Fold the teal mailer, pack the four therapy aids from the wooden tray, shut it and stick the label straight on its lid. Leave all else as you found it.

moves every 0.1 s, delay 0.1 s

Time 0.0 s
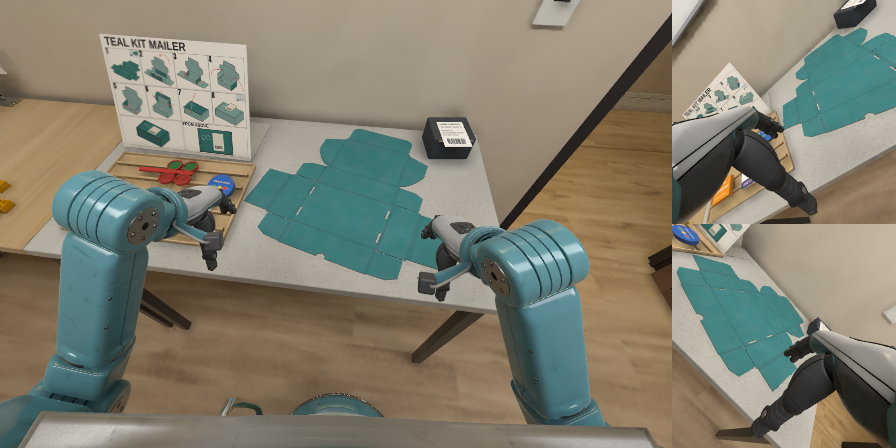C554 R543610311500600500502500600096t515488623i521606624m504606625e574612245 L449605322500600500498500400096t515512623i521394624m504394625e418607256 E501554

hold
E509499
E531495
E554491
E563490
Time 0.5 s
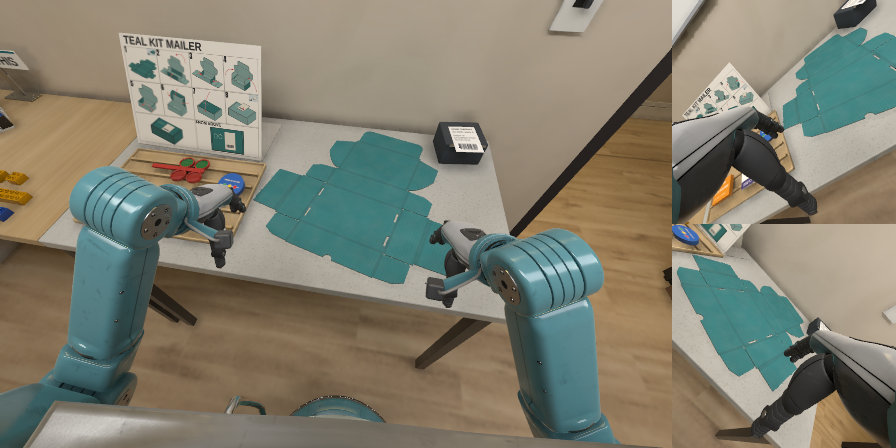C553 R548610308500600500509500600096t515488623i521606624m504606625e574612239 L455606326500600500491500400096t515512623i521394624m504394625e420608261 E505553

E550492
hold
hold
hold
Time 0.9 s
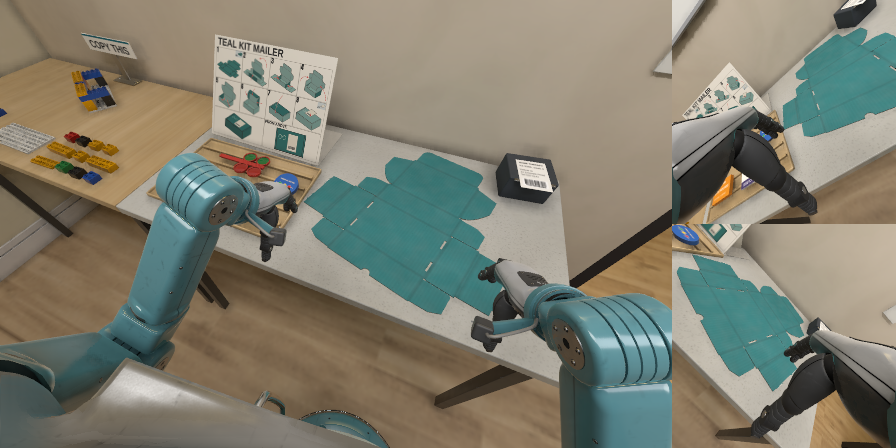C551 R562611296500600500529500596096t515488623i521606624m504606625e574612224 L474606332500600500471500404096t515512623i521394624m504394625e427608276 E517552

hold
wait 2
R508491528506498498500t500501500i500499500m500499500 L489492525508497498500t500499500i500501500m500501500
R515483555511496497500t500506501i500494501m500493500e513491534 L478483550517493495500t500494501i500506501m500507500
R518479568513494497500t500511501i500489501m500488500e519487539 L473480562521492495500t500489501i500511501m500512500
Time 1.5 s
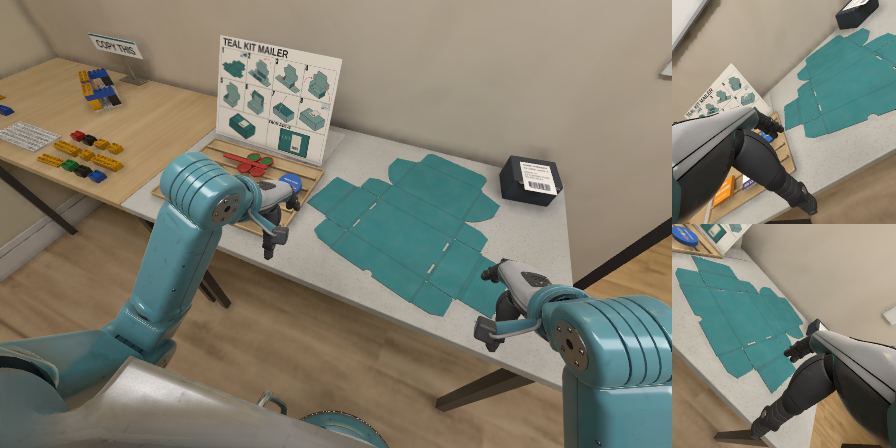C551 R564609300501600503528497596096t515488623i521605624m504606625e574612227 L473605337501600504472504404096t515512623i521395624m504394625e426608278 E517552

R519479568514494497500t500515501i500486501m500488500e517485535 L475482558520493496500t500485501i500514501m500512500
R520479567515495497500t500513500i500488500m500488500 L484488536513495497500t500487500i500512500m500512500
R518480562515495497500t500512500i500489500m500488500 L494495513t500488500i500511500m500512500
R511487540t500513500i500489500m500488500 L499500502t500488500i500511500m500512500
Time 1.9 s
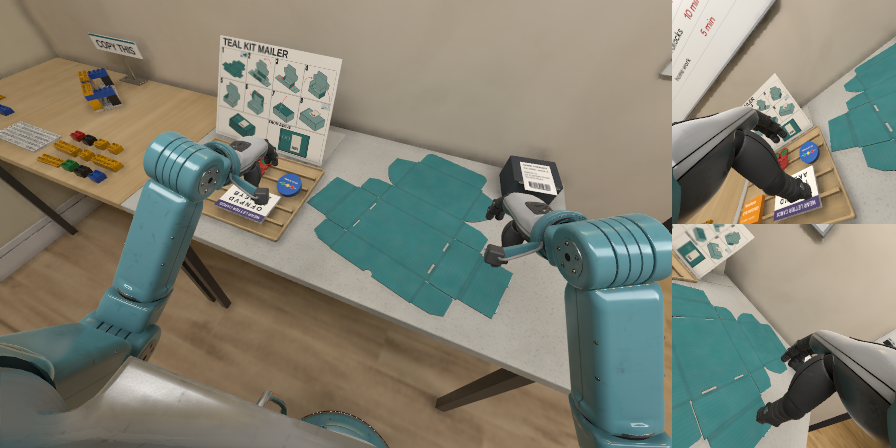C551 R572601329505597522520478595073t515503624i521590626m504593625e581606242 L464598359506596529483530406073t515497624i521410626m504407625e422605280 E517552

R504495515t500514500i500488500m500488500 L500500500t500486500i500512500m500512500
R500499502502500500500t500512500i500489500m500488500 Lt500488500i500512500m500512500
Rt500510500i500488500m500488500 Lt500490500i500512500m500512500
Rt500509500i500487500m500488500 Lt500491500i500513500m500512500
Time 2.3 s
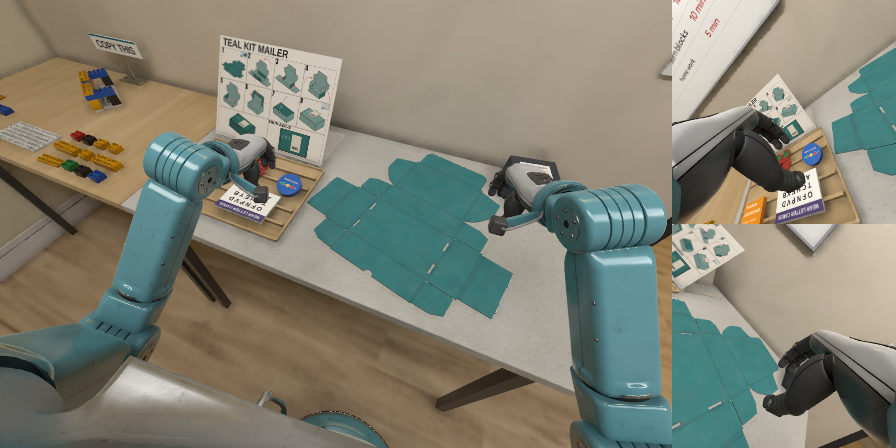C551 R575597340506595530517470594044t515518624i521577626m504578625e582603247 L464597360506595530483531406044t515482624i521424626m504422625e422606279 E517552

Rt500509500i500488500m500488500 Lt500491500i500512500m500512500 B500500499
Rt500509500i500494500m500495500 Lt500491500i500506500m500505500 B496501491
Rt500504500i500496500m500495500 Lt500496500i500504500m500505500 B489502475
Rt500504500 Lt500496500 B482503457
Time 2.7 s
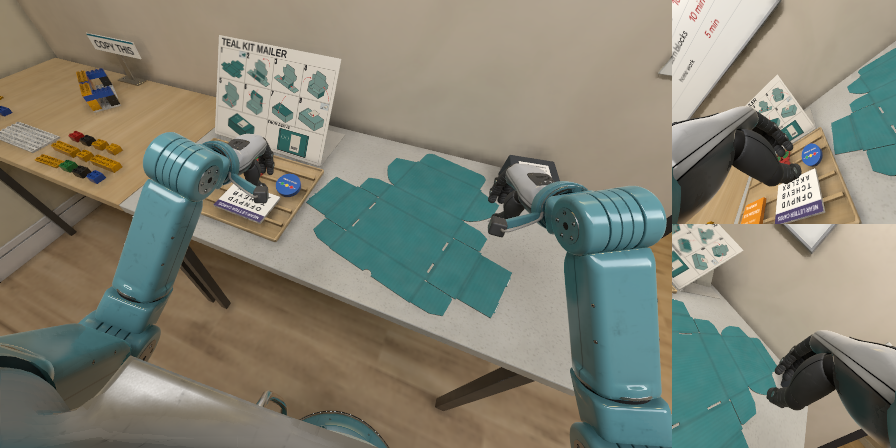C551 R575598340506595530517469594020t515528625i521563626m504564626e582603246 L464597360506595530483531406020t515472625i521437626m504436625e422606279 E517552

Rt501506498i500494498m500496499 Lt500494498i500506498m500504499 B478504446
Rt500501500i500499500m500499500 Lt500499500i500500499m500501500 B476505443
Rt499500500 Lt500499500i500499500 B478505448
Rt499498501 Lt500501501 B484503461
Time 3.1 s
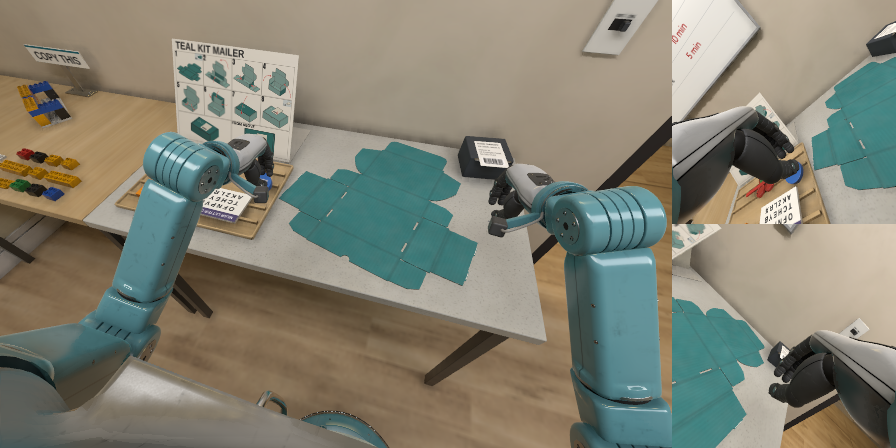C551 R575597340505595530517469594012t516533624i521560625m504561625e582603244 L464597360506595530483531406012t515467624i521441625m504439625e422606280 E517552

Ri500501500 B492502479
hold
hold
R500500500
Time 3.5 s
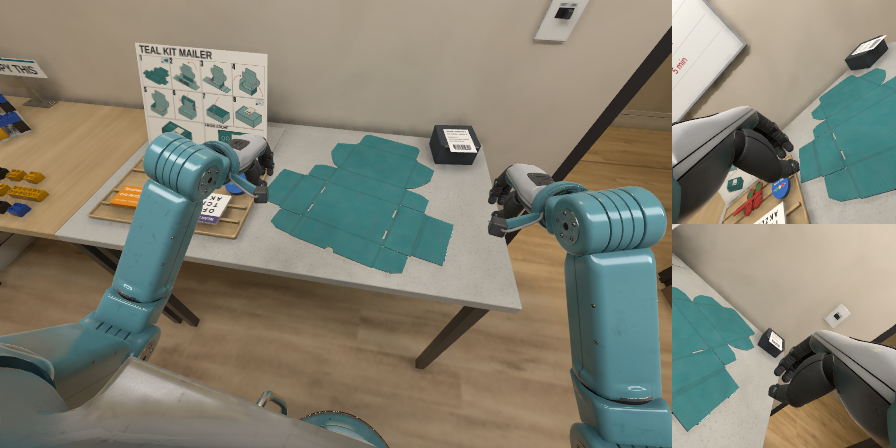C551 R575597340505595530517469594014t515532625i521561625m504561626e582603247 L464597360506595530483531406014t515468625i521439625m504439625e422606279 E517552

hold
hold
hold
R500501500 L500501500
R500506500e499506501 L500506500e501506500
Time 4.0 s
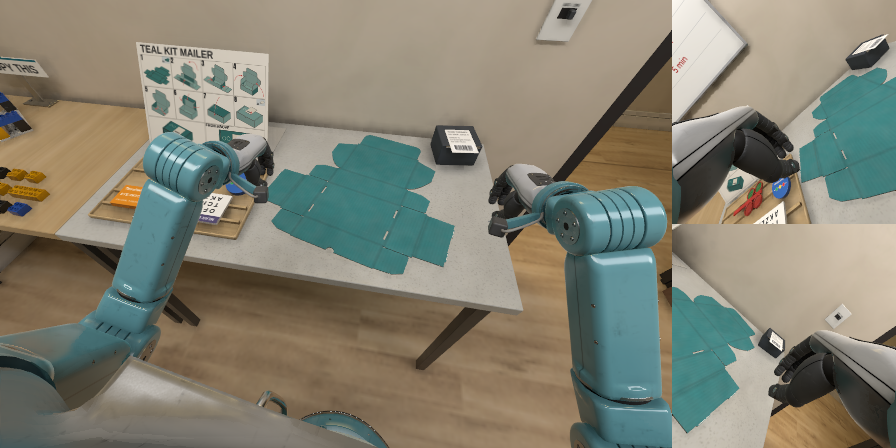C551 R575597340506595530517469594015t515532625i521561625m504561626e582603247 L464597360506595530483531406014t515467625i521439625m504439625e422606279 E517552

R500514500e497515502 L500514500e502515501
R500523501e497524502 L500522501e502522501
R500528501e497527501 L500527501e502525499
R500529500499500500500e497527500 L501528500e502526498
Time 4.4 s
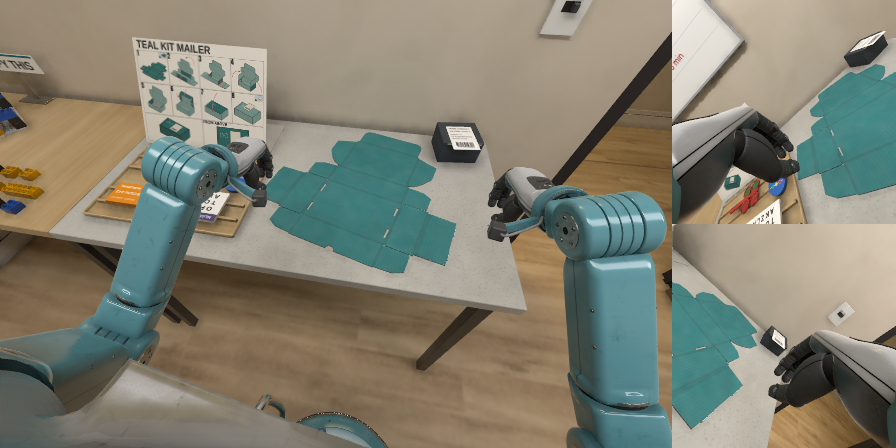C551 R574598338506595530517469594015t515532625i521561625m504561626e581604245 L463598358506595530483530406014t515467625i521439625m504439625e422606277 E517552

R500524500e498525501 L500525500500500500500e502524500
R500520500500500500500e499524503 L500521500e501522502
R500519500e499524503 L500520500e501522503
R500518500e499524504 L500518500e501522504
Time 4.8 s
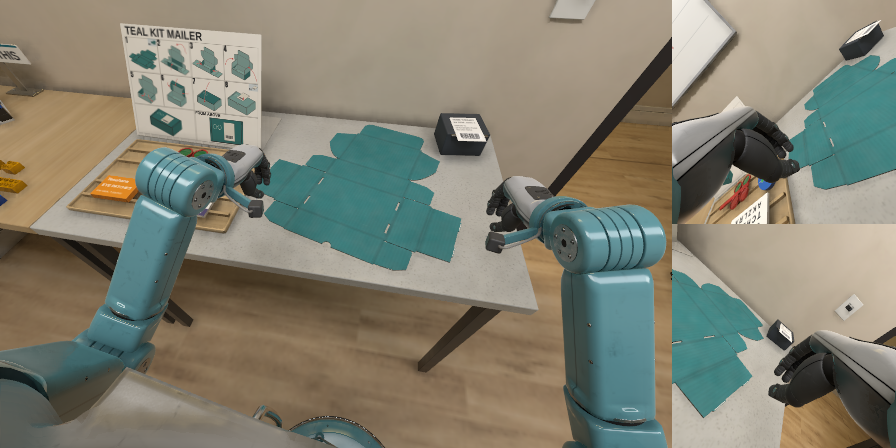C551 R573600334505595530517470594015t515532625i521561625m504561626e578607242 L462600354506595530483530406014t515467625i521439625m504439625e421609273 E517552

R500512500e499522507 L500512500e502521507
R500505500501500500500e499513506 Le502513506
R500500500e499505502 L500500499
R500499499
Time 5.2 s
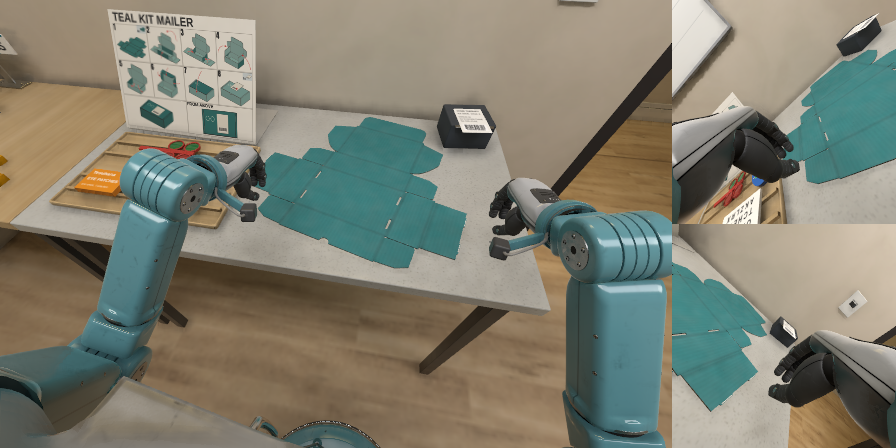C551 R572597331505595530517469594015t515532625i521561625m504561626e577606241 L461597351506595530483531406014t515467625i521439625m504439625e421607272 E517552

hold
hold
R492503535500507500500e506485527 L505502538500505500500
R484505568500515500500e510469553 L509502575501510500500
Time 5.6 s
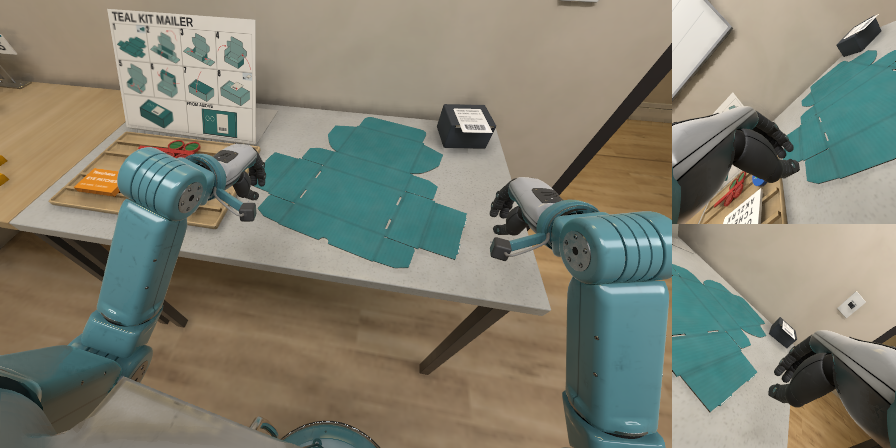C551 R572597331505595531517469593015t515532625i521561625m504561626e577606241 L461597351506595530483531406014t515467625i521439625m504439625e421607272 E517552

R483508577502516499500e508461557 L510503588501511500500
R486511565503514498500e503463547 L510503580501510499500
R492512549505510498500e497471533 L510502569503509499500
R496518538506506498500e490485519 L510505562503508499500
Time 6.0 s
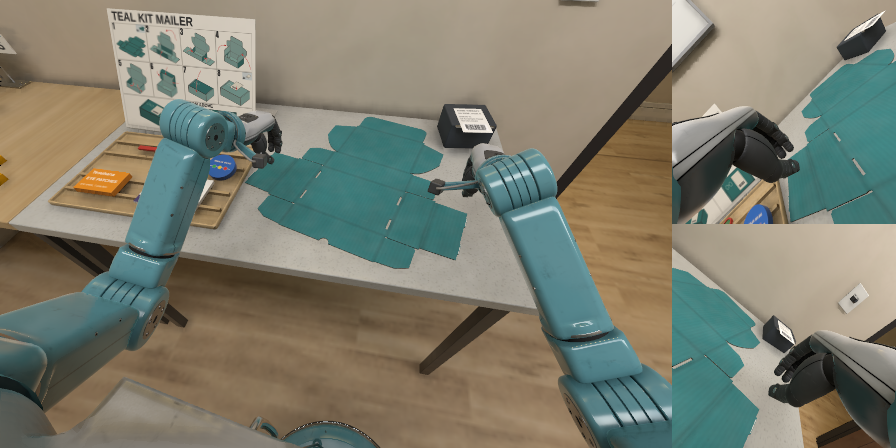C551 R566600362514594530537467587014t515532625i521561625m504561626e579589266 L466598387510595529468531410014t515467625i521439625m504439626e426594298 E517552

R499533525507502498500e489501503 L510508553503507499500
R500544514508500497500e491511494 L510509545504505499500
R501533506 L509510535505503498500
L509514527505502498500
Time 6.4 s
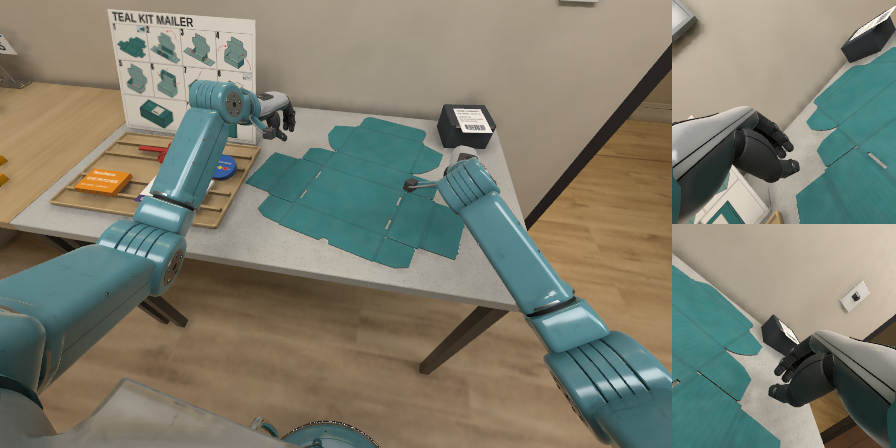C551 R566612371519591537539459582014t515532625i521561625m504561626e576590266 L470601406514594531461534414014t515467625i521439625m504439626e432586307 E517552

R499501500501500500500 L508530519506501497500
L507543511507500497500
L504533505506500498500
hold
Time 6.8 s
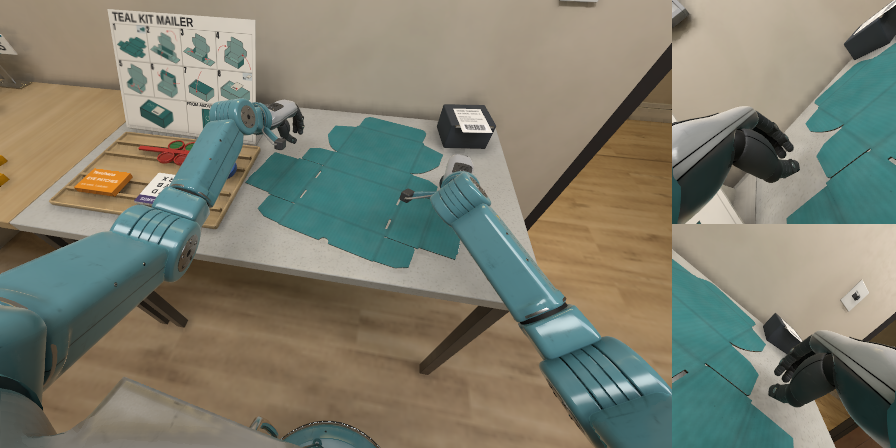C551 R565615372519590539539456581014t515532625i521561625m504561626e575591265 L473612415518591537461541418014t515467625i521439625m504439626e437584309 E517552

R500500500 L500501500
hold
R500502500 L500502500
R500510499 L501511499
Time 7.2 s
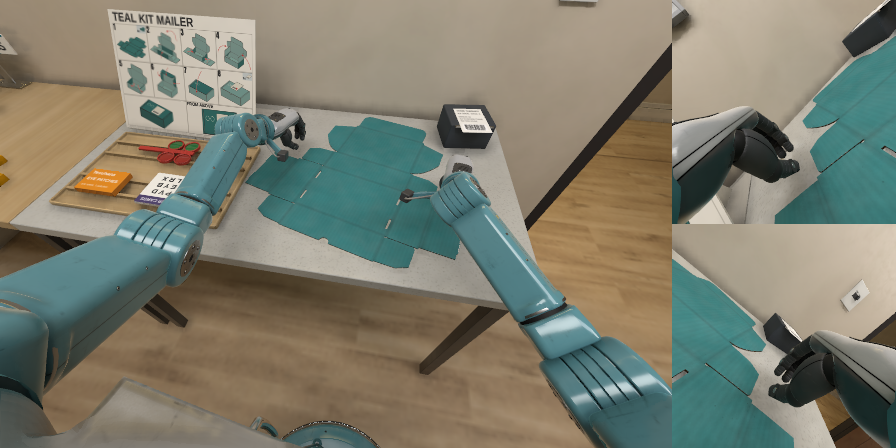C551 R565615372519590539539456581014t515532625i521561625m504561626e575591265 L474615416519590540461544419014t515467625i521439625m504439626e437585308 E517552

R500519498 L500519498
R498515494 L498515494
R496505489 L495505489
R497503488500499500500 L495503485499499500500t500503500
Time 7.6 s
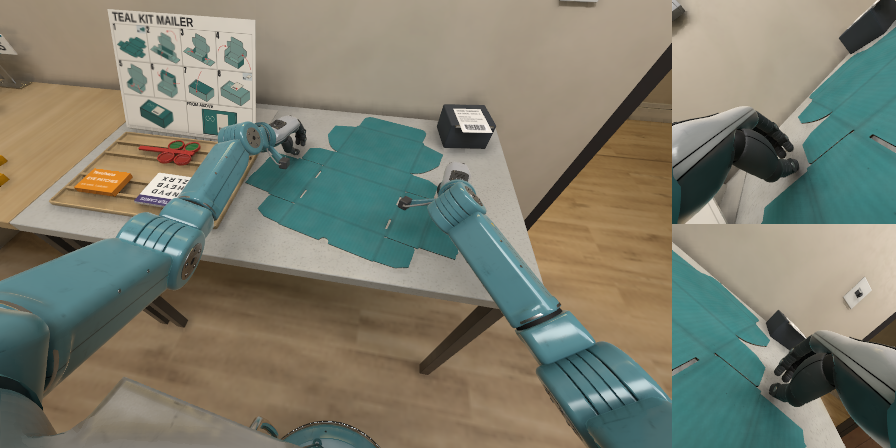C551 R565620370519590539539456581011t515536624i521561625m504561626e575594263 L473620414519590540461544419011t516464624i521439625m504439626e436588306 E517552

R500503490500498500500t500495501 L497503483499498500500t499505501
R502503489499497500500 L498503480499497500500t499506501
R503503486499497500500t500493501 L498503475500497500500t499507501
R503502483499496500500 L497503471500496500500
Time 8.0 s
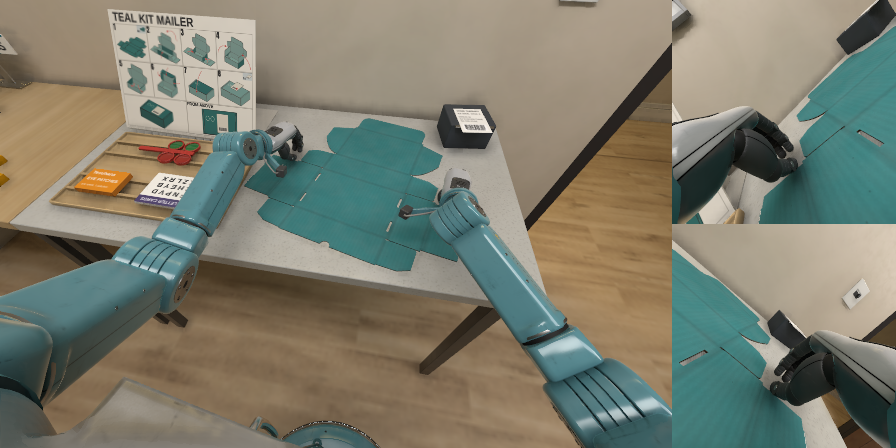C551 R565620366518590540536456582010t516536623i521561625m504561626e577595260 L472620408518590540463544418010t515464623i521439625m504439626e434593301 E517552

R503502482500496500500t499492502 L496503467499496501500t500507502
R504503481500495500500t499492502 L496503465499495500500t500508502
R503503479499495500500 L496503463499495500500
R503503478499495500500t498492502e518503481 L496504461499494500500t501508502
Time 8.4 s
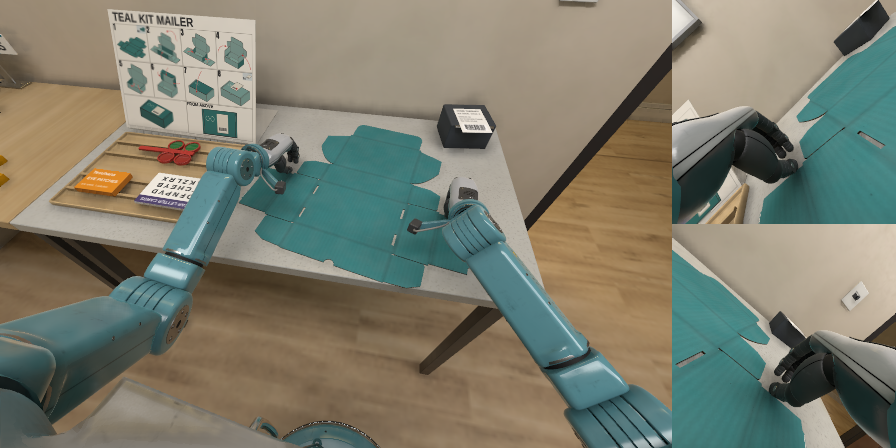C551 R566620359515590542531456584012t516534624i521561625m504561626e582598253 L471620395516590542468545416012t514466624i521439625m504439626e432602288 E517552

R503504478499495500500 L496504460499494500500
R503504479499495500500t498492502 L496504460499495501500t501508502e497514464
R503504479499495500500 L497504461499495501500t501509502e494511466
R502504480499495500500t498491502 L497504463499495500500e493508467
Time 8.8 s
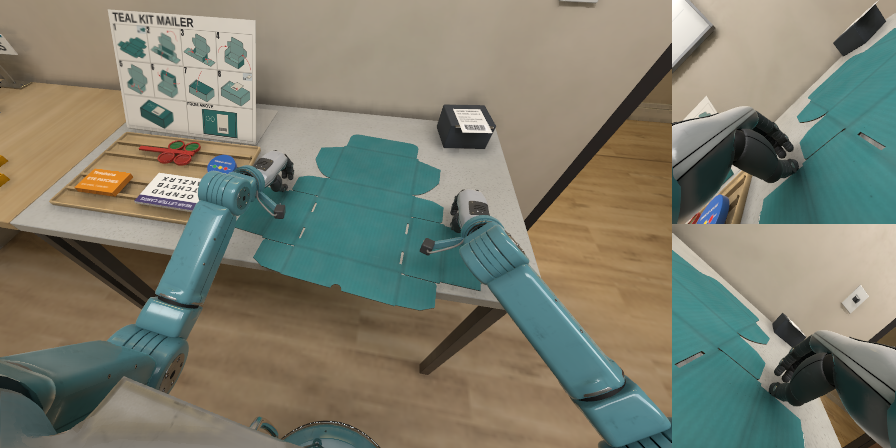C551 R566620350512590542525456586012t516534624i521561625m504561626e589599245 L469620379512590543475545414013t515466624i521439625m504439626e432610273 E517552

R502504480499495500500t498490501 L498504465499495500500e490505470
R502504482499495500500t497490501 L498504468499495500500e492504473
R502504484499496499500t498490501 L498504472499496501500t500510502e492503476
R501504487499497499500t498490502 L499504476499497500500e490501481
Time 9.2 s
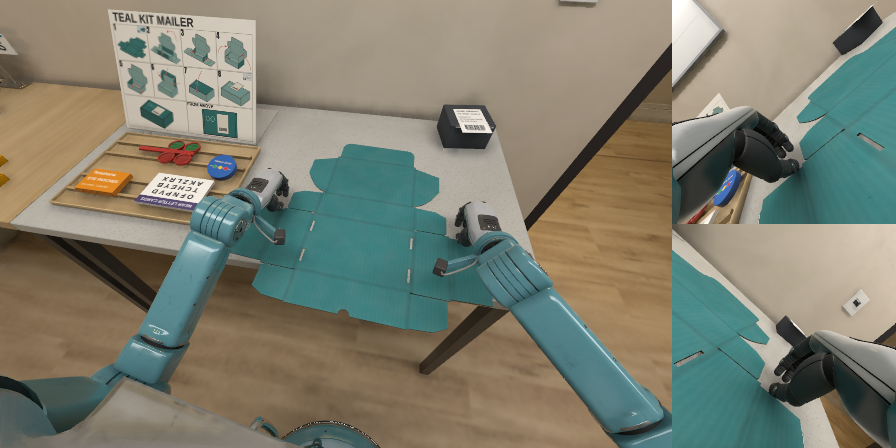C551 R567620343509590543519456588013t515534624i521561625m504561626e595599238 L468620364509589544481545413013t516466624i521439625m504439626e429612261 E517552

R501504490499498500500 L499504481499498500500e493500485
R501504494t498490502 L499505489t499510502e497500490
Le500500496
hold
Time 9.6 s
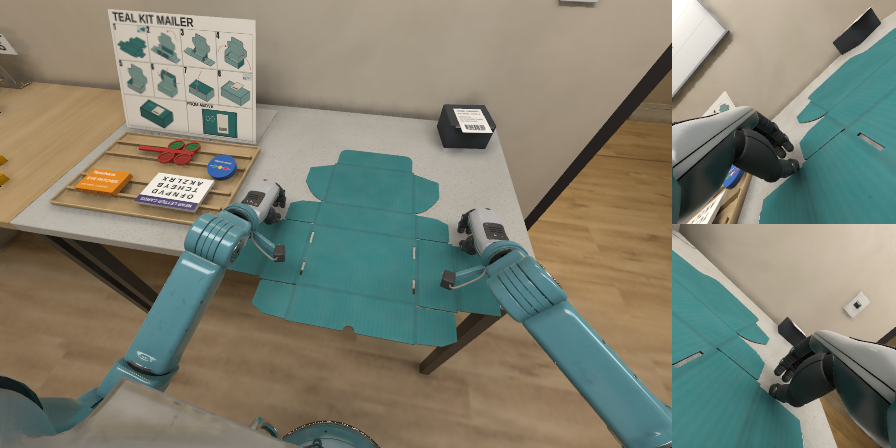C551 R567620339508590543516456588013t515533624i521561625m504561626e598599235 L467620357508589544484545412013t516466624i521439625m504439626e426612255 E517552

Lt499511502
R501503500t499487502i500503500m500503500 L499503500t499512502
R503498504497500500500t499480501i500508500m500508500 L499498504497499501500
R505491507494499500500t499472500i500514500m500513500 L498492509494500502500
R503481504486494502500t500467497i500517500m500517500 L494485511485505503500t498509501
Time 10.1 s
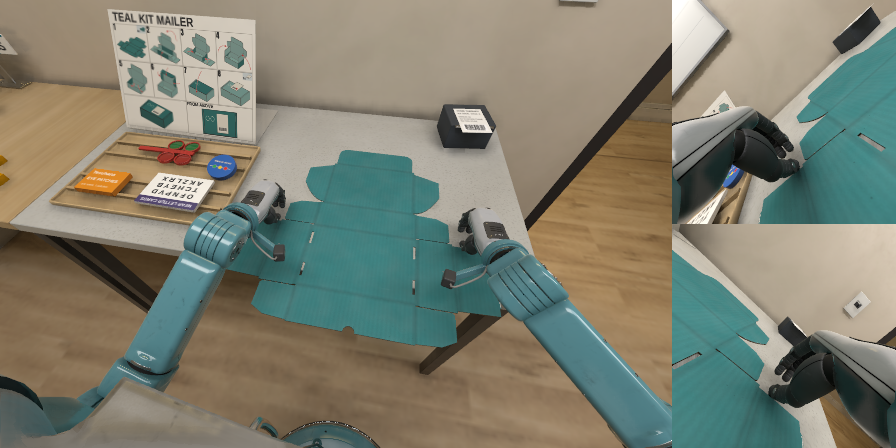C551 R568618340507591541516458590027t514524625i521566625m504566626e599597237 L467619358507591541484542411018t516472626i521439625m504439626e426612259 E517552

R497472497478488503500t501469495i500518500m500518500 L489479510478512505500t499500500
R489473488478480500500t501482497i500518500m500518500 L485479509477520507500t500493499
R481481480482474497500t500494501i500518500m500518500 L484483509481527508500t501491498
R473488473487468495500t500498502i500516500m500518500 L484486510486534507500
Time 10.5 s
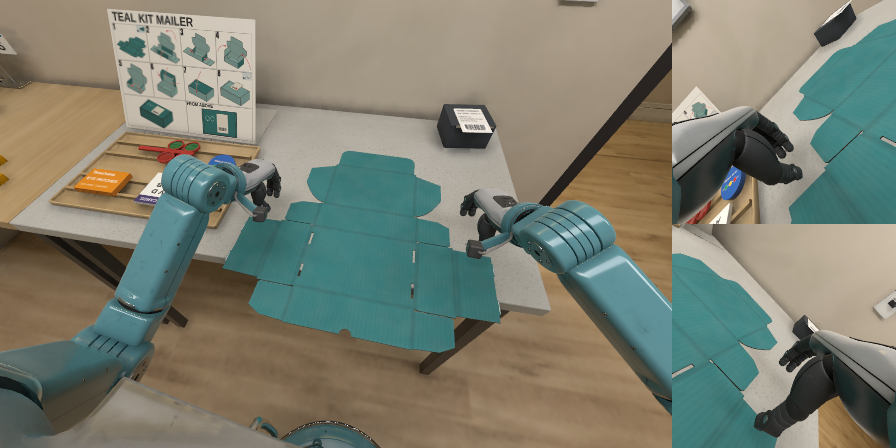C551 R565609336501599515496485599082t515491622i521588626m504588626e606586247 L462612361505599513462514408020t515473626i521439625m504439626e417602282 E517552

R465491469490464494500t500497500i500511499m500515499 L483488511490538506500
R461494469494462493500t501497499i500508498 L480491512495539502500
R458496470498462493500 L478494513498539497500e492475523
R456501473501465494500t500499500 L476497514499540493500e499476524
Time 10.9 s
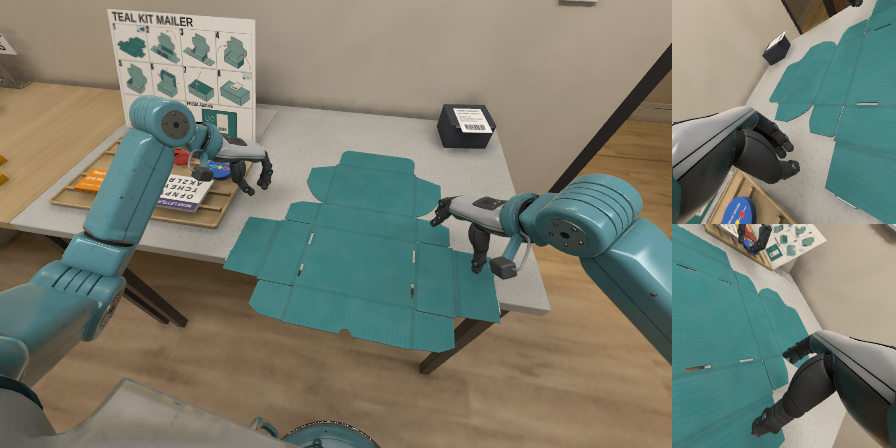C551 R553606325506600505453498588096t515489623i521601626m504605625e607582250 L456608364500600500423500436014t515468624i521439625m504439626e410591293 E517552

R455505477503467496500 L476498514500539490500
R450511481505468497500 L484498509500526492500
R446515483506469498500 L494499503
R441519485507469499500 L499501500500502500500
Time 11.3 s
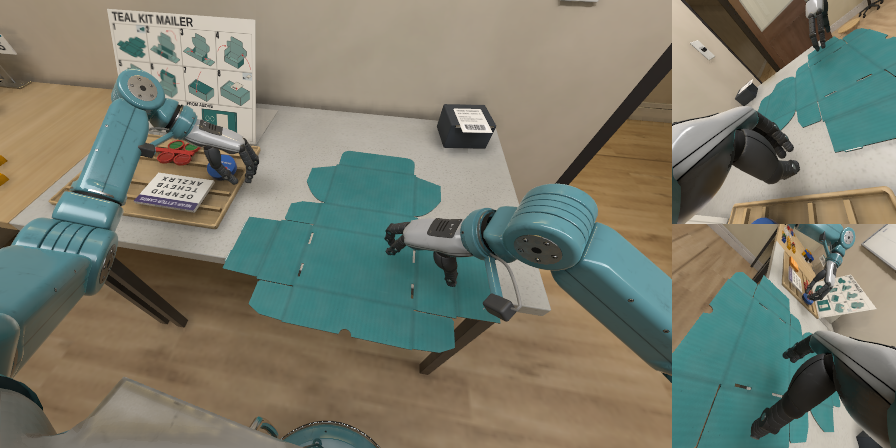C551 R534608315509599513416500555096t515488623i521601626m504606625e603583254 L447606369511599496402510481014t515468624i521439625m504439626e411581303 E517552

R441521489508471500500
R460515494505481501500
R485506497502493501500
R499501499
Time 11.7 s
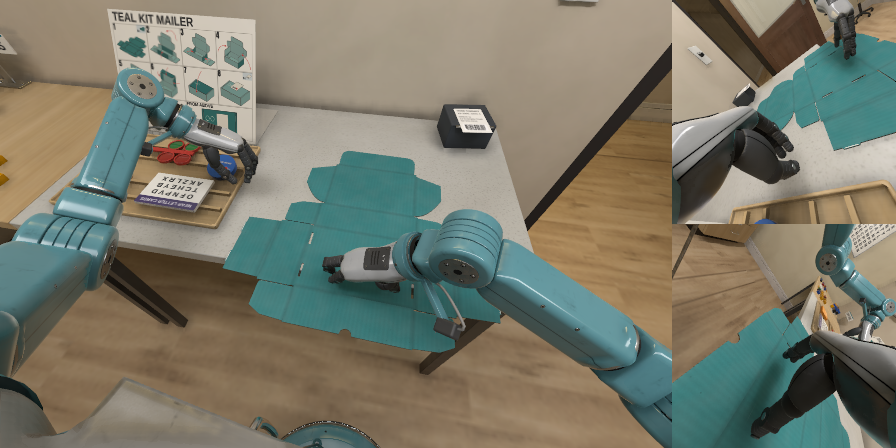C551 R511615310503597525402498518096t515488623i521601626m504606625e593587260 L447607369511599496402510483014t515468624i521439625m504439626e411581303 E517552

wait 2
R500500501500500500500
Lt502499500i500497501
Lt521493499i501482502m500489503
Lt542473488i503449495m499469505
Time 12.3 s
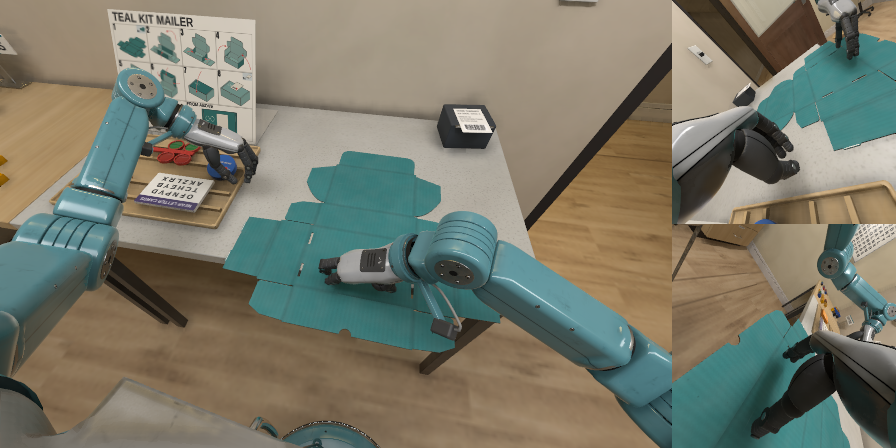C551 R511616310502597526402497518096t515488623i521601626m504606625e592587260 L447607369511599496402510483015t517468624i521437626m504438626e411581303 E517552

Lt547456472i504435482m500429492
Lt529445459i504440471m500422475
Lt500449459i503465476m501443473
Lt493469473i502484486
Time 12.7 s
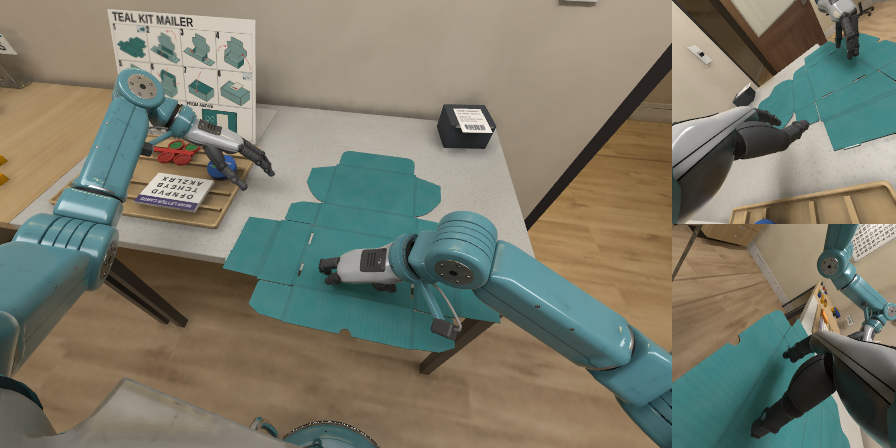C551 R511616310502597526402497518096t515488623i521601626m504606625e592587260 L447607369511599496402510483040t569420593i526367607m504362616e411581303 E517552

Lt488484488i501494494m500492492
Lt493496498
Lt495498500m500498498
Li500499499
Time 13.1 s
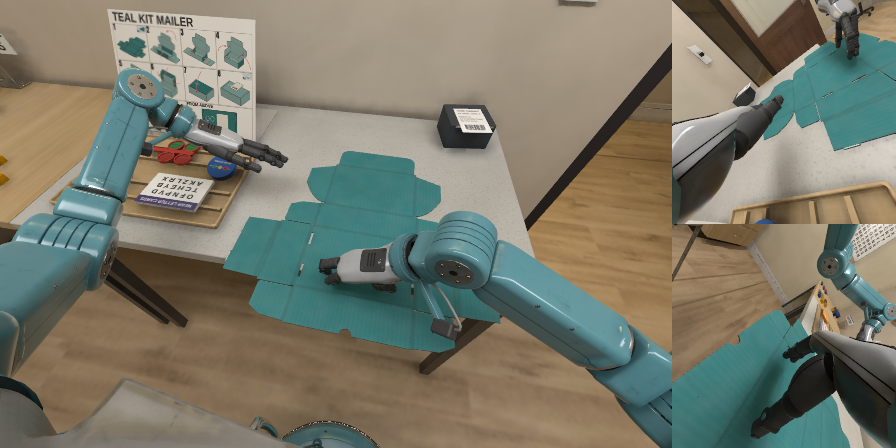C551 R511616310502597526402497518096t515488623i521601626m504606625e592587260 L447607369511599496402510483029t558397574i527357598m504348603e411581303 E517552

hold
hold
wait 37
R495510499500502500500 L502521506501502495500
R491519498500503500500 L504542512501505490500
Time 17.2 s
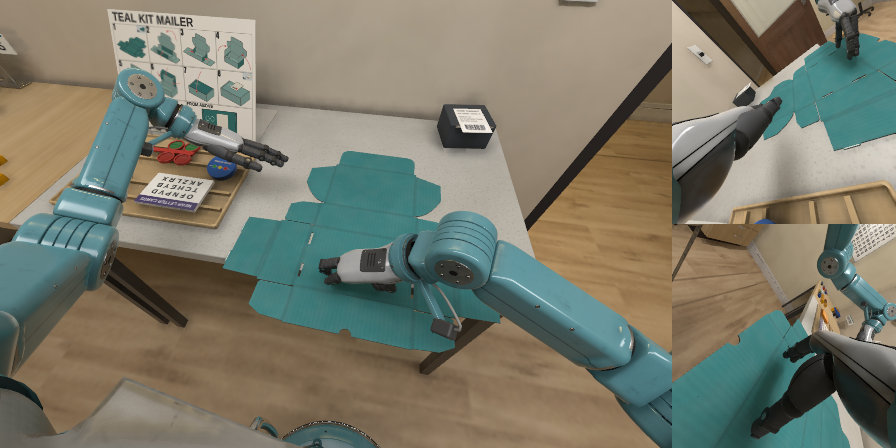C551 R511616310502597526402497518096t515488623i521602625m504606625e592587260 L447607369511599496402510483030t555396574i527356597m504347602e411581303 E517552

R492517497503502499500 L505545513500505489500
R497508498506501499500 L504536511501504491500
R500505497508501499500 L504531508501503492500
R500507497512501498500i500505498 L503523505501502495500
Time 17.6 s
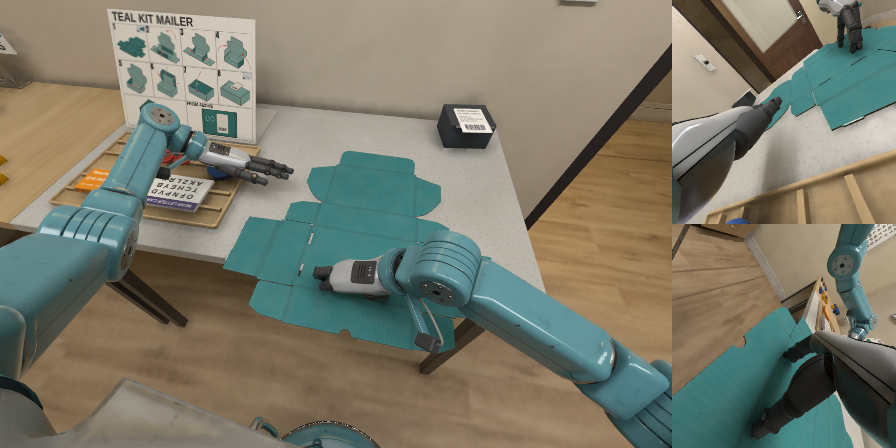C551 R508621310504595531402497521096t514488623i521602625m504606625e590591257 L449625374527596496404526490030t555396574i527356597m504347602e420578310 E517552

R500508497517501497500
R500507496520500496500t502500500i501506498
R500507496520500496500 L500500500
R500508497519501497500i501506498 L520503499499504500500
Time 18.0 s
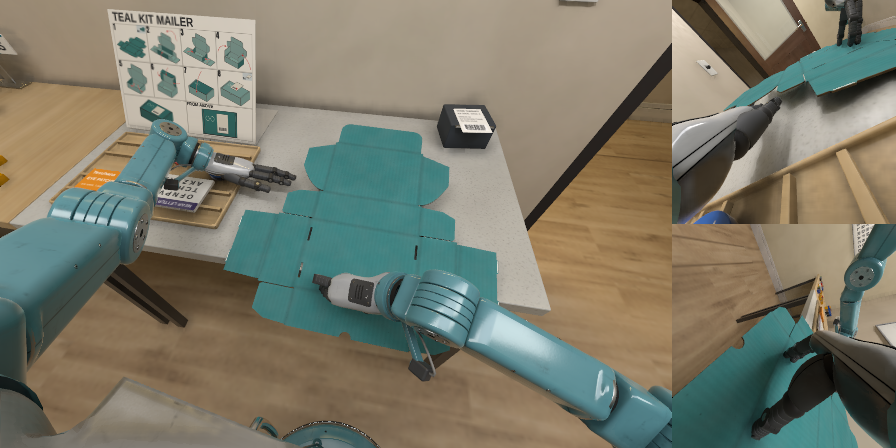C551 R508623309508586550402496521096t514488623i521603625m504606625e591595251 L450629375530595496405529491030t555396574i527356597m504347602e421577311 E517552

R500508498519501497500 L548506496499510500500
R501506498514501498500t503501500i499500500 L562506494500512500500
R501503499506500499500i499498501 L559503492500510500500
Ri500497501 L551501491499507500500
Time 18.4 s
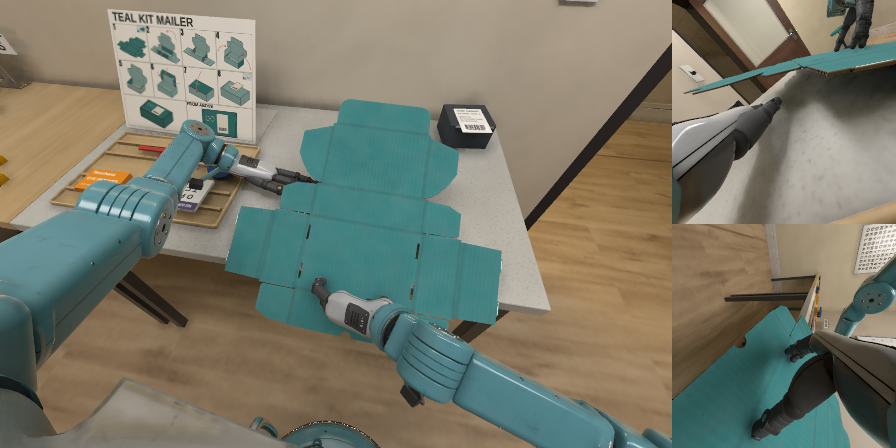C551 R508625309512571570402495521096t514488623i522609623m504606625e590601242 L466630374529595492404530502030t555396574i527356597m504347602e431576314 E517552

Rt503501500i500498501 L546501490499505500500
R501492503502500500500 L531500493499503500500
R501478507504500500500t503502500 L513500497
R503472520506500499500t502503500
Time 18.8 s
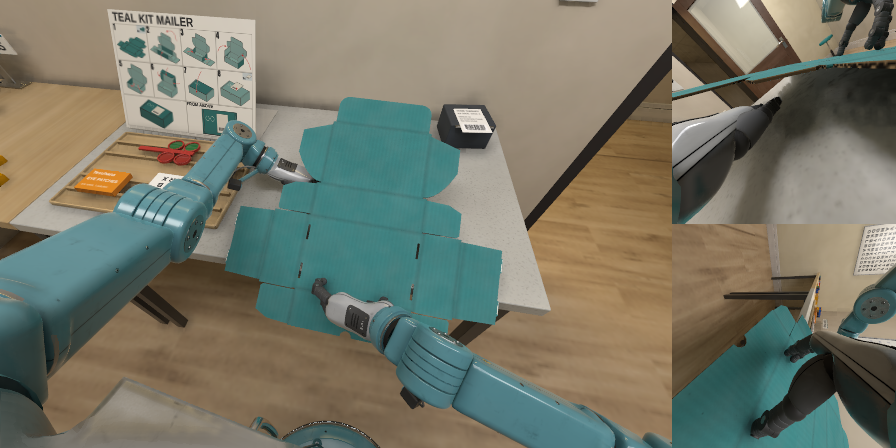C551 R508624309512569571402496521096t516488622i521606624m504606625e590600242 L485631370528595488405529509030t555396574i527356597m504347602e440578314 E517552

R507476534507501498500t499501501
R509491538506501499500
R507509532t498499501
R504517520t499498500
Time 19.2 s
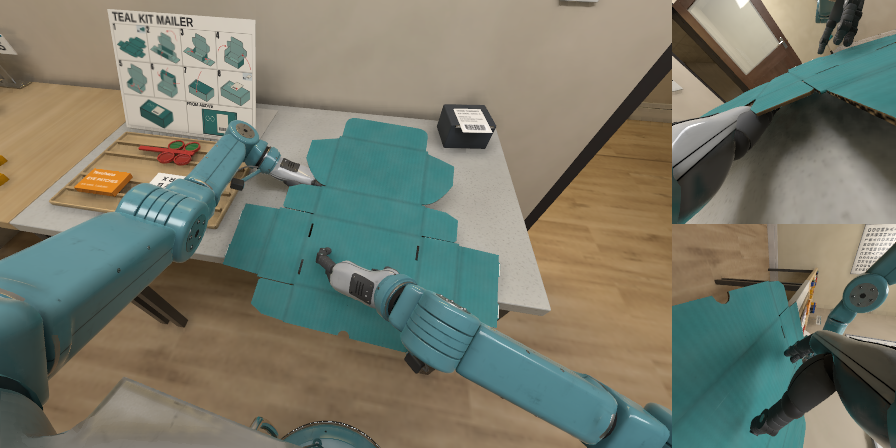C551 R511615321514563577402496521096t517489623i521606624m504606625e591597249 L486631370528595488405529509030t555396574i527356597m504347602e441578314 E517552

R502518508e500500499
R501518501
R503521501t503502501 Lt501500500i500499499
R503520501t506502501 L501499501500501500500
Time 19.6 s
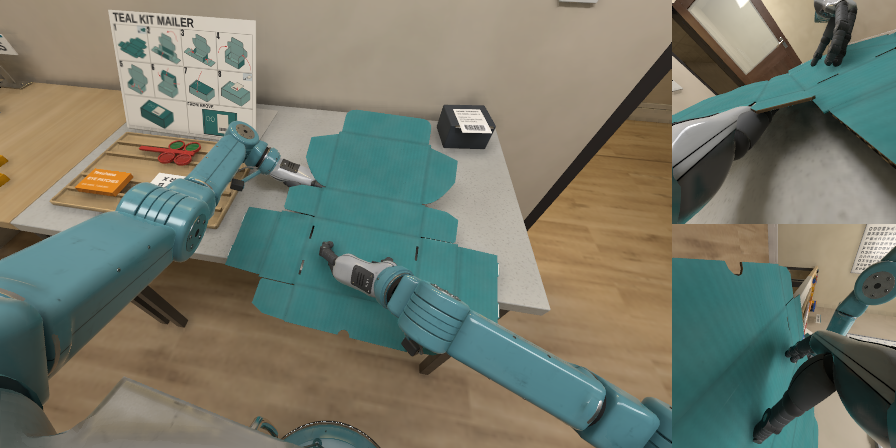C551 R511620327513561578402495521096t510486622i518606624m504606625e590597250 L486631370528595488405529509029t554396575i527356597m504347602e441578314 E517552

Rt509503502i504500500 Li500499498
Rt512503502i506500500 Lt502500498i500501501
Rt514504502 Lt503500497
Rt516505503i508500501 Lt503499497
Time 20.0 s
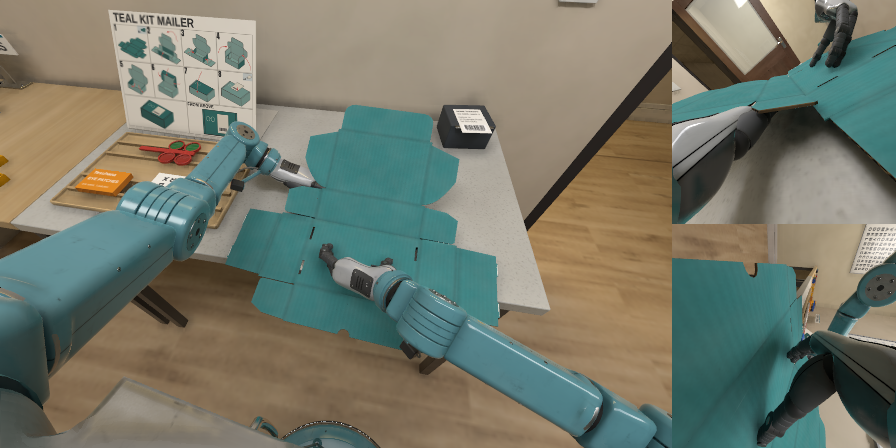C551 R511621326513560579402494521096t507486621i515606623m503606625e590598248 L486632370528595488405529510030t554397576i527356596m504347602e441577314 E517552

Rt517505503i508500501 L501497501
Rt518506503i509499501 L502490496501500499500t502499497
Rt519506503i509499501 L504483488504500499500t502499497
Rt520506503i510499501 L502481480508500499500t503499496
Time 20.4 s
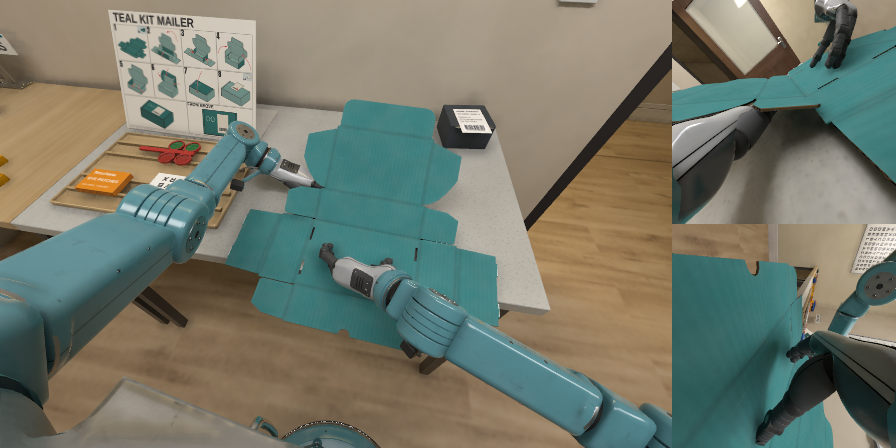C551 R511621326513560579402494521096t508486622i517606624m504606625e590598248 L486630369528595489405529510030t555397576i527356597m504347602e440580313 E517552

Rt521507503i510499501 L498484475511499498500
Rt519506502i509498501 L493490472514498498500t507501496
Rt518506502 L491497473516497499500t507501498
Rt518506502i507497501 L492505475517496499500
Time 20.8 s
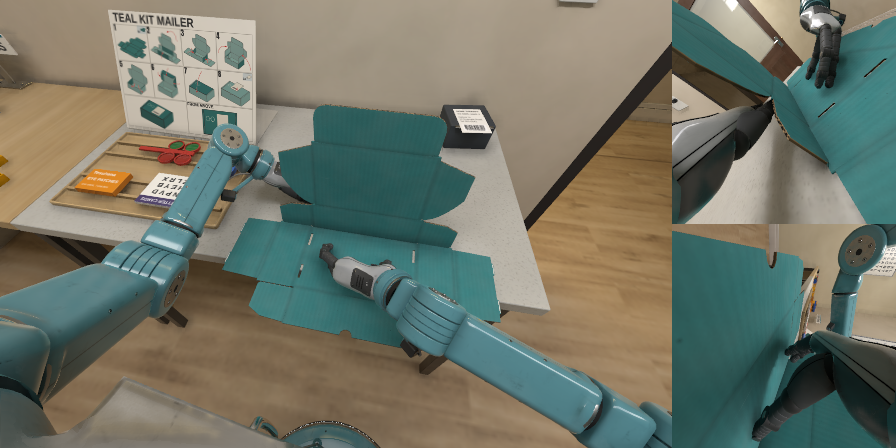C551 R511622327513560579402495520096t514487623i522607624m504606625e590597249 L485624361529596505405528512028t552394573i527356597m504347602e430595298 E517552

Ri506496501 L493511477516496498500t506501500
L495512483512498498500t507503500
Lt508503500
Ri505495502 L501501503497502501500t509504501i500500499
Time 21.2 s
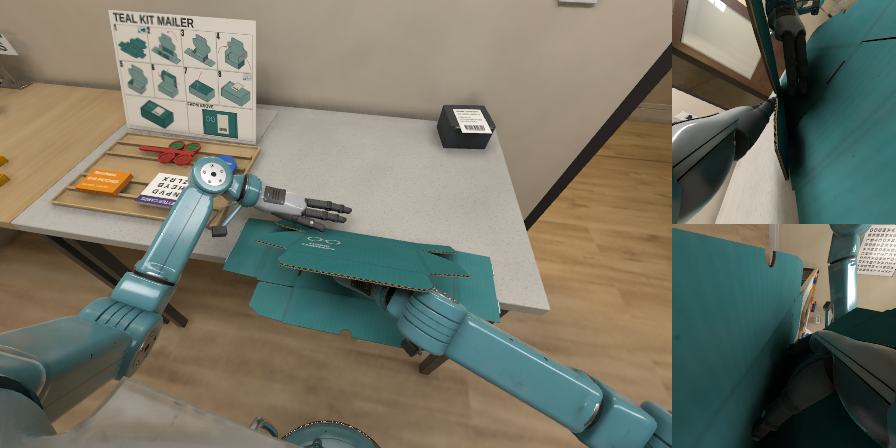C551 R511622327513560579402495520096t515487623i523608623m504606625e590597249 L482626353530591527405528512026t550393572i527356597m504347602e422604282 E517552

Rt518507501i505494502 L505495513489505502500t511505501
Ri504494502 L507493520485506502500t509505502i499500500
Ri504493502 L507495523483506502500t508505502i500500501
L506500521485505501500i500500501
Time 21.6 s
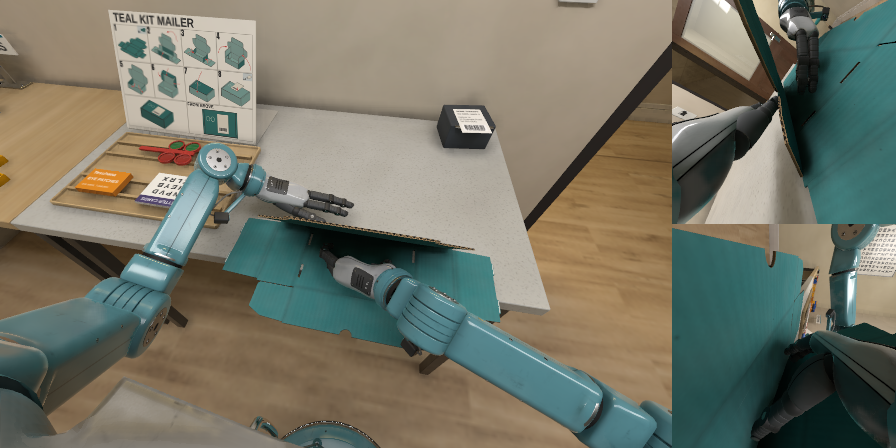C551 R511622327513560579402495520096t514487623i523608623m504606625e590597249 L484624357530594514405529512029t556396573i527356596m504347602e426599292 E517552

Rt520508501 L505503519488504501500t506504501
Rt519508502i503491503 L505505516492503501500i500500499
Ri503489503 L504506514495502501500t503501501i500501500
R503506499495501501500t519508502i502488503 L499508516496501501500t500499500
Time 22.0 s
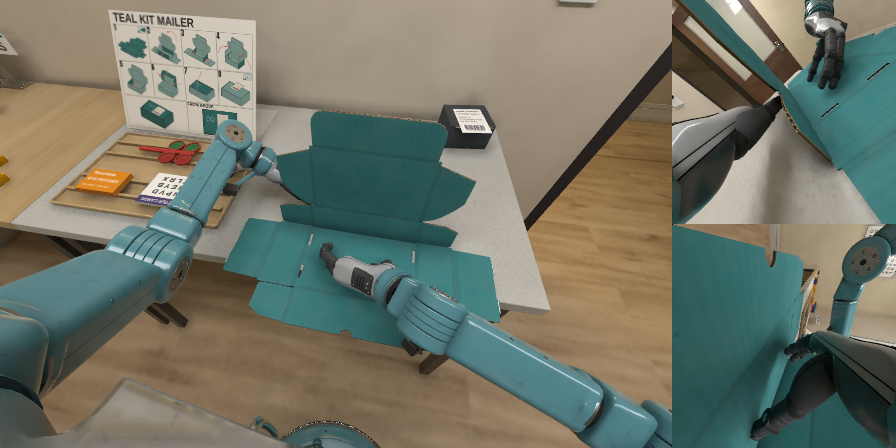C551 R511621327513560579402495520096t515487622i523608623m504606625e590597249 L486625364529595494405530513033t562400575i527356597m504347602e434588306 E517552

R504493497490501502500t520509502i502486504 L491510521497501501500
R507484487482501505500i502488503 L474508519499497501500t495497500i500499500
R511480472474502509500t513504501i499499501 L453502513500491501500t493497500
R513482458470504511500t504501500i497509498 L438498505500485502500t494497500
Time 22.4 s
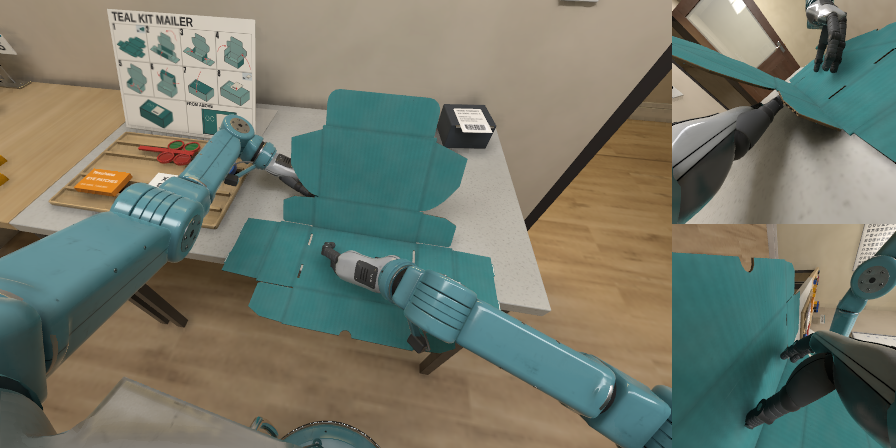C551 R512618324512571570402495521092t529493625i524595627m504606625e593593252 L482628370529595489405530512032t562399575i527357597m504347602e438577313 E517552

R512487450469505512500t489494499i497511497 L435495498500481502500i500500499
R510493451473505512500t483494499 L440493487500480502500t498499500i500501500
R505499458481505512500t484494499 L449489475502482503500t501500500
R501503465488505511500 L458486465502485503500t501500500i500501500
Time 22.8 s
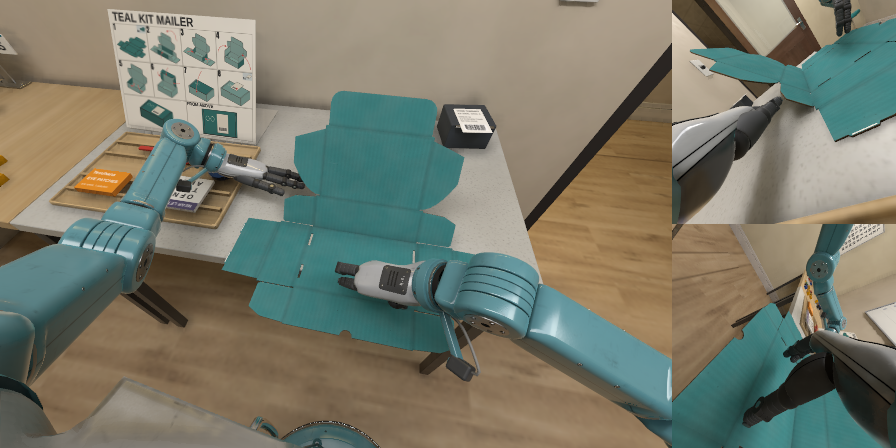C551 R517613302499595532406489531096t521490624i521605624m504606625e603589247 L453625369527596498405527484029t556396575i527358599m504347602e413590297 E517552

R503507464491505512500 L468483460502491505500t499500500i500501500
R509512458492506515500 L480479457501499507500t501500500i500501500
R516520452496508518500 L492476458500509510500t499500500i501496495
R522527448501509519500 L501475462499519512500t499499500
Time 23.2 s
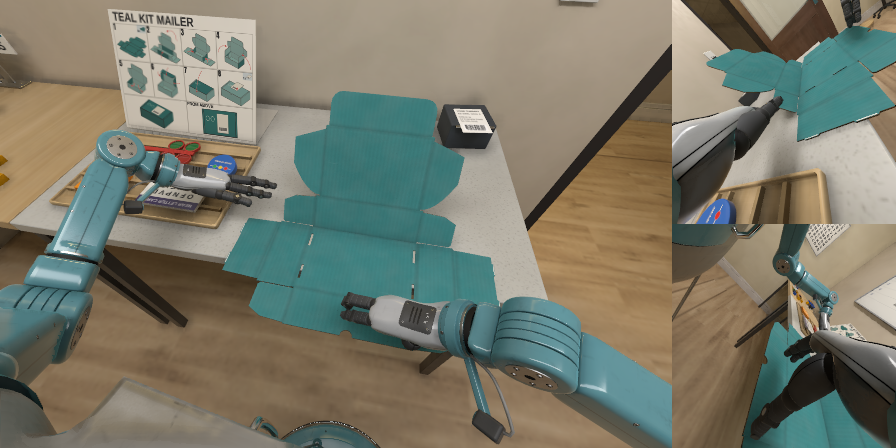C551 R519616288485597521411477540096t516488623i521605624m504606625e608591234 L441619354520598504405520475027t557397575i526362603m504347602e402593282 E517552

R519523457503507514500 L504480473499519510500
R510512478502503507500 L502490487499510506500i500496495
Lt498499500
Lt497499500
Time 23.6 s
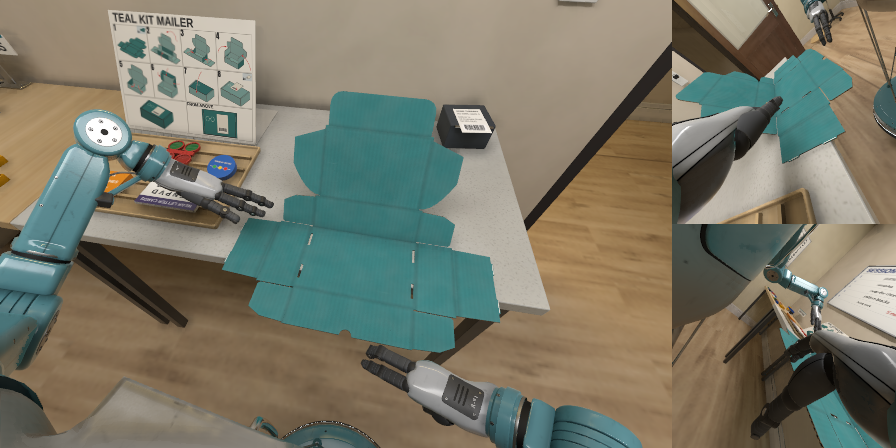C551 R525624272468591525422459547096t515488623i521606624m504606625e617584207 L441611343506600501400506496028t556396574i527360601m504347602e396589282 E517552

Lt501500500
hold
Lt501500500
R500500500 Lt508505502i499502501m500502502
Lt521528518i498513512m500512511
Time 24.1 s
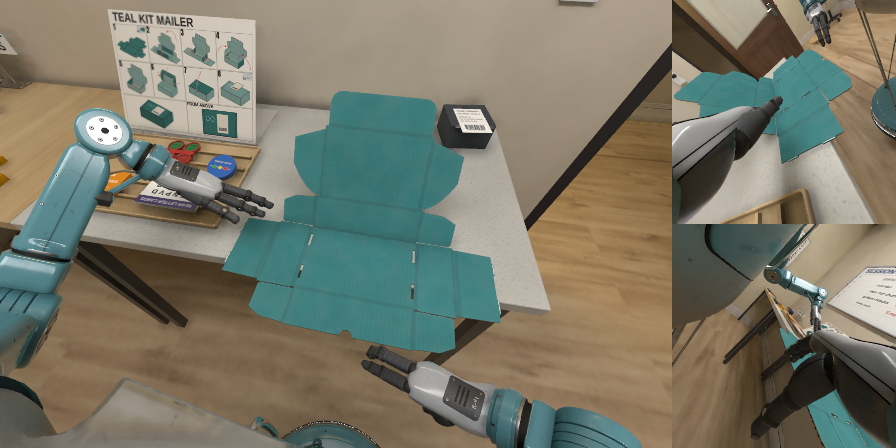C551 R525624272468591525422459547096t515488623i521606624m504606625e617584207 L441611343506600500400507496028t556396574i526360601m504347602e396589282 E517552

Lt517558536i496522517m500529519
Lt487584546i496529518m500535519
Lt441592534i497523512m500534512
Lt443564516m500521505
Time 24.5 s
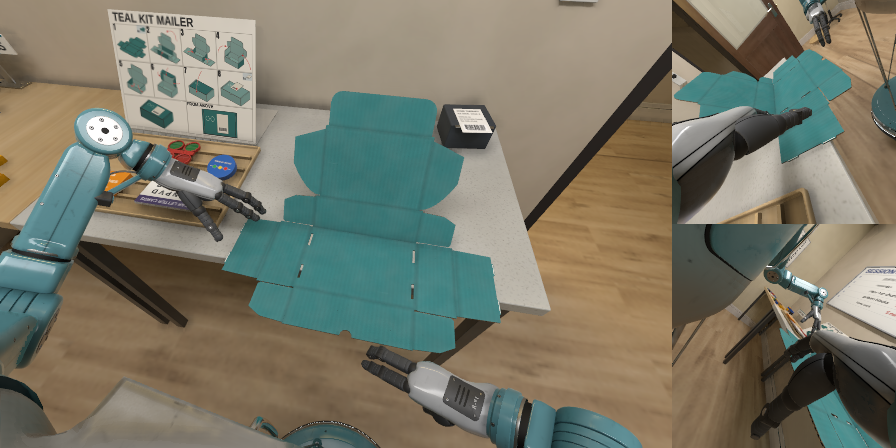C551 R525624272468591525422459547096t515488623i521606624m504606625e617584207 L441611343507600500400507496065t567462616i522386620m504378622e396589282 E517552

Lt464536501
Lt489514497
Lt494505498
Re497503497
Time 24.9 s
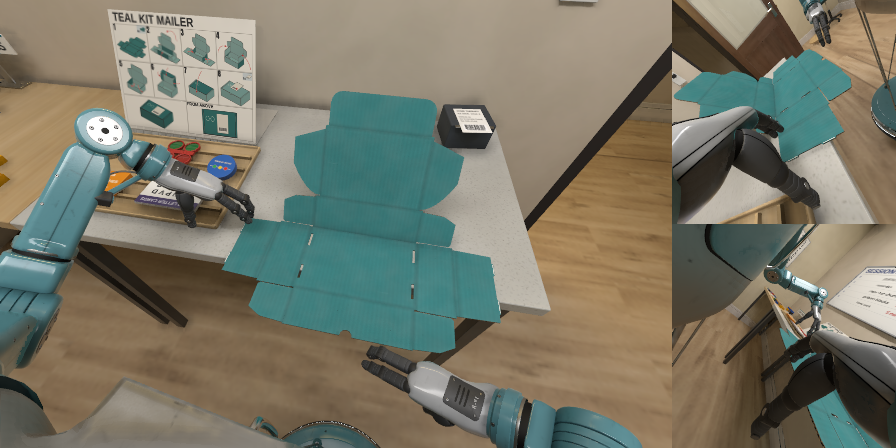C551 R525624272468591525422459547096t515488623i521606624m504606625e617584207 L441611343507600500400507496096t520511624i521394624m504393625e396589282 E517552

Re491510489
Re485515482
Re481517479
Re477518478
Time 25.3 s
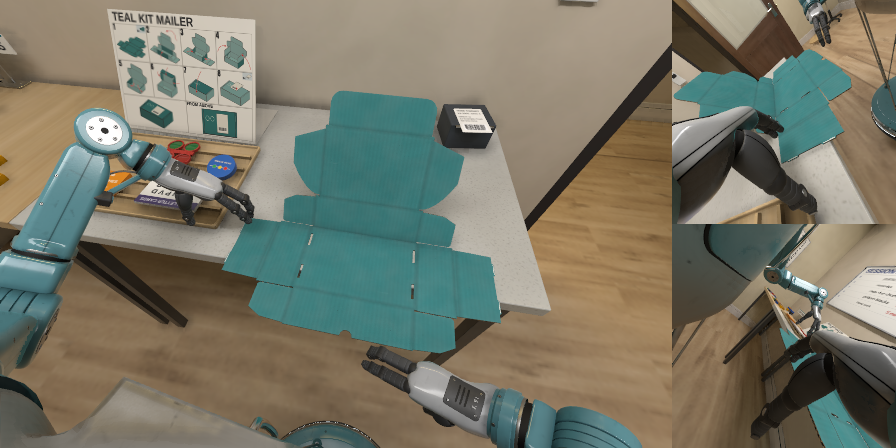C551 R525624271468591525422459547096t515488623i521606624m504606625e614587203 L441611343507600500400507496096t515512623i521394624m504393625e396589282 E517552

Re474519478
Re470519478
Re465520478
Re460520479
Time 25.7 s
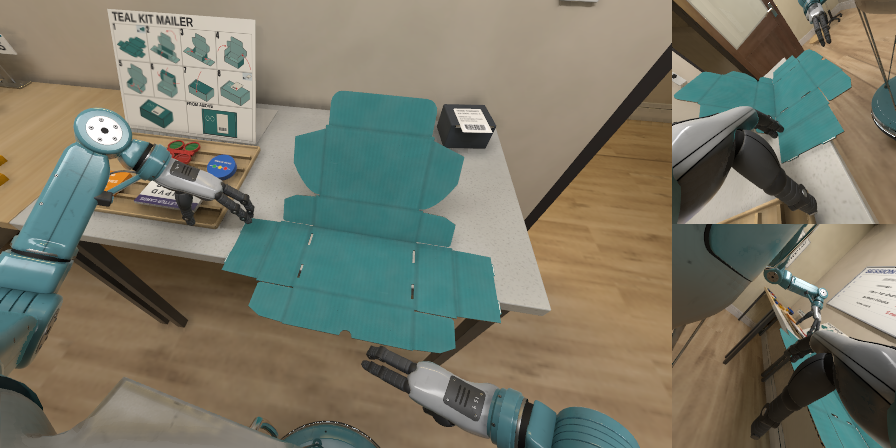C551 R525624271468591525422459547096t515488623i521606624m504606625e604595193 L441611343507600500400507496096t515512623i521394624m504393625e396589282 E517552

Re456519481
Re452517483
Re448515487
Re445513490
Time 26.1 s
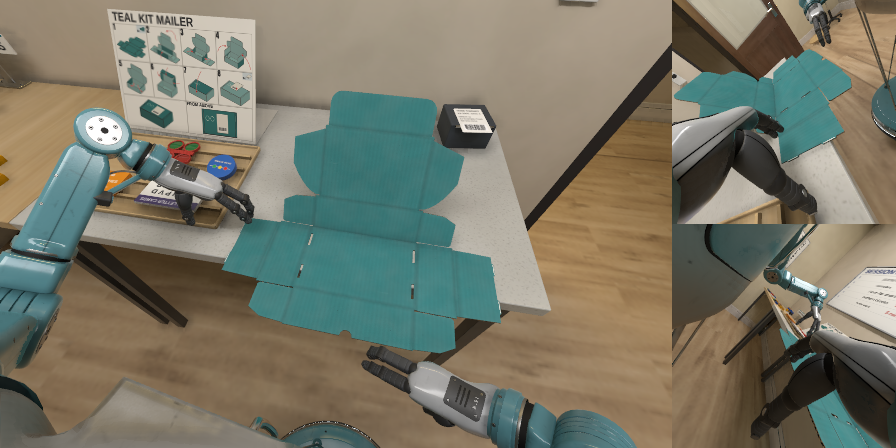C551 R525624271467591525422459547096t515488623i521606624m504606625e585603185 L441610343507600500400507496096t515512623i521394624m504393625e396589282 E517552

Re442511495
Re446508499
Re467504501
R500500500
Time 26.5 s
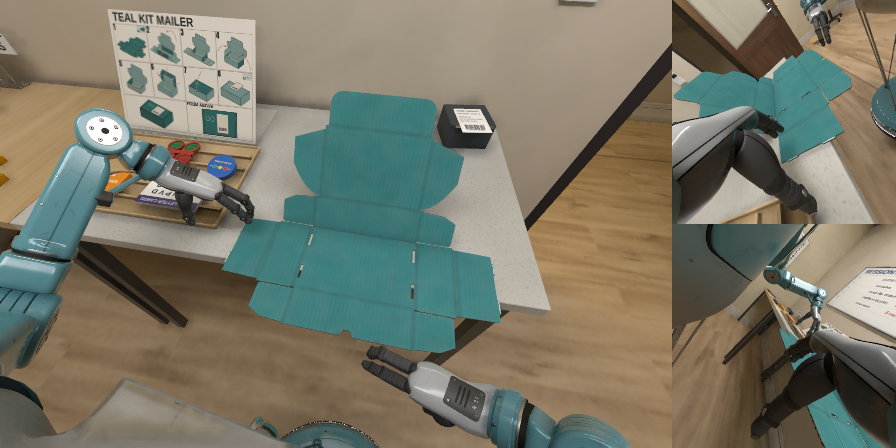C551 R525624271467591525422459547096t515488623i521606624m504606625e560608182 L441611343507600500400507496096t515512623i521394624m504393625e397589282 E517552

hold
hold
hold
R505517500500499505500e517497495 L537500494503505500500
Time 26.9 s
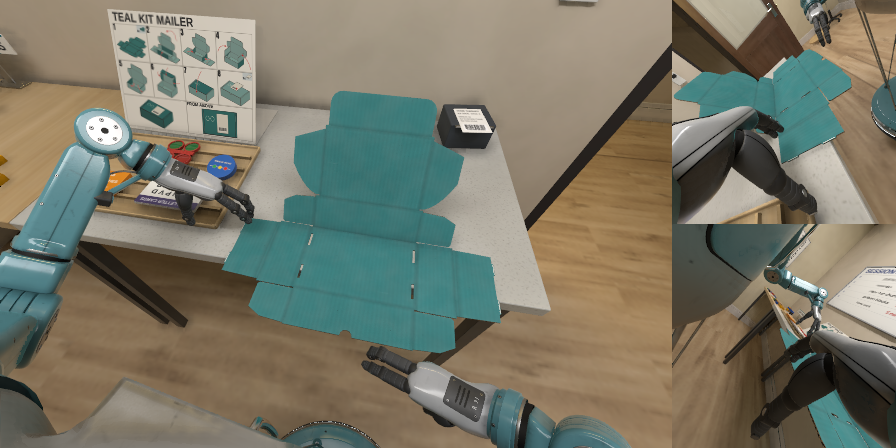C551 R525624271468591525422459547096t515488623i521606624m504606625e559608182 L441611343507600500400507496096t515512623i521394624m504393625e396589282 E517552

R508533500501499510500e523495492 L572500487506509501500
R505536504503503511500 L584500485507509502500
R496529509504507509500e495498495 L576500486507508501500
R494517507503506505500e495499497 L567500487507508500500
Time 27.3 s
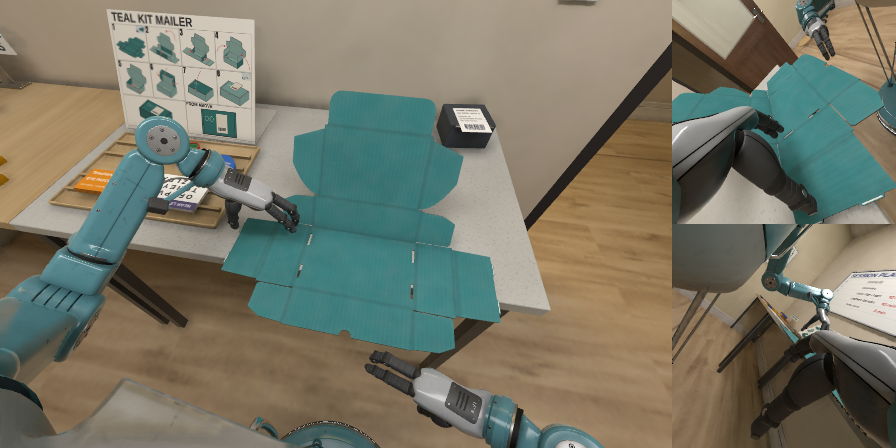C551 R526636273457586528428449547096t515488623i521606624m504606625e564606180 L468611338504600508400504507096t515512623i521394624m504394625e405593286 E517552

R498506502e499499499 L561500488506507500500
L552500490504506500500
L542500492503505499500
L533501494503503499500
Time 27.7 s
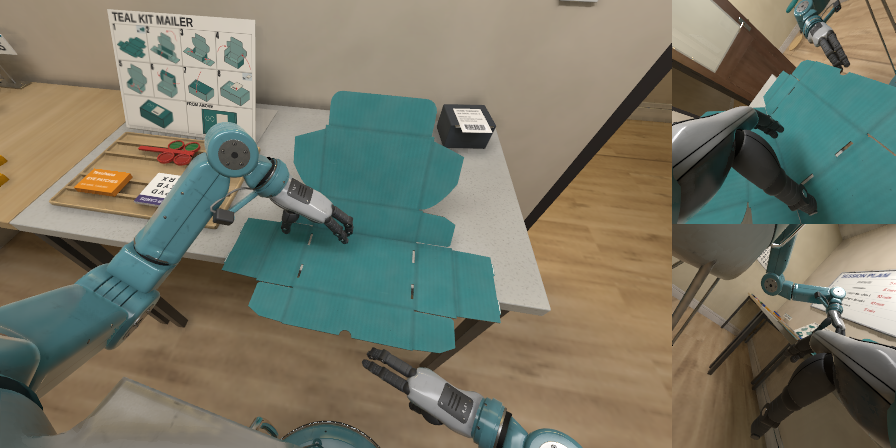C551 R525639274456584531432446549096t515488623i521606624m504606625e563606179 L492611334505599514402502517096t515512623i521394624m504394625e420597292 E517552

L526504495
R500500500 L517516496
R499500503 L511528498
R496500514501502501500e503505511 L505532499
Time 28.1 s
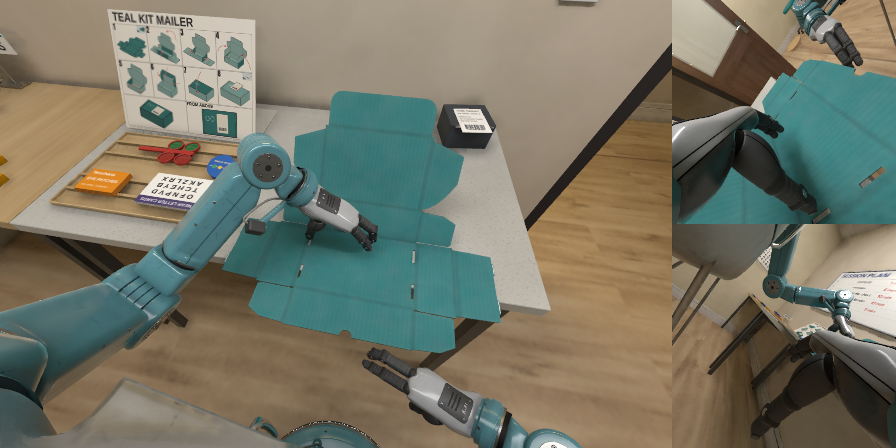C551 R525639274456584531432446549096t515488623i521606624m504606625e563606179 L502616332505599516402502519096t515512623i521394624m504394625e427599293 E517552

R493497524502503503500e508507518 L501528500
R493483519502501502500e515505516 L500518500
R496468511500498501500m498502500 L498515499499501501500
R501462512498494498500m497505500 Lt503496502
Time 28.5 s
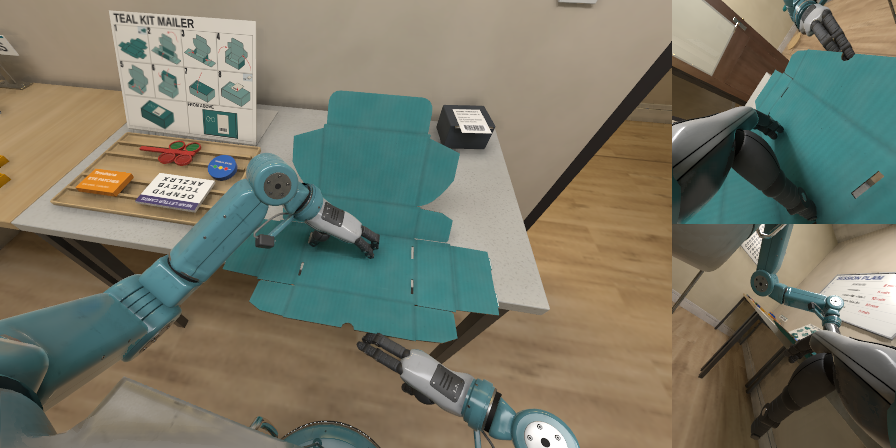C551 R522632281454582533433443548096t515488623i521606624m506602626e568608186 L504622333506598518402503519096t513516621i521395624m502395625e428601290 E517552

R505462517496492495500 Lt504495502m503498501
R508464524494493492500m497506499 Lt504494502
R509468530493495490500m497506498e515507561 Lm503498501
R509475535492498487500m496506498e511503567 Lt505493502i501500500m503497501
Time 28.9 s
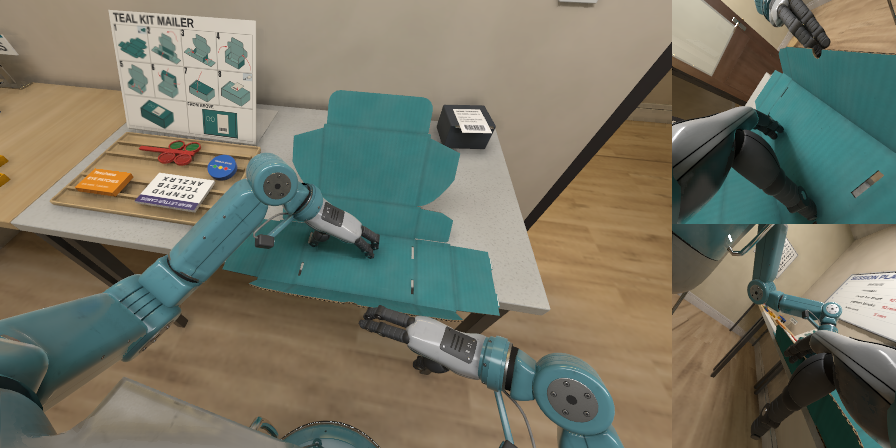C551 R524620288459588524424453544096t515488623i521606624m505604626e575611199 L504622333506598518402503519096t513515622i521394624m503395625e428601290 E517552

R508483539490500484500m497506498e508497571 Lm504497501
R508496542488502481500e504492570 Lt505492503i501501500
R506505541488504481500 Lt505492503i501503501
R505507528492504487500 Lt505492503i500505502
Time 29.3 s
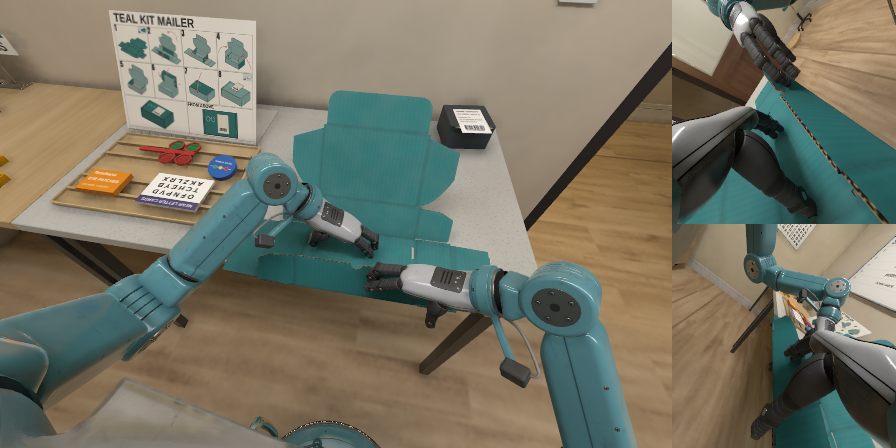C551 R528615303481598510415479548096t515488623i521606624m505608624e578610228 L504622333506598519402503519096t514515622i521394624m503394625e428601290 E517552

R503502511m496502500 Lt506491503i500506502m504497501
R502497494502501503500m494504500 Lt506491502i500507502
R501492483505499508500 Li500508502
R501492477504495507500m495501500 Lt506490502m504497500
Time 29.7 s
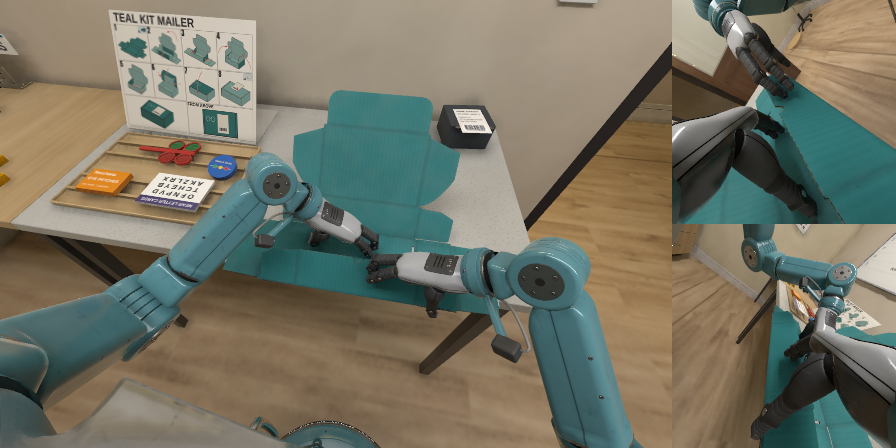C551 R529614303482598510415480548096t515488623i521606624m504610624e579609232 L504621333507598518402503519096t514515622i522397625m504394626e428601290 E517552

R504495476501493503500m496499500 Lt506490503i499508502
R508499478499493499500m497498501 Lt506492502i499509502
R515503478498494497500m499498501 L499516498498501501500t506493501i499510502
R537509476497493494500m500498501e524493480 Lt506494501i500511502
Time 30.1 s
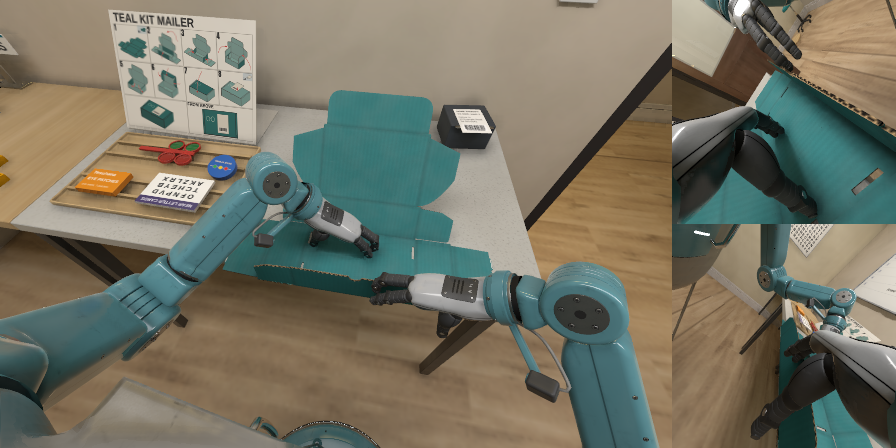C551 R532613293481598509411479539096t515488623i521606624m500609625e584609226 L504621333507598518402503519096t514514622i521397625m505392626e428601290 E517552

R555513476496492493500m502498500e533488475
R542509484497495495500m503498500e525490482 Lt508494501i500513503m502500500
R517504495499498498500m503499500 Lm501500500
Lt507493502m500501500
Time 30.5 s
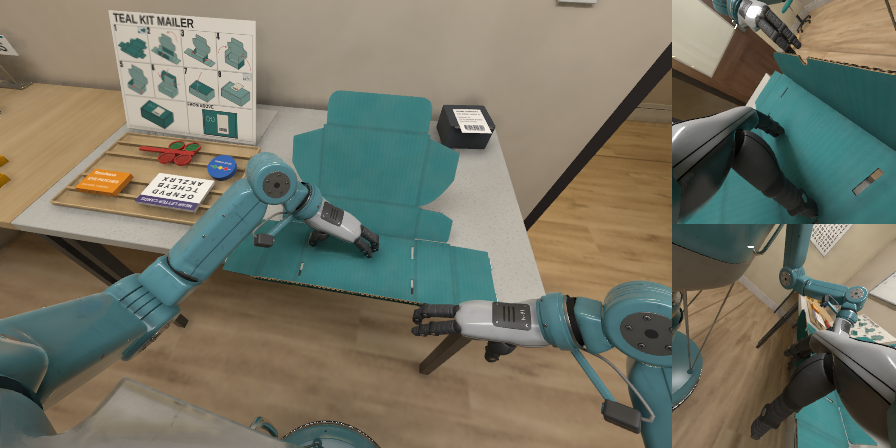C551 R547616285487599505407486533096t515488623i521606624m503606625e593605219 L503622333507598518402503520096t514515621i520398625m506392625e427601290 E517552

Li501512503
Lm499502500
hold
R500501502 Li502511502m499501500
Lm499500500
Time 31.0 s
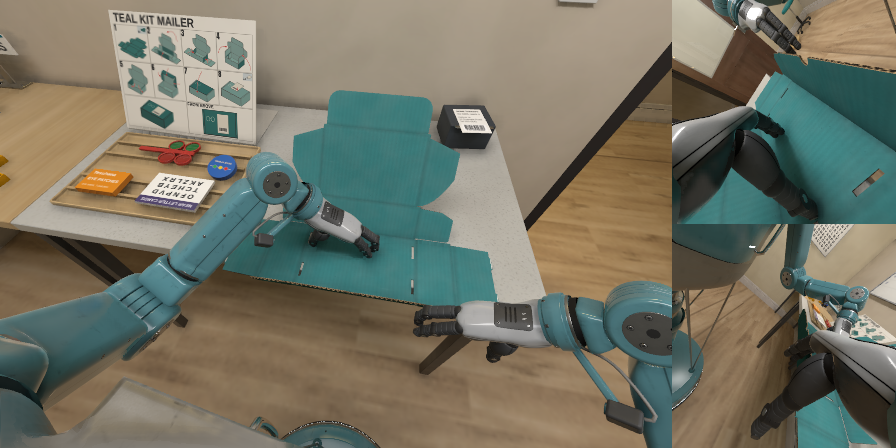C551 R547616285487599505407486533096t515488623i521606624m504607625e593605219 L504621333507598518402503520096t514516621i520399625m505393625e428601290 E517552

R500501502 Lm499500500
Lt508493502
Li503512503
hold
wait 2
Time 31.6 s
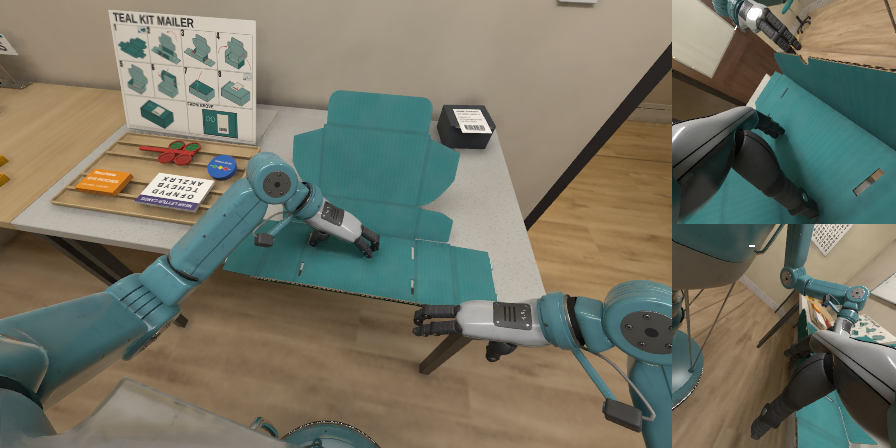C551 R547616286487599505407486533096t515488623i521606624m504607625e593605219 L504621333507598518402503520096t515515622i521399626m504393625e428601290 E517552

hold
Lt507493501
Li502511502
R508501503500498498500
R532502506501492491500 Lt509493501
R548501516502489487500 Lt509493502
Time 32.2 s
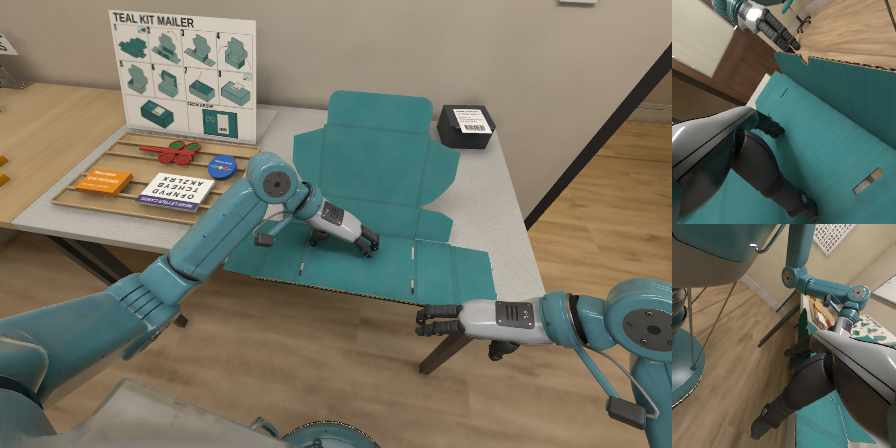C551 R553617287492600505404491528096t515488623i521606624m504607625e597603220 L504621333507598518402503520096t515515621i521398625m504393625e428601290 E517552

R536494537501496494500 Lt507493502
R512490552499504501500e496493546 Lt506493502i503512503
R487493549497509504500e482499544
R471497538494509504500 Lt505492502
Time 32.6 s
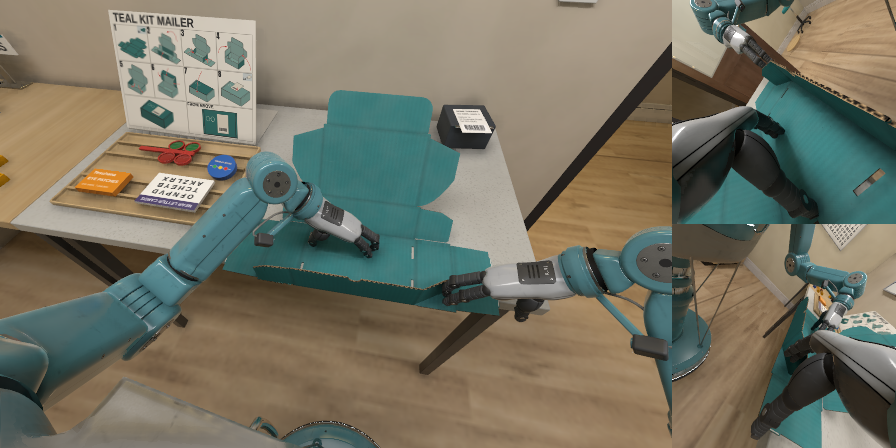C551 R560614304495600503405494529096t515488623i521606624m505606626e597599237 L504621333507598518402503520096t515515621i521398625m504393625e428601290 E517552

R466499524489503503500
R465502512486496503500e487491533
R461511498488489501500e489494523
R462516490493486500500i500502500
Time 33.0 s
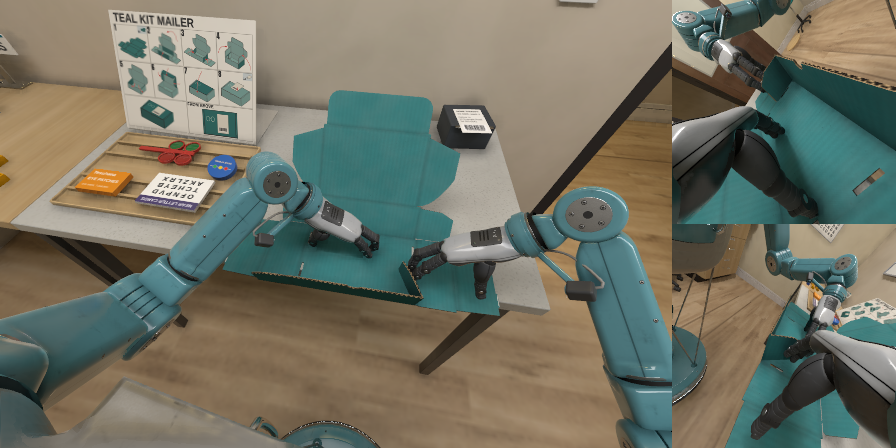C551 R547614309492599488404496529096t515488623i521604624m504606625e592597248 L504621333507598518402503519096t515515621i521398625m504393625e428601290 E517552

R477512492497490500500 Lt504493501
R499501501501498500500
R527490511506504498500
R549486515510508496500
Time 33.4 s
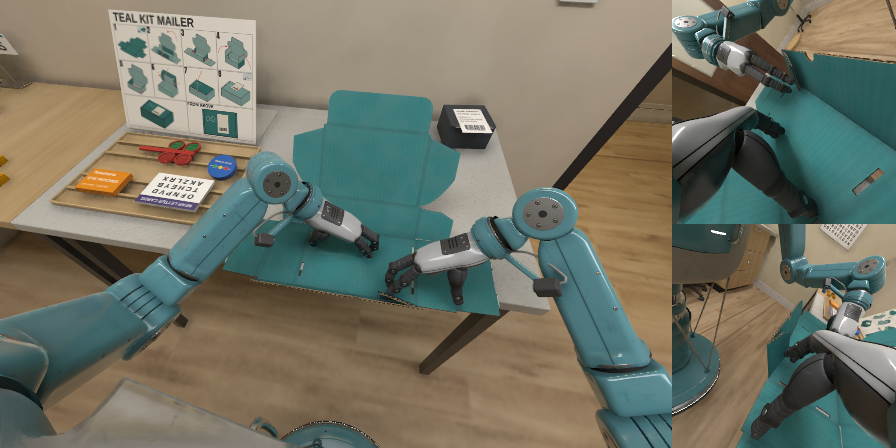C551 R541617307494599485402497519096t515488623i521605625m504606625e588597251 L504621333507598518402503519096t515515621i521398625m504393625e428601290 E517552

R567495511511510497500
R571505507509510499500
R558505515504509500500 Lt505493502
R540502528499509500500 Lt505492502i502512502
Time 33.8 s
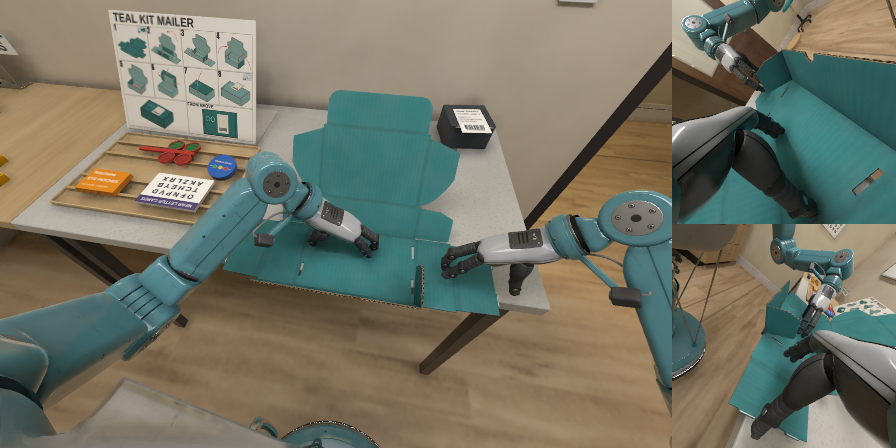C551 R570615313496600499406496534096t515488623i521604625m504606625e602592244 L503621333507598518402503519096t515515621i521398625m504393625e427601290 E517552

R527500541496510501500
R519500549495513502500 L498516498
R508503558496520502500 Lt505491502
R495506557496522501500
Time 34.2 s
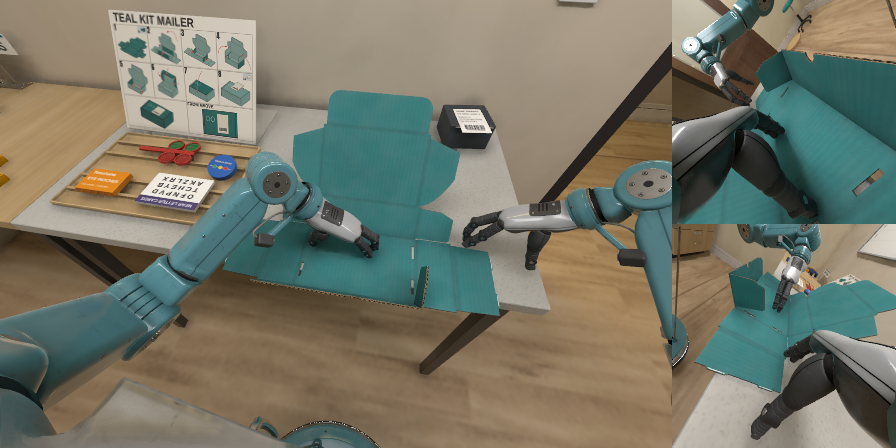C551 R579615333492600494415496552096t515488623i521604625m504606625e599585258 L504621333507598518402503519096t515515621i521398625m504393625e428601290 E517552

R478509540496514500500
R469505515498501499500
R477491485502485500500
R484480466506476501500
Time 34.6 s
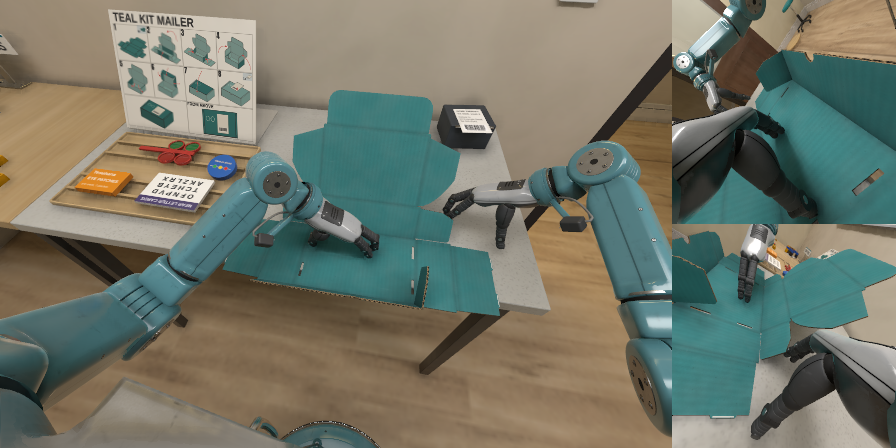C551 R570616341491599491419498559096t515488623i521604625m504606625e593582265 L504621333507598518402503519096t515515621i521398625m504393625e428601290 E517552

R475485465509479499500
R461495475511489497500 Lt505490503
R455502488513503494500
R456507500512514493500i501503499
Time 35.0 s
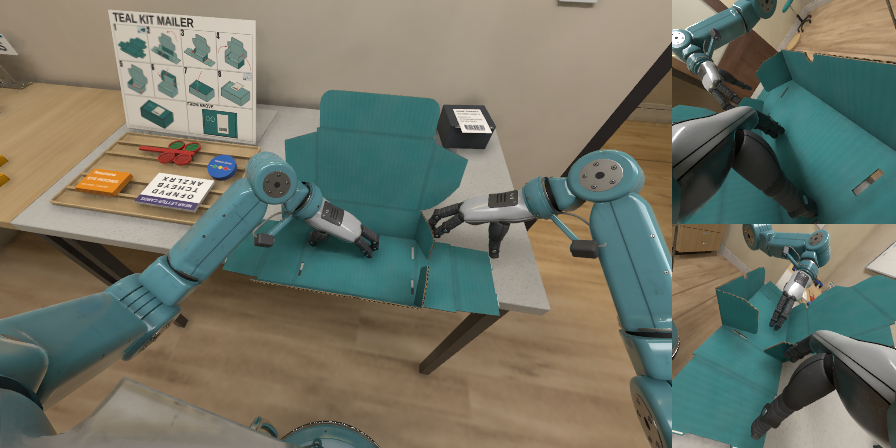C551 R556611329498600508409495541096t515488623i521604625m503605626e593591255 L504621333507598518402503519096t515515621i521398625m504393625e428601290 E517552

R456518511506520495500e472521493
R462524517501520498500i500501499e467516501
R478517513499512499500m501502499 Lt505489503
R495505504m501503499 Li503512503
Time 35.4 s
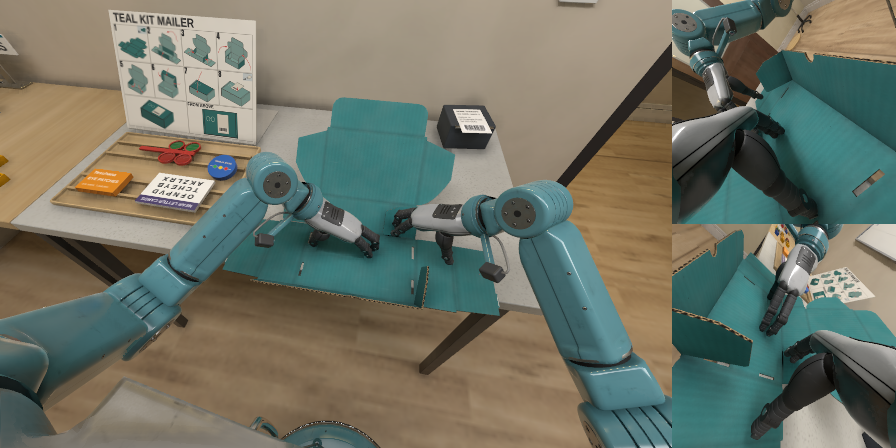C551 R542618333505599512421496561096t515488623i521604625m504604625e584598253 L504621333507598518402503519096t514515621i521398625m504393625e428601290 E517552

R507498498499499500500 Lt505490502
R515491493498496501500m500503500
R524483487497494501500 Lt505491502
R532482481496491501500
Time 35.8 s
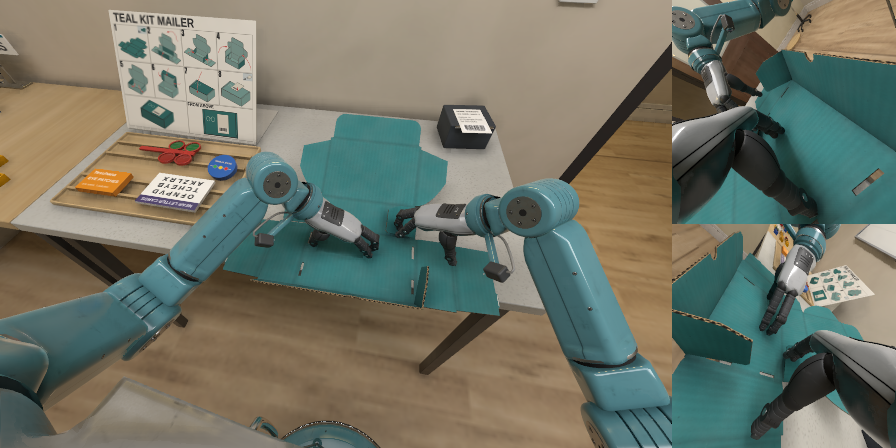C551 R546615331504599511419497559096t515488623i521601626m505608625e585597253 L504621333506598518402503519096t515514622i521398625m504393625e428601290 E517552

R540493476497485502500m499499500 Lt505492502
R540503477498483503500m500498500
R525505486499489502500 Lt505493501
R509503496
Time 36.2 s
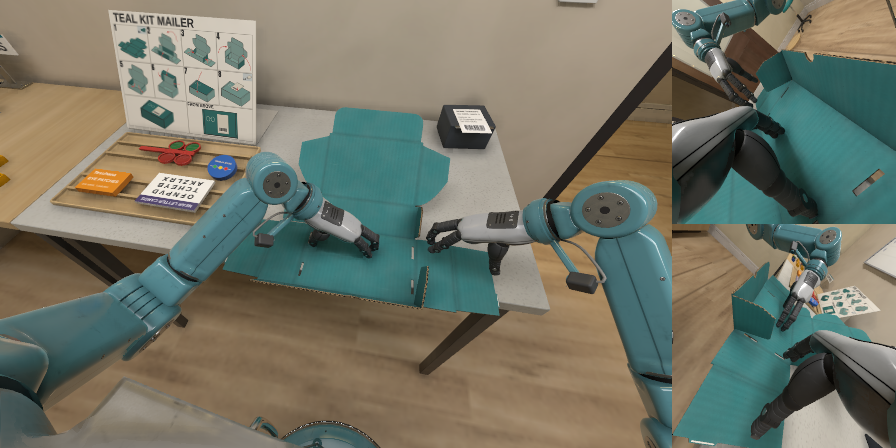C551 R560613321500600508410496542096t515488623i521601626m504607625e596594248 L504621333507598518402503519096t515515621i521398625m504393625e428601290 E517552

hold
Lt505492502
hold
hold
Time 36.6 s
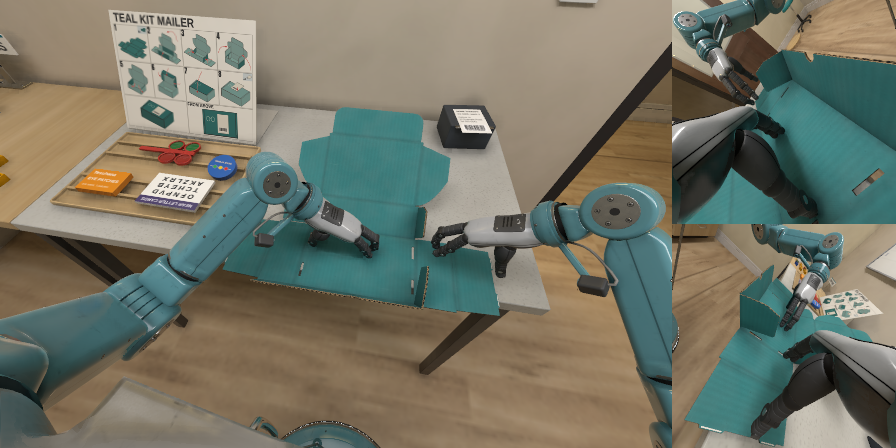C551 R561613321500600508409496541096t515488623i521601626m504607625e597594247 L504621333507598518402503519096t515515621i521398625m504393625e428601290 E517552

hold
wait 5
R499479500500495498500 L495494499498499501500t503488504i502512503m500502500
R497458498500491497500 L491472500498497501500t501482504i500511501m500508500
R494456498501490497500 L489452502t499481502i499509499m500512500e500488516
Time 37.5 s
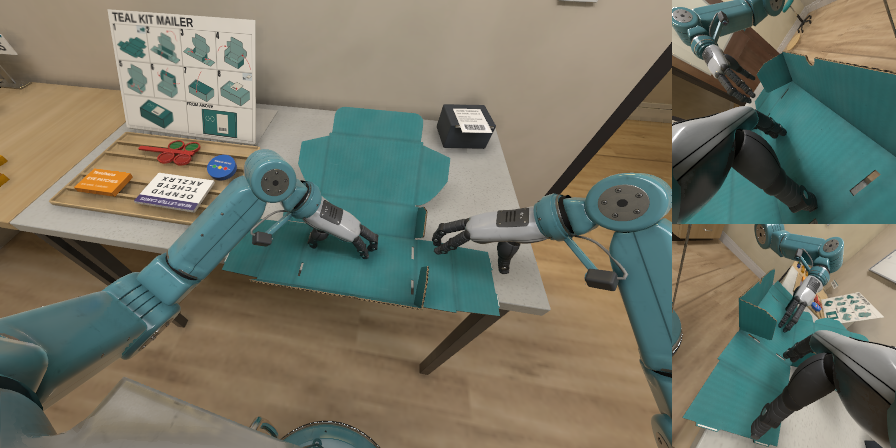C551 R561607320501600508407498537096t515488623i521601626m505607625e598592248 L502619332505599516402502518092t517507624i523406628m504394625e427600290 E517552

R490470500501490498500 L487447500499500500500t498488500m500512500e502485520
R478485507501491499500 L484455499497500501500t499492499i500504498m500512500
R461495513502492500500 L477466498497500501500t499499499i500502499m500511500e485482514
R439499518503493501500 L460482491497498500500t500498500i500503500m500505500e462487499
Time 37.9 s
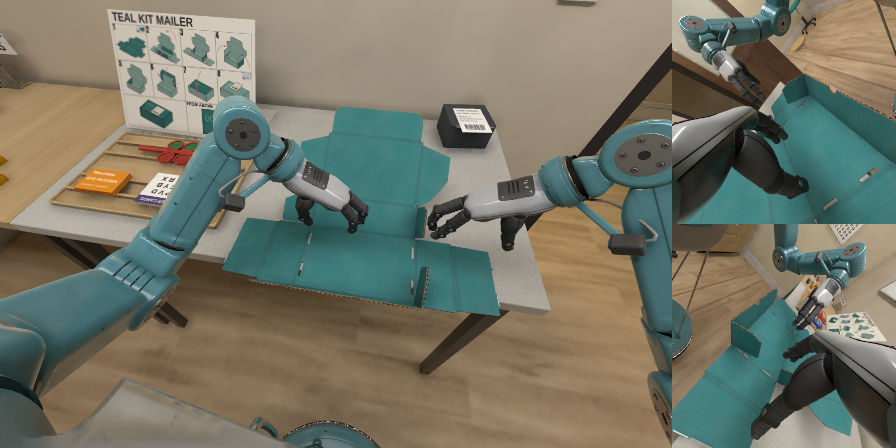C551 R554595322502599510403500524096t515488623i521601626m505607625e597586257 L496599332505599514401502516065t515492624i521413625m504410625e427595297 E517552

R426502520503494501500e470491529 L444494482497496500500t500501500i500501500m500501500
R442517515503497501500e484493516 L434501474497496500500t501485500i499511500m500503500
R468531508503499500500e493504499 L433502468497496500500t500499500i500501500m500502500
R484539503503500501500 L445506466497499501500t500491500i500506500m500504500
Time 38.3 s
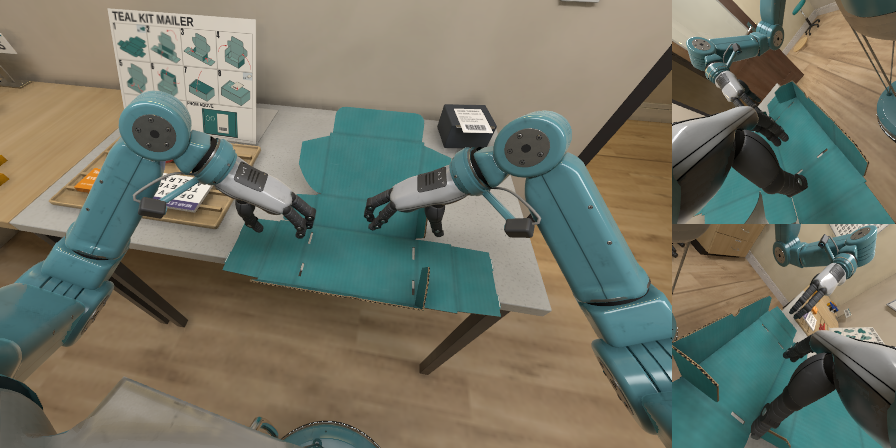C551 R528602329501599515401499517096t515488623i521602626m505607625e586584267 L469596322505599511401504510051t516484625i521421625m504415625e401591285 E517552

R487539503 L458511468496502501500t499507500i500495500m500501500
R489538503501500500500 L468518468496504502500e480503457
R491536502 L475526469496505503500t500506500e482500458
R495533500 L494541476e489501463
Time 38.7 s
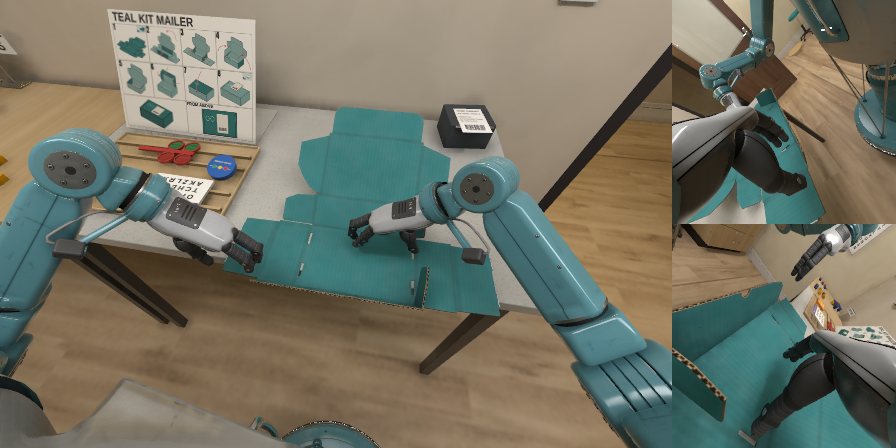C551 R523616330501599516401498516096t515488623i521602626m505607625e583589264 L455601309504600507401503514058t515489625i521417625m504416625e392591270 E517552

R498528500 L510551487498500501500
R500518500 L514533502498498500500
Ri501505498 L509507518498497499500
R502515500i501506498m500500501 L507492532499496498500
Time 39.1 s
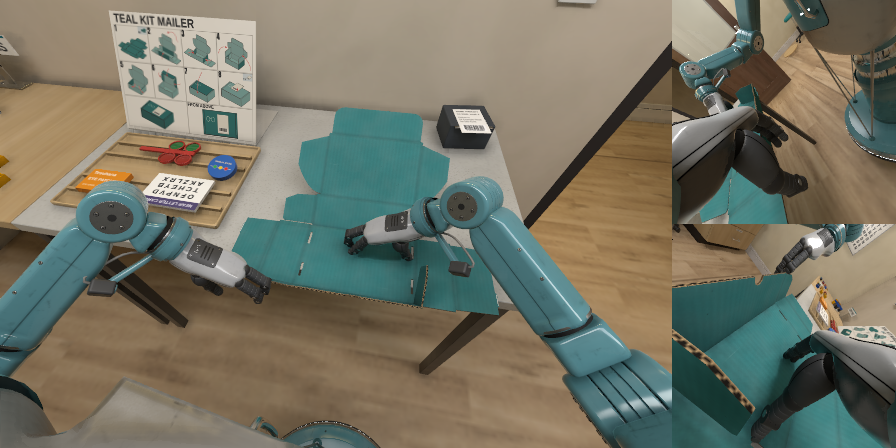C551 R522622331500598518401497516096t514486622i520601626m504606625e581592262 L458615308503600504401503513059t515490625i521416625m505416625e392593262 E517552

Rt501503502i501507498m500501501 L510491536499495497500
Ri502508497 L524494533497492497500m499499500
Rt502504501i502507497 L538497526495490498500e530512531
L541498514490494500500e534510532
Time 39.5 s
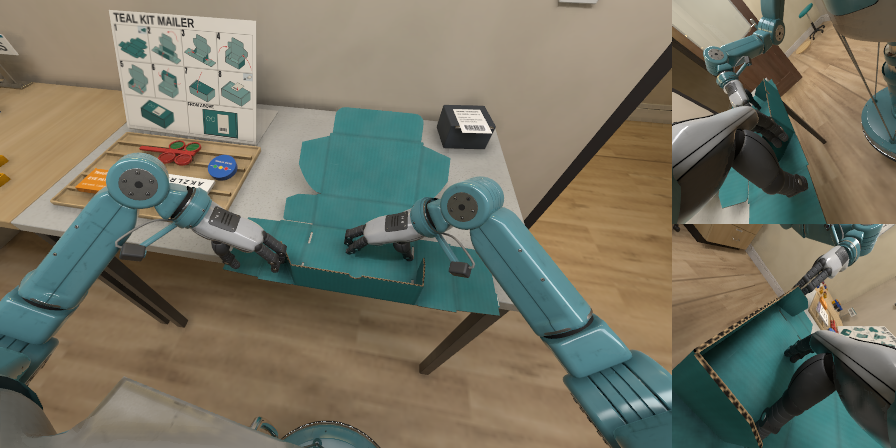C551 R522622331500598518401497517096t514485622i521607624m504605625e581592262 L465613320506600501400506505059t515490625i521416625m505417625e396594272 E517552

Rt502507502i500501500 L537501502486502502500e533506530
Ri499497502m500502501 L536512486488510503500
Rt502507503 L535521474493515503500
Rt502508503 L523516480498511501500
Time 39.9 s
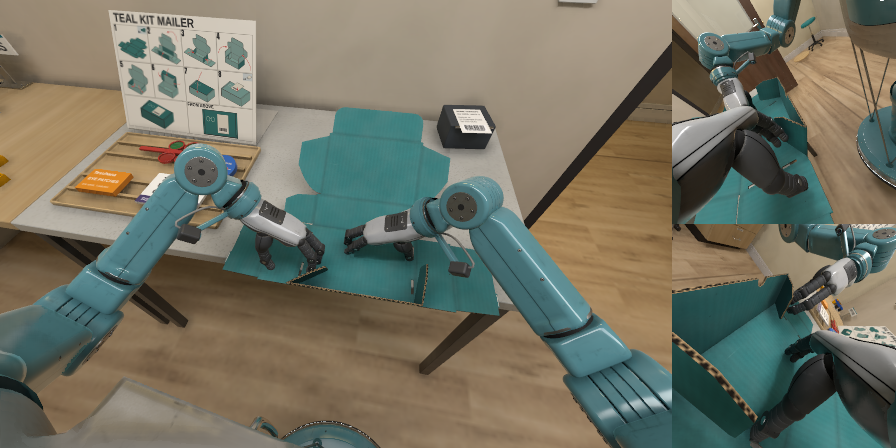C551 R522622331500598518401497516096t515484622i522608623m504606625e581592262 L481616317502599484401504510060t515491625i521417625m504415625e410598284 E517552

Rt502509503 L507506494i501498500
L495500504501499500500
Rt503510503i500498501m499502501 L488495511502498500500i502495500
L479488520505496501500i501497500
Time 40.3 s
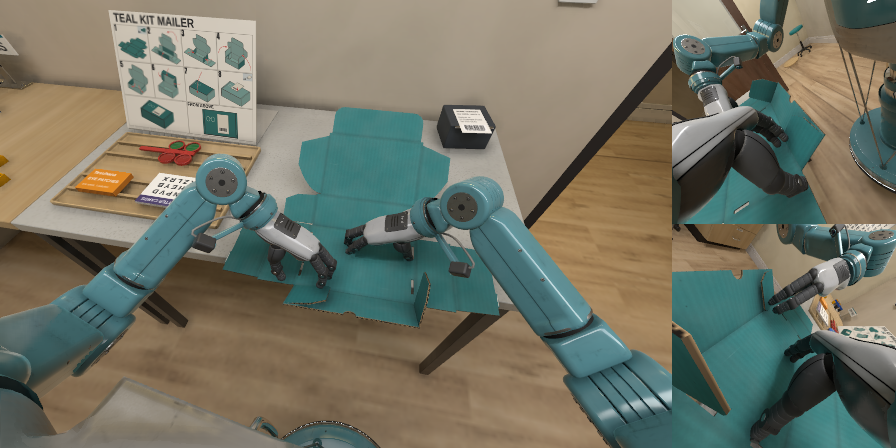C551 R522622331500598518401497516096t514485622i521607624m504606625e581592262 L483617315501599484401503515060t515491625i521416625m504415625e413599285 E517552

Rt503510503 L471485526507494501500i501498500
Rt503511503m500502501 L464493523508494499500i500499500
L459503518508496498500i500501500e473494481
Rt503512504 L461507517506496499500i499502500
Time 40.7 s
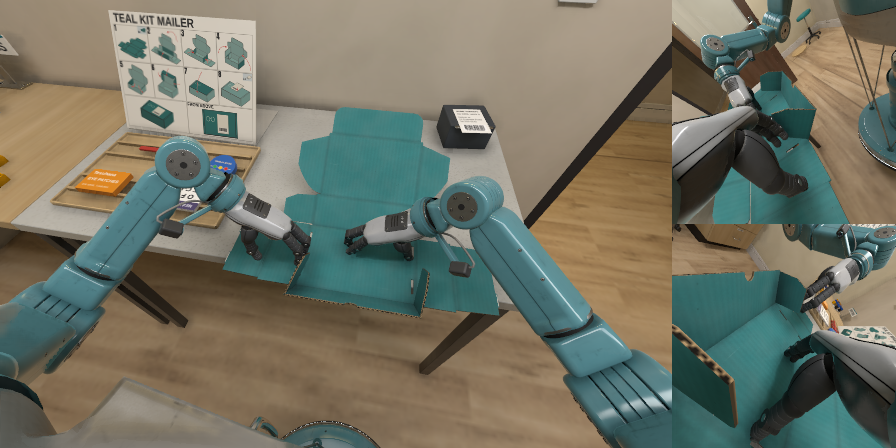C551 R522622331500598518401497516096t515486622i521606624m504606625e581592262 L470613324502600495400503508061t515491625i522414625m504415625e405595284 E517552

L467506521503494499500
L473503530500490500500
Rt504512504 L479501538497487500500
L487500545496484500500
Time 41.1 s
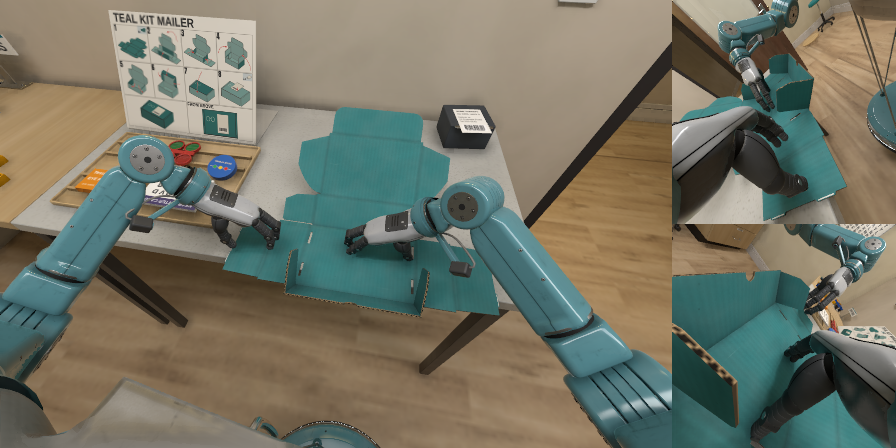C551 R522622331500598519401497516096t515486622i521606624m504607625e581592262 L457615334504600498400504497060t515491625i521415625m504415625e398592280 E517552

Rt504512504m499502501 L495500549495481500500
Rt504512504 L505501551497477500500
L513502550500474500500
L516504543501475501500
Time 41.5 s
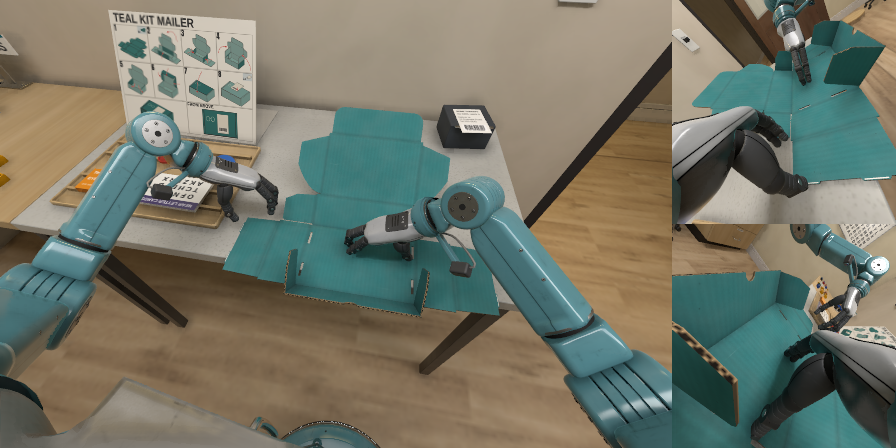C551 R522622331500598519401497516096t515487623i521606624m504607626e581592262 L457615356506600494407504463060t515491625i521415625m504415625e405590291 E517552

Rt504512503 L518506533500480500500
Rm499501500 L527513517498489499500
L533518502496497499500
L522505492497507499500
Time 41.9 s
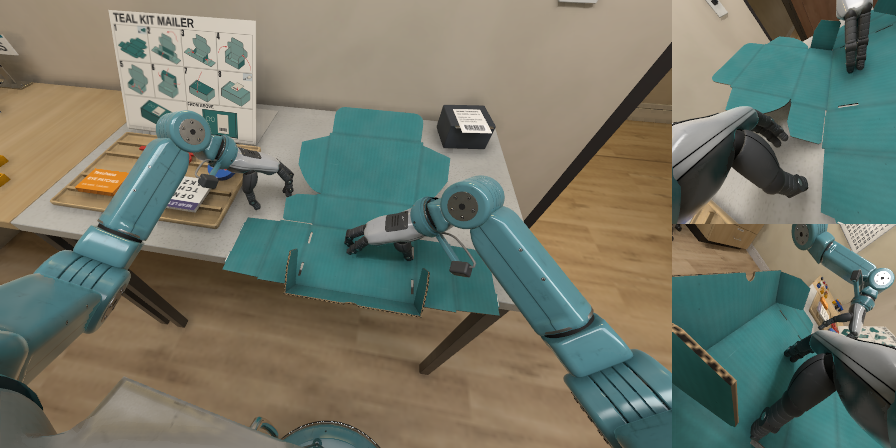C551 R522622331501598519401498516096t515487623i521606624m504607625e581592262 L465618364507599493415503447060t515491625i521415625m504415625e412591295 E517552

Rt504514504 L505486486500516499500
L495475480503524499500e493492504
L496474475504529499500
L509481470507529498500
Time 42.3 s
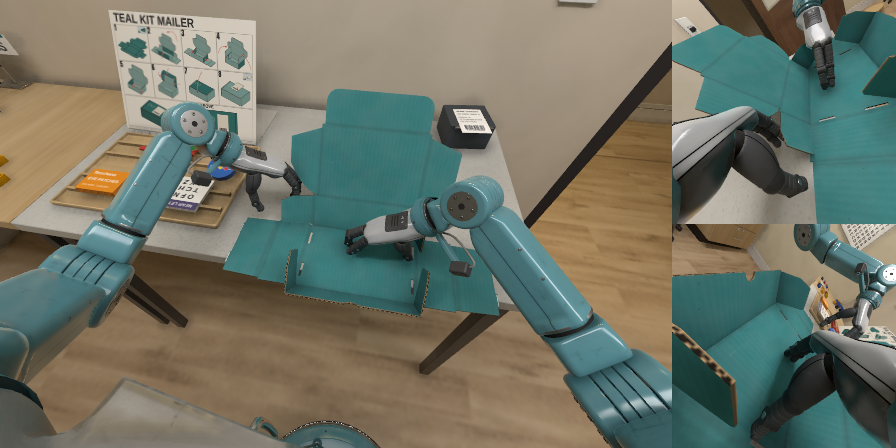C551 R522622331501598518401498516096t515487623i521606624m504607625e581592262 L467612357506600492405504470060t515491625i521415625m504416625e413590296 E517552

L526490469510524499500m501498500
L541499476513508502500i501501501
Rt503515504m502500501 L543508488515490504500
Rt503515504m503500501 L544525496506481502500i501500500
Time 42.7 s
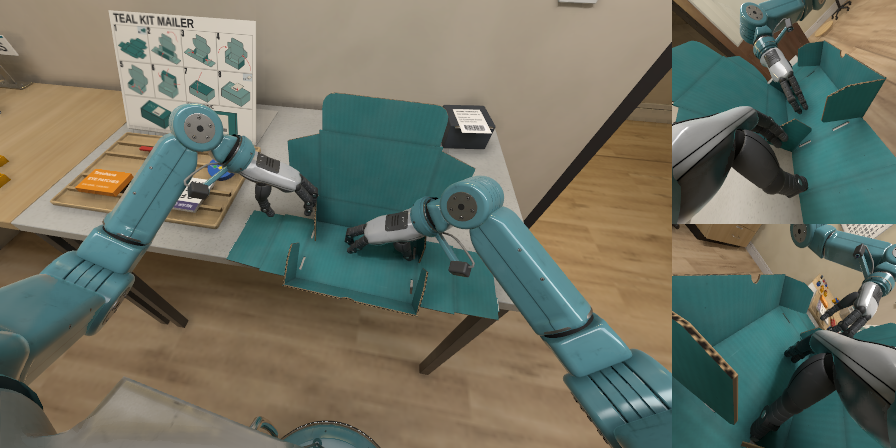C551 R523622331501598519402498517096t515487623i520606624m502607625e581592262 L481610346503599511401505488059t515491625i521416626m504417625e414594293 E517552

L541537499496479500500m500498500
Rt503516504i502499500m504499501 L526528501495486500500
L508511501m500498500
Rm504498501 L494498501500501500500i499500500
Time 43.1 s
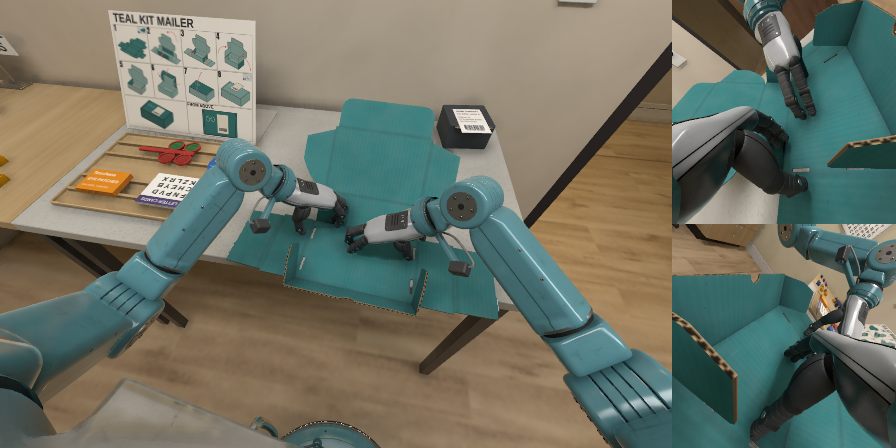C551 R523622331501598519402498517096t515487623i521606624m502608625e581592262 L492619346501600508405504468059t515491625i522416625m504418625e422599290 E517552

Rm505498501 L486490501500503501500
L476478501500505502500e487491506
Rt503517504 L467471499500508502500m499499500
Rt502517504m505497501 L456478487499516500500m499500500
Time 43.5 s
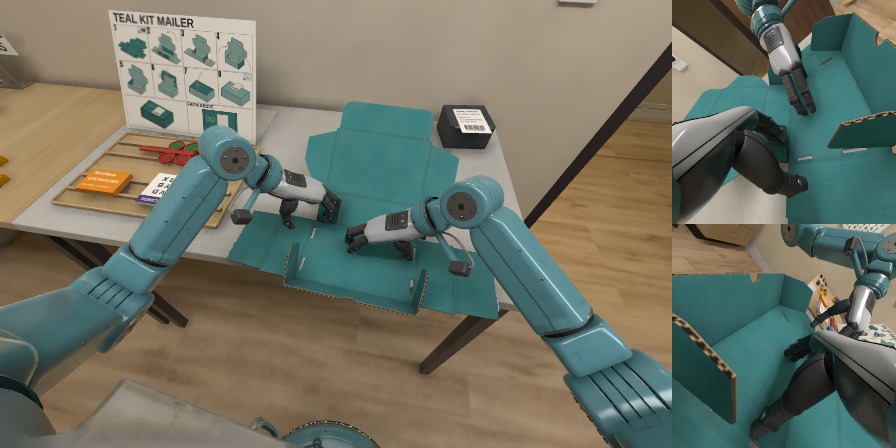C551 R523622331501598519402498518096t516487623i522606624m503608625e581592262 L484612345500600508403502474060t515491625i521416625m504415625e419597291 E517552

Ri500499500 L450489477497521498500m500501500
L466496482497515498500
Ri500497500m505496501 L487499493
Rt502518504i499496501
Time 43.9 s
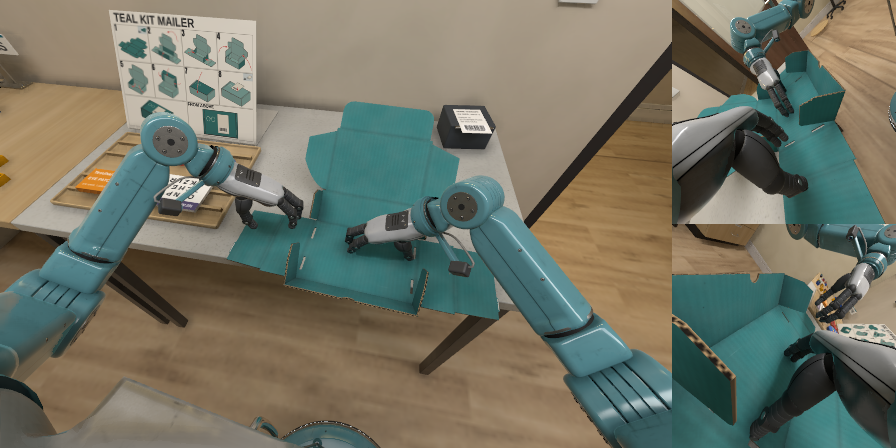C551 R523622331501598519402498518096t516486623i522606624m503608625e581592262 L469607338504600506400504495060t515491625i521416625m504415625e405592288 E517552

Ri499494502
Ri499491503 L500501502
Rt502519504i499490503m505496501
Rt502519505i500489503 L505491507498505501500t500496500i500505500m500505500
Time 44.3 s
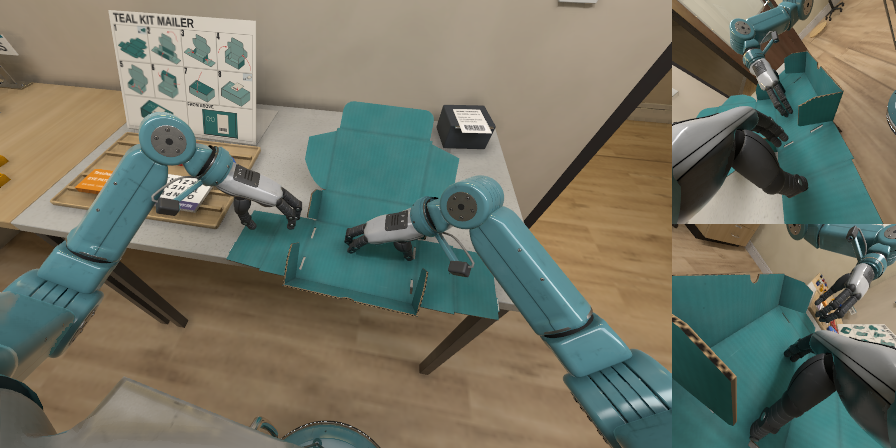C551 R522622331501598519402498518096t515486622i521604624m504607625e581592262 L469607338503600506400504495060t515491625i521416625m504415625e405592288 E517552

R500516498498499500500t502520505i500488503m504495502 L515471517496516503500
Ri500487503 L526463526493522504500t500496500i500505500m500505500
Rt502520505i500487503m502496502 L536476529490520504500t500496500i500505500m500505500e544462555
Rm502497501 L542493529487517504500t500496500i500505500m500505500e544458547
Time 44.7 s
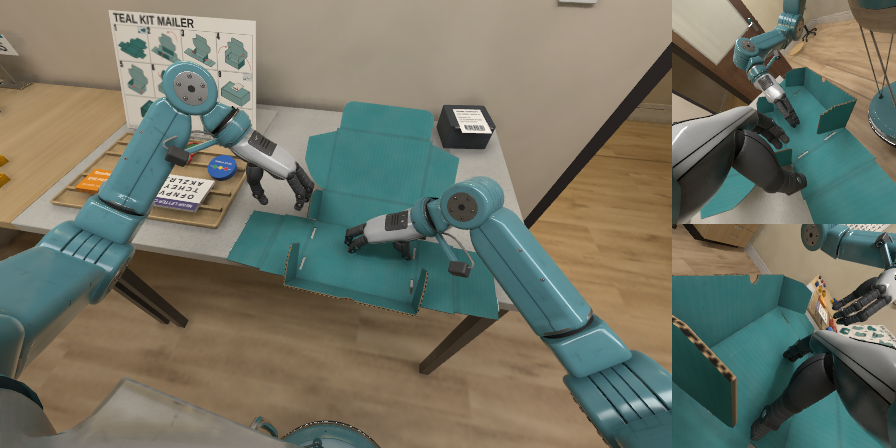C551 R522622331500598519402497518096t515487623i521602625m506606626e581592262 L476596345500600498402500518051t515487625i521421625m504421625e414585302 E517552

Rm501497501 L536503526489513503500t500496500i500505500m500505500e540463534
L520510516494506501500t500496500i500505500m500505500e523482515
Rt503520504m501497500 L506519505t500496500i500505500m500505500
L500531501t500496500i500505500m500505500
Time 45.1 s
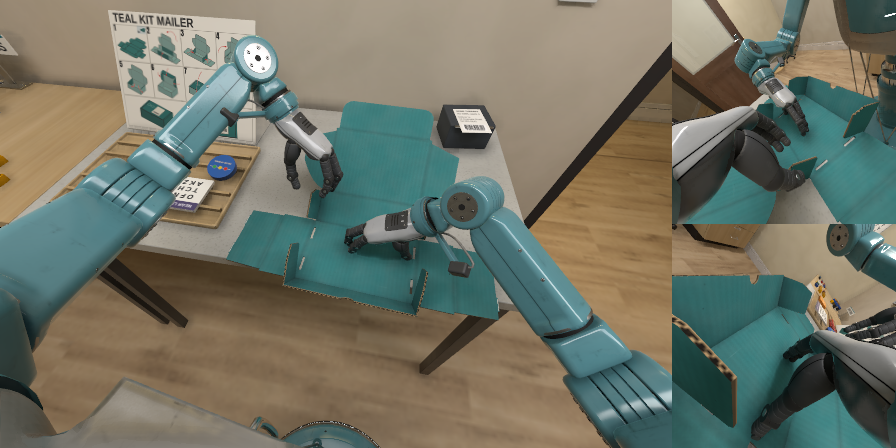C551 R522622331500598519402497518096t514488623i520601625m505606626e581592262 L488599352495599485405500533039t516482625i521428625m504428625e430571317 E517552

R502516498i501489502m501498500 L499533502t500495500i501505500m500505500
Rm500498500 L500520502t500495500i501505500m500505500
Rt504520504i502489502 Lt499495500i500505500m500505500
Rm499499500 Lt499495500i500505500m500505500
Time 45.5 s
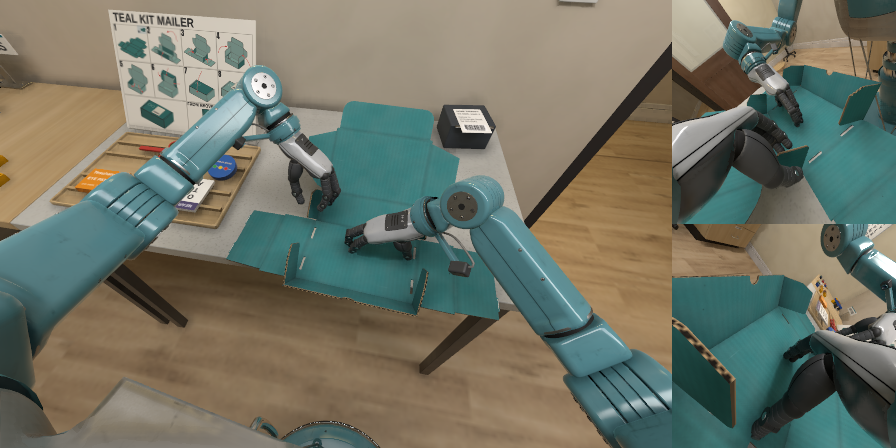C551 R522621331501598519402497517096t514488623i520601625m506605625e581592262 L488607352495599485405500532029t516477625i521433626m504433625e429575315 E517552

Lt500495500i500505500m500505500
Lt500494500i500506500m500505500
Ri503488502 L500502501t500494500i500506500m500505500
Ri503488503m499500501 Lt500494500i500506500m500505500
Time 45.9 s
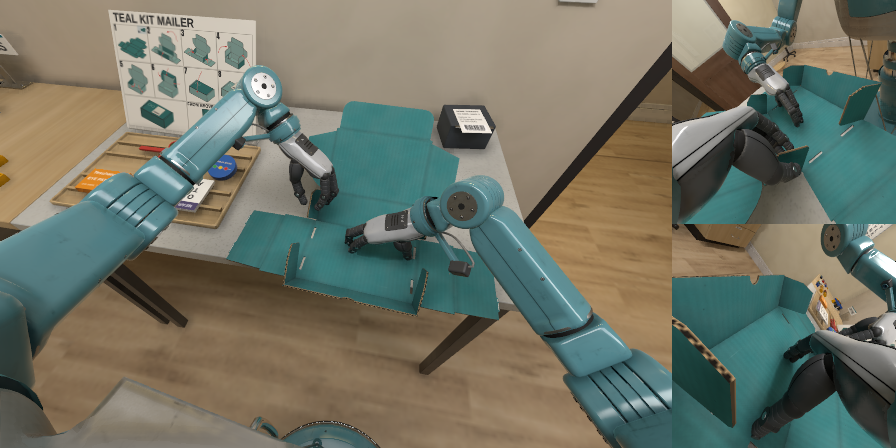C551 R522621331501598519402497517096t514488623i520602625m505605625e581592262 L488607352495599485405500532017t515471625i521440626m504439625e429575315 E517552

Rt505520505 Lt500494500i500506500m500505500
Ri503488503 Lt500494500i500506500m500505500
Rm498500500 Lt500494500i500506500m500505500
Rt505518504 Lt500494500m500505500
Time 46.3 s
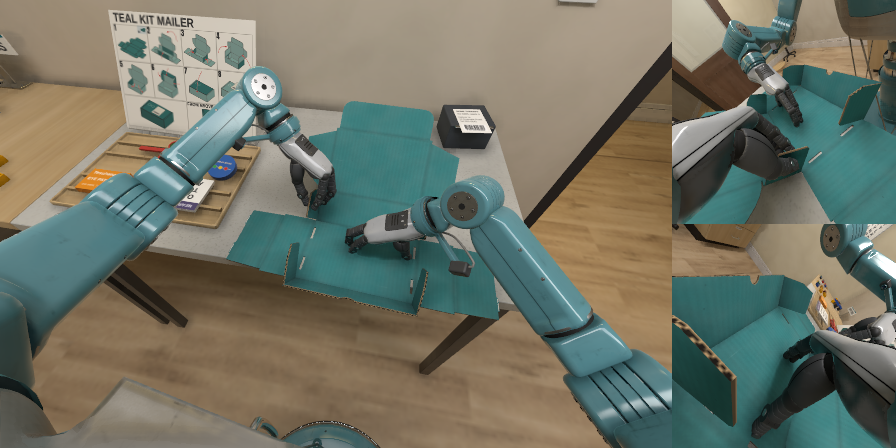C551 R522621331500598519402497517096t515489623i520601625m505606626e581592262 L488607352495599485405500532002t515464625i521447626m504446626e429575315 E517552

Ri503489502 Lt500495498i499504498m500501499
Rm500501500 Lt502480492i498514494m500505497
Lt504466483i497523488m500510494
Rt505517504 L500501503t506461477i498528484m501513493
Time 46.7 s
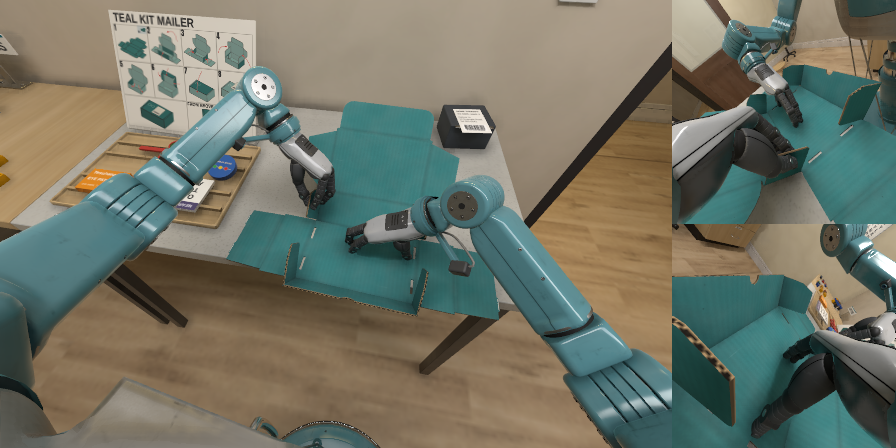C551 R522621331501598519402497517096t515489623i521602625m503606626e581592262 L488608352495599485405500532000t515461624i520448626m504448625e429575314 E517552

Ri503488503 Lm501512493
L501501503t505461477i497528484m500512493
hold
Rt505516503 Lt505462478i497529484
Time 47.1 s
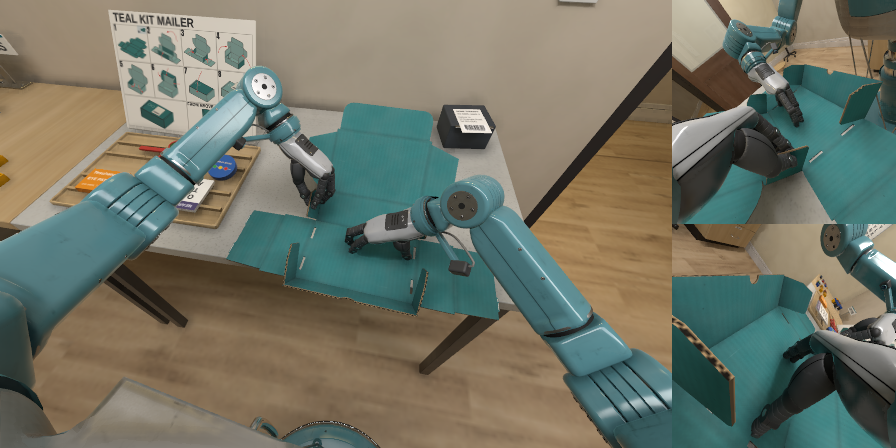C551 R522621331501598519402497517096t515489623i521601626m503606626e581592262 L488608353495599485405500532000t515460624i521449626m502449624e430575315 E517552

L500502501
Ri503489502 L500503496500497501500
Rt505516504 L500504489500492501500
L501506485500488500500
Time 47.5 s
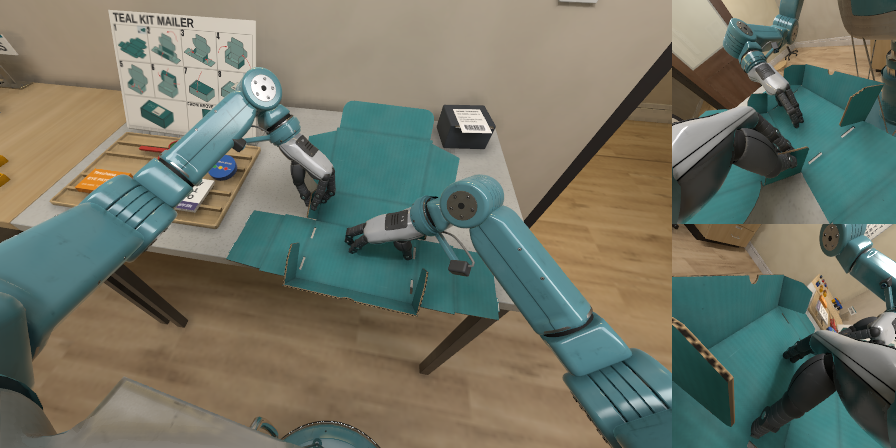C551 R522621331501598519402497517096t515488623i521601625m503606626e581592262 L488608350496599485404500527000t515461624i521449626m502449624e427577313 E517552

L502508484500486500500
Rt505515503 L503511483506482500500
L505515482514478500500
L506518482519476500500
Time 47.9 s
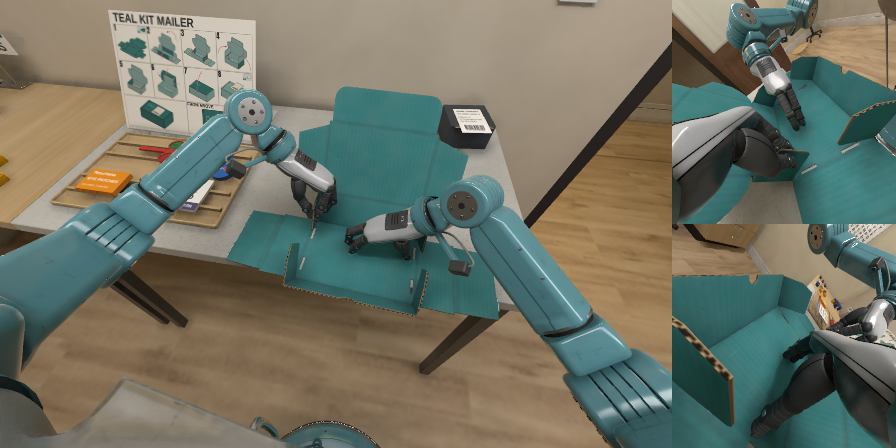C551 R522621331501598519402497517096t515488623i521601625m503606626e581592262 L490610345498600493400499506000t514460624i521449626m502449623e420582308 E517552

L508519485520477501500
Rt505515504 L508517490514480501500
L507515496506483501500
L506513499500486500500
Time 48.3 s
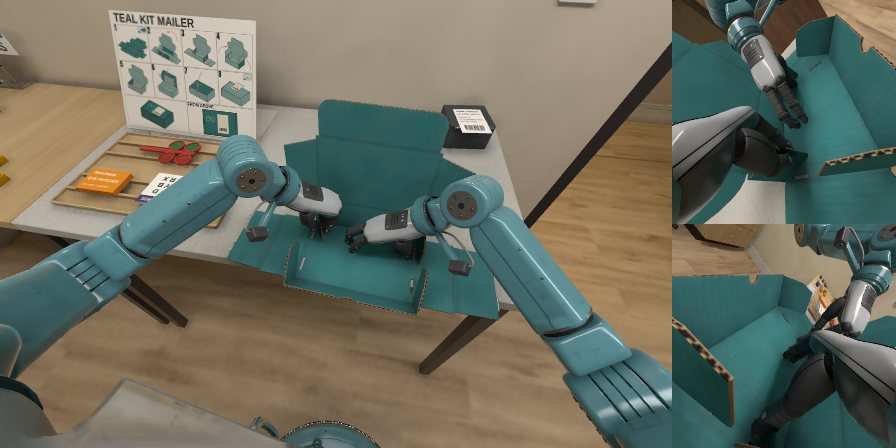C551 R522621331501598519402497517096t515488623i521601625m503606626e581592263 L493615341496598518403500475000t515460624i521449626m502449623e412589297 E517552

L504513501498489500500
R504501498498502499500t505514503 L503514502498491500500
R508479499498505500500 L503515503498493501500
R511459500499505500500t504508502 L501516502497496501500
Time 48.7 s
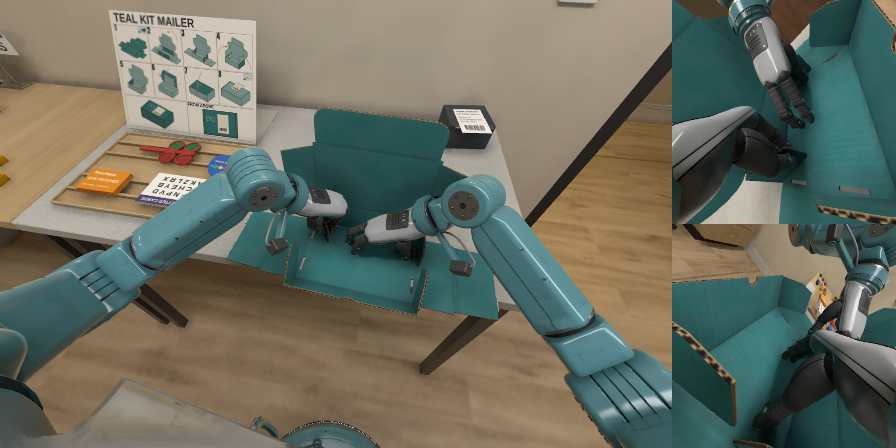C551 R523620330502599517402498520088t517498626i523595627m503606626e582592262 L495616341494598518408502461000t515460624i521449626m502449623e414592295 E517552

R513447499499503500500t498493499i499508499
R515453496497501500500t496488497i498513497
R517462494497500501500t496488497i498513497
R524477491497501501500i498506498
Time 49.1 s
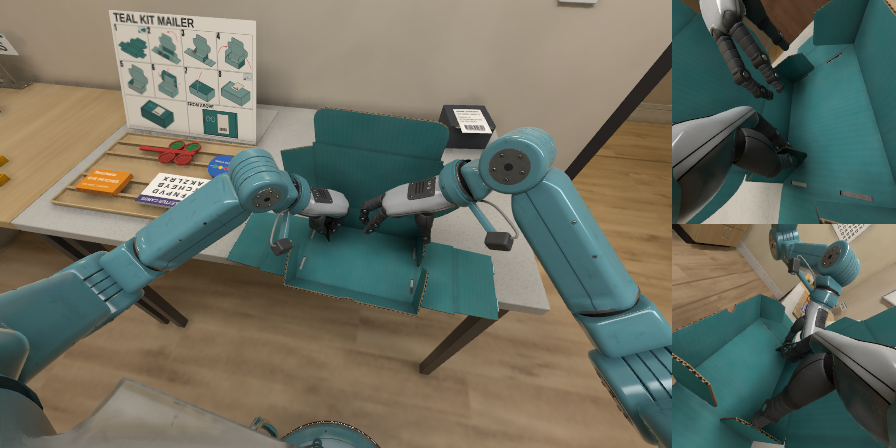C551 R529600329502599515403498524095t517493625i522600626m503606626e586585266 L496616341494598518409502459000t515461624i521449626m502450623e416593295 E517552

R534491487497502502500
R544500482497505503500
R553503477497507504500
R554504473497509505500i500501500
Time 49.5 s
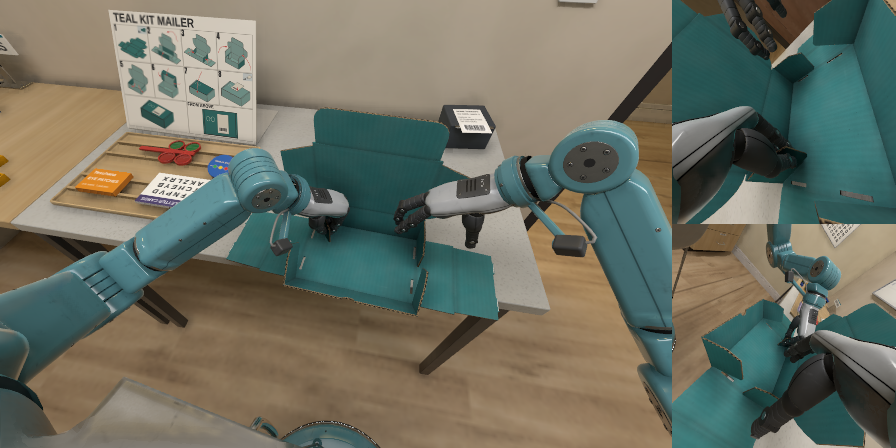C551 R544595321499599512404495529096t515488623i521605624m503606626e596584261 L496616341494598518409502459000t515461624i521449626m502450623e415593295 E517552

R550505471498510506500
R544511469499511509500e523511443
R539519465500512512500e517514431
R534528462502513514500e514510420
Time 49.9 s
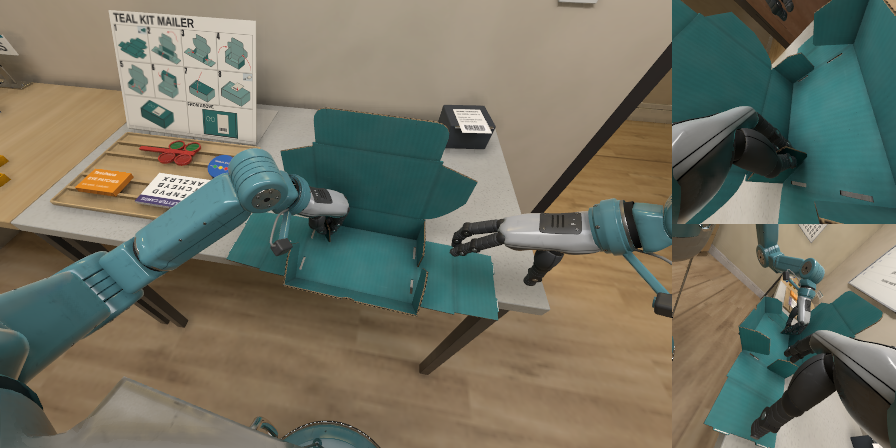C551 R564599308489599512411485543096t515488623i521606624m503606626e609588239 L496616341494598518409502459000t515461624i521449626m502450623e415593295 E517552

R530533462505513515500
R527534465505512515500
R518523477503507509500
R508511492501503503500
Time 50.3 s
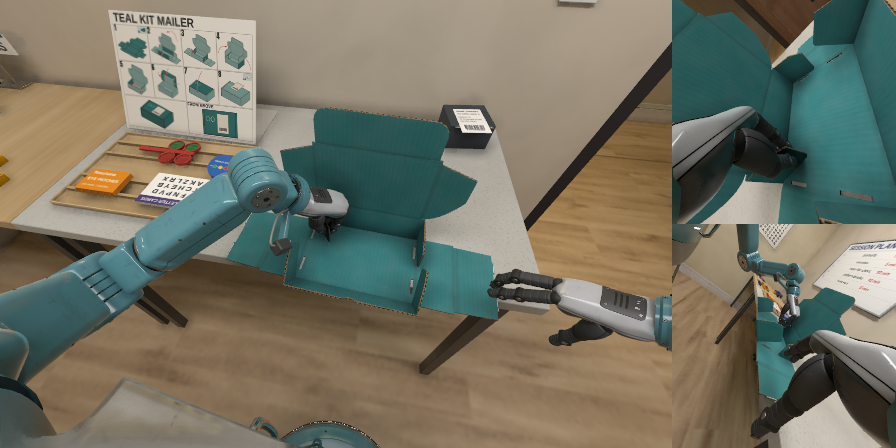C551 R576611292471593522426464556096t515488623i521606624m503606626e611592206 L496616341494598518409502459000t515461624i521449626m502450623e415593295 E517552

hold
hold
hold
hold
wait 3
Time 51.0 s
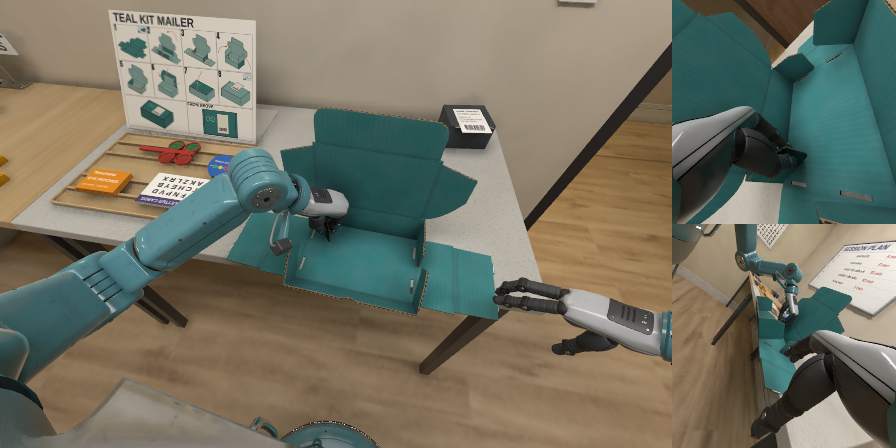C551 R577612291471593523426463557096t515488623i521606624m503606626e609592201 L496616341494598518409502459000t515461624i521449626m502450623e415593295 E517552

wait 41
R505513484506505508500e475513471
R510527468512511515500e450521446
R511538467515514517500
R508544480516513515500
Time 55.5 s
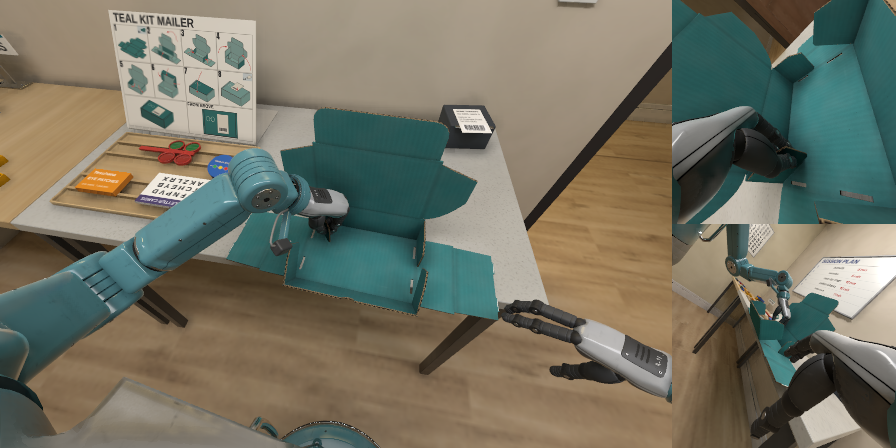C551 R579618283461585536439447558096t515488623i521606624m503606626e599597190 L496616341494598518409502459000t515461624i521449626m502450623e415593295 E517552

R505554496515510514500
R501559510514508512500
R492541524509505507500
R485516532
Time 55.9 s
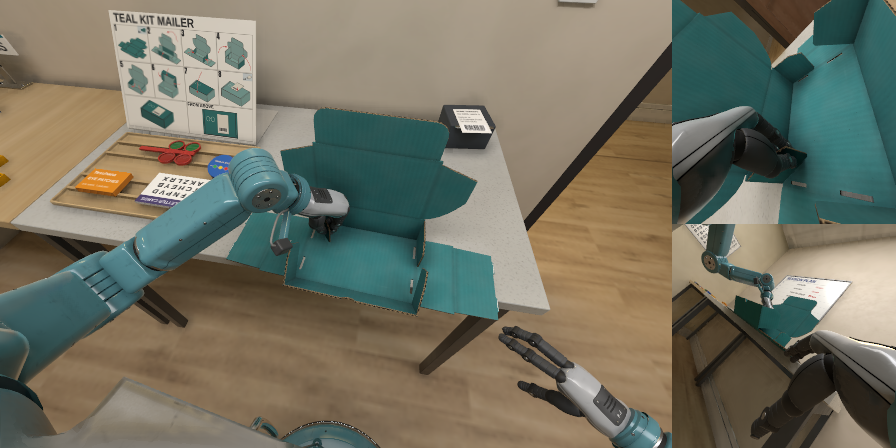C551 R580639284453565559459424551096t515488623i521606624m503606626e579606188 L496616341494598518409502459000t515461624i521449626m502450623e415593295 E517552

R487493525497498498500
R493478513495496496500
R496464505494494495500m501500499
R496457504493494494500
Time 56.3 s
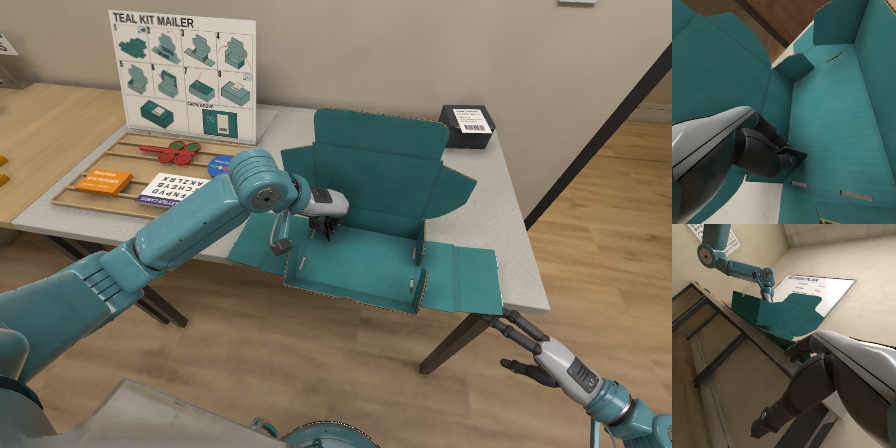C551 R575634292453568556455427552096t515488623i521606624m503606626e578609194 L496616341494598518409502459000t515461624i521449626m502450623e415593295 E517552

R492457505493496494500
R487460505494497495500m500502500
R481464506495498496500
R477468508497499497500 L498516500
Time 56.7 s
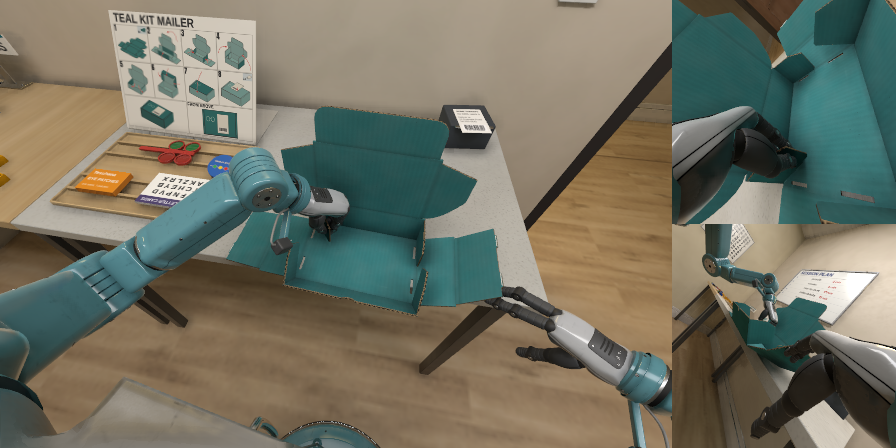C551 R571617293456577546446436555096t515488623i521606624m504605625e589604192 L496616341494598518409502459000t515461624i521449626m502450623e416593295 E517552

R469473511499498499500
R463477513501498501500
R464482513502498503500
R470487511501498503500i501502499
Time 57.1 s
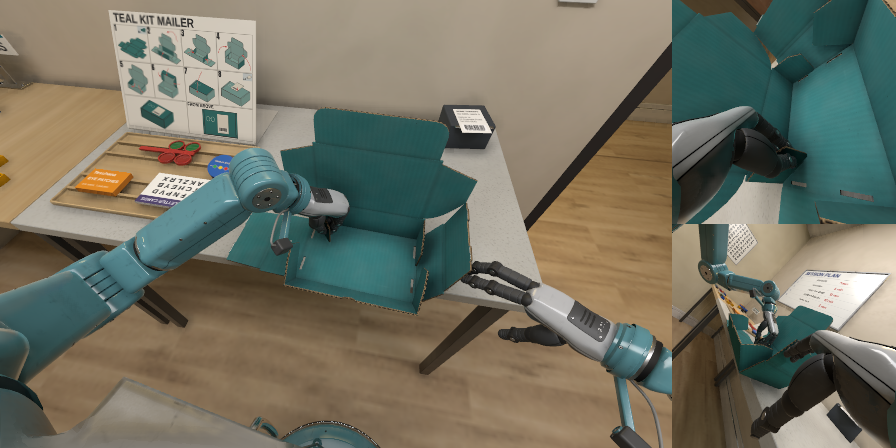C551 R556605297455578544444437554096t515488623i521604625m504607625e591605198 L496616341494598518409502459000t515461624i521449626m502450623e416593295 E517552

R482493507501498501500
R497500503500499500500i501503499
R528515492491502496500
R559529482480506493500i501503499
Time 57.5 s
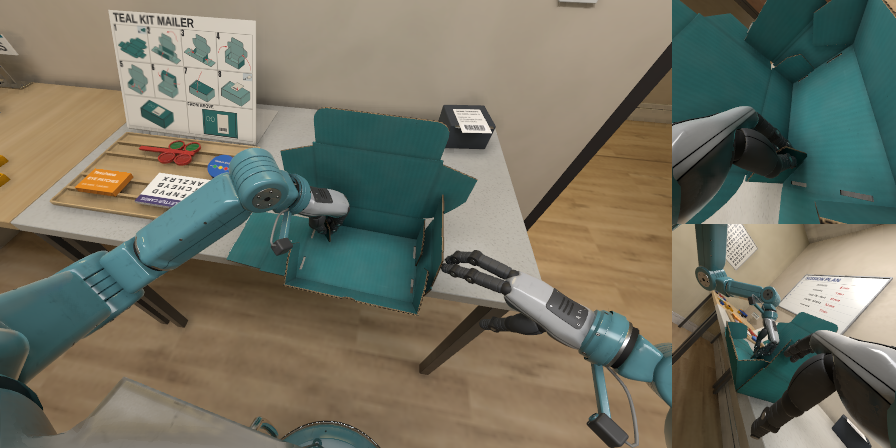C551 R556605297456580541444440557096t515488623i521607624m504607625e593604199 L496616341494598518409502459000t515461624i521449626m502450623e416593295 E517552

R565532484471512494500
R555527494466517497500i500500499
R532515508469521503500i499499501e518490516
R509503519476524508500e504502522
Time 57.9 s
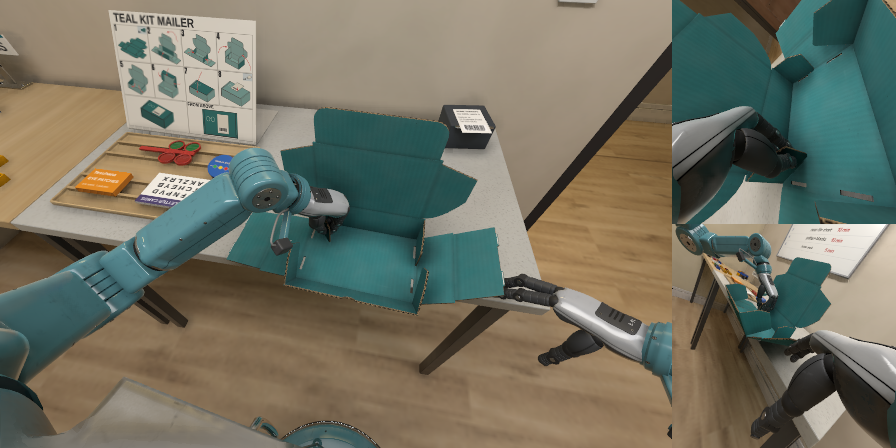C551 R578616292465593514455470584096t515488623i522607623m504607625e603596197 L496616341494598518409502459000t515461624i521449626m502450623e416593295 E517552

R495498528484527512500
R493498533490527513500
R495500524495518509500
R498500510498508503500
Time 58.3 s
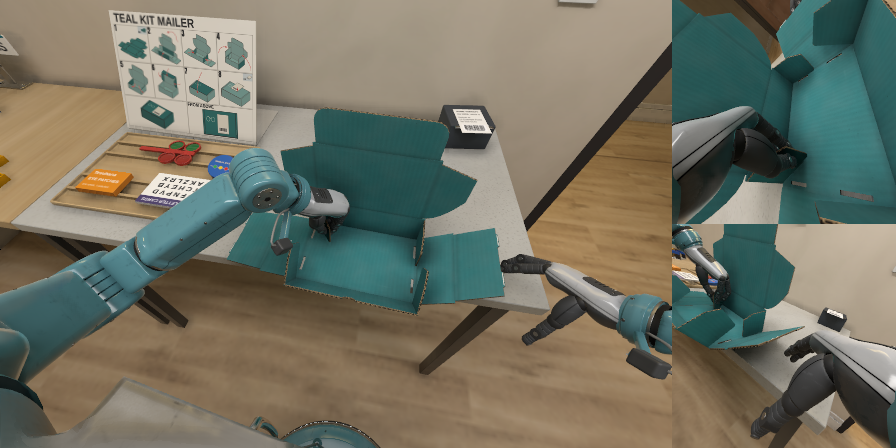C551 R576615303453588509492486599096t515488623i521606624m504607625e602599206 L496616341494598518409502459000t515461624i521449626m502450623e416593295 E517552

R499501502
hold
hold
hold
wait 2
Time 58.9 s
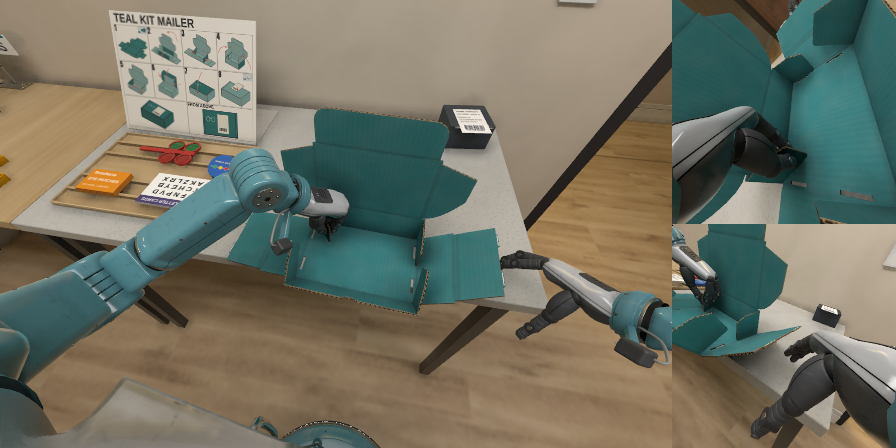C551 R575615304453588510496486599096t515488623i521606624m504607625e600601208 L496616341494598518409502459000t515461624i521449626m502450623e416593295 E517552

hold
R469503505511511512500
R441505507520522523500e418535463
R442505506517522521500
R458505507510517512500e436513481
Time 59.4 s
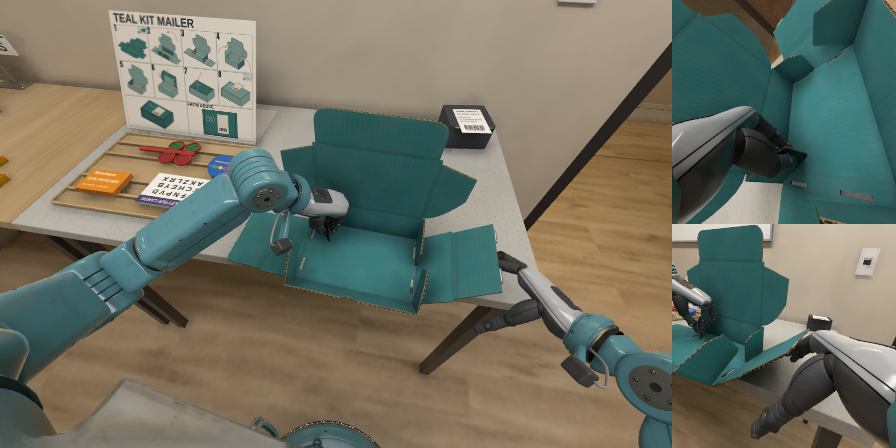C551 R557615306440570538523470592096t515488623i521606624m504607625e576610197 L496616341494598518409502459000t515461624i521450626m502450623e416593295 E517552

R468507507506512507500e457505488
R470507506504510504500e465502491
R470504508504509502500i501499500e466500495
R470499509505509500500e468499497
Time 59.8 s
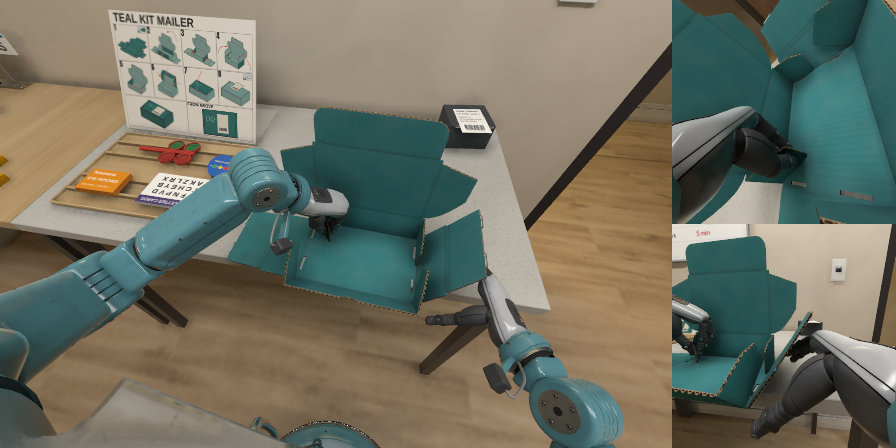C551 R544617309443563553540465585096t515488623i520607624m504607625e559611193 L496616341494598518409502459000t515461624i521450626m502450623e415593295 E517552

R480495508509506497500e484499496
R491492508512503494500e501499497
R498486509510501492500e505501502
R498481510507498492500i502499500
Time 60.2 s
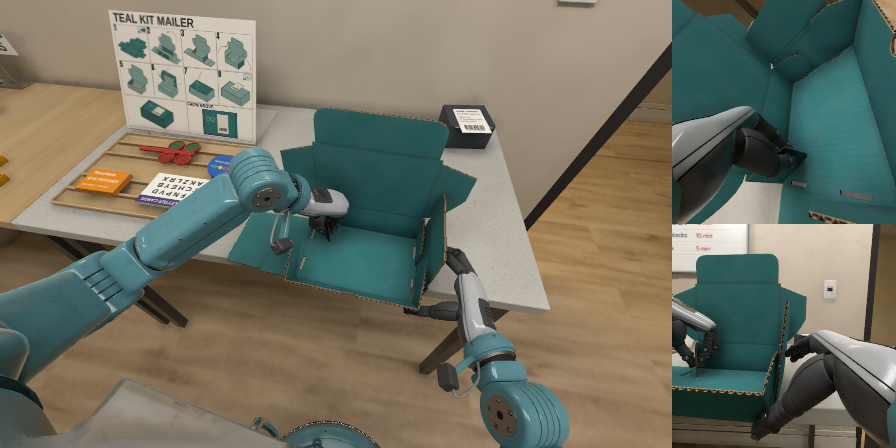C551 R539614312450558564543452577096t514487623i520605624m504607625e555611192 L496616341494598518409502459000t515461624i521450626m502450623e415593295 E517552

R494479510502488494500e531505520
R490482508498478495500t502503501i503500500e558502530
R490494506497478494500i504498501
R492506504496484494500i504494502
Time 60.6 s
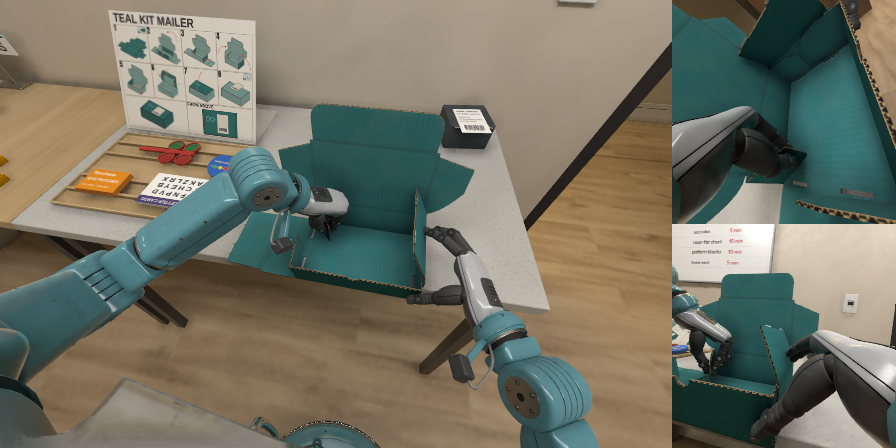C551 R536607315443562554521447582096t515486622i519607623m504607625e572612201 L495616342494598518409502458000t515461624i521449626m502450623e415593295 E517552

R493511503492488495500t501503501i504492503m500499500
R496512503488488496500i502490503
R503508504484478495500i501490503
R511503506483468493500t499500500i500492502m501493502e572466556
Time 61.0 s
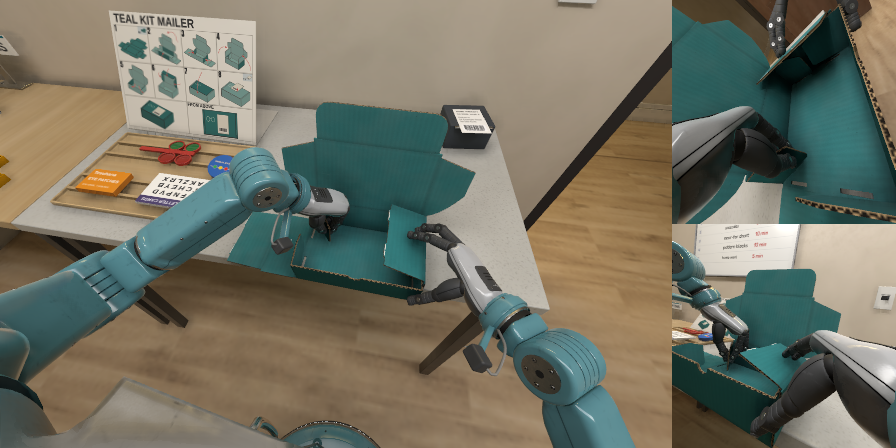C551 R535609315439569539506455589096t516489623i523599626m504613623e581610208 L496616342494598518409502458000t515461624i521449626m502450623e416593295 E517552

R514501505487474494500t499499500i499495501m500490503e552469544
R508502502492488497500i498503500m499489503
Ri498508498m497488503
Ri499509498m497487503
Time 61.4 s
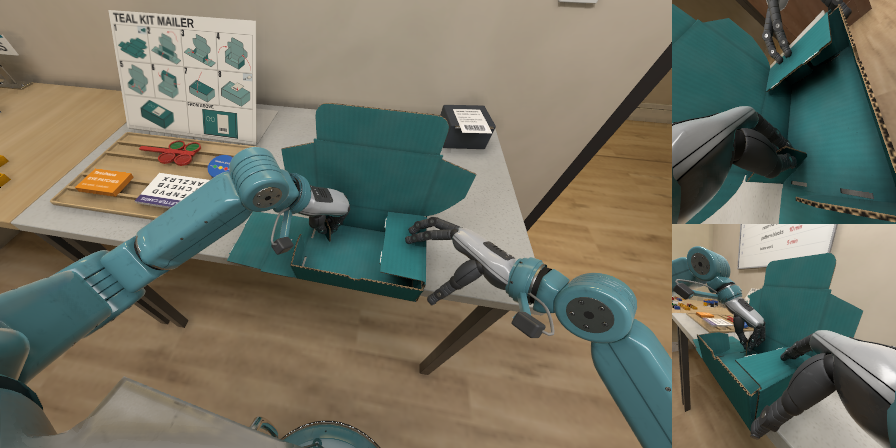C551 R539608315437576513478466591096t515488623i522597627m506613624e600600223 L496616342494598518409502459000t515461624i521449626m502450623e416593295 E517552

R501505500497498499500t500501500i499502499
R504503504496493495500t500507501i500495499m498485501
R508501509494487490500t500512501i500490500m499482501
R509501513498482487500t500515501i500490499
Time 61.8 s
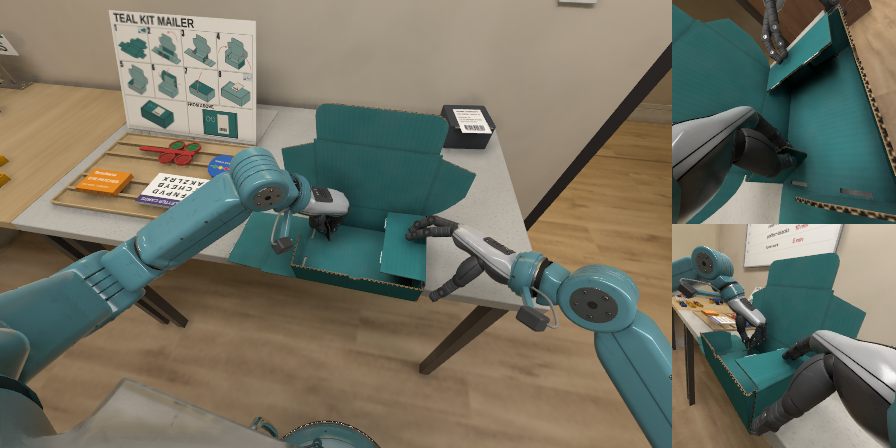C551 R539607316439579509471468590096t515492624i521597626m506610624e601599226 L496616342494598518409502459000t515461624i521449626m502450623e416593295 E517552

R507502513503480487500t500513501i500489500m498484502
R505504511505482490500t500512500i500489500m497485502
R503505510505485493500t500513500i500488500m498486501
R503506508504488495500t500512500i500488500m498487501
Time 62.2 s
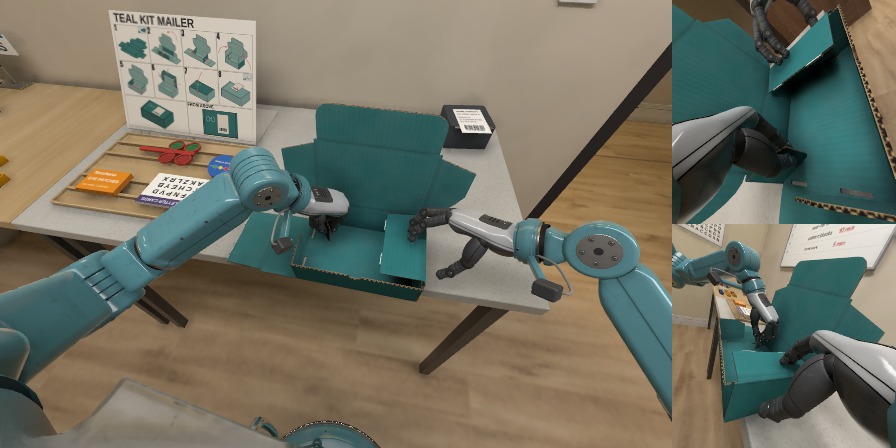C551 R542607321451587501445468577067t515508625i521583626m506597625e604593238 L496616342494598518409502459000t515461624i521449626m502450623e416593295 E517552

R502506507504490495500t500511500i500488500m498487501
R502506506505490495500t500509500i500493500m498488501
R502506506506490496500t500508499i500497499m498492500
R501506506508490497500t500502499i500496499m499500500
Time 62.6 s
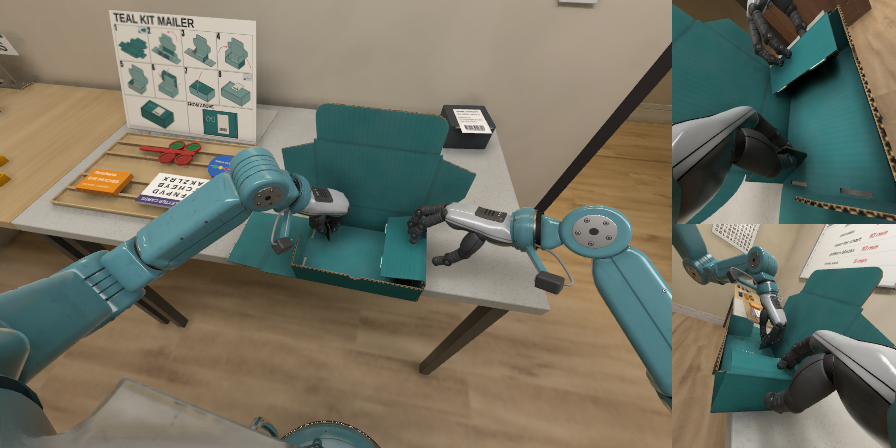C551 R542607324455589503431463562043t515522625i522573626m505586626e602592244 L496616342494598518409502459000t515461624i521449626m502450623e416593295 E517552

R501506506510489497500t500499499
R500505508513484498500i499497500
R499506510516478499500
R497509510511477494500
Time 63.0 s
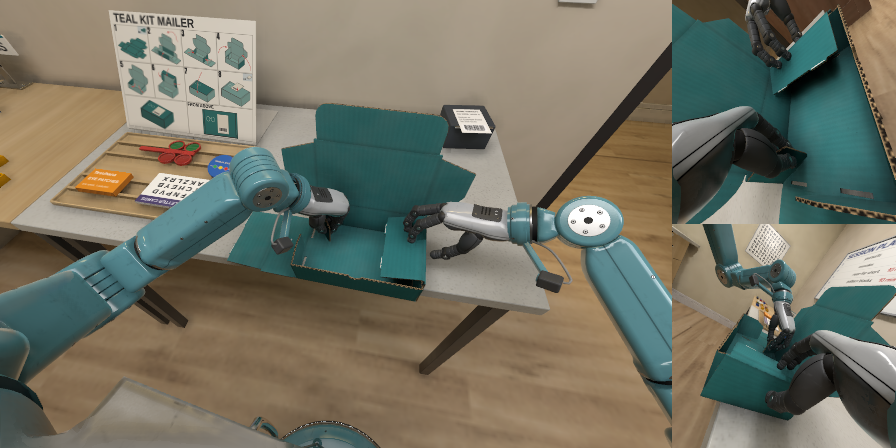C551 R541608326455589510421456542044t515522624i522573625m504588626e600592247 L496616342494598518409502459000t515461624i521449626m502450623e416593295 E517552

R496513509504482485500
R494517507497489477500
R495519504494495473500
R497518503494499475500
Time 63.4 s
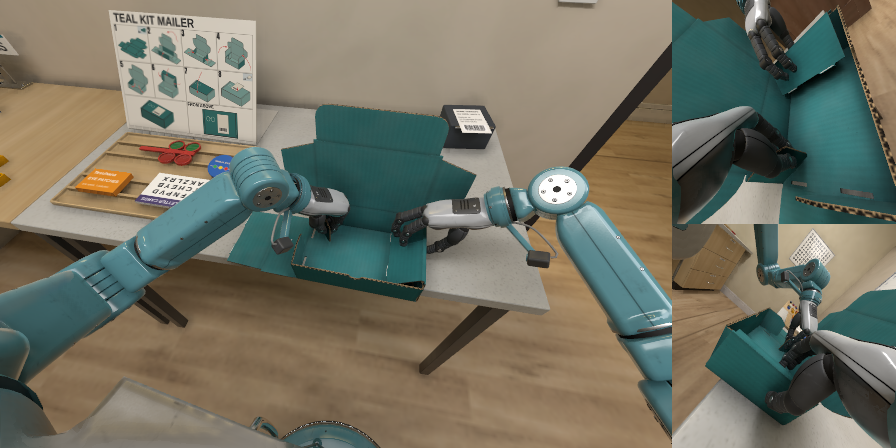C551 R539613329479598504404479520045t515521624i521574625m504588626e596585260 L496616342494598518409502459000t515461624i521449626m502450623e416593295 E517552

R499517502496500480500
R502516501497500485500
R504514501497500489500
R505512500497500493500
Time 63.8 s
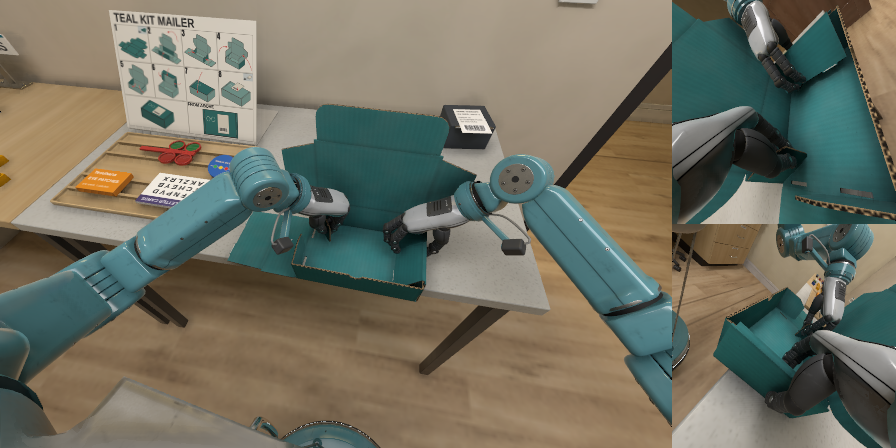C551 R538617329499600501402499520046t515521624i521577625m504588626e594582265 L496616342494598518409502459000t515461624i521449626m502450623e416593295 E517552

hold
R506508500499500497500
hold
hold
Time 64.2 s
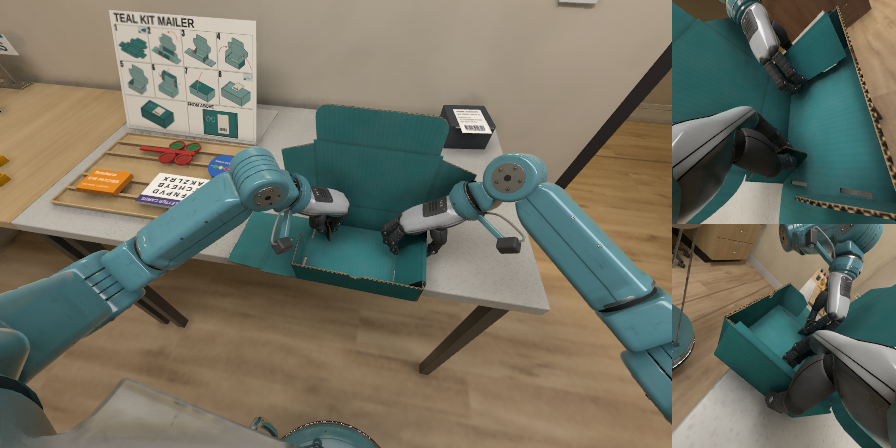C551 R538617329502600500402502521046t515521624i521577625m504588626e593581266 L496616342494598518409502459000t515461624i521449626m502450623e416593295 E517552

hold
R507509500
R508509499
hold
R509508499499500499500
R509508499499500500500
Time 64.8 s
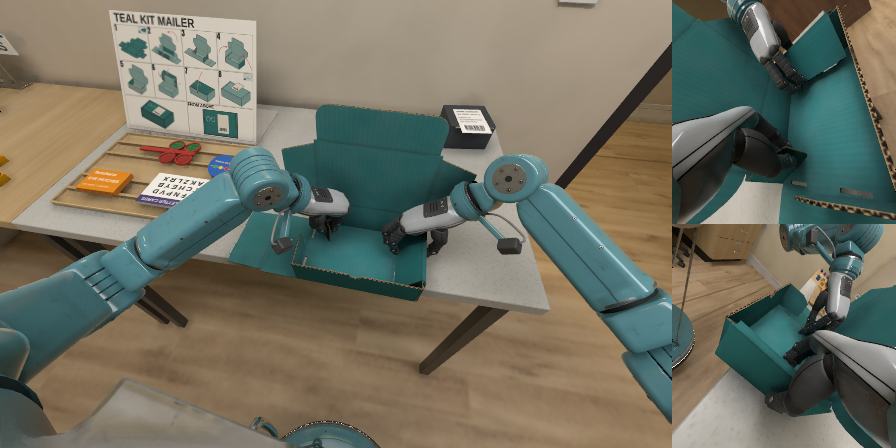C551 R538617329501600500402501521047t515521624i521578625m504588626e593581266 L496616342494598518409502459000t515461624i521449626m502450623e416593295 E517552

R510507500499500502500
R509506500499500503500
R509506499500500503500
R508505499500500502500
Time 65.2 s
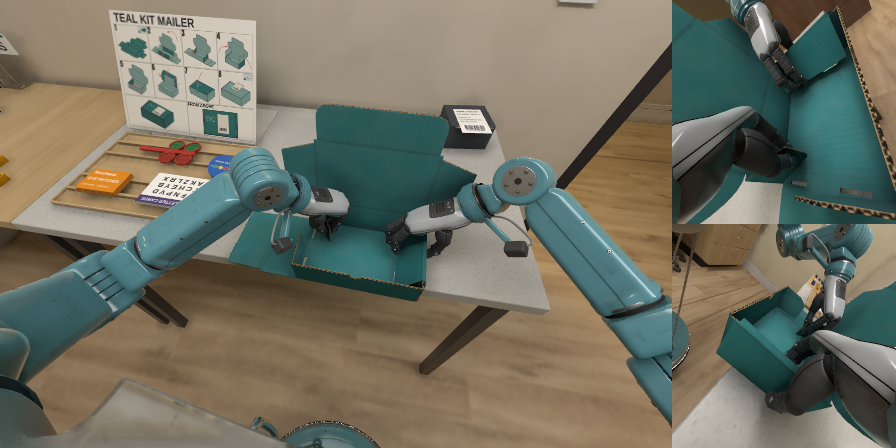C551 R539617329496600501402495521048t515521624i521581626m504588626e594582264 L496616342494598518409502459000t515461624i521449626m502450623e416593295 E517552

R508505500500500502500
R507504500499500502500
hold
hold
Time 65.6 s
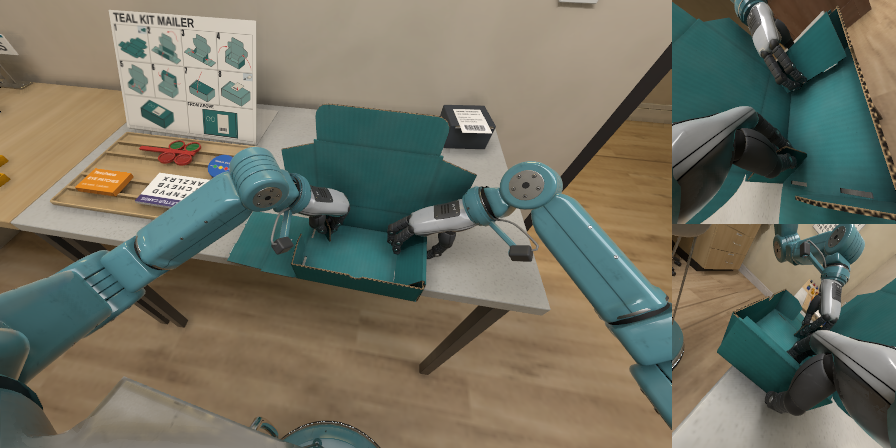C551 R540618329491600502403491521049t515521624i521582626m504588626e595584262 L496616342494598518409502459000t515461624i521449626m502450623e416593295 E517552

R506503500500500499500
R506502500500500501500
R507501500500500503500
R507500500500500504500
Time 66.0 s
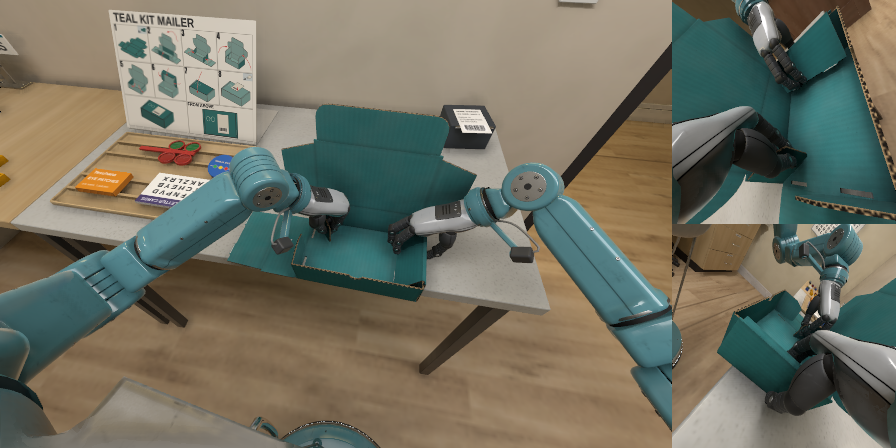C551 R540617329489599502403489521049t515521624i521582626m504588626e595584262 L496616342494598518409502459000t515461624i521449626m502450623e416593295 E517552

R506499500500500504500
R505498500500500504500
R505498501501500504500
R505499501
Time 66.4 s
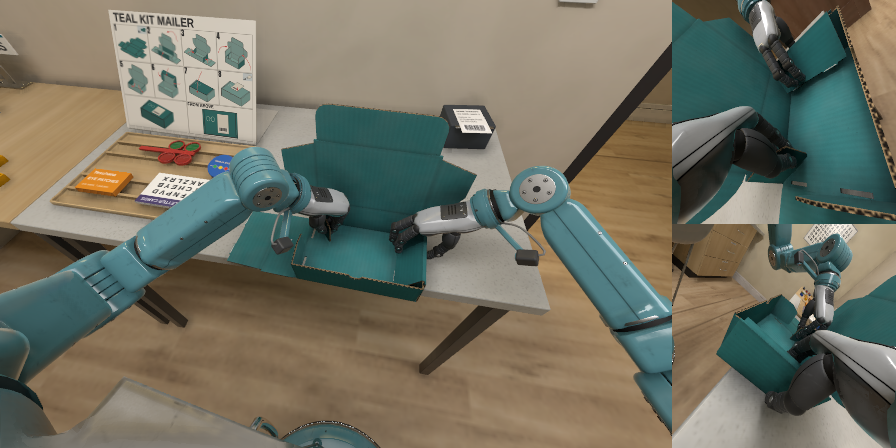C551 R540617329482598504404482521048t515521624i521581626m504588626e596585260 L496616342494598518409502459000t515461624i521449626m502450623e416593295 E517552

hold
hold
R501502502497499492500
R498504502496499484500
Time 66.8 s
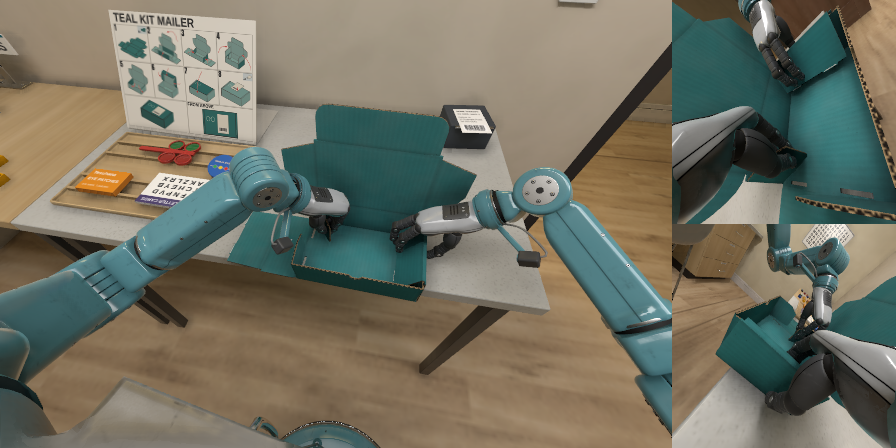C551 R540617329483598504404482521048t515521624i521580626m504588626e596586259 L496616342494598518409502459000t515461624i521449626m502450623e416593295 E517552

R498506502496500484500
R500507501497500488500
R502508501497500492500
R503509501498500495500
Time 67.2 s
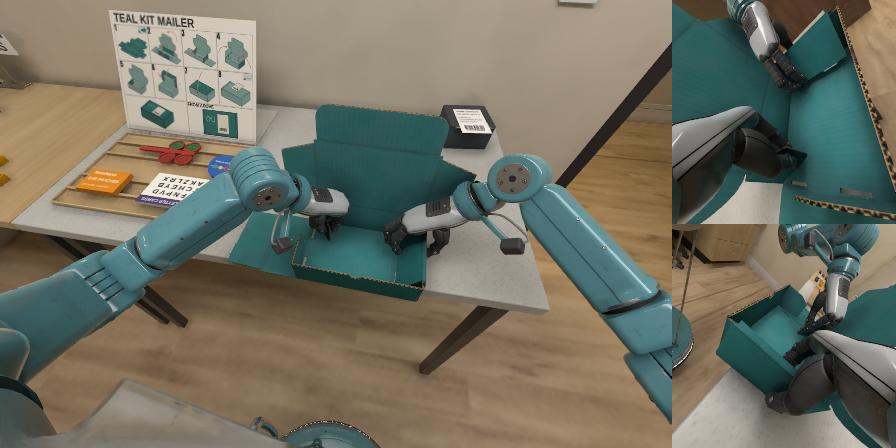C551 R539617329502600500402502521046t515521624i521576625m504588626e593581266 L496616342494598518409502459000t515461624i521449626m502450623e416593295 E517552

R504508501
R505508500499500498500
hold
hold
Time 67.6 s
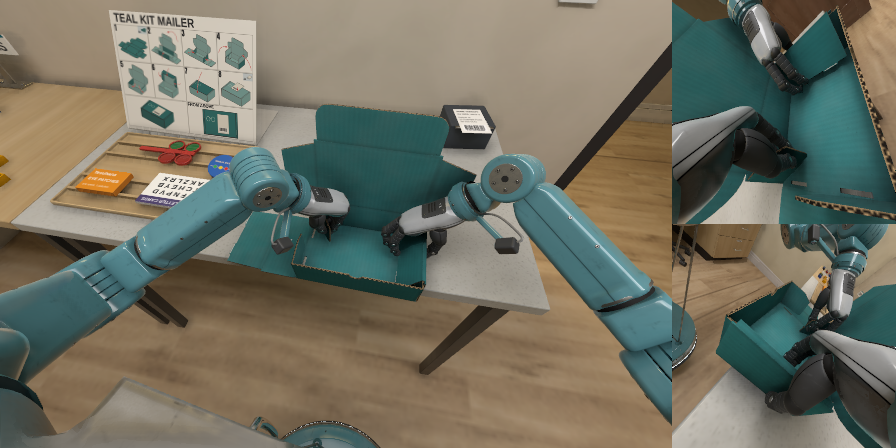C551 R538618329503600499402504521046t515521624i521576625m504588626e592581266 L496616342494598518409502459000t515461624i521449626m502450623e416593295 E517552

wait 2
R506506500
R507505500499500499500
R507505500499500500500
R508505500499500501500
R508504500500500502500
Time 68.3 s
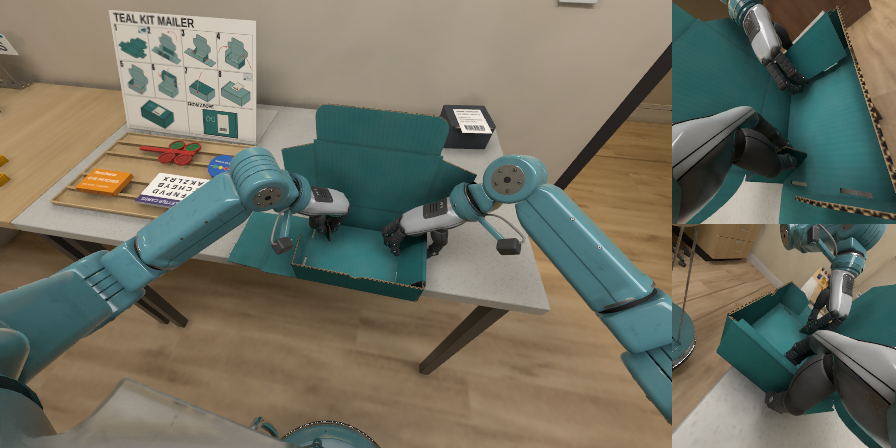C551 R539618329502600500402502521046t515521624i521577626m504588626e593582266 L496616342494598518409502459000t515461624i521449626m502450623e416593295 E517552

R508503499500500503500
R508502499500500504500
R508502500500500504500
R507501500500500503500
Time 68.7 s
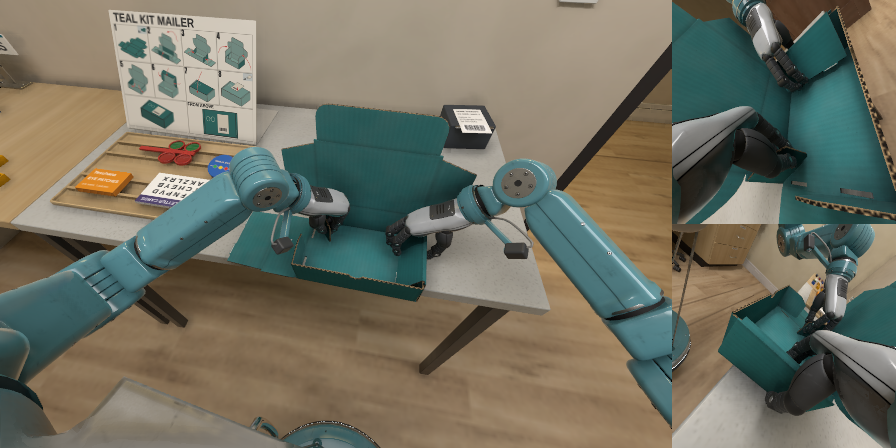C551 R540618329496600501402496521048t515521624i521580626m504588626e594583263 L496616342494598518409502459000t515461624i521449626m502450623e416593295 E517552

R506500500500500502500
R506500500500500502500
hold
hold
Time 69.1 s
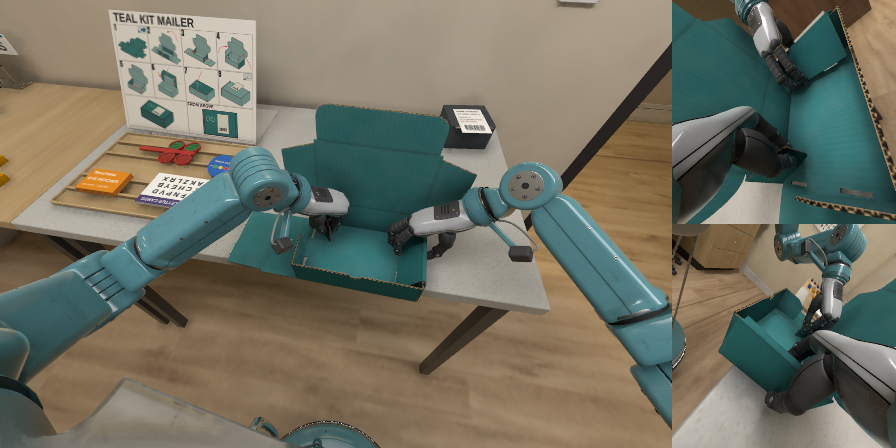C551 R540618328492600502403492521048t515521624i521581626m504588626e595584262 L496616342494598518409502459000t515461624i521449626m502450623e416593295 E517552

hold
R505499501500500502500
R506498501501500504500
R506498501501500505500
R505499501500500505500
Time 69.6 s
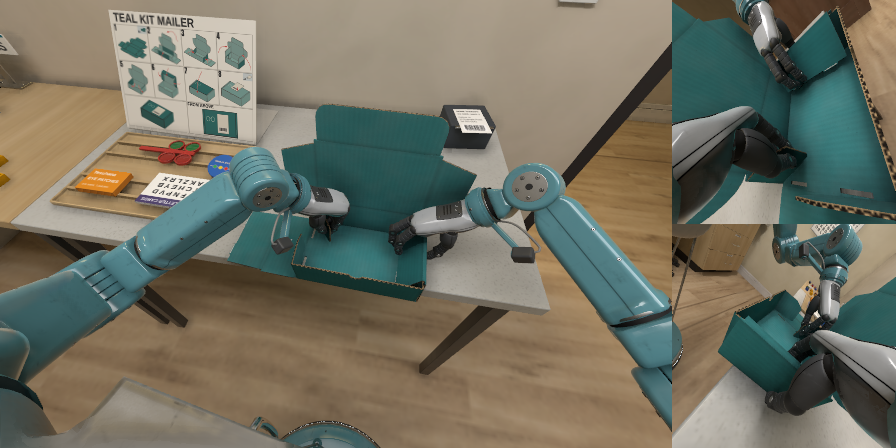C551 R540617329489599503403489521048t515521624i521580626m504588626e595584261 L496616342494598518409502459000t515461624i521449626m502450623e416593295 E517552

R504499501500499504500
R504498501500499504500t500501500
R504499501500500503500t500504500i500488499m500497500
Rt500505499i500488498m500497499
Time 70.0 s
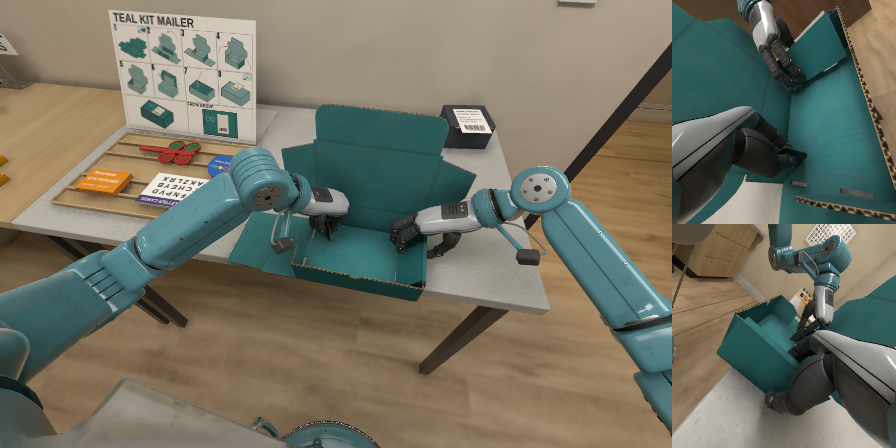C551 R540617329483598503404482520047t515521624i521578626m504588626e596585260 L496616342494598518409502459000t515461624i521449626m502450623e416593295 E517552

R504500500500500500500t500506499i500488498m500496499
Rt500506499i500487498m500496499
R504500501t501506499i500487498
Rt501506499i499485497m500497500
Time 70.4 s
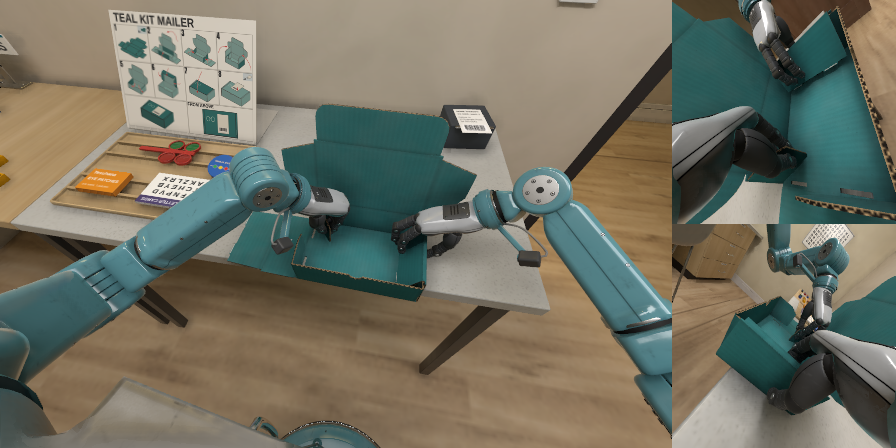C551 R540616329481598504404481521037t515527623i521575626m504584625e596586259 L496616342494598518409502459000t515461624i521449626m502450623e416593295 E517552

R501502501498500493500t501506499i499485497m500497500
R498503502496500485500t500507499i499484497m500496500
R498505502496499484500t500508498i500484497m500496500
R499507502497499487500t501511497i500485497
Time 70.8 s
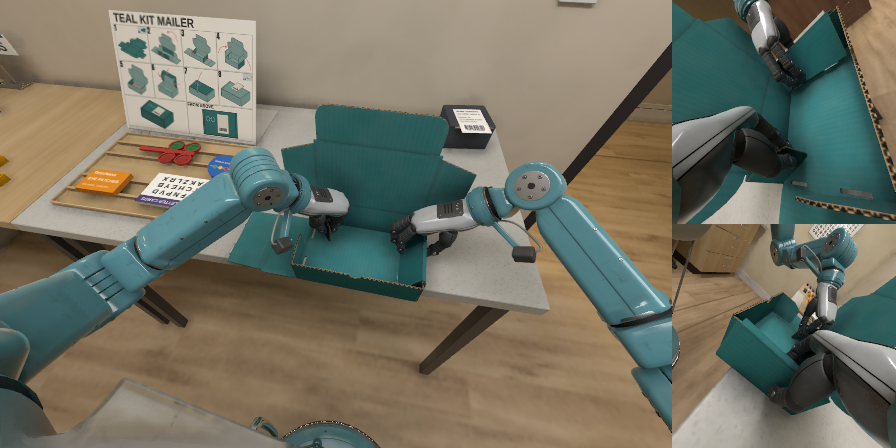C551 R539617329494600501402494521031t516528623i521570625m504579625e594582264 L496616342494598518409502459000t515461624i521449626m502450623e416593295 E517552

R501508501498500491500t501514496m500498500
R502510501498500495500t501516495
R503510500498500497500t501518495m500498500
R503511500t501517495i499486496
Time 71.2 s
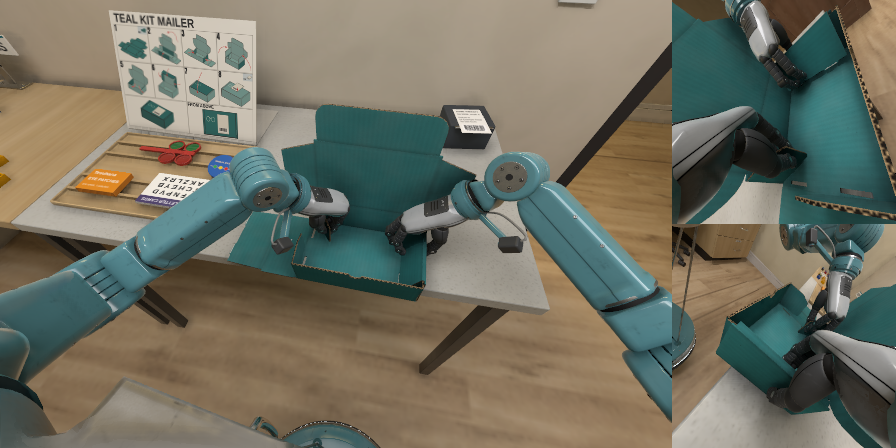C551 R539617329503600500402503521030t516527623i521568625m504577625e593581266 L496616342494598518409502459000t515461624i521449626m502450623e416593295 E517552

hold
Rt501519494i499485496m500499499
hold
Rt502521493i499484496m500499499
hold
Rt502523492i499483495m500499500
hold
R504510500499500499500t502525492i500481495m500498500
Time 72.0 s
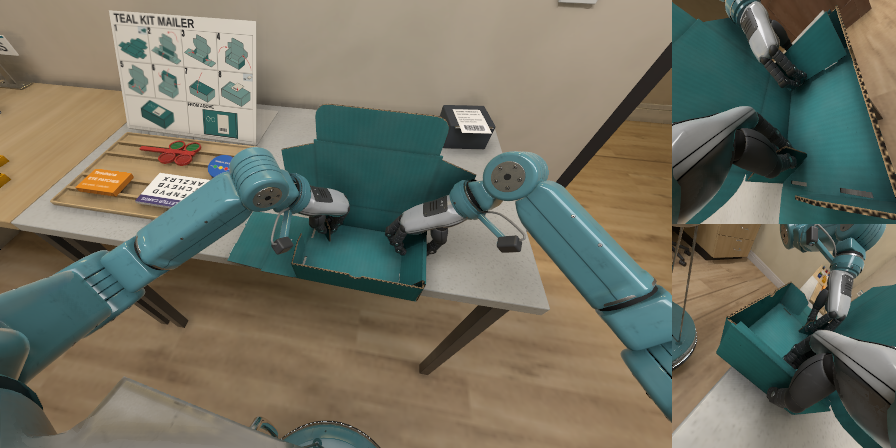C551 R539617329504600499402504521028t516528623i521567624m504574623e593581266 L496616342494598518409502459000t515461624i521449626m502450623e416593295 E517552

R505510500499500500500
R506509500499499501500t502526491
R506508500499499502500t502527490i499479494m500499500
R506508500500500503500
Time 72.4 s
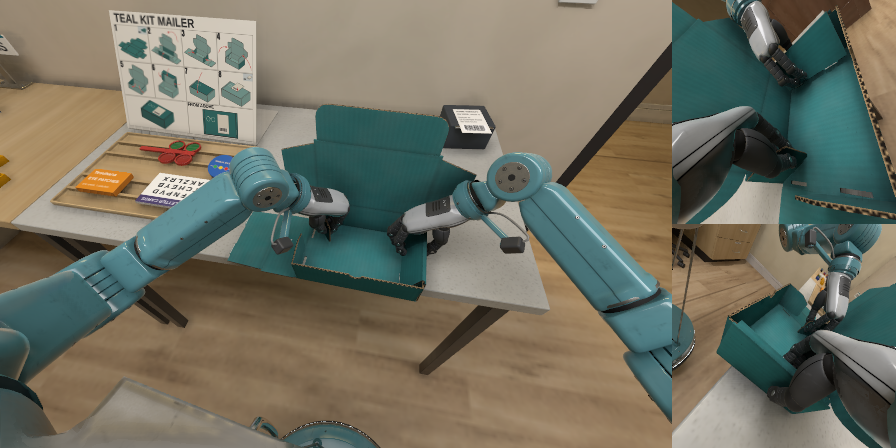C551 R539617329501600500402501521026t516529623i522568625m504572623e593581266 L496616342494598518409502459000t515461624i521449626m502450623e416593295 E517552

R507507499500500503500t502527489i498476492m500499500
R506506499500499503500
R506505500500499503500t502526489i498473490m500498499
R506504500500500503500
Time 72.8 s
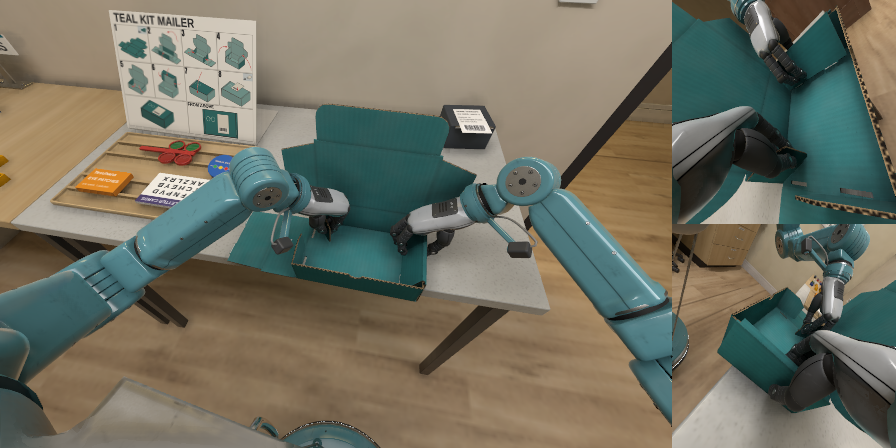C551 R540617329495600501402495521024t516532623i521569626m504572623e595583263 L496616342494598518409502459000t515461624i521449626m502450623e416593295 E517552

R505503500500500502500t503527488i499471489m500497499
hold
R504503500499499500500t503528487i499470488
hold
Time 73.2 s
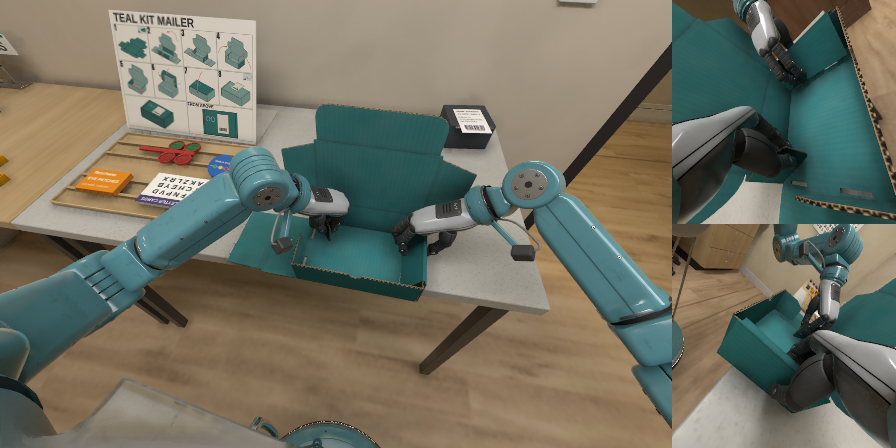C551 R540617329491600502403491521023t516532622i522570626m504571623e595584262 L496616342494598518409502459000t515461624i521449626m502450623e416593295 E517552

Rt503529487i496469487m500497499
R504503498
R504503498499498501500
R504502499500499502500
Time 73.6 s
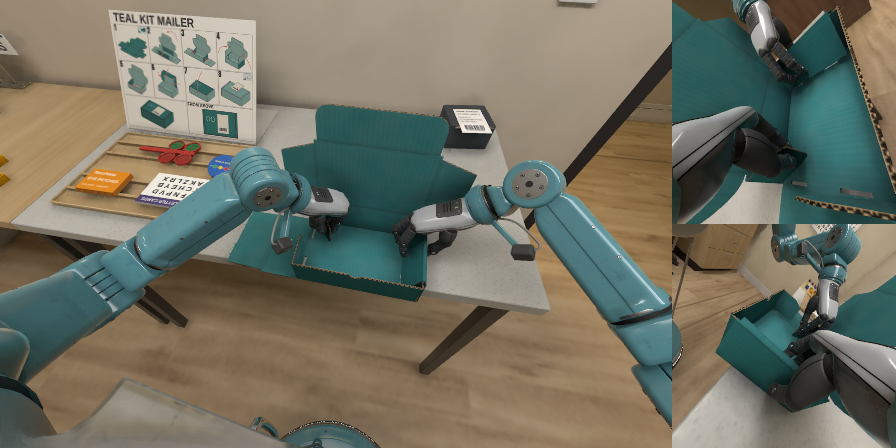C551 R540617329491600502403490522022t517532622i527568625m504570623e595584262 L496616342494598518409502459000t515461624i521449626m502450623e416593295 E517552

R504501499501499503500
R504501499501498504500
R504500499500498505500
R504499500500499504500
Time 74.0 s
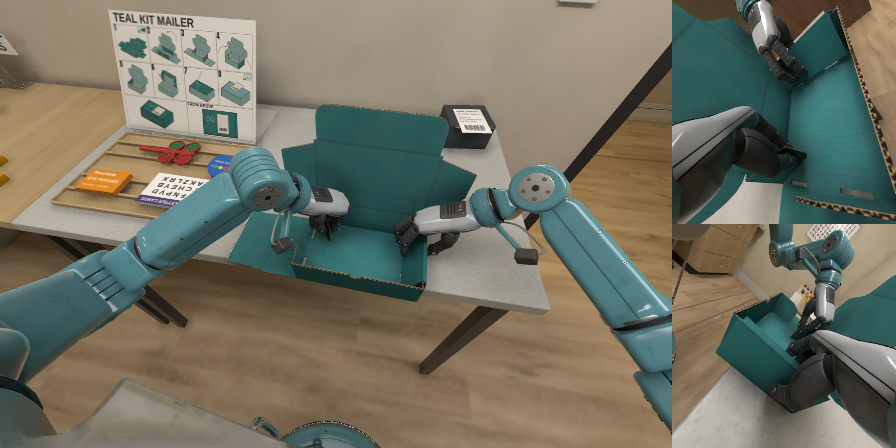C551 R540617329484599504404484521022t517533622i527569626m504570623e596585260 L496616342494598518409502459000t515461624i521449626m502450623e416593295 E517552

R504499500500499503500t504529487i493468487
R503499500
hold
Rt506533485i497462484m501492499
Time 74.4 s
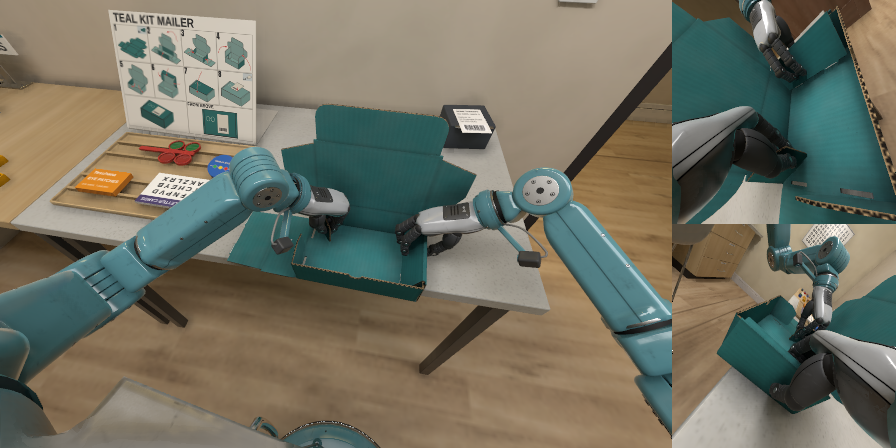C551 R541617328482598504404482521021t515534622i522569626m504571623e596586259 L496616342494598518409502459000t515461624i521449626m502450623e416593295 E517552

Rt506531486i497465486
R501500502499500496500t505525490i498469489m500495500
R499502503498500490500t505520493i498474491m500499500
R498504502497499488500t504513496i497478493m500502500
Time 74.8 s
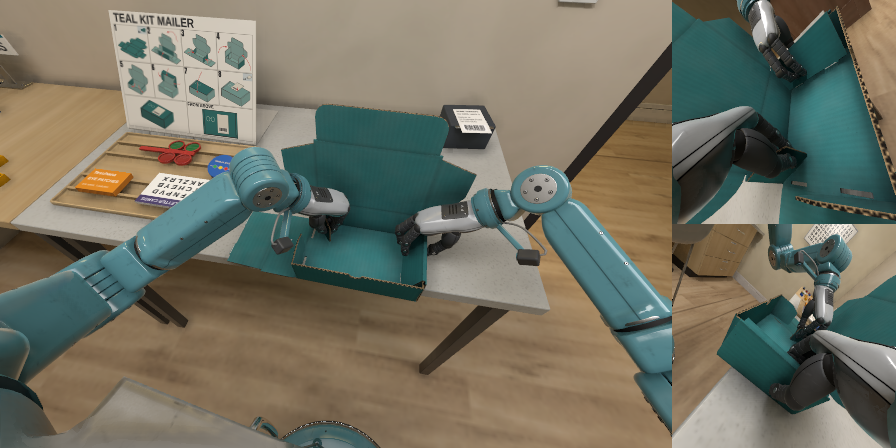C551 R540616329486599503403485521021t515533623i523568627m505569624e596585260 L496616342494598518409502459000t515461624i521449626m502450623e416593295 E517552

R498507502497500489500t503509498i497483495m500504501
R499509503497500491500t504507499i499486497m500506502
R501510502498500492500t503506499i499489497m499504501
R502512502498500494500
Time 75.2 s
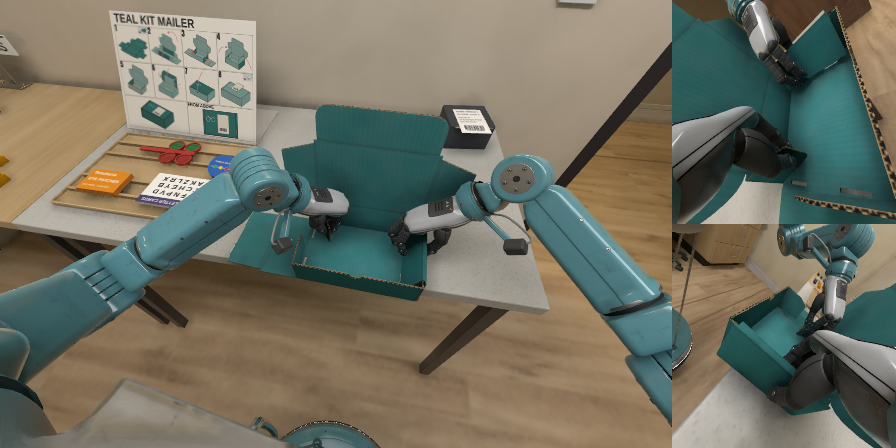C551 R539617329500600500402499521027t516527625i521566626m505573625e594582265 L496616342494598518409502459000t515461624i521449626m502450623e416593295 E517552

R503514501498500495500t503510498
R504513501t503515496i499488497m500498499
Rt500521494i499484496m500496499
Rt501527491i499480494m500494499
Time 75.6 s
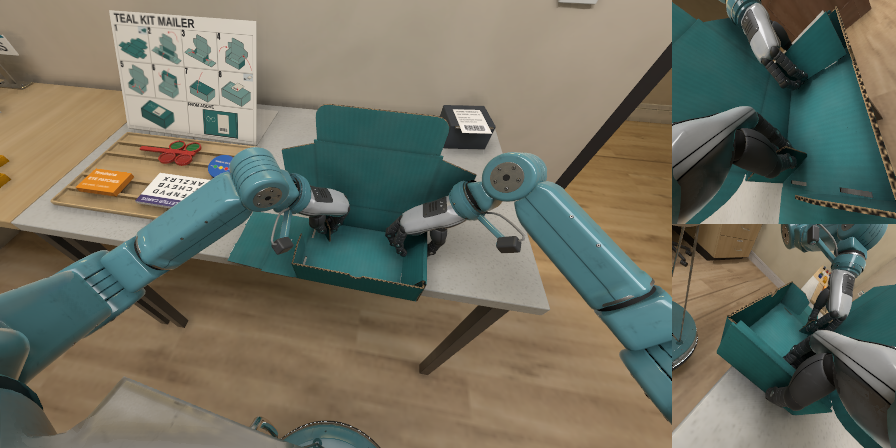C551 R539618329504600499402504521028t517527625i521565625m504573624e593581266 L496616342494598518409502459000t515461624i521449626m502450623e416593295 E517552

Rt501528490i499479493
Rt502526491i499480494
Rt503537484i499473489m500495498
Rt504540482i499470488m501494498
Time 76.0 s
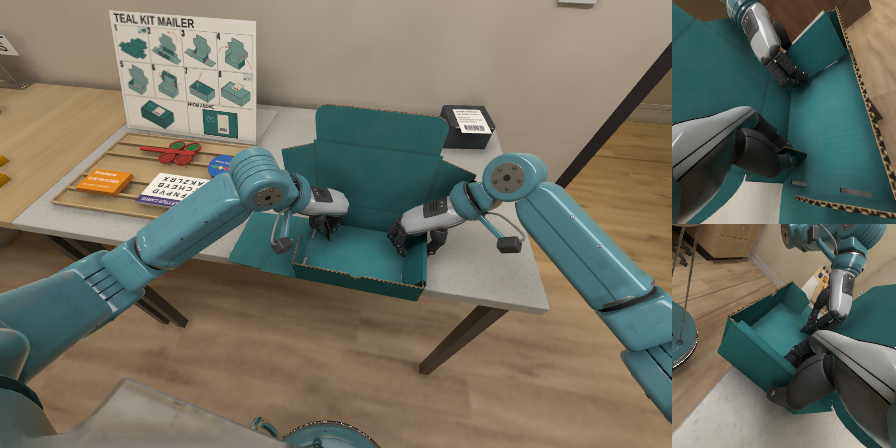C551 R539618329504600499402504521023t516528624i520565625m504568623e593581266 L496616342494598518409502459000t515461624i521449626m502450623e416593295 E517552

R504511501t504540481i499470487
R504510501
R505510501m500497499
R505510500
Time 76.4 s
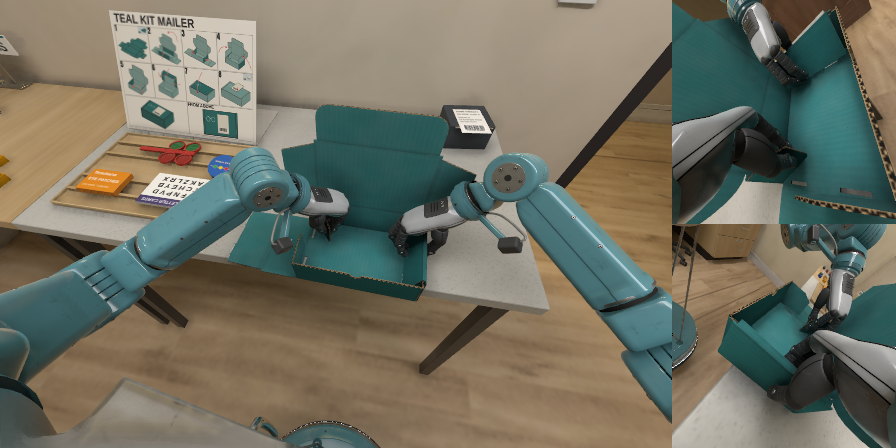C551 R539618329504600499402504521021t516530624i522565625m505566623e593581266 L496616342494598518409502459000t515461624i521449626m502450623e416593295 E517552

R505510500499500499500
R506510500499500500500
hold
hold
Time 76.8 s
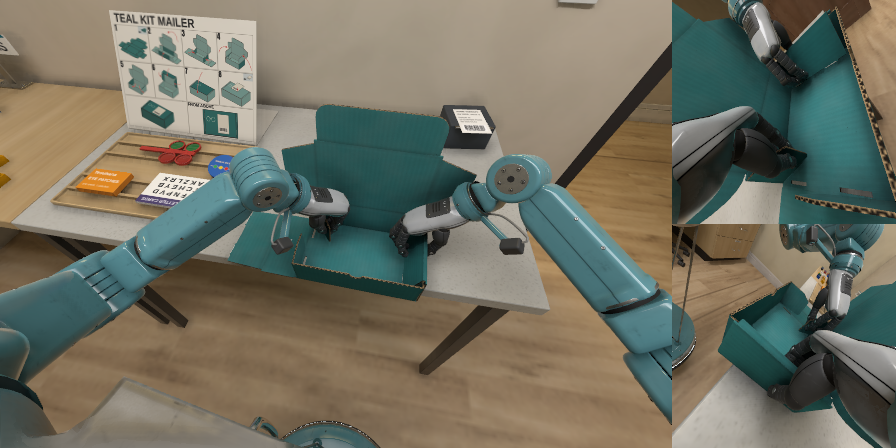C551 R540618329502600500402502521020t516531624i522565626m505566623e593582265 L496616342494598518409502459000t515461624i521449626m502450623e416593295 E517552

R505509500
R506509500499499500500
R506508500500499501500
R506507500500499502500
R505506500500500502500
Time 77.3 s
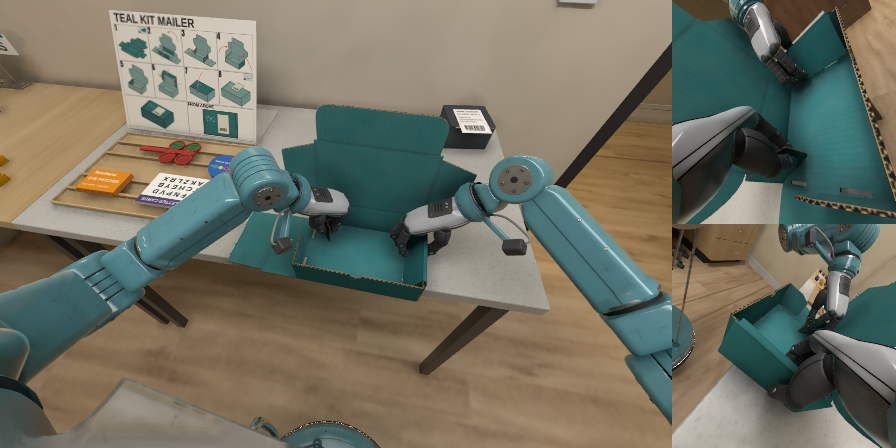C551 R540618329500600500402500521020t517531623i522566626m505567623e594582265 L496616342494598518409502459000t515461624i521449626m502450623e416593295 E517552

R505506500500500502500
R505505500500499502500t503536482i497467486m500494498
R505504500499499502500
R505504500499500502500
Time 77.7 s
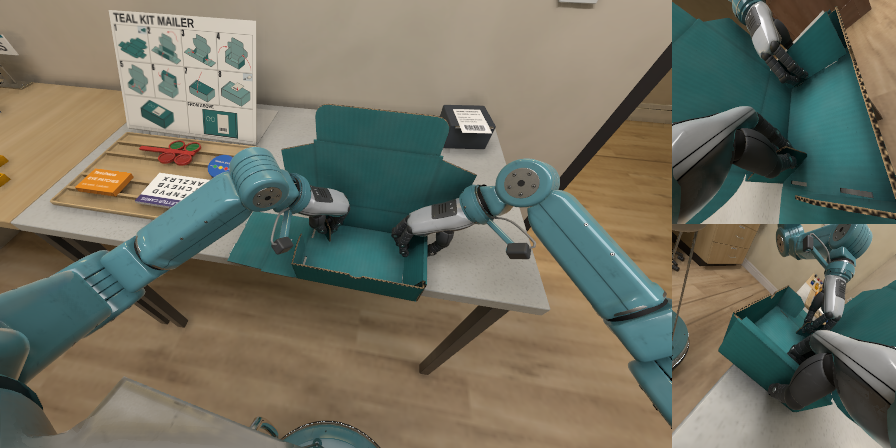C551 R540618329495600501402495521020t517532623i522567626m505568623e595583263 L496616342494598518409502459000t515461624i521449626m502450623e416593295 E517552

hold
R504503500500499500500
Rt503534483i497466485m500493497
hold
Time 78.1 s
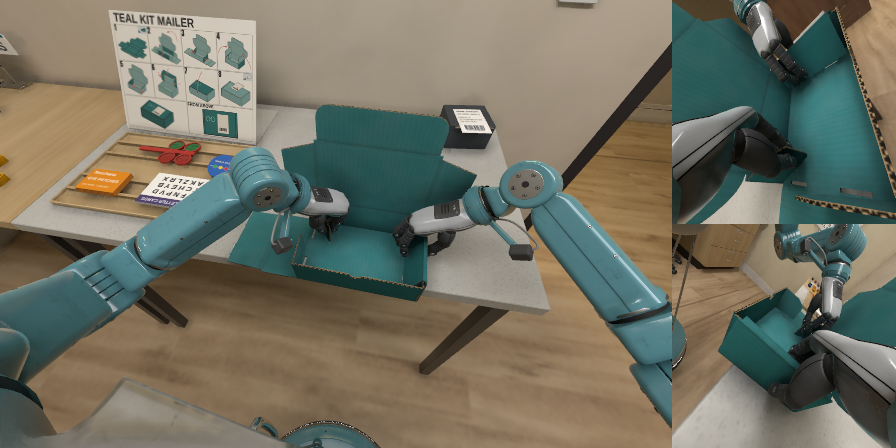C551 R540618329493600502403493521020t516533623i523567626m505568624e595583262 L496616342494598518409502459000t515461624i521449626m502450623e416593295 E517552

Rt502526489i498473490m500495498
R502504501499500498500t501509497i500491498m500498499
R500504501499500497500t500499500i501500500m500501500
R499505500498499496500i499501500m500501500
R499506501498499496500t500499500i500501500m500502500
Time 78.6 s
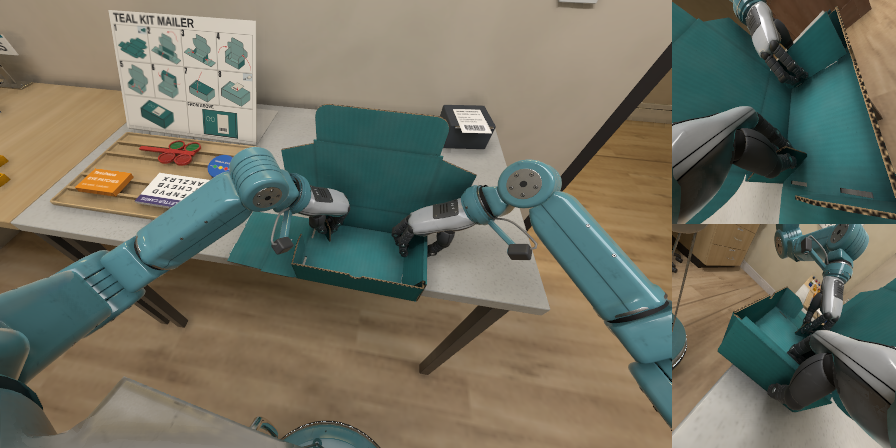C551 R540618329495600502402495521023t517531623i523568627m505569624e594583263 L496616342494598518409502459000t515461624i521449626m502450623e416593295 E517552

R500506501498500496500i500501499m500502500
R500506501499500496500t500499499i500502499m500503500
R500507501499500495500m500503500
R500508501498500495500
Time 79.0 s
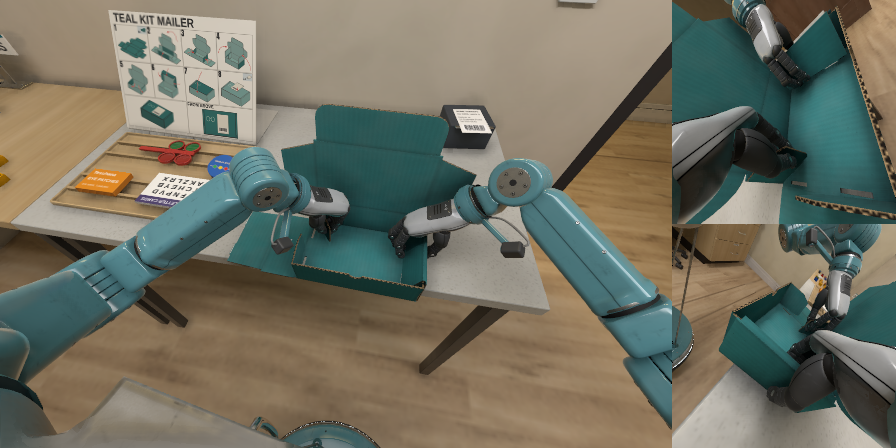C551 R539619329500600500402500521029t516528624i523572626m505572624e593583264 L496616342494598518409502459000t515461624i521449626m502450623e416593295 E517552

R500508501498500495500t499498501i498496499m500502502
R500509501499499495500t500509499i498489498m500497501
Rt501522494i498482496m500492499
R503509502499500498500t503534487i498477493m500489497
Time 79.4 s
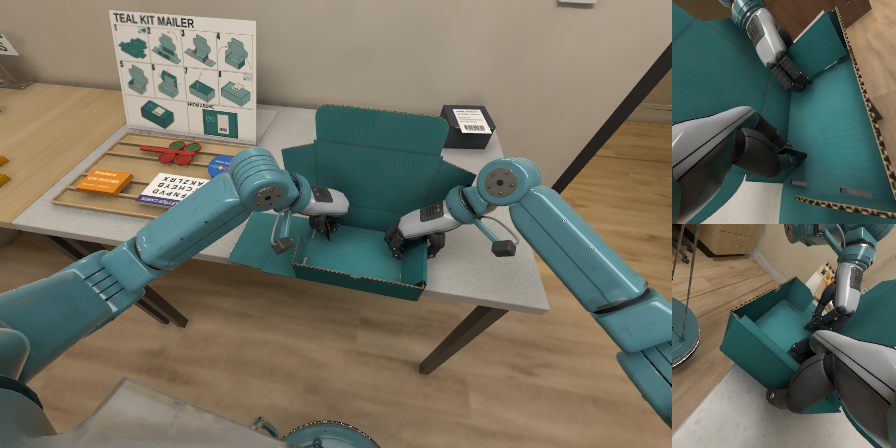C551 R539620329507600499402507521032t516526624i522572625m504574625e592582266 L496616342494598518409502459000t515461624i521449626m502450623e416593295 E517552

Rt503531489i499481495m500493498
R502509501t502523493i499486497m500498500
R500508501t501516495i500492499m500502501
R501507501t502528488i499485495m500498499
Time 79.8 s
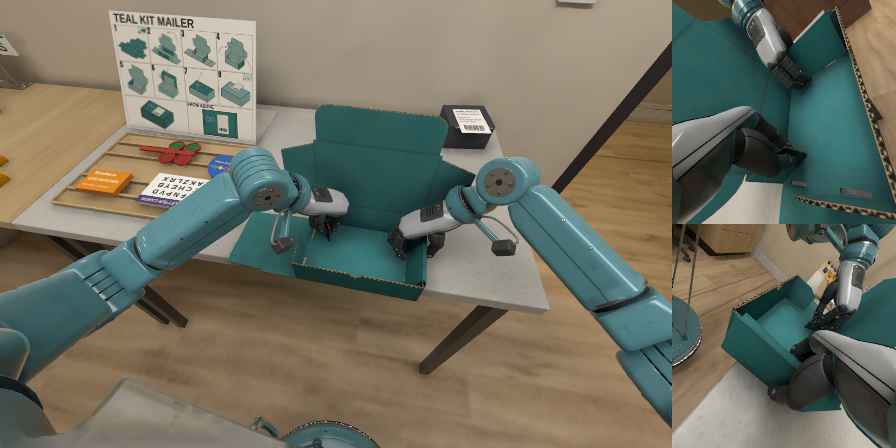C551 R540621329507600499402508521021t516530624i521565624m504567624e592582266 L496616342494598518409502459000t515461624i521449626m502450623e416593295 E517552

R501506501t504536483i499477491m500493497
R502505501
R502504501499500499500t504536483i499474490m500492498
R501503501
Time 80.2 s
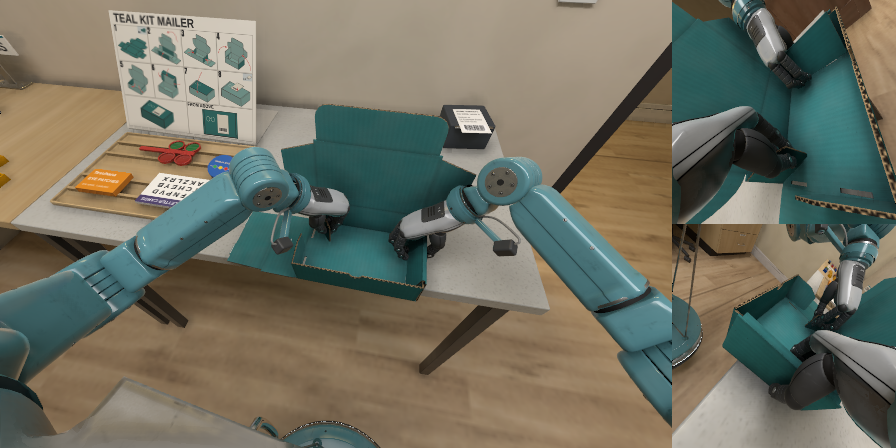C551 R540621329508600498402508521017t516533623i521564624m504565623e592582266 L496616342494598518409502459000t515461624i521449626m502450623e416593295 E517552

R502503501500500500500
R503503501500500501500
R503502501500500502500
R503502501500500503500
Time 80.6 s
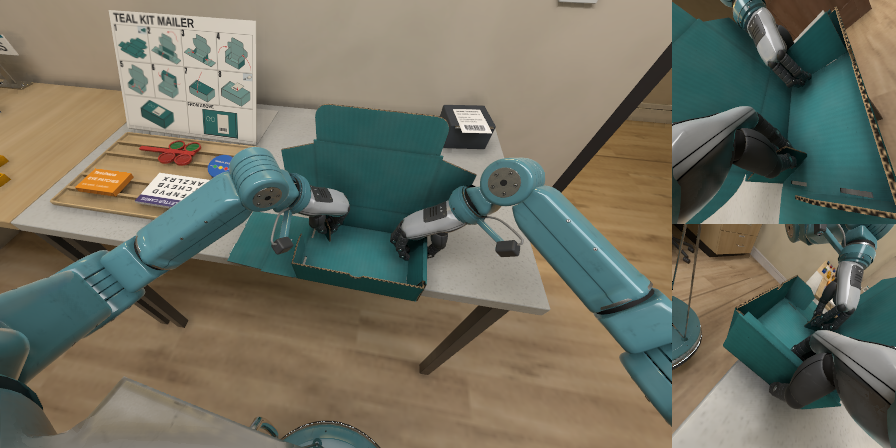C551 R541621329506600498402507521015t516535623i521564625m504565624e593582266 L496616342494598518409502459000t515461624i521449626m502450623e416593295 E517552

R503501501501500503500
R503500501501500503500t504532484i499473489m500491497
R502500501500500503500
R502499502500500502500
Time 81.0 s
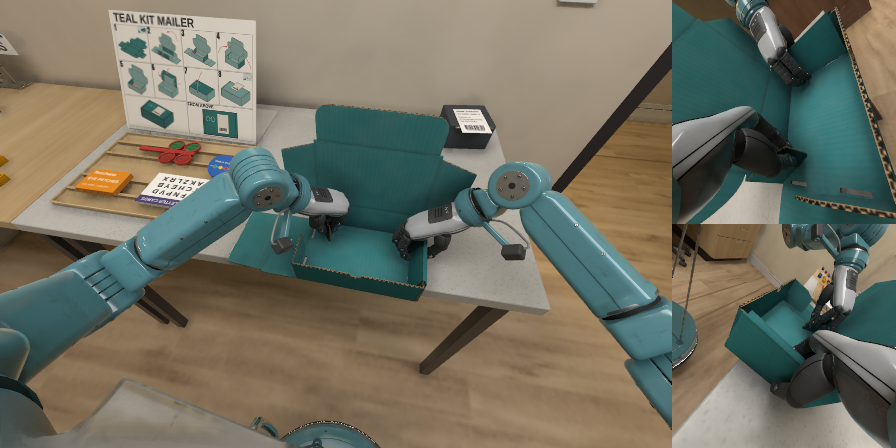C551 R541621328501600499402502521014t515537622i518565625m504566624e594583264 L496616342494598518409502459000t515461624i521449626m502450623e416593295 E517552

Rt505530485i503472488m501490496e504497500
hold
R501499502
hold
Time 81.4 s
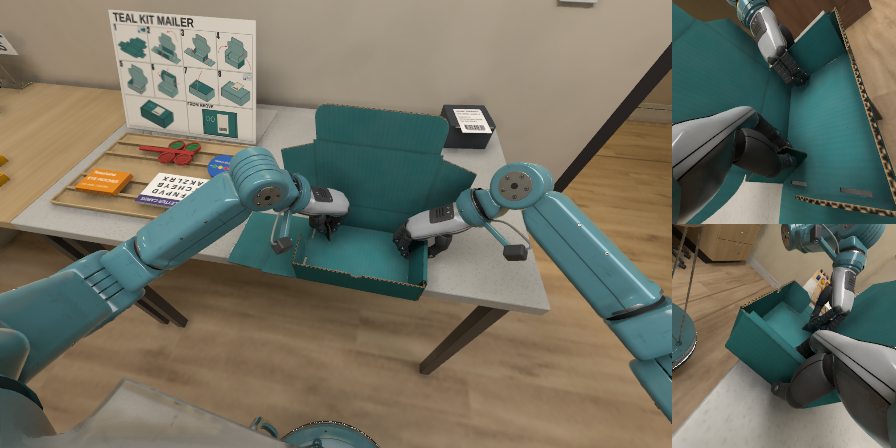C551 R541620328500600499402501521014t514537622i517565625m504566624e594582264 L496616342494598518409502459000t515461624i521449626m502450623e416593295 E517552

R502499502501500502500
R502498502501500505500
R503497502501500507500
R503497502502500507500
R503497501502501507500
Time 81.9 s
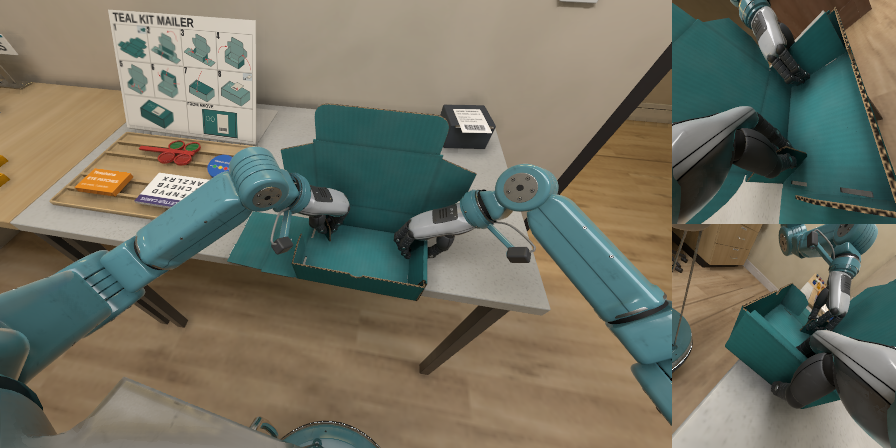C551 R541620328494600501402494520013t515537622i517565625m504566624e595584261 L496616342494598518409502459000t515461624i521449626m502450623e416593295 E517552

R502496501502501508500
R502497502502500508500t505528486i503471487
R502497502502500508500
R502497502501500506500
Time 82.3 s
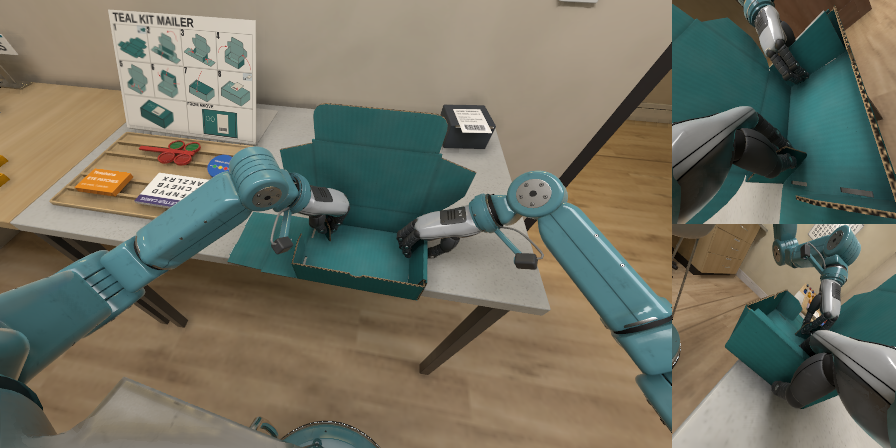C551 R541620328485599503403485520013t514538622i517565625m504566624e596585259 L496616342494598518409502458000t515461624i521449626m502450623e416593295 E517552

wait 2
R501498501
R502498501
R503499500
R504499500
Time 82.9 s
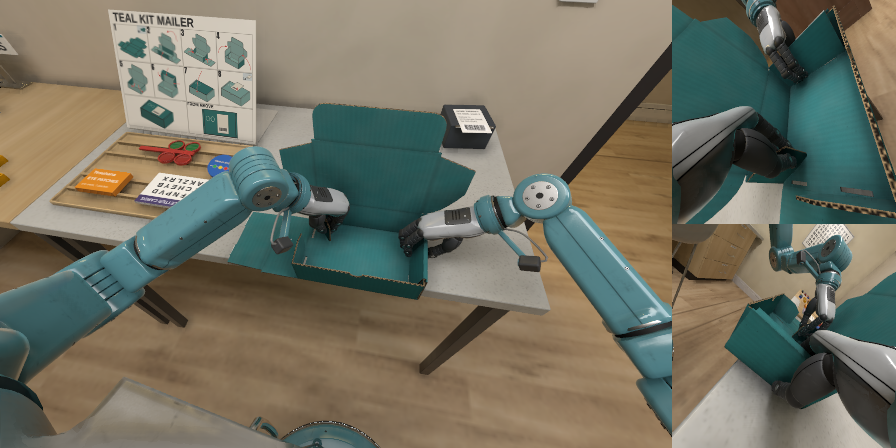C551 R542619328481598504404480520013t514538622i517565625m504566624e596586259 L496616342494598518409502458000t515461624i521449626m502450623e416593295 E517552

R505499500t505526487i502471486m500489494
R505499500
R505500500
R506500500t502525488i497472487m500489495
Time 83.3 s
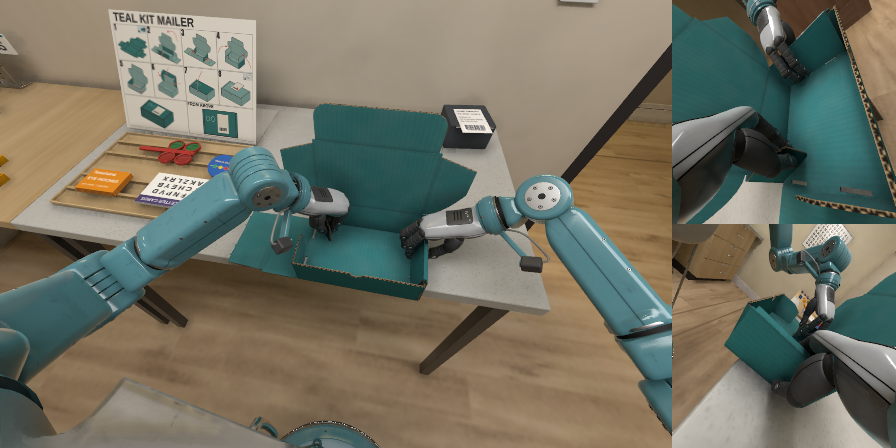C551 R542619328480598504404480520012t517539621i522565626m504566624e597586258 L496616341494598518409502459000t515461624i521449626m502450623e416593295 E517552

hold
R505499499
hold
hold
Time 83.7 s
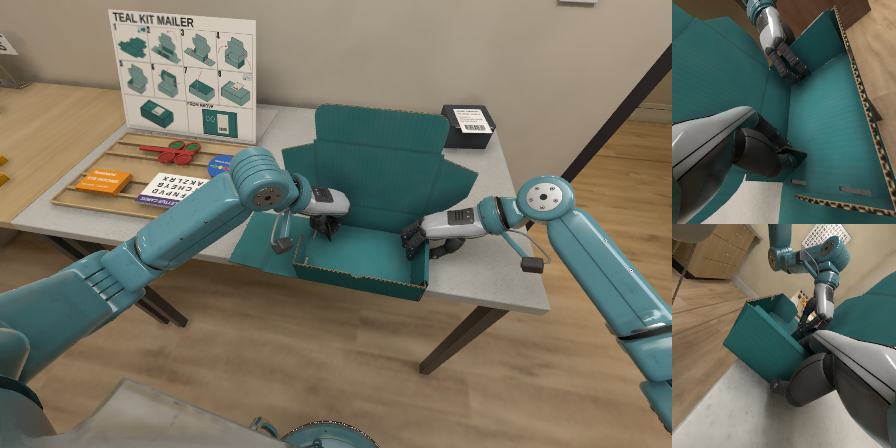C551 R543619328480598504404479521012t518539622i526565626m504566624e597586258 L496616341494598518409502459000t515461624i521450626m502449623e416593295 E517552

R502501500499499496500
R499502500498499492500
R498502500497499490500
R498503500497499489500
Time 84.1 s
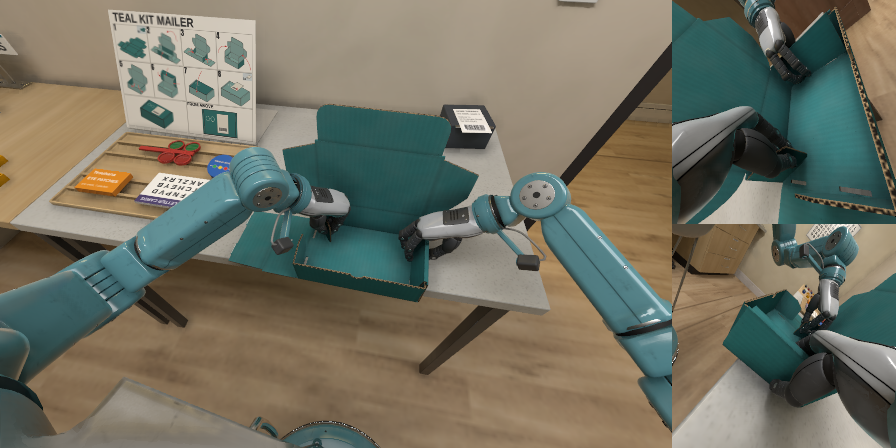C551 R542620328487599503403487521012t518538622i526564625m504565623e596585259 L496616341494598518409502459000t515461624i521450626m502449623e416593295 E517552

R498504500497499488500
R498506500497499488500m500492497
R499508500496499488500t501528486m500493498
R499509500496499488500
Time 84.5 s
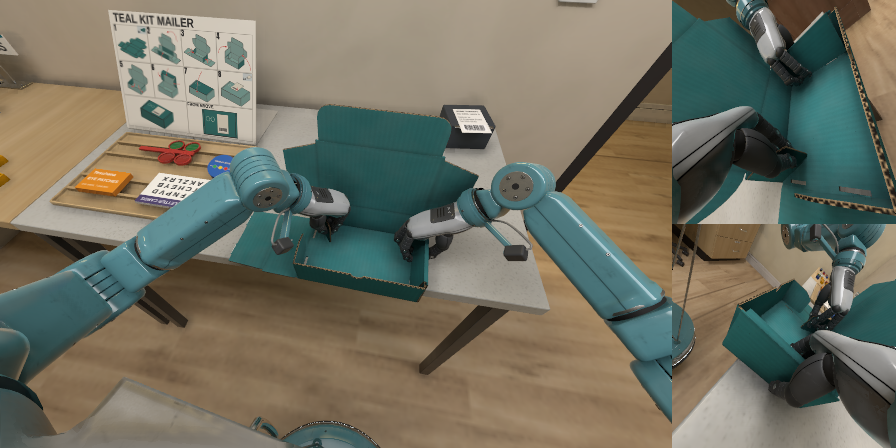C551 R542620329503600500402503521011t518536623i526562624m504562622e595582263 L496616341494598518409502459000t515461624i521450626m502449623e416593295 E517552

Rt502530485i494477489m500495499
R502509499498500496500
R502509499
R502509499499499498500
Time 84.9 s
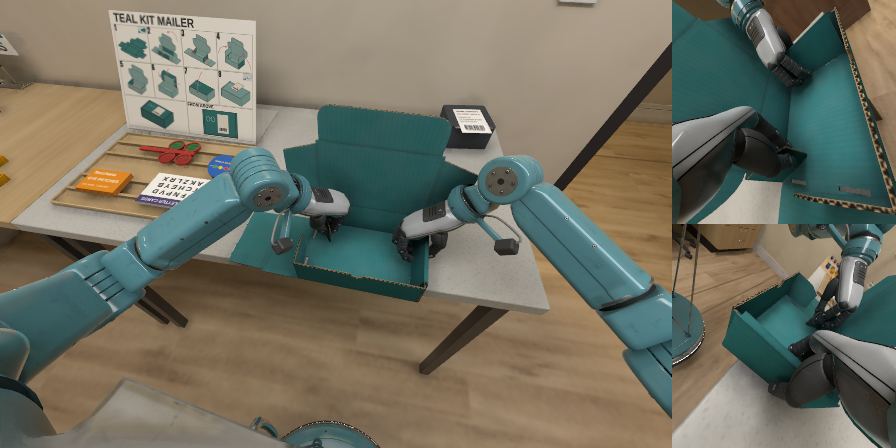C551 R541620329511599498403511522011t518535623i525560623m504562622e593580266 L496616341494598518409502459000t515461624i521450626m502449623e416593295 E517552

Rt502532484m500497499
R503507499
R504504499
R505503499
R506501499
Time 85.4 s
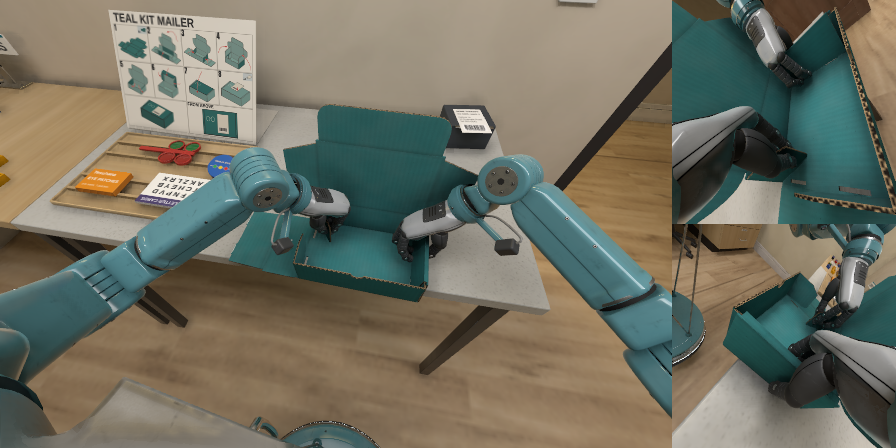C551 R541620329511599498403511521011t518535623i525561623m504562622e593580266 L496616341494598518409502459000t515461624i521450626m502449623e416593295 E517552

R507501499
R508500499t502530485i495475489m501494498
R509500498499500500500
R509501498
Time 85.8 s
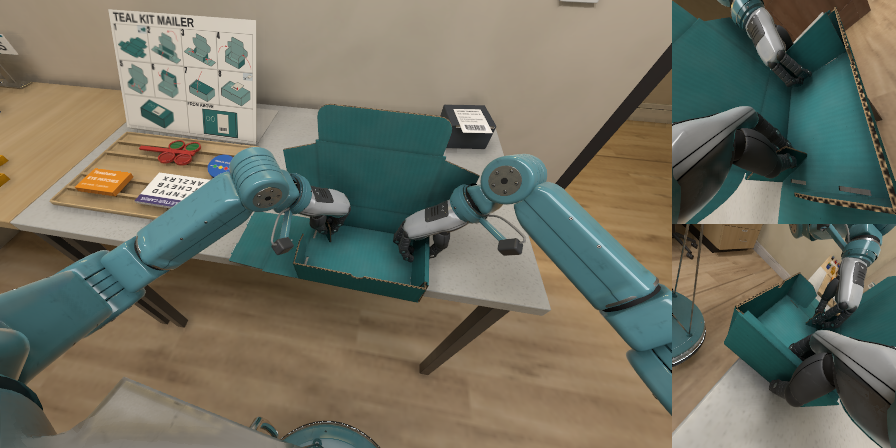C551 R542620328511599498403511521011t518537623i524563624m504564623e594580266 L496616341494598518409502459000t515461624i521450626m502449623e416593295 E517552

Rt504527486i498473487
hold
R507501500
hold
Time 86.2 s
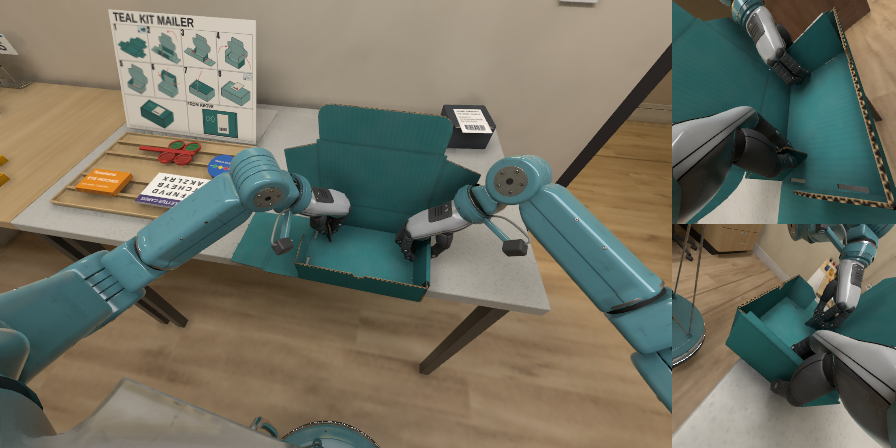C551 R543620328509600498403509521011t517538622i524564624m505564623e595580265 L496616341494598518409502459000t515461624i521450626m502449623e416593295 E517552

R506502500499499499500 Lt504469485i498521489m503509496
R505503500500499501500 L497514503498498502500t501489496i499507497m501503499
R503503500500500504500 L498511504498497502500t500501500i500499500m499500500
R502502500501500506500 L498506504t500501500i500499500m499499500
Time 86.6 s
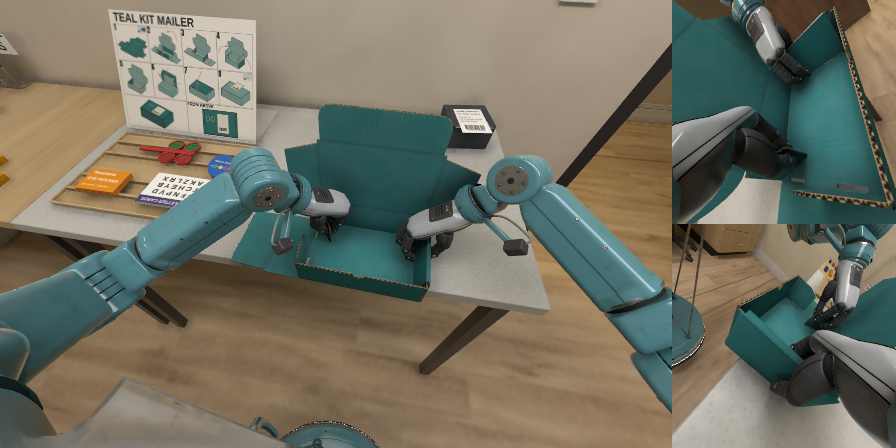C551 R543620328507600499402507521011t517538623i524563624m505564623e595581264 L496616341494598517409501458000t515462624i521449625m502448624e417593295 E517552

R499501500501499506500 L497496502499501501500t500501499i500498500m499499499
R498501499501499506500 L491484499500514500500t500501499i500497500m500498499
R497502500501500506500 L486473497500528500500t500504500i500493500m500495500
R498502500501500504500 L484462497500532500500t501511500i500486500m501487501
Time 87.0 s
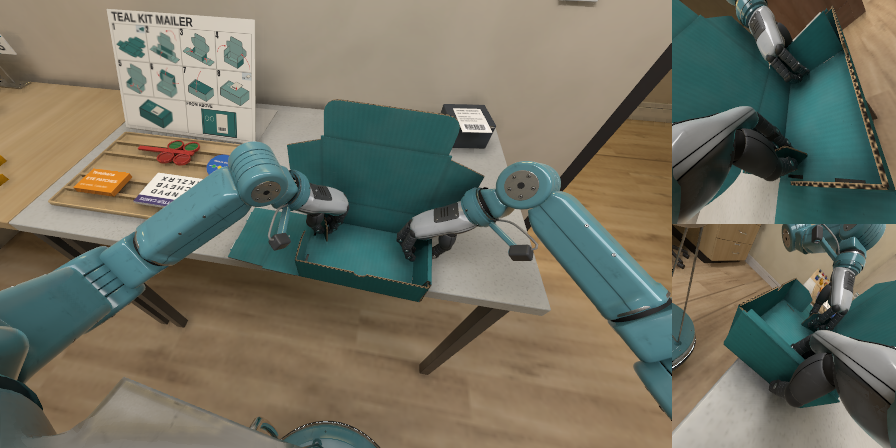C551 R542620328497600500402497521011t517536623i524562624m505563623e595583261 L493613341494598517405500470003t514464624i521447625m501446623e412588298 E517552

L488456496499530499500t501515501i500482500m500482502
L502469484495522496500t501517500i500481500m502481501
L518486469491514493500t500517500i500482500m502482501
Rt505529485i495475488 L531498456489509491500t500518500i500482500m502482501
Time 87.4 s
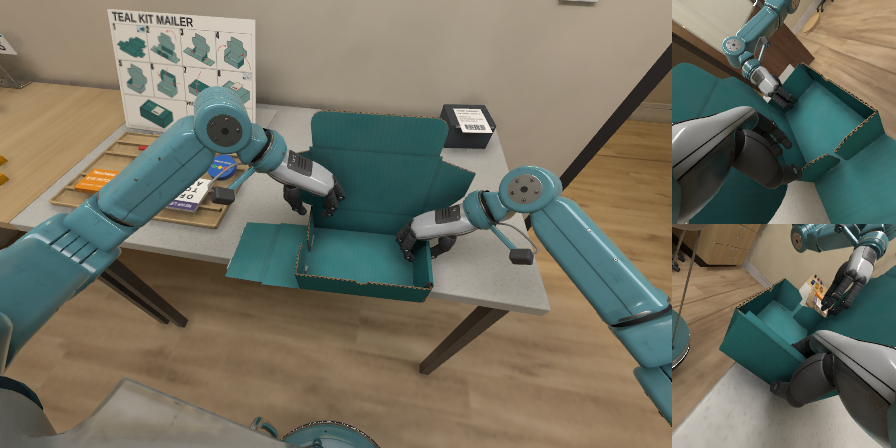C551 R542620328495600501402495521011t516537623i525561624m505564623e595583261 L491599338503599516400502504034t515478625i521430625m502429625e410581302 E517552

L536502448490507490500t500519500i500482500m501482501
L533505445495505489500t500519500i500482500m501482500
L527508446501504490500t500518498i500483499m501482499e506525476
L522511452503503490500i500488498e502525472
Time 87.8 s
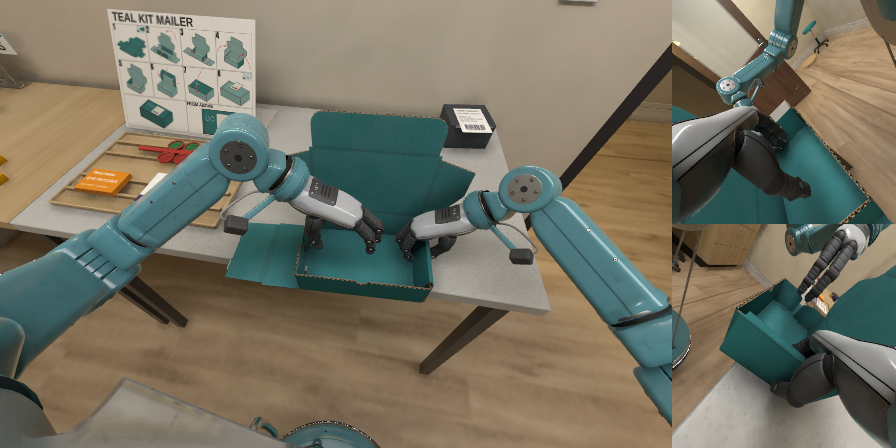C551 R542620328495600501402495521011t516537623i523561624m505564623e595583261 L507599314519598503403519515085t515504625i521404626m504404626e416591296 E517552

L519516462503502488500i500493499m500493500e497523468
L516531481500501484500e489522462
Rt508528486m500491497 L513542498497500482500
R500500501t510531485i497474487m500487496 L507531509498499488500t502500500
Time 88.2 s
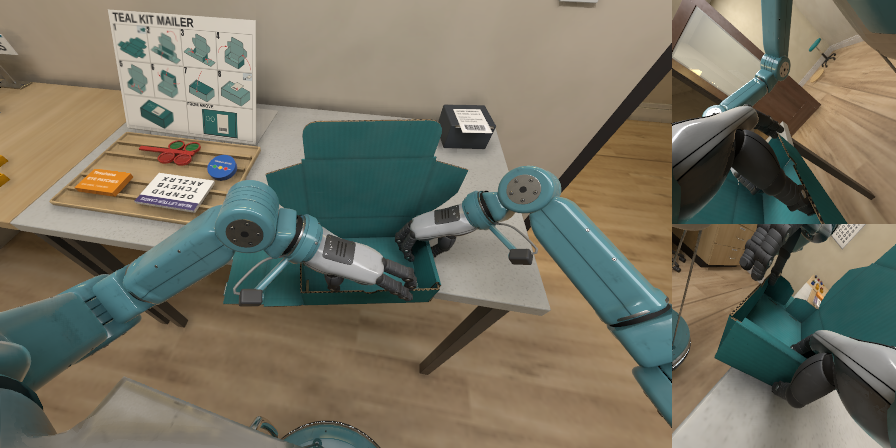C551 R542620328495600501402495521009t513538622i523559623m505565623e595584261 L515606301535593505408534518096t514512623i521394624m504394625e414599285 E517552

L501514514
L500507516m499506501
L500505515t499500500m498509502
Rt512531484i500477488m500490496 L499505509t499500500m498512503
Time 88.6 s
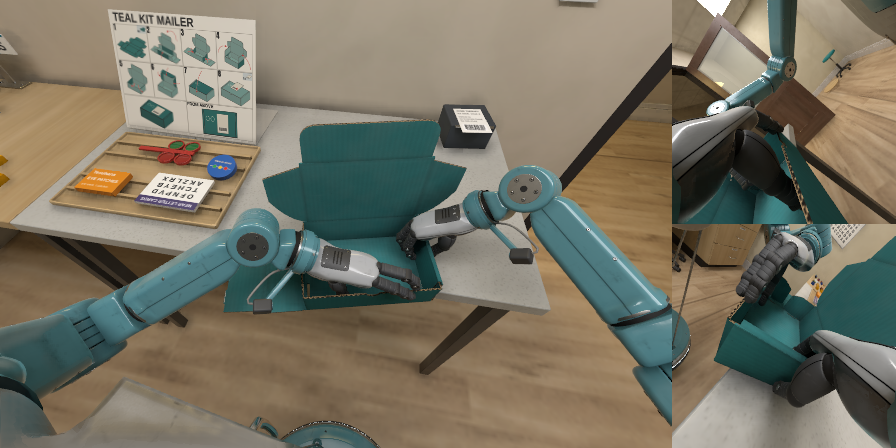C551 R542620328495600501402495521006t513538622i520557623m505562623e595583261 L517613305547588504413546518096t516512623i522394624m506385623e412600281 E517552

L499500504500500505500
L494479497501501517500m500501500
L489462495502501529500m500498499
L489463507505499528500t501500500
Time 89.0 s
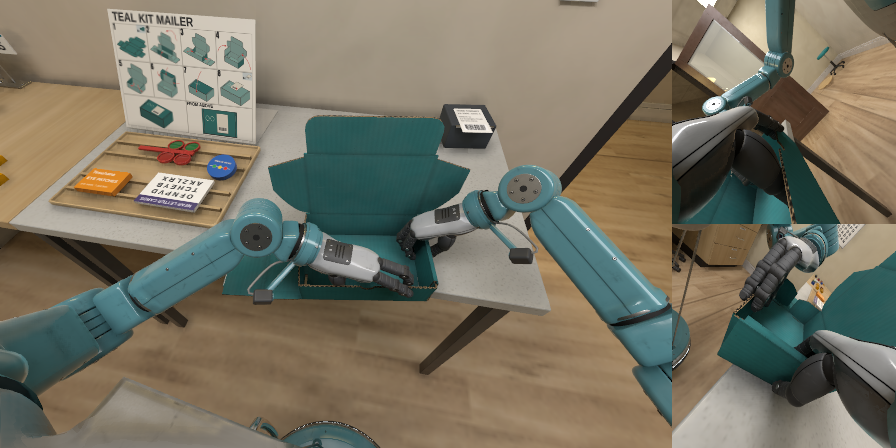C551 R542620328495600501402495521006t514539622i520558624m505561623e595583261 L516611306537593503409536519096t515512623i522394624m504396626e414598286 E517552

L493474523506499519500m500498500
L494484537505500512500
Ri500475487m500494497 L493493546504501507500
L489514555
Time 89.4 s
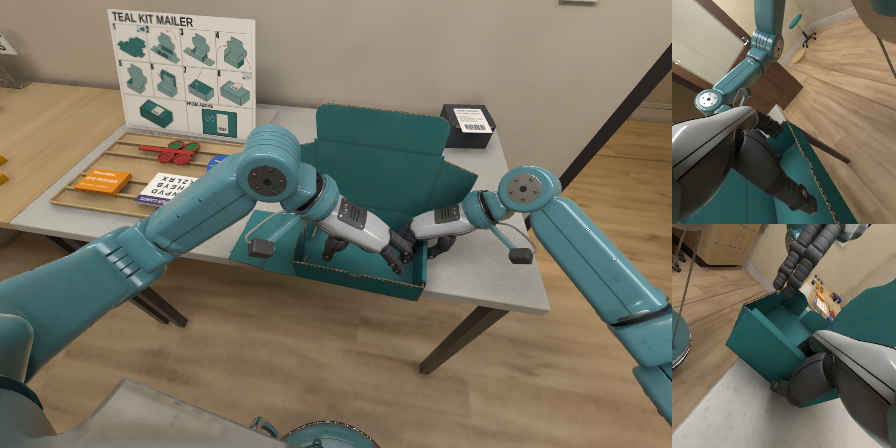C551 R542620328495600501402495521005t517539622i520559624m505559623e595583261 L511599314508599511402505520096t515512623i521394624m504393625e424587304 E517552

L486536557501500501500
L489549540503500500500
R500500499503500500500 L495552519504500499500
R500500496519501497500 L498545505504500499500
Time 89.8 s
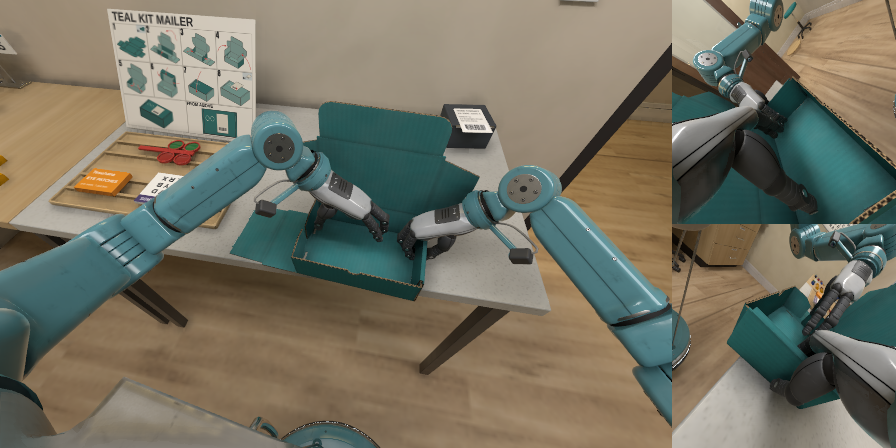C551 R542620328495600501402495521005t517539622i520559624m505559623e596584261 L506614336505599514402502521096t516512623i521394624m504393625e422588302 E517552

R499500494535502494500 L499533500
R499501492539503495500 L500518499
R499503494533503497500
R499504496524502499500t506530484 Lt501496502
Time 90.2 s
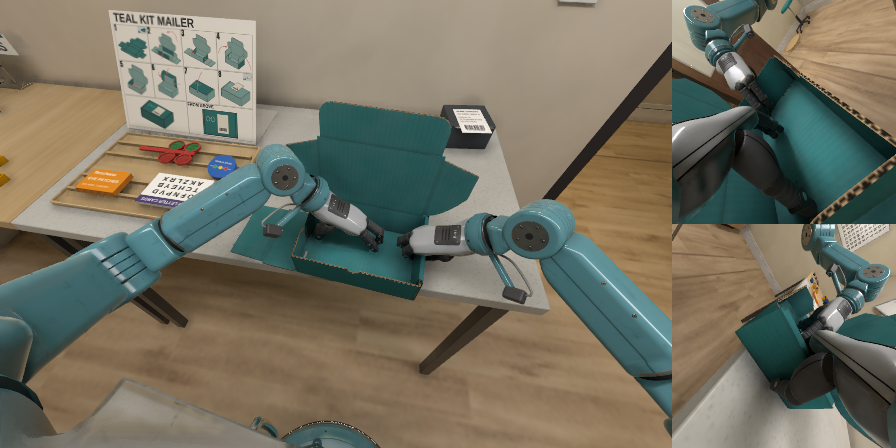C551 R542620328502589545403492521005t518539622i520559624m505560623e603592244 L506622338506598518402503521096t514515622i521394624m504394625e421590301 E517552

R499506497516501499500 Lt502495502
R500509498510500499500
R501512498507499499500 L497516500498500501500t502494502m501499501
R501513498t502534481i500479490
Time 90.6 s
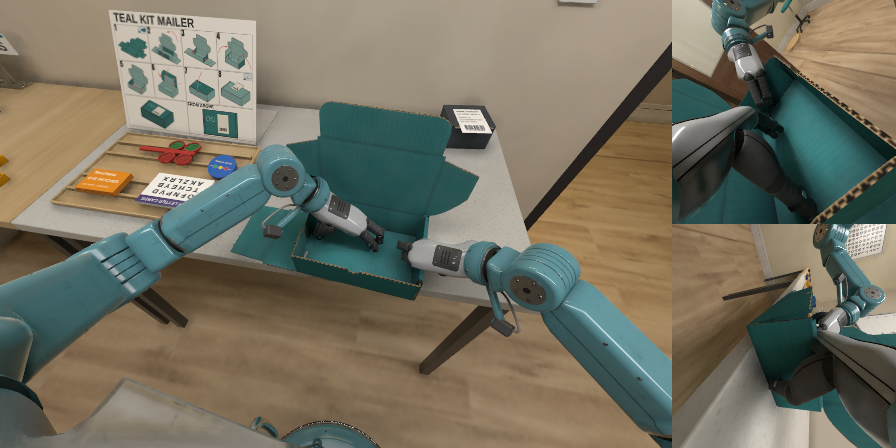C551 R541620328505579561403489522006t519537623i520557624m505559622e603594238 L506622337506598518402503521096t514515622i521394624m504394624e421590301 E517552

Lt503493502
R501513499505498500500 Li501501500m501499502
Lt504493502
Lt504492503m501500502
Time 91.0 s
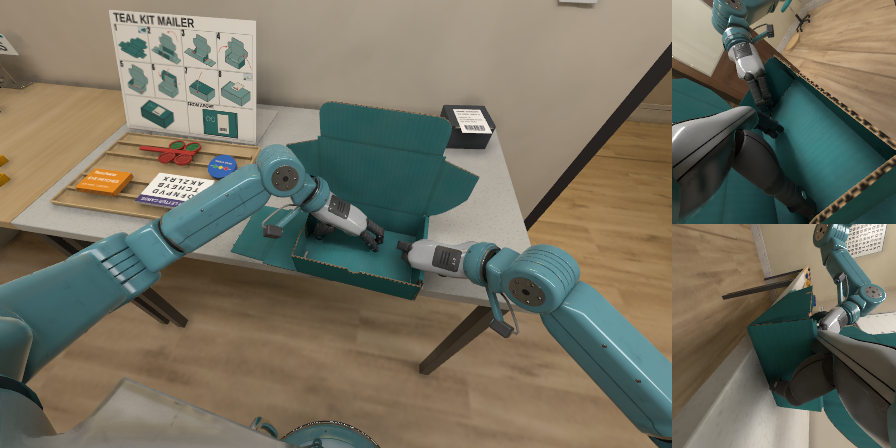C551 R541620328505580560403489523006t517538623i518557624m505559622e603594238 L506622338506598518402502520096t514514622i521394624m504393625e421590301 E517552

Li500502500
Lt504492502i500504501
Lt504492502i500505502m501500501
R501513499506498501500t502528486i502483493m500497499 Lt505491502i500507502
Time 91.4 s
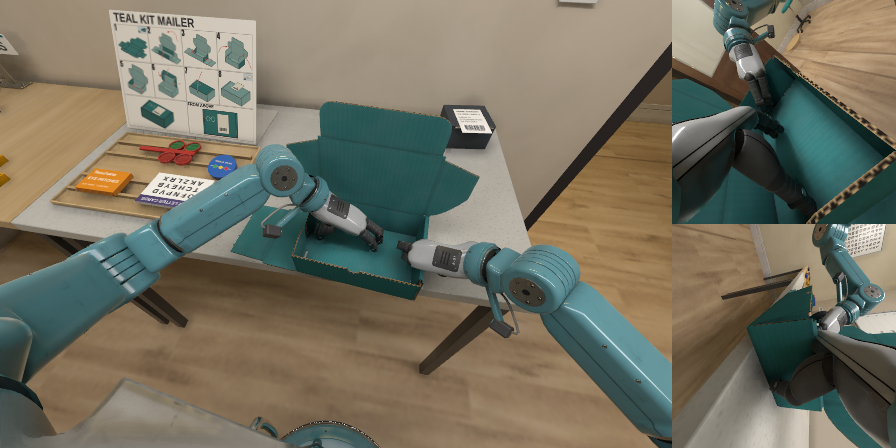C551 R542620328505580560403489523006t517538623i518557624m505559622e603594238 L506621338507598518402503520096t514514622i522396624m504393626e421590301 E517552

R501515499507498504500t501522490i502487495m500499500 L499517500i499507502
R502516499508498505500t500518492i502489496m499500500 Li499508502
R503517499507497504500t500517494i500491497m499501500 Lt505491502i499510502
R503517499506497503500t500515494i500493497m500502500 Lt505493501i499511502
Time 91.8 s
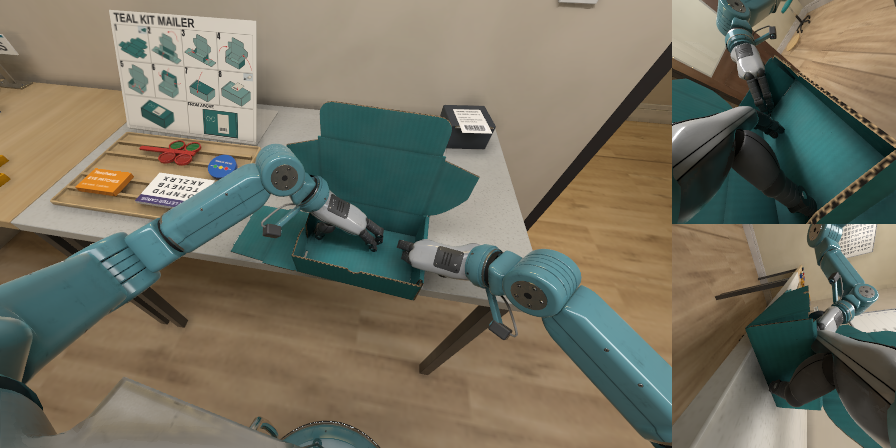C551 R541620328502579562404483524008t517536623i520557624m505560623e603595237 L506621338507598518402503521096t514514622i521397625m504393626e421590301 E517552

R503518498507497502500t500514495 Lt505494501i500511503m501501500
R503518498508496501500t500514496i500494498 Li500512503
R503519498509496501500t500513496i500495498 Lt506494501i500513503
R504519498509496500500m500501500 Lm500501500
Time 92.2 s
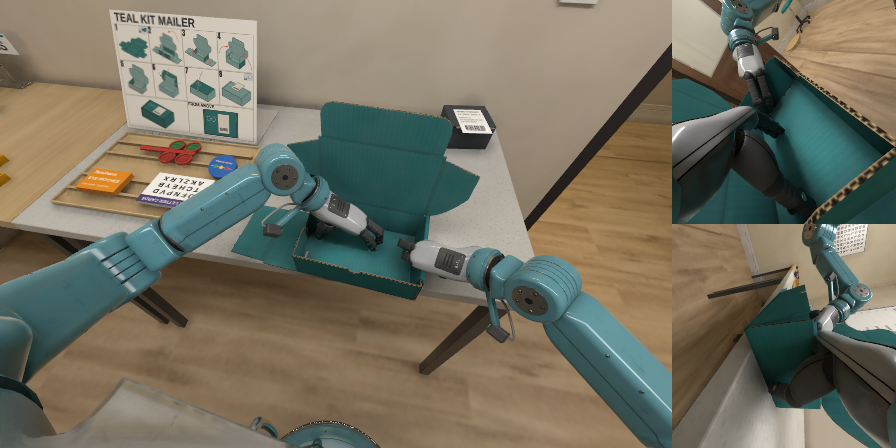C551 R541620328500578563405480525011t517534624i521558624m505562623e603596235 L506621338507598518402503521096t514514622i520398625m504393626e422590302 E517552

Rt499513496m500501501 Lm500501500
hold
R503520497i500495499
Rt499512496 Lt506493502
Li501512503
Rt499511497i499496498m500501500
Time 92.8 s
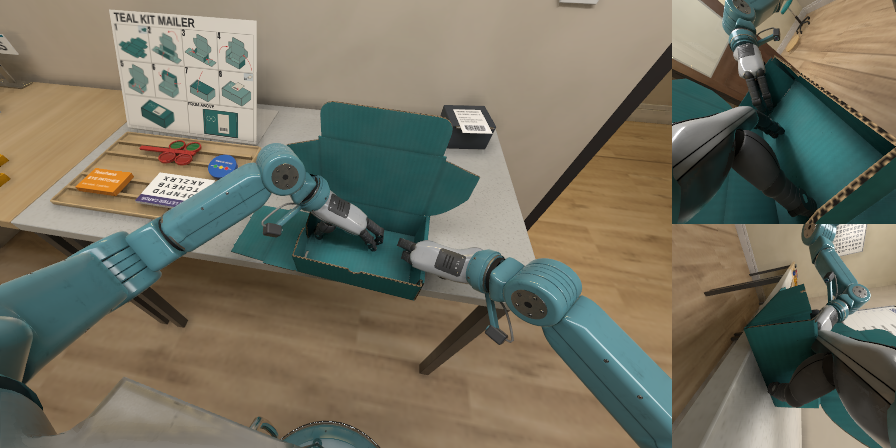C551 R541619328500576565406479526012t518534624i522559625m505563624e603596234 L507621338507598518402503521096t515515621i520398625m505394626e422590302 E517552

Rt499510497 Li501511502
Rt499509498i499497499
Rt499511497i500496499 Lt506493502
R504519498506495499500i500495499 Li502511502
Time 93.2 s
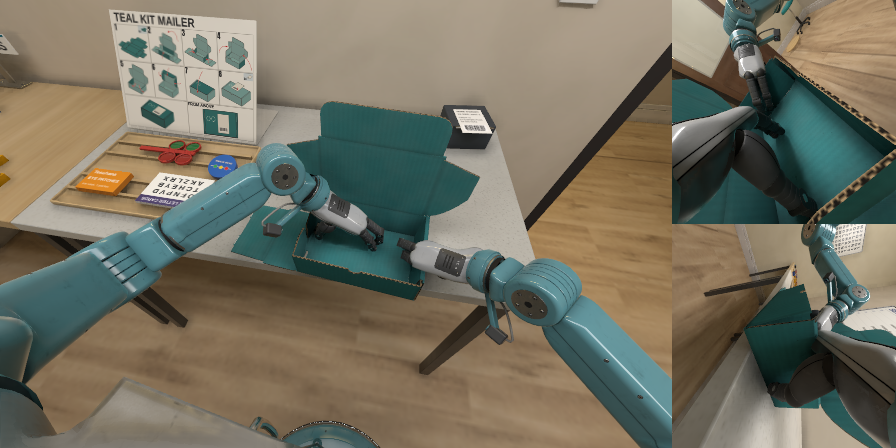C551 R541619328500576565406478526013t517533624i521559625m505564624e603596234 L507621338507598518402503521096t515515621i520399625m505394626e422590302 E517552

R503516498503494497500t499512496
R503512499499494495500
R502506500495493494500t499510497
R502501501493494494500i500496498
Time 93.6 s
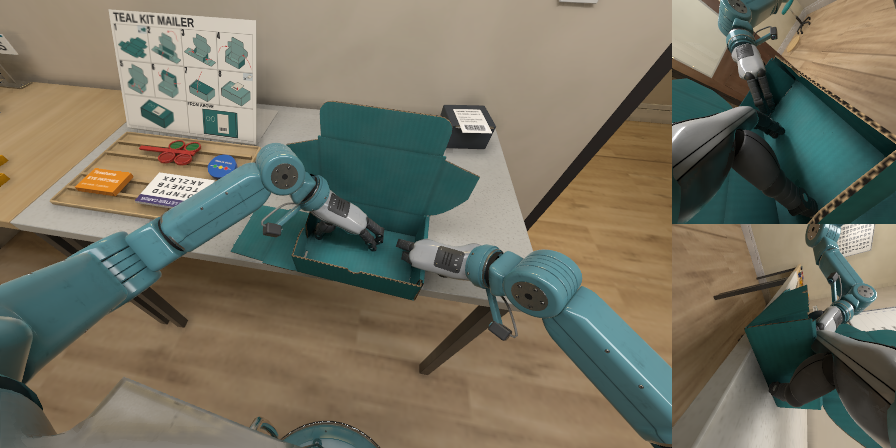C551 R541620328502580560404485524011t516535623i521559625m505564624e603595236 L506621338507598518402503521096t515515622i521399625m505394626e421590301 E517552

R502500501i500495498m500499500
R501500501t500506498
Rt500505499
Rt500504499i499496499 Li500511502
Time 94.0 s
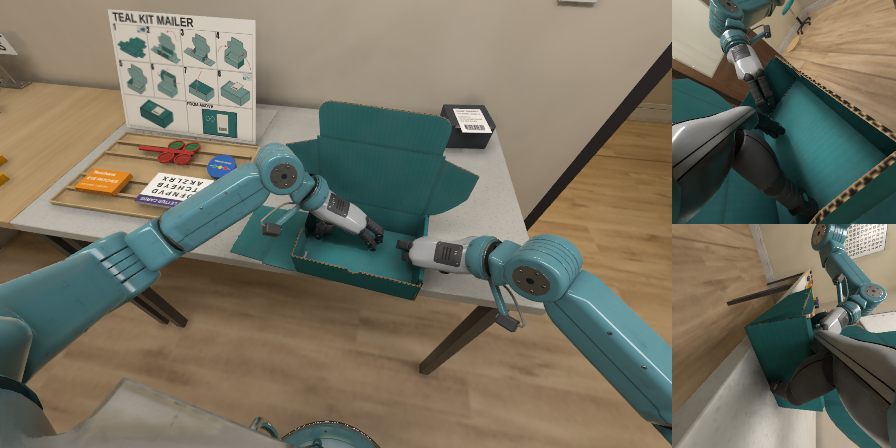C551 R542619327504583556403490521009t516537623i521559625m505563624e604592241 L506621338507598517402504521096t516515622i522399625m505394626e421590301 E517552

Rt500504499m500501500 Lt504493501
Rt500502499i500498499
Rt500501500i500498500m500501501
Rt499500500i500499500m500501501
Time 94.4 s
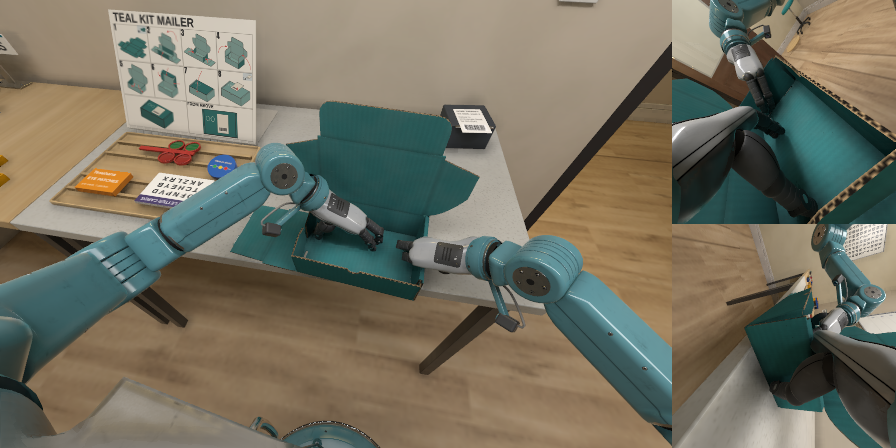C551 R542619327503583556403490521010t516536623i521560625m505564624e604592240 L506621338507598517402503521096t515515621i521399625m505394626e421590301 E517552

Ri500497500
Ri500498499
hold
Rt500500501
Rm499501500
Ri500499500
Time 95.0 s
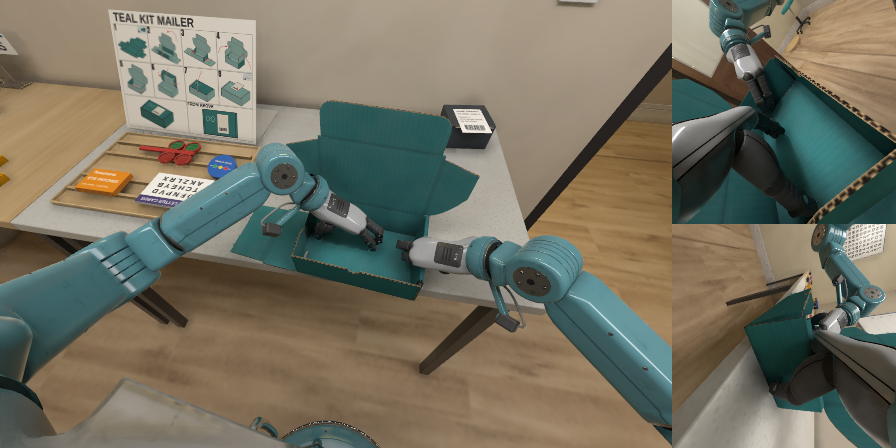C551 R541619327503583556403490521013t516535624i521561625m505564625e604592240 L506621338507598518402503521096t515515621i521398625m505394626e421590301 E517552

Rt499500499
Lt504493502
hold
hold
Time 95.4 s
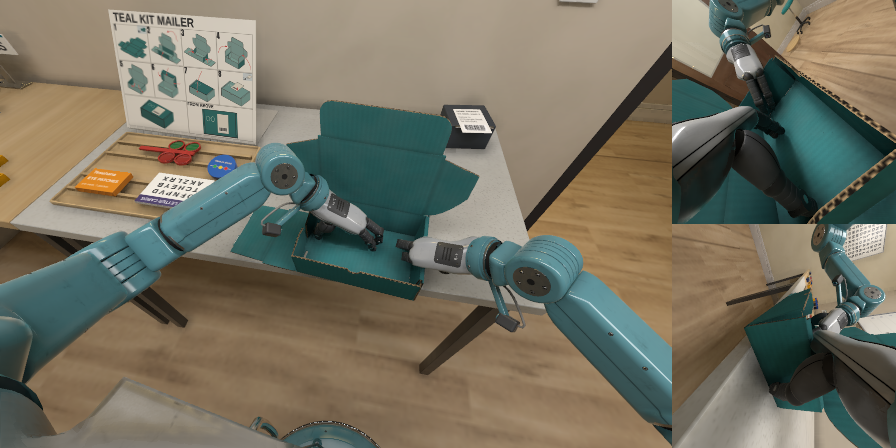C551 R541619327503583556403490521014t515535624i521562626m504565625e604592240 L506621338507598517402503521096t515515621i521399625m505394626e421590301 E517552

Lt504492502
Rt500503500i500496499m500499500
Rt501504500i500495499
Rt501504499
Rt500503499
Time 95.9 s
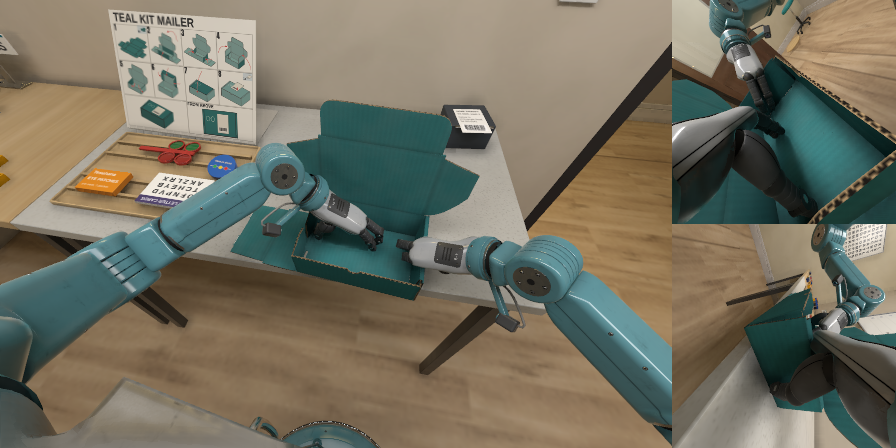C551 R542619327503583556403490521012t515536624i522561626m504565625e604592240 L506621338507598517402503521096t515515621i521399625m505394626e421590301 E517552

Rt500502499i499497499
Rt500501500i499498499 L498516499t502487504i500511503m500501500
L497500502499502501500t501484504i500509501m500505500
Rt500500501i500499500 L494478505499505501500t500484503i500506500
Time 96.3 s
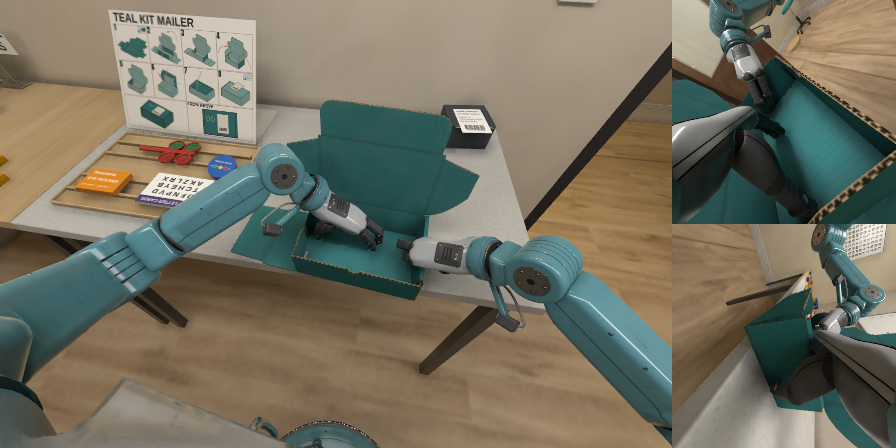C551 R542619327503583556403490521011t515536624i521560625m504564625e604592240 L506621338507598517402503521096t515515621i521399625m505394626e421590301 E517552

L488453504498504501500t500489502
R500501500500500500500 L479439497497502501500t499496500i500501499m500504500
R500501500t500501499 L460454488498498502500t500497500i500504500m500504500e471483499
L443477481500495502500i500505500m500504500
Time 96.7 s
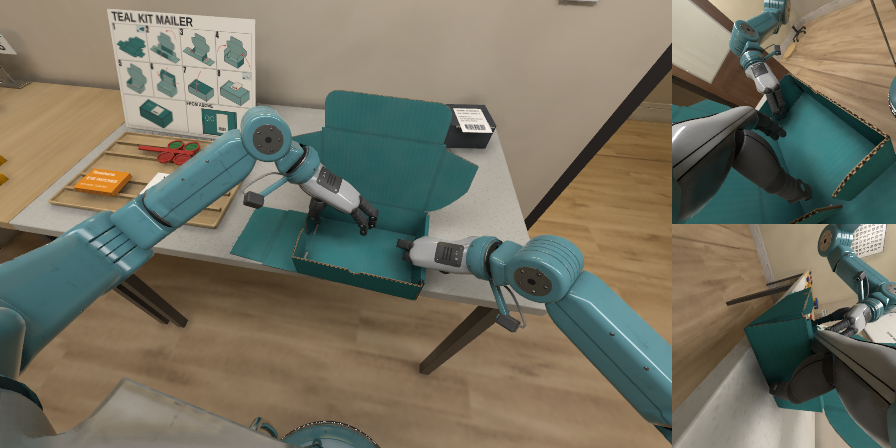C551 R541619327503583556403490521013t515535625i521561626m504564625e604592240 L499602337506599514403502525081t515499625i521407625m505400626e415581305 E517552

L454495483501496502500t500497500i500505500m499504500
L480504492t500497500i500504500m499504500
L497512498t500497500i500505500m500505500
Rt500501500 L500518500t500497500i500505500m500505500
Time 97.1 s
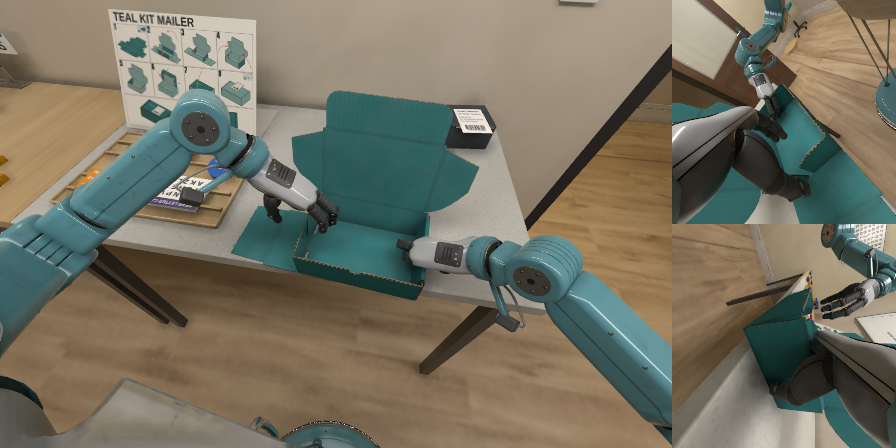C551 R542620327503583556403490521013t515534624i521561626m504564625e604592240 L484600332504599516402500521073t515496625i521412625m504404626e404580300 E517552

L499525500t500497500i500504500m500505500
L500530500t500497500i500505500m500505500
L500523500t500497500i500505500m500505500
Lt500497500i500505500m500505500
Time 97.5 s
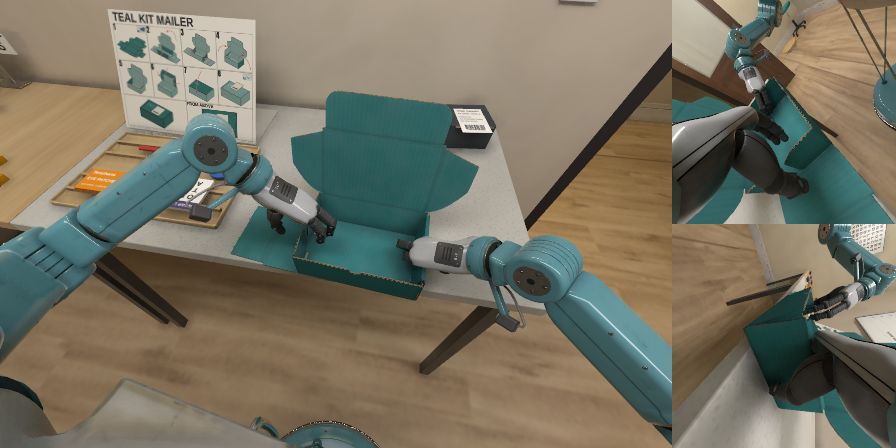C551 R541620327503583556403490521013t515534624i521561626m504564625e604592240 L484609332503599515402500521064t515493625i521417625m504410626e403583296 E517552

Lt500497500i500505500m500505500
Lt500497500i500505500m500505500
Lt500496500i500505500m500505500
Li500505500m500505500
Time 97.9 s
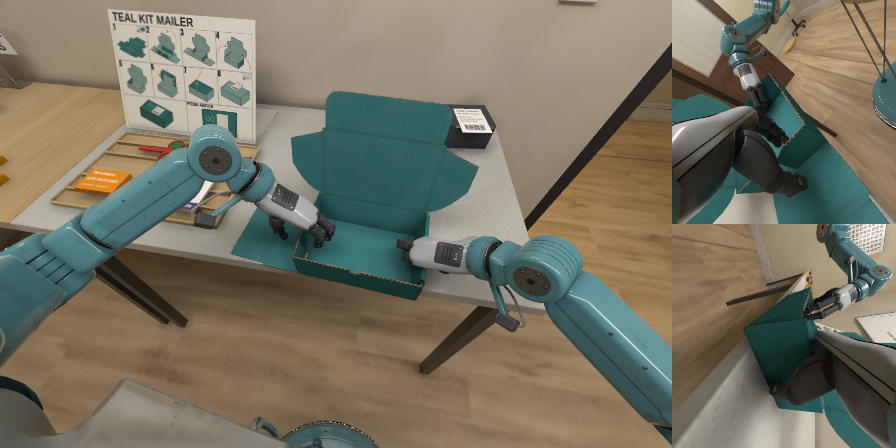C551 R541620327503583556403490521013t515534625i521561626m504564625e604592240 L484612332503599515402500521054t515489625i521424626m504416626e403583295 E517552

Lt500496500i500505500m500505500
Lt500496500i500505500m500506500
Lt500496500i501506500m500506500
Lt500495500i501506500m500506500
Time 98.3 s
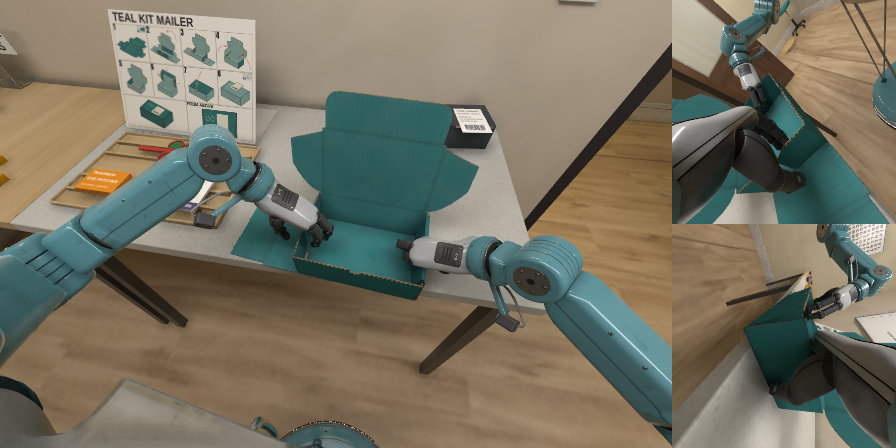C551 R541620327503583556403490521013t515534625i521561626m504564625e604592240 L484612332503599515402500521044t515485625i521430626m504423626e403583295 E517552

Lt500495500i500506500m500506500
Lt500495500i500506500m500506500
Lt500495500i500506500m500506500
Lt500494500i500506500m500506500
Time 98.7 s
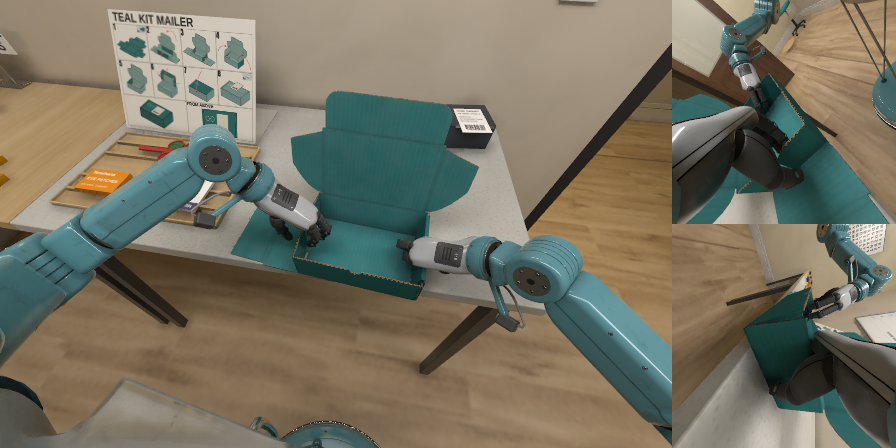C551 R541620327503583556403490521013t515534625i521561626m504564625e604592240 L484612332503599515402500521031t515480625i521437626m504430626e403583295 E517552

Lt500494500i500506500m500506500
Lt500494500i500506500m500506500
Lt500494500i500506500m500506500
Lt500494500i500506500m500506500
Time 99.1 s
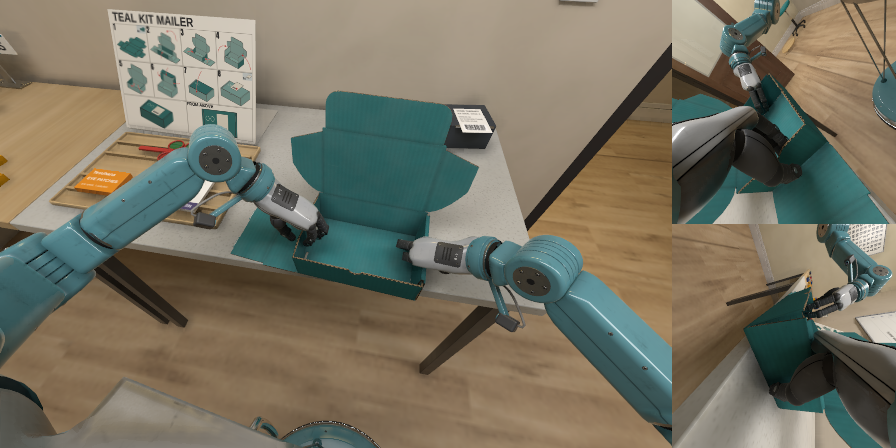C551 R541620327503583556403490521013t515534625i521561626m504564625e604592240 L484612332503599515402500521018t516473625i521444626m504437626e403583295 E517552

Lt499494499m500506499
Lt499494499m500506499
Lt500494500m500506500
Lt500499500
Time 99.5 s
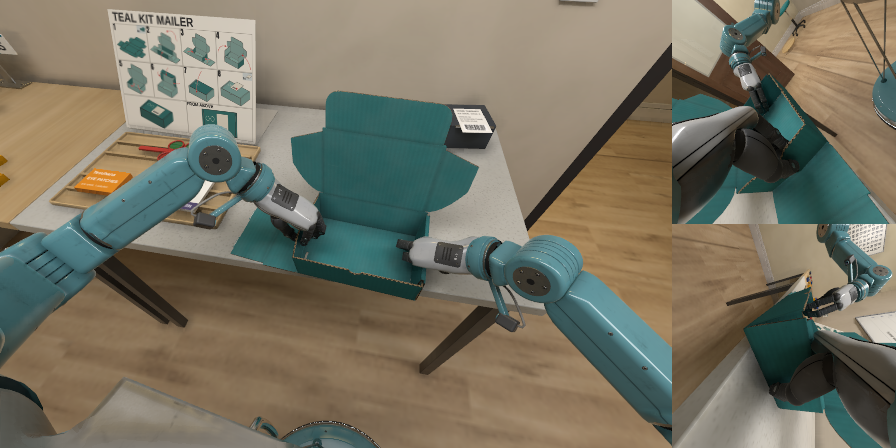C551 R541620327503583556403490521013t515534624i521561626m504564625e604592240 L484612332503599515402500521005t515467624i521449626m504445625e403583295 E517552

L500500499t501490496i499510496m500502498
L500499499t503475489i497520490m500506495
L500499499t505463480i496528484m501510493
Lt505464480i496528484
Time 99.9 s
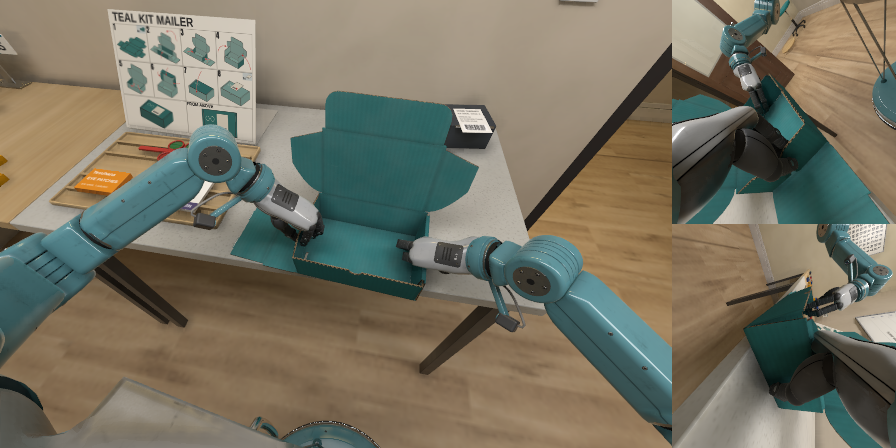C551 R541620327503583556403490521013t515534624i521561626m504564625e604592240 L484611332503599515402500521000t515463623i522450625m504450623e403583295 E517552

Lt505464480i495529483
hold
L500501501498500500500m499509495
L501503503494501501500
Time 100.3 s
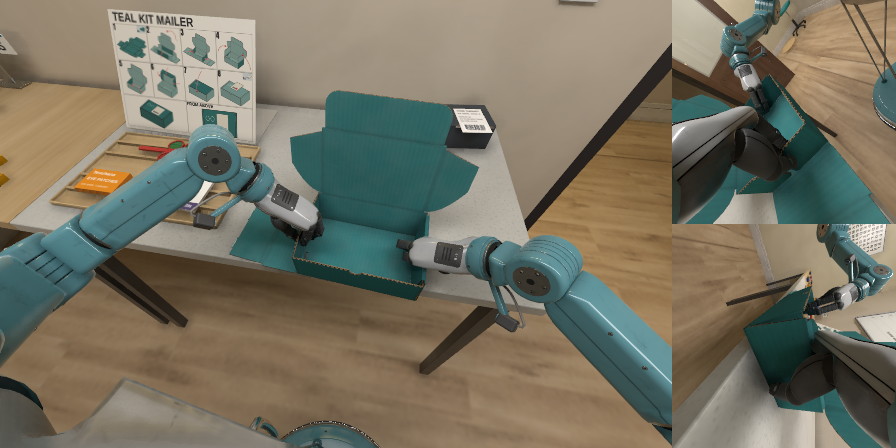C551 R541620327503583556403490521013t515534624i521561626m504564625e604592240 L484611331503599515402500521000t516462623i522450625m506450623e403583295 E517552

L502504505492501502500
L502505504493501502500
L501506503495501502500
L501506502
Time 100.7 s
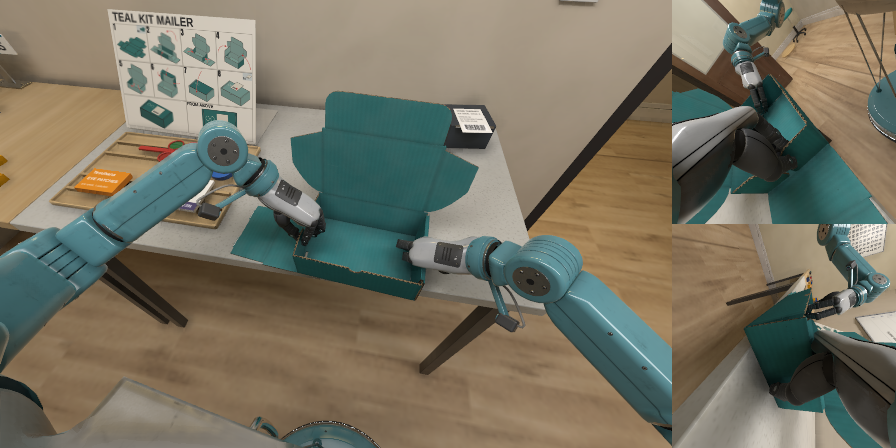C551 R541620327503583556403490521013t515534624i521561626m504564625e604592240 L484613333502600505402500522000t515462623i522451625m503451623e407584298 E517552

L500507501
L499507501
L499508500
L499510500
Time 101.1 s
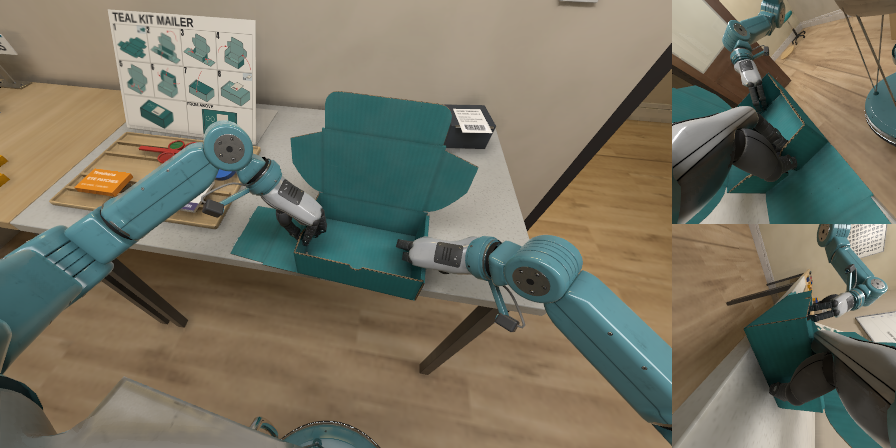C551 R541620327503583556403490521013t515534624i521561626m504564625e604592240 L485614334501600504403500522000t515462623i521451625m503451623e407584299 E517552

L499511501
hold
hold
R500501501498501499500t501505499i500497499m500499500
R501500501496502498500t502517494i500489496m501495498
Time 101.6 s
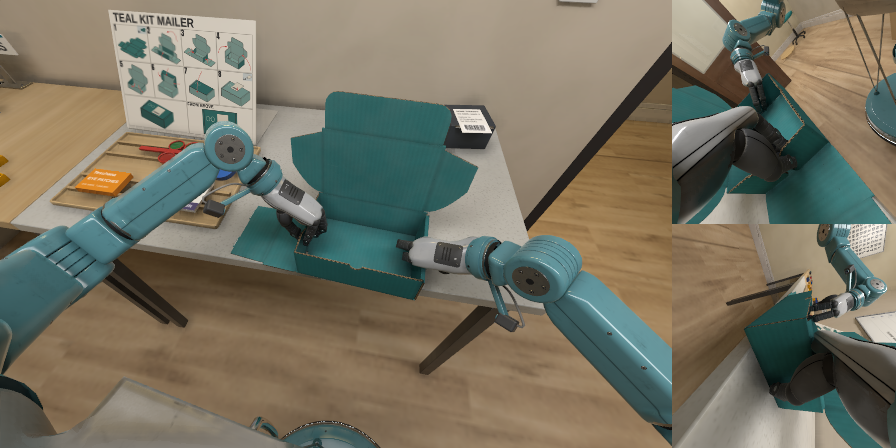C551 R541620327504583556403490521013t515535624i521561626m504564625e604592240 L485614334501600504403501522000t515462623i521451625m503451623e408584299 E517552

R501500501496502499500t504530486i499479491m501490496
R500500501497501499500t505537480i498474487m501488495
R499501501498501500500t505534481
Rt505534481i497474487m500491496
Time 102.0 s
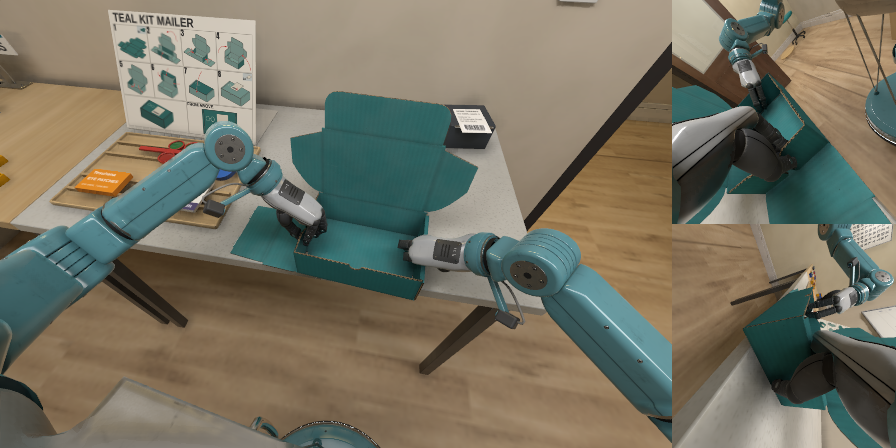C551 R542620327507586551403493524003t515540623i522558625m505559623e603592242 L485614334501600504403500522000t515462623i521451625m503451623e407584299 E517552

R499504500502501500500t505534480
R498507500506501500500i497474487
R499511499510501500500
R499514499512500500500
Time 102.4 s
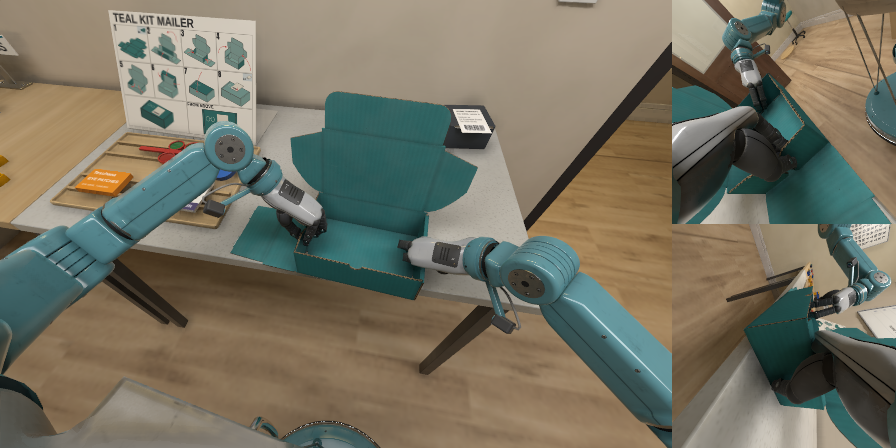C551 R542620328507582556404490525003t514540623i522556625m504559623e603593241 L485614334501600504403500522000t515462623i521451625m503451623e407584299 E517552

R499514499508500499500
hold
R500515500504498499500
hold
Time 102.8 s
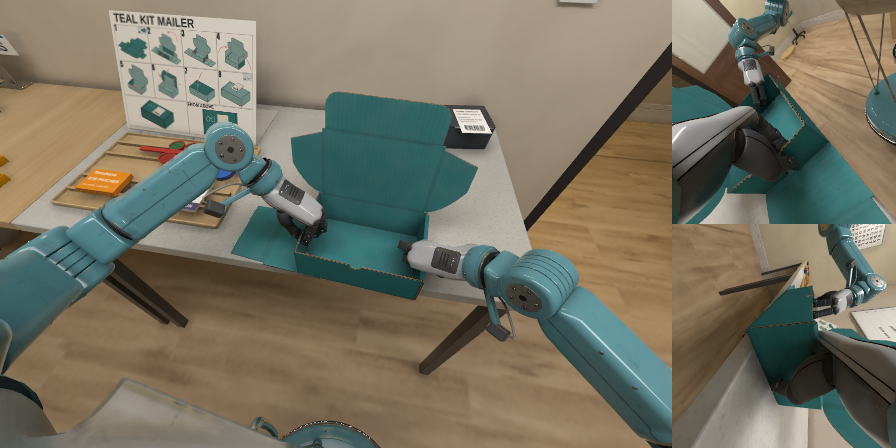C551 R542620328507579560404488527003t514538623i522555624m504558623e602595237 L485614334501600504403501522000t515462623i521451625m503451623e408584299 E517552

hold
L498508500t504472487i497521489m501506497
L498506498499499501500t501490497i499508497m501502499
L499504498t500501500i500499500m500499500
L499502498t500501500i500499500m500499500
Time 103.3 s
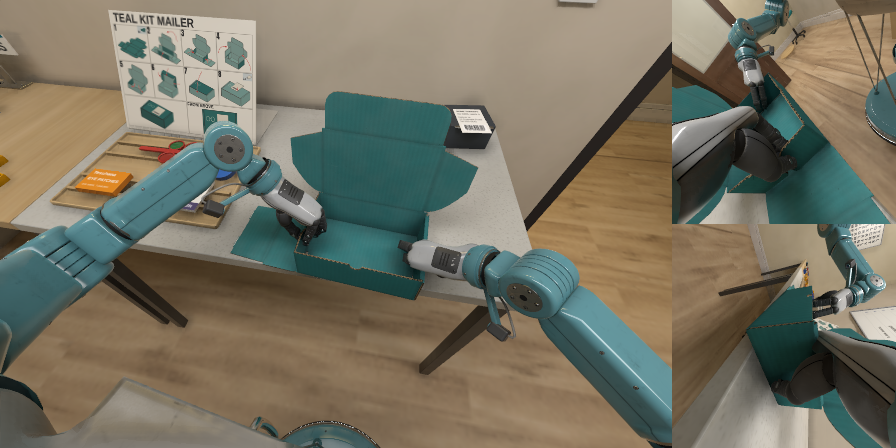C551 R542620327507579560404488527003t514538623i522555624m504558623e603595237 L485614334501600504402500522000t515463623i521451625m503450623e407584299 E517552

L500501500t500501499i500497500m499498499
L500499502t500501499i500496500m499497500
L503498511501502500500t500504500i500491500m499493501
L505497521502504499500t500508500i501483499m500489502
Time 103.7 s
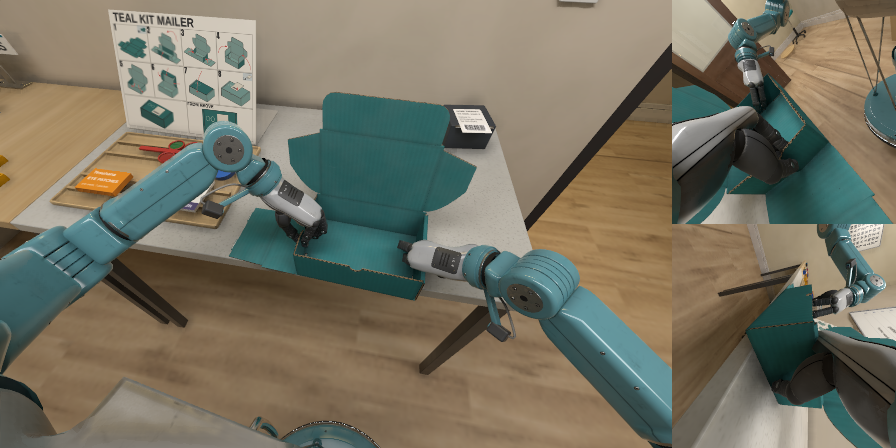C551 R541620327506579561404487526003t514539623i522555624m504558623e603595237 L485613333500600503402500521002t515466623i521450625m503448622e407584299 E517552

L507495527500505500500t500508501i500484498m501490502
L508494528499504500500t500503501i500490500
L506496519t500499501i499498501m501497501
L502499508500501500500t500497500
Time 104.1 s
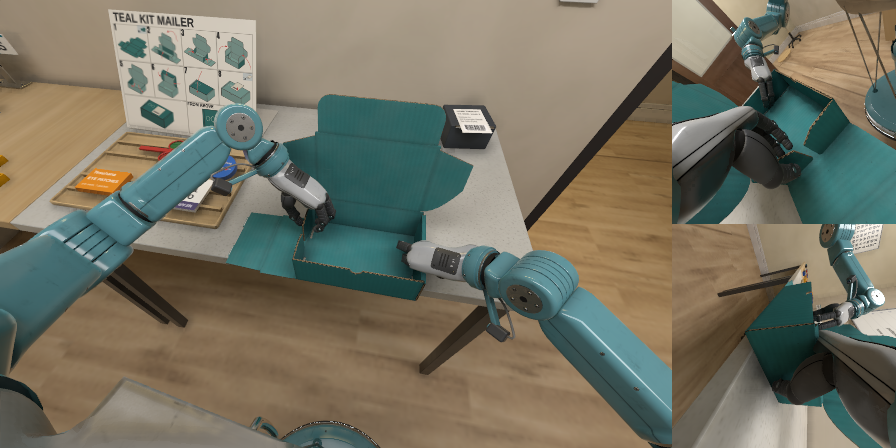C551 R541620327505579561404487525003t514539623i522556625m504559623e603595236 L487611344501600503404500528023t515474624i521434625m503437625e416581306 E517552

Li500502500
hold
hold
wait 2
L500502502
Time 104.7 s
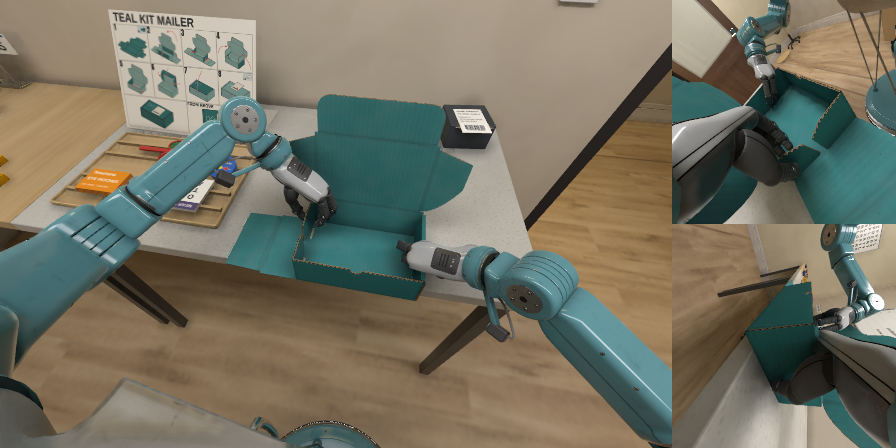C551 R541620327505579561404487525003t514539623i522556625m504559623e603595237 L488611344501600503404500528020t515471624i521436625m504436625e416581306 E517552

hold
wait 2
Lt500496500i500505500m500505500
hold
Lt500496500i500505500m500505500
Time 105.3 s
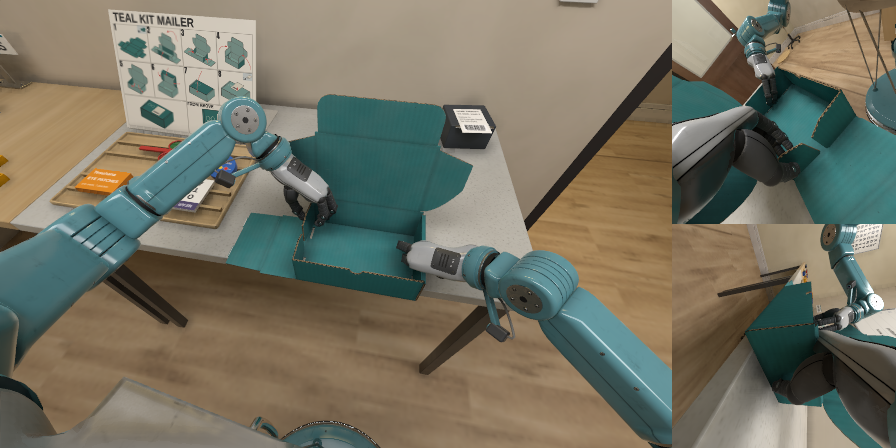C551 R541620327505579561404487525003t514539623i522556625m504559623e603595237 L487611345501600504404500528016t515469624i521438625m504438625e416581306 E517552

Lt500496500i500505500m500505500
Lt500496500i500505500m500505500
Lt500496500i500505500m500505500
Lt500496500i500506500m500505500
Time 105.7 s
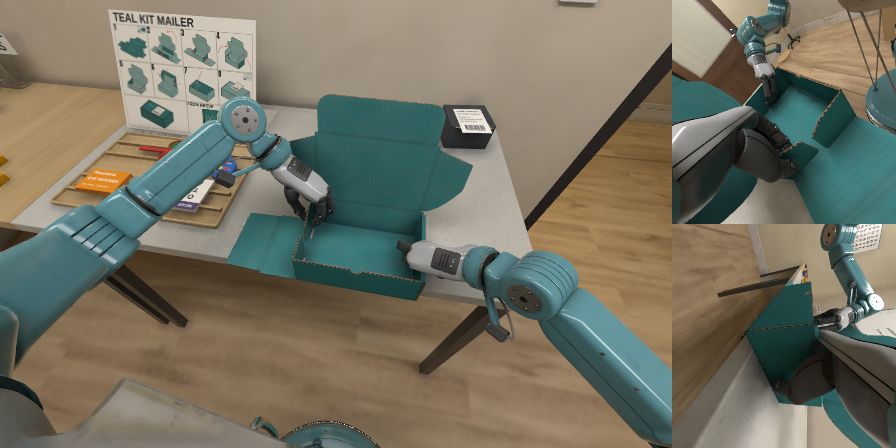C551 R541620327505579561404487525003t514539623i522556625m504559623e603595237 L487611345501600504404500528007t515466624i521443626m504444625e416581306 E517552

Lt500496500i500505500m500504500
Lt500498500
Lt502486495i499510496m501504498
Lt504471486i498519490m501508495
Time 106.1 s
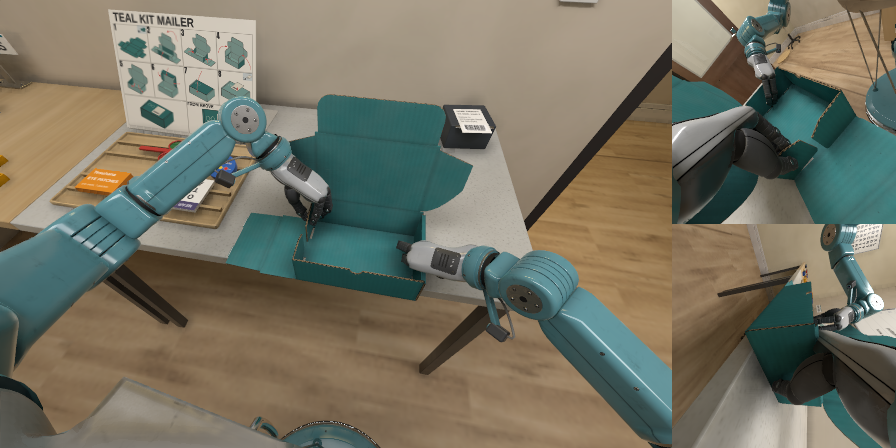C551 R541620327505579561404487525003t514539623i522556625m504559623e603595237 L487611345501600503404500528001t515464625i521447626m504449626e416581306 E517552

Lt506461477i497525484m501512492
hold
Lt505463478i498527485m500512493
R503514500 Lt504463479
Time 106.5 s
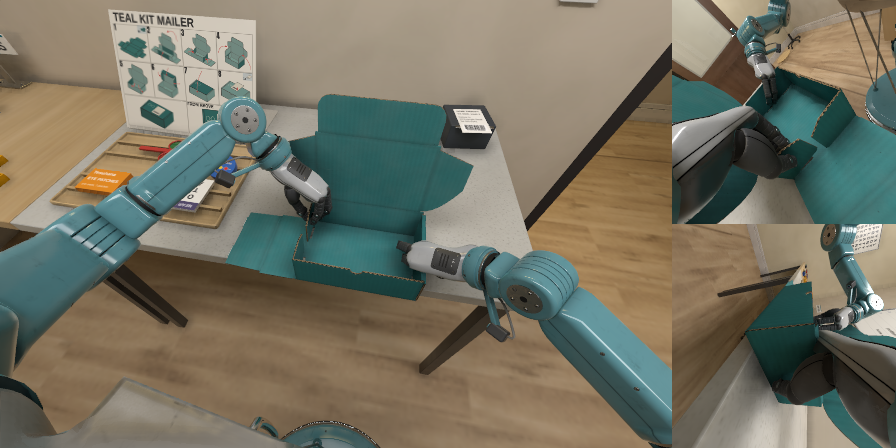C551 R541620327505579561404487525003t514539623i522556625m504559623e603595236 L487611345501600504404500528000t516460623i521449625m507450624e416581306 E517552

Lm498513493
hold
L501502499502500500500
L500504496507500499500
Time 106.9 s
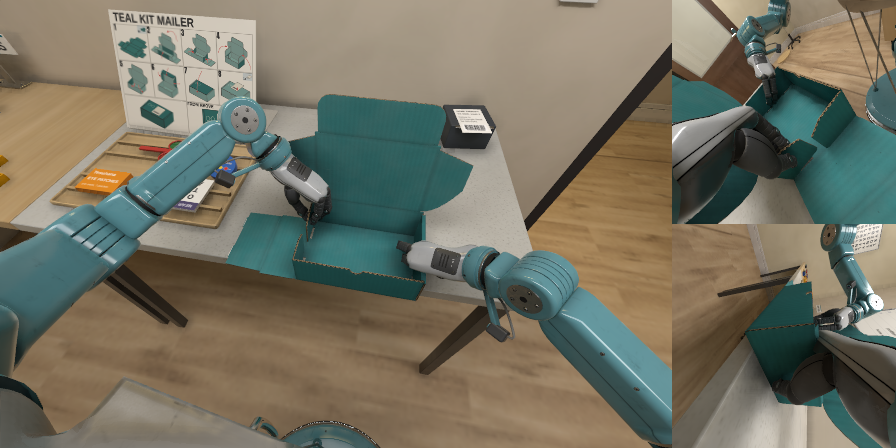C551 R541620327505579561404487525003t514539623i522556625m504559623e603595236 L487611345502600504404500528000t516461623i521449625m505450624e416581306 E517552

L499506495510500498500
L499508495508500497500
L500509497505500498500
L500510499503500499500
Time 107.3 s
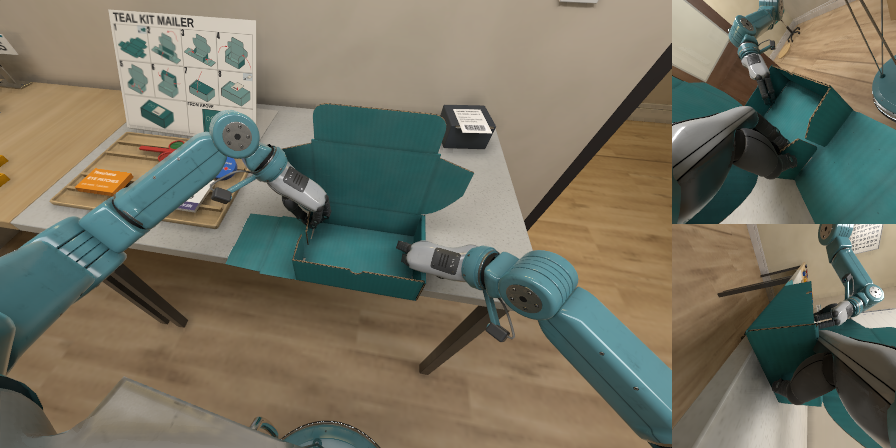C551 R541620327505579561404487525003t514539623i522556625m504559623e603595237 L487613343505599516404501528000t516461623i521449625m505450624e411583301 E517552

L500511500
L499514500500501501500
L500517500500501501500
L499519500
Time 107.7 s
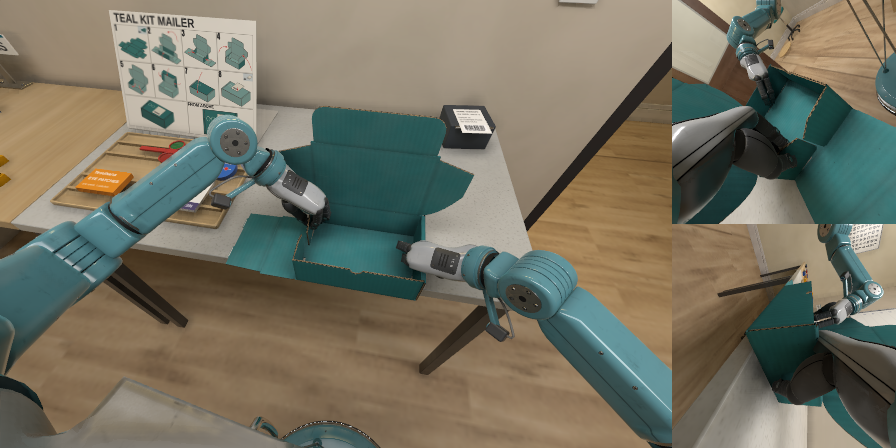C551 R541620328505579561404487525003t514539623i522556625m504559624e603595237 L487613343506598519404501528000t516461623i521449625m505451624e410584301 E517552

L499520500
hold
hold
R502514500505498499500
R501515500506496501500
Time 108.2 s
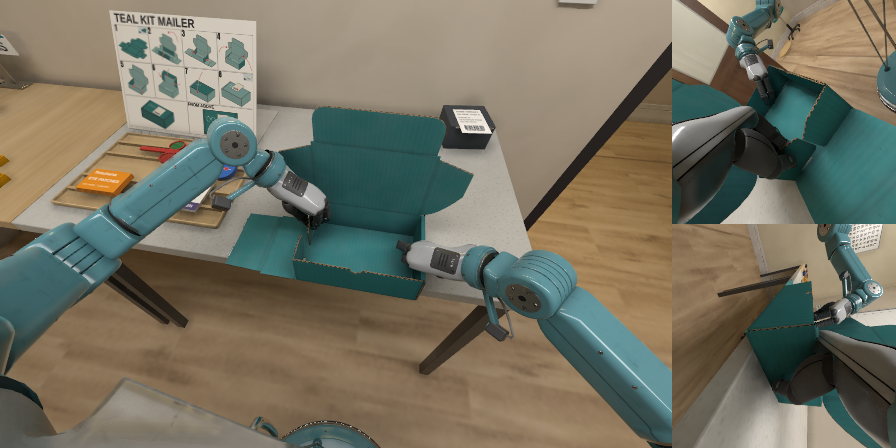C551 R541620328505579561404487525003t514539623i522556625m504559624e603595237 L488613343507598520404501528000t516461623i520449625m505451624e410584301 E517552

R501516500507495502500
R501516500508494502500
hold
R501517500507496501500t507538479i498479488
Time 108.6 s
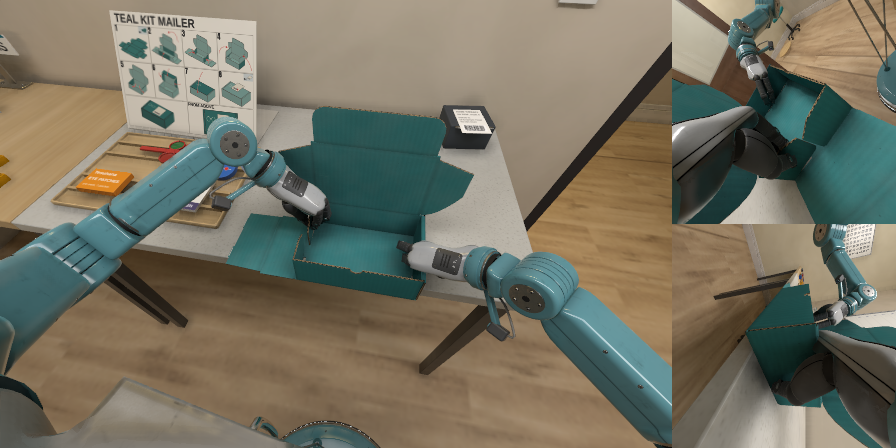C551 R541620328501578563404483523003t514537623i522554624m504558623e604594237 L488613344507598520404501528000t516461623i520449625m505451624e410584301 E517552

hold
hold
Rt507535482i499480490m500493497 L499520501498500502500
R501517500509494501500t506529487i499484493m500496498
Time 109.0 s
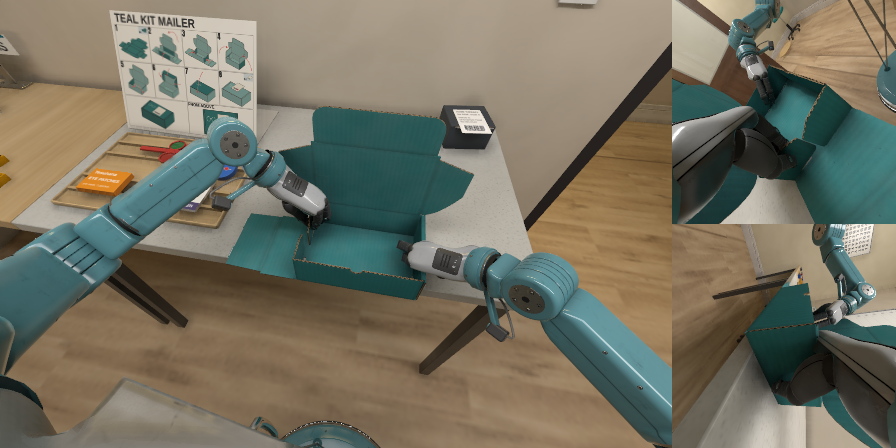C551 R541620328501578562404483524003t513538623i520554624m504558623e604594237 L488613344507598520404501528000t516461623i520449625m505451624e410584301 E517552

Rt505524490i500488494m500497499
R502518500509495501500t504521492i500490495m500499499
Rt503519493i500492496
Rt503517494i499493497m500500499
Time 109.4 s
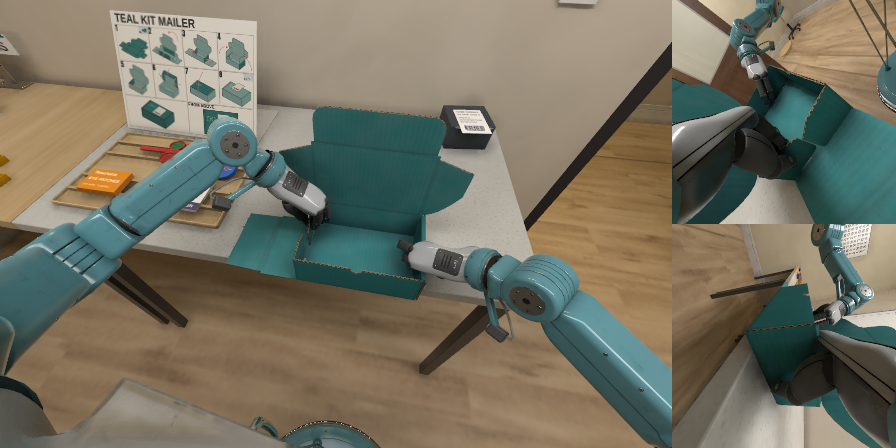C551 R541620328501577564405481524005t514537624i521554624m504558623e604595236 L488613344507598520404501528000t516461623i520449625m505451624e410584301 E517552

Rt503516495i500494498
Rt502515495
Rt502511496i500496498m500500501
Rt500504499i499499499m500500501
Rt499500500i499501500m500501500
Rt500499500i500501500
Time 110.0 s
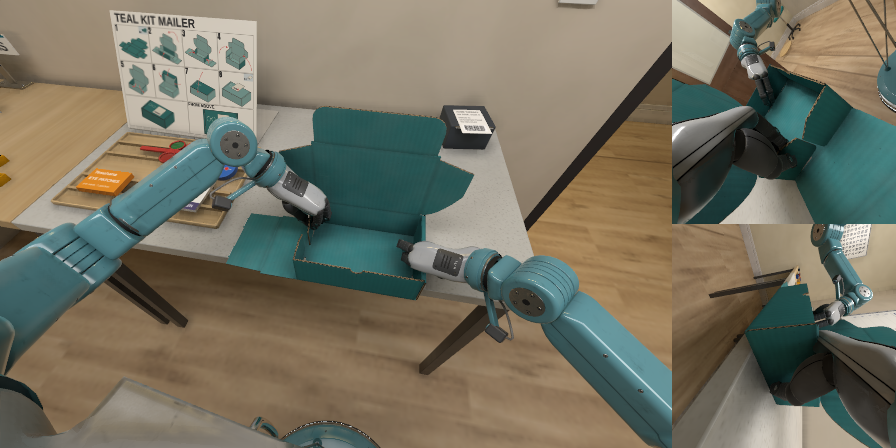C551 R541620328500576564405481523007t515535624i521555624m504559624e604595236 L488613344507598520404501528000t516461623i520449625m505451624e410584301 E517552

Ri500502500m500502499
Ri500501500m500501500
R503519498m500499500
Rt500502499m500497500
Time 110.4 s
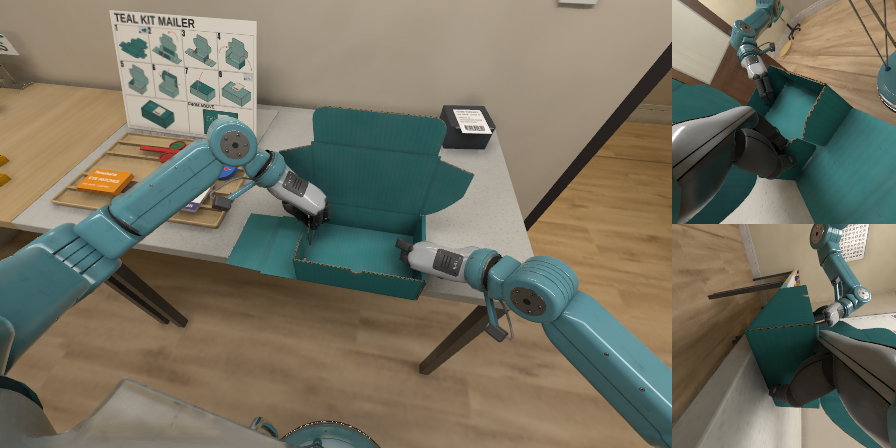C551 R540620328499576565404480522012t514532624i521557624m504560623e604594236 L488613344507598520404501528000t516461623i520449625m505451624e410584301 E517552

hold
Rt500503499
hold
Rt501504499
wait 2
R504514499501496497500t501505499
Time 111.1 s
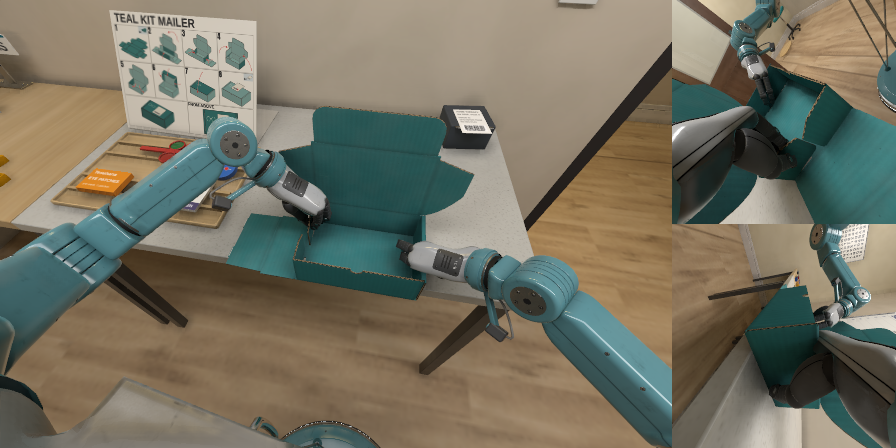C551 R540620328499576565404480521010t514532624i521557624m504558623e604594236 L488613344507598520404501528000t516461623i520449625m505451624e410584301 E517552

R503509499497495495500
R502504501495495495500
R502499502495496496500
R502498503497498498500
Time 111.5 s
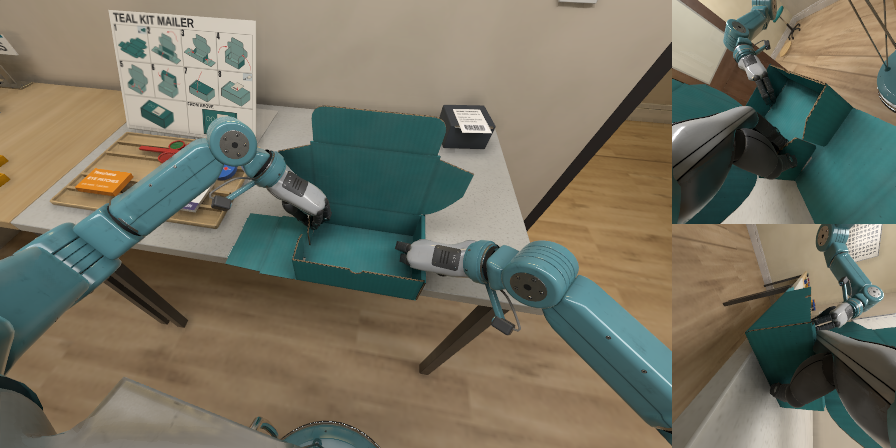C551 R540620327502583556402489519008t514535624i521557624m504559623e605591241 L488613343507598520404501528000t516461623i520449625m505451624e409584301 E517552

R501499502500499499500
hold
hold
R502499502502500498500t501505499m500501501 L498518500
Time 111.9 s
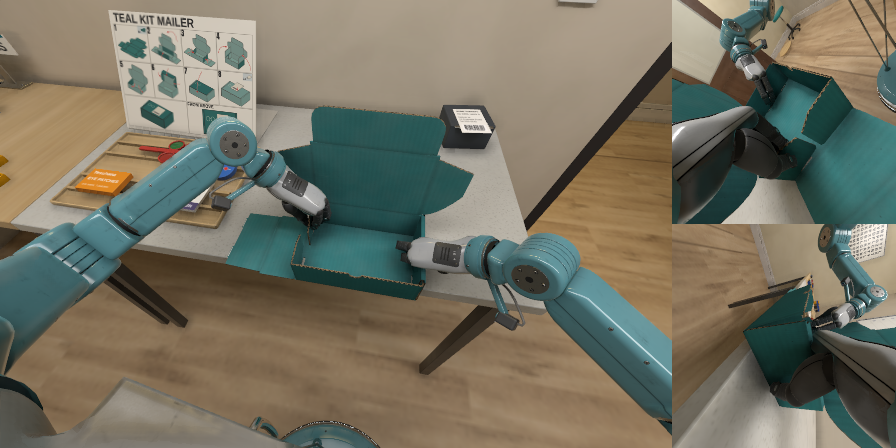C551 R541620327502583556402490518008t515536623i521558624m504559624e605591242 L487613343507598520404501528000t516461623i520449625m505451624e409584301 E517552

R503498502504500496500t502519493i499489496m500496499 L498517500
R503498502504500496500t504531485i499479491m501490496 L498516500
R504499501504500497500t504533482i499475488m501487494 L499515500
R504501501505501497500i500474487m501486493 L499514500
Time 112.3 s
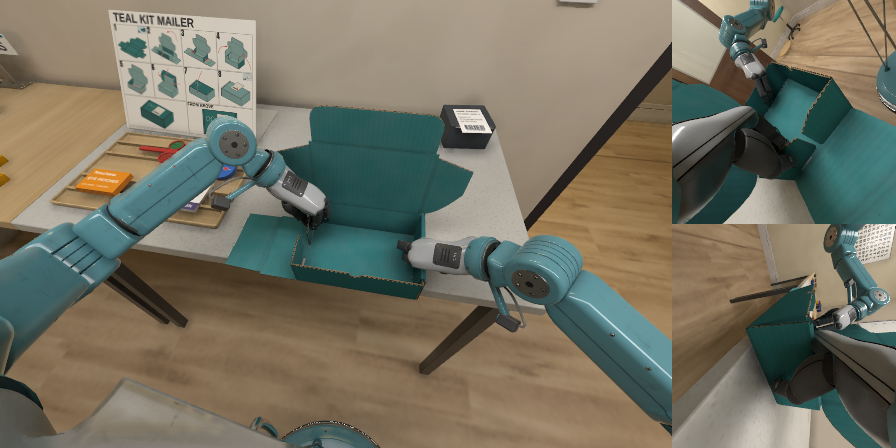C551 R541618327506580560402494518004t515541622i519558625m504560624e605591241 L487613343507598520404501528000t516461624i520449625m505451624e409584300 E517552

R504503501505501497500i500473487 L499513500
R505504500505500497500m500485493
R505505500505500497500
R505507501504501498500
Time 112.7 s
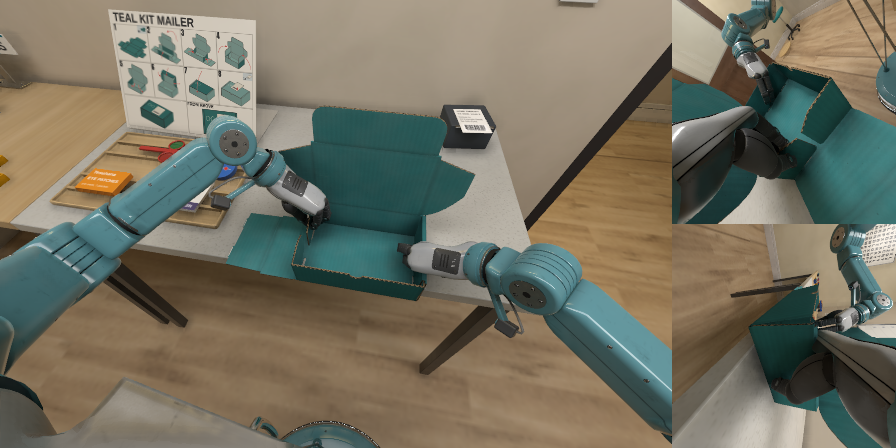C551 R542619327508576564402496518003t516541622i522558625m505559625e605591239 L487613343507598519404501528000t515461623i520449625m505450624e409584300 E517552

R505509501503501498500
R506511501504500498500
R506515500
R506519500t504533481i498475488m500488494
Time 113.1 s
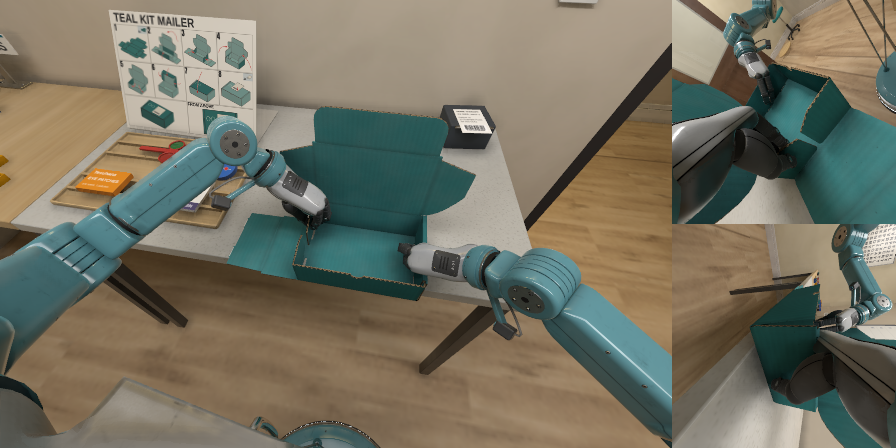C551 R542619327509575566402495518003t516540623i522558625m504559625e606592238 L488613343507598519404501528000t515461623i520449625m505450624e410584301 E517552

R506522500
hold
R507522501
hold
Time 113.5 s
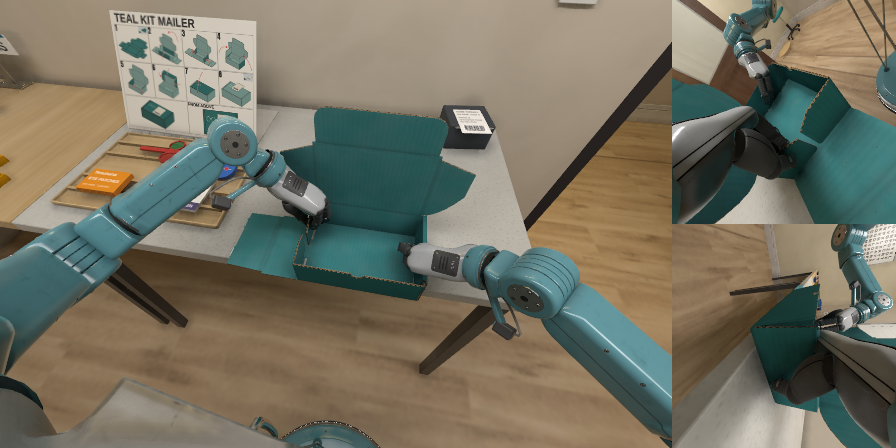C551 R542620327509576564402495519003t515540622i519558625m503559625e605592239 L488613343507598520404501528000t515461623i520449625m505450624e410584301 E517552

hold
L499512501t502479492i499514494m500506497
L499510501t501500500i500501500m500501500
L499508501t500501500i500499500m500499500
L500507501t500501500i501498500m500499500
L501501501t500501499i500498499m500498499
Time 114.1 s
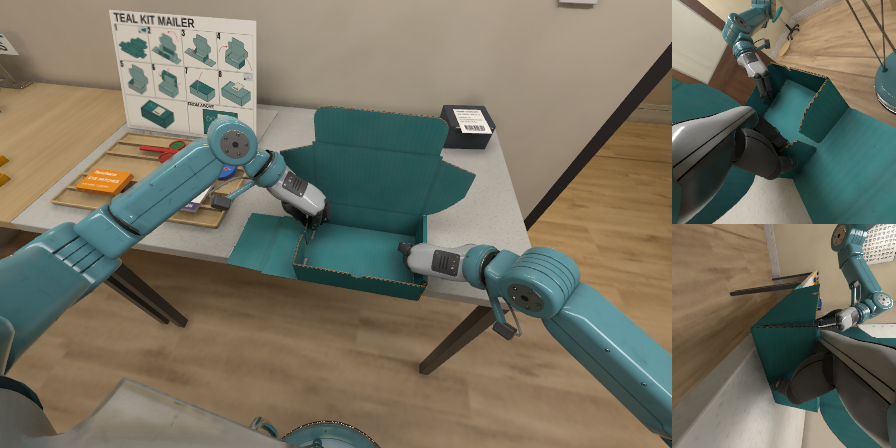C551 R542620327509576564402495519003t515540622i519558625m503559625e606592239 L487614343506598519404500528000t515463624i520448626m505449625e410584301 E517552

L500499499499499501500t501501500i500497500m500497500
L498497488495495501500t501508500i500490500m500489500
R506521501505500497500 L495497475492490502500t501509500i500489500m500488500
L493496468495490501500t500506500m499491501
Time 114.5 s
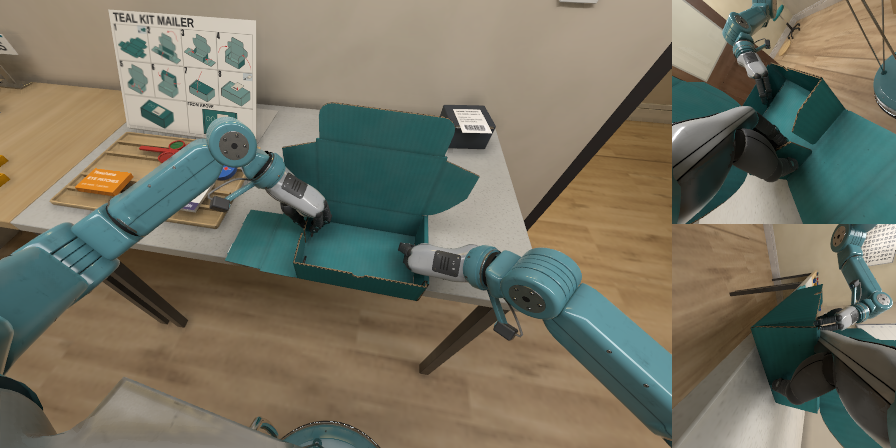C551 R542620327508576565402495518003t515541622i519558625m503559625e606592238 L486613340504599516403500525006t515466624i520444625m505445624e409584300 E517552

L493496469500494500500t500501500
L496498480501497500500
Li501500500
L501501501500500500500
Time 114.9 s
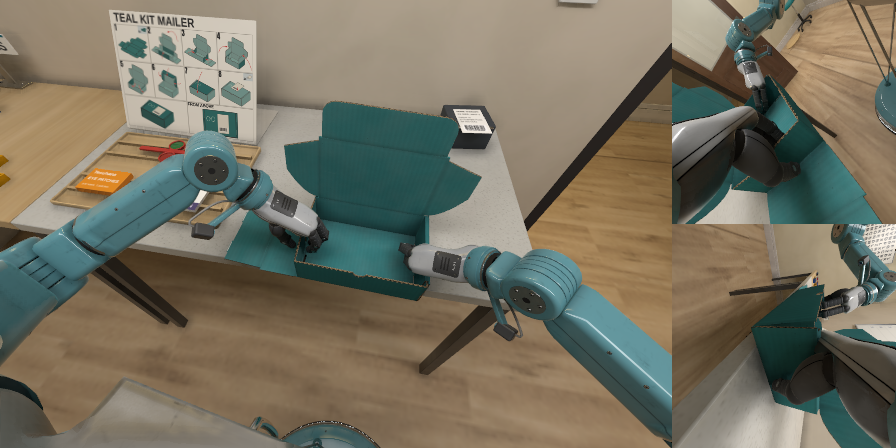C551 R542620327508576565402495518003t515540622i519558625m503559625e606592238 L484612328502599514401500515020t516471624i520436625m504436625e401584294 E517552

hold
L501502502
Lt500498501i500501501m500503500
L502501503t500496501i500503501m500505500
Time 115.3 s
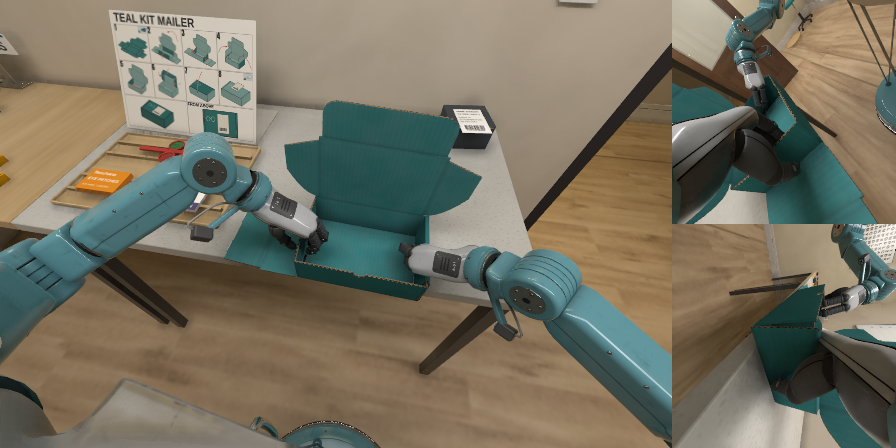C551 R542620327508575565402495518003t515540622i519558625m503559624e606592238 L484612328502599514401500515020t516470624i521436625m504436625e401584294 E517552

L503501503t500496500i500504500m500505500
L503501503500501500500t500494500i500507500m500505500
Lt499494500i500507500m500505500
L503501503i500506500m500505500
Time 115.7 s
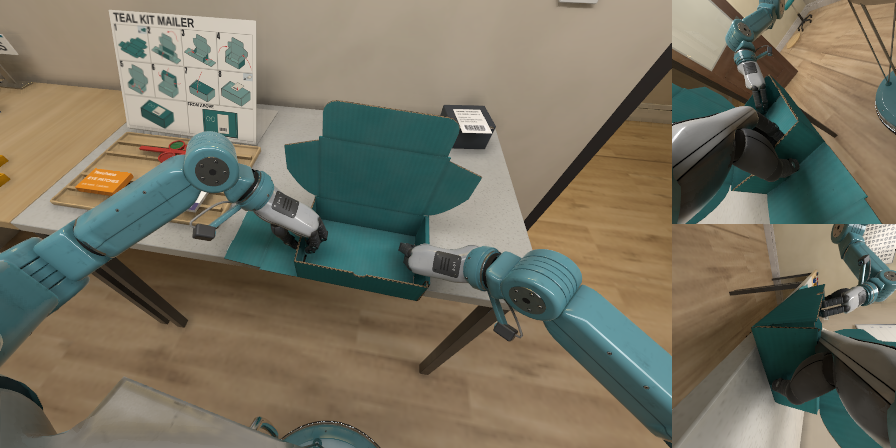C551 R542620327508575565402495518003t515540622i519558625m503559624e606592238 L484612328502599514401500516007t515464625i521442626m504442626e402584294 E517552

L503502503499501500500t500495500i500507500m500506500
Lt500494500i500506500m500506500
Lt501488496i499508497m500503498
L501501501t503473487i498516491m500507495
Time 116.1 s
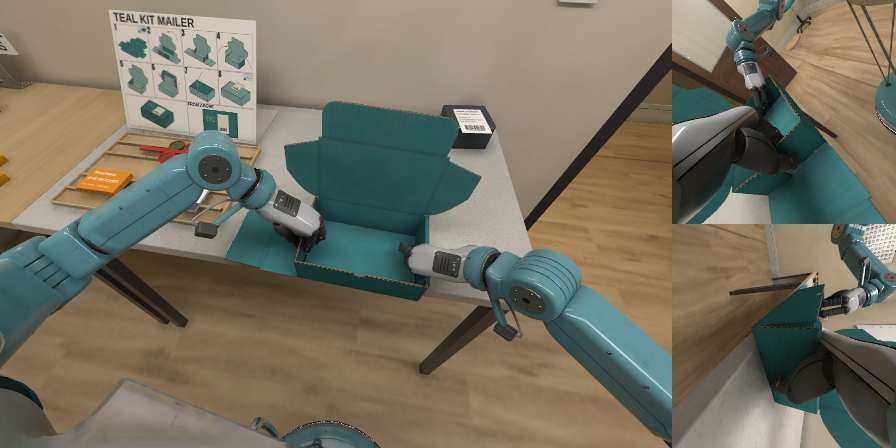C551 R542620327508575565402495518003t515540623i519558625m503559624e606592238 L485612329503599514401500517000t515462626i522447626m504447626e402584295 E517552

Lt506461476i497524485m501512492
Lt506461476i498525485m501513492
Lt506462477i498526485m501514492
L501502502498500501500t506463478
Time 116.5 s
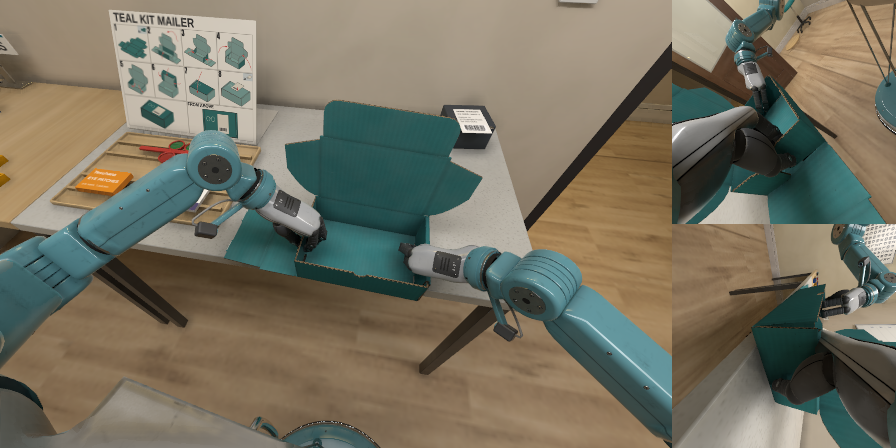C551 R542620327508575565402495518003t515540623i519558625m503559624e606592238 L485612329503599514401500516000t515458624i521447625m504446625e402584295 E517552

L501504504495500501500i498526486
L502505506493500501500
L502506506493500501500
L502507505495500501500
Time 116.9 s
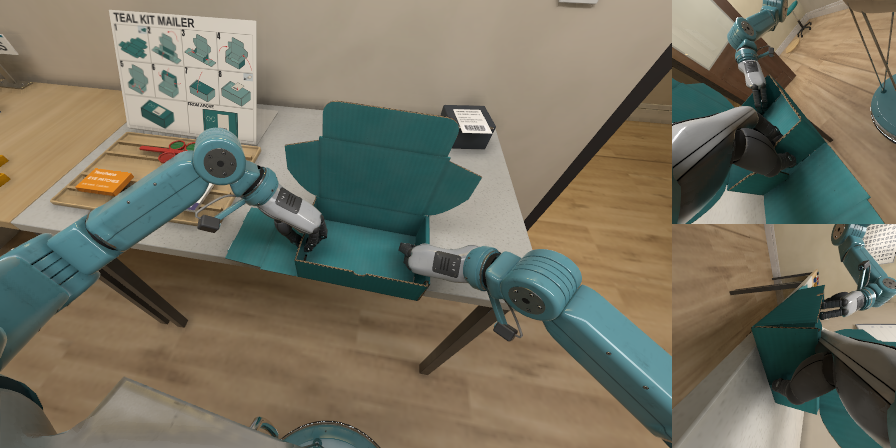C551 R542620327509575565402495519003t515540623i519558625m503558624e606592238 L485613329502600507401500517000t515459624i521448625m503447625e404584296 E517552

L502508505497500501500
L502509505498499501500
L502510504
L501509503
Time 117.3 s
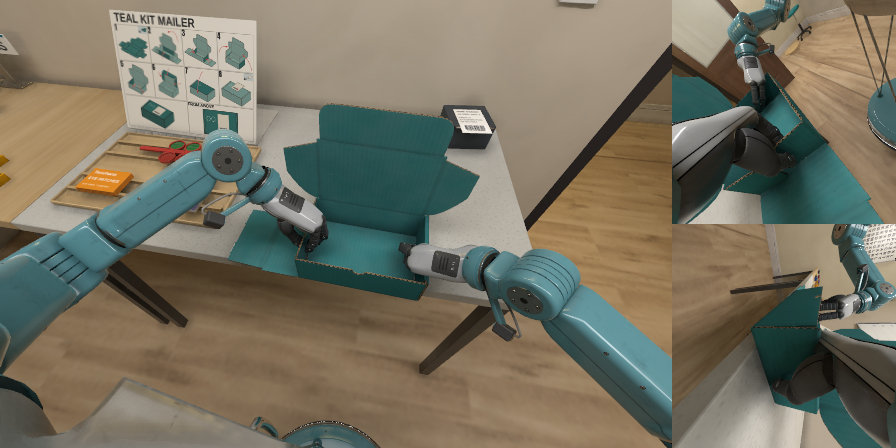C551 R542620327510576565402496520003t515540623i519557625m503558624e605592238 L485615330501600502401500516000t515459624i521448625m503447625e406585297 E517552

hold
hold
L502504502499500501500
hold
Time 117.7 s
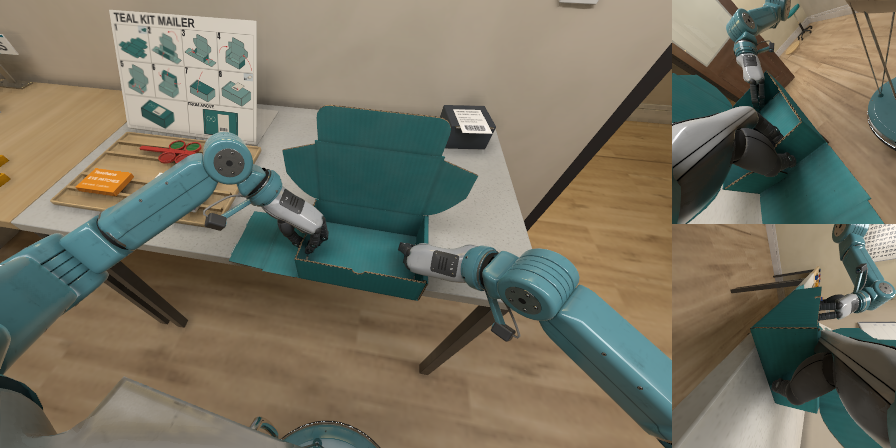C551 R542620327511576565402497520003t515540623i519557625m503558624e605593238 L485616331501600502401500516000t515459624i521448625m503447625e406585297 E517552

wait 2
Rt504525488i501483492m501492496
R507521501504498498500t501508497i500495498m500498499
Rt500499500i499501500m500501500
R507521501504498498500t500499500i498501500m500501500
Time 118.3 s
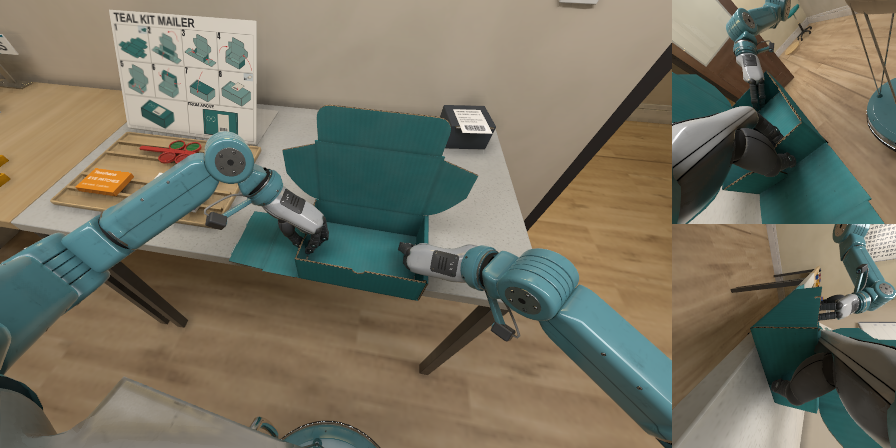C551 R542620327511575565402497521004t515539623i521558625m503559625e605593238 L485616331500600502401500516000t514459624i521448625m503447625e407585297 E517552

R507521501504499498500t500498500i499502500m500502500
R508521501504499497500
hold
R508520501504499497500
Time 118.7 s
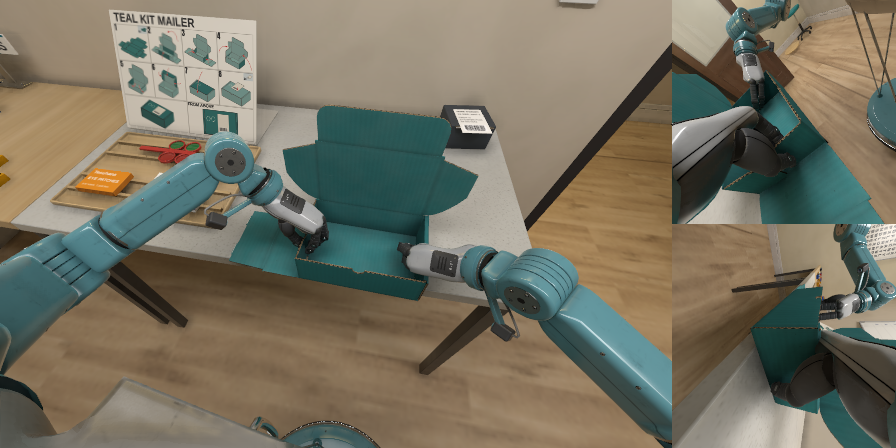C551 R542620327512576564402498521010t514536623i519560625m503561625e605593239 L485616331500600502401500516000t514459624i521448625m503447625e407585297 E517552

hold
R507520501i500499500
hold
Ri500498499
Rt500495500i500502499m500504499
R506518501504499499500t500491501i501508500m501507500
R505516501503499499500t501491501i502509500
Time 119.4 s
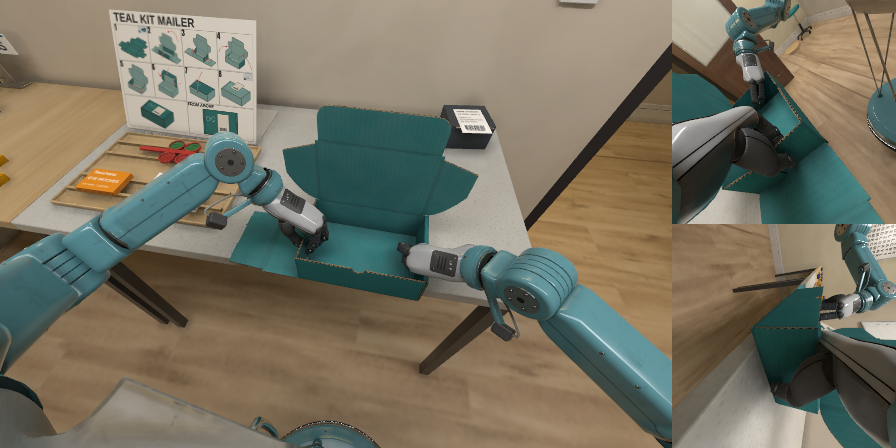C551 R542620327512576564402498521011t514536623i519561625m503562624e605593239 L485616331500600502401500516000t514459624i521448625m503447625e407585297 E517552

R504514501502499500500i502506501m501503501 Lt505462477i498525486m502514492
R503511502502499501500i501501501
R502509502502499501500t500498501
R502506502501499501500
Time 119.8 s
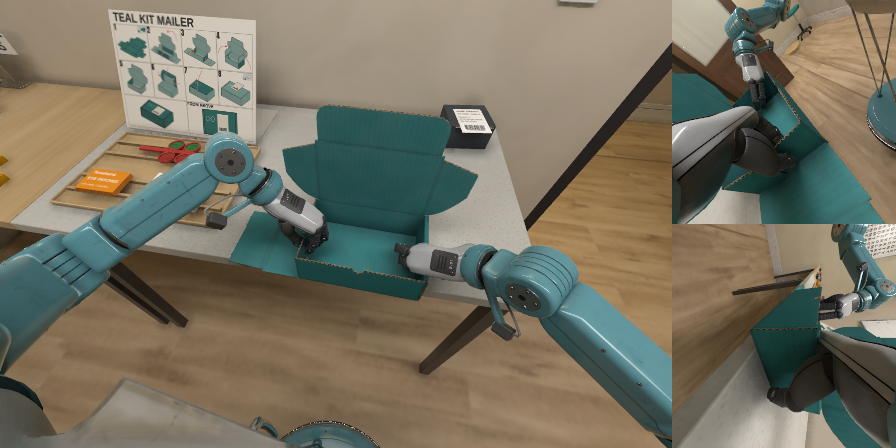C551 R542620327511578562402497521026t515527624i521569625m504568625e604592239 L485616330500600502401500516000t514459624i521448625m504447625e406585297 E517552

R502504503499499502500
R501502503498499502500
R500499502497499502500
R499498502497499502500
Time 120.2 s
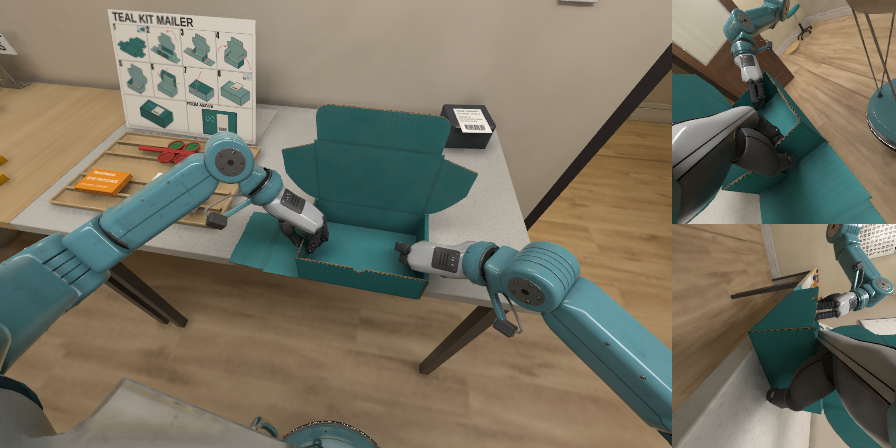C551 R542620327508580560402495520027t515526625i521568626m504568625e605591240 L485616330500600501401500516000t514459624i521448625m504447625e406585297 E517552

R500498501498500502500
R500500500499500501500
hold
hold
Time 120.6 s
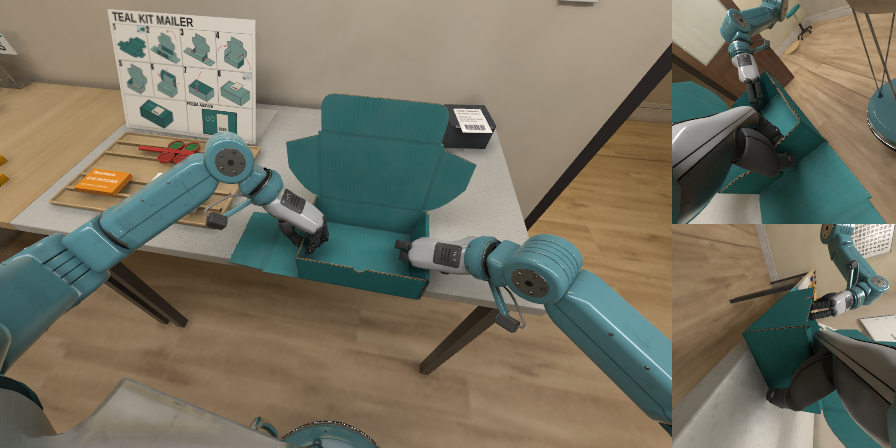C551 R542619327506582557402493520027t515526625i521569626m504568625e605591241 L485616330500600502401500516000t514459624i521448625m504447625e406585296 E517552

Ri501499499
hold
hold
R500501499
Ri500498500
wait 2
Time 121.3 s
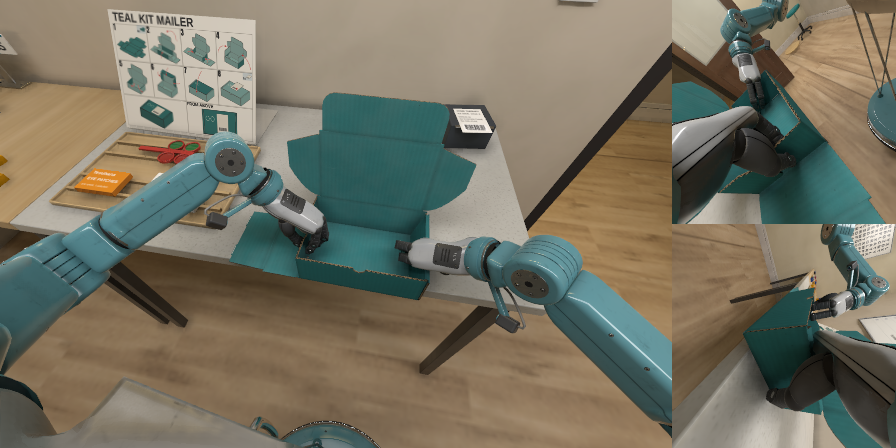C551 R542619327506582557402493520027t515526625i522568625m504568625e605591241 L485617330500600502401500516000t514459624i521448625m504447625e406585297 E517552

R500502501498500500500t500506500i499500500m500495500 L499504501
R500502502497499499500i500501500 L499506501
R500502502497499499500t500506500i500501500m501500500 L500508501
R501502503497500500500t500506500i500501500m500502500 L500509502
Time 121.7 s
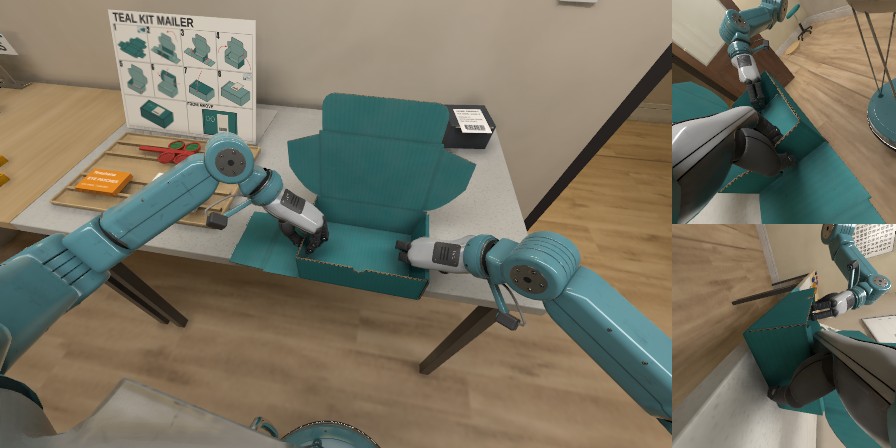C551 R541620327506583555402494519021t515530625i521568625m504565625e605590242 L485617331501600502401500516000t514459624i521448625m504447625e406585297 E517552

Rt500505500 L499510502
R500502502498500500500t500505500 Lt506462477m501513493
R500501501t500507498i500495499m500497499
Rt502522491i499485496m501491497
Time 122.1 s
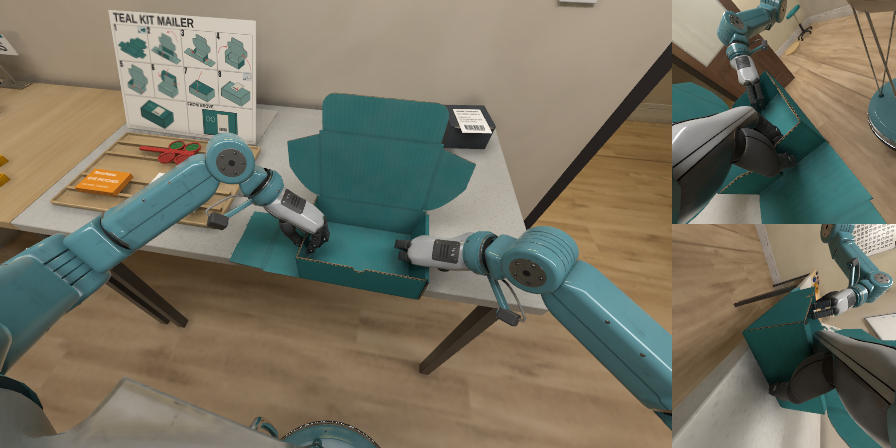C551 R542620328506585552402495520019t515534625i521569625m504568626e604590244 L486617331501600502401501516000t515459624i521448625m506447624e406585297 E517552

R501501501500500501500t505535482i499476492m501486495
R501500501501500502500t506537479i499477491m501487495
R499499500501499503500t506535480m500490496
R499499500
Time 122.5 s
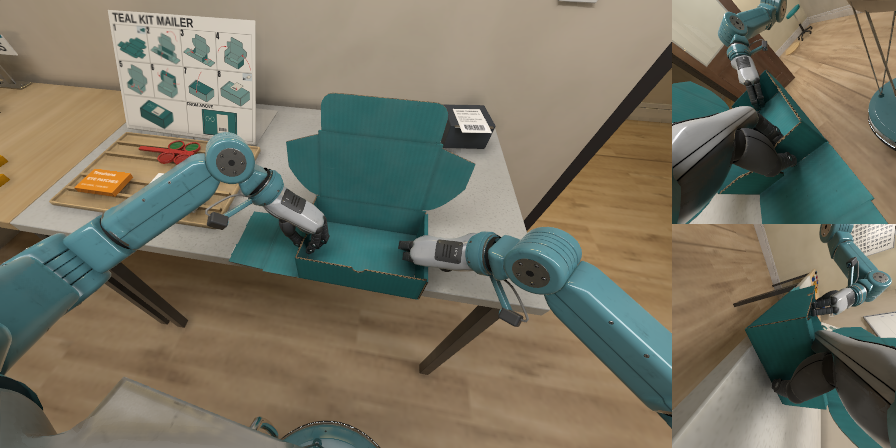C551 R543620328505585553402494520003t515541623i521559623m505560623e605590243 L486617331501600502401501516000t516459624i521448625m508447624e406585297 E517552

R499499500500500502500
hold
hold
R498503500505499501500
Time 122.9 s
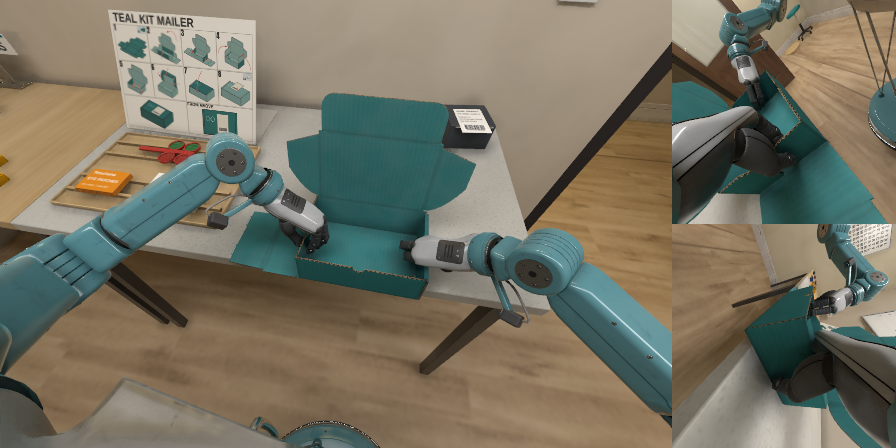C551 R543620327505585552402493520003t515542623i521559623m504560624e605590242 L486617331501600502401501516000t516459624i521448625m508447624e406585297 E517552

R498507500509499502500
R498510499510500502500
R498513499510500501500
R499514499i499483492
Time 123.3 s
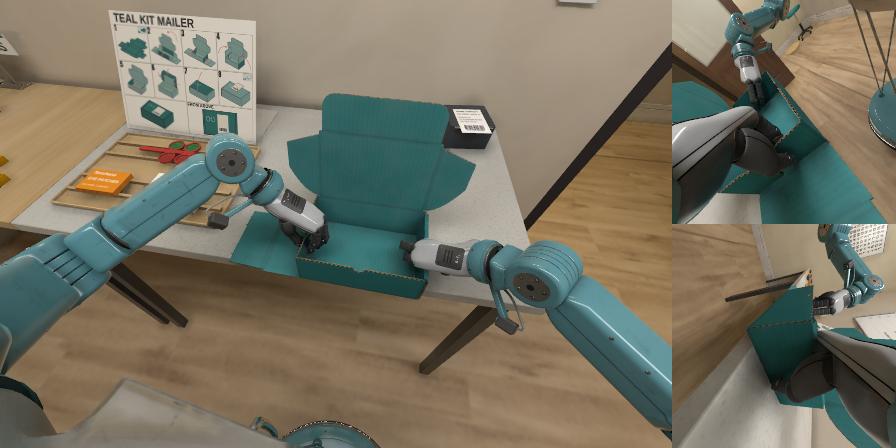C551 R543620328505580560403489522003t516540623i521558623m504560624e605592239 L486617331501600502401501516000t516459624i521448625m508447624e407585297 E517552

hold
hold
hold
R499514499 L499509501t504470485i498520490m497511495
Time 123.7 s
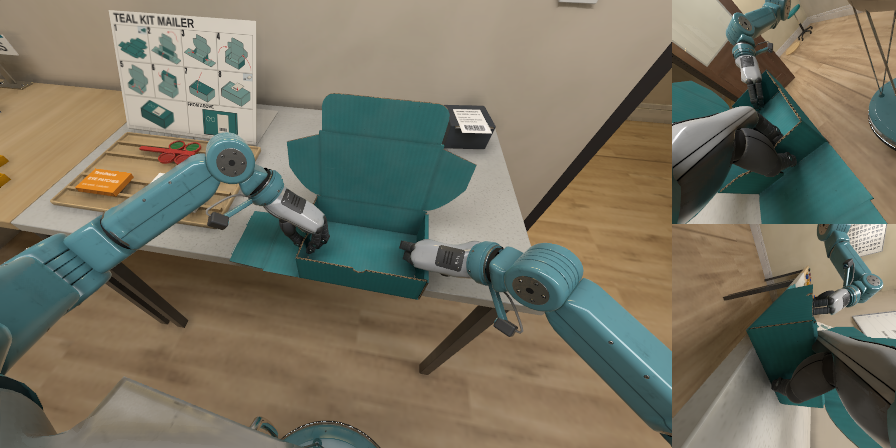C551 R543620328505580559403489522003t515540623i519558623m504560624e605592239 L486617331501600502401501516000t516459624i521448625m508447624e407585297 E517552

L499508501t501489496i499507497m499503498
L499507501t500501500i500499500m501500500
L499506502t500501500m502499500
L499503501t500501500i500498500m501498500
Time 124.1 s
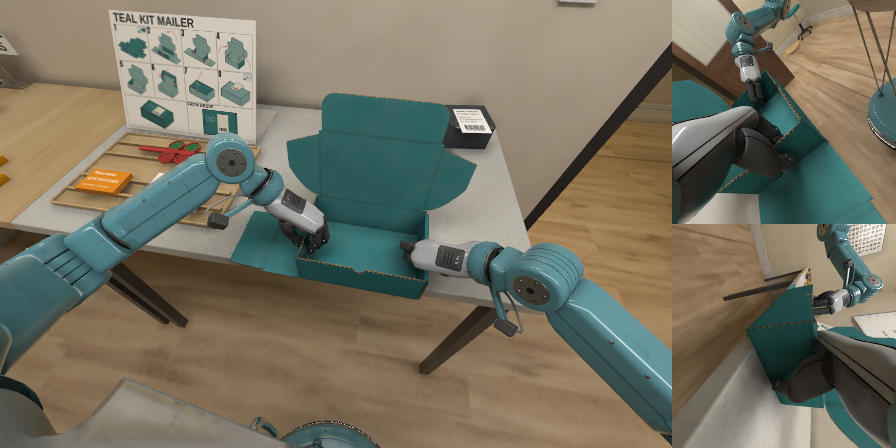C551 R543620328504580559403489522003t515541623i519558623m504560624e605592239 L486617331500600502401500516000t516461624i521447625m508446625e407585297 E517552

L500496503t500501500i500498500m501498500
R500514500506498499500 L502490510502502499500t500505500i500493500m500494500
R501514500 L504487519503504499500t500510500i500489500m499492501
L505487526502504500500t499509500i500491500m497493501
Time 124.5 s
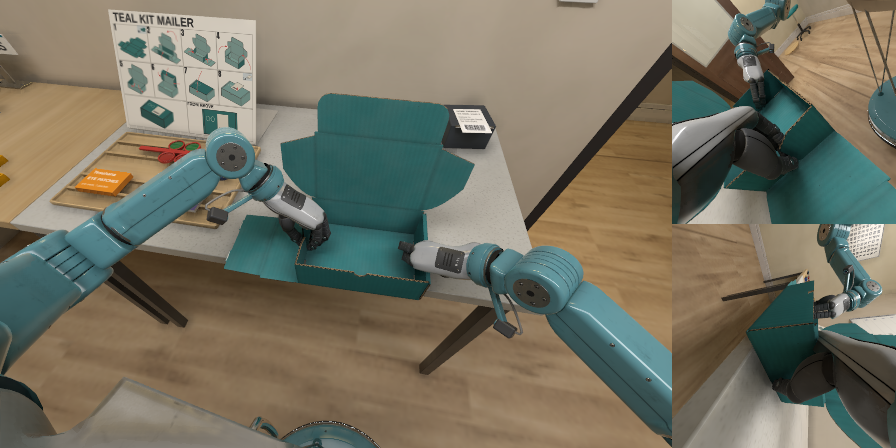C551 R542620328503579561403488521003t514541623i519558623m504560624e606592238 L486614335501600504402500519011t518466624i521441625m508440625e408584299 E517552

L505490528500504500500t497507499i500495500
L504495520499503500500t496504499m497499499
Lt495502499m498500499
Lt494500500m499500500
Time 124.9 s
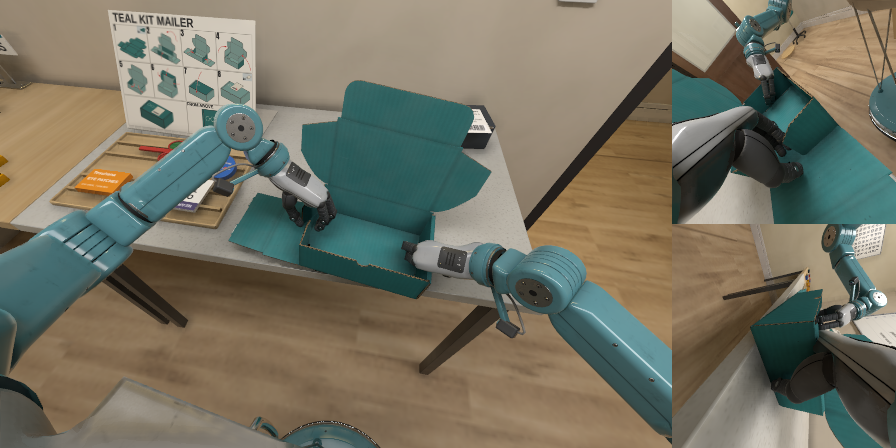C551 R543620328504580560403489522003t516540623i519558623m504558623e606592238 L487611342501600503403500523024t518475624i521436625m505436625e413582304 E517552

Lt494498500
Lt493496500
Lt494498500
L501501503500501500500t497494500i500504500m500505500
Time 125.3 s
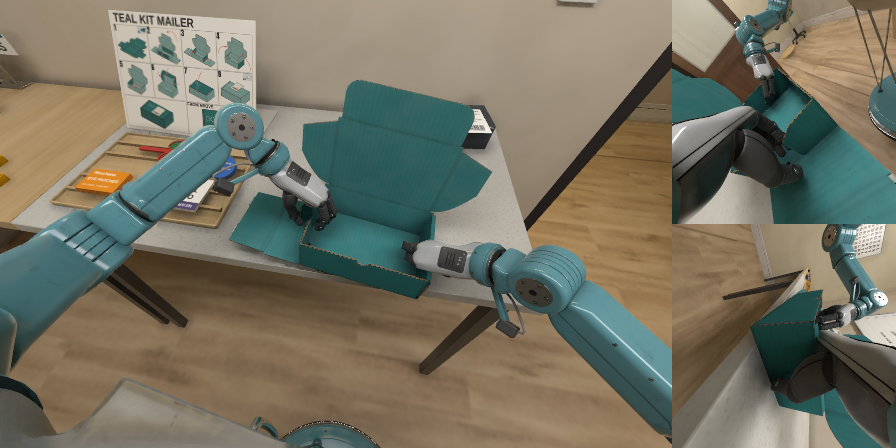C551 R543620328504580560403489522003t516540623i519558623m504558623e606592238 L487611342501600503403500523024t516475625i521436625m505436625e413582304 E517552

L503501505t499493500
L504501507500502500500i500504500m500505499
L504501507t498493499i500505500m500505500
L504502507500503499500t496493499m500505500
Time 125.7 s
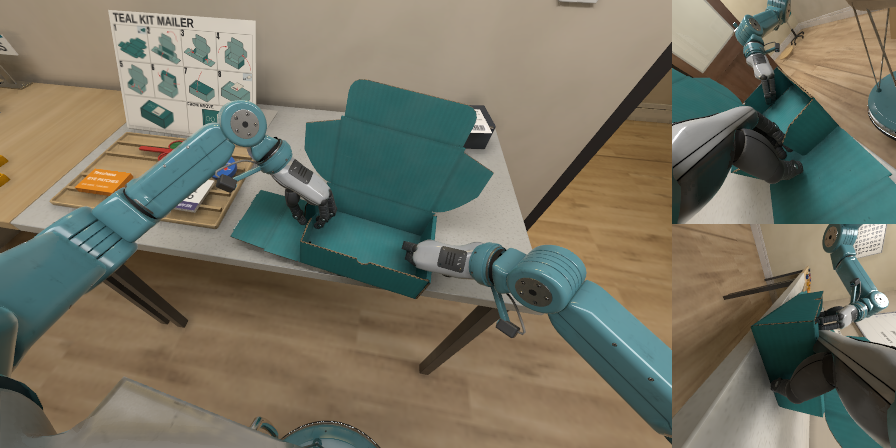C551 R544620328505580560403489522003t516539623i519557623m504557623e605592238 L488611343500600503403499525015t519471625i521440625m505441625e415582305 E517552

L504502507t496493499i500505500
Rt505537479 L504502507500502500500i500505500m499505500
Lt495495500i500505500m499505500
Rm500495497 L501502503t495496500i500505500m500504500
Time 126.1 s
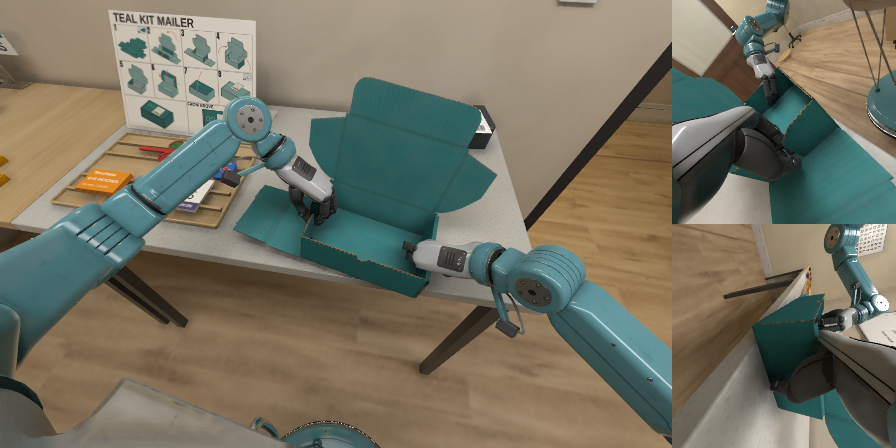C551 R544620328505580560403489523003t516539624i519557622m504556622e605592238 L489611345501600503404500527003t521465624i521446626m504447626e417581307 E517552

Lt494496500
Lt494495500
L500503501502500499500t495496498i499504498m500501499
L499506499507500498500t497481492i498513494m500507496
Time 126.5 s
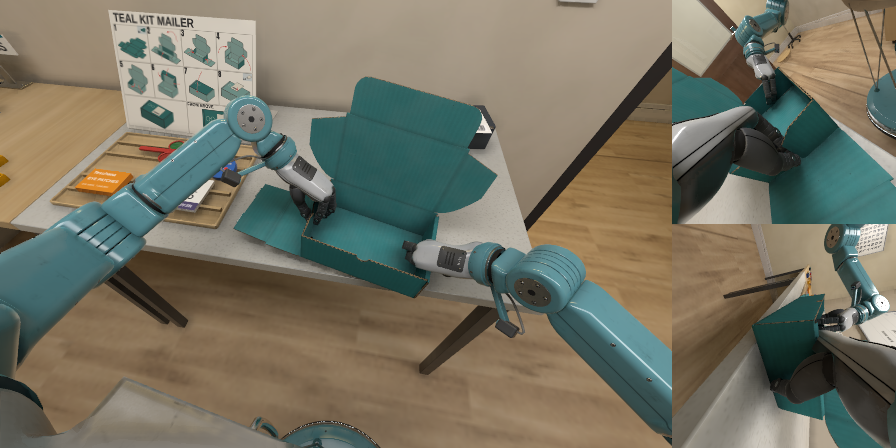C551 R544620328506580560403490523003t516539624i519557622m504556622e605592238 L489611345501600503404500528000t521461625i521449626m504449626e417581307 E517552

L499508497510500497500t499468483i497522489m501513493
L499509497509500497500t500462478i498525486m501515492
L500508499506500498500i498526485m502512493
L500507500t499467480i497526485m501506496
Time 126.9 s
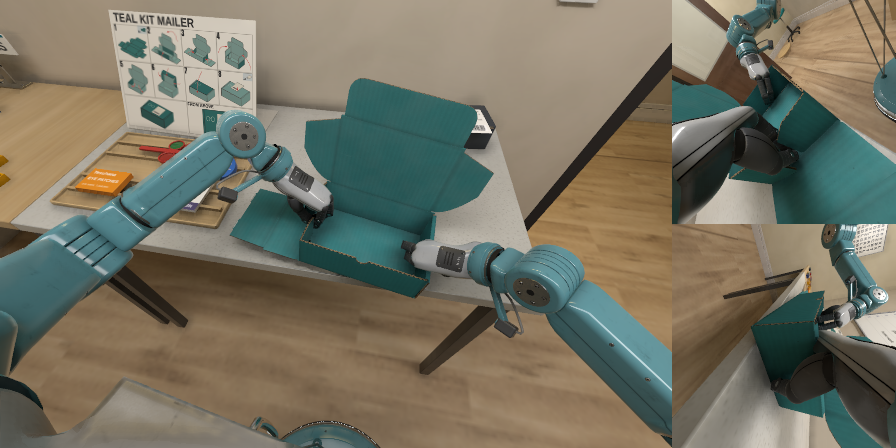C551 R542620328504579561403489522003t515541623i519558623m504559623e605592238 L489614344504599516404500527000t520454622i521448626m505462619e412584302 E517552

L500506500t499475486i498523488m500497501
L500506500t499482491i498519491m499494504
L500506501t499486494i498517493m500494504
Lt499482491i498520491m500497502
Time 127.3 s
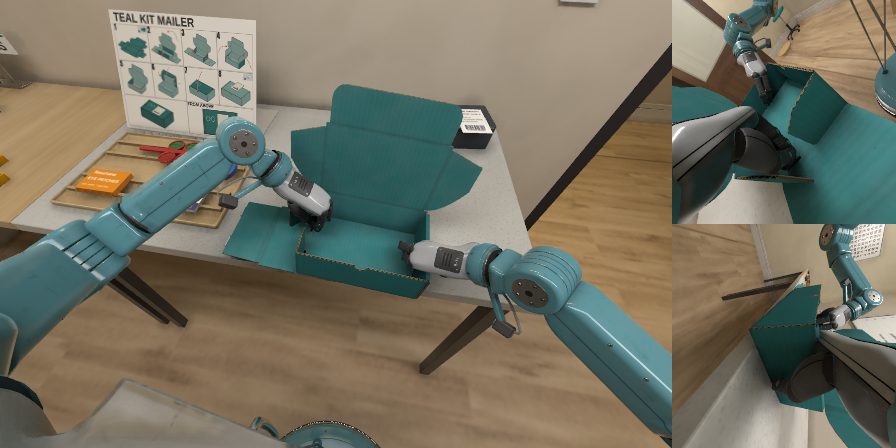C551 R542620328504579561403488521003t515541623i519558623m504559623e605592238 L489615344505598517404500528000t519454622i521446626m505458621e412584302 E517552

Lt500477488i498523489m500501499
Lt501473485i498526487m500503498
Lt502470482i497528485m500504497
L503497499499499500500t502473484i498526486m500501499
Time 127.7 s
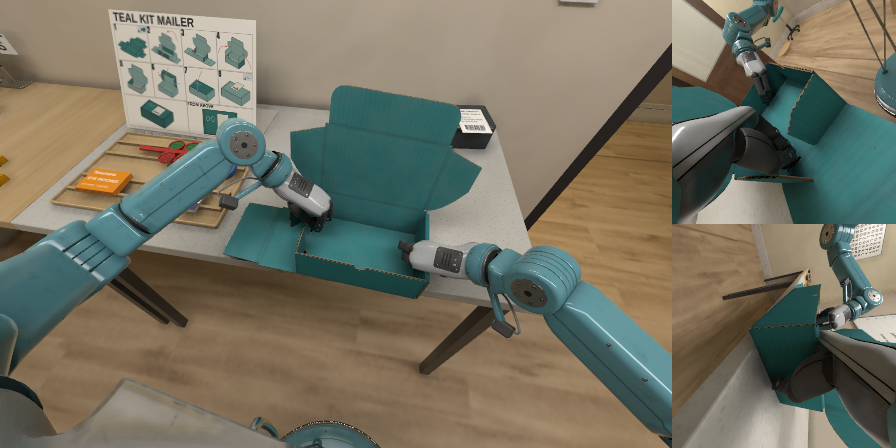C551 R542620328504579561403489521003t515541623i519558623m504560623e605592238 L489616344505599517404500528000t518453622i521447626m505459620e412584301 E517552

R502513499504498498500 L507483496498496501500t500489494i499512494m500490503
R501513499504498497500 L507468495496493501500t498513501i500491500m499477506
R500512499504499496500 L498458498493492502500t497525503i501484500m499472506
R500512500503499496500 L489460502492495502500i500485500m500480503
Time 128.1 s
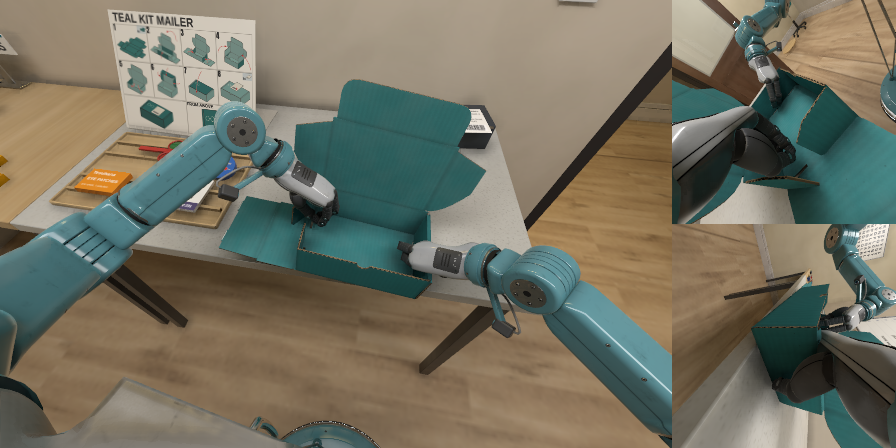C551 R542621328505579562403490520003t515541623i518559623m504559623e605592238 L491606342503599513402500521000t517457622i522443626m504445624e413582303 E517552

R499512500502499495500 L485475503494506501500i499489499m500488500
R500512500502499495500 L486491503496512500500i499495499
R500512500502500495500 L493499502498509500500
R500512500503500496500 L498501501
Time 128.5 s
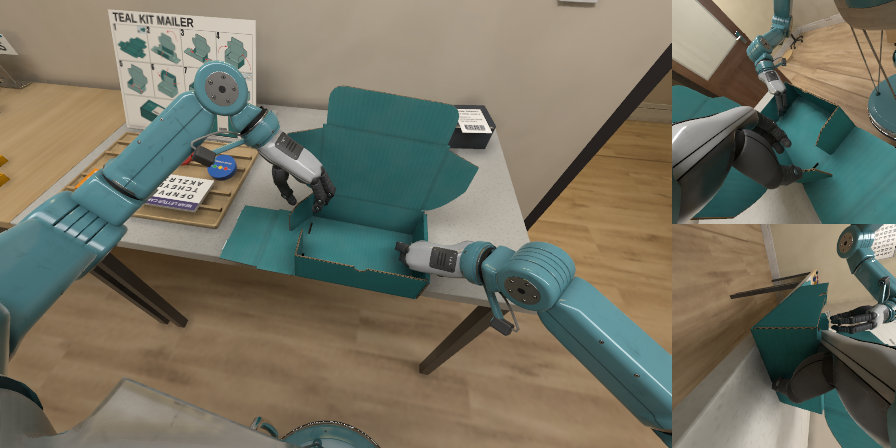C551 R541621328509579561402496519003t515541623i518559623m504559623e604592240 L485597342502600505404501529033t515477625i521429625m504429625e413576308 E517552

hold
hold
hold
L497498499500511505500t500495500i500502500m500502500
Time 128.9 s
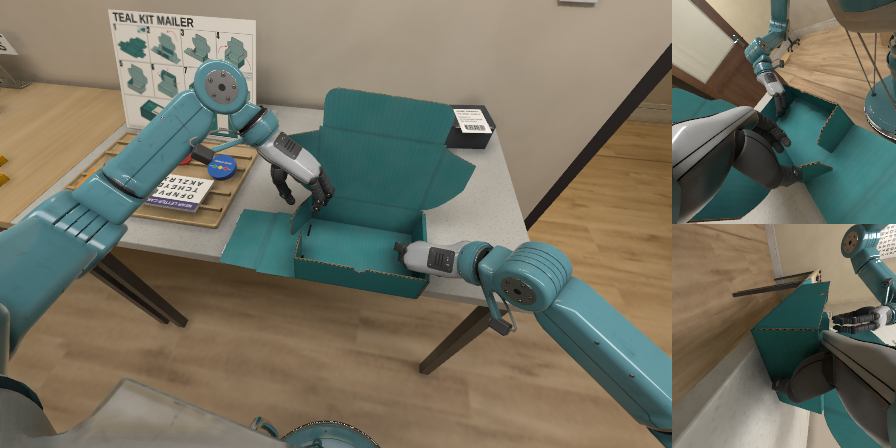C551 R541621328510578562402497519003t515541623i518559623m504559623e603593240 L485597342502600505404500529034t515477625i521429625m504428625e413576308 E517552

L493497497500521509500t500493500i500504500m500504500
L494502498500517507500t500493499i500504500m500504500
L497511500t500494499i500505500m500504500
L498523501500501500500t500495500i500505500m500504500
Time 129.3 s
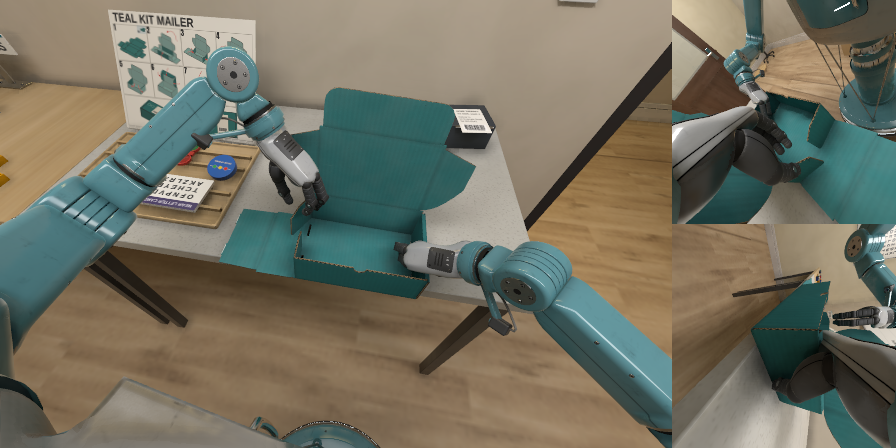C551 R541621328510578562402497519003t515541623i518559623m504559623e603593240 L482598341494600505413492549023t515470624i521433625m504432625e416574311 E517552

L498530501t500497500m500504500
L499522501t500498500i500505500m500504500
Lt500496500i500505500m500504500
Li500505500m500504500
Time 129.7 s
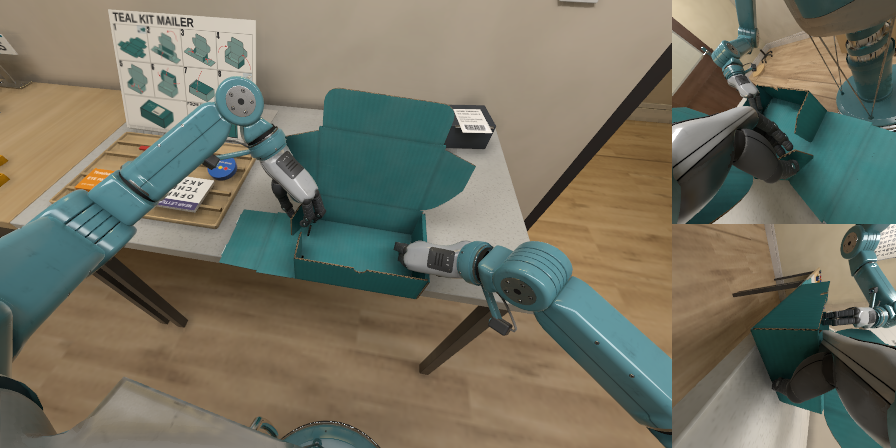C551 R541621328510578562402497519003t515541623i518559623m504559623e603593240 L482606341495600506413493549014t515467624i521439625m504437625e415577309 E517552

Li500505500m500504500
Lt500496500i500505500m500504500
Lt500496500i500505500m500505500
Lt500496500i500505500m500505500
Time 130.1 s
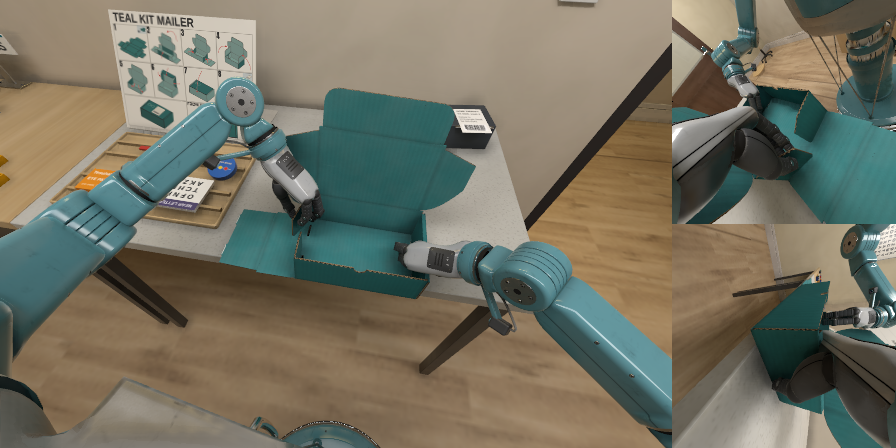C551 R541621328510578562402497519003t515541623i518559623m504559623e603593240 L482606341495600506413493549004t515462624i521445626m504442625e415577309 E517552

Lt500496500i500505500m500505500
Lt500501500i500501500m500505500
Lt500493498i499506498m500502499
L500501501t502477490i498516493m500506497
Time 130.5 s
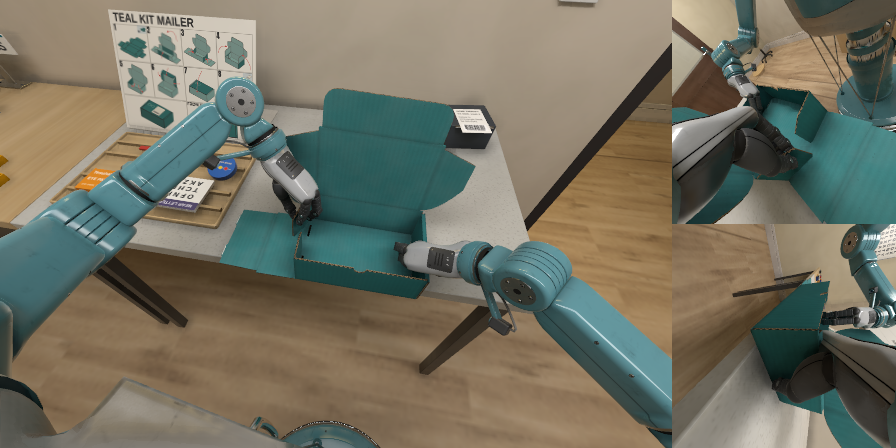C551 R541621328510578562402497519003t515541623i518559623m504559623e603593240 L482606341495600506413493549001t515463625i521447626m504447626e415577309 E517552

L501505500500494498500t505463480i498524487m501510494
L502510498500487495500t506460476i498527485m501512493
L503513497502483494500t506461477
L504512497503483494500
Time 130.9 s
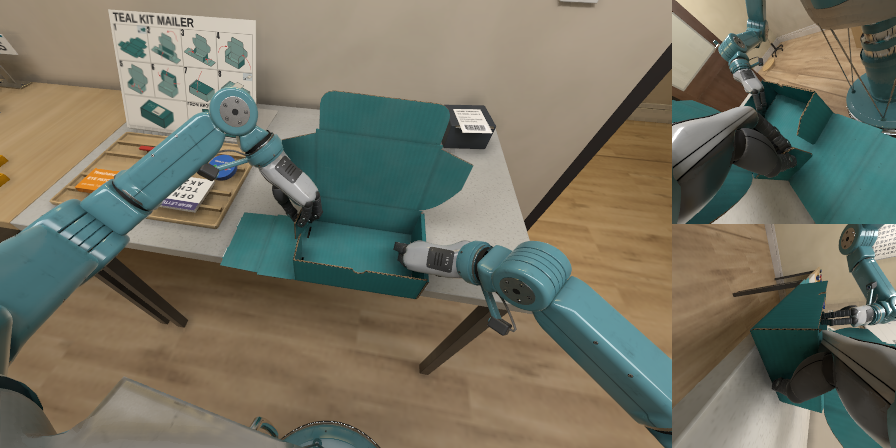C551 R541621328511578561402498520003t514541623i519558623m504560623e603593241 L483609340499600506406497534000t516459624i521448625m506447625e411580304 E517552

L506510496505483496500
L508509495506482498500m499512493
L509509496506483499500
L509508497505484499500
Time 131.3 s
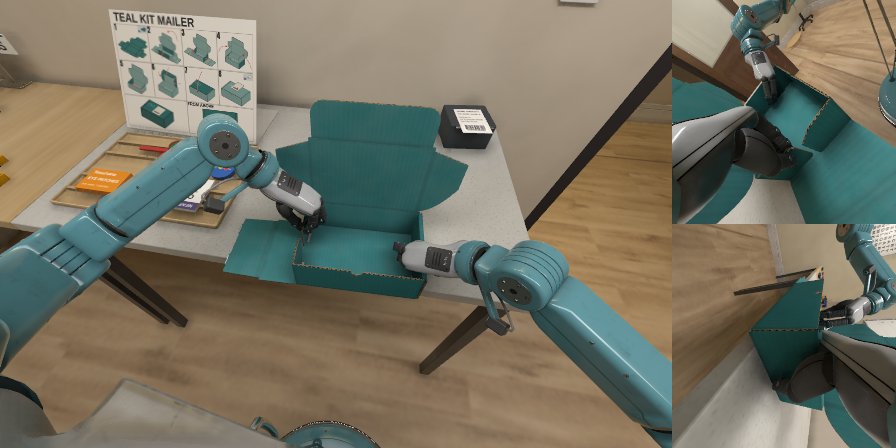C551 R541621328512578561402499521003t514541623i519558623m504560623e603593241 L485612339501599513401500512000t516459624i521448625m505447624e407583299 E517552

L507509499503487500500
L506510500501490500500
L505512501500492501500
L503514502500494501500
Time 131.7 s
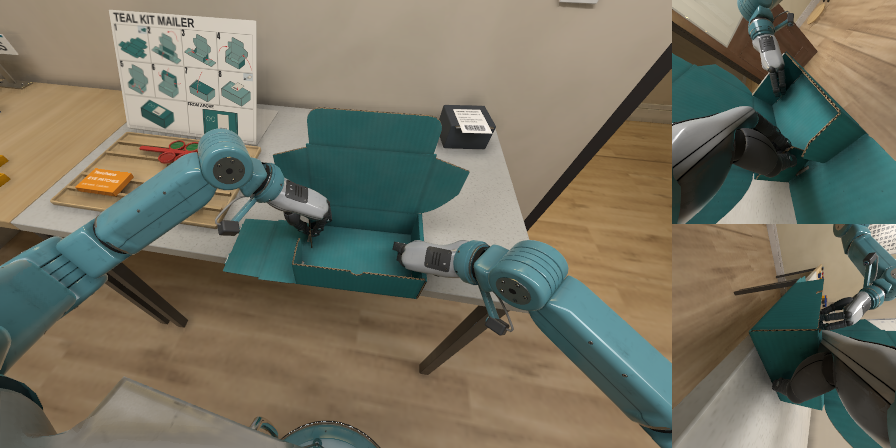C551 R541621328512578561402499521003t514541623i519558623m504560623e603593241 L488613338500598518400501494000t516459624i521448625m504448624e406586296 E517552

L501515502
L500515501499499502500
hold
hold
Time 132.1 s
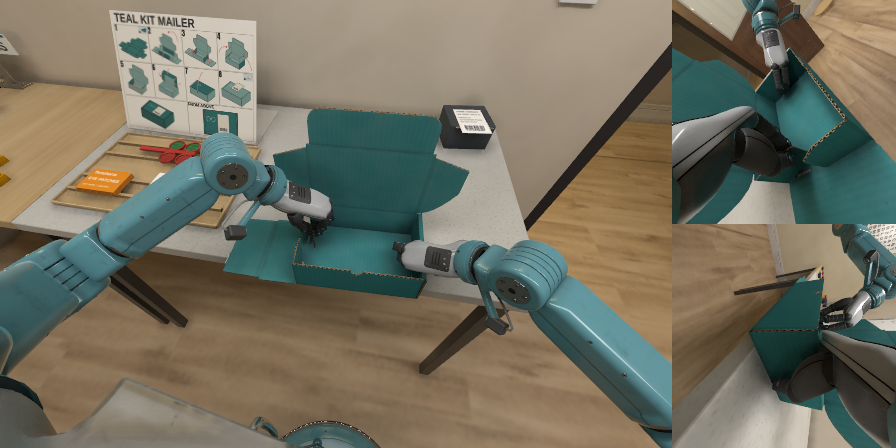C551 R541621328512578561402499521003t514541623i519558623m504560623e602593242 L489613338500598519401501490000t516459624i521448625m504448624e407587296 E517552

R504512500503496502500
R503512500503495503500
R503512500504495503500
R502512500504494504500
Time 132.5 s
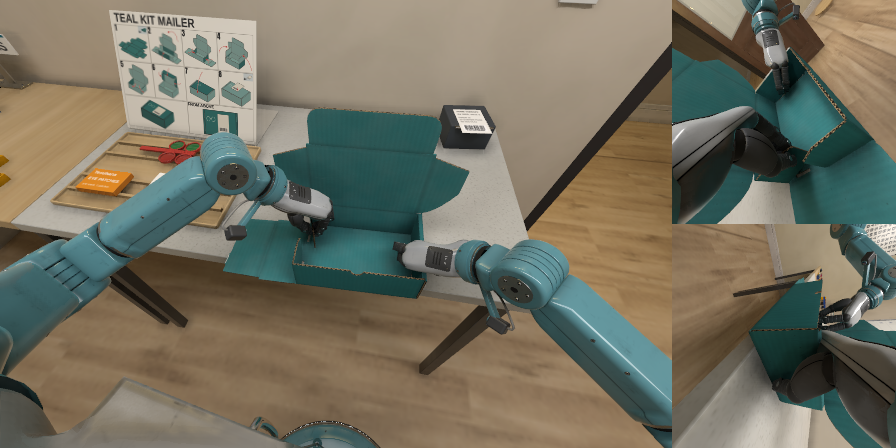C551 R541621328510579561402497520003t514540623i519558623m504560623e603593242 L489613338499598519401501490000t516459624i521448625m504448624e407587296 E517552

R502512500504493505500
R502512500504493505500
hold
hold
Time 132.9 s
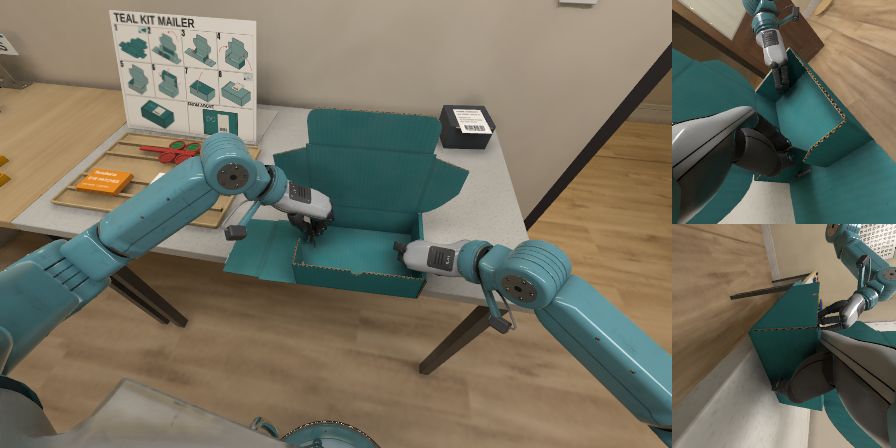C551 R540621329507579561402495519003t514539623i519557622m504559623e604592241 L489613339499598519401501490000t516459624i521448625m504448624e407587296 E517552

L498514502498502502500t504470485i498521490m501508496
L498513502498503502500t501489496i499507497m500503499
L498511502499503502500t500501500i500499500m500499500
L497508502499503502500t500501500i501499500
L498502502500504501500t500502500i500499500m500498500
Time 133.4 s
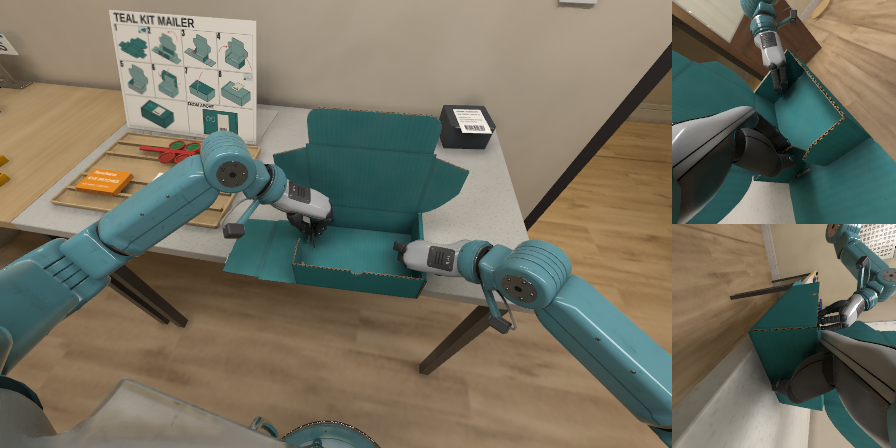C551 R540621328507579561402495519003t514540623i519557622m504559623e604592241 L488614338499598518400501492000t516460624i521447626m504448624e406587296 E517552

R501512499 L499495502500504500500t500502500i500498500m500498500
L498489501499504500500t499505500i500493499m500494500
L498483502498504500500t499512500i500487499m500488501
L498477501497504500500t499516500i500484500m500483501
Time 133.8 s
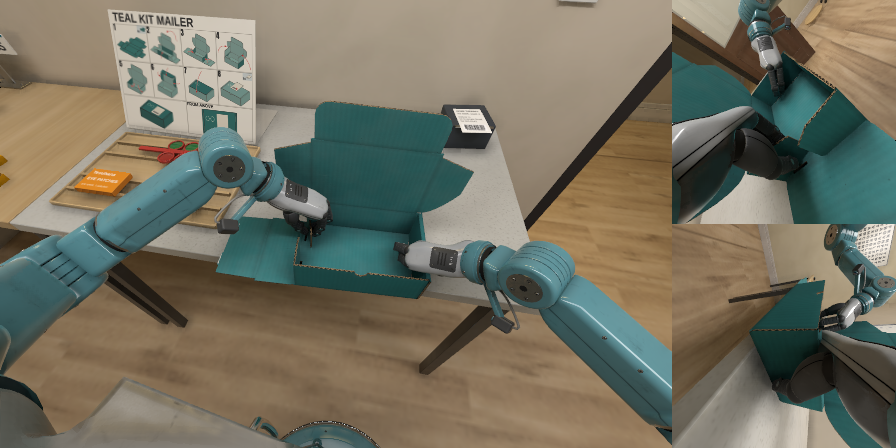C551 R540621328503579562401492515003t514541623i519558623m504560623e605591240 L487612338500599517400500498005t516464624i521444626m504445624e406585296 E517552

L498474501496504500500t500518500i500482500m500482501
L498475501496504500500t500518500i500483500m500481500
L500478502496504501500t500518500i500482500m500481500
L507482501497504502500t500519500i500482500m500481500
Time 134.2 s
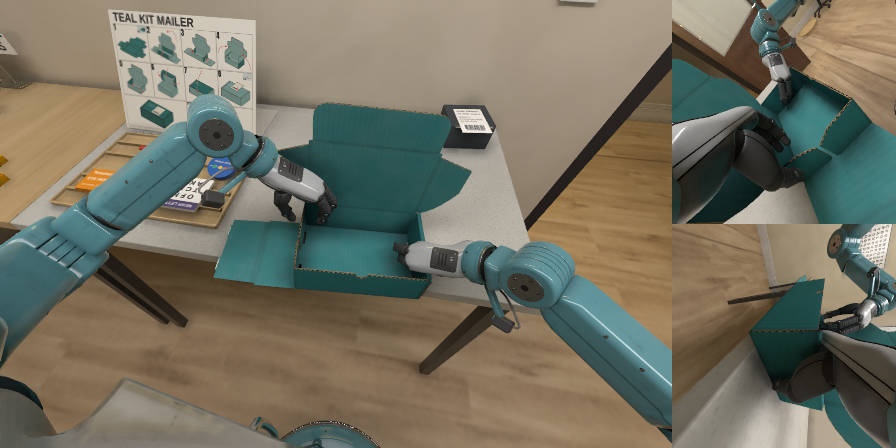C551 R540621328502578562401491514003t514541623i519558623m504560623e605591240 L486601338501599513400500504044t515483624i521423625m504424625e407581301 E517552

L517486499498504503500t500519500i500482500m500481500
L529489498498504505500t500518498i500486500m500482500
L539490498499503506500i500491499
L543491497499502507500i500494499
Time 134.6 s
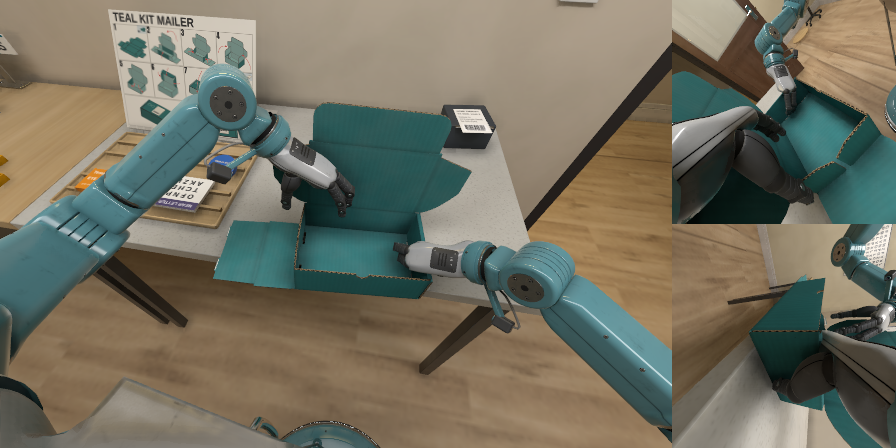C551 R540621328502578562401491514003t514541623i519558623m504560623e605591240 L495594337496600509401495511095t515508624i521398625m504397625e420577311 E517552

L542493497499502507500
L538496498500501506500t500501500
L534500498500500505500
L531504498500500504500
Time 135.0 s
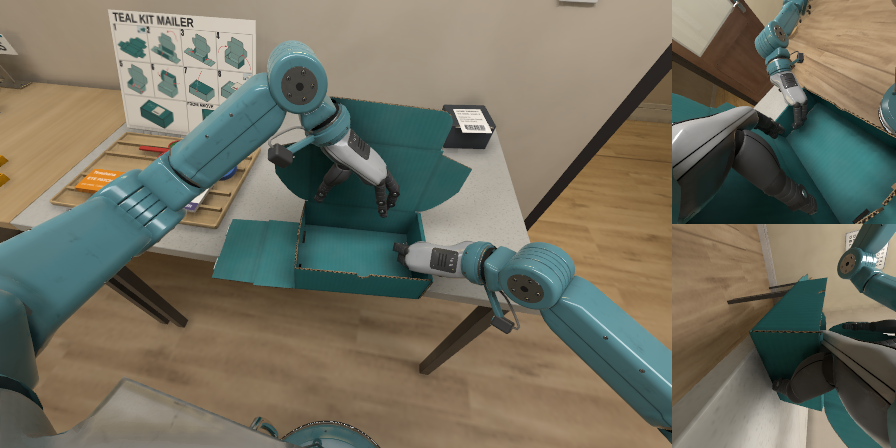C551 R540621328502578563401491514003t514541623i518558623m504560623e605591240 L511591336486599508402485513096t515512623i521396625m504394625e438573317 E517552

L529507498500500504500
L529510498500500504500
L527512498500500504500
L517509499
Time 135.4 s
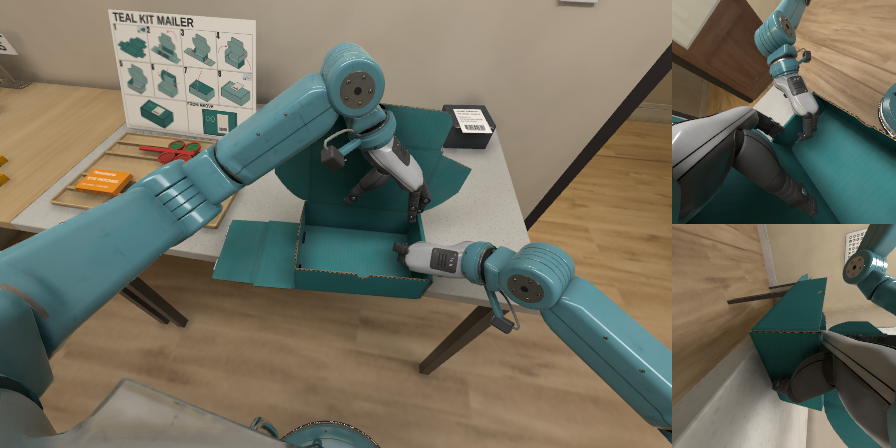C551 R540621328502578563401491514003t514541623i519558623m504560623e605591240 L522594335480598508403479513096t515512623i521396625m504394625e448571317 E517552

hold
hold
hold
hold
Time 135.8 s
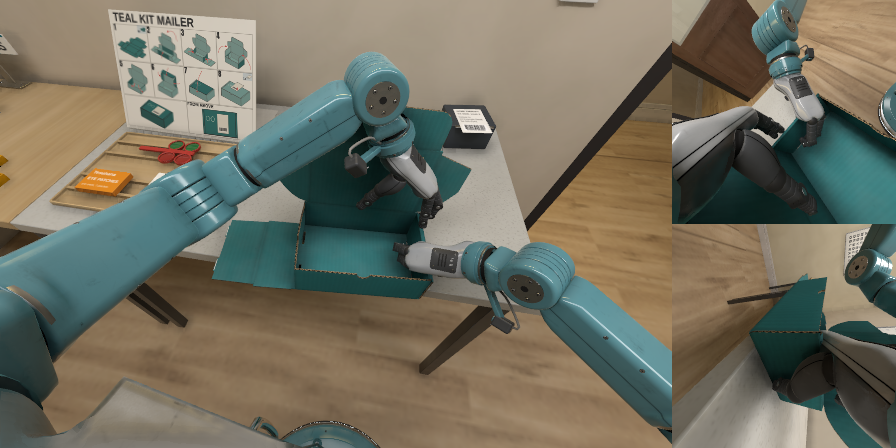C551 R540621328502578563401491514003t514541623i519558623m504560623e605591240 L526596335478597508403477513096t515512623i521396625m504394625e452571317 E517552

hold
hold
hold
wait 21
L503505498501495506500e507494502
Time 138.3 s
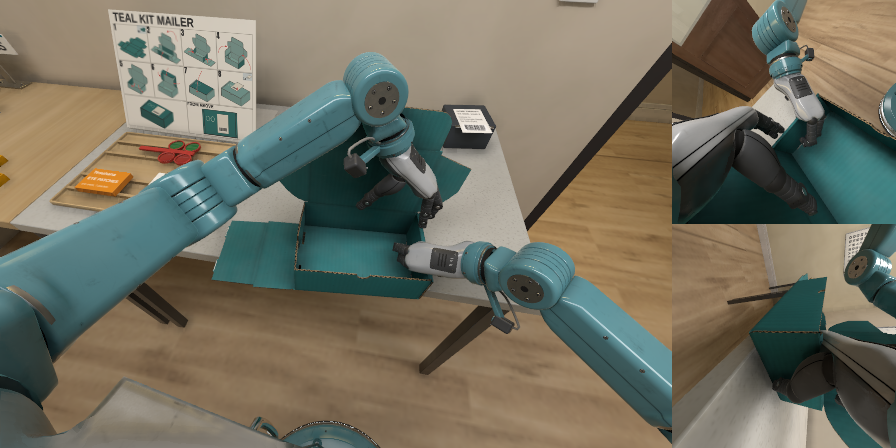C551 R540621328501578563401491513003t514541623i518558623m504560623e605591240 L526596335479597508403478513096t515512623i521396625m504394625e451571317 E517552

L506509496501490511500e512488503
L505512497501492508500e509492502
L501512499500497503500
L498512501
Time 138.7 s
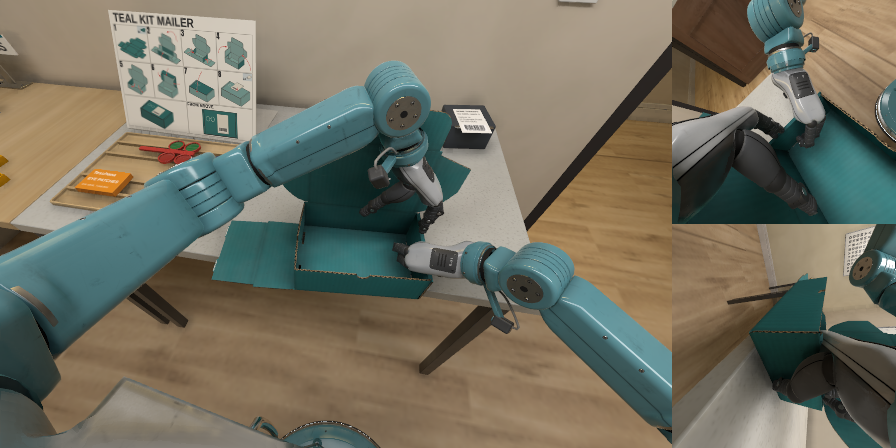C551 R540621328501578563401491513003t514541623i518559623m504560623e605591240 L527599333469595507405468503096t515512623i521396625m504394625e455568318 E517552

L497515501i500498499
L497515501
L496516501i500497499m500500501
hold
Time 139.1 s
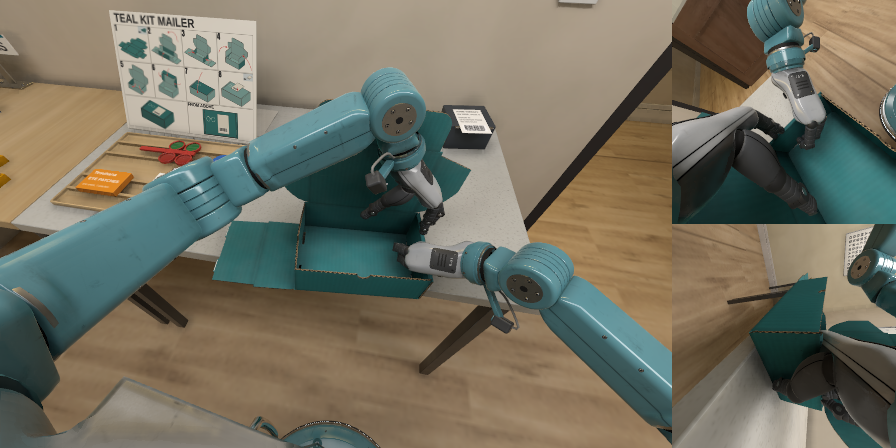C551 R540621328501578563401491513003t514541623i518559623m504560623e605591240 L528600333472596507404472503096t515512623i521397625m504395624e453570318 E517552

Lm500498502
L496515502i500496499
hold
hold
Lm500497502
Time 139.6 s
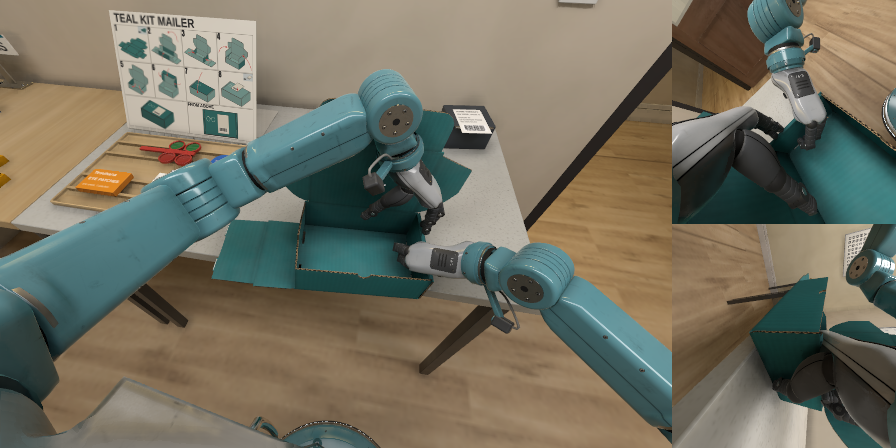C551 R540621328501578563401491513003t514541623i518559623m504560623e605591240 L528600334474596508404473503096t515512623i521394624m504395625e453570318 E517552

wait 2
Lm500496501
Rt503519492i501491497m500495498
Rt500499500i500499500m500499500
Ri500501500m500501500 Li501499500m499496502
R502510501
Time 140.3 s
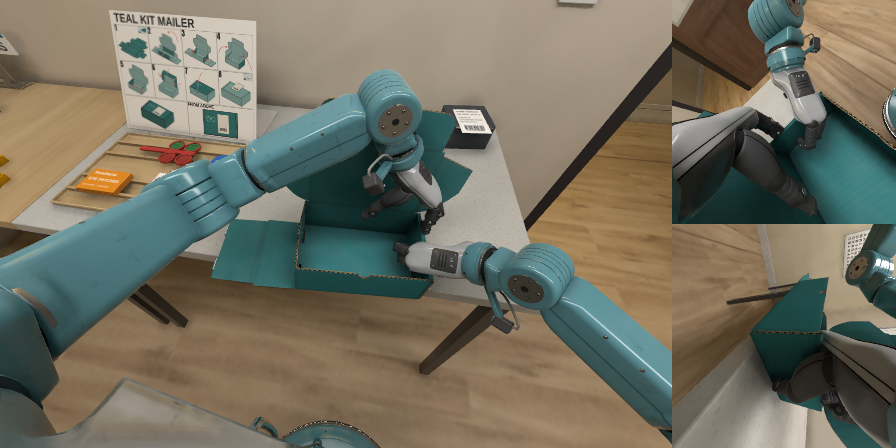C551 R540621328501578563401491513006t513539623i518559623m504561624e605591240 L528600334474596508404473503096t515512623i521393624m505394625e453570318 E517552

Lm499496502
Li500501500m499496501
R502509501
R502509501500500499500 Li499502501m499498501
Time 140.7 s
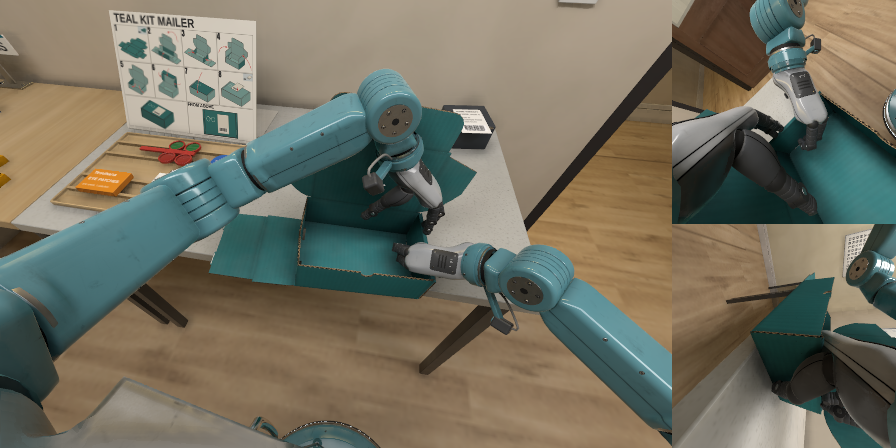C551 R540621328501577564401491513007t513538624i518559622m504561623e605591240 L528600334474596508404474503096t515512623i522393624m504392625e453570318 E517552

R502508501t501503499 Lm499499501
Ri500501501m500498500
Rm500497500 Li500503501m499500501
Rt502498501i503509503m500503502 Lm499501501
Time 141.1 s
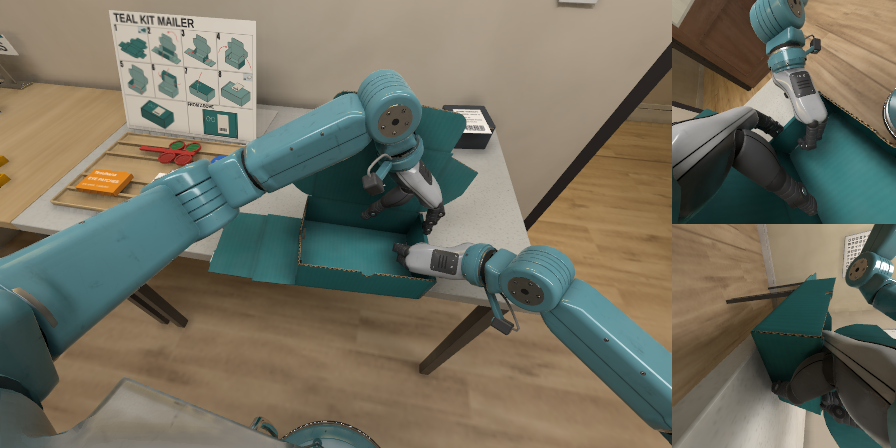C551 R540621328501577564401490513007t514538623i518559622m504561623e605591240 L528600333474596508404474503096t515512623i521393624m504391625e453570318 E517552

Rt502503499i503505502m501503501 Li500503501
R501507501499499498500t502508497i503502501m501501500 L494516502499500505500
R499505500497498497500t501510497m500498499 L492517502498500502500m499501502
R498503500496497496500t501509497i501500501 L490517502498499500500i500503501m499501502
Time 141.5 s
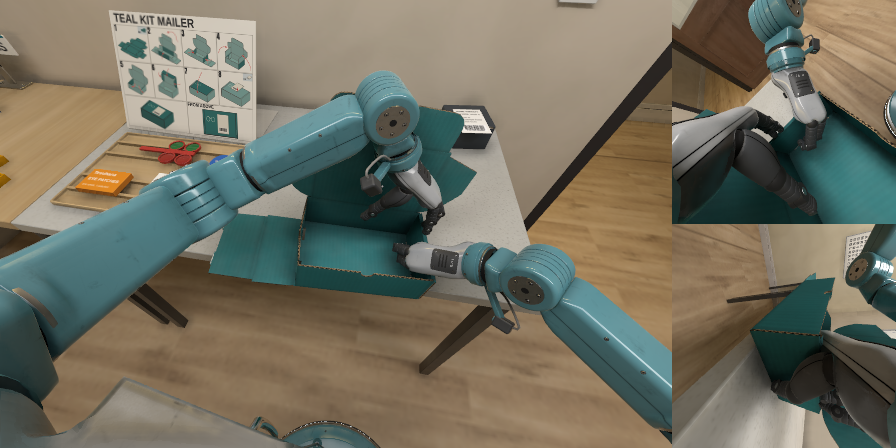C551 R540621328501577564401492512007t515539623i520560623m504563624e605591240 L528600333476597508403476504096t515512623i521394624m504392625e452571317 E517552

R497501500497497496500t501511496i501497500m500497499 L490517502499499500500m499501502
R497500500497497497500t501510496i500498500 L491517502499499503500
R497499500498498498500t501509497i500499500m500498500 L492516502
R497499500498499498500t500506498i500501500m500499500 L492515502
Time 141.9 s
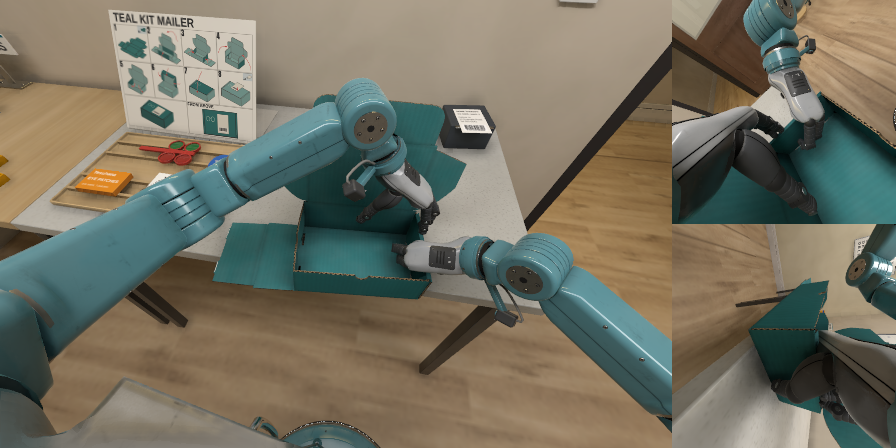C551 R540620328503579561400497509006t516540623i521560624m504561624e605590243 L526601333483598507401483503096t515512623i521395624m504393625e446574316 E517552

R498498500499500498500t500504499m500501500 L492516501
R498498501499500499500t500503499i500502500m500501500 L492516501i500501500
R499499501499500499500t500501500i500502501 L493517502
Ri500503501 L493518502
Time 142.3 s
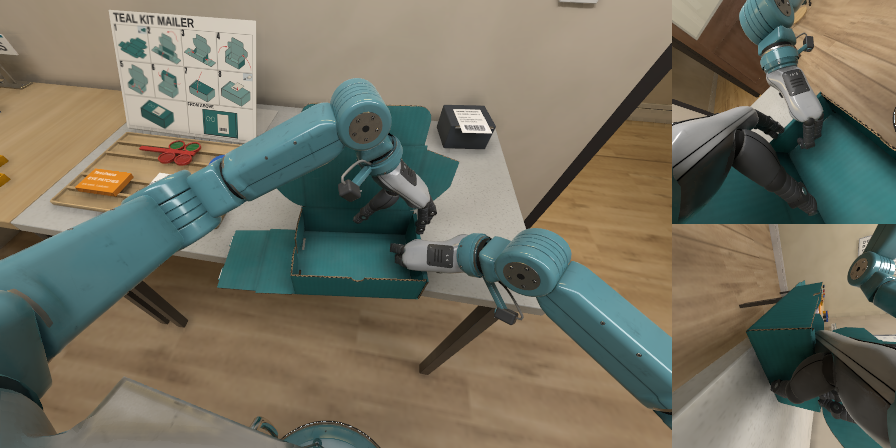C551 R539620328505580560400500509009t515538624i521562624m504562624e605589245 L525601333484598507401483503096t515512623i521395624m504393625e445574316 E517552

Rt500502499 Li500502500
Rt500502499 L494519501i499503501m499501502
L494519501i499505501
L494520501i499506502
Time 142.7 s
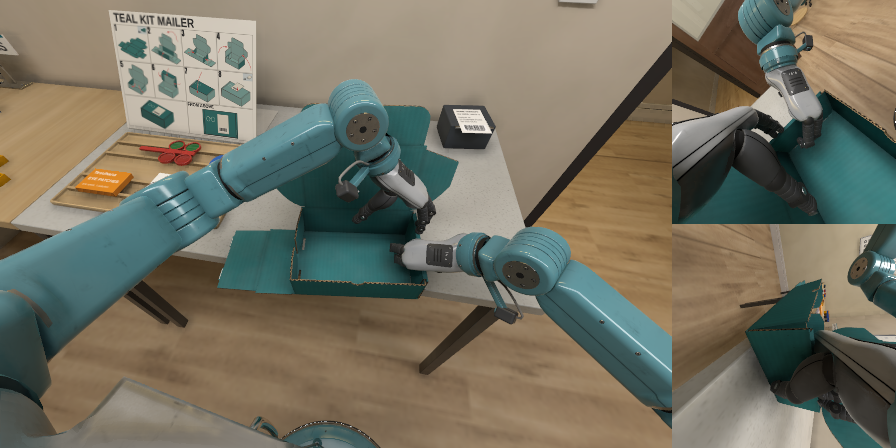C551 R539620328505580560400500509011t515538624i521565625m504562624e605589245 L525601334485599507401484503096t515512623i521395624m504393625e444574316 E517552

L494521502499499510500i500508502
Rt500503499 Li500509502
Ri500499500 Li500510502
Li500510503m499501503
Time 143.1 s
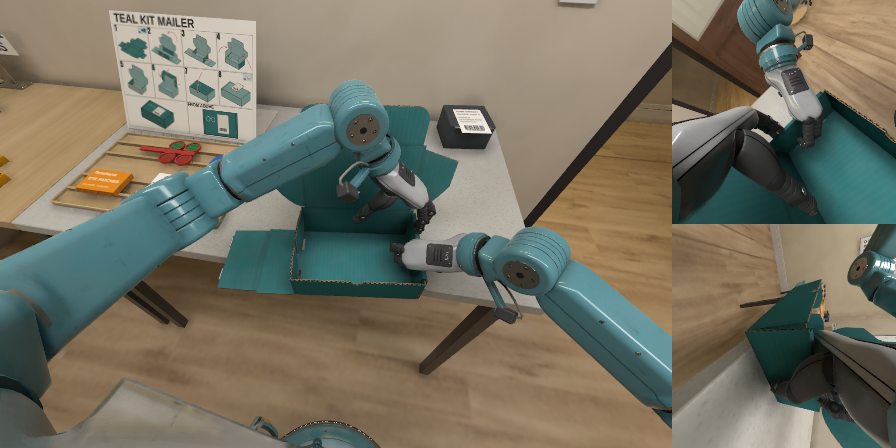C551 R539620328505580560400500509010t515538624i521565625m504562624e605589245 L525601334484598508401484503096t515512623i521397624m504394625e444575316 E517552

Rt500503499 L493521502498500510500i499511503
Li499512503
L493521501498499510500
hold
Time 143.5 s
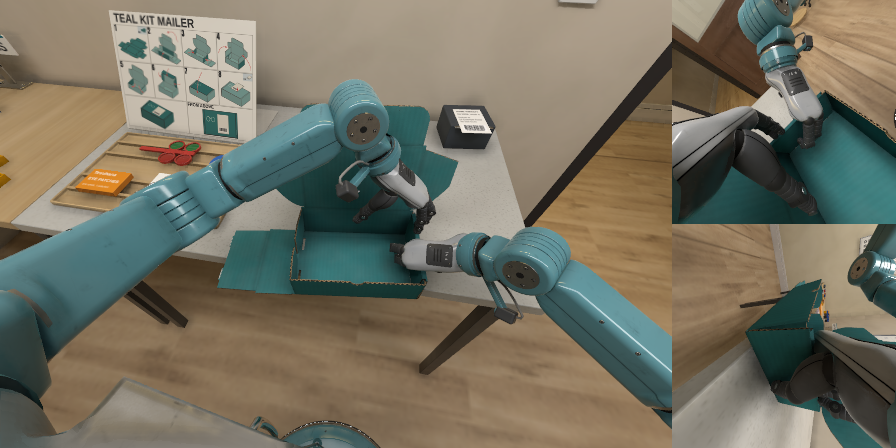C551 R539620328505580560400500509010t515538623i521564625m504562624e605589245 L525601334485599508401484504096t515512623i521399625m504395626e444574316 E517552

Li500511502m499499502
R499501503t500502500i500501500
Lm499498502
hold
R500501502t500494501i500497501m500499501 Lm500497501
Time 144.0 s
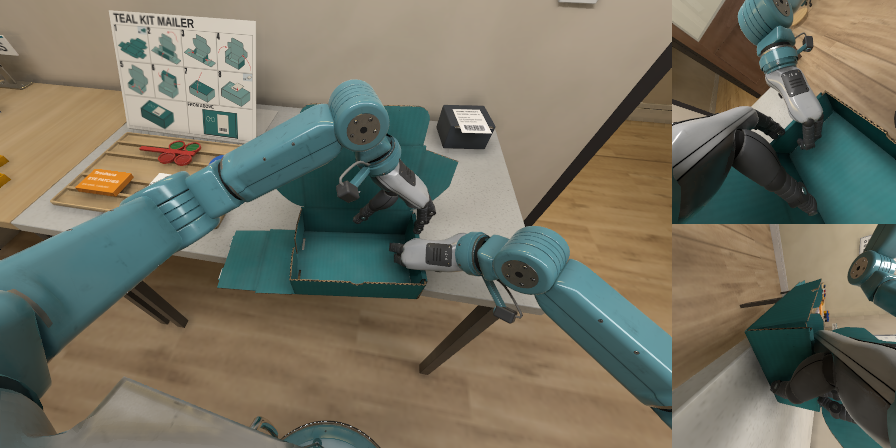C551 R539619328505580560400500509010t515538624i521565625m504562624e604589246 L525601334485599508401484503096t515512623i520400626m504395626e444575316 E517552

Rt500493501
Rt500492500
Rt500497500 L492522501501500510500m500497501
Rt500500499 L492522500504501510500m500497501
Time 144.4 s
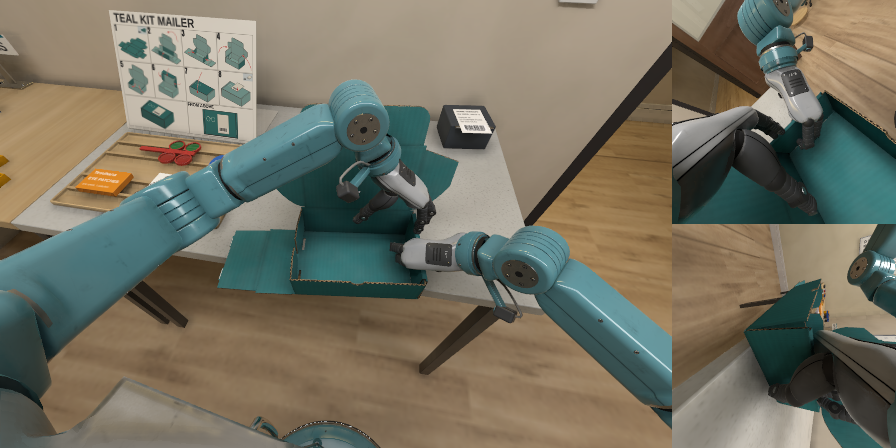C551 R539619328505580560400500509016t515531624i521562626m504561625e604589246 L525601334485598509401484503096t515512623i521399625m504395625e444575316 E517552

Rt500502500 L492522500505501510500m500496501
L492522500505501510500i501511502
L492522500506501510500
L492522500505501510500
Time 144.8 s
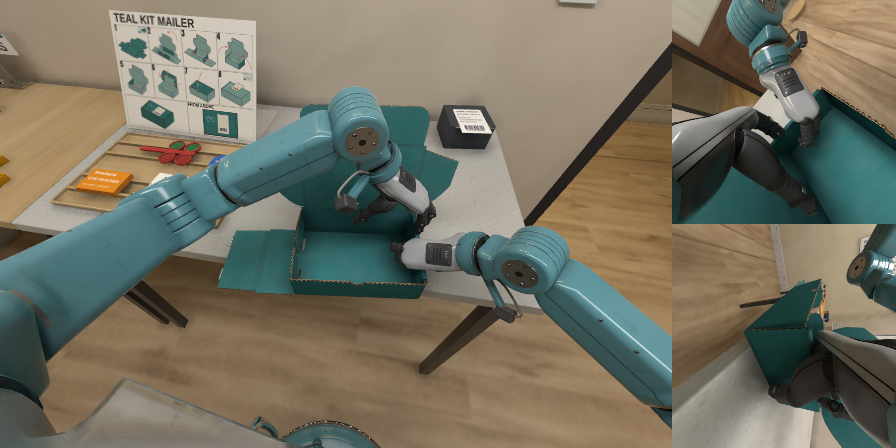C551 R539619328505580560400500509014t515532624i521561626m504561625e604589246 L525601333485597518401484504096t515512623i520398625m504394626e443575316 E517552

L493522501503500510500
hold
hold
L495517504496499510500i503512503m501496500
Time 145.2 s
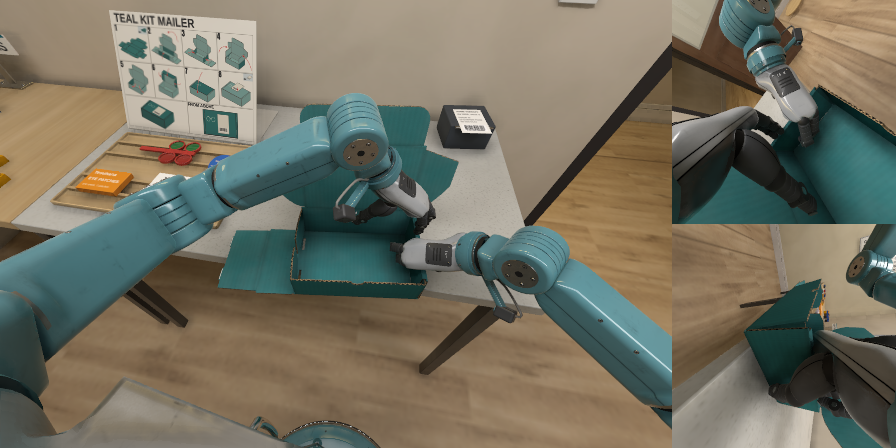C551 R539619328505580560400500509014t515533624i521561626m504561625e604589246 L525601333486596523401484504096t515512623i520398625m503394626e442575316 E517552

L496512504493498509500
L497506504492498508500m502496500
L497500503492498508500m501496499
L497493503492498507500
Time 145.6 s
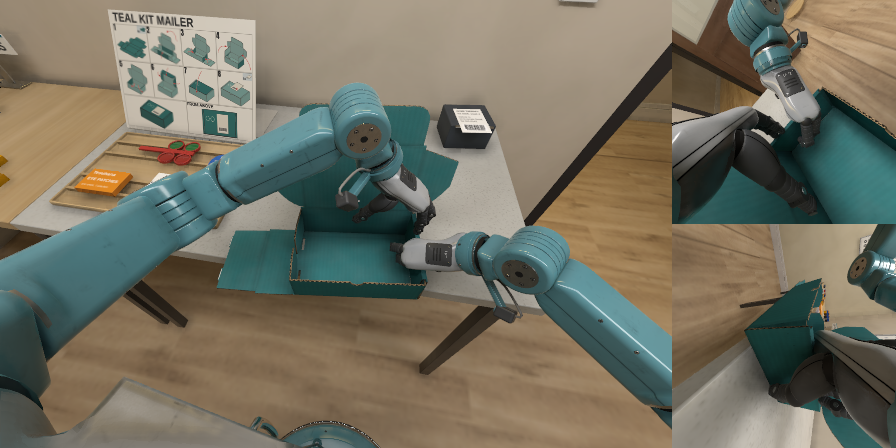C551 R539619328505580560400500509014t515533624i521561626m504562625e604589245 L524601333483597514402482503096t515512623i522398625m505394626e444574316 E517552

L498488502493498505500m499499499
L499490501i500502500m499502500
Li499489498m499503500
Li499486497
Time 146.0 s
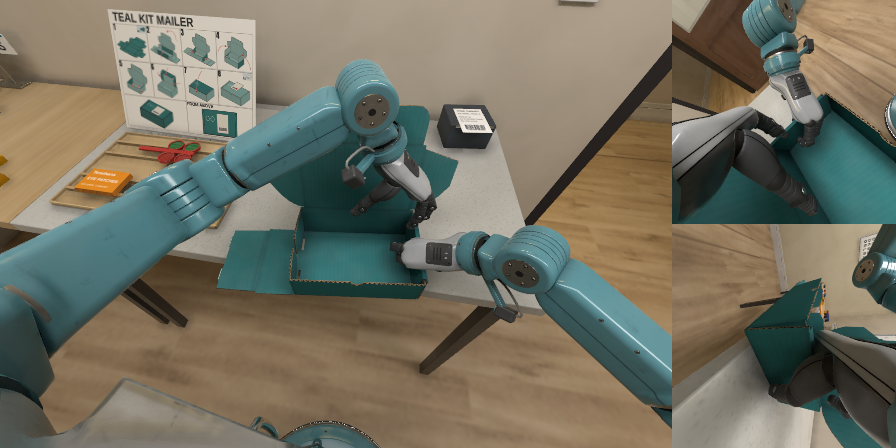C551 R539619328505580560400500509014t515533624i521562626m504562626e604589245 L524597333478597506403478503096t515512623i522408627m504392625e447571317 E517552

L500501500499500500500i499489497
hold
hold
hold
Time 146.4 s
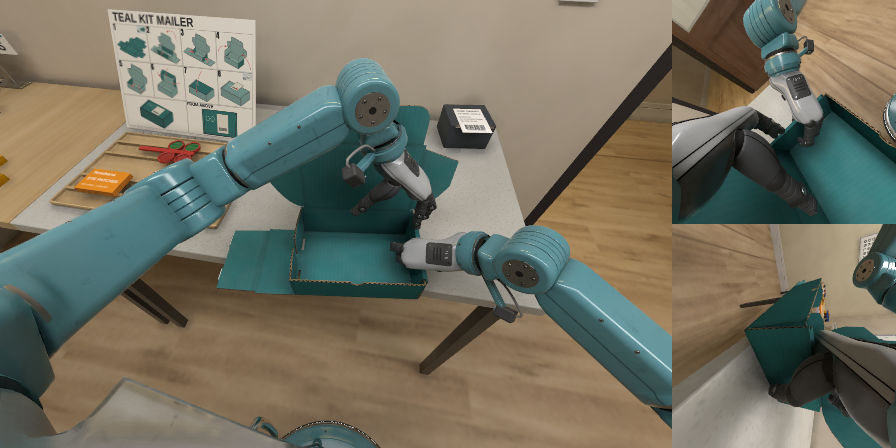C551 R539619328505580560400500509014t515533624i521562626m504562626e604589245 L524597333478597506403478503096t515512623i521398625m504393625e447571317 E517552

hold
hold
L500501499
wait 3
Le504506497
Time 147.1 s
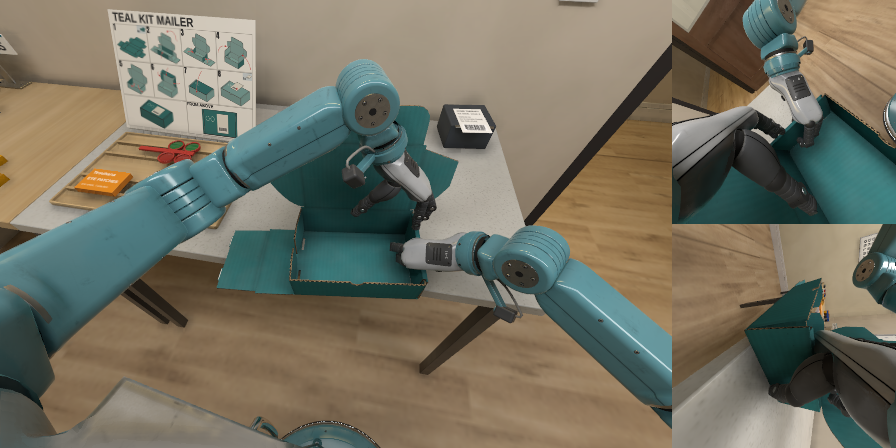C551 R539620328505580560400500509014t515533624i521562626m504562626e604589245 L524597333478597506403478503096t515512623i521399626m504393625e447571317 E517552

Le512517491
Le518524485
Le522525482
L500500500e524523480
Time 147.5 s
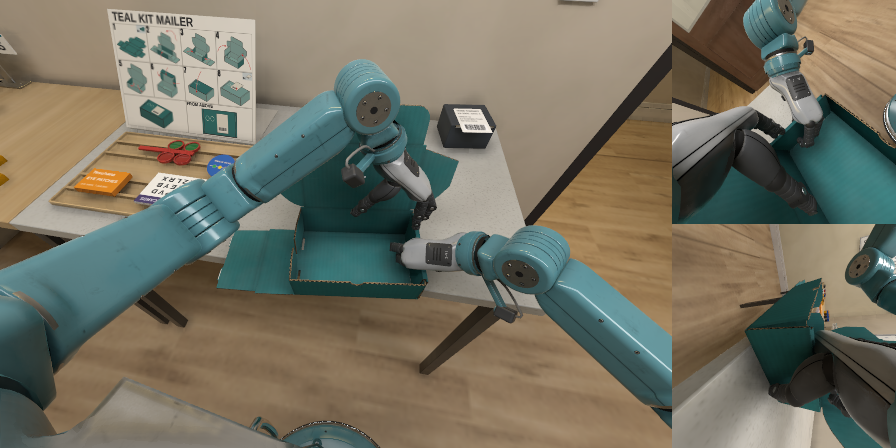C551 R539619328505580560400500509014t515533624i521562626m504562626e604589245 L524597333478597505403478503096t515512623i521399626m504393625e451577314 E517552

Le526520479
Le527517478
Le522512482
hold
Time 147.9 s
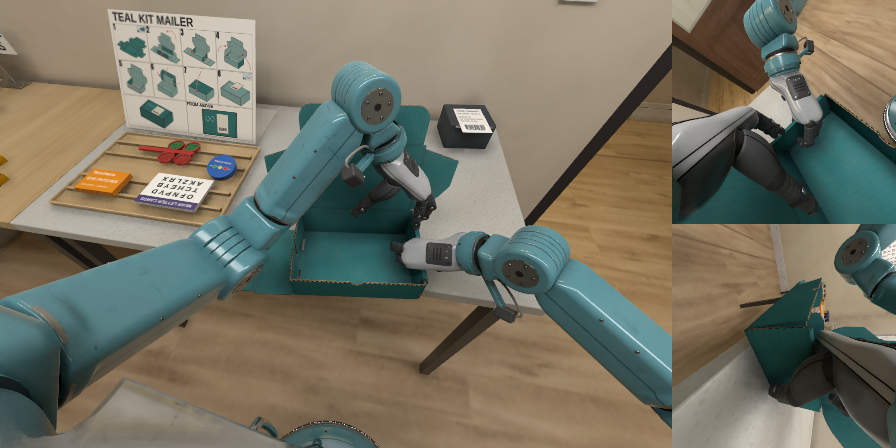C551 R539619328505580560400500509014t515533624i521562626m504562626e604589245 L524597333478597505402478503096t515512623i521399626m504393625e464587303 E517552

hold
Rt500499500m500501500 L478489499501500496500e476503506
R500499500t500493500i500506500m500506500 L456479497502499491500e450504511
Rt500488500i500512500m500512500 L443481495501498489500e433505509
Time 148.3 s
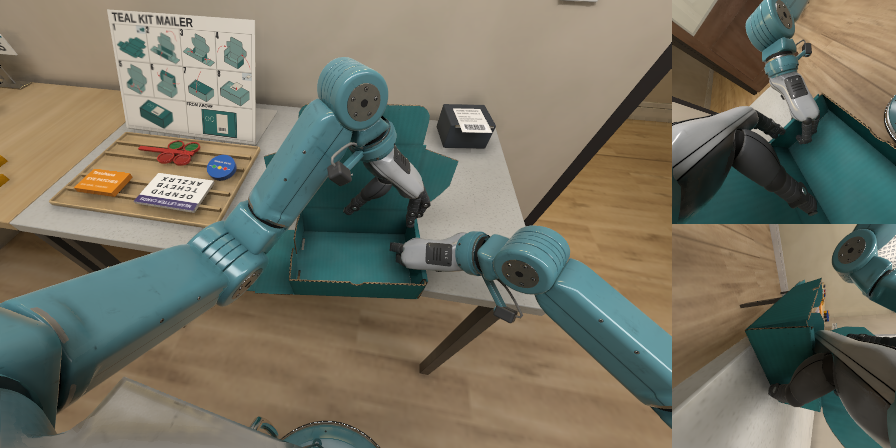C551 R539619328505580560400500509017t515531624i521562626m504563626e604589245 L515592333484598507401484502096t515512623i521399626m504393625e455588305 E517552

Rt500484500i500516500m500516500 L442489493500498490500e425502503
R500499500t500482500i500518500m500517500 L438498492500497491500e414498494
R500498500t500481500i500518500m500518500 L434504491499496492500e410496480
Rt500481500i500518500m500518500 L430510489499495493500
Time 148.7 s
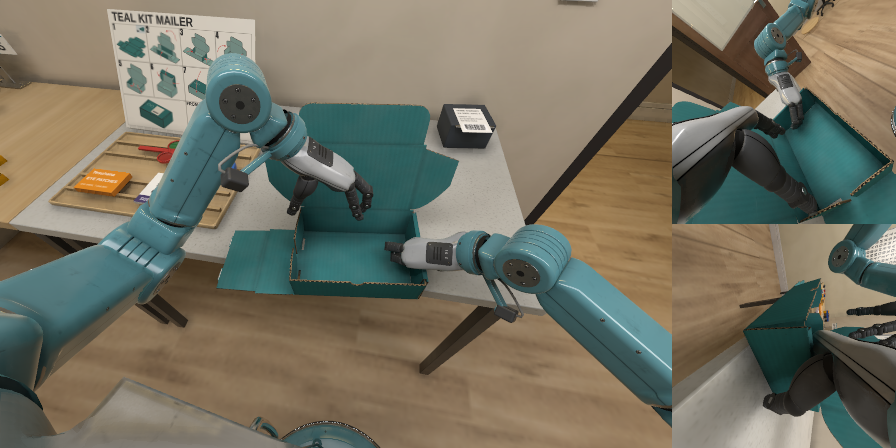C551 R539619328505580560400500508057t515511625i521583626m504583626e604589245 L490591329498600508400498497096t515512623i521399626m504393625e420588302 E517552

R500499500499500499500t500481500i500518500m500518500 L430513487499495493500e430505448
R500499500498500499500t500483498i500514499m500517499 L431516485500494493500e444510436
R499498501497499499500t500489498i500510498 L434518483500492491500e459514426
R499498501496499499500 L439522478500489489500e480521415
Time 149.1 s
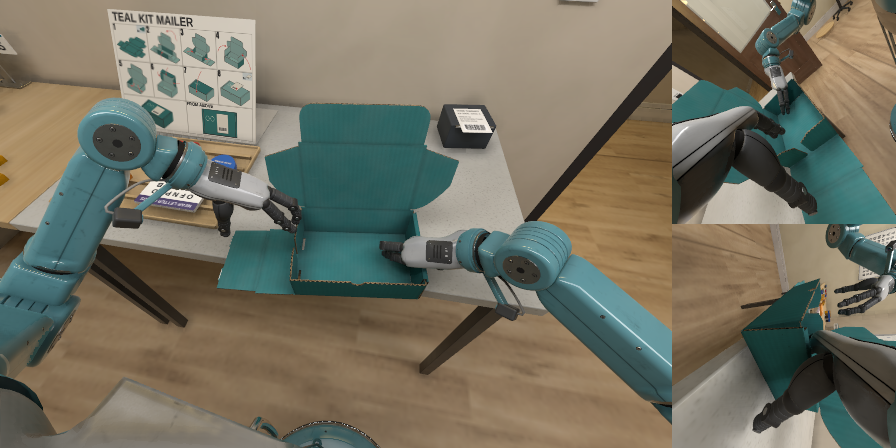C551 R539618328506581558400501508096t515491624i521602625m504603626e604588246 L465596324507599508401508490096t515512623i521399626m504393625e400591284 E517552

R499498501495499499500m500502500 L445527473499487486500e500524407
R499498501495500499500 L449535465500484483500e519522398
R499498501495499499500 L452540461500482482500e533514399
R498498501494499498500 L468529471500486488500
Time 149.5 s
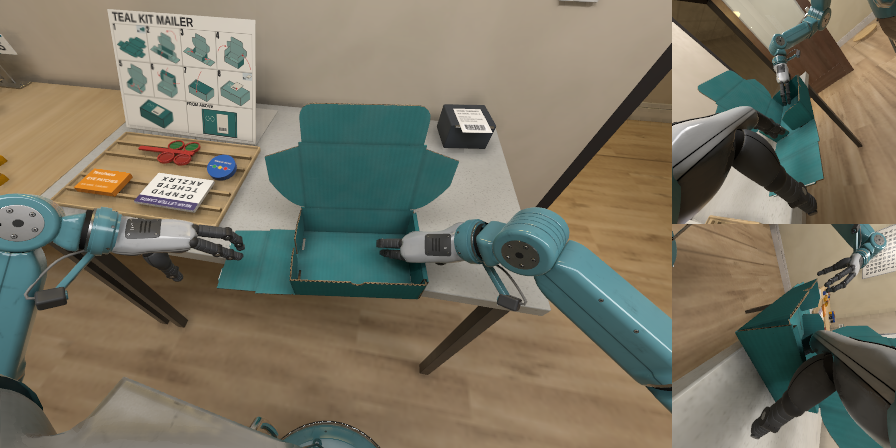C551 R538617328506585552400503507096t515488623i521604625m504606625e603586250 L440610310531594514412534467096t515512623i521399626m504393625e403601234 E517552

R498497502494499498500 L487512488
R499499502495500499500
hold
hold
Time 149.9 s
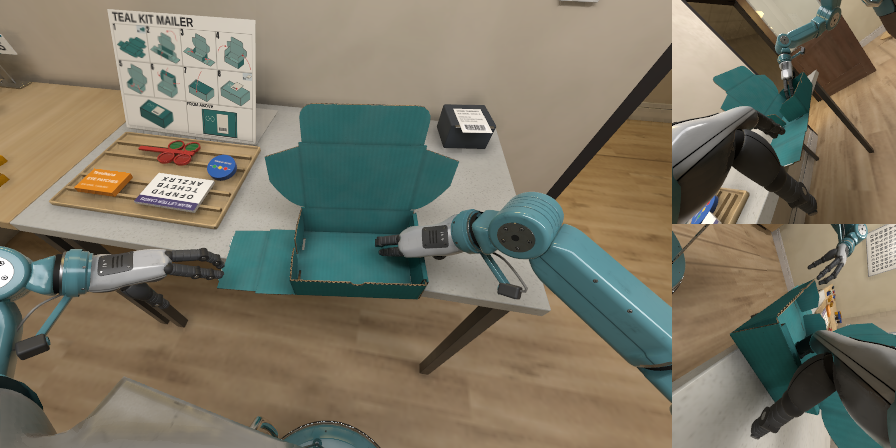C551 R538617329507589546400505506096t515488623i521604625m504606625e602585253 L437613307534593515415537462096t515512623i521399626m504393625e406601228 E517552

hold
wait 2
R500500499
L501499500
R500500499
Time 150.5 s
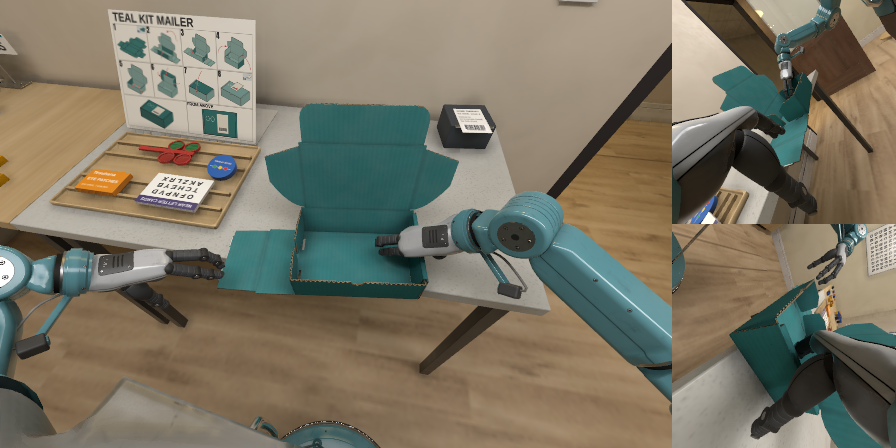C551 R538617328507588546400505506096t515488623i521604625m504606625e602585254 L437613307534593515415537462096t515512623i521399626m504393625e406601228 E517552

hold
hold
hold
R500497502494499499500
R499494503487499498500
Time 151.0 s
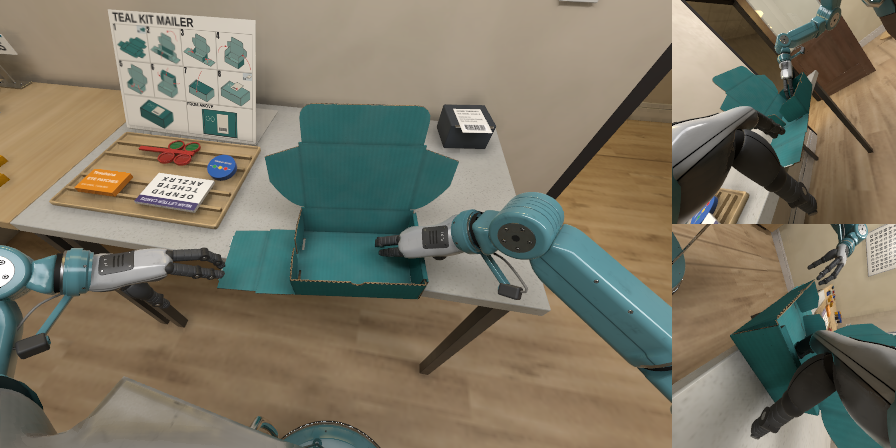C551 R538617328507588546400505506096t515488623i521604625m504606625e602585253 L437613307534593515415537463096t515512623i521399626m504393625e406601228 E517552

R497493503485500497500
R496495502487501497500
R496498502489501496500
R497500502490501496500
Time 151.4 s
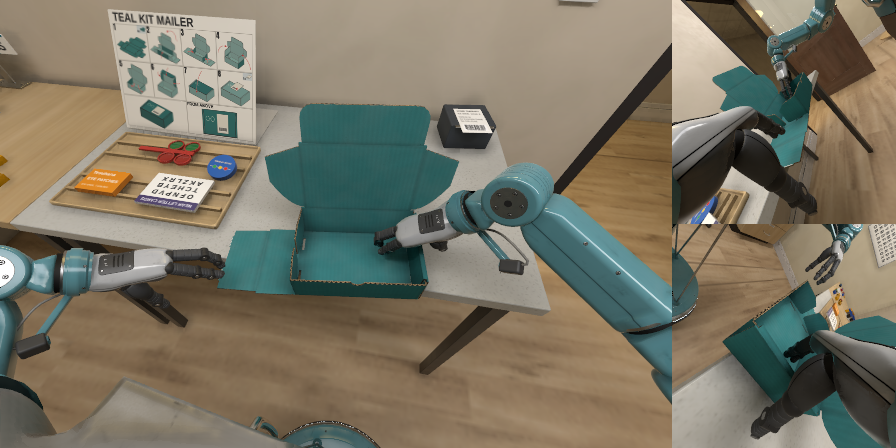C551 R537615329511596527401511504096t515488623i521604625m504606625e596579264 L437613307534593515415537463096t515512623i521399626m504393625e406601228 E517552

R498500501491501496500
R499499500492501496500
R499500500493501495500
R499501500494501495500
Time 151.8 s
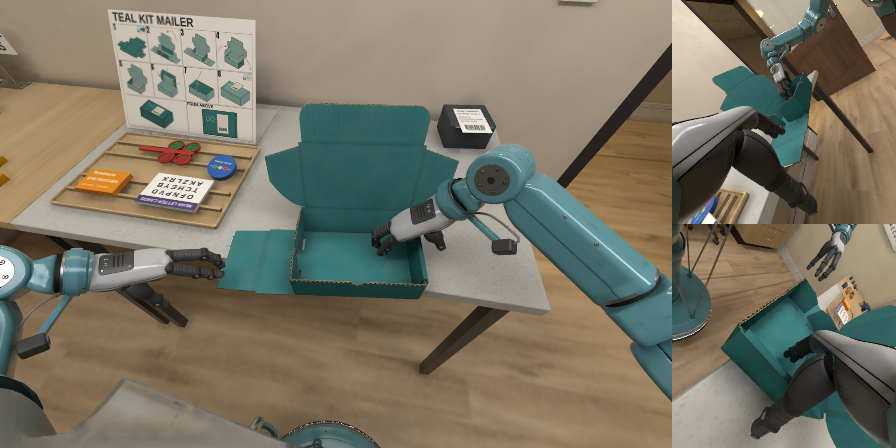C551 R536615329517597516401516504096t515488623i521604625m504606625e593577268 L437613307534593515415537463096t515512623i521399626m504393625e406601228 E517552

R499502500494501496500
R499503500494501497500
R498507501495501498500
R498510501495501499500
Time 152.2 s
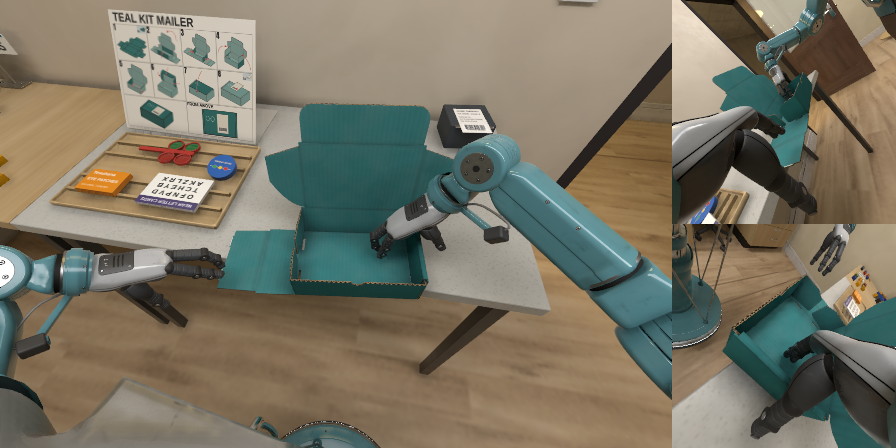C551 R536616328523597506403523503096t515488623i521604625m504606625e590575272 L437613307534593515415537462096t515512623i521399626m504393625e406601228 E517552

R498513501495501499500
R499515500496501499500
R501516500
Rm500505501
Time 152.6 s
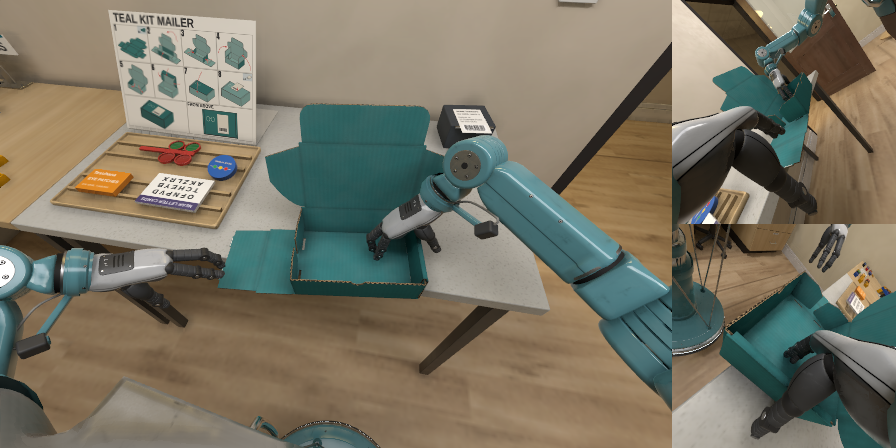C551 R534618329522598500403522503096t515488623i521604625m504602624e586575274 L437613307534593515415537463096t515512623i521399626m504393625e406601228 E517552

Rm500507502
Ri501503499m499509502
R503513498498501495500m499510502
Rm498511501
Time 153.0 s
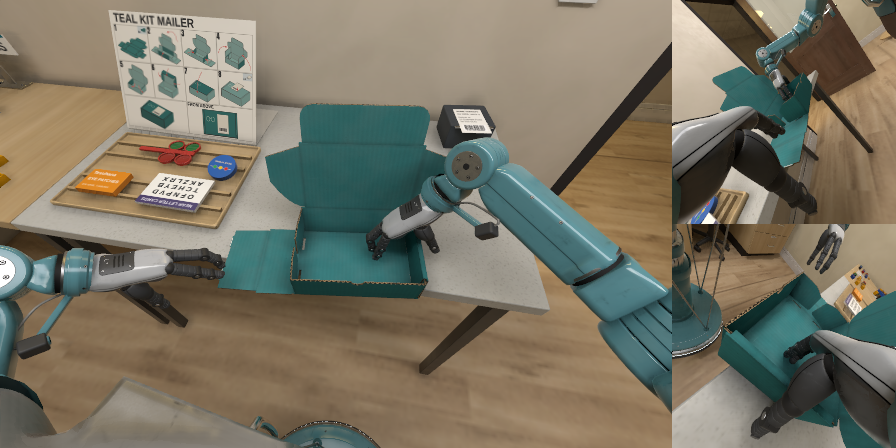C551 R534618329520598501402520503096t515488623i521604625m505601624e587576273 L437613307534593515415537463096t515512623i521399626m504393625e406602228 E517552

R503514499i500501500m498512501
Rm498513500
Rm498514500
Rm498515500
Rm498516499
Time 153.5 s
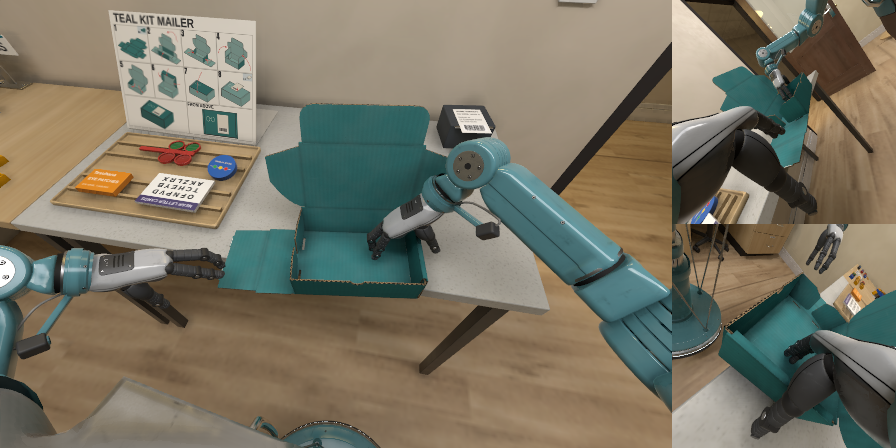C551 R534618329520598500402520504096t515488623i521606624m505602625e587576273 L437613307534593515415537463096t515512623i521399626m504393625e406602228 E517552

hold
Rm497517498
Rm497518498
hold
Rm497519498
Rm496519497
Rm496520497
Rm496520496
Rm496521496
hold
Rm496522495
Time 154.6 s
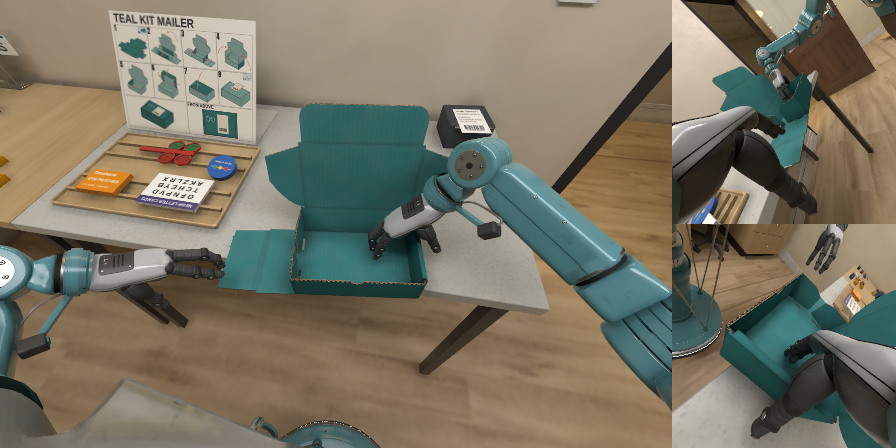C551 R535618329520598500402519504096t515488623i521606624m505604626e587575273 L437613307534593515415537463096t515512623i521399626m504393625e405602229 E517552

hold
Rm495523495
hold
hold
Rm495523494
hold
Rm495524494
hold
Rm495524494
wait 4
Rm494525493
hold
hold
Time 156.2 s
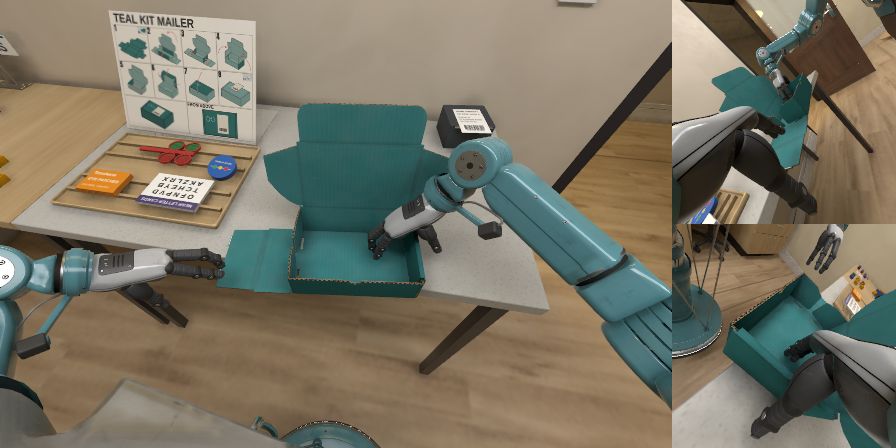C551 R535618329520598500402520504096t515488623i521606624m503609624e587575273 L437613307534593515415537463096t515512623i521399626m504393625e405601229 E517552

Rm496518495
Rm497515496
Rm499508499
Rm500505500
Rm500502501
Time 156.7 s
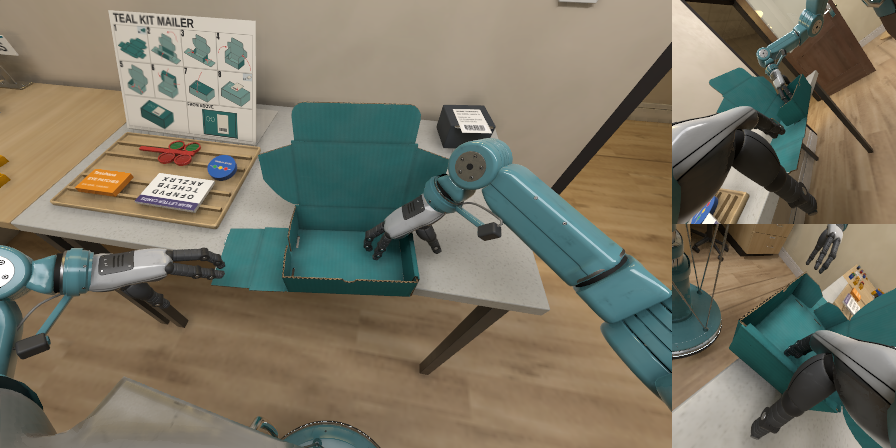C551 R535618329519598501402519504096t515488623i521606624m501619622e587576273 L437613307534593515415537463096t515512623i521399626m504393625e405601228 E517552

Rm501500501
Rm501498502
Rm501496502 L498503498501499497500
Rm501495503 L490514485505495489500
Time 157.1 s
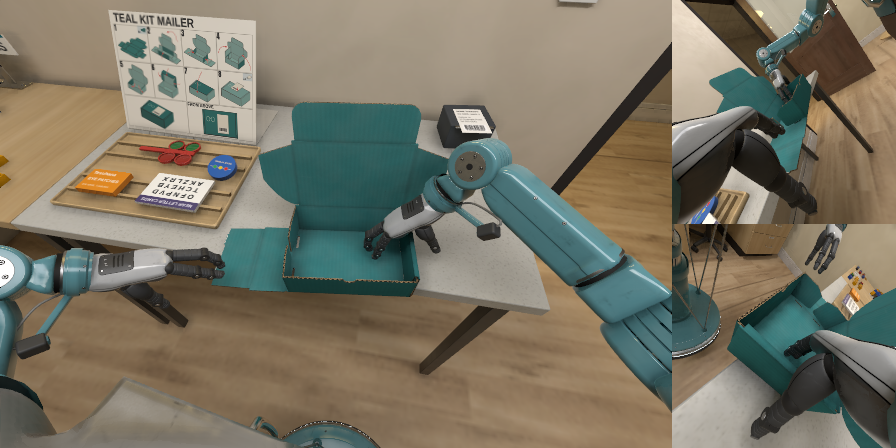C551 R534618329519598501402519504096t515488623i521606624m502617623e587576273 L437613307534593516415538463096t515512623i521399626m504393625e406601228 E517552

Rm501493503 L483527474508491482500e528493451
Rm502492504 L485536476510489480500e523490457
Rm502490504 L490543487511490481500e515494476
Rm503489504 L498553501511492483500e505501498
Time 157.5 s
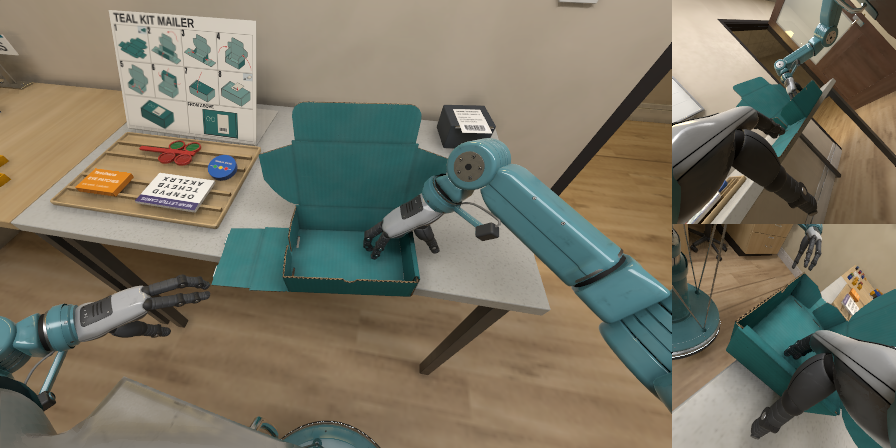C551 R534618330519598501402518505096t515488623i521606624m502615623e587576273 L433624299553578532433562459096t515512623i521399626m504393625e415599213 E517552

Rm503488504 L505555512510493486500e496506514
Rm503486505 L515536522506496492500e490506518
Rm503485505 L521511526501499499500e487501514
Rm503484505 L517488518498502504500e484494504
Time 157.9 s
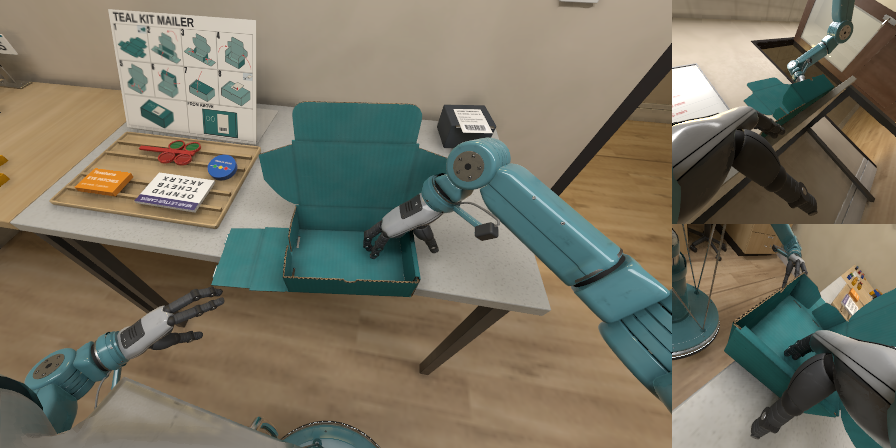C551 R534618329518598501402518505096t515488623i521606624m503613624e587576273 L437641305563563545449577463096t515512623i521399626m504393625e415601216 E517552

Rm502483504 L509474507496504506500
Rm502482504 L505462503495506507500
Rm503481504 L506456503495506508500
Rm503480504 L510457502495504508500
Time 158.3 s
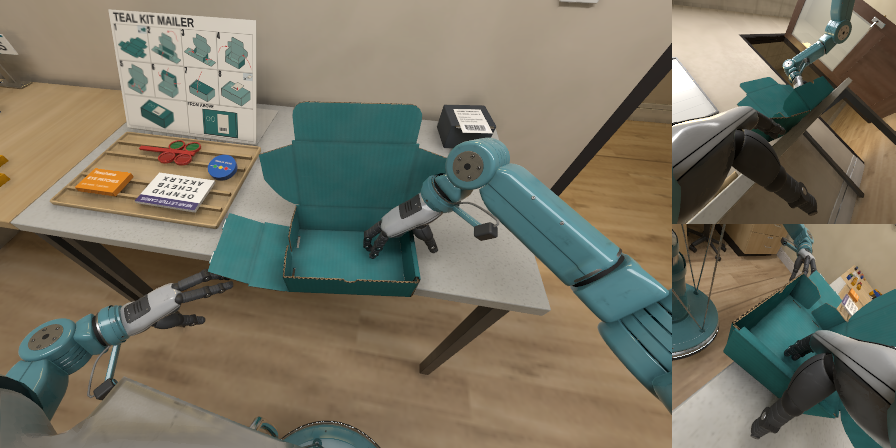C551 R533618330518598501402518505096t515488623i521606624m503612624e587576273 L441629308560571537440570462096t515512623i521399626m504394625e407597217 E517552

Rm503479504 L516461500496502506500
Rm503479503 L521465500497501505500e481484500
Rm502480503 L526468501498501503500e483487504
Rm501483503 L534473501500502500500e489495509
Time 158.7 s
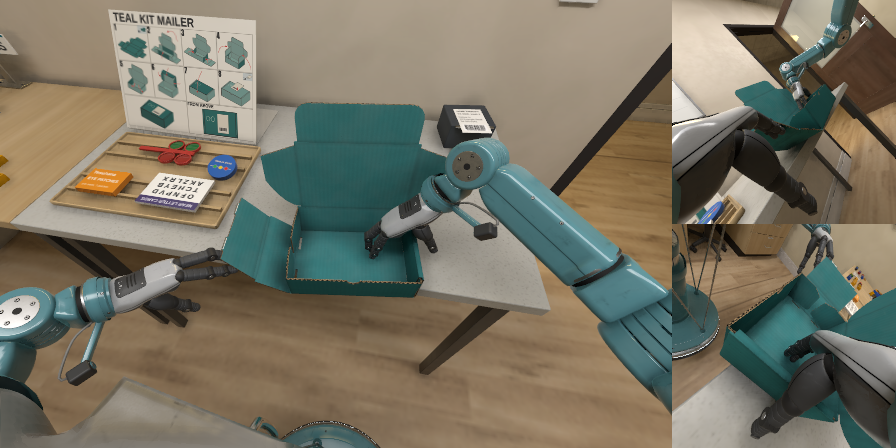C551 R533618329518598501402518504096t515488623i521606624m505605625e587576273 L447613308553579531432562461096t515512623i521399626m504395626e397589216 E517552

L539477501501503498500i500495498
Rm500491503 L537482502501503498500i500493498
Rm500496502 L530488502501502498500i500492497
Rm500500502 L517494501i501492497
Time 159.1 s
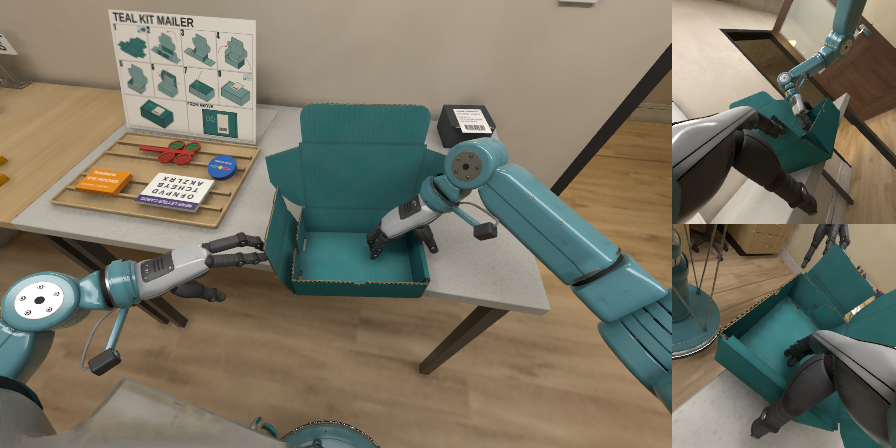C551 R534618329519598501402519504096t515488623i521606624m506594626e587576273 L462604308556578530432563463096t515512623i521398625m504394625e393588221 E517552

Rm499503502 L498502501499500501500i501493497
Rm499506502 L464517500491497507500
Rm499508502 L437530499481493513500i501494498
Rm499510501 L435531503472487514500i501494498
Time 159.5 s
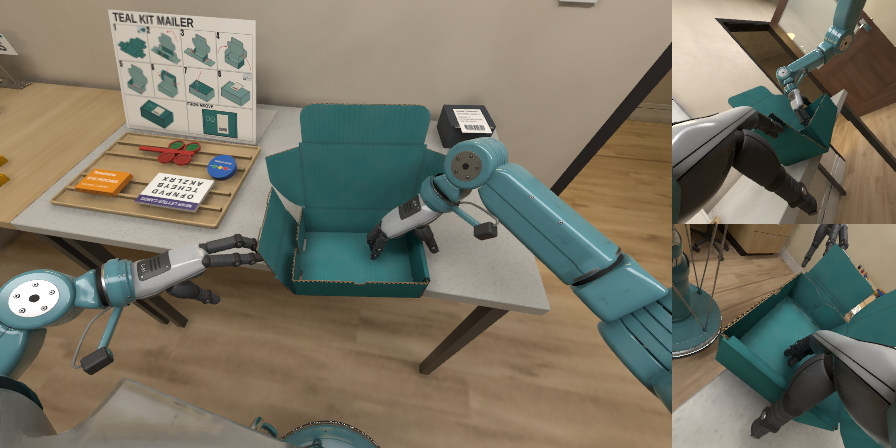C551 R534618329520598500402520504096t515488623i521606624m505595626e586575273 L455607308550583524429556456096t515512623i521395624m504394625e391586222 E517552

Rm499512501 L449526516470485513500i500497499
Rm499514500 L474514543482494512500i500502501
Rm498515500 L494504561495504511500
Rm498516500 L501499545500505508500
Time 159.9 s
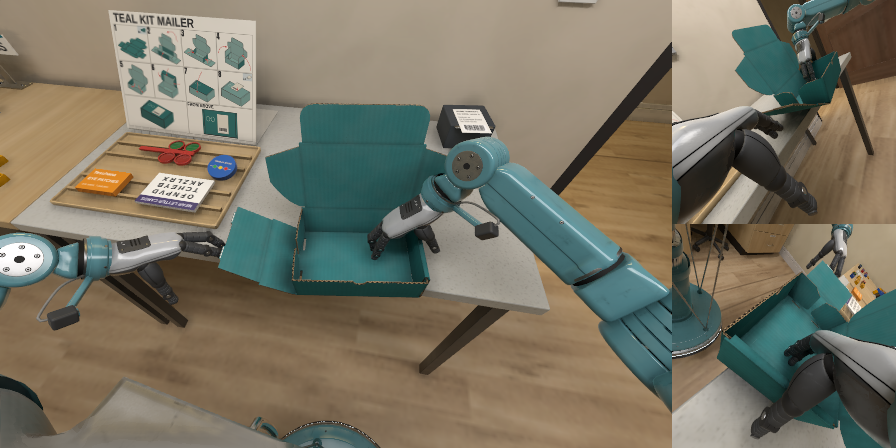C551 R534618329520598500402520504096t515488623i521606624m505597626e587575273 L437616318533595501429526435096t515512623i522392623m504394625e378576233 E517552

Rm498518499
Rm497520499
Rm497521498 L500501501
Rm497522498
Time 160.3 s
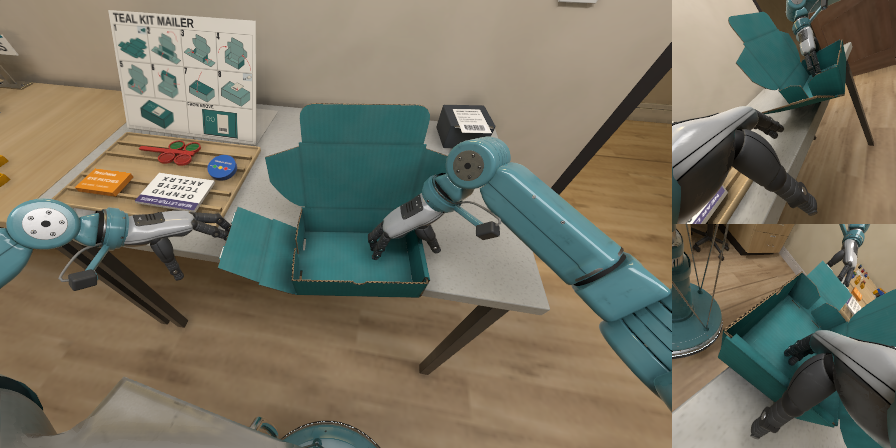C551 R535618329520598500402520504096t515488623i521606624m505599626e587575273 L437616325528596501425522437096t515512623i522393624m504394625e375573247 E517552

Rm497523497
Rm497525496
Rm497526495
hold
Rm496527495
Rm496527494
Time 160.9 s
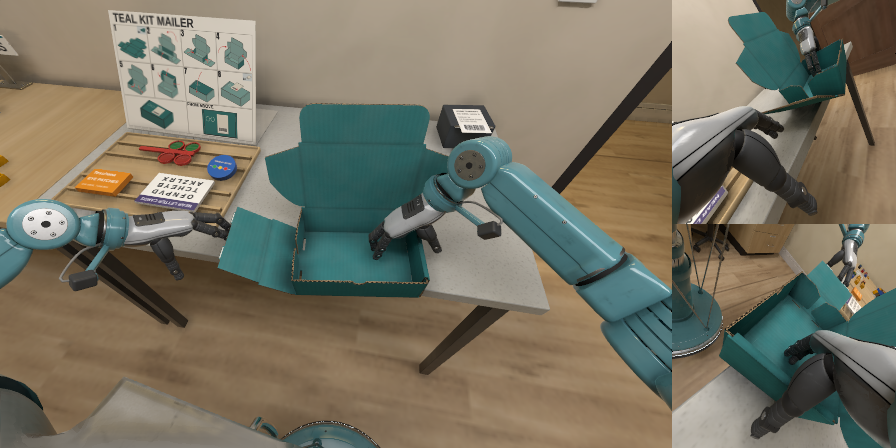C551 R535618329520598500402520504096t515488623i521606624m505600626e587575273 L437616325528596501425522437096t515512623i522393624m504394625e375573247 E517552

Rm496528494
Rm496528493
Rm496527493
Rm496527493
hold
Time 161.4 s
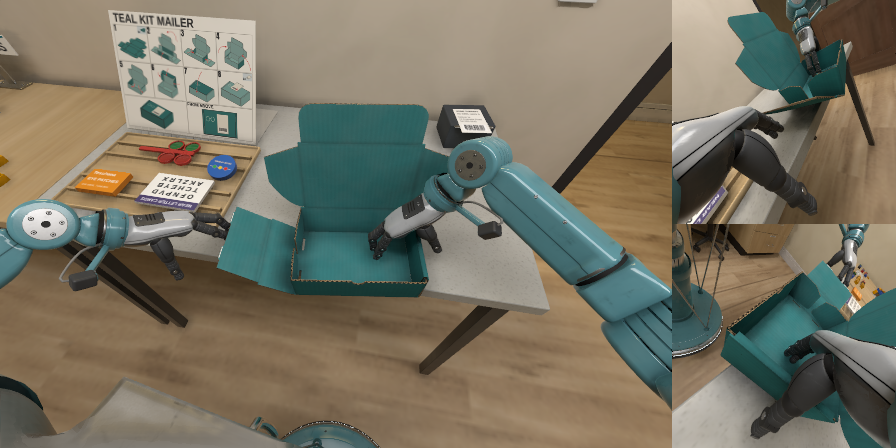C551 R535618329520598500402520504096t515488623i521606624m504607624e587575273 L437616325528596501425522437096t515512623i522393624m504394625e375573247 E517552

hold
Rm498515496
Rm499509498
R500513498m500502501
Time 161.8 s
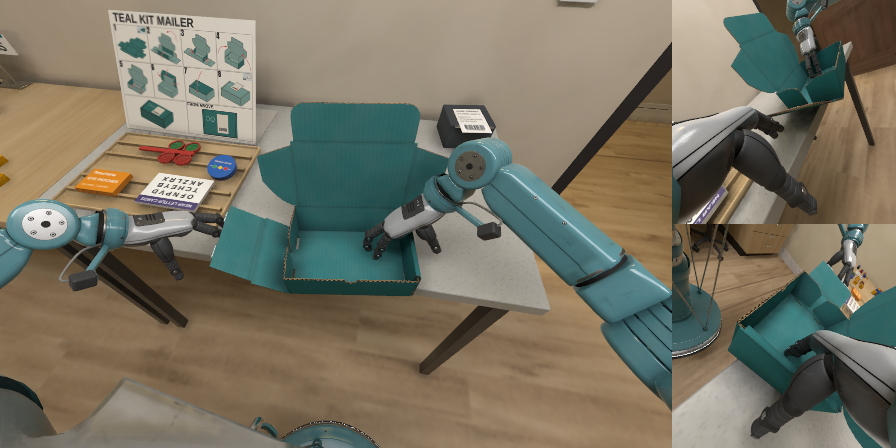C551 R535618329519598500402519504096t515488623i521606624m502624620e587576273 L437616325528596501425522437096t515512623i522393624m504394625e375573247 E517552

Ri500499500m501495504
Rm501490505
Rm502487506
Rm502484507
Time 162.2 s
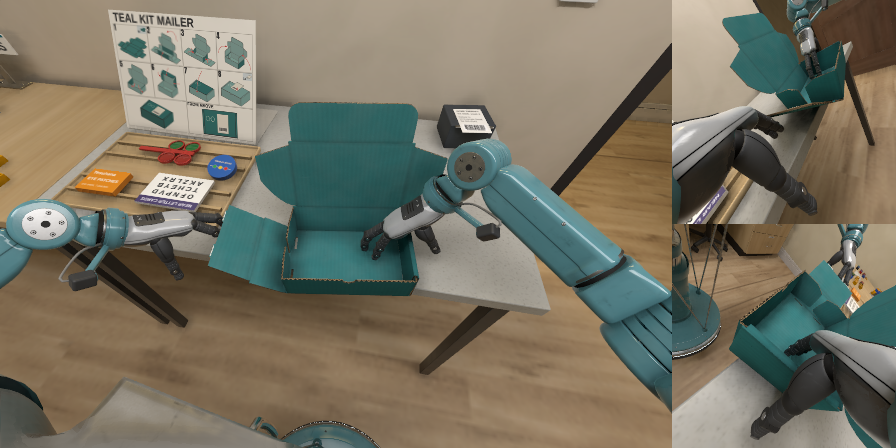C551 R534619329519598500402519504096t515488623i521606624m501625620e587576273 L437616325528596501425522437096t515512623i522393624m504394625e375573247 E517552

Rm503480507 Li500501500m500501500
Rm503478507 L511497504505506497500t500494501i500506501m500506500
Rm503475507 L527492508513516492500t500489501i500509501m500512500
Rm504473506 L532489510517520488500t500492501i500508501
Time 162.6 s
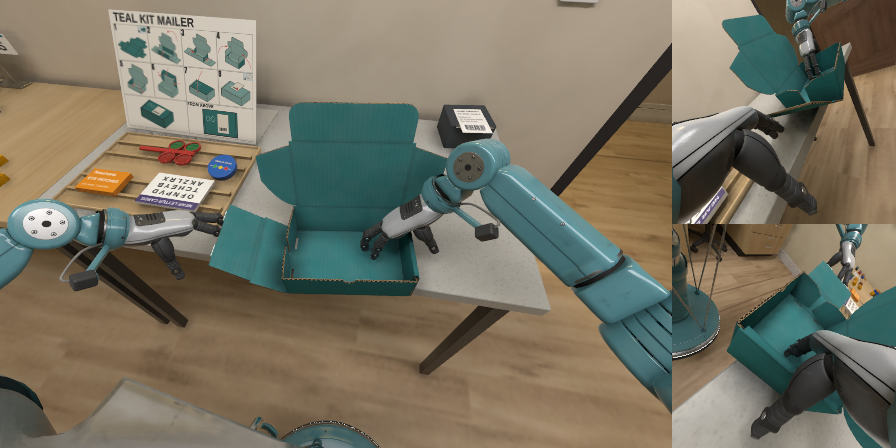C551 R534618329518598501402518504096t515488623i521605624m502622621e587576273 L439615326530596503424525440096t515511623i522396624m504395625e376574248 E517552

Rm504470506 L525488509516519486500t500494500i500506500m500505500
Rm504468506 L518488508514517485500t500494501i500505501
Rm503469505 L516488507511515485500t500484501i499511501m500504500
Rm502472504 L520489507507515486500t500499500i500501500m500501500
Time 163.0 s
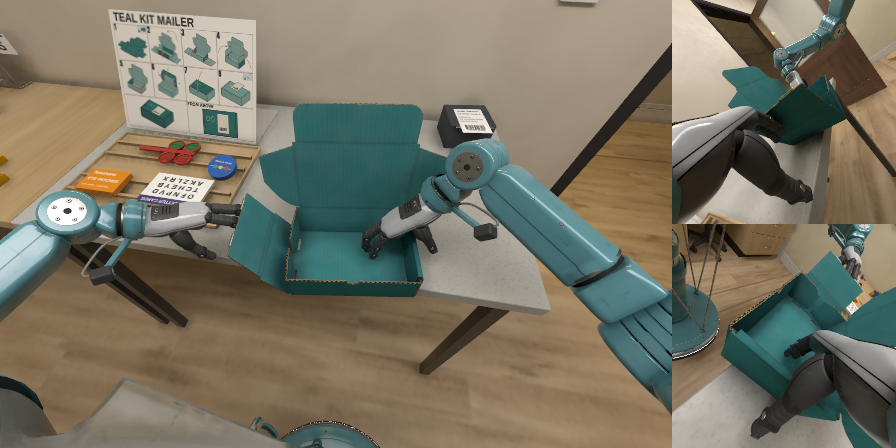C551 R533618329518598501402518504096t515488623i521605624m504613623e587576273 L450610330549586513419551471081t515501624i521405625m504405625e382584253 E517552

Rm501475503 L526489508504516487500t500504499i500498499
L531491507502515489500t500508499m500498500
Rm500486502 L533493506501513491500m500498500
Rm500492502 L533498504500509492500i500499500m501498500
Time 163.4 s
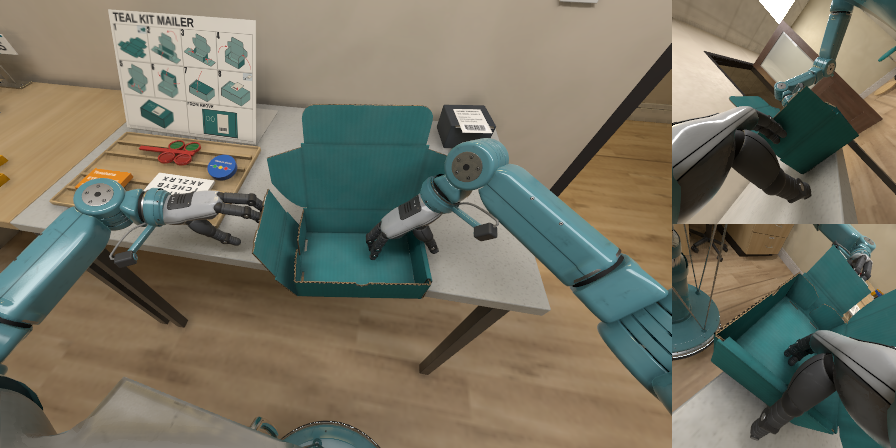C551 R533618329519598501402519504096t515487623i521606624m505595626e587576273 L463604332569573505428569495078t515500624i521406625m504407625e392592267 E517552

Rm500494502 L533502503500506493500
Rm500496503 L532507501500503495500
Rm499499503 L531511501500502496500
Rt500502501m499501503 L523511500m499500500e513508504
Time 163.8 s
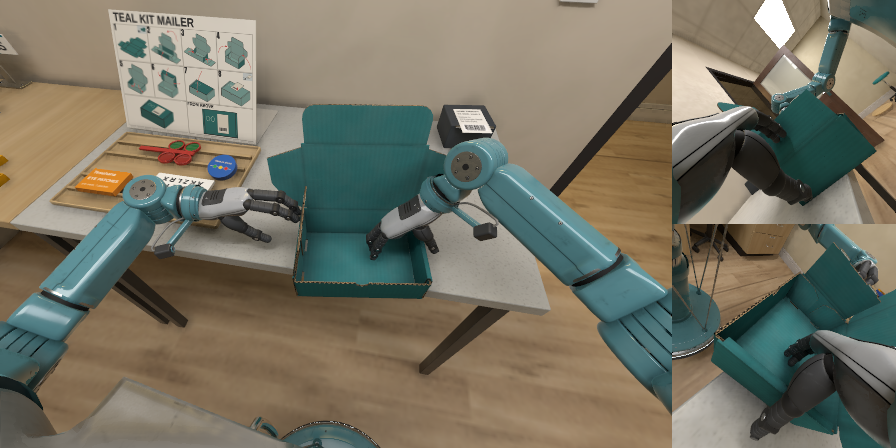C551 R533618329519598501402519504096t515487623i521605624m505595626e587576273 L475604333575566499434575501080t515501624i521406625m505406625e399597271 E517552

Rm499503502 L512506500e505502502
Rm499505502 L504503501500500500500
Rm499506501 Lm500498500
Rm499508501
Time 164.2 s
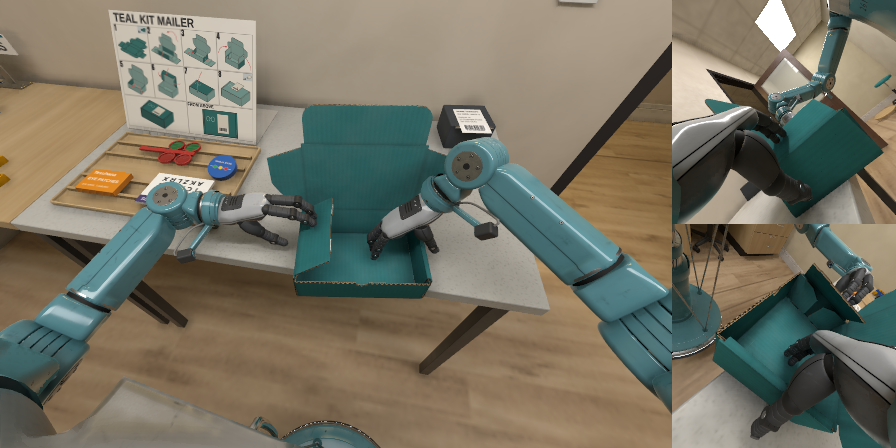C551 R534618329520598501402520504096t515488623i521605624m505597626e587576273 L481607333577564498436577502079t515501624i521406625m504407625e403599273 E517552

Rm498509501
Rm498511501 Lm500499501
Rt500499500m498512501 Lm500499501
Rm498513500
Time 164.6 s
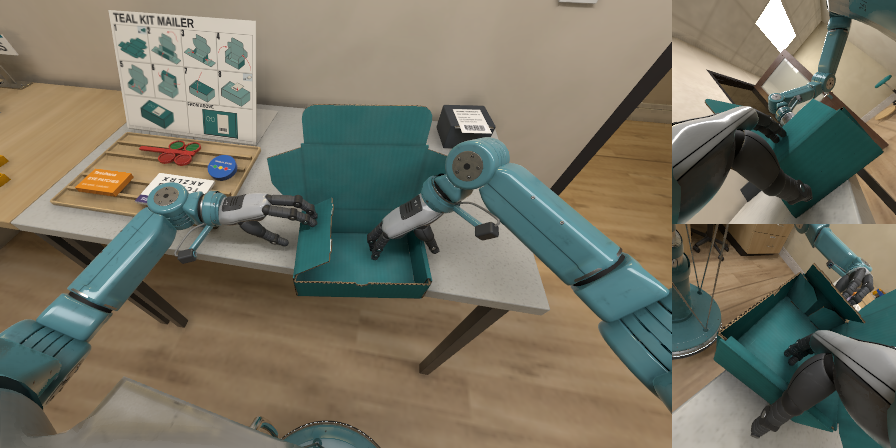C551 R534618329520598500402520504096t515489623i521605624m505599626e587576273 L481607333577564498436577502080t515501624i521406625m504405625e403599273 E517552

Rm498515500
Rm497516499 L503502501499500502500t500496500i500505500m500503500
Rm497517499 L512501501499499508500t500490500i500510500m500509500
Rm497518498 L518502501500499514500t500487500i500513500m500512500
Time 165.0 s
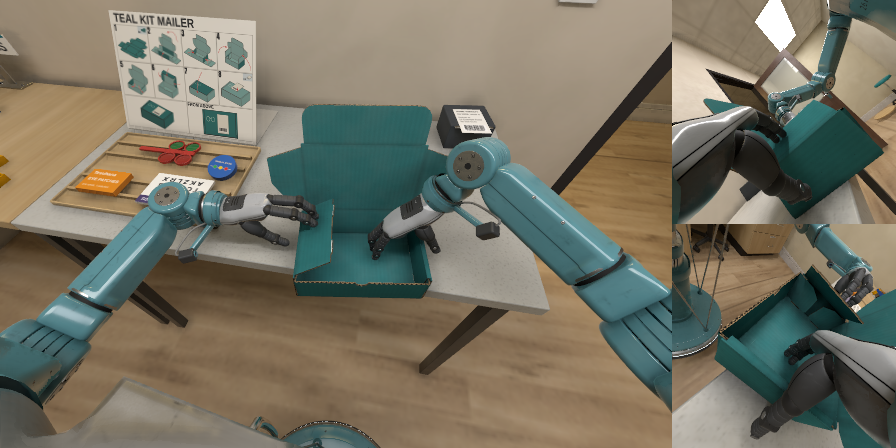C551 R534618329520598500402520504096t515488623i521605624m505600626e587576273 L482607333576565498435576502076t515499624i521408625m504407625e403599273 E517552

Rm497520498 L516504501500500519500t500488500i500513500m500512500
Rm497520497 L510506501500500523500t500489500i500512500m500512500
Rm497521497 L505507502501500528500t500490500i500498500m500498500
Rm496522496 L502510502501500531500t500496500i500502500m500499500
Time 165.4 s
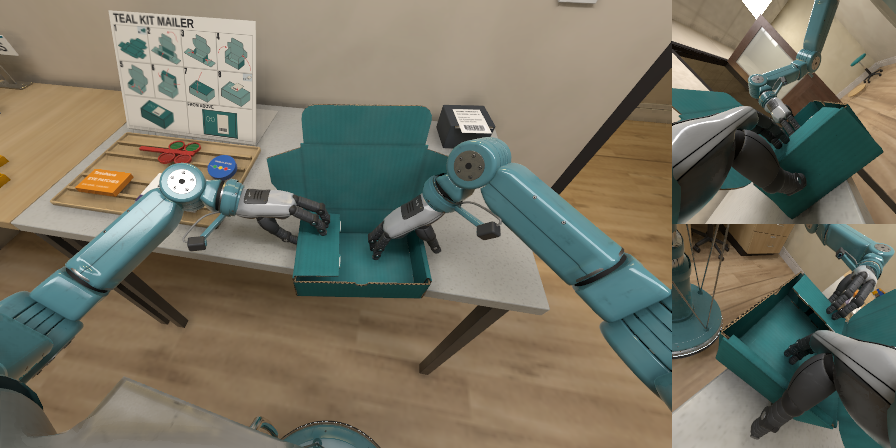C551 R535618329520598500402520504096t515488623i521606624m505601626e587575273 L487609333553585499415553502049t515486624i521423625m504420625e400594280 E517552

Rm496523496 L501515501500500531500m500499500
Rm496523495 L501518501500500528500
Rm496524495 L502518502500500523500t500497500i500507500m500505500
Rm496524495 L502515502501500518500m500505500
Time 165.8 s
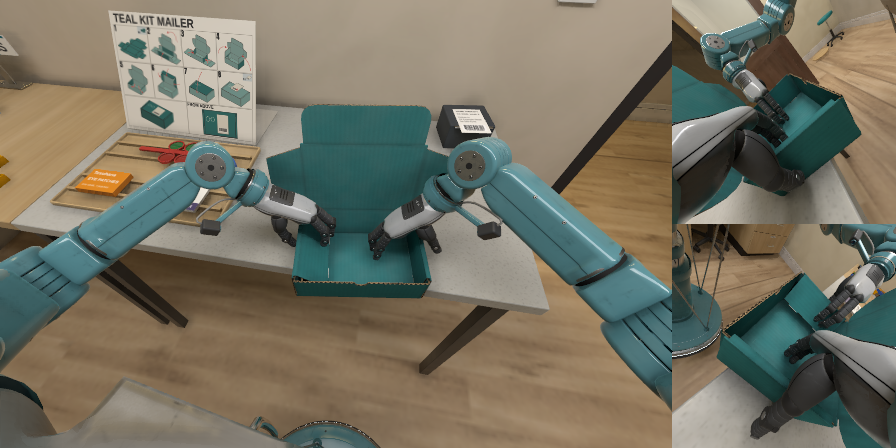C551 R535618329520598500402520504096t515488623i521605624m505603625e587575273 L486615333513599500401513502047t515483624i521422625m504419625e401586292 E517552

Rm496524495 L501511502500500513500t500496499i500506499
L500508502500500508500t500495499i500506499m500504499
Rm496525494 L500505502m500504499
L500503502500500501500t500497500i500504500m500503500
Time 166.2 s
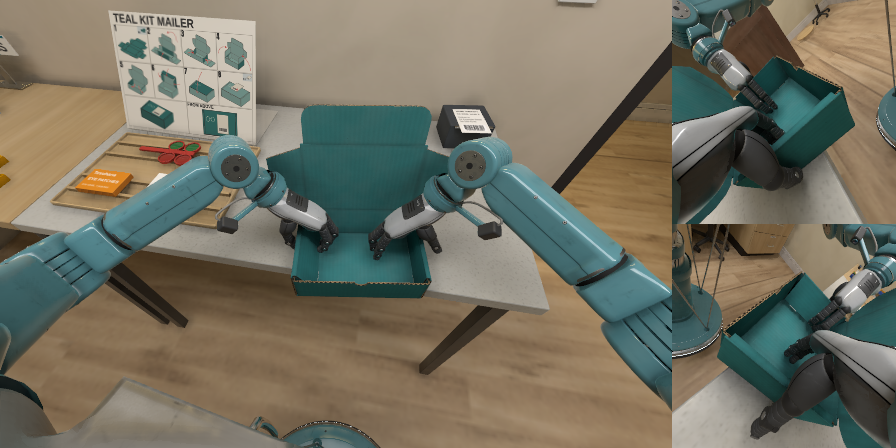C551 R535618329520598500402520504096t515488623i521606624m505603625e587575273 L486619333497600500400497502036t515478624i521428625m504425625e406585297 E517552

Rm495525494 Lt500498500i500503500m500502500
Rm495525494 Lt500496500i500504500m500502500
R499501502500500500500 Lt500494499i500505500m500503500
Lt500492499i500505500m500503500
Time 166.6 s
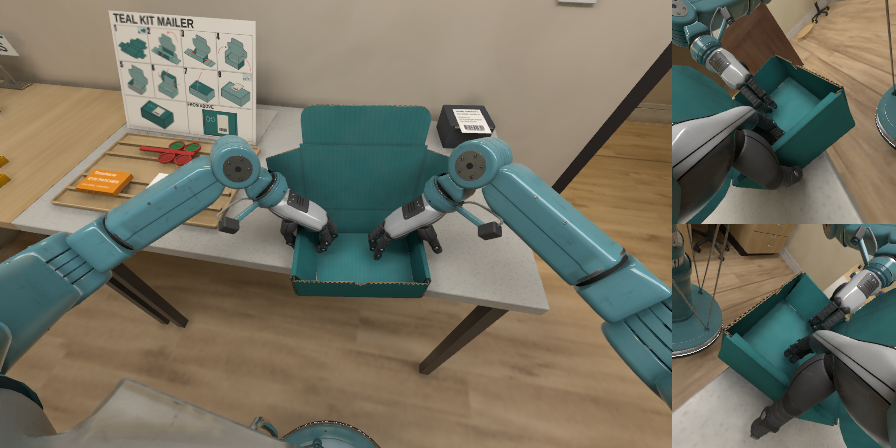C551 R535618329519598500402519504096t515488623i521605624m503608625e587575273 L486619333496600500400496502033t515477624i521431625m504428625e407585298 E517552

R500501502m499504498 Lt500491498i500506499m500504500
Rm503485504 Lt501490498i499507498m500504499
Rm504481505 Lt501490498i499508498m500504499
R501503499499500498500m503484504 Lt501491498i499508498m500503499
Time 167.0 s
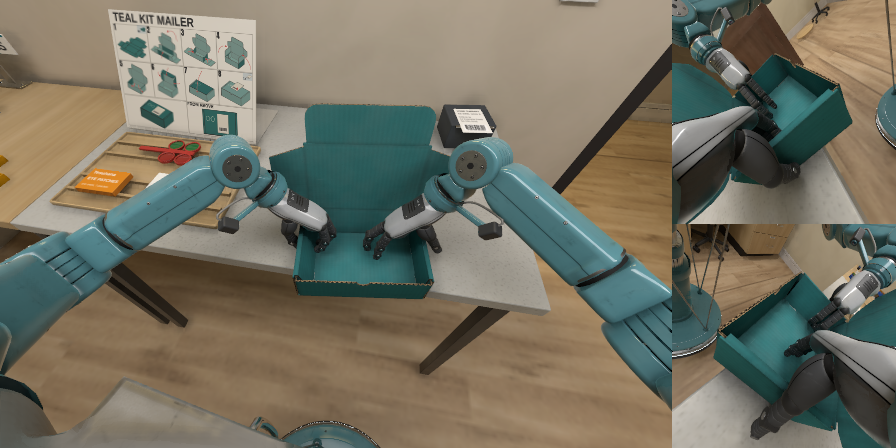C551 R535618329519598500402519504096t515487623i521606624m502616623e587575273 L486619333496600500400496502021t516470623i521435624m504433624e407585297 E517552

R501509498499500496500m502488502 L501499499t501491498i500508498m500503500
R501513497498501494500m502489502 L501499498t501490498i500509498m500503500
Rm502489503
R504513497498500495500m502489504 Lt501493498i500506499
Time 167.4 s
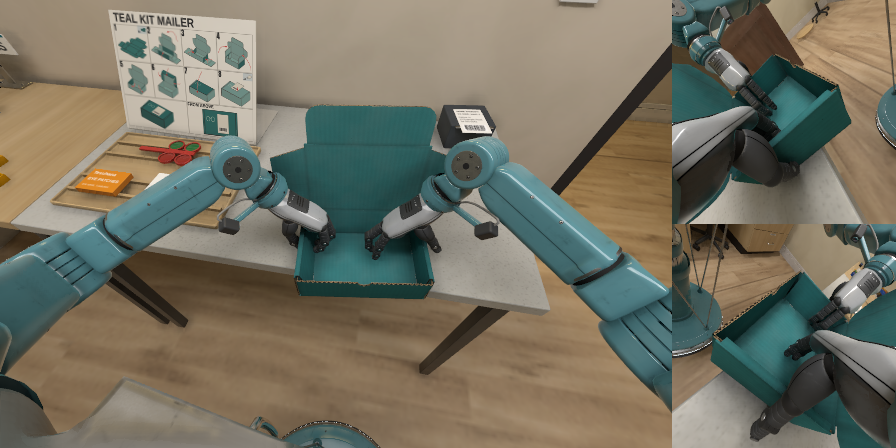C551 R534618329521598500402521505096t515486622i521606624m503611622e587575273 L486619333496600500400496502018t515470623i521437624m504436624e407585297 E517552

Rt500503501m502488504 Lt501496499i500504499m500500501
Rm502487505 Lt501498500i500502500m500499501
Rm502486505 Lt501499500
Rt501503501m502485505 Lt501500500i500501500m500499500
Rt501504501 Lt501500500
Rm503484504 Lt501501500i501500500m500499500
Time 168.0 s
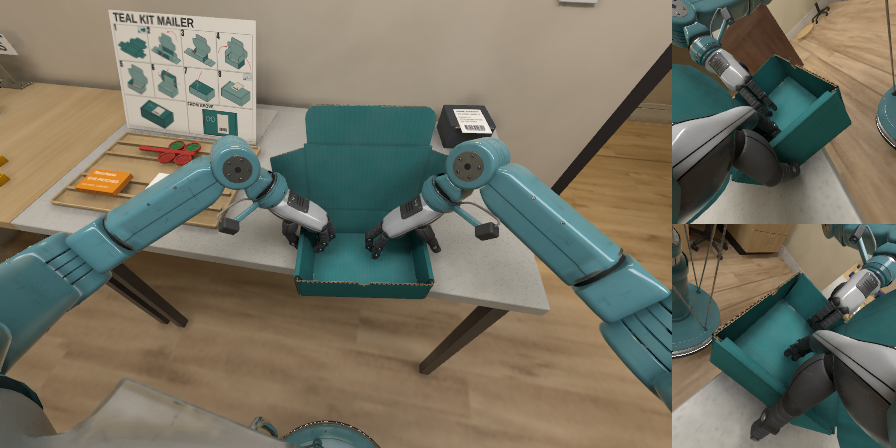C551 R534618329520598501402520505096t515487623i521606624m503610624e587576273 L486619332497600500400497502021t515471624i521437625m504435625e407585297 E517552

Rm503483504
Lm500499500
Rm503483504 Li500501500
Rm502482504
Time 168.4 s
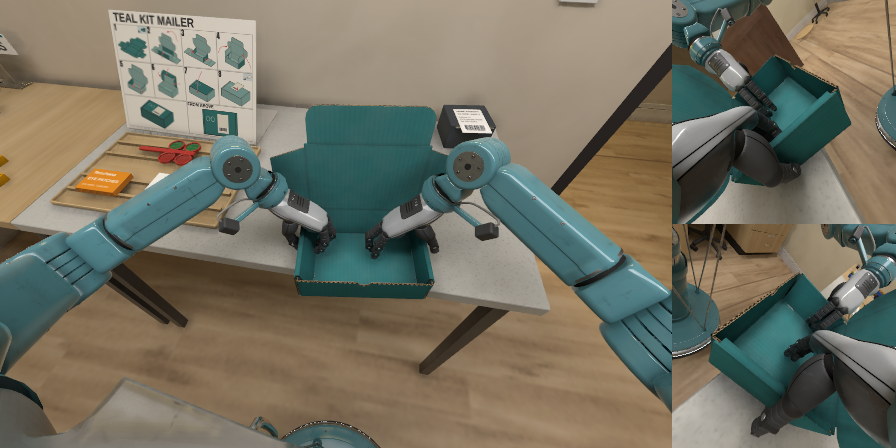C551 R534618329519598501402519505096t516489623i521606624m504609625e587576273 L486619332497600500400497502023t515472624i522436625m504434625e407585297 E517552

Lt500501500i499501500
Rm502481504
Rt500502500
Li500497500m500499501
Rt500503500m503480503 Lt500502501i500496500
Li500496499m500498500
Rt500502501 Lt500501500i500497499
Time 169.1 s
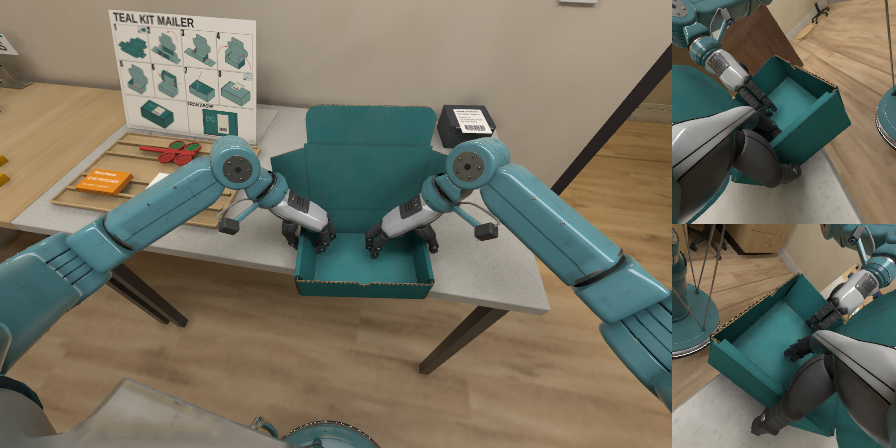C551 R534618329519598501402519505096t516490623i521606624m504608625e587576273 L486619332497600500400497502026t515474624i521433626m504432626e407585297 E517552

Rt500503501 Li500499500
Rm502481503 Li500501501
Rt500502500
Lm500501500
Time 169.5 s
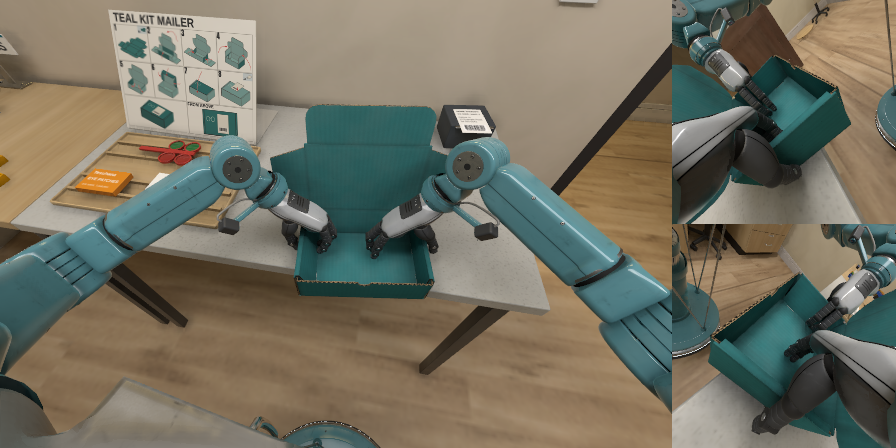C551 R534618329519598501402519505096t516492623i521606624m505606626e587576273 L486619332497600500400497502029t515475624i521430626m504431625e407585297 E517552

hold
Rm501484502 Li500501499
Rt500501500m501485502 Lm500501500
Rm501486502 Li500501499
Rm501487502
Rm501489502 L501501501t500496500i500499500m501500500
L502502501500500501500m501500500
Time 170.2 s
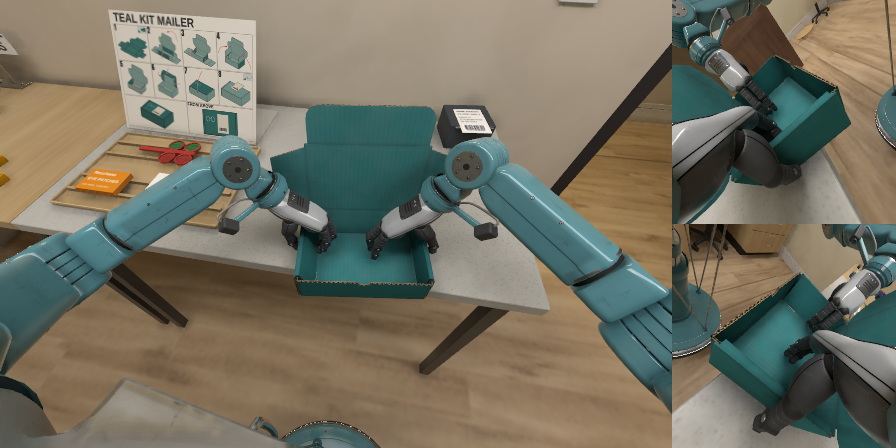C551 R534618329520598501402520504096t515493623i521606624m505602625e587576273 L486619332497600500400497502028t515474624i521431625m504431625e407585297 E517552

Rt501501501m500491503 L502503501500500502500t500496500m500499500
Rm500492503 L501503501t500499500i500501500m500501500
Rm500493503 L500502501500500500500t501483495i500511497m500507498
Rt501501500m500494503 L499502501500500498500t503468487i499521493m500512496
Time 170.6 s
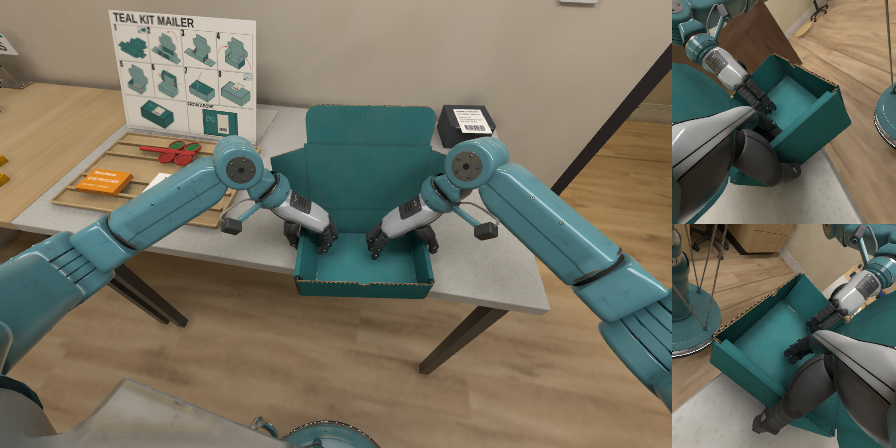C551 R534618329520598501402520504096t516492623i521606624m505602626e587576273 L487619333495600500400495502024t515471624i521432625m505432625e407585298 E517552

Rm500495503 L498501501500500497500t505461481i499525491m500514495
Rm500496503 L499499501500500496500i499519493m500510496
Rm500498502 L501498501500500495500t505468484i500518493m500509497
Rm500500502 L501497500500500495500t504470485i500517494m500507498
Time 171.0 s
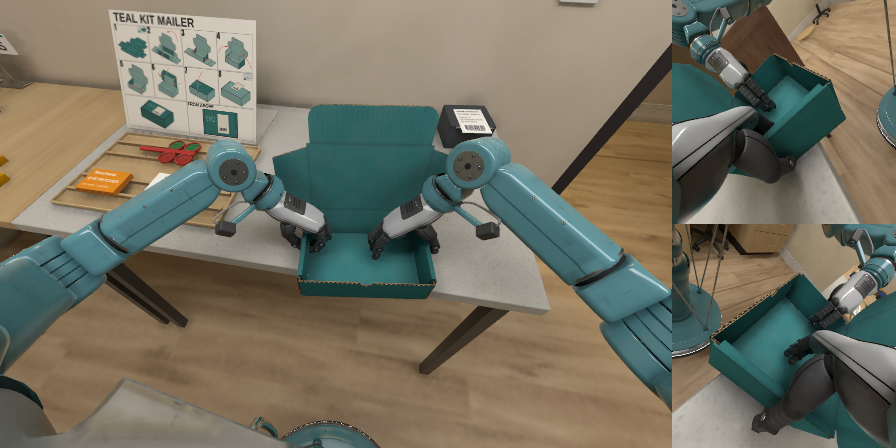C551 R535618329520598501402520504096t517492623i521606624m505600626e587576273 L485620333500600500400500502004t516460621i521442622m504441622e405585295 E517552

Rm499501502 L501496501500500496500t504470484i499518492m500508497
Rt499500500m499502501 L501496500500501496500t504469483i498520491m500510496
Rm499503501 L501496501500501497500t504468483i499521491m501512496
Rm499504501 L501496502500500498500i502521491
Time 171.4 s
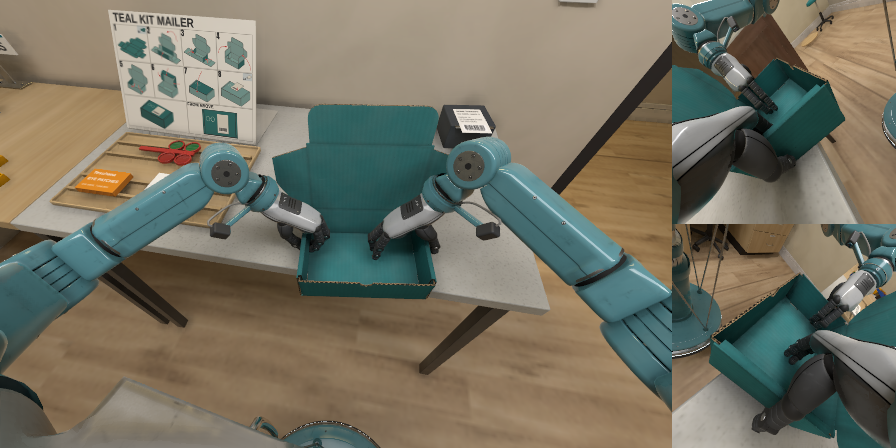C551 R535618329520598501402520504096t516492623i521606624m505601626e587576273 L485620332504600500400504503003t514460622i517442623m504441623e403586294 E517552

Rm499505501
Rm499506501
Rm499507501 Lt505467482m500512494
Rm499508501
Rm499509500
Rm499510500
Rm498511500
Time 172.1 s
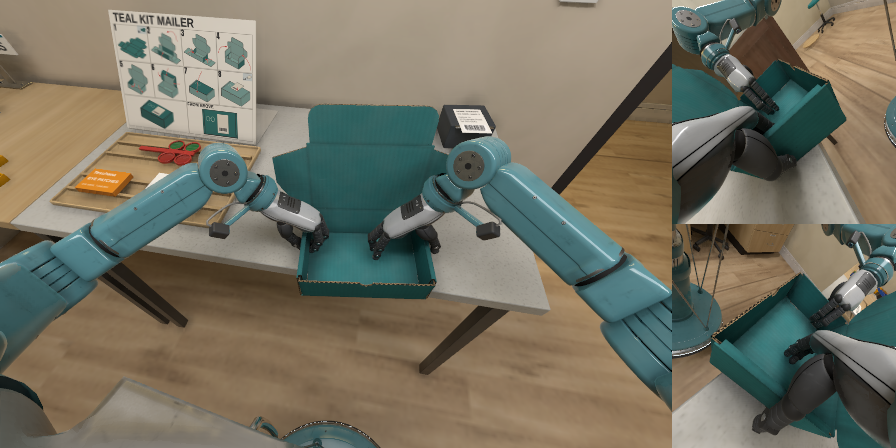C551 R535618329521598501402521504096t516492623i521606624m505602625e587575273 L485619333505600500400505502003t515460623i521442624m505442624e403586294 E517552

Rm498512500 Lm500512493
Rm498512500
Rm498513500
Rm498514499
Rm498515499
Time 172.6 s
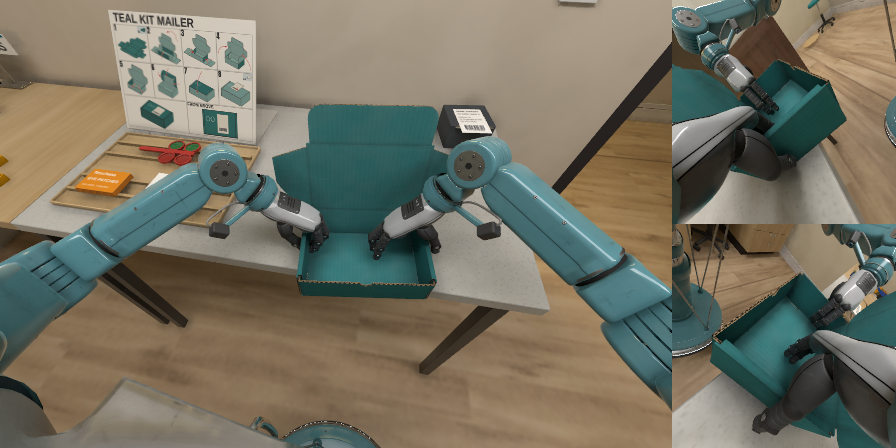C551 R535618329521598501402521504096t516492623i521606624m505603626e587575273 L485619333505600500400505502003t515460623i521443624m505442624e403586294 E517552

Lm500513493
Rt500499500m498516498
Rt500497500m497517498
Rt500496500
Rm497518497
hold
Rm497519497 Lt505467482i499519491m500514492
Rm497519497
Rt500501500
Rm497520496
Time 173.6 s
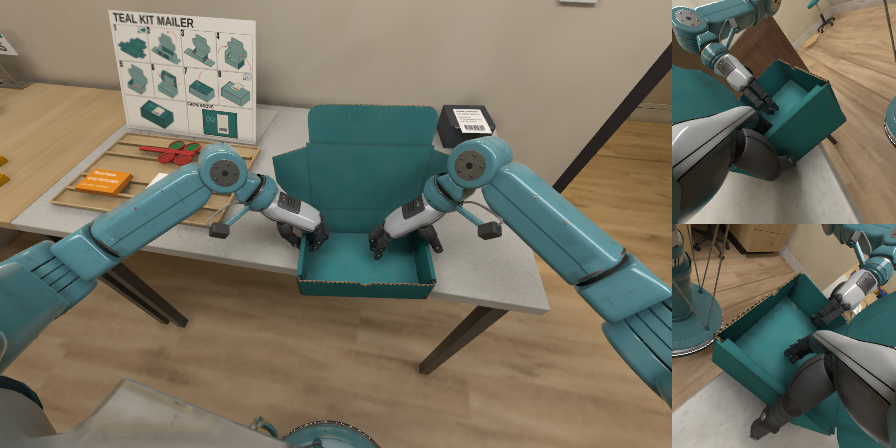C551 R535618329521598500402521504096t515487623i521606624m504605626e587575273 L485619333505600500400505502003t514461623i517443623m506442624e403586294 E517552

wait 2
Rm497520496
hold
Li503519491m499514491
hold
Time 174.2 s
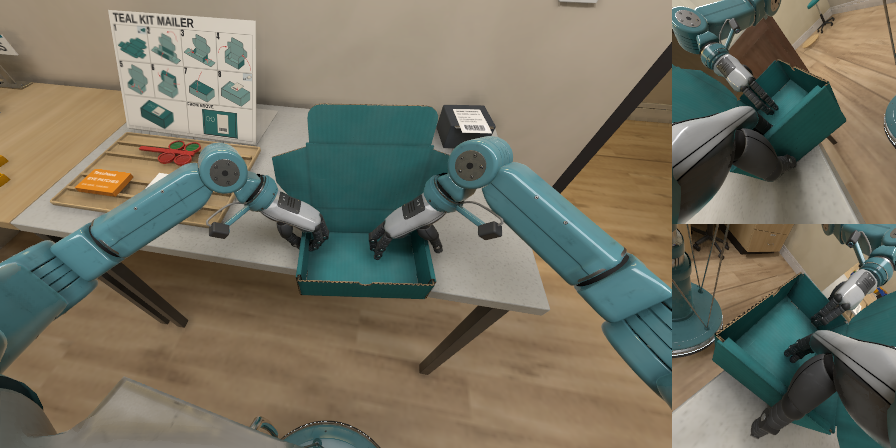C551 R535618329521598501402521504096t515488623i521606624m504605625e587575273 L485619333505600500400505502003t514461623i517443623m506442624e403586294 E517552

Rm497521495
hold
hold
hold
R499514498
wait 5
Lt506467482i503520491
hold
Li502519491m501514491
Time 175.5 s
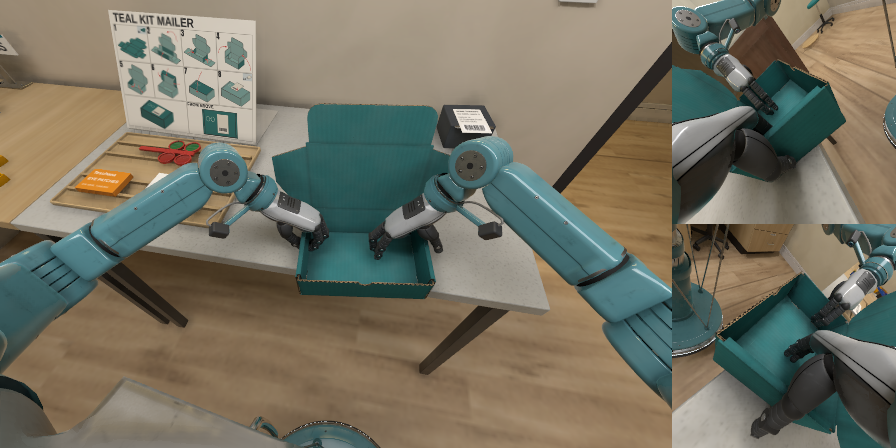C551 R535618329521598500402521505096t515488623i521606624m504606625e587575273 L485619333505600500400505502003t514461623i518443624m504443623e403586294 E517552

Rm497520496 Lt504467482i499516493
hold
hold
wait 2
Rm497519496 L501499498510500500500
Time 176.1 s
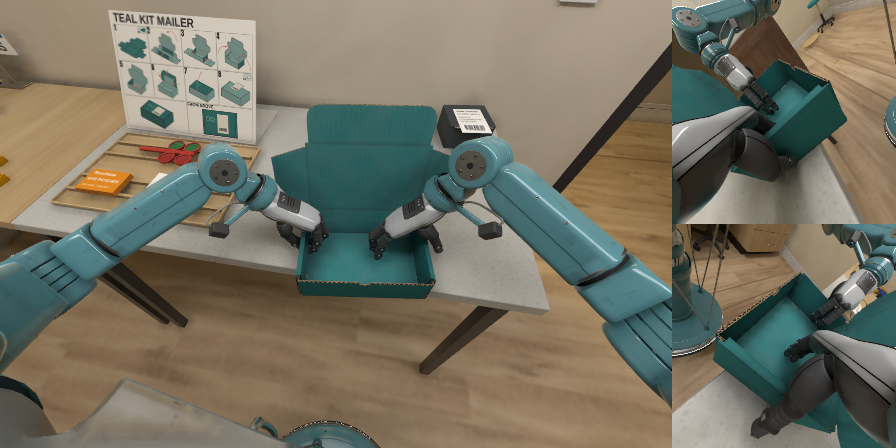C551 R535618329521598500402521504096t515488623i521606624m504607625e587575273 L485619333505600500400505502003t515461623i522443624m504443623e403586294 E517552

L502500496520499500500
L502500495523499500500
L502501494523500500500
L501502494523500501500
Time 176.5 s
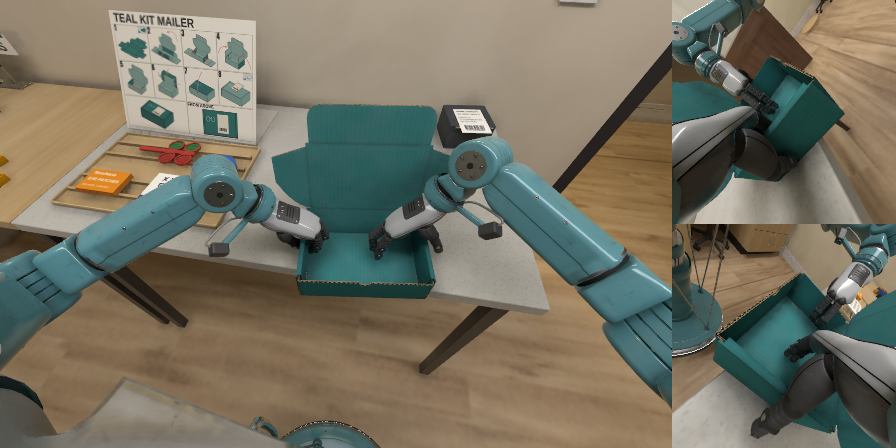C551 R536618329521598501402521504096t515488623i521606624m504607625e587575273 L485619333504597522400504502003t516462623i522444624m504443623e399586290 E517552

R499512498 L501502494522500501500i498514494m501514491
R499498499498499495500 L502503495520500502500
R499481499 L502502495519500502500
R497460502500499496500 L500501497512500502500
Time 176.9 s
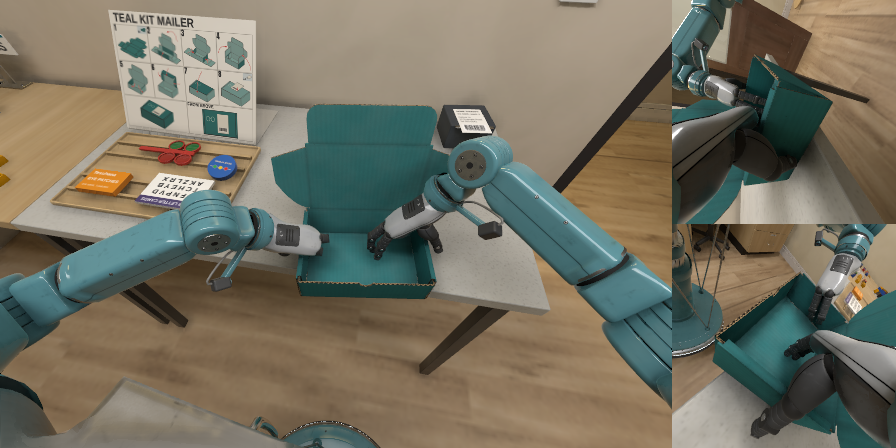C551 R535616328522597499403522503096t515488623i521606624m502623622e587574274 L486619331503584554400502503003t515461623i522444624m502443622e395589280 E517552

R492449503501499497500m502488503 L499503498505500501500
R483458505502499499500m503484504
R474472506502499500500m503484503 L499504500
R467483506502500501500m501491501
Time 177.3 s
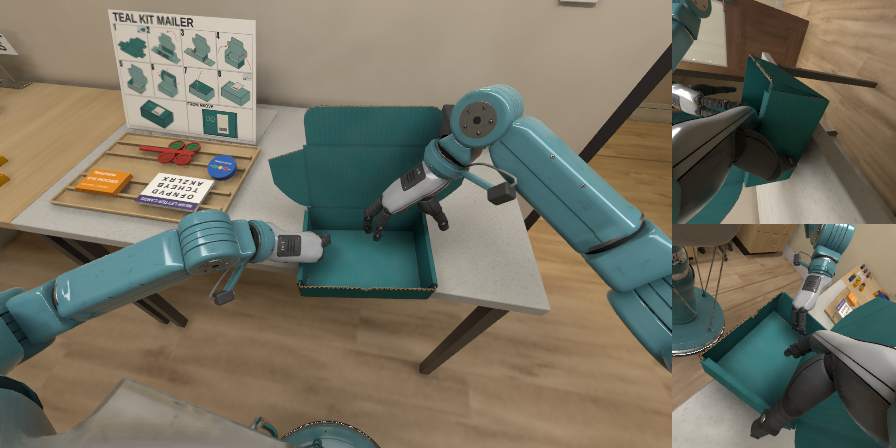C551 R530598330525597502403525503096t515488623i521606624m503612625e583565280 L486618331502580560400501503003t515461623i522444624m501443622e395589279 E517552

R461490507502500501500
R458496507
R458499506e471487511
R462501505e477482510 Li498515493
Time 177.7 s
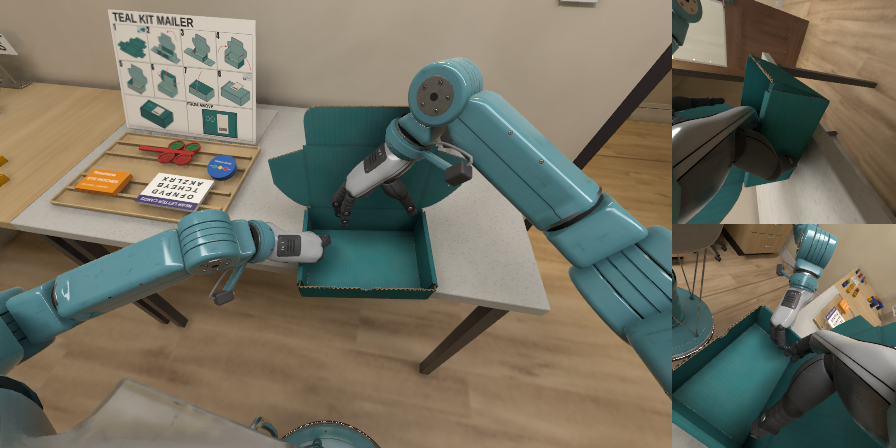C551 R514594333524597504403524503096t515488623i521606624m504606625e570561285 L486618331502580560400501503003t515461623i522444624m501443622e395589279 E517552

R468503504e482481508
R476509502e488488504
R485513501e493495502
R493510501e498499500
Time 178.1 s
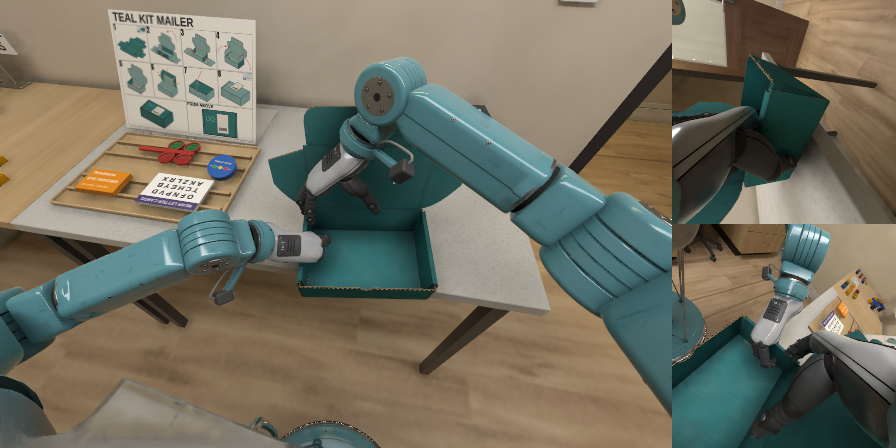C551 R501597334524597504403524503096t515488623i521606624m504606625e564555287 L486618331502580560400501503003t515461623i522444624m501443622e395589279 E517552

Lm504515490
hold
Rm501503500
hold
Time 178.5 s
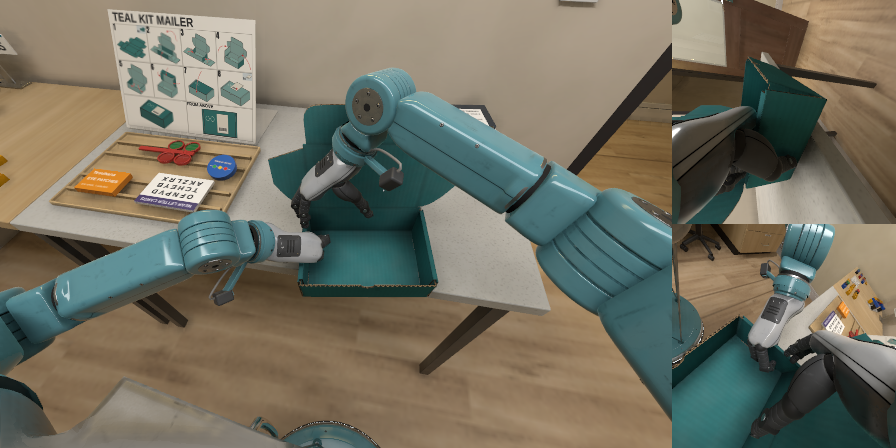C551 R500598334524597504403523503096t515488623i521606624m504604625e564555287 L485619331502580560400500503003t515461623i522444624m500444622e395589279 E517552

Rm501503500
Rm501504500
hold
hold
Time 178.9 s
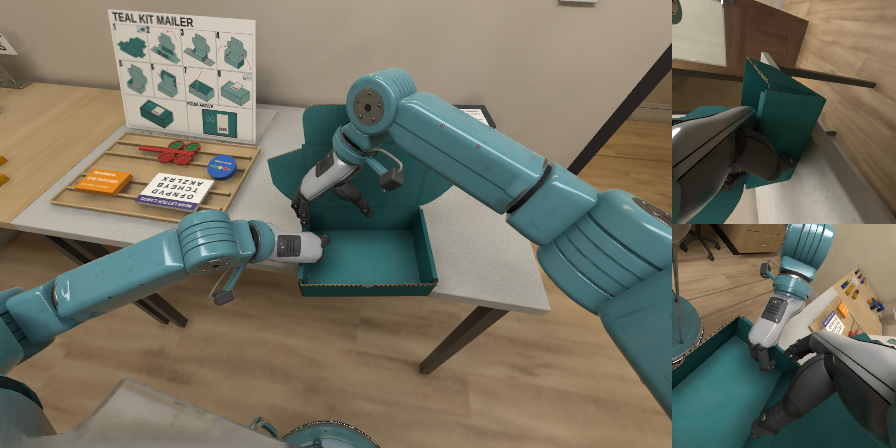C551 R500598334523597504403523503096t515488623i521606624m504605626e564555287 L485619331502580560400500503003t515461623i522444624m501444622e395589279 E517552

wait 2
Rm501504499
hold
Lt503467483i498516493m504515490
hold
R500501499
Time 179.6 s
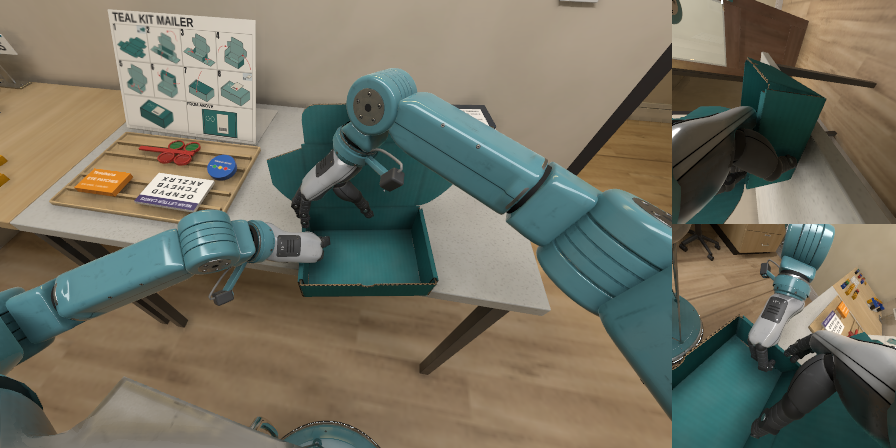C551 R500598334523597504403523503096t515488623i521606624m504606625e564555287 L485619331502580560400500503003t515462623i522444624m505444622e395589279 E517552

Rm500504499
Lt502466482m497514491
hold
hold
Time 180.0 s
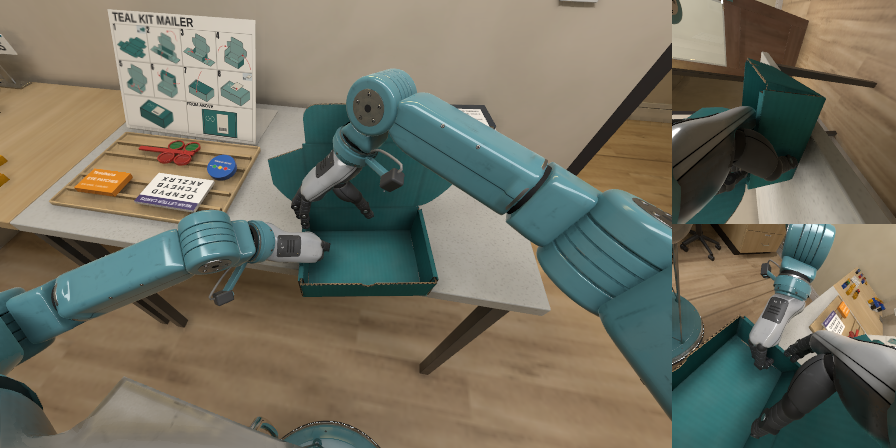C551 R500598334524597504403524503096t515488623i521606624m504607625e564555287 L485619331502580560400500503003t516462623i522444624m509444621e395589279 E517552

hold
hold
hold
Rm500501500
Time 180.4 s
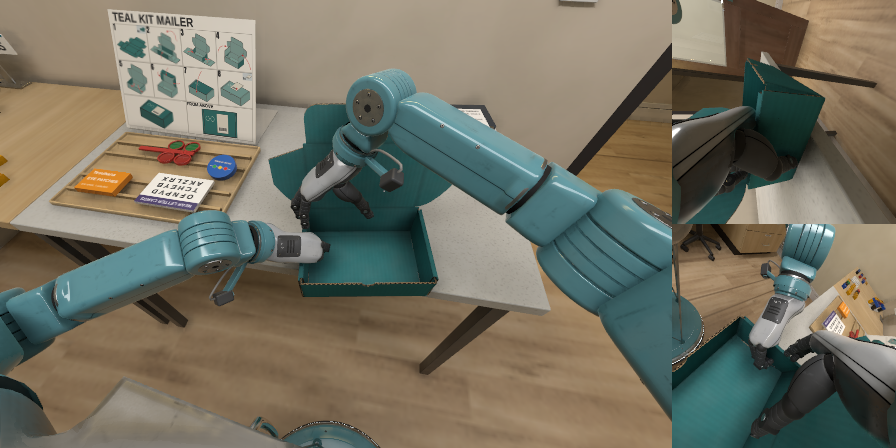C551 R500598334524597504403524503096t515488623i521606624m504609625e564555287 L485619331502580560400500503003t516462623i522444624m509444621e395589279 E517552

Rm500498500 Lt503466481i498515493
R500501500m500497501 L500502500499500500500
R500504500501500500500 L500501500497500500500
R501506500e505498500 L499500500496500501500
R502507499501499500500e506496500 L499500501496500501500
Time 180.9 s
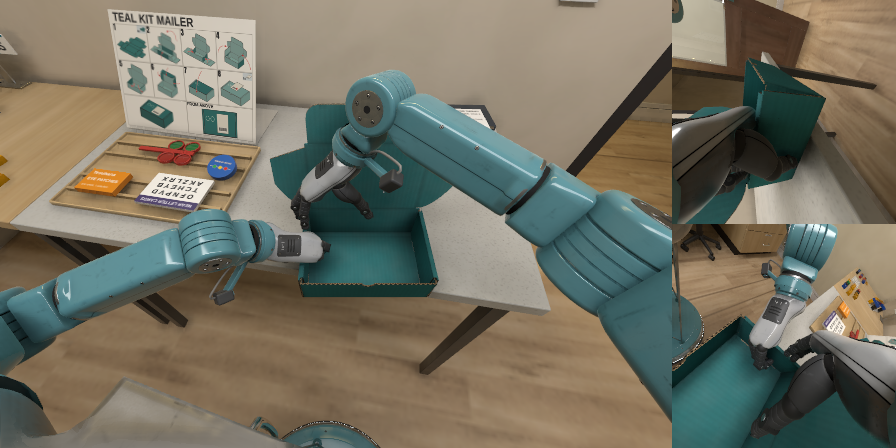C551 R500599334524597505403524503096t515488623i521606624m504607625e564556287 L486619331502581558400501503003t516462623i522444624m509444621e395589279 E517552

R503508499e505497500 L500499501497500500500t504466482
R503510499501500499500e504499500
R503512500501500498500m501499501e503499500
R504515500501500497500e502499500
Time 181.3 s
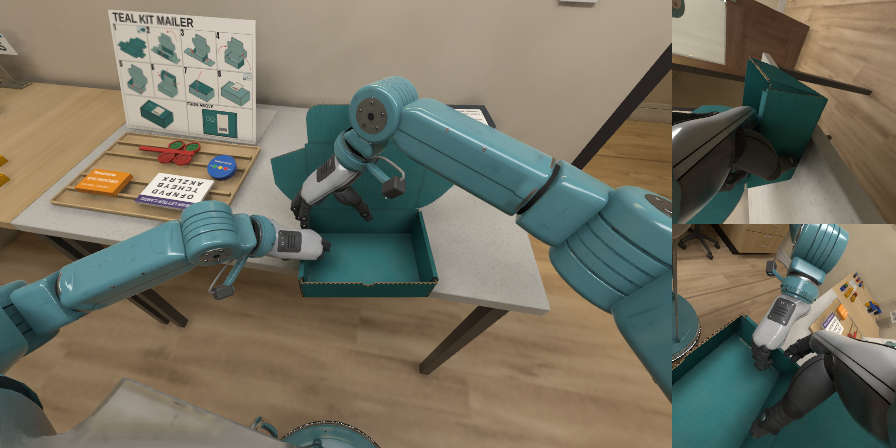C551 R500600334521597507402521503096t515488623i521606624m504606624e567554287 L485619331502584554400500503003t516462623i522444624m509444621e395589281 E517552

R505517500e502500499
R506519499500500495500e501500500 Lt504466482i498515494m496516490
R507520499
R506520500m501501503
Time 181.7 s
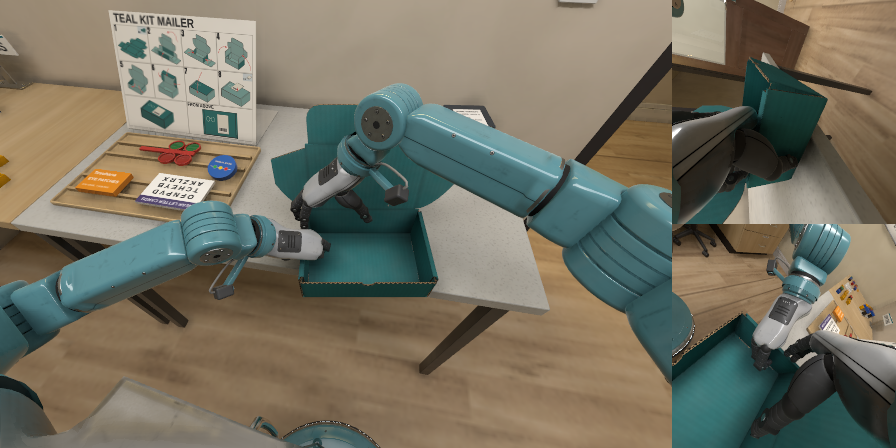C551 R500601334518598511402518503096t515488623i521606624m504606623e570553287 L485619331502584555400500503003t516462623i522443624m507444621e395589281 E517552

R506519500498500493500 L500499501500500500500
R506519500m501501504
hold
hold
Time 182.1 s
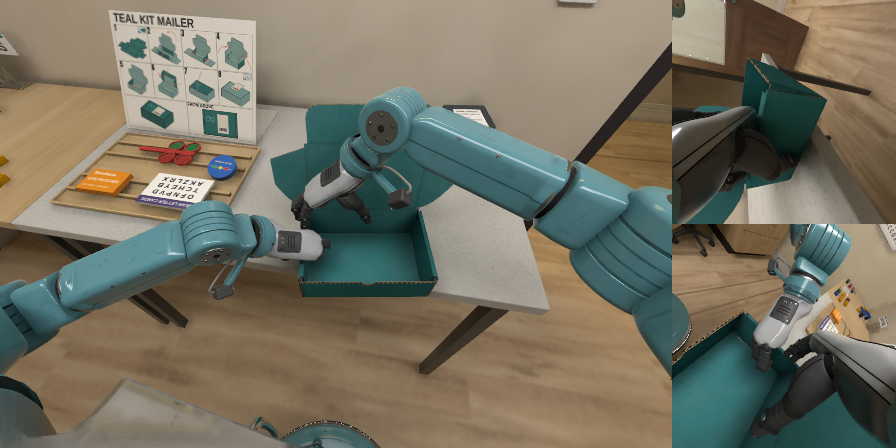C551 R500601334516598512401516503096t515488623i521606624m504606624e571554287 L485619331502584554400500503003t515462623i521443624m506444621e395589282 E517552

Ri500498500
Ri500497500m501500503
Ri500495501 Lt506466482i499516493m500515491
Ri499494502
Ri499494502
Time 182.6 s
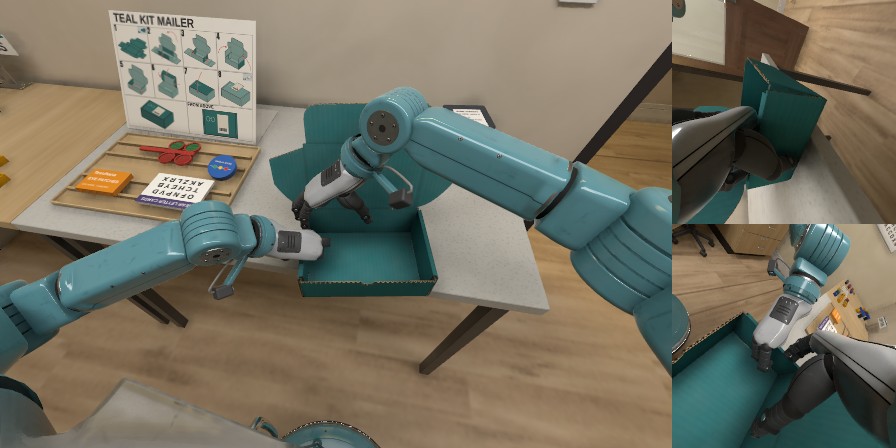C551 R500601334516598512401515503096t515488623i521603624m504607625e571554287 L485619331502584554400500503003t515462623i521444624m501444621e395589282 E517552

Ri499493502m501499503 Lt506465481i498515493m504512492
Ri499492502m501500503
Ri500491502
Ri500491502
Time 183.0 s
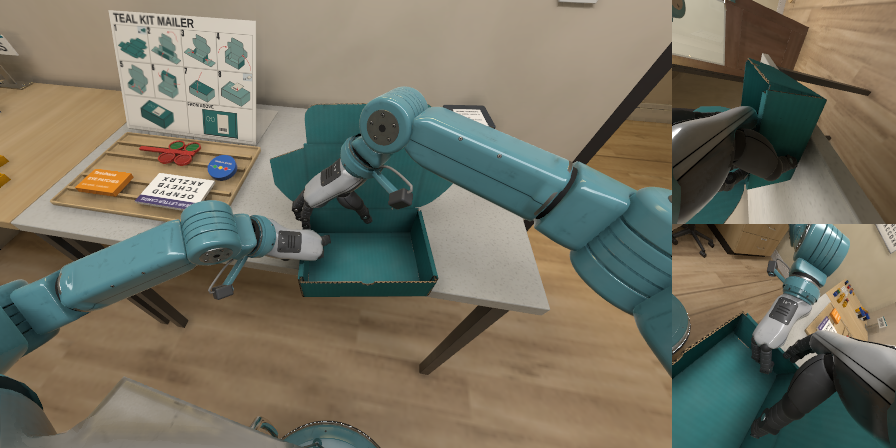C551 R500601334515598512401515503096t515488623i521601625m504606625e571554287 L485619331502584554400500503003t515462623i520444624m501444621e395589282 E517552

Ri500490502
Ri500490502
Rm502503502
Lt505466482m504514492
Rm502504502
Rm501505501
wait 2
Rm501506500
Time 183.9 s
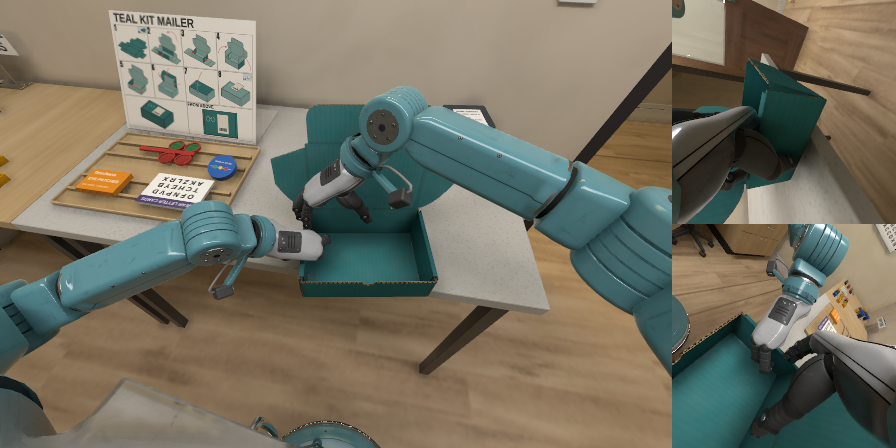C551 R500601334515598512401515503096t515488623i521598626m504604626e571554287 L485619331502584554400500503003t515462623i520443624m501444621e395589282 E517552

hold
Lt504470485i500514494
R506521500m501505500e491497502 Lt501487495i500506498m502505497
R507522501m500498499e493495502 L500499502t500501500i500499500m500499500
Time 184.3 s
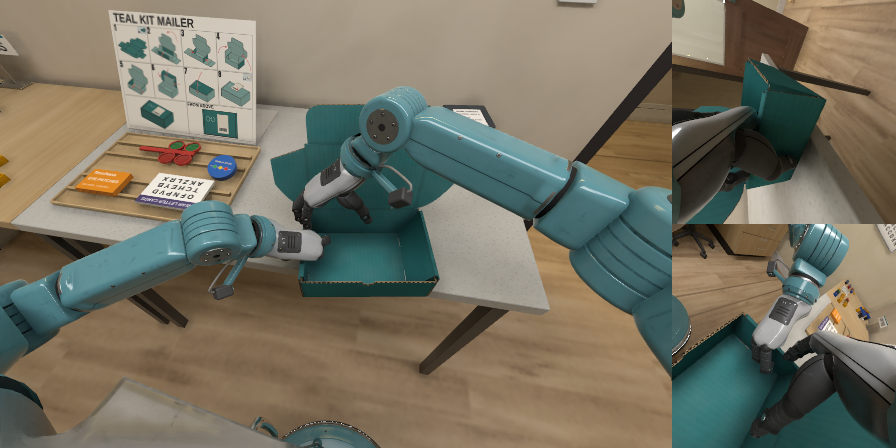C551 R500601334516598511401515503096t515488623i519599626m505610626e571554287 L485619331502584554400500503003t515462623i520443624m501444621e395589282 E517552

Ri502491502m499497499e493496502 Lt500501500i500499500
R508523501m499497499 Lt500501500i500499500m499499500
R507523501 L500501501
Ri503491502m500498500e493498502
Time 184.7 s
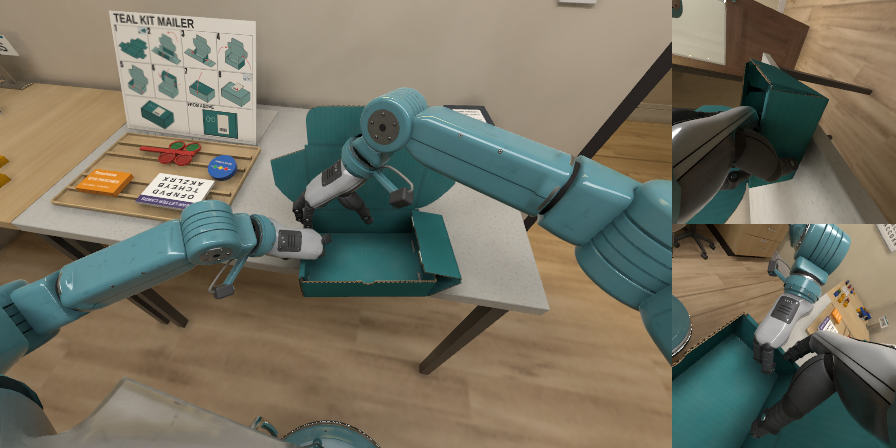C551 R500601334515598510401515502096t515488623i520599626m504608625e571552287 L485619332502584555400500503008t515464624i520441624m500442622e395589282 E517552

Rm500497500 L501502501
Lt500499499
hold
Rm499497501 Li500502500m500501500
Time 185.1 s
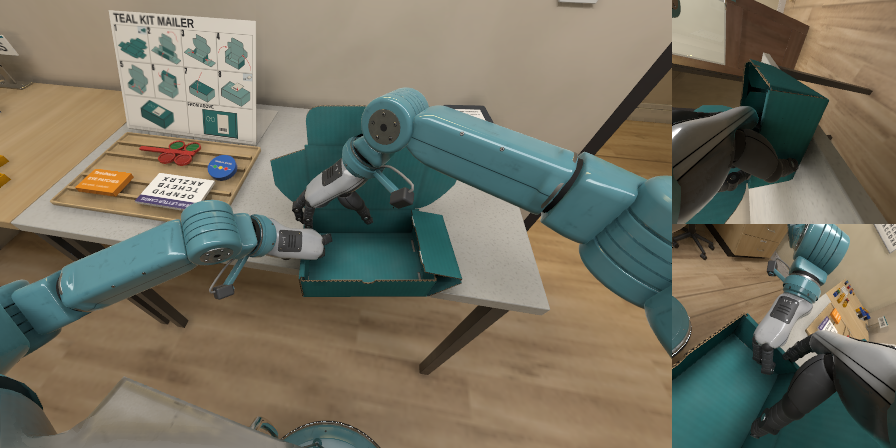C551 R500601334515598510401515503096t515488623i520599626m504608625e572551288 L486619331502584555400500503008t515465623i520441624m500442621e396589282 E517552

Rm499496501 Lm501503499
Ri503491502 Lt500498499
Lm501503499
Rm500495501 Lt500497499i500501499
Ri503492501 Lm501503499
Ri504492501 L499502502t500496499
Ri504493501 Lm501504500
Rm499494501 L499502502t500495499
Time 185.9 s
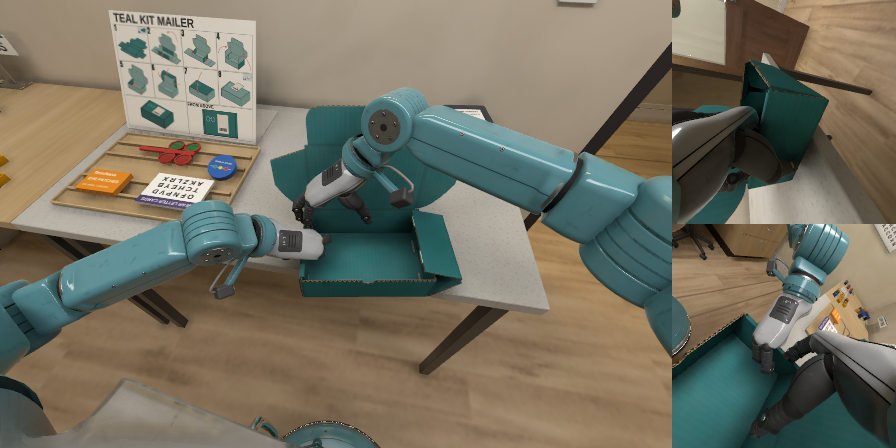C551 R500601334515598510401515503096t515488623i520599626m504608625e572551287 L486619331502584555400500503007t515465623i520443624m501444621e396589282 E517552

Ri503492502 Lm501504499
Ri503491502 Lt501494498m501504498
hold
Rm499493501 Lt501494498m501505498
Ri504491502 Lt501493498
Lm501505498
Li500502500m501506497
Lt501492498m502506497
hold
Ri504492501m500493501 Lt502492497i500502499m502506497
hold
Ri504493501 L500502502t502491496m502507496
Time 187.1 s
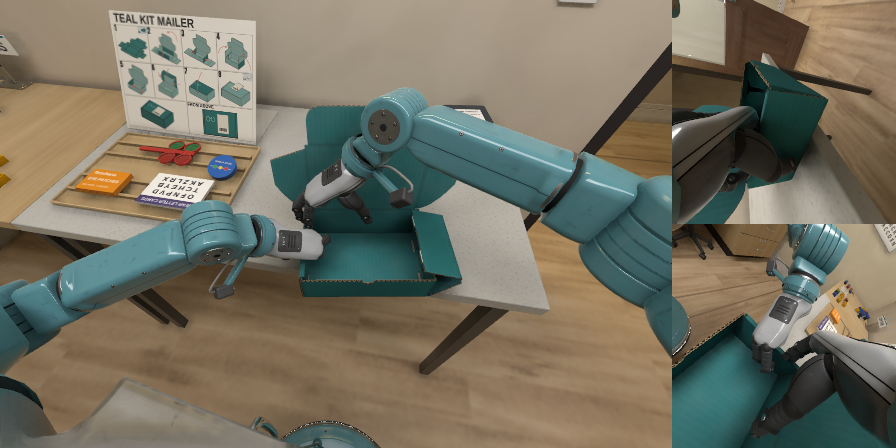C551 R500601335515598510401515503096t515488623i521598626m504607625e572551288 L486619331502584555400500503005t515463623i520443624m501444622e396589282 E517552

Rm499493501
Ri503492502
Rm499492501 Lt502490497m502507496
Rm499492502 Lm502508496
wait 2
Lt502489496
Rm500492501
Li500502499m502509496
Ri503493501 Lt502488496
Rt500509502i502493502m500496501
R506517500498500490500t500511502i501496500m500499501
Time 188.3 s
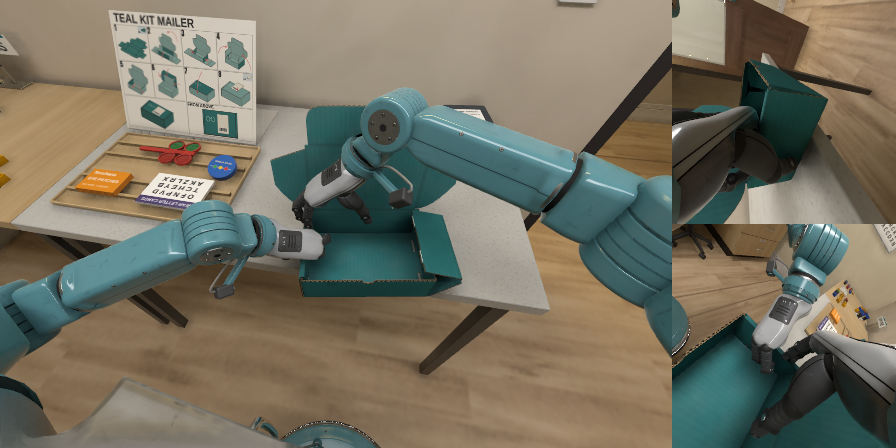C551 R500601335515598511401515503096t515488623i521597626m504606625e572551287 L486619331502584555400500503005t515463623i520443624m501444621e396589282 E517552

R504511500497500490500i500498499m500499500 Li500503500
R502503500497501490500i500499499m500499500
R503495500497501492500i501496500 Lt502487496m503510496
R508484500497499494500t500503500i501497501m501496501 Lm503510495
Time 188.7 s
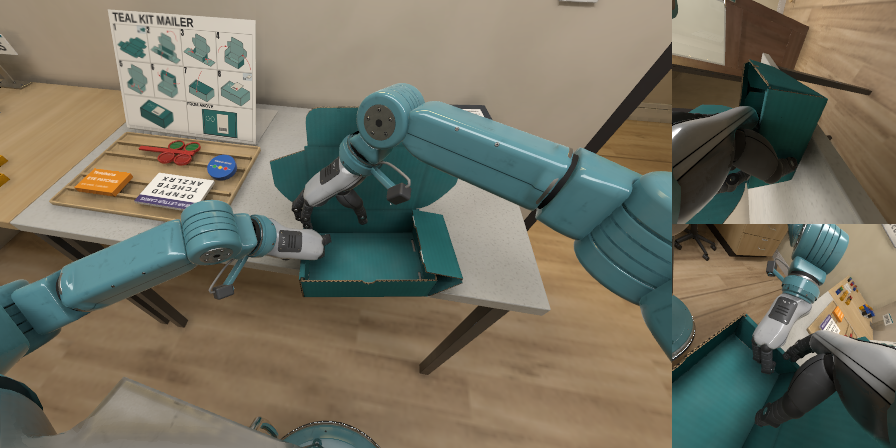C551 R500601334519598508402518503090t515499625i520599625m503609625e570550288 L486619331502584555400500503005t515463623i520443624m501444621e396589281 E517552

R516475499497498497500t500505501i500497501m501493502e507479500
R534475498497499501500t500507501i500496501m500495501e528484495
R555480498497501506500t500498500i500500499m500498500e549494487 Li500503498
R573487497496501512500i500500499m500494499 Lt501487495i500504498
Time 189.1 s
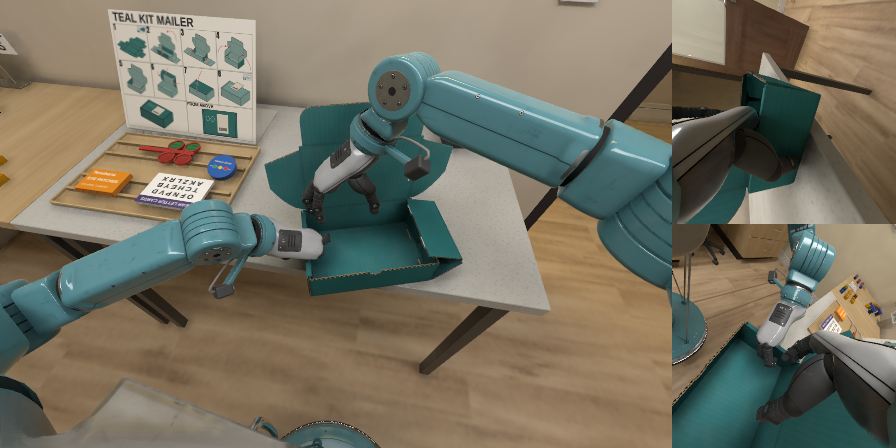C551 R508592333521598504402521501081t515503625i521594626m504604626e575544287 L486619331502584555400500503004t516463623i520442625m501445621e396589281 E517552

R581494497497500517500t500498499i500502499m500500499
R579504496498501522500t500519499i500489501m500495500
R572512496499502528500t500499499i500499500m500498500
R561518497500502534500i500501500m500495500
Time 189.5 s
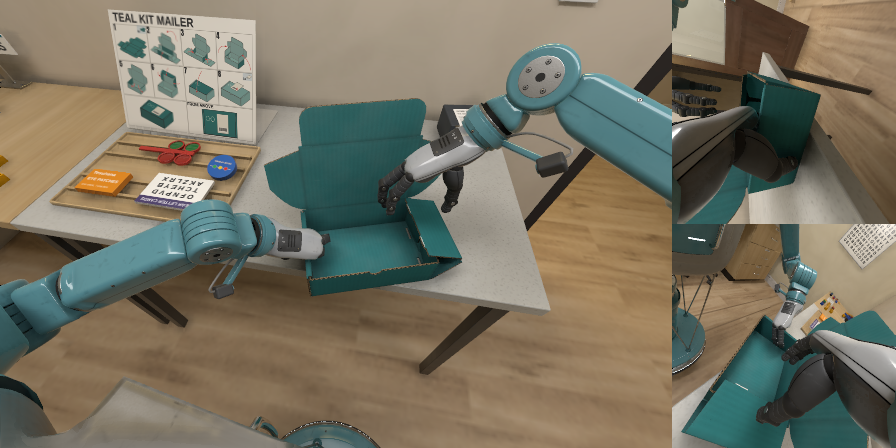C551 R539589332498600500400498502077t515504625i521593626m504601625e600551275 L485619331502584555400500503004t516462623i520442624m501445621e396589281 E517552

R549523497501502538500m500495500e515539471 Li500505498
R530530499501502540500m500497500 Lt500487495
R514533500502502538500t500498500i500501500 Lm503509494
R503524500501501524500
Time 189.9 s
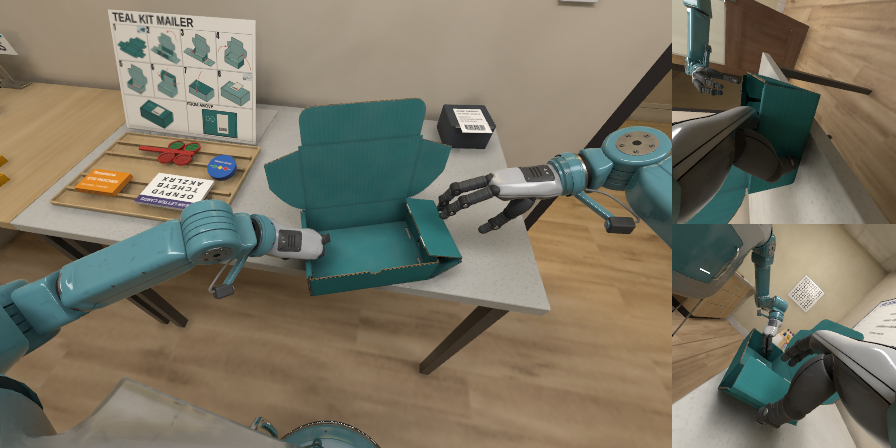C551 R558597330447585502415447504079t515500624i521593626m504595625e607567263 L485619331501584555400500503004t516463623i519442624m501445621e395589281 E517552

hold
R499502500500500501500
Li500506498
Lt500490497i501502499m502502500
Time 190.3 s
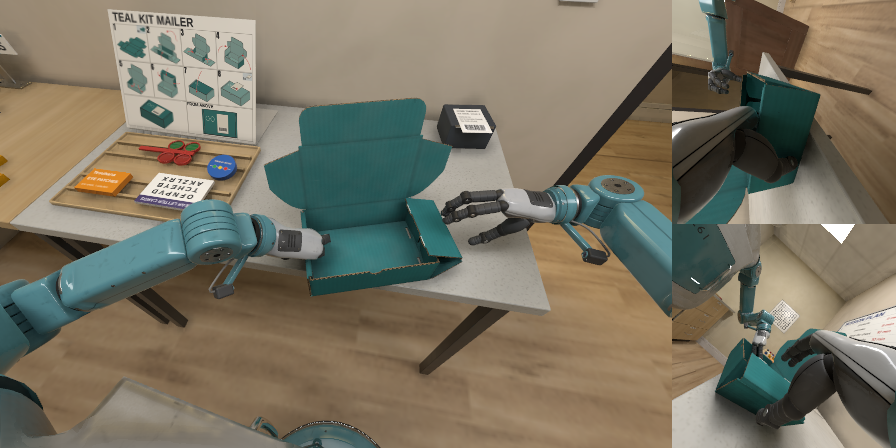C551 R558602330430571504429430504080t515499624i521594626m504595625e603574263 L486619331501584555400500503004t516462623i519442624m501445621e396589281 E517552

Lt502481493i501510496m503501501
Lt504469485i500519492m503505500
Lt504466481i499523489m502508497
Lt504467482i500524489m501511495
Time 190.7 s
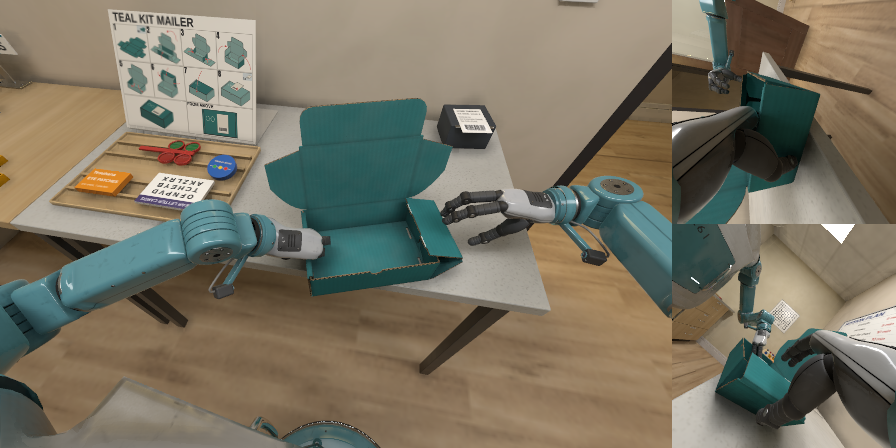C551 R558602330430571504429430504080t515499624i521594626m504595625e603574263 L485619331501584555400500503003t516460622i519441624m504443623e396589281 E517552

Li500524488
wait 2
R500500501 L500502500
R497500502 L497502503500501500500
R493500503500501500500 L493502507500502500500
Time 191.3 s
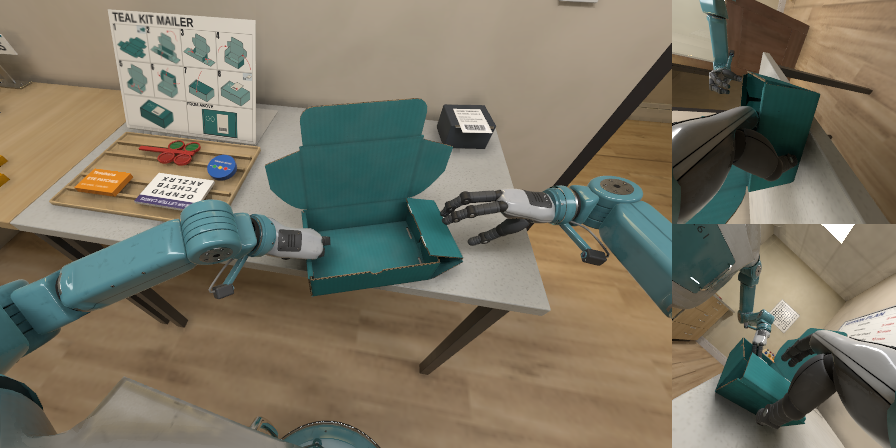C551 R558602330430571503429430504080t515499624i521594626m504595625e602574263 L486619331502584555400500503003t517460622i521442624m504443623e396589281 E517552

R489501505500502500500 L489502511500502501500
R487501506500503500500 L486502514499503500500m501512494
R485501506500504500500 L484502516499504500500
R483501506500504500500 L482503518500504500500
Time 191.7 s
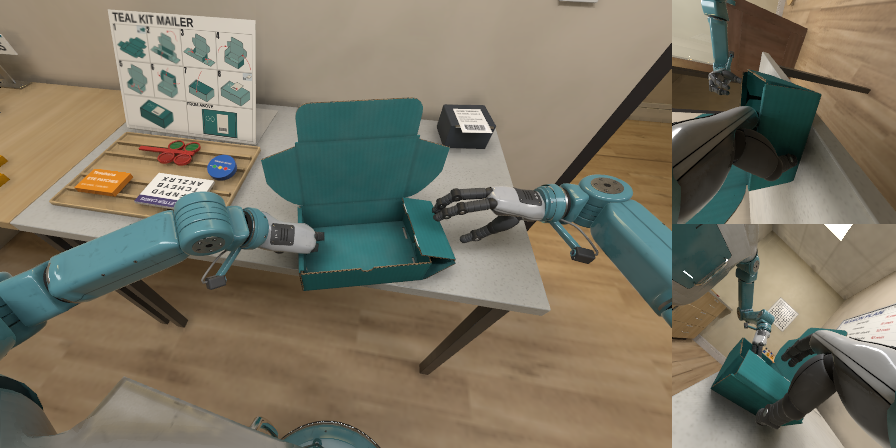C551 R554602332430571505429430505080t515499624i521594626m504595625e601575263 L482619335504584555400500506003t517460622i521442624m504443623e392584282 E517552

R481500507500504500500 L481503519500504501500
R480500508500505500500 L480502520500504501500
R480501508500505500500e498503499 L479502521500505500500
R479501508500505500500e497502500 L479503521500505500500
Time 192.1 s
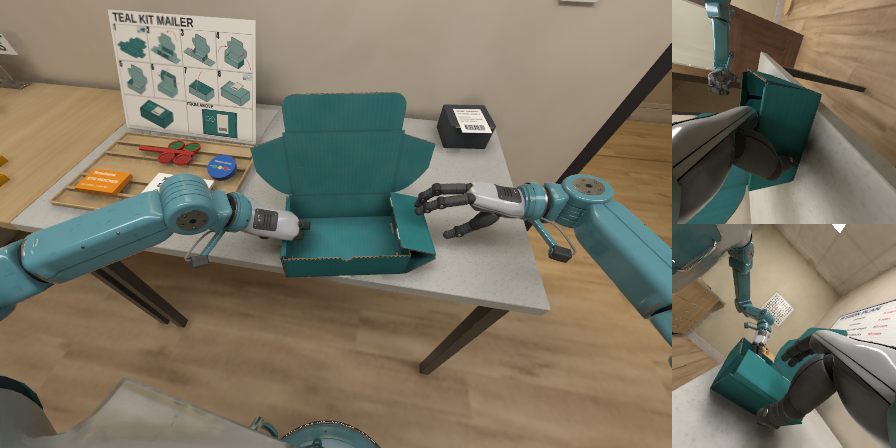C551 R546602335431572510429430510080t515499624i521594626m504595625e600577262 L474619343507584554401500512003t517460622i521442624m504443623e387577284 E517552

R479500508500505500500e496503501 L479503521500504501500
R479501508500504500500e495505501 L479502521499504501500
R481501508500504500500e495504501 L480502520499504500500
R482500507500504500500 L482502519500504500500
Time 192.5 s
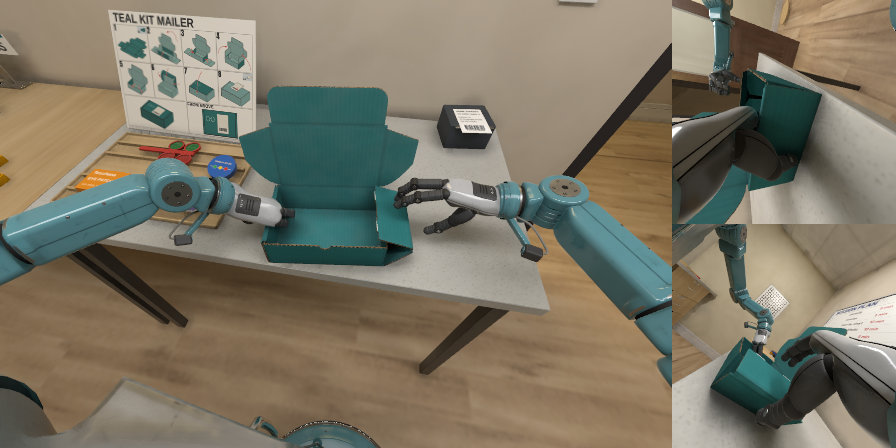C551 R536603339432572514430430515080t515499624i521594626m504595625e598579263 L465619352511584553402500520003t517460622i521442624m504443623e384571286 E517552

R483499504501504500500 L483502517500504500500
R485501502500504500500 L485502515500503500500t505468482i499523489m501513493
R486501502500504500500 L488502512500502501500
R486501501500504500500 L491502509500502501500
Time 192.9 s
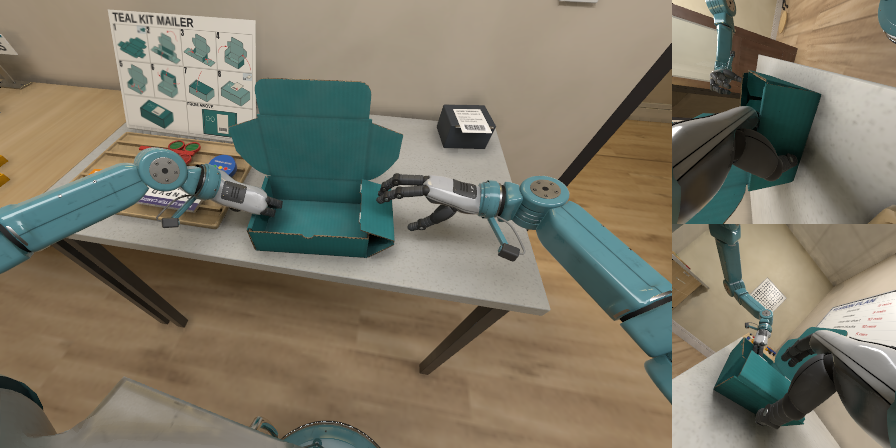C551 R530603341433572518431430519080t515499624i521594626m504595625e597580263 L460619358514584553403501524002t517460622i520442624m503443623e385570287 E517552

R491500500 L495502506
hold
hold
hold
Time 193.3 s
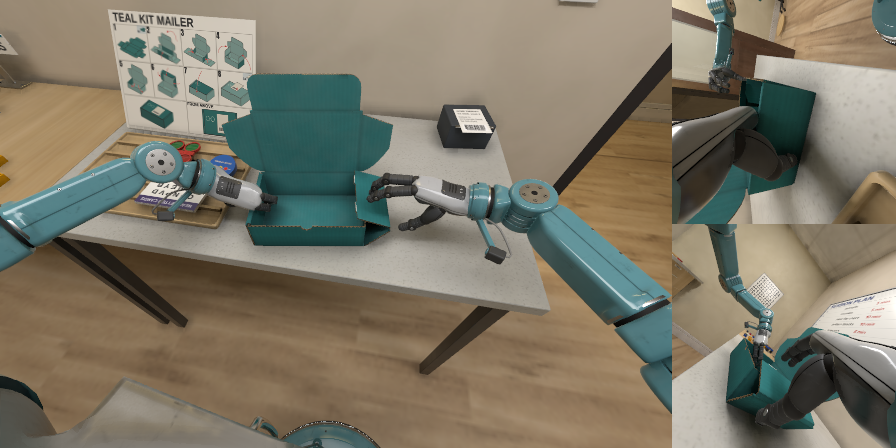C551 R526603341434572520431430521080t515499624i521594626m504595625e597581262 L457619360514584553403500526002t517460622i518441624m503444623e386571288 E517552

hold
R503500499 L502502500 B501501501
R506500496500501500500 L506502499500501500500 B502502504
R510501493500502500500 L511502497500502500500 B504504507
R513501491500502500500 L515502496500502499500t504469483i502524488 B506506510
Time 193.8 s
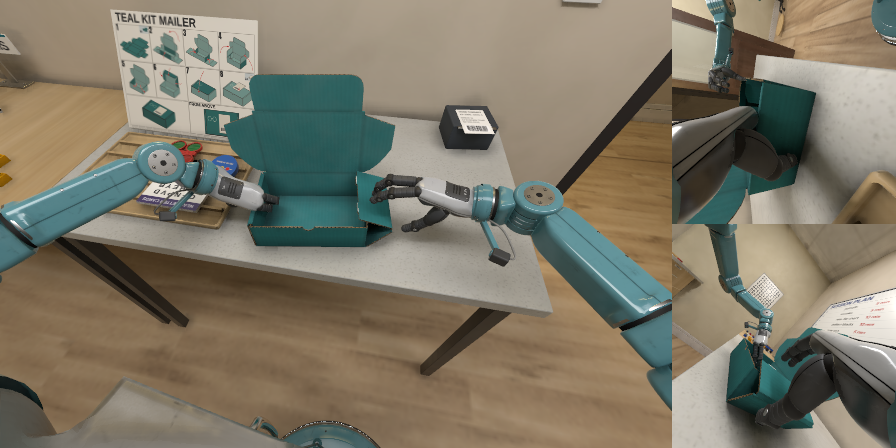C551 R529603340434572521432430522080t515499624i521594626m504595625e599582260 L459619359514584553404499527002t517460622i518441624m503444623e386571288 E517552

R516500489500503500500 L519502495500503499500 B507507513
R519500486500503501500e518499481 L522502494500503500500 B508508515
R521501483500503501500 L524502492500503500500 B509510516
R523501482500503500500 L526502491500504500500 B510511518
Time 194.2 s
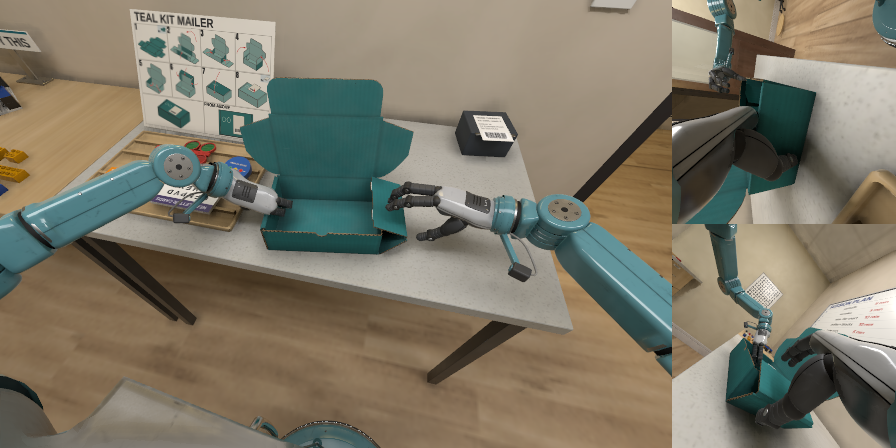C551 R535603335434571524433430525080t515499624i521594626m504595625e605582253 L467619357516584552405500530002t517460622i519441624m503444623e390574290 E517552

R523501481500504500500 L527502490500504500500 B510511519
R524500480500504500500 L528502490500504500500 B510511519
R524500479500504500500 L528502489499504500500t503469484i500524489m502513492 B510511519
R522500480500503500500 L527502489499504500500 B510511519
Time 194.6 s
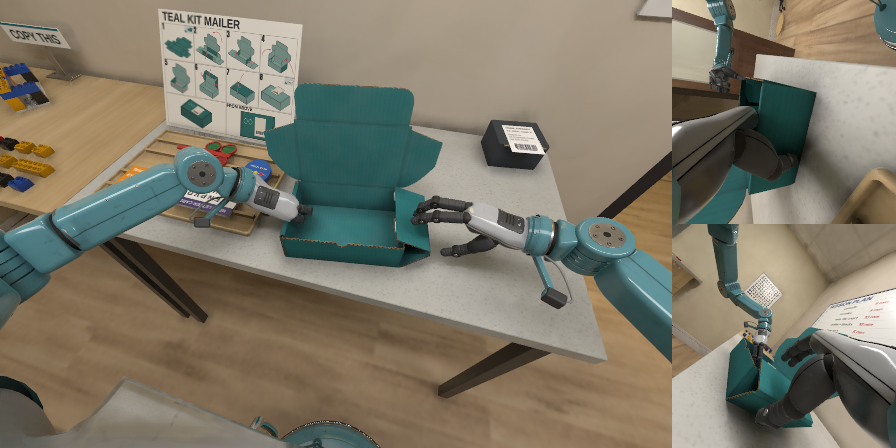C551 R546603326436571528434430528080t515499624i521594626m504595625e613582241 L478619353519584551407500536002t517460622i519441624m503444623e395577292 E517552

R521500481500503500500e515494475 L526502489500504500500 B510510519
R519500482500503500500e514492476 L523503489500504500500 B509509517
R517500483499503500500 L520503490500503500500 B508508515
R515500485500502501500 L517503491500503500500 B507507513
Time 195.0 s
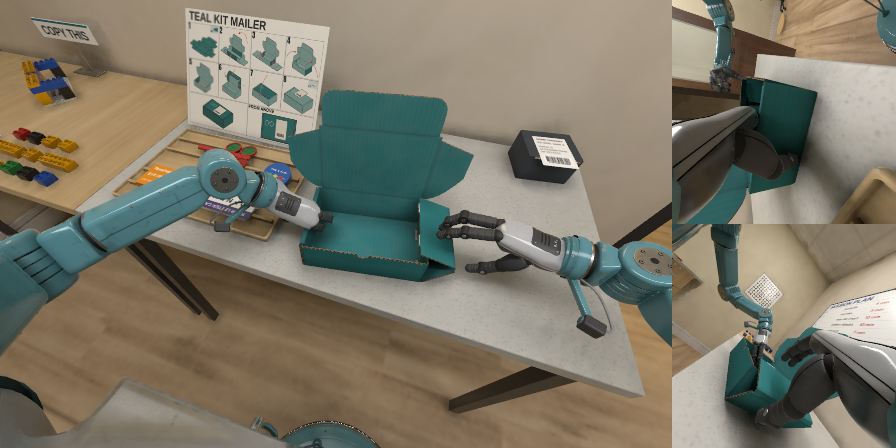C551 R555603317438572532436430532080t515499624i521594626m504595625e619579229 L490619348523584550409500541002t518460623i522441625m503444623e400581295 E517552

R512500488500502501500 L514503493500503500500 B506506510
R508501492 L510503495 B504505507
R505501495 L506503497 B502503505
R502500498500500500500 L503503499
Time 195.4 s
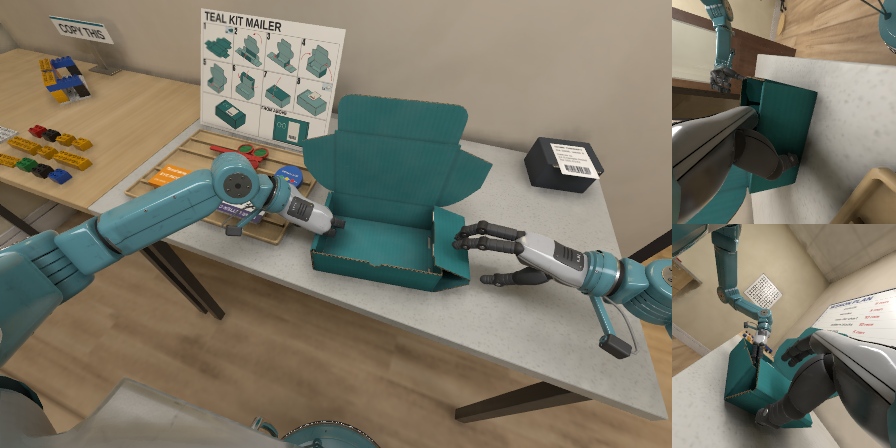C551 R559603313438571533437430533080t515499624i521594626m504595625e621578224 L495619345524583549410500543002t518460623i522441625m503444623e403583296 E517552

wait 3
L500500500500500500500t502476489i498517493m501510494
Lt500491497i499506498m500504498
Lt500501500i500499500m500499500
Lt500501500m500499500
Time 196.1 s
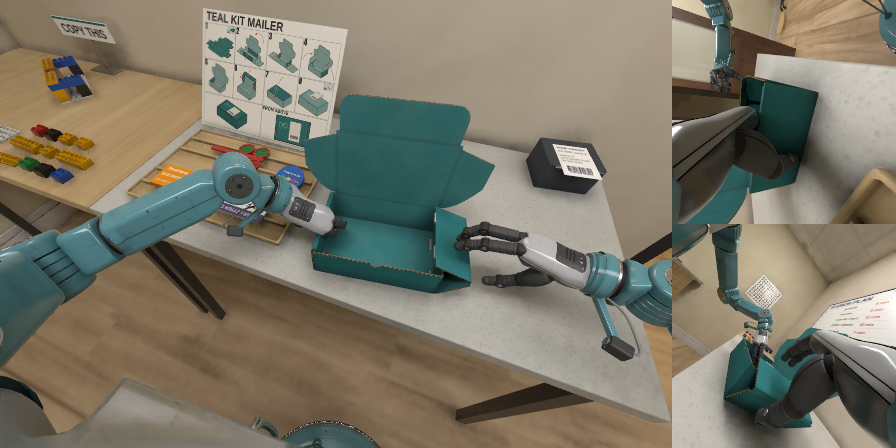C551 R559603313438571533437430533080t515499624i521594626m504595625e621578224 L495619345524583550410500543003t518461623i522441625m503444623e403583296 E517552

Lt500502500i501498500m500498500
Lt500502500i500498500m500498500
Lt499507500i500494500m500494500
Lt498515501i500487500m500487502
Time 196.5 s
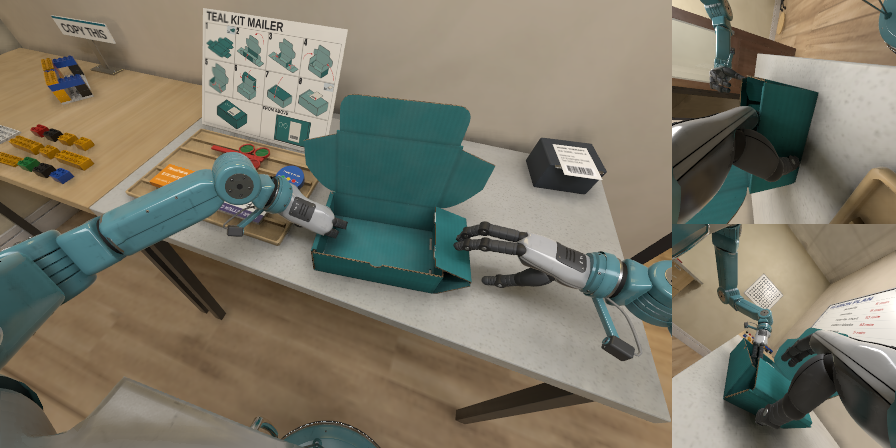C551 R559603313438571533437430533080t515499624i521594626m504595625e621578224 L495619345524583550410500543008t518463623i522439625m503442623e403583296 E517552

Lt498518501i499483500m500482502
Lt498520501i499482500m501480502
Lt499519500i499483500m501480501
Lt499519500i500483500m501481500
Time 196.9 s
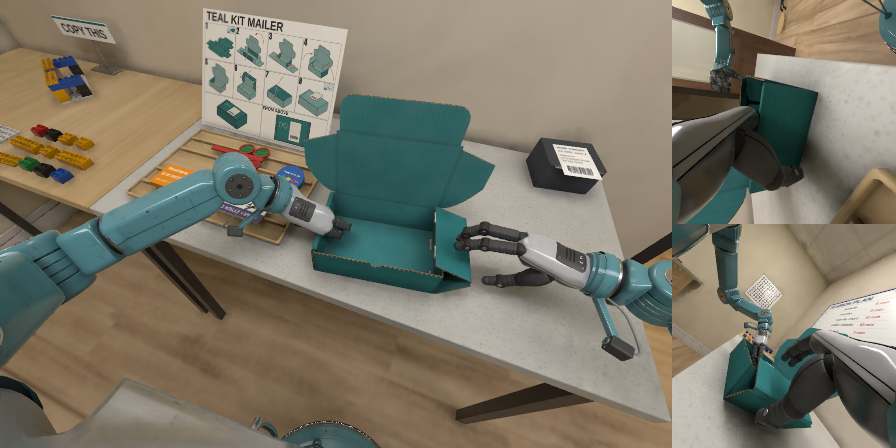C551 R559603313438571533437430533080t515499624i521594626m504595625e621578224 L495619345524583550410500543043t516481624i522422625m503424625e403583296 E517552

Lt500519500i500483500m500481500
Lt500519499i500486500m500482500
Lt500514498
Li500494499
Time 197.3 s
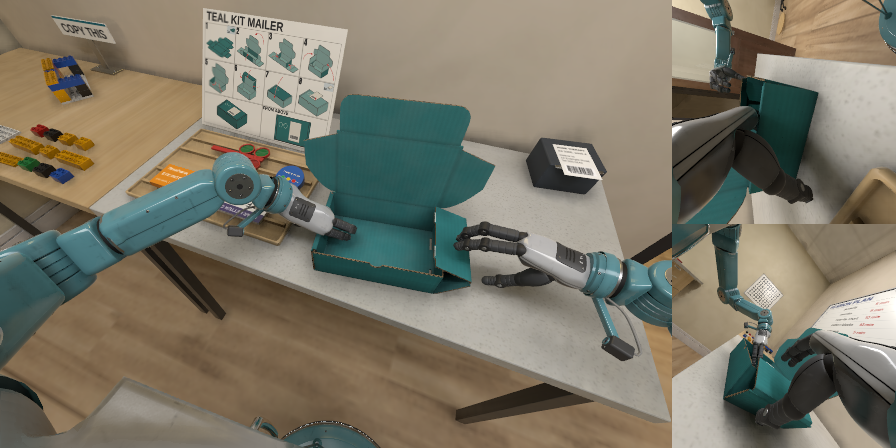C551 R559603313438571533437430533080t515499624i521594626m504595625e621578224 L495619345524583550410500543090t515505625i521400625m504400626e403583296 E517552

hold
Lt500501500
hold
hold
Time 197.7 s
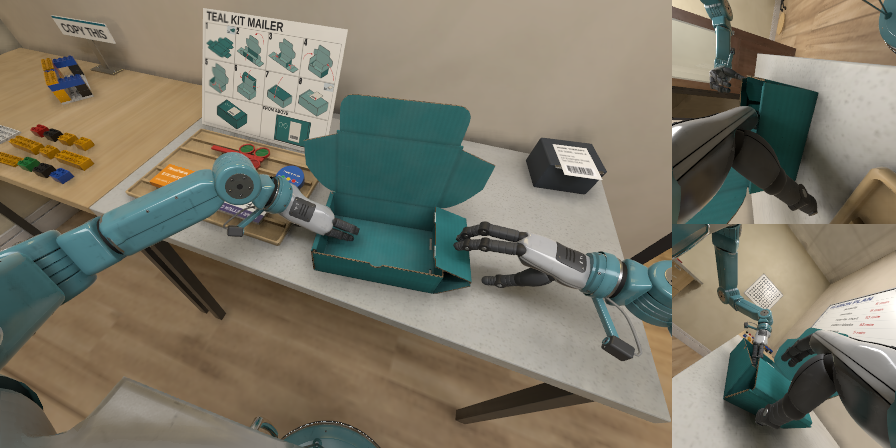C551 R559603313438571533437430533080t515499624i521594626m504595625e621578224 L495619345524583550410500543096t515513623i521396625m504394626e403583296 E517552

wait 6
L500499500
L500499500499499501500
L501498500498498501500
L502497499497496502500
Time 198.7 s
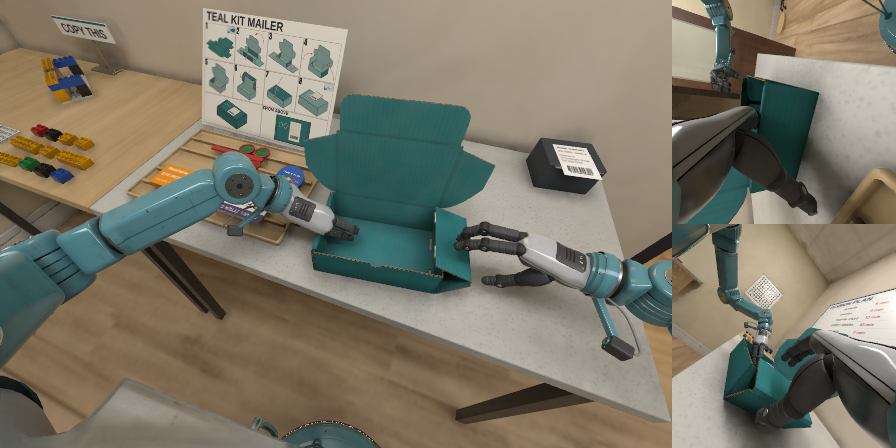C551 R559603313438571533437430533080t515499624i521594626m504595625e621578224 L495618345523584549410500543096t515512623i521396625m504394626e403583297 E517552

L501496499496495504500
L501496499495494505500
L502495499494493505500
L503495498493492505500
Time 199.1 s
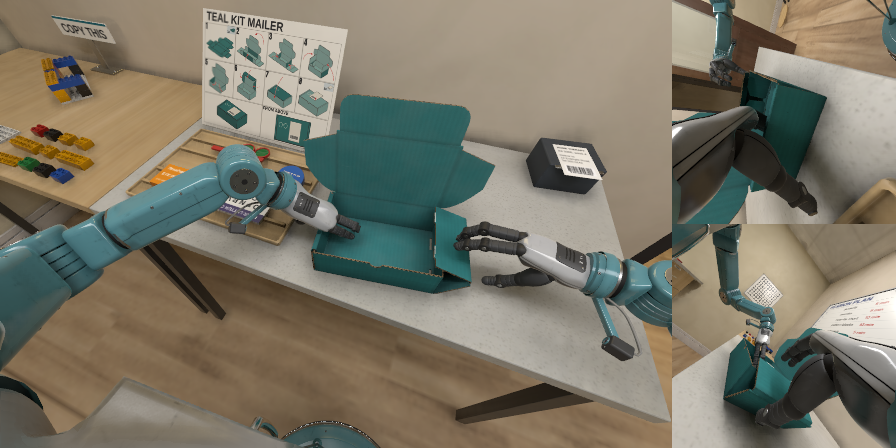C551 R559603313438571533437430533080t515499624i521594626m504595625e621578224 L495617344514588545406497535096t515512623i521396625m504394626e406582299 E517552

L503495498493492506500
L503496498492493506500
L503496499492494505500
L503497499493495505500
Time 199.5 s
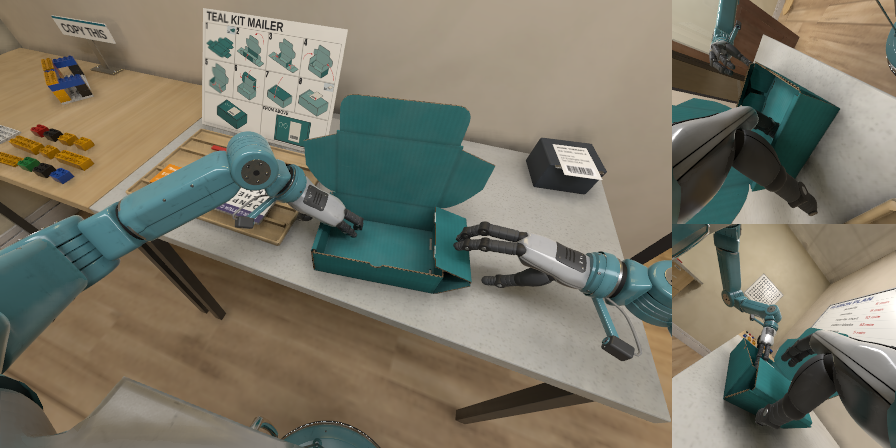C551 R559603313438571533437430533080t515499624i521594626m504595625e621578224 L496615343503593536404493525096t515512623i521396625m504394626e411581303 E517552

R501500502500499500500 L503498499494496505500
R505500511500496500500 L502499499494498505500
R508500520500492500500 L502500499494499504500
R510500525500490500500 L502500500495499504500
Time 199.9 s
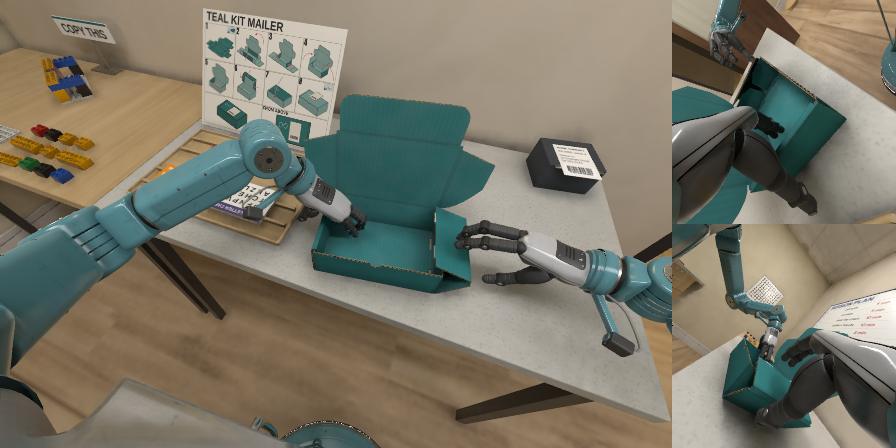C551 R560603315437571531436430532080t515499624i521594626m504595625e620578226 L497615343495596528403489522096t515512623i521396625m504394626e415581306 E517552

R510500526500489500500 L502499500495499505500
R510500526500489500500 L501499500495499505500
R509500525500490500500 L501500500495499505500
R505500515500494500500 L502500500496499505500
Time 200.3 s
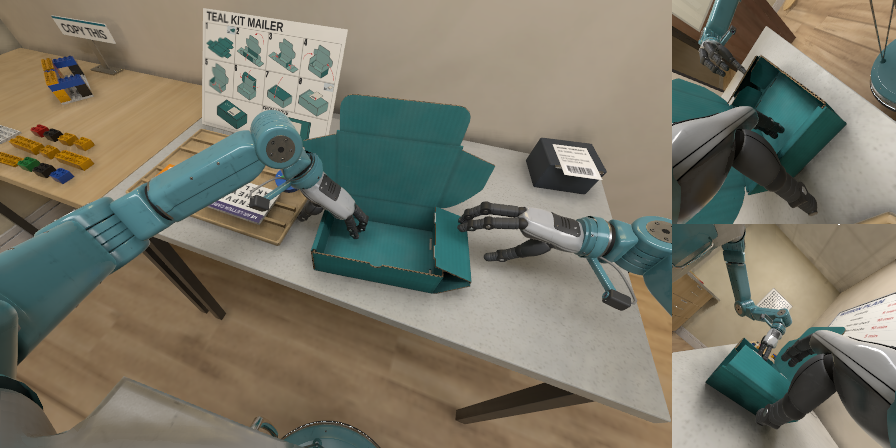C551 R564603325433571521433429521080t515499624i521594626m504595625e614579244 L497614342488597520404484521096t515512623i521396625m504394626e419579308 E517552

R502500505 L502500500496499505500
L502501500496499504500
L502503500496499503500
L502507500495499503500
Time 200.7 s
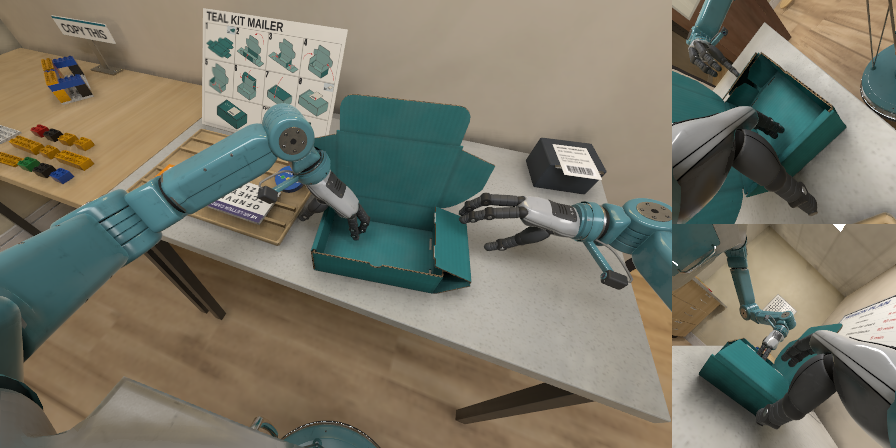C551 R565603329431571518432429517080t515499624i521594626m504595625e610578251 L497615342481597514405478521096t515512623i521396625m504394626e424578311 E517552

L502510500495499503500
L502514500496499502500
L502515501497499501500
L499515500497499502500
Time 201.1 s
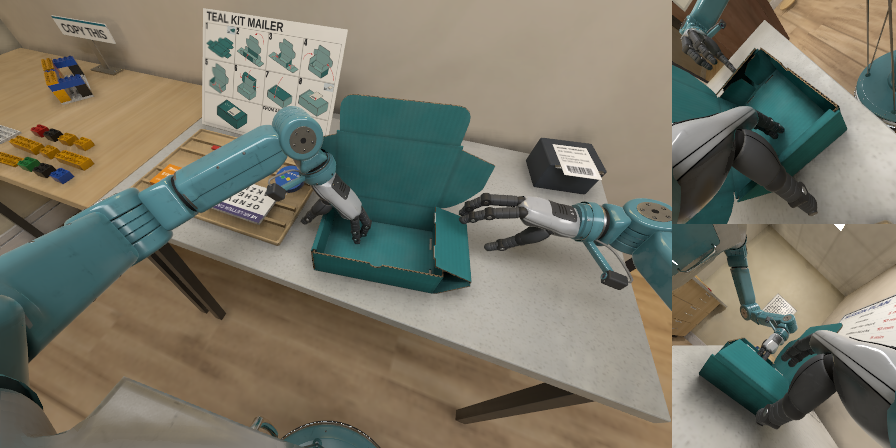C551 R565603329431571518432429518080t515499624i521594626m504595625e610578251 L499618342478597507405477521096t515512623i521396625m505396625e427579312 E517552

L497514500m499495500
Lm499493501
L496513500500500505500m499492501
L497512500m498491501
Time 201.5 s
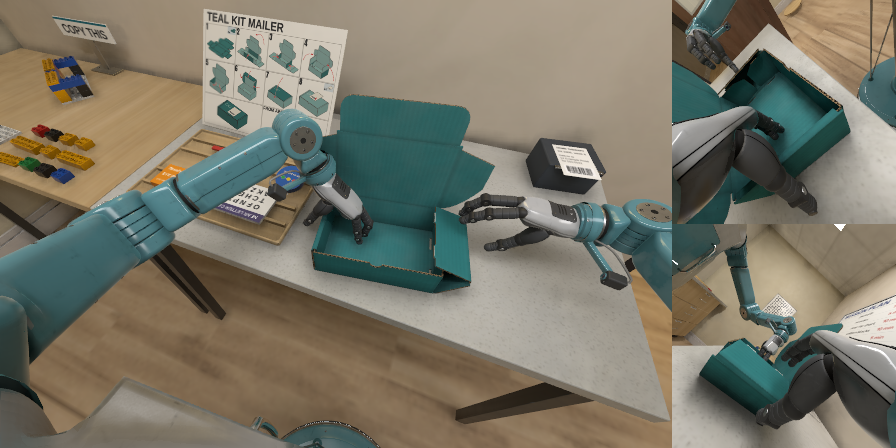C551 R565603329432571518432429518080t515499624i521594626m504595625e610578251 L499618342481598505404480521096t515512623i521396625m505399624e427579311 E517552

Lm498490501
Lm498489501
R501500502 Lm498488501
Lm498487501
R500501502 Lm497486500
Lm497485500
Lm497485499
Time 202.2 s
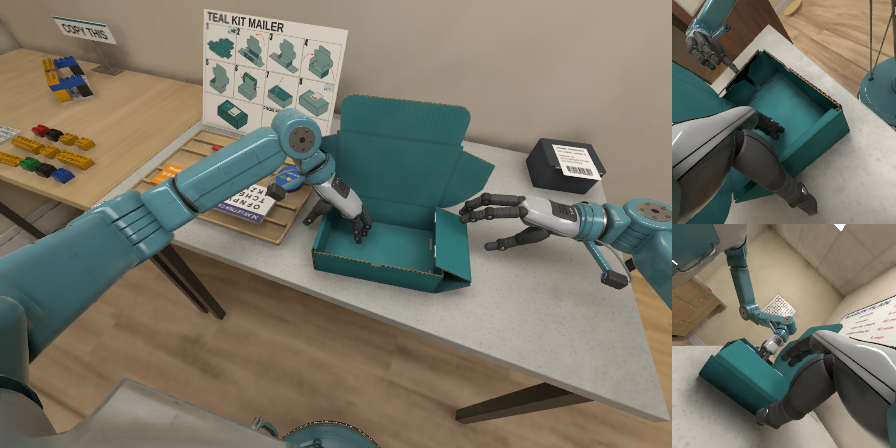C551 R566603330432571518432429518080t515499624i521594626m504595625e610578251 L499618343481598505404480521096t515512623i521396625m505398626e427579312 E517552

R495503503500499501500 Lm497484498
R485506507500497503500 Lm497483498
R477509509501496504500e485504514 Lm497482497
R472510509501498504500
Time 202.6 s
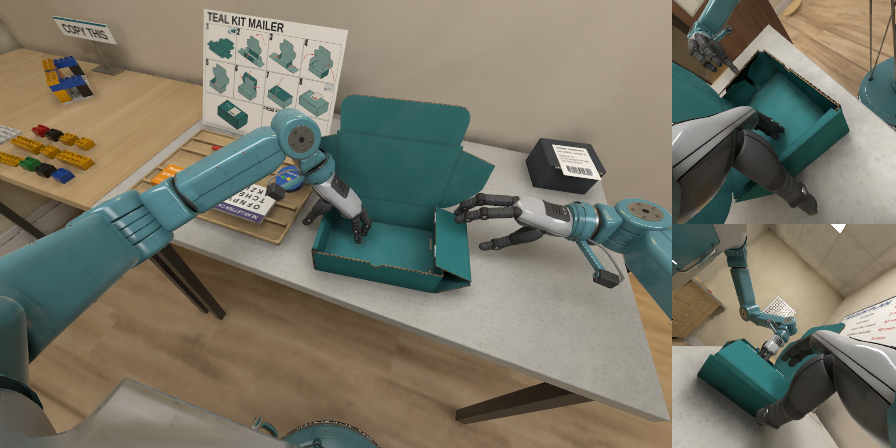C551 R563604331430569516433428516080t515499624i521594626m504595625e608579254 L499618343481598505404480521096t515512623i521396625m505397626e427579312 E517552

R478509507501500504500 Lm496481497
R489505504
Lm496480496
hold
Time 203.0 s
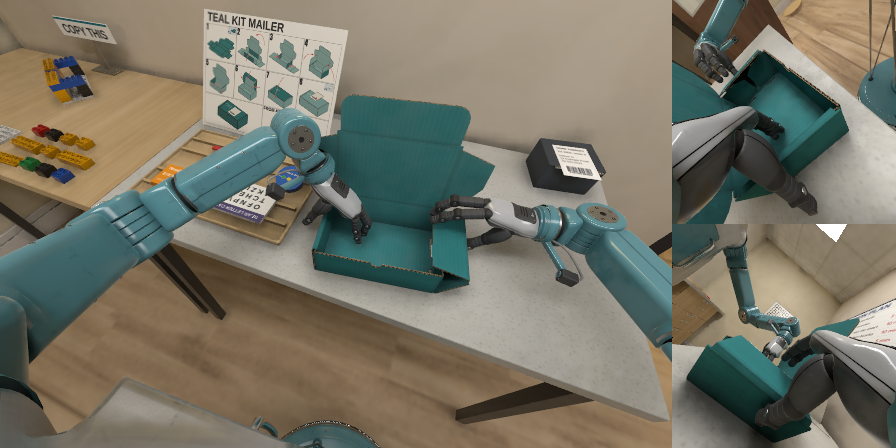C551 R554607333426565516436424514081t515499624i521594626m504595625e603581257 L499618343481598505404481521096t515512623i521396625m505397626e427579312 E517552

Lm496479495
hold
Rt500501500 Lm496479495
R501502502 Lm496481496
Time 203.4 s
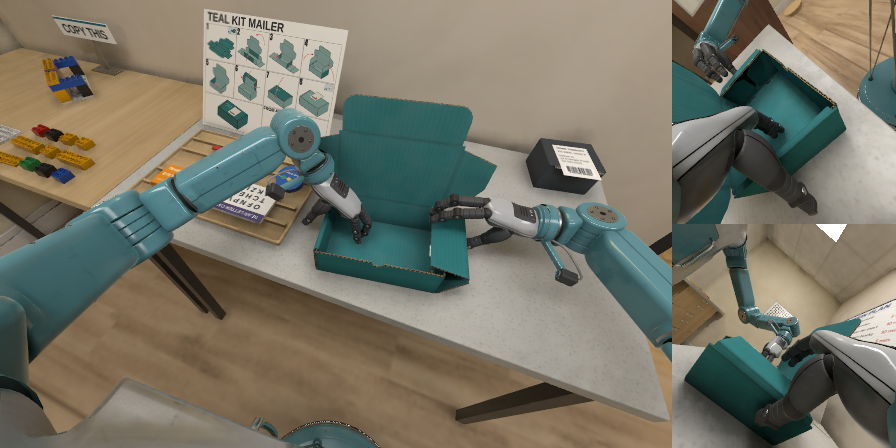C551 R554606333426566516436424514081t515499624i521594626m504595625e603581257 L499618343481598505404480521096t515512623i521396625m504393625e427579312 E517552

hold
hold
Lm498488497
Lm498489498
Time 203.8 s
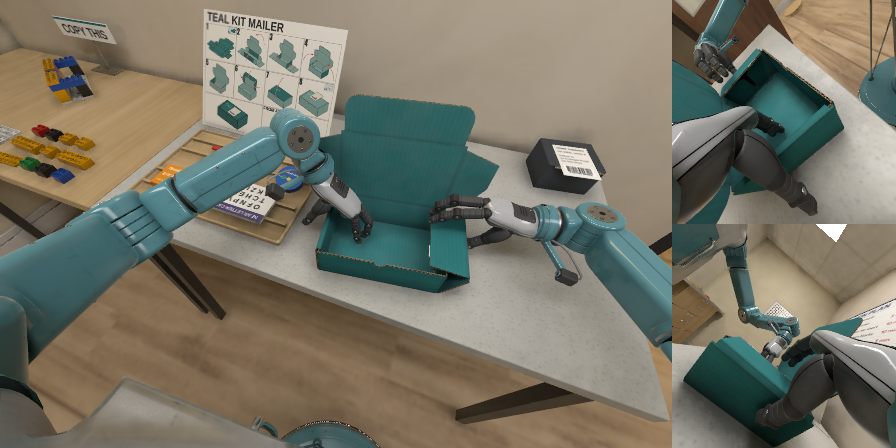C551 R554607333426566516436424514081t515499624i521594626m504595625e603581257 L499618343482598505404481521096t515512623i521396625m503388624e427579311 E517552

R500501502499500499500t500502501i500498500m500497500 Lm498490498
R495502504499500495500t500502500i500493500m500492500 Lm499491499
R490503506498501490500t500501500i500489500m500488500 Lm499492499
R489504505496500485500i500489500m500488500 Lm499493500
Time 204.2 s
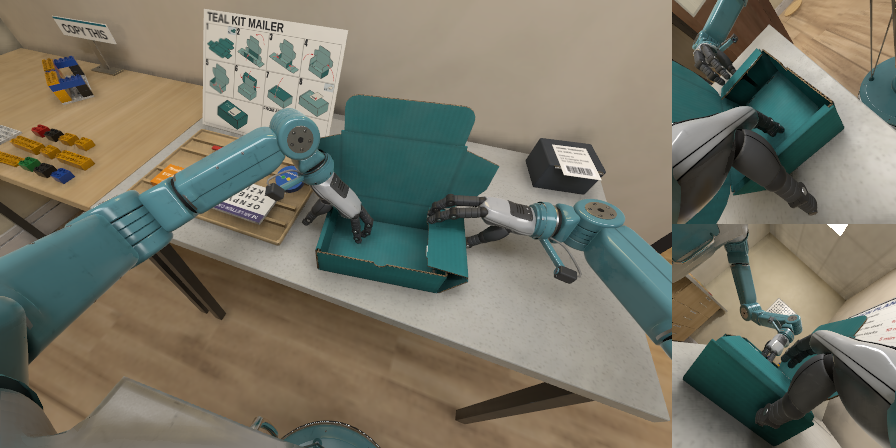C551 R552607334430569516432428515076t515499624i521590626m504590625e603581257 L499618343482598505404481521096t515512623i521396625m503388624e427579311 E517552

R492505504495500479500i500489500m500488500 Lm499494500
R496506503494500474500i500489500m500488500 Lm500495500
R498508501493500470500i500488500m500488500e510471511 Lm500496500
R500515501493500470500t500509501i500496499m500499499e505471515 L498514499
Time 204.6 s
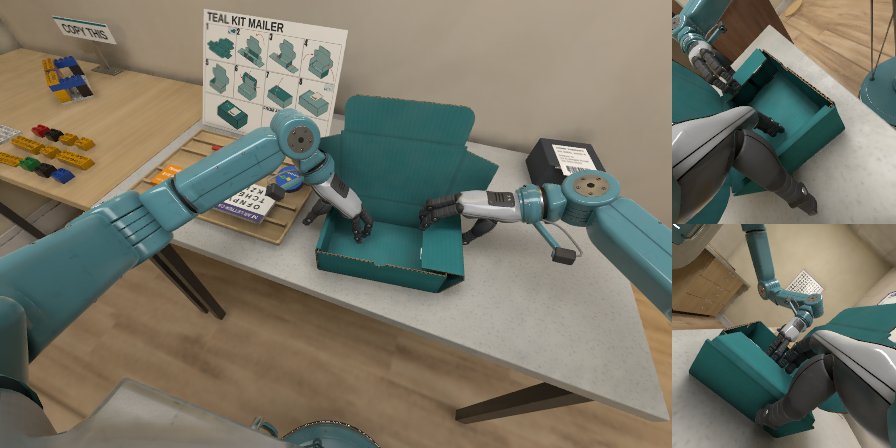C551 R550609335456589510413455519064t515499624i521578626m504578625e606575260 L499618343482598505404481521096t515512623i521396625m503389625e427579312 E517552

R501524500492500471500 Lm500498500
R503532500492501474500 Lm501499501
R503536500493501478500t500506500 Lm502500501
R502502503500500504500t500508500i500494500m499496506 L501502503499500500500m502501502
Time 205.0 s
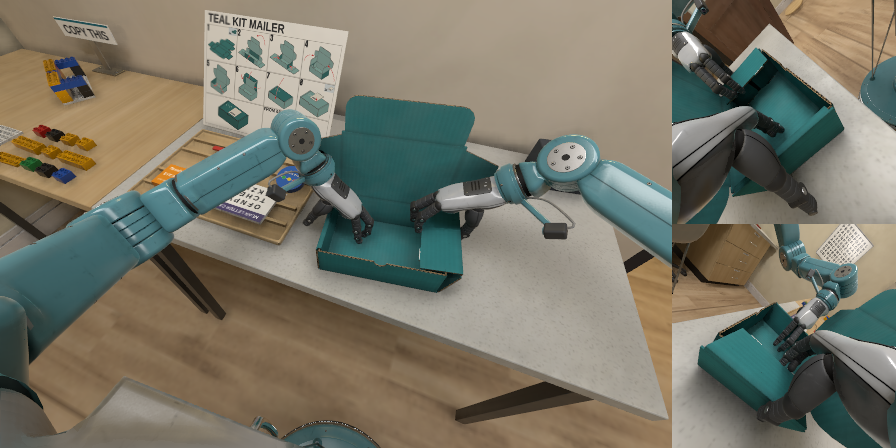C551 R549609336488599506403487521062t516502625i521579625m505580618e607563267 L499618343482598506404481520096t515512623i521396625m502389624e427580312 E517552

R503502503499500503500t500507500i500497500m499497508 Lm503501502
Rt500506500i500495500m500495501 Lm502502501
Rt501508500i499492499m500496500 Lm500502501
Rt500509500i499491499m500496500
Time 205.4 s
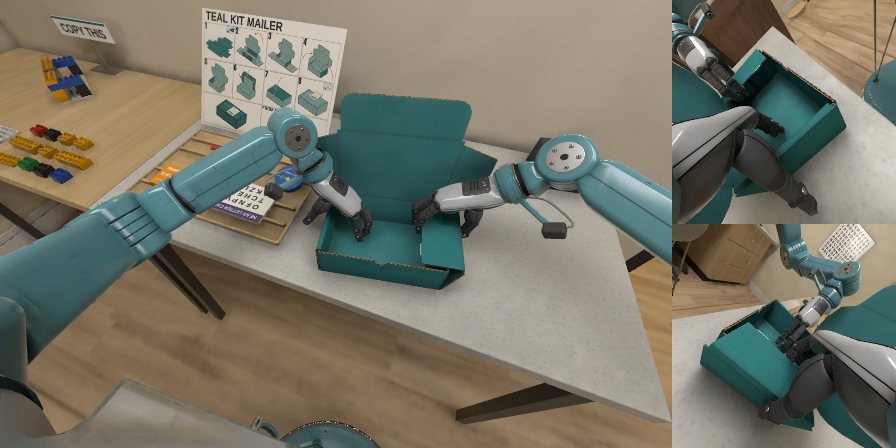C551 R549609335487599505403486521056t515505624i522577625m504575625e607563266 L500617343484599505404483520096t515512623i521396625m504390625e427579311 E517552

Rt500507500i499494499m500498500 L500504500m501503501
R499500501t500502500i500499500m500501500 L500504500500500504500m501504501
R498501501499499501500t500499500i500502500m500502500 L500505501
R499502501t500499500i501503500m500503500 L500507501500500505500
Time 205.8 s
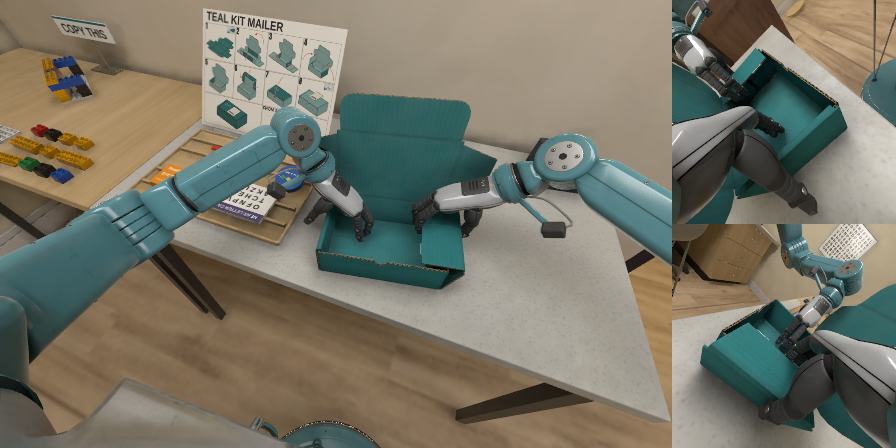C551 R549610336486599504403486521057t515504624i521577625m504575625e606563266 L500618343482598505404481520096t515512623i521396625m505392626e428579311 E517552

R499502501499499501500t500498500i500503500m500504500 L499509501500500505500m500504500
R499502500499499501500t500498500i500503500m500504500 L499510500500499505500
R500503500499499501500t500494500i500508500m500509500 L498512500500499505500
R500503501500499502500t500489500i500516500m500517500 L497513500500499506500m499502501
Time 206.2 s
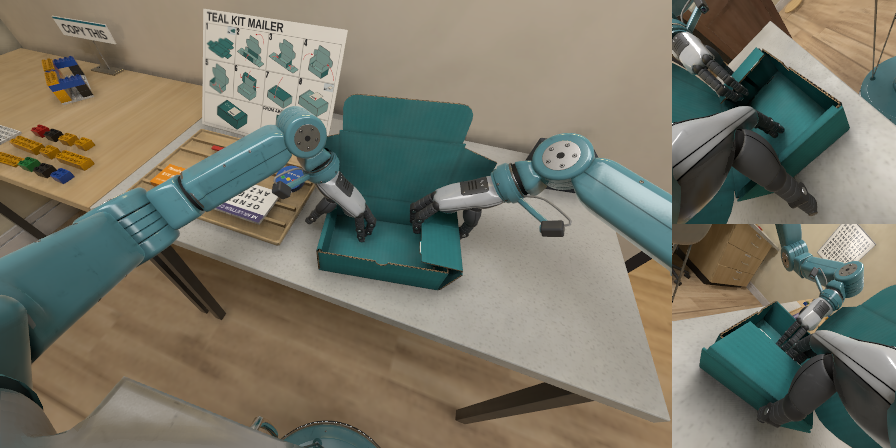C551 R548610336485599503403485520063t515501624i521580625m504579625e605564267 L501618343480598505404479520096t515512623i521396625m506394624e429579312 E517552

R499502501500499502500t500485498i500517500m500518500 L497514500m498502502
R499501501500500503500t501488497m500513500 L496514500500499506500
R499500502501500505500t501492497
R500498502502500508500t501496498 L495514501m498499503
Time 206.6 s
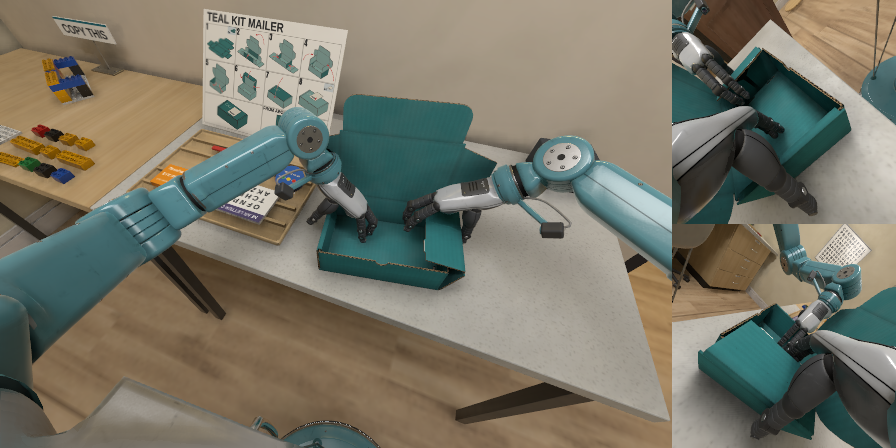C551 R548610336481598504404481519096t515486622i522598625m504598625e605565267 L501618343479598505404479519096t515513623i521396625m505396624e430579312 E517552

R500497502502500510500t500499499m500501500 Lm497499503
R500496501502500511500t499504501
R501496501502500512500t501506503 Lm497498502
R503496501502500513500t501506503e501508493 Lm497497502
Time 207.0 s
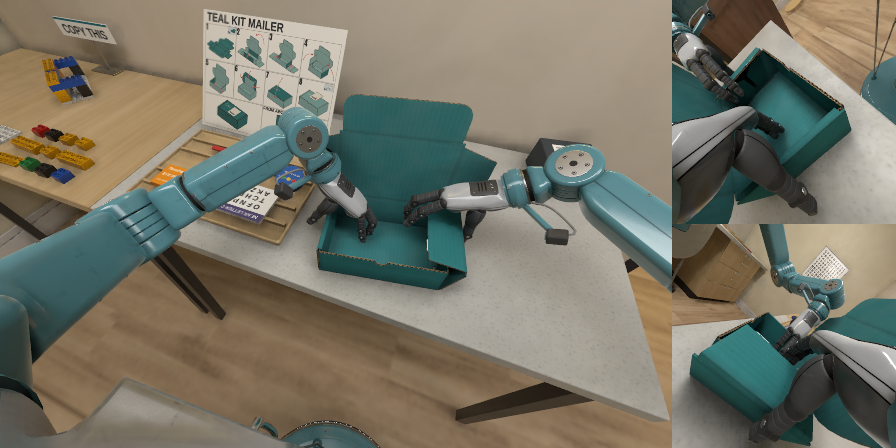C551 R547608336467594507408466518096t515485621i522599625m504599625e605568265 L501618343480598505404479519096t515513623i521396625m505396625e430579312 E517552

R505496501502500515500t500505502e500509493
R506496500503500517500t499505501 Lm496497502
R507497500504500519500 Lm496496502
R509496500504500521500
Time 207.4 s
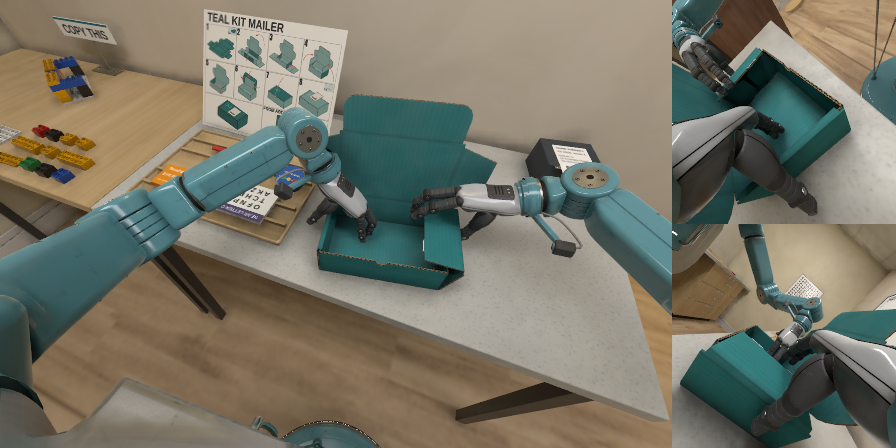C551 R549606336446584511418445516093t515491624i522599625m504599625e605573262 L501618343480598505404479520096t515513623i521396625m505396625e430579312 E517552

R508496500504500521500
R505499501502500513500 Lm496495501
Rt500502500
Lm495494501
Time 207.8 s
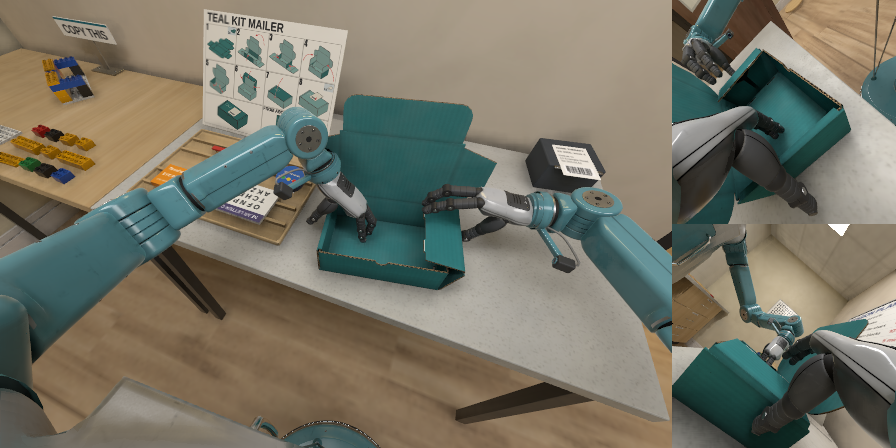C551 R551604335428568514433427513093t515491624i522599625m504599625e602579260 L501618343480598505404479520096t515513623i521396625m505396626e429579312 E517552

Rt500502500
Rt500503500 Lm495494501
Lm495493501
R499501502 L496516501500499507500
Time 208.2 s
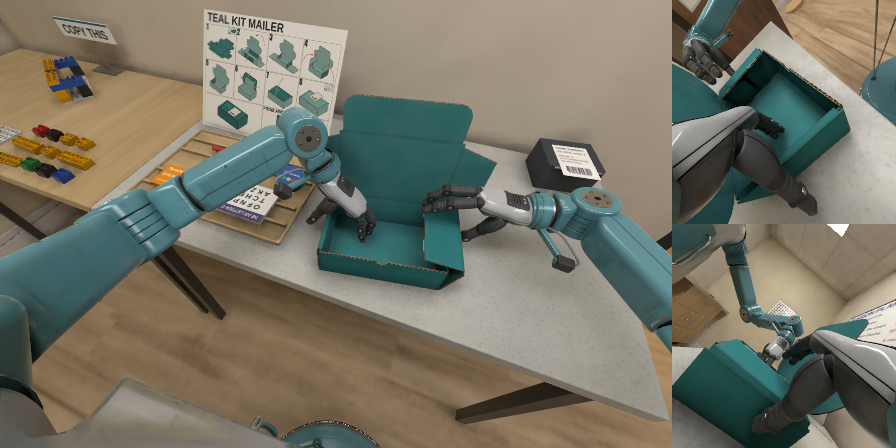C551 R551604335428568514433427513092t515492623i522599625m504599625e602579260 L501618343480598505404479520096t515513623i521396625m504395626e429579312 E517552

Lm495493500
Lm495492500
hold
Rt501501500
Rt500503501i500499500m500499500 Lm495491499
R501501502500500501500t500506502i500493500m500493500
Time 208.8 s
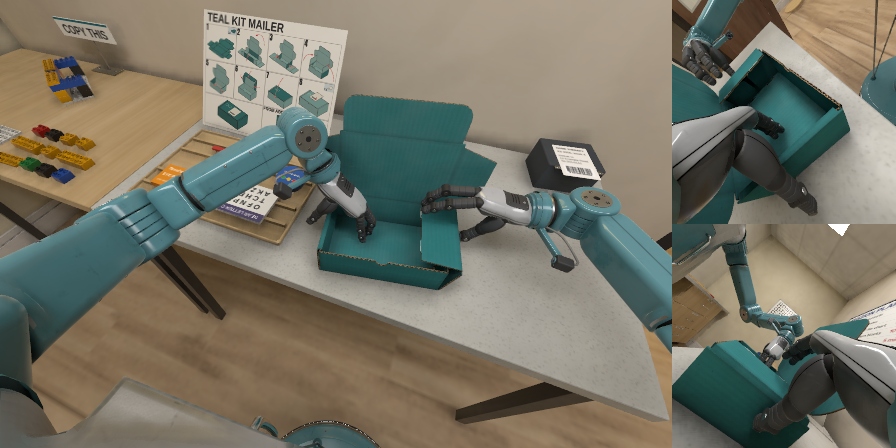C551 R550604336429569514433427513091t516493623i522599625m504599625e602579260 L501618343480598505404479520096t515513623i521396625m504395626e429579312 E517552

R503503502t500505501i500488500m500488500
R503504502500499502500t500504501i500488500m500488500
R503504503500499502500t500501500i500487500m500488500 Lm495491499
R503503503i500487500m500488500
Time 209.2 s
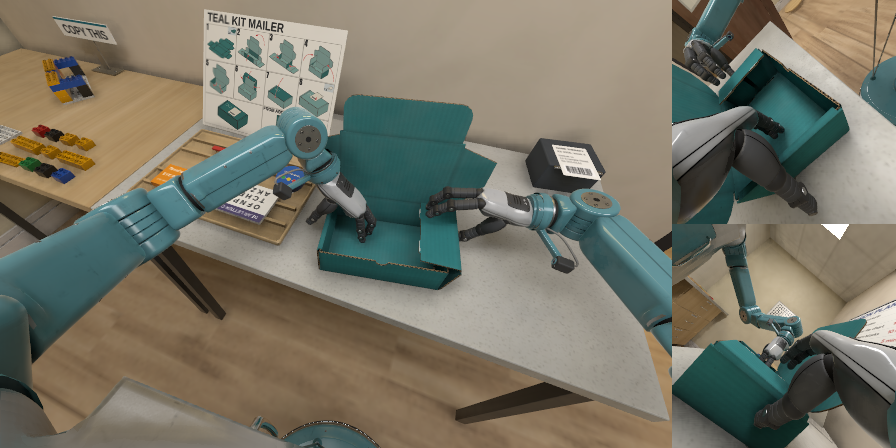C551 R551604336427567514434426512075t516497624i521586625m504587625e601579261 L501618343480598505404479520096t515513623i521396625m504395625e429579312 E517552

R502502503500500501500i500489500m500488500
R501502502t499507501i500499500m500501500 Lm495491500
R501502502500500502500t499509501
Rt500512501i499499500m500502500 Lm495490500
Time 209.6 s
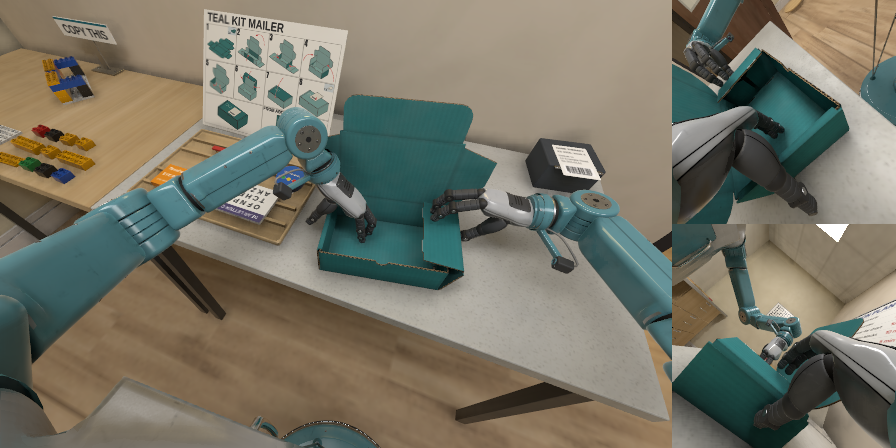C551 R552605336426566514436424512065t516499625i521577625m504580625e600579262 L501618343480598505404479520096t515513623i521396625m504394625e429579312 E517552

R500503502
Rt500507500
R500503501500499501500t500506500m500498500 Lm495490500
R501503501t500506500i500498500m500497500
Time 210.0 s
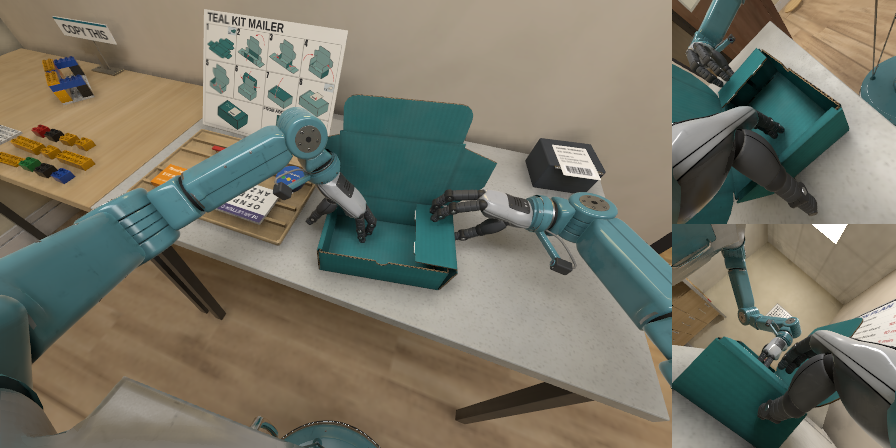C551 R552605336425565514436424512055t515506625i521574625m504579625e599580262 L501618343480598505404479520096t515513623i521396625m504394625e429579312 E517552

R501503502t500506500i500497500
R500503502m500497500 Lm495489500
R500503502t500506500i500497500m500497500
R500503502t500506499i500497499m500496499
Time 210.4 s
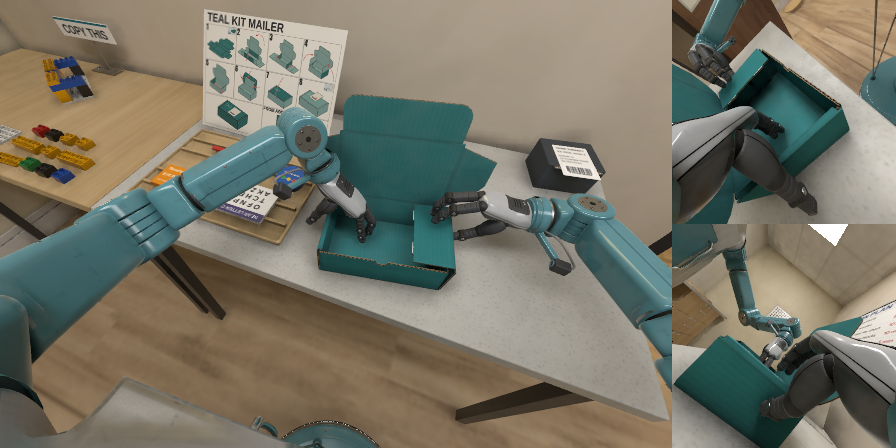C551 R552606336425564513437424511050t515509625i520572625m504576625e599580263 L501618343480598505404479520096t515513623i521396625m504394625e429579312 E517552

R500503502t500506499i500497499
Rt500506499i500496499m500496499
Rt500506500i500496500m500497500
Rt500506500m500497500
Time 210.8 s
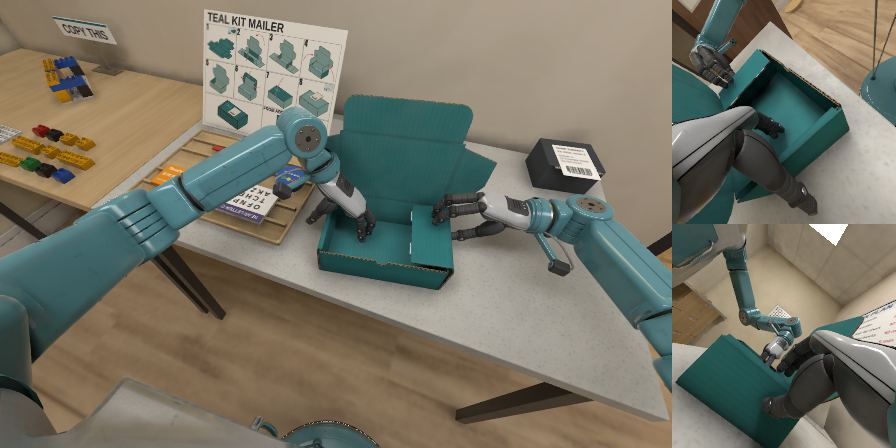C551 R552606336425565513436424511042t515513624i520568624m504571624e598580263 L501618343480598505404479520096t515513623i521396625m504394626e429579312 E517552

Rt500506499i500497500m500497500 Lm495488499
Rt500504500i501504501m500502501
Rt500506500i501508501m500504501
Rt500507500
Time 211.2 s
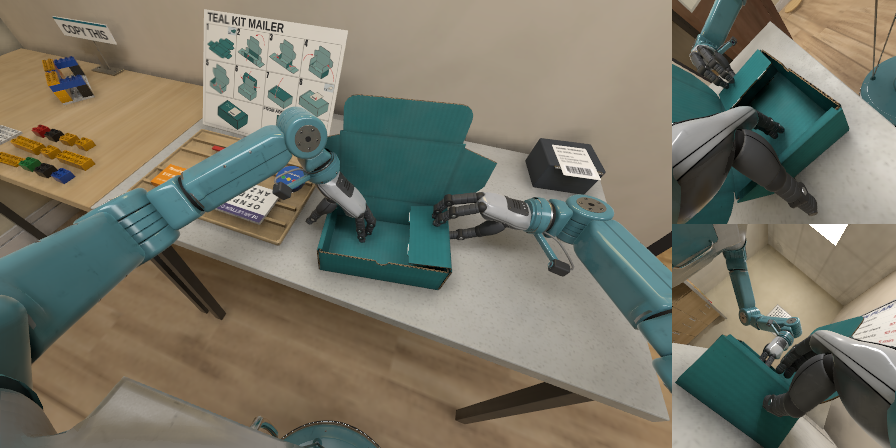C551 R552606336425565513437424511038t515516624i521567625m504570625e598580263 L501618343480598505404479520096t515513623i521396625m504394626e429579312 E517552

R500502502499501497500t500504500i500499500m500499500
R498503502498501489500t500507499i500493499m500497499 Lm495488498
R496504502497500482500i500492499e515487497
R495504502496500479500t500506499m500497500
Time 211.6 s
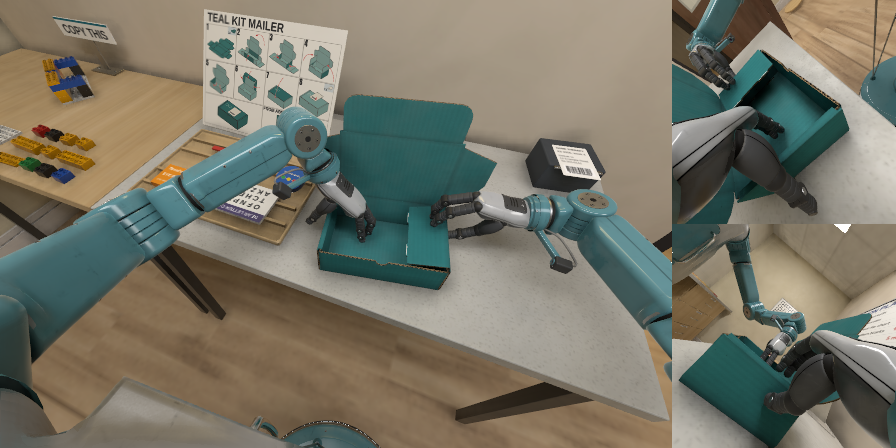C551 R552607336432572513429431513034t515520624i521567625m504570625e600579262 L501618343480598505404479520096t515513623i521396625m504394626e429579312 E517552

R496505502496500479500t500505499
R496507503496500480500t501505500i500498500
R496508503496500481500t501505500i500497500m500498500
R497509502496500482500
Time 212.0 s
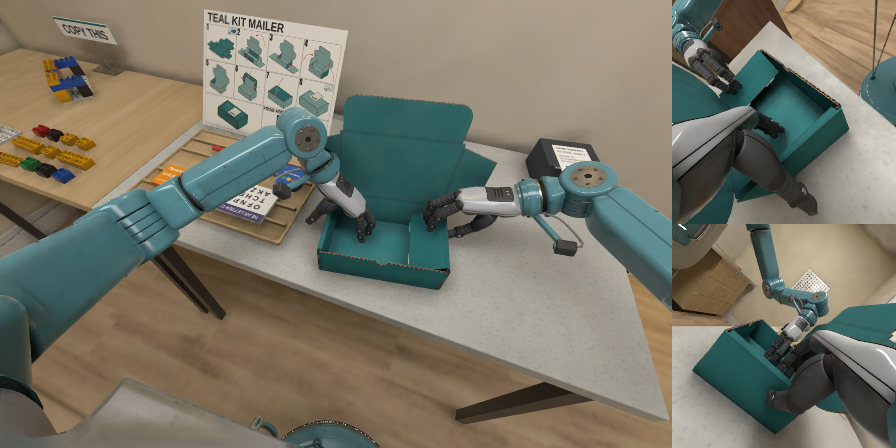C551 R551609336457590508411457516028t515523624i521564625m504568625e605572263 L501618343480598505404479520096t515513623i521396625m504394625e429579312 E517552

R498509502496500483500i500497500m500498500
R498510502497500485500t500505499i500496499m500497499
R498510502497500486500t500506499i499495499m500497500 Lm495488499
R498510502497500488500t500507499m500497500
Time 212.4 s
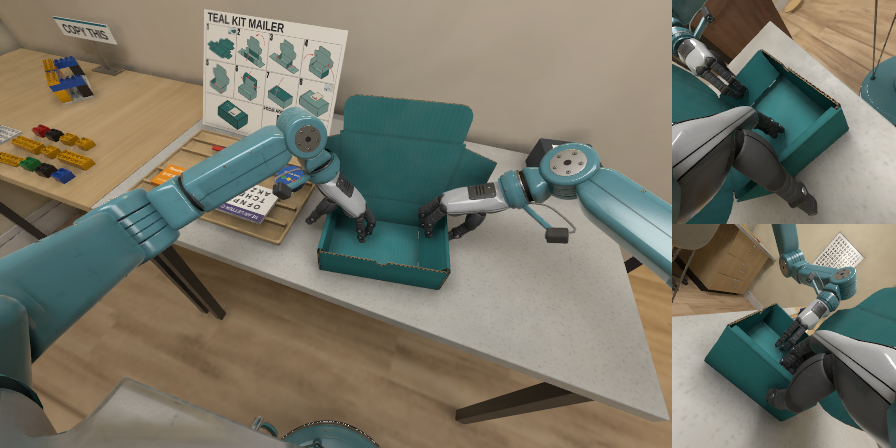C551 R551613336483598503403482518022t515526624i521561624m504565624e605566267 L501618343480598505404479520096t515513623i521396625m504393625e429579312 E517552

R498510502498500489500t500508499i500496499m500498500e496490508
R498511502498500490500t500505499i500498500
R498511502498500491500t500503500i500499500
R498511502498500492500t500501500i500501501
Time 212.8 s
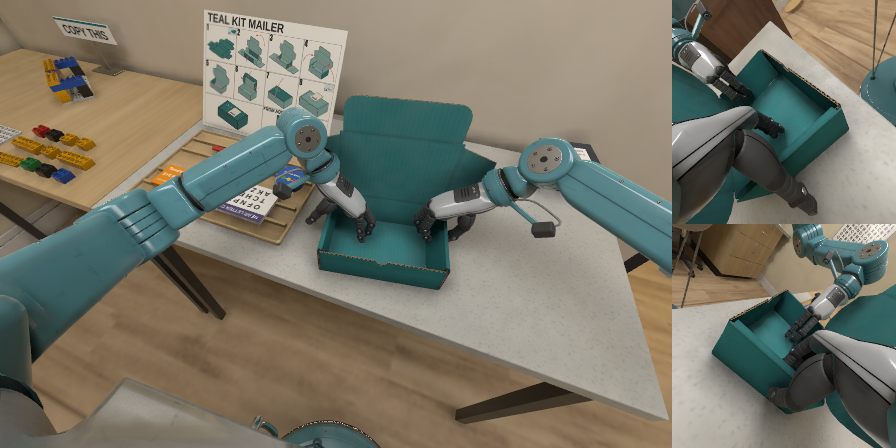C551 R551617336498600501402498519019t515527624i521559624m504563624e603562270 L501618343480598505404479520096t515513623i521396625m504394625e429579312 E517552

R500509502499500494500t500501500m500501500
R500506502t500501500i500501501
Rt501500500m500501501
hold
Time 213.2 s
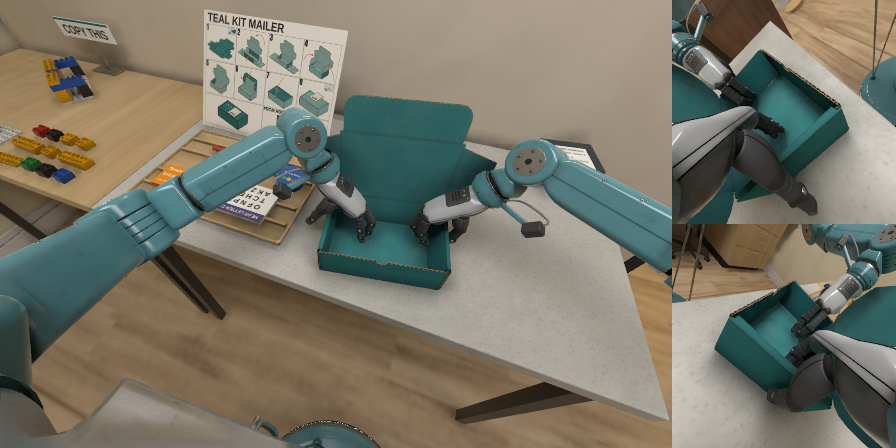C551 R551619336504600500402504519021t515526624i521561625m504563624e601562271 L501618343480598505404479520096t515513623i521396625m504394625e429579312 E517552

hold
R501503501499500499500t500504500i500498499m500499500
R502504501t501517496i500490496m500495498
R502504502499500499500t501521494i499487495m500494497
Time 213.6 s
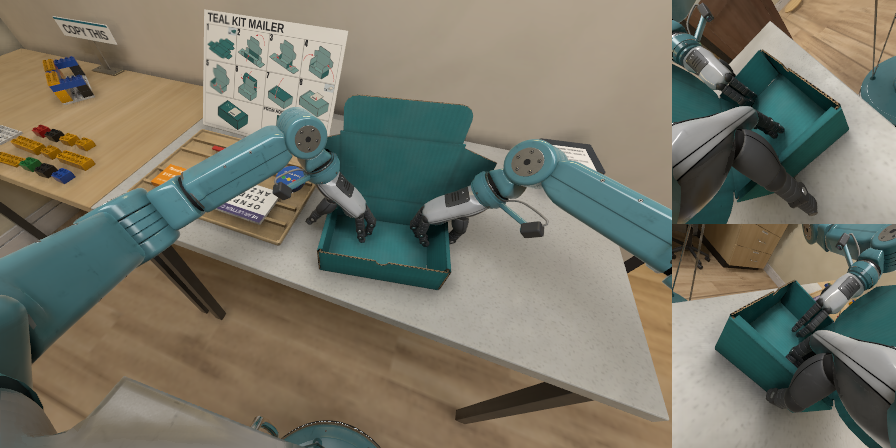C551 R551619336505600499402505519021t515526624i521560625m504563625e601562271 L501618343480598505404479520096t515513623i521396625m504394625e429579312 E517552

R502503501t502522493i499486495m500492497
R501502501500499501500t502520493
R501501501500499502500t502519493i500492497m500496499
R501501501500500504500t502520493i500490496m500497500 Lm495487498
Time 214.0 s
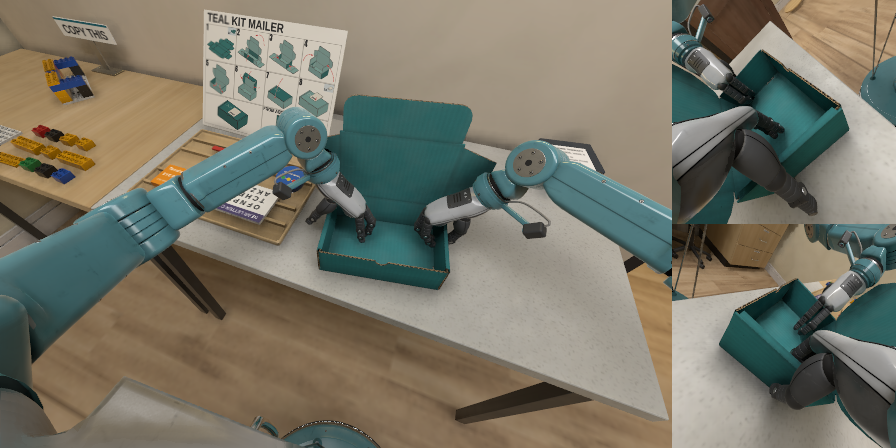C551 R552620336505600499402505518005t515534623i520553623m504555622e601562271 L501618343480598505404479520096t515513623i521396625m504394625e429579312 E517552

R502501501501500505500t502520492i500488495m500497499
R502500501501500504500t502522492i499486495m500495499
R502500501500500504500t502523491i499484494m500494498
R502500501500500504500t502523491i498483493m500493498
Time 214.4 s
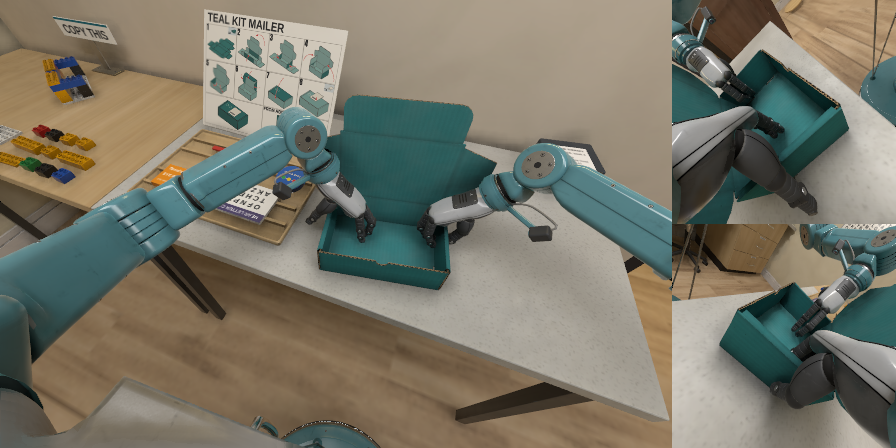C551 R552619336499600500402499518004t515535623i521554624m504555623e603563270 L501618343480598505404479520096t515513623i521396625m504393625e429579312 E517552

R502499501500500503500t502526490i498481492m501491497
R502499501500500502500t502527488i494481491
Rt502529487m501492496
Rt504529487i497479489m500491495 Lm495490499
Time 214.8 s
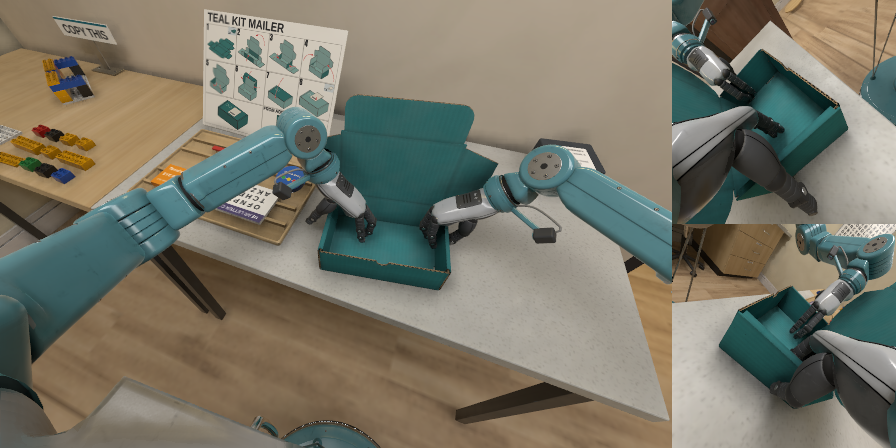C551 R553619336495600501402495519003t515535623i522553625m505554624e603564269 L501618343480598506404479520096t515513623i521396625m504392625e429579312 E517552

hold
R501500502502500500500t505530485i498478488m500490494
R501501500509500498500
R500501498517501496500t506532485i498477488m501489494 Lm496491500
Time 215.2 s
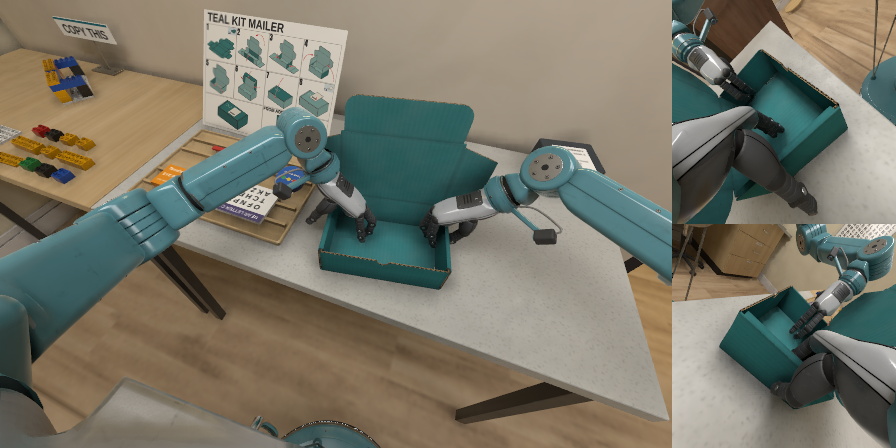C551 R553619336496600506402495518003t514535623i522553625m503554624e605565267 L501618343480598505404479520096t515513623i521396625m503392625e429579312 E517552

R500501497520501495500t506533484
R500502496520501495500t506534483i497477487m502488493e520499479 Lm496492500
R500502497518501495500
R500503497517501495500t506535481i497476486m503487492
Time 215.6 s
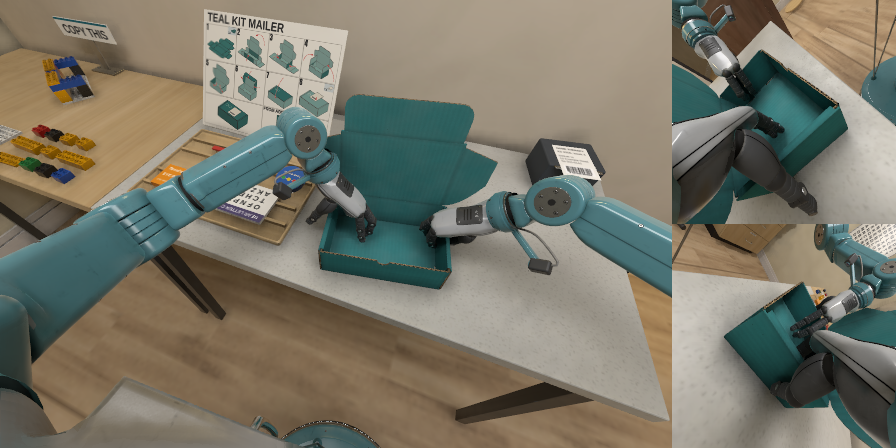C551 R553619335503595531402497519003t514535623i522553625m502554624e612565260 L501618343480598505404479520096t515512623i521396625m504392625e429579312 E517552

R501503497516500494500 Lm497492500
R501503497514500494500 L497513501m497493500
R501502498509500496500 L498499500
L499482500
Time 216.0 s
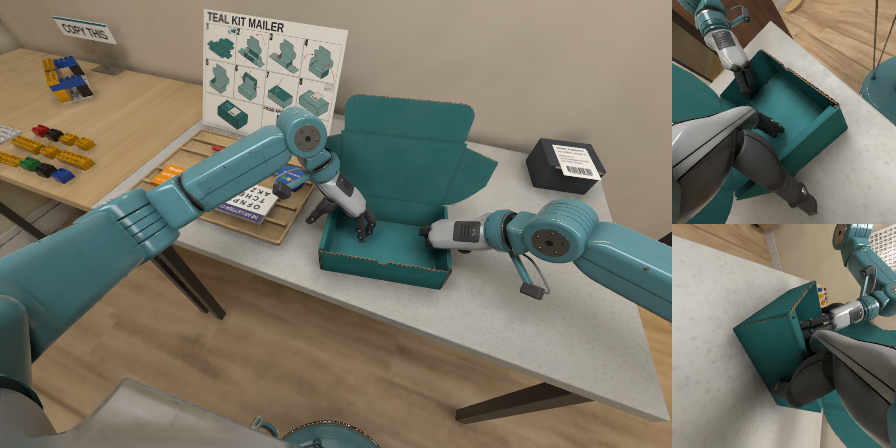C551 R553619334510585551402500519003t514535623i521552624m504553624e616566253 L500617343478597505404478520096t515512623i521396625m503389625e429578312 E517552

L504462501501499505500m498497500
L509450501502500502500m502505500
L521458500503500501500m503507500
L533472499503500500500m503507500
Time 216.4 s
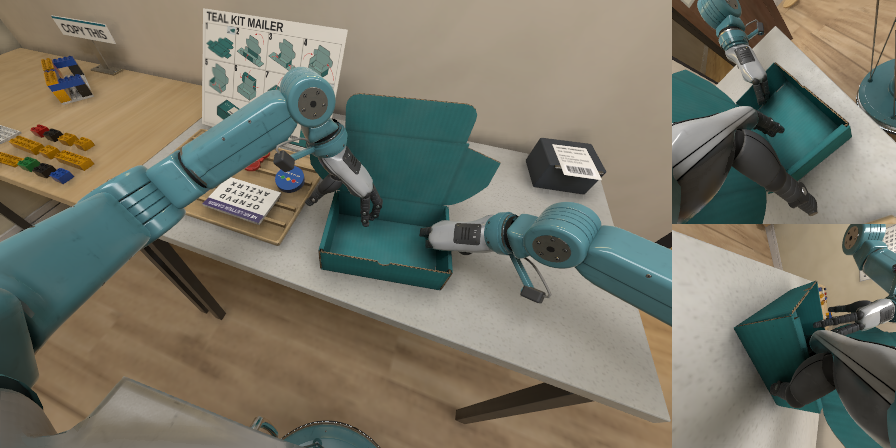C551 R553618334510585552402500519003t514535623i521552624m504553624e616566252 L503602343475597507405474519096t515512623i521396625m502388625e432573316 E517552

R500502500 L543484497502501499500
Rt507536481i498477487 L549491496
L549497496501500499500
L545500496
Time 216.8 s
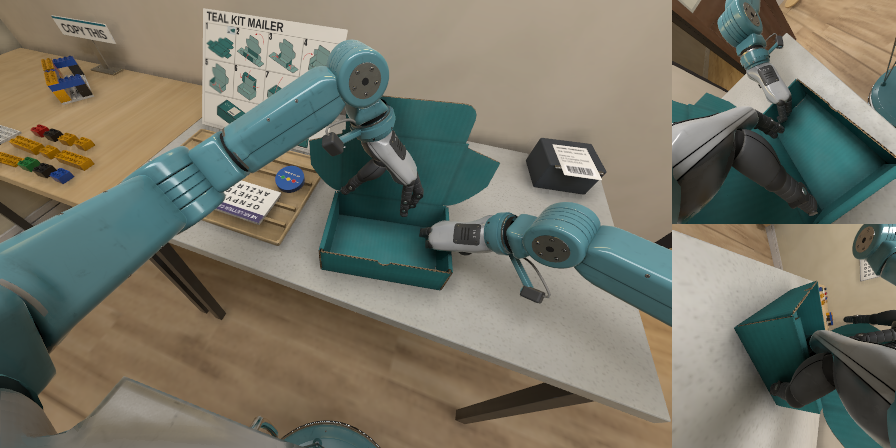C551 R553619334510585551402500519003t514535623i521552624m504553624e616566252 L522595342476597509405475519096t515512623i521396625m504393625e448567319 E517552

Rm501487491 L539502496
L532503496
L522509497
L513514498
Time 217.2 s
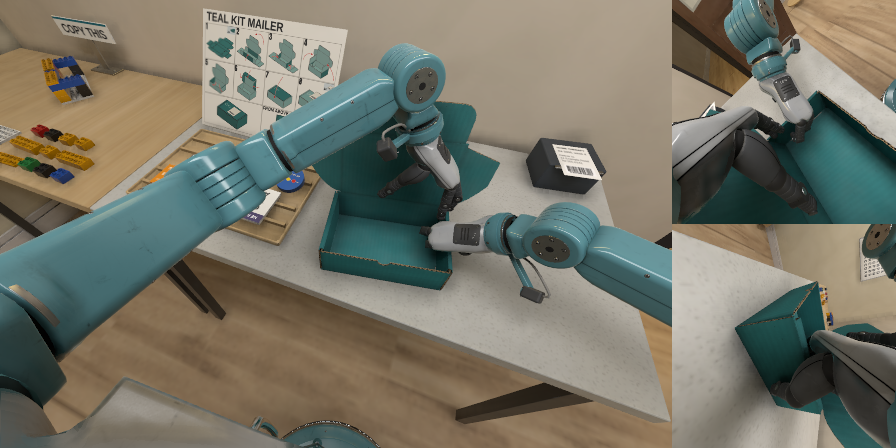C551 R553619334510585551402500519003t514534623i520552624m501552623e616566253 L537596340476597510405475518096t515512623i521396625m504393625e463564317 E517552

L506511499
hold
hold
hold
hold
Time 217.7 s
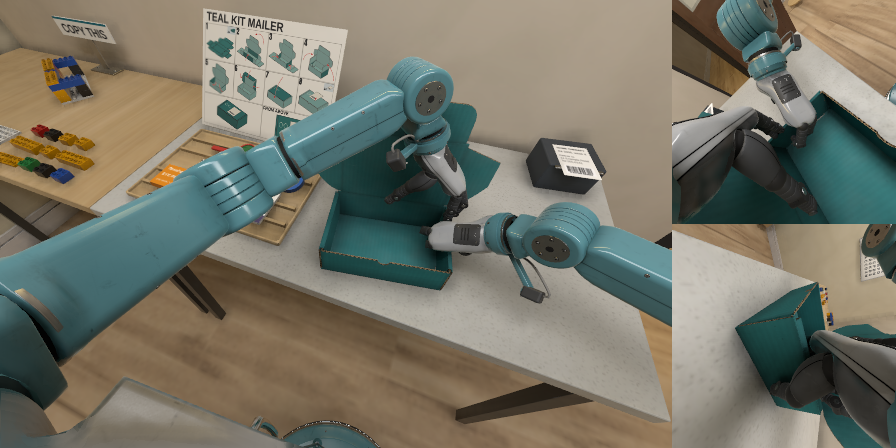C551 R553619334510585551402501519003t514534623i520552624m501552623e616566253 L539599340477597510405475518096t515512623i521396625m504395625e465565316 E517552

Lm500498500
R500500499
Rt507537481i499478488m504487491
Lm500498500
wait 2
L501499500
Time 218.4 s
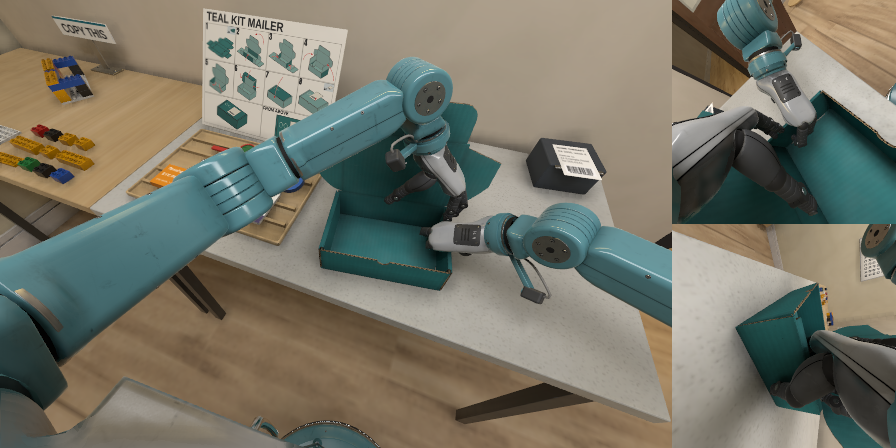C551 R553619334510585551402501519003t514534623i521552624m503552623e616566252 L539599340477597510405475518096t515512623i521396625m504394625e465565316 E517552

L501497500
L501499500m499497500
L500502500
Rt506536481m503486490 L499506500501501500500m500499500
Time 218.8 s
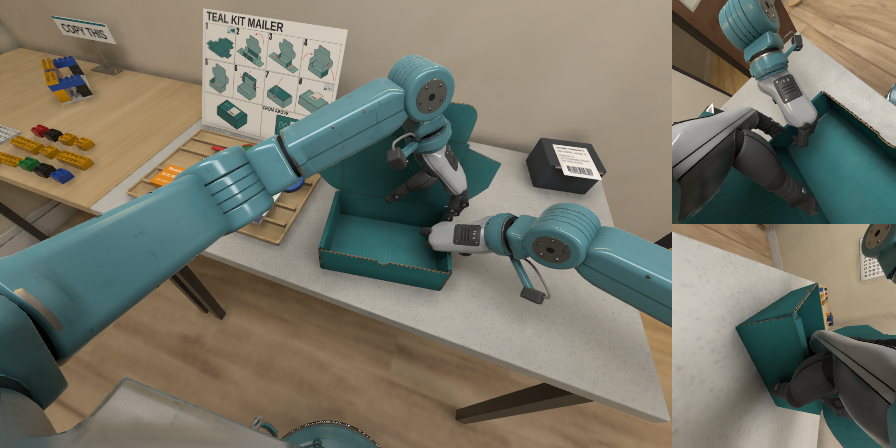C551 R553619334510585551402501519003t514534623i521552624m503552623e616566252 L540599340477597510405475518096t515512623i521396625m504394626e466565316 E517552

L499509500502501500500
L498511499
L497513499502500501500m500497499
L496517500502500502500m500497499
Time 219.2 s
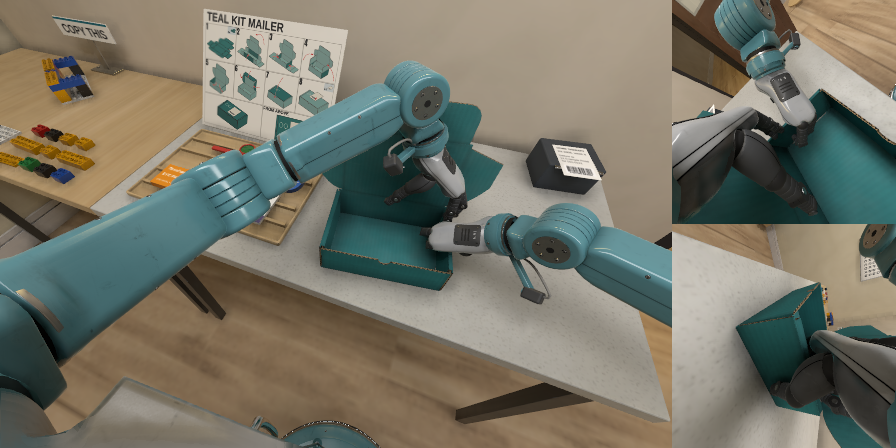C551 R553619334510585551402501519003t514534623i521552624m503552622e616566253 L540600340479597512404477519096t515512623i521395624m504395626e464566316 E517552

L495520500502501503500m500497499
L495520501
Lm500500501
Li502506503m500501501
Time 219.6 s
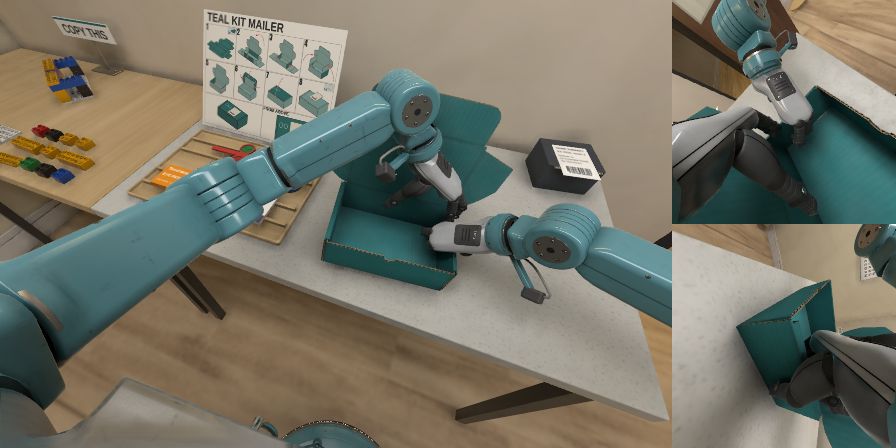C551 R553619334510585552402501519003t515533624i521551624m503550621e616566253 L539601340484598514404481519096t515512623i520388621m504392625e462569316 E517552

Li502509504
Rt505539480i499480489m502489493 L496515501t500498501i502511505m500503500
L496510501t500493502i501513505m500503500
L496505501t500484504i501518507m500506501
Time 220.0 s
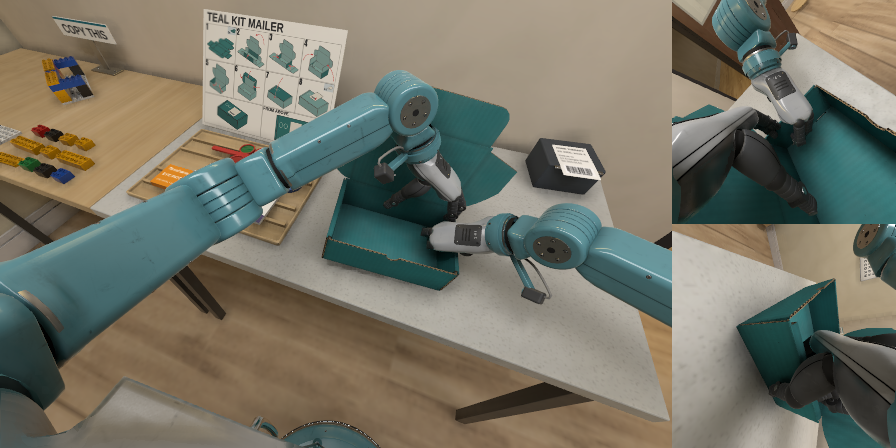C551 R553619334510585552402500519003t515533624i520551624m504550621e616566253 L539601340484598514404481519096t515510624i520387621m504395625e461569316 E517552

L497501501501499509500t499500500i501510504m500501500
L498499501500499509500t500504499i502508504
L499497501500499508500t500508498i501505502
L500493501499499507500i501506502
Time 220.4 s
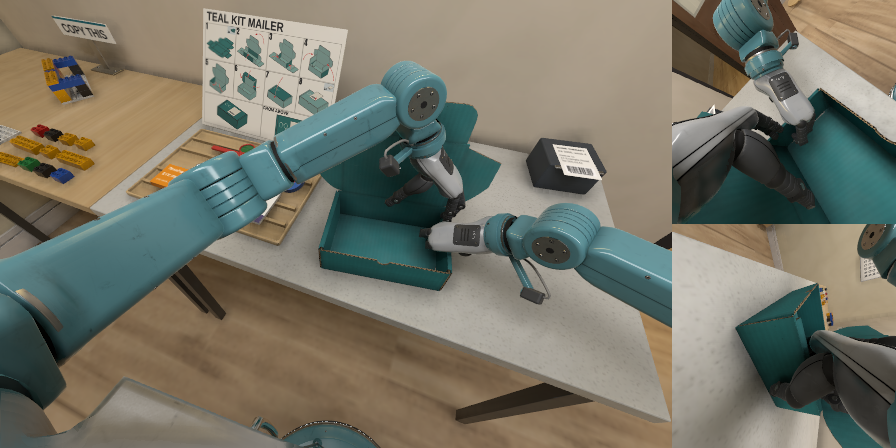C551 R552619334510585551402501519003t514534624i520551624m504551622e616566252 L539600340478597513405476519096t515508624i521393624m504396626e463567316 E517552

L501492501499499506500i501506502
L503493500499500506500i500499500
L504495500499500505500i500497499
L504497500500499504500
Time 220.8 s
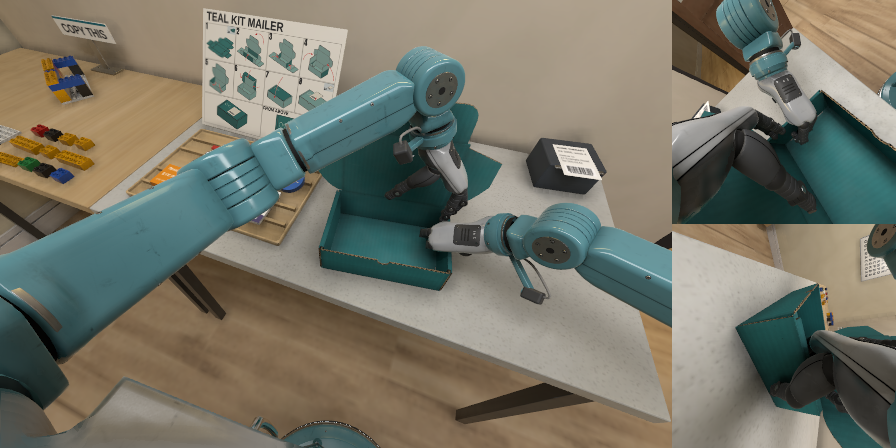C551 R553619334511585551402501519003t514534624i520551624m504551622e616566252 L539597340470595511407469519096t515510624i522398625m504396626e468562316 E517552

L504499500500499504500e509489500
L504501500500500504500e508489500
Le505493500
L502501500
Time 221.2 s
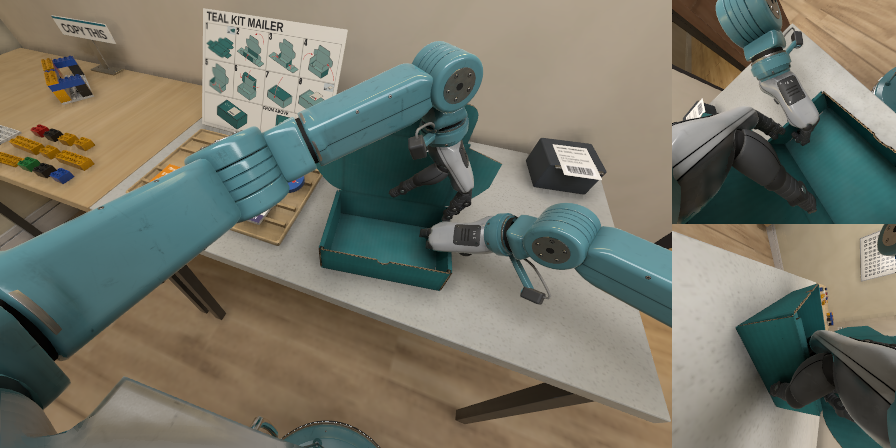C551 R553619334511585551402501519003t514534624i520551624m504551622e616566252 L540596340465593510409463518096t515510624i521398626m504396626e472557316 E517552

hold
L500500500
L500500500
L502501499
L505502499501500500500e502497500
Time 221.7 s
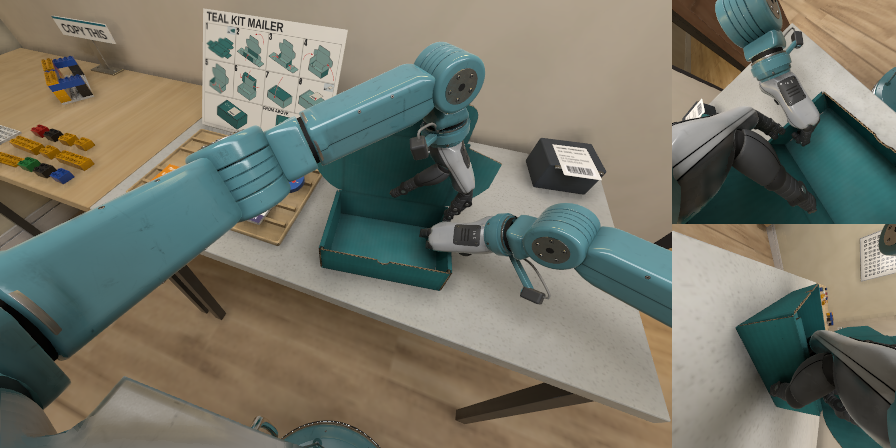C551 R553619334511585552402501519003t514533624i520551624m504551622e616566252 L541596340465593511409464518096t515510624i521398626m504396626e472557316 E517552

L504503499502501500500e499496501
L501504500e497497502
L500505500
L499506500
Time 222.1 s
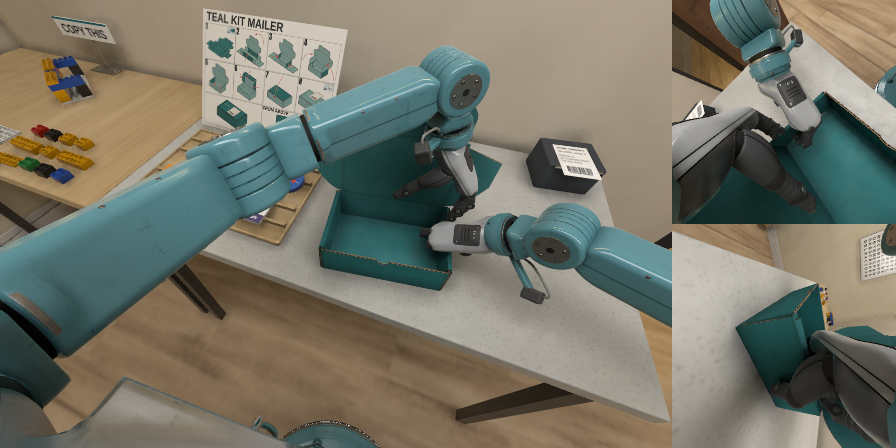C551 R553619334511585551402501519003t514534624i520551624m504551622e616566252 L542597340465593513409463518096t515510624i521398626m504396625e472556316 E517552

L498508500501500500500
L497510500
L497513500i500497499m500498500
L495515501501500502500i500496499
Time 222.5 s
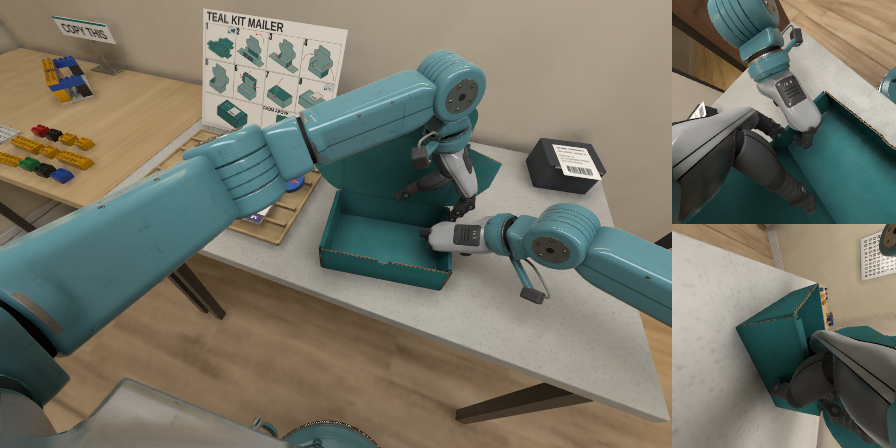C551 R553619334511585552402501519003t514534624i520551624m504551622e616566253 L542598340468594514408465518096t515510624i521399626m504397625e471557317 E517552

L494517501i500495498
L493519501501500504500m501495502
L493518501i500497499
Lm501493503
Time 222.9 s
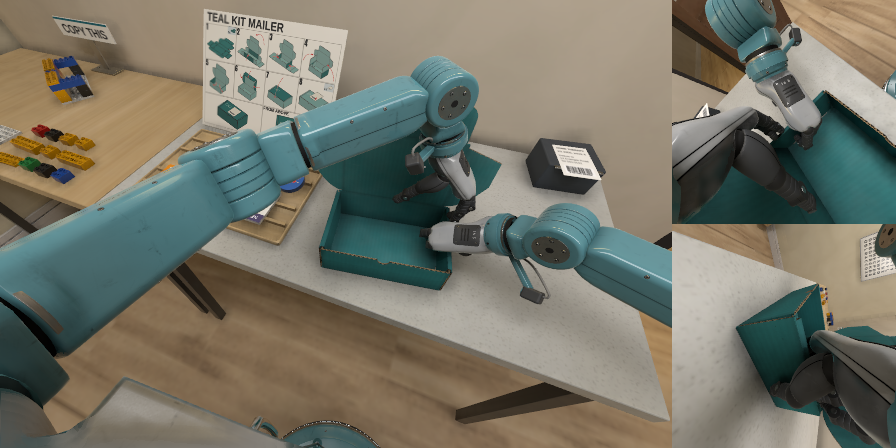C551 R553619334511585552402501519003t514534624i520551624m504551622e616566253 L543599340471594516407469518096t515510624i521395624m504399623e469559317 E517552

Li500501500
Li500502501m501492503
Rt505529488i499485493m501490493 Li500502501m501491502
Rt502511497i500495498m500496498 L493520502
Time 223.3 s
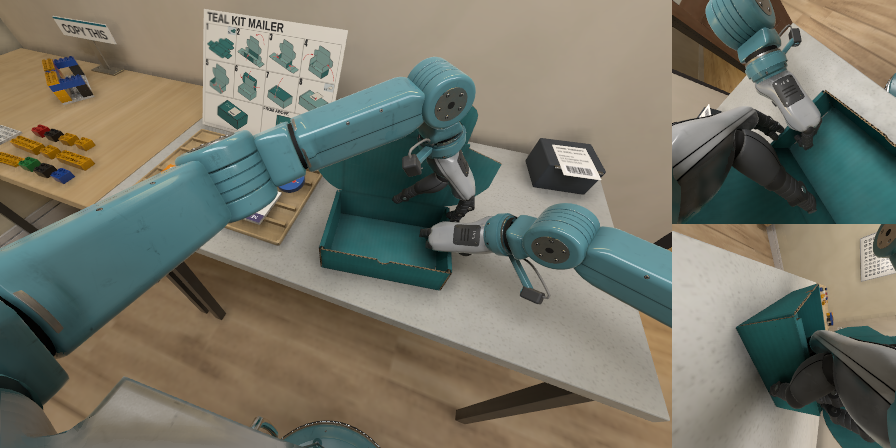C551 R553619334511585552402501519003t514534624i520551624m504551622e616566253 L542599340472595516406470518096t515510624i521395624m504399625e468559318 E517552

Rt500499500i498500500m499500500 L493522502m501490501
Ri495502500m499501500 L492523502m501489501
Rt500499499i498501499m500502499 L492523502
Rt500499499i500502499m500502499 Lm500487501
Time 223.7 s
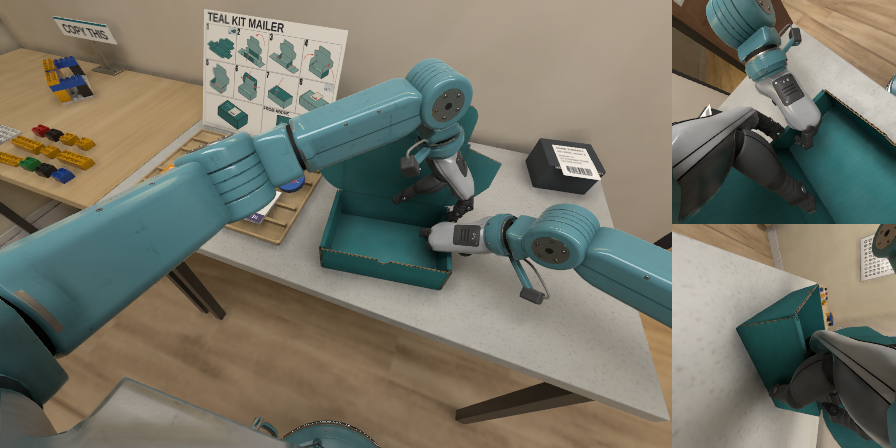C551 R553619334511585552402501519007t514531624i520553625m504553623e616566253 L542599340473595516406471518096t515510624i521396625m504399625e467560318 E517552

R500501502t500498500i500503500m500503500
R500501502t500498500i500503500 Lm500486501
Rm500501500
Lm501485500
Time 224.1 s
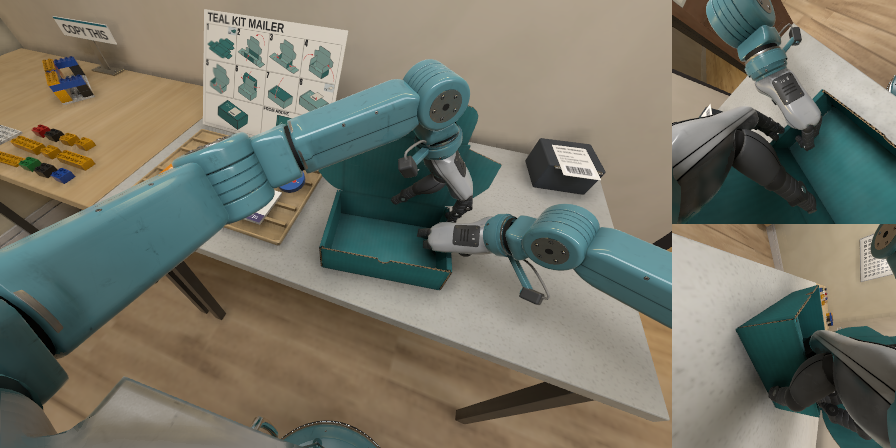C551 R553619334511585552402501519012t514529624i520556624m504556622e617566253 L542600340474595516406471518096t515510624i521396625m504399625e467560318 E517552

Rt501501500i500502501m500501501 Lm501484499
R501501502t501502500i501503501m500504502
Rt501503501i501504501m500505503 Lm500484499
Lm500484499
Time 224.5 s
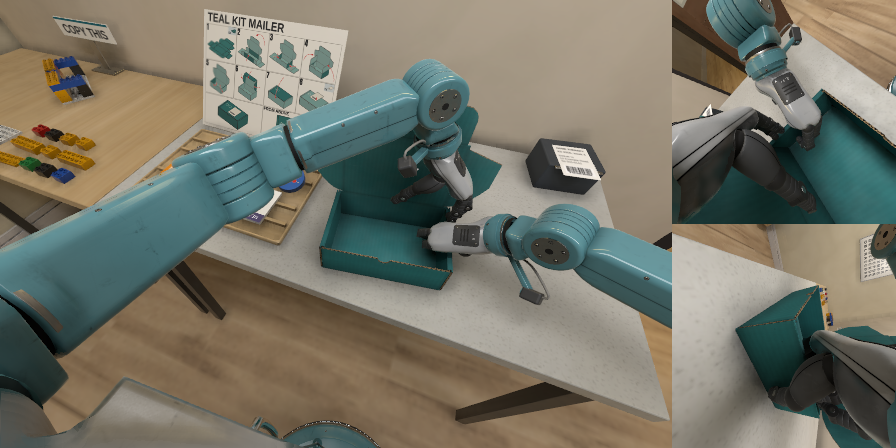C551 R553619334511585552402501519015t514529624i521559625m504559624e617566253 L542599341474595516406471518096t515510624i521396625m504397625e467560318 E517552

Lm500484499
R501502503t501503500 Li500499500
R502502503 Lm500483499
hold
Lm500483498
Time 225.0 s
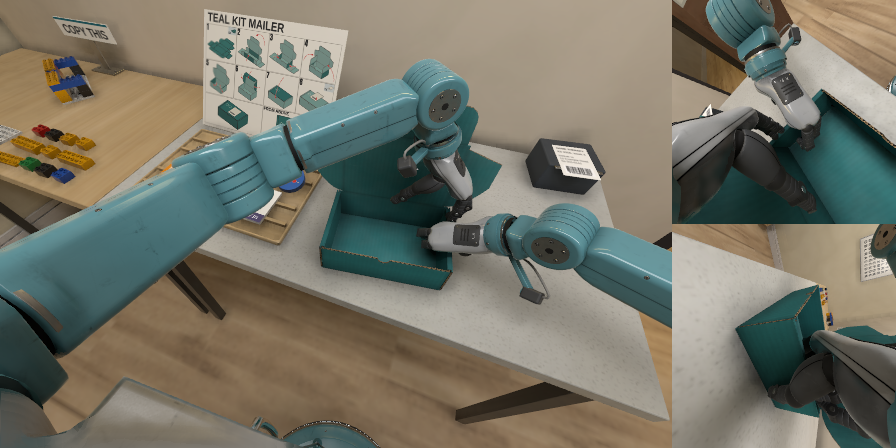C551 R553619334511585552402501519015t515530625i521561625m504561625e617566253 L542599341474595516406471518096t515510624i521396625m504397625e467560318 E517552

hold
Rt500503499
Lm500490500
Lm501500503
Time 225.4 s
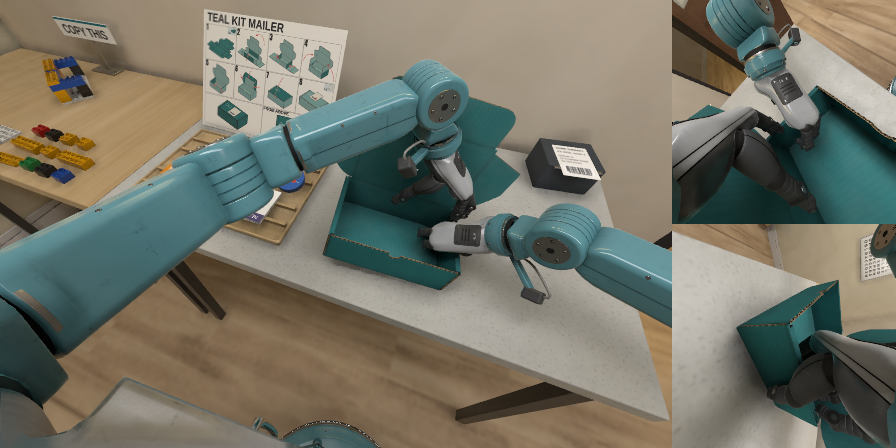C551 R553619334510585552402500519016t515530625i521561625m504561625e616566253 L542601340474595516406471518096t515510624i521395625m503377621e467561318 E517552

R499501502500500500500 Lm500510506
Rt499502499i500497499 Lm499518508
Ri500496499 L495511502t500501500i500499500m499522510
Rt498501499 L495508502t500502500m499525510
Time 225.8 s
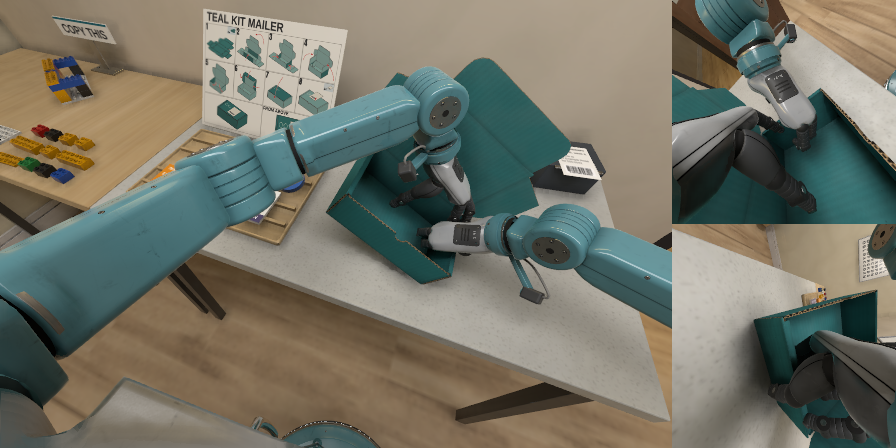C551 R552619334510585552402500519015t516532624i521563626m504561625e616566253 L542602340472595516407469519096t515511624i521395625m505371619e467561317 E517552

Ri500496499 L495505502499499507500m499527510
Ri499495499 L495500503m500529508
Rt501501500i500495499m500499500 L495494503499498507500m500528506
Rt502507498i500492497m501497499 L493486502498498506500i500497499m501527503
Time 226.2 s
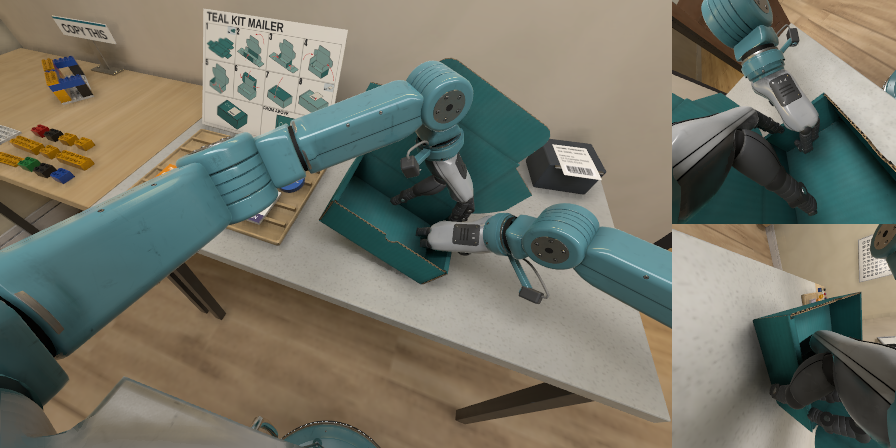C551 R552619334510585552402500519014t514533623i521564626m504561625e616566253 L542600340471595515407469519096t515512623i521397625m503383625e468559317 E517552

Rt502513496i500488496m501495498 L490480500497497503500m502520500
Rt500497501i500501500m500501500 L478479496498490495500m501501498
Rt499494503i500504502m500503501 L462486491498482489500m500488498
Rt499493503i500504502m500504501 L453491490498478486500m500484498
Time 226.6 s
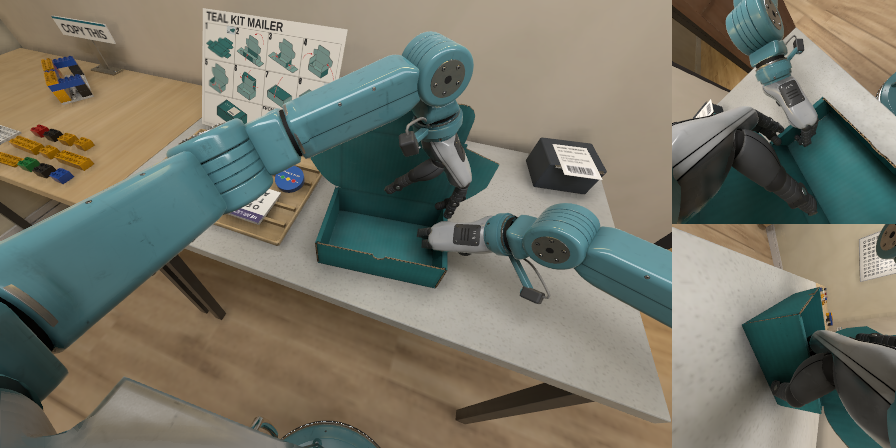C551 R552619334510585552402500519009t515536623i521560624m504559624e616566252 L534592339472596509405472510096t515512623i521394624m504408627e456561320 E517552

Ri500502501m500502501 L443493491498474486500
Rt501500500 L429496492499470488500e413519487
Rt501501499i500499499 L423499493500468491500
L427501494501469493500
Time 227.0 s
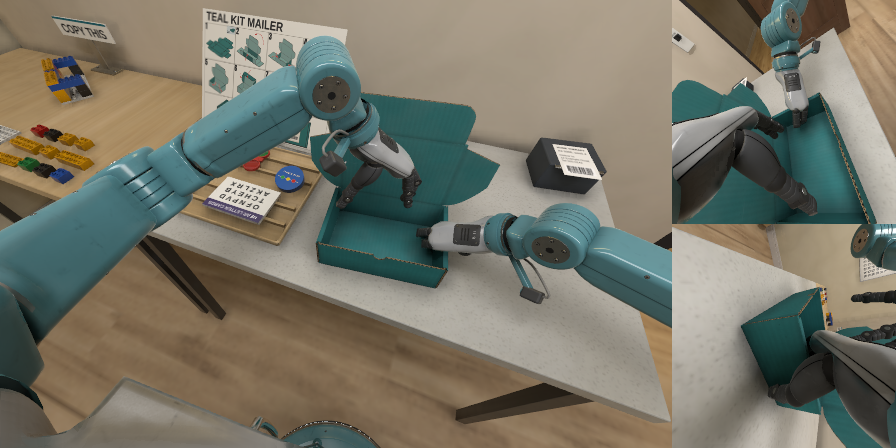C551 R553619334510585552402500519017t515531625i521562626m504562626e616566252 L509589335490599501405491471096t515512623i521394624m504394625e422569315 E517552

L443504495501471495500
R501501500 L461506496501473496500
L478506498500481498500
L491504499500492500500
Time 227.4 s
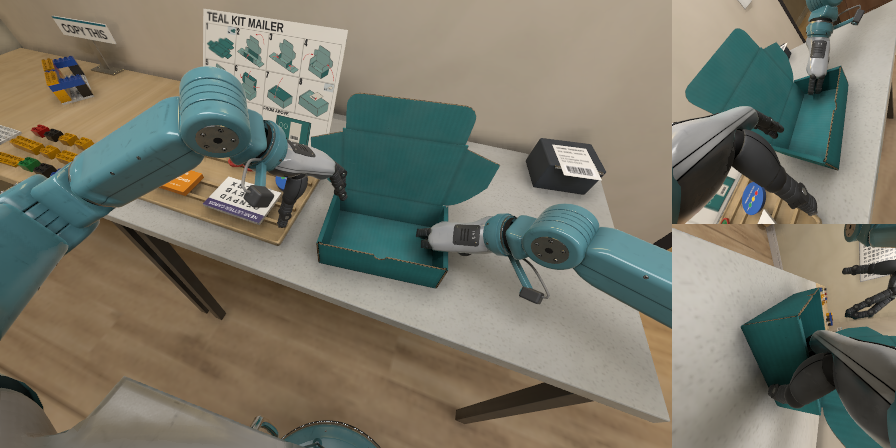C551 R553619334510585552402500519015t515532624i521561625m504562626e616566252 L488591333498600501424499435096t515512623i521394624m504394625e403570306 E517552

hold
hold
L500500500500500500500
hold
Rt500496500i500504500m500504499 L495501505500498500500
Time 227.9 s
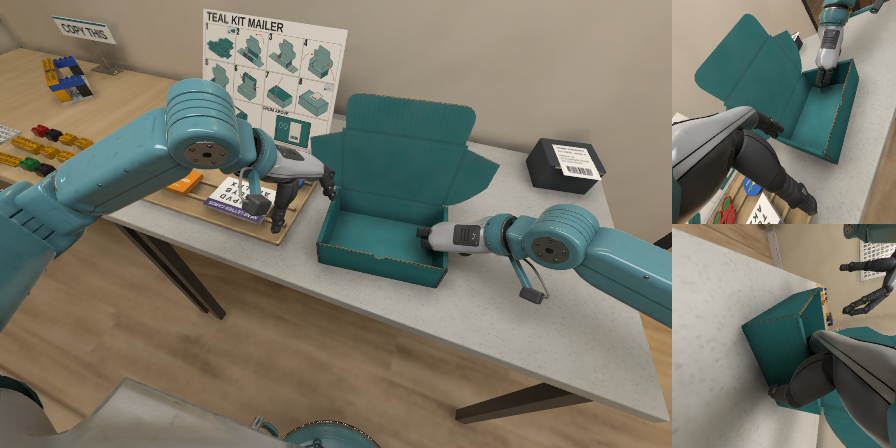C551 R553619334510585552402500519015t515532624i521562625m504562626e616566252 L487591333498600500426499433096t515512623i521394624m504394625e403570305 E517552

R500500500498500500500t500490500i500510500m500509499 L475504524500489500500
R500499501496500501500t500488500i500512500m500511499 L456507542500480500500
R499498501495500501500m500509500 L449508548500478500500
R500498501495500501500 L453508544501480500500
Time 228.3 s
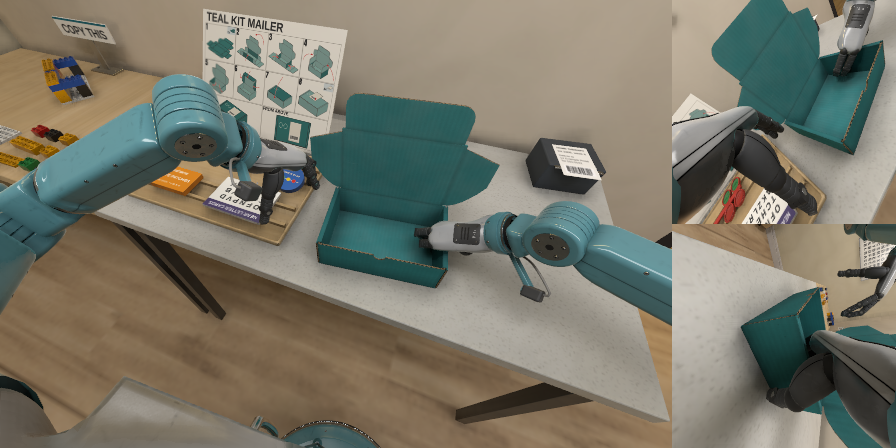C551 R553619334510587549402500519034t515522624i521572625m504571625e616565254 L474593344498600500440499420096t515512623i521394624m504394625e395567300 E517552

R501499501495500501500 L457510538501484500500
R500494500496501501500 L461513533501487500500
R498479494496503503500 L465515528501491500500
R497463487494507505500 L468519522501494501500
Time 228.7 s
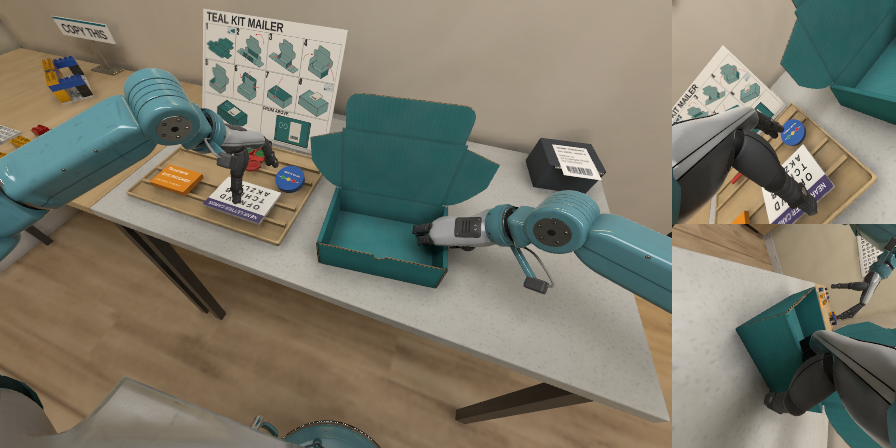C551 R553618334509590543402500519040t515519624i521574625m504575625e615564255 L458597359498600500458499409096t515512623i521394624m504394625e390565297 E517552

R497454480485512505500 L472529516
R500455478478517506500e506472505 L478535511
R517464482479523511500 L487524506
R535474486484528515500 L496508502
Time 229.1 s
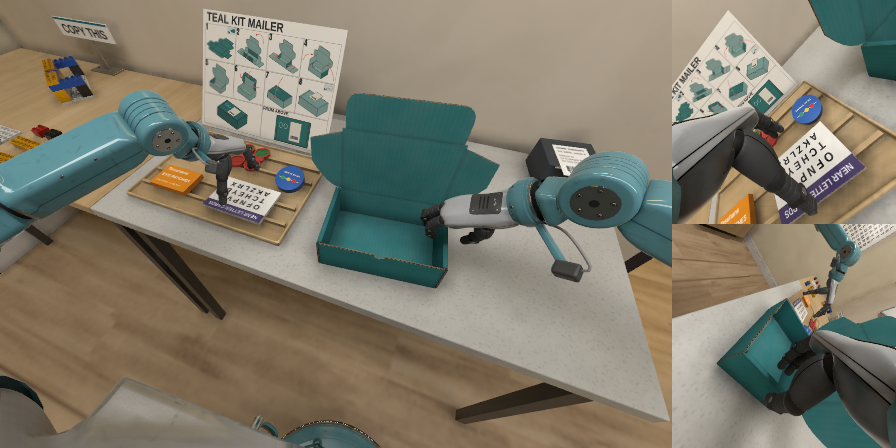C551 R552601326507597524407498536040t515519624i521574625m504575625e619556255 L446608366498600500463499407096t515512623i521394624m504394625e387566293 E517552

R545479487488530518500 L501500500
R542482489492527518500 L501500499500500500500
R525489494496517511500
L500500500
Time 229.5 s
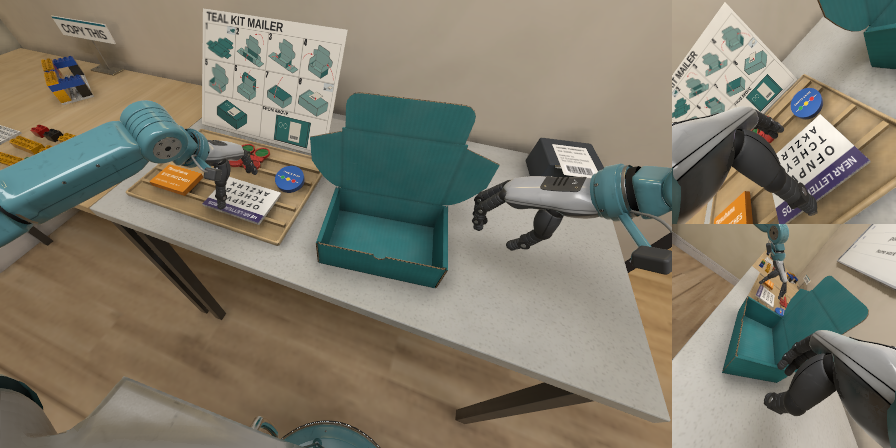C551 R567591320489599507431487571040t515519624i521574625m504575625e627552240 L445610366497600500463499407096t515512623i521394624m504394625e386566292 E517552

hold
hold
R501500500
hold
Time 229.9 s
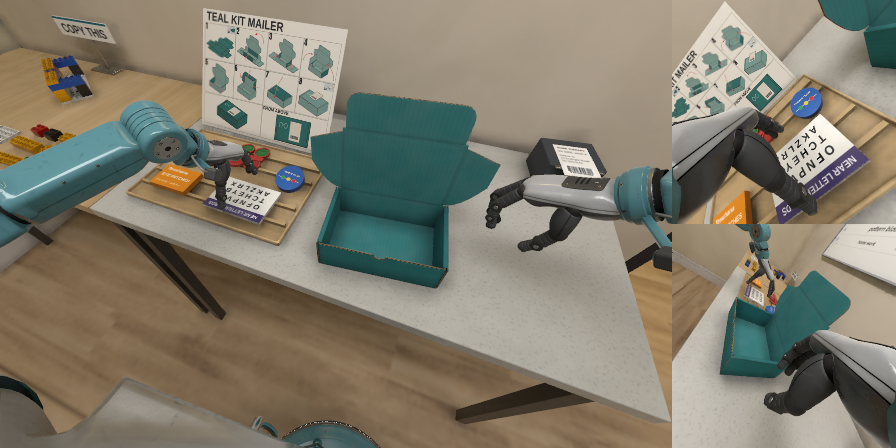C551 R569590319486599506435486575040t515519624i521574625m504575625e628551238 L445610366497600500463499407096t515512623i521394624m504394625e386566292 E517552

L501499500
L501499499
hold
hold
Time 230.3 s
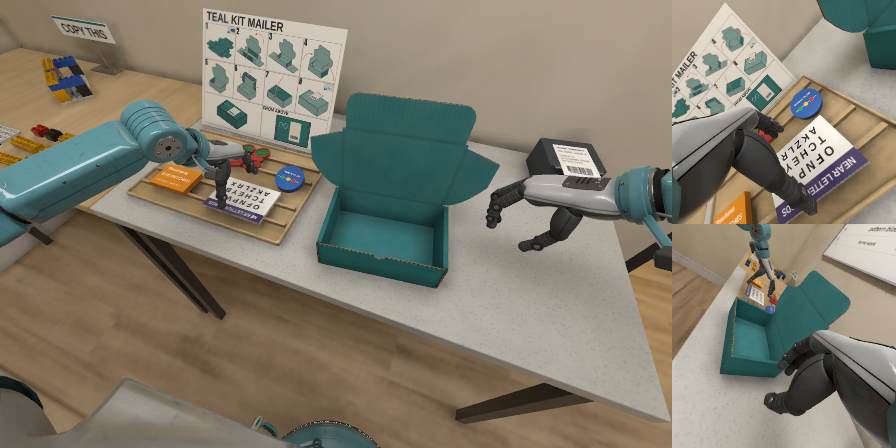C551 R569590319486599506435486575040t515519624i521574625m504575625e628551238 L446610366498600500463499407096t515512623i521394624m504394625e386566292 E517552

hold
Lt500501500i500499500m500499500
Lt500507497i500492496m500495498
Lt500515492i500484491m500487493
Lt501520487i500478485m500482488
Lt500517487m500482486
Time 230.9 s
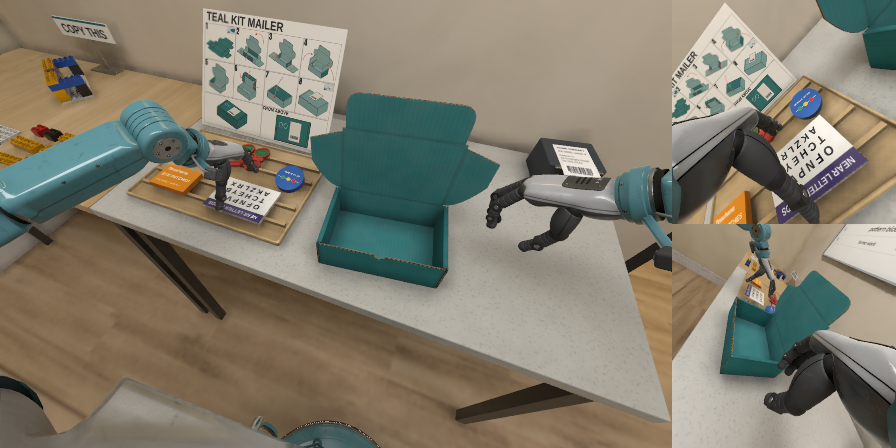C551 R569590319486599506435486575040t515519624i521574625m504575625e628551238 L446610366497600500463499407096t515522618i521386621m504386621e386566292 E517552

Li500488489m500488490
Li500495494m500493494
Lt497502498
Lt500501499
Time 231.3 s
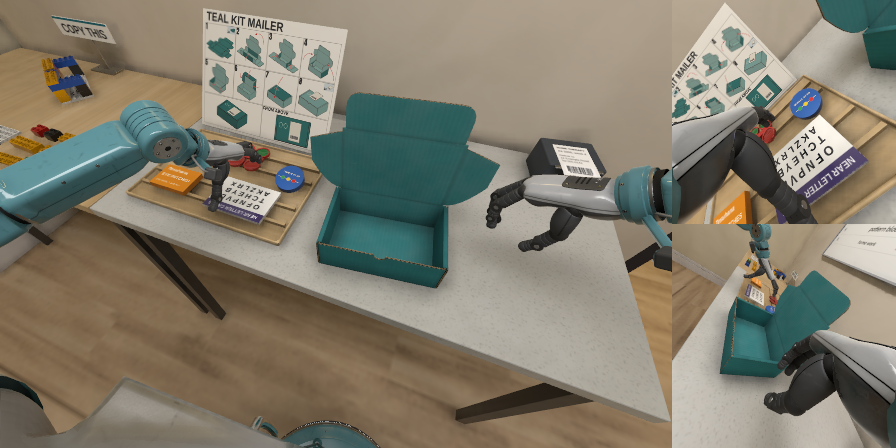C551 R569590319486599506435486575040t515519624i521574625m504575625e628551238 L446610366497600500463499407096t515536608i521371608m504371609e386566292 E517552

L501508499t501495504i500508506m500506505
L503524498501500499500t502489508i500512510m500512510
L504527497502500499500t501488509i500512510m500512510
L502515498t500491507i500511508m500512508
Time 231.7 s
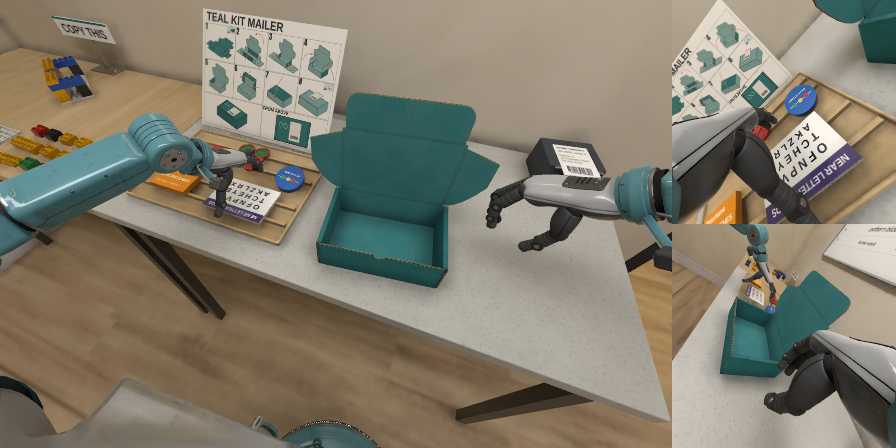C551 R569590319486599506435486575040t515519624i521574625m504575625e628551238 L446616366498600501463500407096t515530612i521379614m504377615e386567291 E517552

Lt500494504i500506504m500506504
Lt500496502i500504502m500504502
Lt500497502m499500500
Lt500501499i500506502m500503501
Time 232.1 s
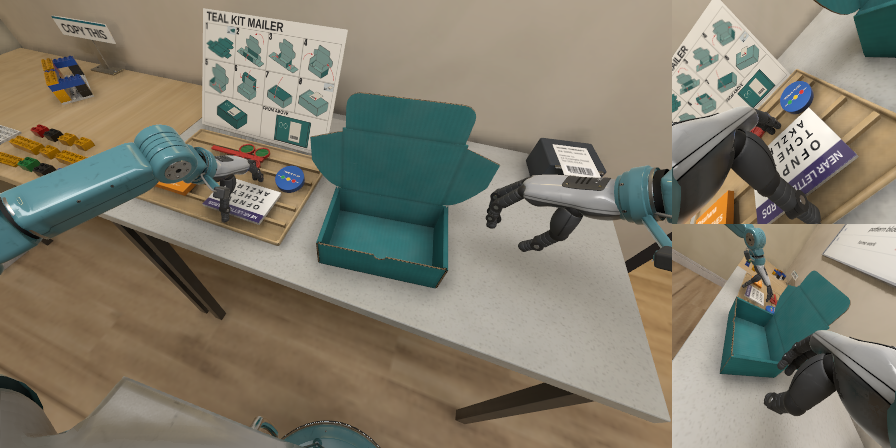C551 R569590319486599506435486575040t515519624i521574625m504575625e628551238 L447618365498600502463501407096t515521619i521387620m504386621e387569290 E517552

Lt500504498i500503502m500503502
Lt500497501i500507504m500509504
Lt500490505i500508504m500511503
Lt500489506i500511504m500511503
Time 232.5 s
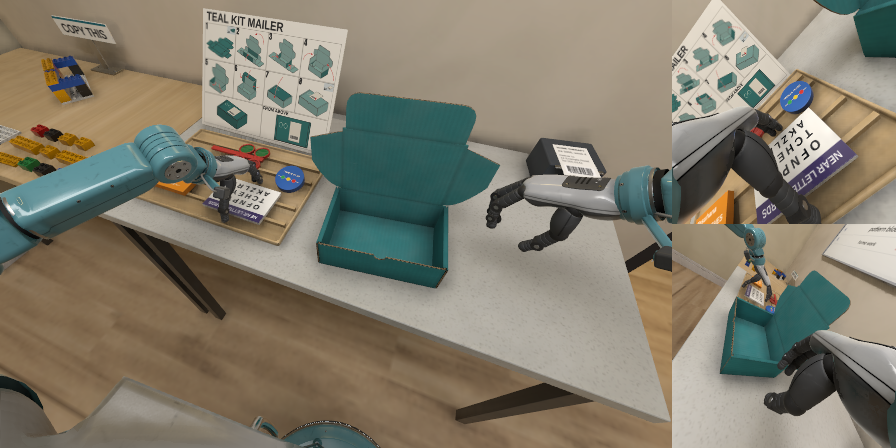C551 R569590319486599506435486575040t515519624i521574625m504575625e628551238 L447618365498600502463501407096t515519620i521394624m504394624e387569290 E517552

Lt500491504i500510502m500509501
Lt500490503i500509501m500511501
Lt500499500i501500500m500502500
Lt500490503i500503501m500501500
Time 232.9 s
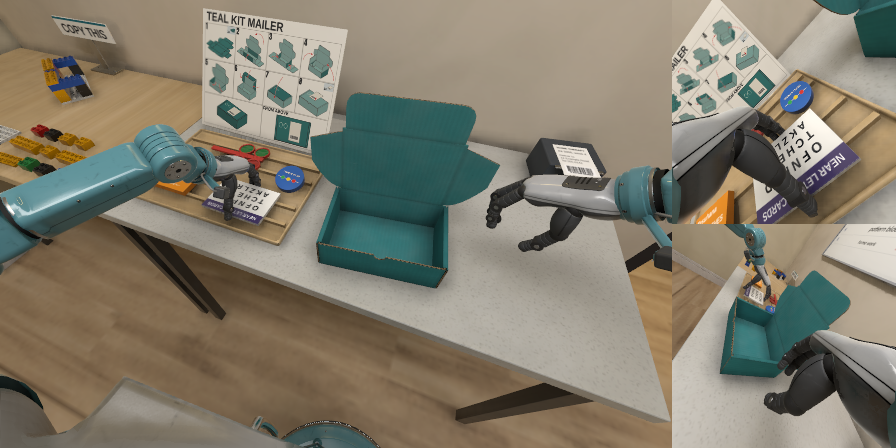C551 R569590319486599506435486575040t515519624i521574625m504575625e628551238 L447618365498600502463501407096t515514622i521401625m504401625e387569290 E517552

Lt500482505i500508502m500503500
Lt500478505i499513502m500506500
hold
L501498501t501478504i499516501m500510500
L501488501499500500500e499492504
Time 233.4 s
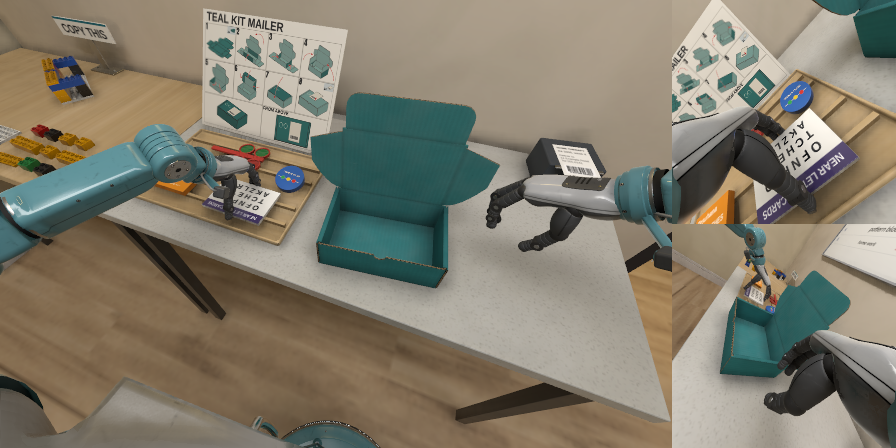C551 R569590319486599506435486575040t515519624i521574625m504575625e628551238 L447618365498600502463501407095t515511623i521401626m504401625e387569290 E517552

L501478500
L500473500t500477504
L500476500499500500500
L500486500
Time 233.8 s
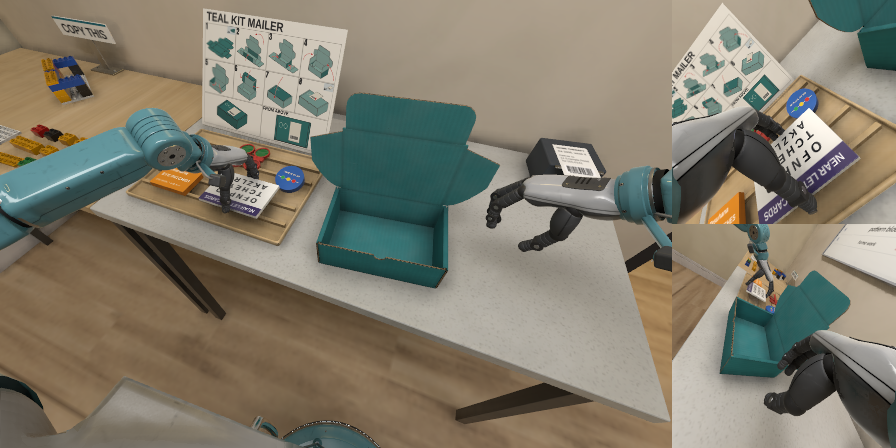C551 R569590319486599506435486575040t515519624i521574625m504575625e628551238 L447611365498600501463500407094t515511623i521403625m504402625e386565292 E517552

L500496500
hold
hold
L507486481500495500500
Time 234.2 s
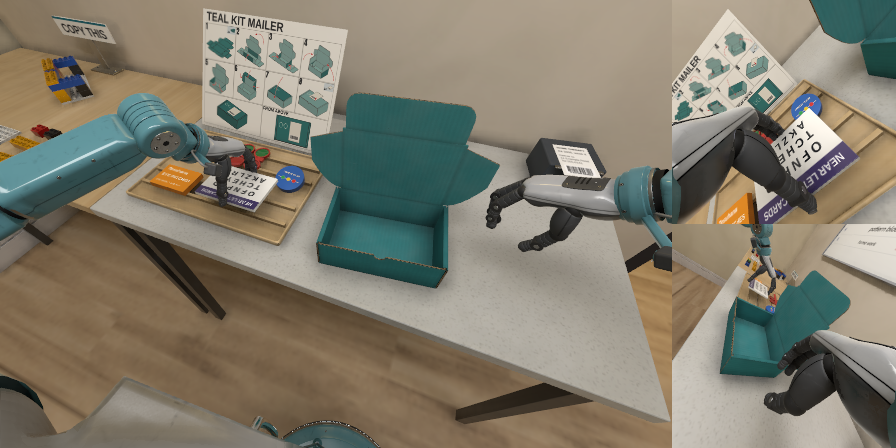C551 R569590319486599506435486575040t515519624i521574625m504575625e628551238 L447607365498600500463499407094t515511623i521403625m504402625e386564293 E517552

L515473463500491500500
L523472461501491501500
L530480468500493501500
L541491477499496500500
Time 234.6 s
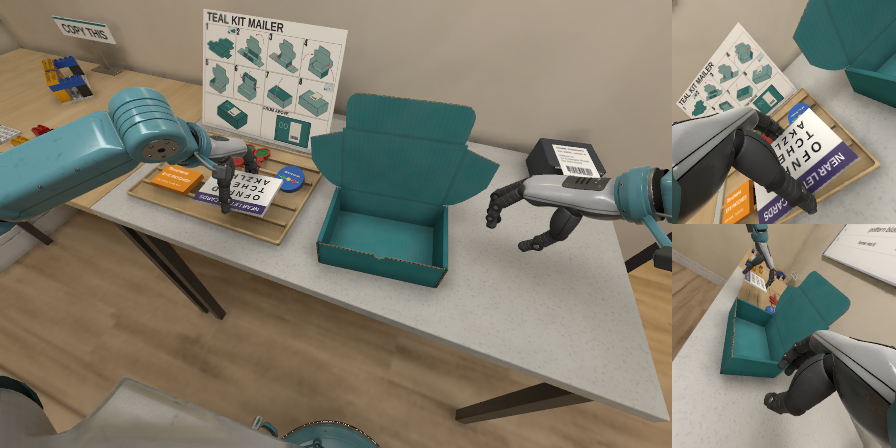C551 R569590320486599506435486575040t515519624i521574625m504575625e628551238 L454598353498600501473500404094t515511623i521403625m504402625e385563292 E517552

L551498483
L560501484
L567501483
L571501482
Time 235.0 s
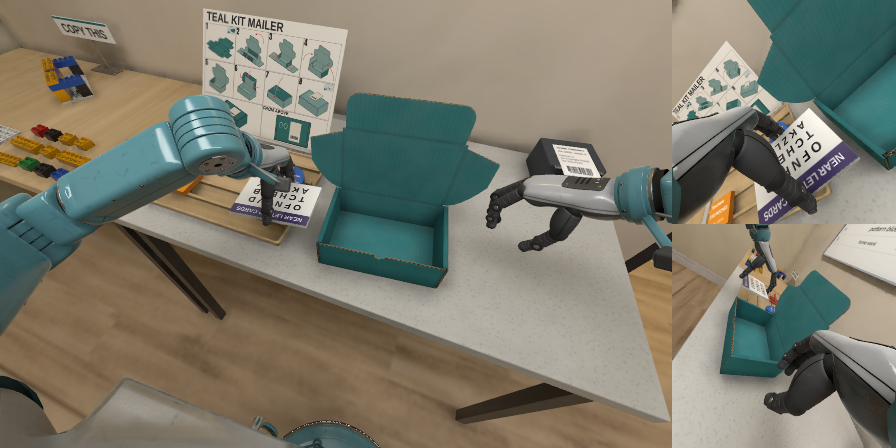C551 R569590319486599506435487575040t515519624i521574625m504575625e628551238 L477597345498600500475499403094t515511623i521403625m504402625e401573303 E517552

L573501481e572512522
L570501482e570506516
L566502484e565503508
L561508491e557501502
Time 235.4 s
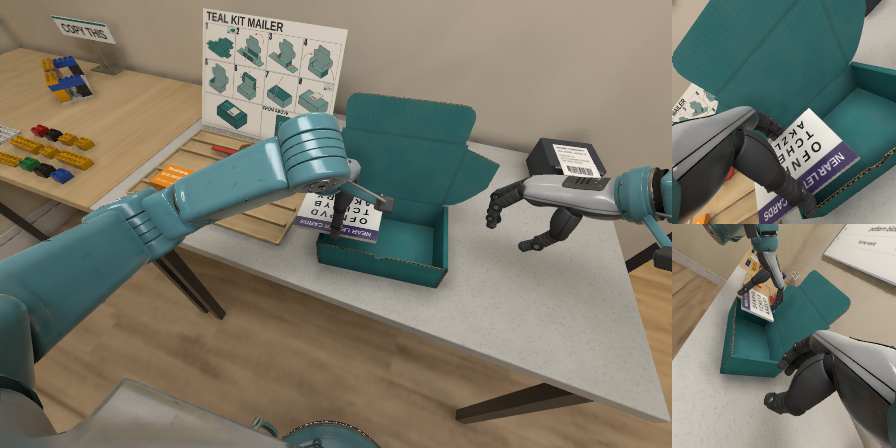C551 R569590319486599506435487575040t515519624i521574625m504575625e628551238 L507597337497600500476499403094t515511623i521403625m504402625e431579312 E517552

L553514497
L532524501
L511531502t499478504
L499537501
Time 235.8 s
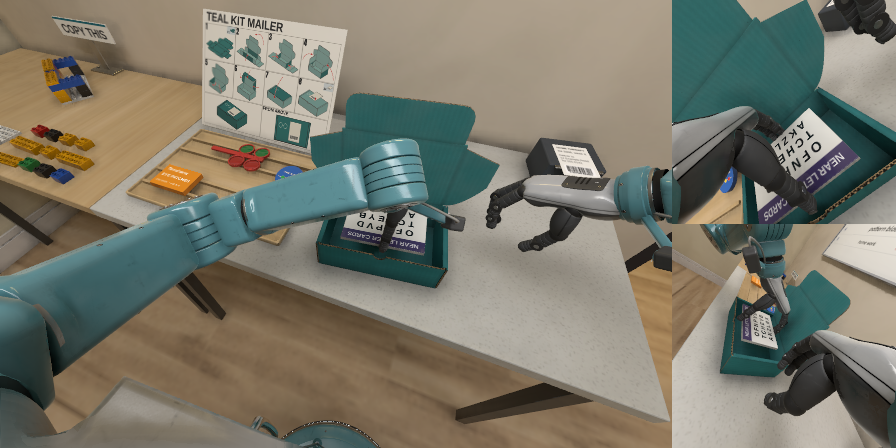C551 R569590319486599506435486575040t515519624i521574625m504575625e628551238 L525605336497600500476499403094t515511623i521403625m504402625e451580312 E517552

L497538500
L498534500
L499527501e494508495
L499515501e496503498
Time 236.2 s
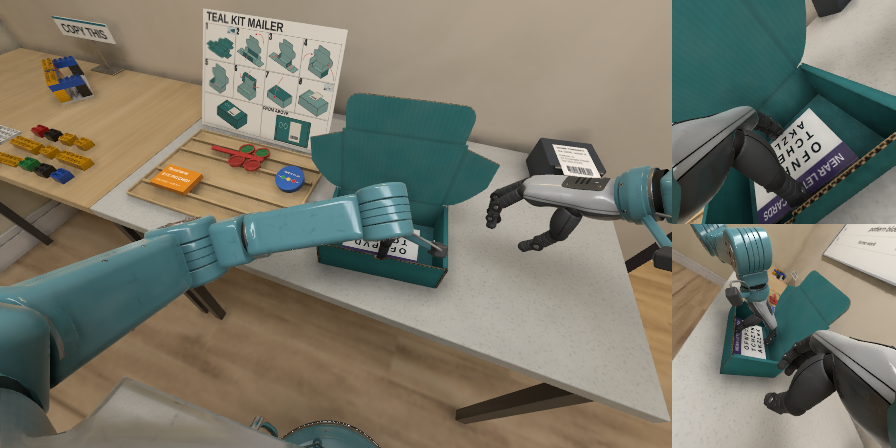C551 R569590319486599506435486575040t515519624i521574625m504575625e628551238 L525621336498600500475499403094t514511623i521403625m504402625e447587307 E517552

L499506500e498501499
Le499501499
hold
Lt500484504i500510502m500505501
L500501501t500495502i500503501m500502501
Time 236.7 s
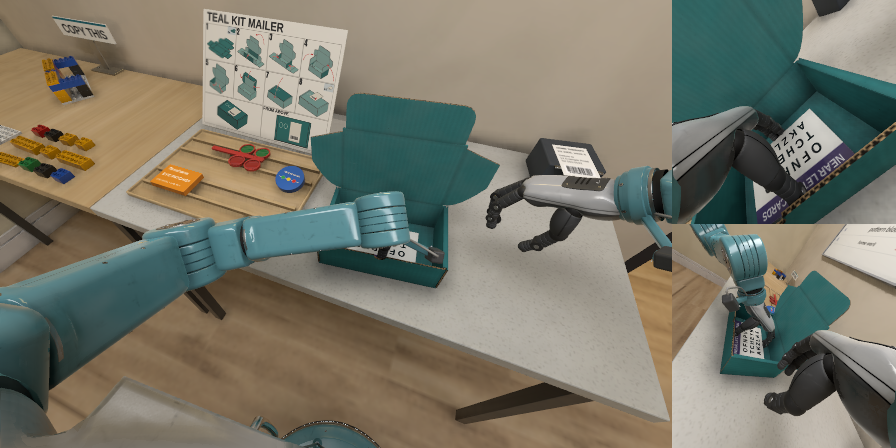C551 R569590320486599506435486575040t515519624i521574625m504575625e628551238 L525621336498600502475501403094t514512623i520403625m504403624e447587307 E517552

L500498502t500501500i500499500m500499500
L501497502i500498500m500498500
L501494501t500501500i500498500m500498500
L501481500500500500500t500503499i500498500m500497500
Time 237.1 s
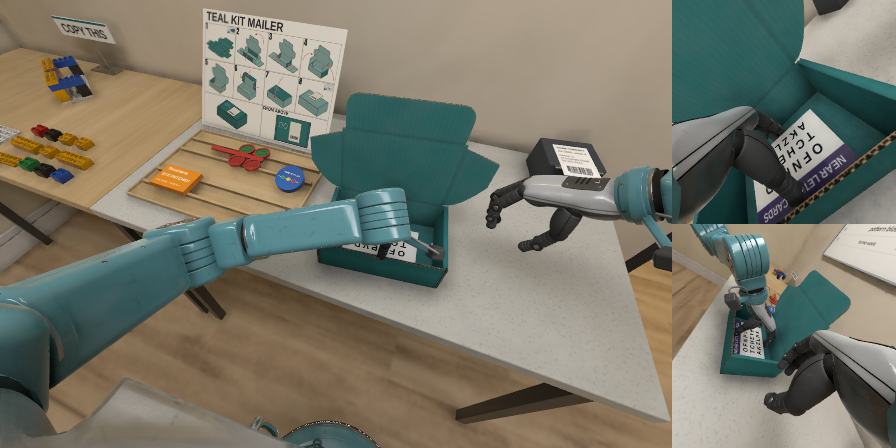C551 R569590319486599506435486575040t515519624i521574625m504575625e628551238 L525621337498600500475500403096t514514622i521402625m504401625e447586307 E517552

L500466499t500504497i500495499m500494500
R500500500 L501454499t500503498i500492498m500491499
L497451499t501500499e508479514
L478461499t501498501m500497500
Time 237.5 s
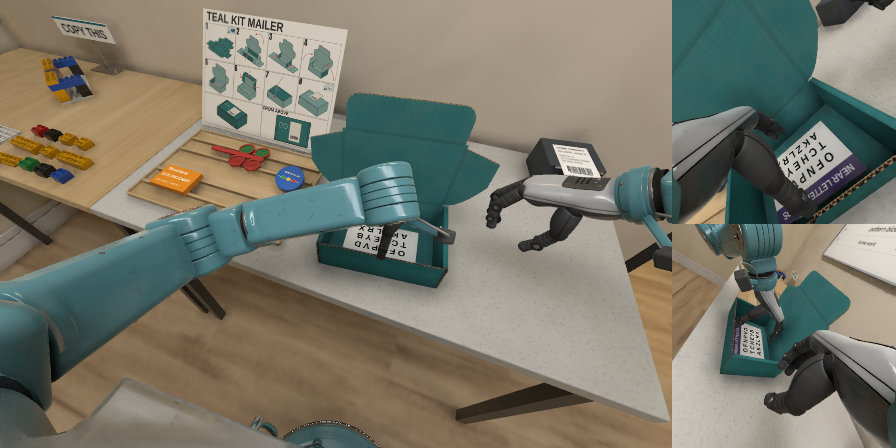C551 R569590319486599506435486575040t515519624i521574625m504575625e628551238 L525608337498600501475500403096t515516621i521396625m504395625e450582310 E517552

L457475500t501497502
L444488506
L440495512
L438499515e438494491
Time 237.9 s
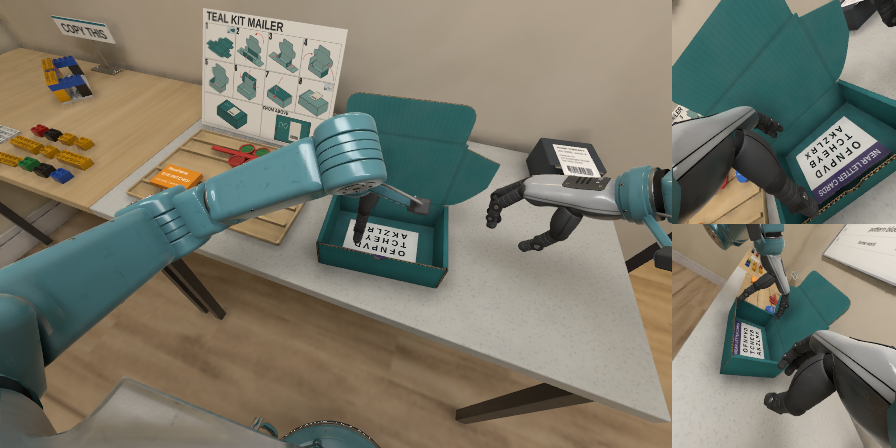C551 R569589319486599506435486575040t515519624i521574625m504575625e628551238 L507595338498600501475500403096t515514622i521392623m504392624e432578312 E517552

L435499516e435490486
L433499517e434486480
L432499519e434482475
L429500523e435475469
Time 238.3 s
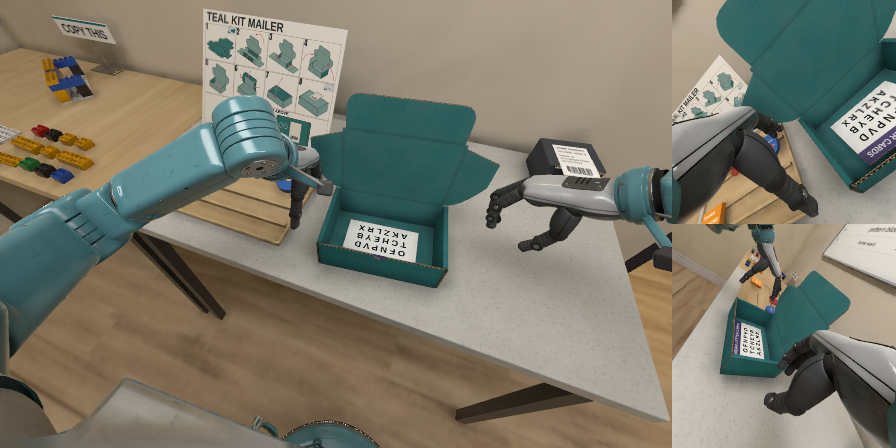C551 R569590319486599506435486575040t515519624i521574625m504575625e628551238 L483595344498600501475500403096t515514622i521392623m504392625e411575307 E517552

L425501528499502500500
L422501536499504500500
L420502542500505500500
L422504545501505500500
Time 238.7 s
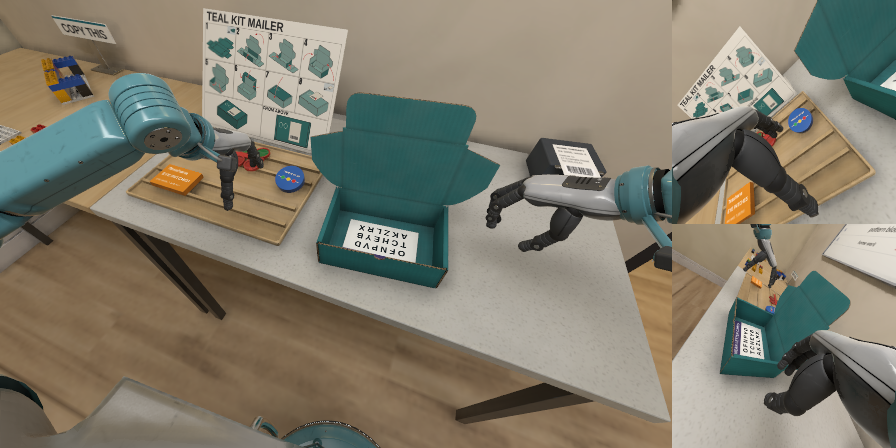C551 R569590319486599506435486575040t515519624i521574625m504575625e628551238 L451595356498600499472499404096t516514622i521392623m504392625e385562293 E517552

L427505544501505500500
L437507538501504500500
L447509530501503501500
L458513522
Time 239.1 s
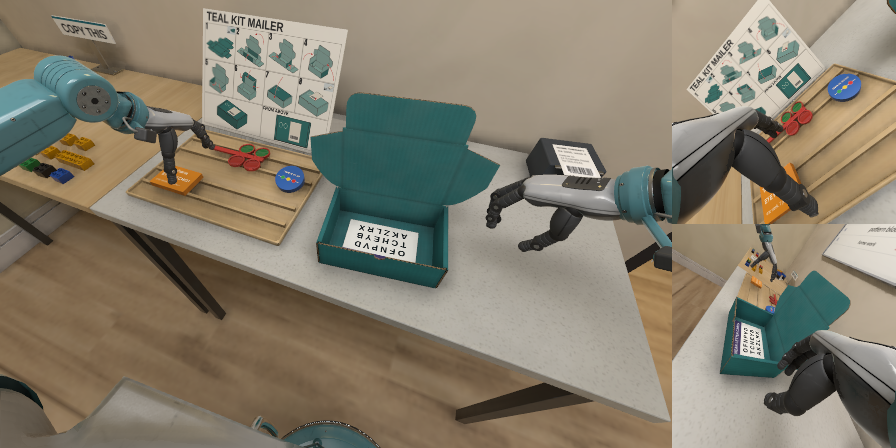C551 R569590319486599506435486575040t515519624i521574625m504575625e628551238 L420597373499600500465500406096t515514622i521392623m504392625e379555287 E517552

L468517516
L476522510
L482523507
L490515504
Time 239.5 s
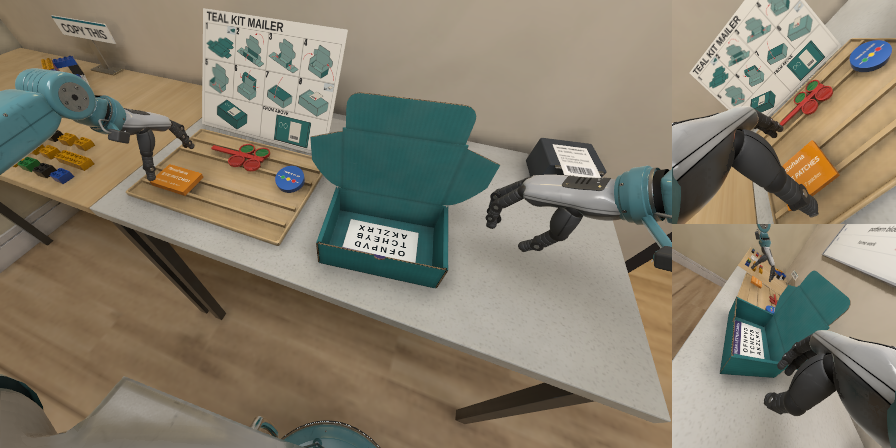C551 R569590319486599506435486575040t515519624i521574625m504575625e628551238 L405604381498600500464500407096t515514622i521392623m504392625e381558289 E517552

hold
hold
hold
L500519499t500497501i500504501m500503501
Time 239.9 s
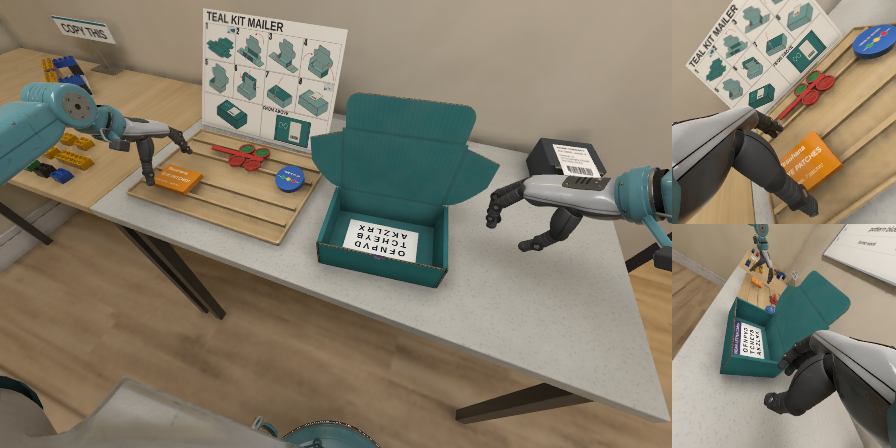C551 R569590319486599506435486575040t515519624i521574625m504575625e628551238 L403608382498600501464500407096t515514622i521392623m504392625e381559289 E517552

L501535498501499499500t500496501m500501500
L501528499t500490502i500507502m500503500
L500510500501500500500t500499500i501499500m500502500
Lt499501500i501499500
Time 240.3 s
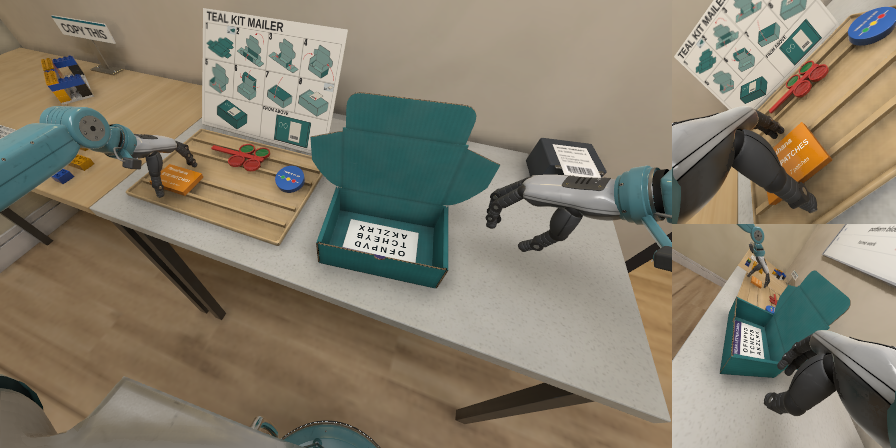C551 R569590319486599506435486575040t515519624i521574625m504575625e628551238 L403618381498600502465501406096t516507624i521398625m504395625e382563288 E517552

hold
Lt500497501i500503501m500503501
Lt500488501i500509501m500508501
Lt500487500i500514500m500512500
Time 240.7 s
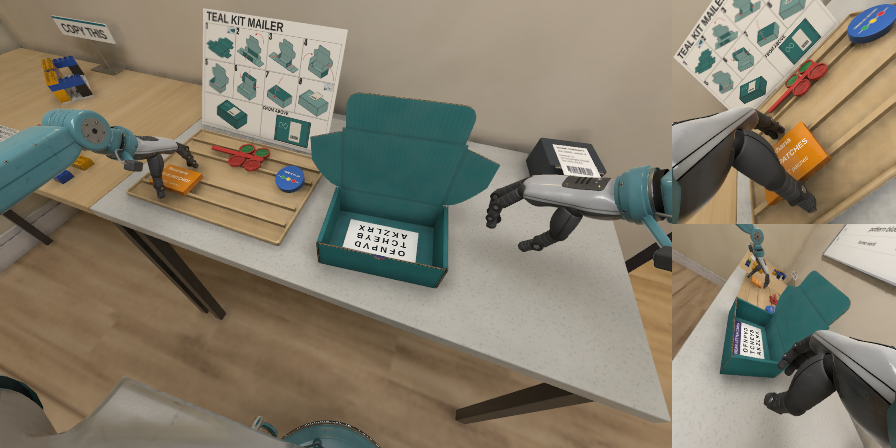C551 R569590319486599506435486575040t515519624i521574625m504575625e628551238 L403618381498600502465501407096t515510624i521396625m504396625e382563288 E517552

Lt500489500m500511500
Lt500491499i500509499m500511499
Lt500488500i500510500m500512500
Lt500488500i500513500m500512500
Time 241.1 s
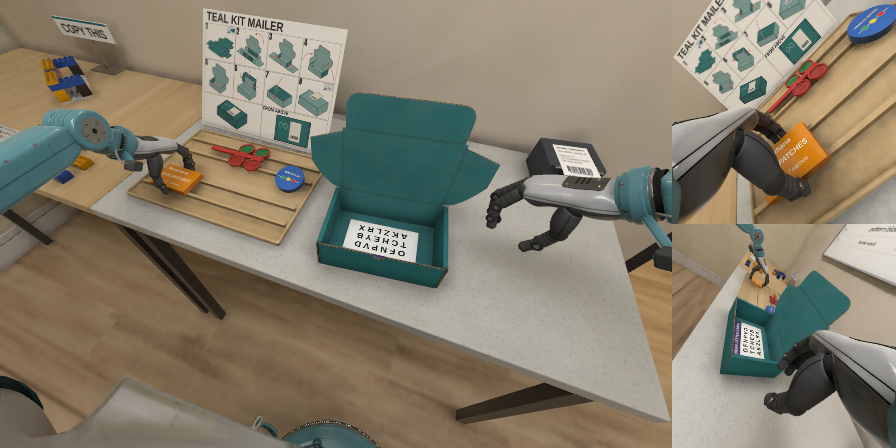C551 R569590319486599506435486575040t515519624i521574625m504575625e628551238 L403618381498600502464501407070t515495624i521411625m504410625e382563288 E517552

Lt500496500i500503500m501500500
Lt500487500i499505500m500500499
Lt501479499i499509500m500502499
Lt501477498i499513499m500506499
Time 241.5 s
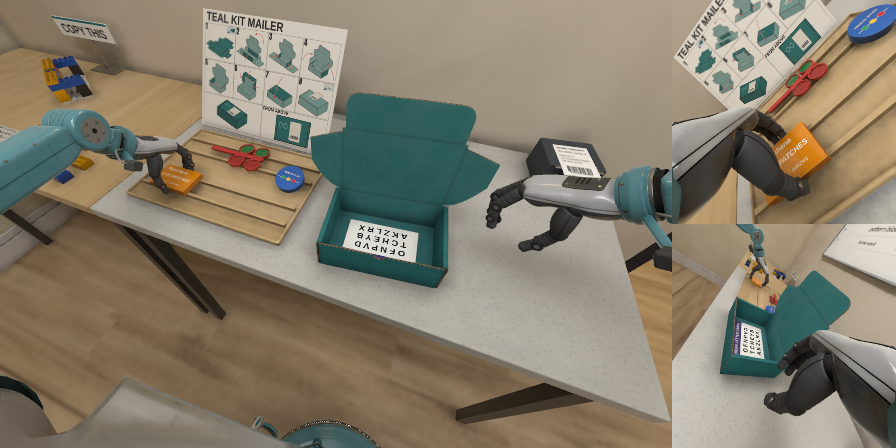C551 R569590319486599506435486575040t515519624i521574625m504575625e628551238 L403618381498600502465501407066t515494624i521414625m504413625e382563288 E517552

Li500515499m500507499
L500499500m500508499
L500491500
L500481500499500500500
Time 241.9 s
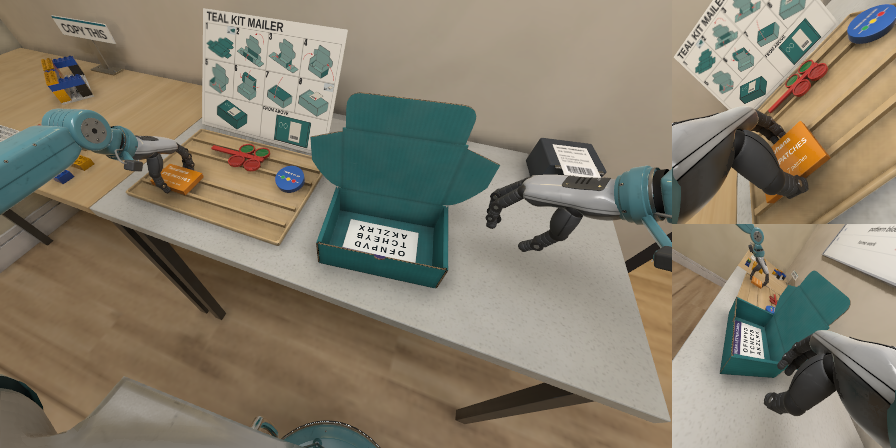C551 R569590319486599506435486575040t515519624i521574625m504575625e628551238 L403618381498600502465501407064t515492624i521413625m504413625e382563288 E517552

L500476500
L501475500499500500500
L501483500
L500493500
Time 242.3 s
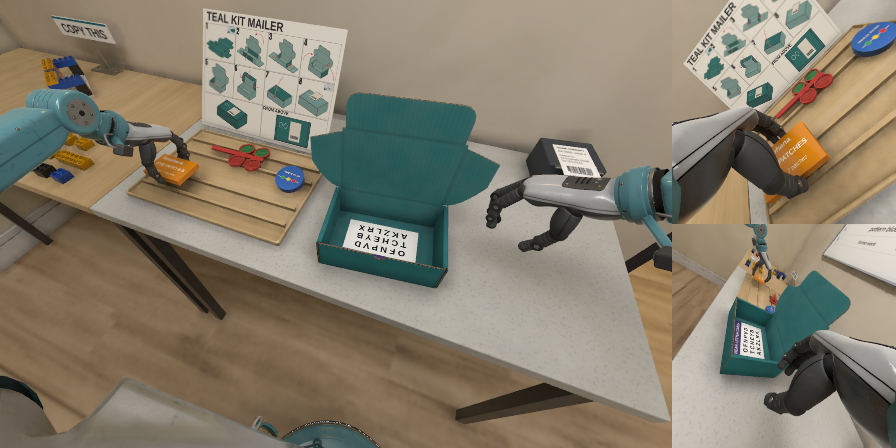C551 R569590319486599506435486575040t515519624i521574625m504575625e628551238 L403609381498600501465500407064t515492624i521414625m504413625e381559289 E517552

hold
hold
L524492481500497501500e489485489
L549485462500495501500e482475481
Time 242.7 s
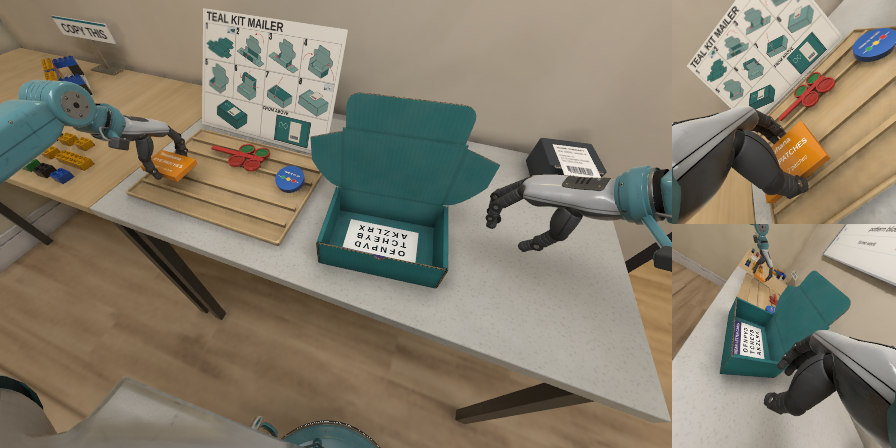C551 R569590319486599506435486575040t515519624i521574625m504575625e628551238 L404607381498600500465500406064t515492624i521414625m504413625e380557287 E517552

L561483453500495500500
L563486456499495499500
L564488460499496499500
L565490464500497499500
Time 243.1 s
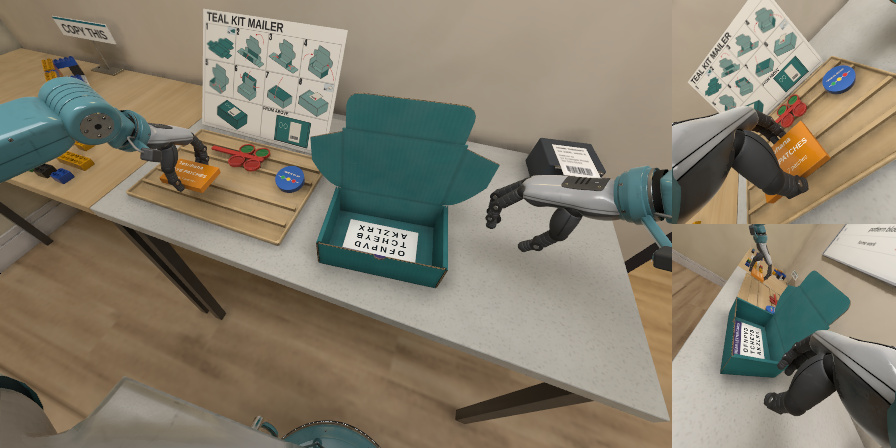C551 R569590319486599506435486575040t515519624i521574625m504575625e628551238 L426601365497600500471499404064t515492624i521414625m504413625e376551283 E517552

L566493469500498499500
L568496474
L572499477499499500500
L574501479e561536539
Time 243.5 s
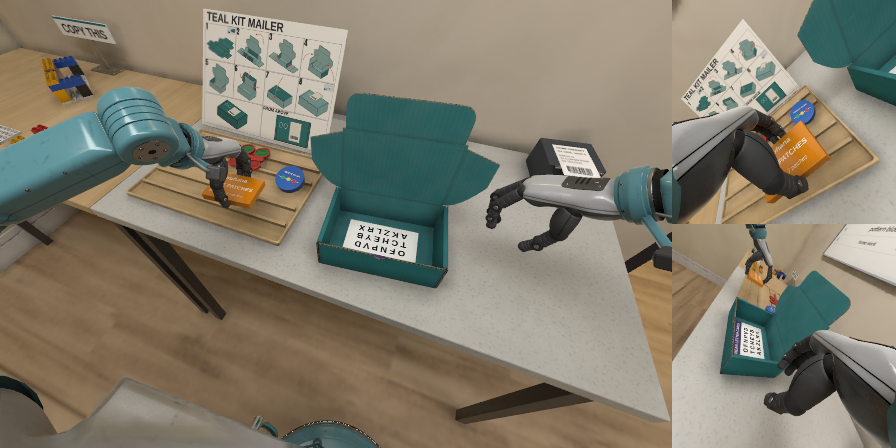C551 R569590319486599506435487575040t515519624i521574625m504575625e628551238 L454598351498600501475500403064t515492624i521414625m504413625e386565292 E517552

L576501481e568528536
L575501481e572522530
L573502481e572516522
L568503483e568510515
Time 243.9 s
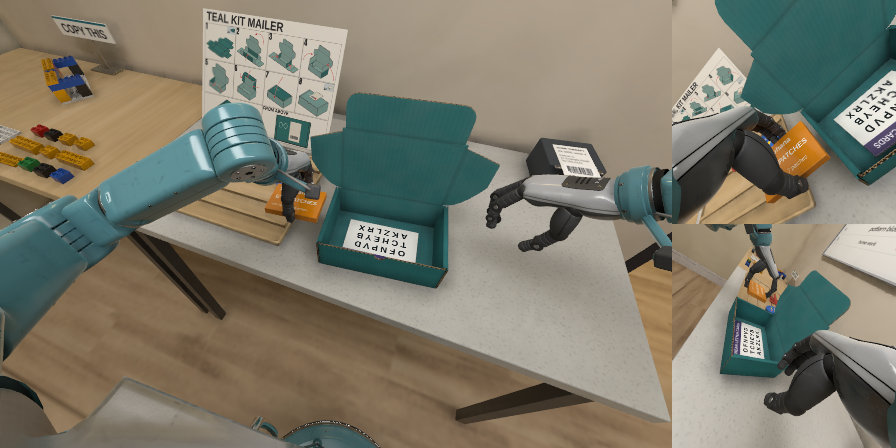C551 R569590319486599506435487575040t515519624i521574625m504575625e628551238 L486598343498600500476499403064t515492624i521414625m504413625e414578307 E517552

L562507490e559506508
L553517497e547506502
L532537501e521513493
L510552502e498519486
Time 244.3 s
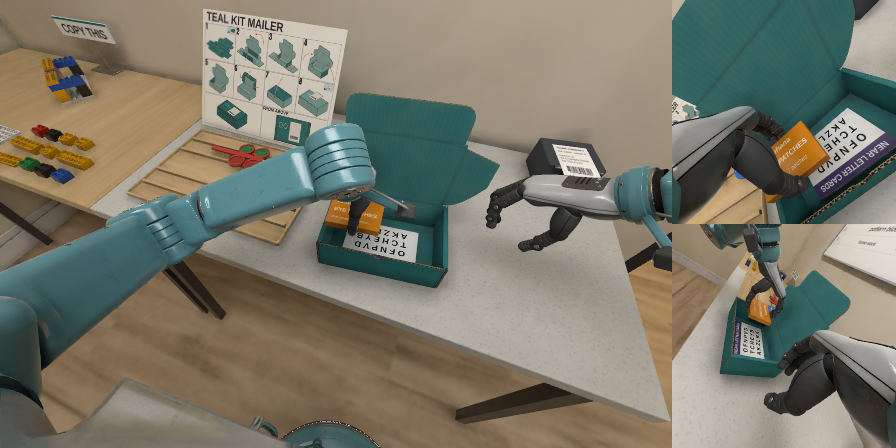C551 R569590319486599506435486575040t515519624i521574625m504575625e628551238 L512602338497600500476499403064t515492624i521414625m504413625e440581312 E517552

L499548501e489517485
L497534500e490512489
L498518500
hold
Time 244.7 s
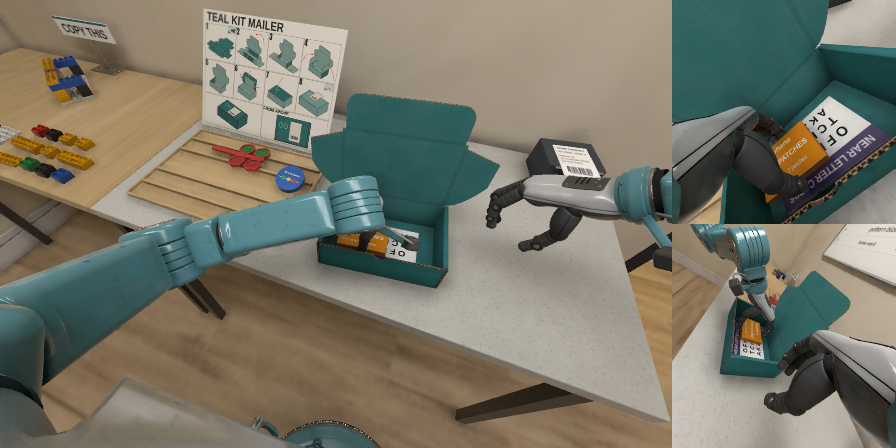C551 R569590320486599506435486575040t515519624i521574625m504575625e628551238 L516619339498600501476500403064t515492624i521414625m504413625e439587307 E517552

hold
hold
L498508499500500500500t501484499i500510500m500504500
L498506499t500495500i500503500m500502500
L498502500499500499500t500501500i500499500m500499500
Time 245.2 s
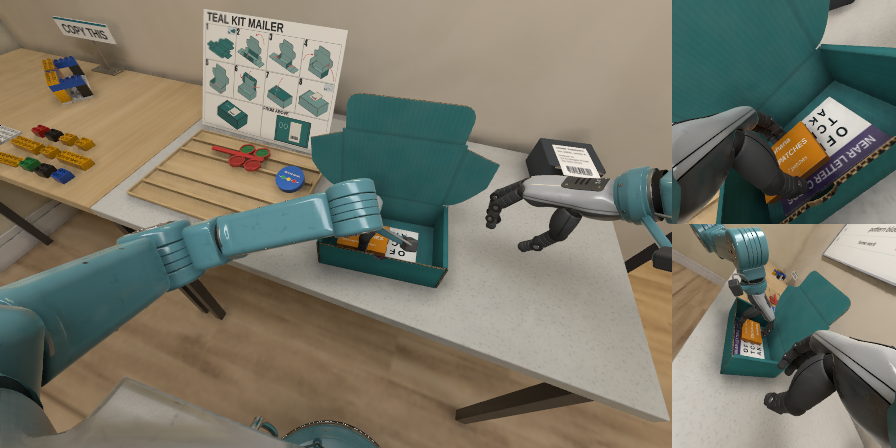C551 R569590320486599506435486575040t515519624i521574625m504575625e628551238 L516619339499600501476500403064t515493624i521414625m504413625e439587307 E517552

L498496500t500502500i500499500m500499500
L498481500t500501500i500498500m500498500
L499465500t500501500i500498500m500498500
L500457499t500505500i500494500m500494500
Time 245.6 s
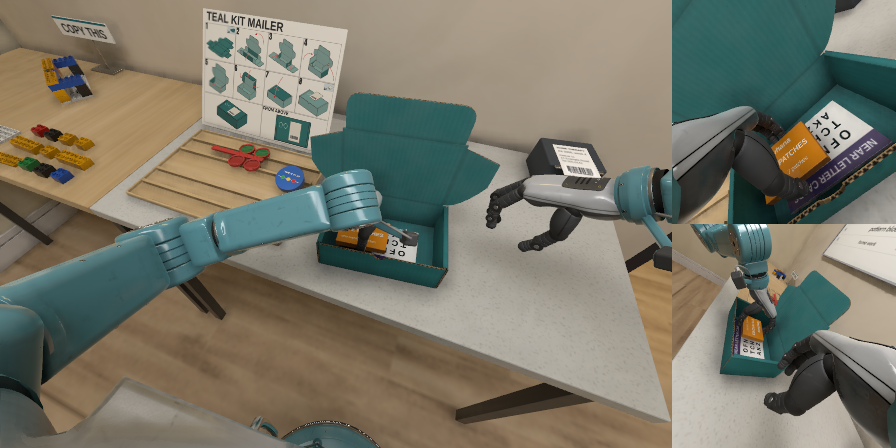C551 R569590319486599506435486575040t515519624i521574625m504575625e628551238 L515611339500600500476500403069t515496624i521411625m504411625e439585308 E517552

L496457499t501511500i500490500m500490500e505482513
L477466499t501514499i500486499m500485500e485486509
L454478502t501514498i500487498m500486499e461492502
L433490510i500491498e437494492
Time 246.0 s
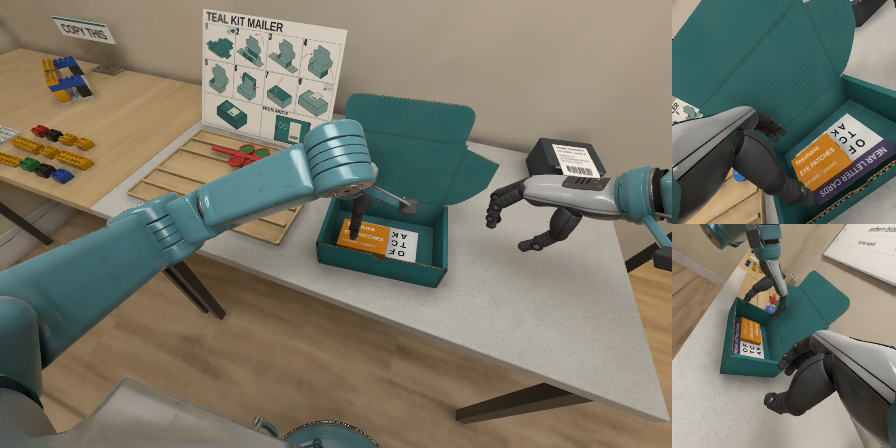C551 R569590319486599506435486575040t515519624i521574625m504575625e628551238 L505597339500600500476500403096t515509623i521397624m504396625e433580312 E517552

L422497517e423490483
L424500518e425485477
L436500517500501500500
L461500515500507500500
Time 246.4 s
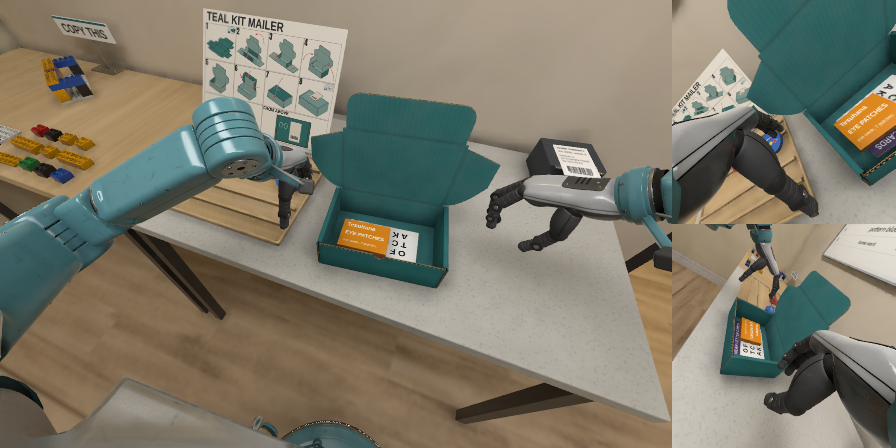C551 R569590319486599506435486575040t515519624i521574625m504575625e628551238 L478596345500600500475500403096t516514622i521393623m504392624e409576305 E517552

L483501515500515501500
L496503521500526501500
L500503527500536500500
L502503532499542499500
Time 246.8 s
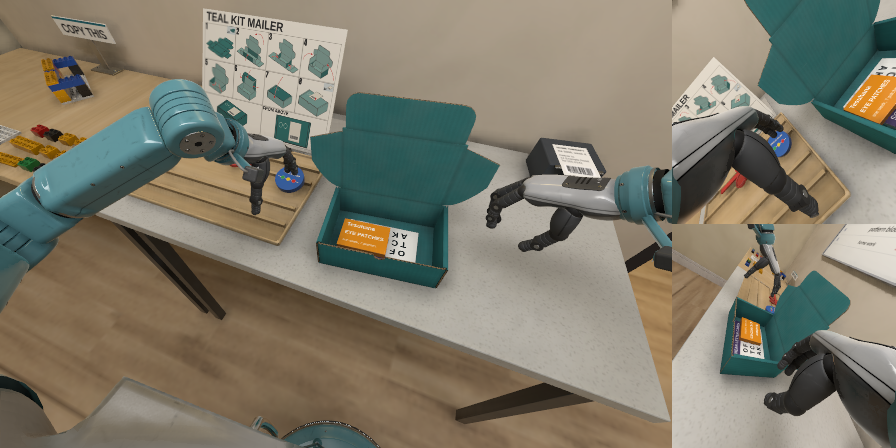C551 R569590319486599506435486575040t515519624i521574625m504575625e628551238 L471597352499600500449500414096t516514622i521393623m504392624e396571300 E517552

L504504536500545499500
L506506538501544500500
L506507538501541500500
L504508534501533500500
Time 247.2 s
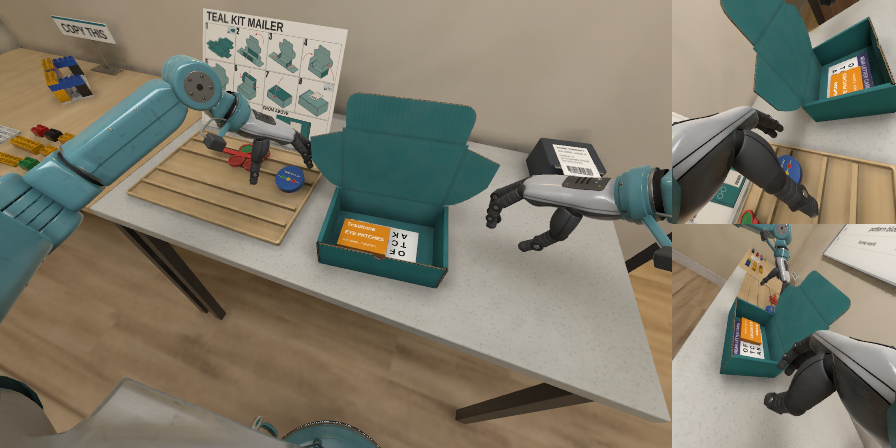C551 R569590319486599506435486575040t515519624i521574625m504575625e628551238 L472599368500600499408499461096t516514622i521393623m504392624e403568306 E517552

L501511530501523500500
L497523526501512500500
L495535521
L495528512
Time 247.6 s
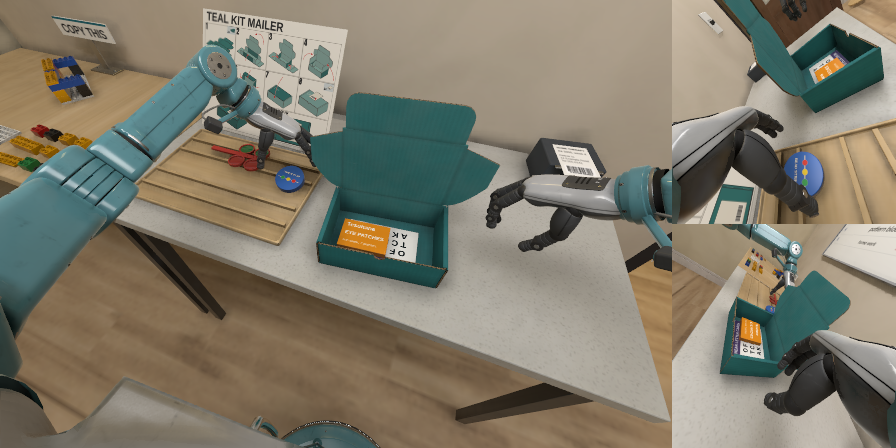C551 R569590319486599506435486575040t515519624i521574625m504575625e628551238 L472606380501600499401501490096t516514622i521393623m504392624e419565316 E517552

L497511505
hold
L500500500
L500501500501502500500t500497501i500501501m501501501
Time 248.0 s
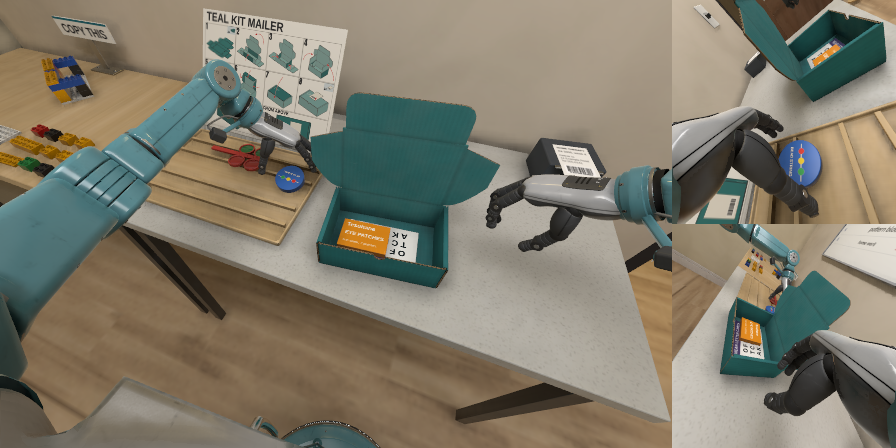C551 R569590319486599506435486575040t515519624i521574625m504575625e628551238 L471611382500600500401500489096t516514622i521393623m504392624e423566317 E517552

L500504497508511498500i500499500m501499500
L501507494516521496500t500492502i500504501m500501500
L500514496513518496500t500498501m500503501
L500519501506508497500t500495502i500504502m500503501
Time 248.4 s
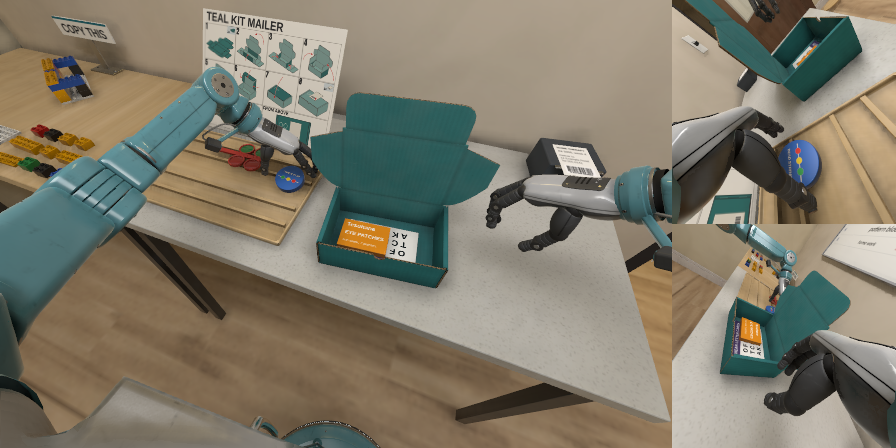C551 R569590319486599506435486575040t515519624i521574625m504575625e628551238 L472613381505599514400504509096t516509624i521396625m504393624e421569315 E517552

L501515502t499502500i500498499
L501507501500500499500
Li500497499
L500500500
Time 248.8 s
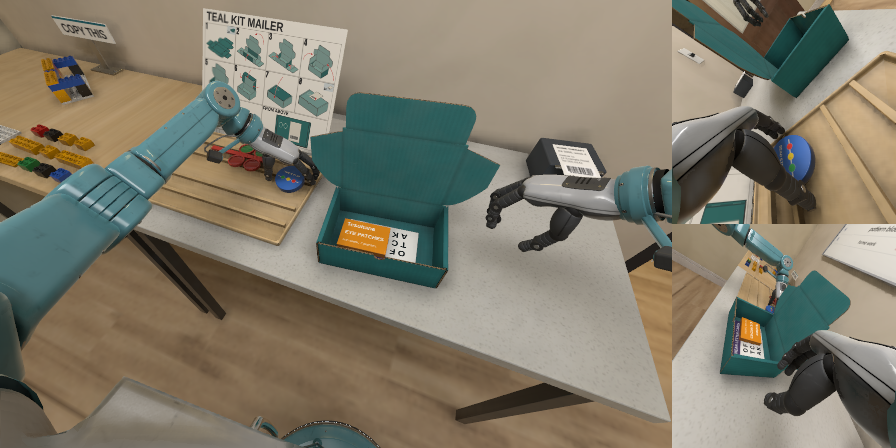C551 R569590319486599506435486575040t515519624i521574625m504575625e628551238 L472618382508598516401506513096t515510624i521397625m504395625e422571314 E517552

Lt500496501i500504501m500502500
Lt500490501i500511501m500508500
Lt500486501i500514501m500512500
Lt500488500i500511500m500512500
Lt500490499i500510499m500512500
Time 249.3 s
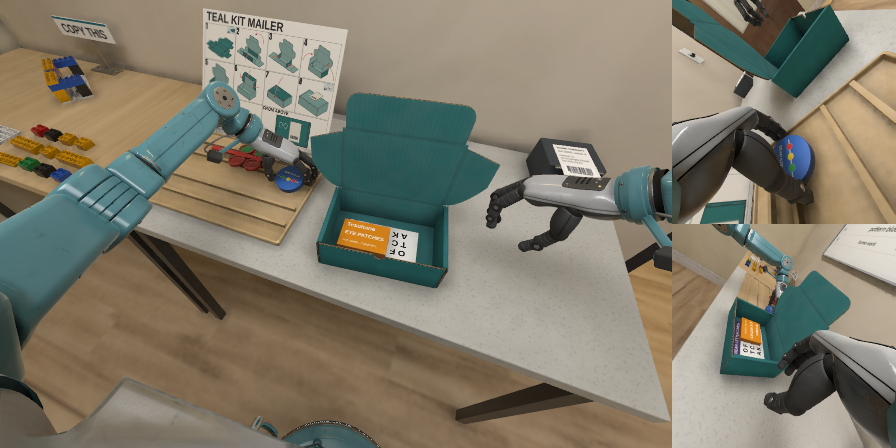C551 R569590319486599506435486575040t515519624i521574625m504575625e628551238 L472618382508598516401506513082t515501625i521406626m504402625e422571314 E517552

Lt500490500i500510500m500512500
Lt500493500i500501500m500512500
Lt500499500i500501500m500504500
Lt500491500i500505500m500500499
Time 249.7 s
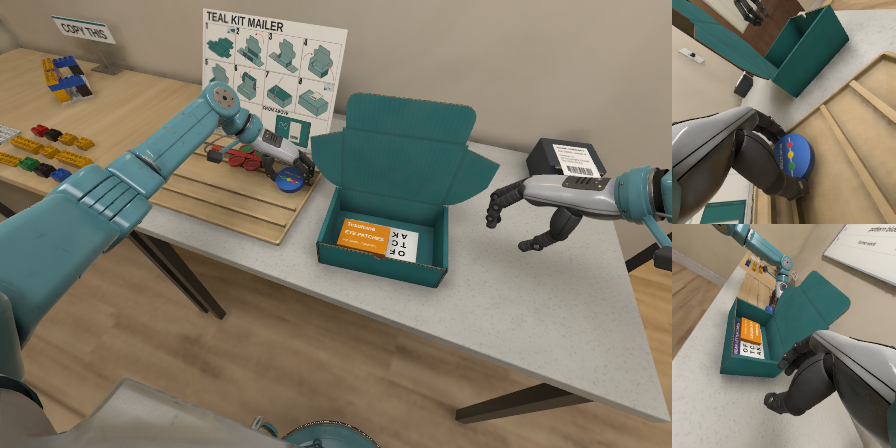C551 R569590319486599506435486575040t515519624i521574625m504575625e628551238 L472618382508598516401506513065t515495624i521414626m504415625e422571314 E517552

Lt500483499i500511499m500502499
Lt501476498i499514499m500505499
hold
L500498500i499515499m500507499
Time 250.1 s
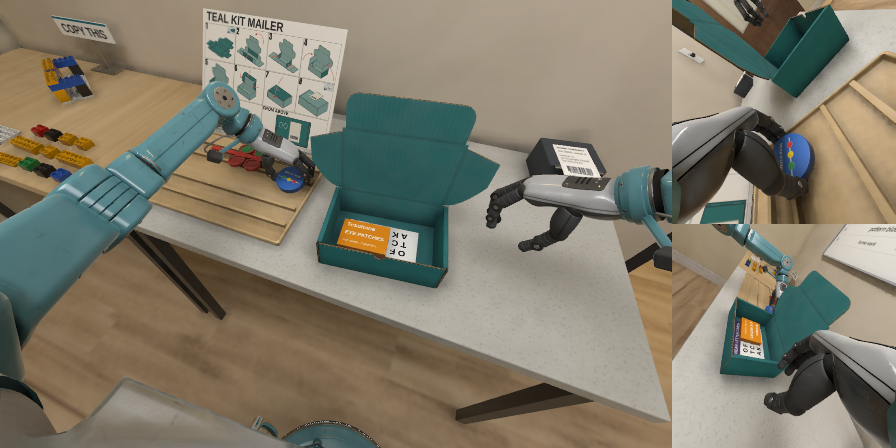C551 R569590319486599506435486575040t515519624i521574625m504575625e628551238 L472618382508598516401506513064t515493624i521414625m504414625e422571314 E517552

L500490499
L499481497500500501500
L498476496
L498476496500500501500
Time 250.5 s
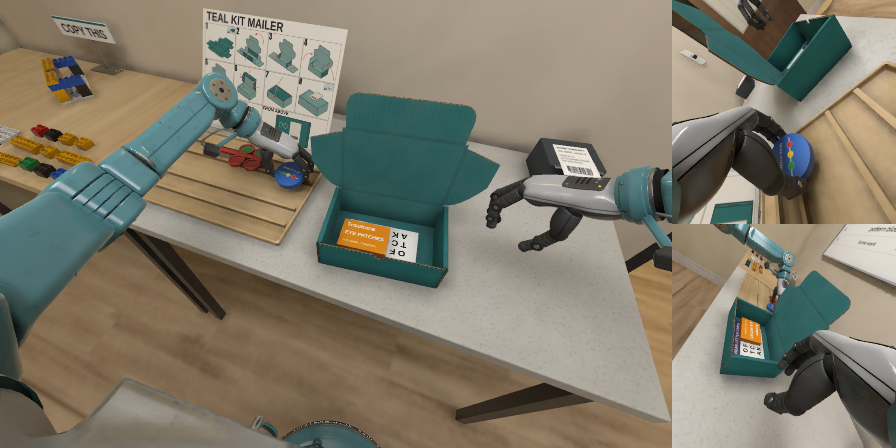C551 R569590319486599506435486575040t515519624i521574625m504575625e628551238 L472613381507598516401505513063t515493624i521414625m504414625e420570314 E517552

L499484497500499501500
hold
hold
hold
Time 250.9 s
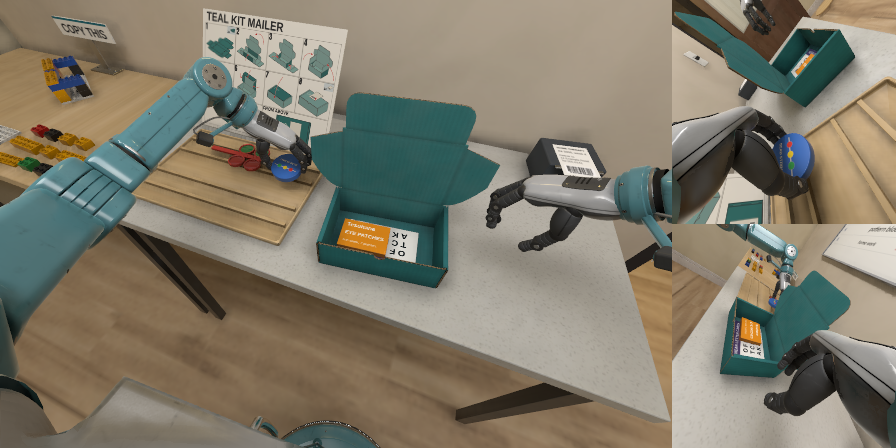C551 R569590319486599506435486575040t515519624i521574625m504575625e628551238 L471607380506598517401504512063t515493624i521414625m504414625e418568314 E517552

L498496489498485500500
L496491477496470501500
L494489470495462501500e454502473
L494488468495459499500
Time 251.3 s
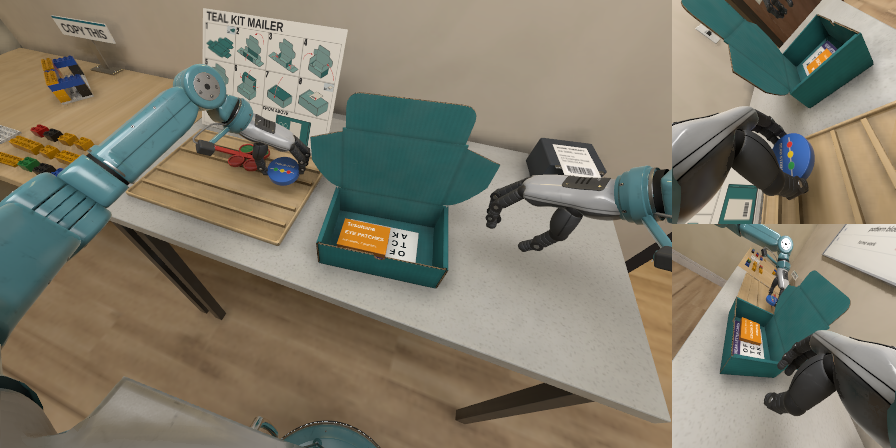C551 R569590319486599506435486575040t515519624i521574625m504575625e628551238 L470605374500599514401503484063t515493624i521414625m504414625e410571309 E517552

L495488467495457498500
L495488467495458497500
L496489470495461497500
L496490473496464497500
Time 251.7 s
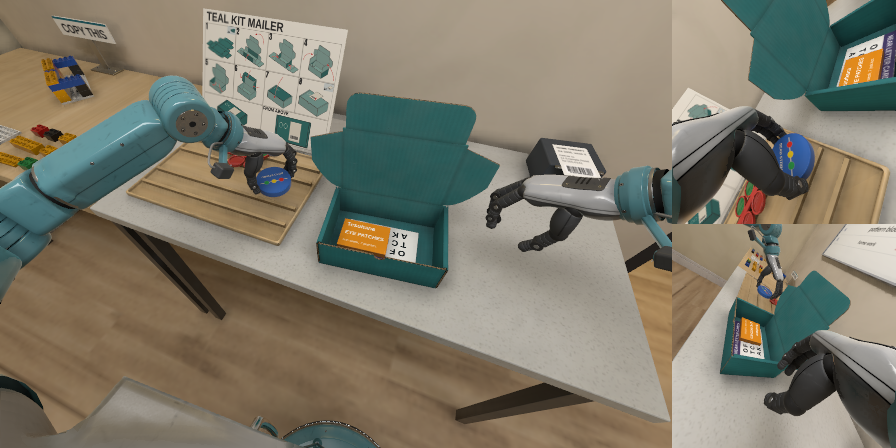C551 R569590319486599506435486575040t515519624i521574625m504575625e628551238 L467600360496600506429502430063t515493624i521414625m504414625e395569300 E517552

L497492476497468497500
L497493480497474497500
L499494484498479497500
L501496489498486498500
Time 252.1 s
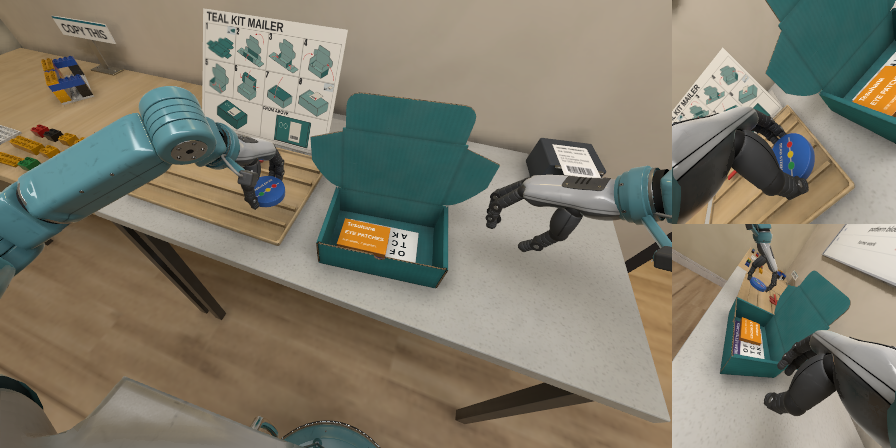C551 R569590319486599506435486575040t515519624i521574625m504575625e628551238 L466597350499600501465501406063t515493624i521414625m504414625e394570298 E517552

L506498492499492500500
L519499493499496500500
L535500490
L556501486
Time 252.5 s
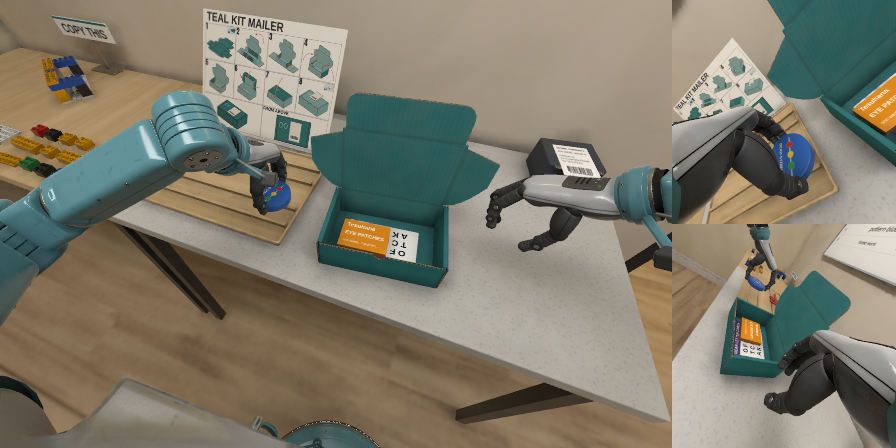C551 R569590319486599506435486575040t515519624i521574625m504575625e628551238 L471596346500600500476500403063t515493624i521414625m504414625e398573300 E517552

L573500482
L584499479
L587499478
L583499478e581498508
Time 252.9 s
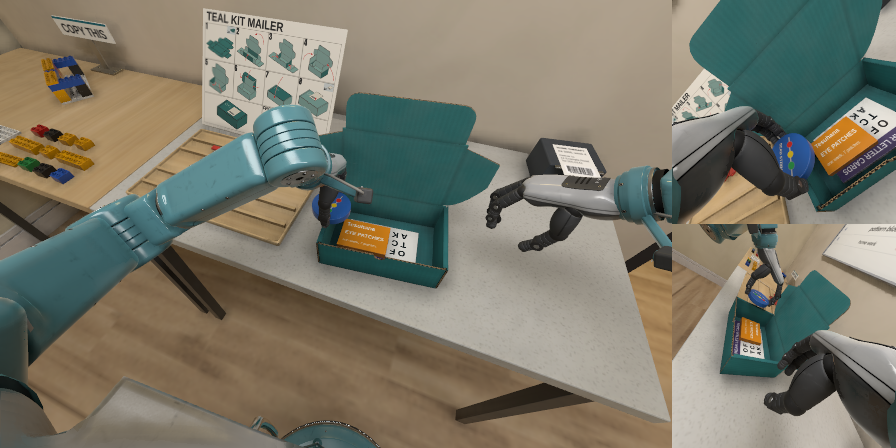C551 R569590319486599506435487575040t515519624i521574625m504575625e628551238 L503596339500600500476500403063t515493624i521414625m504414625e426580310 E517552

L575501482e567487506
L565507490e551477507
L551519498e534476507
L528540502500501499500e512494500
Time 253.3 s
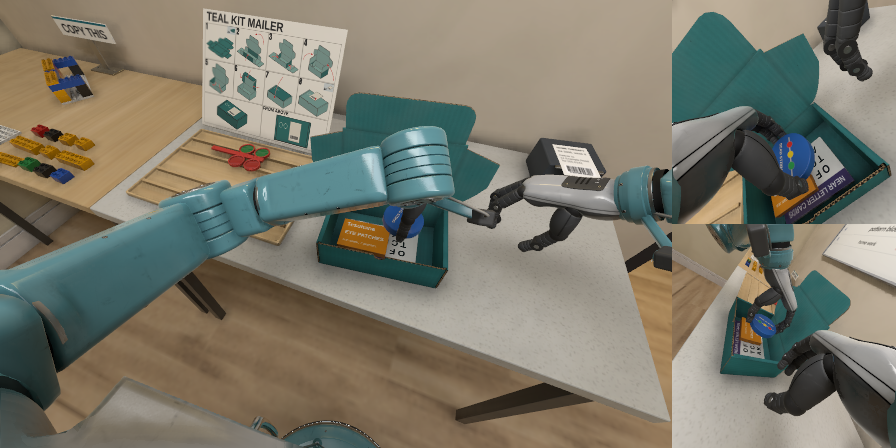C551 R569590319486599506435487575040t515519624i521574625m504575625e628551238 L533598333499600500476500403063t515493624i521414625m504414625e456575314 E517552

L508553502e496514493
L499547501e491519492
L498531501
L499514500
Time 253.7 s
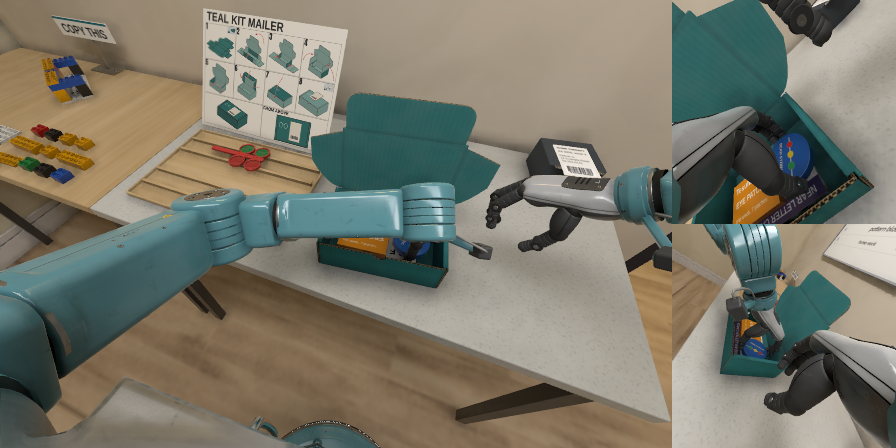C551 R569590319486599506435486575040t515519624i521574625m504575625e628551238 L538616333500600500476500403063t515493624i521414625m504414625e459577312 E517552

L499505500
hold
hold
hold
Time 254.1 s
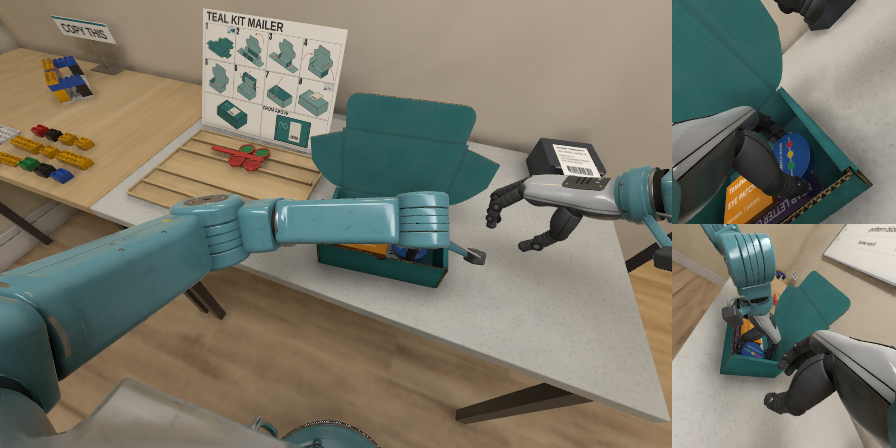C551 R569590319486599506435486575040t515519624i521574625m504575625e628551238 L537619333500600500476500403063t515493624i521414625m504414625e458579311 E517552

Lt501480499i499513500m501506500
Lt501491500i500506500m500503500
Lt500501500i500499500m500499500
L500500500t500501500
Lt500501500i500498500m500498500
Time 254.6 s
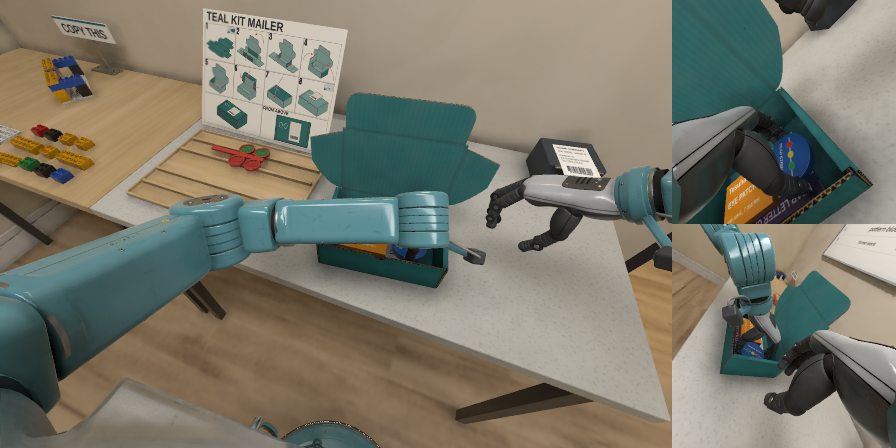C551 R569590319486599506435486575040t515519624i521574625m504575625e628551238 L537619333500600500476500403066t515494624i521413625m504413625e458579311 E517552

Lt500502500i500498500m500498500
Lt500503500i500496500m500496500
Lt500509500i500491500m500490500
Lt500513500i500487500m500486500
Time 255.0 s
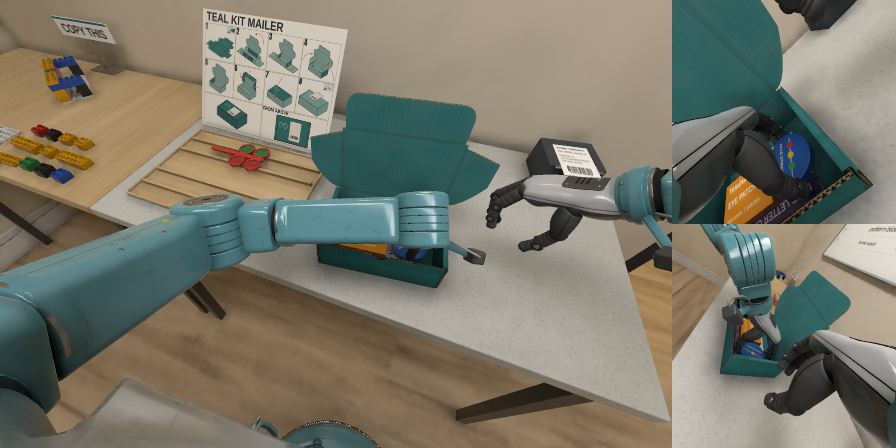C551 R569590319486599506435486575040t515519624i521574625m504575625e628551238 L537619333500600500476500403072t515497624i521410625m504410625e458579311 E517552

Lt500516498i500485498m500483499
hold
hold
hold
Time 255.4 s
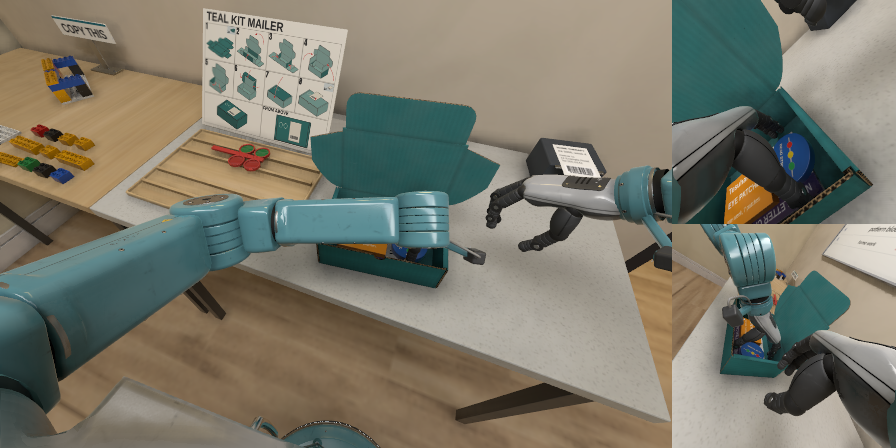C551 R569590319486599506435486575040t515519624i521574625m504575625e628551238 L537619333500600500476500403096t515513623i521394624m504393624e458579311 E517552

L500499500t501500500
L500498500
L500488500
L500473500
L500461500
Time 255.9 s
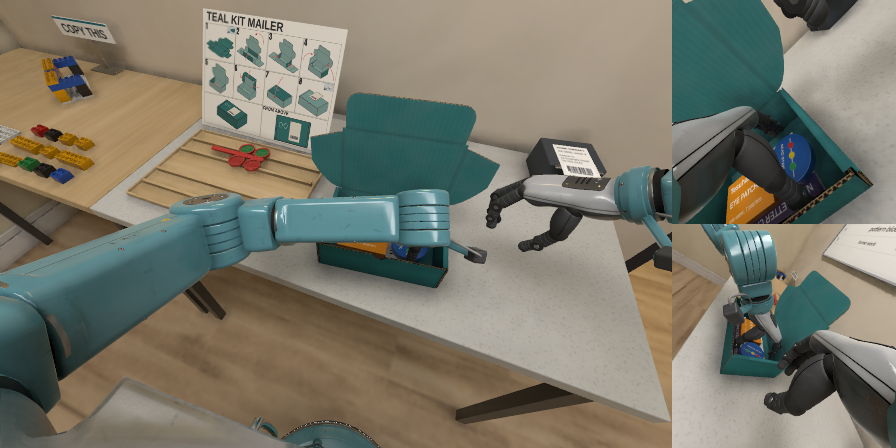C551 R569590319486599506435486575040t515519624i521574625m504575625e628551238 L537617333500600500476500403096t515514623i521393623m504392624e458578312 E517552

L499455499e506479510
L484461499e490475515
L462473499e467481515
L445486504e450492510
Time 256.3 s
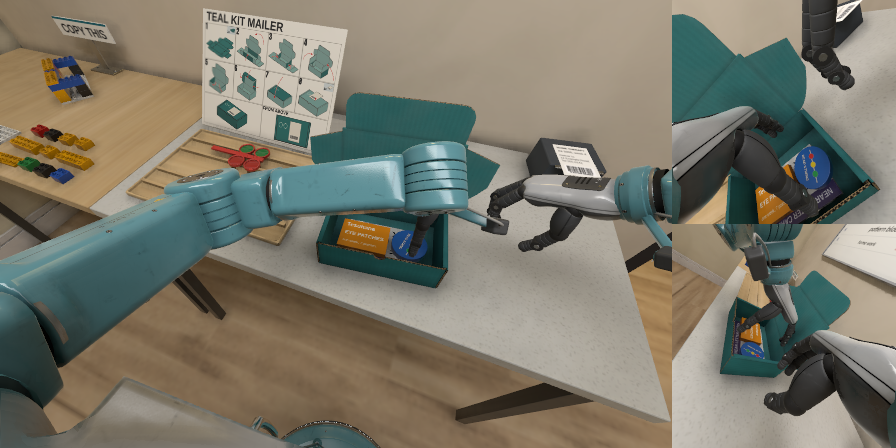C551 R569590319486599506435486575040t515519624i521574625m504575625e628551238 L535600333500600500475500403096t515514622i521393623m504392624e457570316 E517552

L439495510e441498504
L437500515e436499498
L434501517e432496492
L432501517e430492485
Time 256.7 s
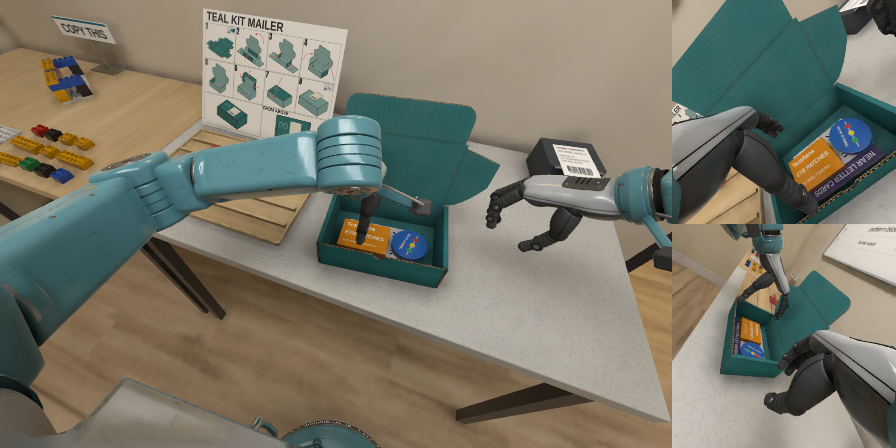C551 R569590319486599506435486575040t515519624i521574625m504575625e628551238 L511596336501600500475501403096t515514622i521393623m504392624e433568318 E517552

L432501517e431489479
L436501516e438489474
L440500515e445488470
L447500521e455485472
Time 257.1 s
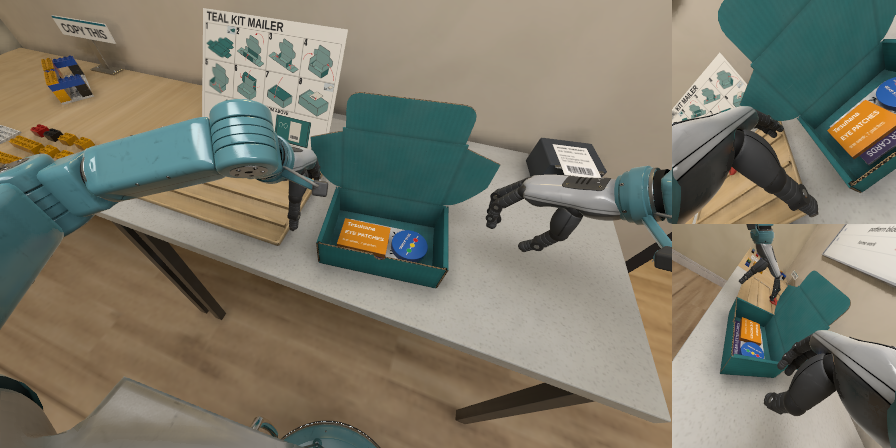C551 R569590319486599506435486575040t515519624i521574625m504575625e628551238 L482596343501600500475500403096t515514622i521393623m504392624e405564310 E517552

L454501531500502500500e467483478
L462503546500505501500
L468504560500506501500
L473505569500507500500
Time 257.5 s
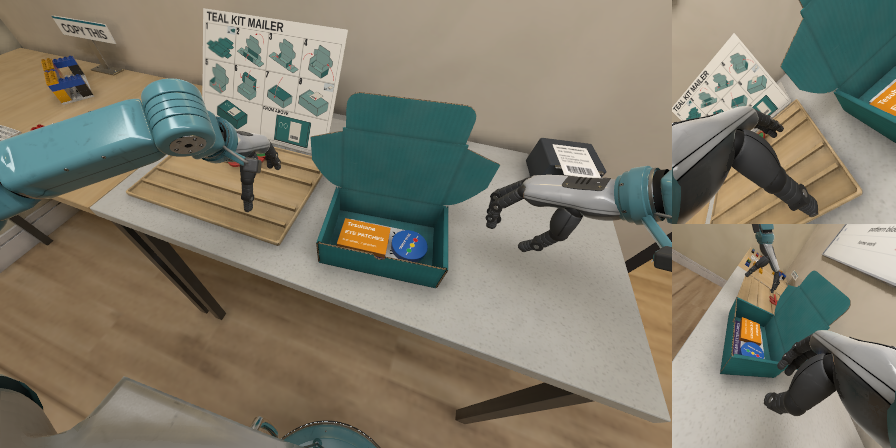C551 R569590319486599506435486575040t515519624i521574625m504575625e628551238 L461597360500600499471499404096t515514622i521393623m504392624e390557301 E517552

L476507574501508499500
L478509571501507500500
L478511563501504500500
L478521551501502500500
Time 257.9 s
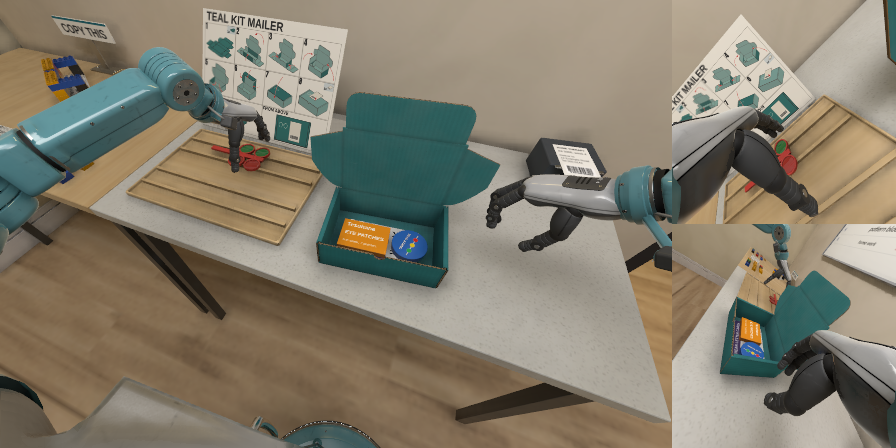C551 R569590319486599506435486575040t515519624i521574625m504575625e628551238 L451599386500600499462499408096t515514622i521393623m504392624e398559307 E517552

L478535539
L485531524
L494515509501500501500
hold
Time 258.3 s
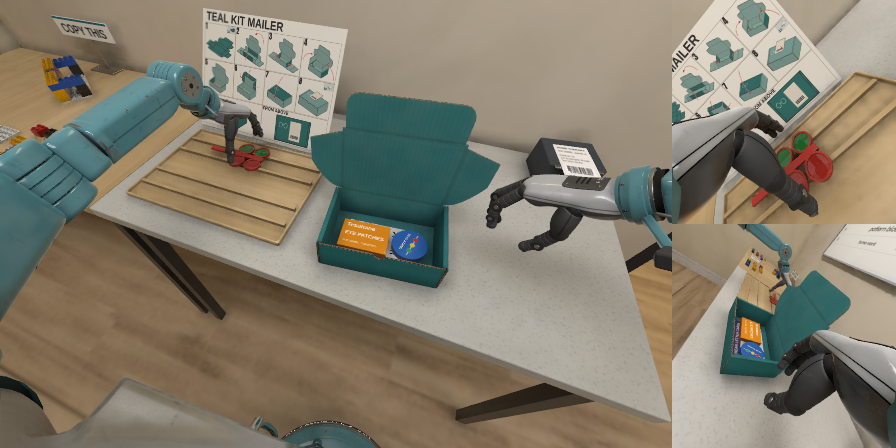C551 R569590319486599506435487575040t515519624i521574625m504575625e628551238 L442610403501600499460499408096t515514622i521393623m504392624e410561313 E517552

hold
L501501500
hold
Lt500504498i500496498m500497499
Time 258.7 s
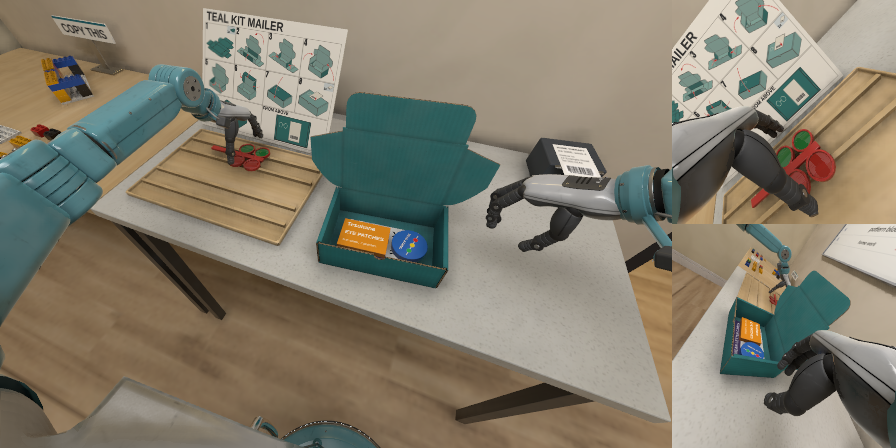C551 R569590319486599506435486575040t515519624i521574625m504575625e628551238 L442611404500600500460500408096t515514622i521393623m504392624e410561313 E517552

L501501500
L500502500500499500500i500497498m500497499
L499503500500498500500
L499502499
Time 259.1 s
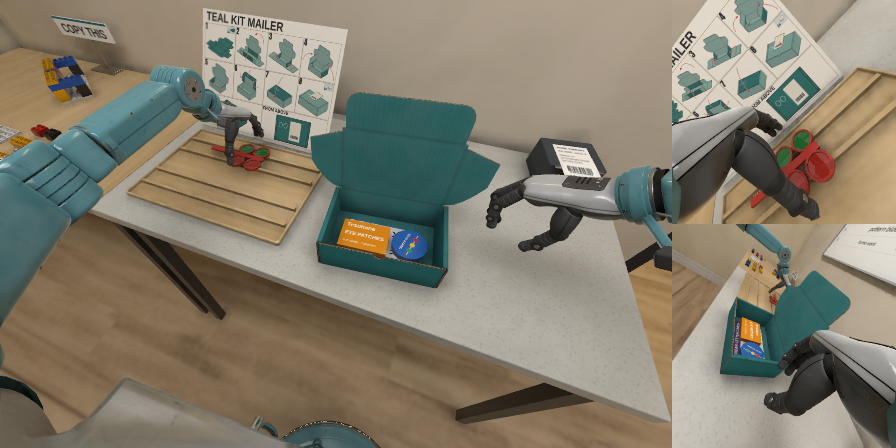C551 R569590319486599506435486575040t515519624i521574625m504575625e628551238 L442611404500600500461500408096t516517621i521389622m504389623e410562313 E517552

L500502499500499500500
L500505499
L500515499501499499500
L499520500
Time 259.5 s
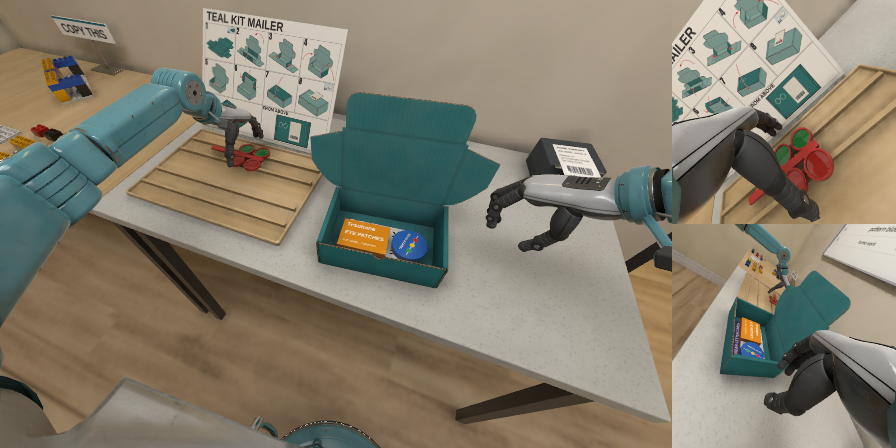C551 R569590319486599506435486575040t515519624i521574625m504575625e628551238 L442613403500600500462500407096t515517621i521389621m504389623e410562313 E517552

L499513500501500500500
L500504500
hold
hold
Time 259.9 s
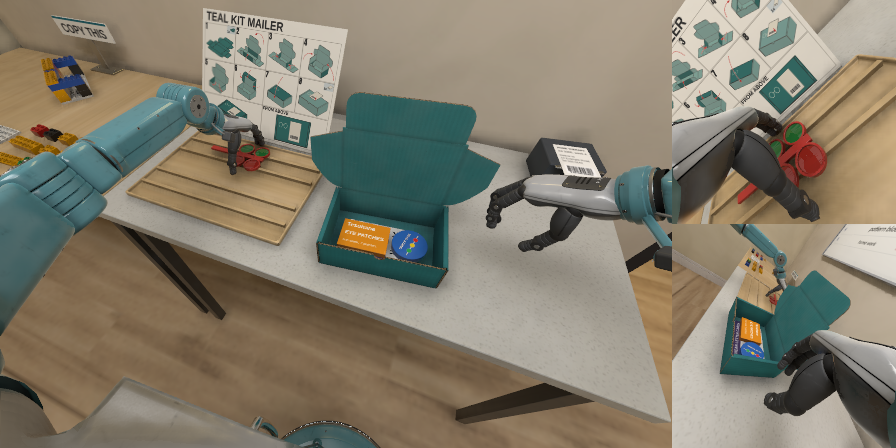C551 R569590319486599506435486575040t515519624i521574625m504575625e628551238 L441618403500600501463501407096t515517621i521389621m504389623e410565312 E517552

Lt500495502i500503502m500505502
Lt500490504i500508504m500511502
Lt500488504i500511504m500513502
Lt500489502i500512502m500511501
Lt500492501i500509501m500511501
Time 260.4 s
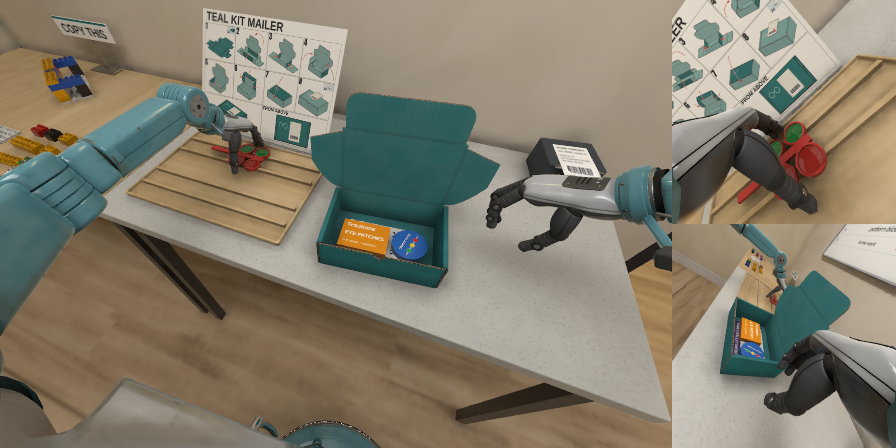C551 R569590319486599506435486575040t515519624i521574625m504575625e628551238 L441618403500600501463501407096t515510624i521396625m504398625e410565312 E517552

Lt500497500i500510500m500512500
Lt499494500i500512500m500512500
Lt499489500i500512500m500512500
Lt500499500i500506500
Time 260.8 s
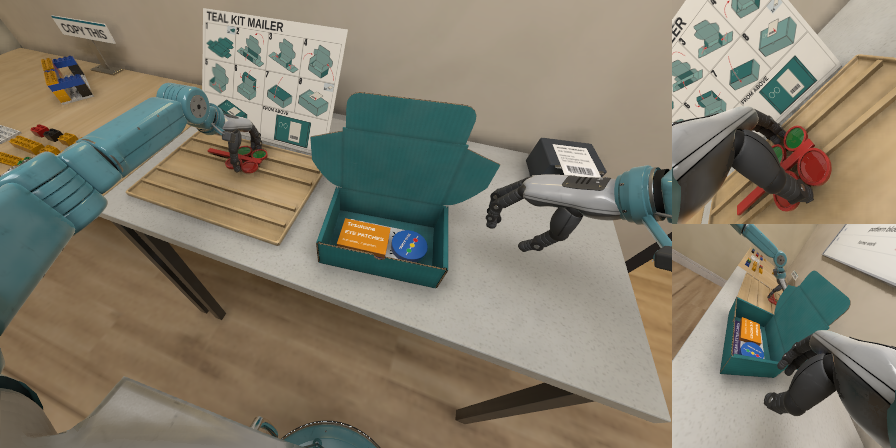C551 R569590319486599506435486575040t515519624i521574625m504575625e628551238 L441618403500600501463501407074t515501625i521411625m504413626e410565312 E517552

Lt500496501i500501501m500500499
Lt501488501i500505500m500501499
Lt501479501i500510500m500504499
hold
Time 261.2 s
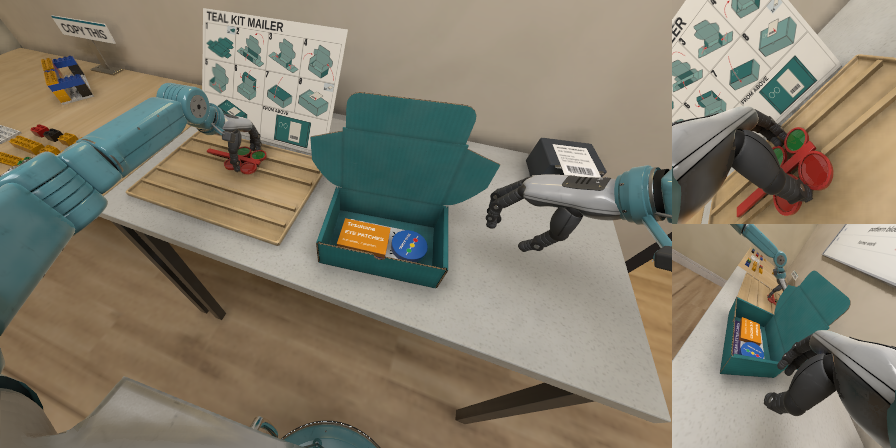C551 R569590319486599506435486575040t515519624i521574625m504575625e628551238 L441618403500600501463501407072t515500625i521413626m504414625e410565312 E517552

Lt501480500i500512499m500507499
L500497500
L500487500m500507499
L500478500499500500500
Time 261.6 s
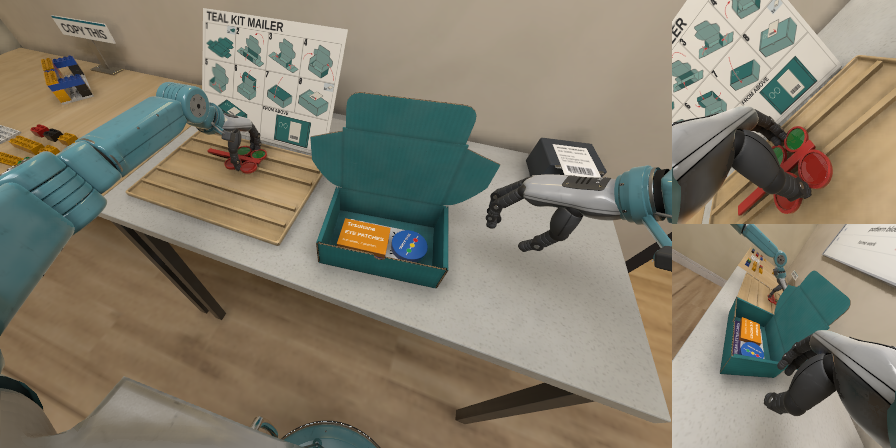C551 R569590319486599506435486575040t515519624i521574625m504575625e628551238 L441617403500600501463501407068t515498625i521414625m504414625e410565312 E517552

L500474500e497486503
L500477500e497487503
L500486500
L501496500499500500500
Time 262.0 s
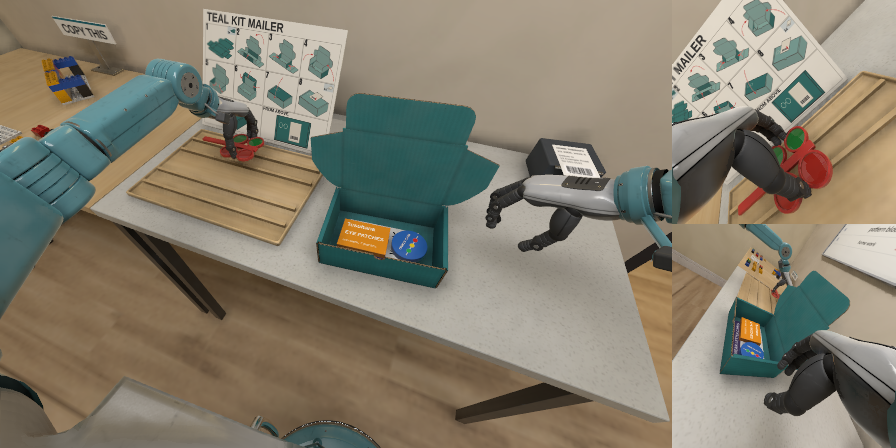C551 R569590320486599506435486575040t515519624i521574625m504575625e628551238 L441608404500600501463501407068t515498625i521414625m505414625e409560313 E517552

hold
hold
L500495478500498500500
L501490457500496500500
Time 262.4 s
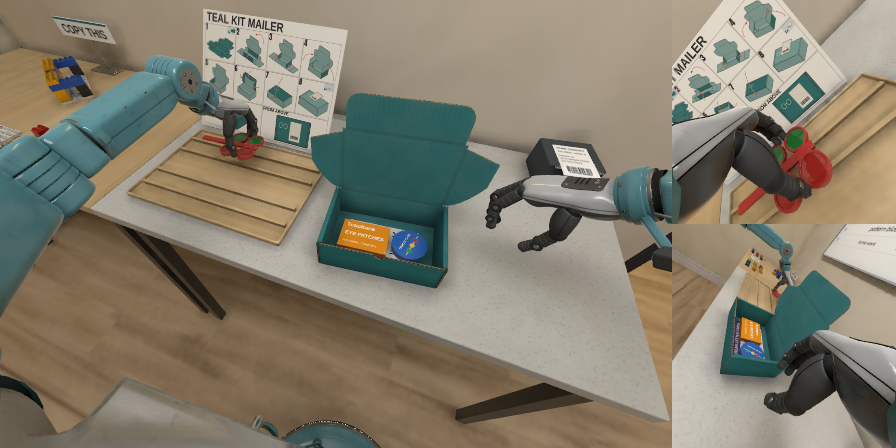C551 R569590319486599506435486575040t515519624i521574625m504575625e628551237 L442607400500600500464500407068t515498625i521414625m505414625e405560311 E517552

L501488445500496500500
L505487437500496500500
L510486428499495500500
L515485428499495500500
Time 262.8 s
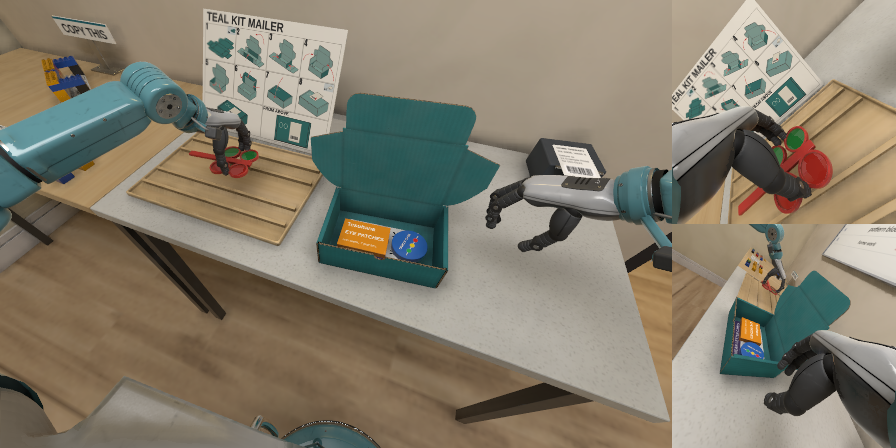C551 R569590319486599506435486575040t515519624i521574625m504575625e628551238 L443602378500600501469501405068t515497625i521414625m505414625e391558301 E517552

L520487435499495500500
L526491449499496500500
L532493462e507503508
L540496474e519511520
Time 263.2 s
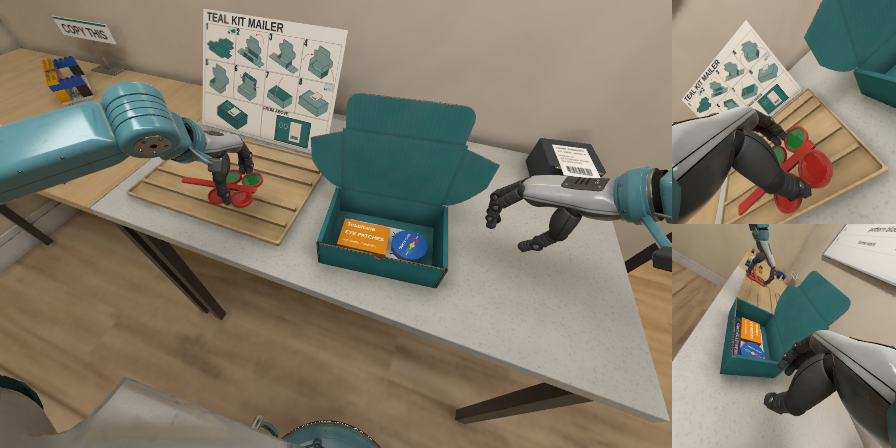C551 R569590320486599506435486575040t515519624i521574625m504575625e628551238 L453597353500600501475501403068t515497625i521414625m505414625e382554293 E517552

L546499483
L553500486499500500500
L558500486
L563500484
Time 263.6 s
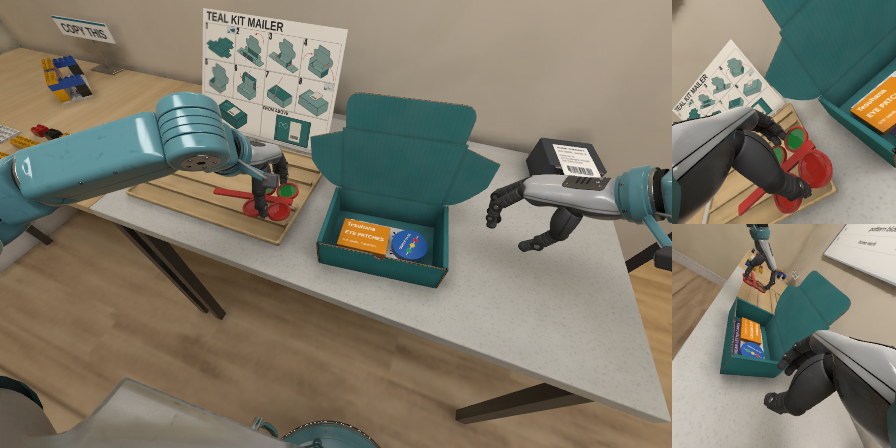C551 R569590319486599506435487575040t515519624i521574625m504575625e628551238 L473596345500600500475500403068t515497625i521414625m505414625e394561303 E517552

L565500484e564515529
L566499483e567510524
L566499483e569508517
L564500483e567505510
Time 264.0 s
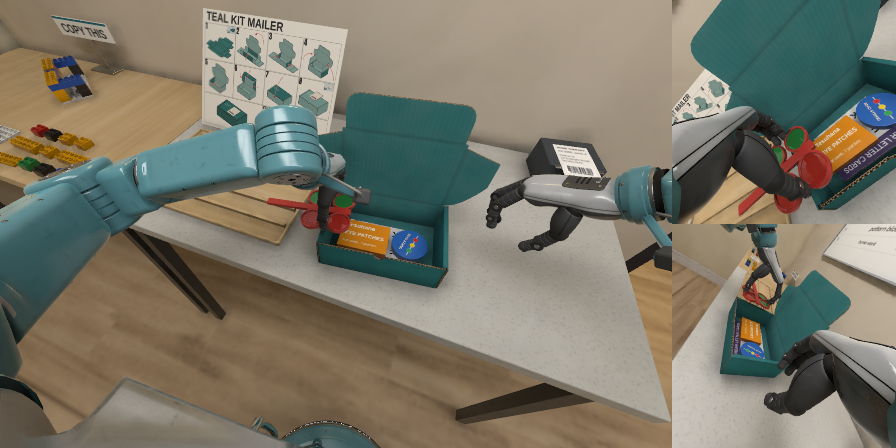C551 R569590319486599506435487575040t515519624i521574625m504575625e628551238 L501596339500600500476500403068t515497625i521414625m505414625e421568315 E517552

L562501485e563502504
L559505490e557500500
L555512496e549493499
L536526501e527497497
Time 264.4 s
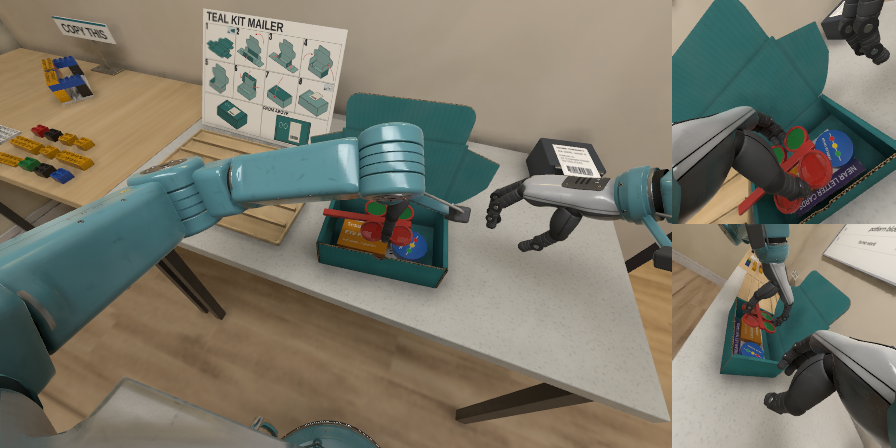C551 R569590319486599506435487575040t515519624i521574625m504575625e628551238 L527598334499600500476500403068t515497625i521414625m505414625e448569318 E517552

L514540502e506510494
L501541501e495517493
L499533501e494515494
L499519501
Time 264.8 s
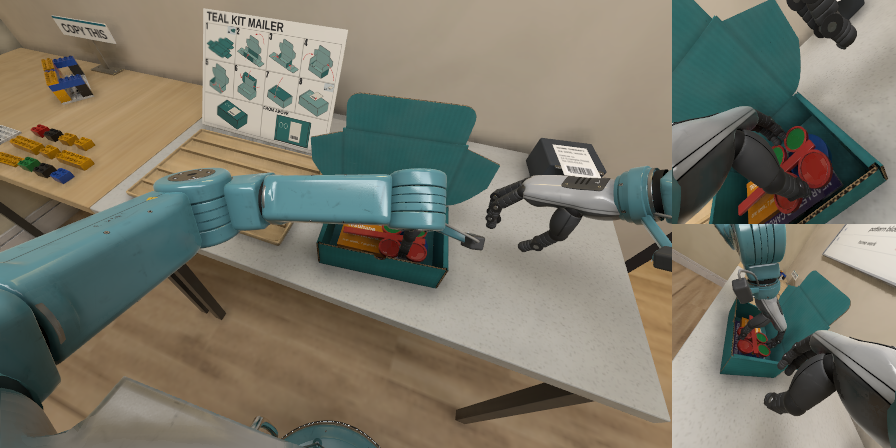C551 R569590319486599506435486575040t515519624i521574625m504575625e628551238 L534612334499600500476500403068t515497625i521414625m505414625e455571316 E517552

hold
L499501500
hold
Rt500502500i500499500m500499500
Rt500505500i500496500m500496500 Lt500486501i500507501m500503500
Lt500498501i500496502m499494501
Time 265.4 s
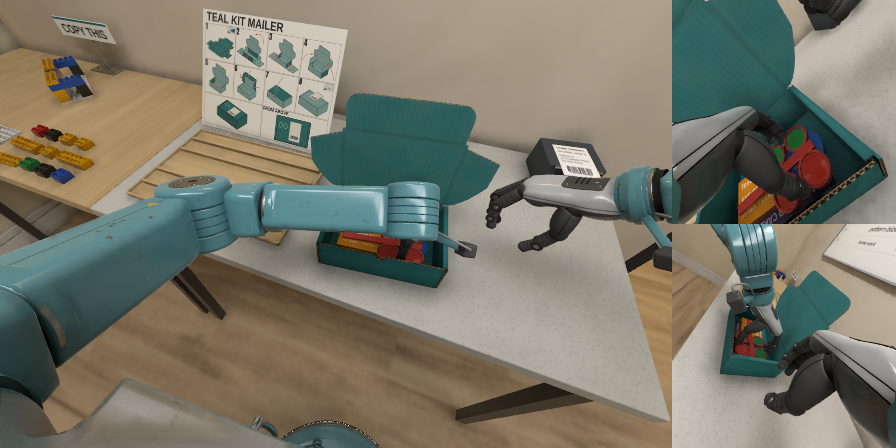C551 R569590319486599506435486575040t515519624i521574625m504575625e628551238 L533616334500600500475500403068t515497625i521414625m505414625e454574315 E517552

Ri500496500m500496500 Lt500507499i500489500m499487500
Rt500507499i500496500m500498500 Lt500510499i500487499m499487500
Rt500499500i500500501m500500501 Lt500511498m500490499
Rt500506499i500497500m500498500 Lt500508498i500495499m500496499
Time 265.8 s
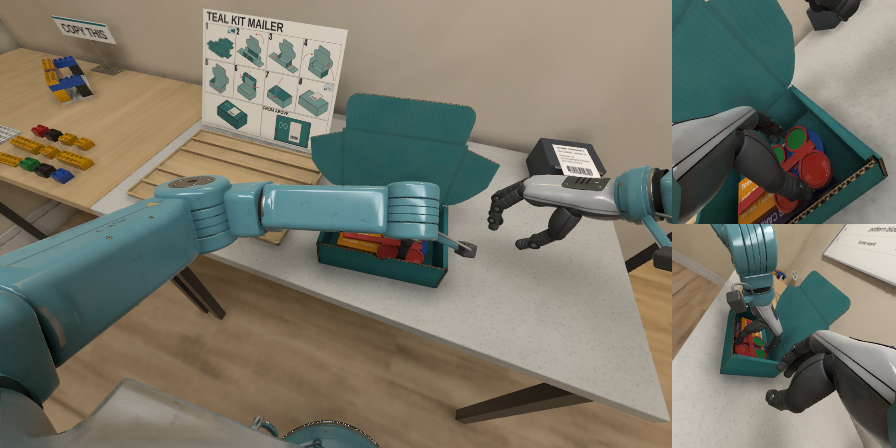C551 R569590319486599506435486575030t515525624i521569625m504570625e628551238 L533616334500600500475500403083t515502625i521404626m504403626e454574315 E517552

Rt500498501i500501500m500499500 Lt500505499m500499500
hold
hold
Lt499499500i500501500
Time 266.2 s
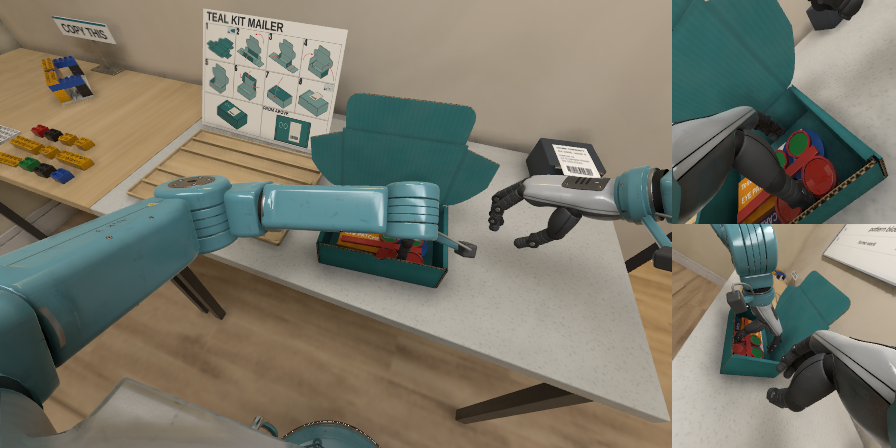C551 R569590319486599506435486575029t515525624i521569625m504569625e628551238 L533616334500600500475500403096t515511623i521399625m504399625e454574315 E517552

Lt500497501
L500498500t500496501
L500481499
L499460497
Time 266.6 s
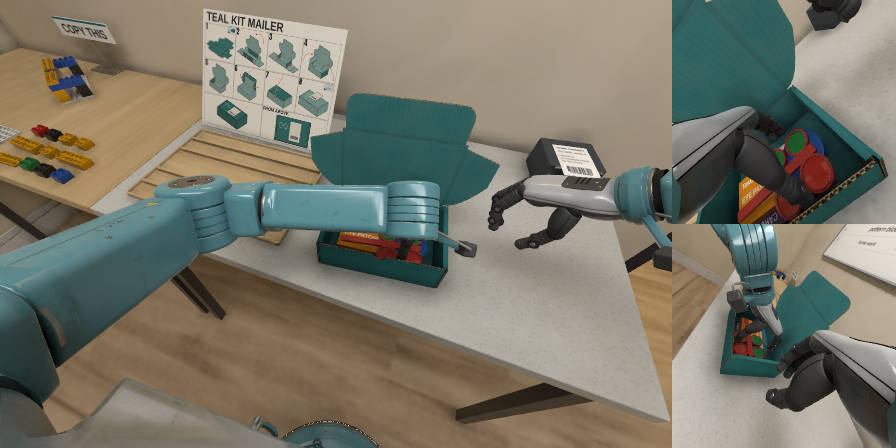C551 R569590319486599506435486575029t515525625i521569625m504569625e628551238 L533615334500600500475500403093t515508624i521400625m504399626e454574315 E517552

L485456487502500499500
L469467476503500499500e479491507
L471482480
hold
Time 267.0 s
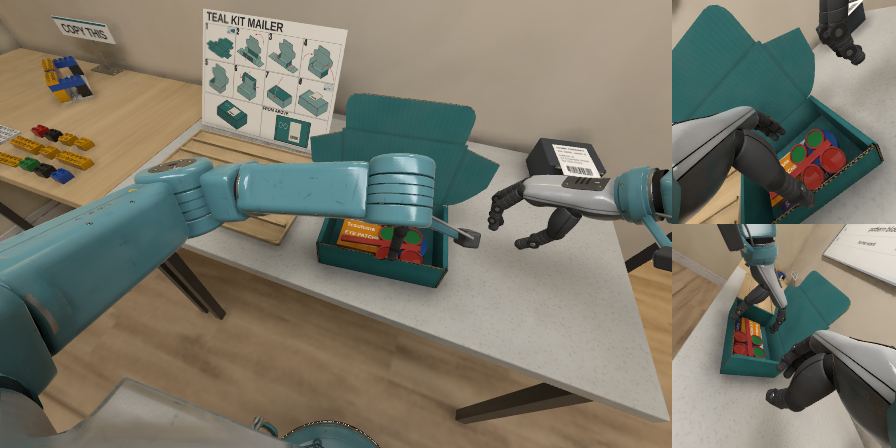C551 R569590319486599506435486575029t515525625i521569625m504569625e628551238 L525598327502600503475504403092t515507625i521400625m504399626e448568318 E517552

L498500499500499501500
hold
hold
hold
hold
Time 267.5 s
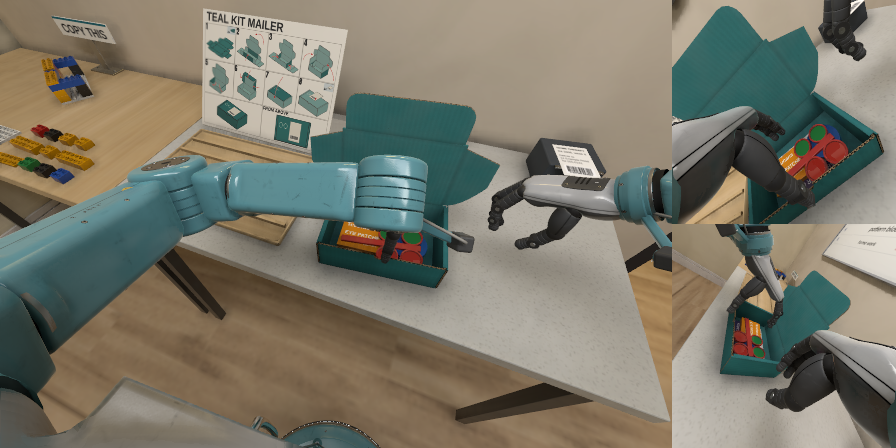C551 R569590319486599506435486575029t515525625i521569625m504569625e628551238 L524598327501600503476503403092t515507625i521400625m504399626e448568318 E517552

R500500499
R499499498
hold
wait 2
R500498500 L500498500
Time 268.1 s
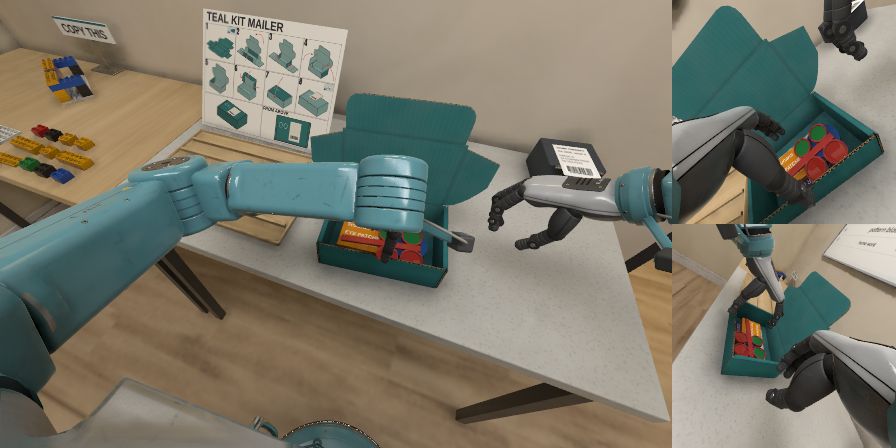C551 R569590319486599506435486575029t515525625i521569625m504569625e628551237 L524598327501600503476503403092t515507625i521400625m504399626e448568318 E517552

R500492500e497502499 L500492499e502507492
R500484500e494501498 L500484499e504509483
R499477499e492497498 L500477499501500500500e505504479
R499473499e491494499 L500473499e506499479
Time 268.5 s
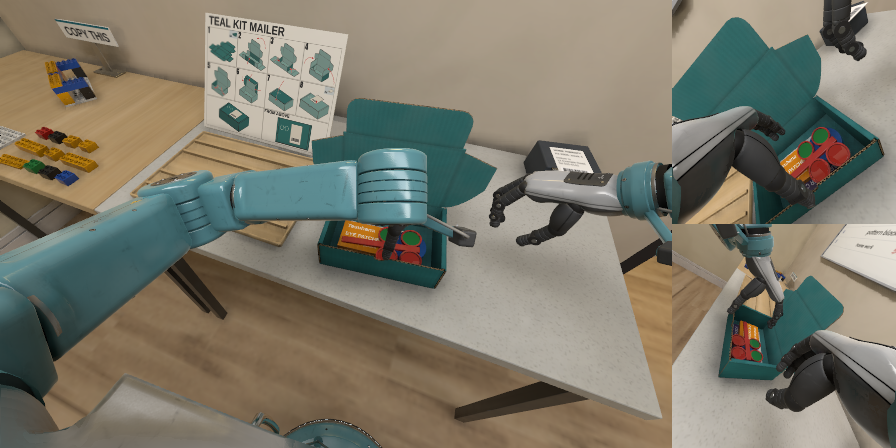C551 R569588321486599506435486575029t515525625i521569625m504569625e627555239 L524597328501600503476503403092t515507625i521400625m504399626e450574317 E517552

R500473500e491492500 L500474500e507496480
R501477500e492491499 L500477501500500500500e506494482
R500481500e492491499 L500481501e505494482
R500485501e491493499 L500485500e505496480
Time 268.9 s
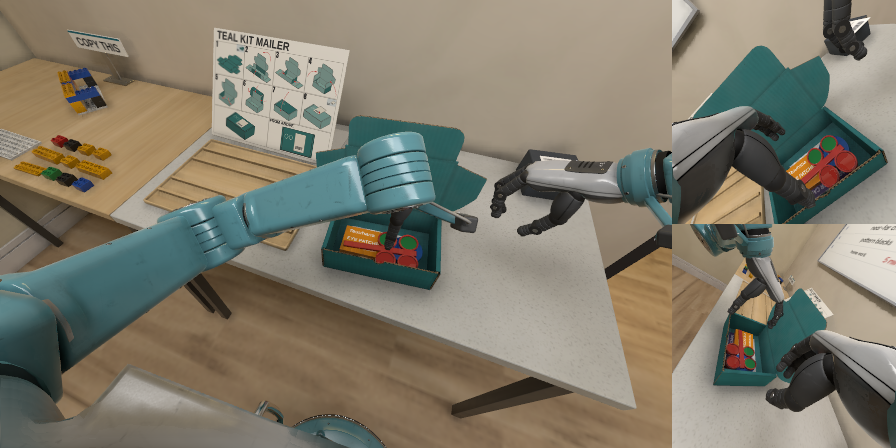C551 R571587324486599506435486575029t515525625i521569625m504569625e625562243 L526596332501600504476504403092t515507625i521400625m504399626e454582312 E517552

R500492501e491498499 L500492500500500500500e505502478
Re494503500 Le505506485
hold
R500501501
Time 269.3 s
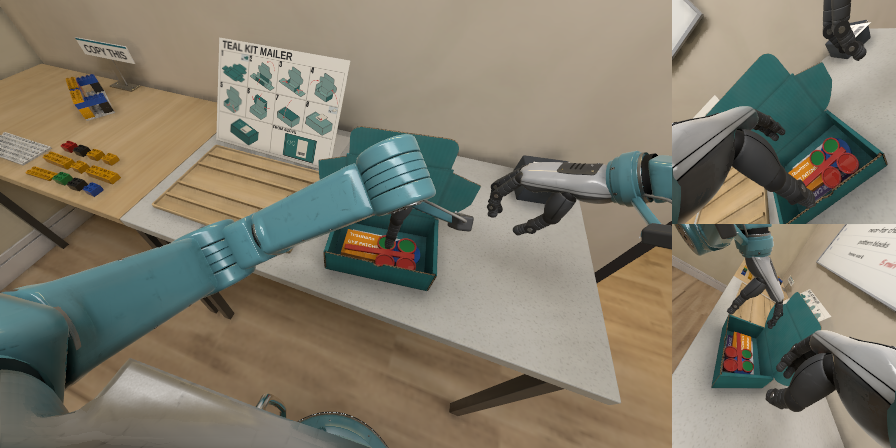C551 R571590327486599506435486575029t515525625i521569625m504569625e622566245 L526599334501600503476504403092t515507625i521400625m504399626e456588306 E517552

L500499501500500500500
Li500501500
R503495506494508508500 L493514495501500500500t500494500i500507500m500506500e485503500
R509489517486520520500 L481537487502500500500t500489500i500513500m500511500e466513494
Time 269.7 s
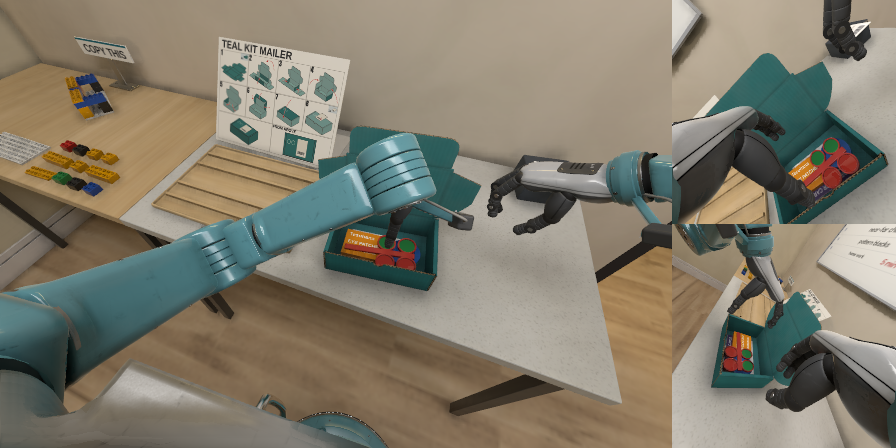C551 R571589327482598503439486578029t515525625i521569625m504569625e622566245 L525601334501600504476504403089t515505625i521402625m504400626e454589306 E517552

R513485524483527528500 L476548484502500499500t500489500i500513500m500511500e460520486
R513485524484528531500 L480544486t500490500i500513500m500512500e467521480
R513487521487526530500 L489535491501500500500t500490500i500513500m500512500e480517481
R512490520490524529500 L496527497t500490500i500512500m500512500
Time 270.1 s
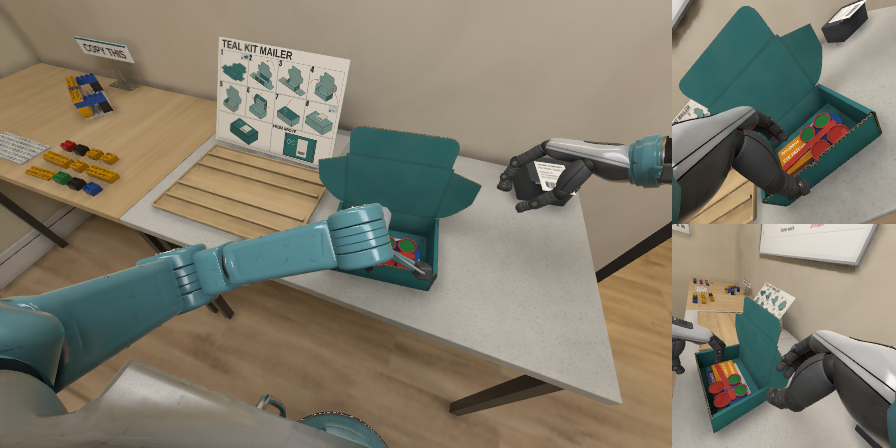C551 R575583336447584496474489596029t515525625i521569625m504569625e620567247 L518617328502600506476506403063t515493625i521417625m504413626e443595301 E517552

R510492519493521528500 L499521500t500490500i500505500m500512500
R509492518495519526500 L499518500t500491500i500504500m500506500
R508493517496516524500 L500514500t500501500i500501500m500501500
R507495516497514523500 L500509500t500491499i500510499m500504499
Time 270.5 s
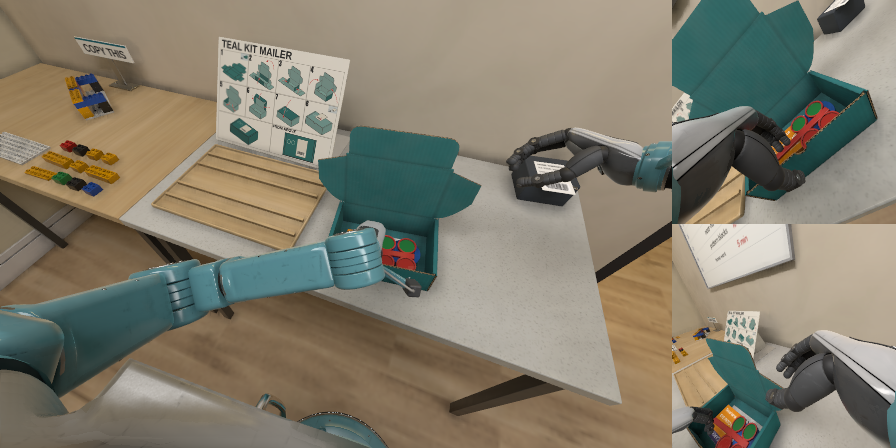C551 R578578345416553510510497599029t515525625i521569625m504569625e618573246 L517627328501600507476507403041t515482625i521427625m504425626e439599296 E517552

R487497521497512521500 L500505500t500498499i500501500m500502499
R457497528495510519500 Lt500490498i500505499m500504499
R442498526496506514500 Lt499500500i500496500m500500501
R448498518e485504519 Lm500500501
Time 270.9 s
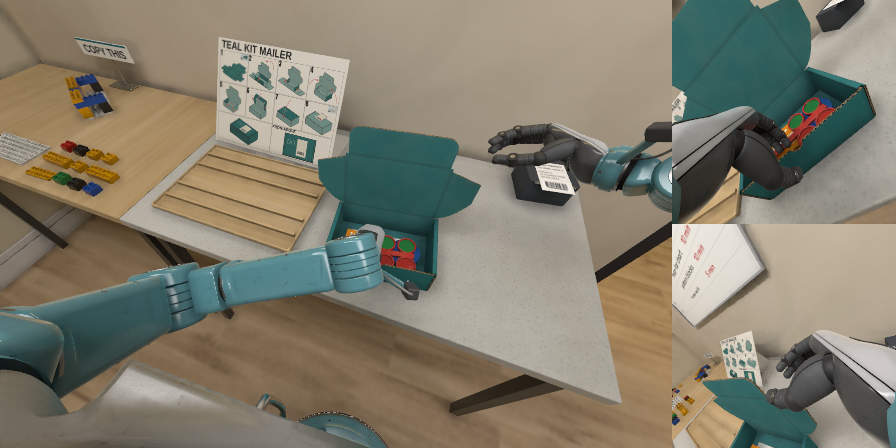C551 R567576354407531520523507597030t515525625i521569625m504569625e613577249 L517628328501600507476507403032t516477624i521431625m504428625e439599296 E517552

R461502511500501501500 Lt500503501i500497501
R472505507
R483506504 L500500500
hold
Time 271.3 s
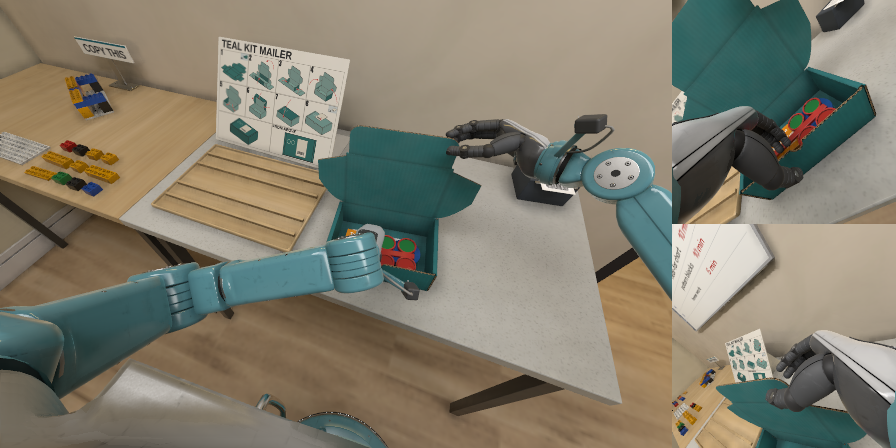C551 R552577359406529521524508597030t515525625i521569625m504569625e608579256 L517628328501600507476507403036t515479624i521428626m504428626e439599296 E517552

hold
hold
R500500500
Rt500504500i500497500m500497500 Lt500496500i500504500m500504500
Rt500506500i500495500m500495500 Lt500494500i500506500m500506500
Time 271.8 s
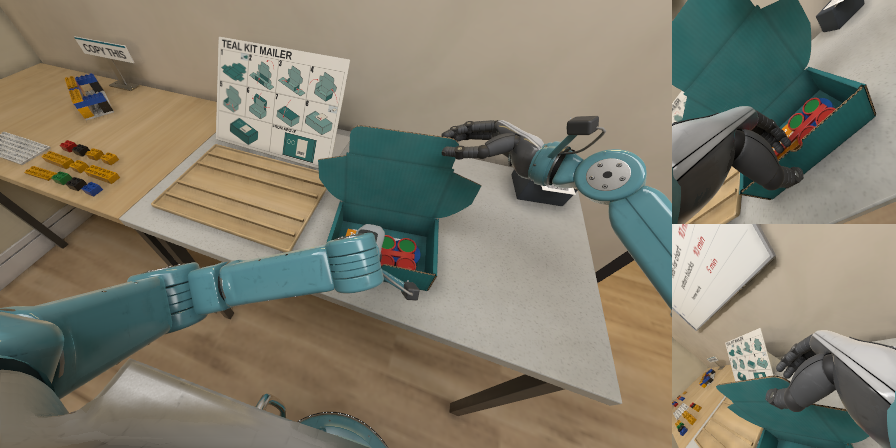C551 R551577359407529521524508597029t515525625i521569625m504569625e607579256 L517628328501600507476507403036t515479624i521428626m504428626e439599296 E517552

hold
R500500500501500500500t500505500i500495500m500495500 Lt500495500i500506500m500506500
R500500500502500499500t500505500i500495500m500495500 Lt500496500i500506500m500506500
R500500499503500499500t500505500i500495500m500495500 Lt500496500i500506500m500506500
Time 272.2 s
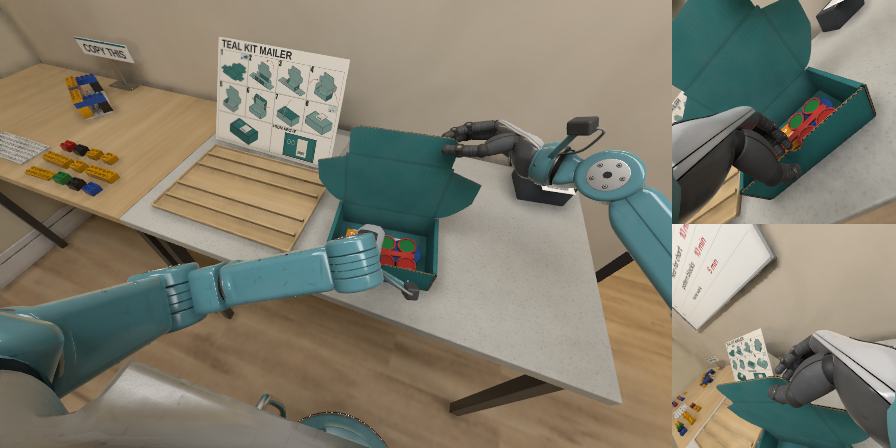C551 R551577359407529521524506597016t516532625i521563625m504562625e607579256 L517628328501600507476507403021t515472624i521436626m504436626e439599296 E517552

R500500499503500499500t500505500i500495500m500495500 Lt500496500i500506500m500506500
R500500499504500499500t500505500i500495500m500495500 Lt500496500i500506500m500506500
R500500500504500499500t500505500i500495500m500495500 Lt500495500i500506500m500506500
R500500500505500499500t500506500i500495500m500495500 Lt500495500i500506500m500506500
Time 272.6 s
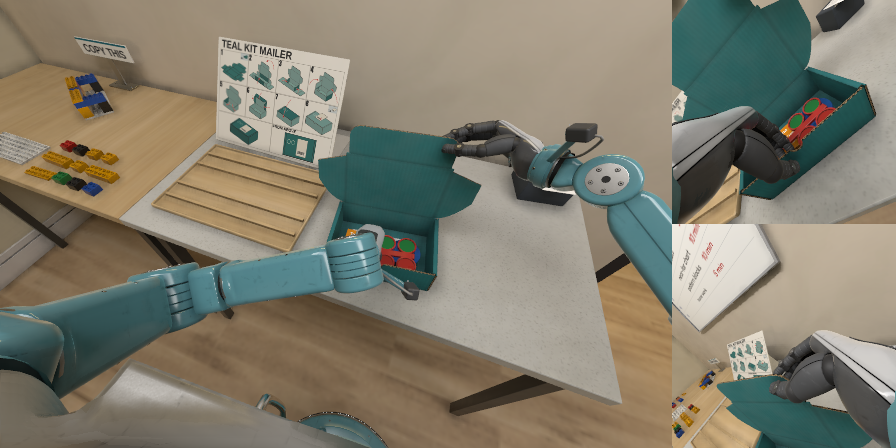C551 R551577359407529523524501597005t516537625i521558626m504557625e607580255 L517628328501600507476507403010t516468624i521442626m504443626e439599296 E517552

R499500499508500498500t499506500i500495500m500495500 Lt500495500i500506500m500506500
R498500495516500496500t499503499i500497500m500499500 L500502500t499495500m500504499
R497501491525500494500t501518492i499489495m500495497 L500504500t499495500m500502499
R496503489531500493500t504533483i498479489m500491494e472536484 Lt501491497i500508497m500504498
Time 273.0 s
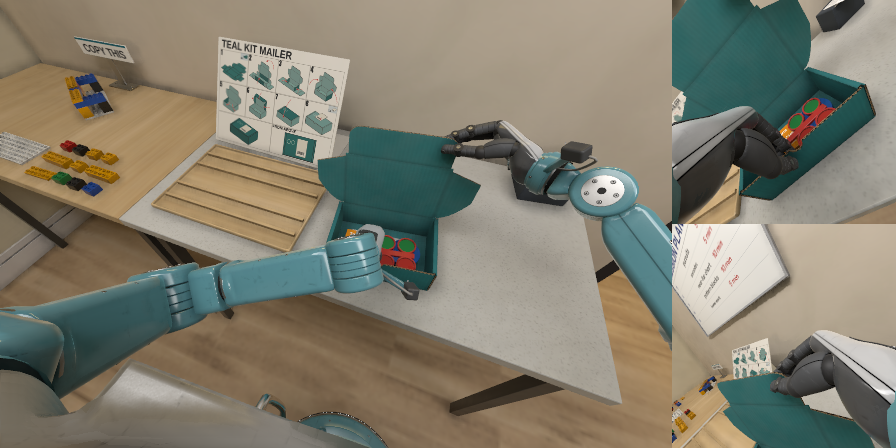C551 R551577358408529528524483596000t515539625i521555626m504554626e606583253 L517628328501600507476507403000t515463625i521448626m504448626e439599296 E517552

R497504489534500492500t506540475i498473484m501488492 Lt503476489i498518491m501509495
R498506490533501491500t505538477i498472484m501489494 Lt505464479i497527485m501514492
R499509492532501491500i498471484 Lt506461477i496528484m501515492
R499512493530502491500t502536478i498469483 Li495527485
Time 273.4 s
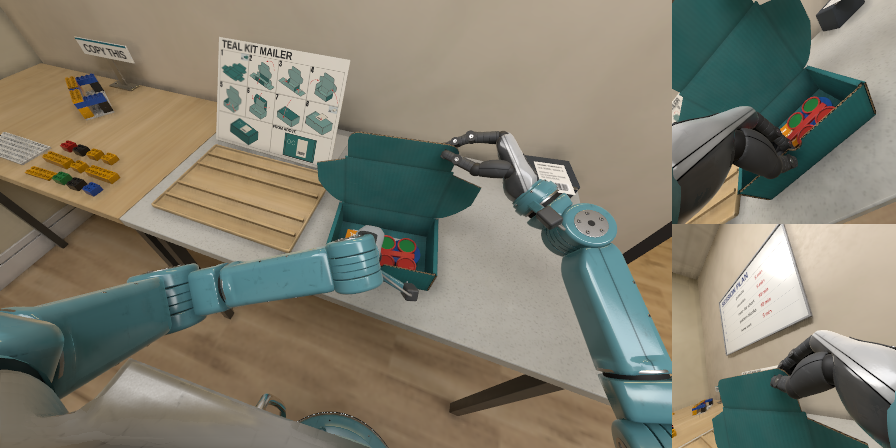C551 R550579354412522542518434573000t520544623i521557626m505550623e586601247 L517629328501600507476507403000t516461624i522449625m507449625e439600296 E517552

R498515494528503490500t500535479i498468482m500492496 Lt505463478
R498518493525504490500
R498521493524505491500t494530482i498465481 Li497528484
R498525493522506491500
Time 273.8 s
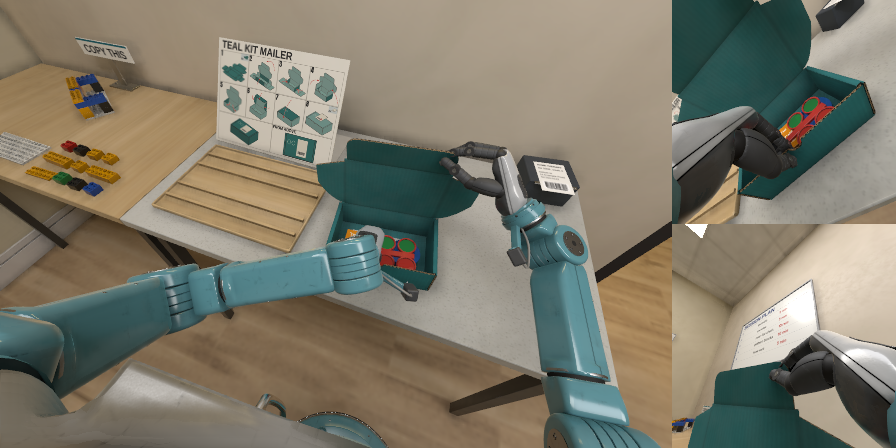C551 R550582351417515553512411545000t527550621i521559626m505548623e575605248 L517629328501600507476507403000t516460624i521449626m506449625e439600296 E517552

R498529495519506492500t494528481i498468484m500493495
R498533497516507493500
R498535499514507494500e493500504
R497532500510506495500e499498504
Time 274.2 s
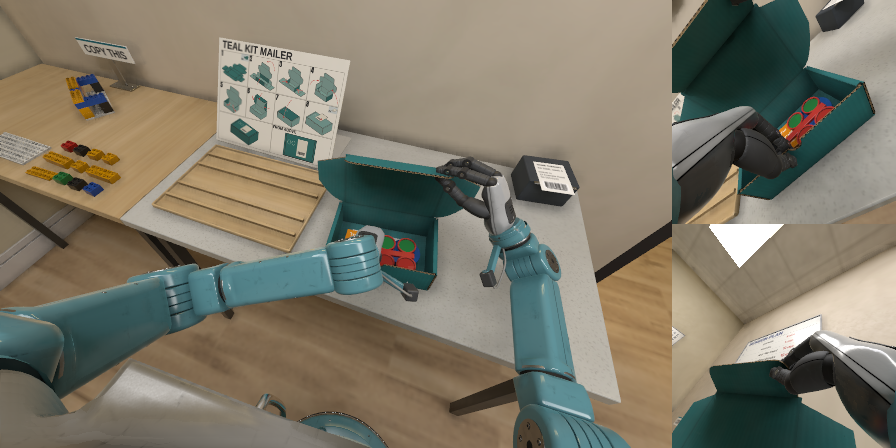C551 R549589349424506564505401515000t527551621i522561627m504559627e567605250 L517629328501600507476507403000t516460624i521449626m506449625e439600296 E517552

R498528500507505496500m501479490e501497504
R498520500503503498500e501498502
R498514501t499532480i497468484m501474488
Rt501533478
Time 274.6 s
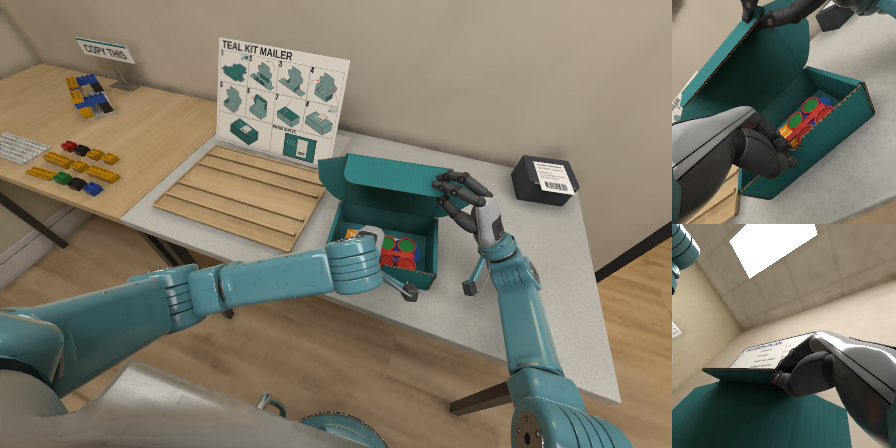C551 R549596349429499570503400502001t521547622i522560627m505566629e567604252 L517629328501600507476507403000t516460624i521449626m506449625e439600296 E517552

hold
R499509501496499499500t501533479i497468484m502474488
hold
Rt501531482i497471486m502480492 Lt506466482i497526486
R499507500495498499500t500515493i499486495m501489496 Lt502484494i499512495m499506497
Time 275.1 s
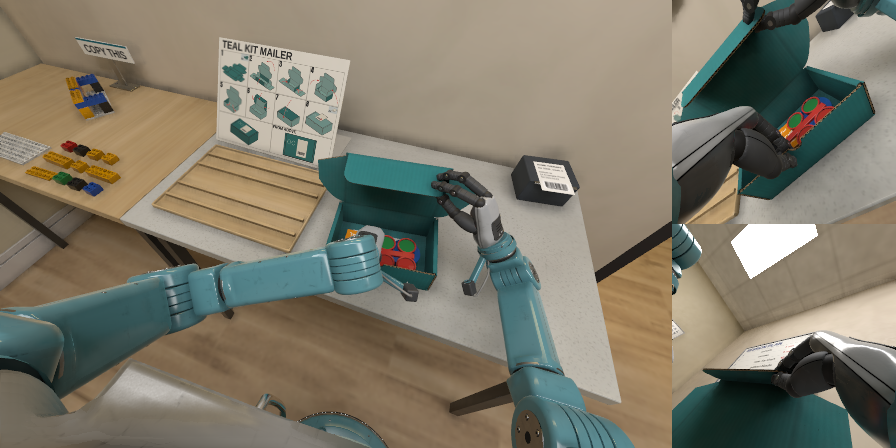C551 R549596349428499570502400502001t520547623i522559627m503566629e567604252 L517629328501600507476507403000t516460624i521449626m506449625e439600296 E517552

R499503500494496500500t500500499i500501500m499500500 L500500501t500501500i500499500m500499500
R499496498492495501500t500499500m500501500 L500499500
R501490496491494502500t500499500i499502500m500501500 L500497500t500501500i499498500m501498500
R520484488484494504500t500498500i499501500m500501500 L500484500t500501500i499498500m501498500
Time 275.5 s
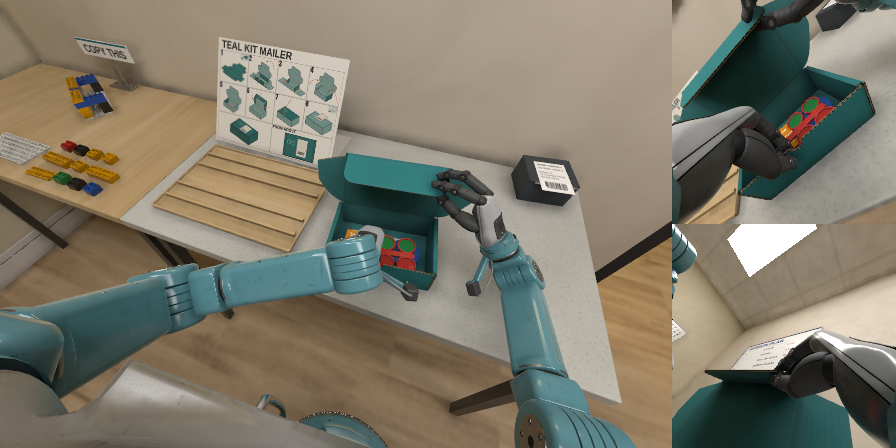C551 R549595348426503567503400507005t519545623i522561627m502568629e568605250 L517629328501600507476507403000t515463624i521448626m505448626e439599296 E517552

R544479479474494507500t500496500i500502499m500503499 L500467501t500503500i500497500m501496500
R554483476468495505500t498487501i500505498m501505498 L494465503500507501500t500509500i500489500m500490500
R549493481465495500500t497481502i500510498m501508498e566485466 L483473507500516504500t500514500i500484500m499485500
R539502489466491488500t497482501m501505498e575466483 L467482515502528507500t500514500i500484500m498485500e451475518
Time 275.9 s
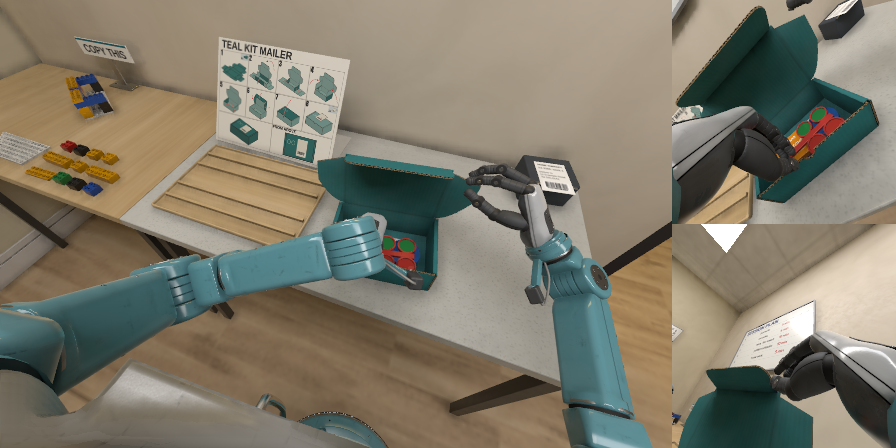C551 R566588340420523555507411546016t519538623i522566626m503571627e589605235 L515617329501600507469507405013t515468624i521441626m506441626e436595301 E517552

R533505493469486476500t497488501m501500499 L455486520503540509500t500508500
R527507496476483466500t498494500i500501500m501498499 L451488522505546509500
R519507497485481461500t499497500 L452487523507547508500
R510505499494481461500m500499499 L458487523508544507500
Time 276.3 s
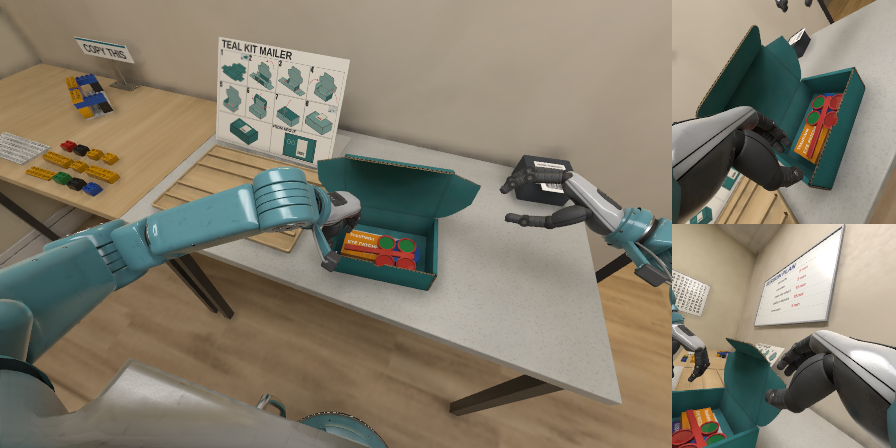C551 R578592336427563526472437573035t516523625i521573625m504574626e610588238 L499612336494599513427505432035t515479624i521428626m505428626e414584304 E517552

R504504500501481464500 L466487524509539506500
R500503501506480467500 L472487526510535504500
R499503502510480469500 L474488528511533502500
R498503502513479472500 L476488530511532501500
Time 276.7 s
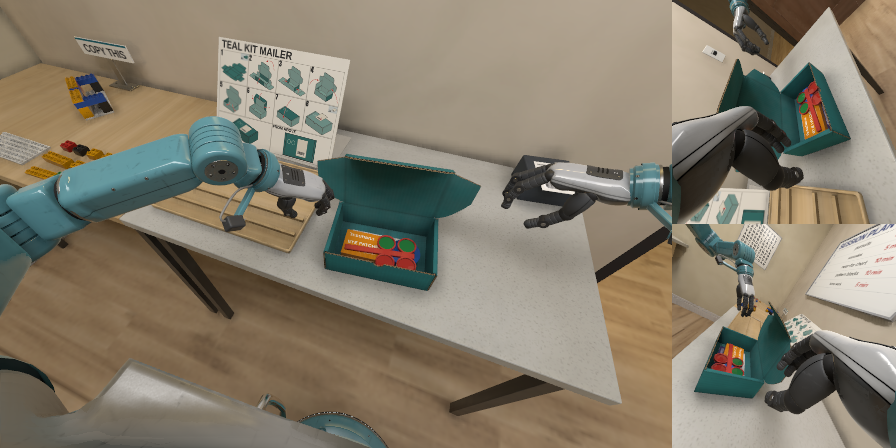C551 R582595335466593510427466559036t515522624i521572625m504573625e615575249 L484606346497596530401502485036t515479624i521428626m505428626e396567303 E517552

R499504502516478475500 L479488532512532500500
R501505503519478479500 L483488535512532498500
R502505503520479483500 L486490536512530497500
R502504504521480487500e504501493 L492492526509521497500
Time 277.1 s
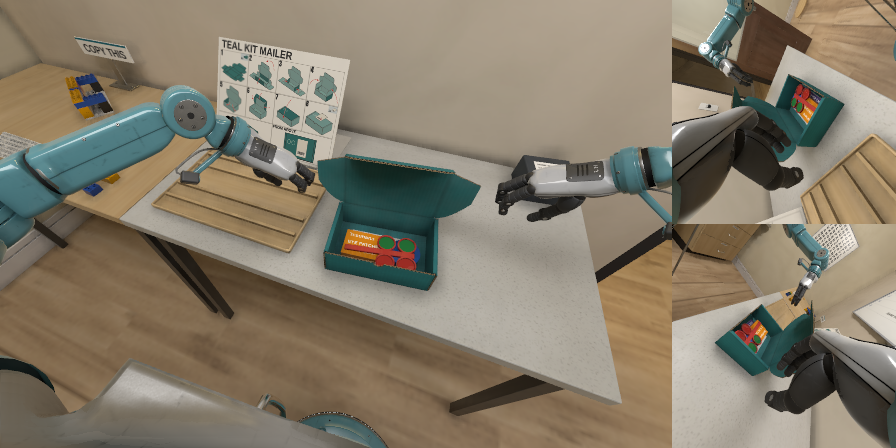C551 R583597336496596527404489527036t515522624i521572625m504573625e615572253 L475600361515589543405501531036t515479624i521428626m505428626e394562303 E517552

R503503506521481491500 L497497511505510499500
R502502504515486495500
hold
hold
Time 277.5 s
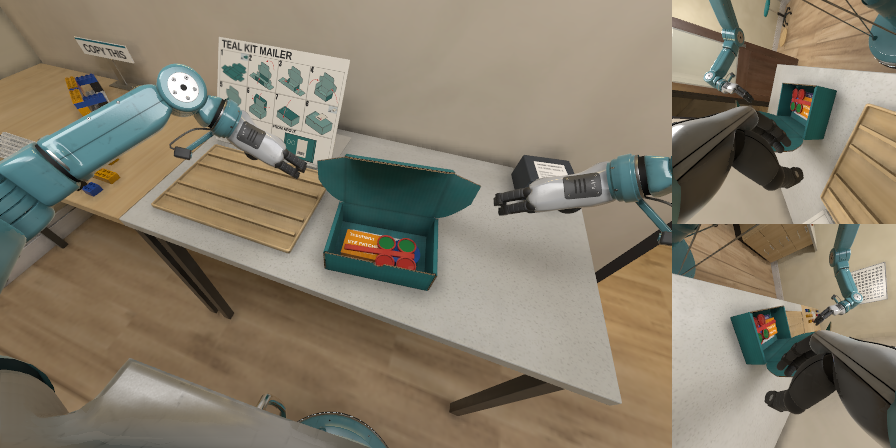C551 R584598339499585552400500499036t515522624i521572625m504573625e616573250 L474598368526585546413500549036t515479624i521428626m505428626e397563306 E517552

hold
hold
R499503510508483502500 L505503506507516495500
R497506519516468503500 L511505512513531490500
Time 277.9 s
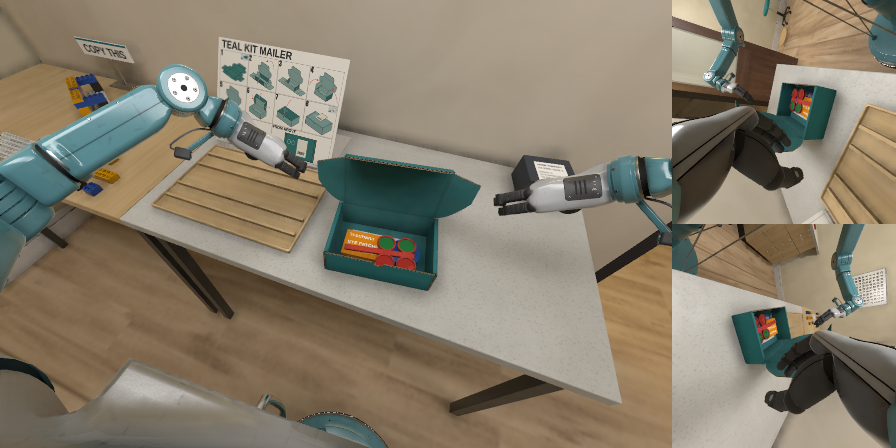C551 R584598340498584554400500496036t515522624i521572625m504573625e616573250 L474598368527584547414500551036t515479624i521428626m505428626e397563306 E517552

R490506521516468504500 L517506512512530489500
R485503517512477503500 L520504507508522491500
R478500511507488502500 L524501499504512495500
R473500508 L528500494
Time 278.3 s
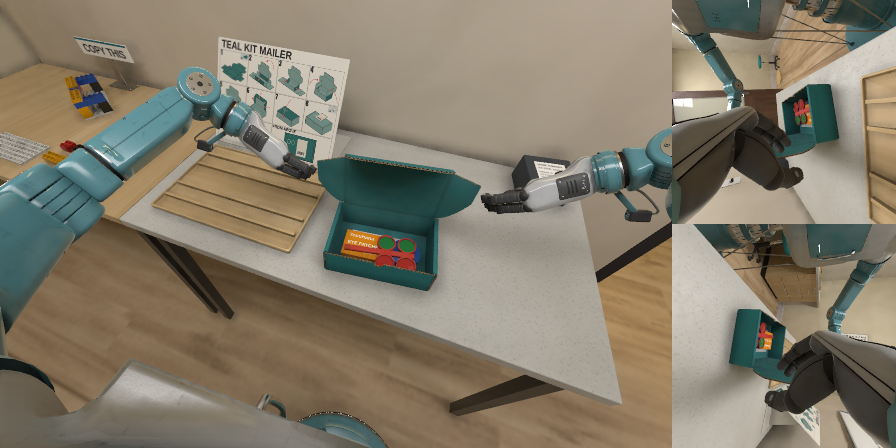C551 R577599348468571563411499455036t515522624i521572625m504573625e606572263 L484600371557571541441501581036t515479624i521428626m505428626e410569312 E517552

R468501508 L533500492
R467500508 L534500492
R477500505 L522500495
L508500498
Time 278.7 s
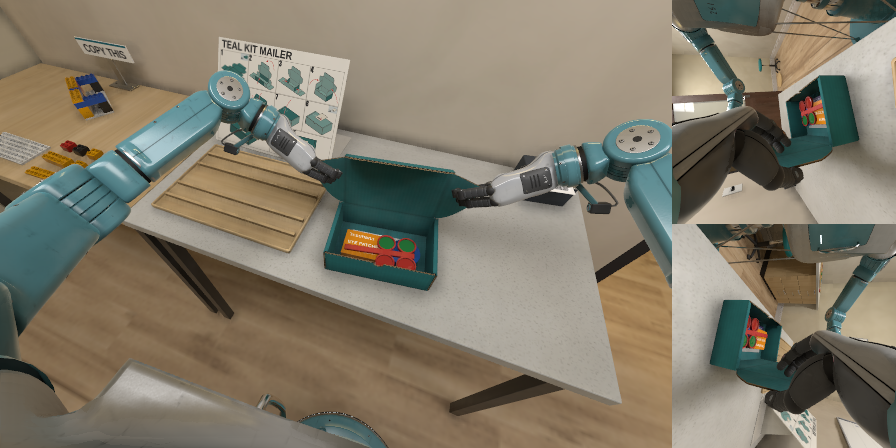C551 R565599351468570563411500455036t515521624i521572625m504573625e603574265 L496600368557571541441501581036t515479624i521428626m505428626e415570313 E517552

hold
hold
Rt500503500i500497500m500498500 Li500505499m500504499
Rt500505500i500495500m500495500 Li500507499m500506499
L499500500
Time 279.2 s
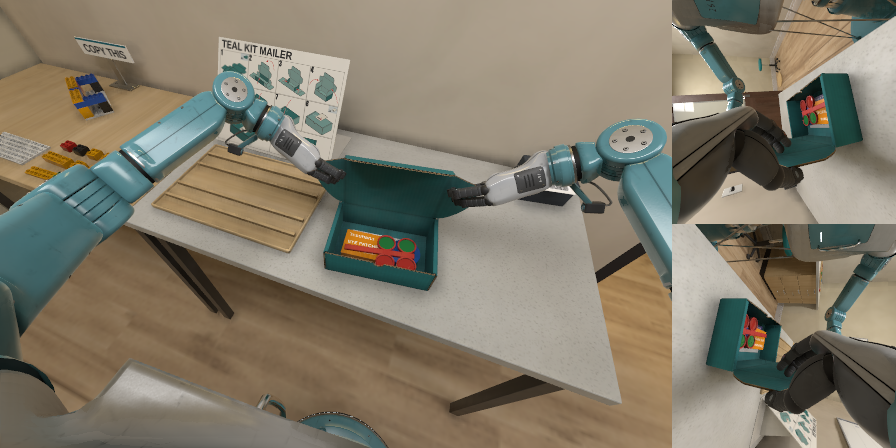C551 R565599351468570563411500455034t515522624i521571625m504572625e602574265 L496600368557571541441501581034t515479624i521430625m505430625e415571314 E517552

Rt500499500i500495500m500495500 Li500504500m500504500
Ri500495500m500495500 Li500504500m500504500
Ri500495500m500495500 Li500504500m500504500
Ri500495500m500495500 Li500504500m500504500
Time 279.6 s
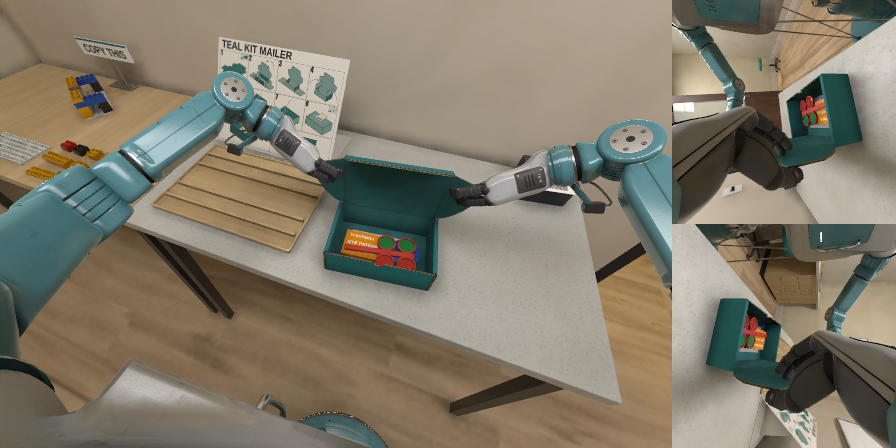C551 R565599351468570563411500455027t515523624i521565625m504565625e602574265 L496600368557571541441501581028t515479624i521436625m505435625e415571313 E517552

Ri500495500m500495500 Li500504500m500499500
Ri500495500m500495500 L500500500i500504500
Ri500495500m499500500 Li500504500
Ri500495500m500501500 Li500504500
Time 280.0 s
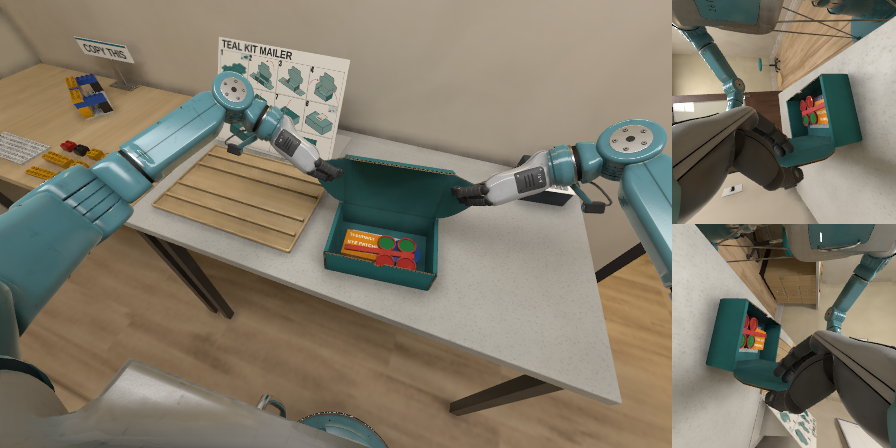C551 R565599351468570563411500455024t515521624i521559626m504561626e602574265 L496600368557571541441501581026t515479624i521441625m505435625e415571313 E517552

Ri500494500 Li500504500
Ri500494500 Li500505500
Rt501509499i499496498m500497499 Li500505500
Rt502525493i498487493m500492496 Lt500497500i500502500
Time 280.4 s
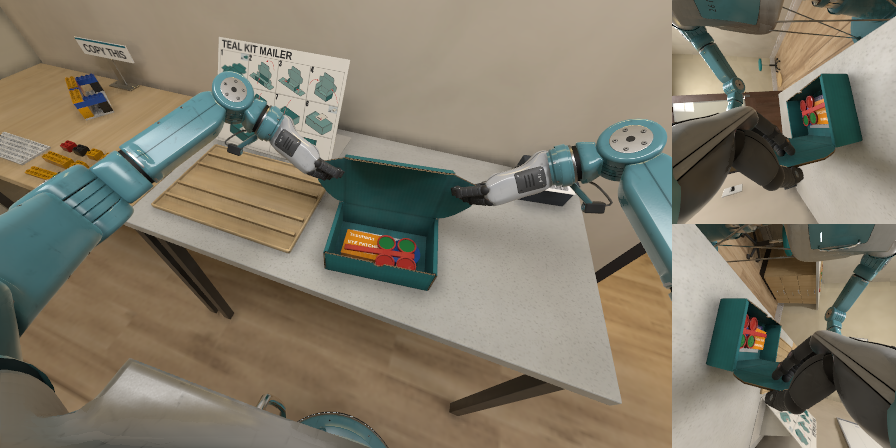C551 R565599351468570563411500455020t515522624i522553626m504562626e602574265 L496600368557571541441501581024t515479624i521446625m505435625e415571313 E517552

Rt504538485i498480488m500487494 Lt501482496i499508496m500505498
Rt504536483i499481488m501485493 Lt503467490i499517491m500510496
Rt504531485i499480488m501486494 Lt504460483i498522487m500513495
Rt504530486i498479488m501488495 Lt502475490i500516490m500507497
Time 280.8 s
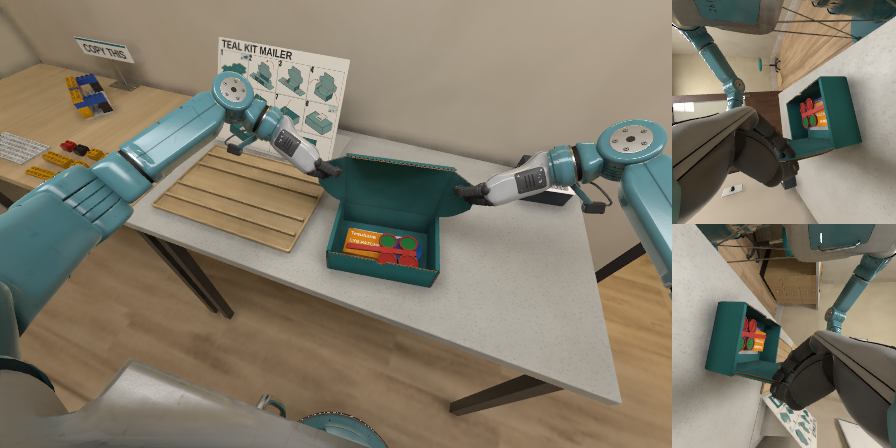C551 R565599351468570563411500455001t516535622i520547622m504556623e602574265 L496600368557571541441501581004t515466622i519451623m505441623e415571313 E517552

Rt504531486i498478488m500489496 Lt504474488i500522488m500508497
Rt504532484i498477487m500489495 Lt504471486i498524486m500509496
Rt504534484i497475486m500488495
R501500499 L499500499501499500500t504469485i497526485m500511496
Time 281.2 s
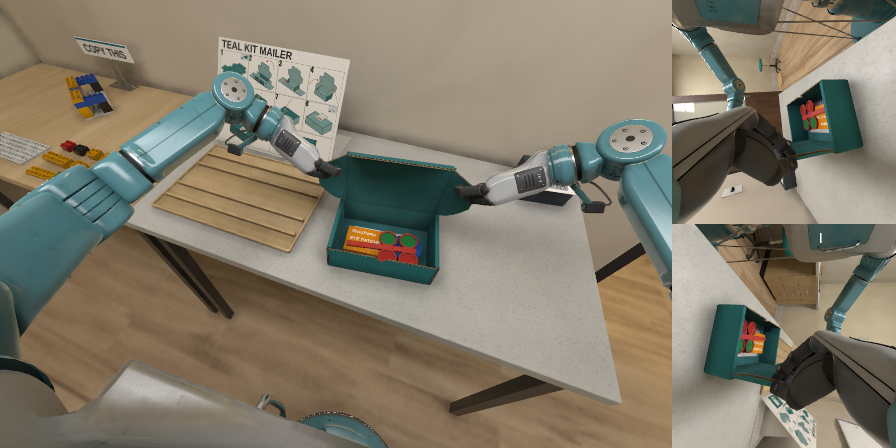C551 R565599351468570563411499455000t516535622i521546623m504554624e602574266 L496600368557571541441501581001t515464622i520453623m504443622e415571314 E517552

Lt505468484i497526485
R500500499 L499500499
R500500498t505534482i497474484 Lt505467483i496527484m501511495
L498500499e495496500
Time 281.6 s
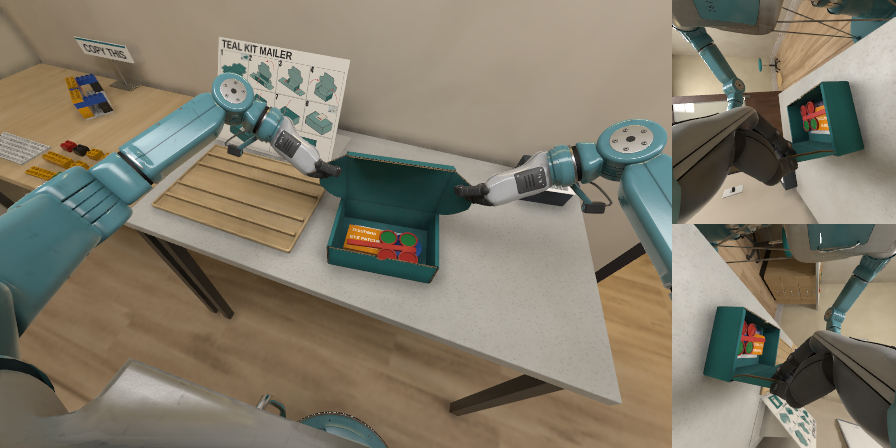C551 R564599351468571563411499455000t515535623i521546624m504553624e602574265 L496600367557571542441500581000t515465622i521454624m504445623e415571313 E517552

R500500496 L498500496e493497498
R499500493500501500500 L497500494
R498501491500502500500 L497501491500498501500
R498501490500503500500 L497501490
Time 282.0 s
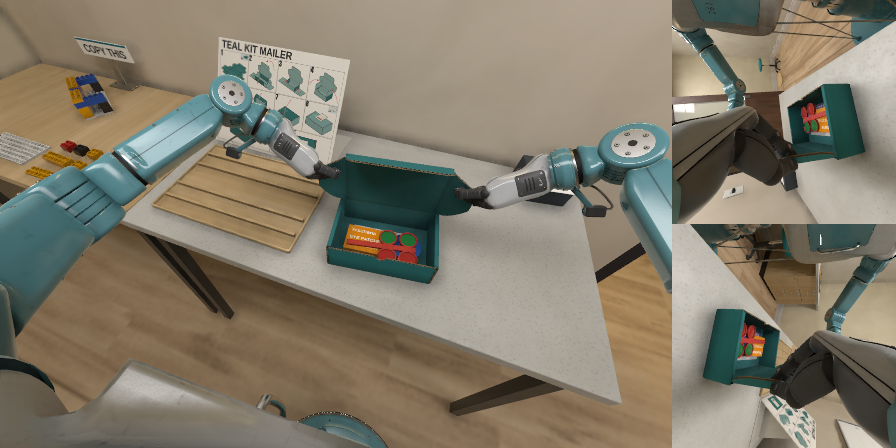C551 R564600349468570563411499455000t515535623i521545624m504553624e603575264 L496600365557571542441500581000t515465622i521454624m504446623e413570313 E517552

R497501491500503499500 L498501490500497500500
R495501492500504499500 L500501491500495500500
R493500492500506500500 L502501491500494501500
R492500492500508500500 L504501490500492501500
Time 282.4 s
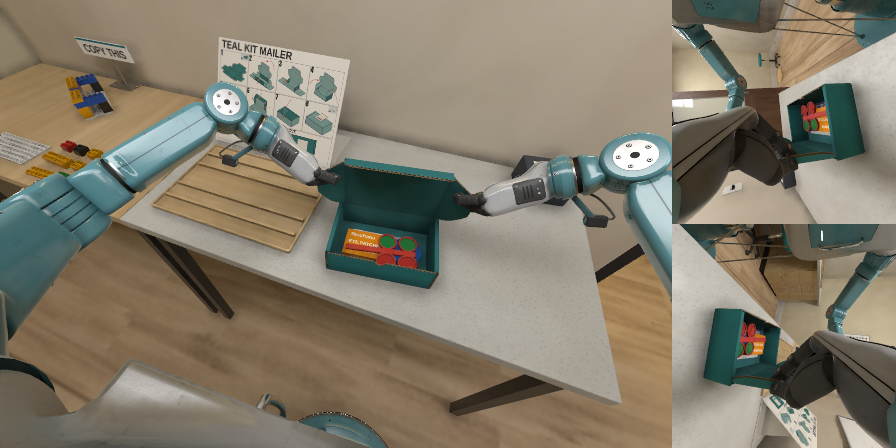C551 R562600345472571565408500460000t515535623i521545624m504553624e605578259 L496600361555571545437500577000t516465622i521455624m504446623e409571310 E517552

R489500493500514500500t504532484i497476485m501492496e508507483 L507500489500486500500
R486501494500520500500t504533483i497475484 L509501488501480500500t505465483m500507497
R483501495501525501500t504535482i497474483 L511502488501475500500
R482501496502528501500 L514502488501472499500
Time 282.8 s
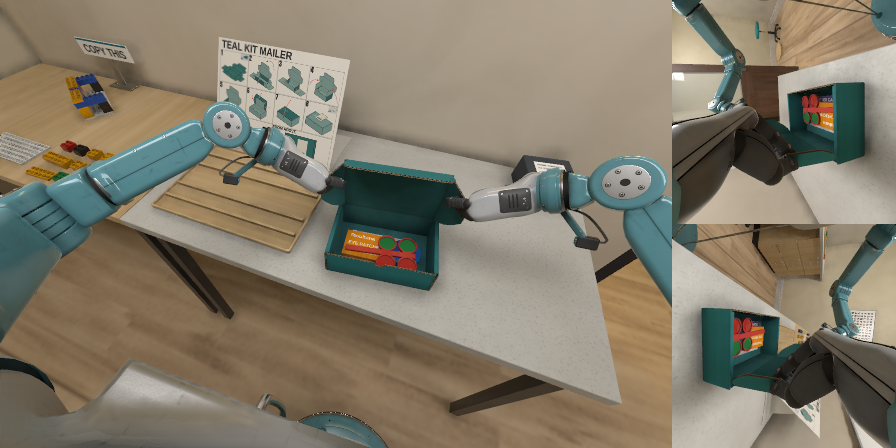C551 R559600343488571570402501483000t516535623i521545624m505550623e608581252 L498601358542571557420499560000t516465623i521454624m504449622e404571307 E517552

R481502499504528500500 L517502489504472498500i496527483m501504498
R480502502507527500500 L519502492506473497500
R479502504510527498500m500496498 L520503493509473497500
R479503505512527496500e456537497 L521504495513473497500e539550484
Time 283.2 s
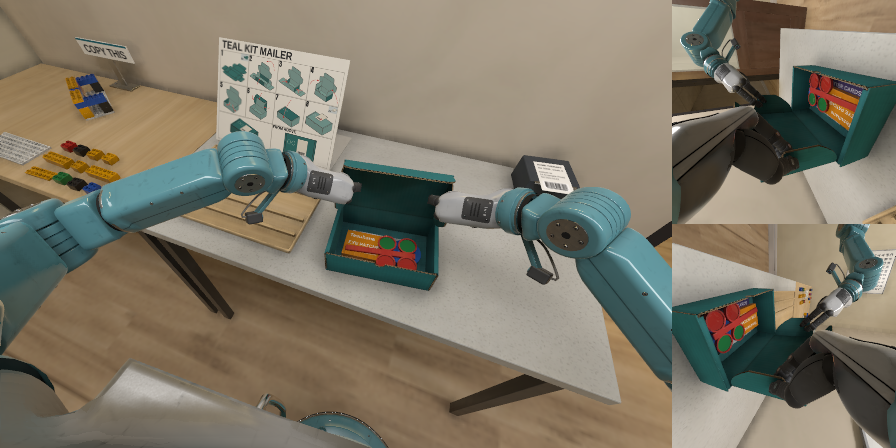C551 R551601343522563574404500528000t517535623i521546624m505548622e602591247 L504601355514564575402499520000t517465623i521454624m505452621e407580303 E517552

R484502504510520497500i497472482m500498499e460530497 L516503496511480498500
L507502498505490499500t502466483i496528482m500500499
hold
R499501500500500499500i497471481m500499500 L502501499
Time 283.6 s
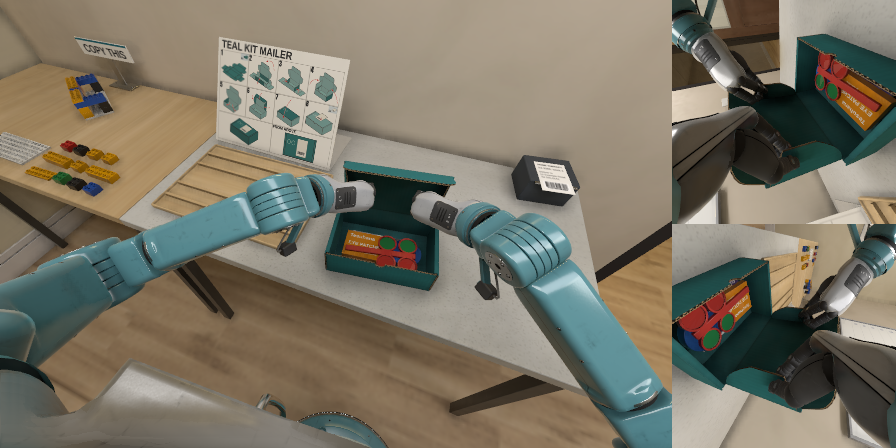C551 R548601344536556574410499544000t518535623i521547624m505548622e592599246 L507601354501556583400500501000t518465623i521453624m505452621e416590299 E517552

hold
Lt501466483i496529481m500500501
hold
R498502498501500499500 L500503497501500500500t500468484i496528482m500503498
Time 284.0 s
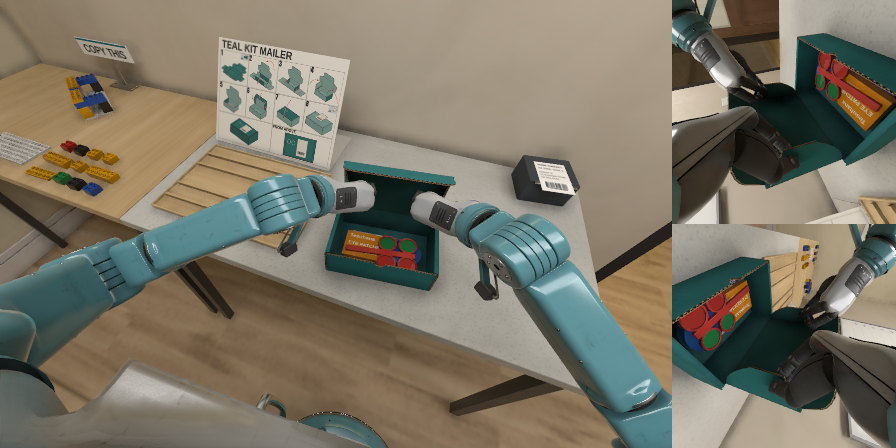C551 R548601344537556574411500545000t518535623i521547624m505548623e592599246 L508601354501556583400500501000t518464623i521453625m505451621e416590299 E517552

R497507490504499498500 L498508489504501500500
R497513483507498496500t501534482i496470480m500500499 L496513482508501501500
R498518481510496494500 L495518479511502501500
R499521481513495493500 L494522480515503500500
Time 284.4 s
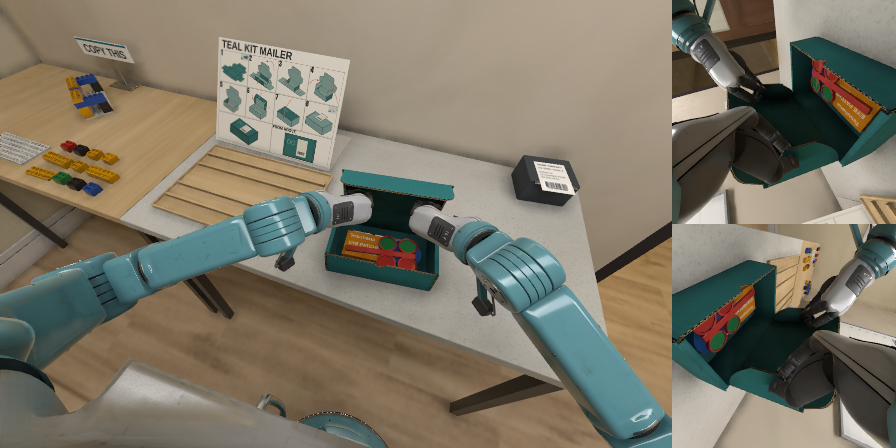C551 R548604339537549579410499543000t518535623i521547624m505548622e592601240 L506604349502549587400500502000t518464623i521453625m505453620e414593295 E517552

R502525480517493492500i496470480m500501501 L491526482519505499500i496530481m500501500
R505528481520492491500 L488529484521507499500
R507528484520493492500 L488529487521507499500
R506525489516495493500 L490526491517506500500
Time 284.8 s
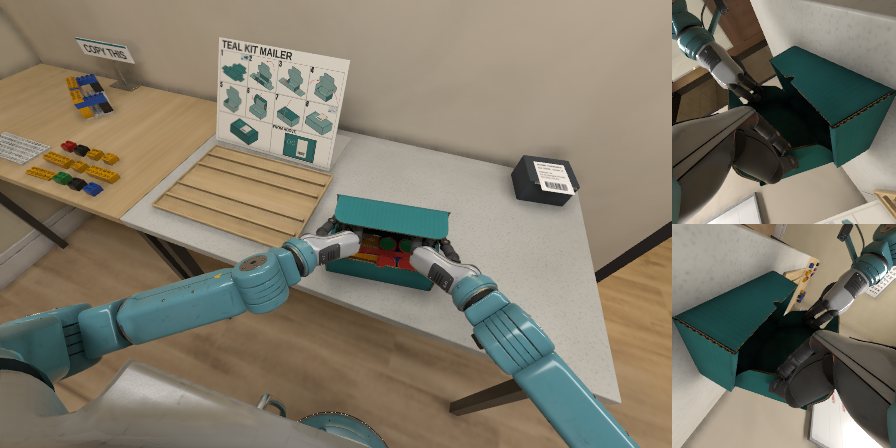C551 R549613331532519593405498532000t517536623i521547624m505549623e593606218 L502613342511519598401502511000t517464623i521453625m505452620e405600274 E517552

R503516494509498495500 L494518495509503501500
L497509499503500501500
Rt501533483
hold
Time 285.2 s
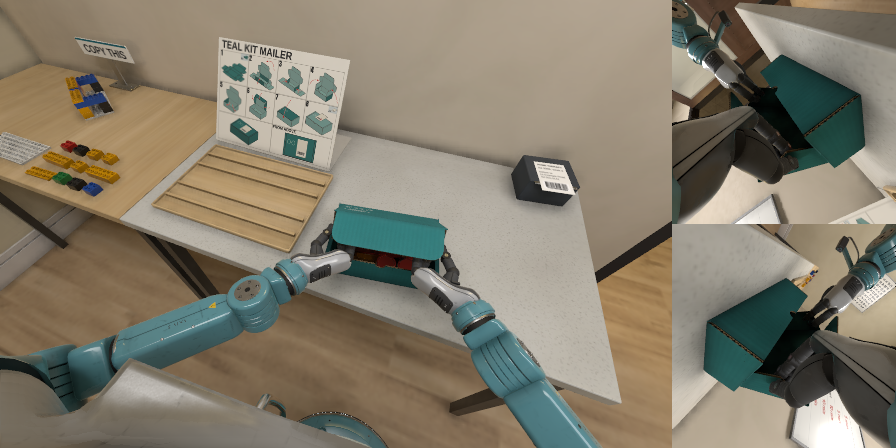C551 R549616329530510595405499530000t517536623i521547624m505550623e589607212 L501616341514510599401500514000t517464623i521453625m505451621e406603266 E517552

R501501501 Lt500477490i497522488
Ri496469479 Lt500493498i499507497m500501500
Lt500501500i500499500m500499500
Lt500501500i500499500m500498500
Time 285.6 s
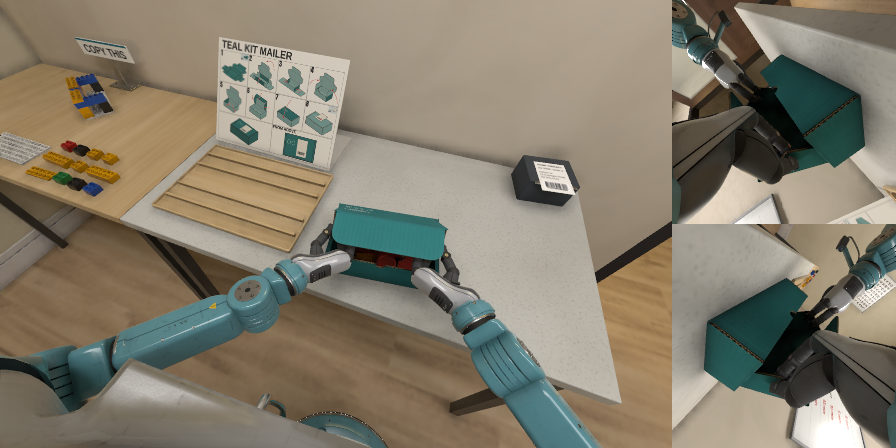C551 R549617329530510595405499530000t517536623i521547624m505550623e589607212 L501616341514510599401500514000t516466623i521453625m505451621e406603266 E517552

Lt500501499i500498500m500498500
Lt501501499i500498500m500497500
Lt500506500i500492500m500492501
Lt500511501i500479499m500485503
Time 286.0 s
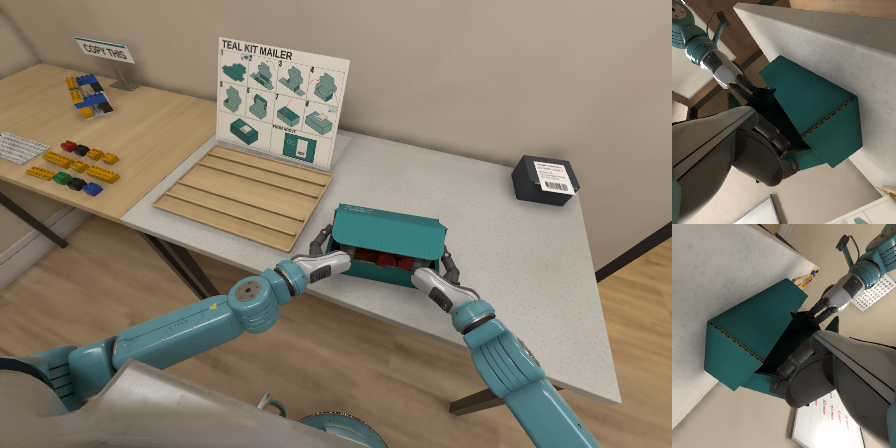C551 R549617329530510595405500530000t517536623i521547624m505550623e589607212 L501617341513511599401500514003t516467622i521450625m505448621e406603266 E517552

L500500500t499509502i500482500m500487504
Lt499504501i500488500m499491503
Rt501533483i496468478m500500501 Lt499499501i500497501m499495502
hold
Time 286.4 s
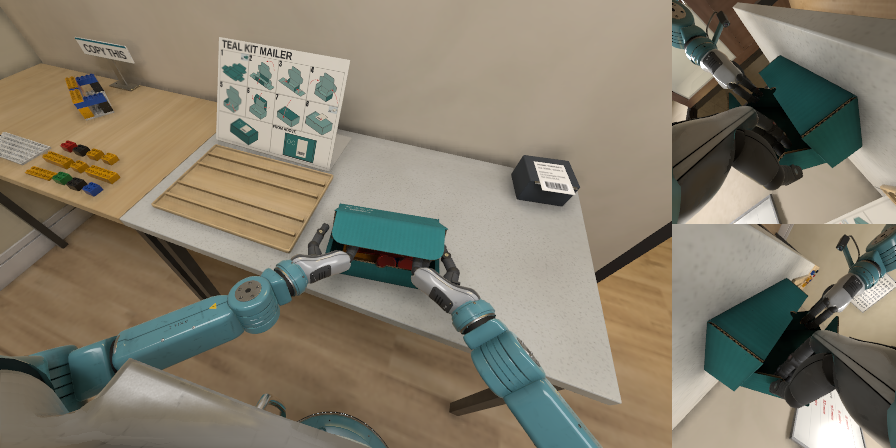C551 R549617329530510595405500530000t517536623i521547624m505550624e589607212 L501617341513511599401500513029t516476624i521431625m504434625e406603266 E517552

L499500496
L496500480
L493500467500499500500
L493500469500498500500
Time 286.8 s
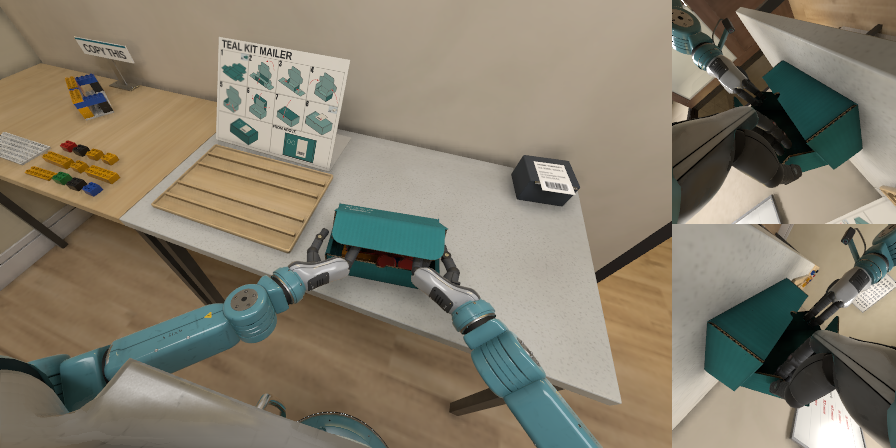C551 R550617329530510595405500530000t516536623i521547624m505550625e589607212 L499617335513511599401500513028t515475625i521431625m504432625e405603263 E517552

L490499482498497500500e490496487
L472494501487495500500e470476522
L454490515475494502500e453454546
L456490516474495503500
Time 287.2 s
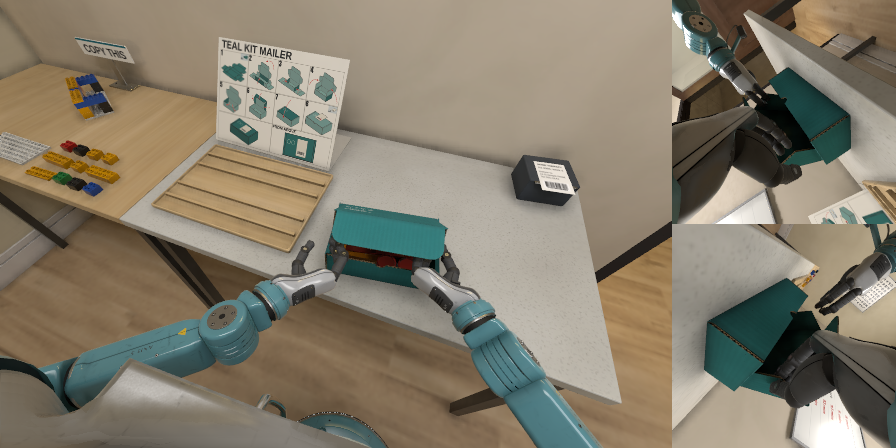C551 R549616330530510595405499530000t516536623i521547624m505550625e589607213 L490616330508523597400501508028t515475625i521431625m504432625e398599259 E517552

L476495508486497502500
hold
hold
hold
Ri496467477
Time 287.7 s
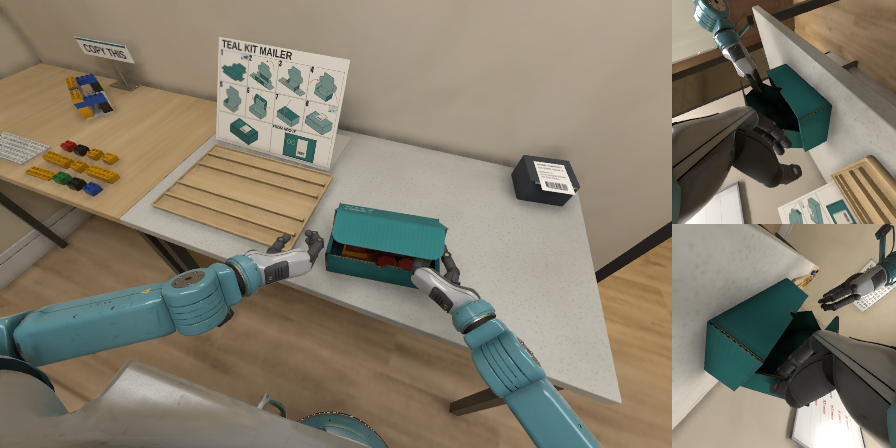C551 R550616330530510595405500530000t516536623i521547624m505550625e590607212 L481615333504540591400500504028t515475625i521431625m504432625e387586270 E517552

L500499502498500500500t500502500i500499500m500498500
L499491512489498500500t500507500i500493500m500493500
L498482524479496501500t500513500i500488500m500488500
L498477530474495502500t500517500i500484500m500484500
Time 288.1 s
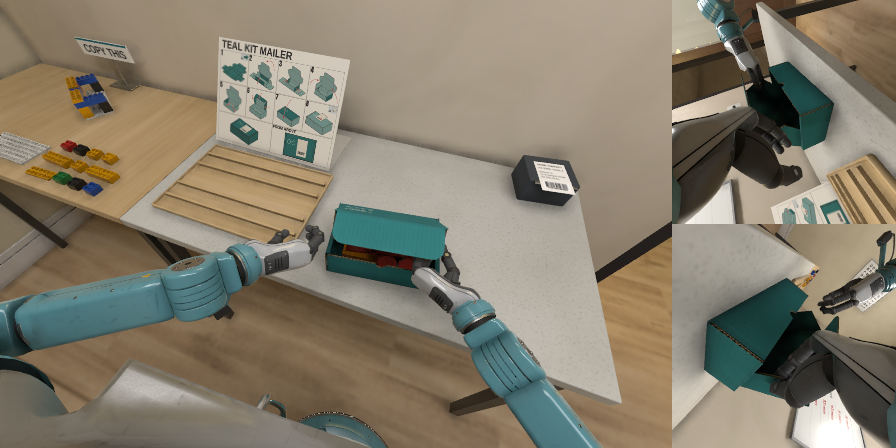C551 R550616330530510595405500531000t516535623i521546624m505550625e590607213 L481611338501554584400500501040t515480625i521425626m504426625e387581279 E517552

L499475532471494502500t500518500i500483500m500482500
L502475533468493502500t500518500i500482500m500482500
L505477530472492502500t500518499i500484500m500482500
L507482524478491503500t500518497i500483497m500482498
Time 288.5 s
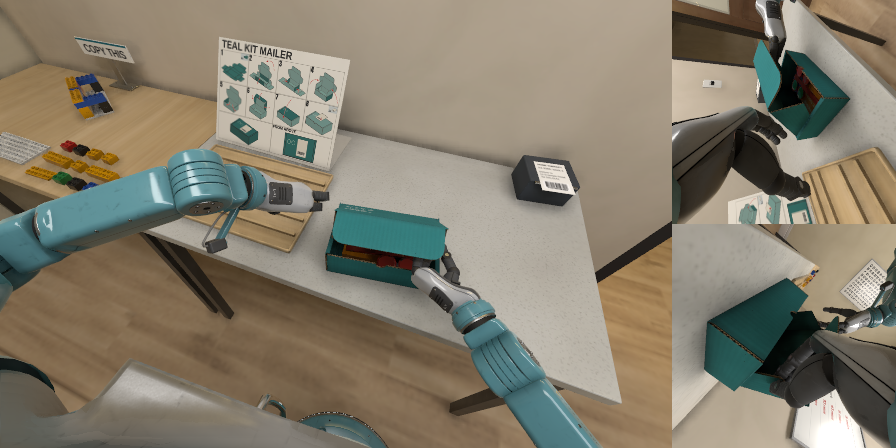C551 R550616330530510595405500531000t516535623i521546624m505550625e589607212 L480603349492581558400495493079t515500625i521406626m504406626e392573295 E517552

L517490517484489506500t500518494i500483494m500482495
Rt501532484 L532497513489488509500i500488494
L552504511491486512500t500507496
L568508510492485515500
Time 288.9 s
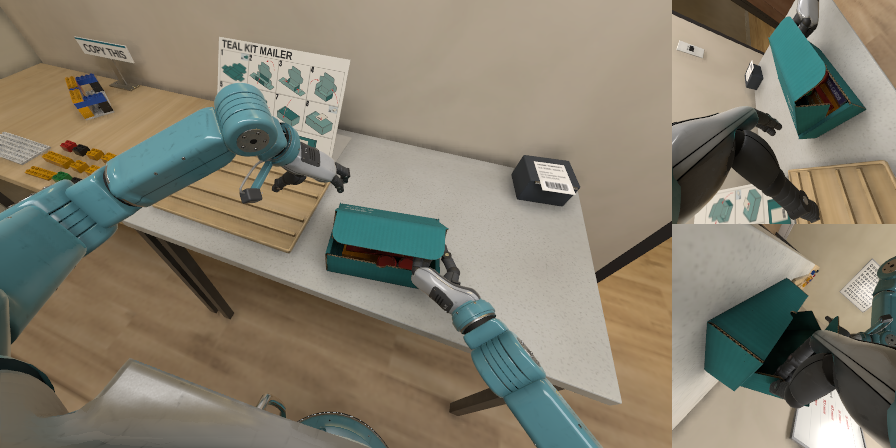C551 R550616330530510595405500531000t516535623i521546624m505550625e590607212 L492601356472590534405480477096t515520619i521387620m504386621e419574313 E517552

L571511509493486516500
L566513509493487514500
L555514508494489512500
L543514506496492510500
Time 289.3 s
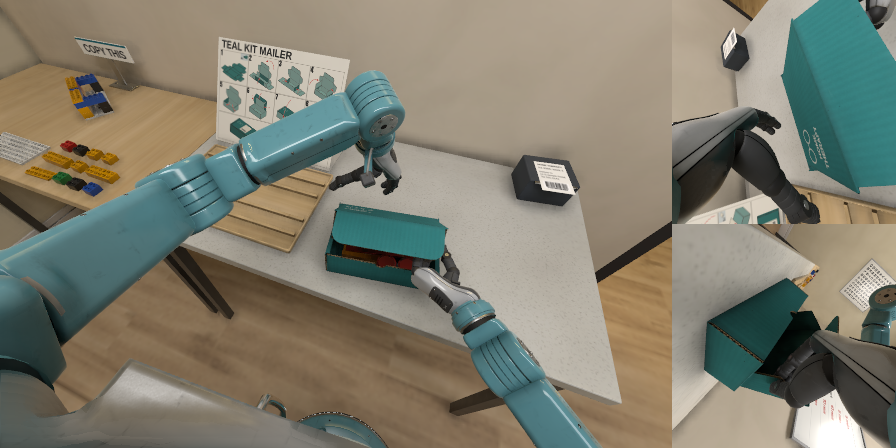C551 R549616329530510595405500531000t516535623i521546624m505550625e589607212 L516605359451585518416459464096t515520618i521386619m504385621e450570319 E517552

L528515503497495506500
L513517501499498503500
L503524499500501501500
Rt500532484m500501500 L499532497500502500500
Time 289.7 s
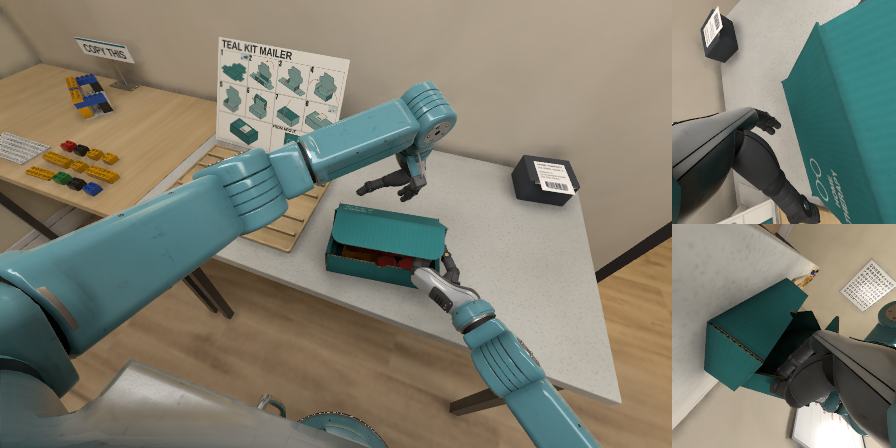C551 R549616330530510595405500531000t516535623i521546624m505550625e589607212 L526611360442581511423450461096t515520618i521386619m504385621e471565316 E517552

L499530496500502500500
L499517498
Rt501531485i496469479m500490493
hold
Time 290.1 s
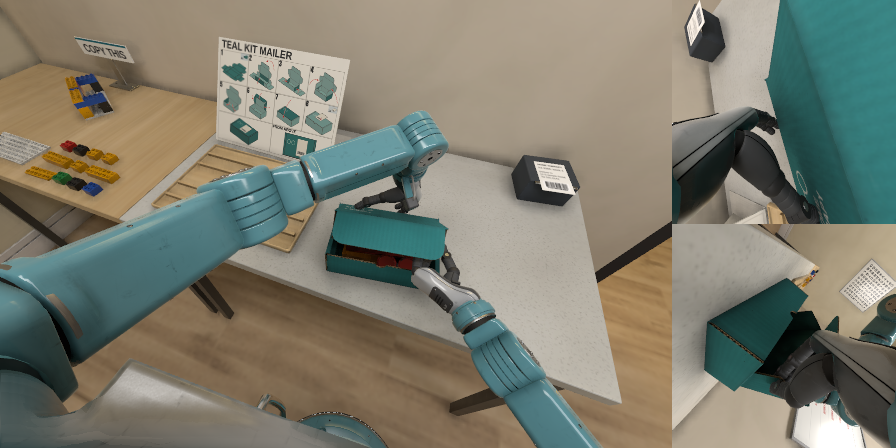C551 R550616329530510595405499531000t516535623i521546624m505551625e589607212 L525620358442580512422449463096t514521618i521386619m504385621e471569314 E517552

Ri496468478m501493495 L500501500
Rt500519493i498481490m502497498 Lt502499501
Rt500502500i500499500m501500501
Rt500499500i500501500m500502501 Lt503499501
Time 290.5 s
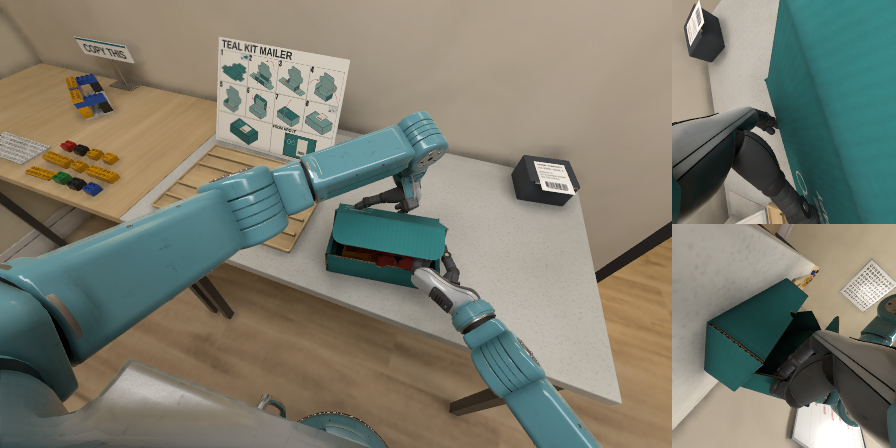C551 R549617329530510595405500531000t516535623i521546624m504548622e590607213 L525620358442580512422449463096t514521618i521386619m504385621e471569314 E517552

Ri500502500m499503500
Rt500499499i500502500m500503500
Rt500498499i500502500m500503500
Rt500492500i500515501m500511501 Lt503498500
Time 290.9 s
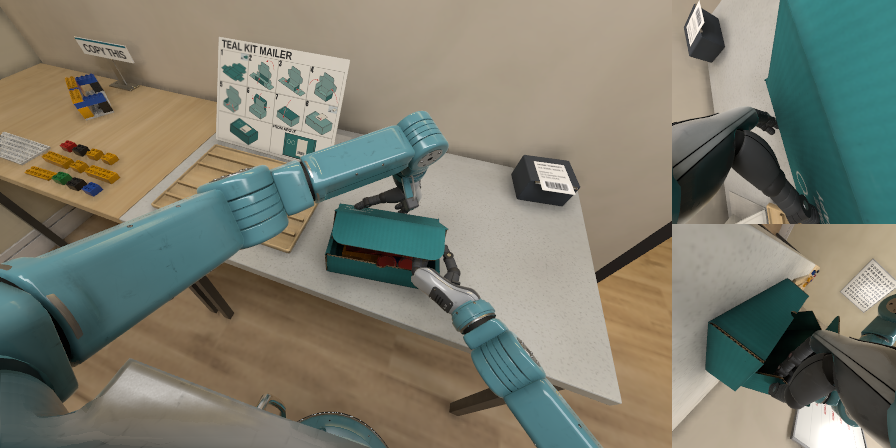C551 R550617329531510595405500531004t516532623i521550625m504552623e590607212 L525620358442580512422449463096t514521618i521386619m504385621e471569314 E517552

Rt499489501i500522500m500515502 Lt504498500
Rt499492502i500517500m500514502
Rt499498501i500508500 Lt504498501
hold
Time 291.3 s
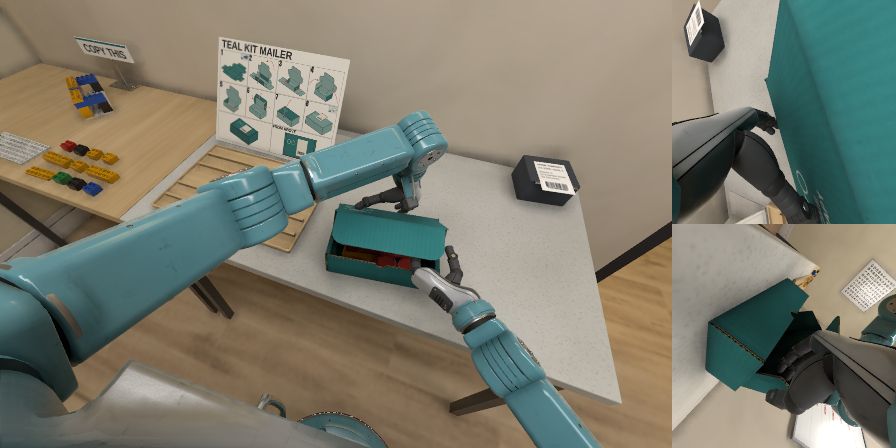C551 R550617330531510595405500531030t515523624i521569625m504567625e590607213 L525620358442580512422449463096t515520618i521386619m504385621e471569314 E517552

Rt500502500i500499500
R498500492 Lt504498501
R495500475
R493500466
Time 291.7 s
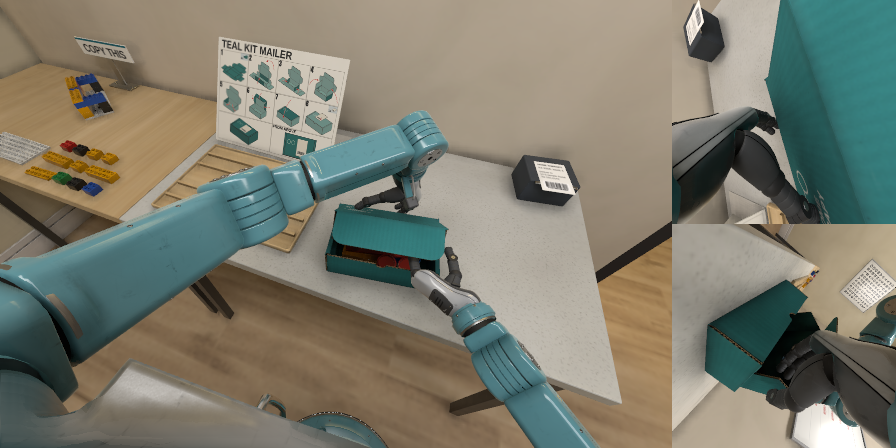C551 R549617327530510595405500531028t515525624i521568625m504568625e589607211 L525620358441580512422449463096t515521618i521386619m504385621e471569314 E517552

R494500471
R513497483493503503500 Lt504498501
R546491490477506509500
R556483497468510515500
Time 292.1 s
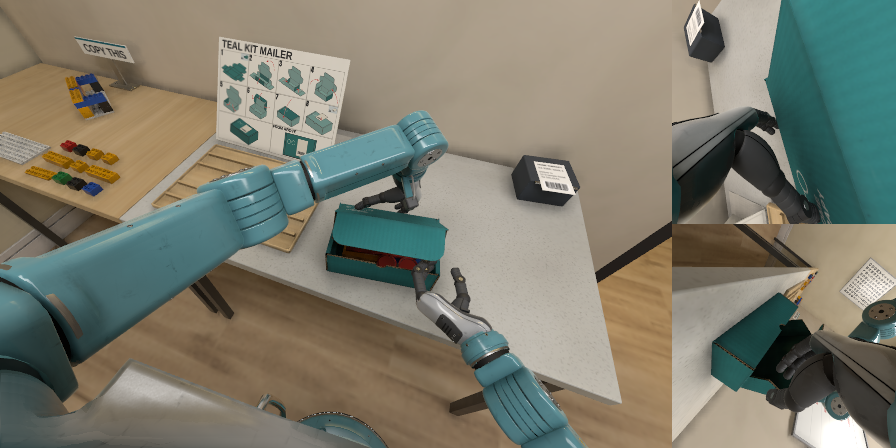C551 R552616316533519593406499533028t515525624i521568625m504568625e590606201 L525620358442580512422449463096t515520618i521386619m504385621e471569314 E517552

R534477505469515518500
R509473512474518520500e502501544
R500471514477518522500
R501472514480518524500
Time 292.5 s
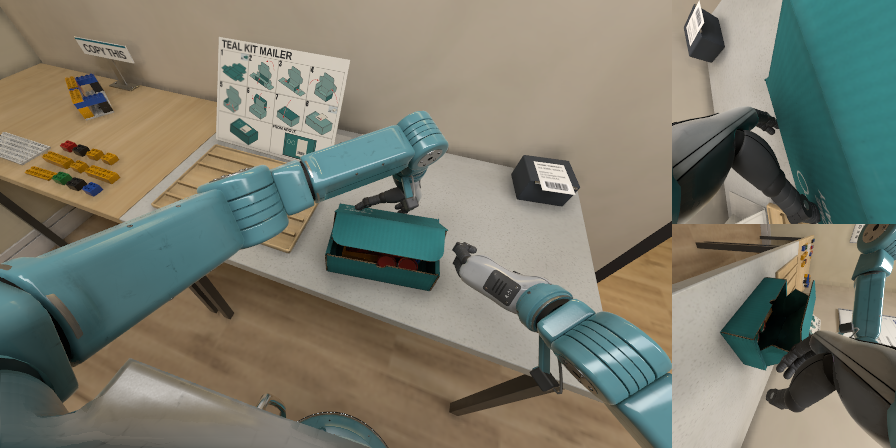C551 R565608318538564567416493554028t515525624i521568625m504568625e608595215 L526621358442580512422449463096t516520619i521386619m504385621e471569314 E517552

R502473515482517525500
R503473515483516526500 Lt503499500
R504473514485515526500
R504479511489513522500
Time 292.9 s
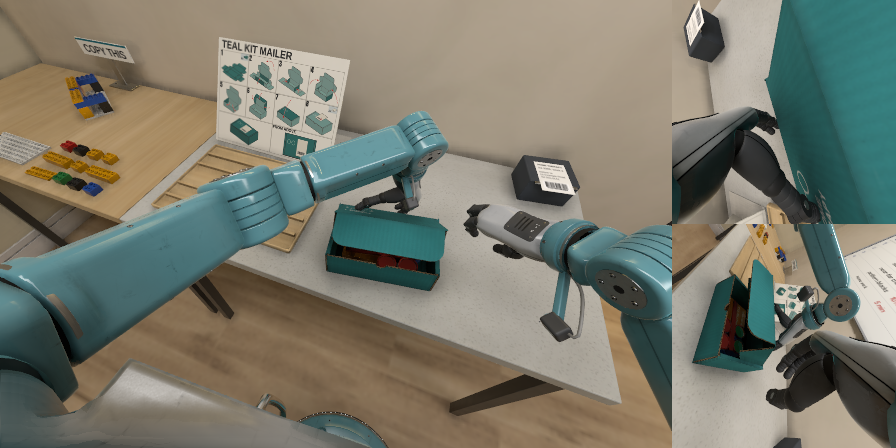C551 R565596324518591536440481578028t515525624i521568625m504568625e602596238 L525621358441580512422449463096t516520618i521386619m504385621e471569314 E517552

R502489506495507512500
hold
hold
Lt503500501
R490501498500503502500t500502500m500499500
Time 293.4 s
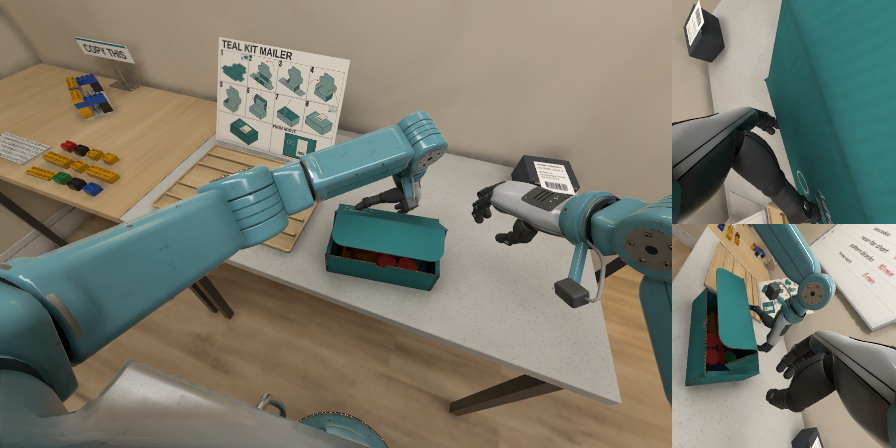C551 R565593325510595531447479582028t515525624i521568625m504568625e601595241 L525621358442580512422449463096t516520618i521386619m504385621e471569314 E517552

R469502494500510507500t501511498i500494499m500496499
R452503491501515511500t500502500i500499500m500499500
R445503489501516513500t501511498i500493499m501496499
R445503488502516513500t499496501i500501501m500501501
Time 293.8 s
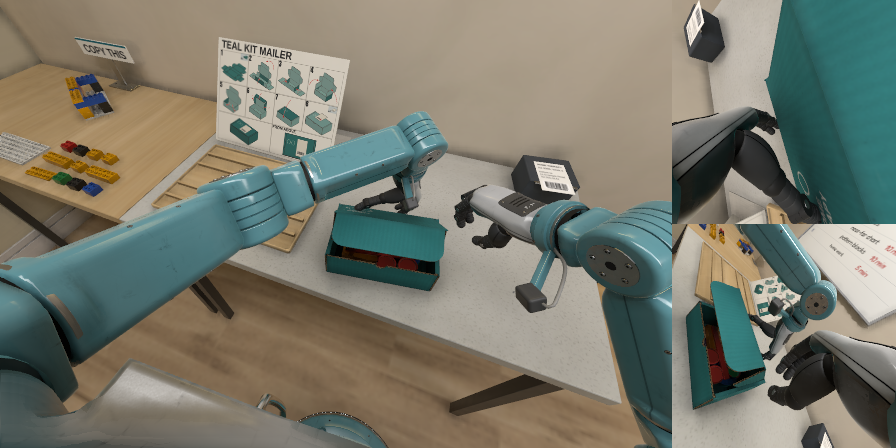C551 R554594323505595530460474588019t516531624i521565625m504566625e593600242 L525621358442580512422449463096t516521619i521386619m504385621e471569314 E517552

R445502489503516512500e458516501
R456501491503513510500e475507503
R477500495502507505500e491502503
Rt500499500i500501500m501500500
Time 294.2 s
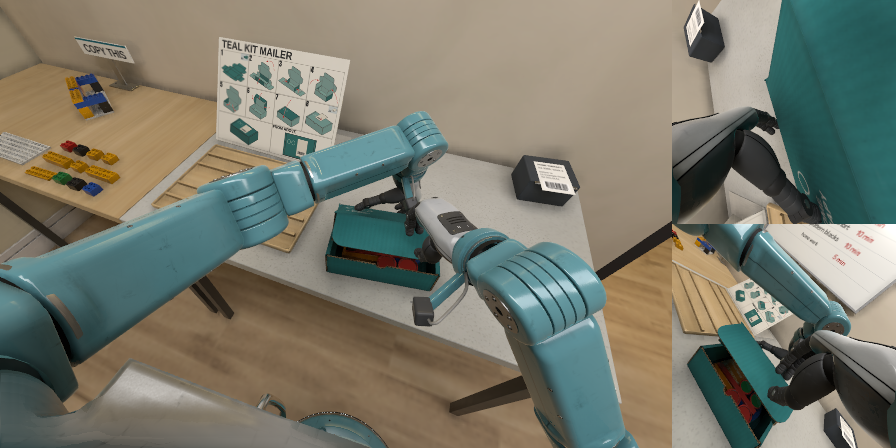C551 R532595318496594533486467593022t515528624i521565626m503566626e577607243 L525621359442581512422449464096t516521619i521386619m504385621e470569314 E517552

Lt502498500
Rm502501500
R495506502e503499501
R485518504500498499500m501502500e506498500 L500501500
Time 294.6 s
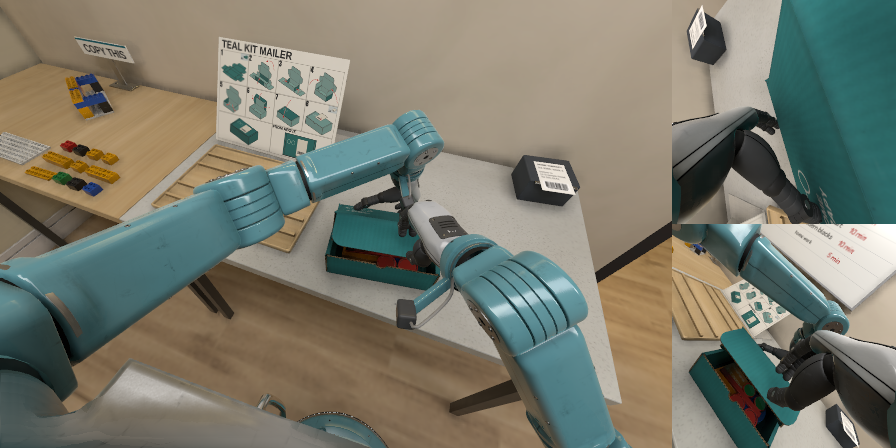C551 R530595318495594534489465593023t515527624i521566626m504565625e576607243 L525621359443582512421450465096t517520618i521386619m504385621e469570314 E517552

R482525505e504500496 L499501500502497502500
R490523504502498499500e501504489 L499501500502497501500
R498519502503499500500e500507482 L500501499502498499500
R501517501503500501500 L500501499502498499500
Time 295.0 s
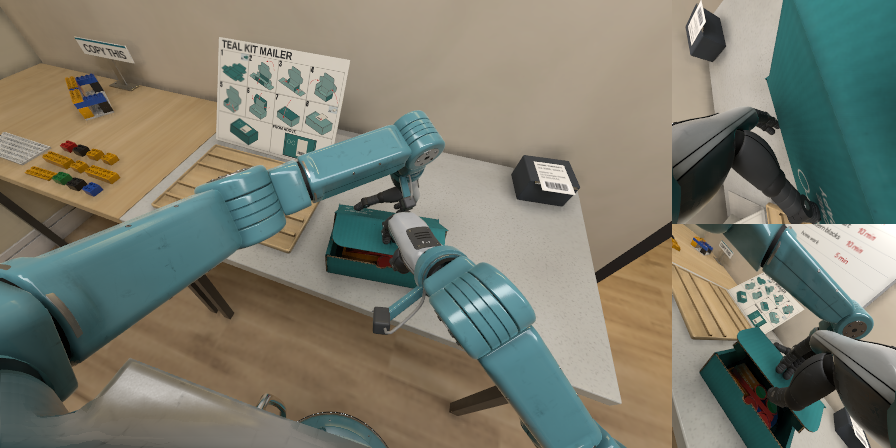C551 R524603319495593535487464593024t515527624i521566626m505566625e577607241 L525621359442581511422450463096t516519618i521386619m504385621e470570314 E517552

R501516502504500501500 L500501499502498498500t503500500
R502516503505500500500 L500501499501498498500
R502515504506500501500m499502501 L499501499501498498500t502501500
R502515505506500501500 L499501499501498498500
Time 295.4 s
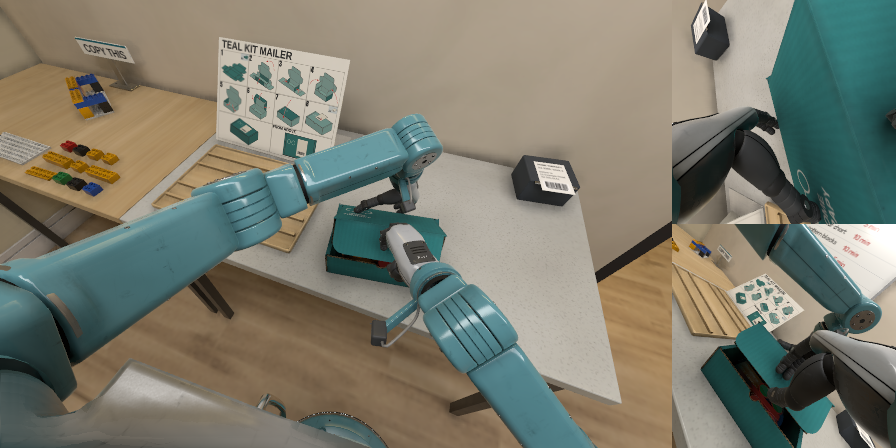C551 R524609320494591541487459590023t515527624i521566626m505565625e578609234 L525621358444582512422453460096t517519618i521386619m504385621e468571314 E517552

R502517505507500501500 L499502499502498497500
R502521505510500502500 L499503498503497495500
R501524502511500502500m500504502 L499505497504496492500
R501525498508500501500m500506502 L499507495505496490500i502501501
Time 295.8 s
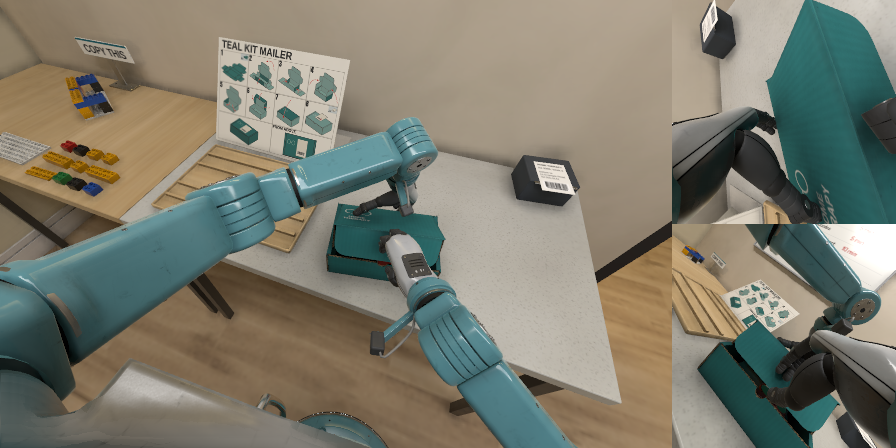C551 R525616322492586551488448585022t515527624i521566626m504563624e579611226 L524622358448584512421458456096t517520618i519385619m504385621e465573314 E517552

R500522496505500500500 L498508494505496489500i503502501
R500518496m500508502 L498508495505497489500
R500512498 L499507496504499492500i504503502
R500504500m499509502
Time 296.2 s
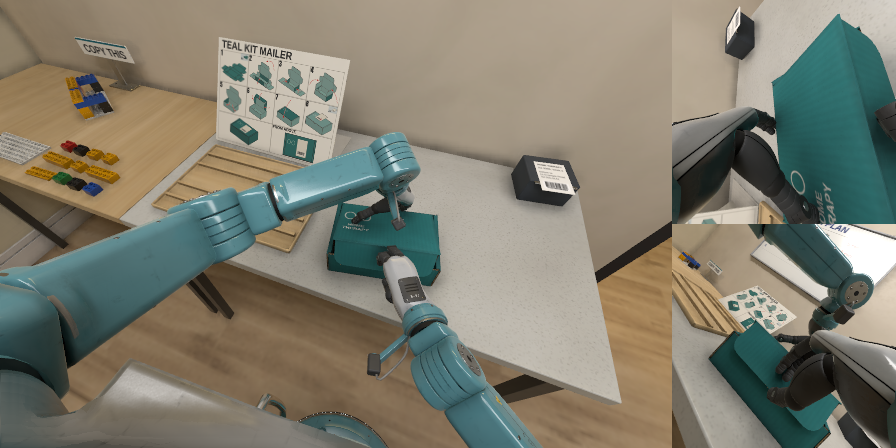C551 R524625320491581558488441580022t515527624i521566626m504563624e577612216 L524624357460590516419473448096t514520618i519385619m504385621e457579313 E517552

Rm499509502 L500504497
Rm499509502 L500504497500501499500i504503502
Rm499509503 Li504504502
R500497501498500500500 L500503498
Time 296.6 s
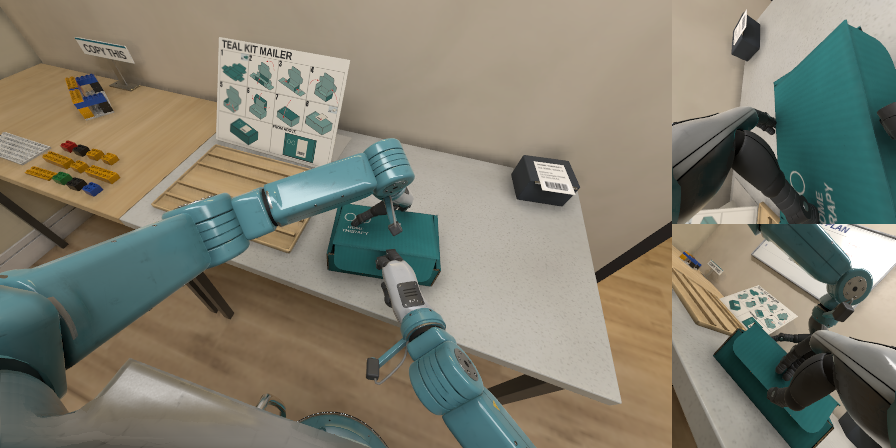C551 R524626319491581558488441580023t515527624i521566626m504564625e577612215 L525624357462591518419477447096t514521618i520384619m504385621e455581313 E517552

R499492498494499500500m500509503 L501501500498502502500i505505502
R499487496491498499500m500509502 L502500501498504503500
R499483495490498498500e510496521 L502499501497504504500t503499501i504504501
R499480496491499498500m500504501e506497523 L502498501497504505500
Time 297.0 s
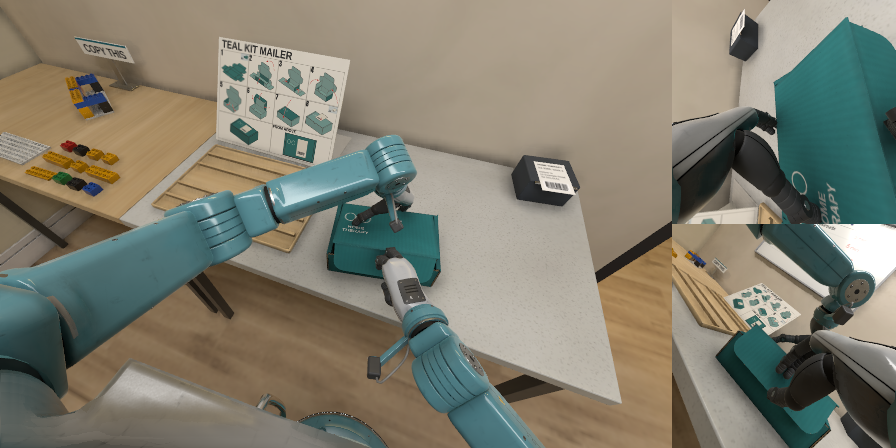C551 R524624318491585553487447584026t515527624i521566626m504569627e579611218 L525624357461590517418474449096t517521618i522387620m504385621e456579313 E517552

R499476498491500499500m500502500 L501498502497504507500
R499472499492500499500m500499500 L501498502496504507500
R499470499493499499500m500496499 L501497502496504507500i501500500
R500472500494499499500m500494499 L501497502497504507500
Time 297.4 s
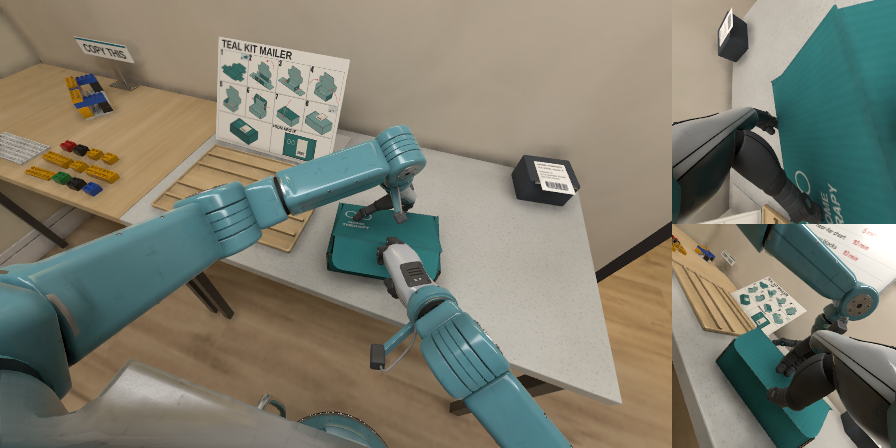C551 R523614316493591542485458589027t515527624i521566626m504573627e579610228 L525622358454588515418465454096t518521619i523389620m504385621e461576314 E517552

R500476502495500499500 L501497502497504507500i501499500
R501479505497500499500m500497499 L501498502497504506500i500499500
R501480507498500499500e499492524 L501498502497504505500t498500500i500499500
R501485507498500500500e504491521 L501499502498504504500t497500499
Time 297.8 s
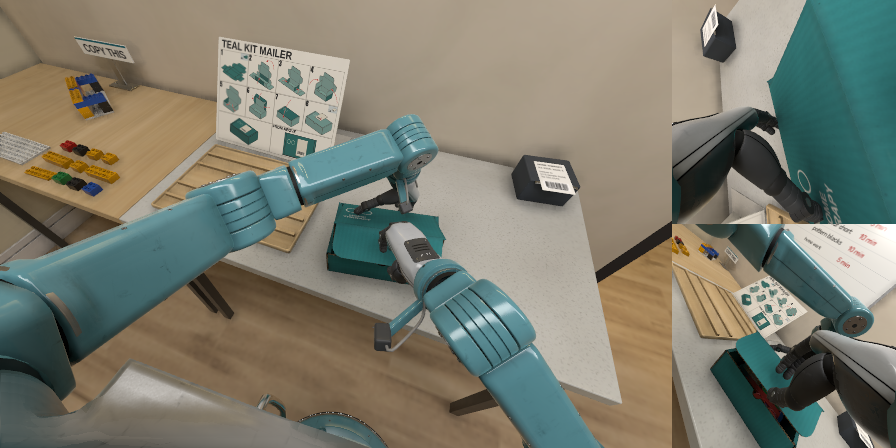C551 R524603316494593535484464592025t515527624i521566626m504567626e576609238 L525621359447584513420456460096t518520619i523387620m504385621e466572315 E517552

R501493504
L500500500500501501500
R500500500 Li500499500
hold
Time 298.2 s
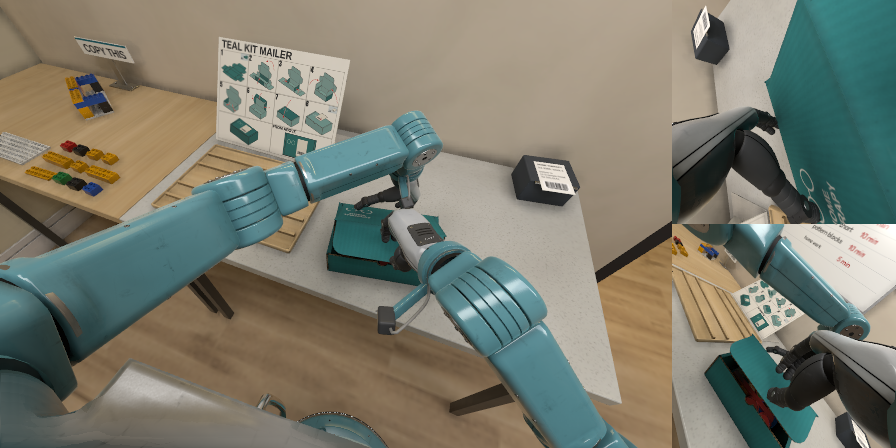C551 R524600318494594534484466593024t515527624i521566626m504567625e577606243 L525621359444582514420452463096t516520618i522386620m504385621e469570314 E517552

R501503499
R502509497 L499501499501500499500i500501500
R503514494500501500500 L498501499501499498500
R503516493 L498501499i500501500
R503515496501501500500 L498501499500499499500
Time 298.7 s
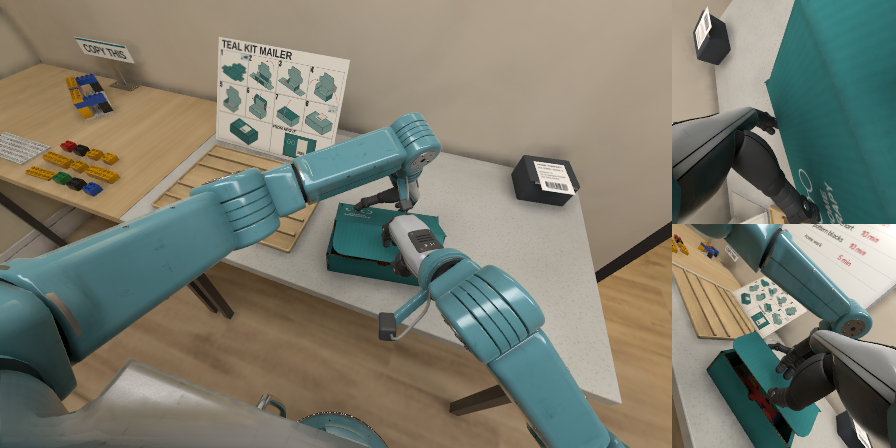C551 R525603317494594534485466593024t515527624i521566626m504567625e578607240 L525621359446583514420454462096t516520618i521386619m504385621e467571315 E517552

R502514500
R501513502502500500500
R501512503503500500500
R501512504503500501500 Li500502501
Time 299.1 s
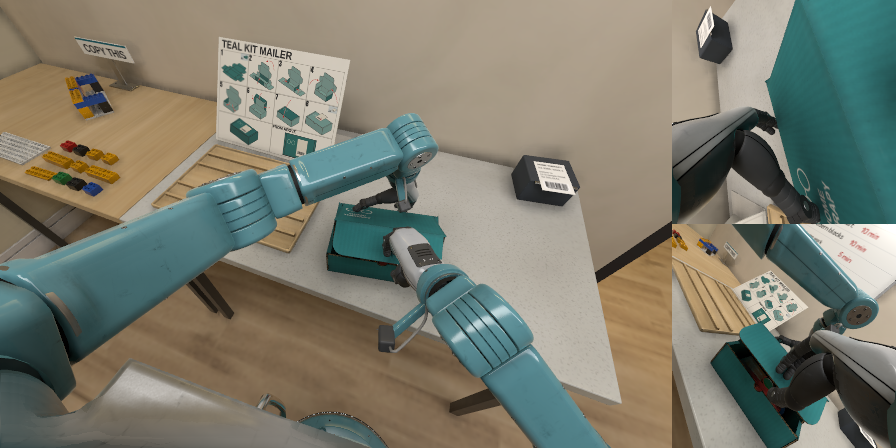C551 R526609317494593536485464592024t515527624i521566626m504566625e580609234 L525621359446583514420455462096t516520618i521386619m504385621e466572315 E517552

R501512507505500501500
R502512508506500501500
R502512508507500501500
R502511509507500501500 L500501500501500499500
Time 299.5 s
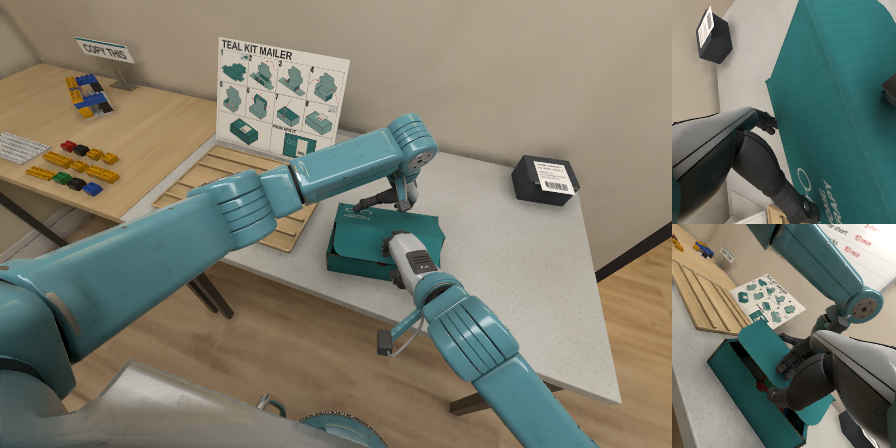C551 R526614320493590543486457589023t515527624i521566626m504565625e582609229 L525621359446583514420455462096t516520618i521386619m504385621e466572315 E517552

R502510509507500501500m500503501 Li501502501
R503509510507501501500m500504502 L499501500
R504509510507501501500m500505502 L499501499500500500500i502502501
R503508509505500501500 Li503502501
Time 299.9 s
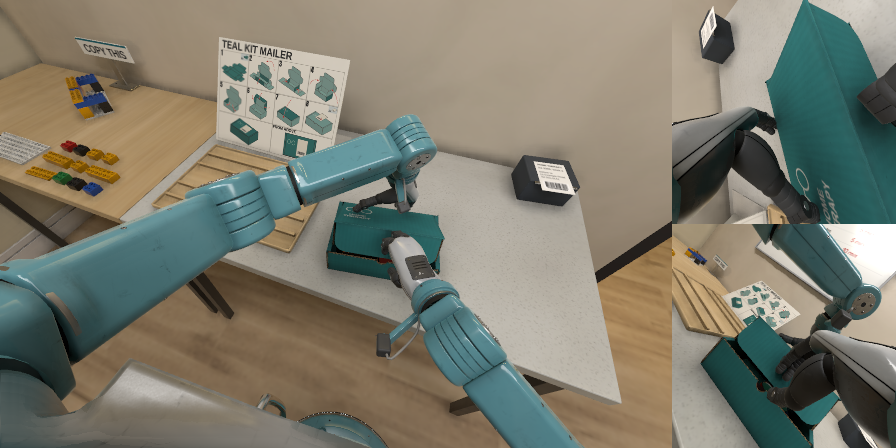C551 R526617323492586551486448584023t515527624i521566626m504563624e582610226 L525621359447584515419456461096t516520618i520386619m504385621e466572315 E517552

Rm500506502 L500501499499500500500
hold
R502502503m499507502 Li504504502
hold
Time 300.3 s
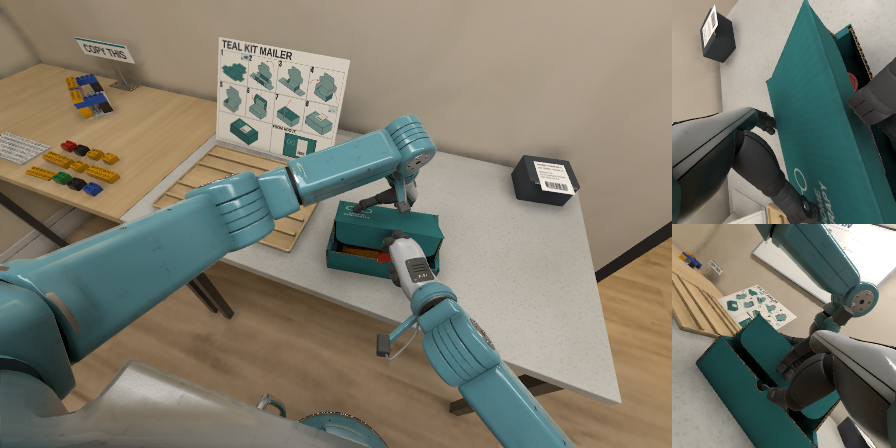C551 R527619325491583556486444582023t515527624i521566626m505564625e581610224 L525621359448584514420457459096t516520618i519385619m504385621e465572315 E517552

Li504504502
Rm499506501 Li504504502
Li505504502
Li505505502
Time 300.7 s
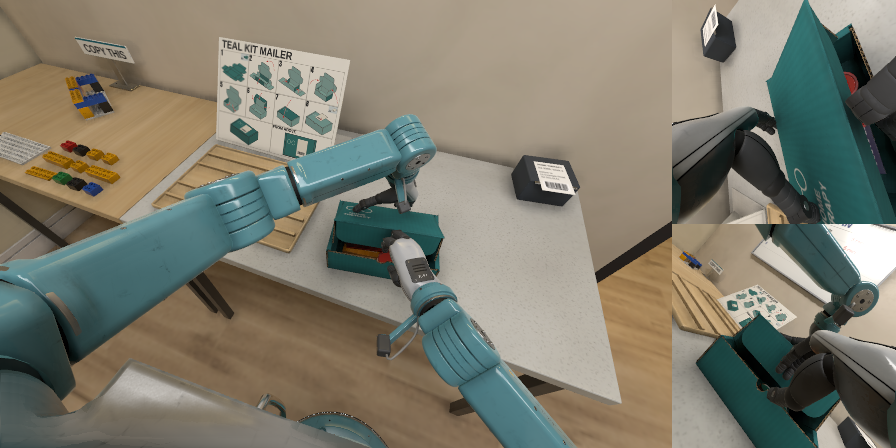C551 R527619325491583556486444582024t515527624i521566626m504566625e581610224 L525621359448584514420457459096t516520618i520385619m504385621e465572315 E517552

Rm499505501
hold
hold
R501505502500502500500e499500500 L499503496501499496500
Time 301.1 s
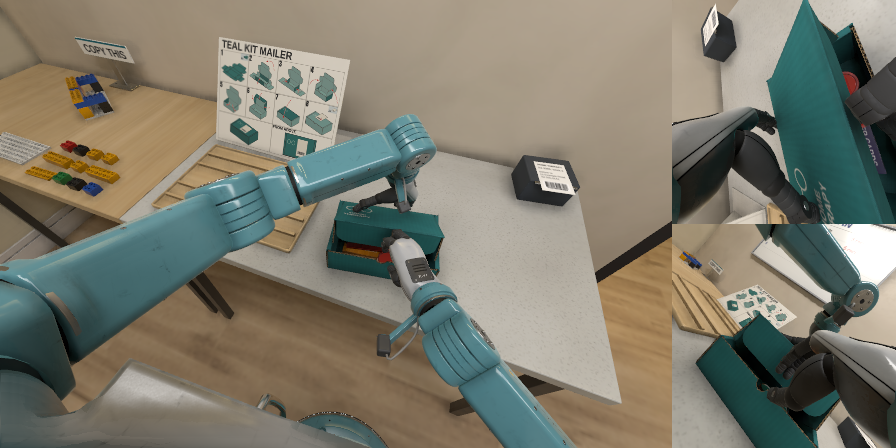C551 R527619325491583556486444582024t515527624i521566626m504567625e581610224 L525621359448584514420457459096t516520618i521386619m504385621e465572315 E517552

R500509502501502501500m499504501 L498505494503497492500
R500511500502501501500 L498507494504497491500i504504502e479512500
R500511498502501500500 L498507494504498491500t503500501
R501510498501501500500 L498508494503499491500t505500501i503504502
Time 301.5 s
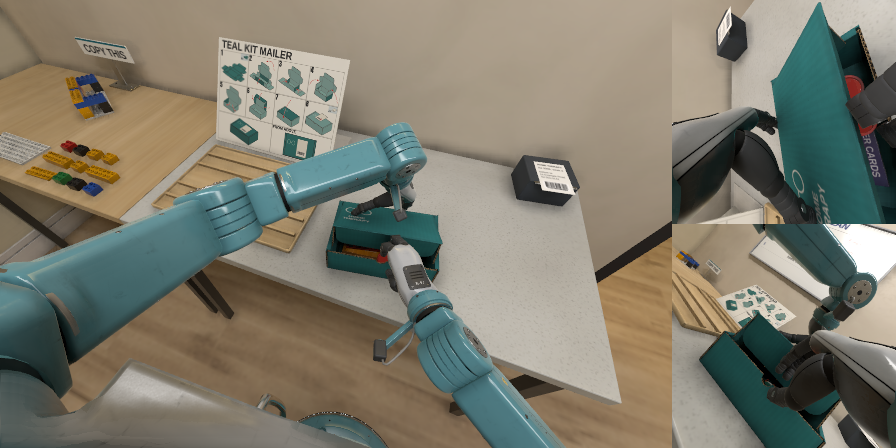C551 R526623324491581558488442580024t515527624i521566626m504566625e580611222 L525622358455588516418467453096t511521617i522387620m504385621e461575315 E517552

R501507498 L498509495503499491500t507499502
R501504500 Lt508498502
Rm498507502 L498507496501501496500t510498502i503502501
L498506497t511497502
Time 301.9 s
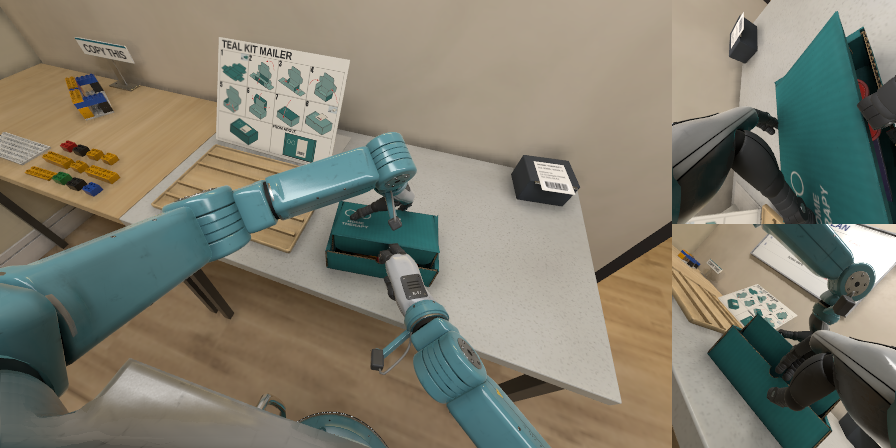C551 R526626322491581558488441580023t515527624i521566626m504564625e579611218 L525623358461590518417474450096t509522618i522388620m504385621e456578314 E517552

Rm498508502 Lt512497502
R503497502499499500500 Lt513496502i502502501
R507494495497490500500m499509502 Lt514496502i502501501
R512490488495479499500 Lt515496502
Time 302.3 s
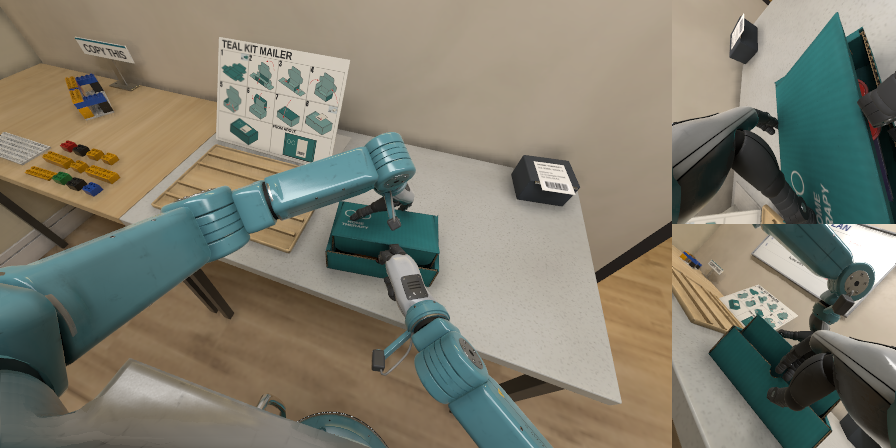C551 R527625321488582556483442580023t515527624i521566626m503565625e584610219 L525623358462590518417475450096t512521618i522386620m504385621e455578314 E517552

R521486491490474497500 L500508498503500494500i502502501
R529486499486474494500m500506502 L501509500505499491500t512495501
R538486504484477492500m501503501 L501510501506500489500
R545487503485482491500m501500500 L500510500506500488500t505495501i501501500
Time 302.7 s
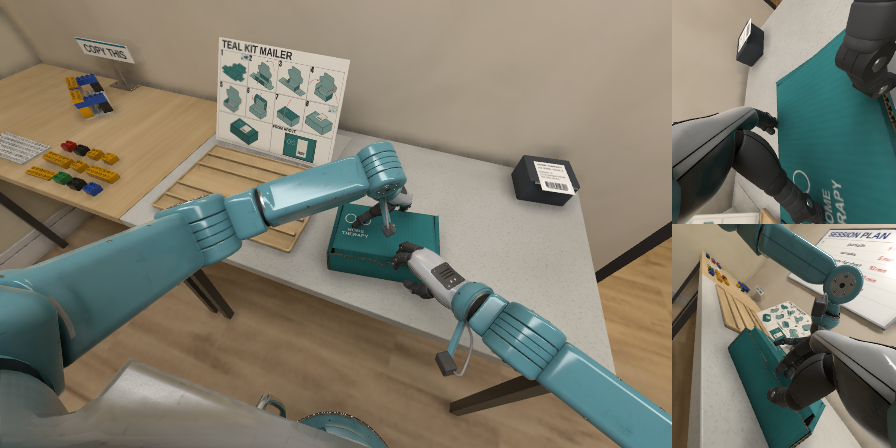C551 R537621318478591535451459576027t515527624i521566626m503573627e614586234 L525626358471593523415486449096t523520618i523388621m504385621e450582312 E517552

R550487503488489493500m501495498 L500508499505500491500t503496501
R552489505493496497500m500494498 Lt502496501i499500499
R556491513496503499500 Lt502496502i498498499
R558492521498507499500 Lt502496502
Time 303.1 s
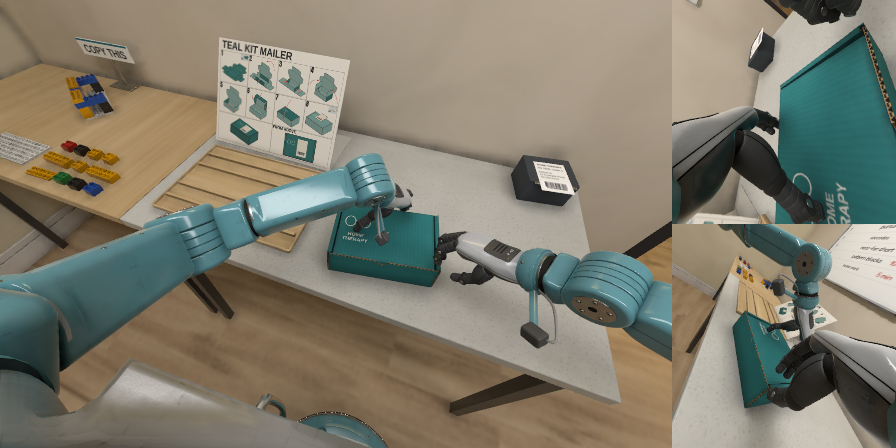C551 R556617320482595524442470576025t515527624i521566626m504568626e624569237 L526626358476594526414493449096t521521618i523388620m504385621e448584311 E517552

R542493518499507499500 L498507501t501496502
R519497508 Lt500495502
Lt499494502
Lt498494502
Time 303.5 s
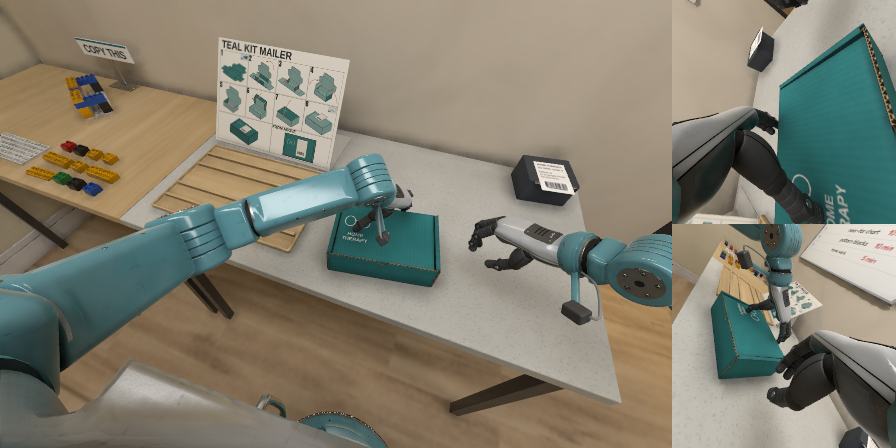C551 R571615325484596524447472580024t515527624i521566626m504567625e627562234 L526626358476594526415493448096t519521618i521386620m504385621e448584311 E517552

R499500501 Lt498494502
Lt498494502
Lt498494502
R499501502 Lt498494502
Lt497494502
hold
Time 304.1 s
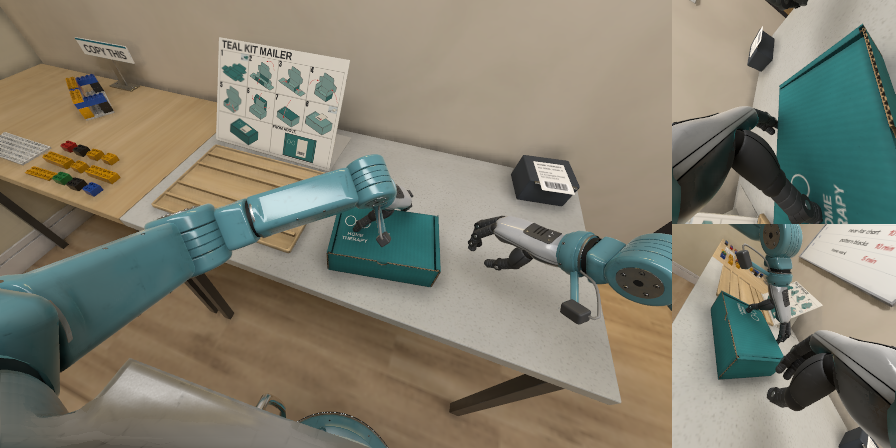C551 R570615325485596524447472580024t515527624i521566626m504567625e627562235 L526626357476594526415493448096t517521618i521386620m504385621e448584311 E517552

Lt497494502
Lt496494502
L497499503t497494502
L496476505
L497458505
L498469502501501498500t501502500
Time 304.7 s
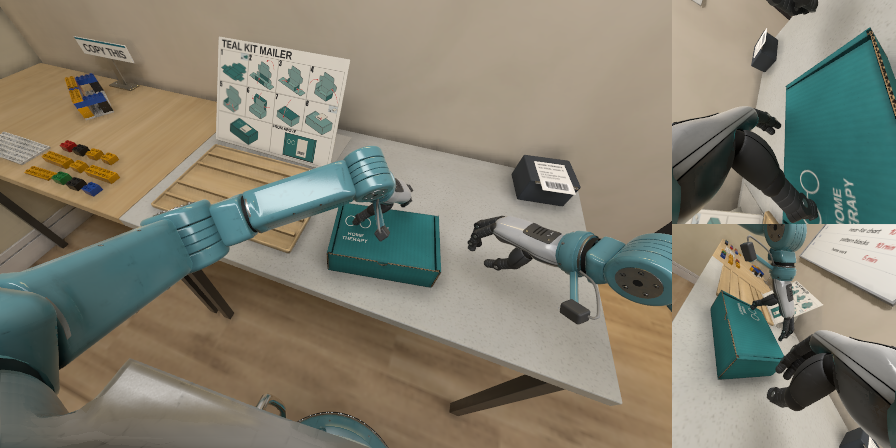C551 R571615325485596523447472580024t515527624i521566626m504567625e627562234 L525620358477594527415494448096t514516620i521386620m504385621e447583312 E517552

L500490500t501504499
L500500500t501505499
Lt500503499
R507496503501502501500t500501500i500498500 L494496498499500499500t500497502i500504502m500504502
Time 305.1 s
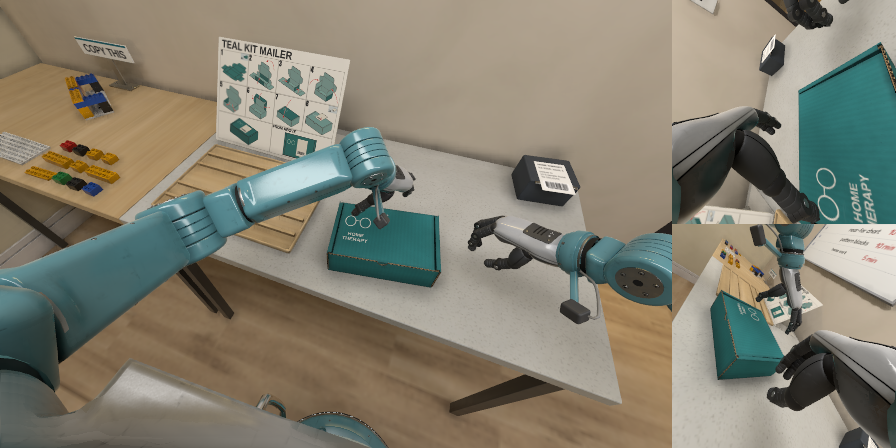C551 R571615325485596524447472580024t515527624i521566626m504567625e627562234 L525615359479594527414495449096t515520619i521386620m504385621e446581313 E517552

R529486513508511505500t501505499i500496499m500498499 L476484491496500495500t500494503i500505503m500505503
R550477523514518507500t500501500i500499500m500499500 L458472485494501490500t500494503m500505503
R559474526517521507500 L450467482493501488500t500495503i500504503m500505503
R559473528518522506500 L450467482492501489500i500505503m500505502e441491492
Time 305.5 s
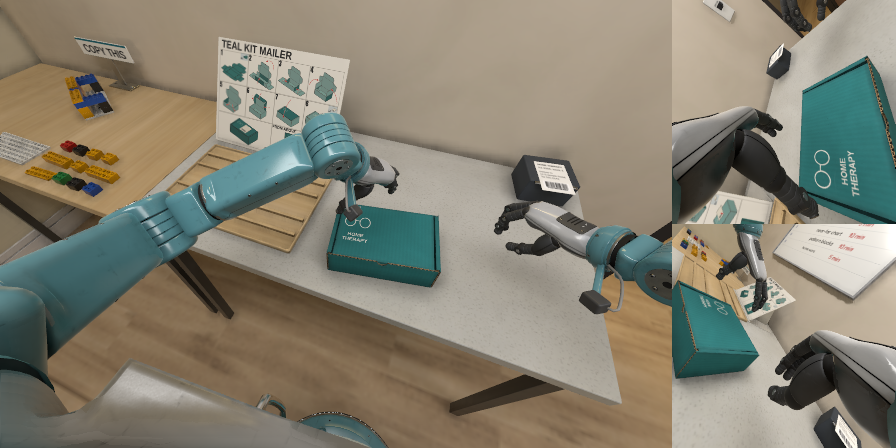C551 R588606334484589542468455583021t515529624i521564625m504566625e629561228 L511605353491597521414503450096t515514622i521391623m504391624e428581312 E517552

R558474529519522505500 L450467482492501489500t500495502i500505502m500506501
R558473529519522503500 L450466482492502489500t500495501i500506502m500505500
R559473528519522502500 L450467482492502489500t500497501i500505501m500505500
R560474528520523500500 L456471484493502491500t500498501i500502500m500505500
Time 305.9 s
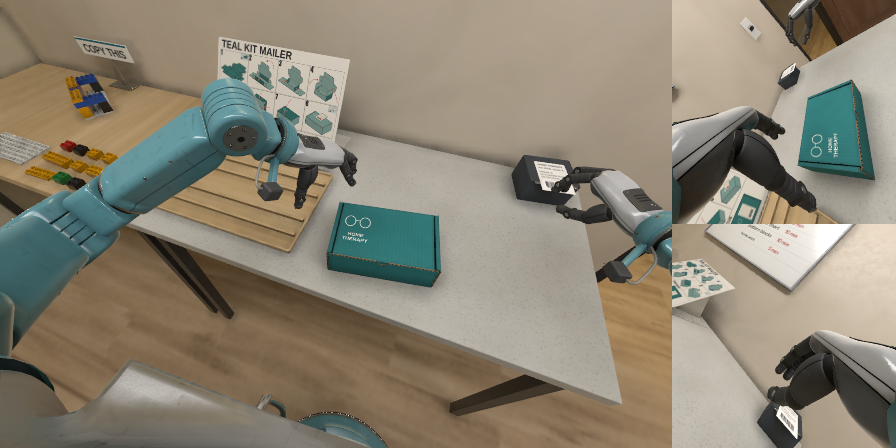C551 R610595346494576565493435575022t515529624i521565626m504566625e626570225 L493592346505599512413510451096t515509624i521400626m504397625e410576307 E517552

R559475529520523498500 L475483490495501495500t500494500i500500499m500506500
R552480525516521498500 L492494497m500505500
R530491515509513499500 Lt500495500i500496498m500505500
R509498505 L500500501500500500500t500495500i500496498m500505500
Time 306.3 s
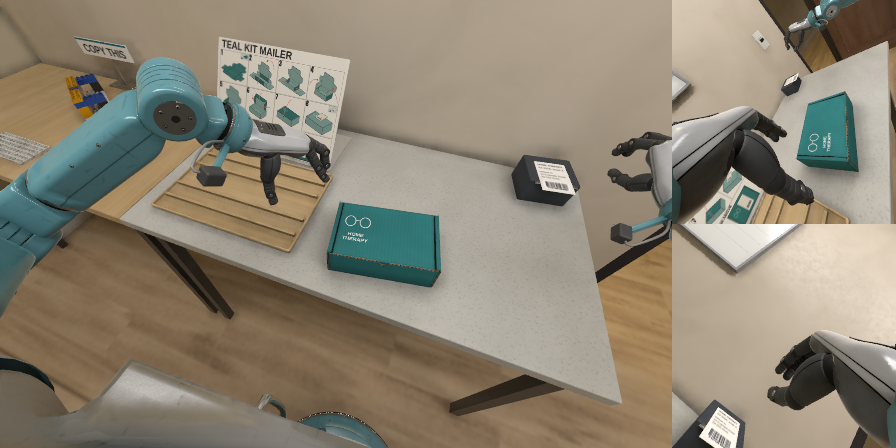C551 R633584357517557581513418555022t515529624i521565626m504566625e612587234 L484586342512599507414513452083t515503624i521405627m504404625e397571301 E517552

Lt500494500i500491498m500505500
Lm500505500
Lt500495500m500505500
Lt500495500m500505500
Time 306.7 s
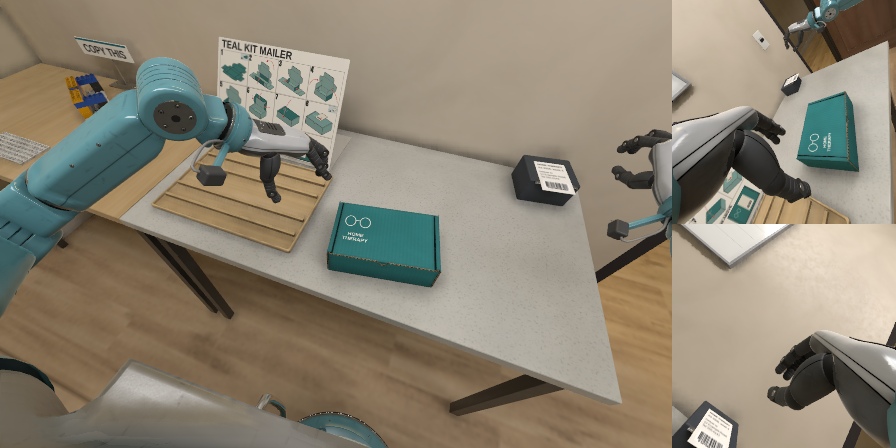C551 R634584357518556581513417555022t515529624i521565626m504566625e611588235 L484586342512599507413514452078t515497624i521399626m504409625e397571301 E517552

R501500500 L499501500t500495500m500505500
Lt500495500m500505500
R501500500 Lt500496500m500505500
Lt500496500m500505500
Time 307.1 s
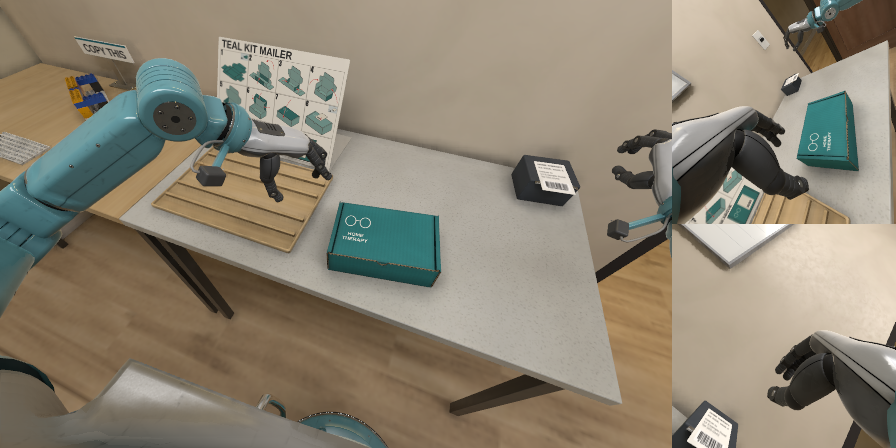C551 R634585357518556581513417555022t515529624i521565626m504566625e611588235 L484586342512599507413514452070t515492624i521398625m504415625e397571301 E517552

Lt500496500m500505500
Lt500496500m500505500
R500503500 L500503501m500505500
R500510500e499511501 L500510501t500497500m500505500e500509501
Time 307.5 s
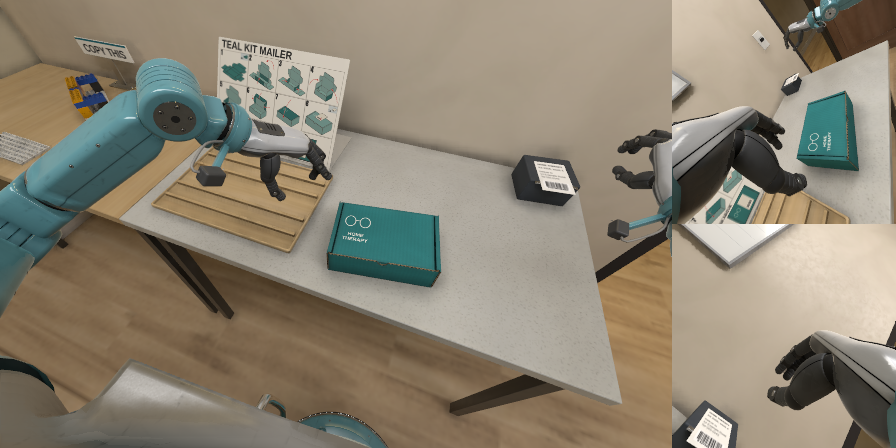C551 R634585357518556581513417555022t515529624i521565626m504566625e611588235 L484587342512599507414514452062t515487624i521398625m504422625e397571301 E517552

R500520501e500521501 L500519501499500500500t500497500m500505500e499518503
R500527501e500527501 L501526501m500505500e498523503
R501528501e499527501 L501527501t500497500m500505500e498523502
R500525500500500500500e499526501 L500525499m500505500e497522501
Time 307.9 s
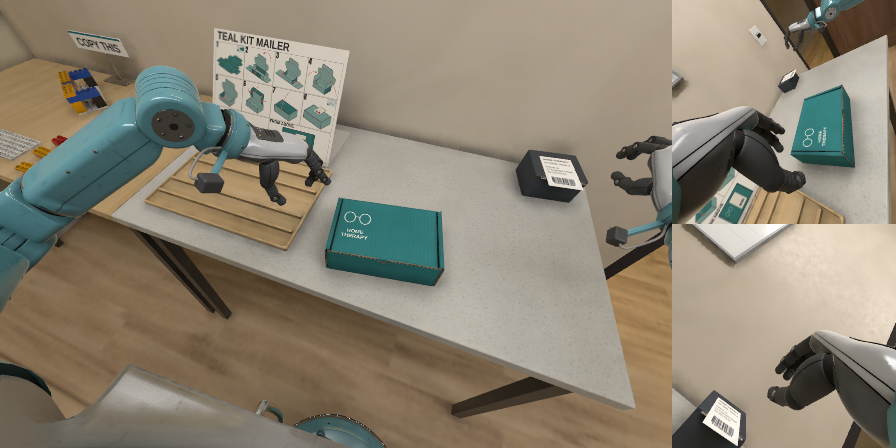C551 R633587355518556581513417555022t515529624i521565626m504566625e610588232 L483588340512599506414513452057t515484624i521398625m504428625e395570299 E517552

R499521500e500525501 L499521500t500497500m500505500e498520503
R500521500e501525500 L500520500m500505500e498520504
R500521500e501525500 L500521500t500497500m500505500e498521504
R500519500e501525501 L500520500m500505500e498520504
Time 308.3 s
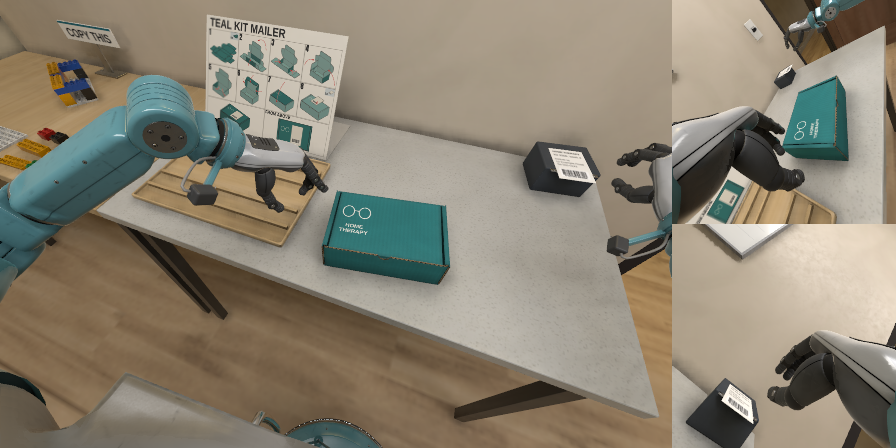C551 R632587351518557581513418555022t515529624i521565626m504566625e609592229 L482589336512599506413513452050t515481624i521398625m504434625e393571296 E517552

R500517500e501524501 L500518500t500497500m500505500e498519504
R500512499e503522501 L500512499m500505500e498516506
Re502514500 Lt500497500m500505500e498508504
R500499499 L500500499501500500500m500505500
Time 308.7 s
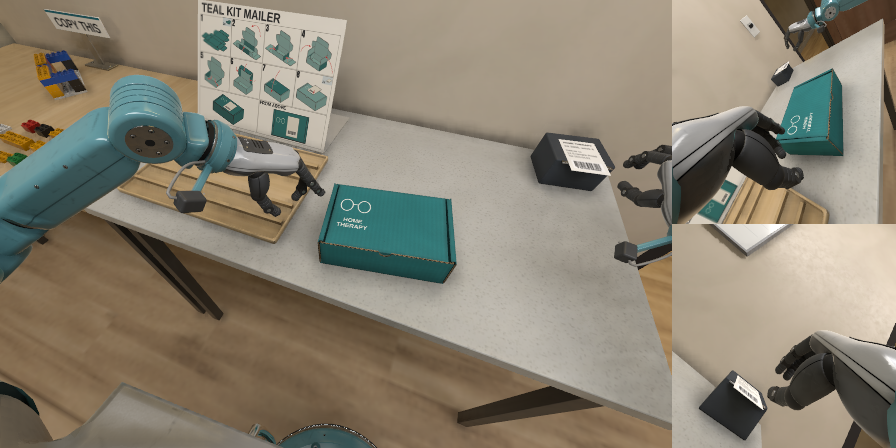C551 R631585347518557581513418555022t515529624i521565626m504566625e609591225 L481586332512599506414513452045t515479624i521398625m504440625e391569295 E517552

Lt500497500m500505500
Lt500497500m500505500
R500503501500500500500 L500502501m500505500
Lt500497500m500505500
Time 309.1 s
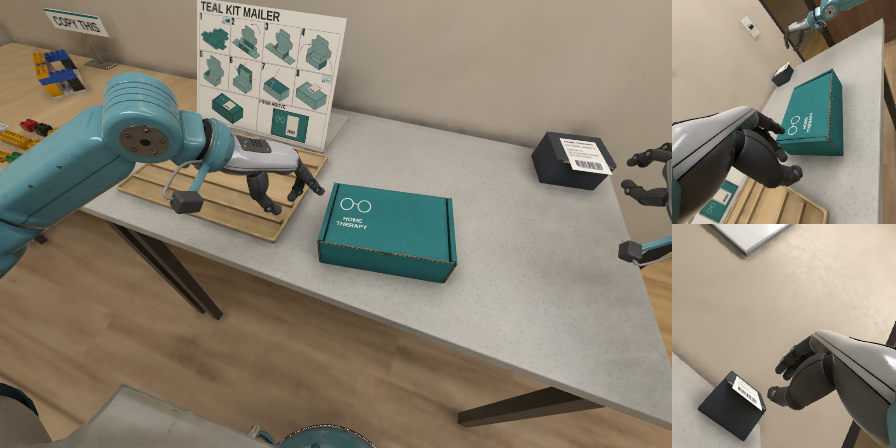C551 R631584347518556581513417555022t515529624i521565626m504566625e609592225 L481586332512599507414514452039t516476624i521398625m504446625e391569295 E517552

Lt500497500
Lt500497500
Lt499497500
Lt499497500
Lt500496500
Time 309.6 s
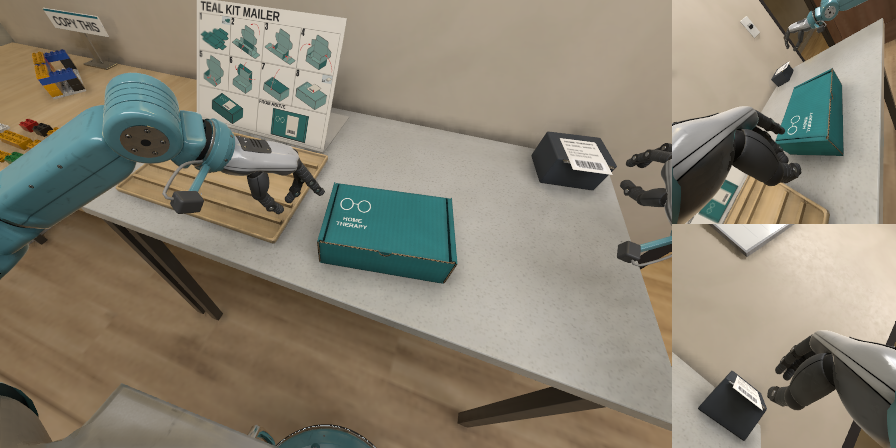C551 R631584347518556581513417555022t515529624i521565626m504566625e609592225 L481586332512599507414514452033t515472624i521398625m504450625e391569295 E517552

hold
Lt500497500
Lt500497500
R500501500 Lt500497500
R502518509504501499500 Lt500497500
R505543521509502498500 Lt500497500
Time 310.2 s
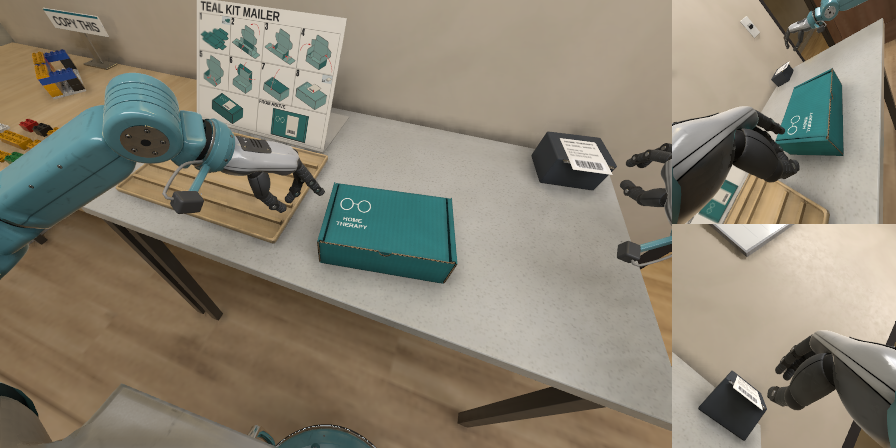C551 R631584347518556581513417555022t515529624i521565626m504566625e609593225 L481586332512599507414514452028t515467624i521398625m504450625e391569295 E517552

R505546529508501498500 Lt500497500
R505527531505500498500 Lt500497500
R506509528 Lt500497500
R506504524 Lt500497500
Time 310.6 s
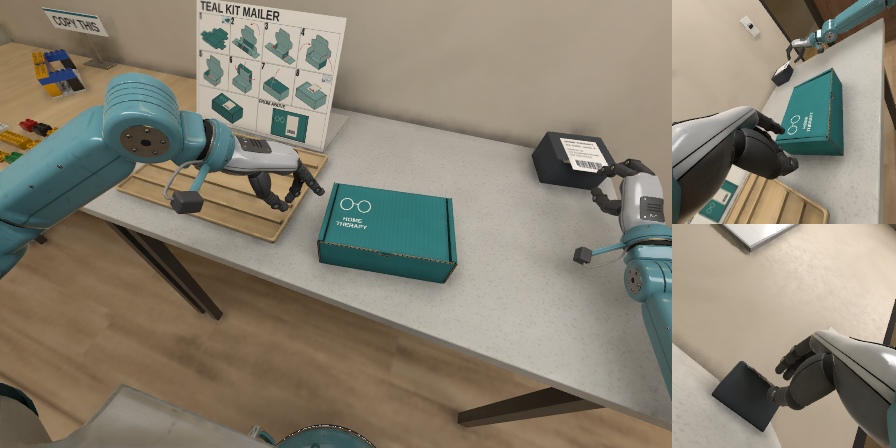C551 R633599358520547586511412546022t515529624i521565626m504566625e601595237 L481586332512599507414514452024t516463624i521398625m504450625e391569295 E517552

R505502521 Lt500497500
R505501517 Lt499497500
R503500511 Lt499496500
Lt500495498i500503501m500502499
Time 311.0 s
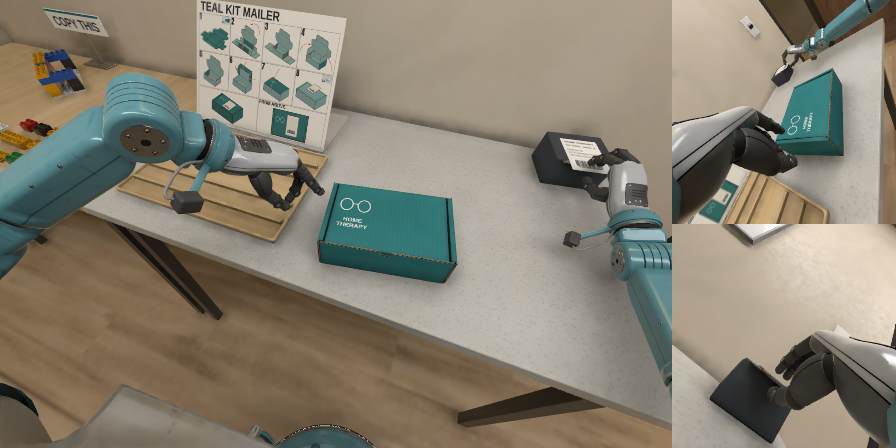C551 R635600367521547586511412545022t515529624i521565626m504566625e601589248 L481586332512599507414514452021t516460625i521398625m504450625e391569295 E517552

Lt500499500i500499500m500499500
Lt500499500i500502500m500499500
Lm500499500
Lm500501500
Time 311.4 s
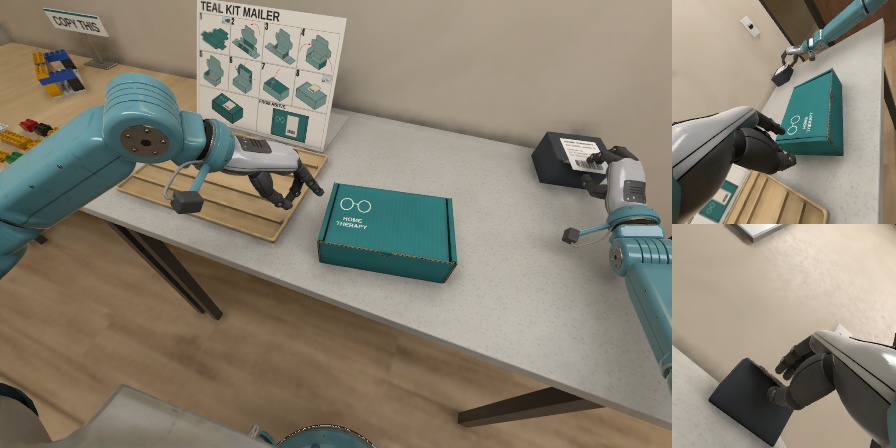C551 R635600368521547586511412546022t515529624i521565626m504566625e601588249 L481586332512599507414514452018t515458624i521400626m504449625e391569295 E517552

Lm500501500
hold
Li500495498
Lt502484493i500503501m501506497
Lt504470484i500515502m501511494
Lt505464478i500523502m501514492
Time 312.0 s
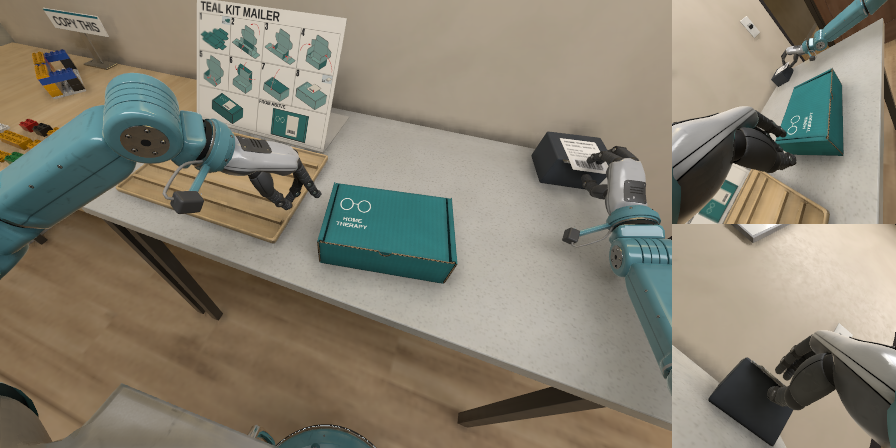C551 R636600368521547586511412546022t515529624i521565626m504566625e601588249 L481586332512599507414514452013t516455624i521405627m504450625e391569295 E517552

Lt502482489i500513501m500508495
Lt496524512i501482496m499492504
Re505497499 Li500484496
Re508495498 Lm500490505
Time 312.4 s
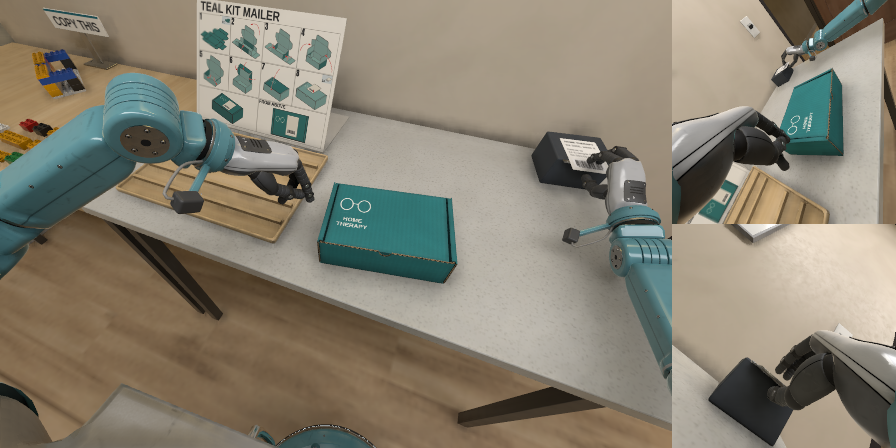C551 R635600368521547586511412546022t515529624i521565626m504566625e602588249 L481586332512599507414514452000t517440618i521411628m504456622e391569295 E517552

Re509494498 Li500498499
Re508493498 Li500503499
Re509492499 Li500504500
Re509490499 Li500504500
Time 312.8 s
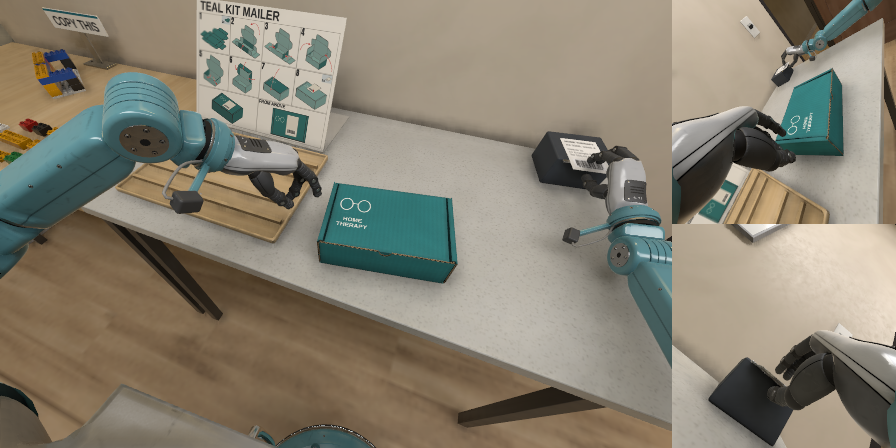C551 R636599368521547586511412546022t515529624i521565626m504566625e605585248 L481586332512599507414514452011t517454624i521406625m504451625e391569295 E517552

Re509490500 Li500506500
Re509489500 Li500505500
Re510488501 Li500505500
Re510486502 Li500505500
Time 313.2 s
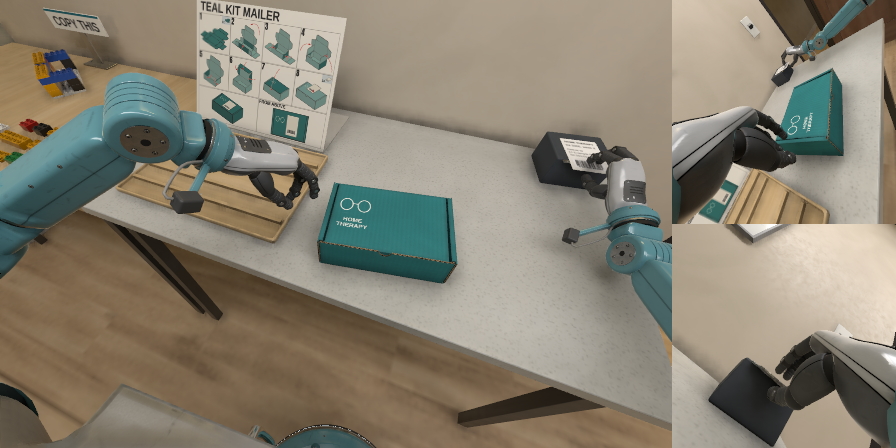C551 R636600368521547586511412545022t515529624i521565626m504566625e608582248 L481586332512599507414514452009t516455624i521412625m504450625e391569295 E517552

Re509486502 Li500505500
Re508485503 Li500505500
Re508484504 Li500505500
Re507484505 Li500505500
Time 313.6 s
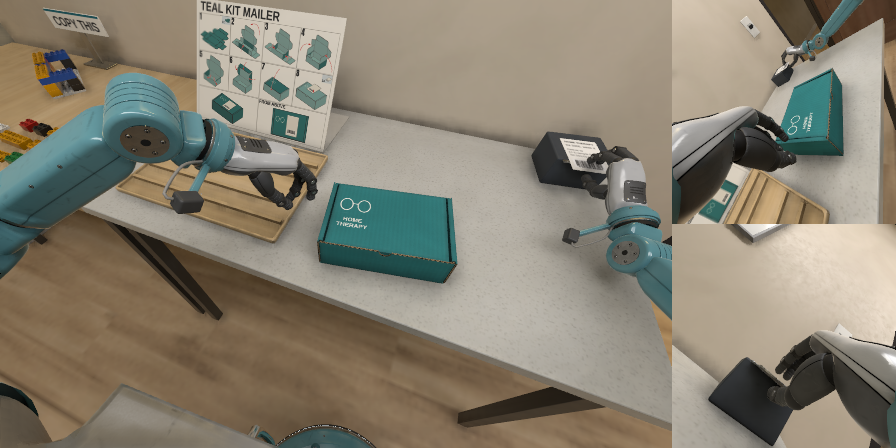C551 R636600368521547586511412545022t515529624i521565626m504566625e612576249 L481586332512599507414514452007t516456624i521417625m504450625e391569295 E517552

R500501500e506484506 Li500505500
Re504486506 Li500505500
Li500505500
Li500505500
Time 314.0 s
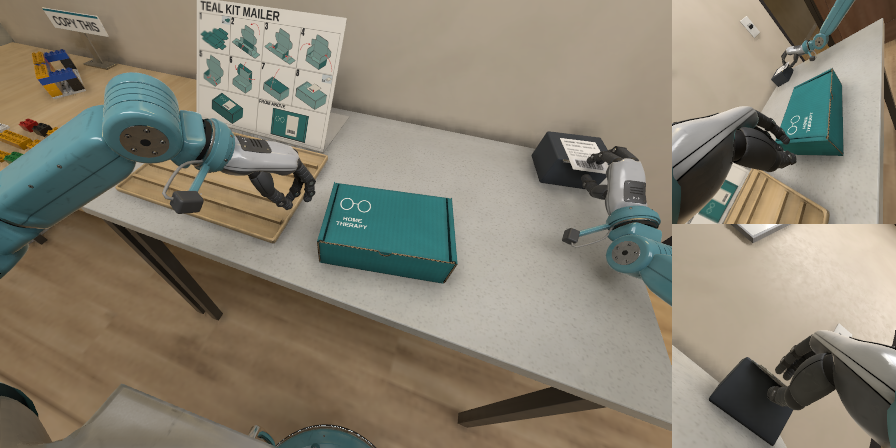C551 R636600368521547586511412545022t515529624i521565626m504566625e614569252 L481586332512599507414514452004t516456624i521424625m504450625e391569295 E517552

Li500505500
R500500500 Li500505500
Rt500501500i500498500m500499500 Li500505500
Rt500504500i500494500m500495500 Li500505500
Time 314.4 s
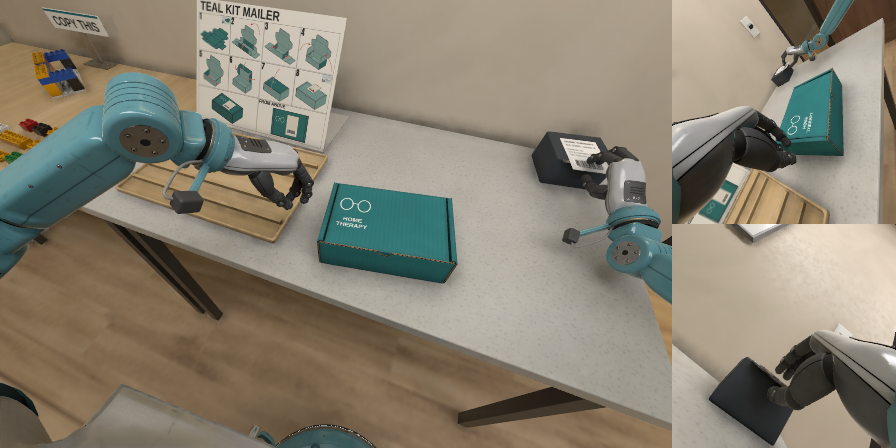C551 R636600368521547586511412546022t515529624i521565626m504566625e614569252 L481586332512599507414514452001t516456624i521429625m504450625e391569295 E517552

Li500505500
Rt500504500i500494500m500495500 Li500505500
Rt500504500i500494500m500495500 Li500505500
Rt500504500i500494500m500495500 Li500505500
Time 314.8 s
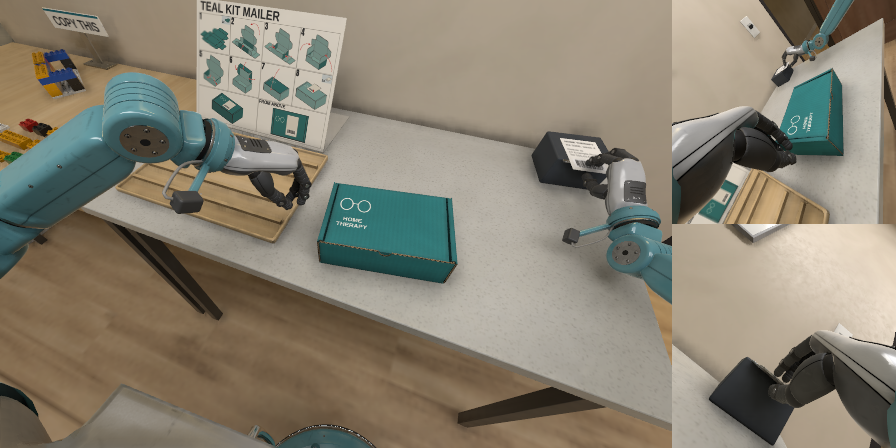C551 R636600368521547586511412546013t515532624i521559626m504561625e614569252 L481586332512599507414514452000t516456624i521435625m504450625e391569295 E517552

Rt500504500i500493500m500495500 Li500505500
Rt500504500i500499499m500495500 Li500506500
Rt500504500m500495500 Li500506500
Rt500505500m500497500 Li500506500
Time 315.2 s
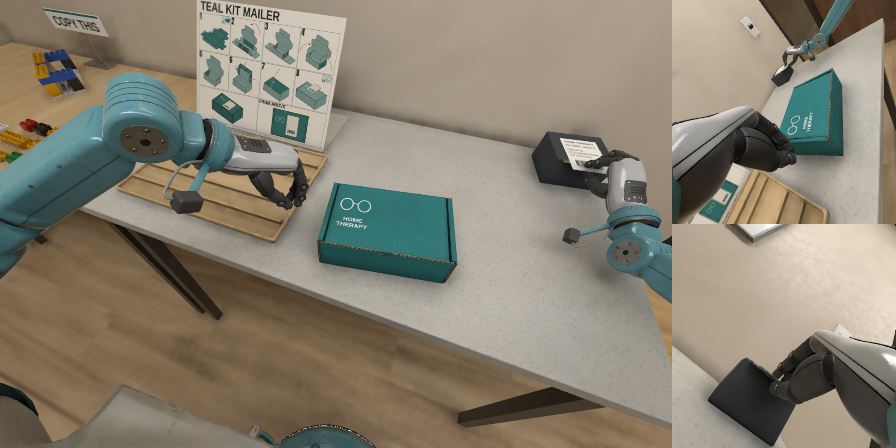C551 R636599368521547586511412545003t515537624i521555627m504555626e615569252 L481586332512599507414514452000t516456624i521441626m504450625e391569295 E517552

R500501500t500505500m500499499 Li500506500
R500495498t500502499i500499500m501497499 Lt500497499i500504499m500501500
R499486495t500505498i500496499m501495498 Lt500496498i500503498
R497479490t501508497i500493498m501494498 Lt500496499
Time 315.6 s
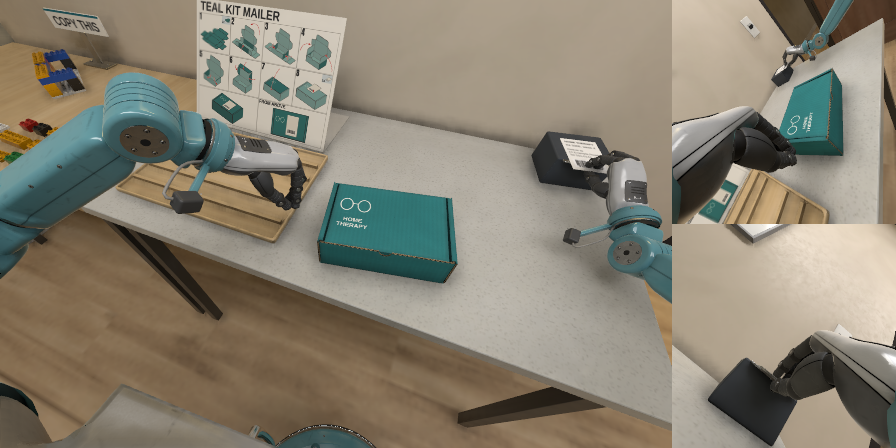C551 R636598367521547586511412545000t515540625i521555625m504555626e616568250 L481586332512599507414514452000t516457625i521446626m504450625e391569295 E517552

R496474484t501509497i500493498m500495498 Lt500496499
R496471482t501509497 Li500503499
R495469480i499494498e518482474
R494467475
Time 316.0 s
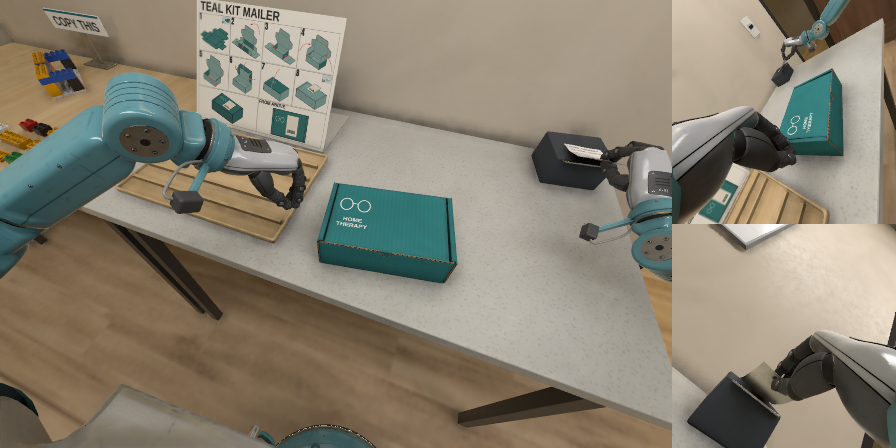C551 R634588362521547586511412546000t516541624i522553625m504552625e622564242 L481586332512599507414514452000t516456624i521445625m504450625e391569295 E517552

R493465472t501509497
R494474479
R497488491
hold
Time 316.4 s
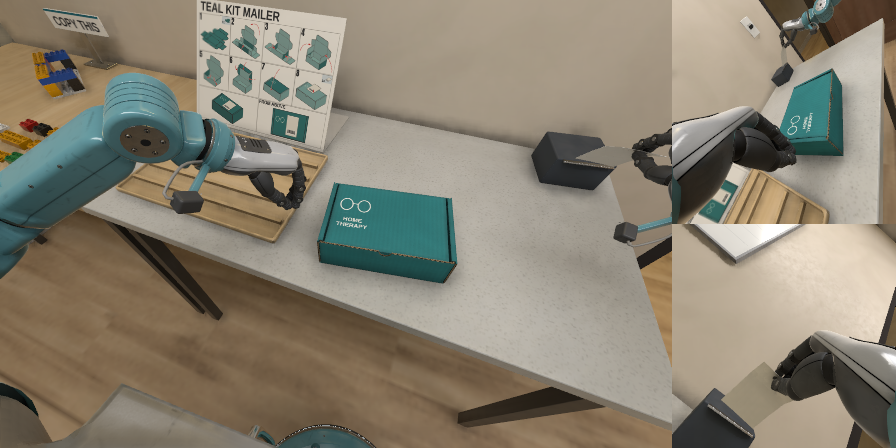C551 R632575352521547586511412546000t515541624i521553625m504552625e629556230 L481586332512599507414514452000t516456625i521445626m504450625e391569295 E517552

hold
hold
hold
hold
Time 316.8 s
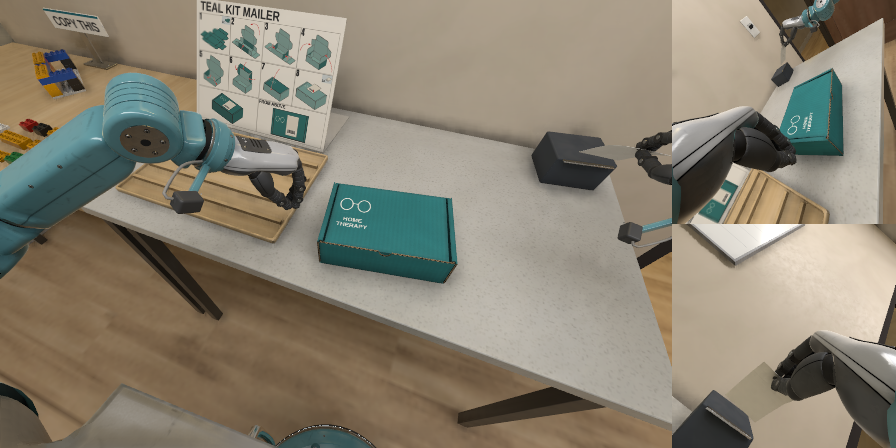C551 R632575351521547586511412546000t515541624i521553625m504552625e629556230 L481586332512599507414514452000t516456625i521445626m504450625e391569295 E517552

hold
hold
B499501499
B492508497
B482520492
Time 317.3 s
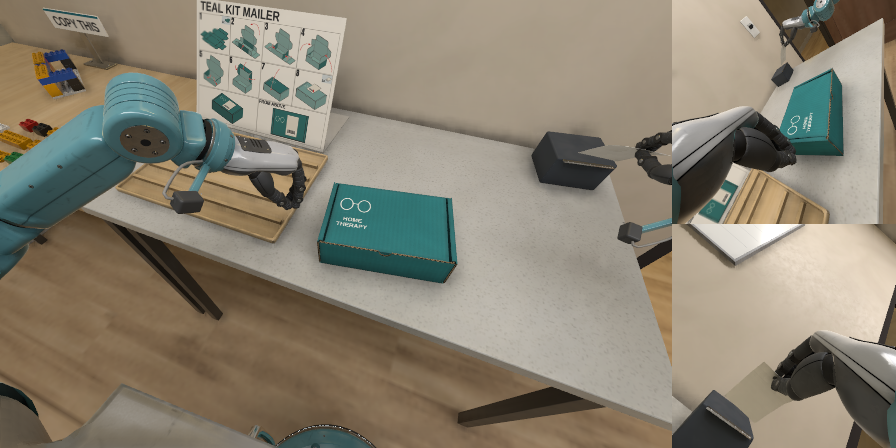C551 R631575351521547586511412546000t515541624i521553625m504552625e629556230 L481586332512599507414514452000t516456625i521445626m504450625e391569295 E517552

L497499498 B472531488
B466537486
B465539485
L501500500 B468535486
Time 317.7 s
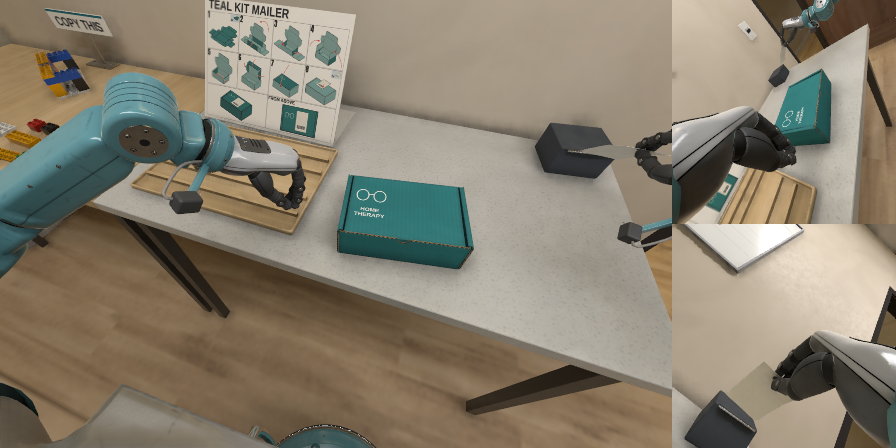C551 R632575351521547586511412545000t515541624i521553625m504552625e629556230 L481586332512599507414514452000t516456625i521445626m504450625e391569295 E517552

B476527489
B486515494
hold
hold
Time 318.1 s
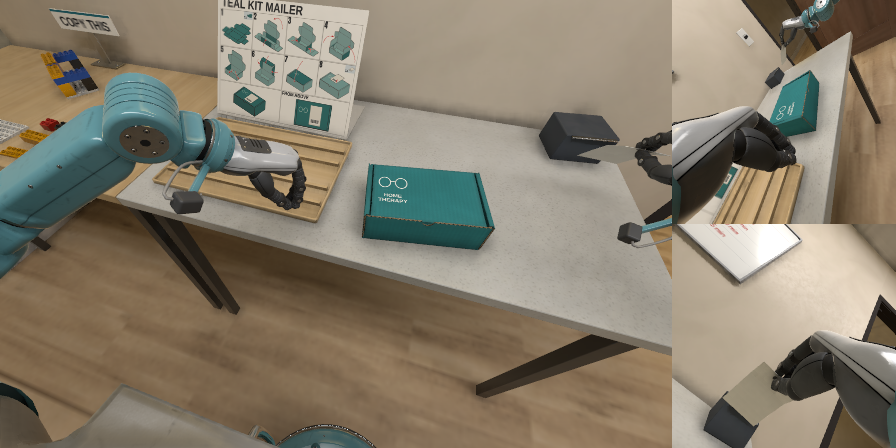C551 R632574351521547586511412545000t515541624i521553625m504552625e629556230 L481586332512599507414514452000t516456625i521445626m504450625e392569295 E517552

hold
hold
hold
hold
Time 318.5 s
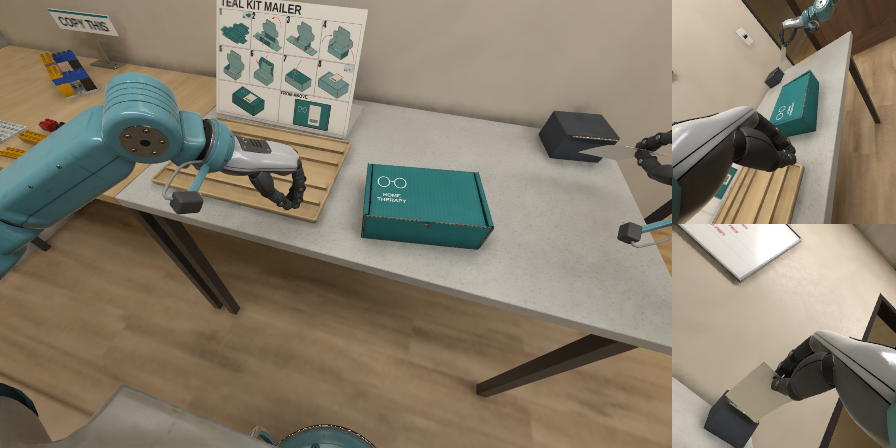C551 R632575351521547586511412545000t515541624i521553625m504552625e629556230 L481586332512599507414514452000t516456625i521445626m504450625e391569295 E517552

R468500498500498499500 L520502515499500502500
R435499496500496499500 L539504529498501503500
R422500496499495499500 L549505534498502504500
R422500495499495498500 L549505534498502504500
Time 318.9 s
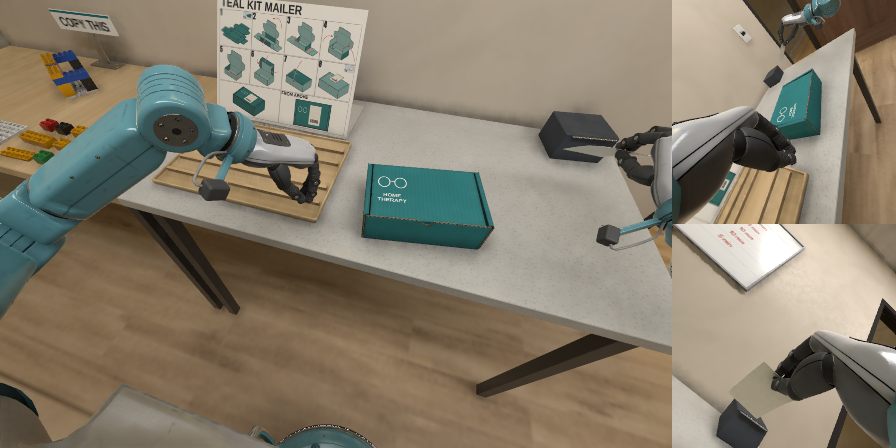C551 R614575350518547587508412546000t515541624i521553625m504552625e628558232 L491587339509599505413510452000t516456625i521446626m504450625e407573306 E517552

R421499494500495498500e490508524 L549504533498501504500
R422499495500495498500 L549505534498501504500
R423498496499495498500 L549505535499501504500
R422499495499495498500 L545504532499501503500
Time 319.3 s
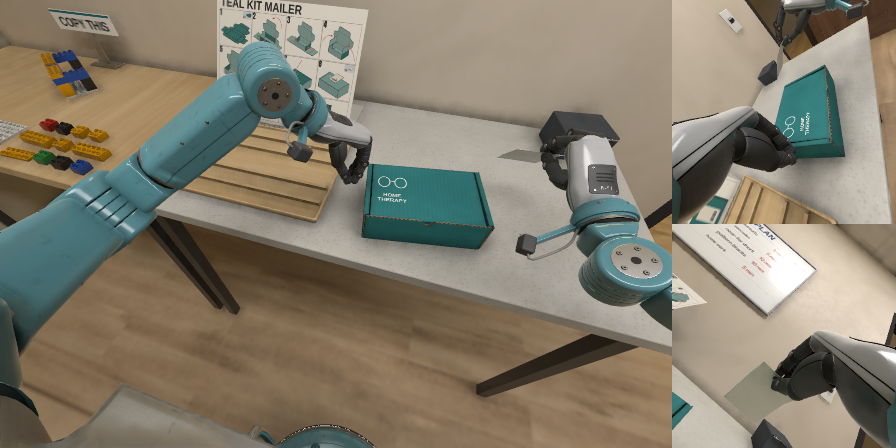C551 R585574348514546587503412547000t515541624i521553625m504552625e624561240 L509589352503600501411503454000t516456625i521446626m504450625e426572314 E517552

R422499495500495498500i500493497m500498499e471516539 L529502520500501502500
R427502495500495498500e468515538 L511501507
R453513496
R483526496
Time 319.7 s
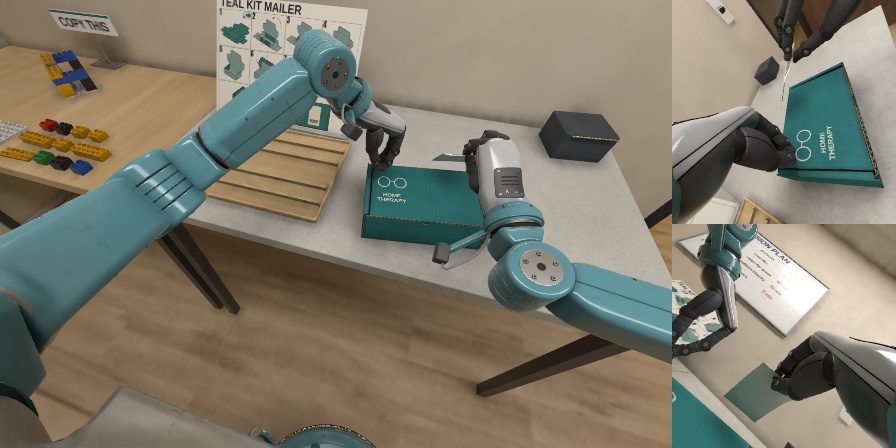C551 R552574346510547588497412547000t515541624i521552625m504552626e612567256 L521590361499600500411499455000t516456625i521446626m504450625e441568318 E517552

R499533492
R500534488 L507500500
R499530487 L539502500500501500500
R499524490 L572503498500502500500
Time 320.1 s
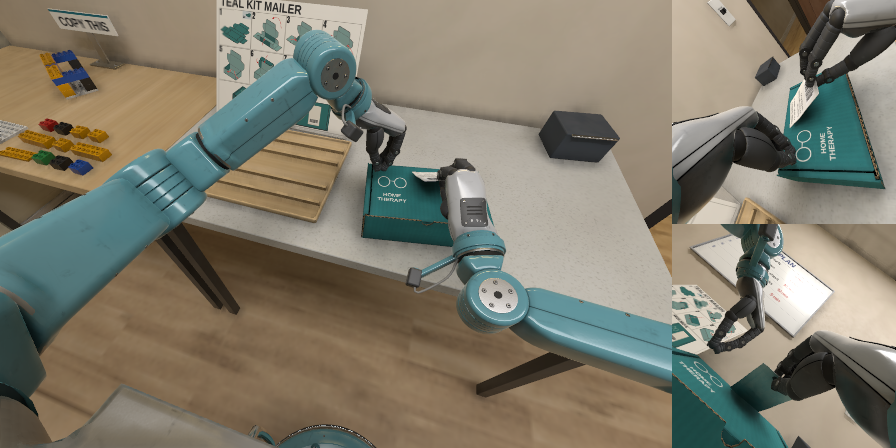C551 R548586343509547588497412547000t515541624i522552625m504552626e609575255 L522590361500600500411500455000t516456625i521446626m504450625e442568318 E517552

R501519493 L574505496500503500500
R500513496 L553507497
R499507498 L526510499
Re500498502 L509513500
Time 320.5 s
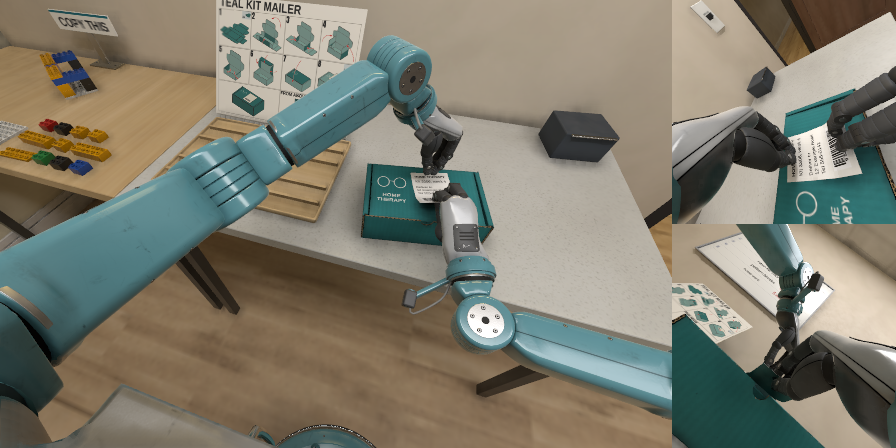C551 R547595339509547588497412547000t515541624i522552625m504552626e608579252 L550593360500600499409499458000t516456625i521446626m504450625e468561316 E517552

L502516500
L501517500
L500512500
Lt500492497i499505498m500502499
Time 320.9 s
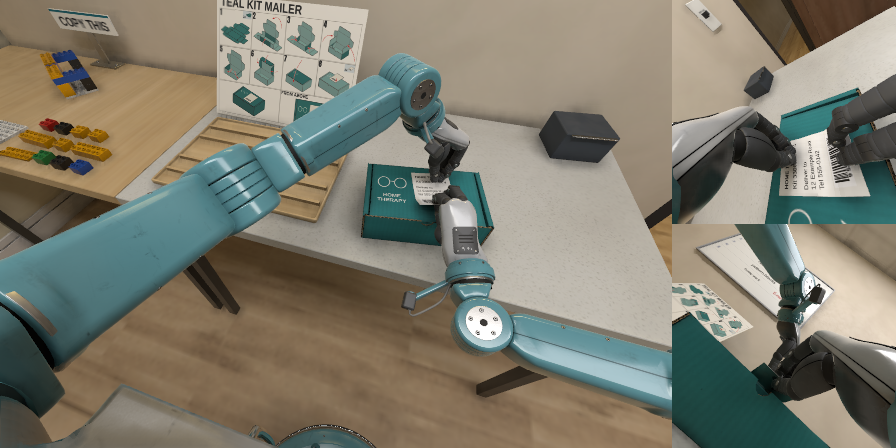C551 R548595339509547588497412547000t515541624i522552625m504552625e608579252 L551597360501600500409501458000t516457625i521446625m504450625e468563315 E517552

L499511500500500501500t501489496i499507497m500503498
hold
hold
Lt501490496m500502499
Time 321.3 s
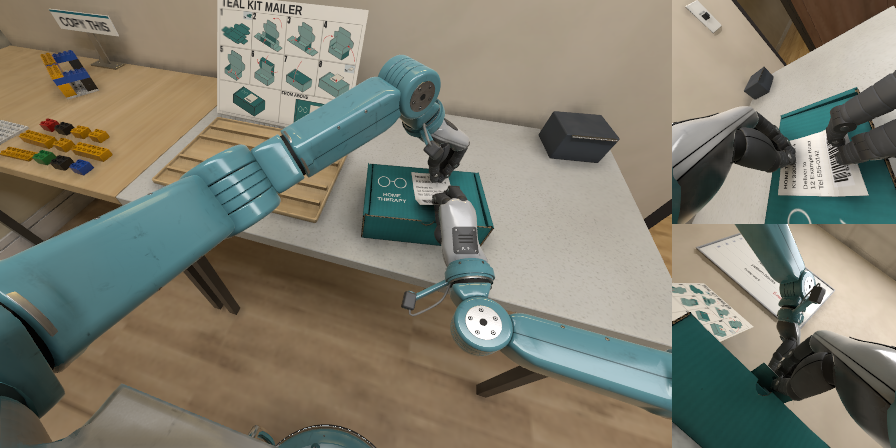C551 R548596340509547588497412547000t515541624i522552625m504552625e608579253 L551597360501600501409501458000t515456624i521447625m504451624e468564315 E517552

R499499501500501500500
R498499501
R498500501500502500500
R497500501500502500500
R497500501500502501500
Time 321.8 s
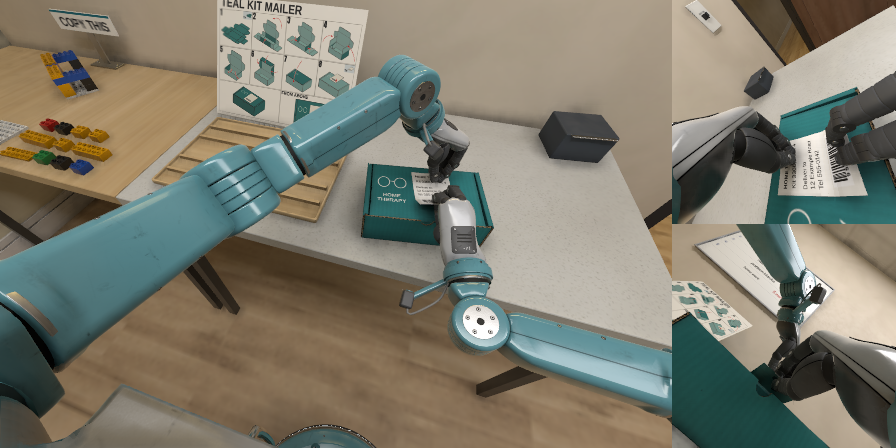C551 R547595340511547588498412547000t515541624i522552625m504552626e606580253 L551597360501600501409501458000t515456624i521447625m504451624e468564315 E517552

R496500501500502501500
R496500501500502500500
R496500501500502500500
R496500501
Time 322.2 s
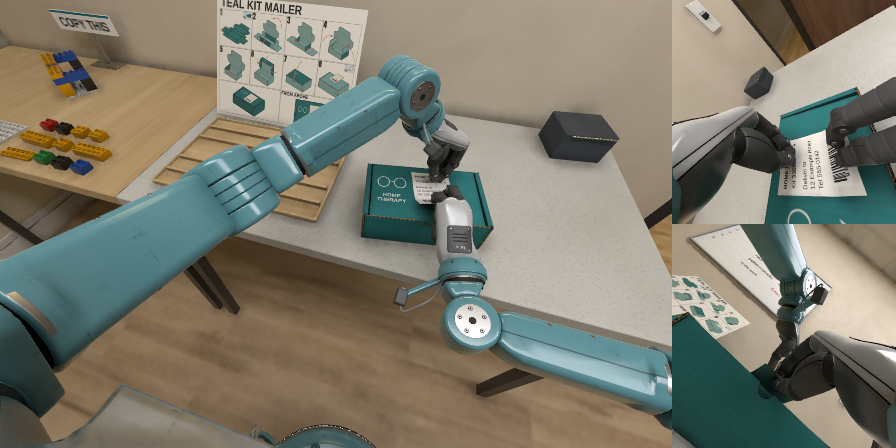C551 R547595340514547587500412547000t514541624i522552625m504552626e605581254 L551597360500600501409501458000t515456624i521447625m504451624e468564315 E517552

R496501501500501500500t504510497
hold
hold
R496500501
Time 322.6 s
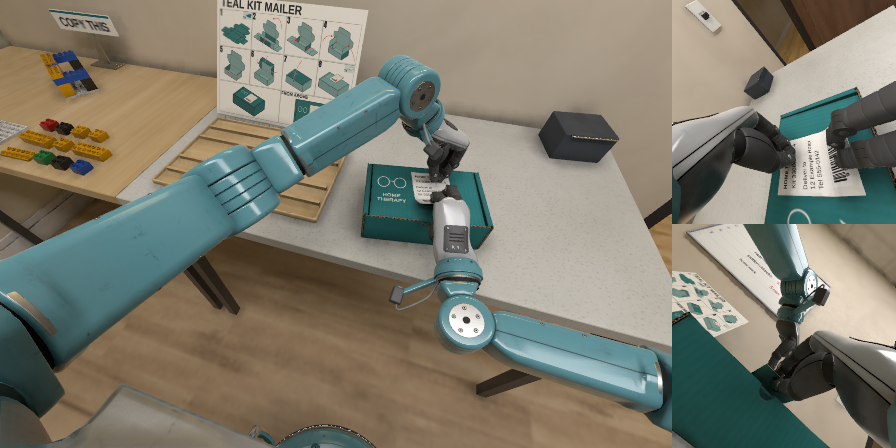C551 R547595340516546587501412547000t513541624i522552625m504552626e604581255 L551597360500600501409501458000t515456624i521447625m504451624e468564315 E517552

Rt506510497
hold
hold
R498501500499497500500
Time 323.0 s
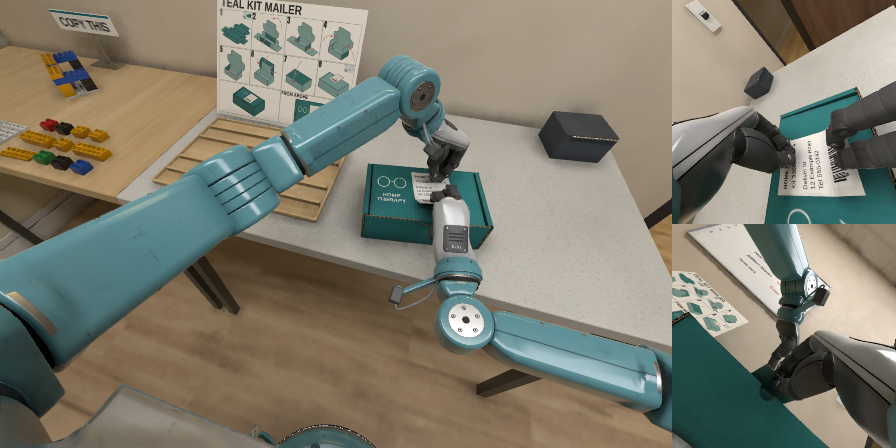C551 R547595340516546587501412547000t514541624i522552625m504552626e604581255 L551597360500600501409501458000t515456624i521447625m504451624e468564315 E517552

R500501500499495500500 L500509501
R501500500500494500500 L499501501
R502500500500494501500 L494493501
R501500499 L476490502
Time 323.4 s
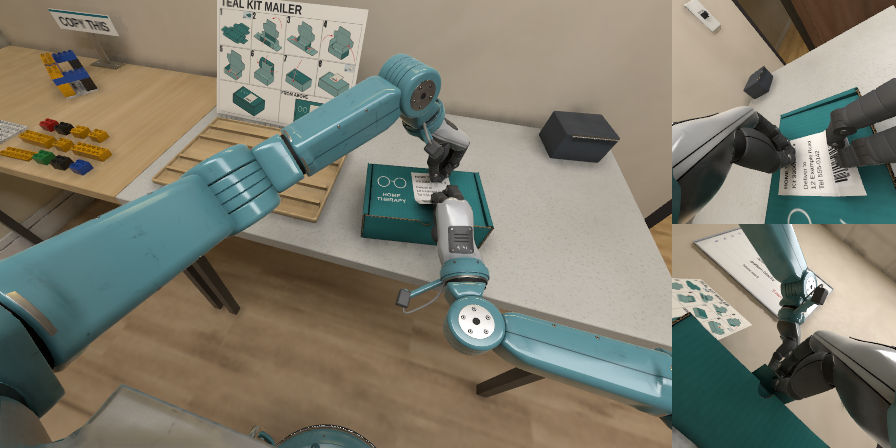C551 R547595339511547588498412547000t515541624i522552625m504552626e606580253 L550597360500600500409500458000t515456624i521447625m504451624e468563315 E517552

R501500499500499500500 L459492502
L462501502e463509505
L476507500
R500500500 L489512499
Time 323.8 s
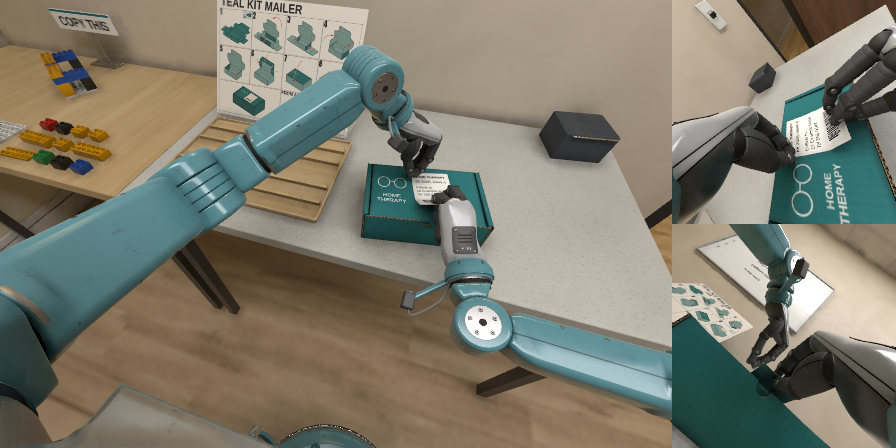C551 R547595339509547588497412547000t516541624i522552625m504552626e608579252 L537595360500600501409501458000t515455624i521446625m504451624e456566317 E517552

L496515500
R500498501 L499511500
R500496502 L500509500t501493498i500505499m500501500
R500496503 Lt501490497i500507498m500502500
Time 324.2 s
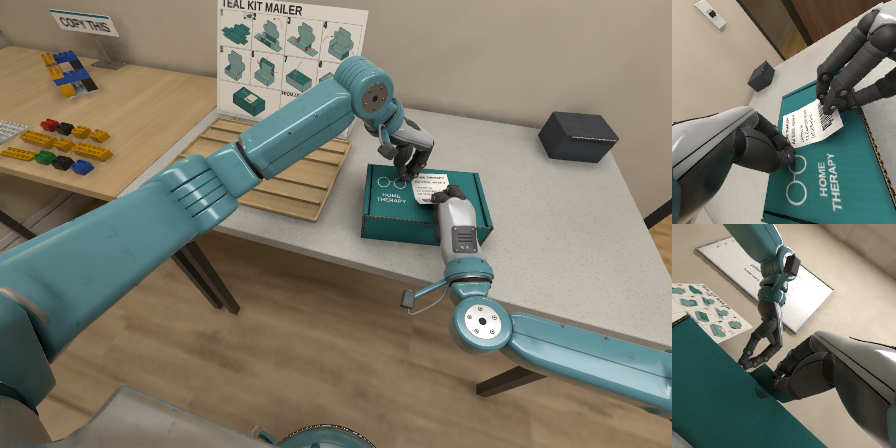C551 R547595340509547588497412547000t516541624i522552625m504552626e608579253 L535597361501600501409501458000t515455624i521447625m504451624e453569317 E517552

R500496503 Lm500502499
R501497503
R501497503 Lt501492497i499505498
R501497503
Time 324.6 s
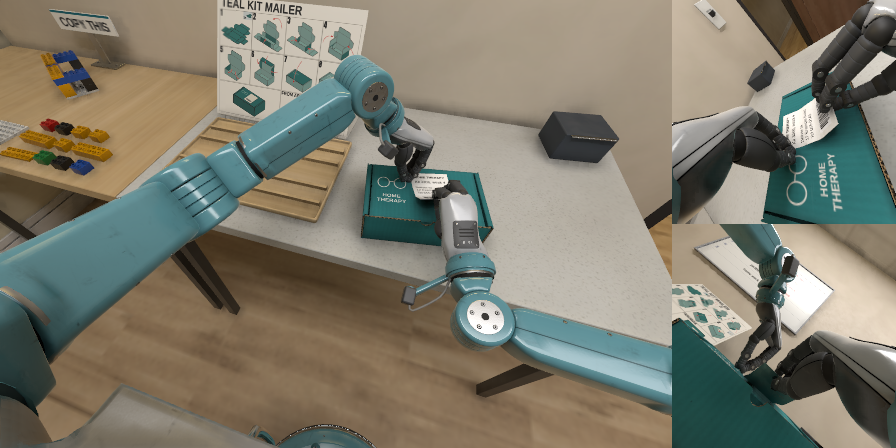C551 R547593340509547588497412547000t516541624i522552625m504552626e608578253 L535597361501600501409501458000t515455624i521447625m504451624e453569317 E517552

R501497503
R501498503 Lt501491496i499506497
Lt501490496
hold
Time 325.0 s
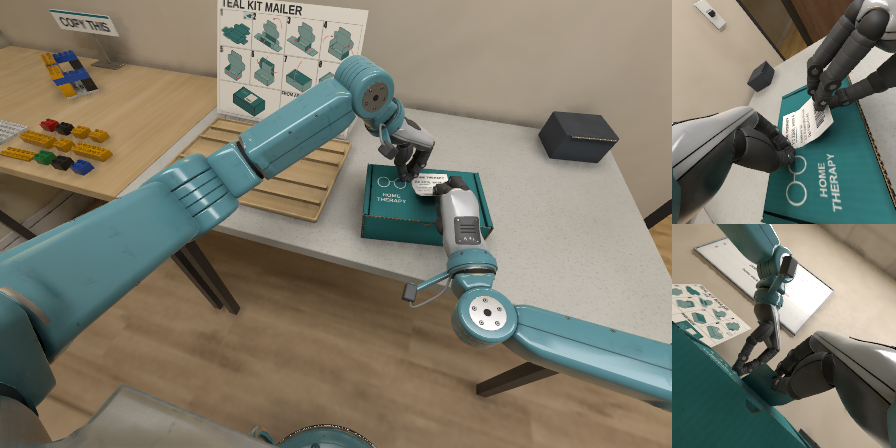C551 R547591341509547588497412547000t516541624i522552625m504552626e608578254 L535597361501600501409501458000t515455624i521447625m504451624e453569317 E517552

hold
R501497504
R501492507
R501491508
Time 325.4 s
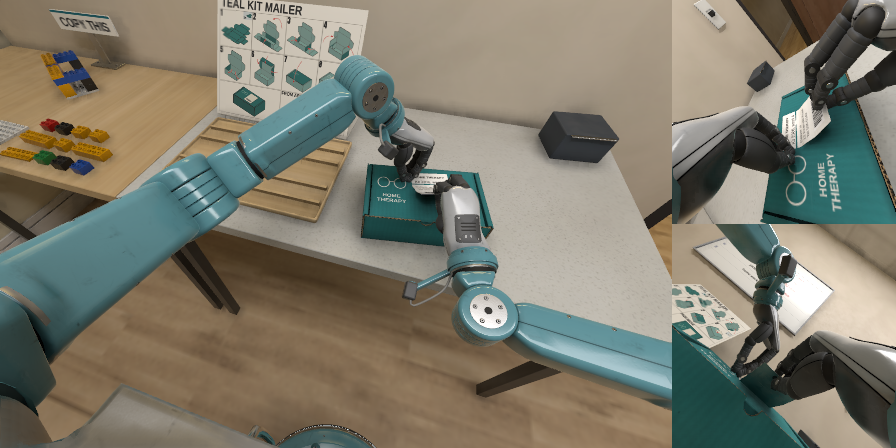C551 R547590342509547588497412547000t516541624i522552625m504552626e608577254 L535597361501600501409501458000t515455624i521447625m504451624e453569317 E517552

R501492507
R501492506
R501493505
R501494505t502509496
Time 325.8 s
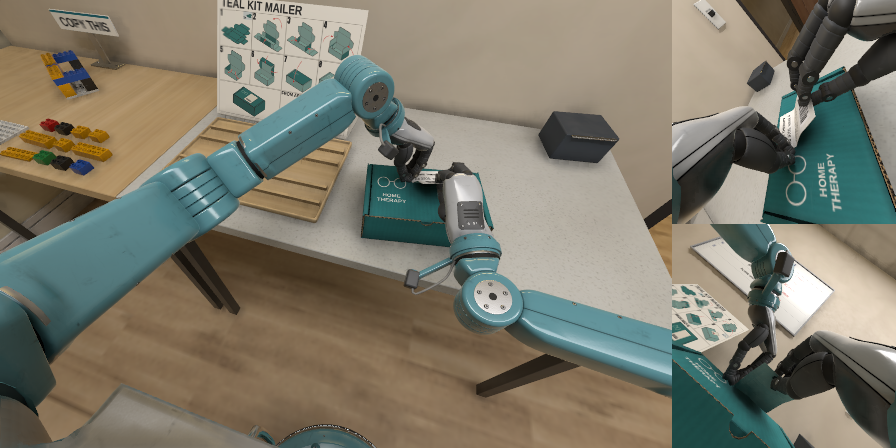C551 R548586344509547588497412547000t517541624i522552625m504552626e608575256 L535597360501600501409501458000t515455624i521447625m504451624e453569317 E517552

R501495505
hold
hold
hold
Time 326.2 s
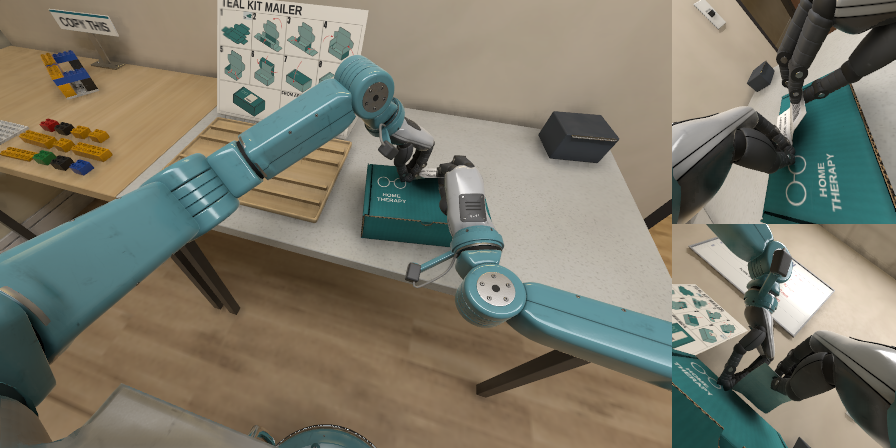C551 R548585345509547588497412547000t516541624i522552625m504552626e608574256 L535597360501600501409501458000t515455624i521447625m504451624e453569317 E517552

hold
hold
R501501502
hold
hold
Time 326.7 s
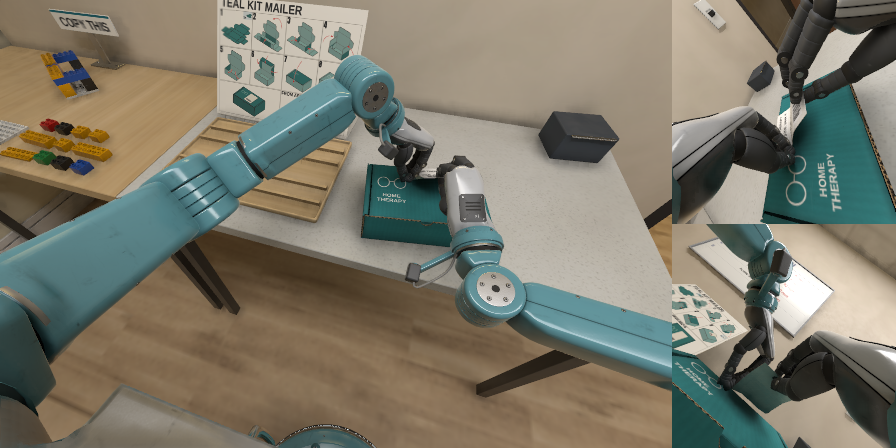C551 R548585346509547588497412547000t516541624i522552625m504552625e608574256 L535597360501600501409501458000t515455624i521447625m504451624e453569317 E517552

hold
Rt501509497m500498500 L498502501
L494495501
L481488501i500507498
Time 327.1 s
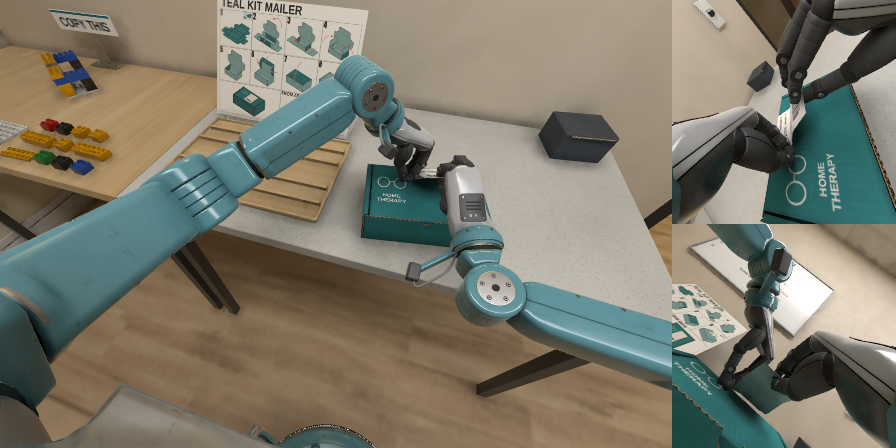C551 R548585346509547588497412547000t516541624i522552625m504552626e608574256 L535597360500600500409500458000t515455624i521446625m504451624e452568317 E517552

R499499500 L470483500
R499494499501503503500e497499504 L469486501t501491497
R500490499501506506500 L477490502
R500492499500504505500 L487495501
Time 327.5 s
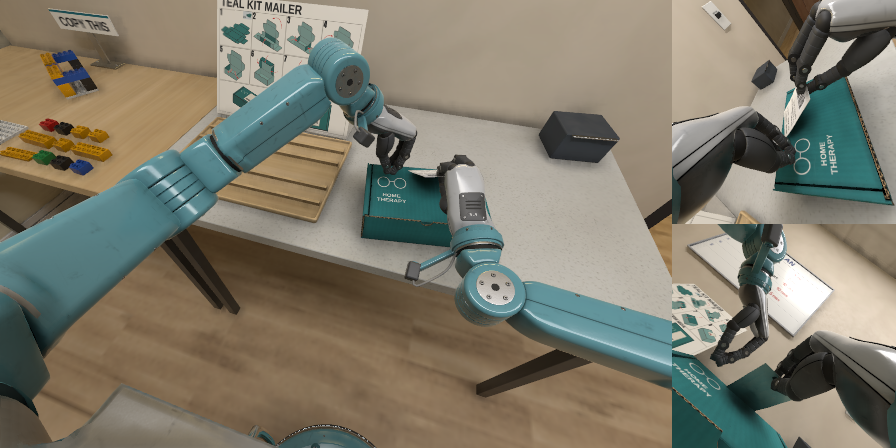C551 R548584346509547588499412547000t516541624i522552625m504552626e608574257 L525592361500600501409501458000t515455624i521446625m504451624e444568318 E517552

hold
hold
Lt500498499i500503499m501500500
hold
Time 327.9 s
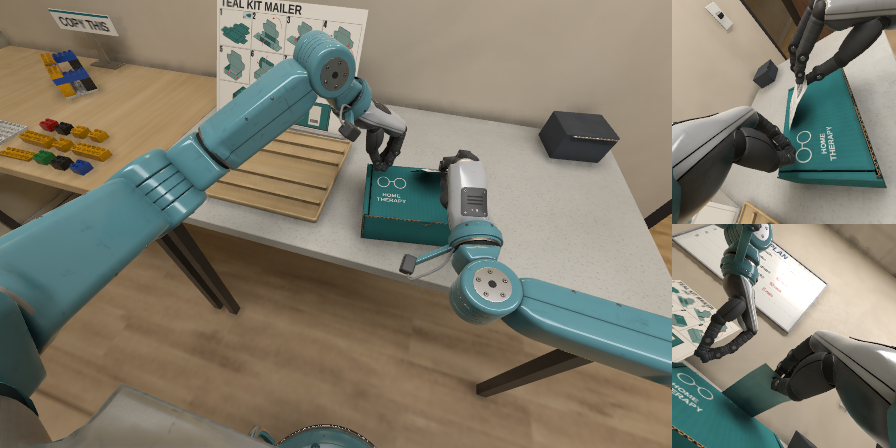C551 R548582345510547588505412547000t516541624i522552625m504552626e607574257 L521590361500600500409500458000t515455624i521446625m504451624e441568318 E517552

Lt500498499i500502499
R499500500
R499499499
hold
hold
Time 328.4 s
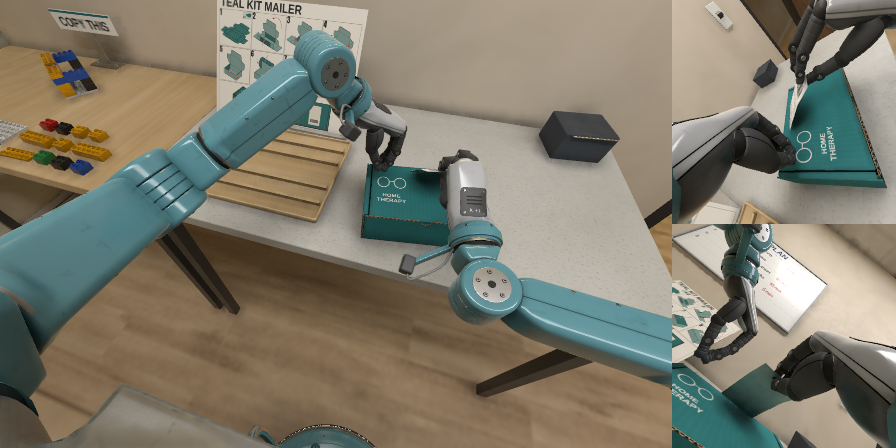C551 R548581345510547588505412547000t516541624i522552625m504552626e607574257 L521590361500600500409500458000t515456624i522446625m505451625e441568318 E517552

hold
R500497501 L500500500
R500493502t501509497m501497498
R499494503500502499500
R498497502500504497500
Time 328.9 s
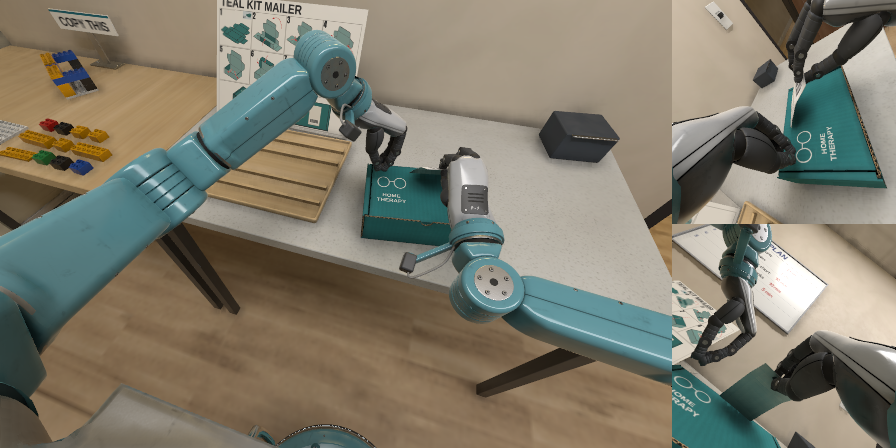C551 R548579345511547588505412547000t516541624i522552625m504552626e606574258 L521590361500600500409500458000t515456624i522446625m505451625e441568318 E517552

R496499502499506495500
R495499502499508495500
R496500501500506497500
hold
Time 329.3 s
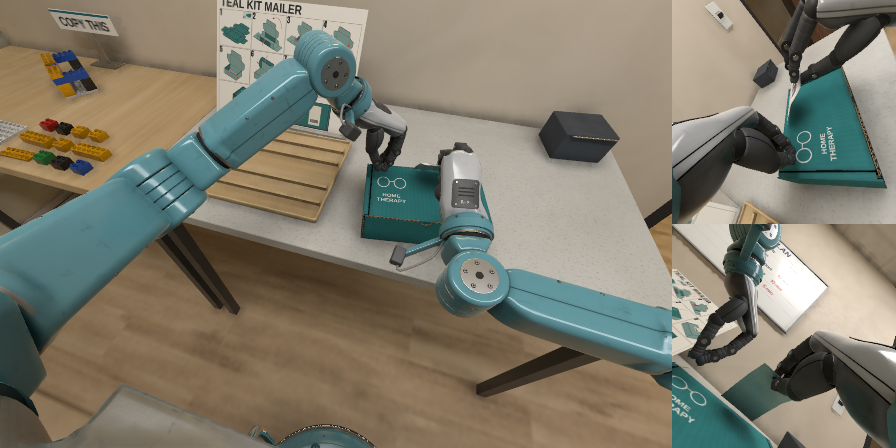C551 R547579346520547586504412547000t516541624i522552625m505552626e602575261 L521590361500600500409500458000t515456624i522446625m505451625e441568318 E517552

R500500500500500499500
R500500500
hold
R500501500
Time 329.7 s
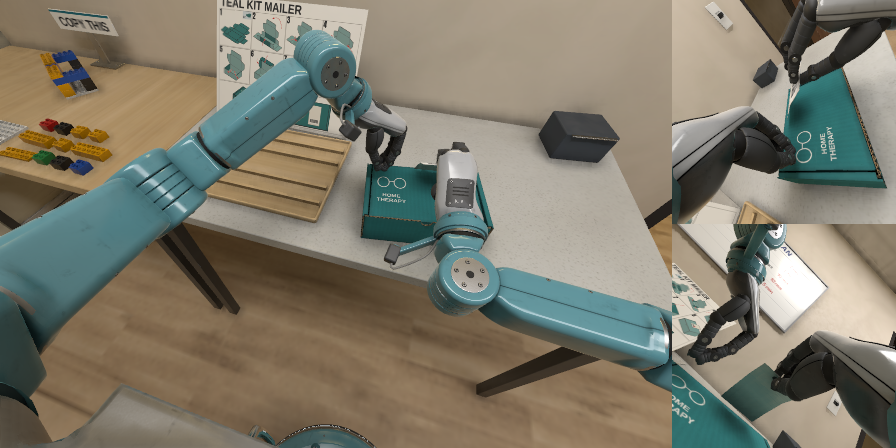C551 R546579346523546586503412547000t516541624i522552625m505552626e601575262 L521590361500600500409500458000t515456624i522446625m505451625e441568318 E517552

R501504500500499500500
R501507500500498500500
R500509499
R500510497 Li499503499
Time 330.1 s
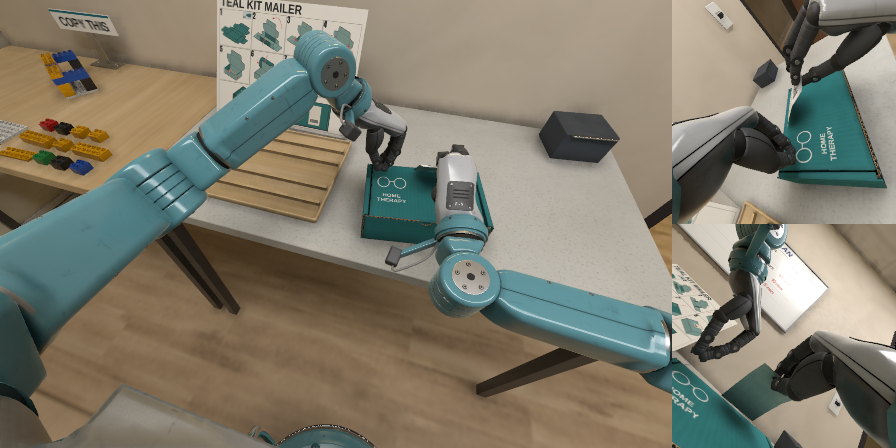C551 R546580346521546586503412547000t516541624i522552625m505552626e602575261 L521590361500600500409500458000t515456624i522446625m505451625e441568318 E517552

R499516492
R499522487e500509493 L503500500
R498524487e499509493 L518501500i500502499
R498522490 L535503499
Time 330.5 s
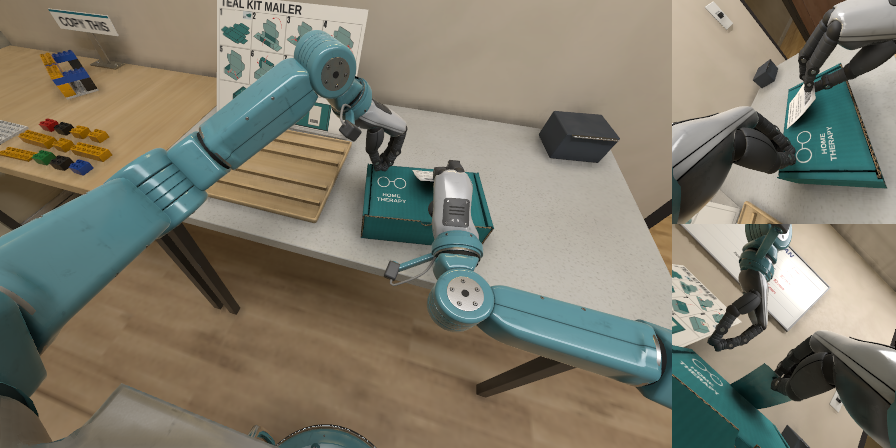C551 R546587343521546586502412547000t516541624i522552625m505552626e602578259 L522590361500600500409500458000t515456624i521446625m505451625e442568318 E517552

R499518493 L544504499500501500500
R500514495 L544504499
R500507498 L544503499
L541503499
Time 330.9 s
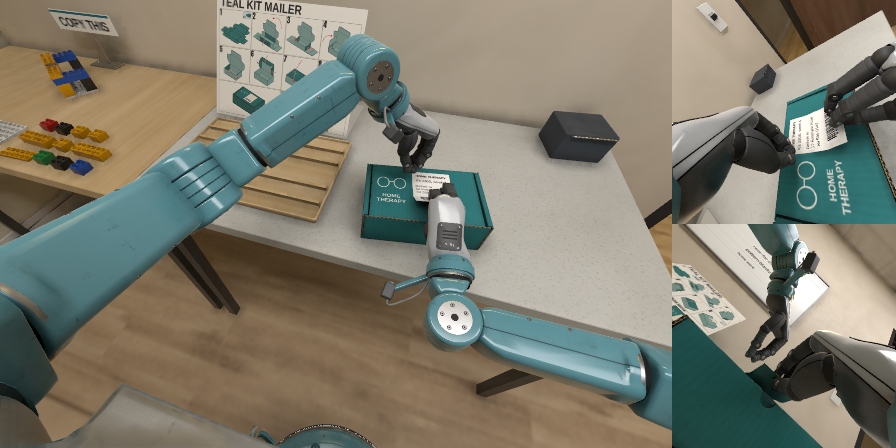C551 R545595340521546586502412547000t516541624i522552625m505552626e601582256 L541592360500600500409500459000t515456624i521446625m505451625e461563317 E517552

R500500500 L526502499
hold
L500500500
hold
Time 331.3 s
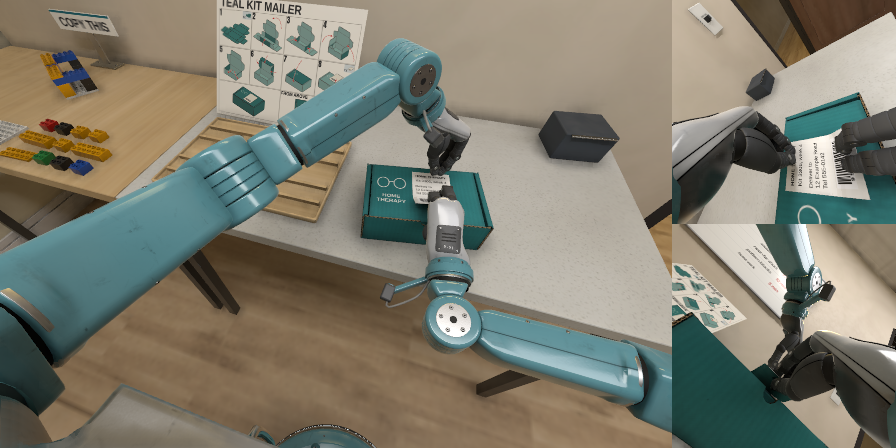C551 R545595340521546586502412547000t516541624i522552625m505552626e601582257 L550592360500600500409500459000t515456624i521446625m505451625e467561316 E517552

L500501500i499503499
L500507501
L500514501
L500517500
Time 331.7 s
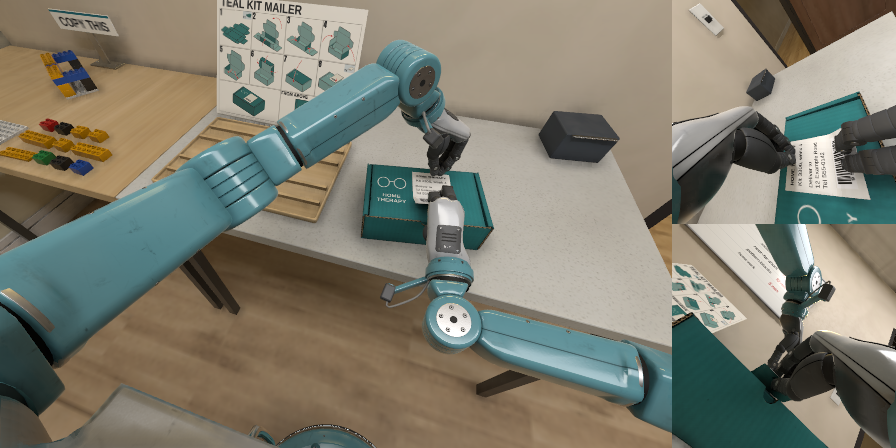C551 R545595340521546586502412547000t516541624i522552625m505552626e601582257 L550594360500600500409500459000t515456624i521446625m505451625e467562316 E517552

L500516500
L499511500i500502500
L499511500t500493498i500504499m500502500
Lt501490497i500507498m500503499
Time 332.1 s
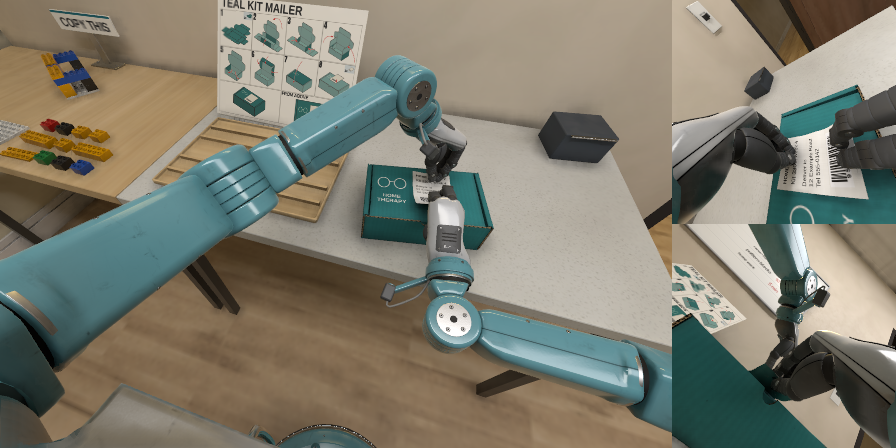C551 R546595340521546586502412547000t516541624i522552625m505552626e601582257 L550597361501600501409501459000t515456624i521446625m505451625e468564315 E517552

hold
Rt501507498i499495498m500498499
R500499501t500502500i500498500m500499500
R500497501t500499500i500501500m500501500 Lm500502499
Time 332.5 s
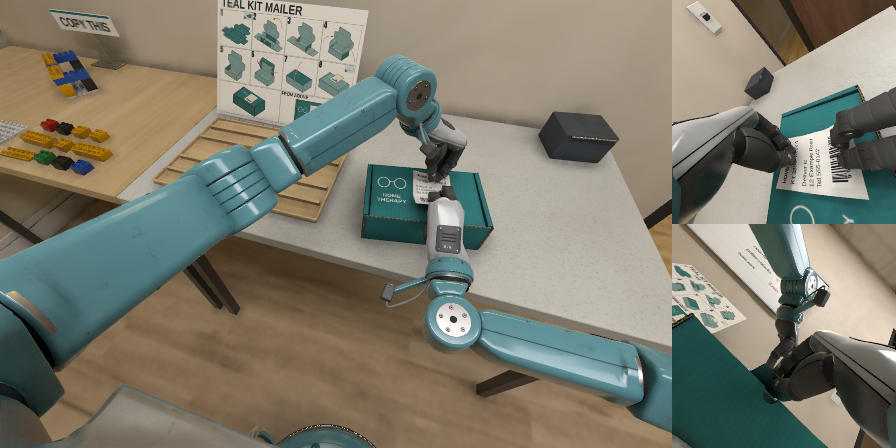C551 R546595340521546586502412547000t516540624i521552625m505552626e601582257 L550597361501600501409501459000t515456624i521447625m504451625e467564315 E517552

R501496501t500499500i500501500m500502500
R501496501t500498500i500502500m500503500
Rt500498500i500503500m500503500
R500498500t500494500i500506500m500507500
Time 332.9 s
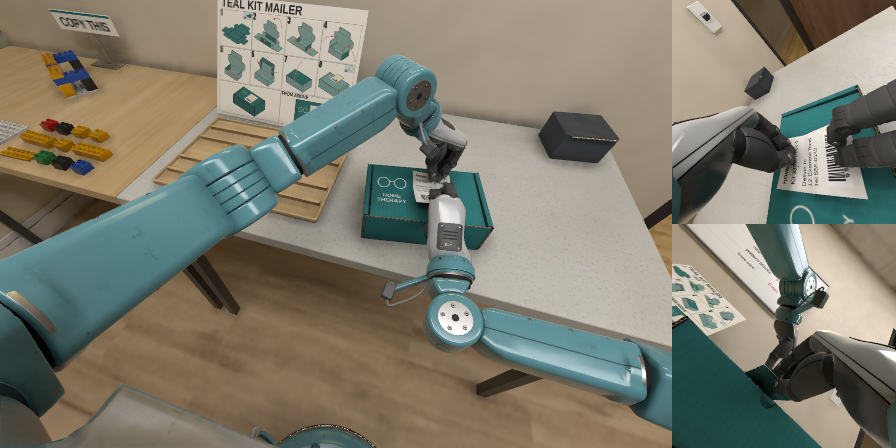C551 R546594340521546586502412547000t516539624i522553625m505554626e601582257 L550597361501600501409501459000t515456624i521447625m504451625e467564315 E517552

R500498500t500491499i500508500m500509499
R500498498t499491499i500507501m500507500
R499499488t499493499
R497499477t498495499i500502500
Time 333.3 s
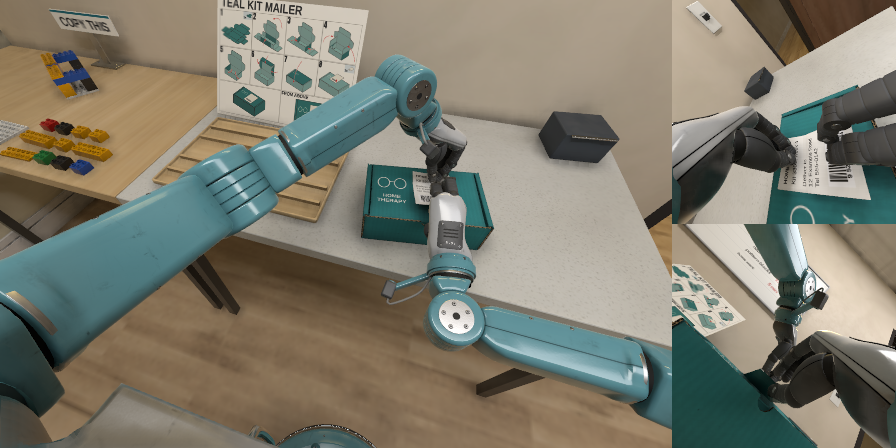C551 R546593340521546586502412547017t516530624i522561625m505562625e601582257 L550597361501600501409501459000t516456624i521447625m504451625e467564315 E517552

R495499468t498498499e505504491
R499497466499499501500 L498511502500500501500i499505498m500501499
R526489471497496505500t498501500
R556482481495494509500t499502500
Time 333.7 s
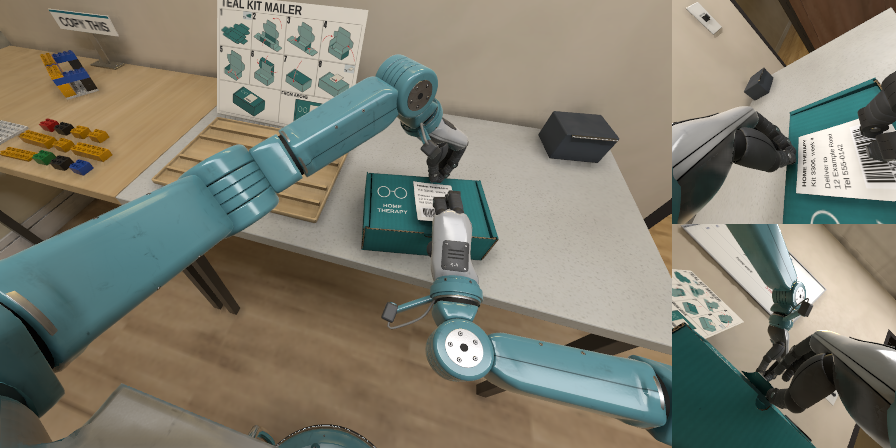C551 R546592327519547586503412547022t515525624i522563625m505563626e609581250 L551597360501600500409501459000t516455624i521447625m504452625e468564315 E517552

R567480489495496507500e555453449 Li499507497
R564482493496499503500t500503500e542454452
R560486496497500501500t501503500e530459454
R557488499497500501500
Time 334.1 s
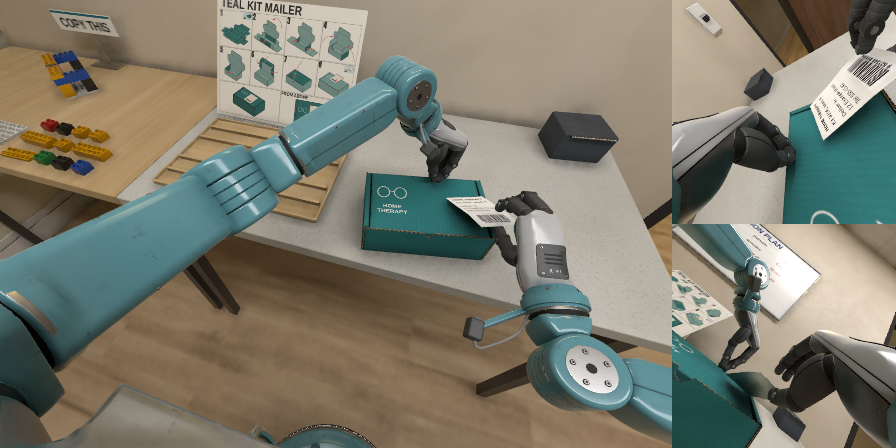C551 R569585323512553584507415553020t514527624i522563625m505563626e625566234 L550597360501600501409502459000t516455624i521446625m504451624e468564315 E517552

R553491503
R547494505499500500500t501501501
R529497504
R511499502
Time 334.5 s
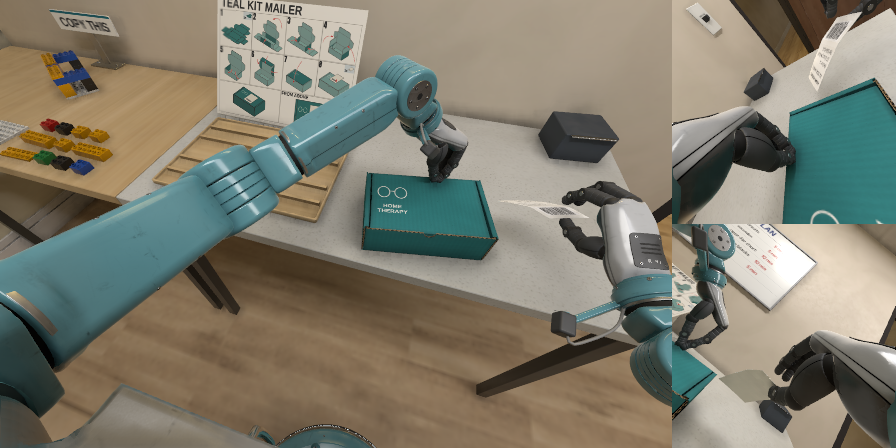C551 R592581323511556582508417555018t515530624i522563625m505563626e631554218 L550597360501600500409502459000t516455624i521446625m504451624e468564315 E517552

hold
hold
hold
hold
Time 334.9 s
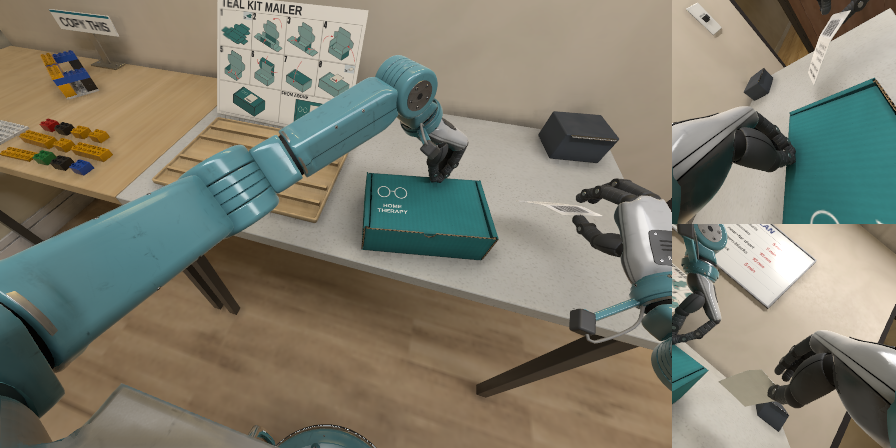C551 R594580323511556582508417555018t515530625i522563625m505563626e632553216 L550597360501600500409501459000t516455624i521446625m504451624e468564315 E517552

R500502502t500499500
R500502503
hold
hold
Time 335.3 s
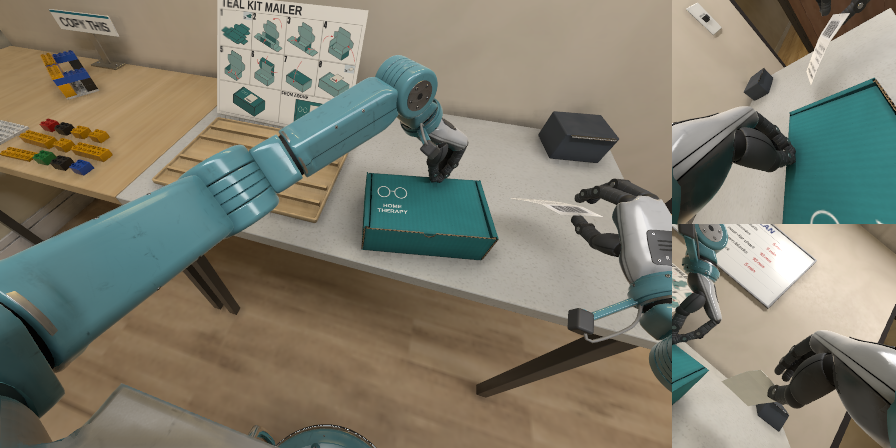C551 R594581323511556582508417555018t515530625i522563625m505563626e631553217 L550597360501600500409501459000t516455624i521446625m504451624e468564315 E517552

hold
Rt500500499
hold
hold
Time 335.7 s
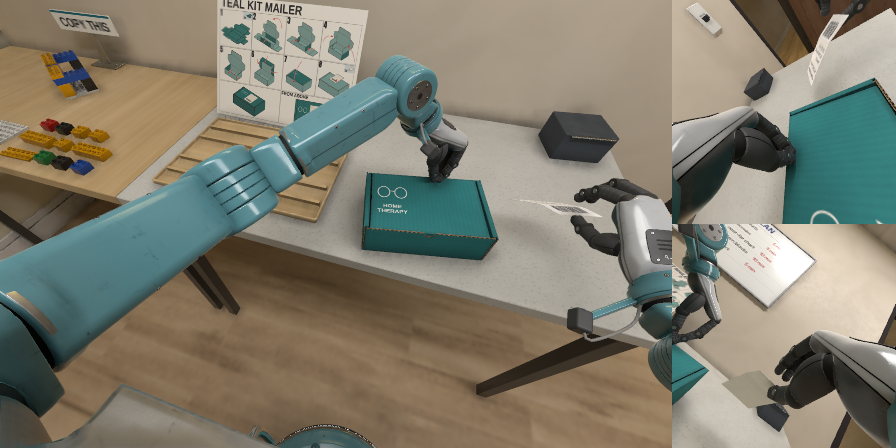C551 R594581324511556582508417555018t515529625i522563625m505563626e631553217 L550597360501600500409501459000t516455624i521446625m504451624e468564315 E517552

hold
hold
hold
hold
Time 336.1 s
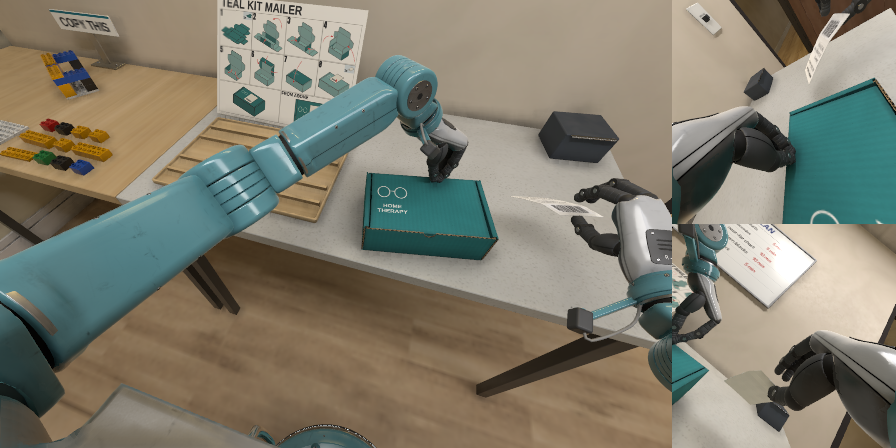C551 R594581324511556582508417555019t515529624i522563625m505563626e631553217 L550597360501600500409501459000t516455624i521446625m504451624e468564315 E517552

hold
Rt500500501 L497502502
R499501502 L493493501
R490497505499503498500 L472486496500498501500
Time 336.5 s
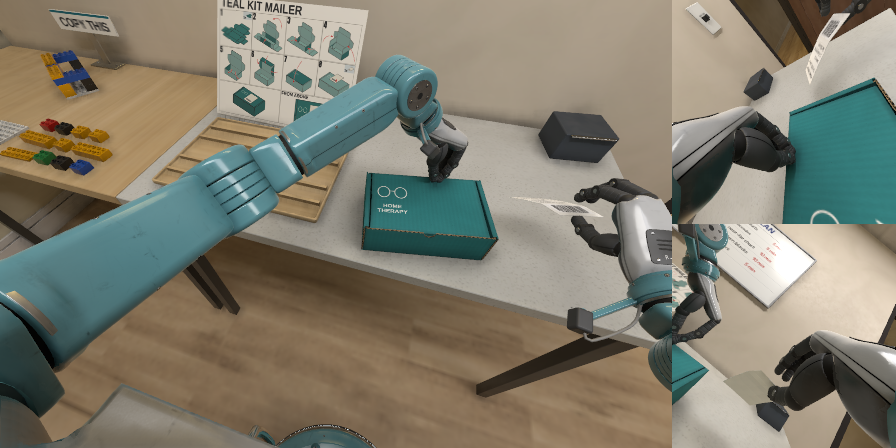C551 R594581323511556582508417555019t515529624i522563625m505563626e631553216 L550597360501600500409501459000t515455624i521446625m504451624e467564315 E517552

R480493508497506496500 L449483490500497500500m500502499e447512509
R472493511496507495500 L436488486500497500500
R470495512496507495500 L436493484
R469496512497506496500 L454496487
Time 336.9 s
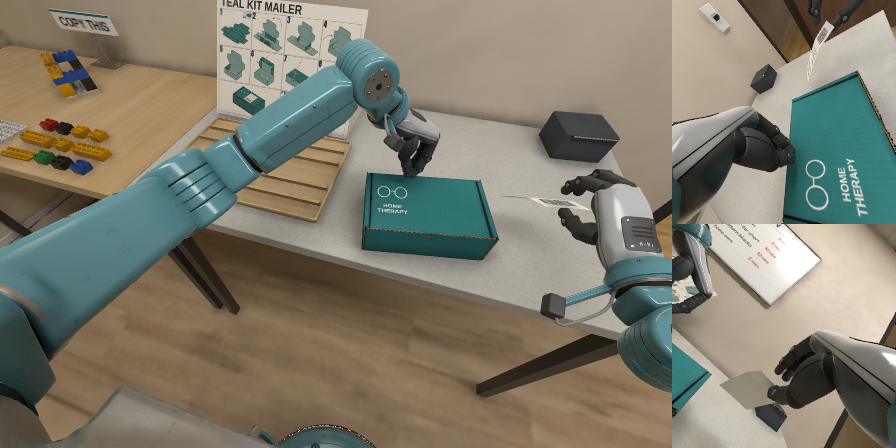C551 R586578327521558579508419558019t515529625i522563625m505563626e628558230 L529591356501600501410501456000t515455624i521446625m504451624e443569317 E517552

R468496511497505496500e483510544 L479499493
R468497511498504497500 L496500498
R469498510498503498500 Lt500498499i500502499m500499500
R468500509499502499500 Lt500499499
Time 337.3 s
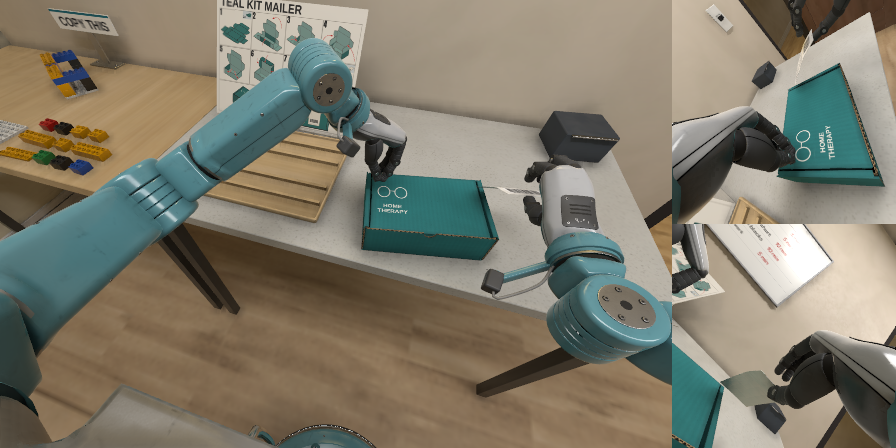C551 R574577331528560575508420560019t515529625i522563625m505563626e623561243 L520590353500600501410501456000t515455624i521446625m504451624e438570317 E517552

R467500509t500501499
R466502509
R466503509 Li500502500m500501500
R465504508e470519521
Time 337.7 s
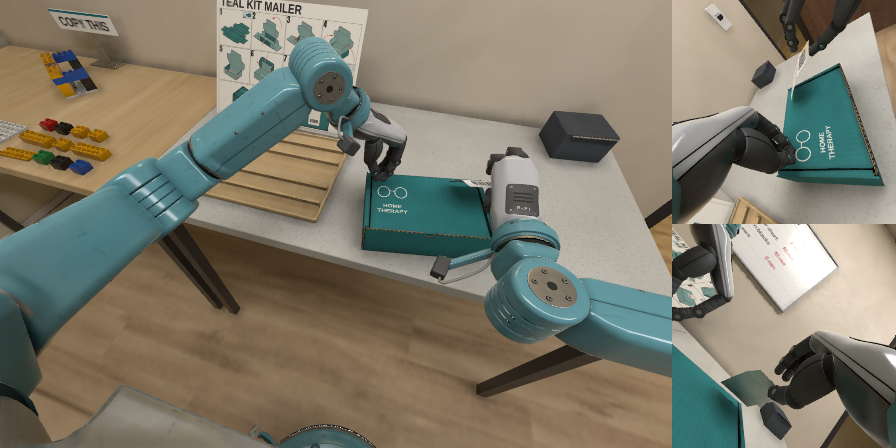C551 R560577335530560574508421561018t515530624i522563625m505563626e612566257 L520590353500600500410500456000t515456624i522446625m504450624e438570317 E517552

R465504508t500499500e467526515
R474504505e474523508
R488502502
hold
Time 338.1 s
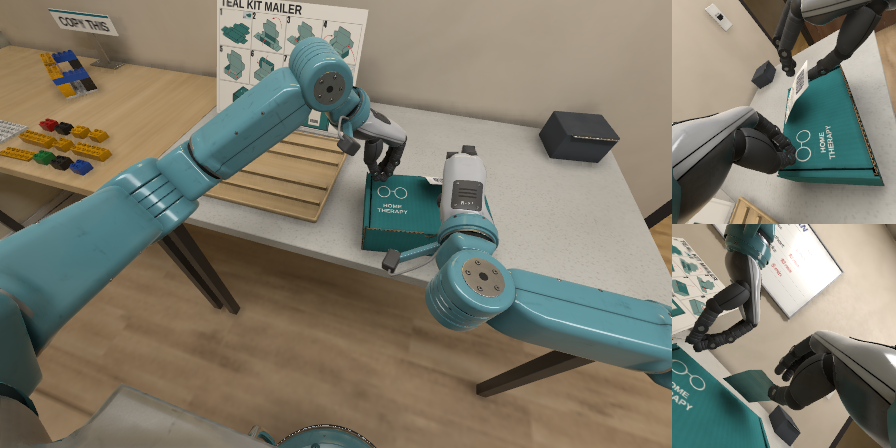C551 R547579338530560574508421561018t515530624i522563625m505563626e600575264 L520590353500600500410500456000t515456624i522446626m504451625e438570317 E517552

R500500500
Rt500500501
hold
hold
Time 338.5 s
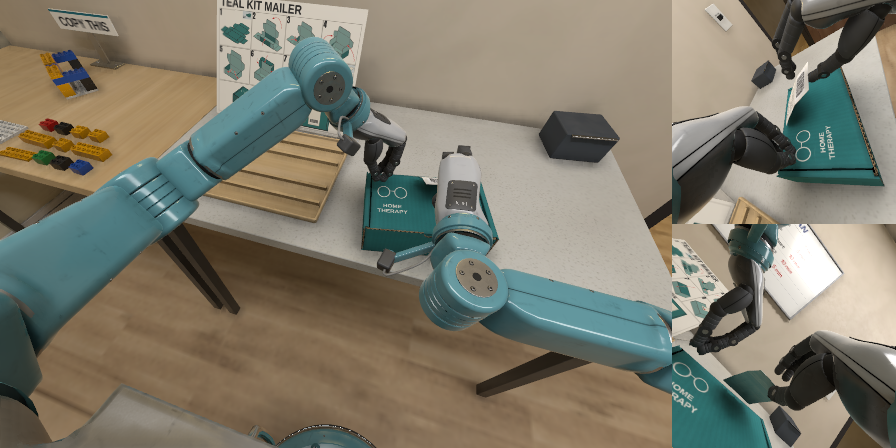C551 R546579338530560574508421561019t515529624i522563625m505563626e599576264 L520590353500600500410500456000t515456624i522446626m504451625e438570317 E517552

R500500499 L500501501i499503499
R500499499 Lt500497499
hold
hold
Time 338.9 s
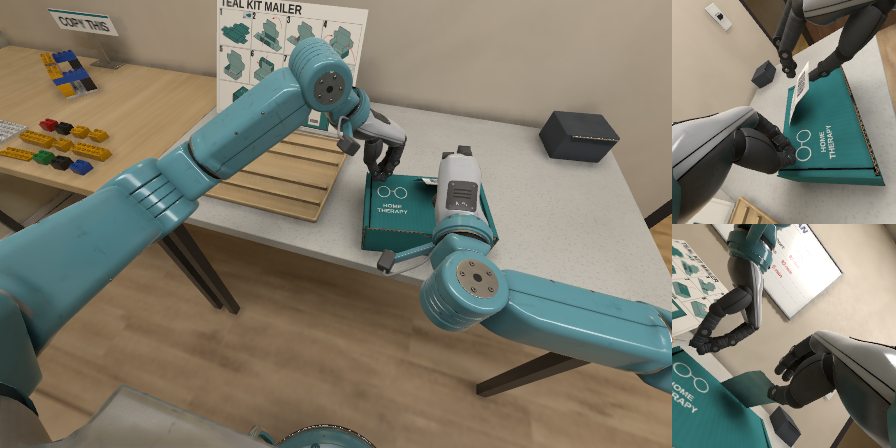C551 R546578338530560574508421561019t515529625i522563625m505563626e599576264 L520590353500600500410500456000t515456624i521446626m504451625e438570317 E517552

hold
Rt500500499
hold
Re499504498 Li500502499
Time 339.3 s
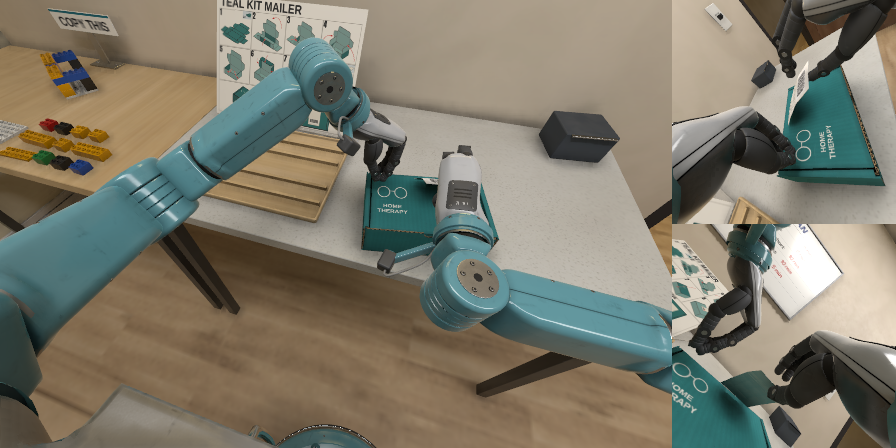C551 R546578338530560574508421561018t515530624i522563625m505563626e599575264 L520590353500600500410500456000t515456624i521446626m504451625e438570317 E517552

Re495516492
Re490527485
Re486532482
Re484532480
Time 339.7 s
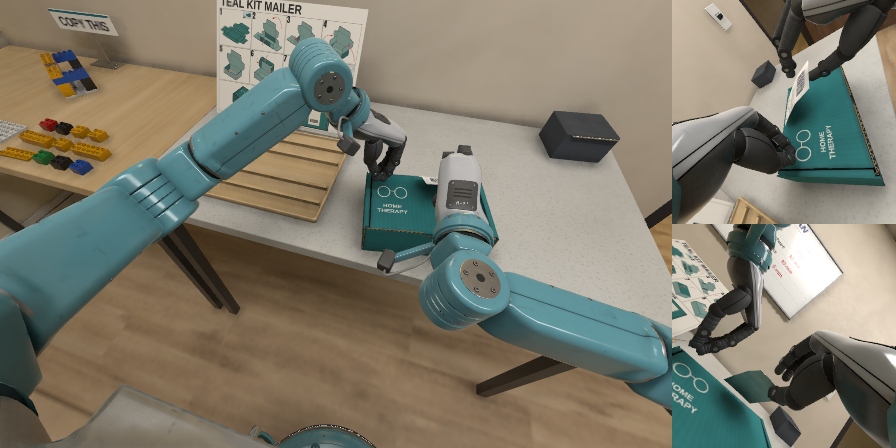C551 R546578338530560574508421561018t515529624i522563625m505563626e597582260 L520590353500600500410500456000t515456624i521446625m504451625e438570317 E517552

Re481531480
Re478529479
Re475528479
Rt500500501e472526479
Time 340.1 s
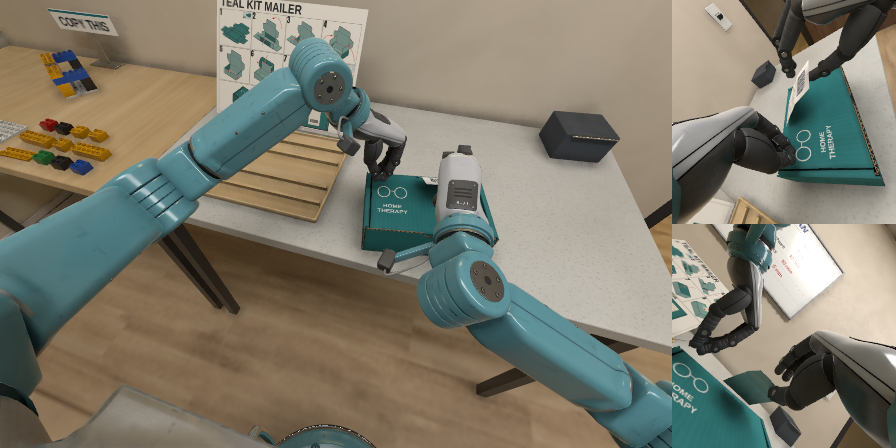C551 R546578338530560574508421561019t515529624i522563625m505563626e589595252 L520590353500600500410500456000t515456624i521446625m504451625e438570317 E517552

Re478519484
hold
hold
hold
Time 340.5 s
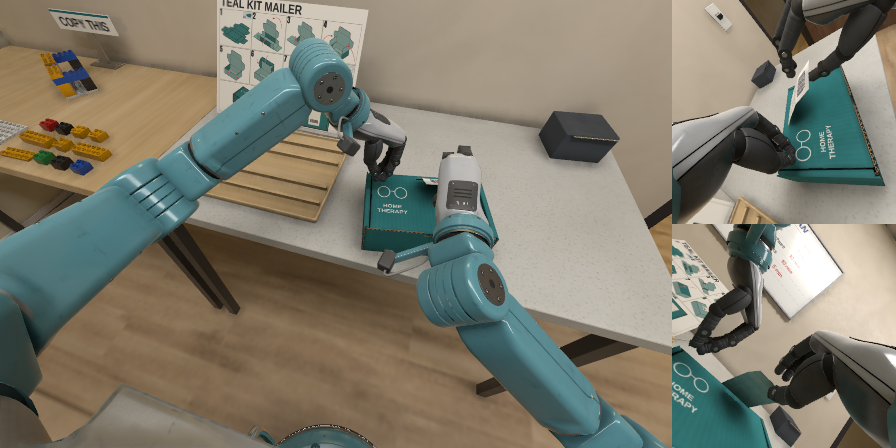C551 R546579338530560574508421561019t515529625i522563625m505563626e581602246 L520590353500600500410500456000t515456624i521446625m504451625e438570317 E517552

R500503502
R501506503
R500508501
R500510498
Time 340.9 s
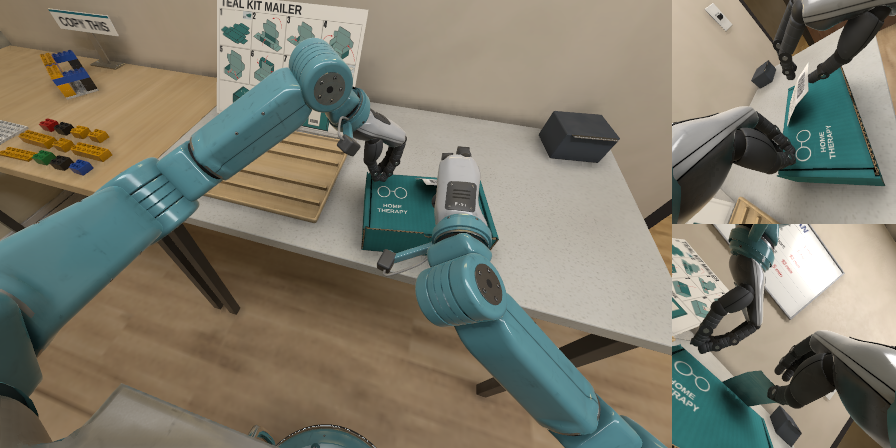C551 R546580338530560574508421561019t515529625i522563625m505563626e581602246 L520590353500600500410500456000t515456624i521446625m504451625e438570317 E517552

R499515494t500501499
R499521491 L503500500
R499522491 L518501499
R499520492 L535503497
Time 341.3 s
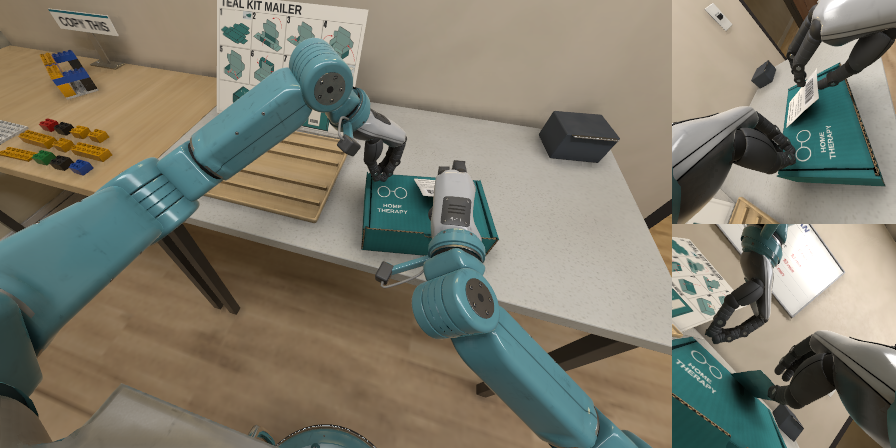C551 R546586336530560574508421561018t515530624i522563625m505563626e582604241 L521590353500600500410500456000t515456624i521446625m504451625e438570317 E517552

R500516494t500499500 L545504497500501500500
R500511496 L546503497
R499506498 L545503497
L542503497
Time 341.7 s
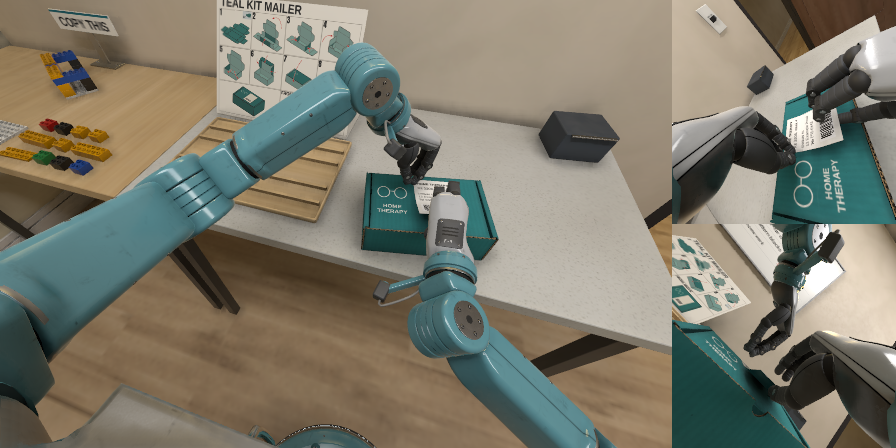C551 R546593333530560574508421561018t515530624i522563625m505563626e582606237 L537592352500600500410500456000t515456624i521446625m504451625e453568317 E517552

L526502498
R500500500 L509500499
hold
L500500500
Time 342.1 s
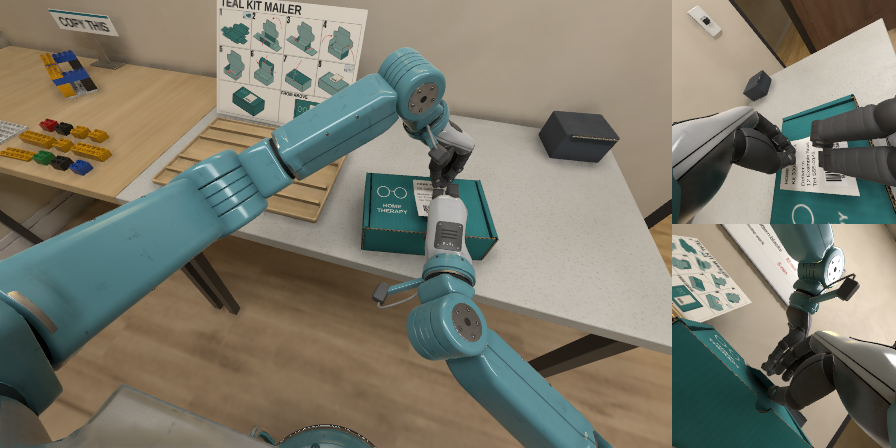C551 R545593333530560574508421561018t515529624i522563625m505563626e582606236 L549593352500600500410500456000t515456624i521446625m504451625e463566316 E517552

L500502501
L501507502
Rt500500501 L501513503
L501516503
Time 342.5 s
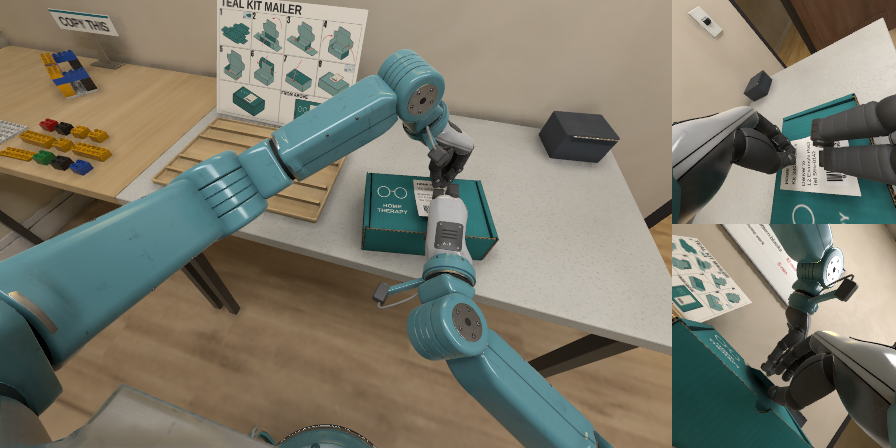C551 R546593333530560574508421561019t515529624i522563625m505563626e582606236 L549594352500600500410500456000t515456624i521446625m504451625e464566315 E517552

L500514501
L499513500t500496499i500503499
R500501501499500500500 L499515500t500492497i499505498m500502499
R500500501496500501500 L499515500t501490497i499507498
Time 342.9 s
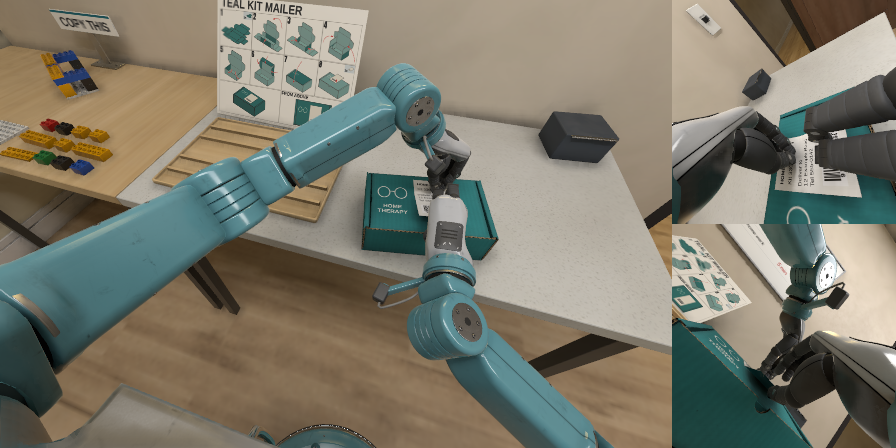C551 R546593333530560574508421561019t515529625i522563625m505563626e583606237 L550597353501600501410502456000t515456624i521447625m504451625e464568315 E517552

R501500502492500501500
R501500501491500501500t501500499
R501500501491500501500
R501500501491500501500t500501500
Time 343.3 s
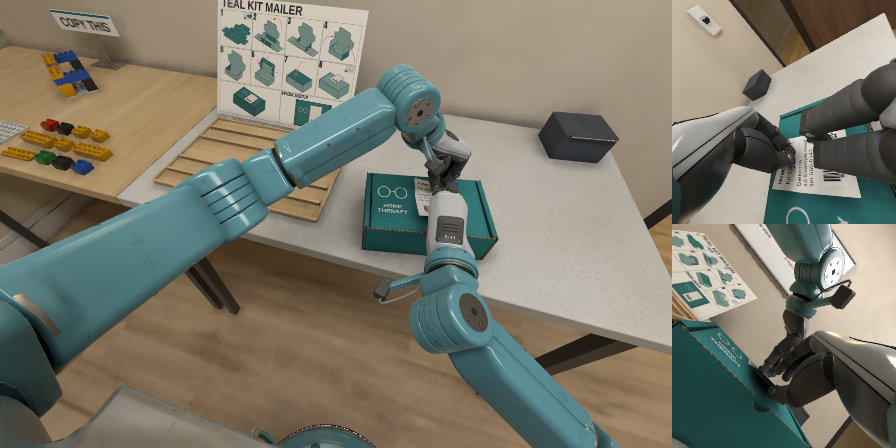C551 R546594333530566569509427567018t515530625i522563625m505563626e582605239 L550597353502600501410502457000t515456624i521447625m504452624e464568315 E517552

R500501500491500501500
R500501499492500501500
R500500498494500501500
R501500498496500501500
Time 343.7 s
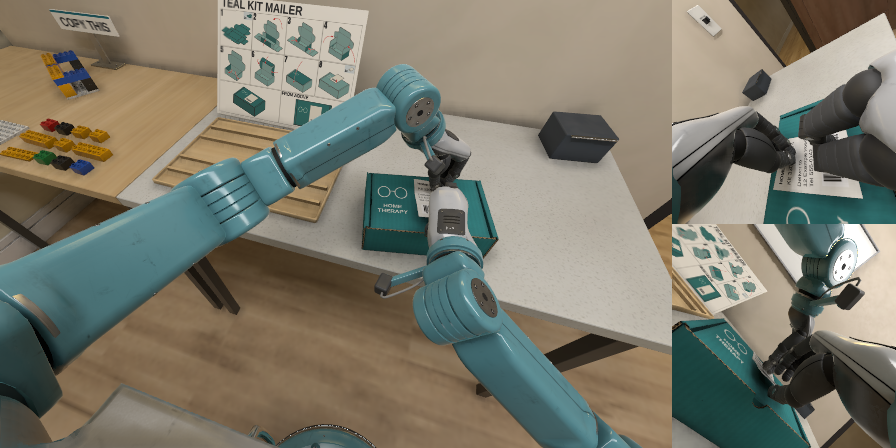C551 R546594332528576559510436577017t515530625i522563625m505563626e580605242 L550597353501600501410502457000t515456624i521447625m504452624e464568315 E517552

R501501498497500500500
R500501498
R500500498499500500500
hold
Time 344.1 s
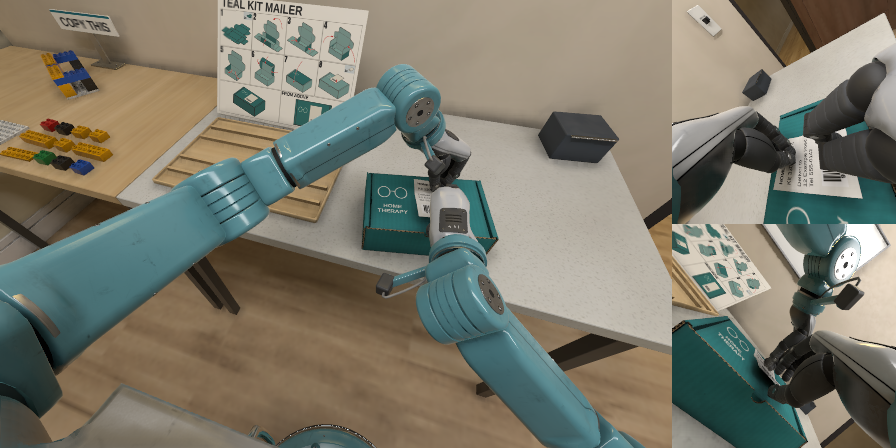C551 R545594331528577557510439579017t515531625i522563625m505563626e580605243 L550597353501600501410502457000t515456624i521447625m504452624e464568315 E517552

Li500506497
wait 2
Li499506498
hold
R501502502
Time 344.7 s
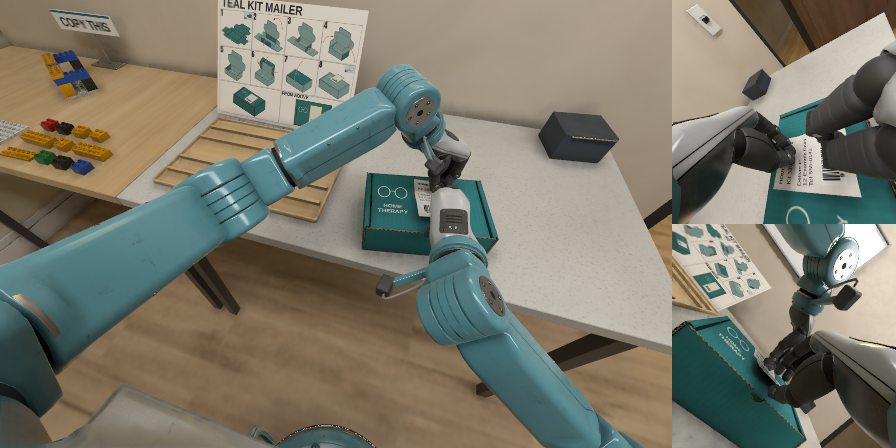C551 R545594330528578556510439579017t515531625i522563625m505563626e580605243 L550597353501600501410501457000t515455624i521447625m504452624e464568315 E517552

hold
R502502502
hold
R501501502
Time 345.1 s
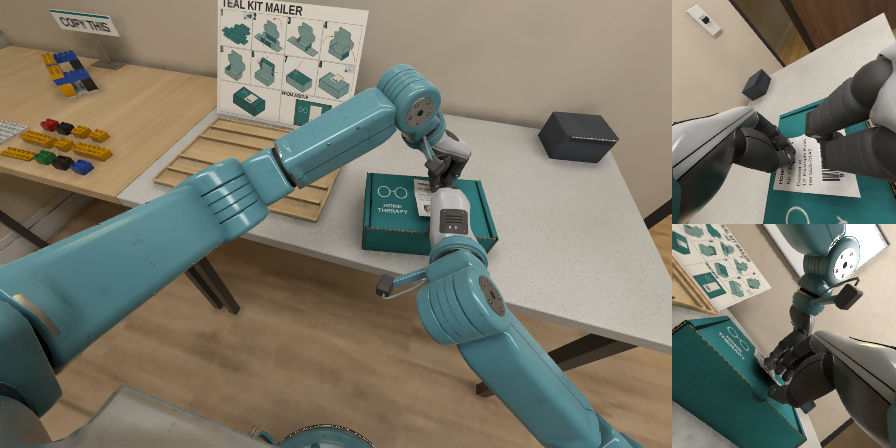C551 R546594331528578556510439579017t515531625i522563625m505563626e580605242 L550597353501600501410501457000t515455624i521447625m504452624e464568315 E517552

R500501500
R499499490
R500497480501500501500
R510493478505498502500
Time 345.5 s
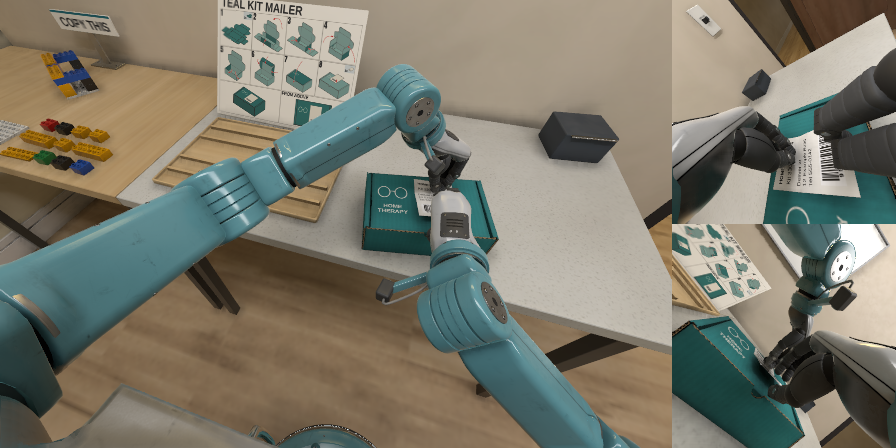C551 R545593327528578557510439579017t515531625i522563625m505563626e580605242 L550597353501600501410501457000t515455624i521447625m504452624e464568315 E517552

R523490481509496504500
R537488483512494505500
R546488485513492506500 L499513501
R549488490510492505500 L499503501
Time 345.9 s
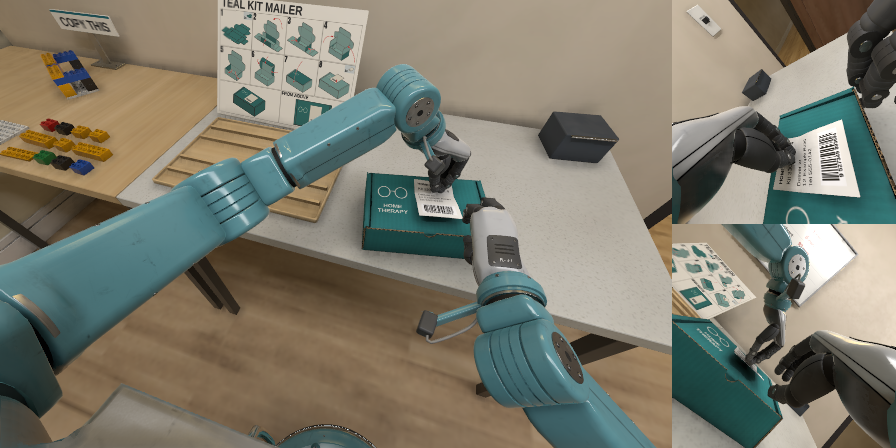C551 R559587318517569571508427568017t515531625i522563625m505563626e600600223 L550597353501600501410501457000t515455624i521447625m504452624e464568315 E517552

R549489496505492503500 L499492499
R551490500503491502500 L498489488500501501500
R553490502502490502500 L497491477500501500500
R557491505502489502500e539429472 L498501481e492505500
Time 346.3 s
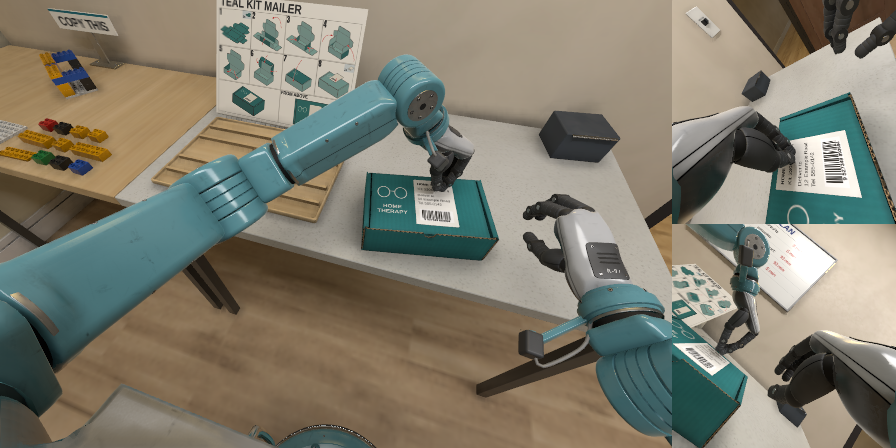C551 R577583317506565576503424565017t515531625i522563625m505563626e617585211 L549594349500600500410500457000t515455624i521446625m504452624e463567315 E517552

R557493507501489501500e529431480 L499508493
R538496505499493501500e515458488 L500515500
R514499501499497501500e504486497 L500518500
L500514500
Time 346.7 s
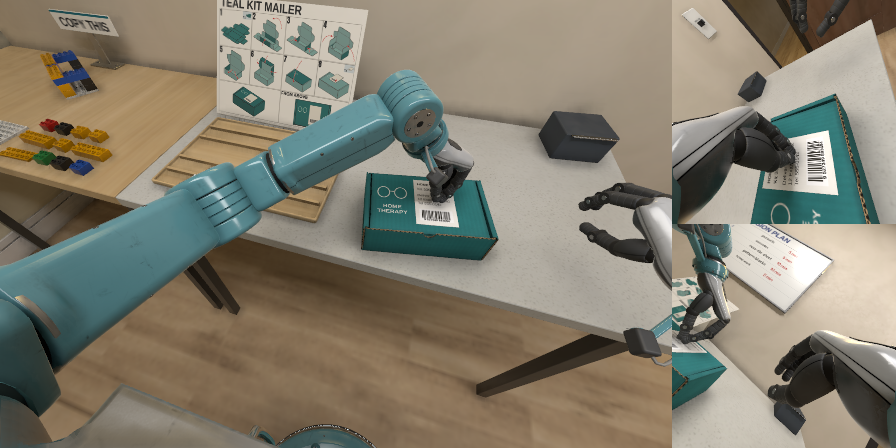C551 R595580319495565576496424564017t515531625i522563625m505563626e629559202 L549597346501600501410501457000t515455624i521447625m504452624e461570315 E517552

hold
hold
L499501500
L499491497
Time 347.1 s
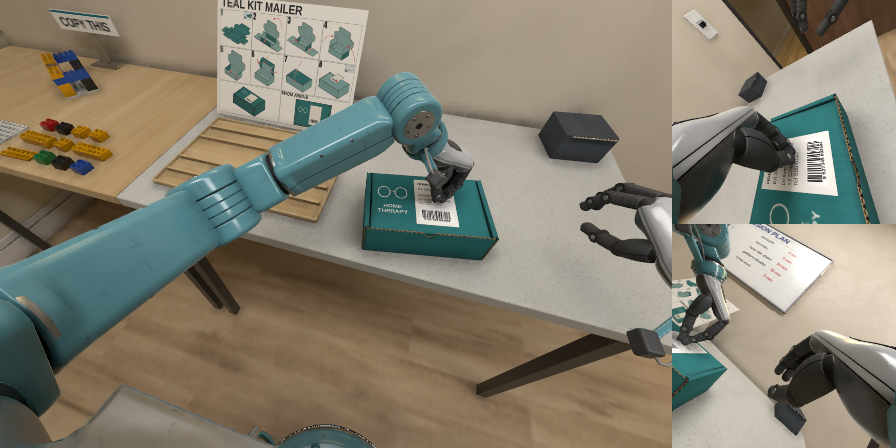C551 R595580319495564576496424564017t515531625i522563625m505563626e629559202 L549597346501600500410501457000t515455624i521447625m504452624e461570315 E517552

L498488482
L497491468500499500500
L498502474500498500500
L500509490
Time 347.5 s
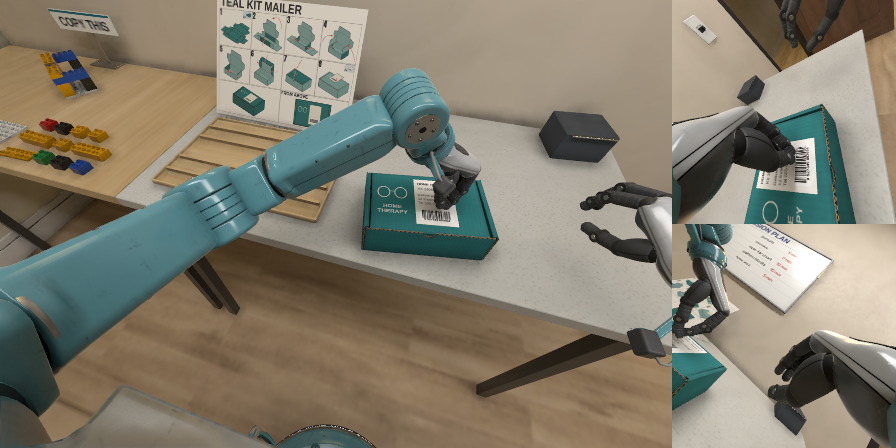C551 R595580319495564576496424564017t515531625i522563625m505563626e629559202 L548594337500600500410500456000t515455624i521446625m504451624e459572314 E517552

L500516499
L500520501
L500515500t501494498i500505498m501501500
Lt501491497i500506498m501501499
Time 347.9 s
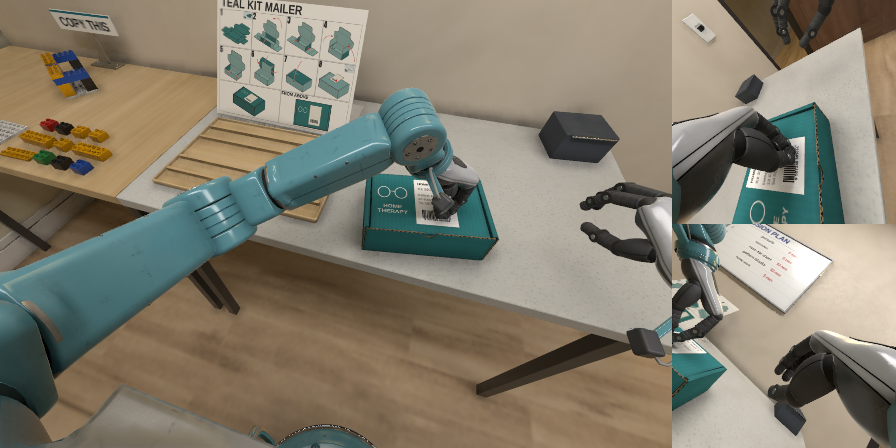C551 R595580320495564576496423564017t515531625i522563625m505563626e629560202 L548598337501600501410502456000t515455624i521447625m504451624e459574314 E517552

Lm501502499
L499514500m500502499
L499511500i499505498m500501499
L499497500t500504501i500495501m499490502
L498482500t500528502i501475502m499474503
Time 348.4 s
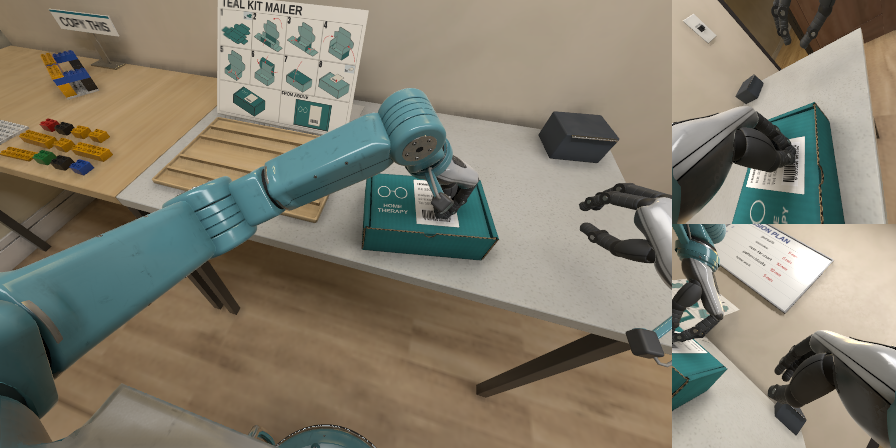C551 R595580319495564576496424564017t515531625i522563625m505563626e629560202 L548598337501600501410501456000t515455624i521447625m504451625e459574313 E517552

L495473500t500543501i500462500m499457501
L489475499501499499500t500540499m500466499
L478480501501497498500i499480498m501479498
L467483501501496498500m501492499
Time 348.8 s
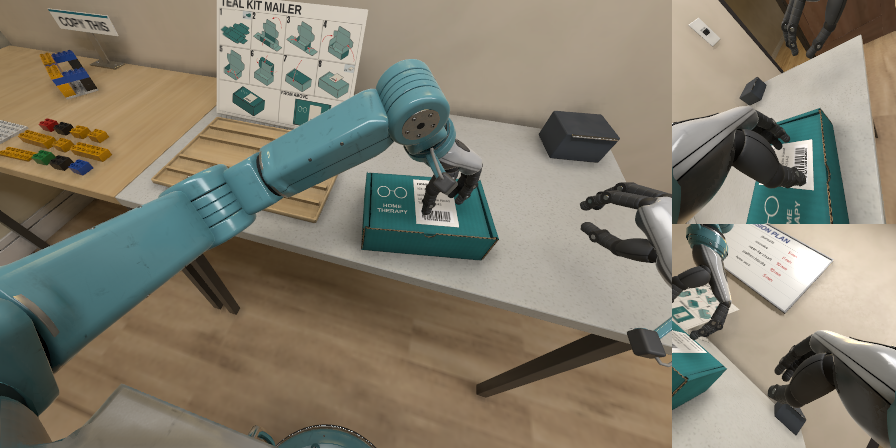C551 R595580319495564576496424564017t515531625i522563625m505563626e629559202 L545589336501600501411501455062t515490626i522413627m503413627e458571315 E517552

L455486500501495497500
L446488500502495496500t500502500e449505500
L435490500503493496500
L426492500503492495500
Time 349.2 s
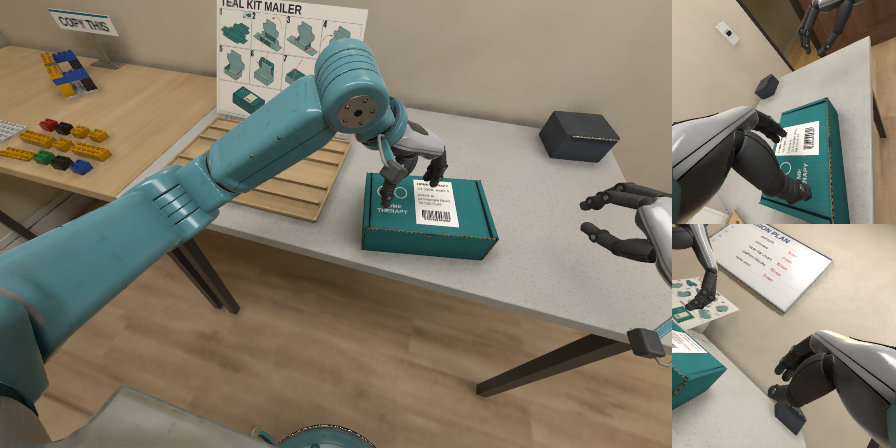C551 R595580319495564576496424564017t515531625i522563625m505563626e629559202 L528582336506600504414507449079t515500624i521406626m504406626e441572316 E517552

L416495500503491495500
L415497500503491495500
L445499499502494497500
L480500499
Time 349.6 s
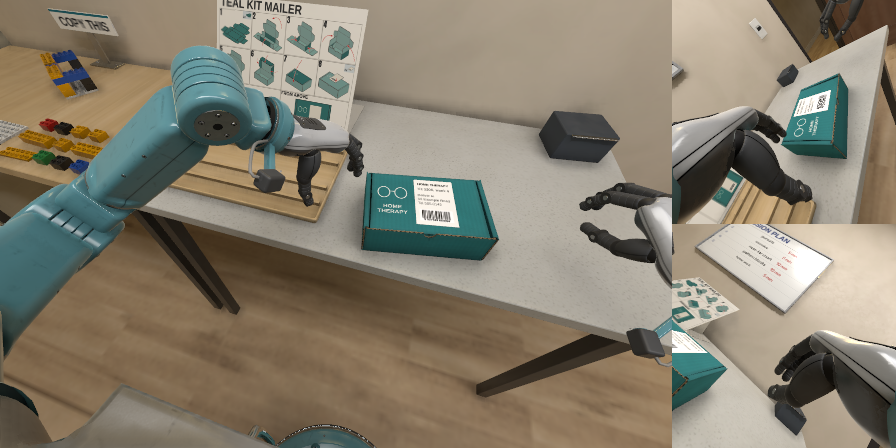C551 R595580319495564576496424564017t515531625i522563625m505563626e629559202 L494580336513599510422517439080t515501624i521406625m504406626e408574306 E517552

hold
hold
hold
hold
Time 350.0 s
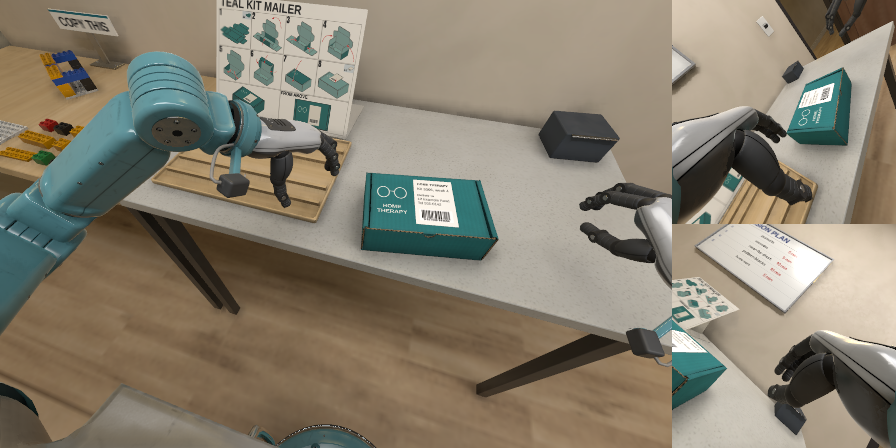C551 R595581319495565576497424564017t515531625i522563625m505563626e629559202 L489580336514598511424518438080t515501624i521406625m504406626e403573303 E517552

hold
hold
hold
hold
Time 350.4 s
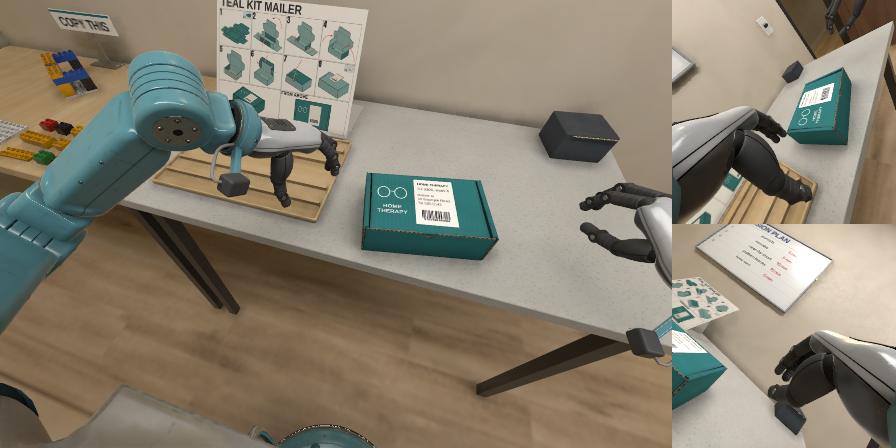C551 R595581319495565576496424564017t515531625i522563625m505563626e629560202 L489580336513598511424517438080t515501624i521406625m504406626e403573303 E517552

hold
hold
hold
hold
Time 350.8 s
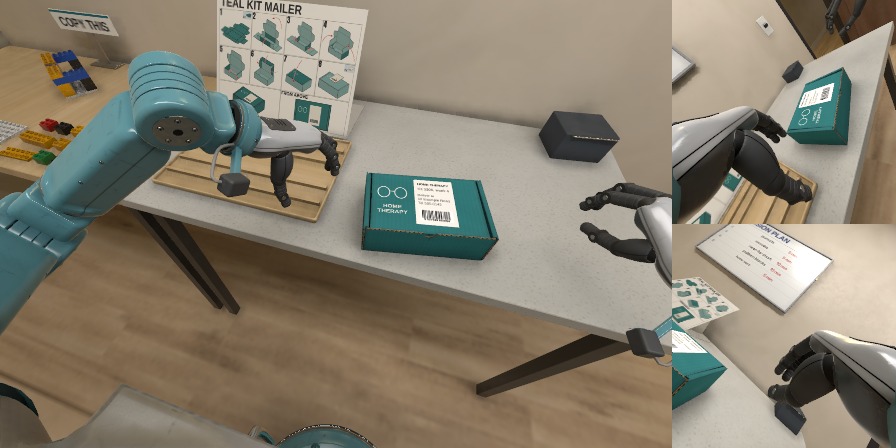C551 R595581319495565576496424564017t515531625i522563625m505563626e629559202 L489580336513598511424517438080t515501624i521406625m504406626e403573303 E517552

done
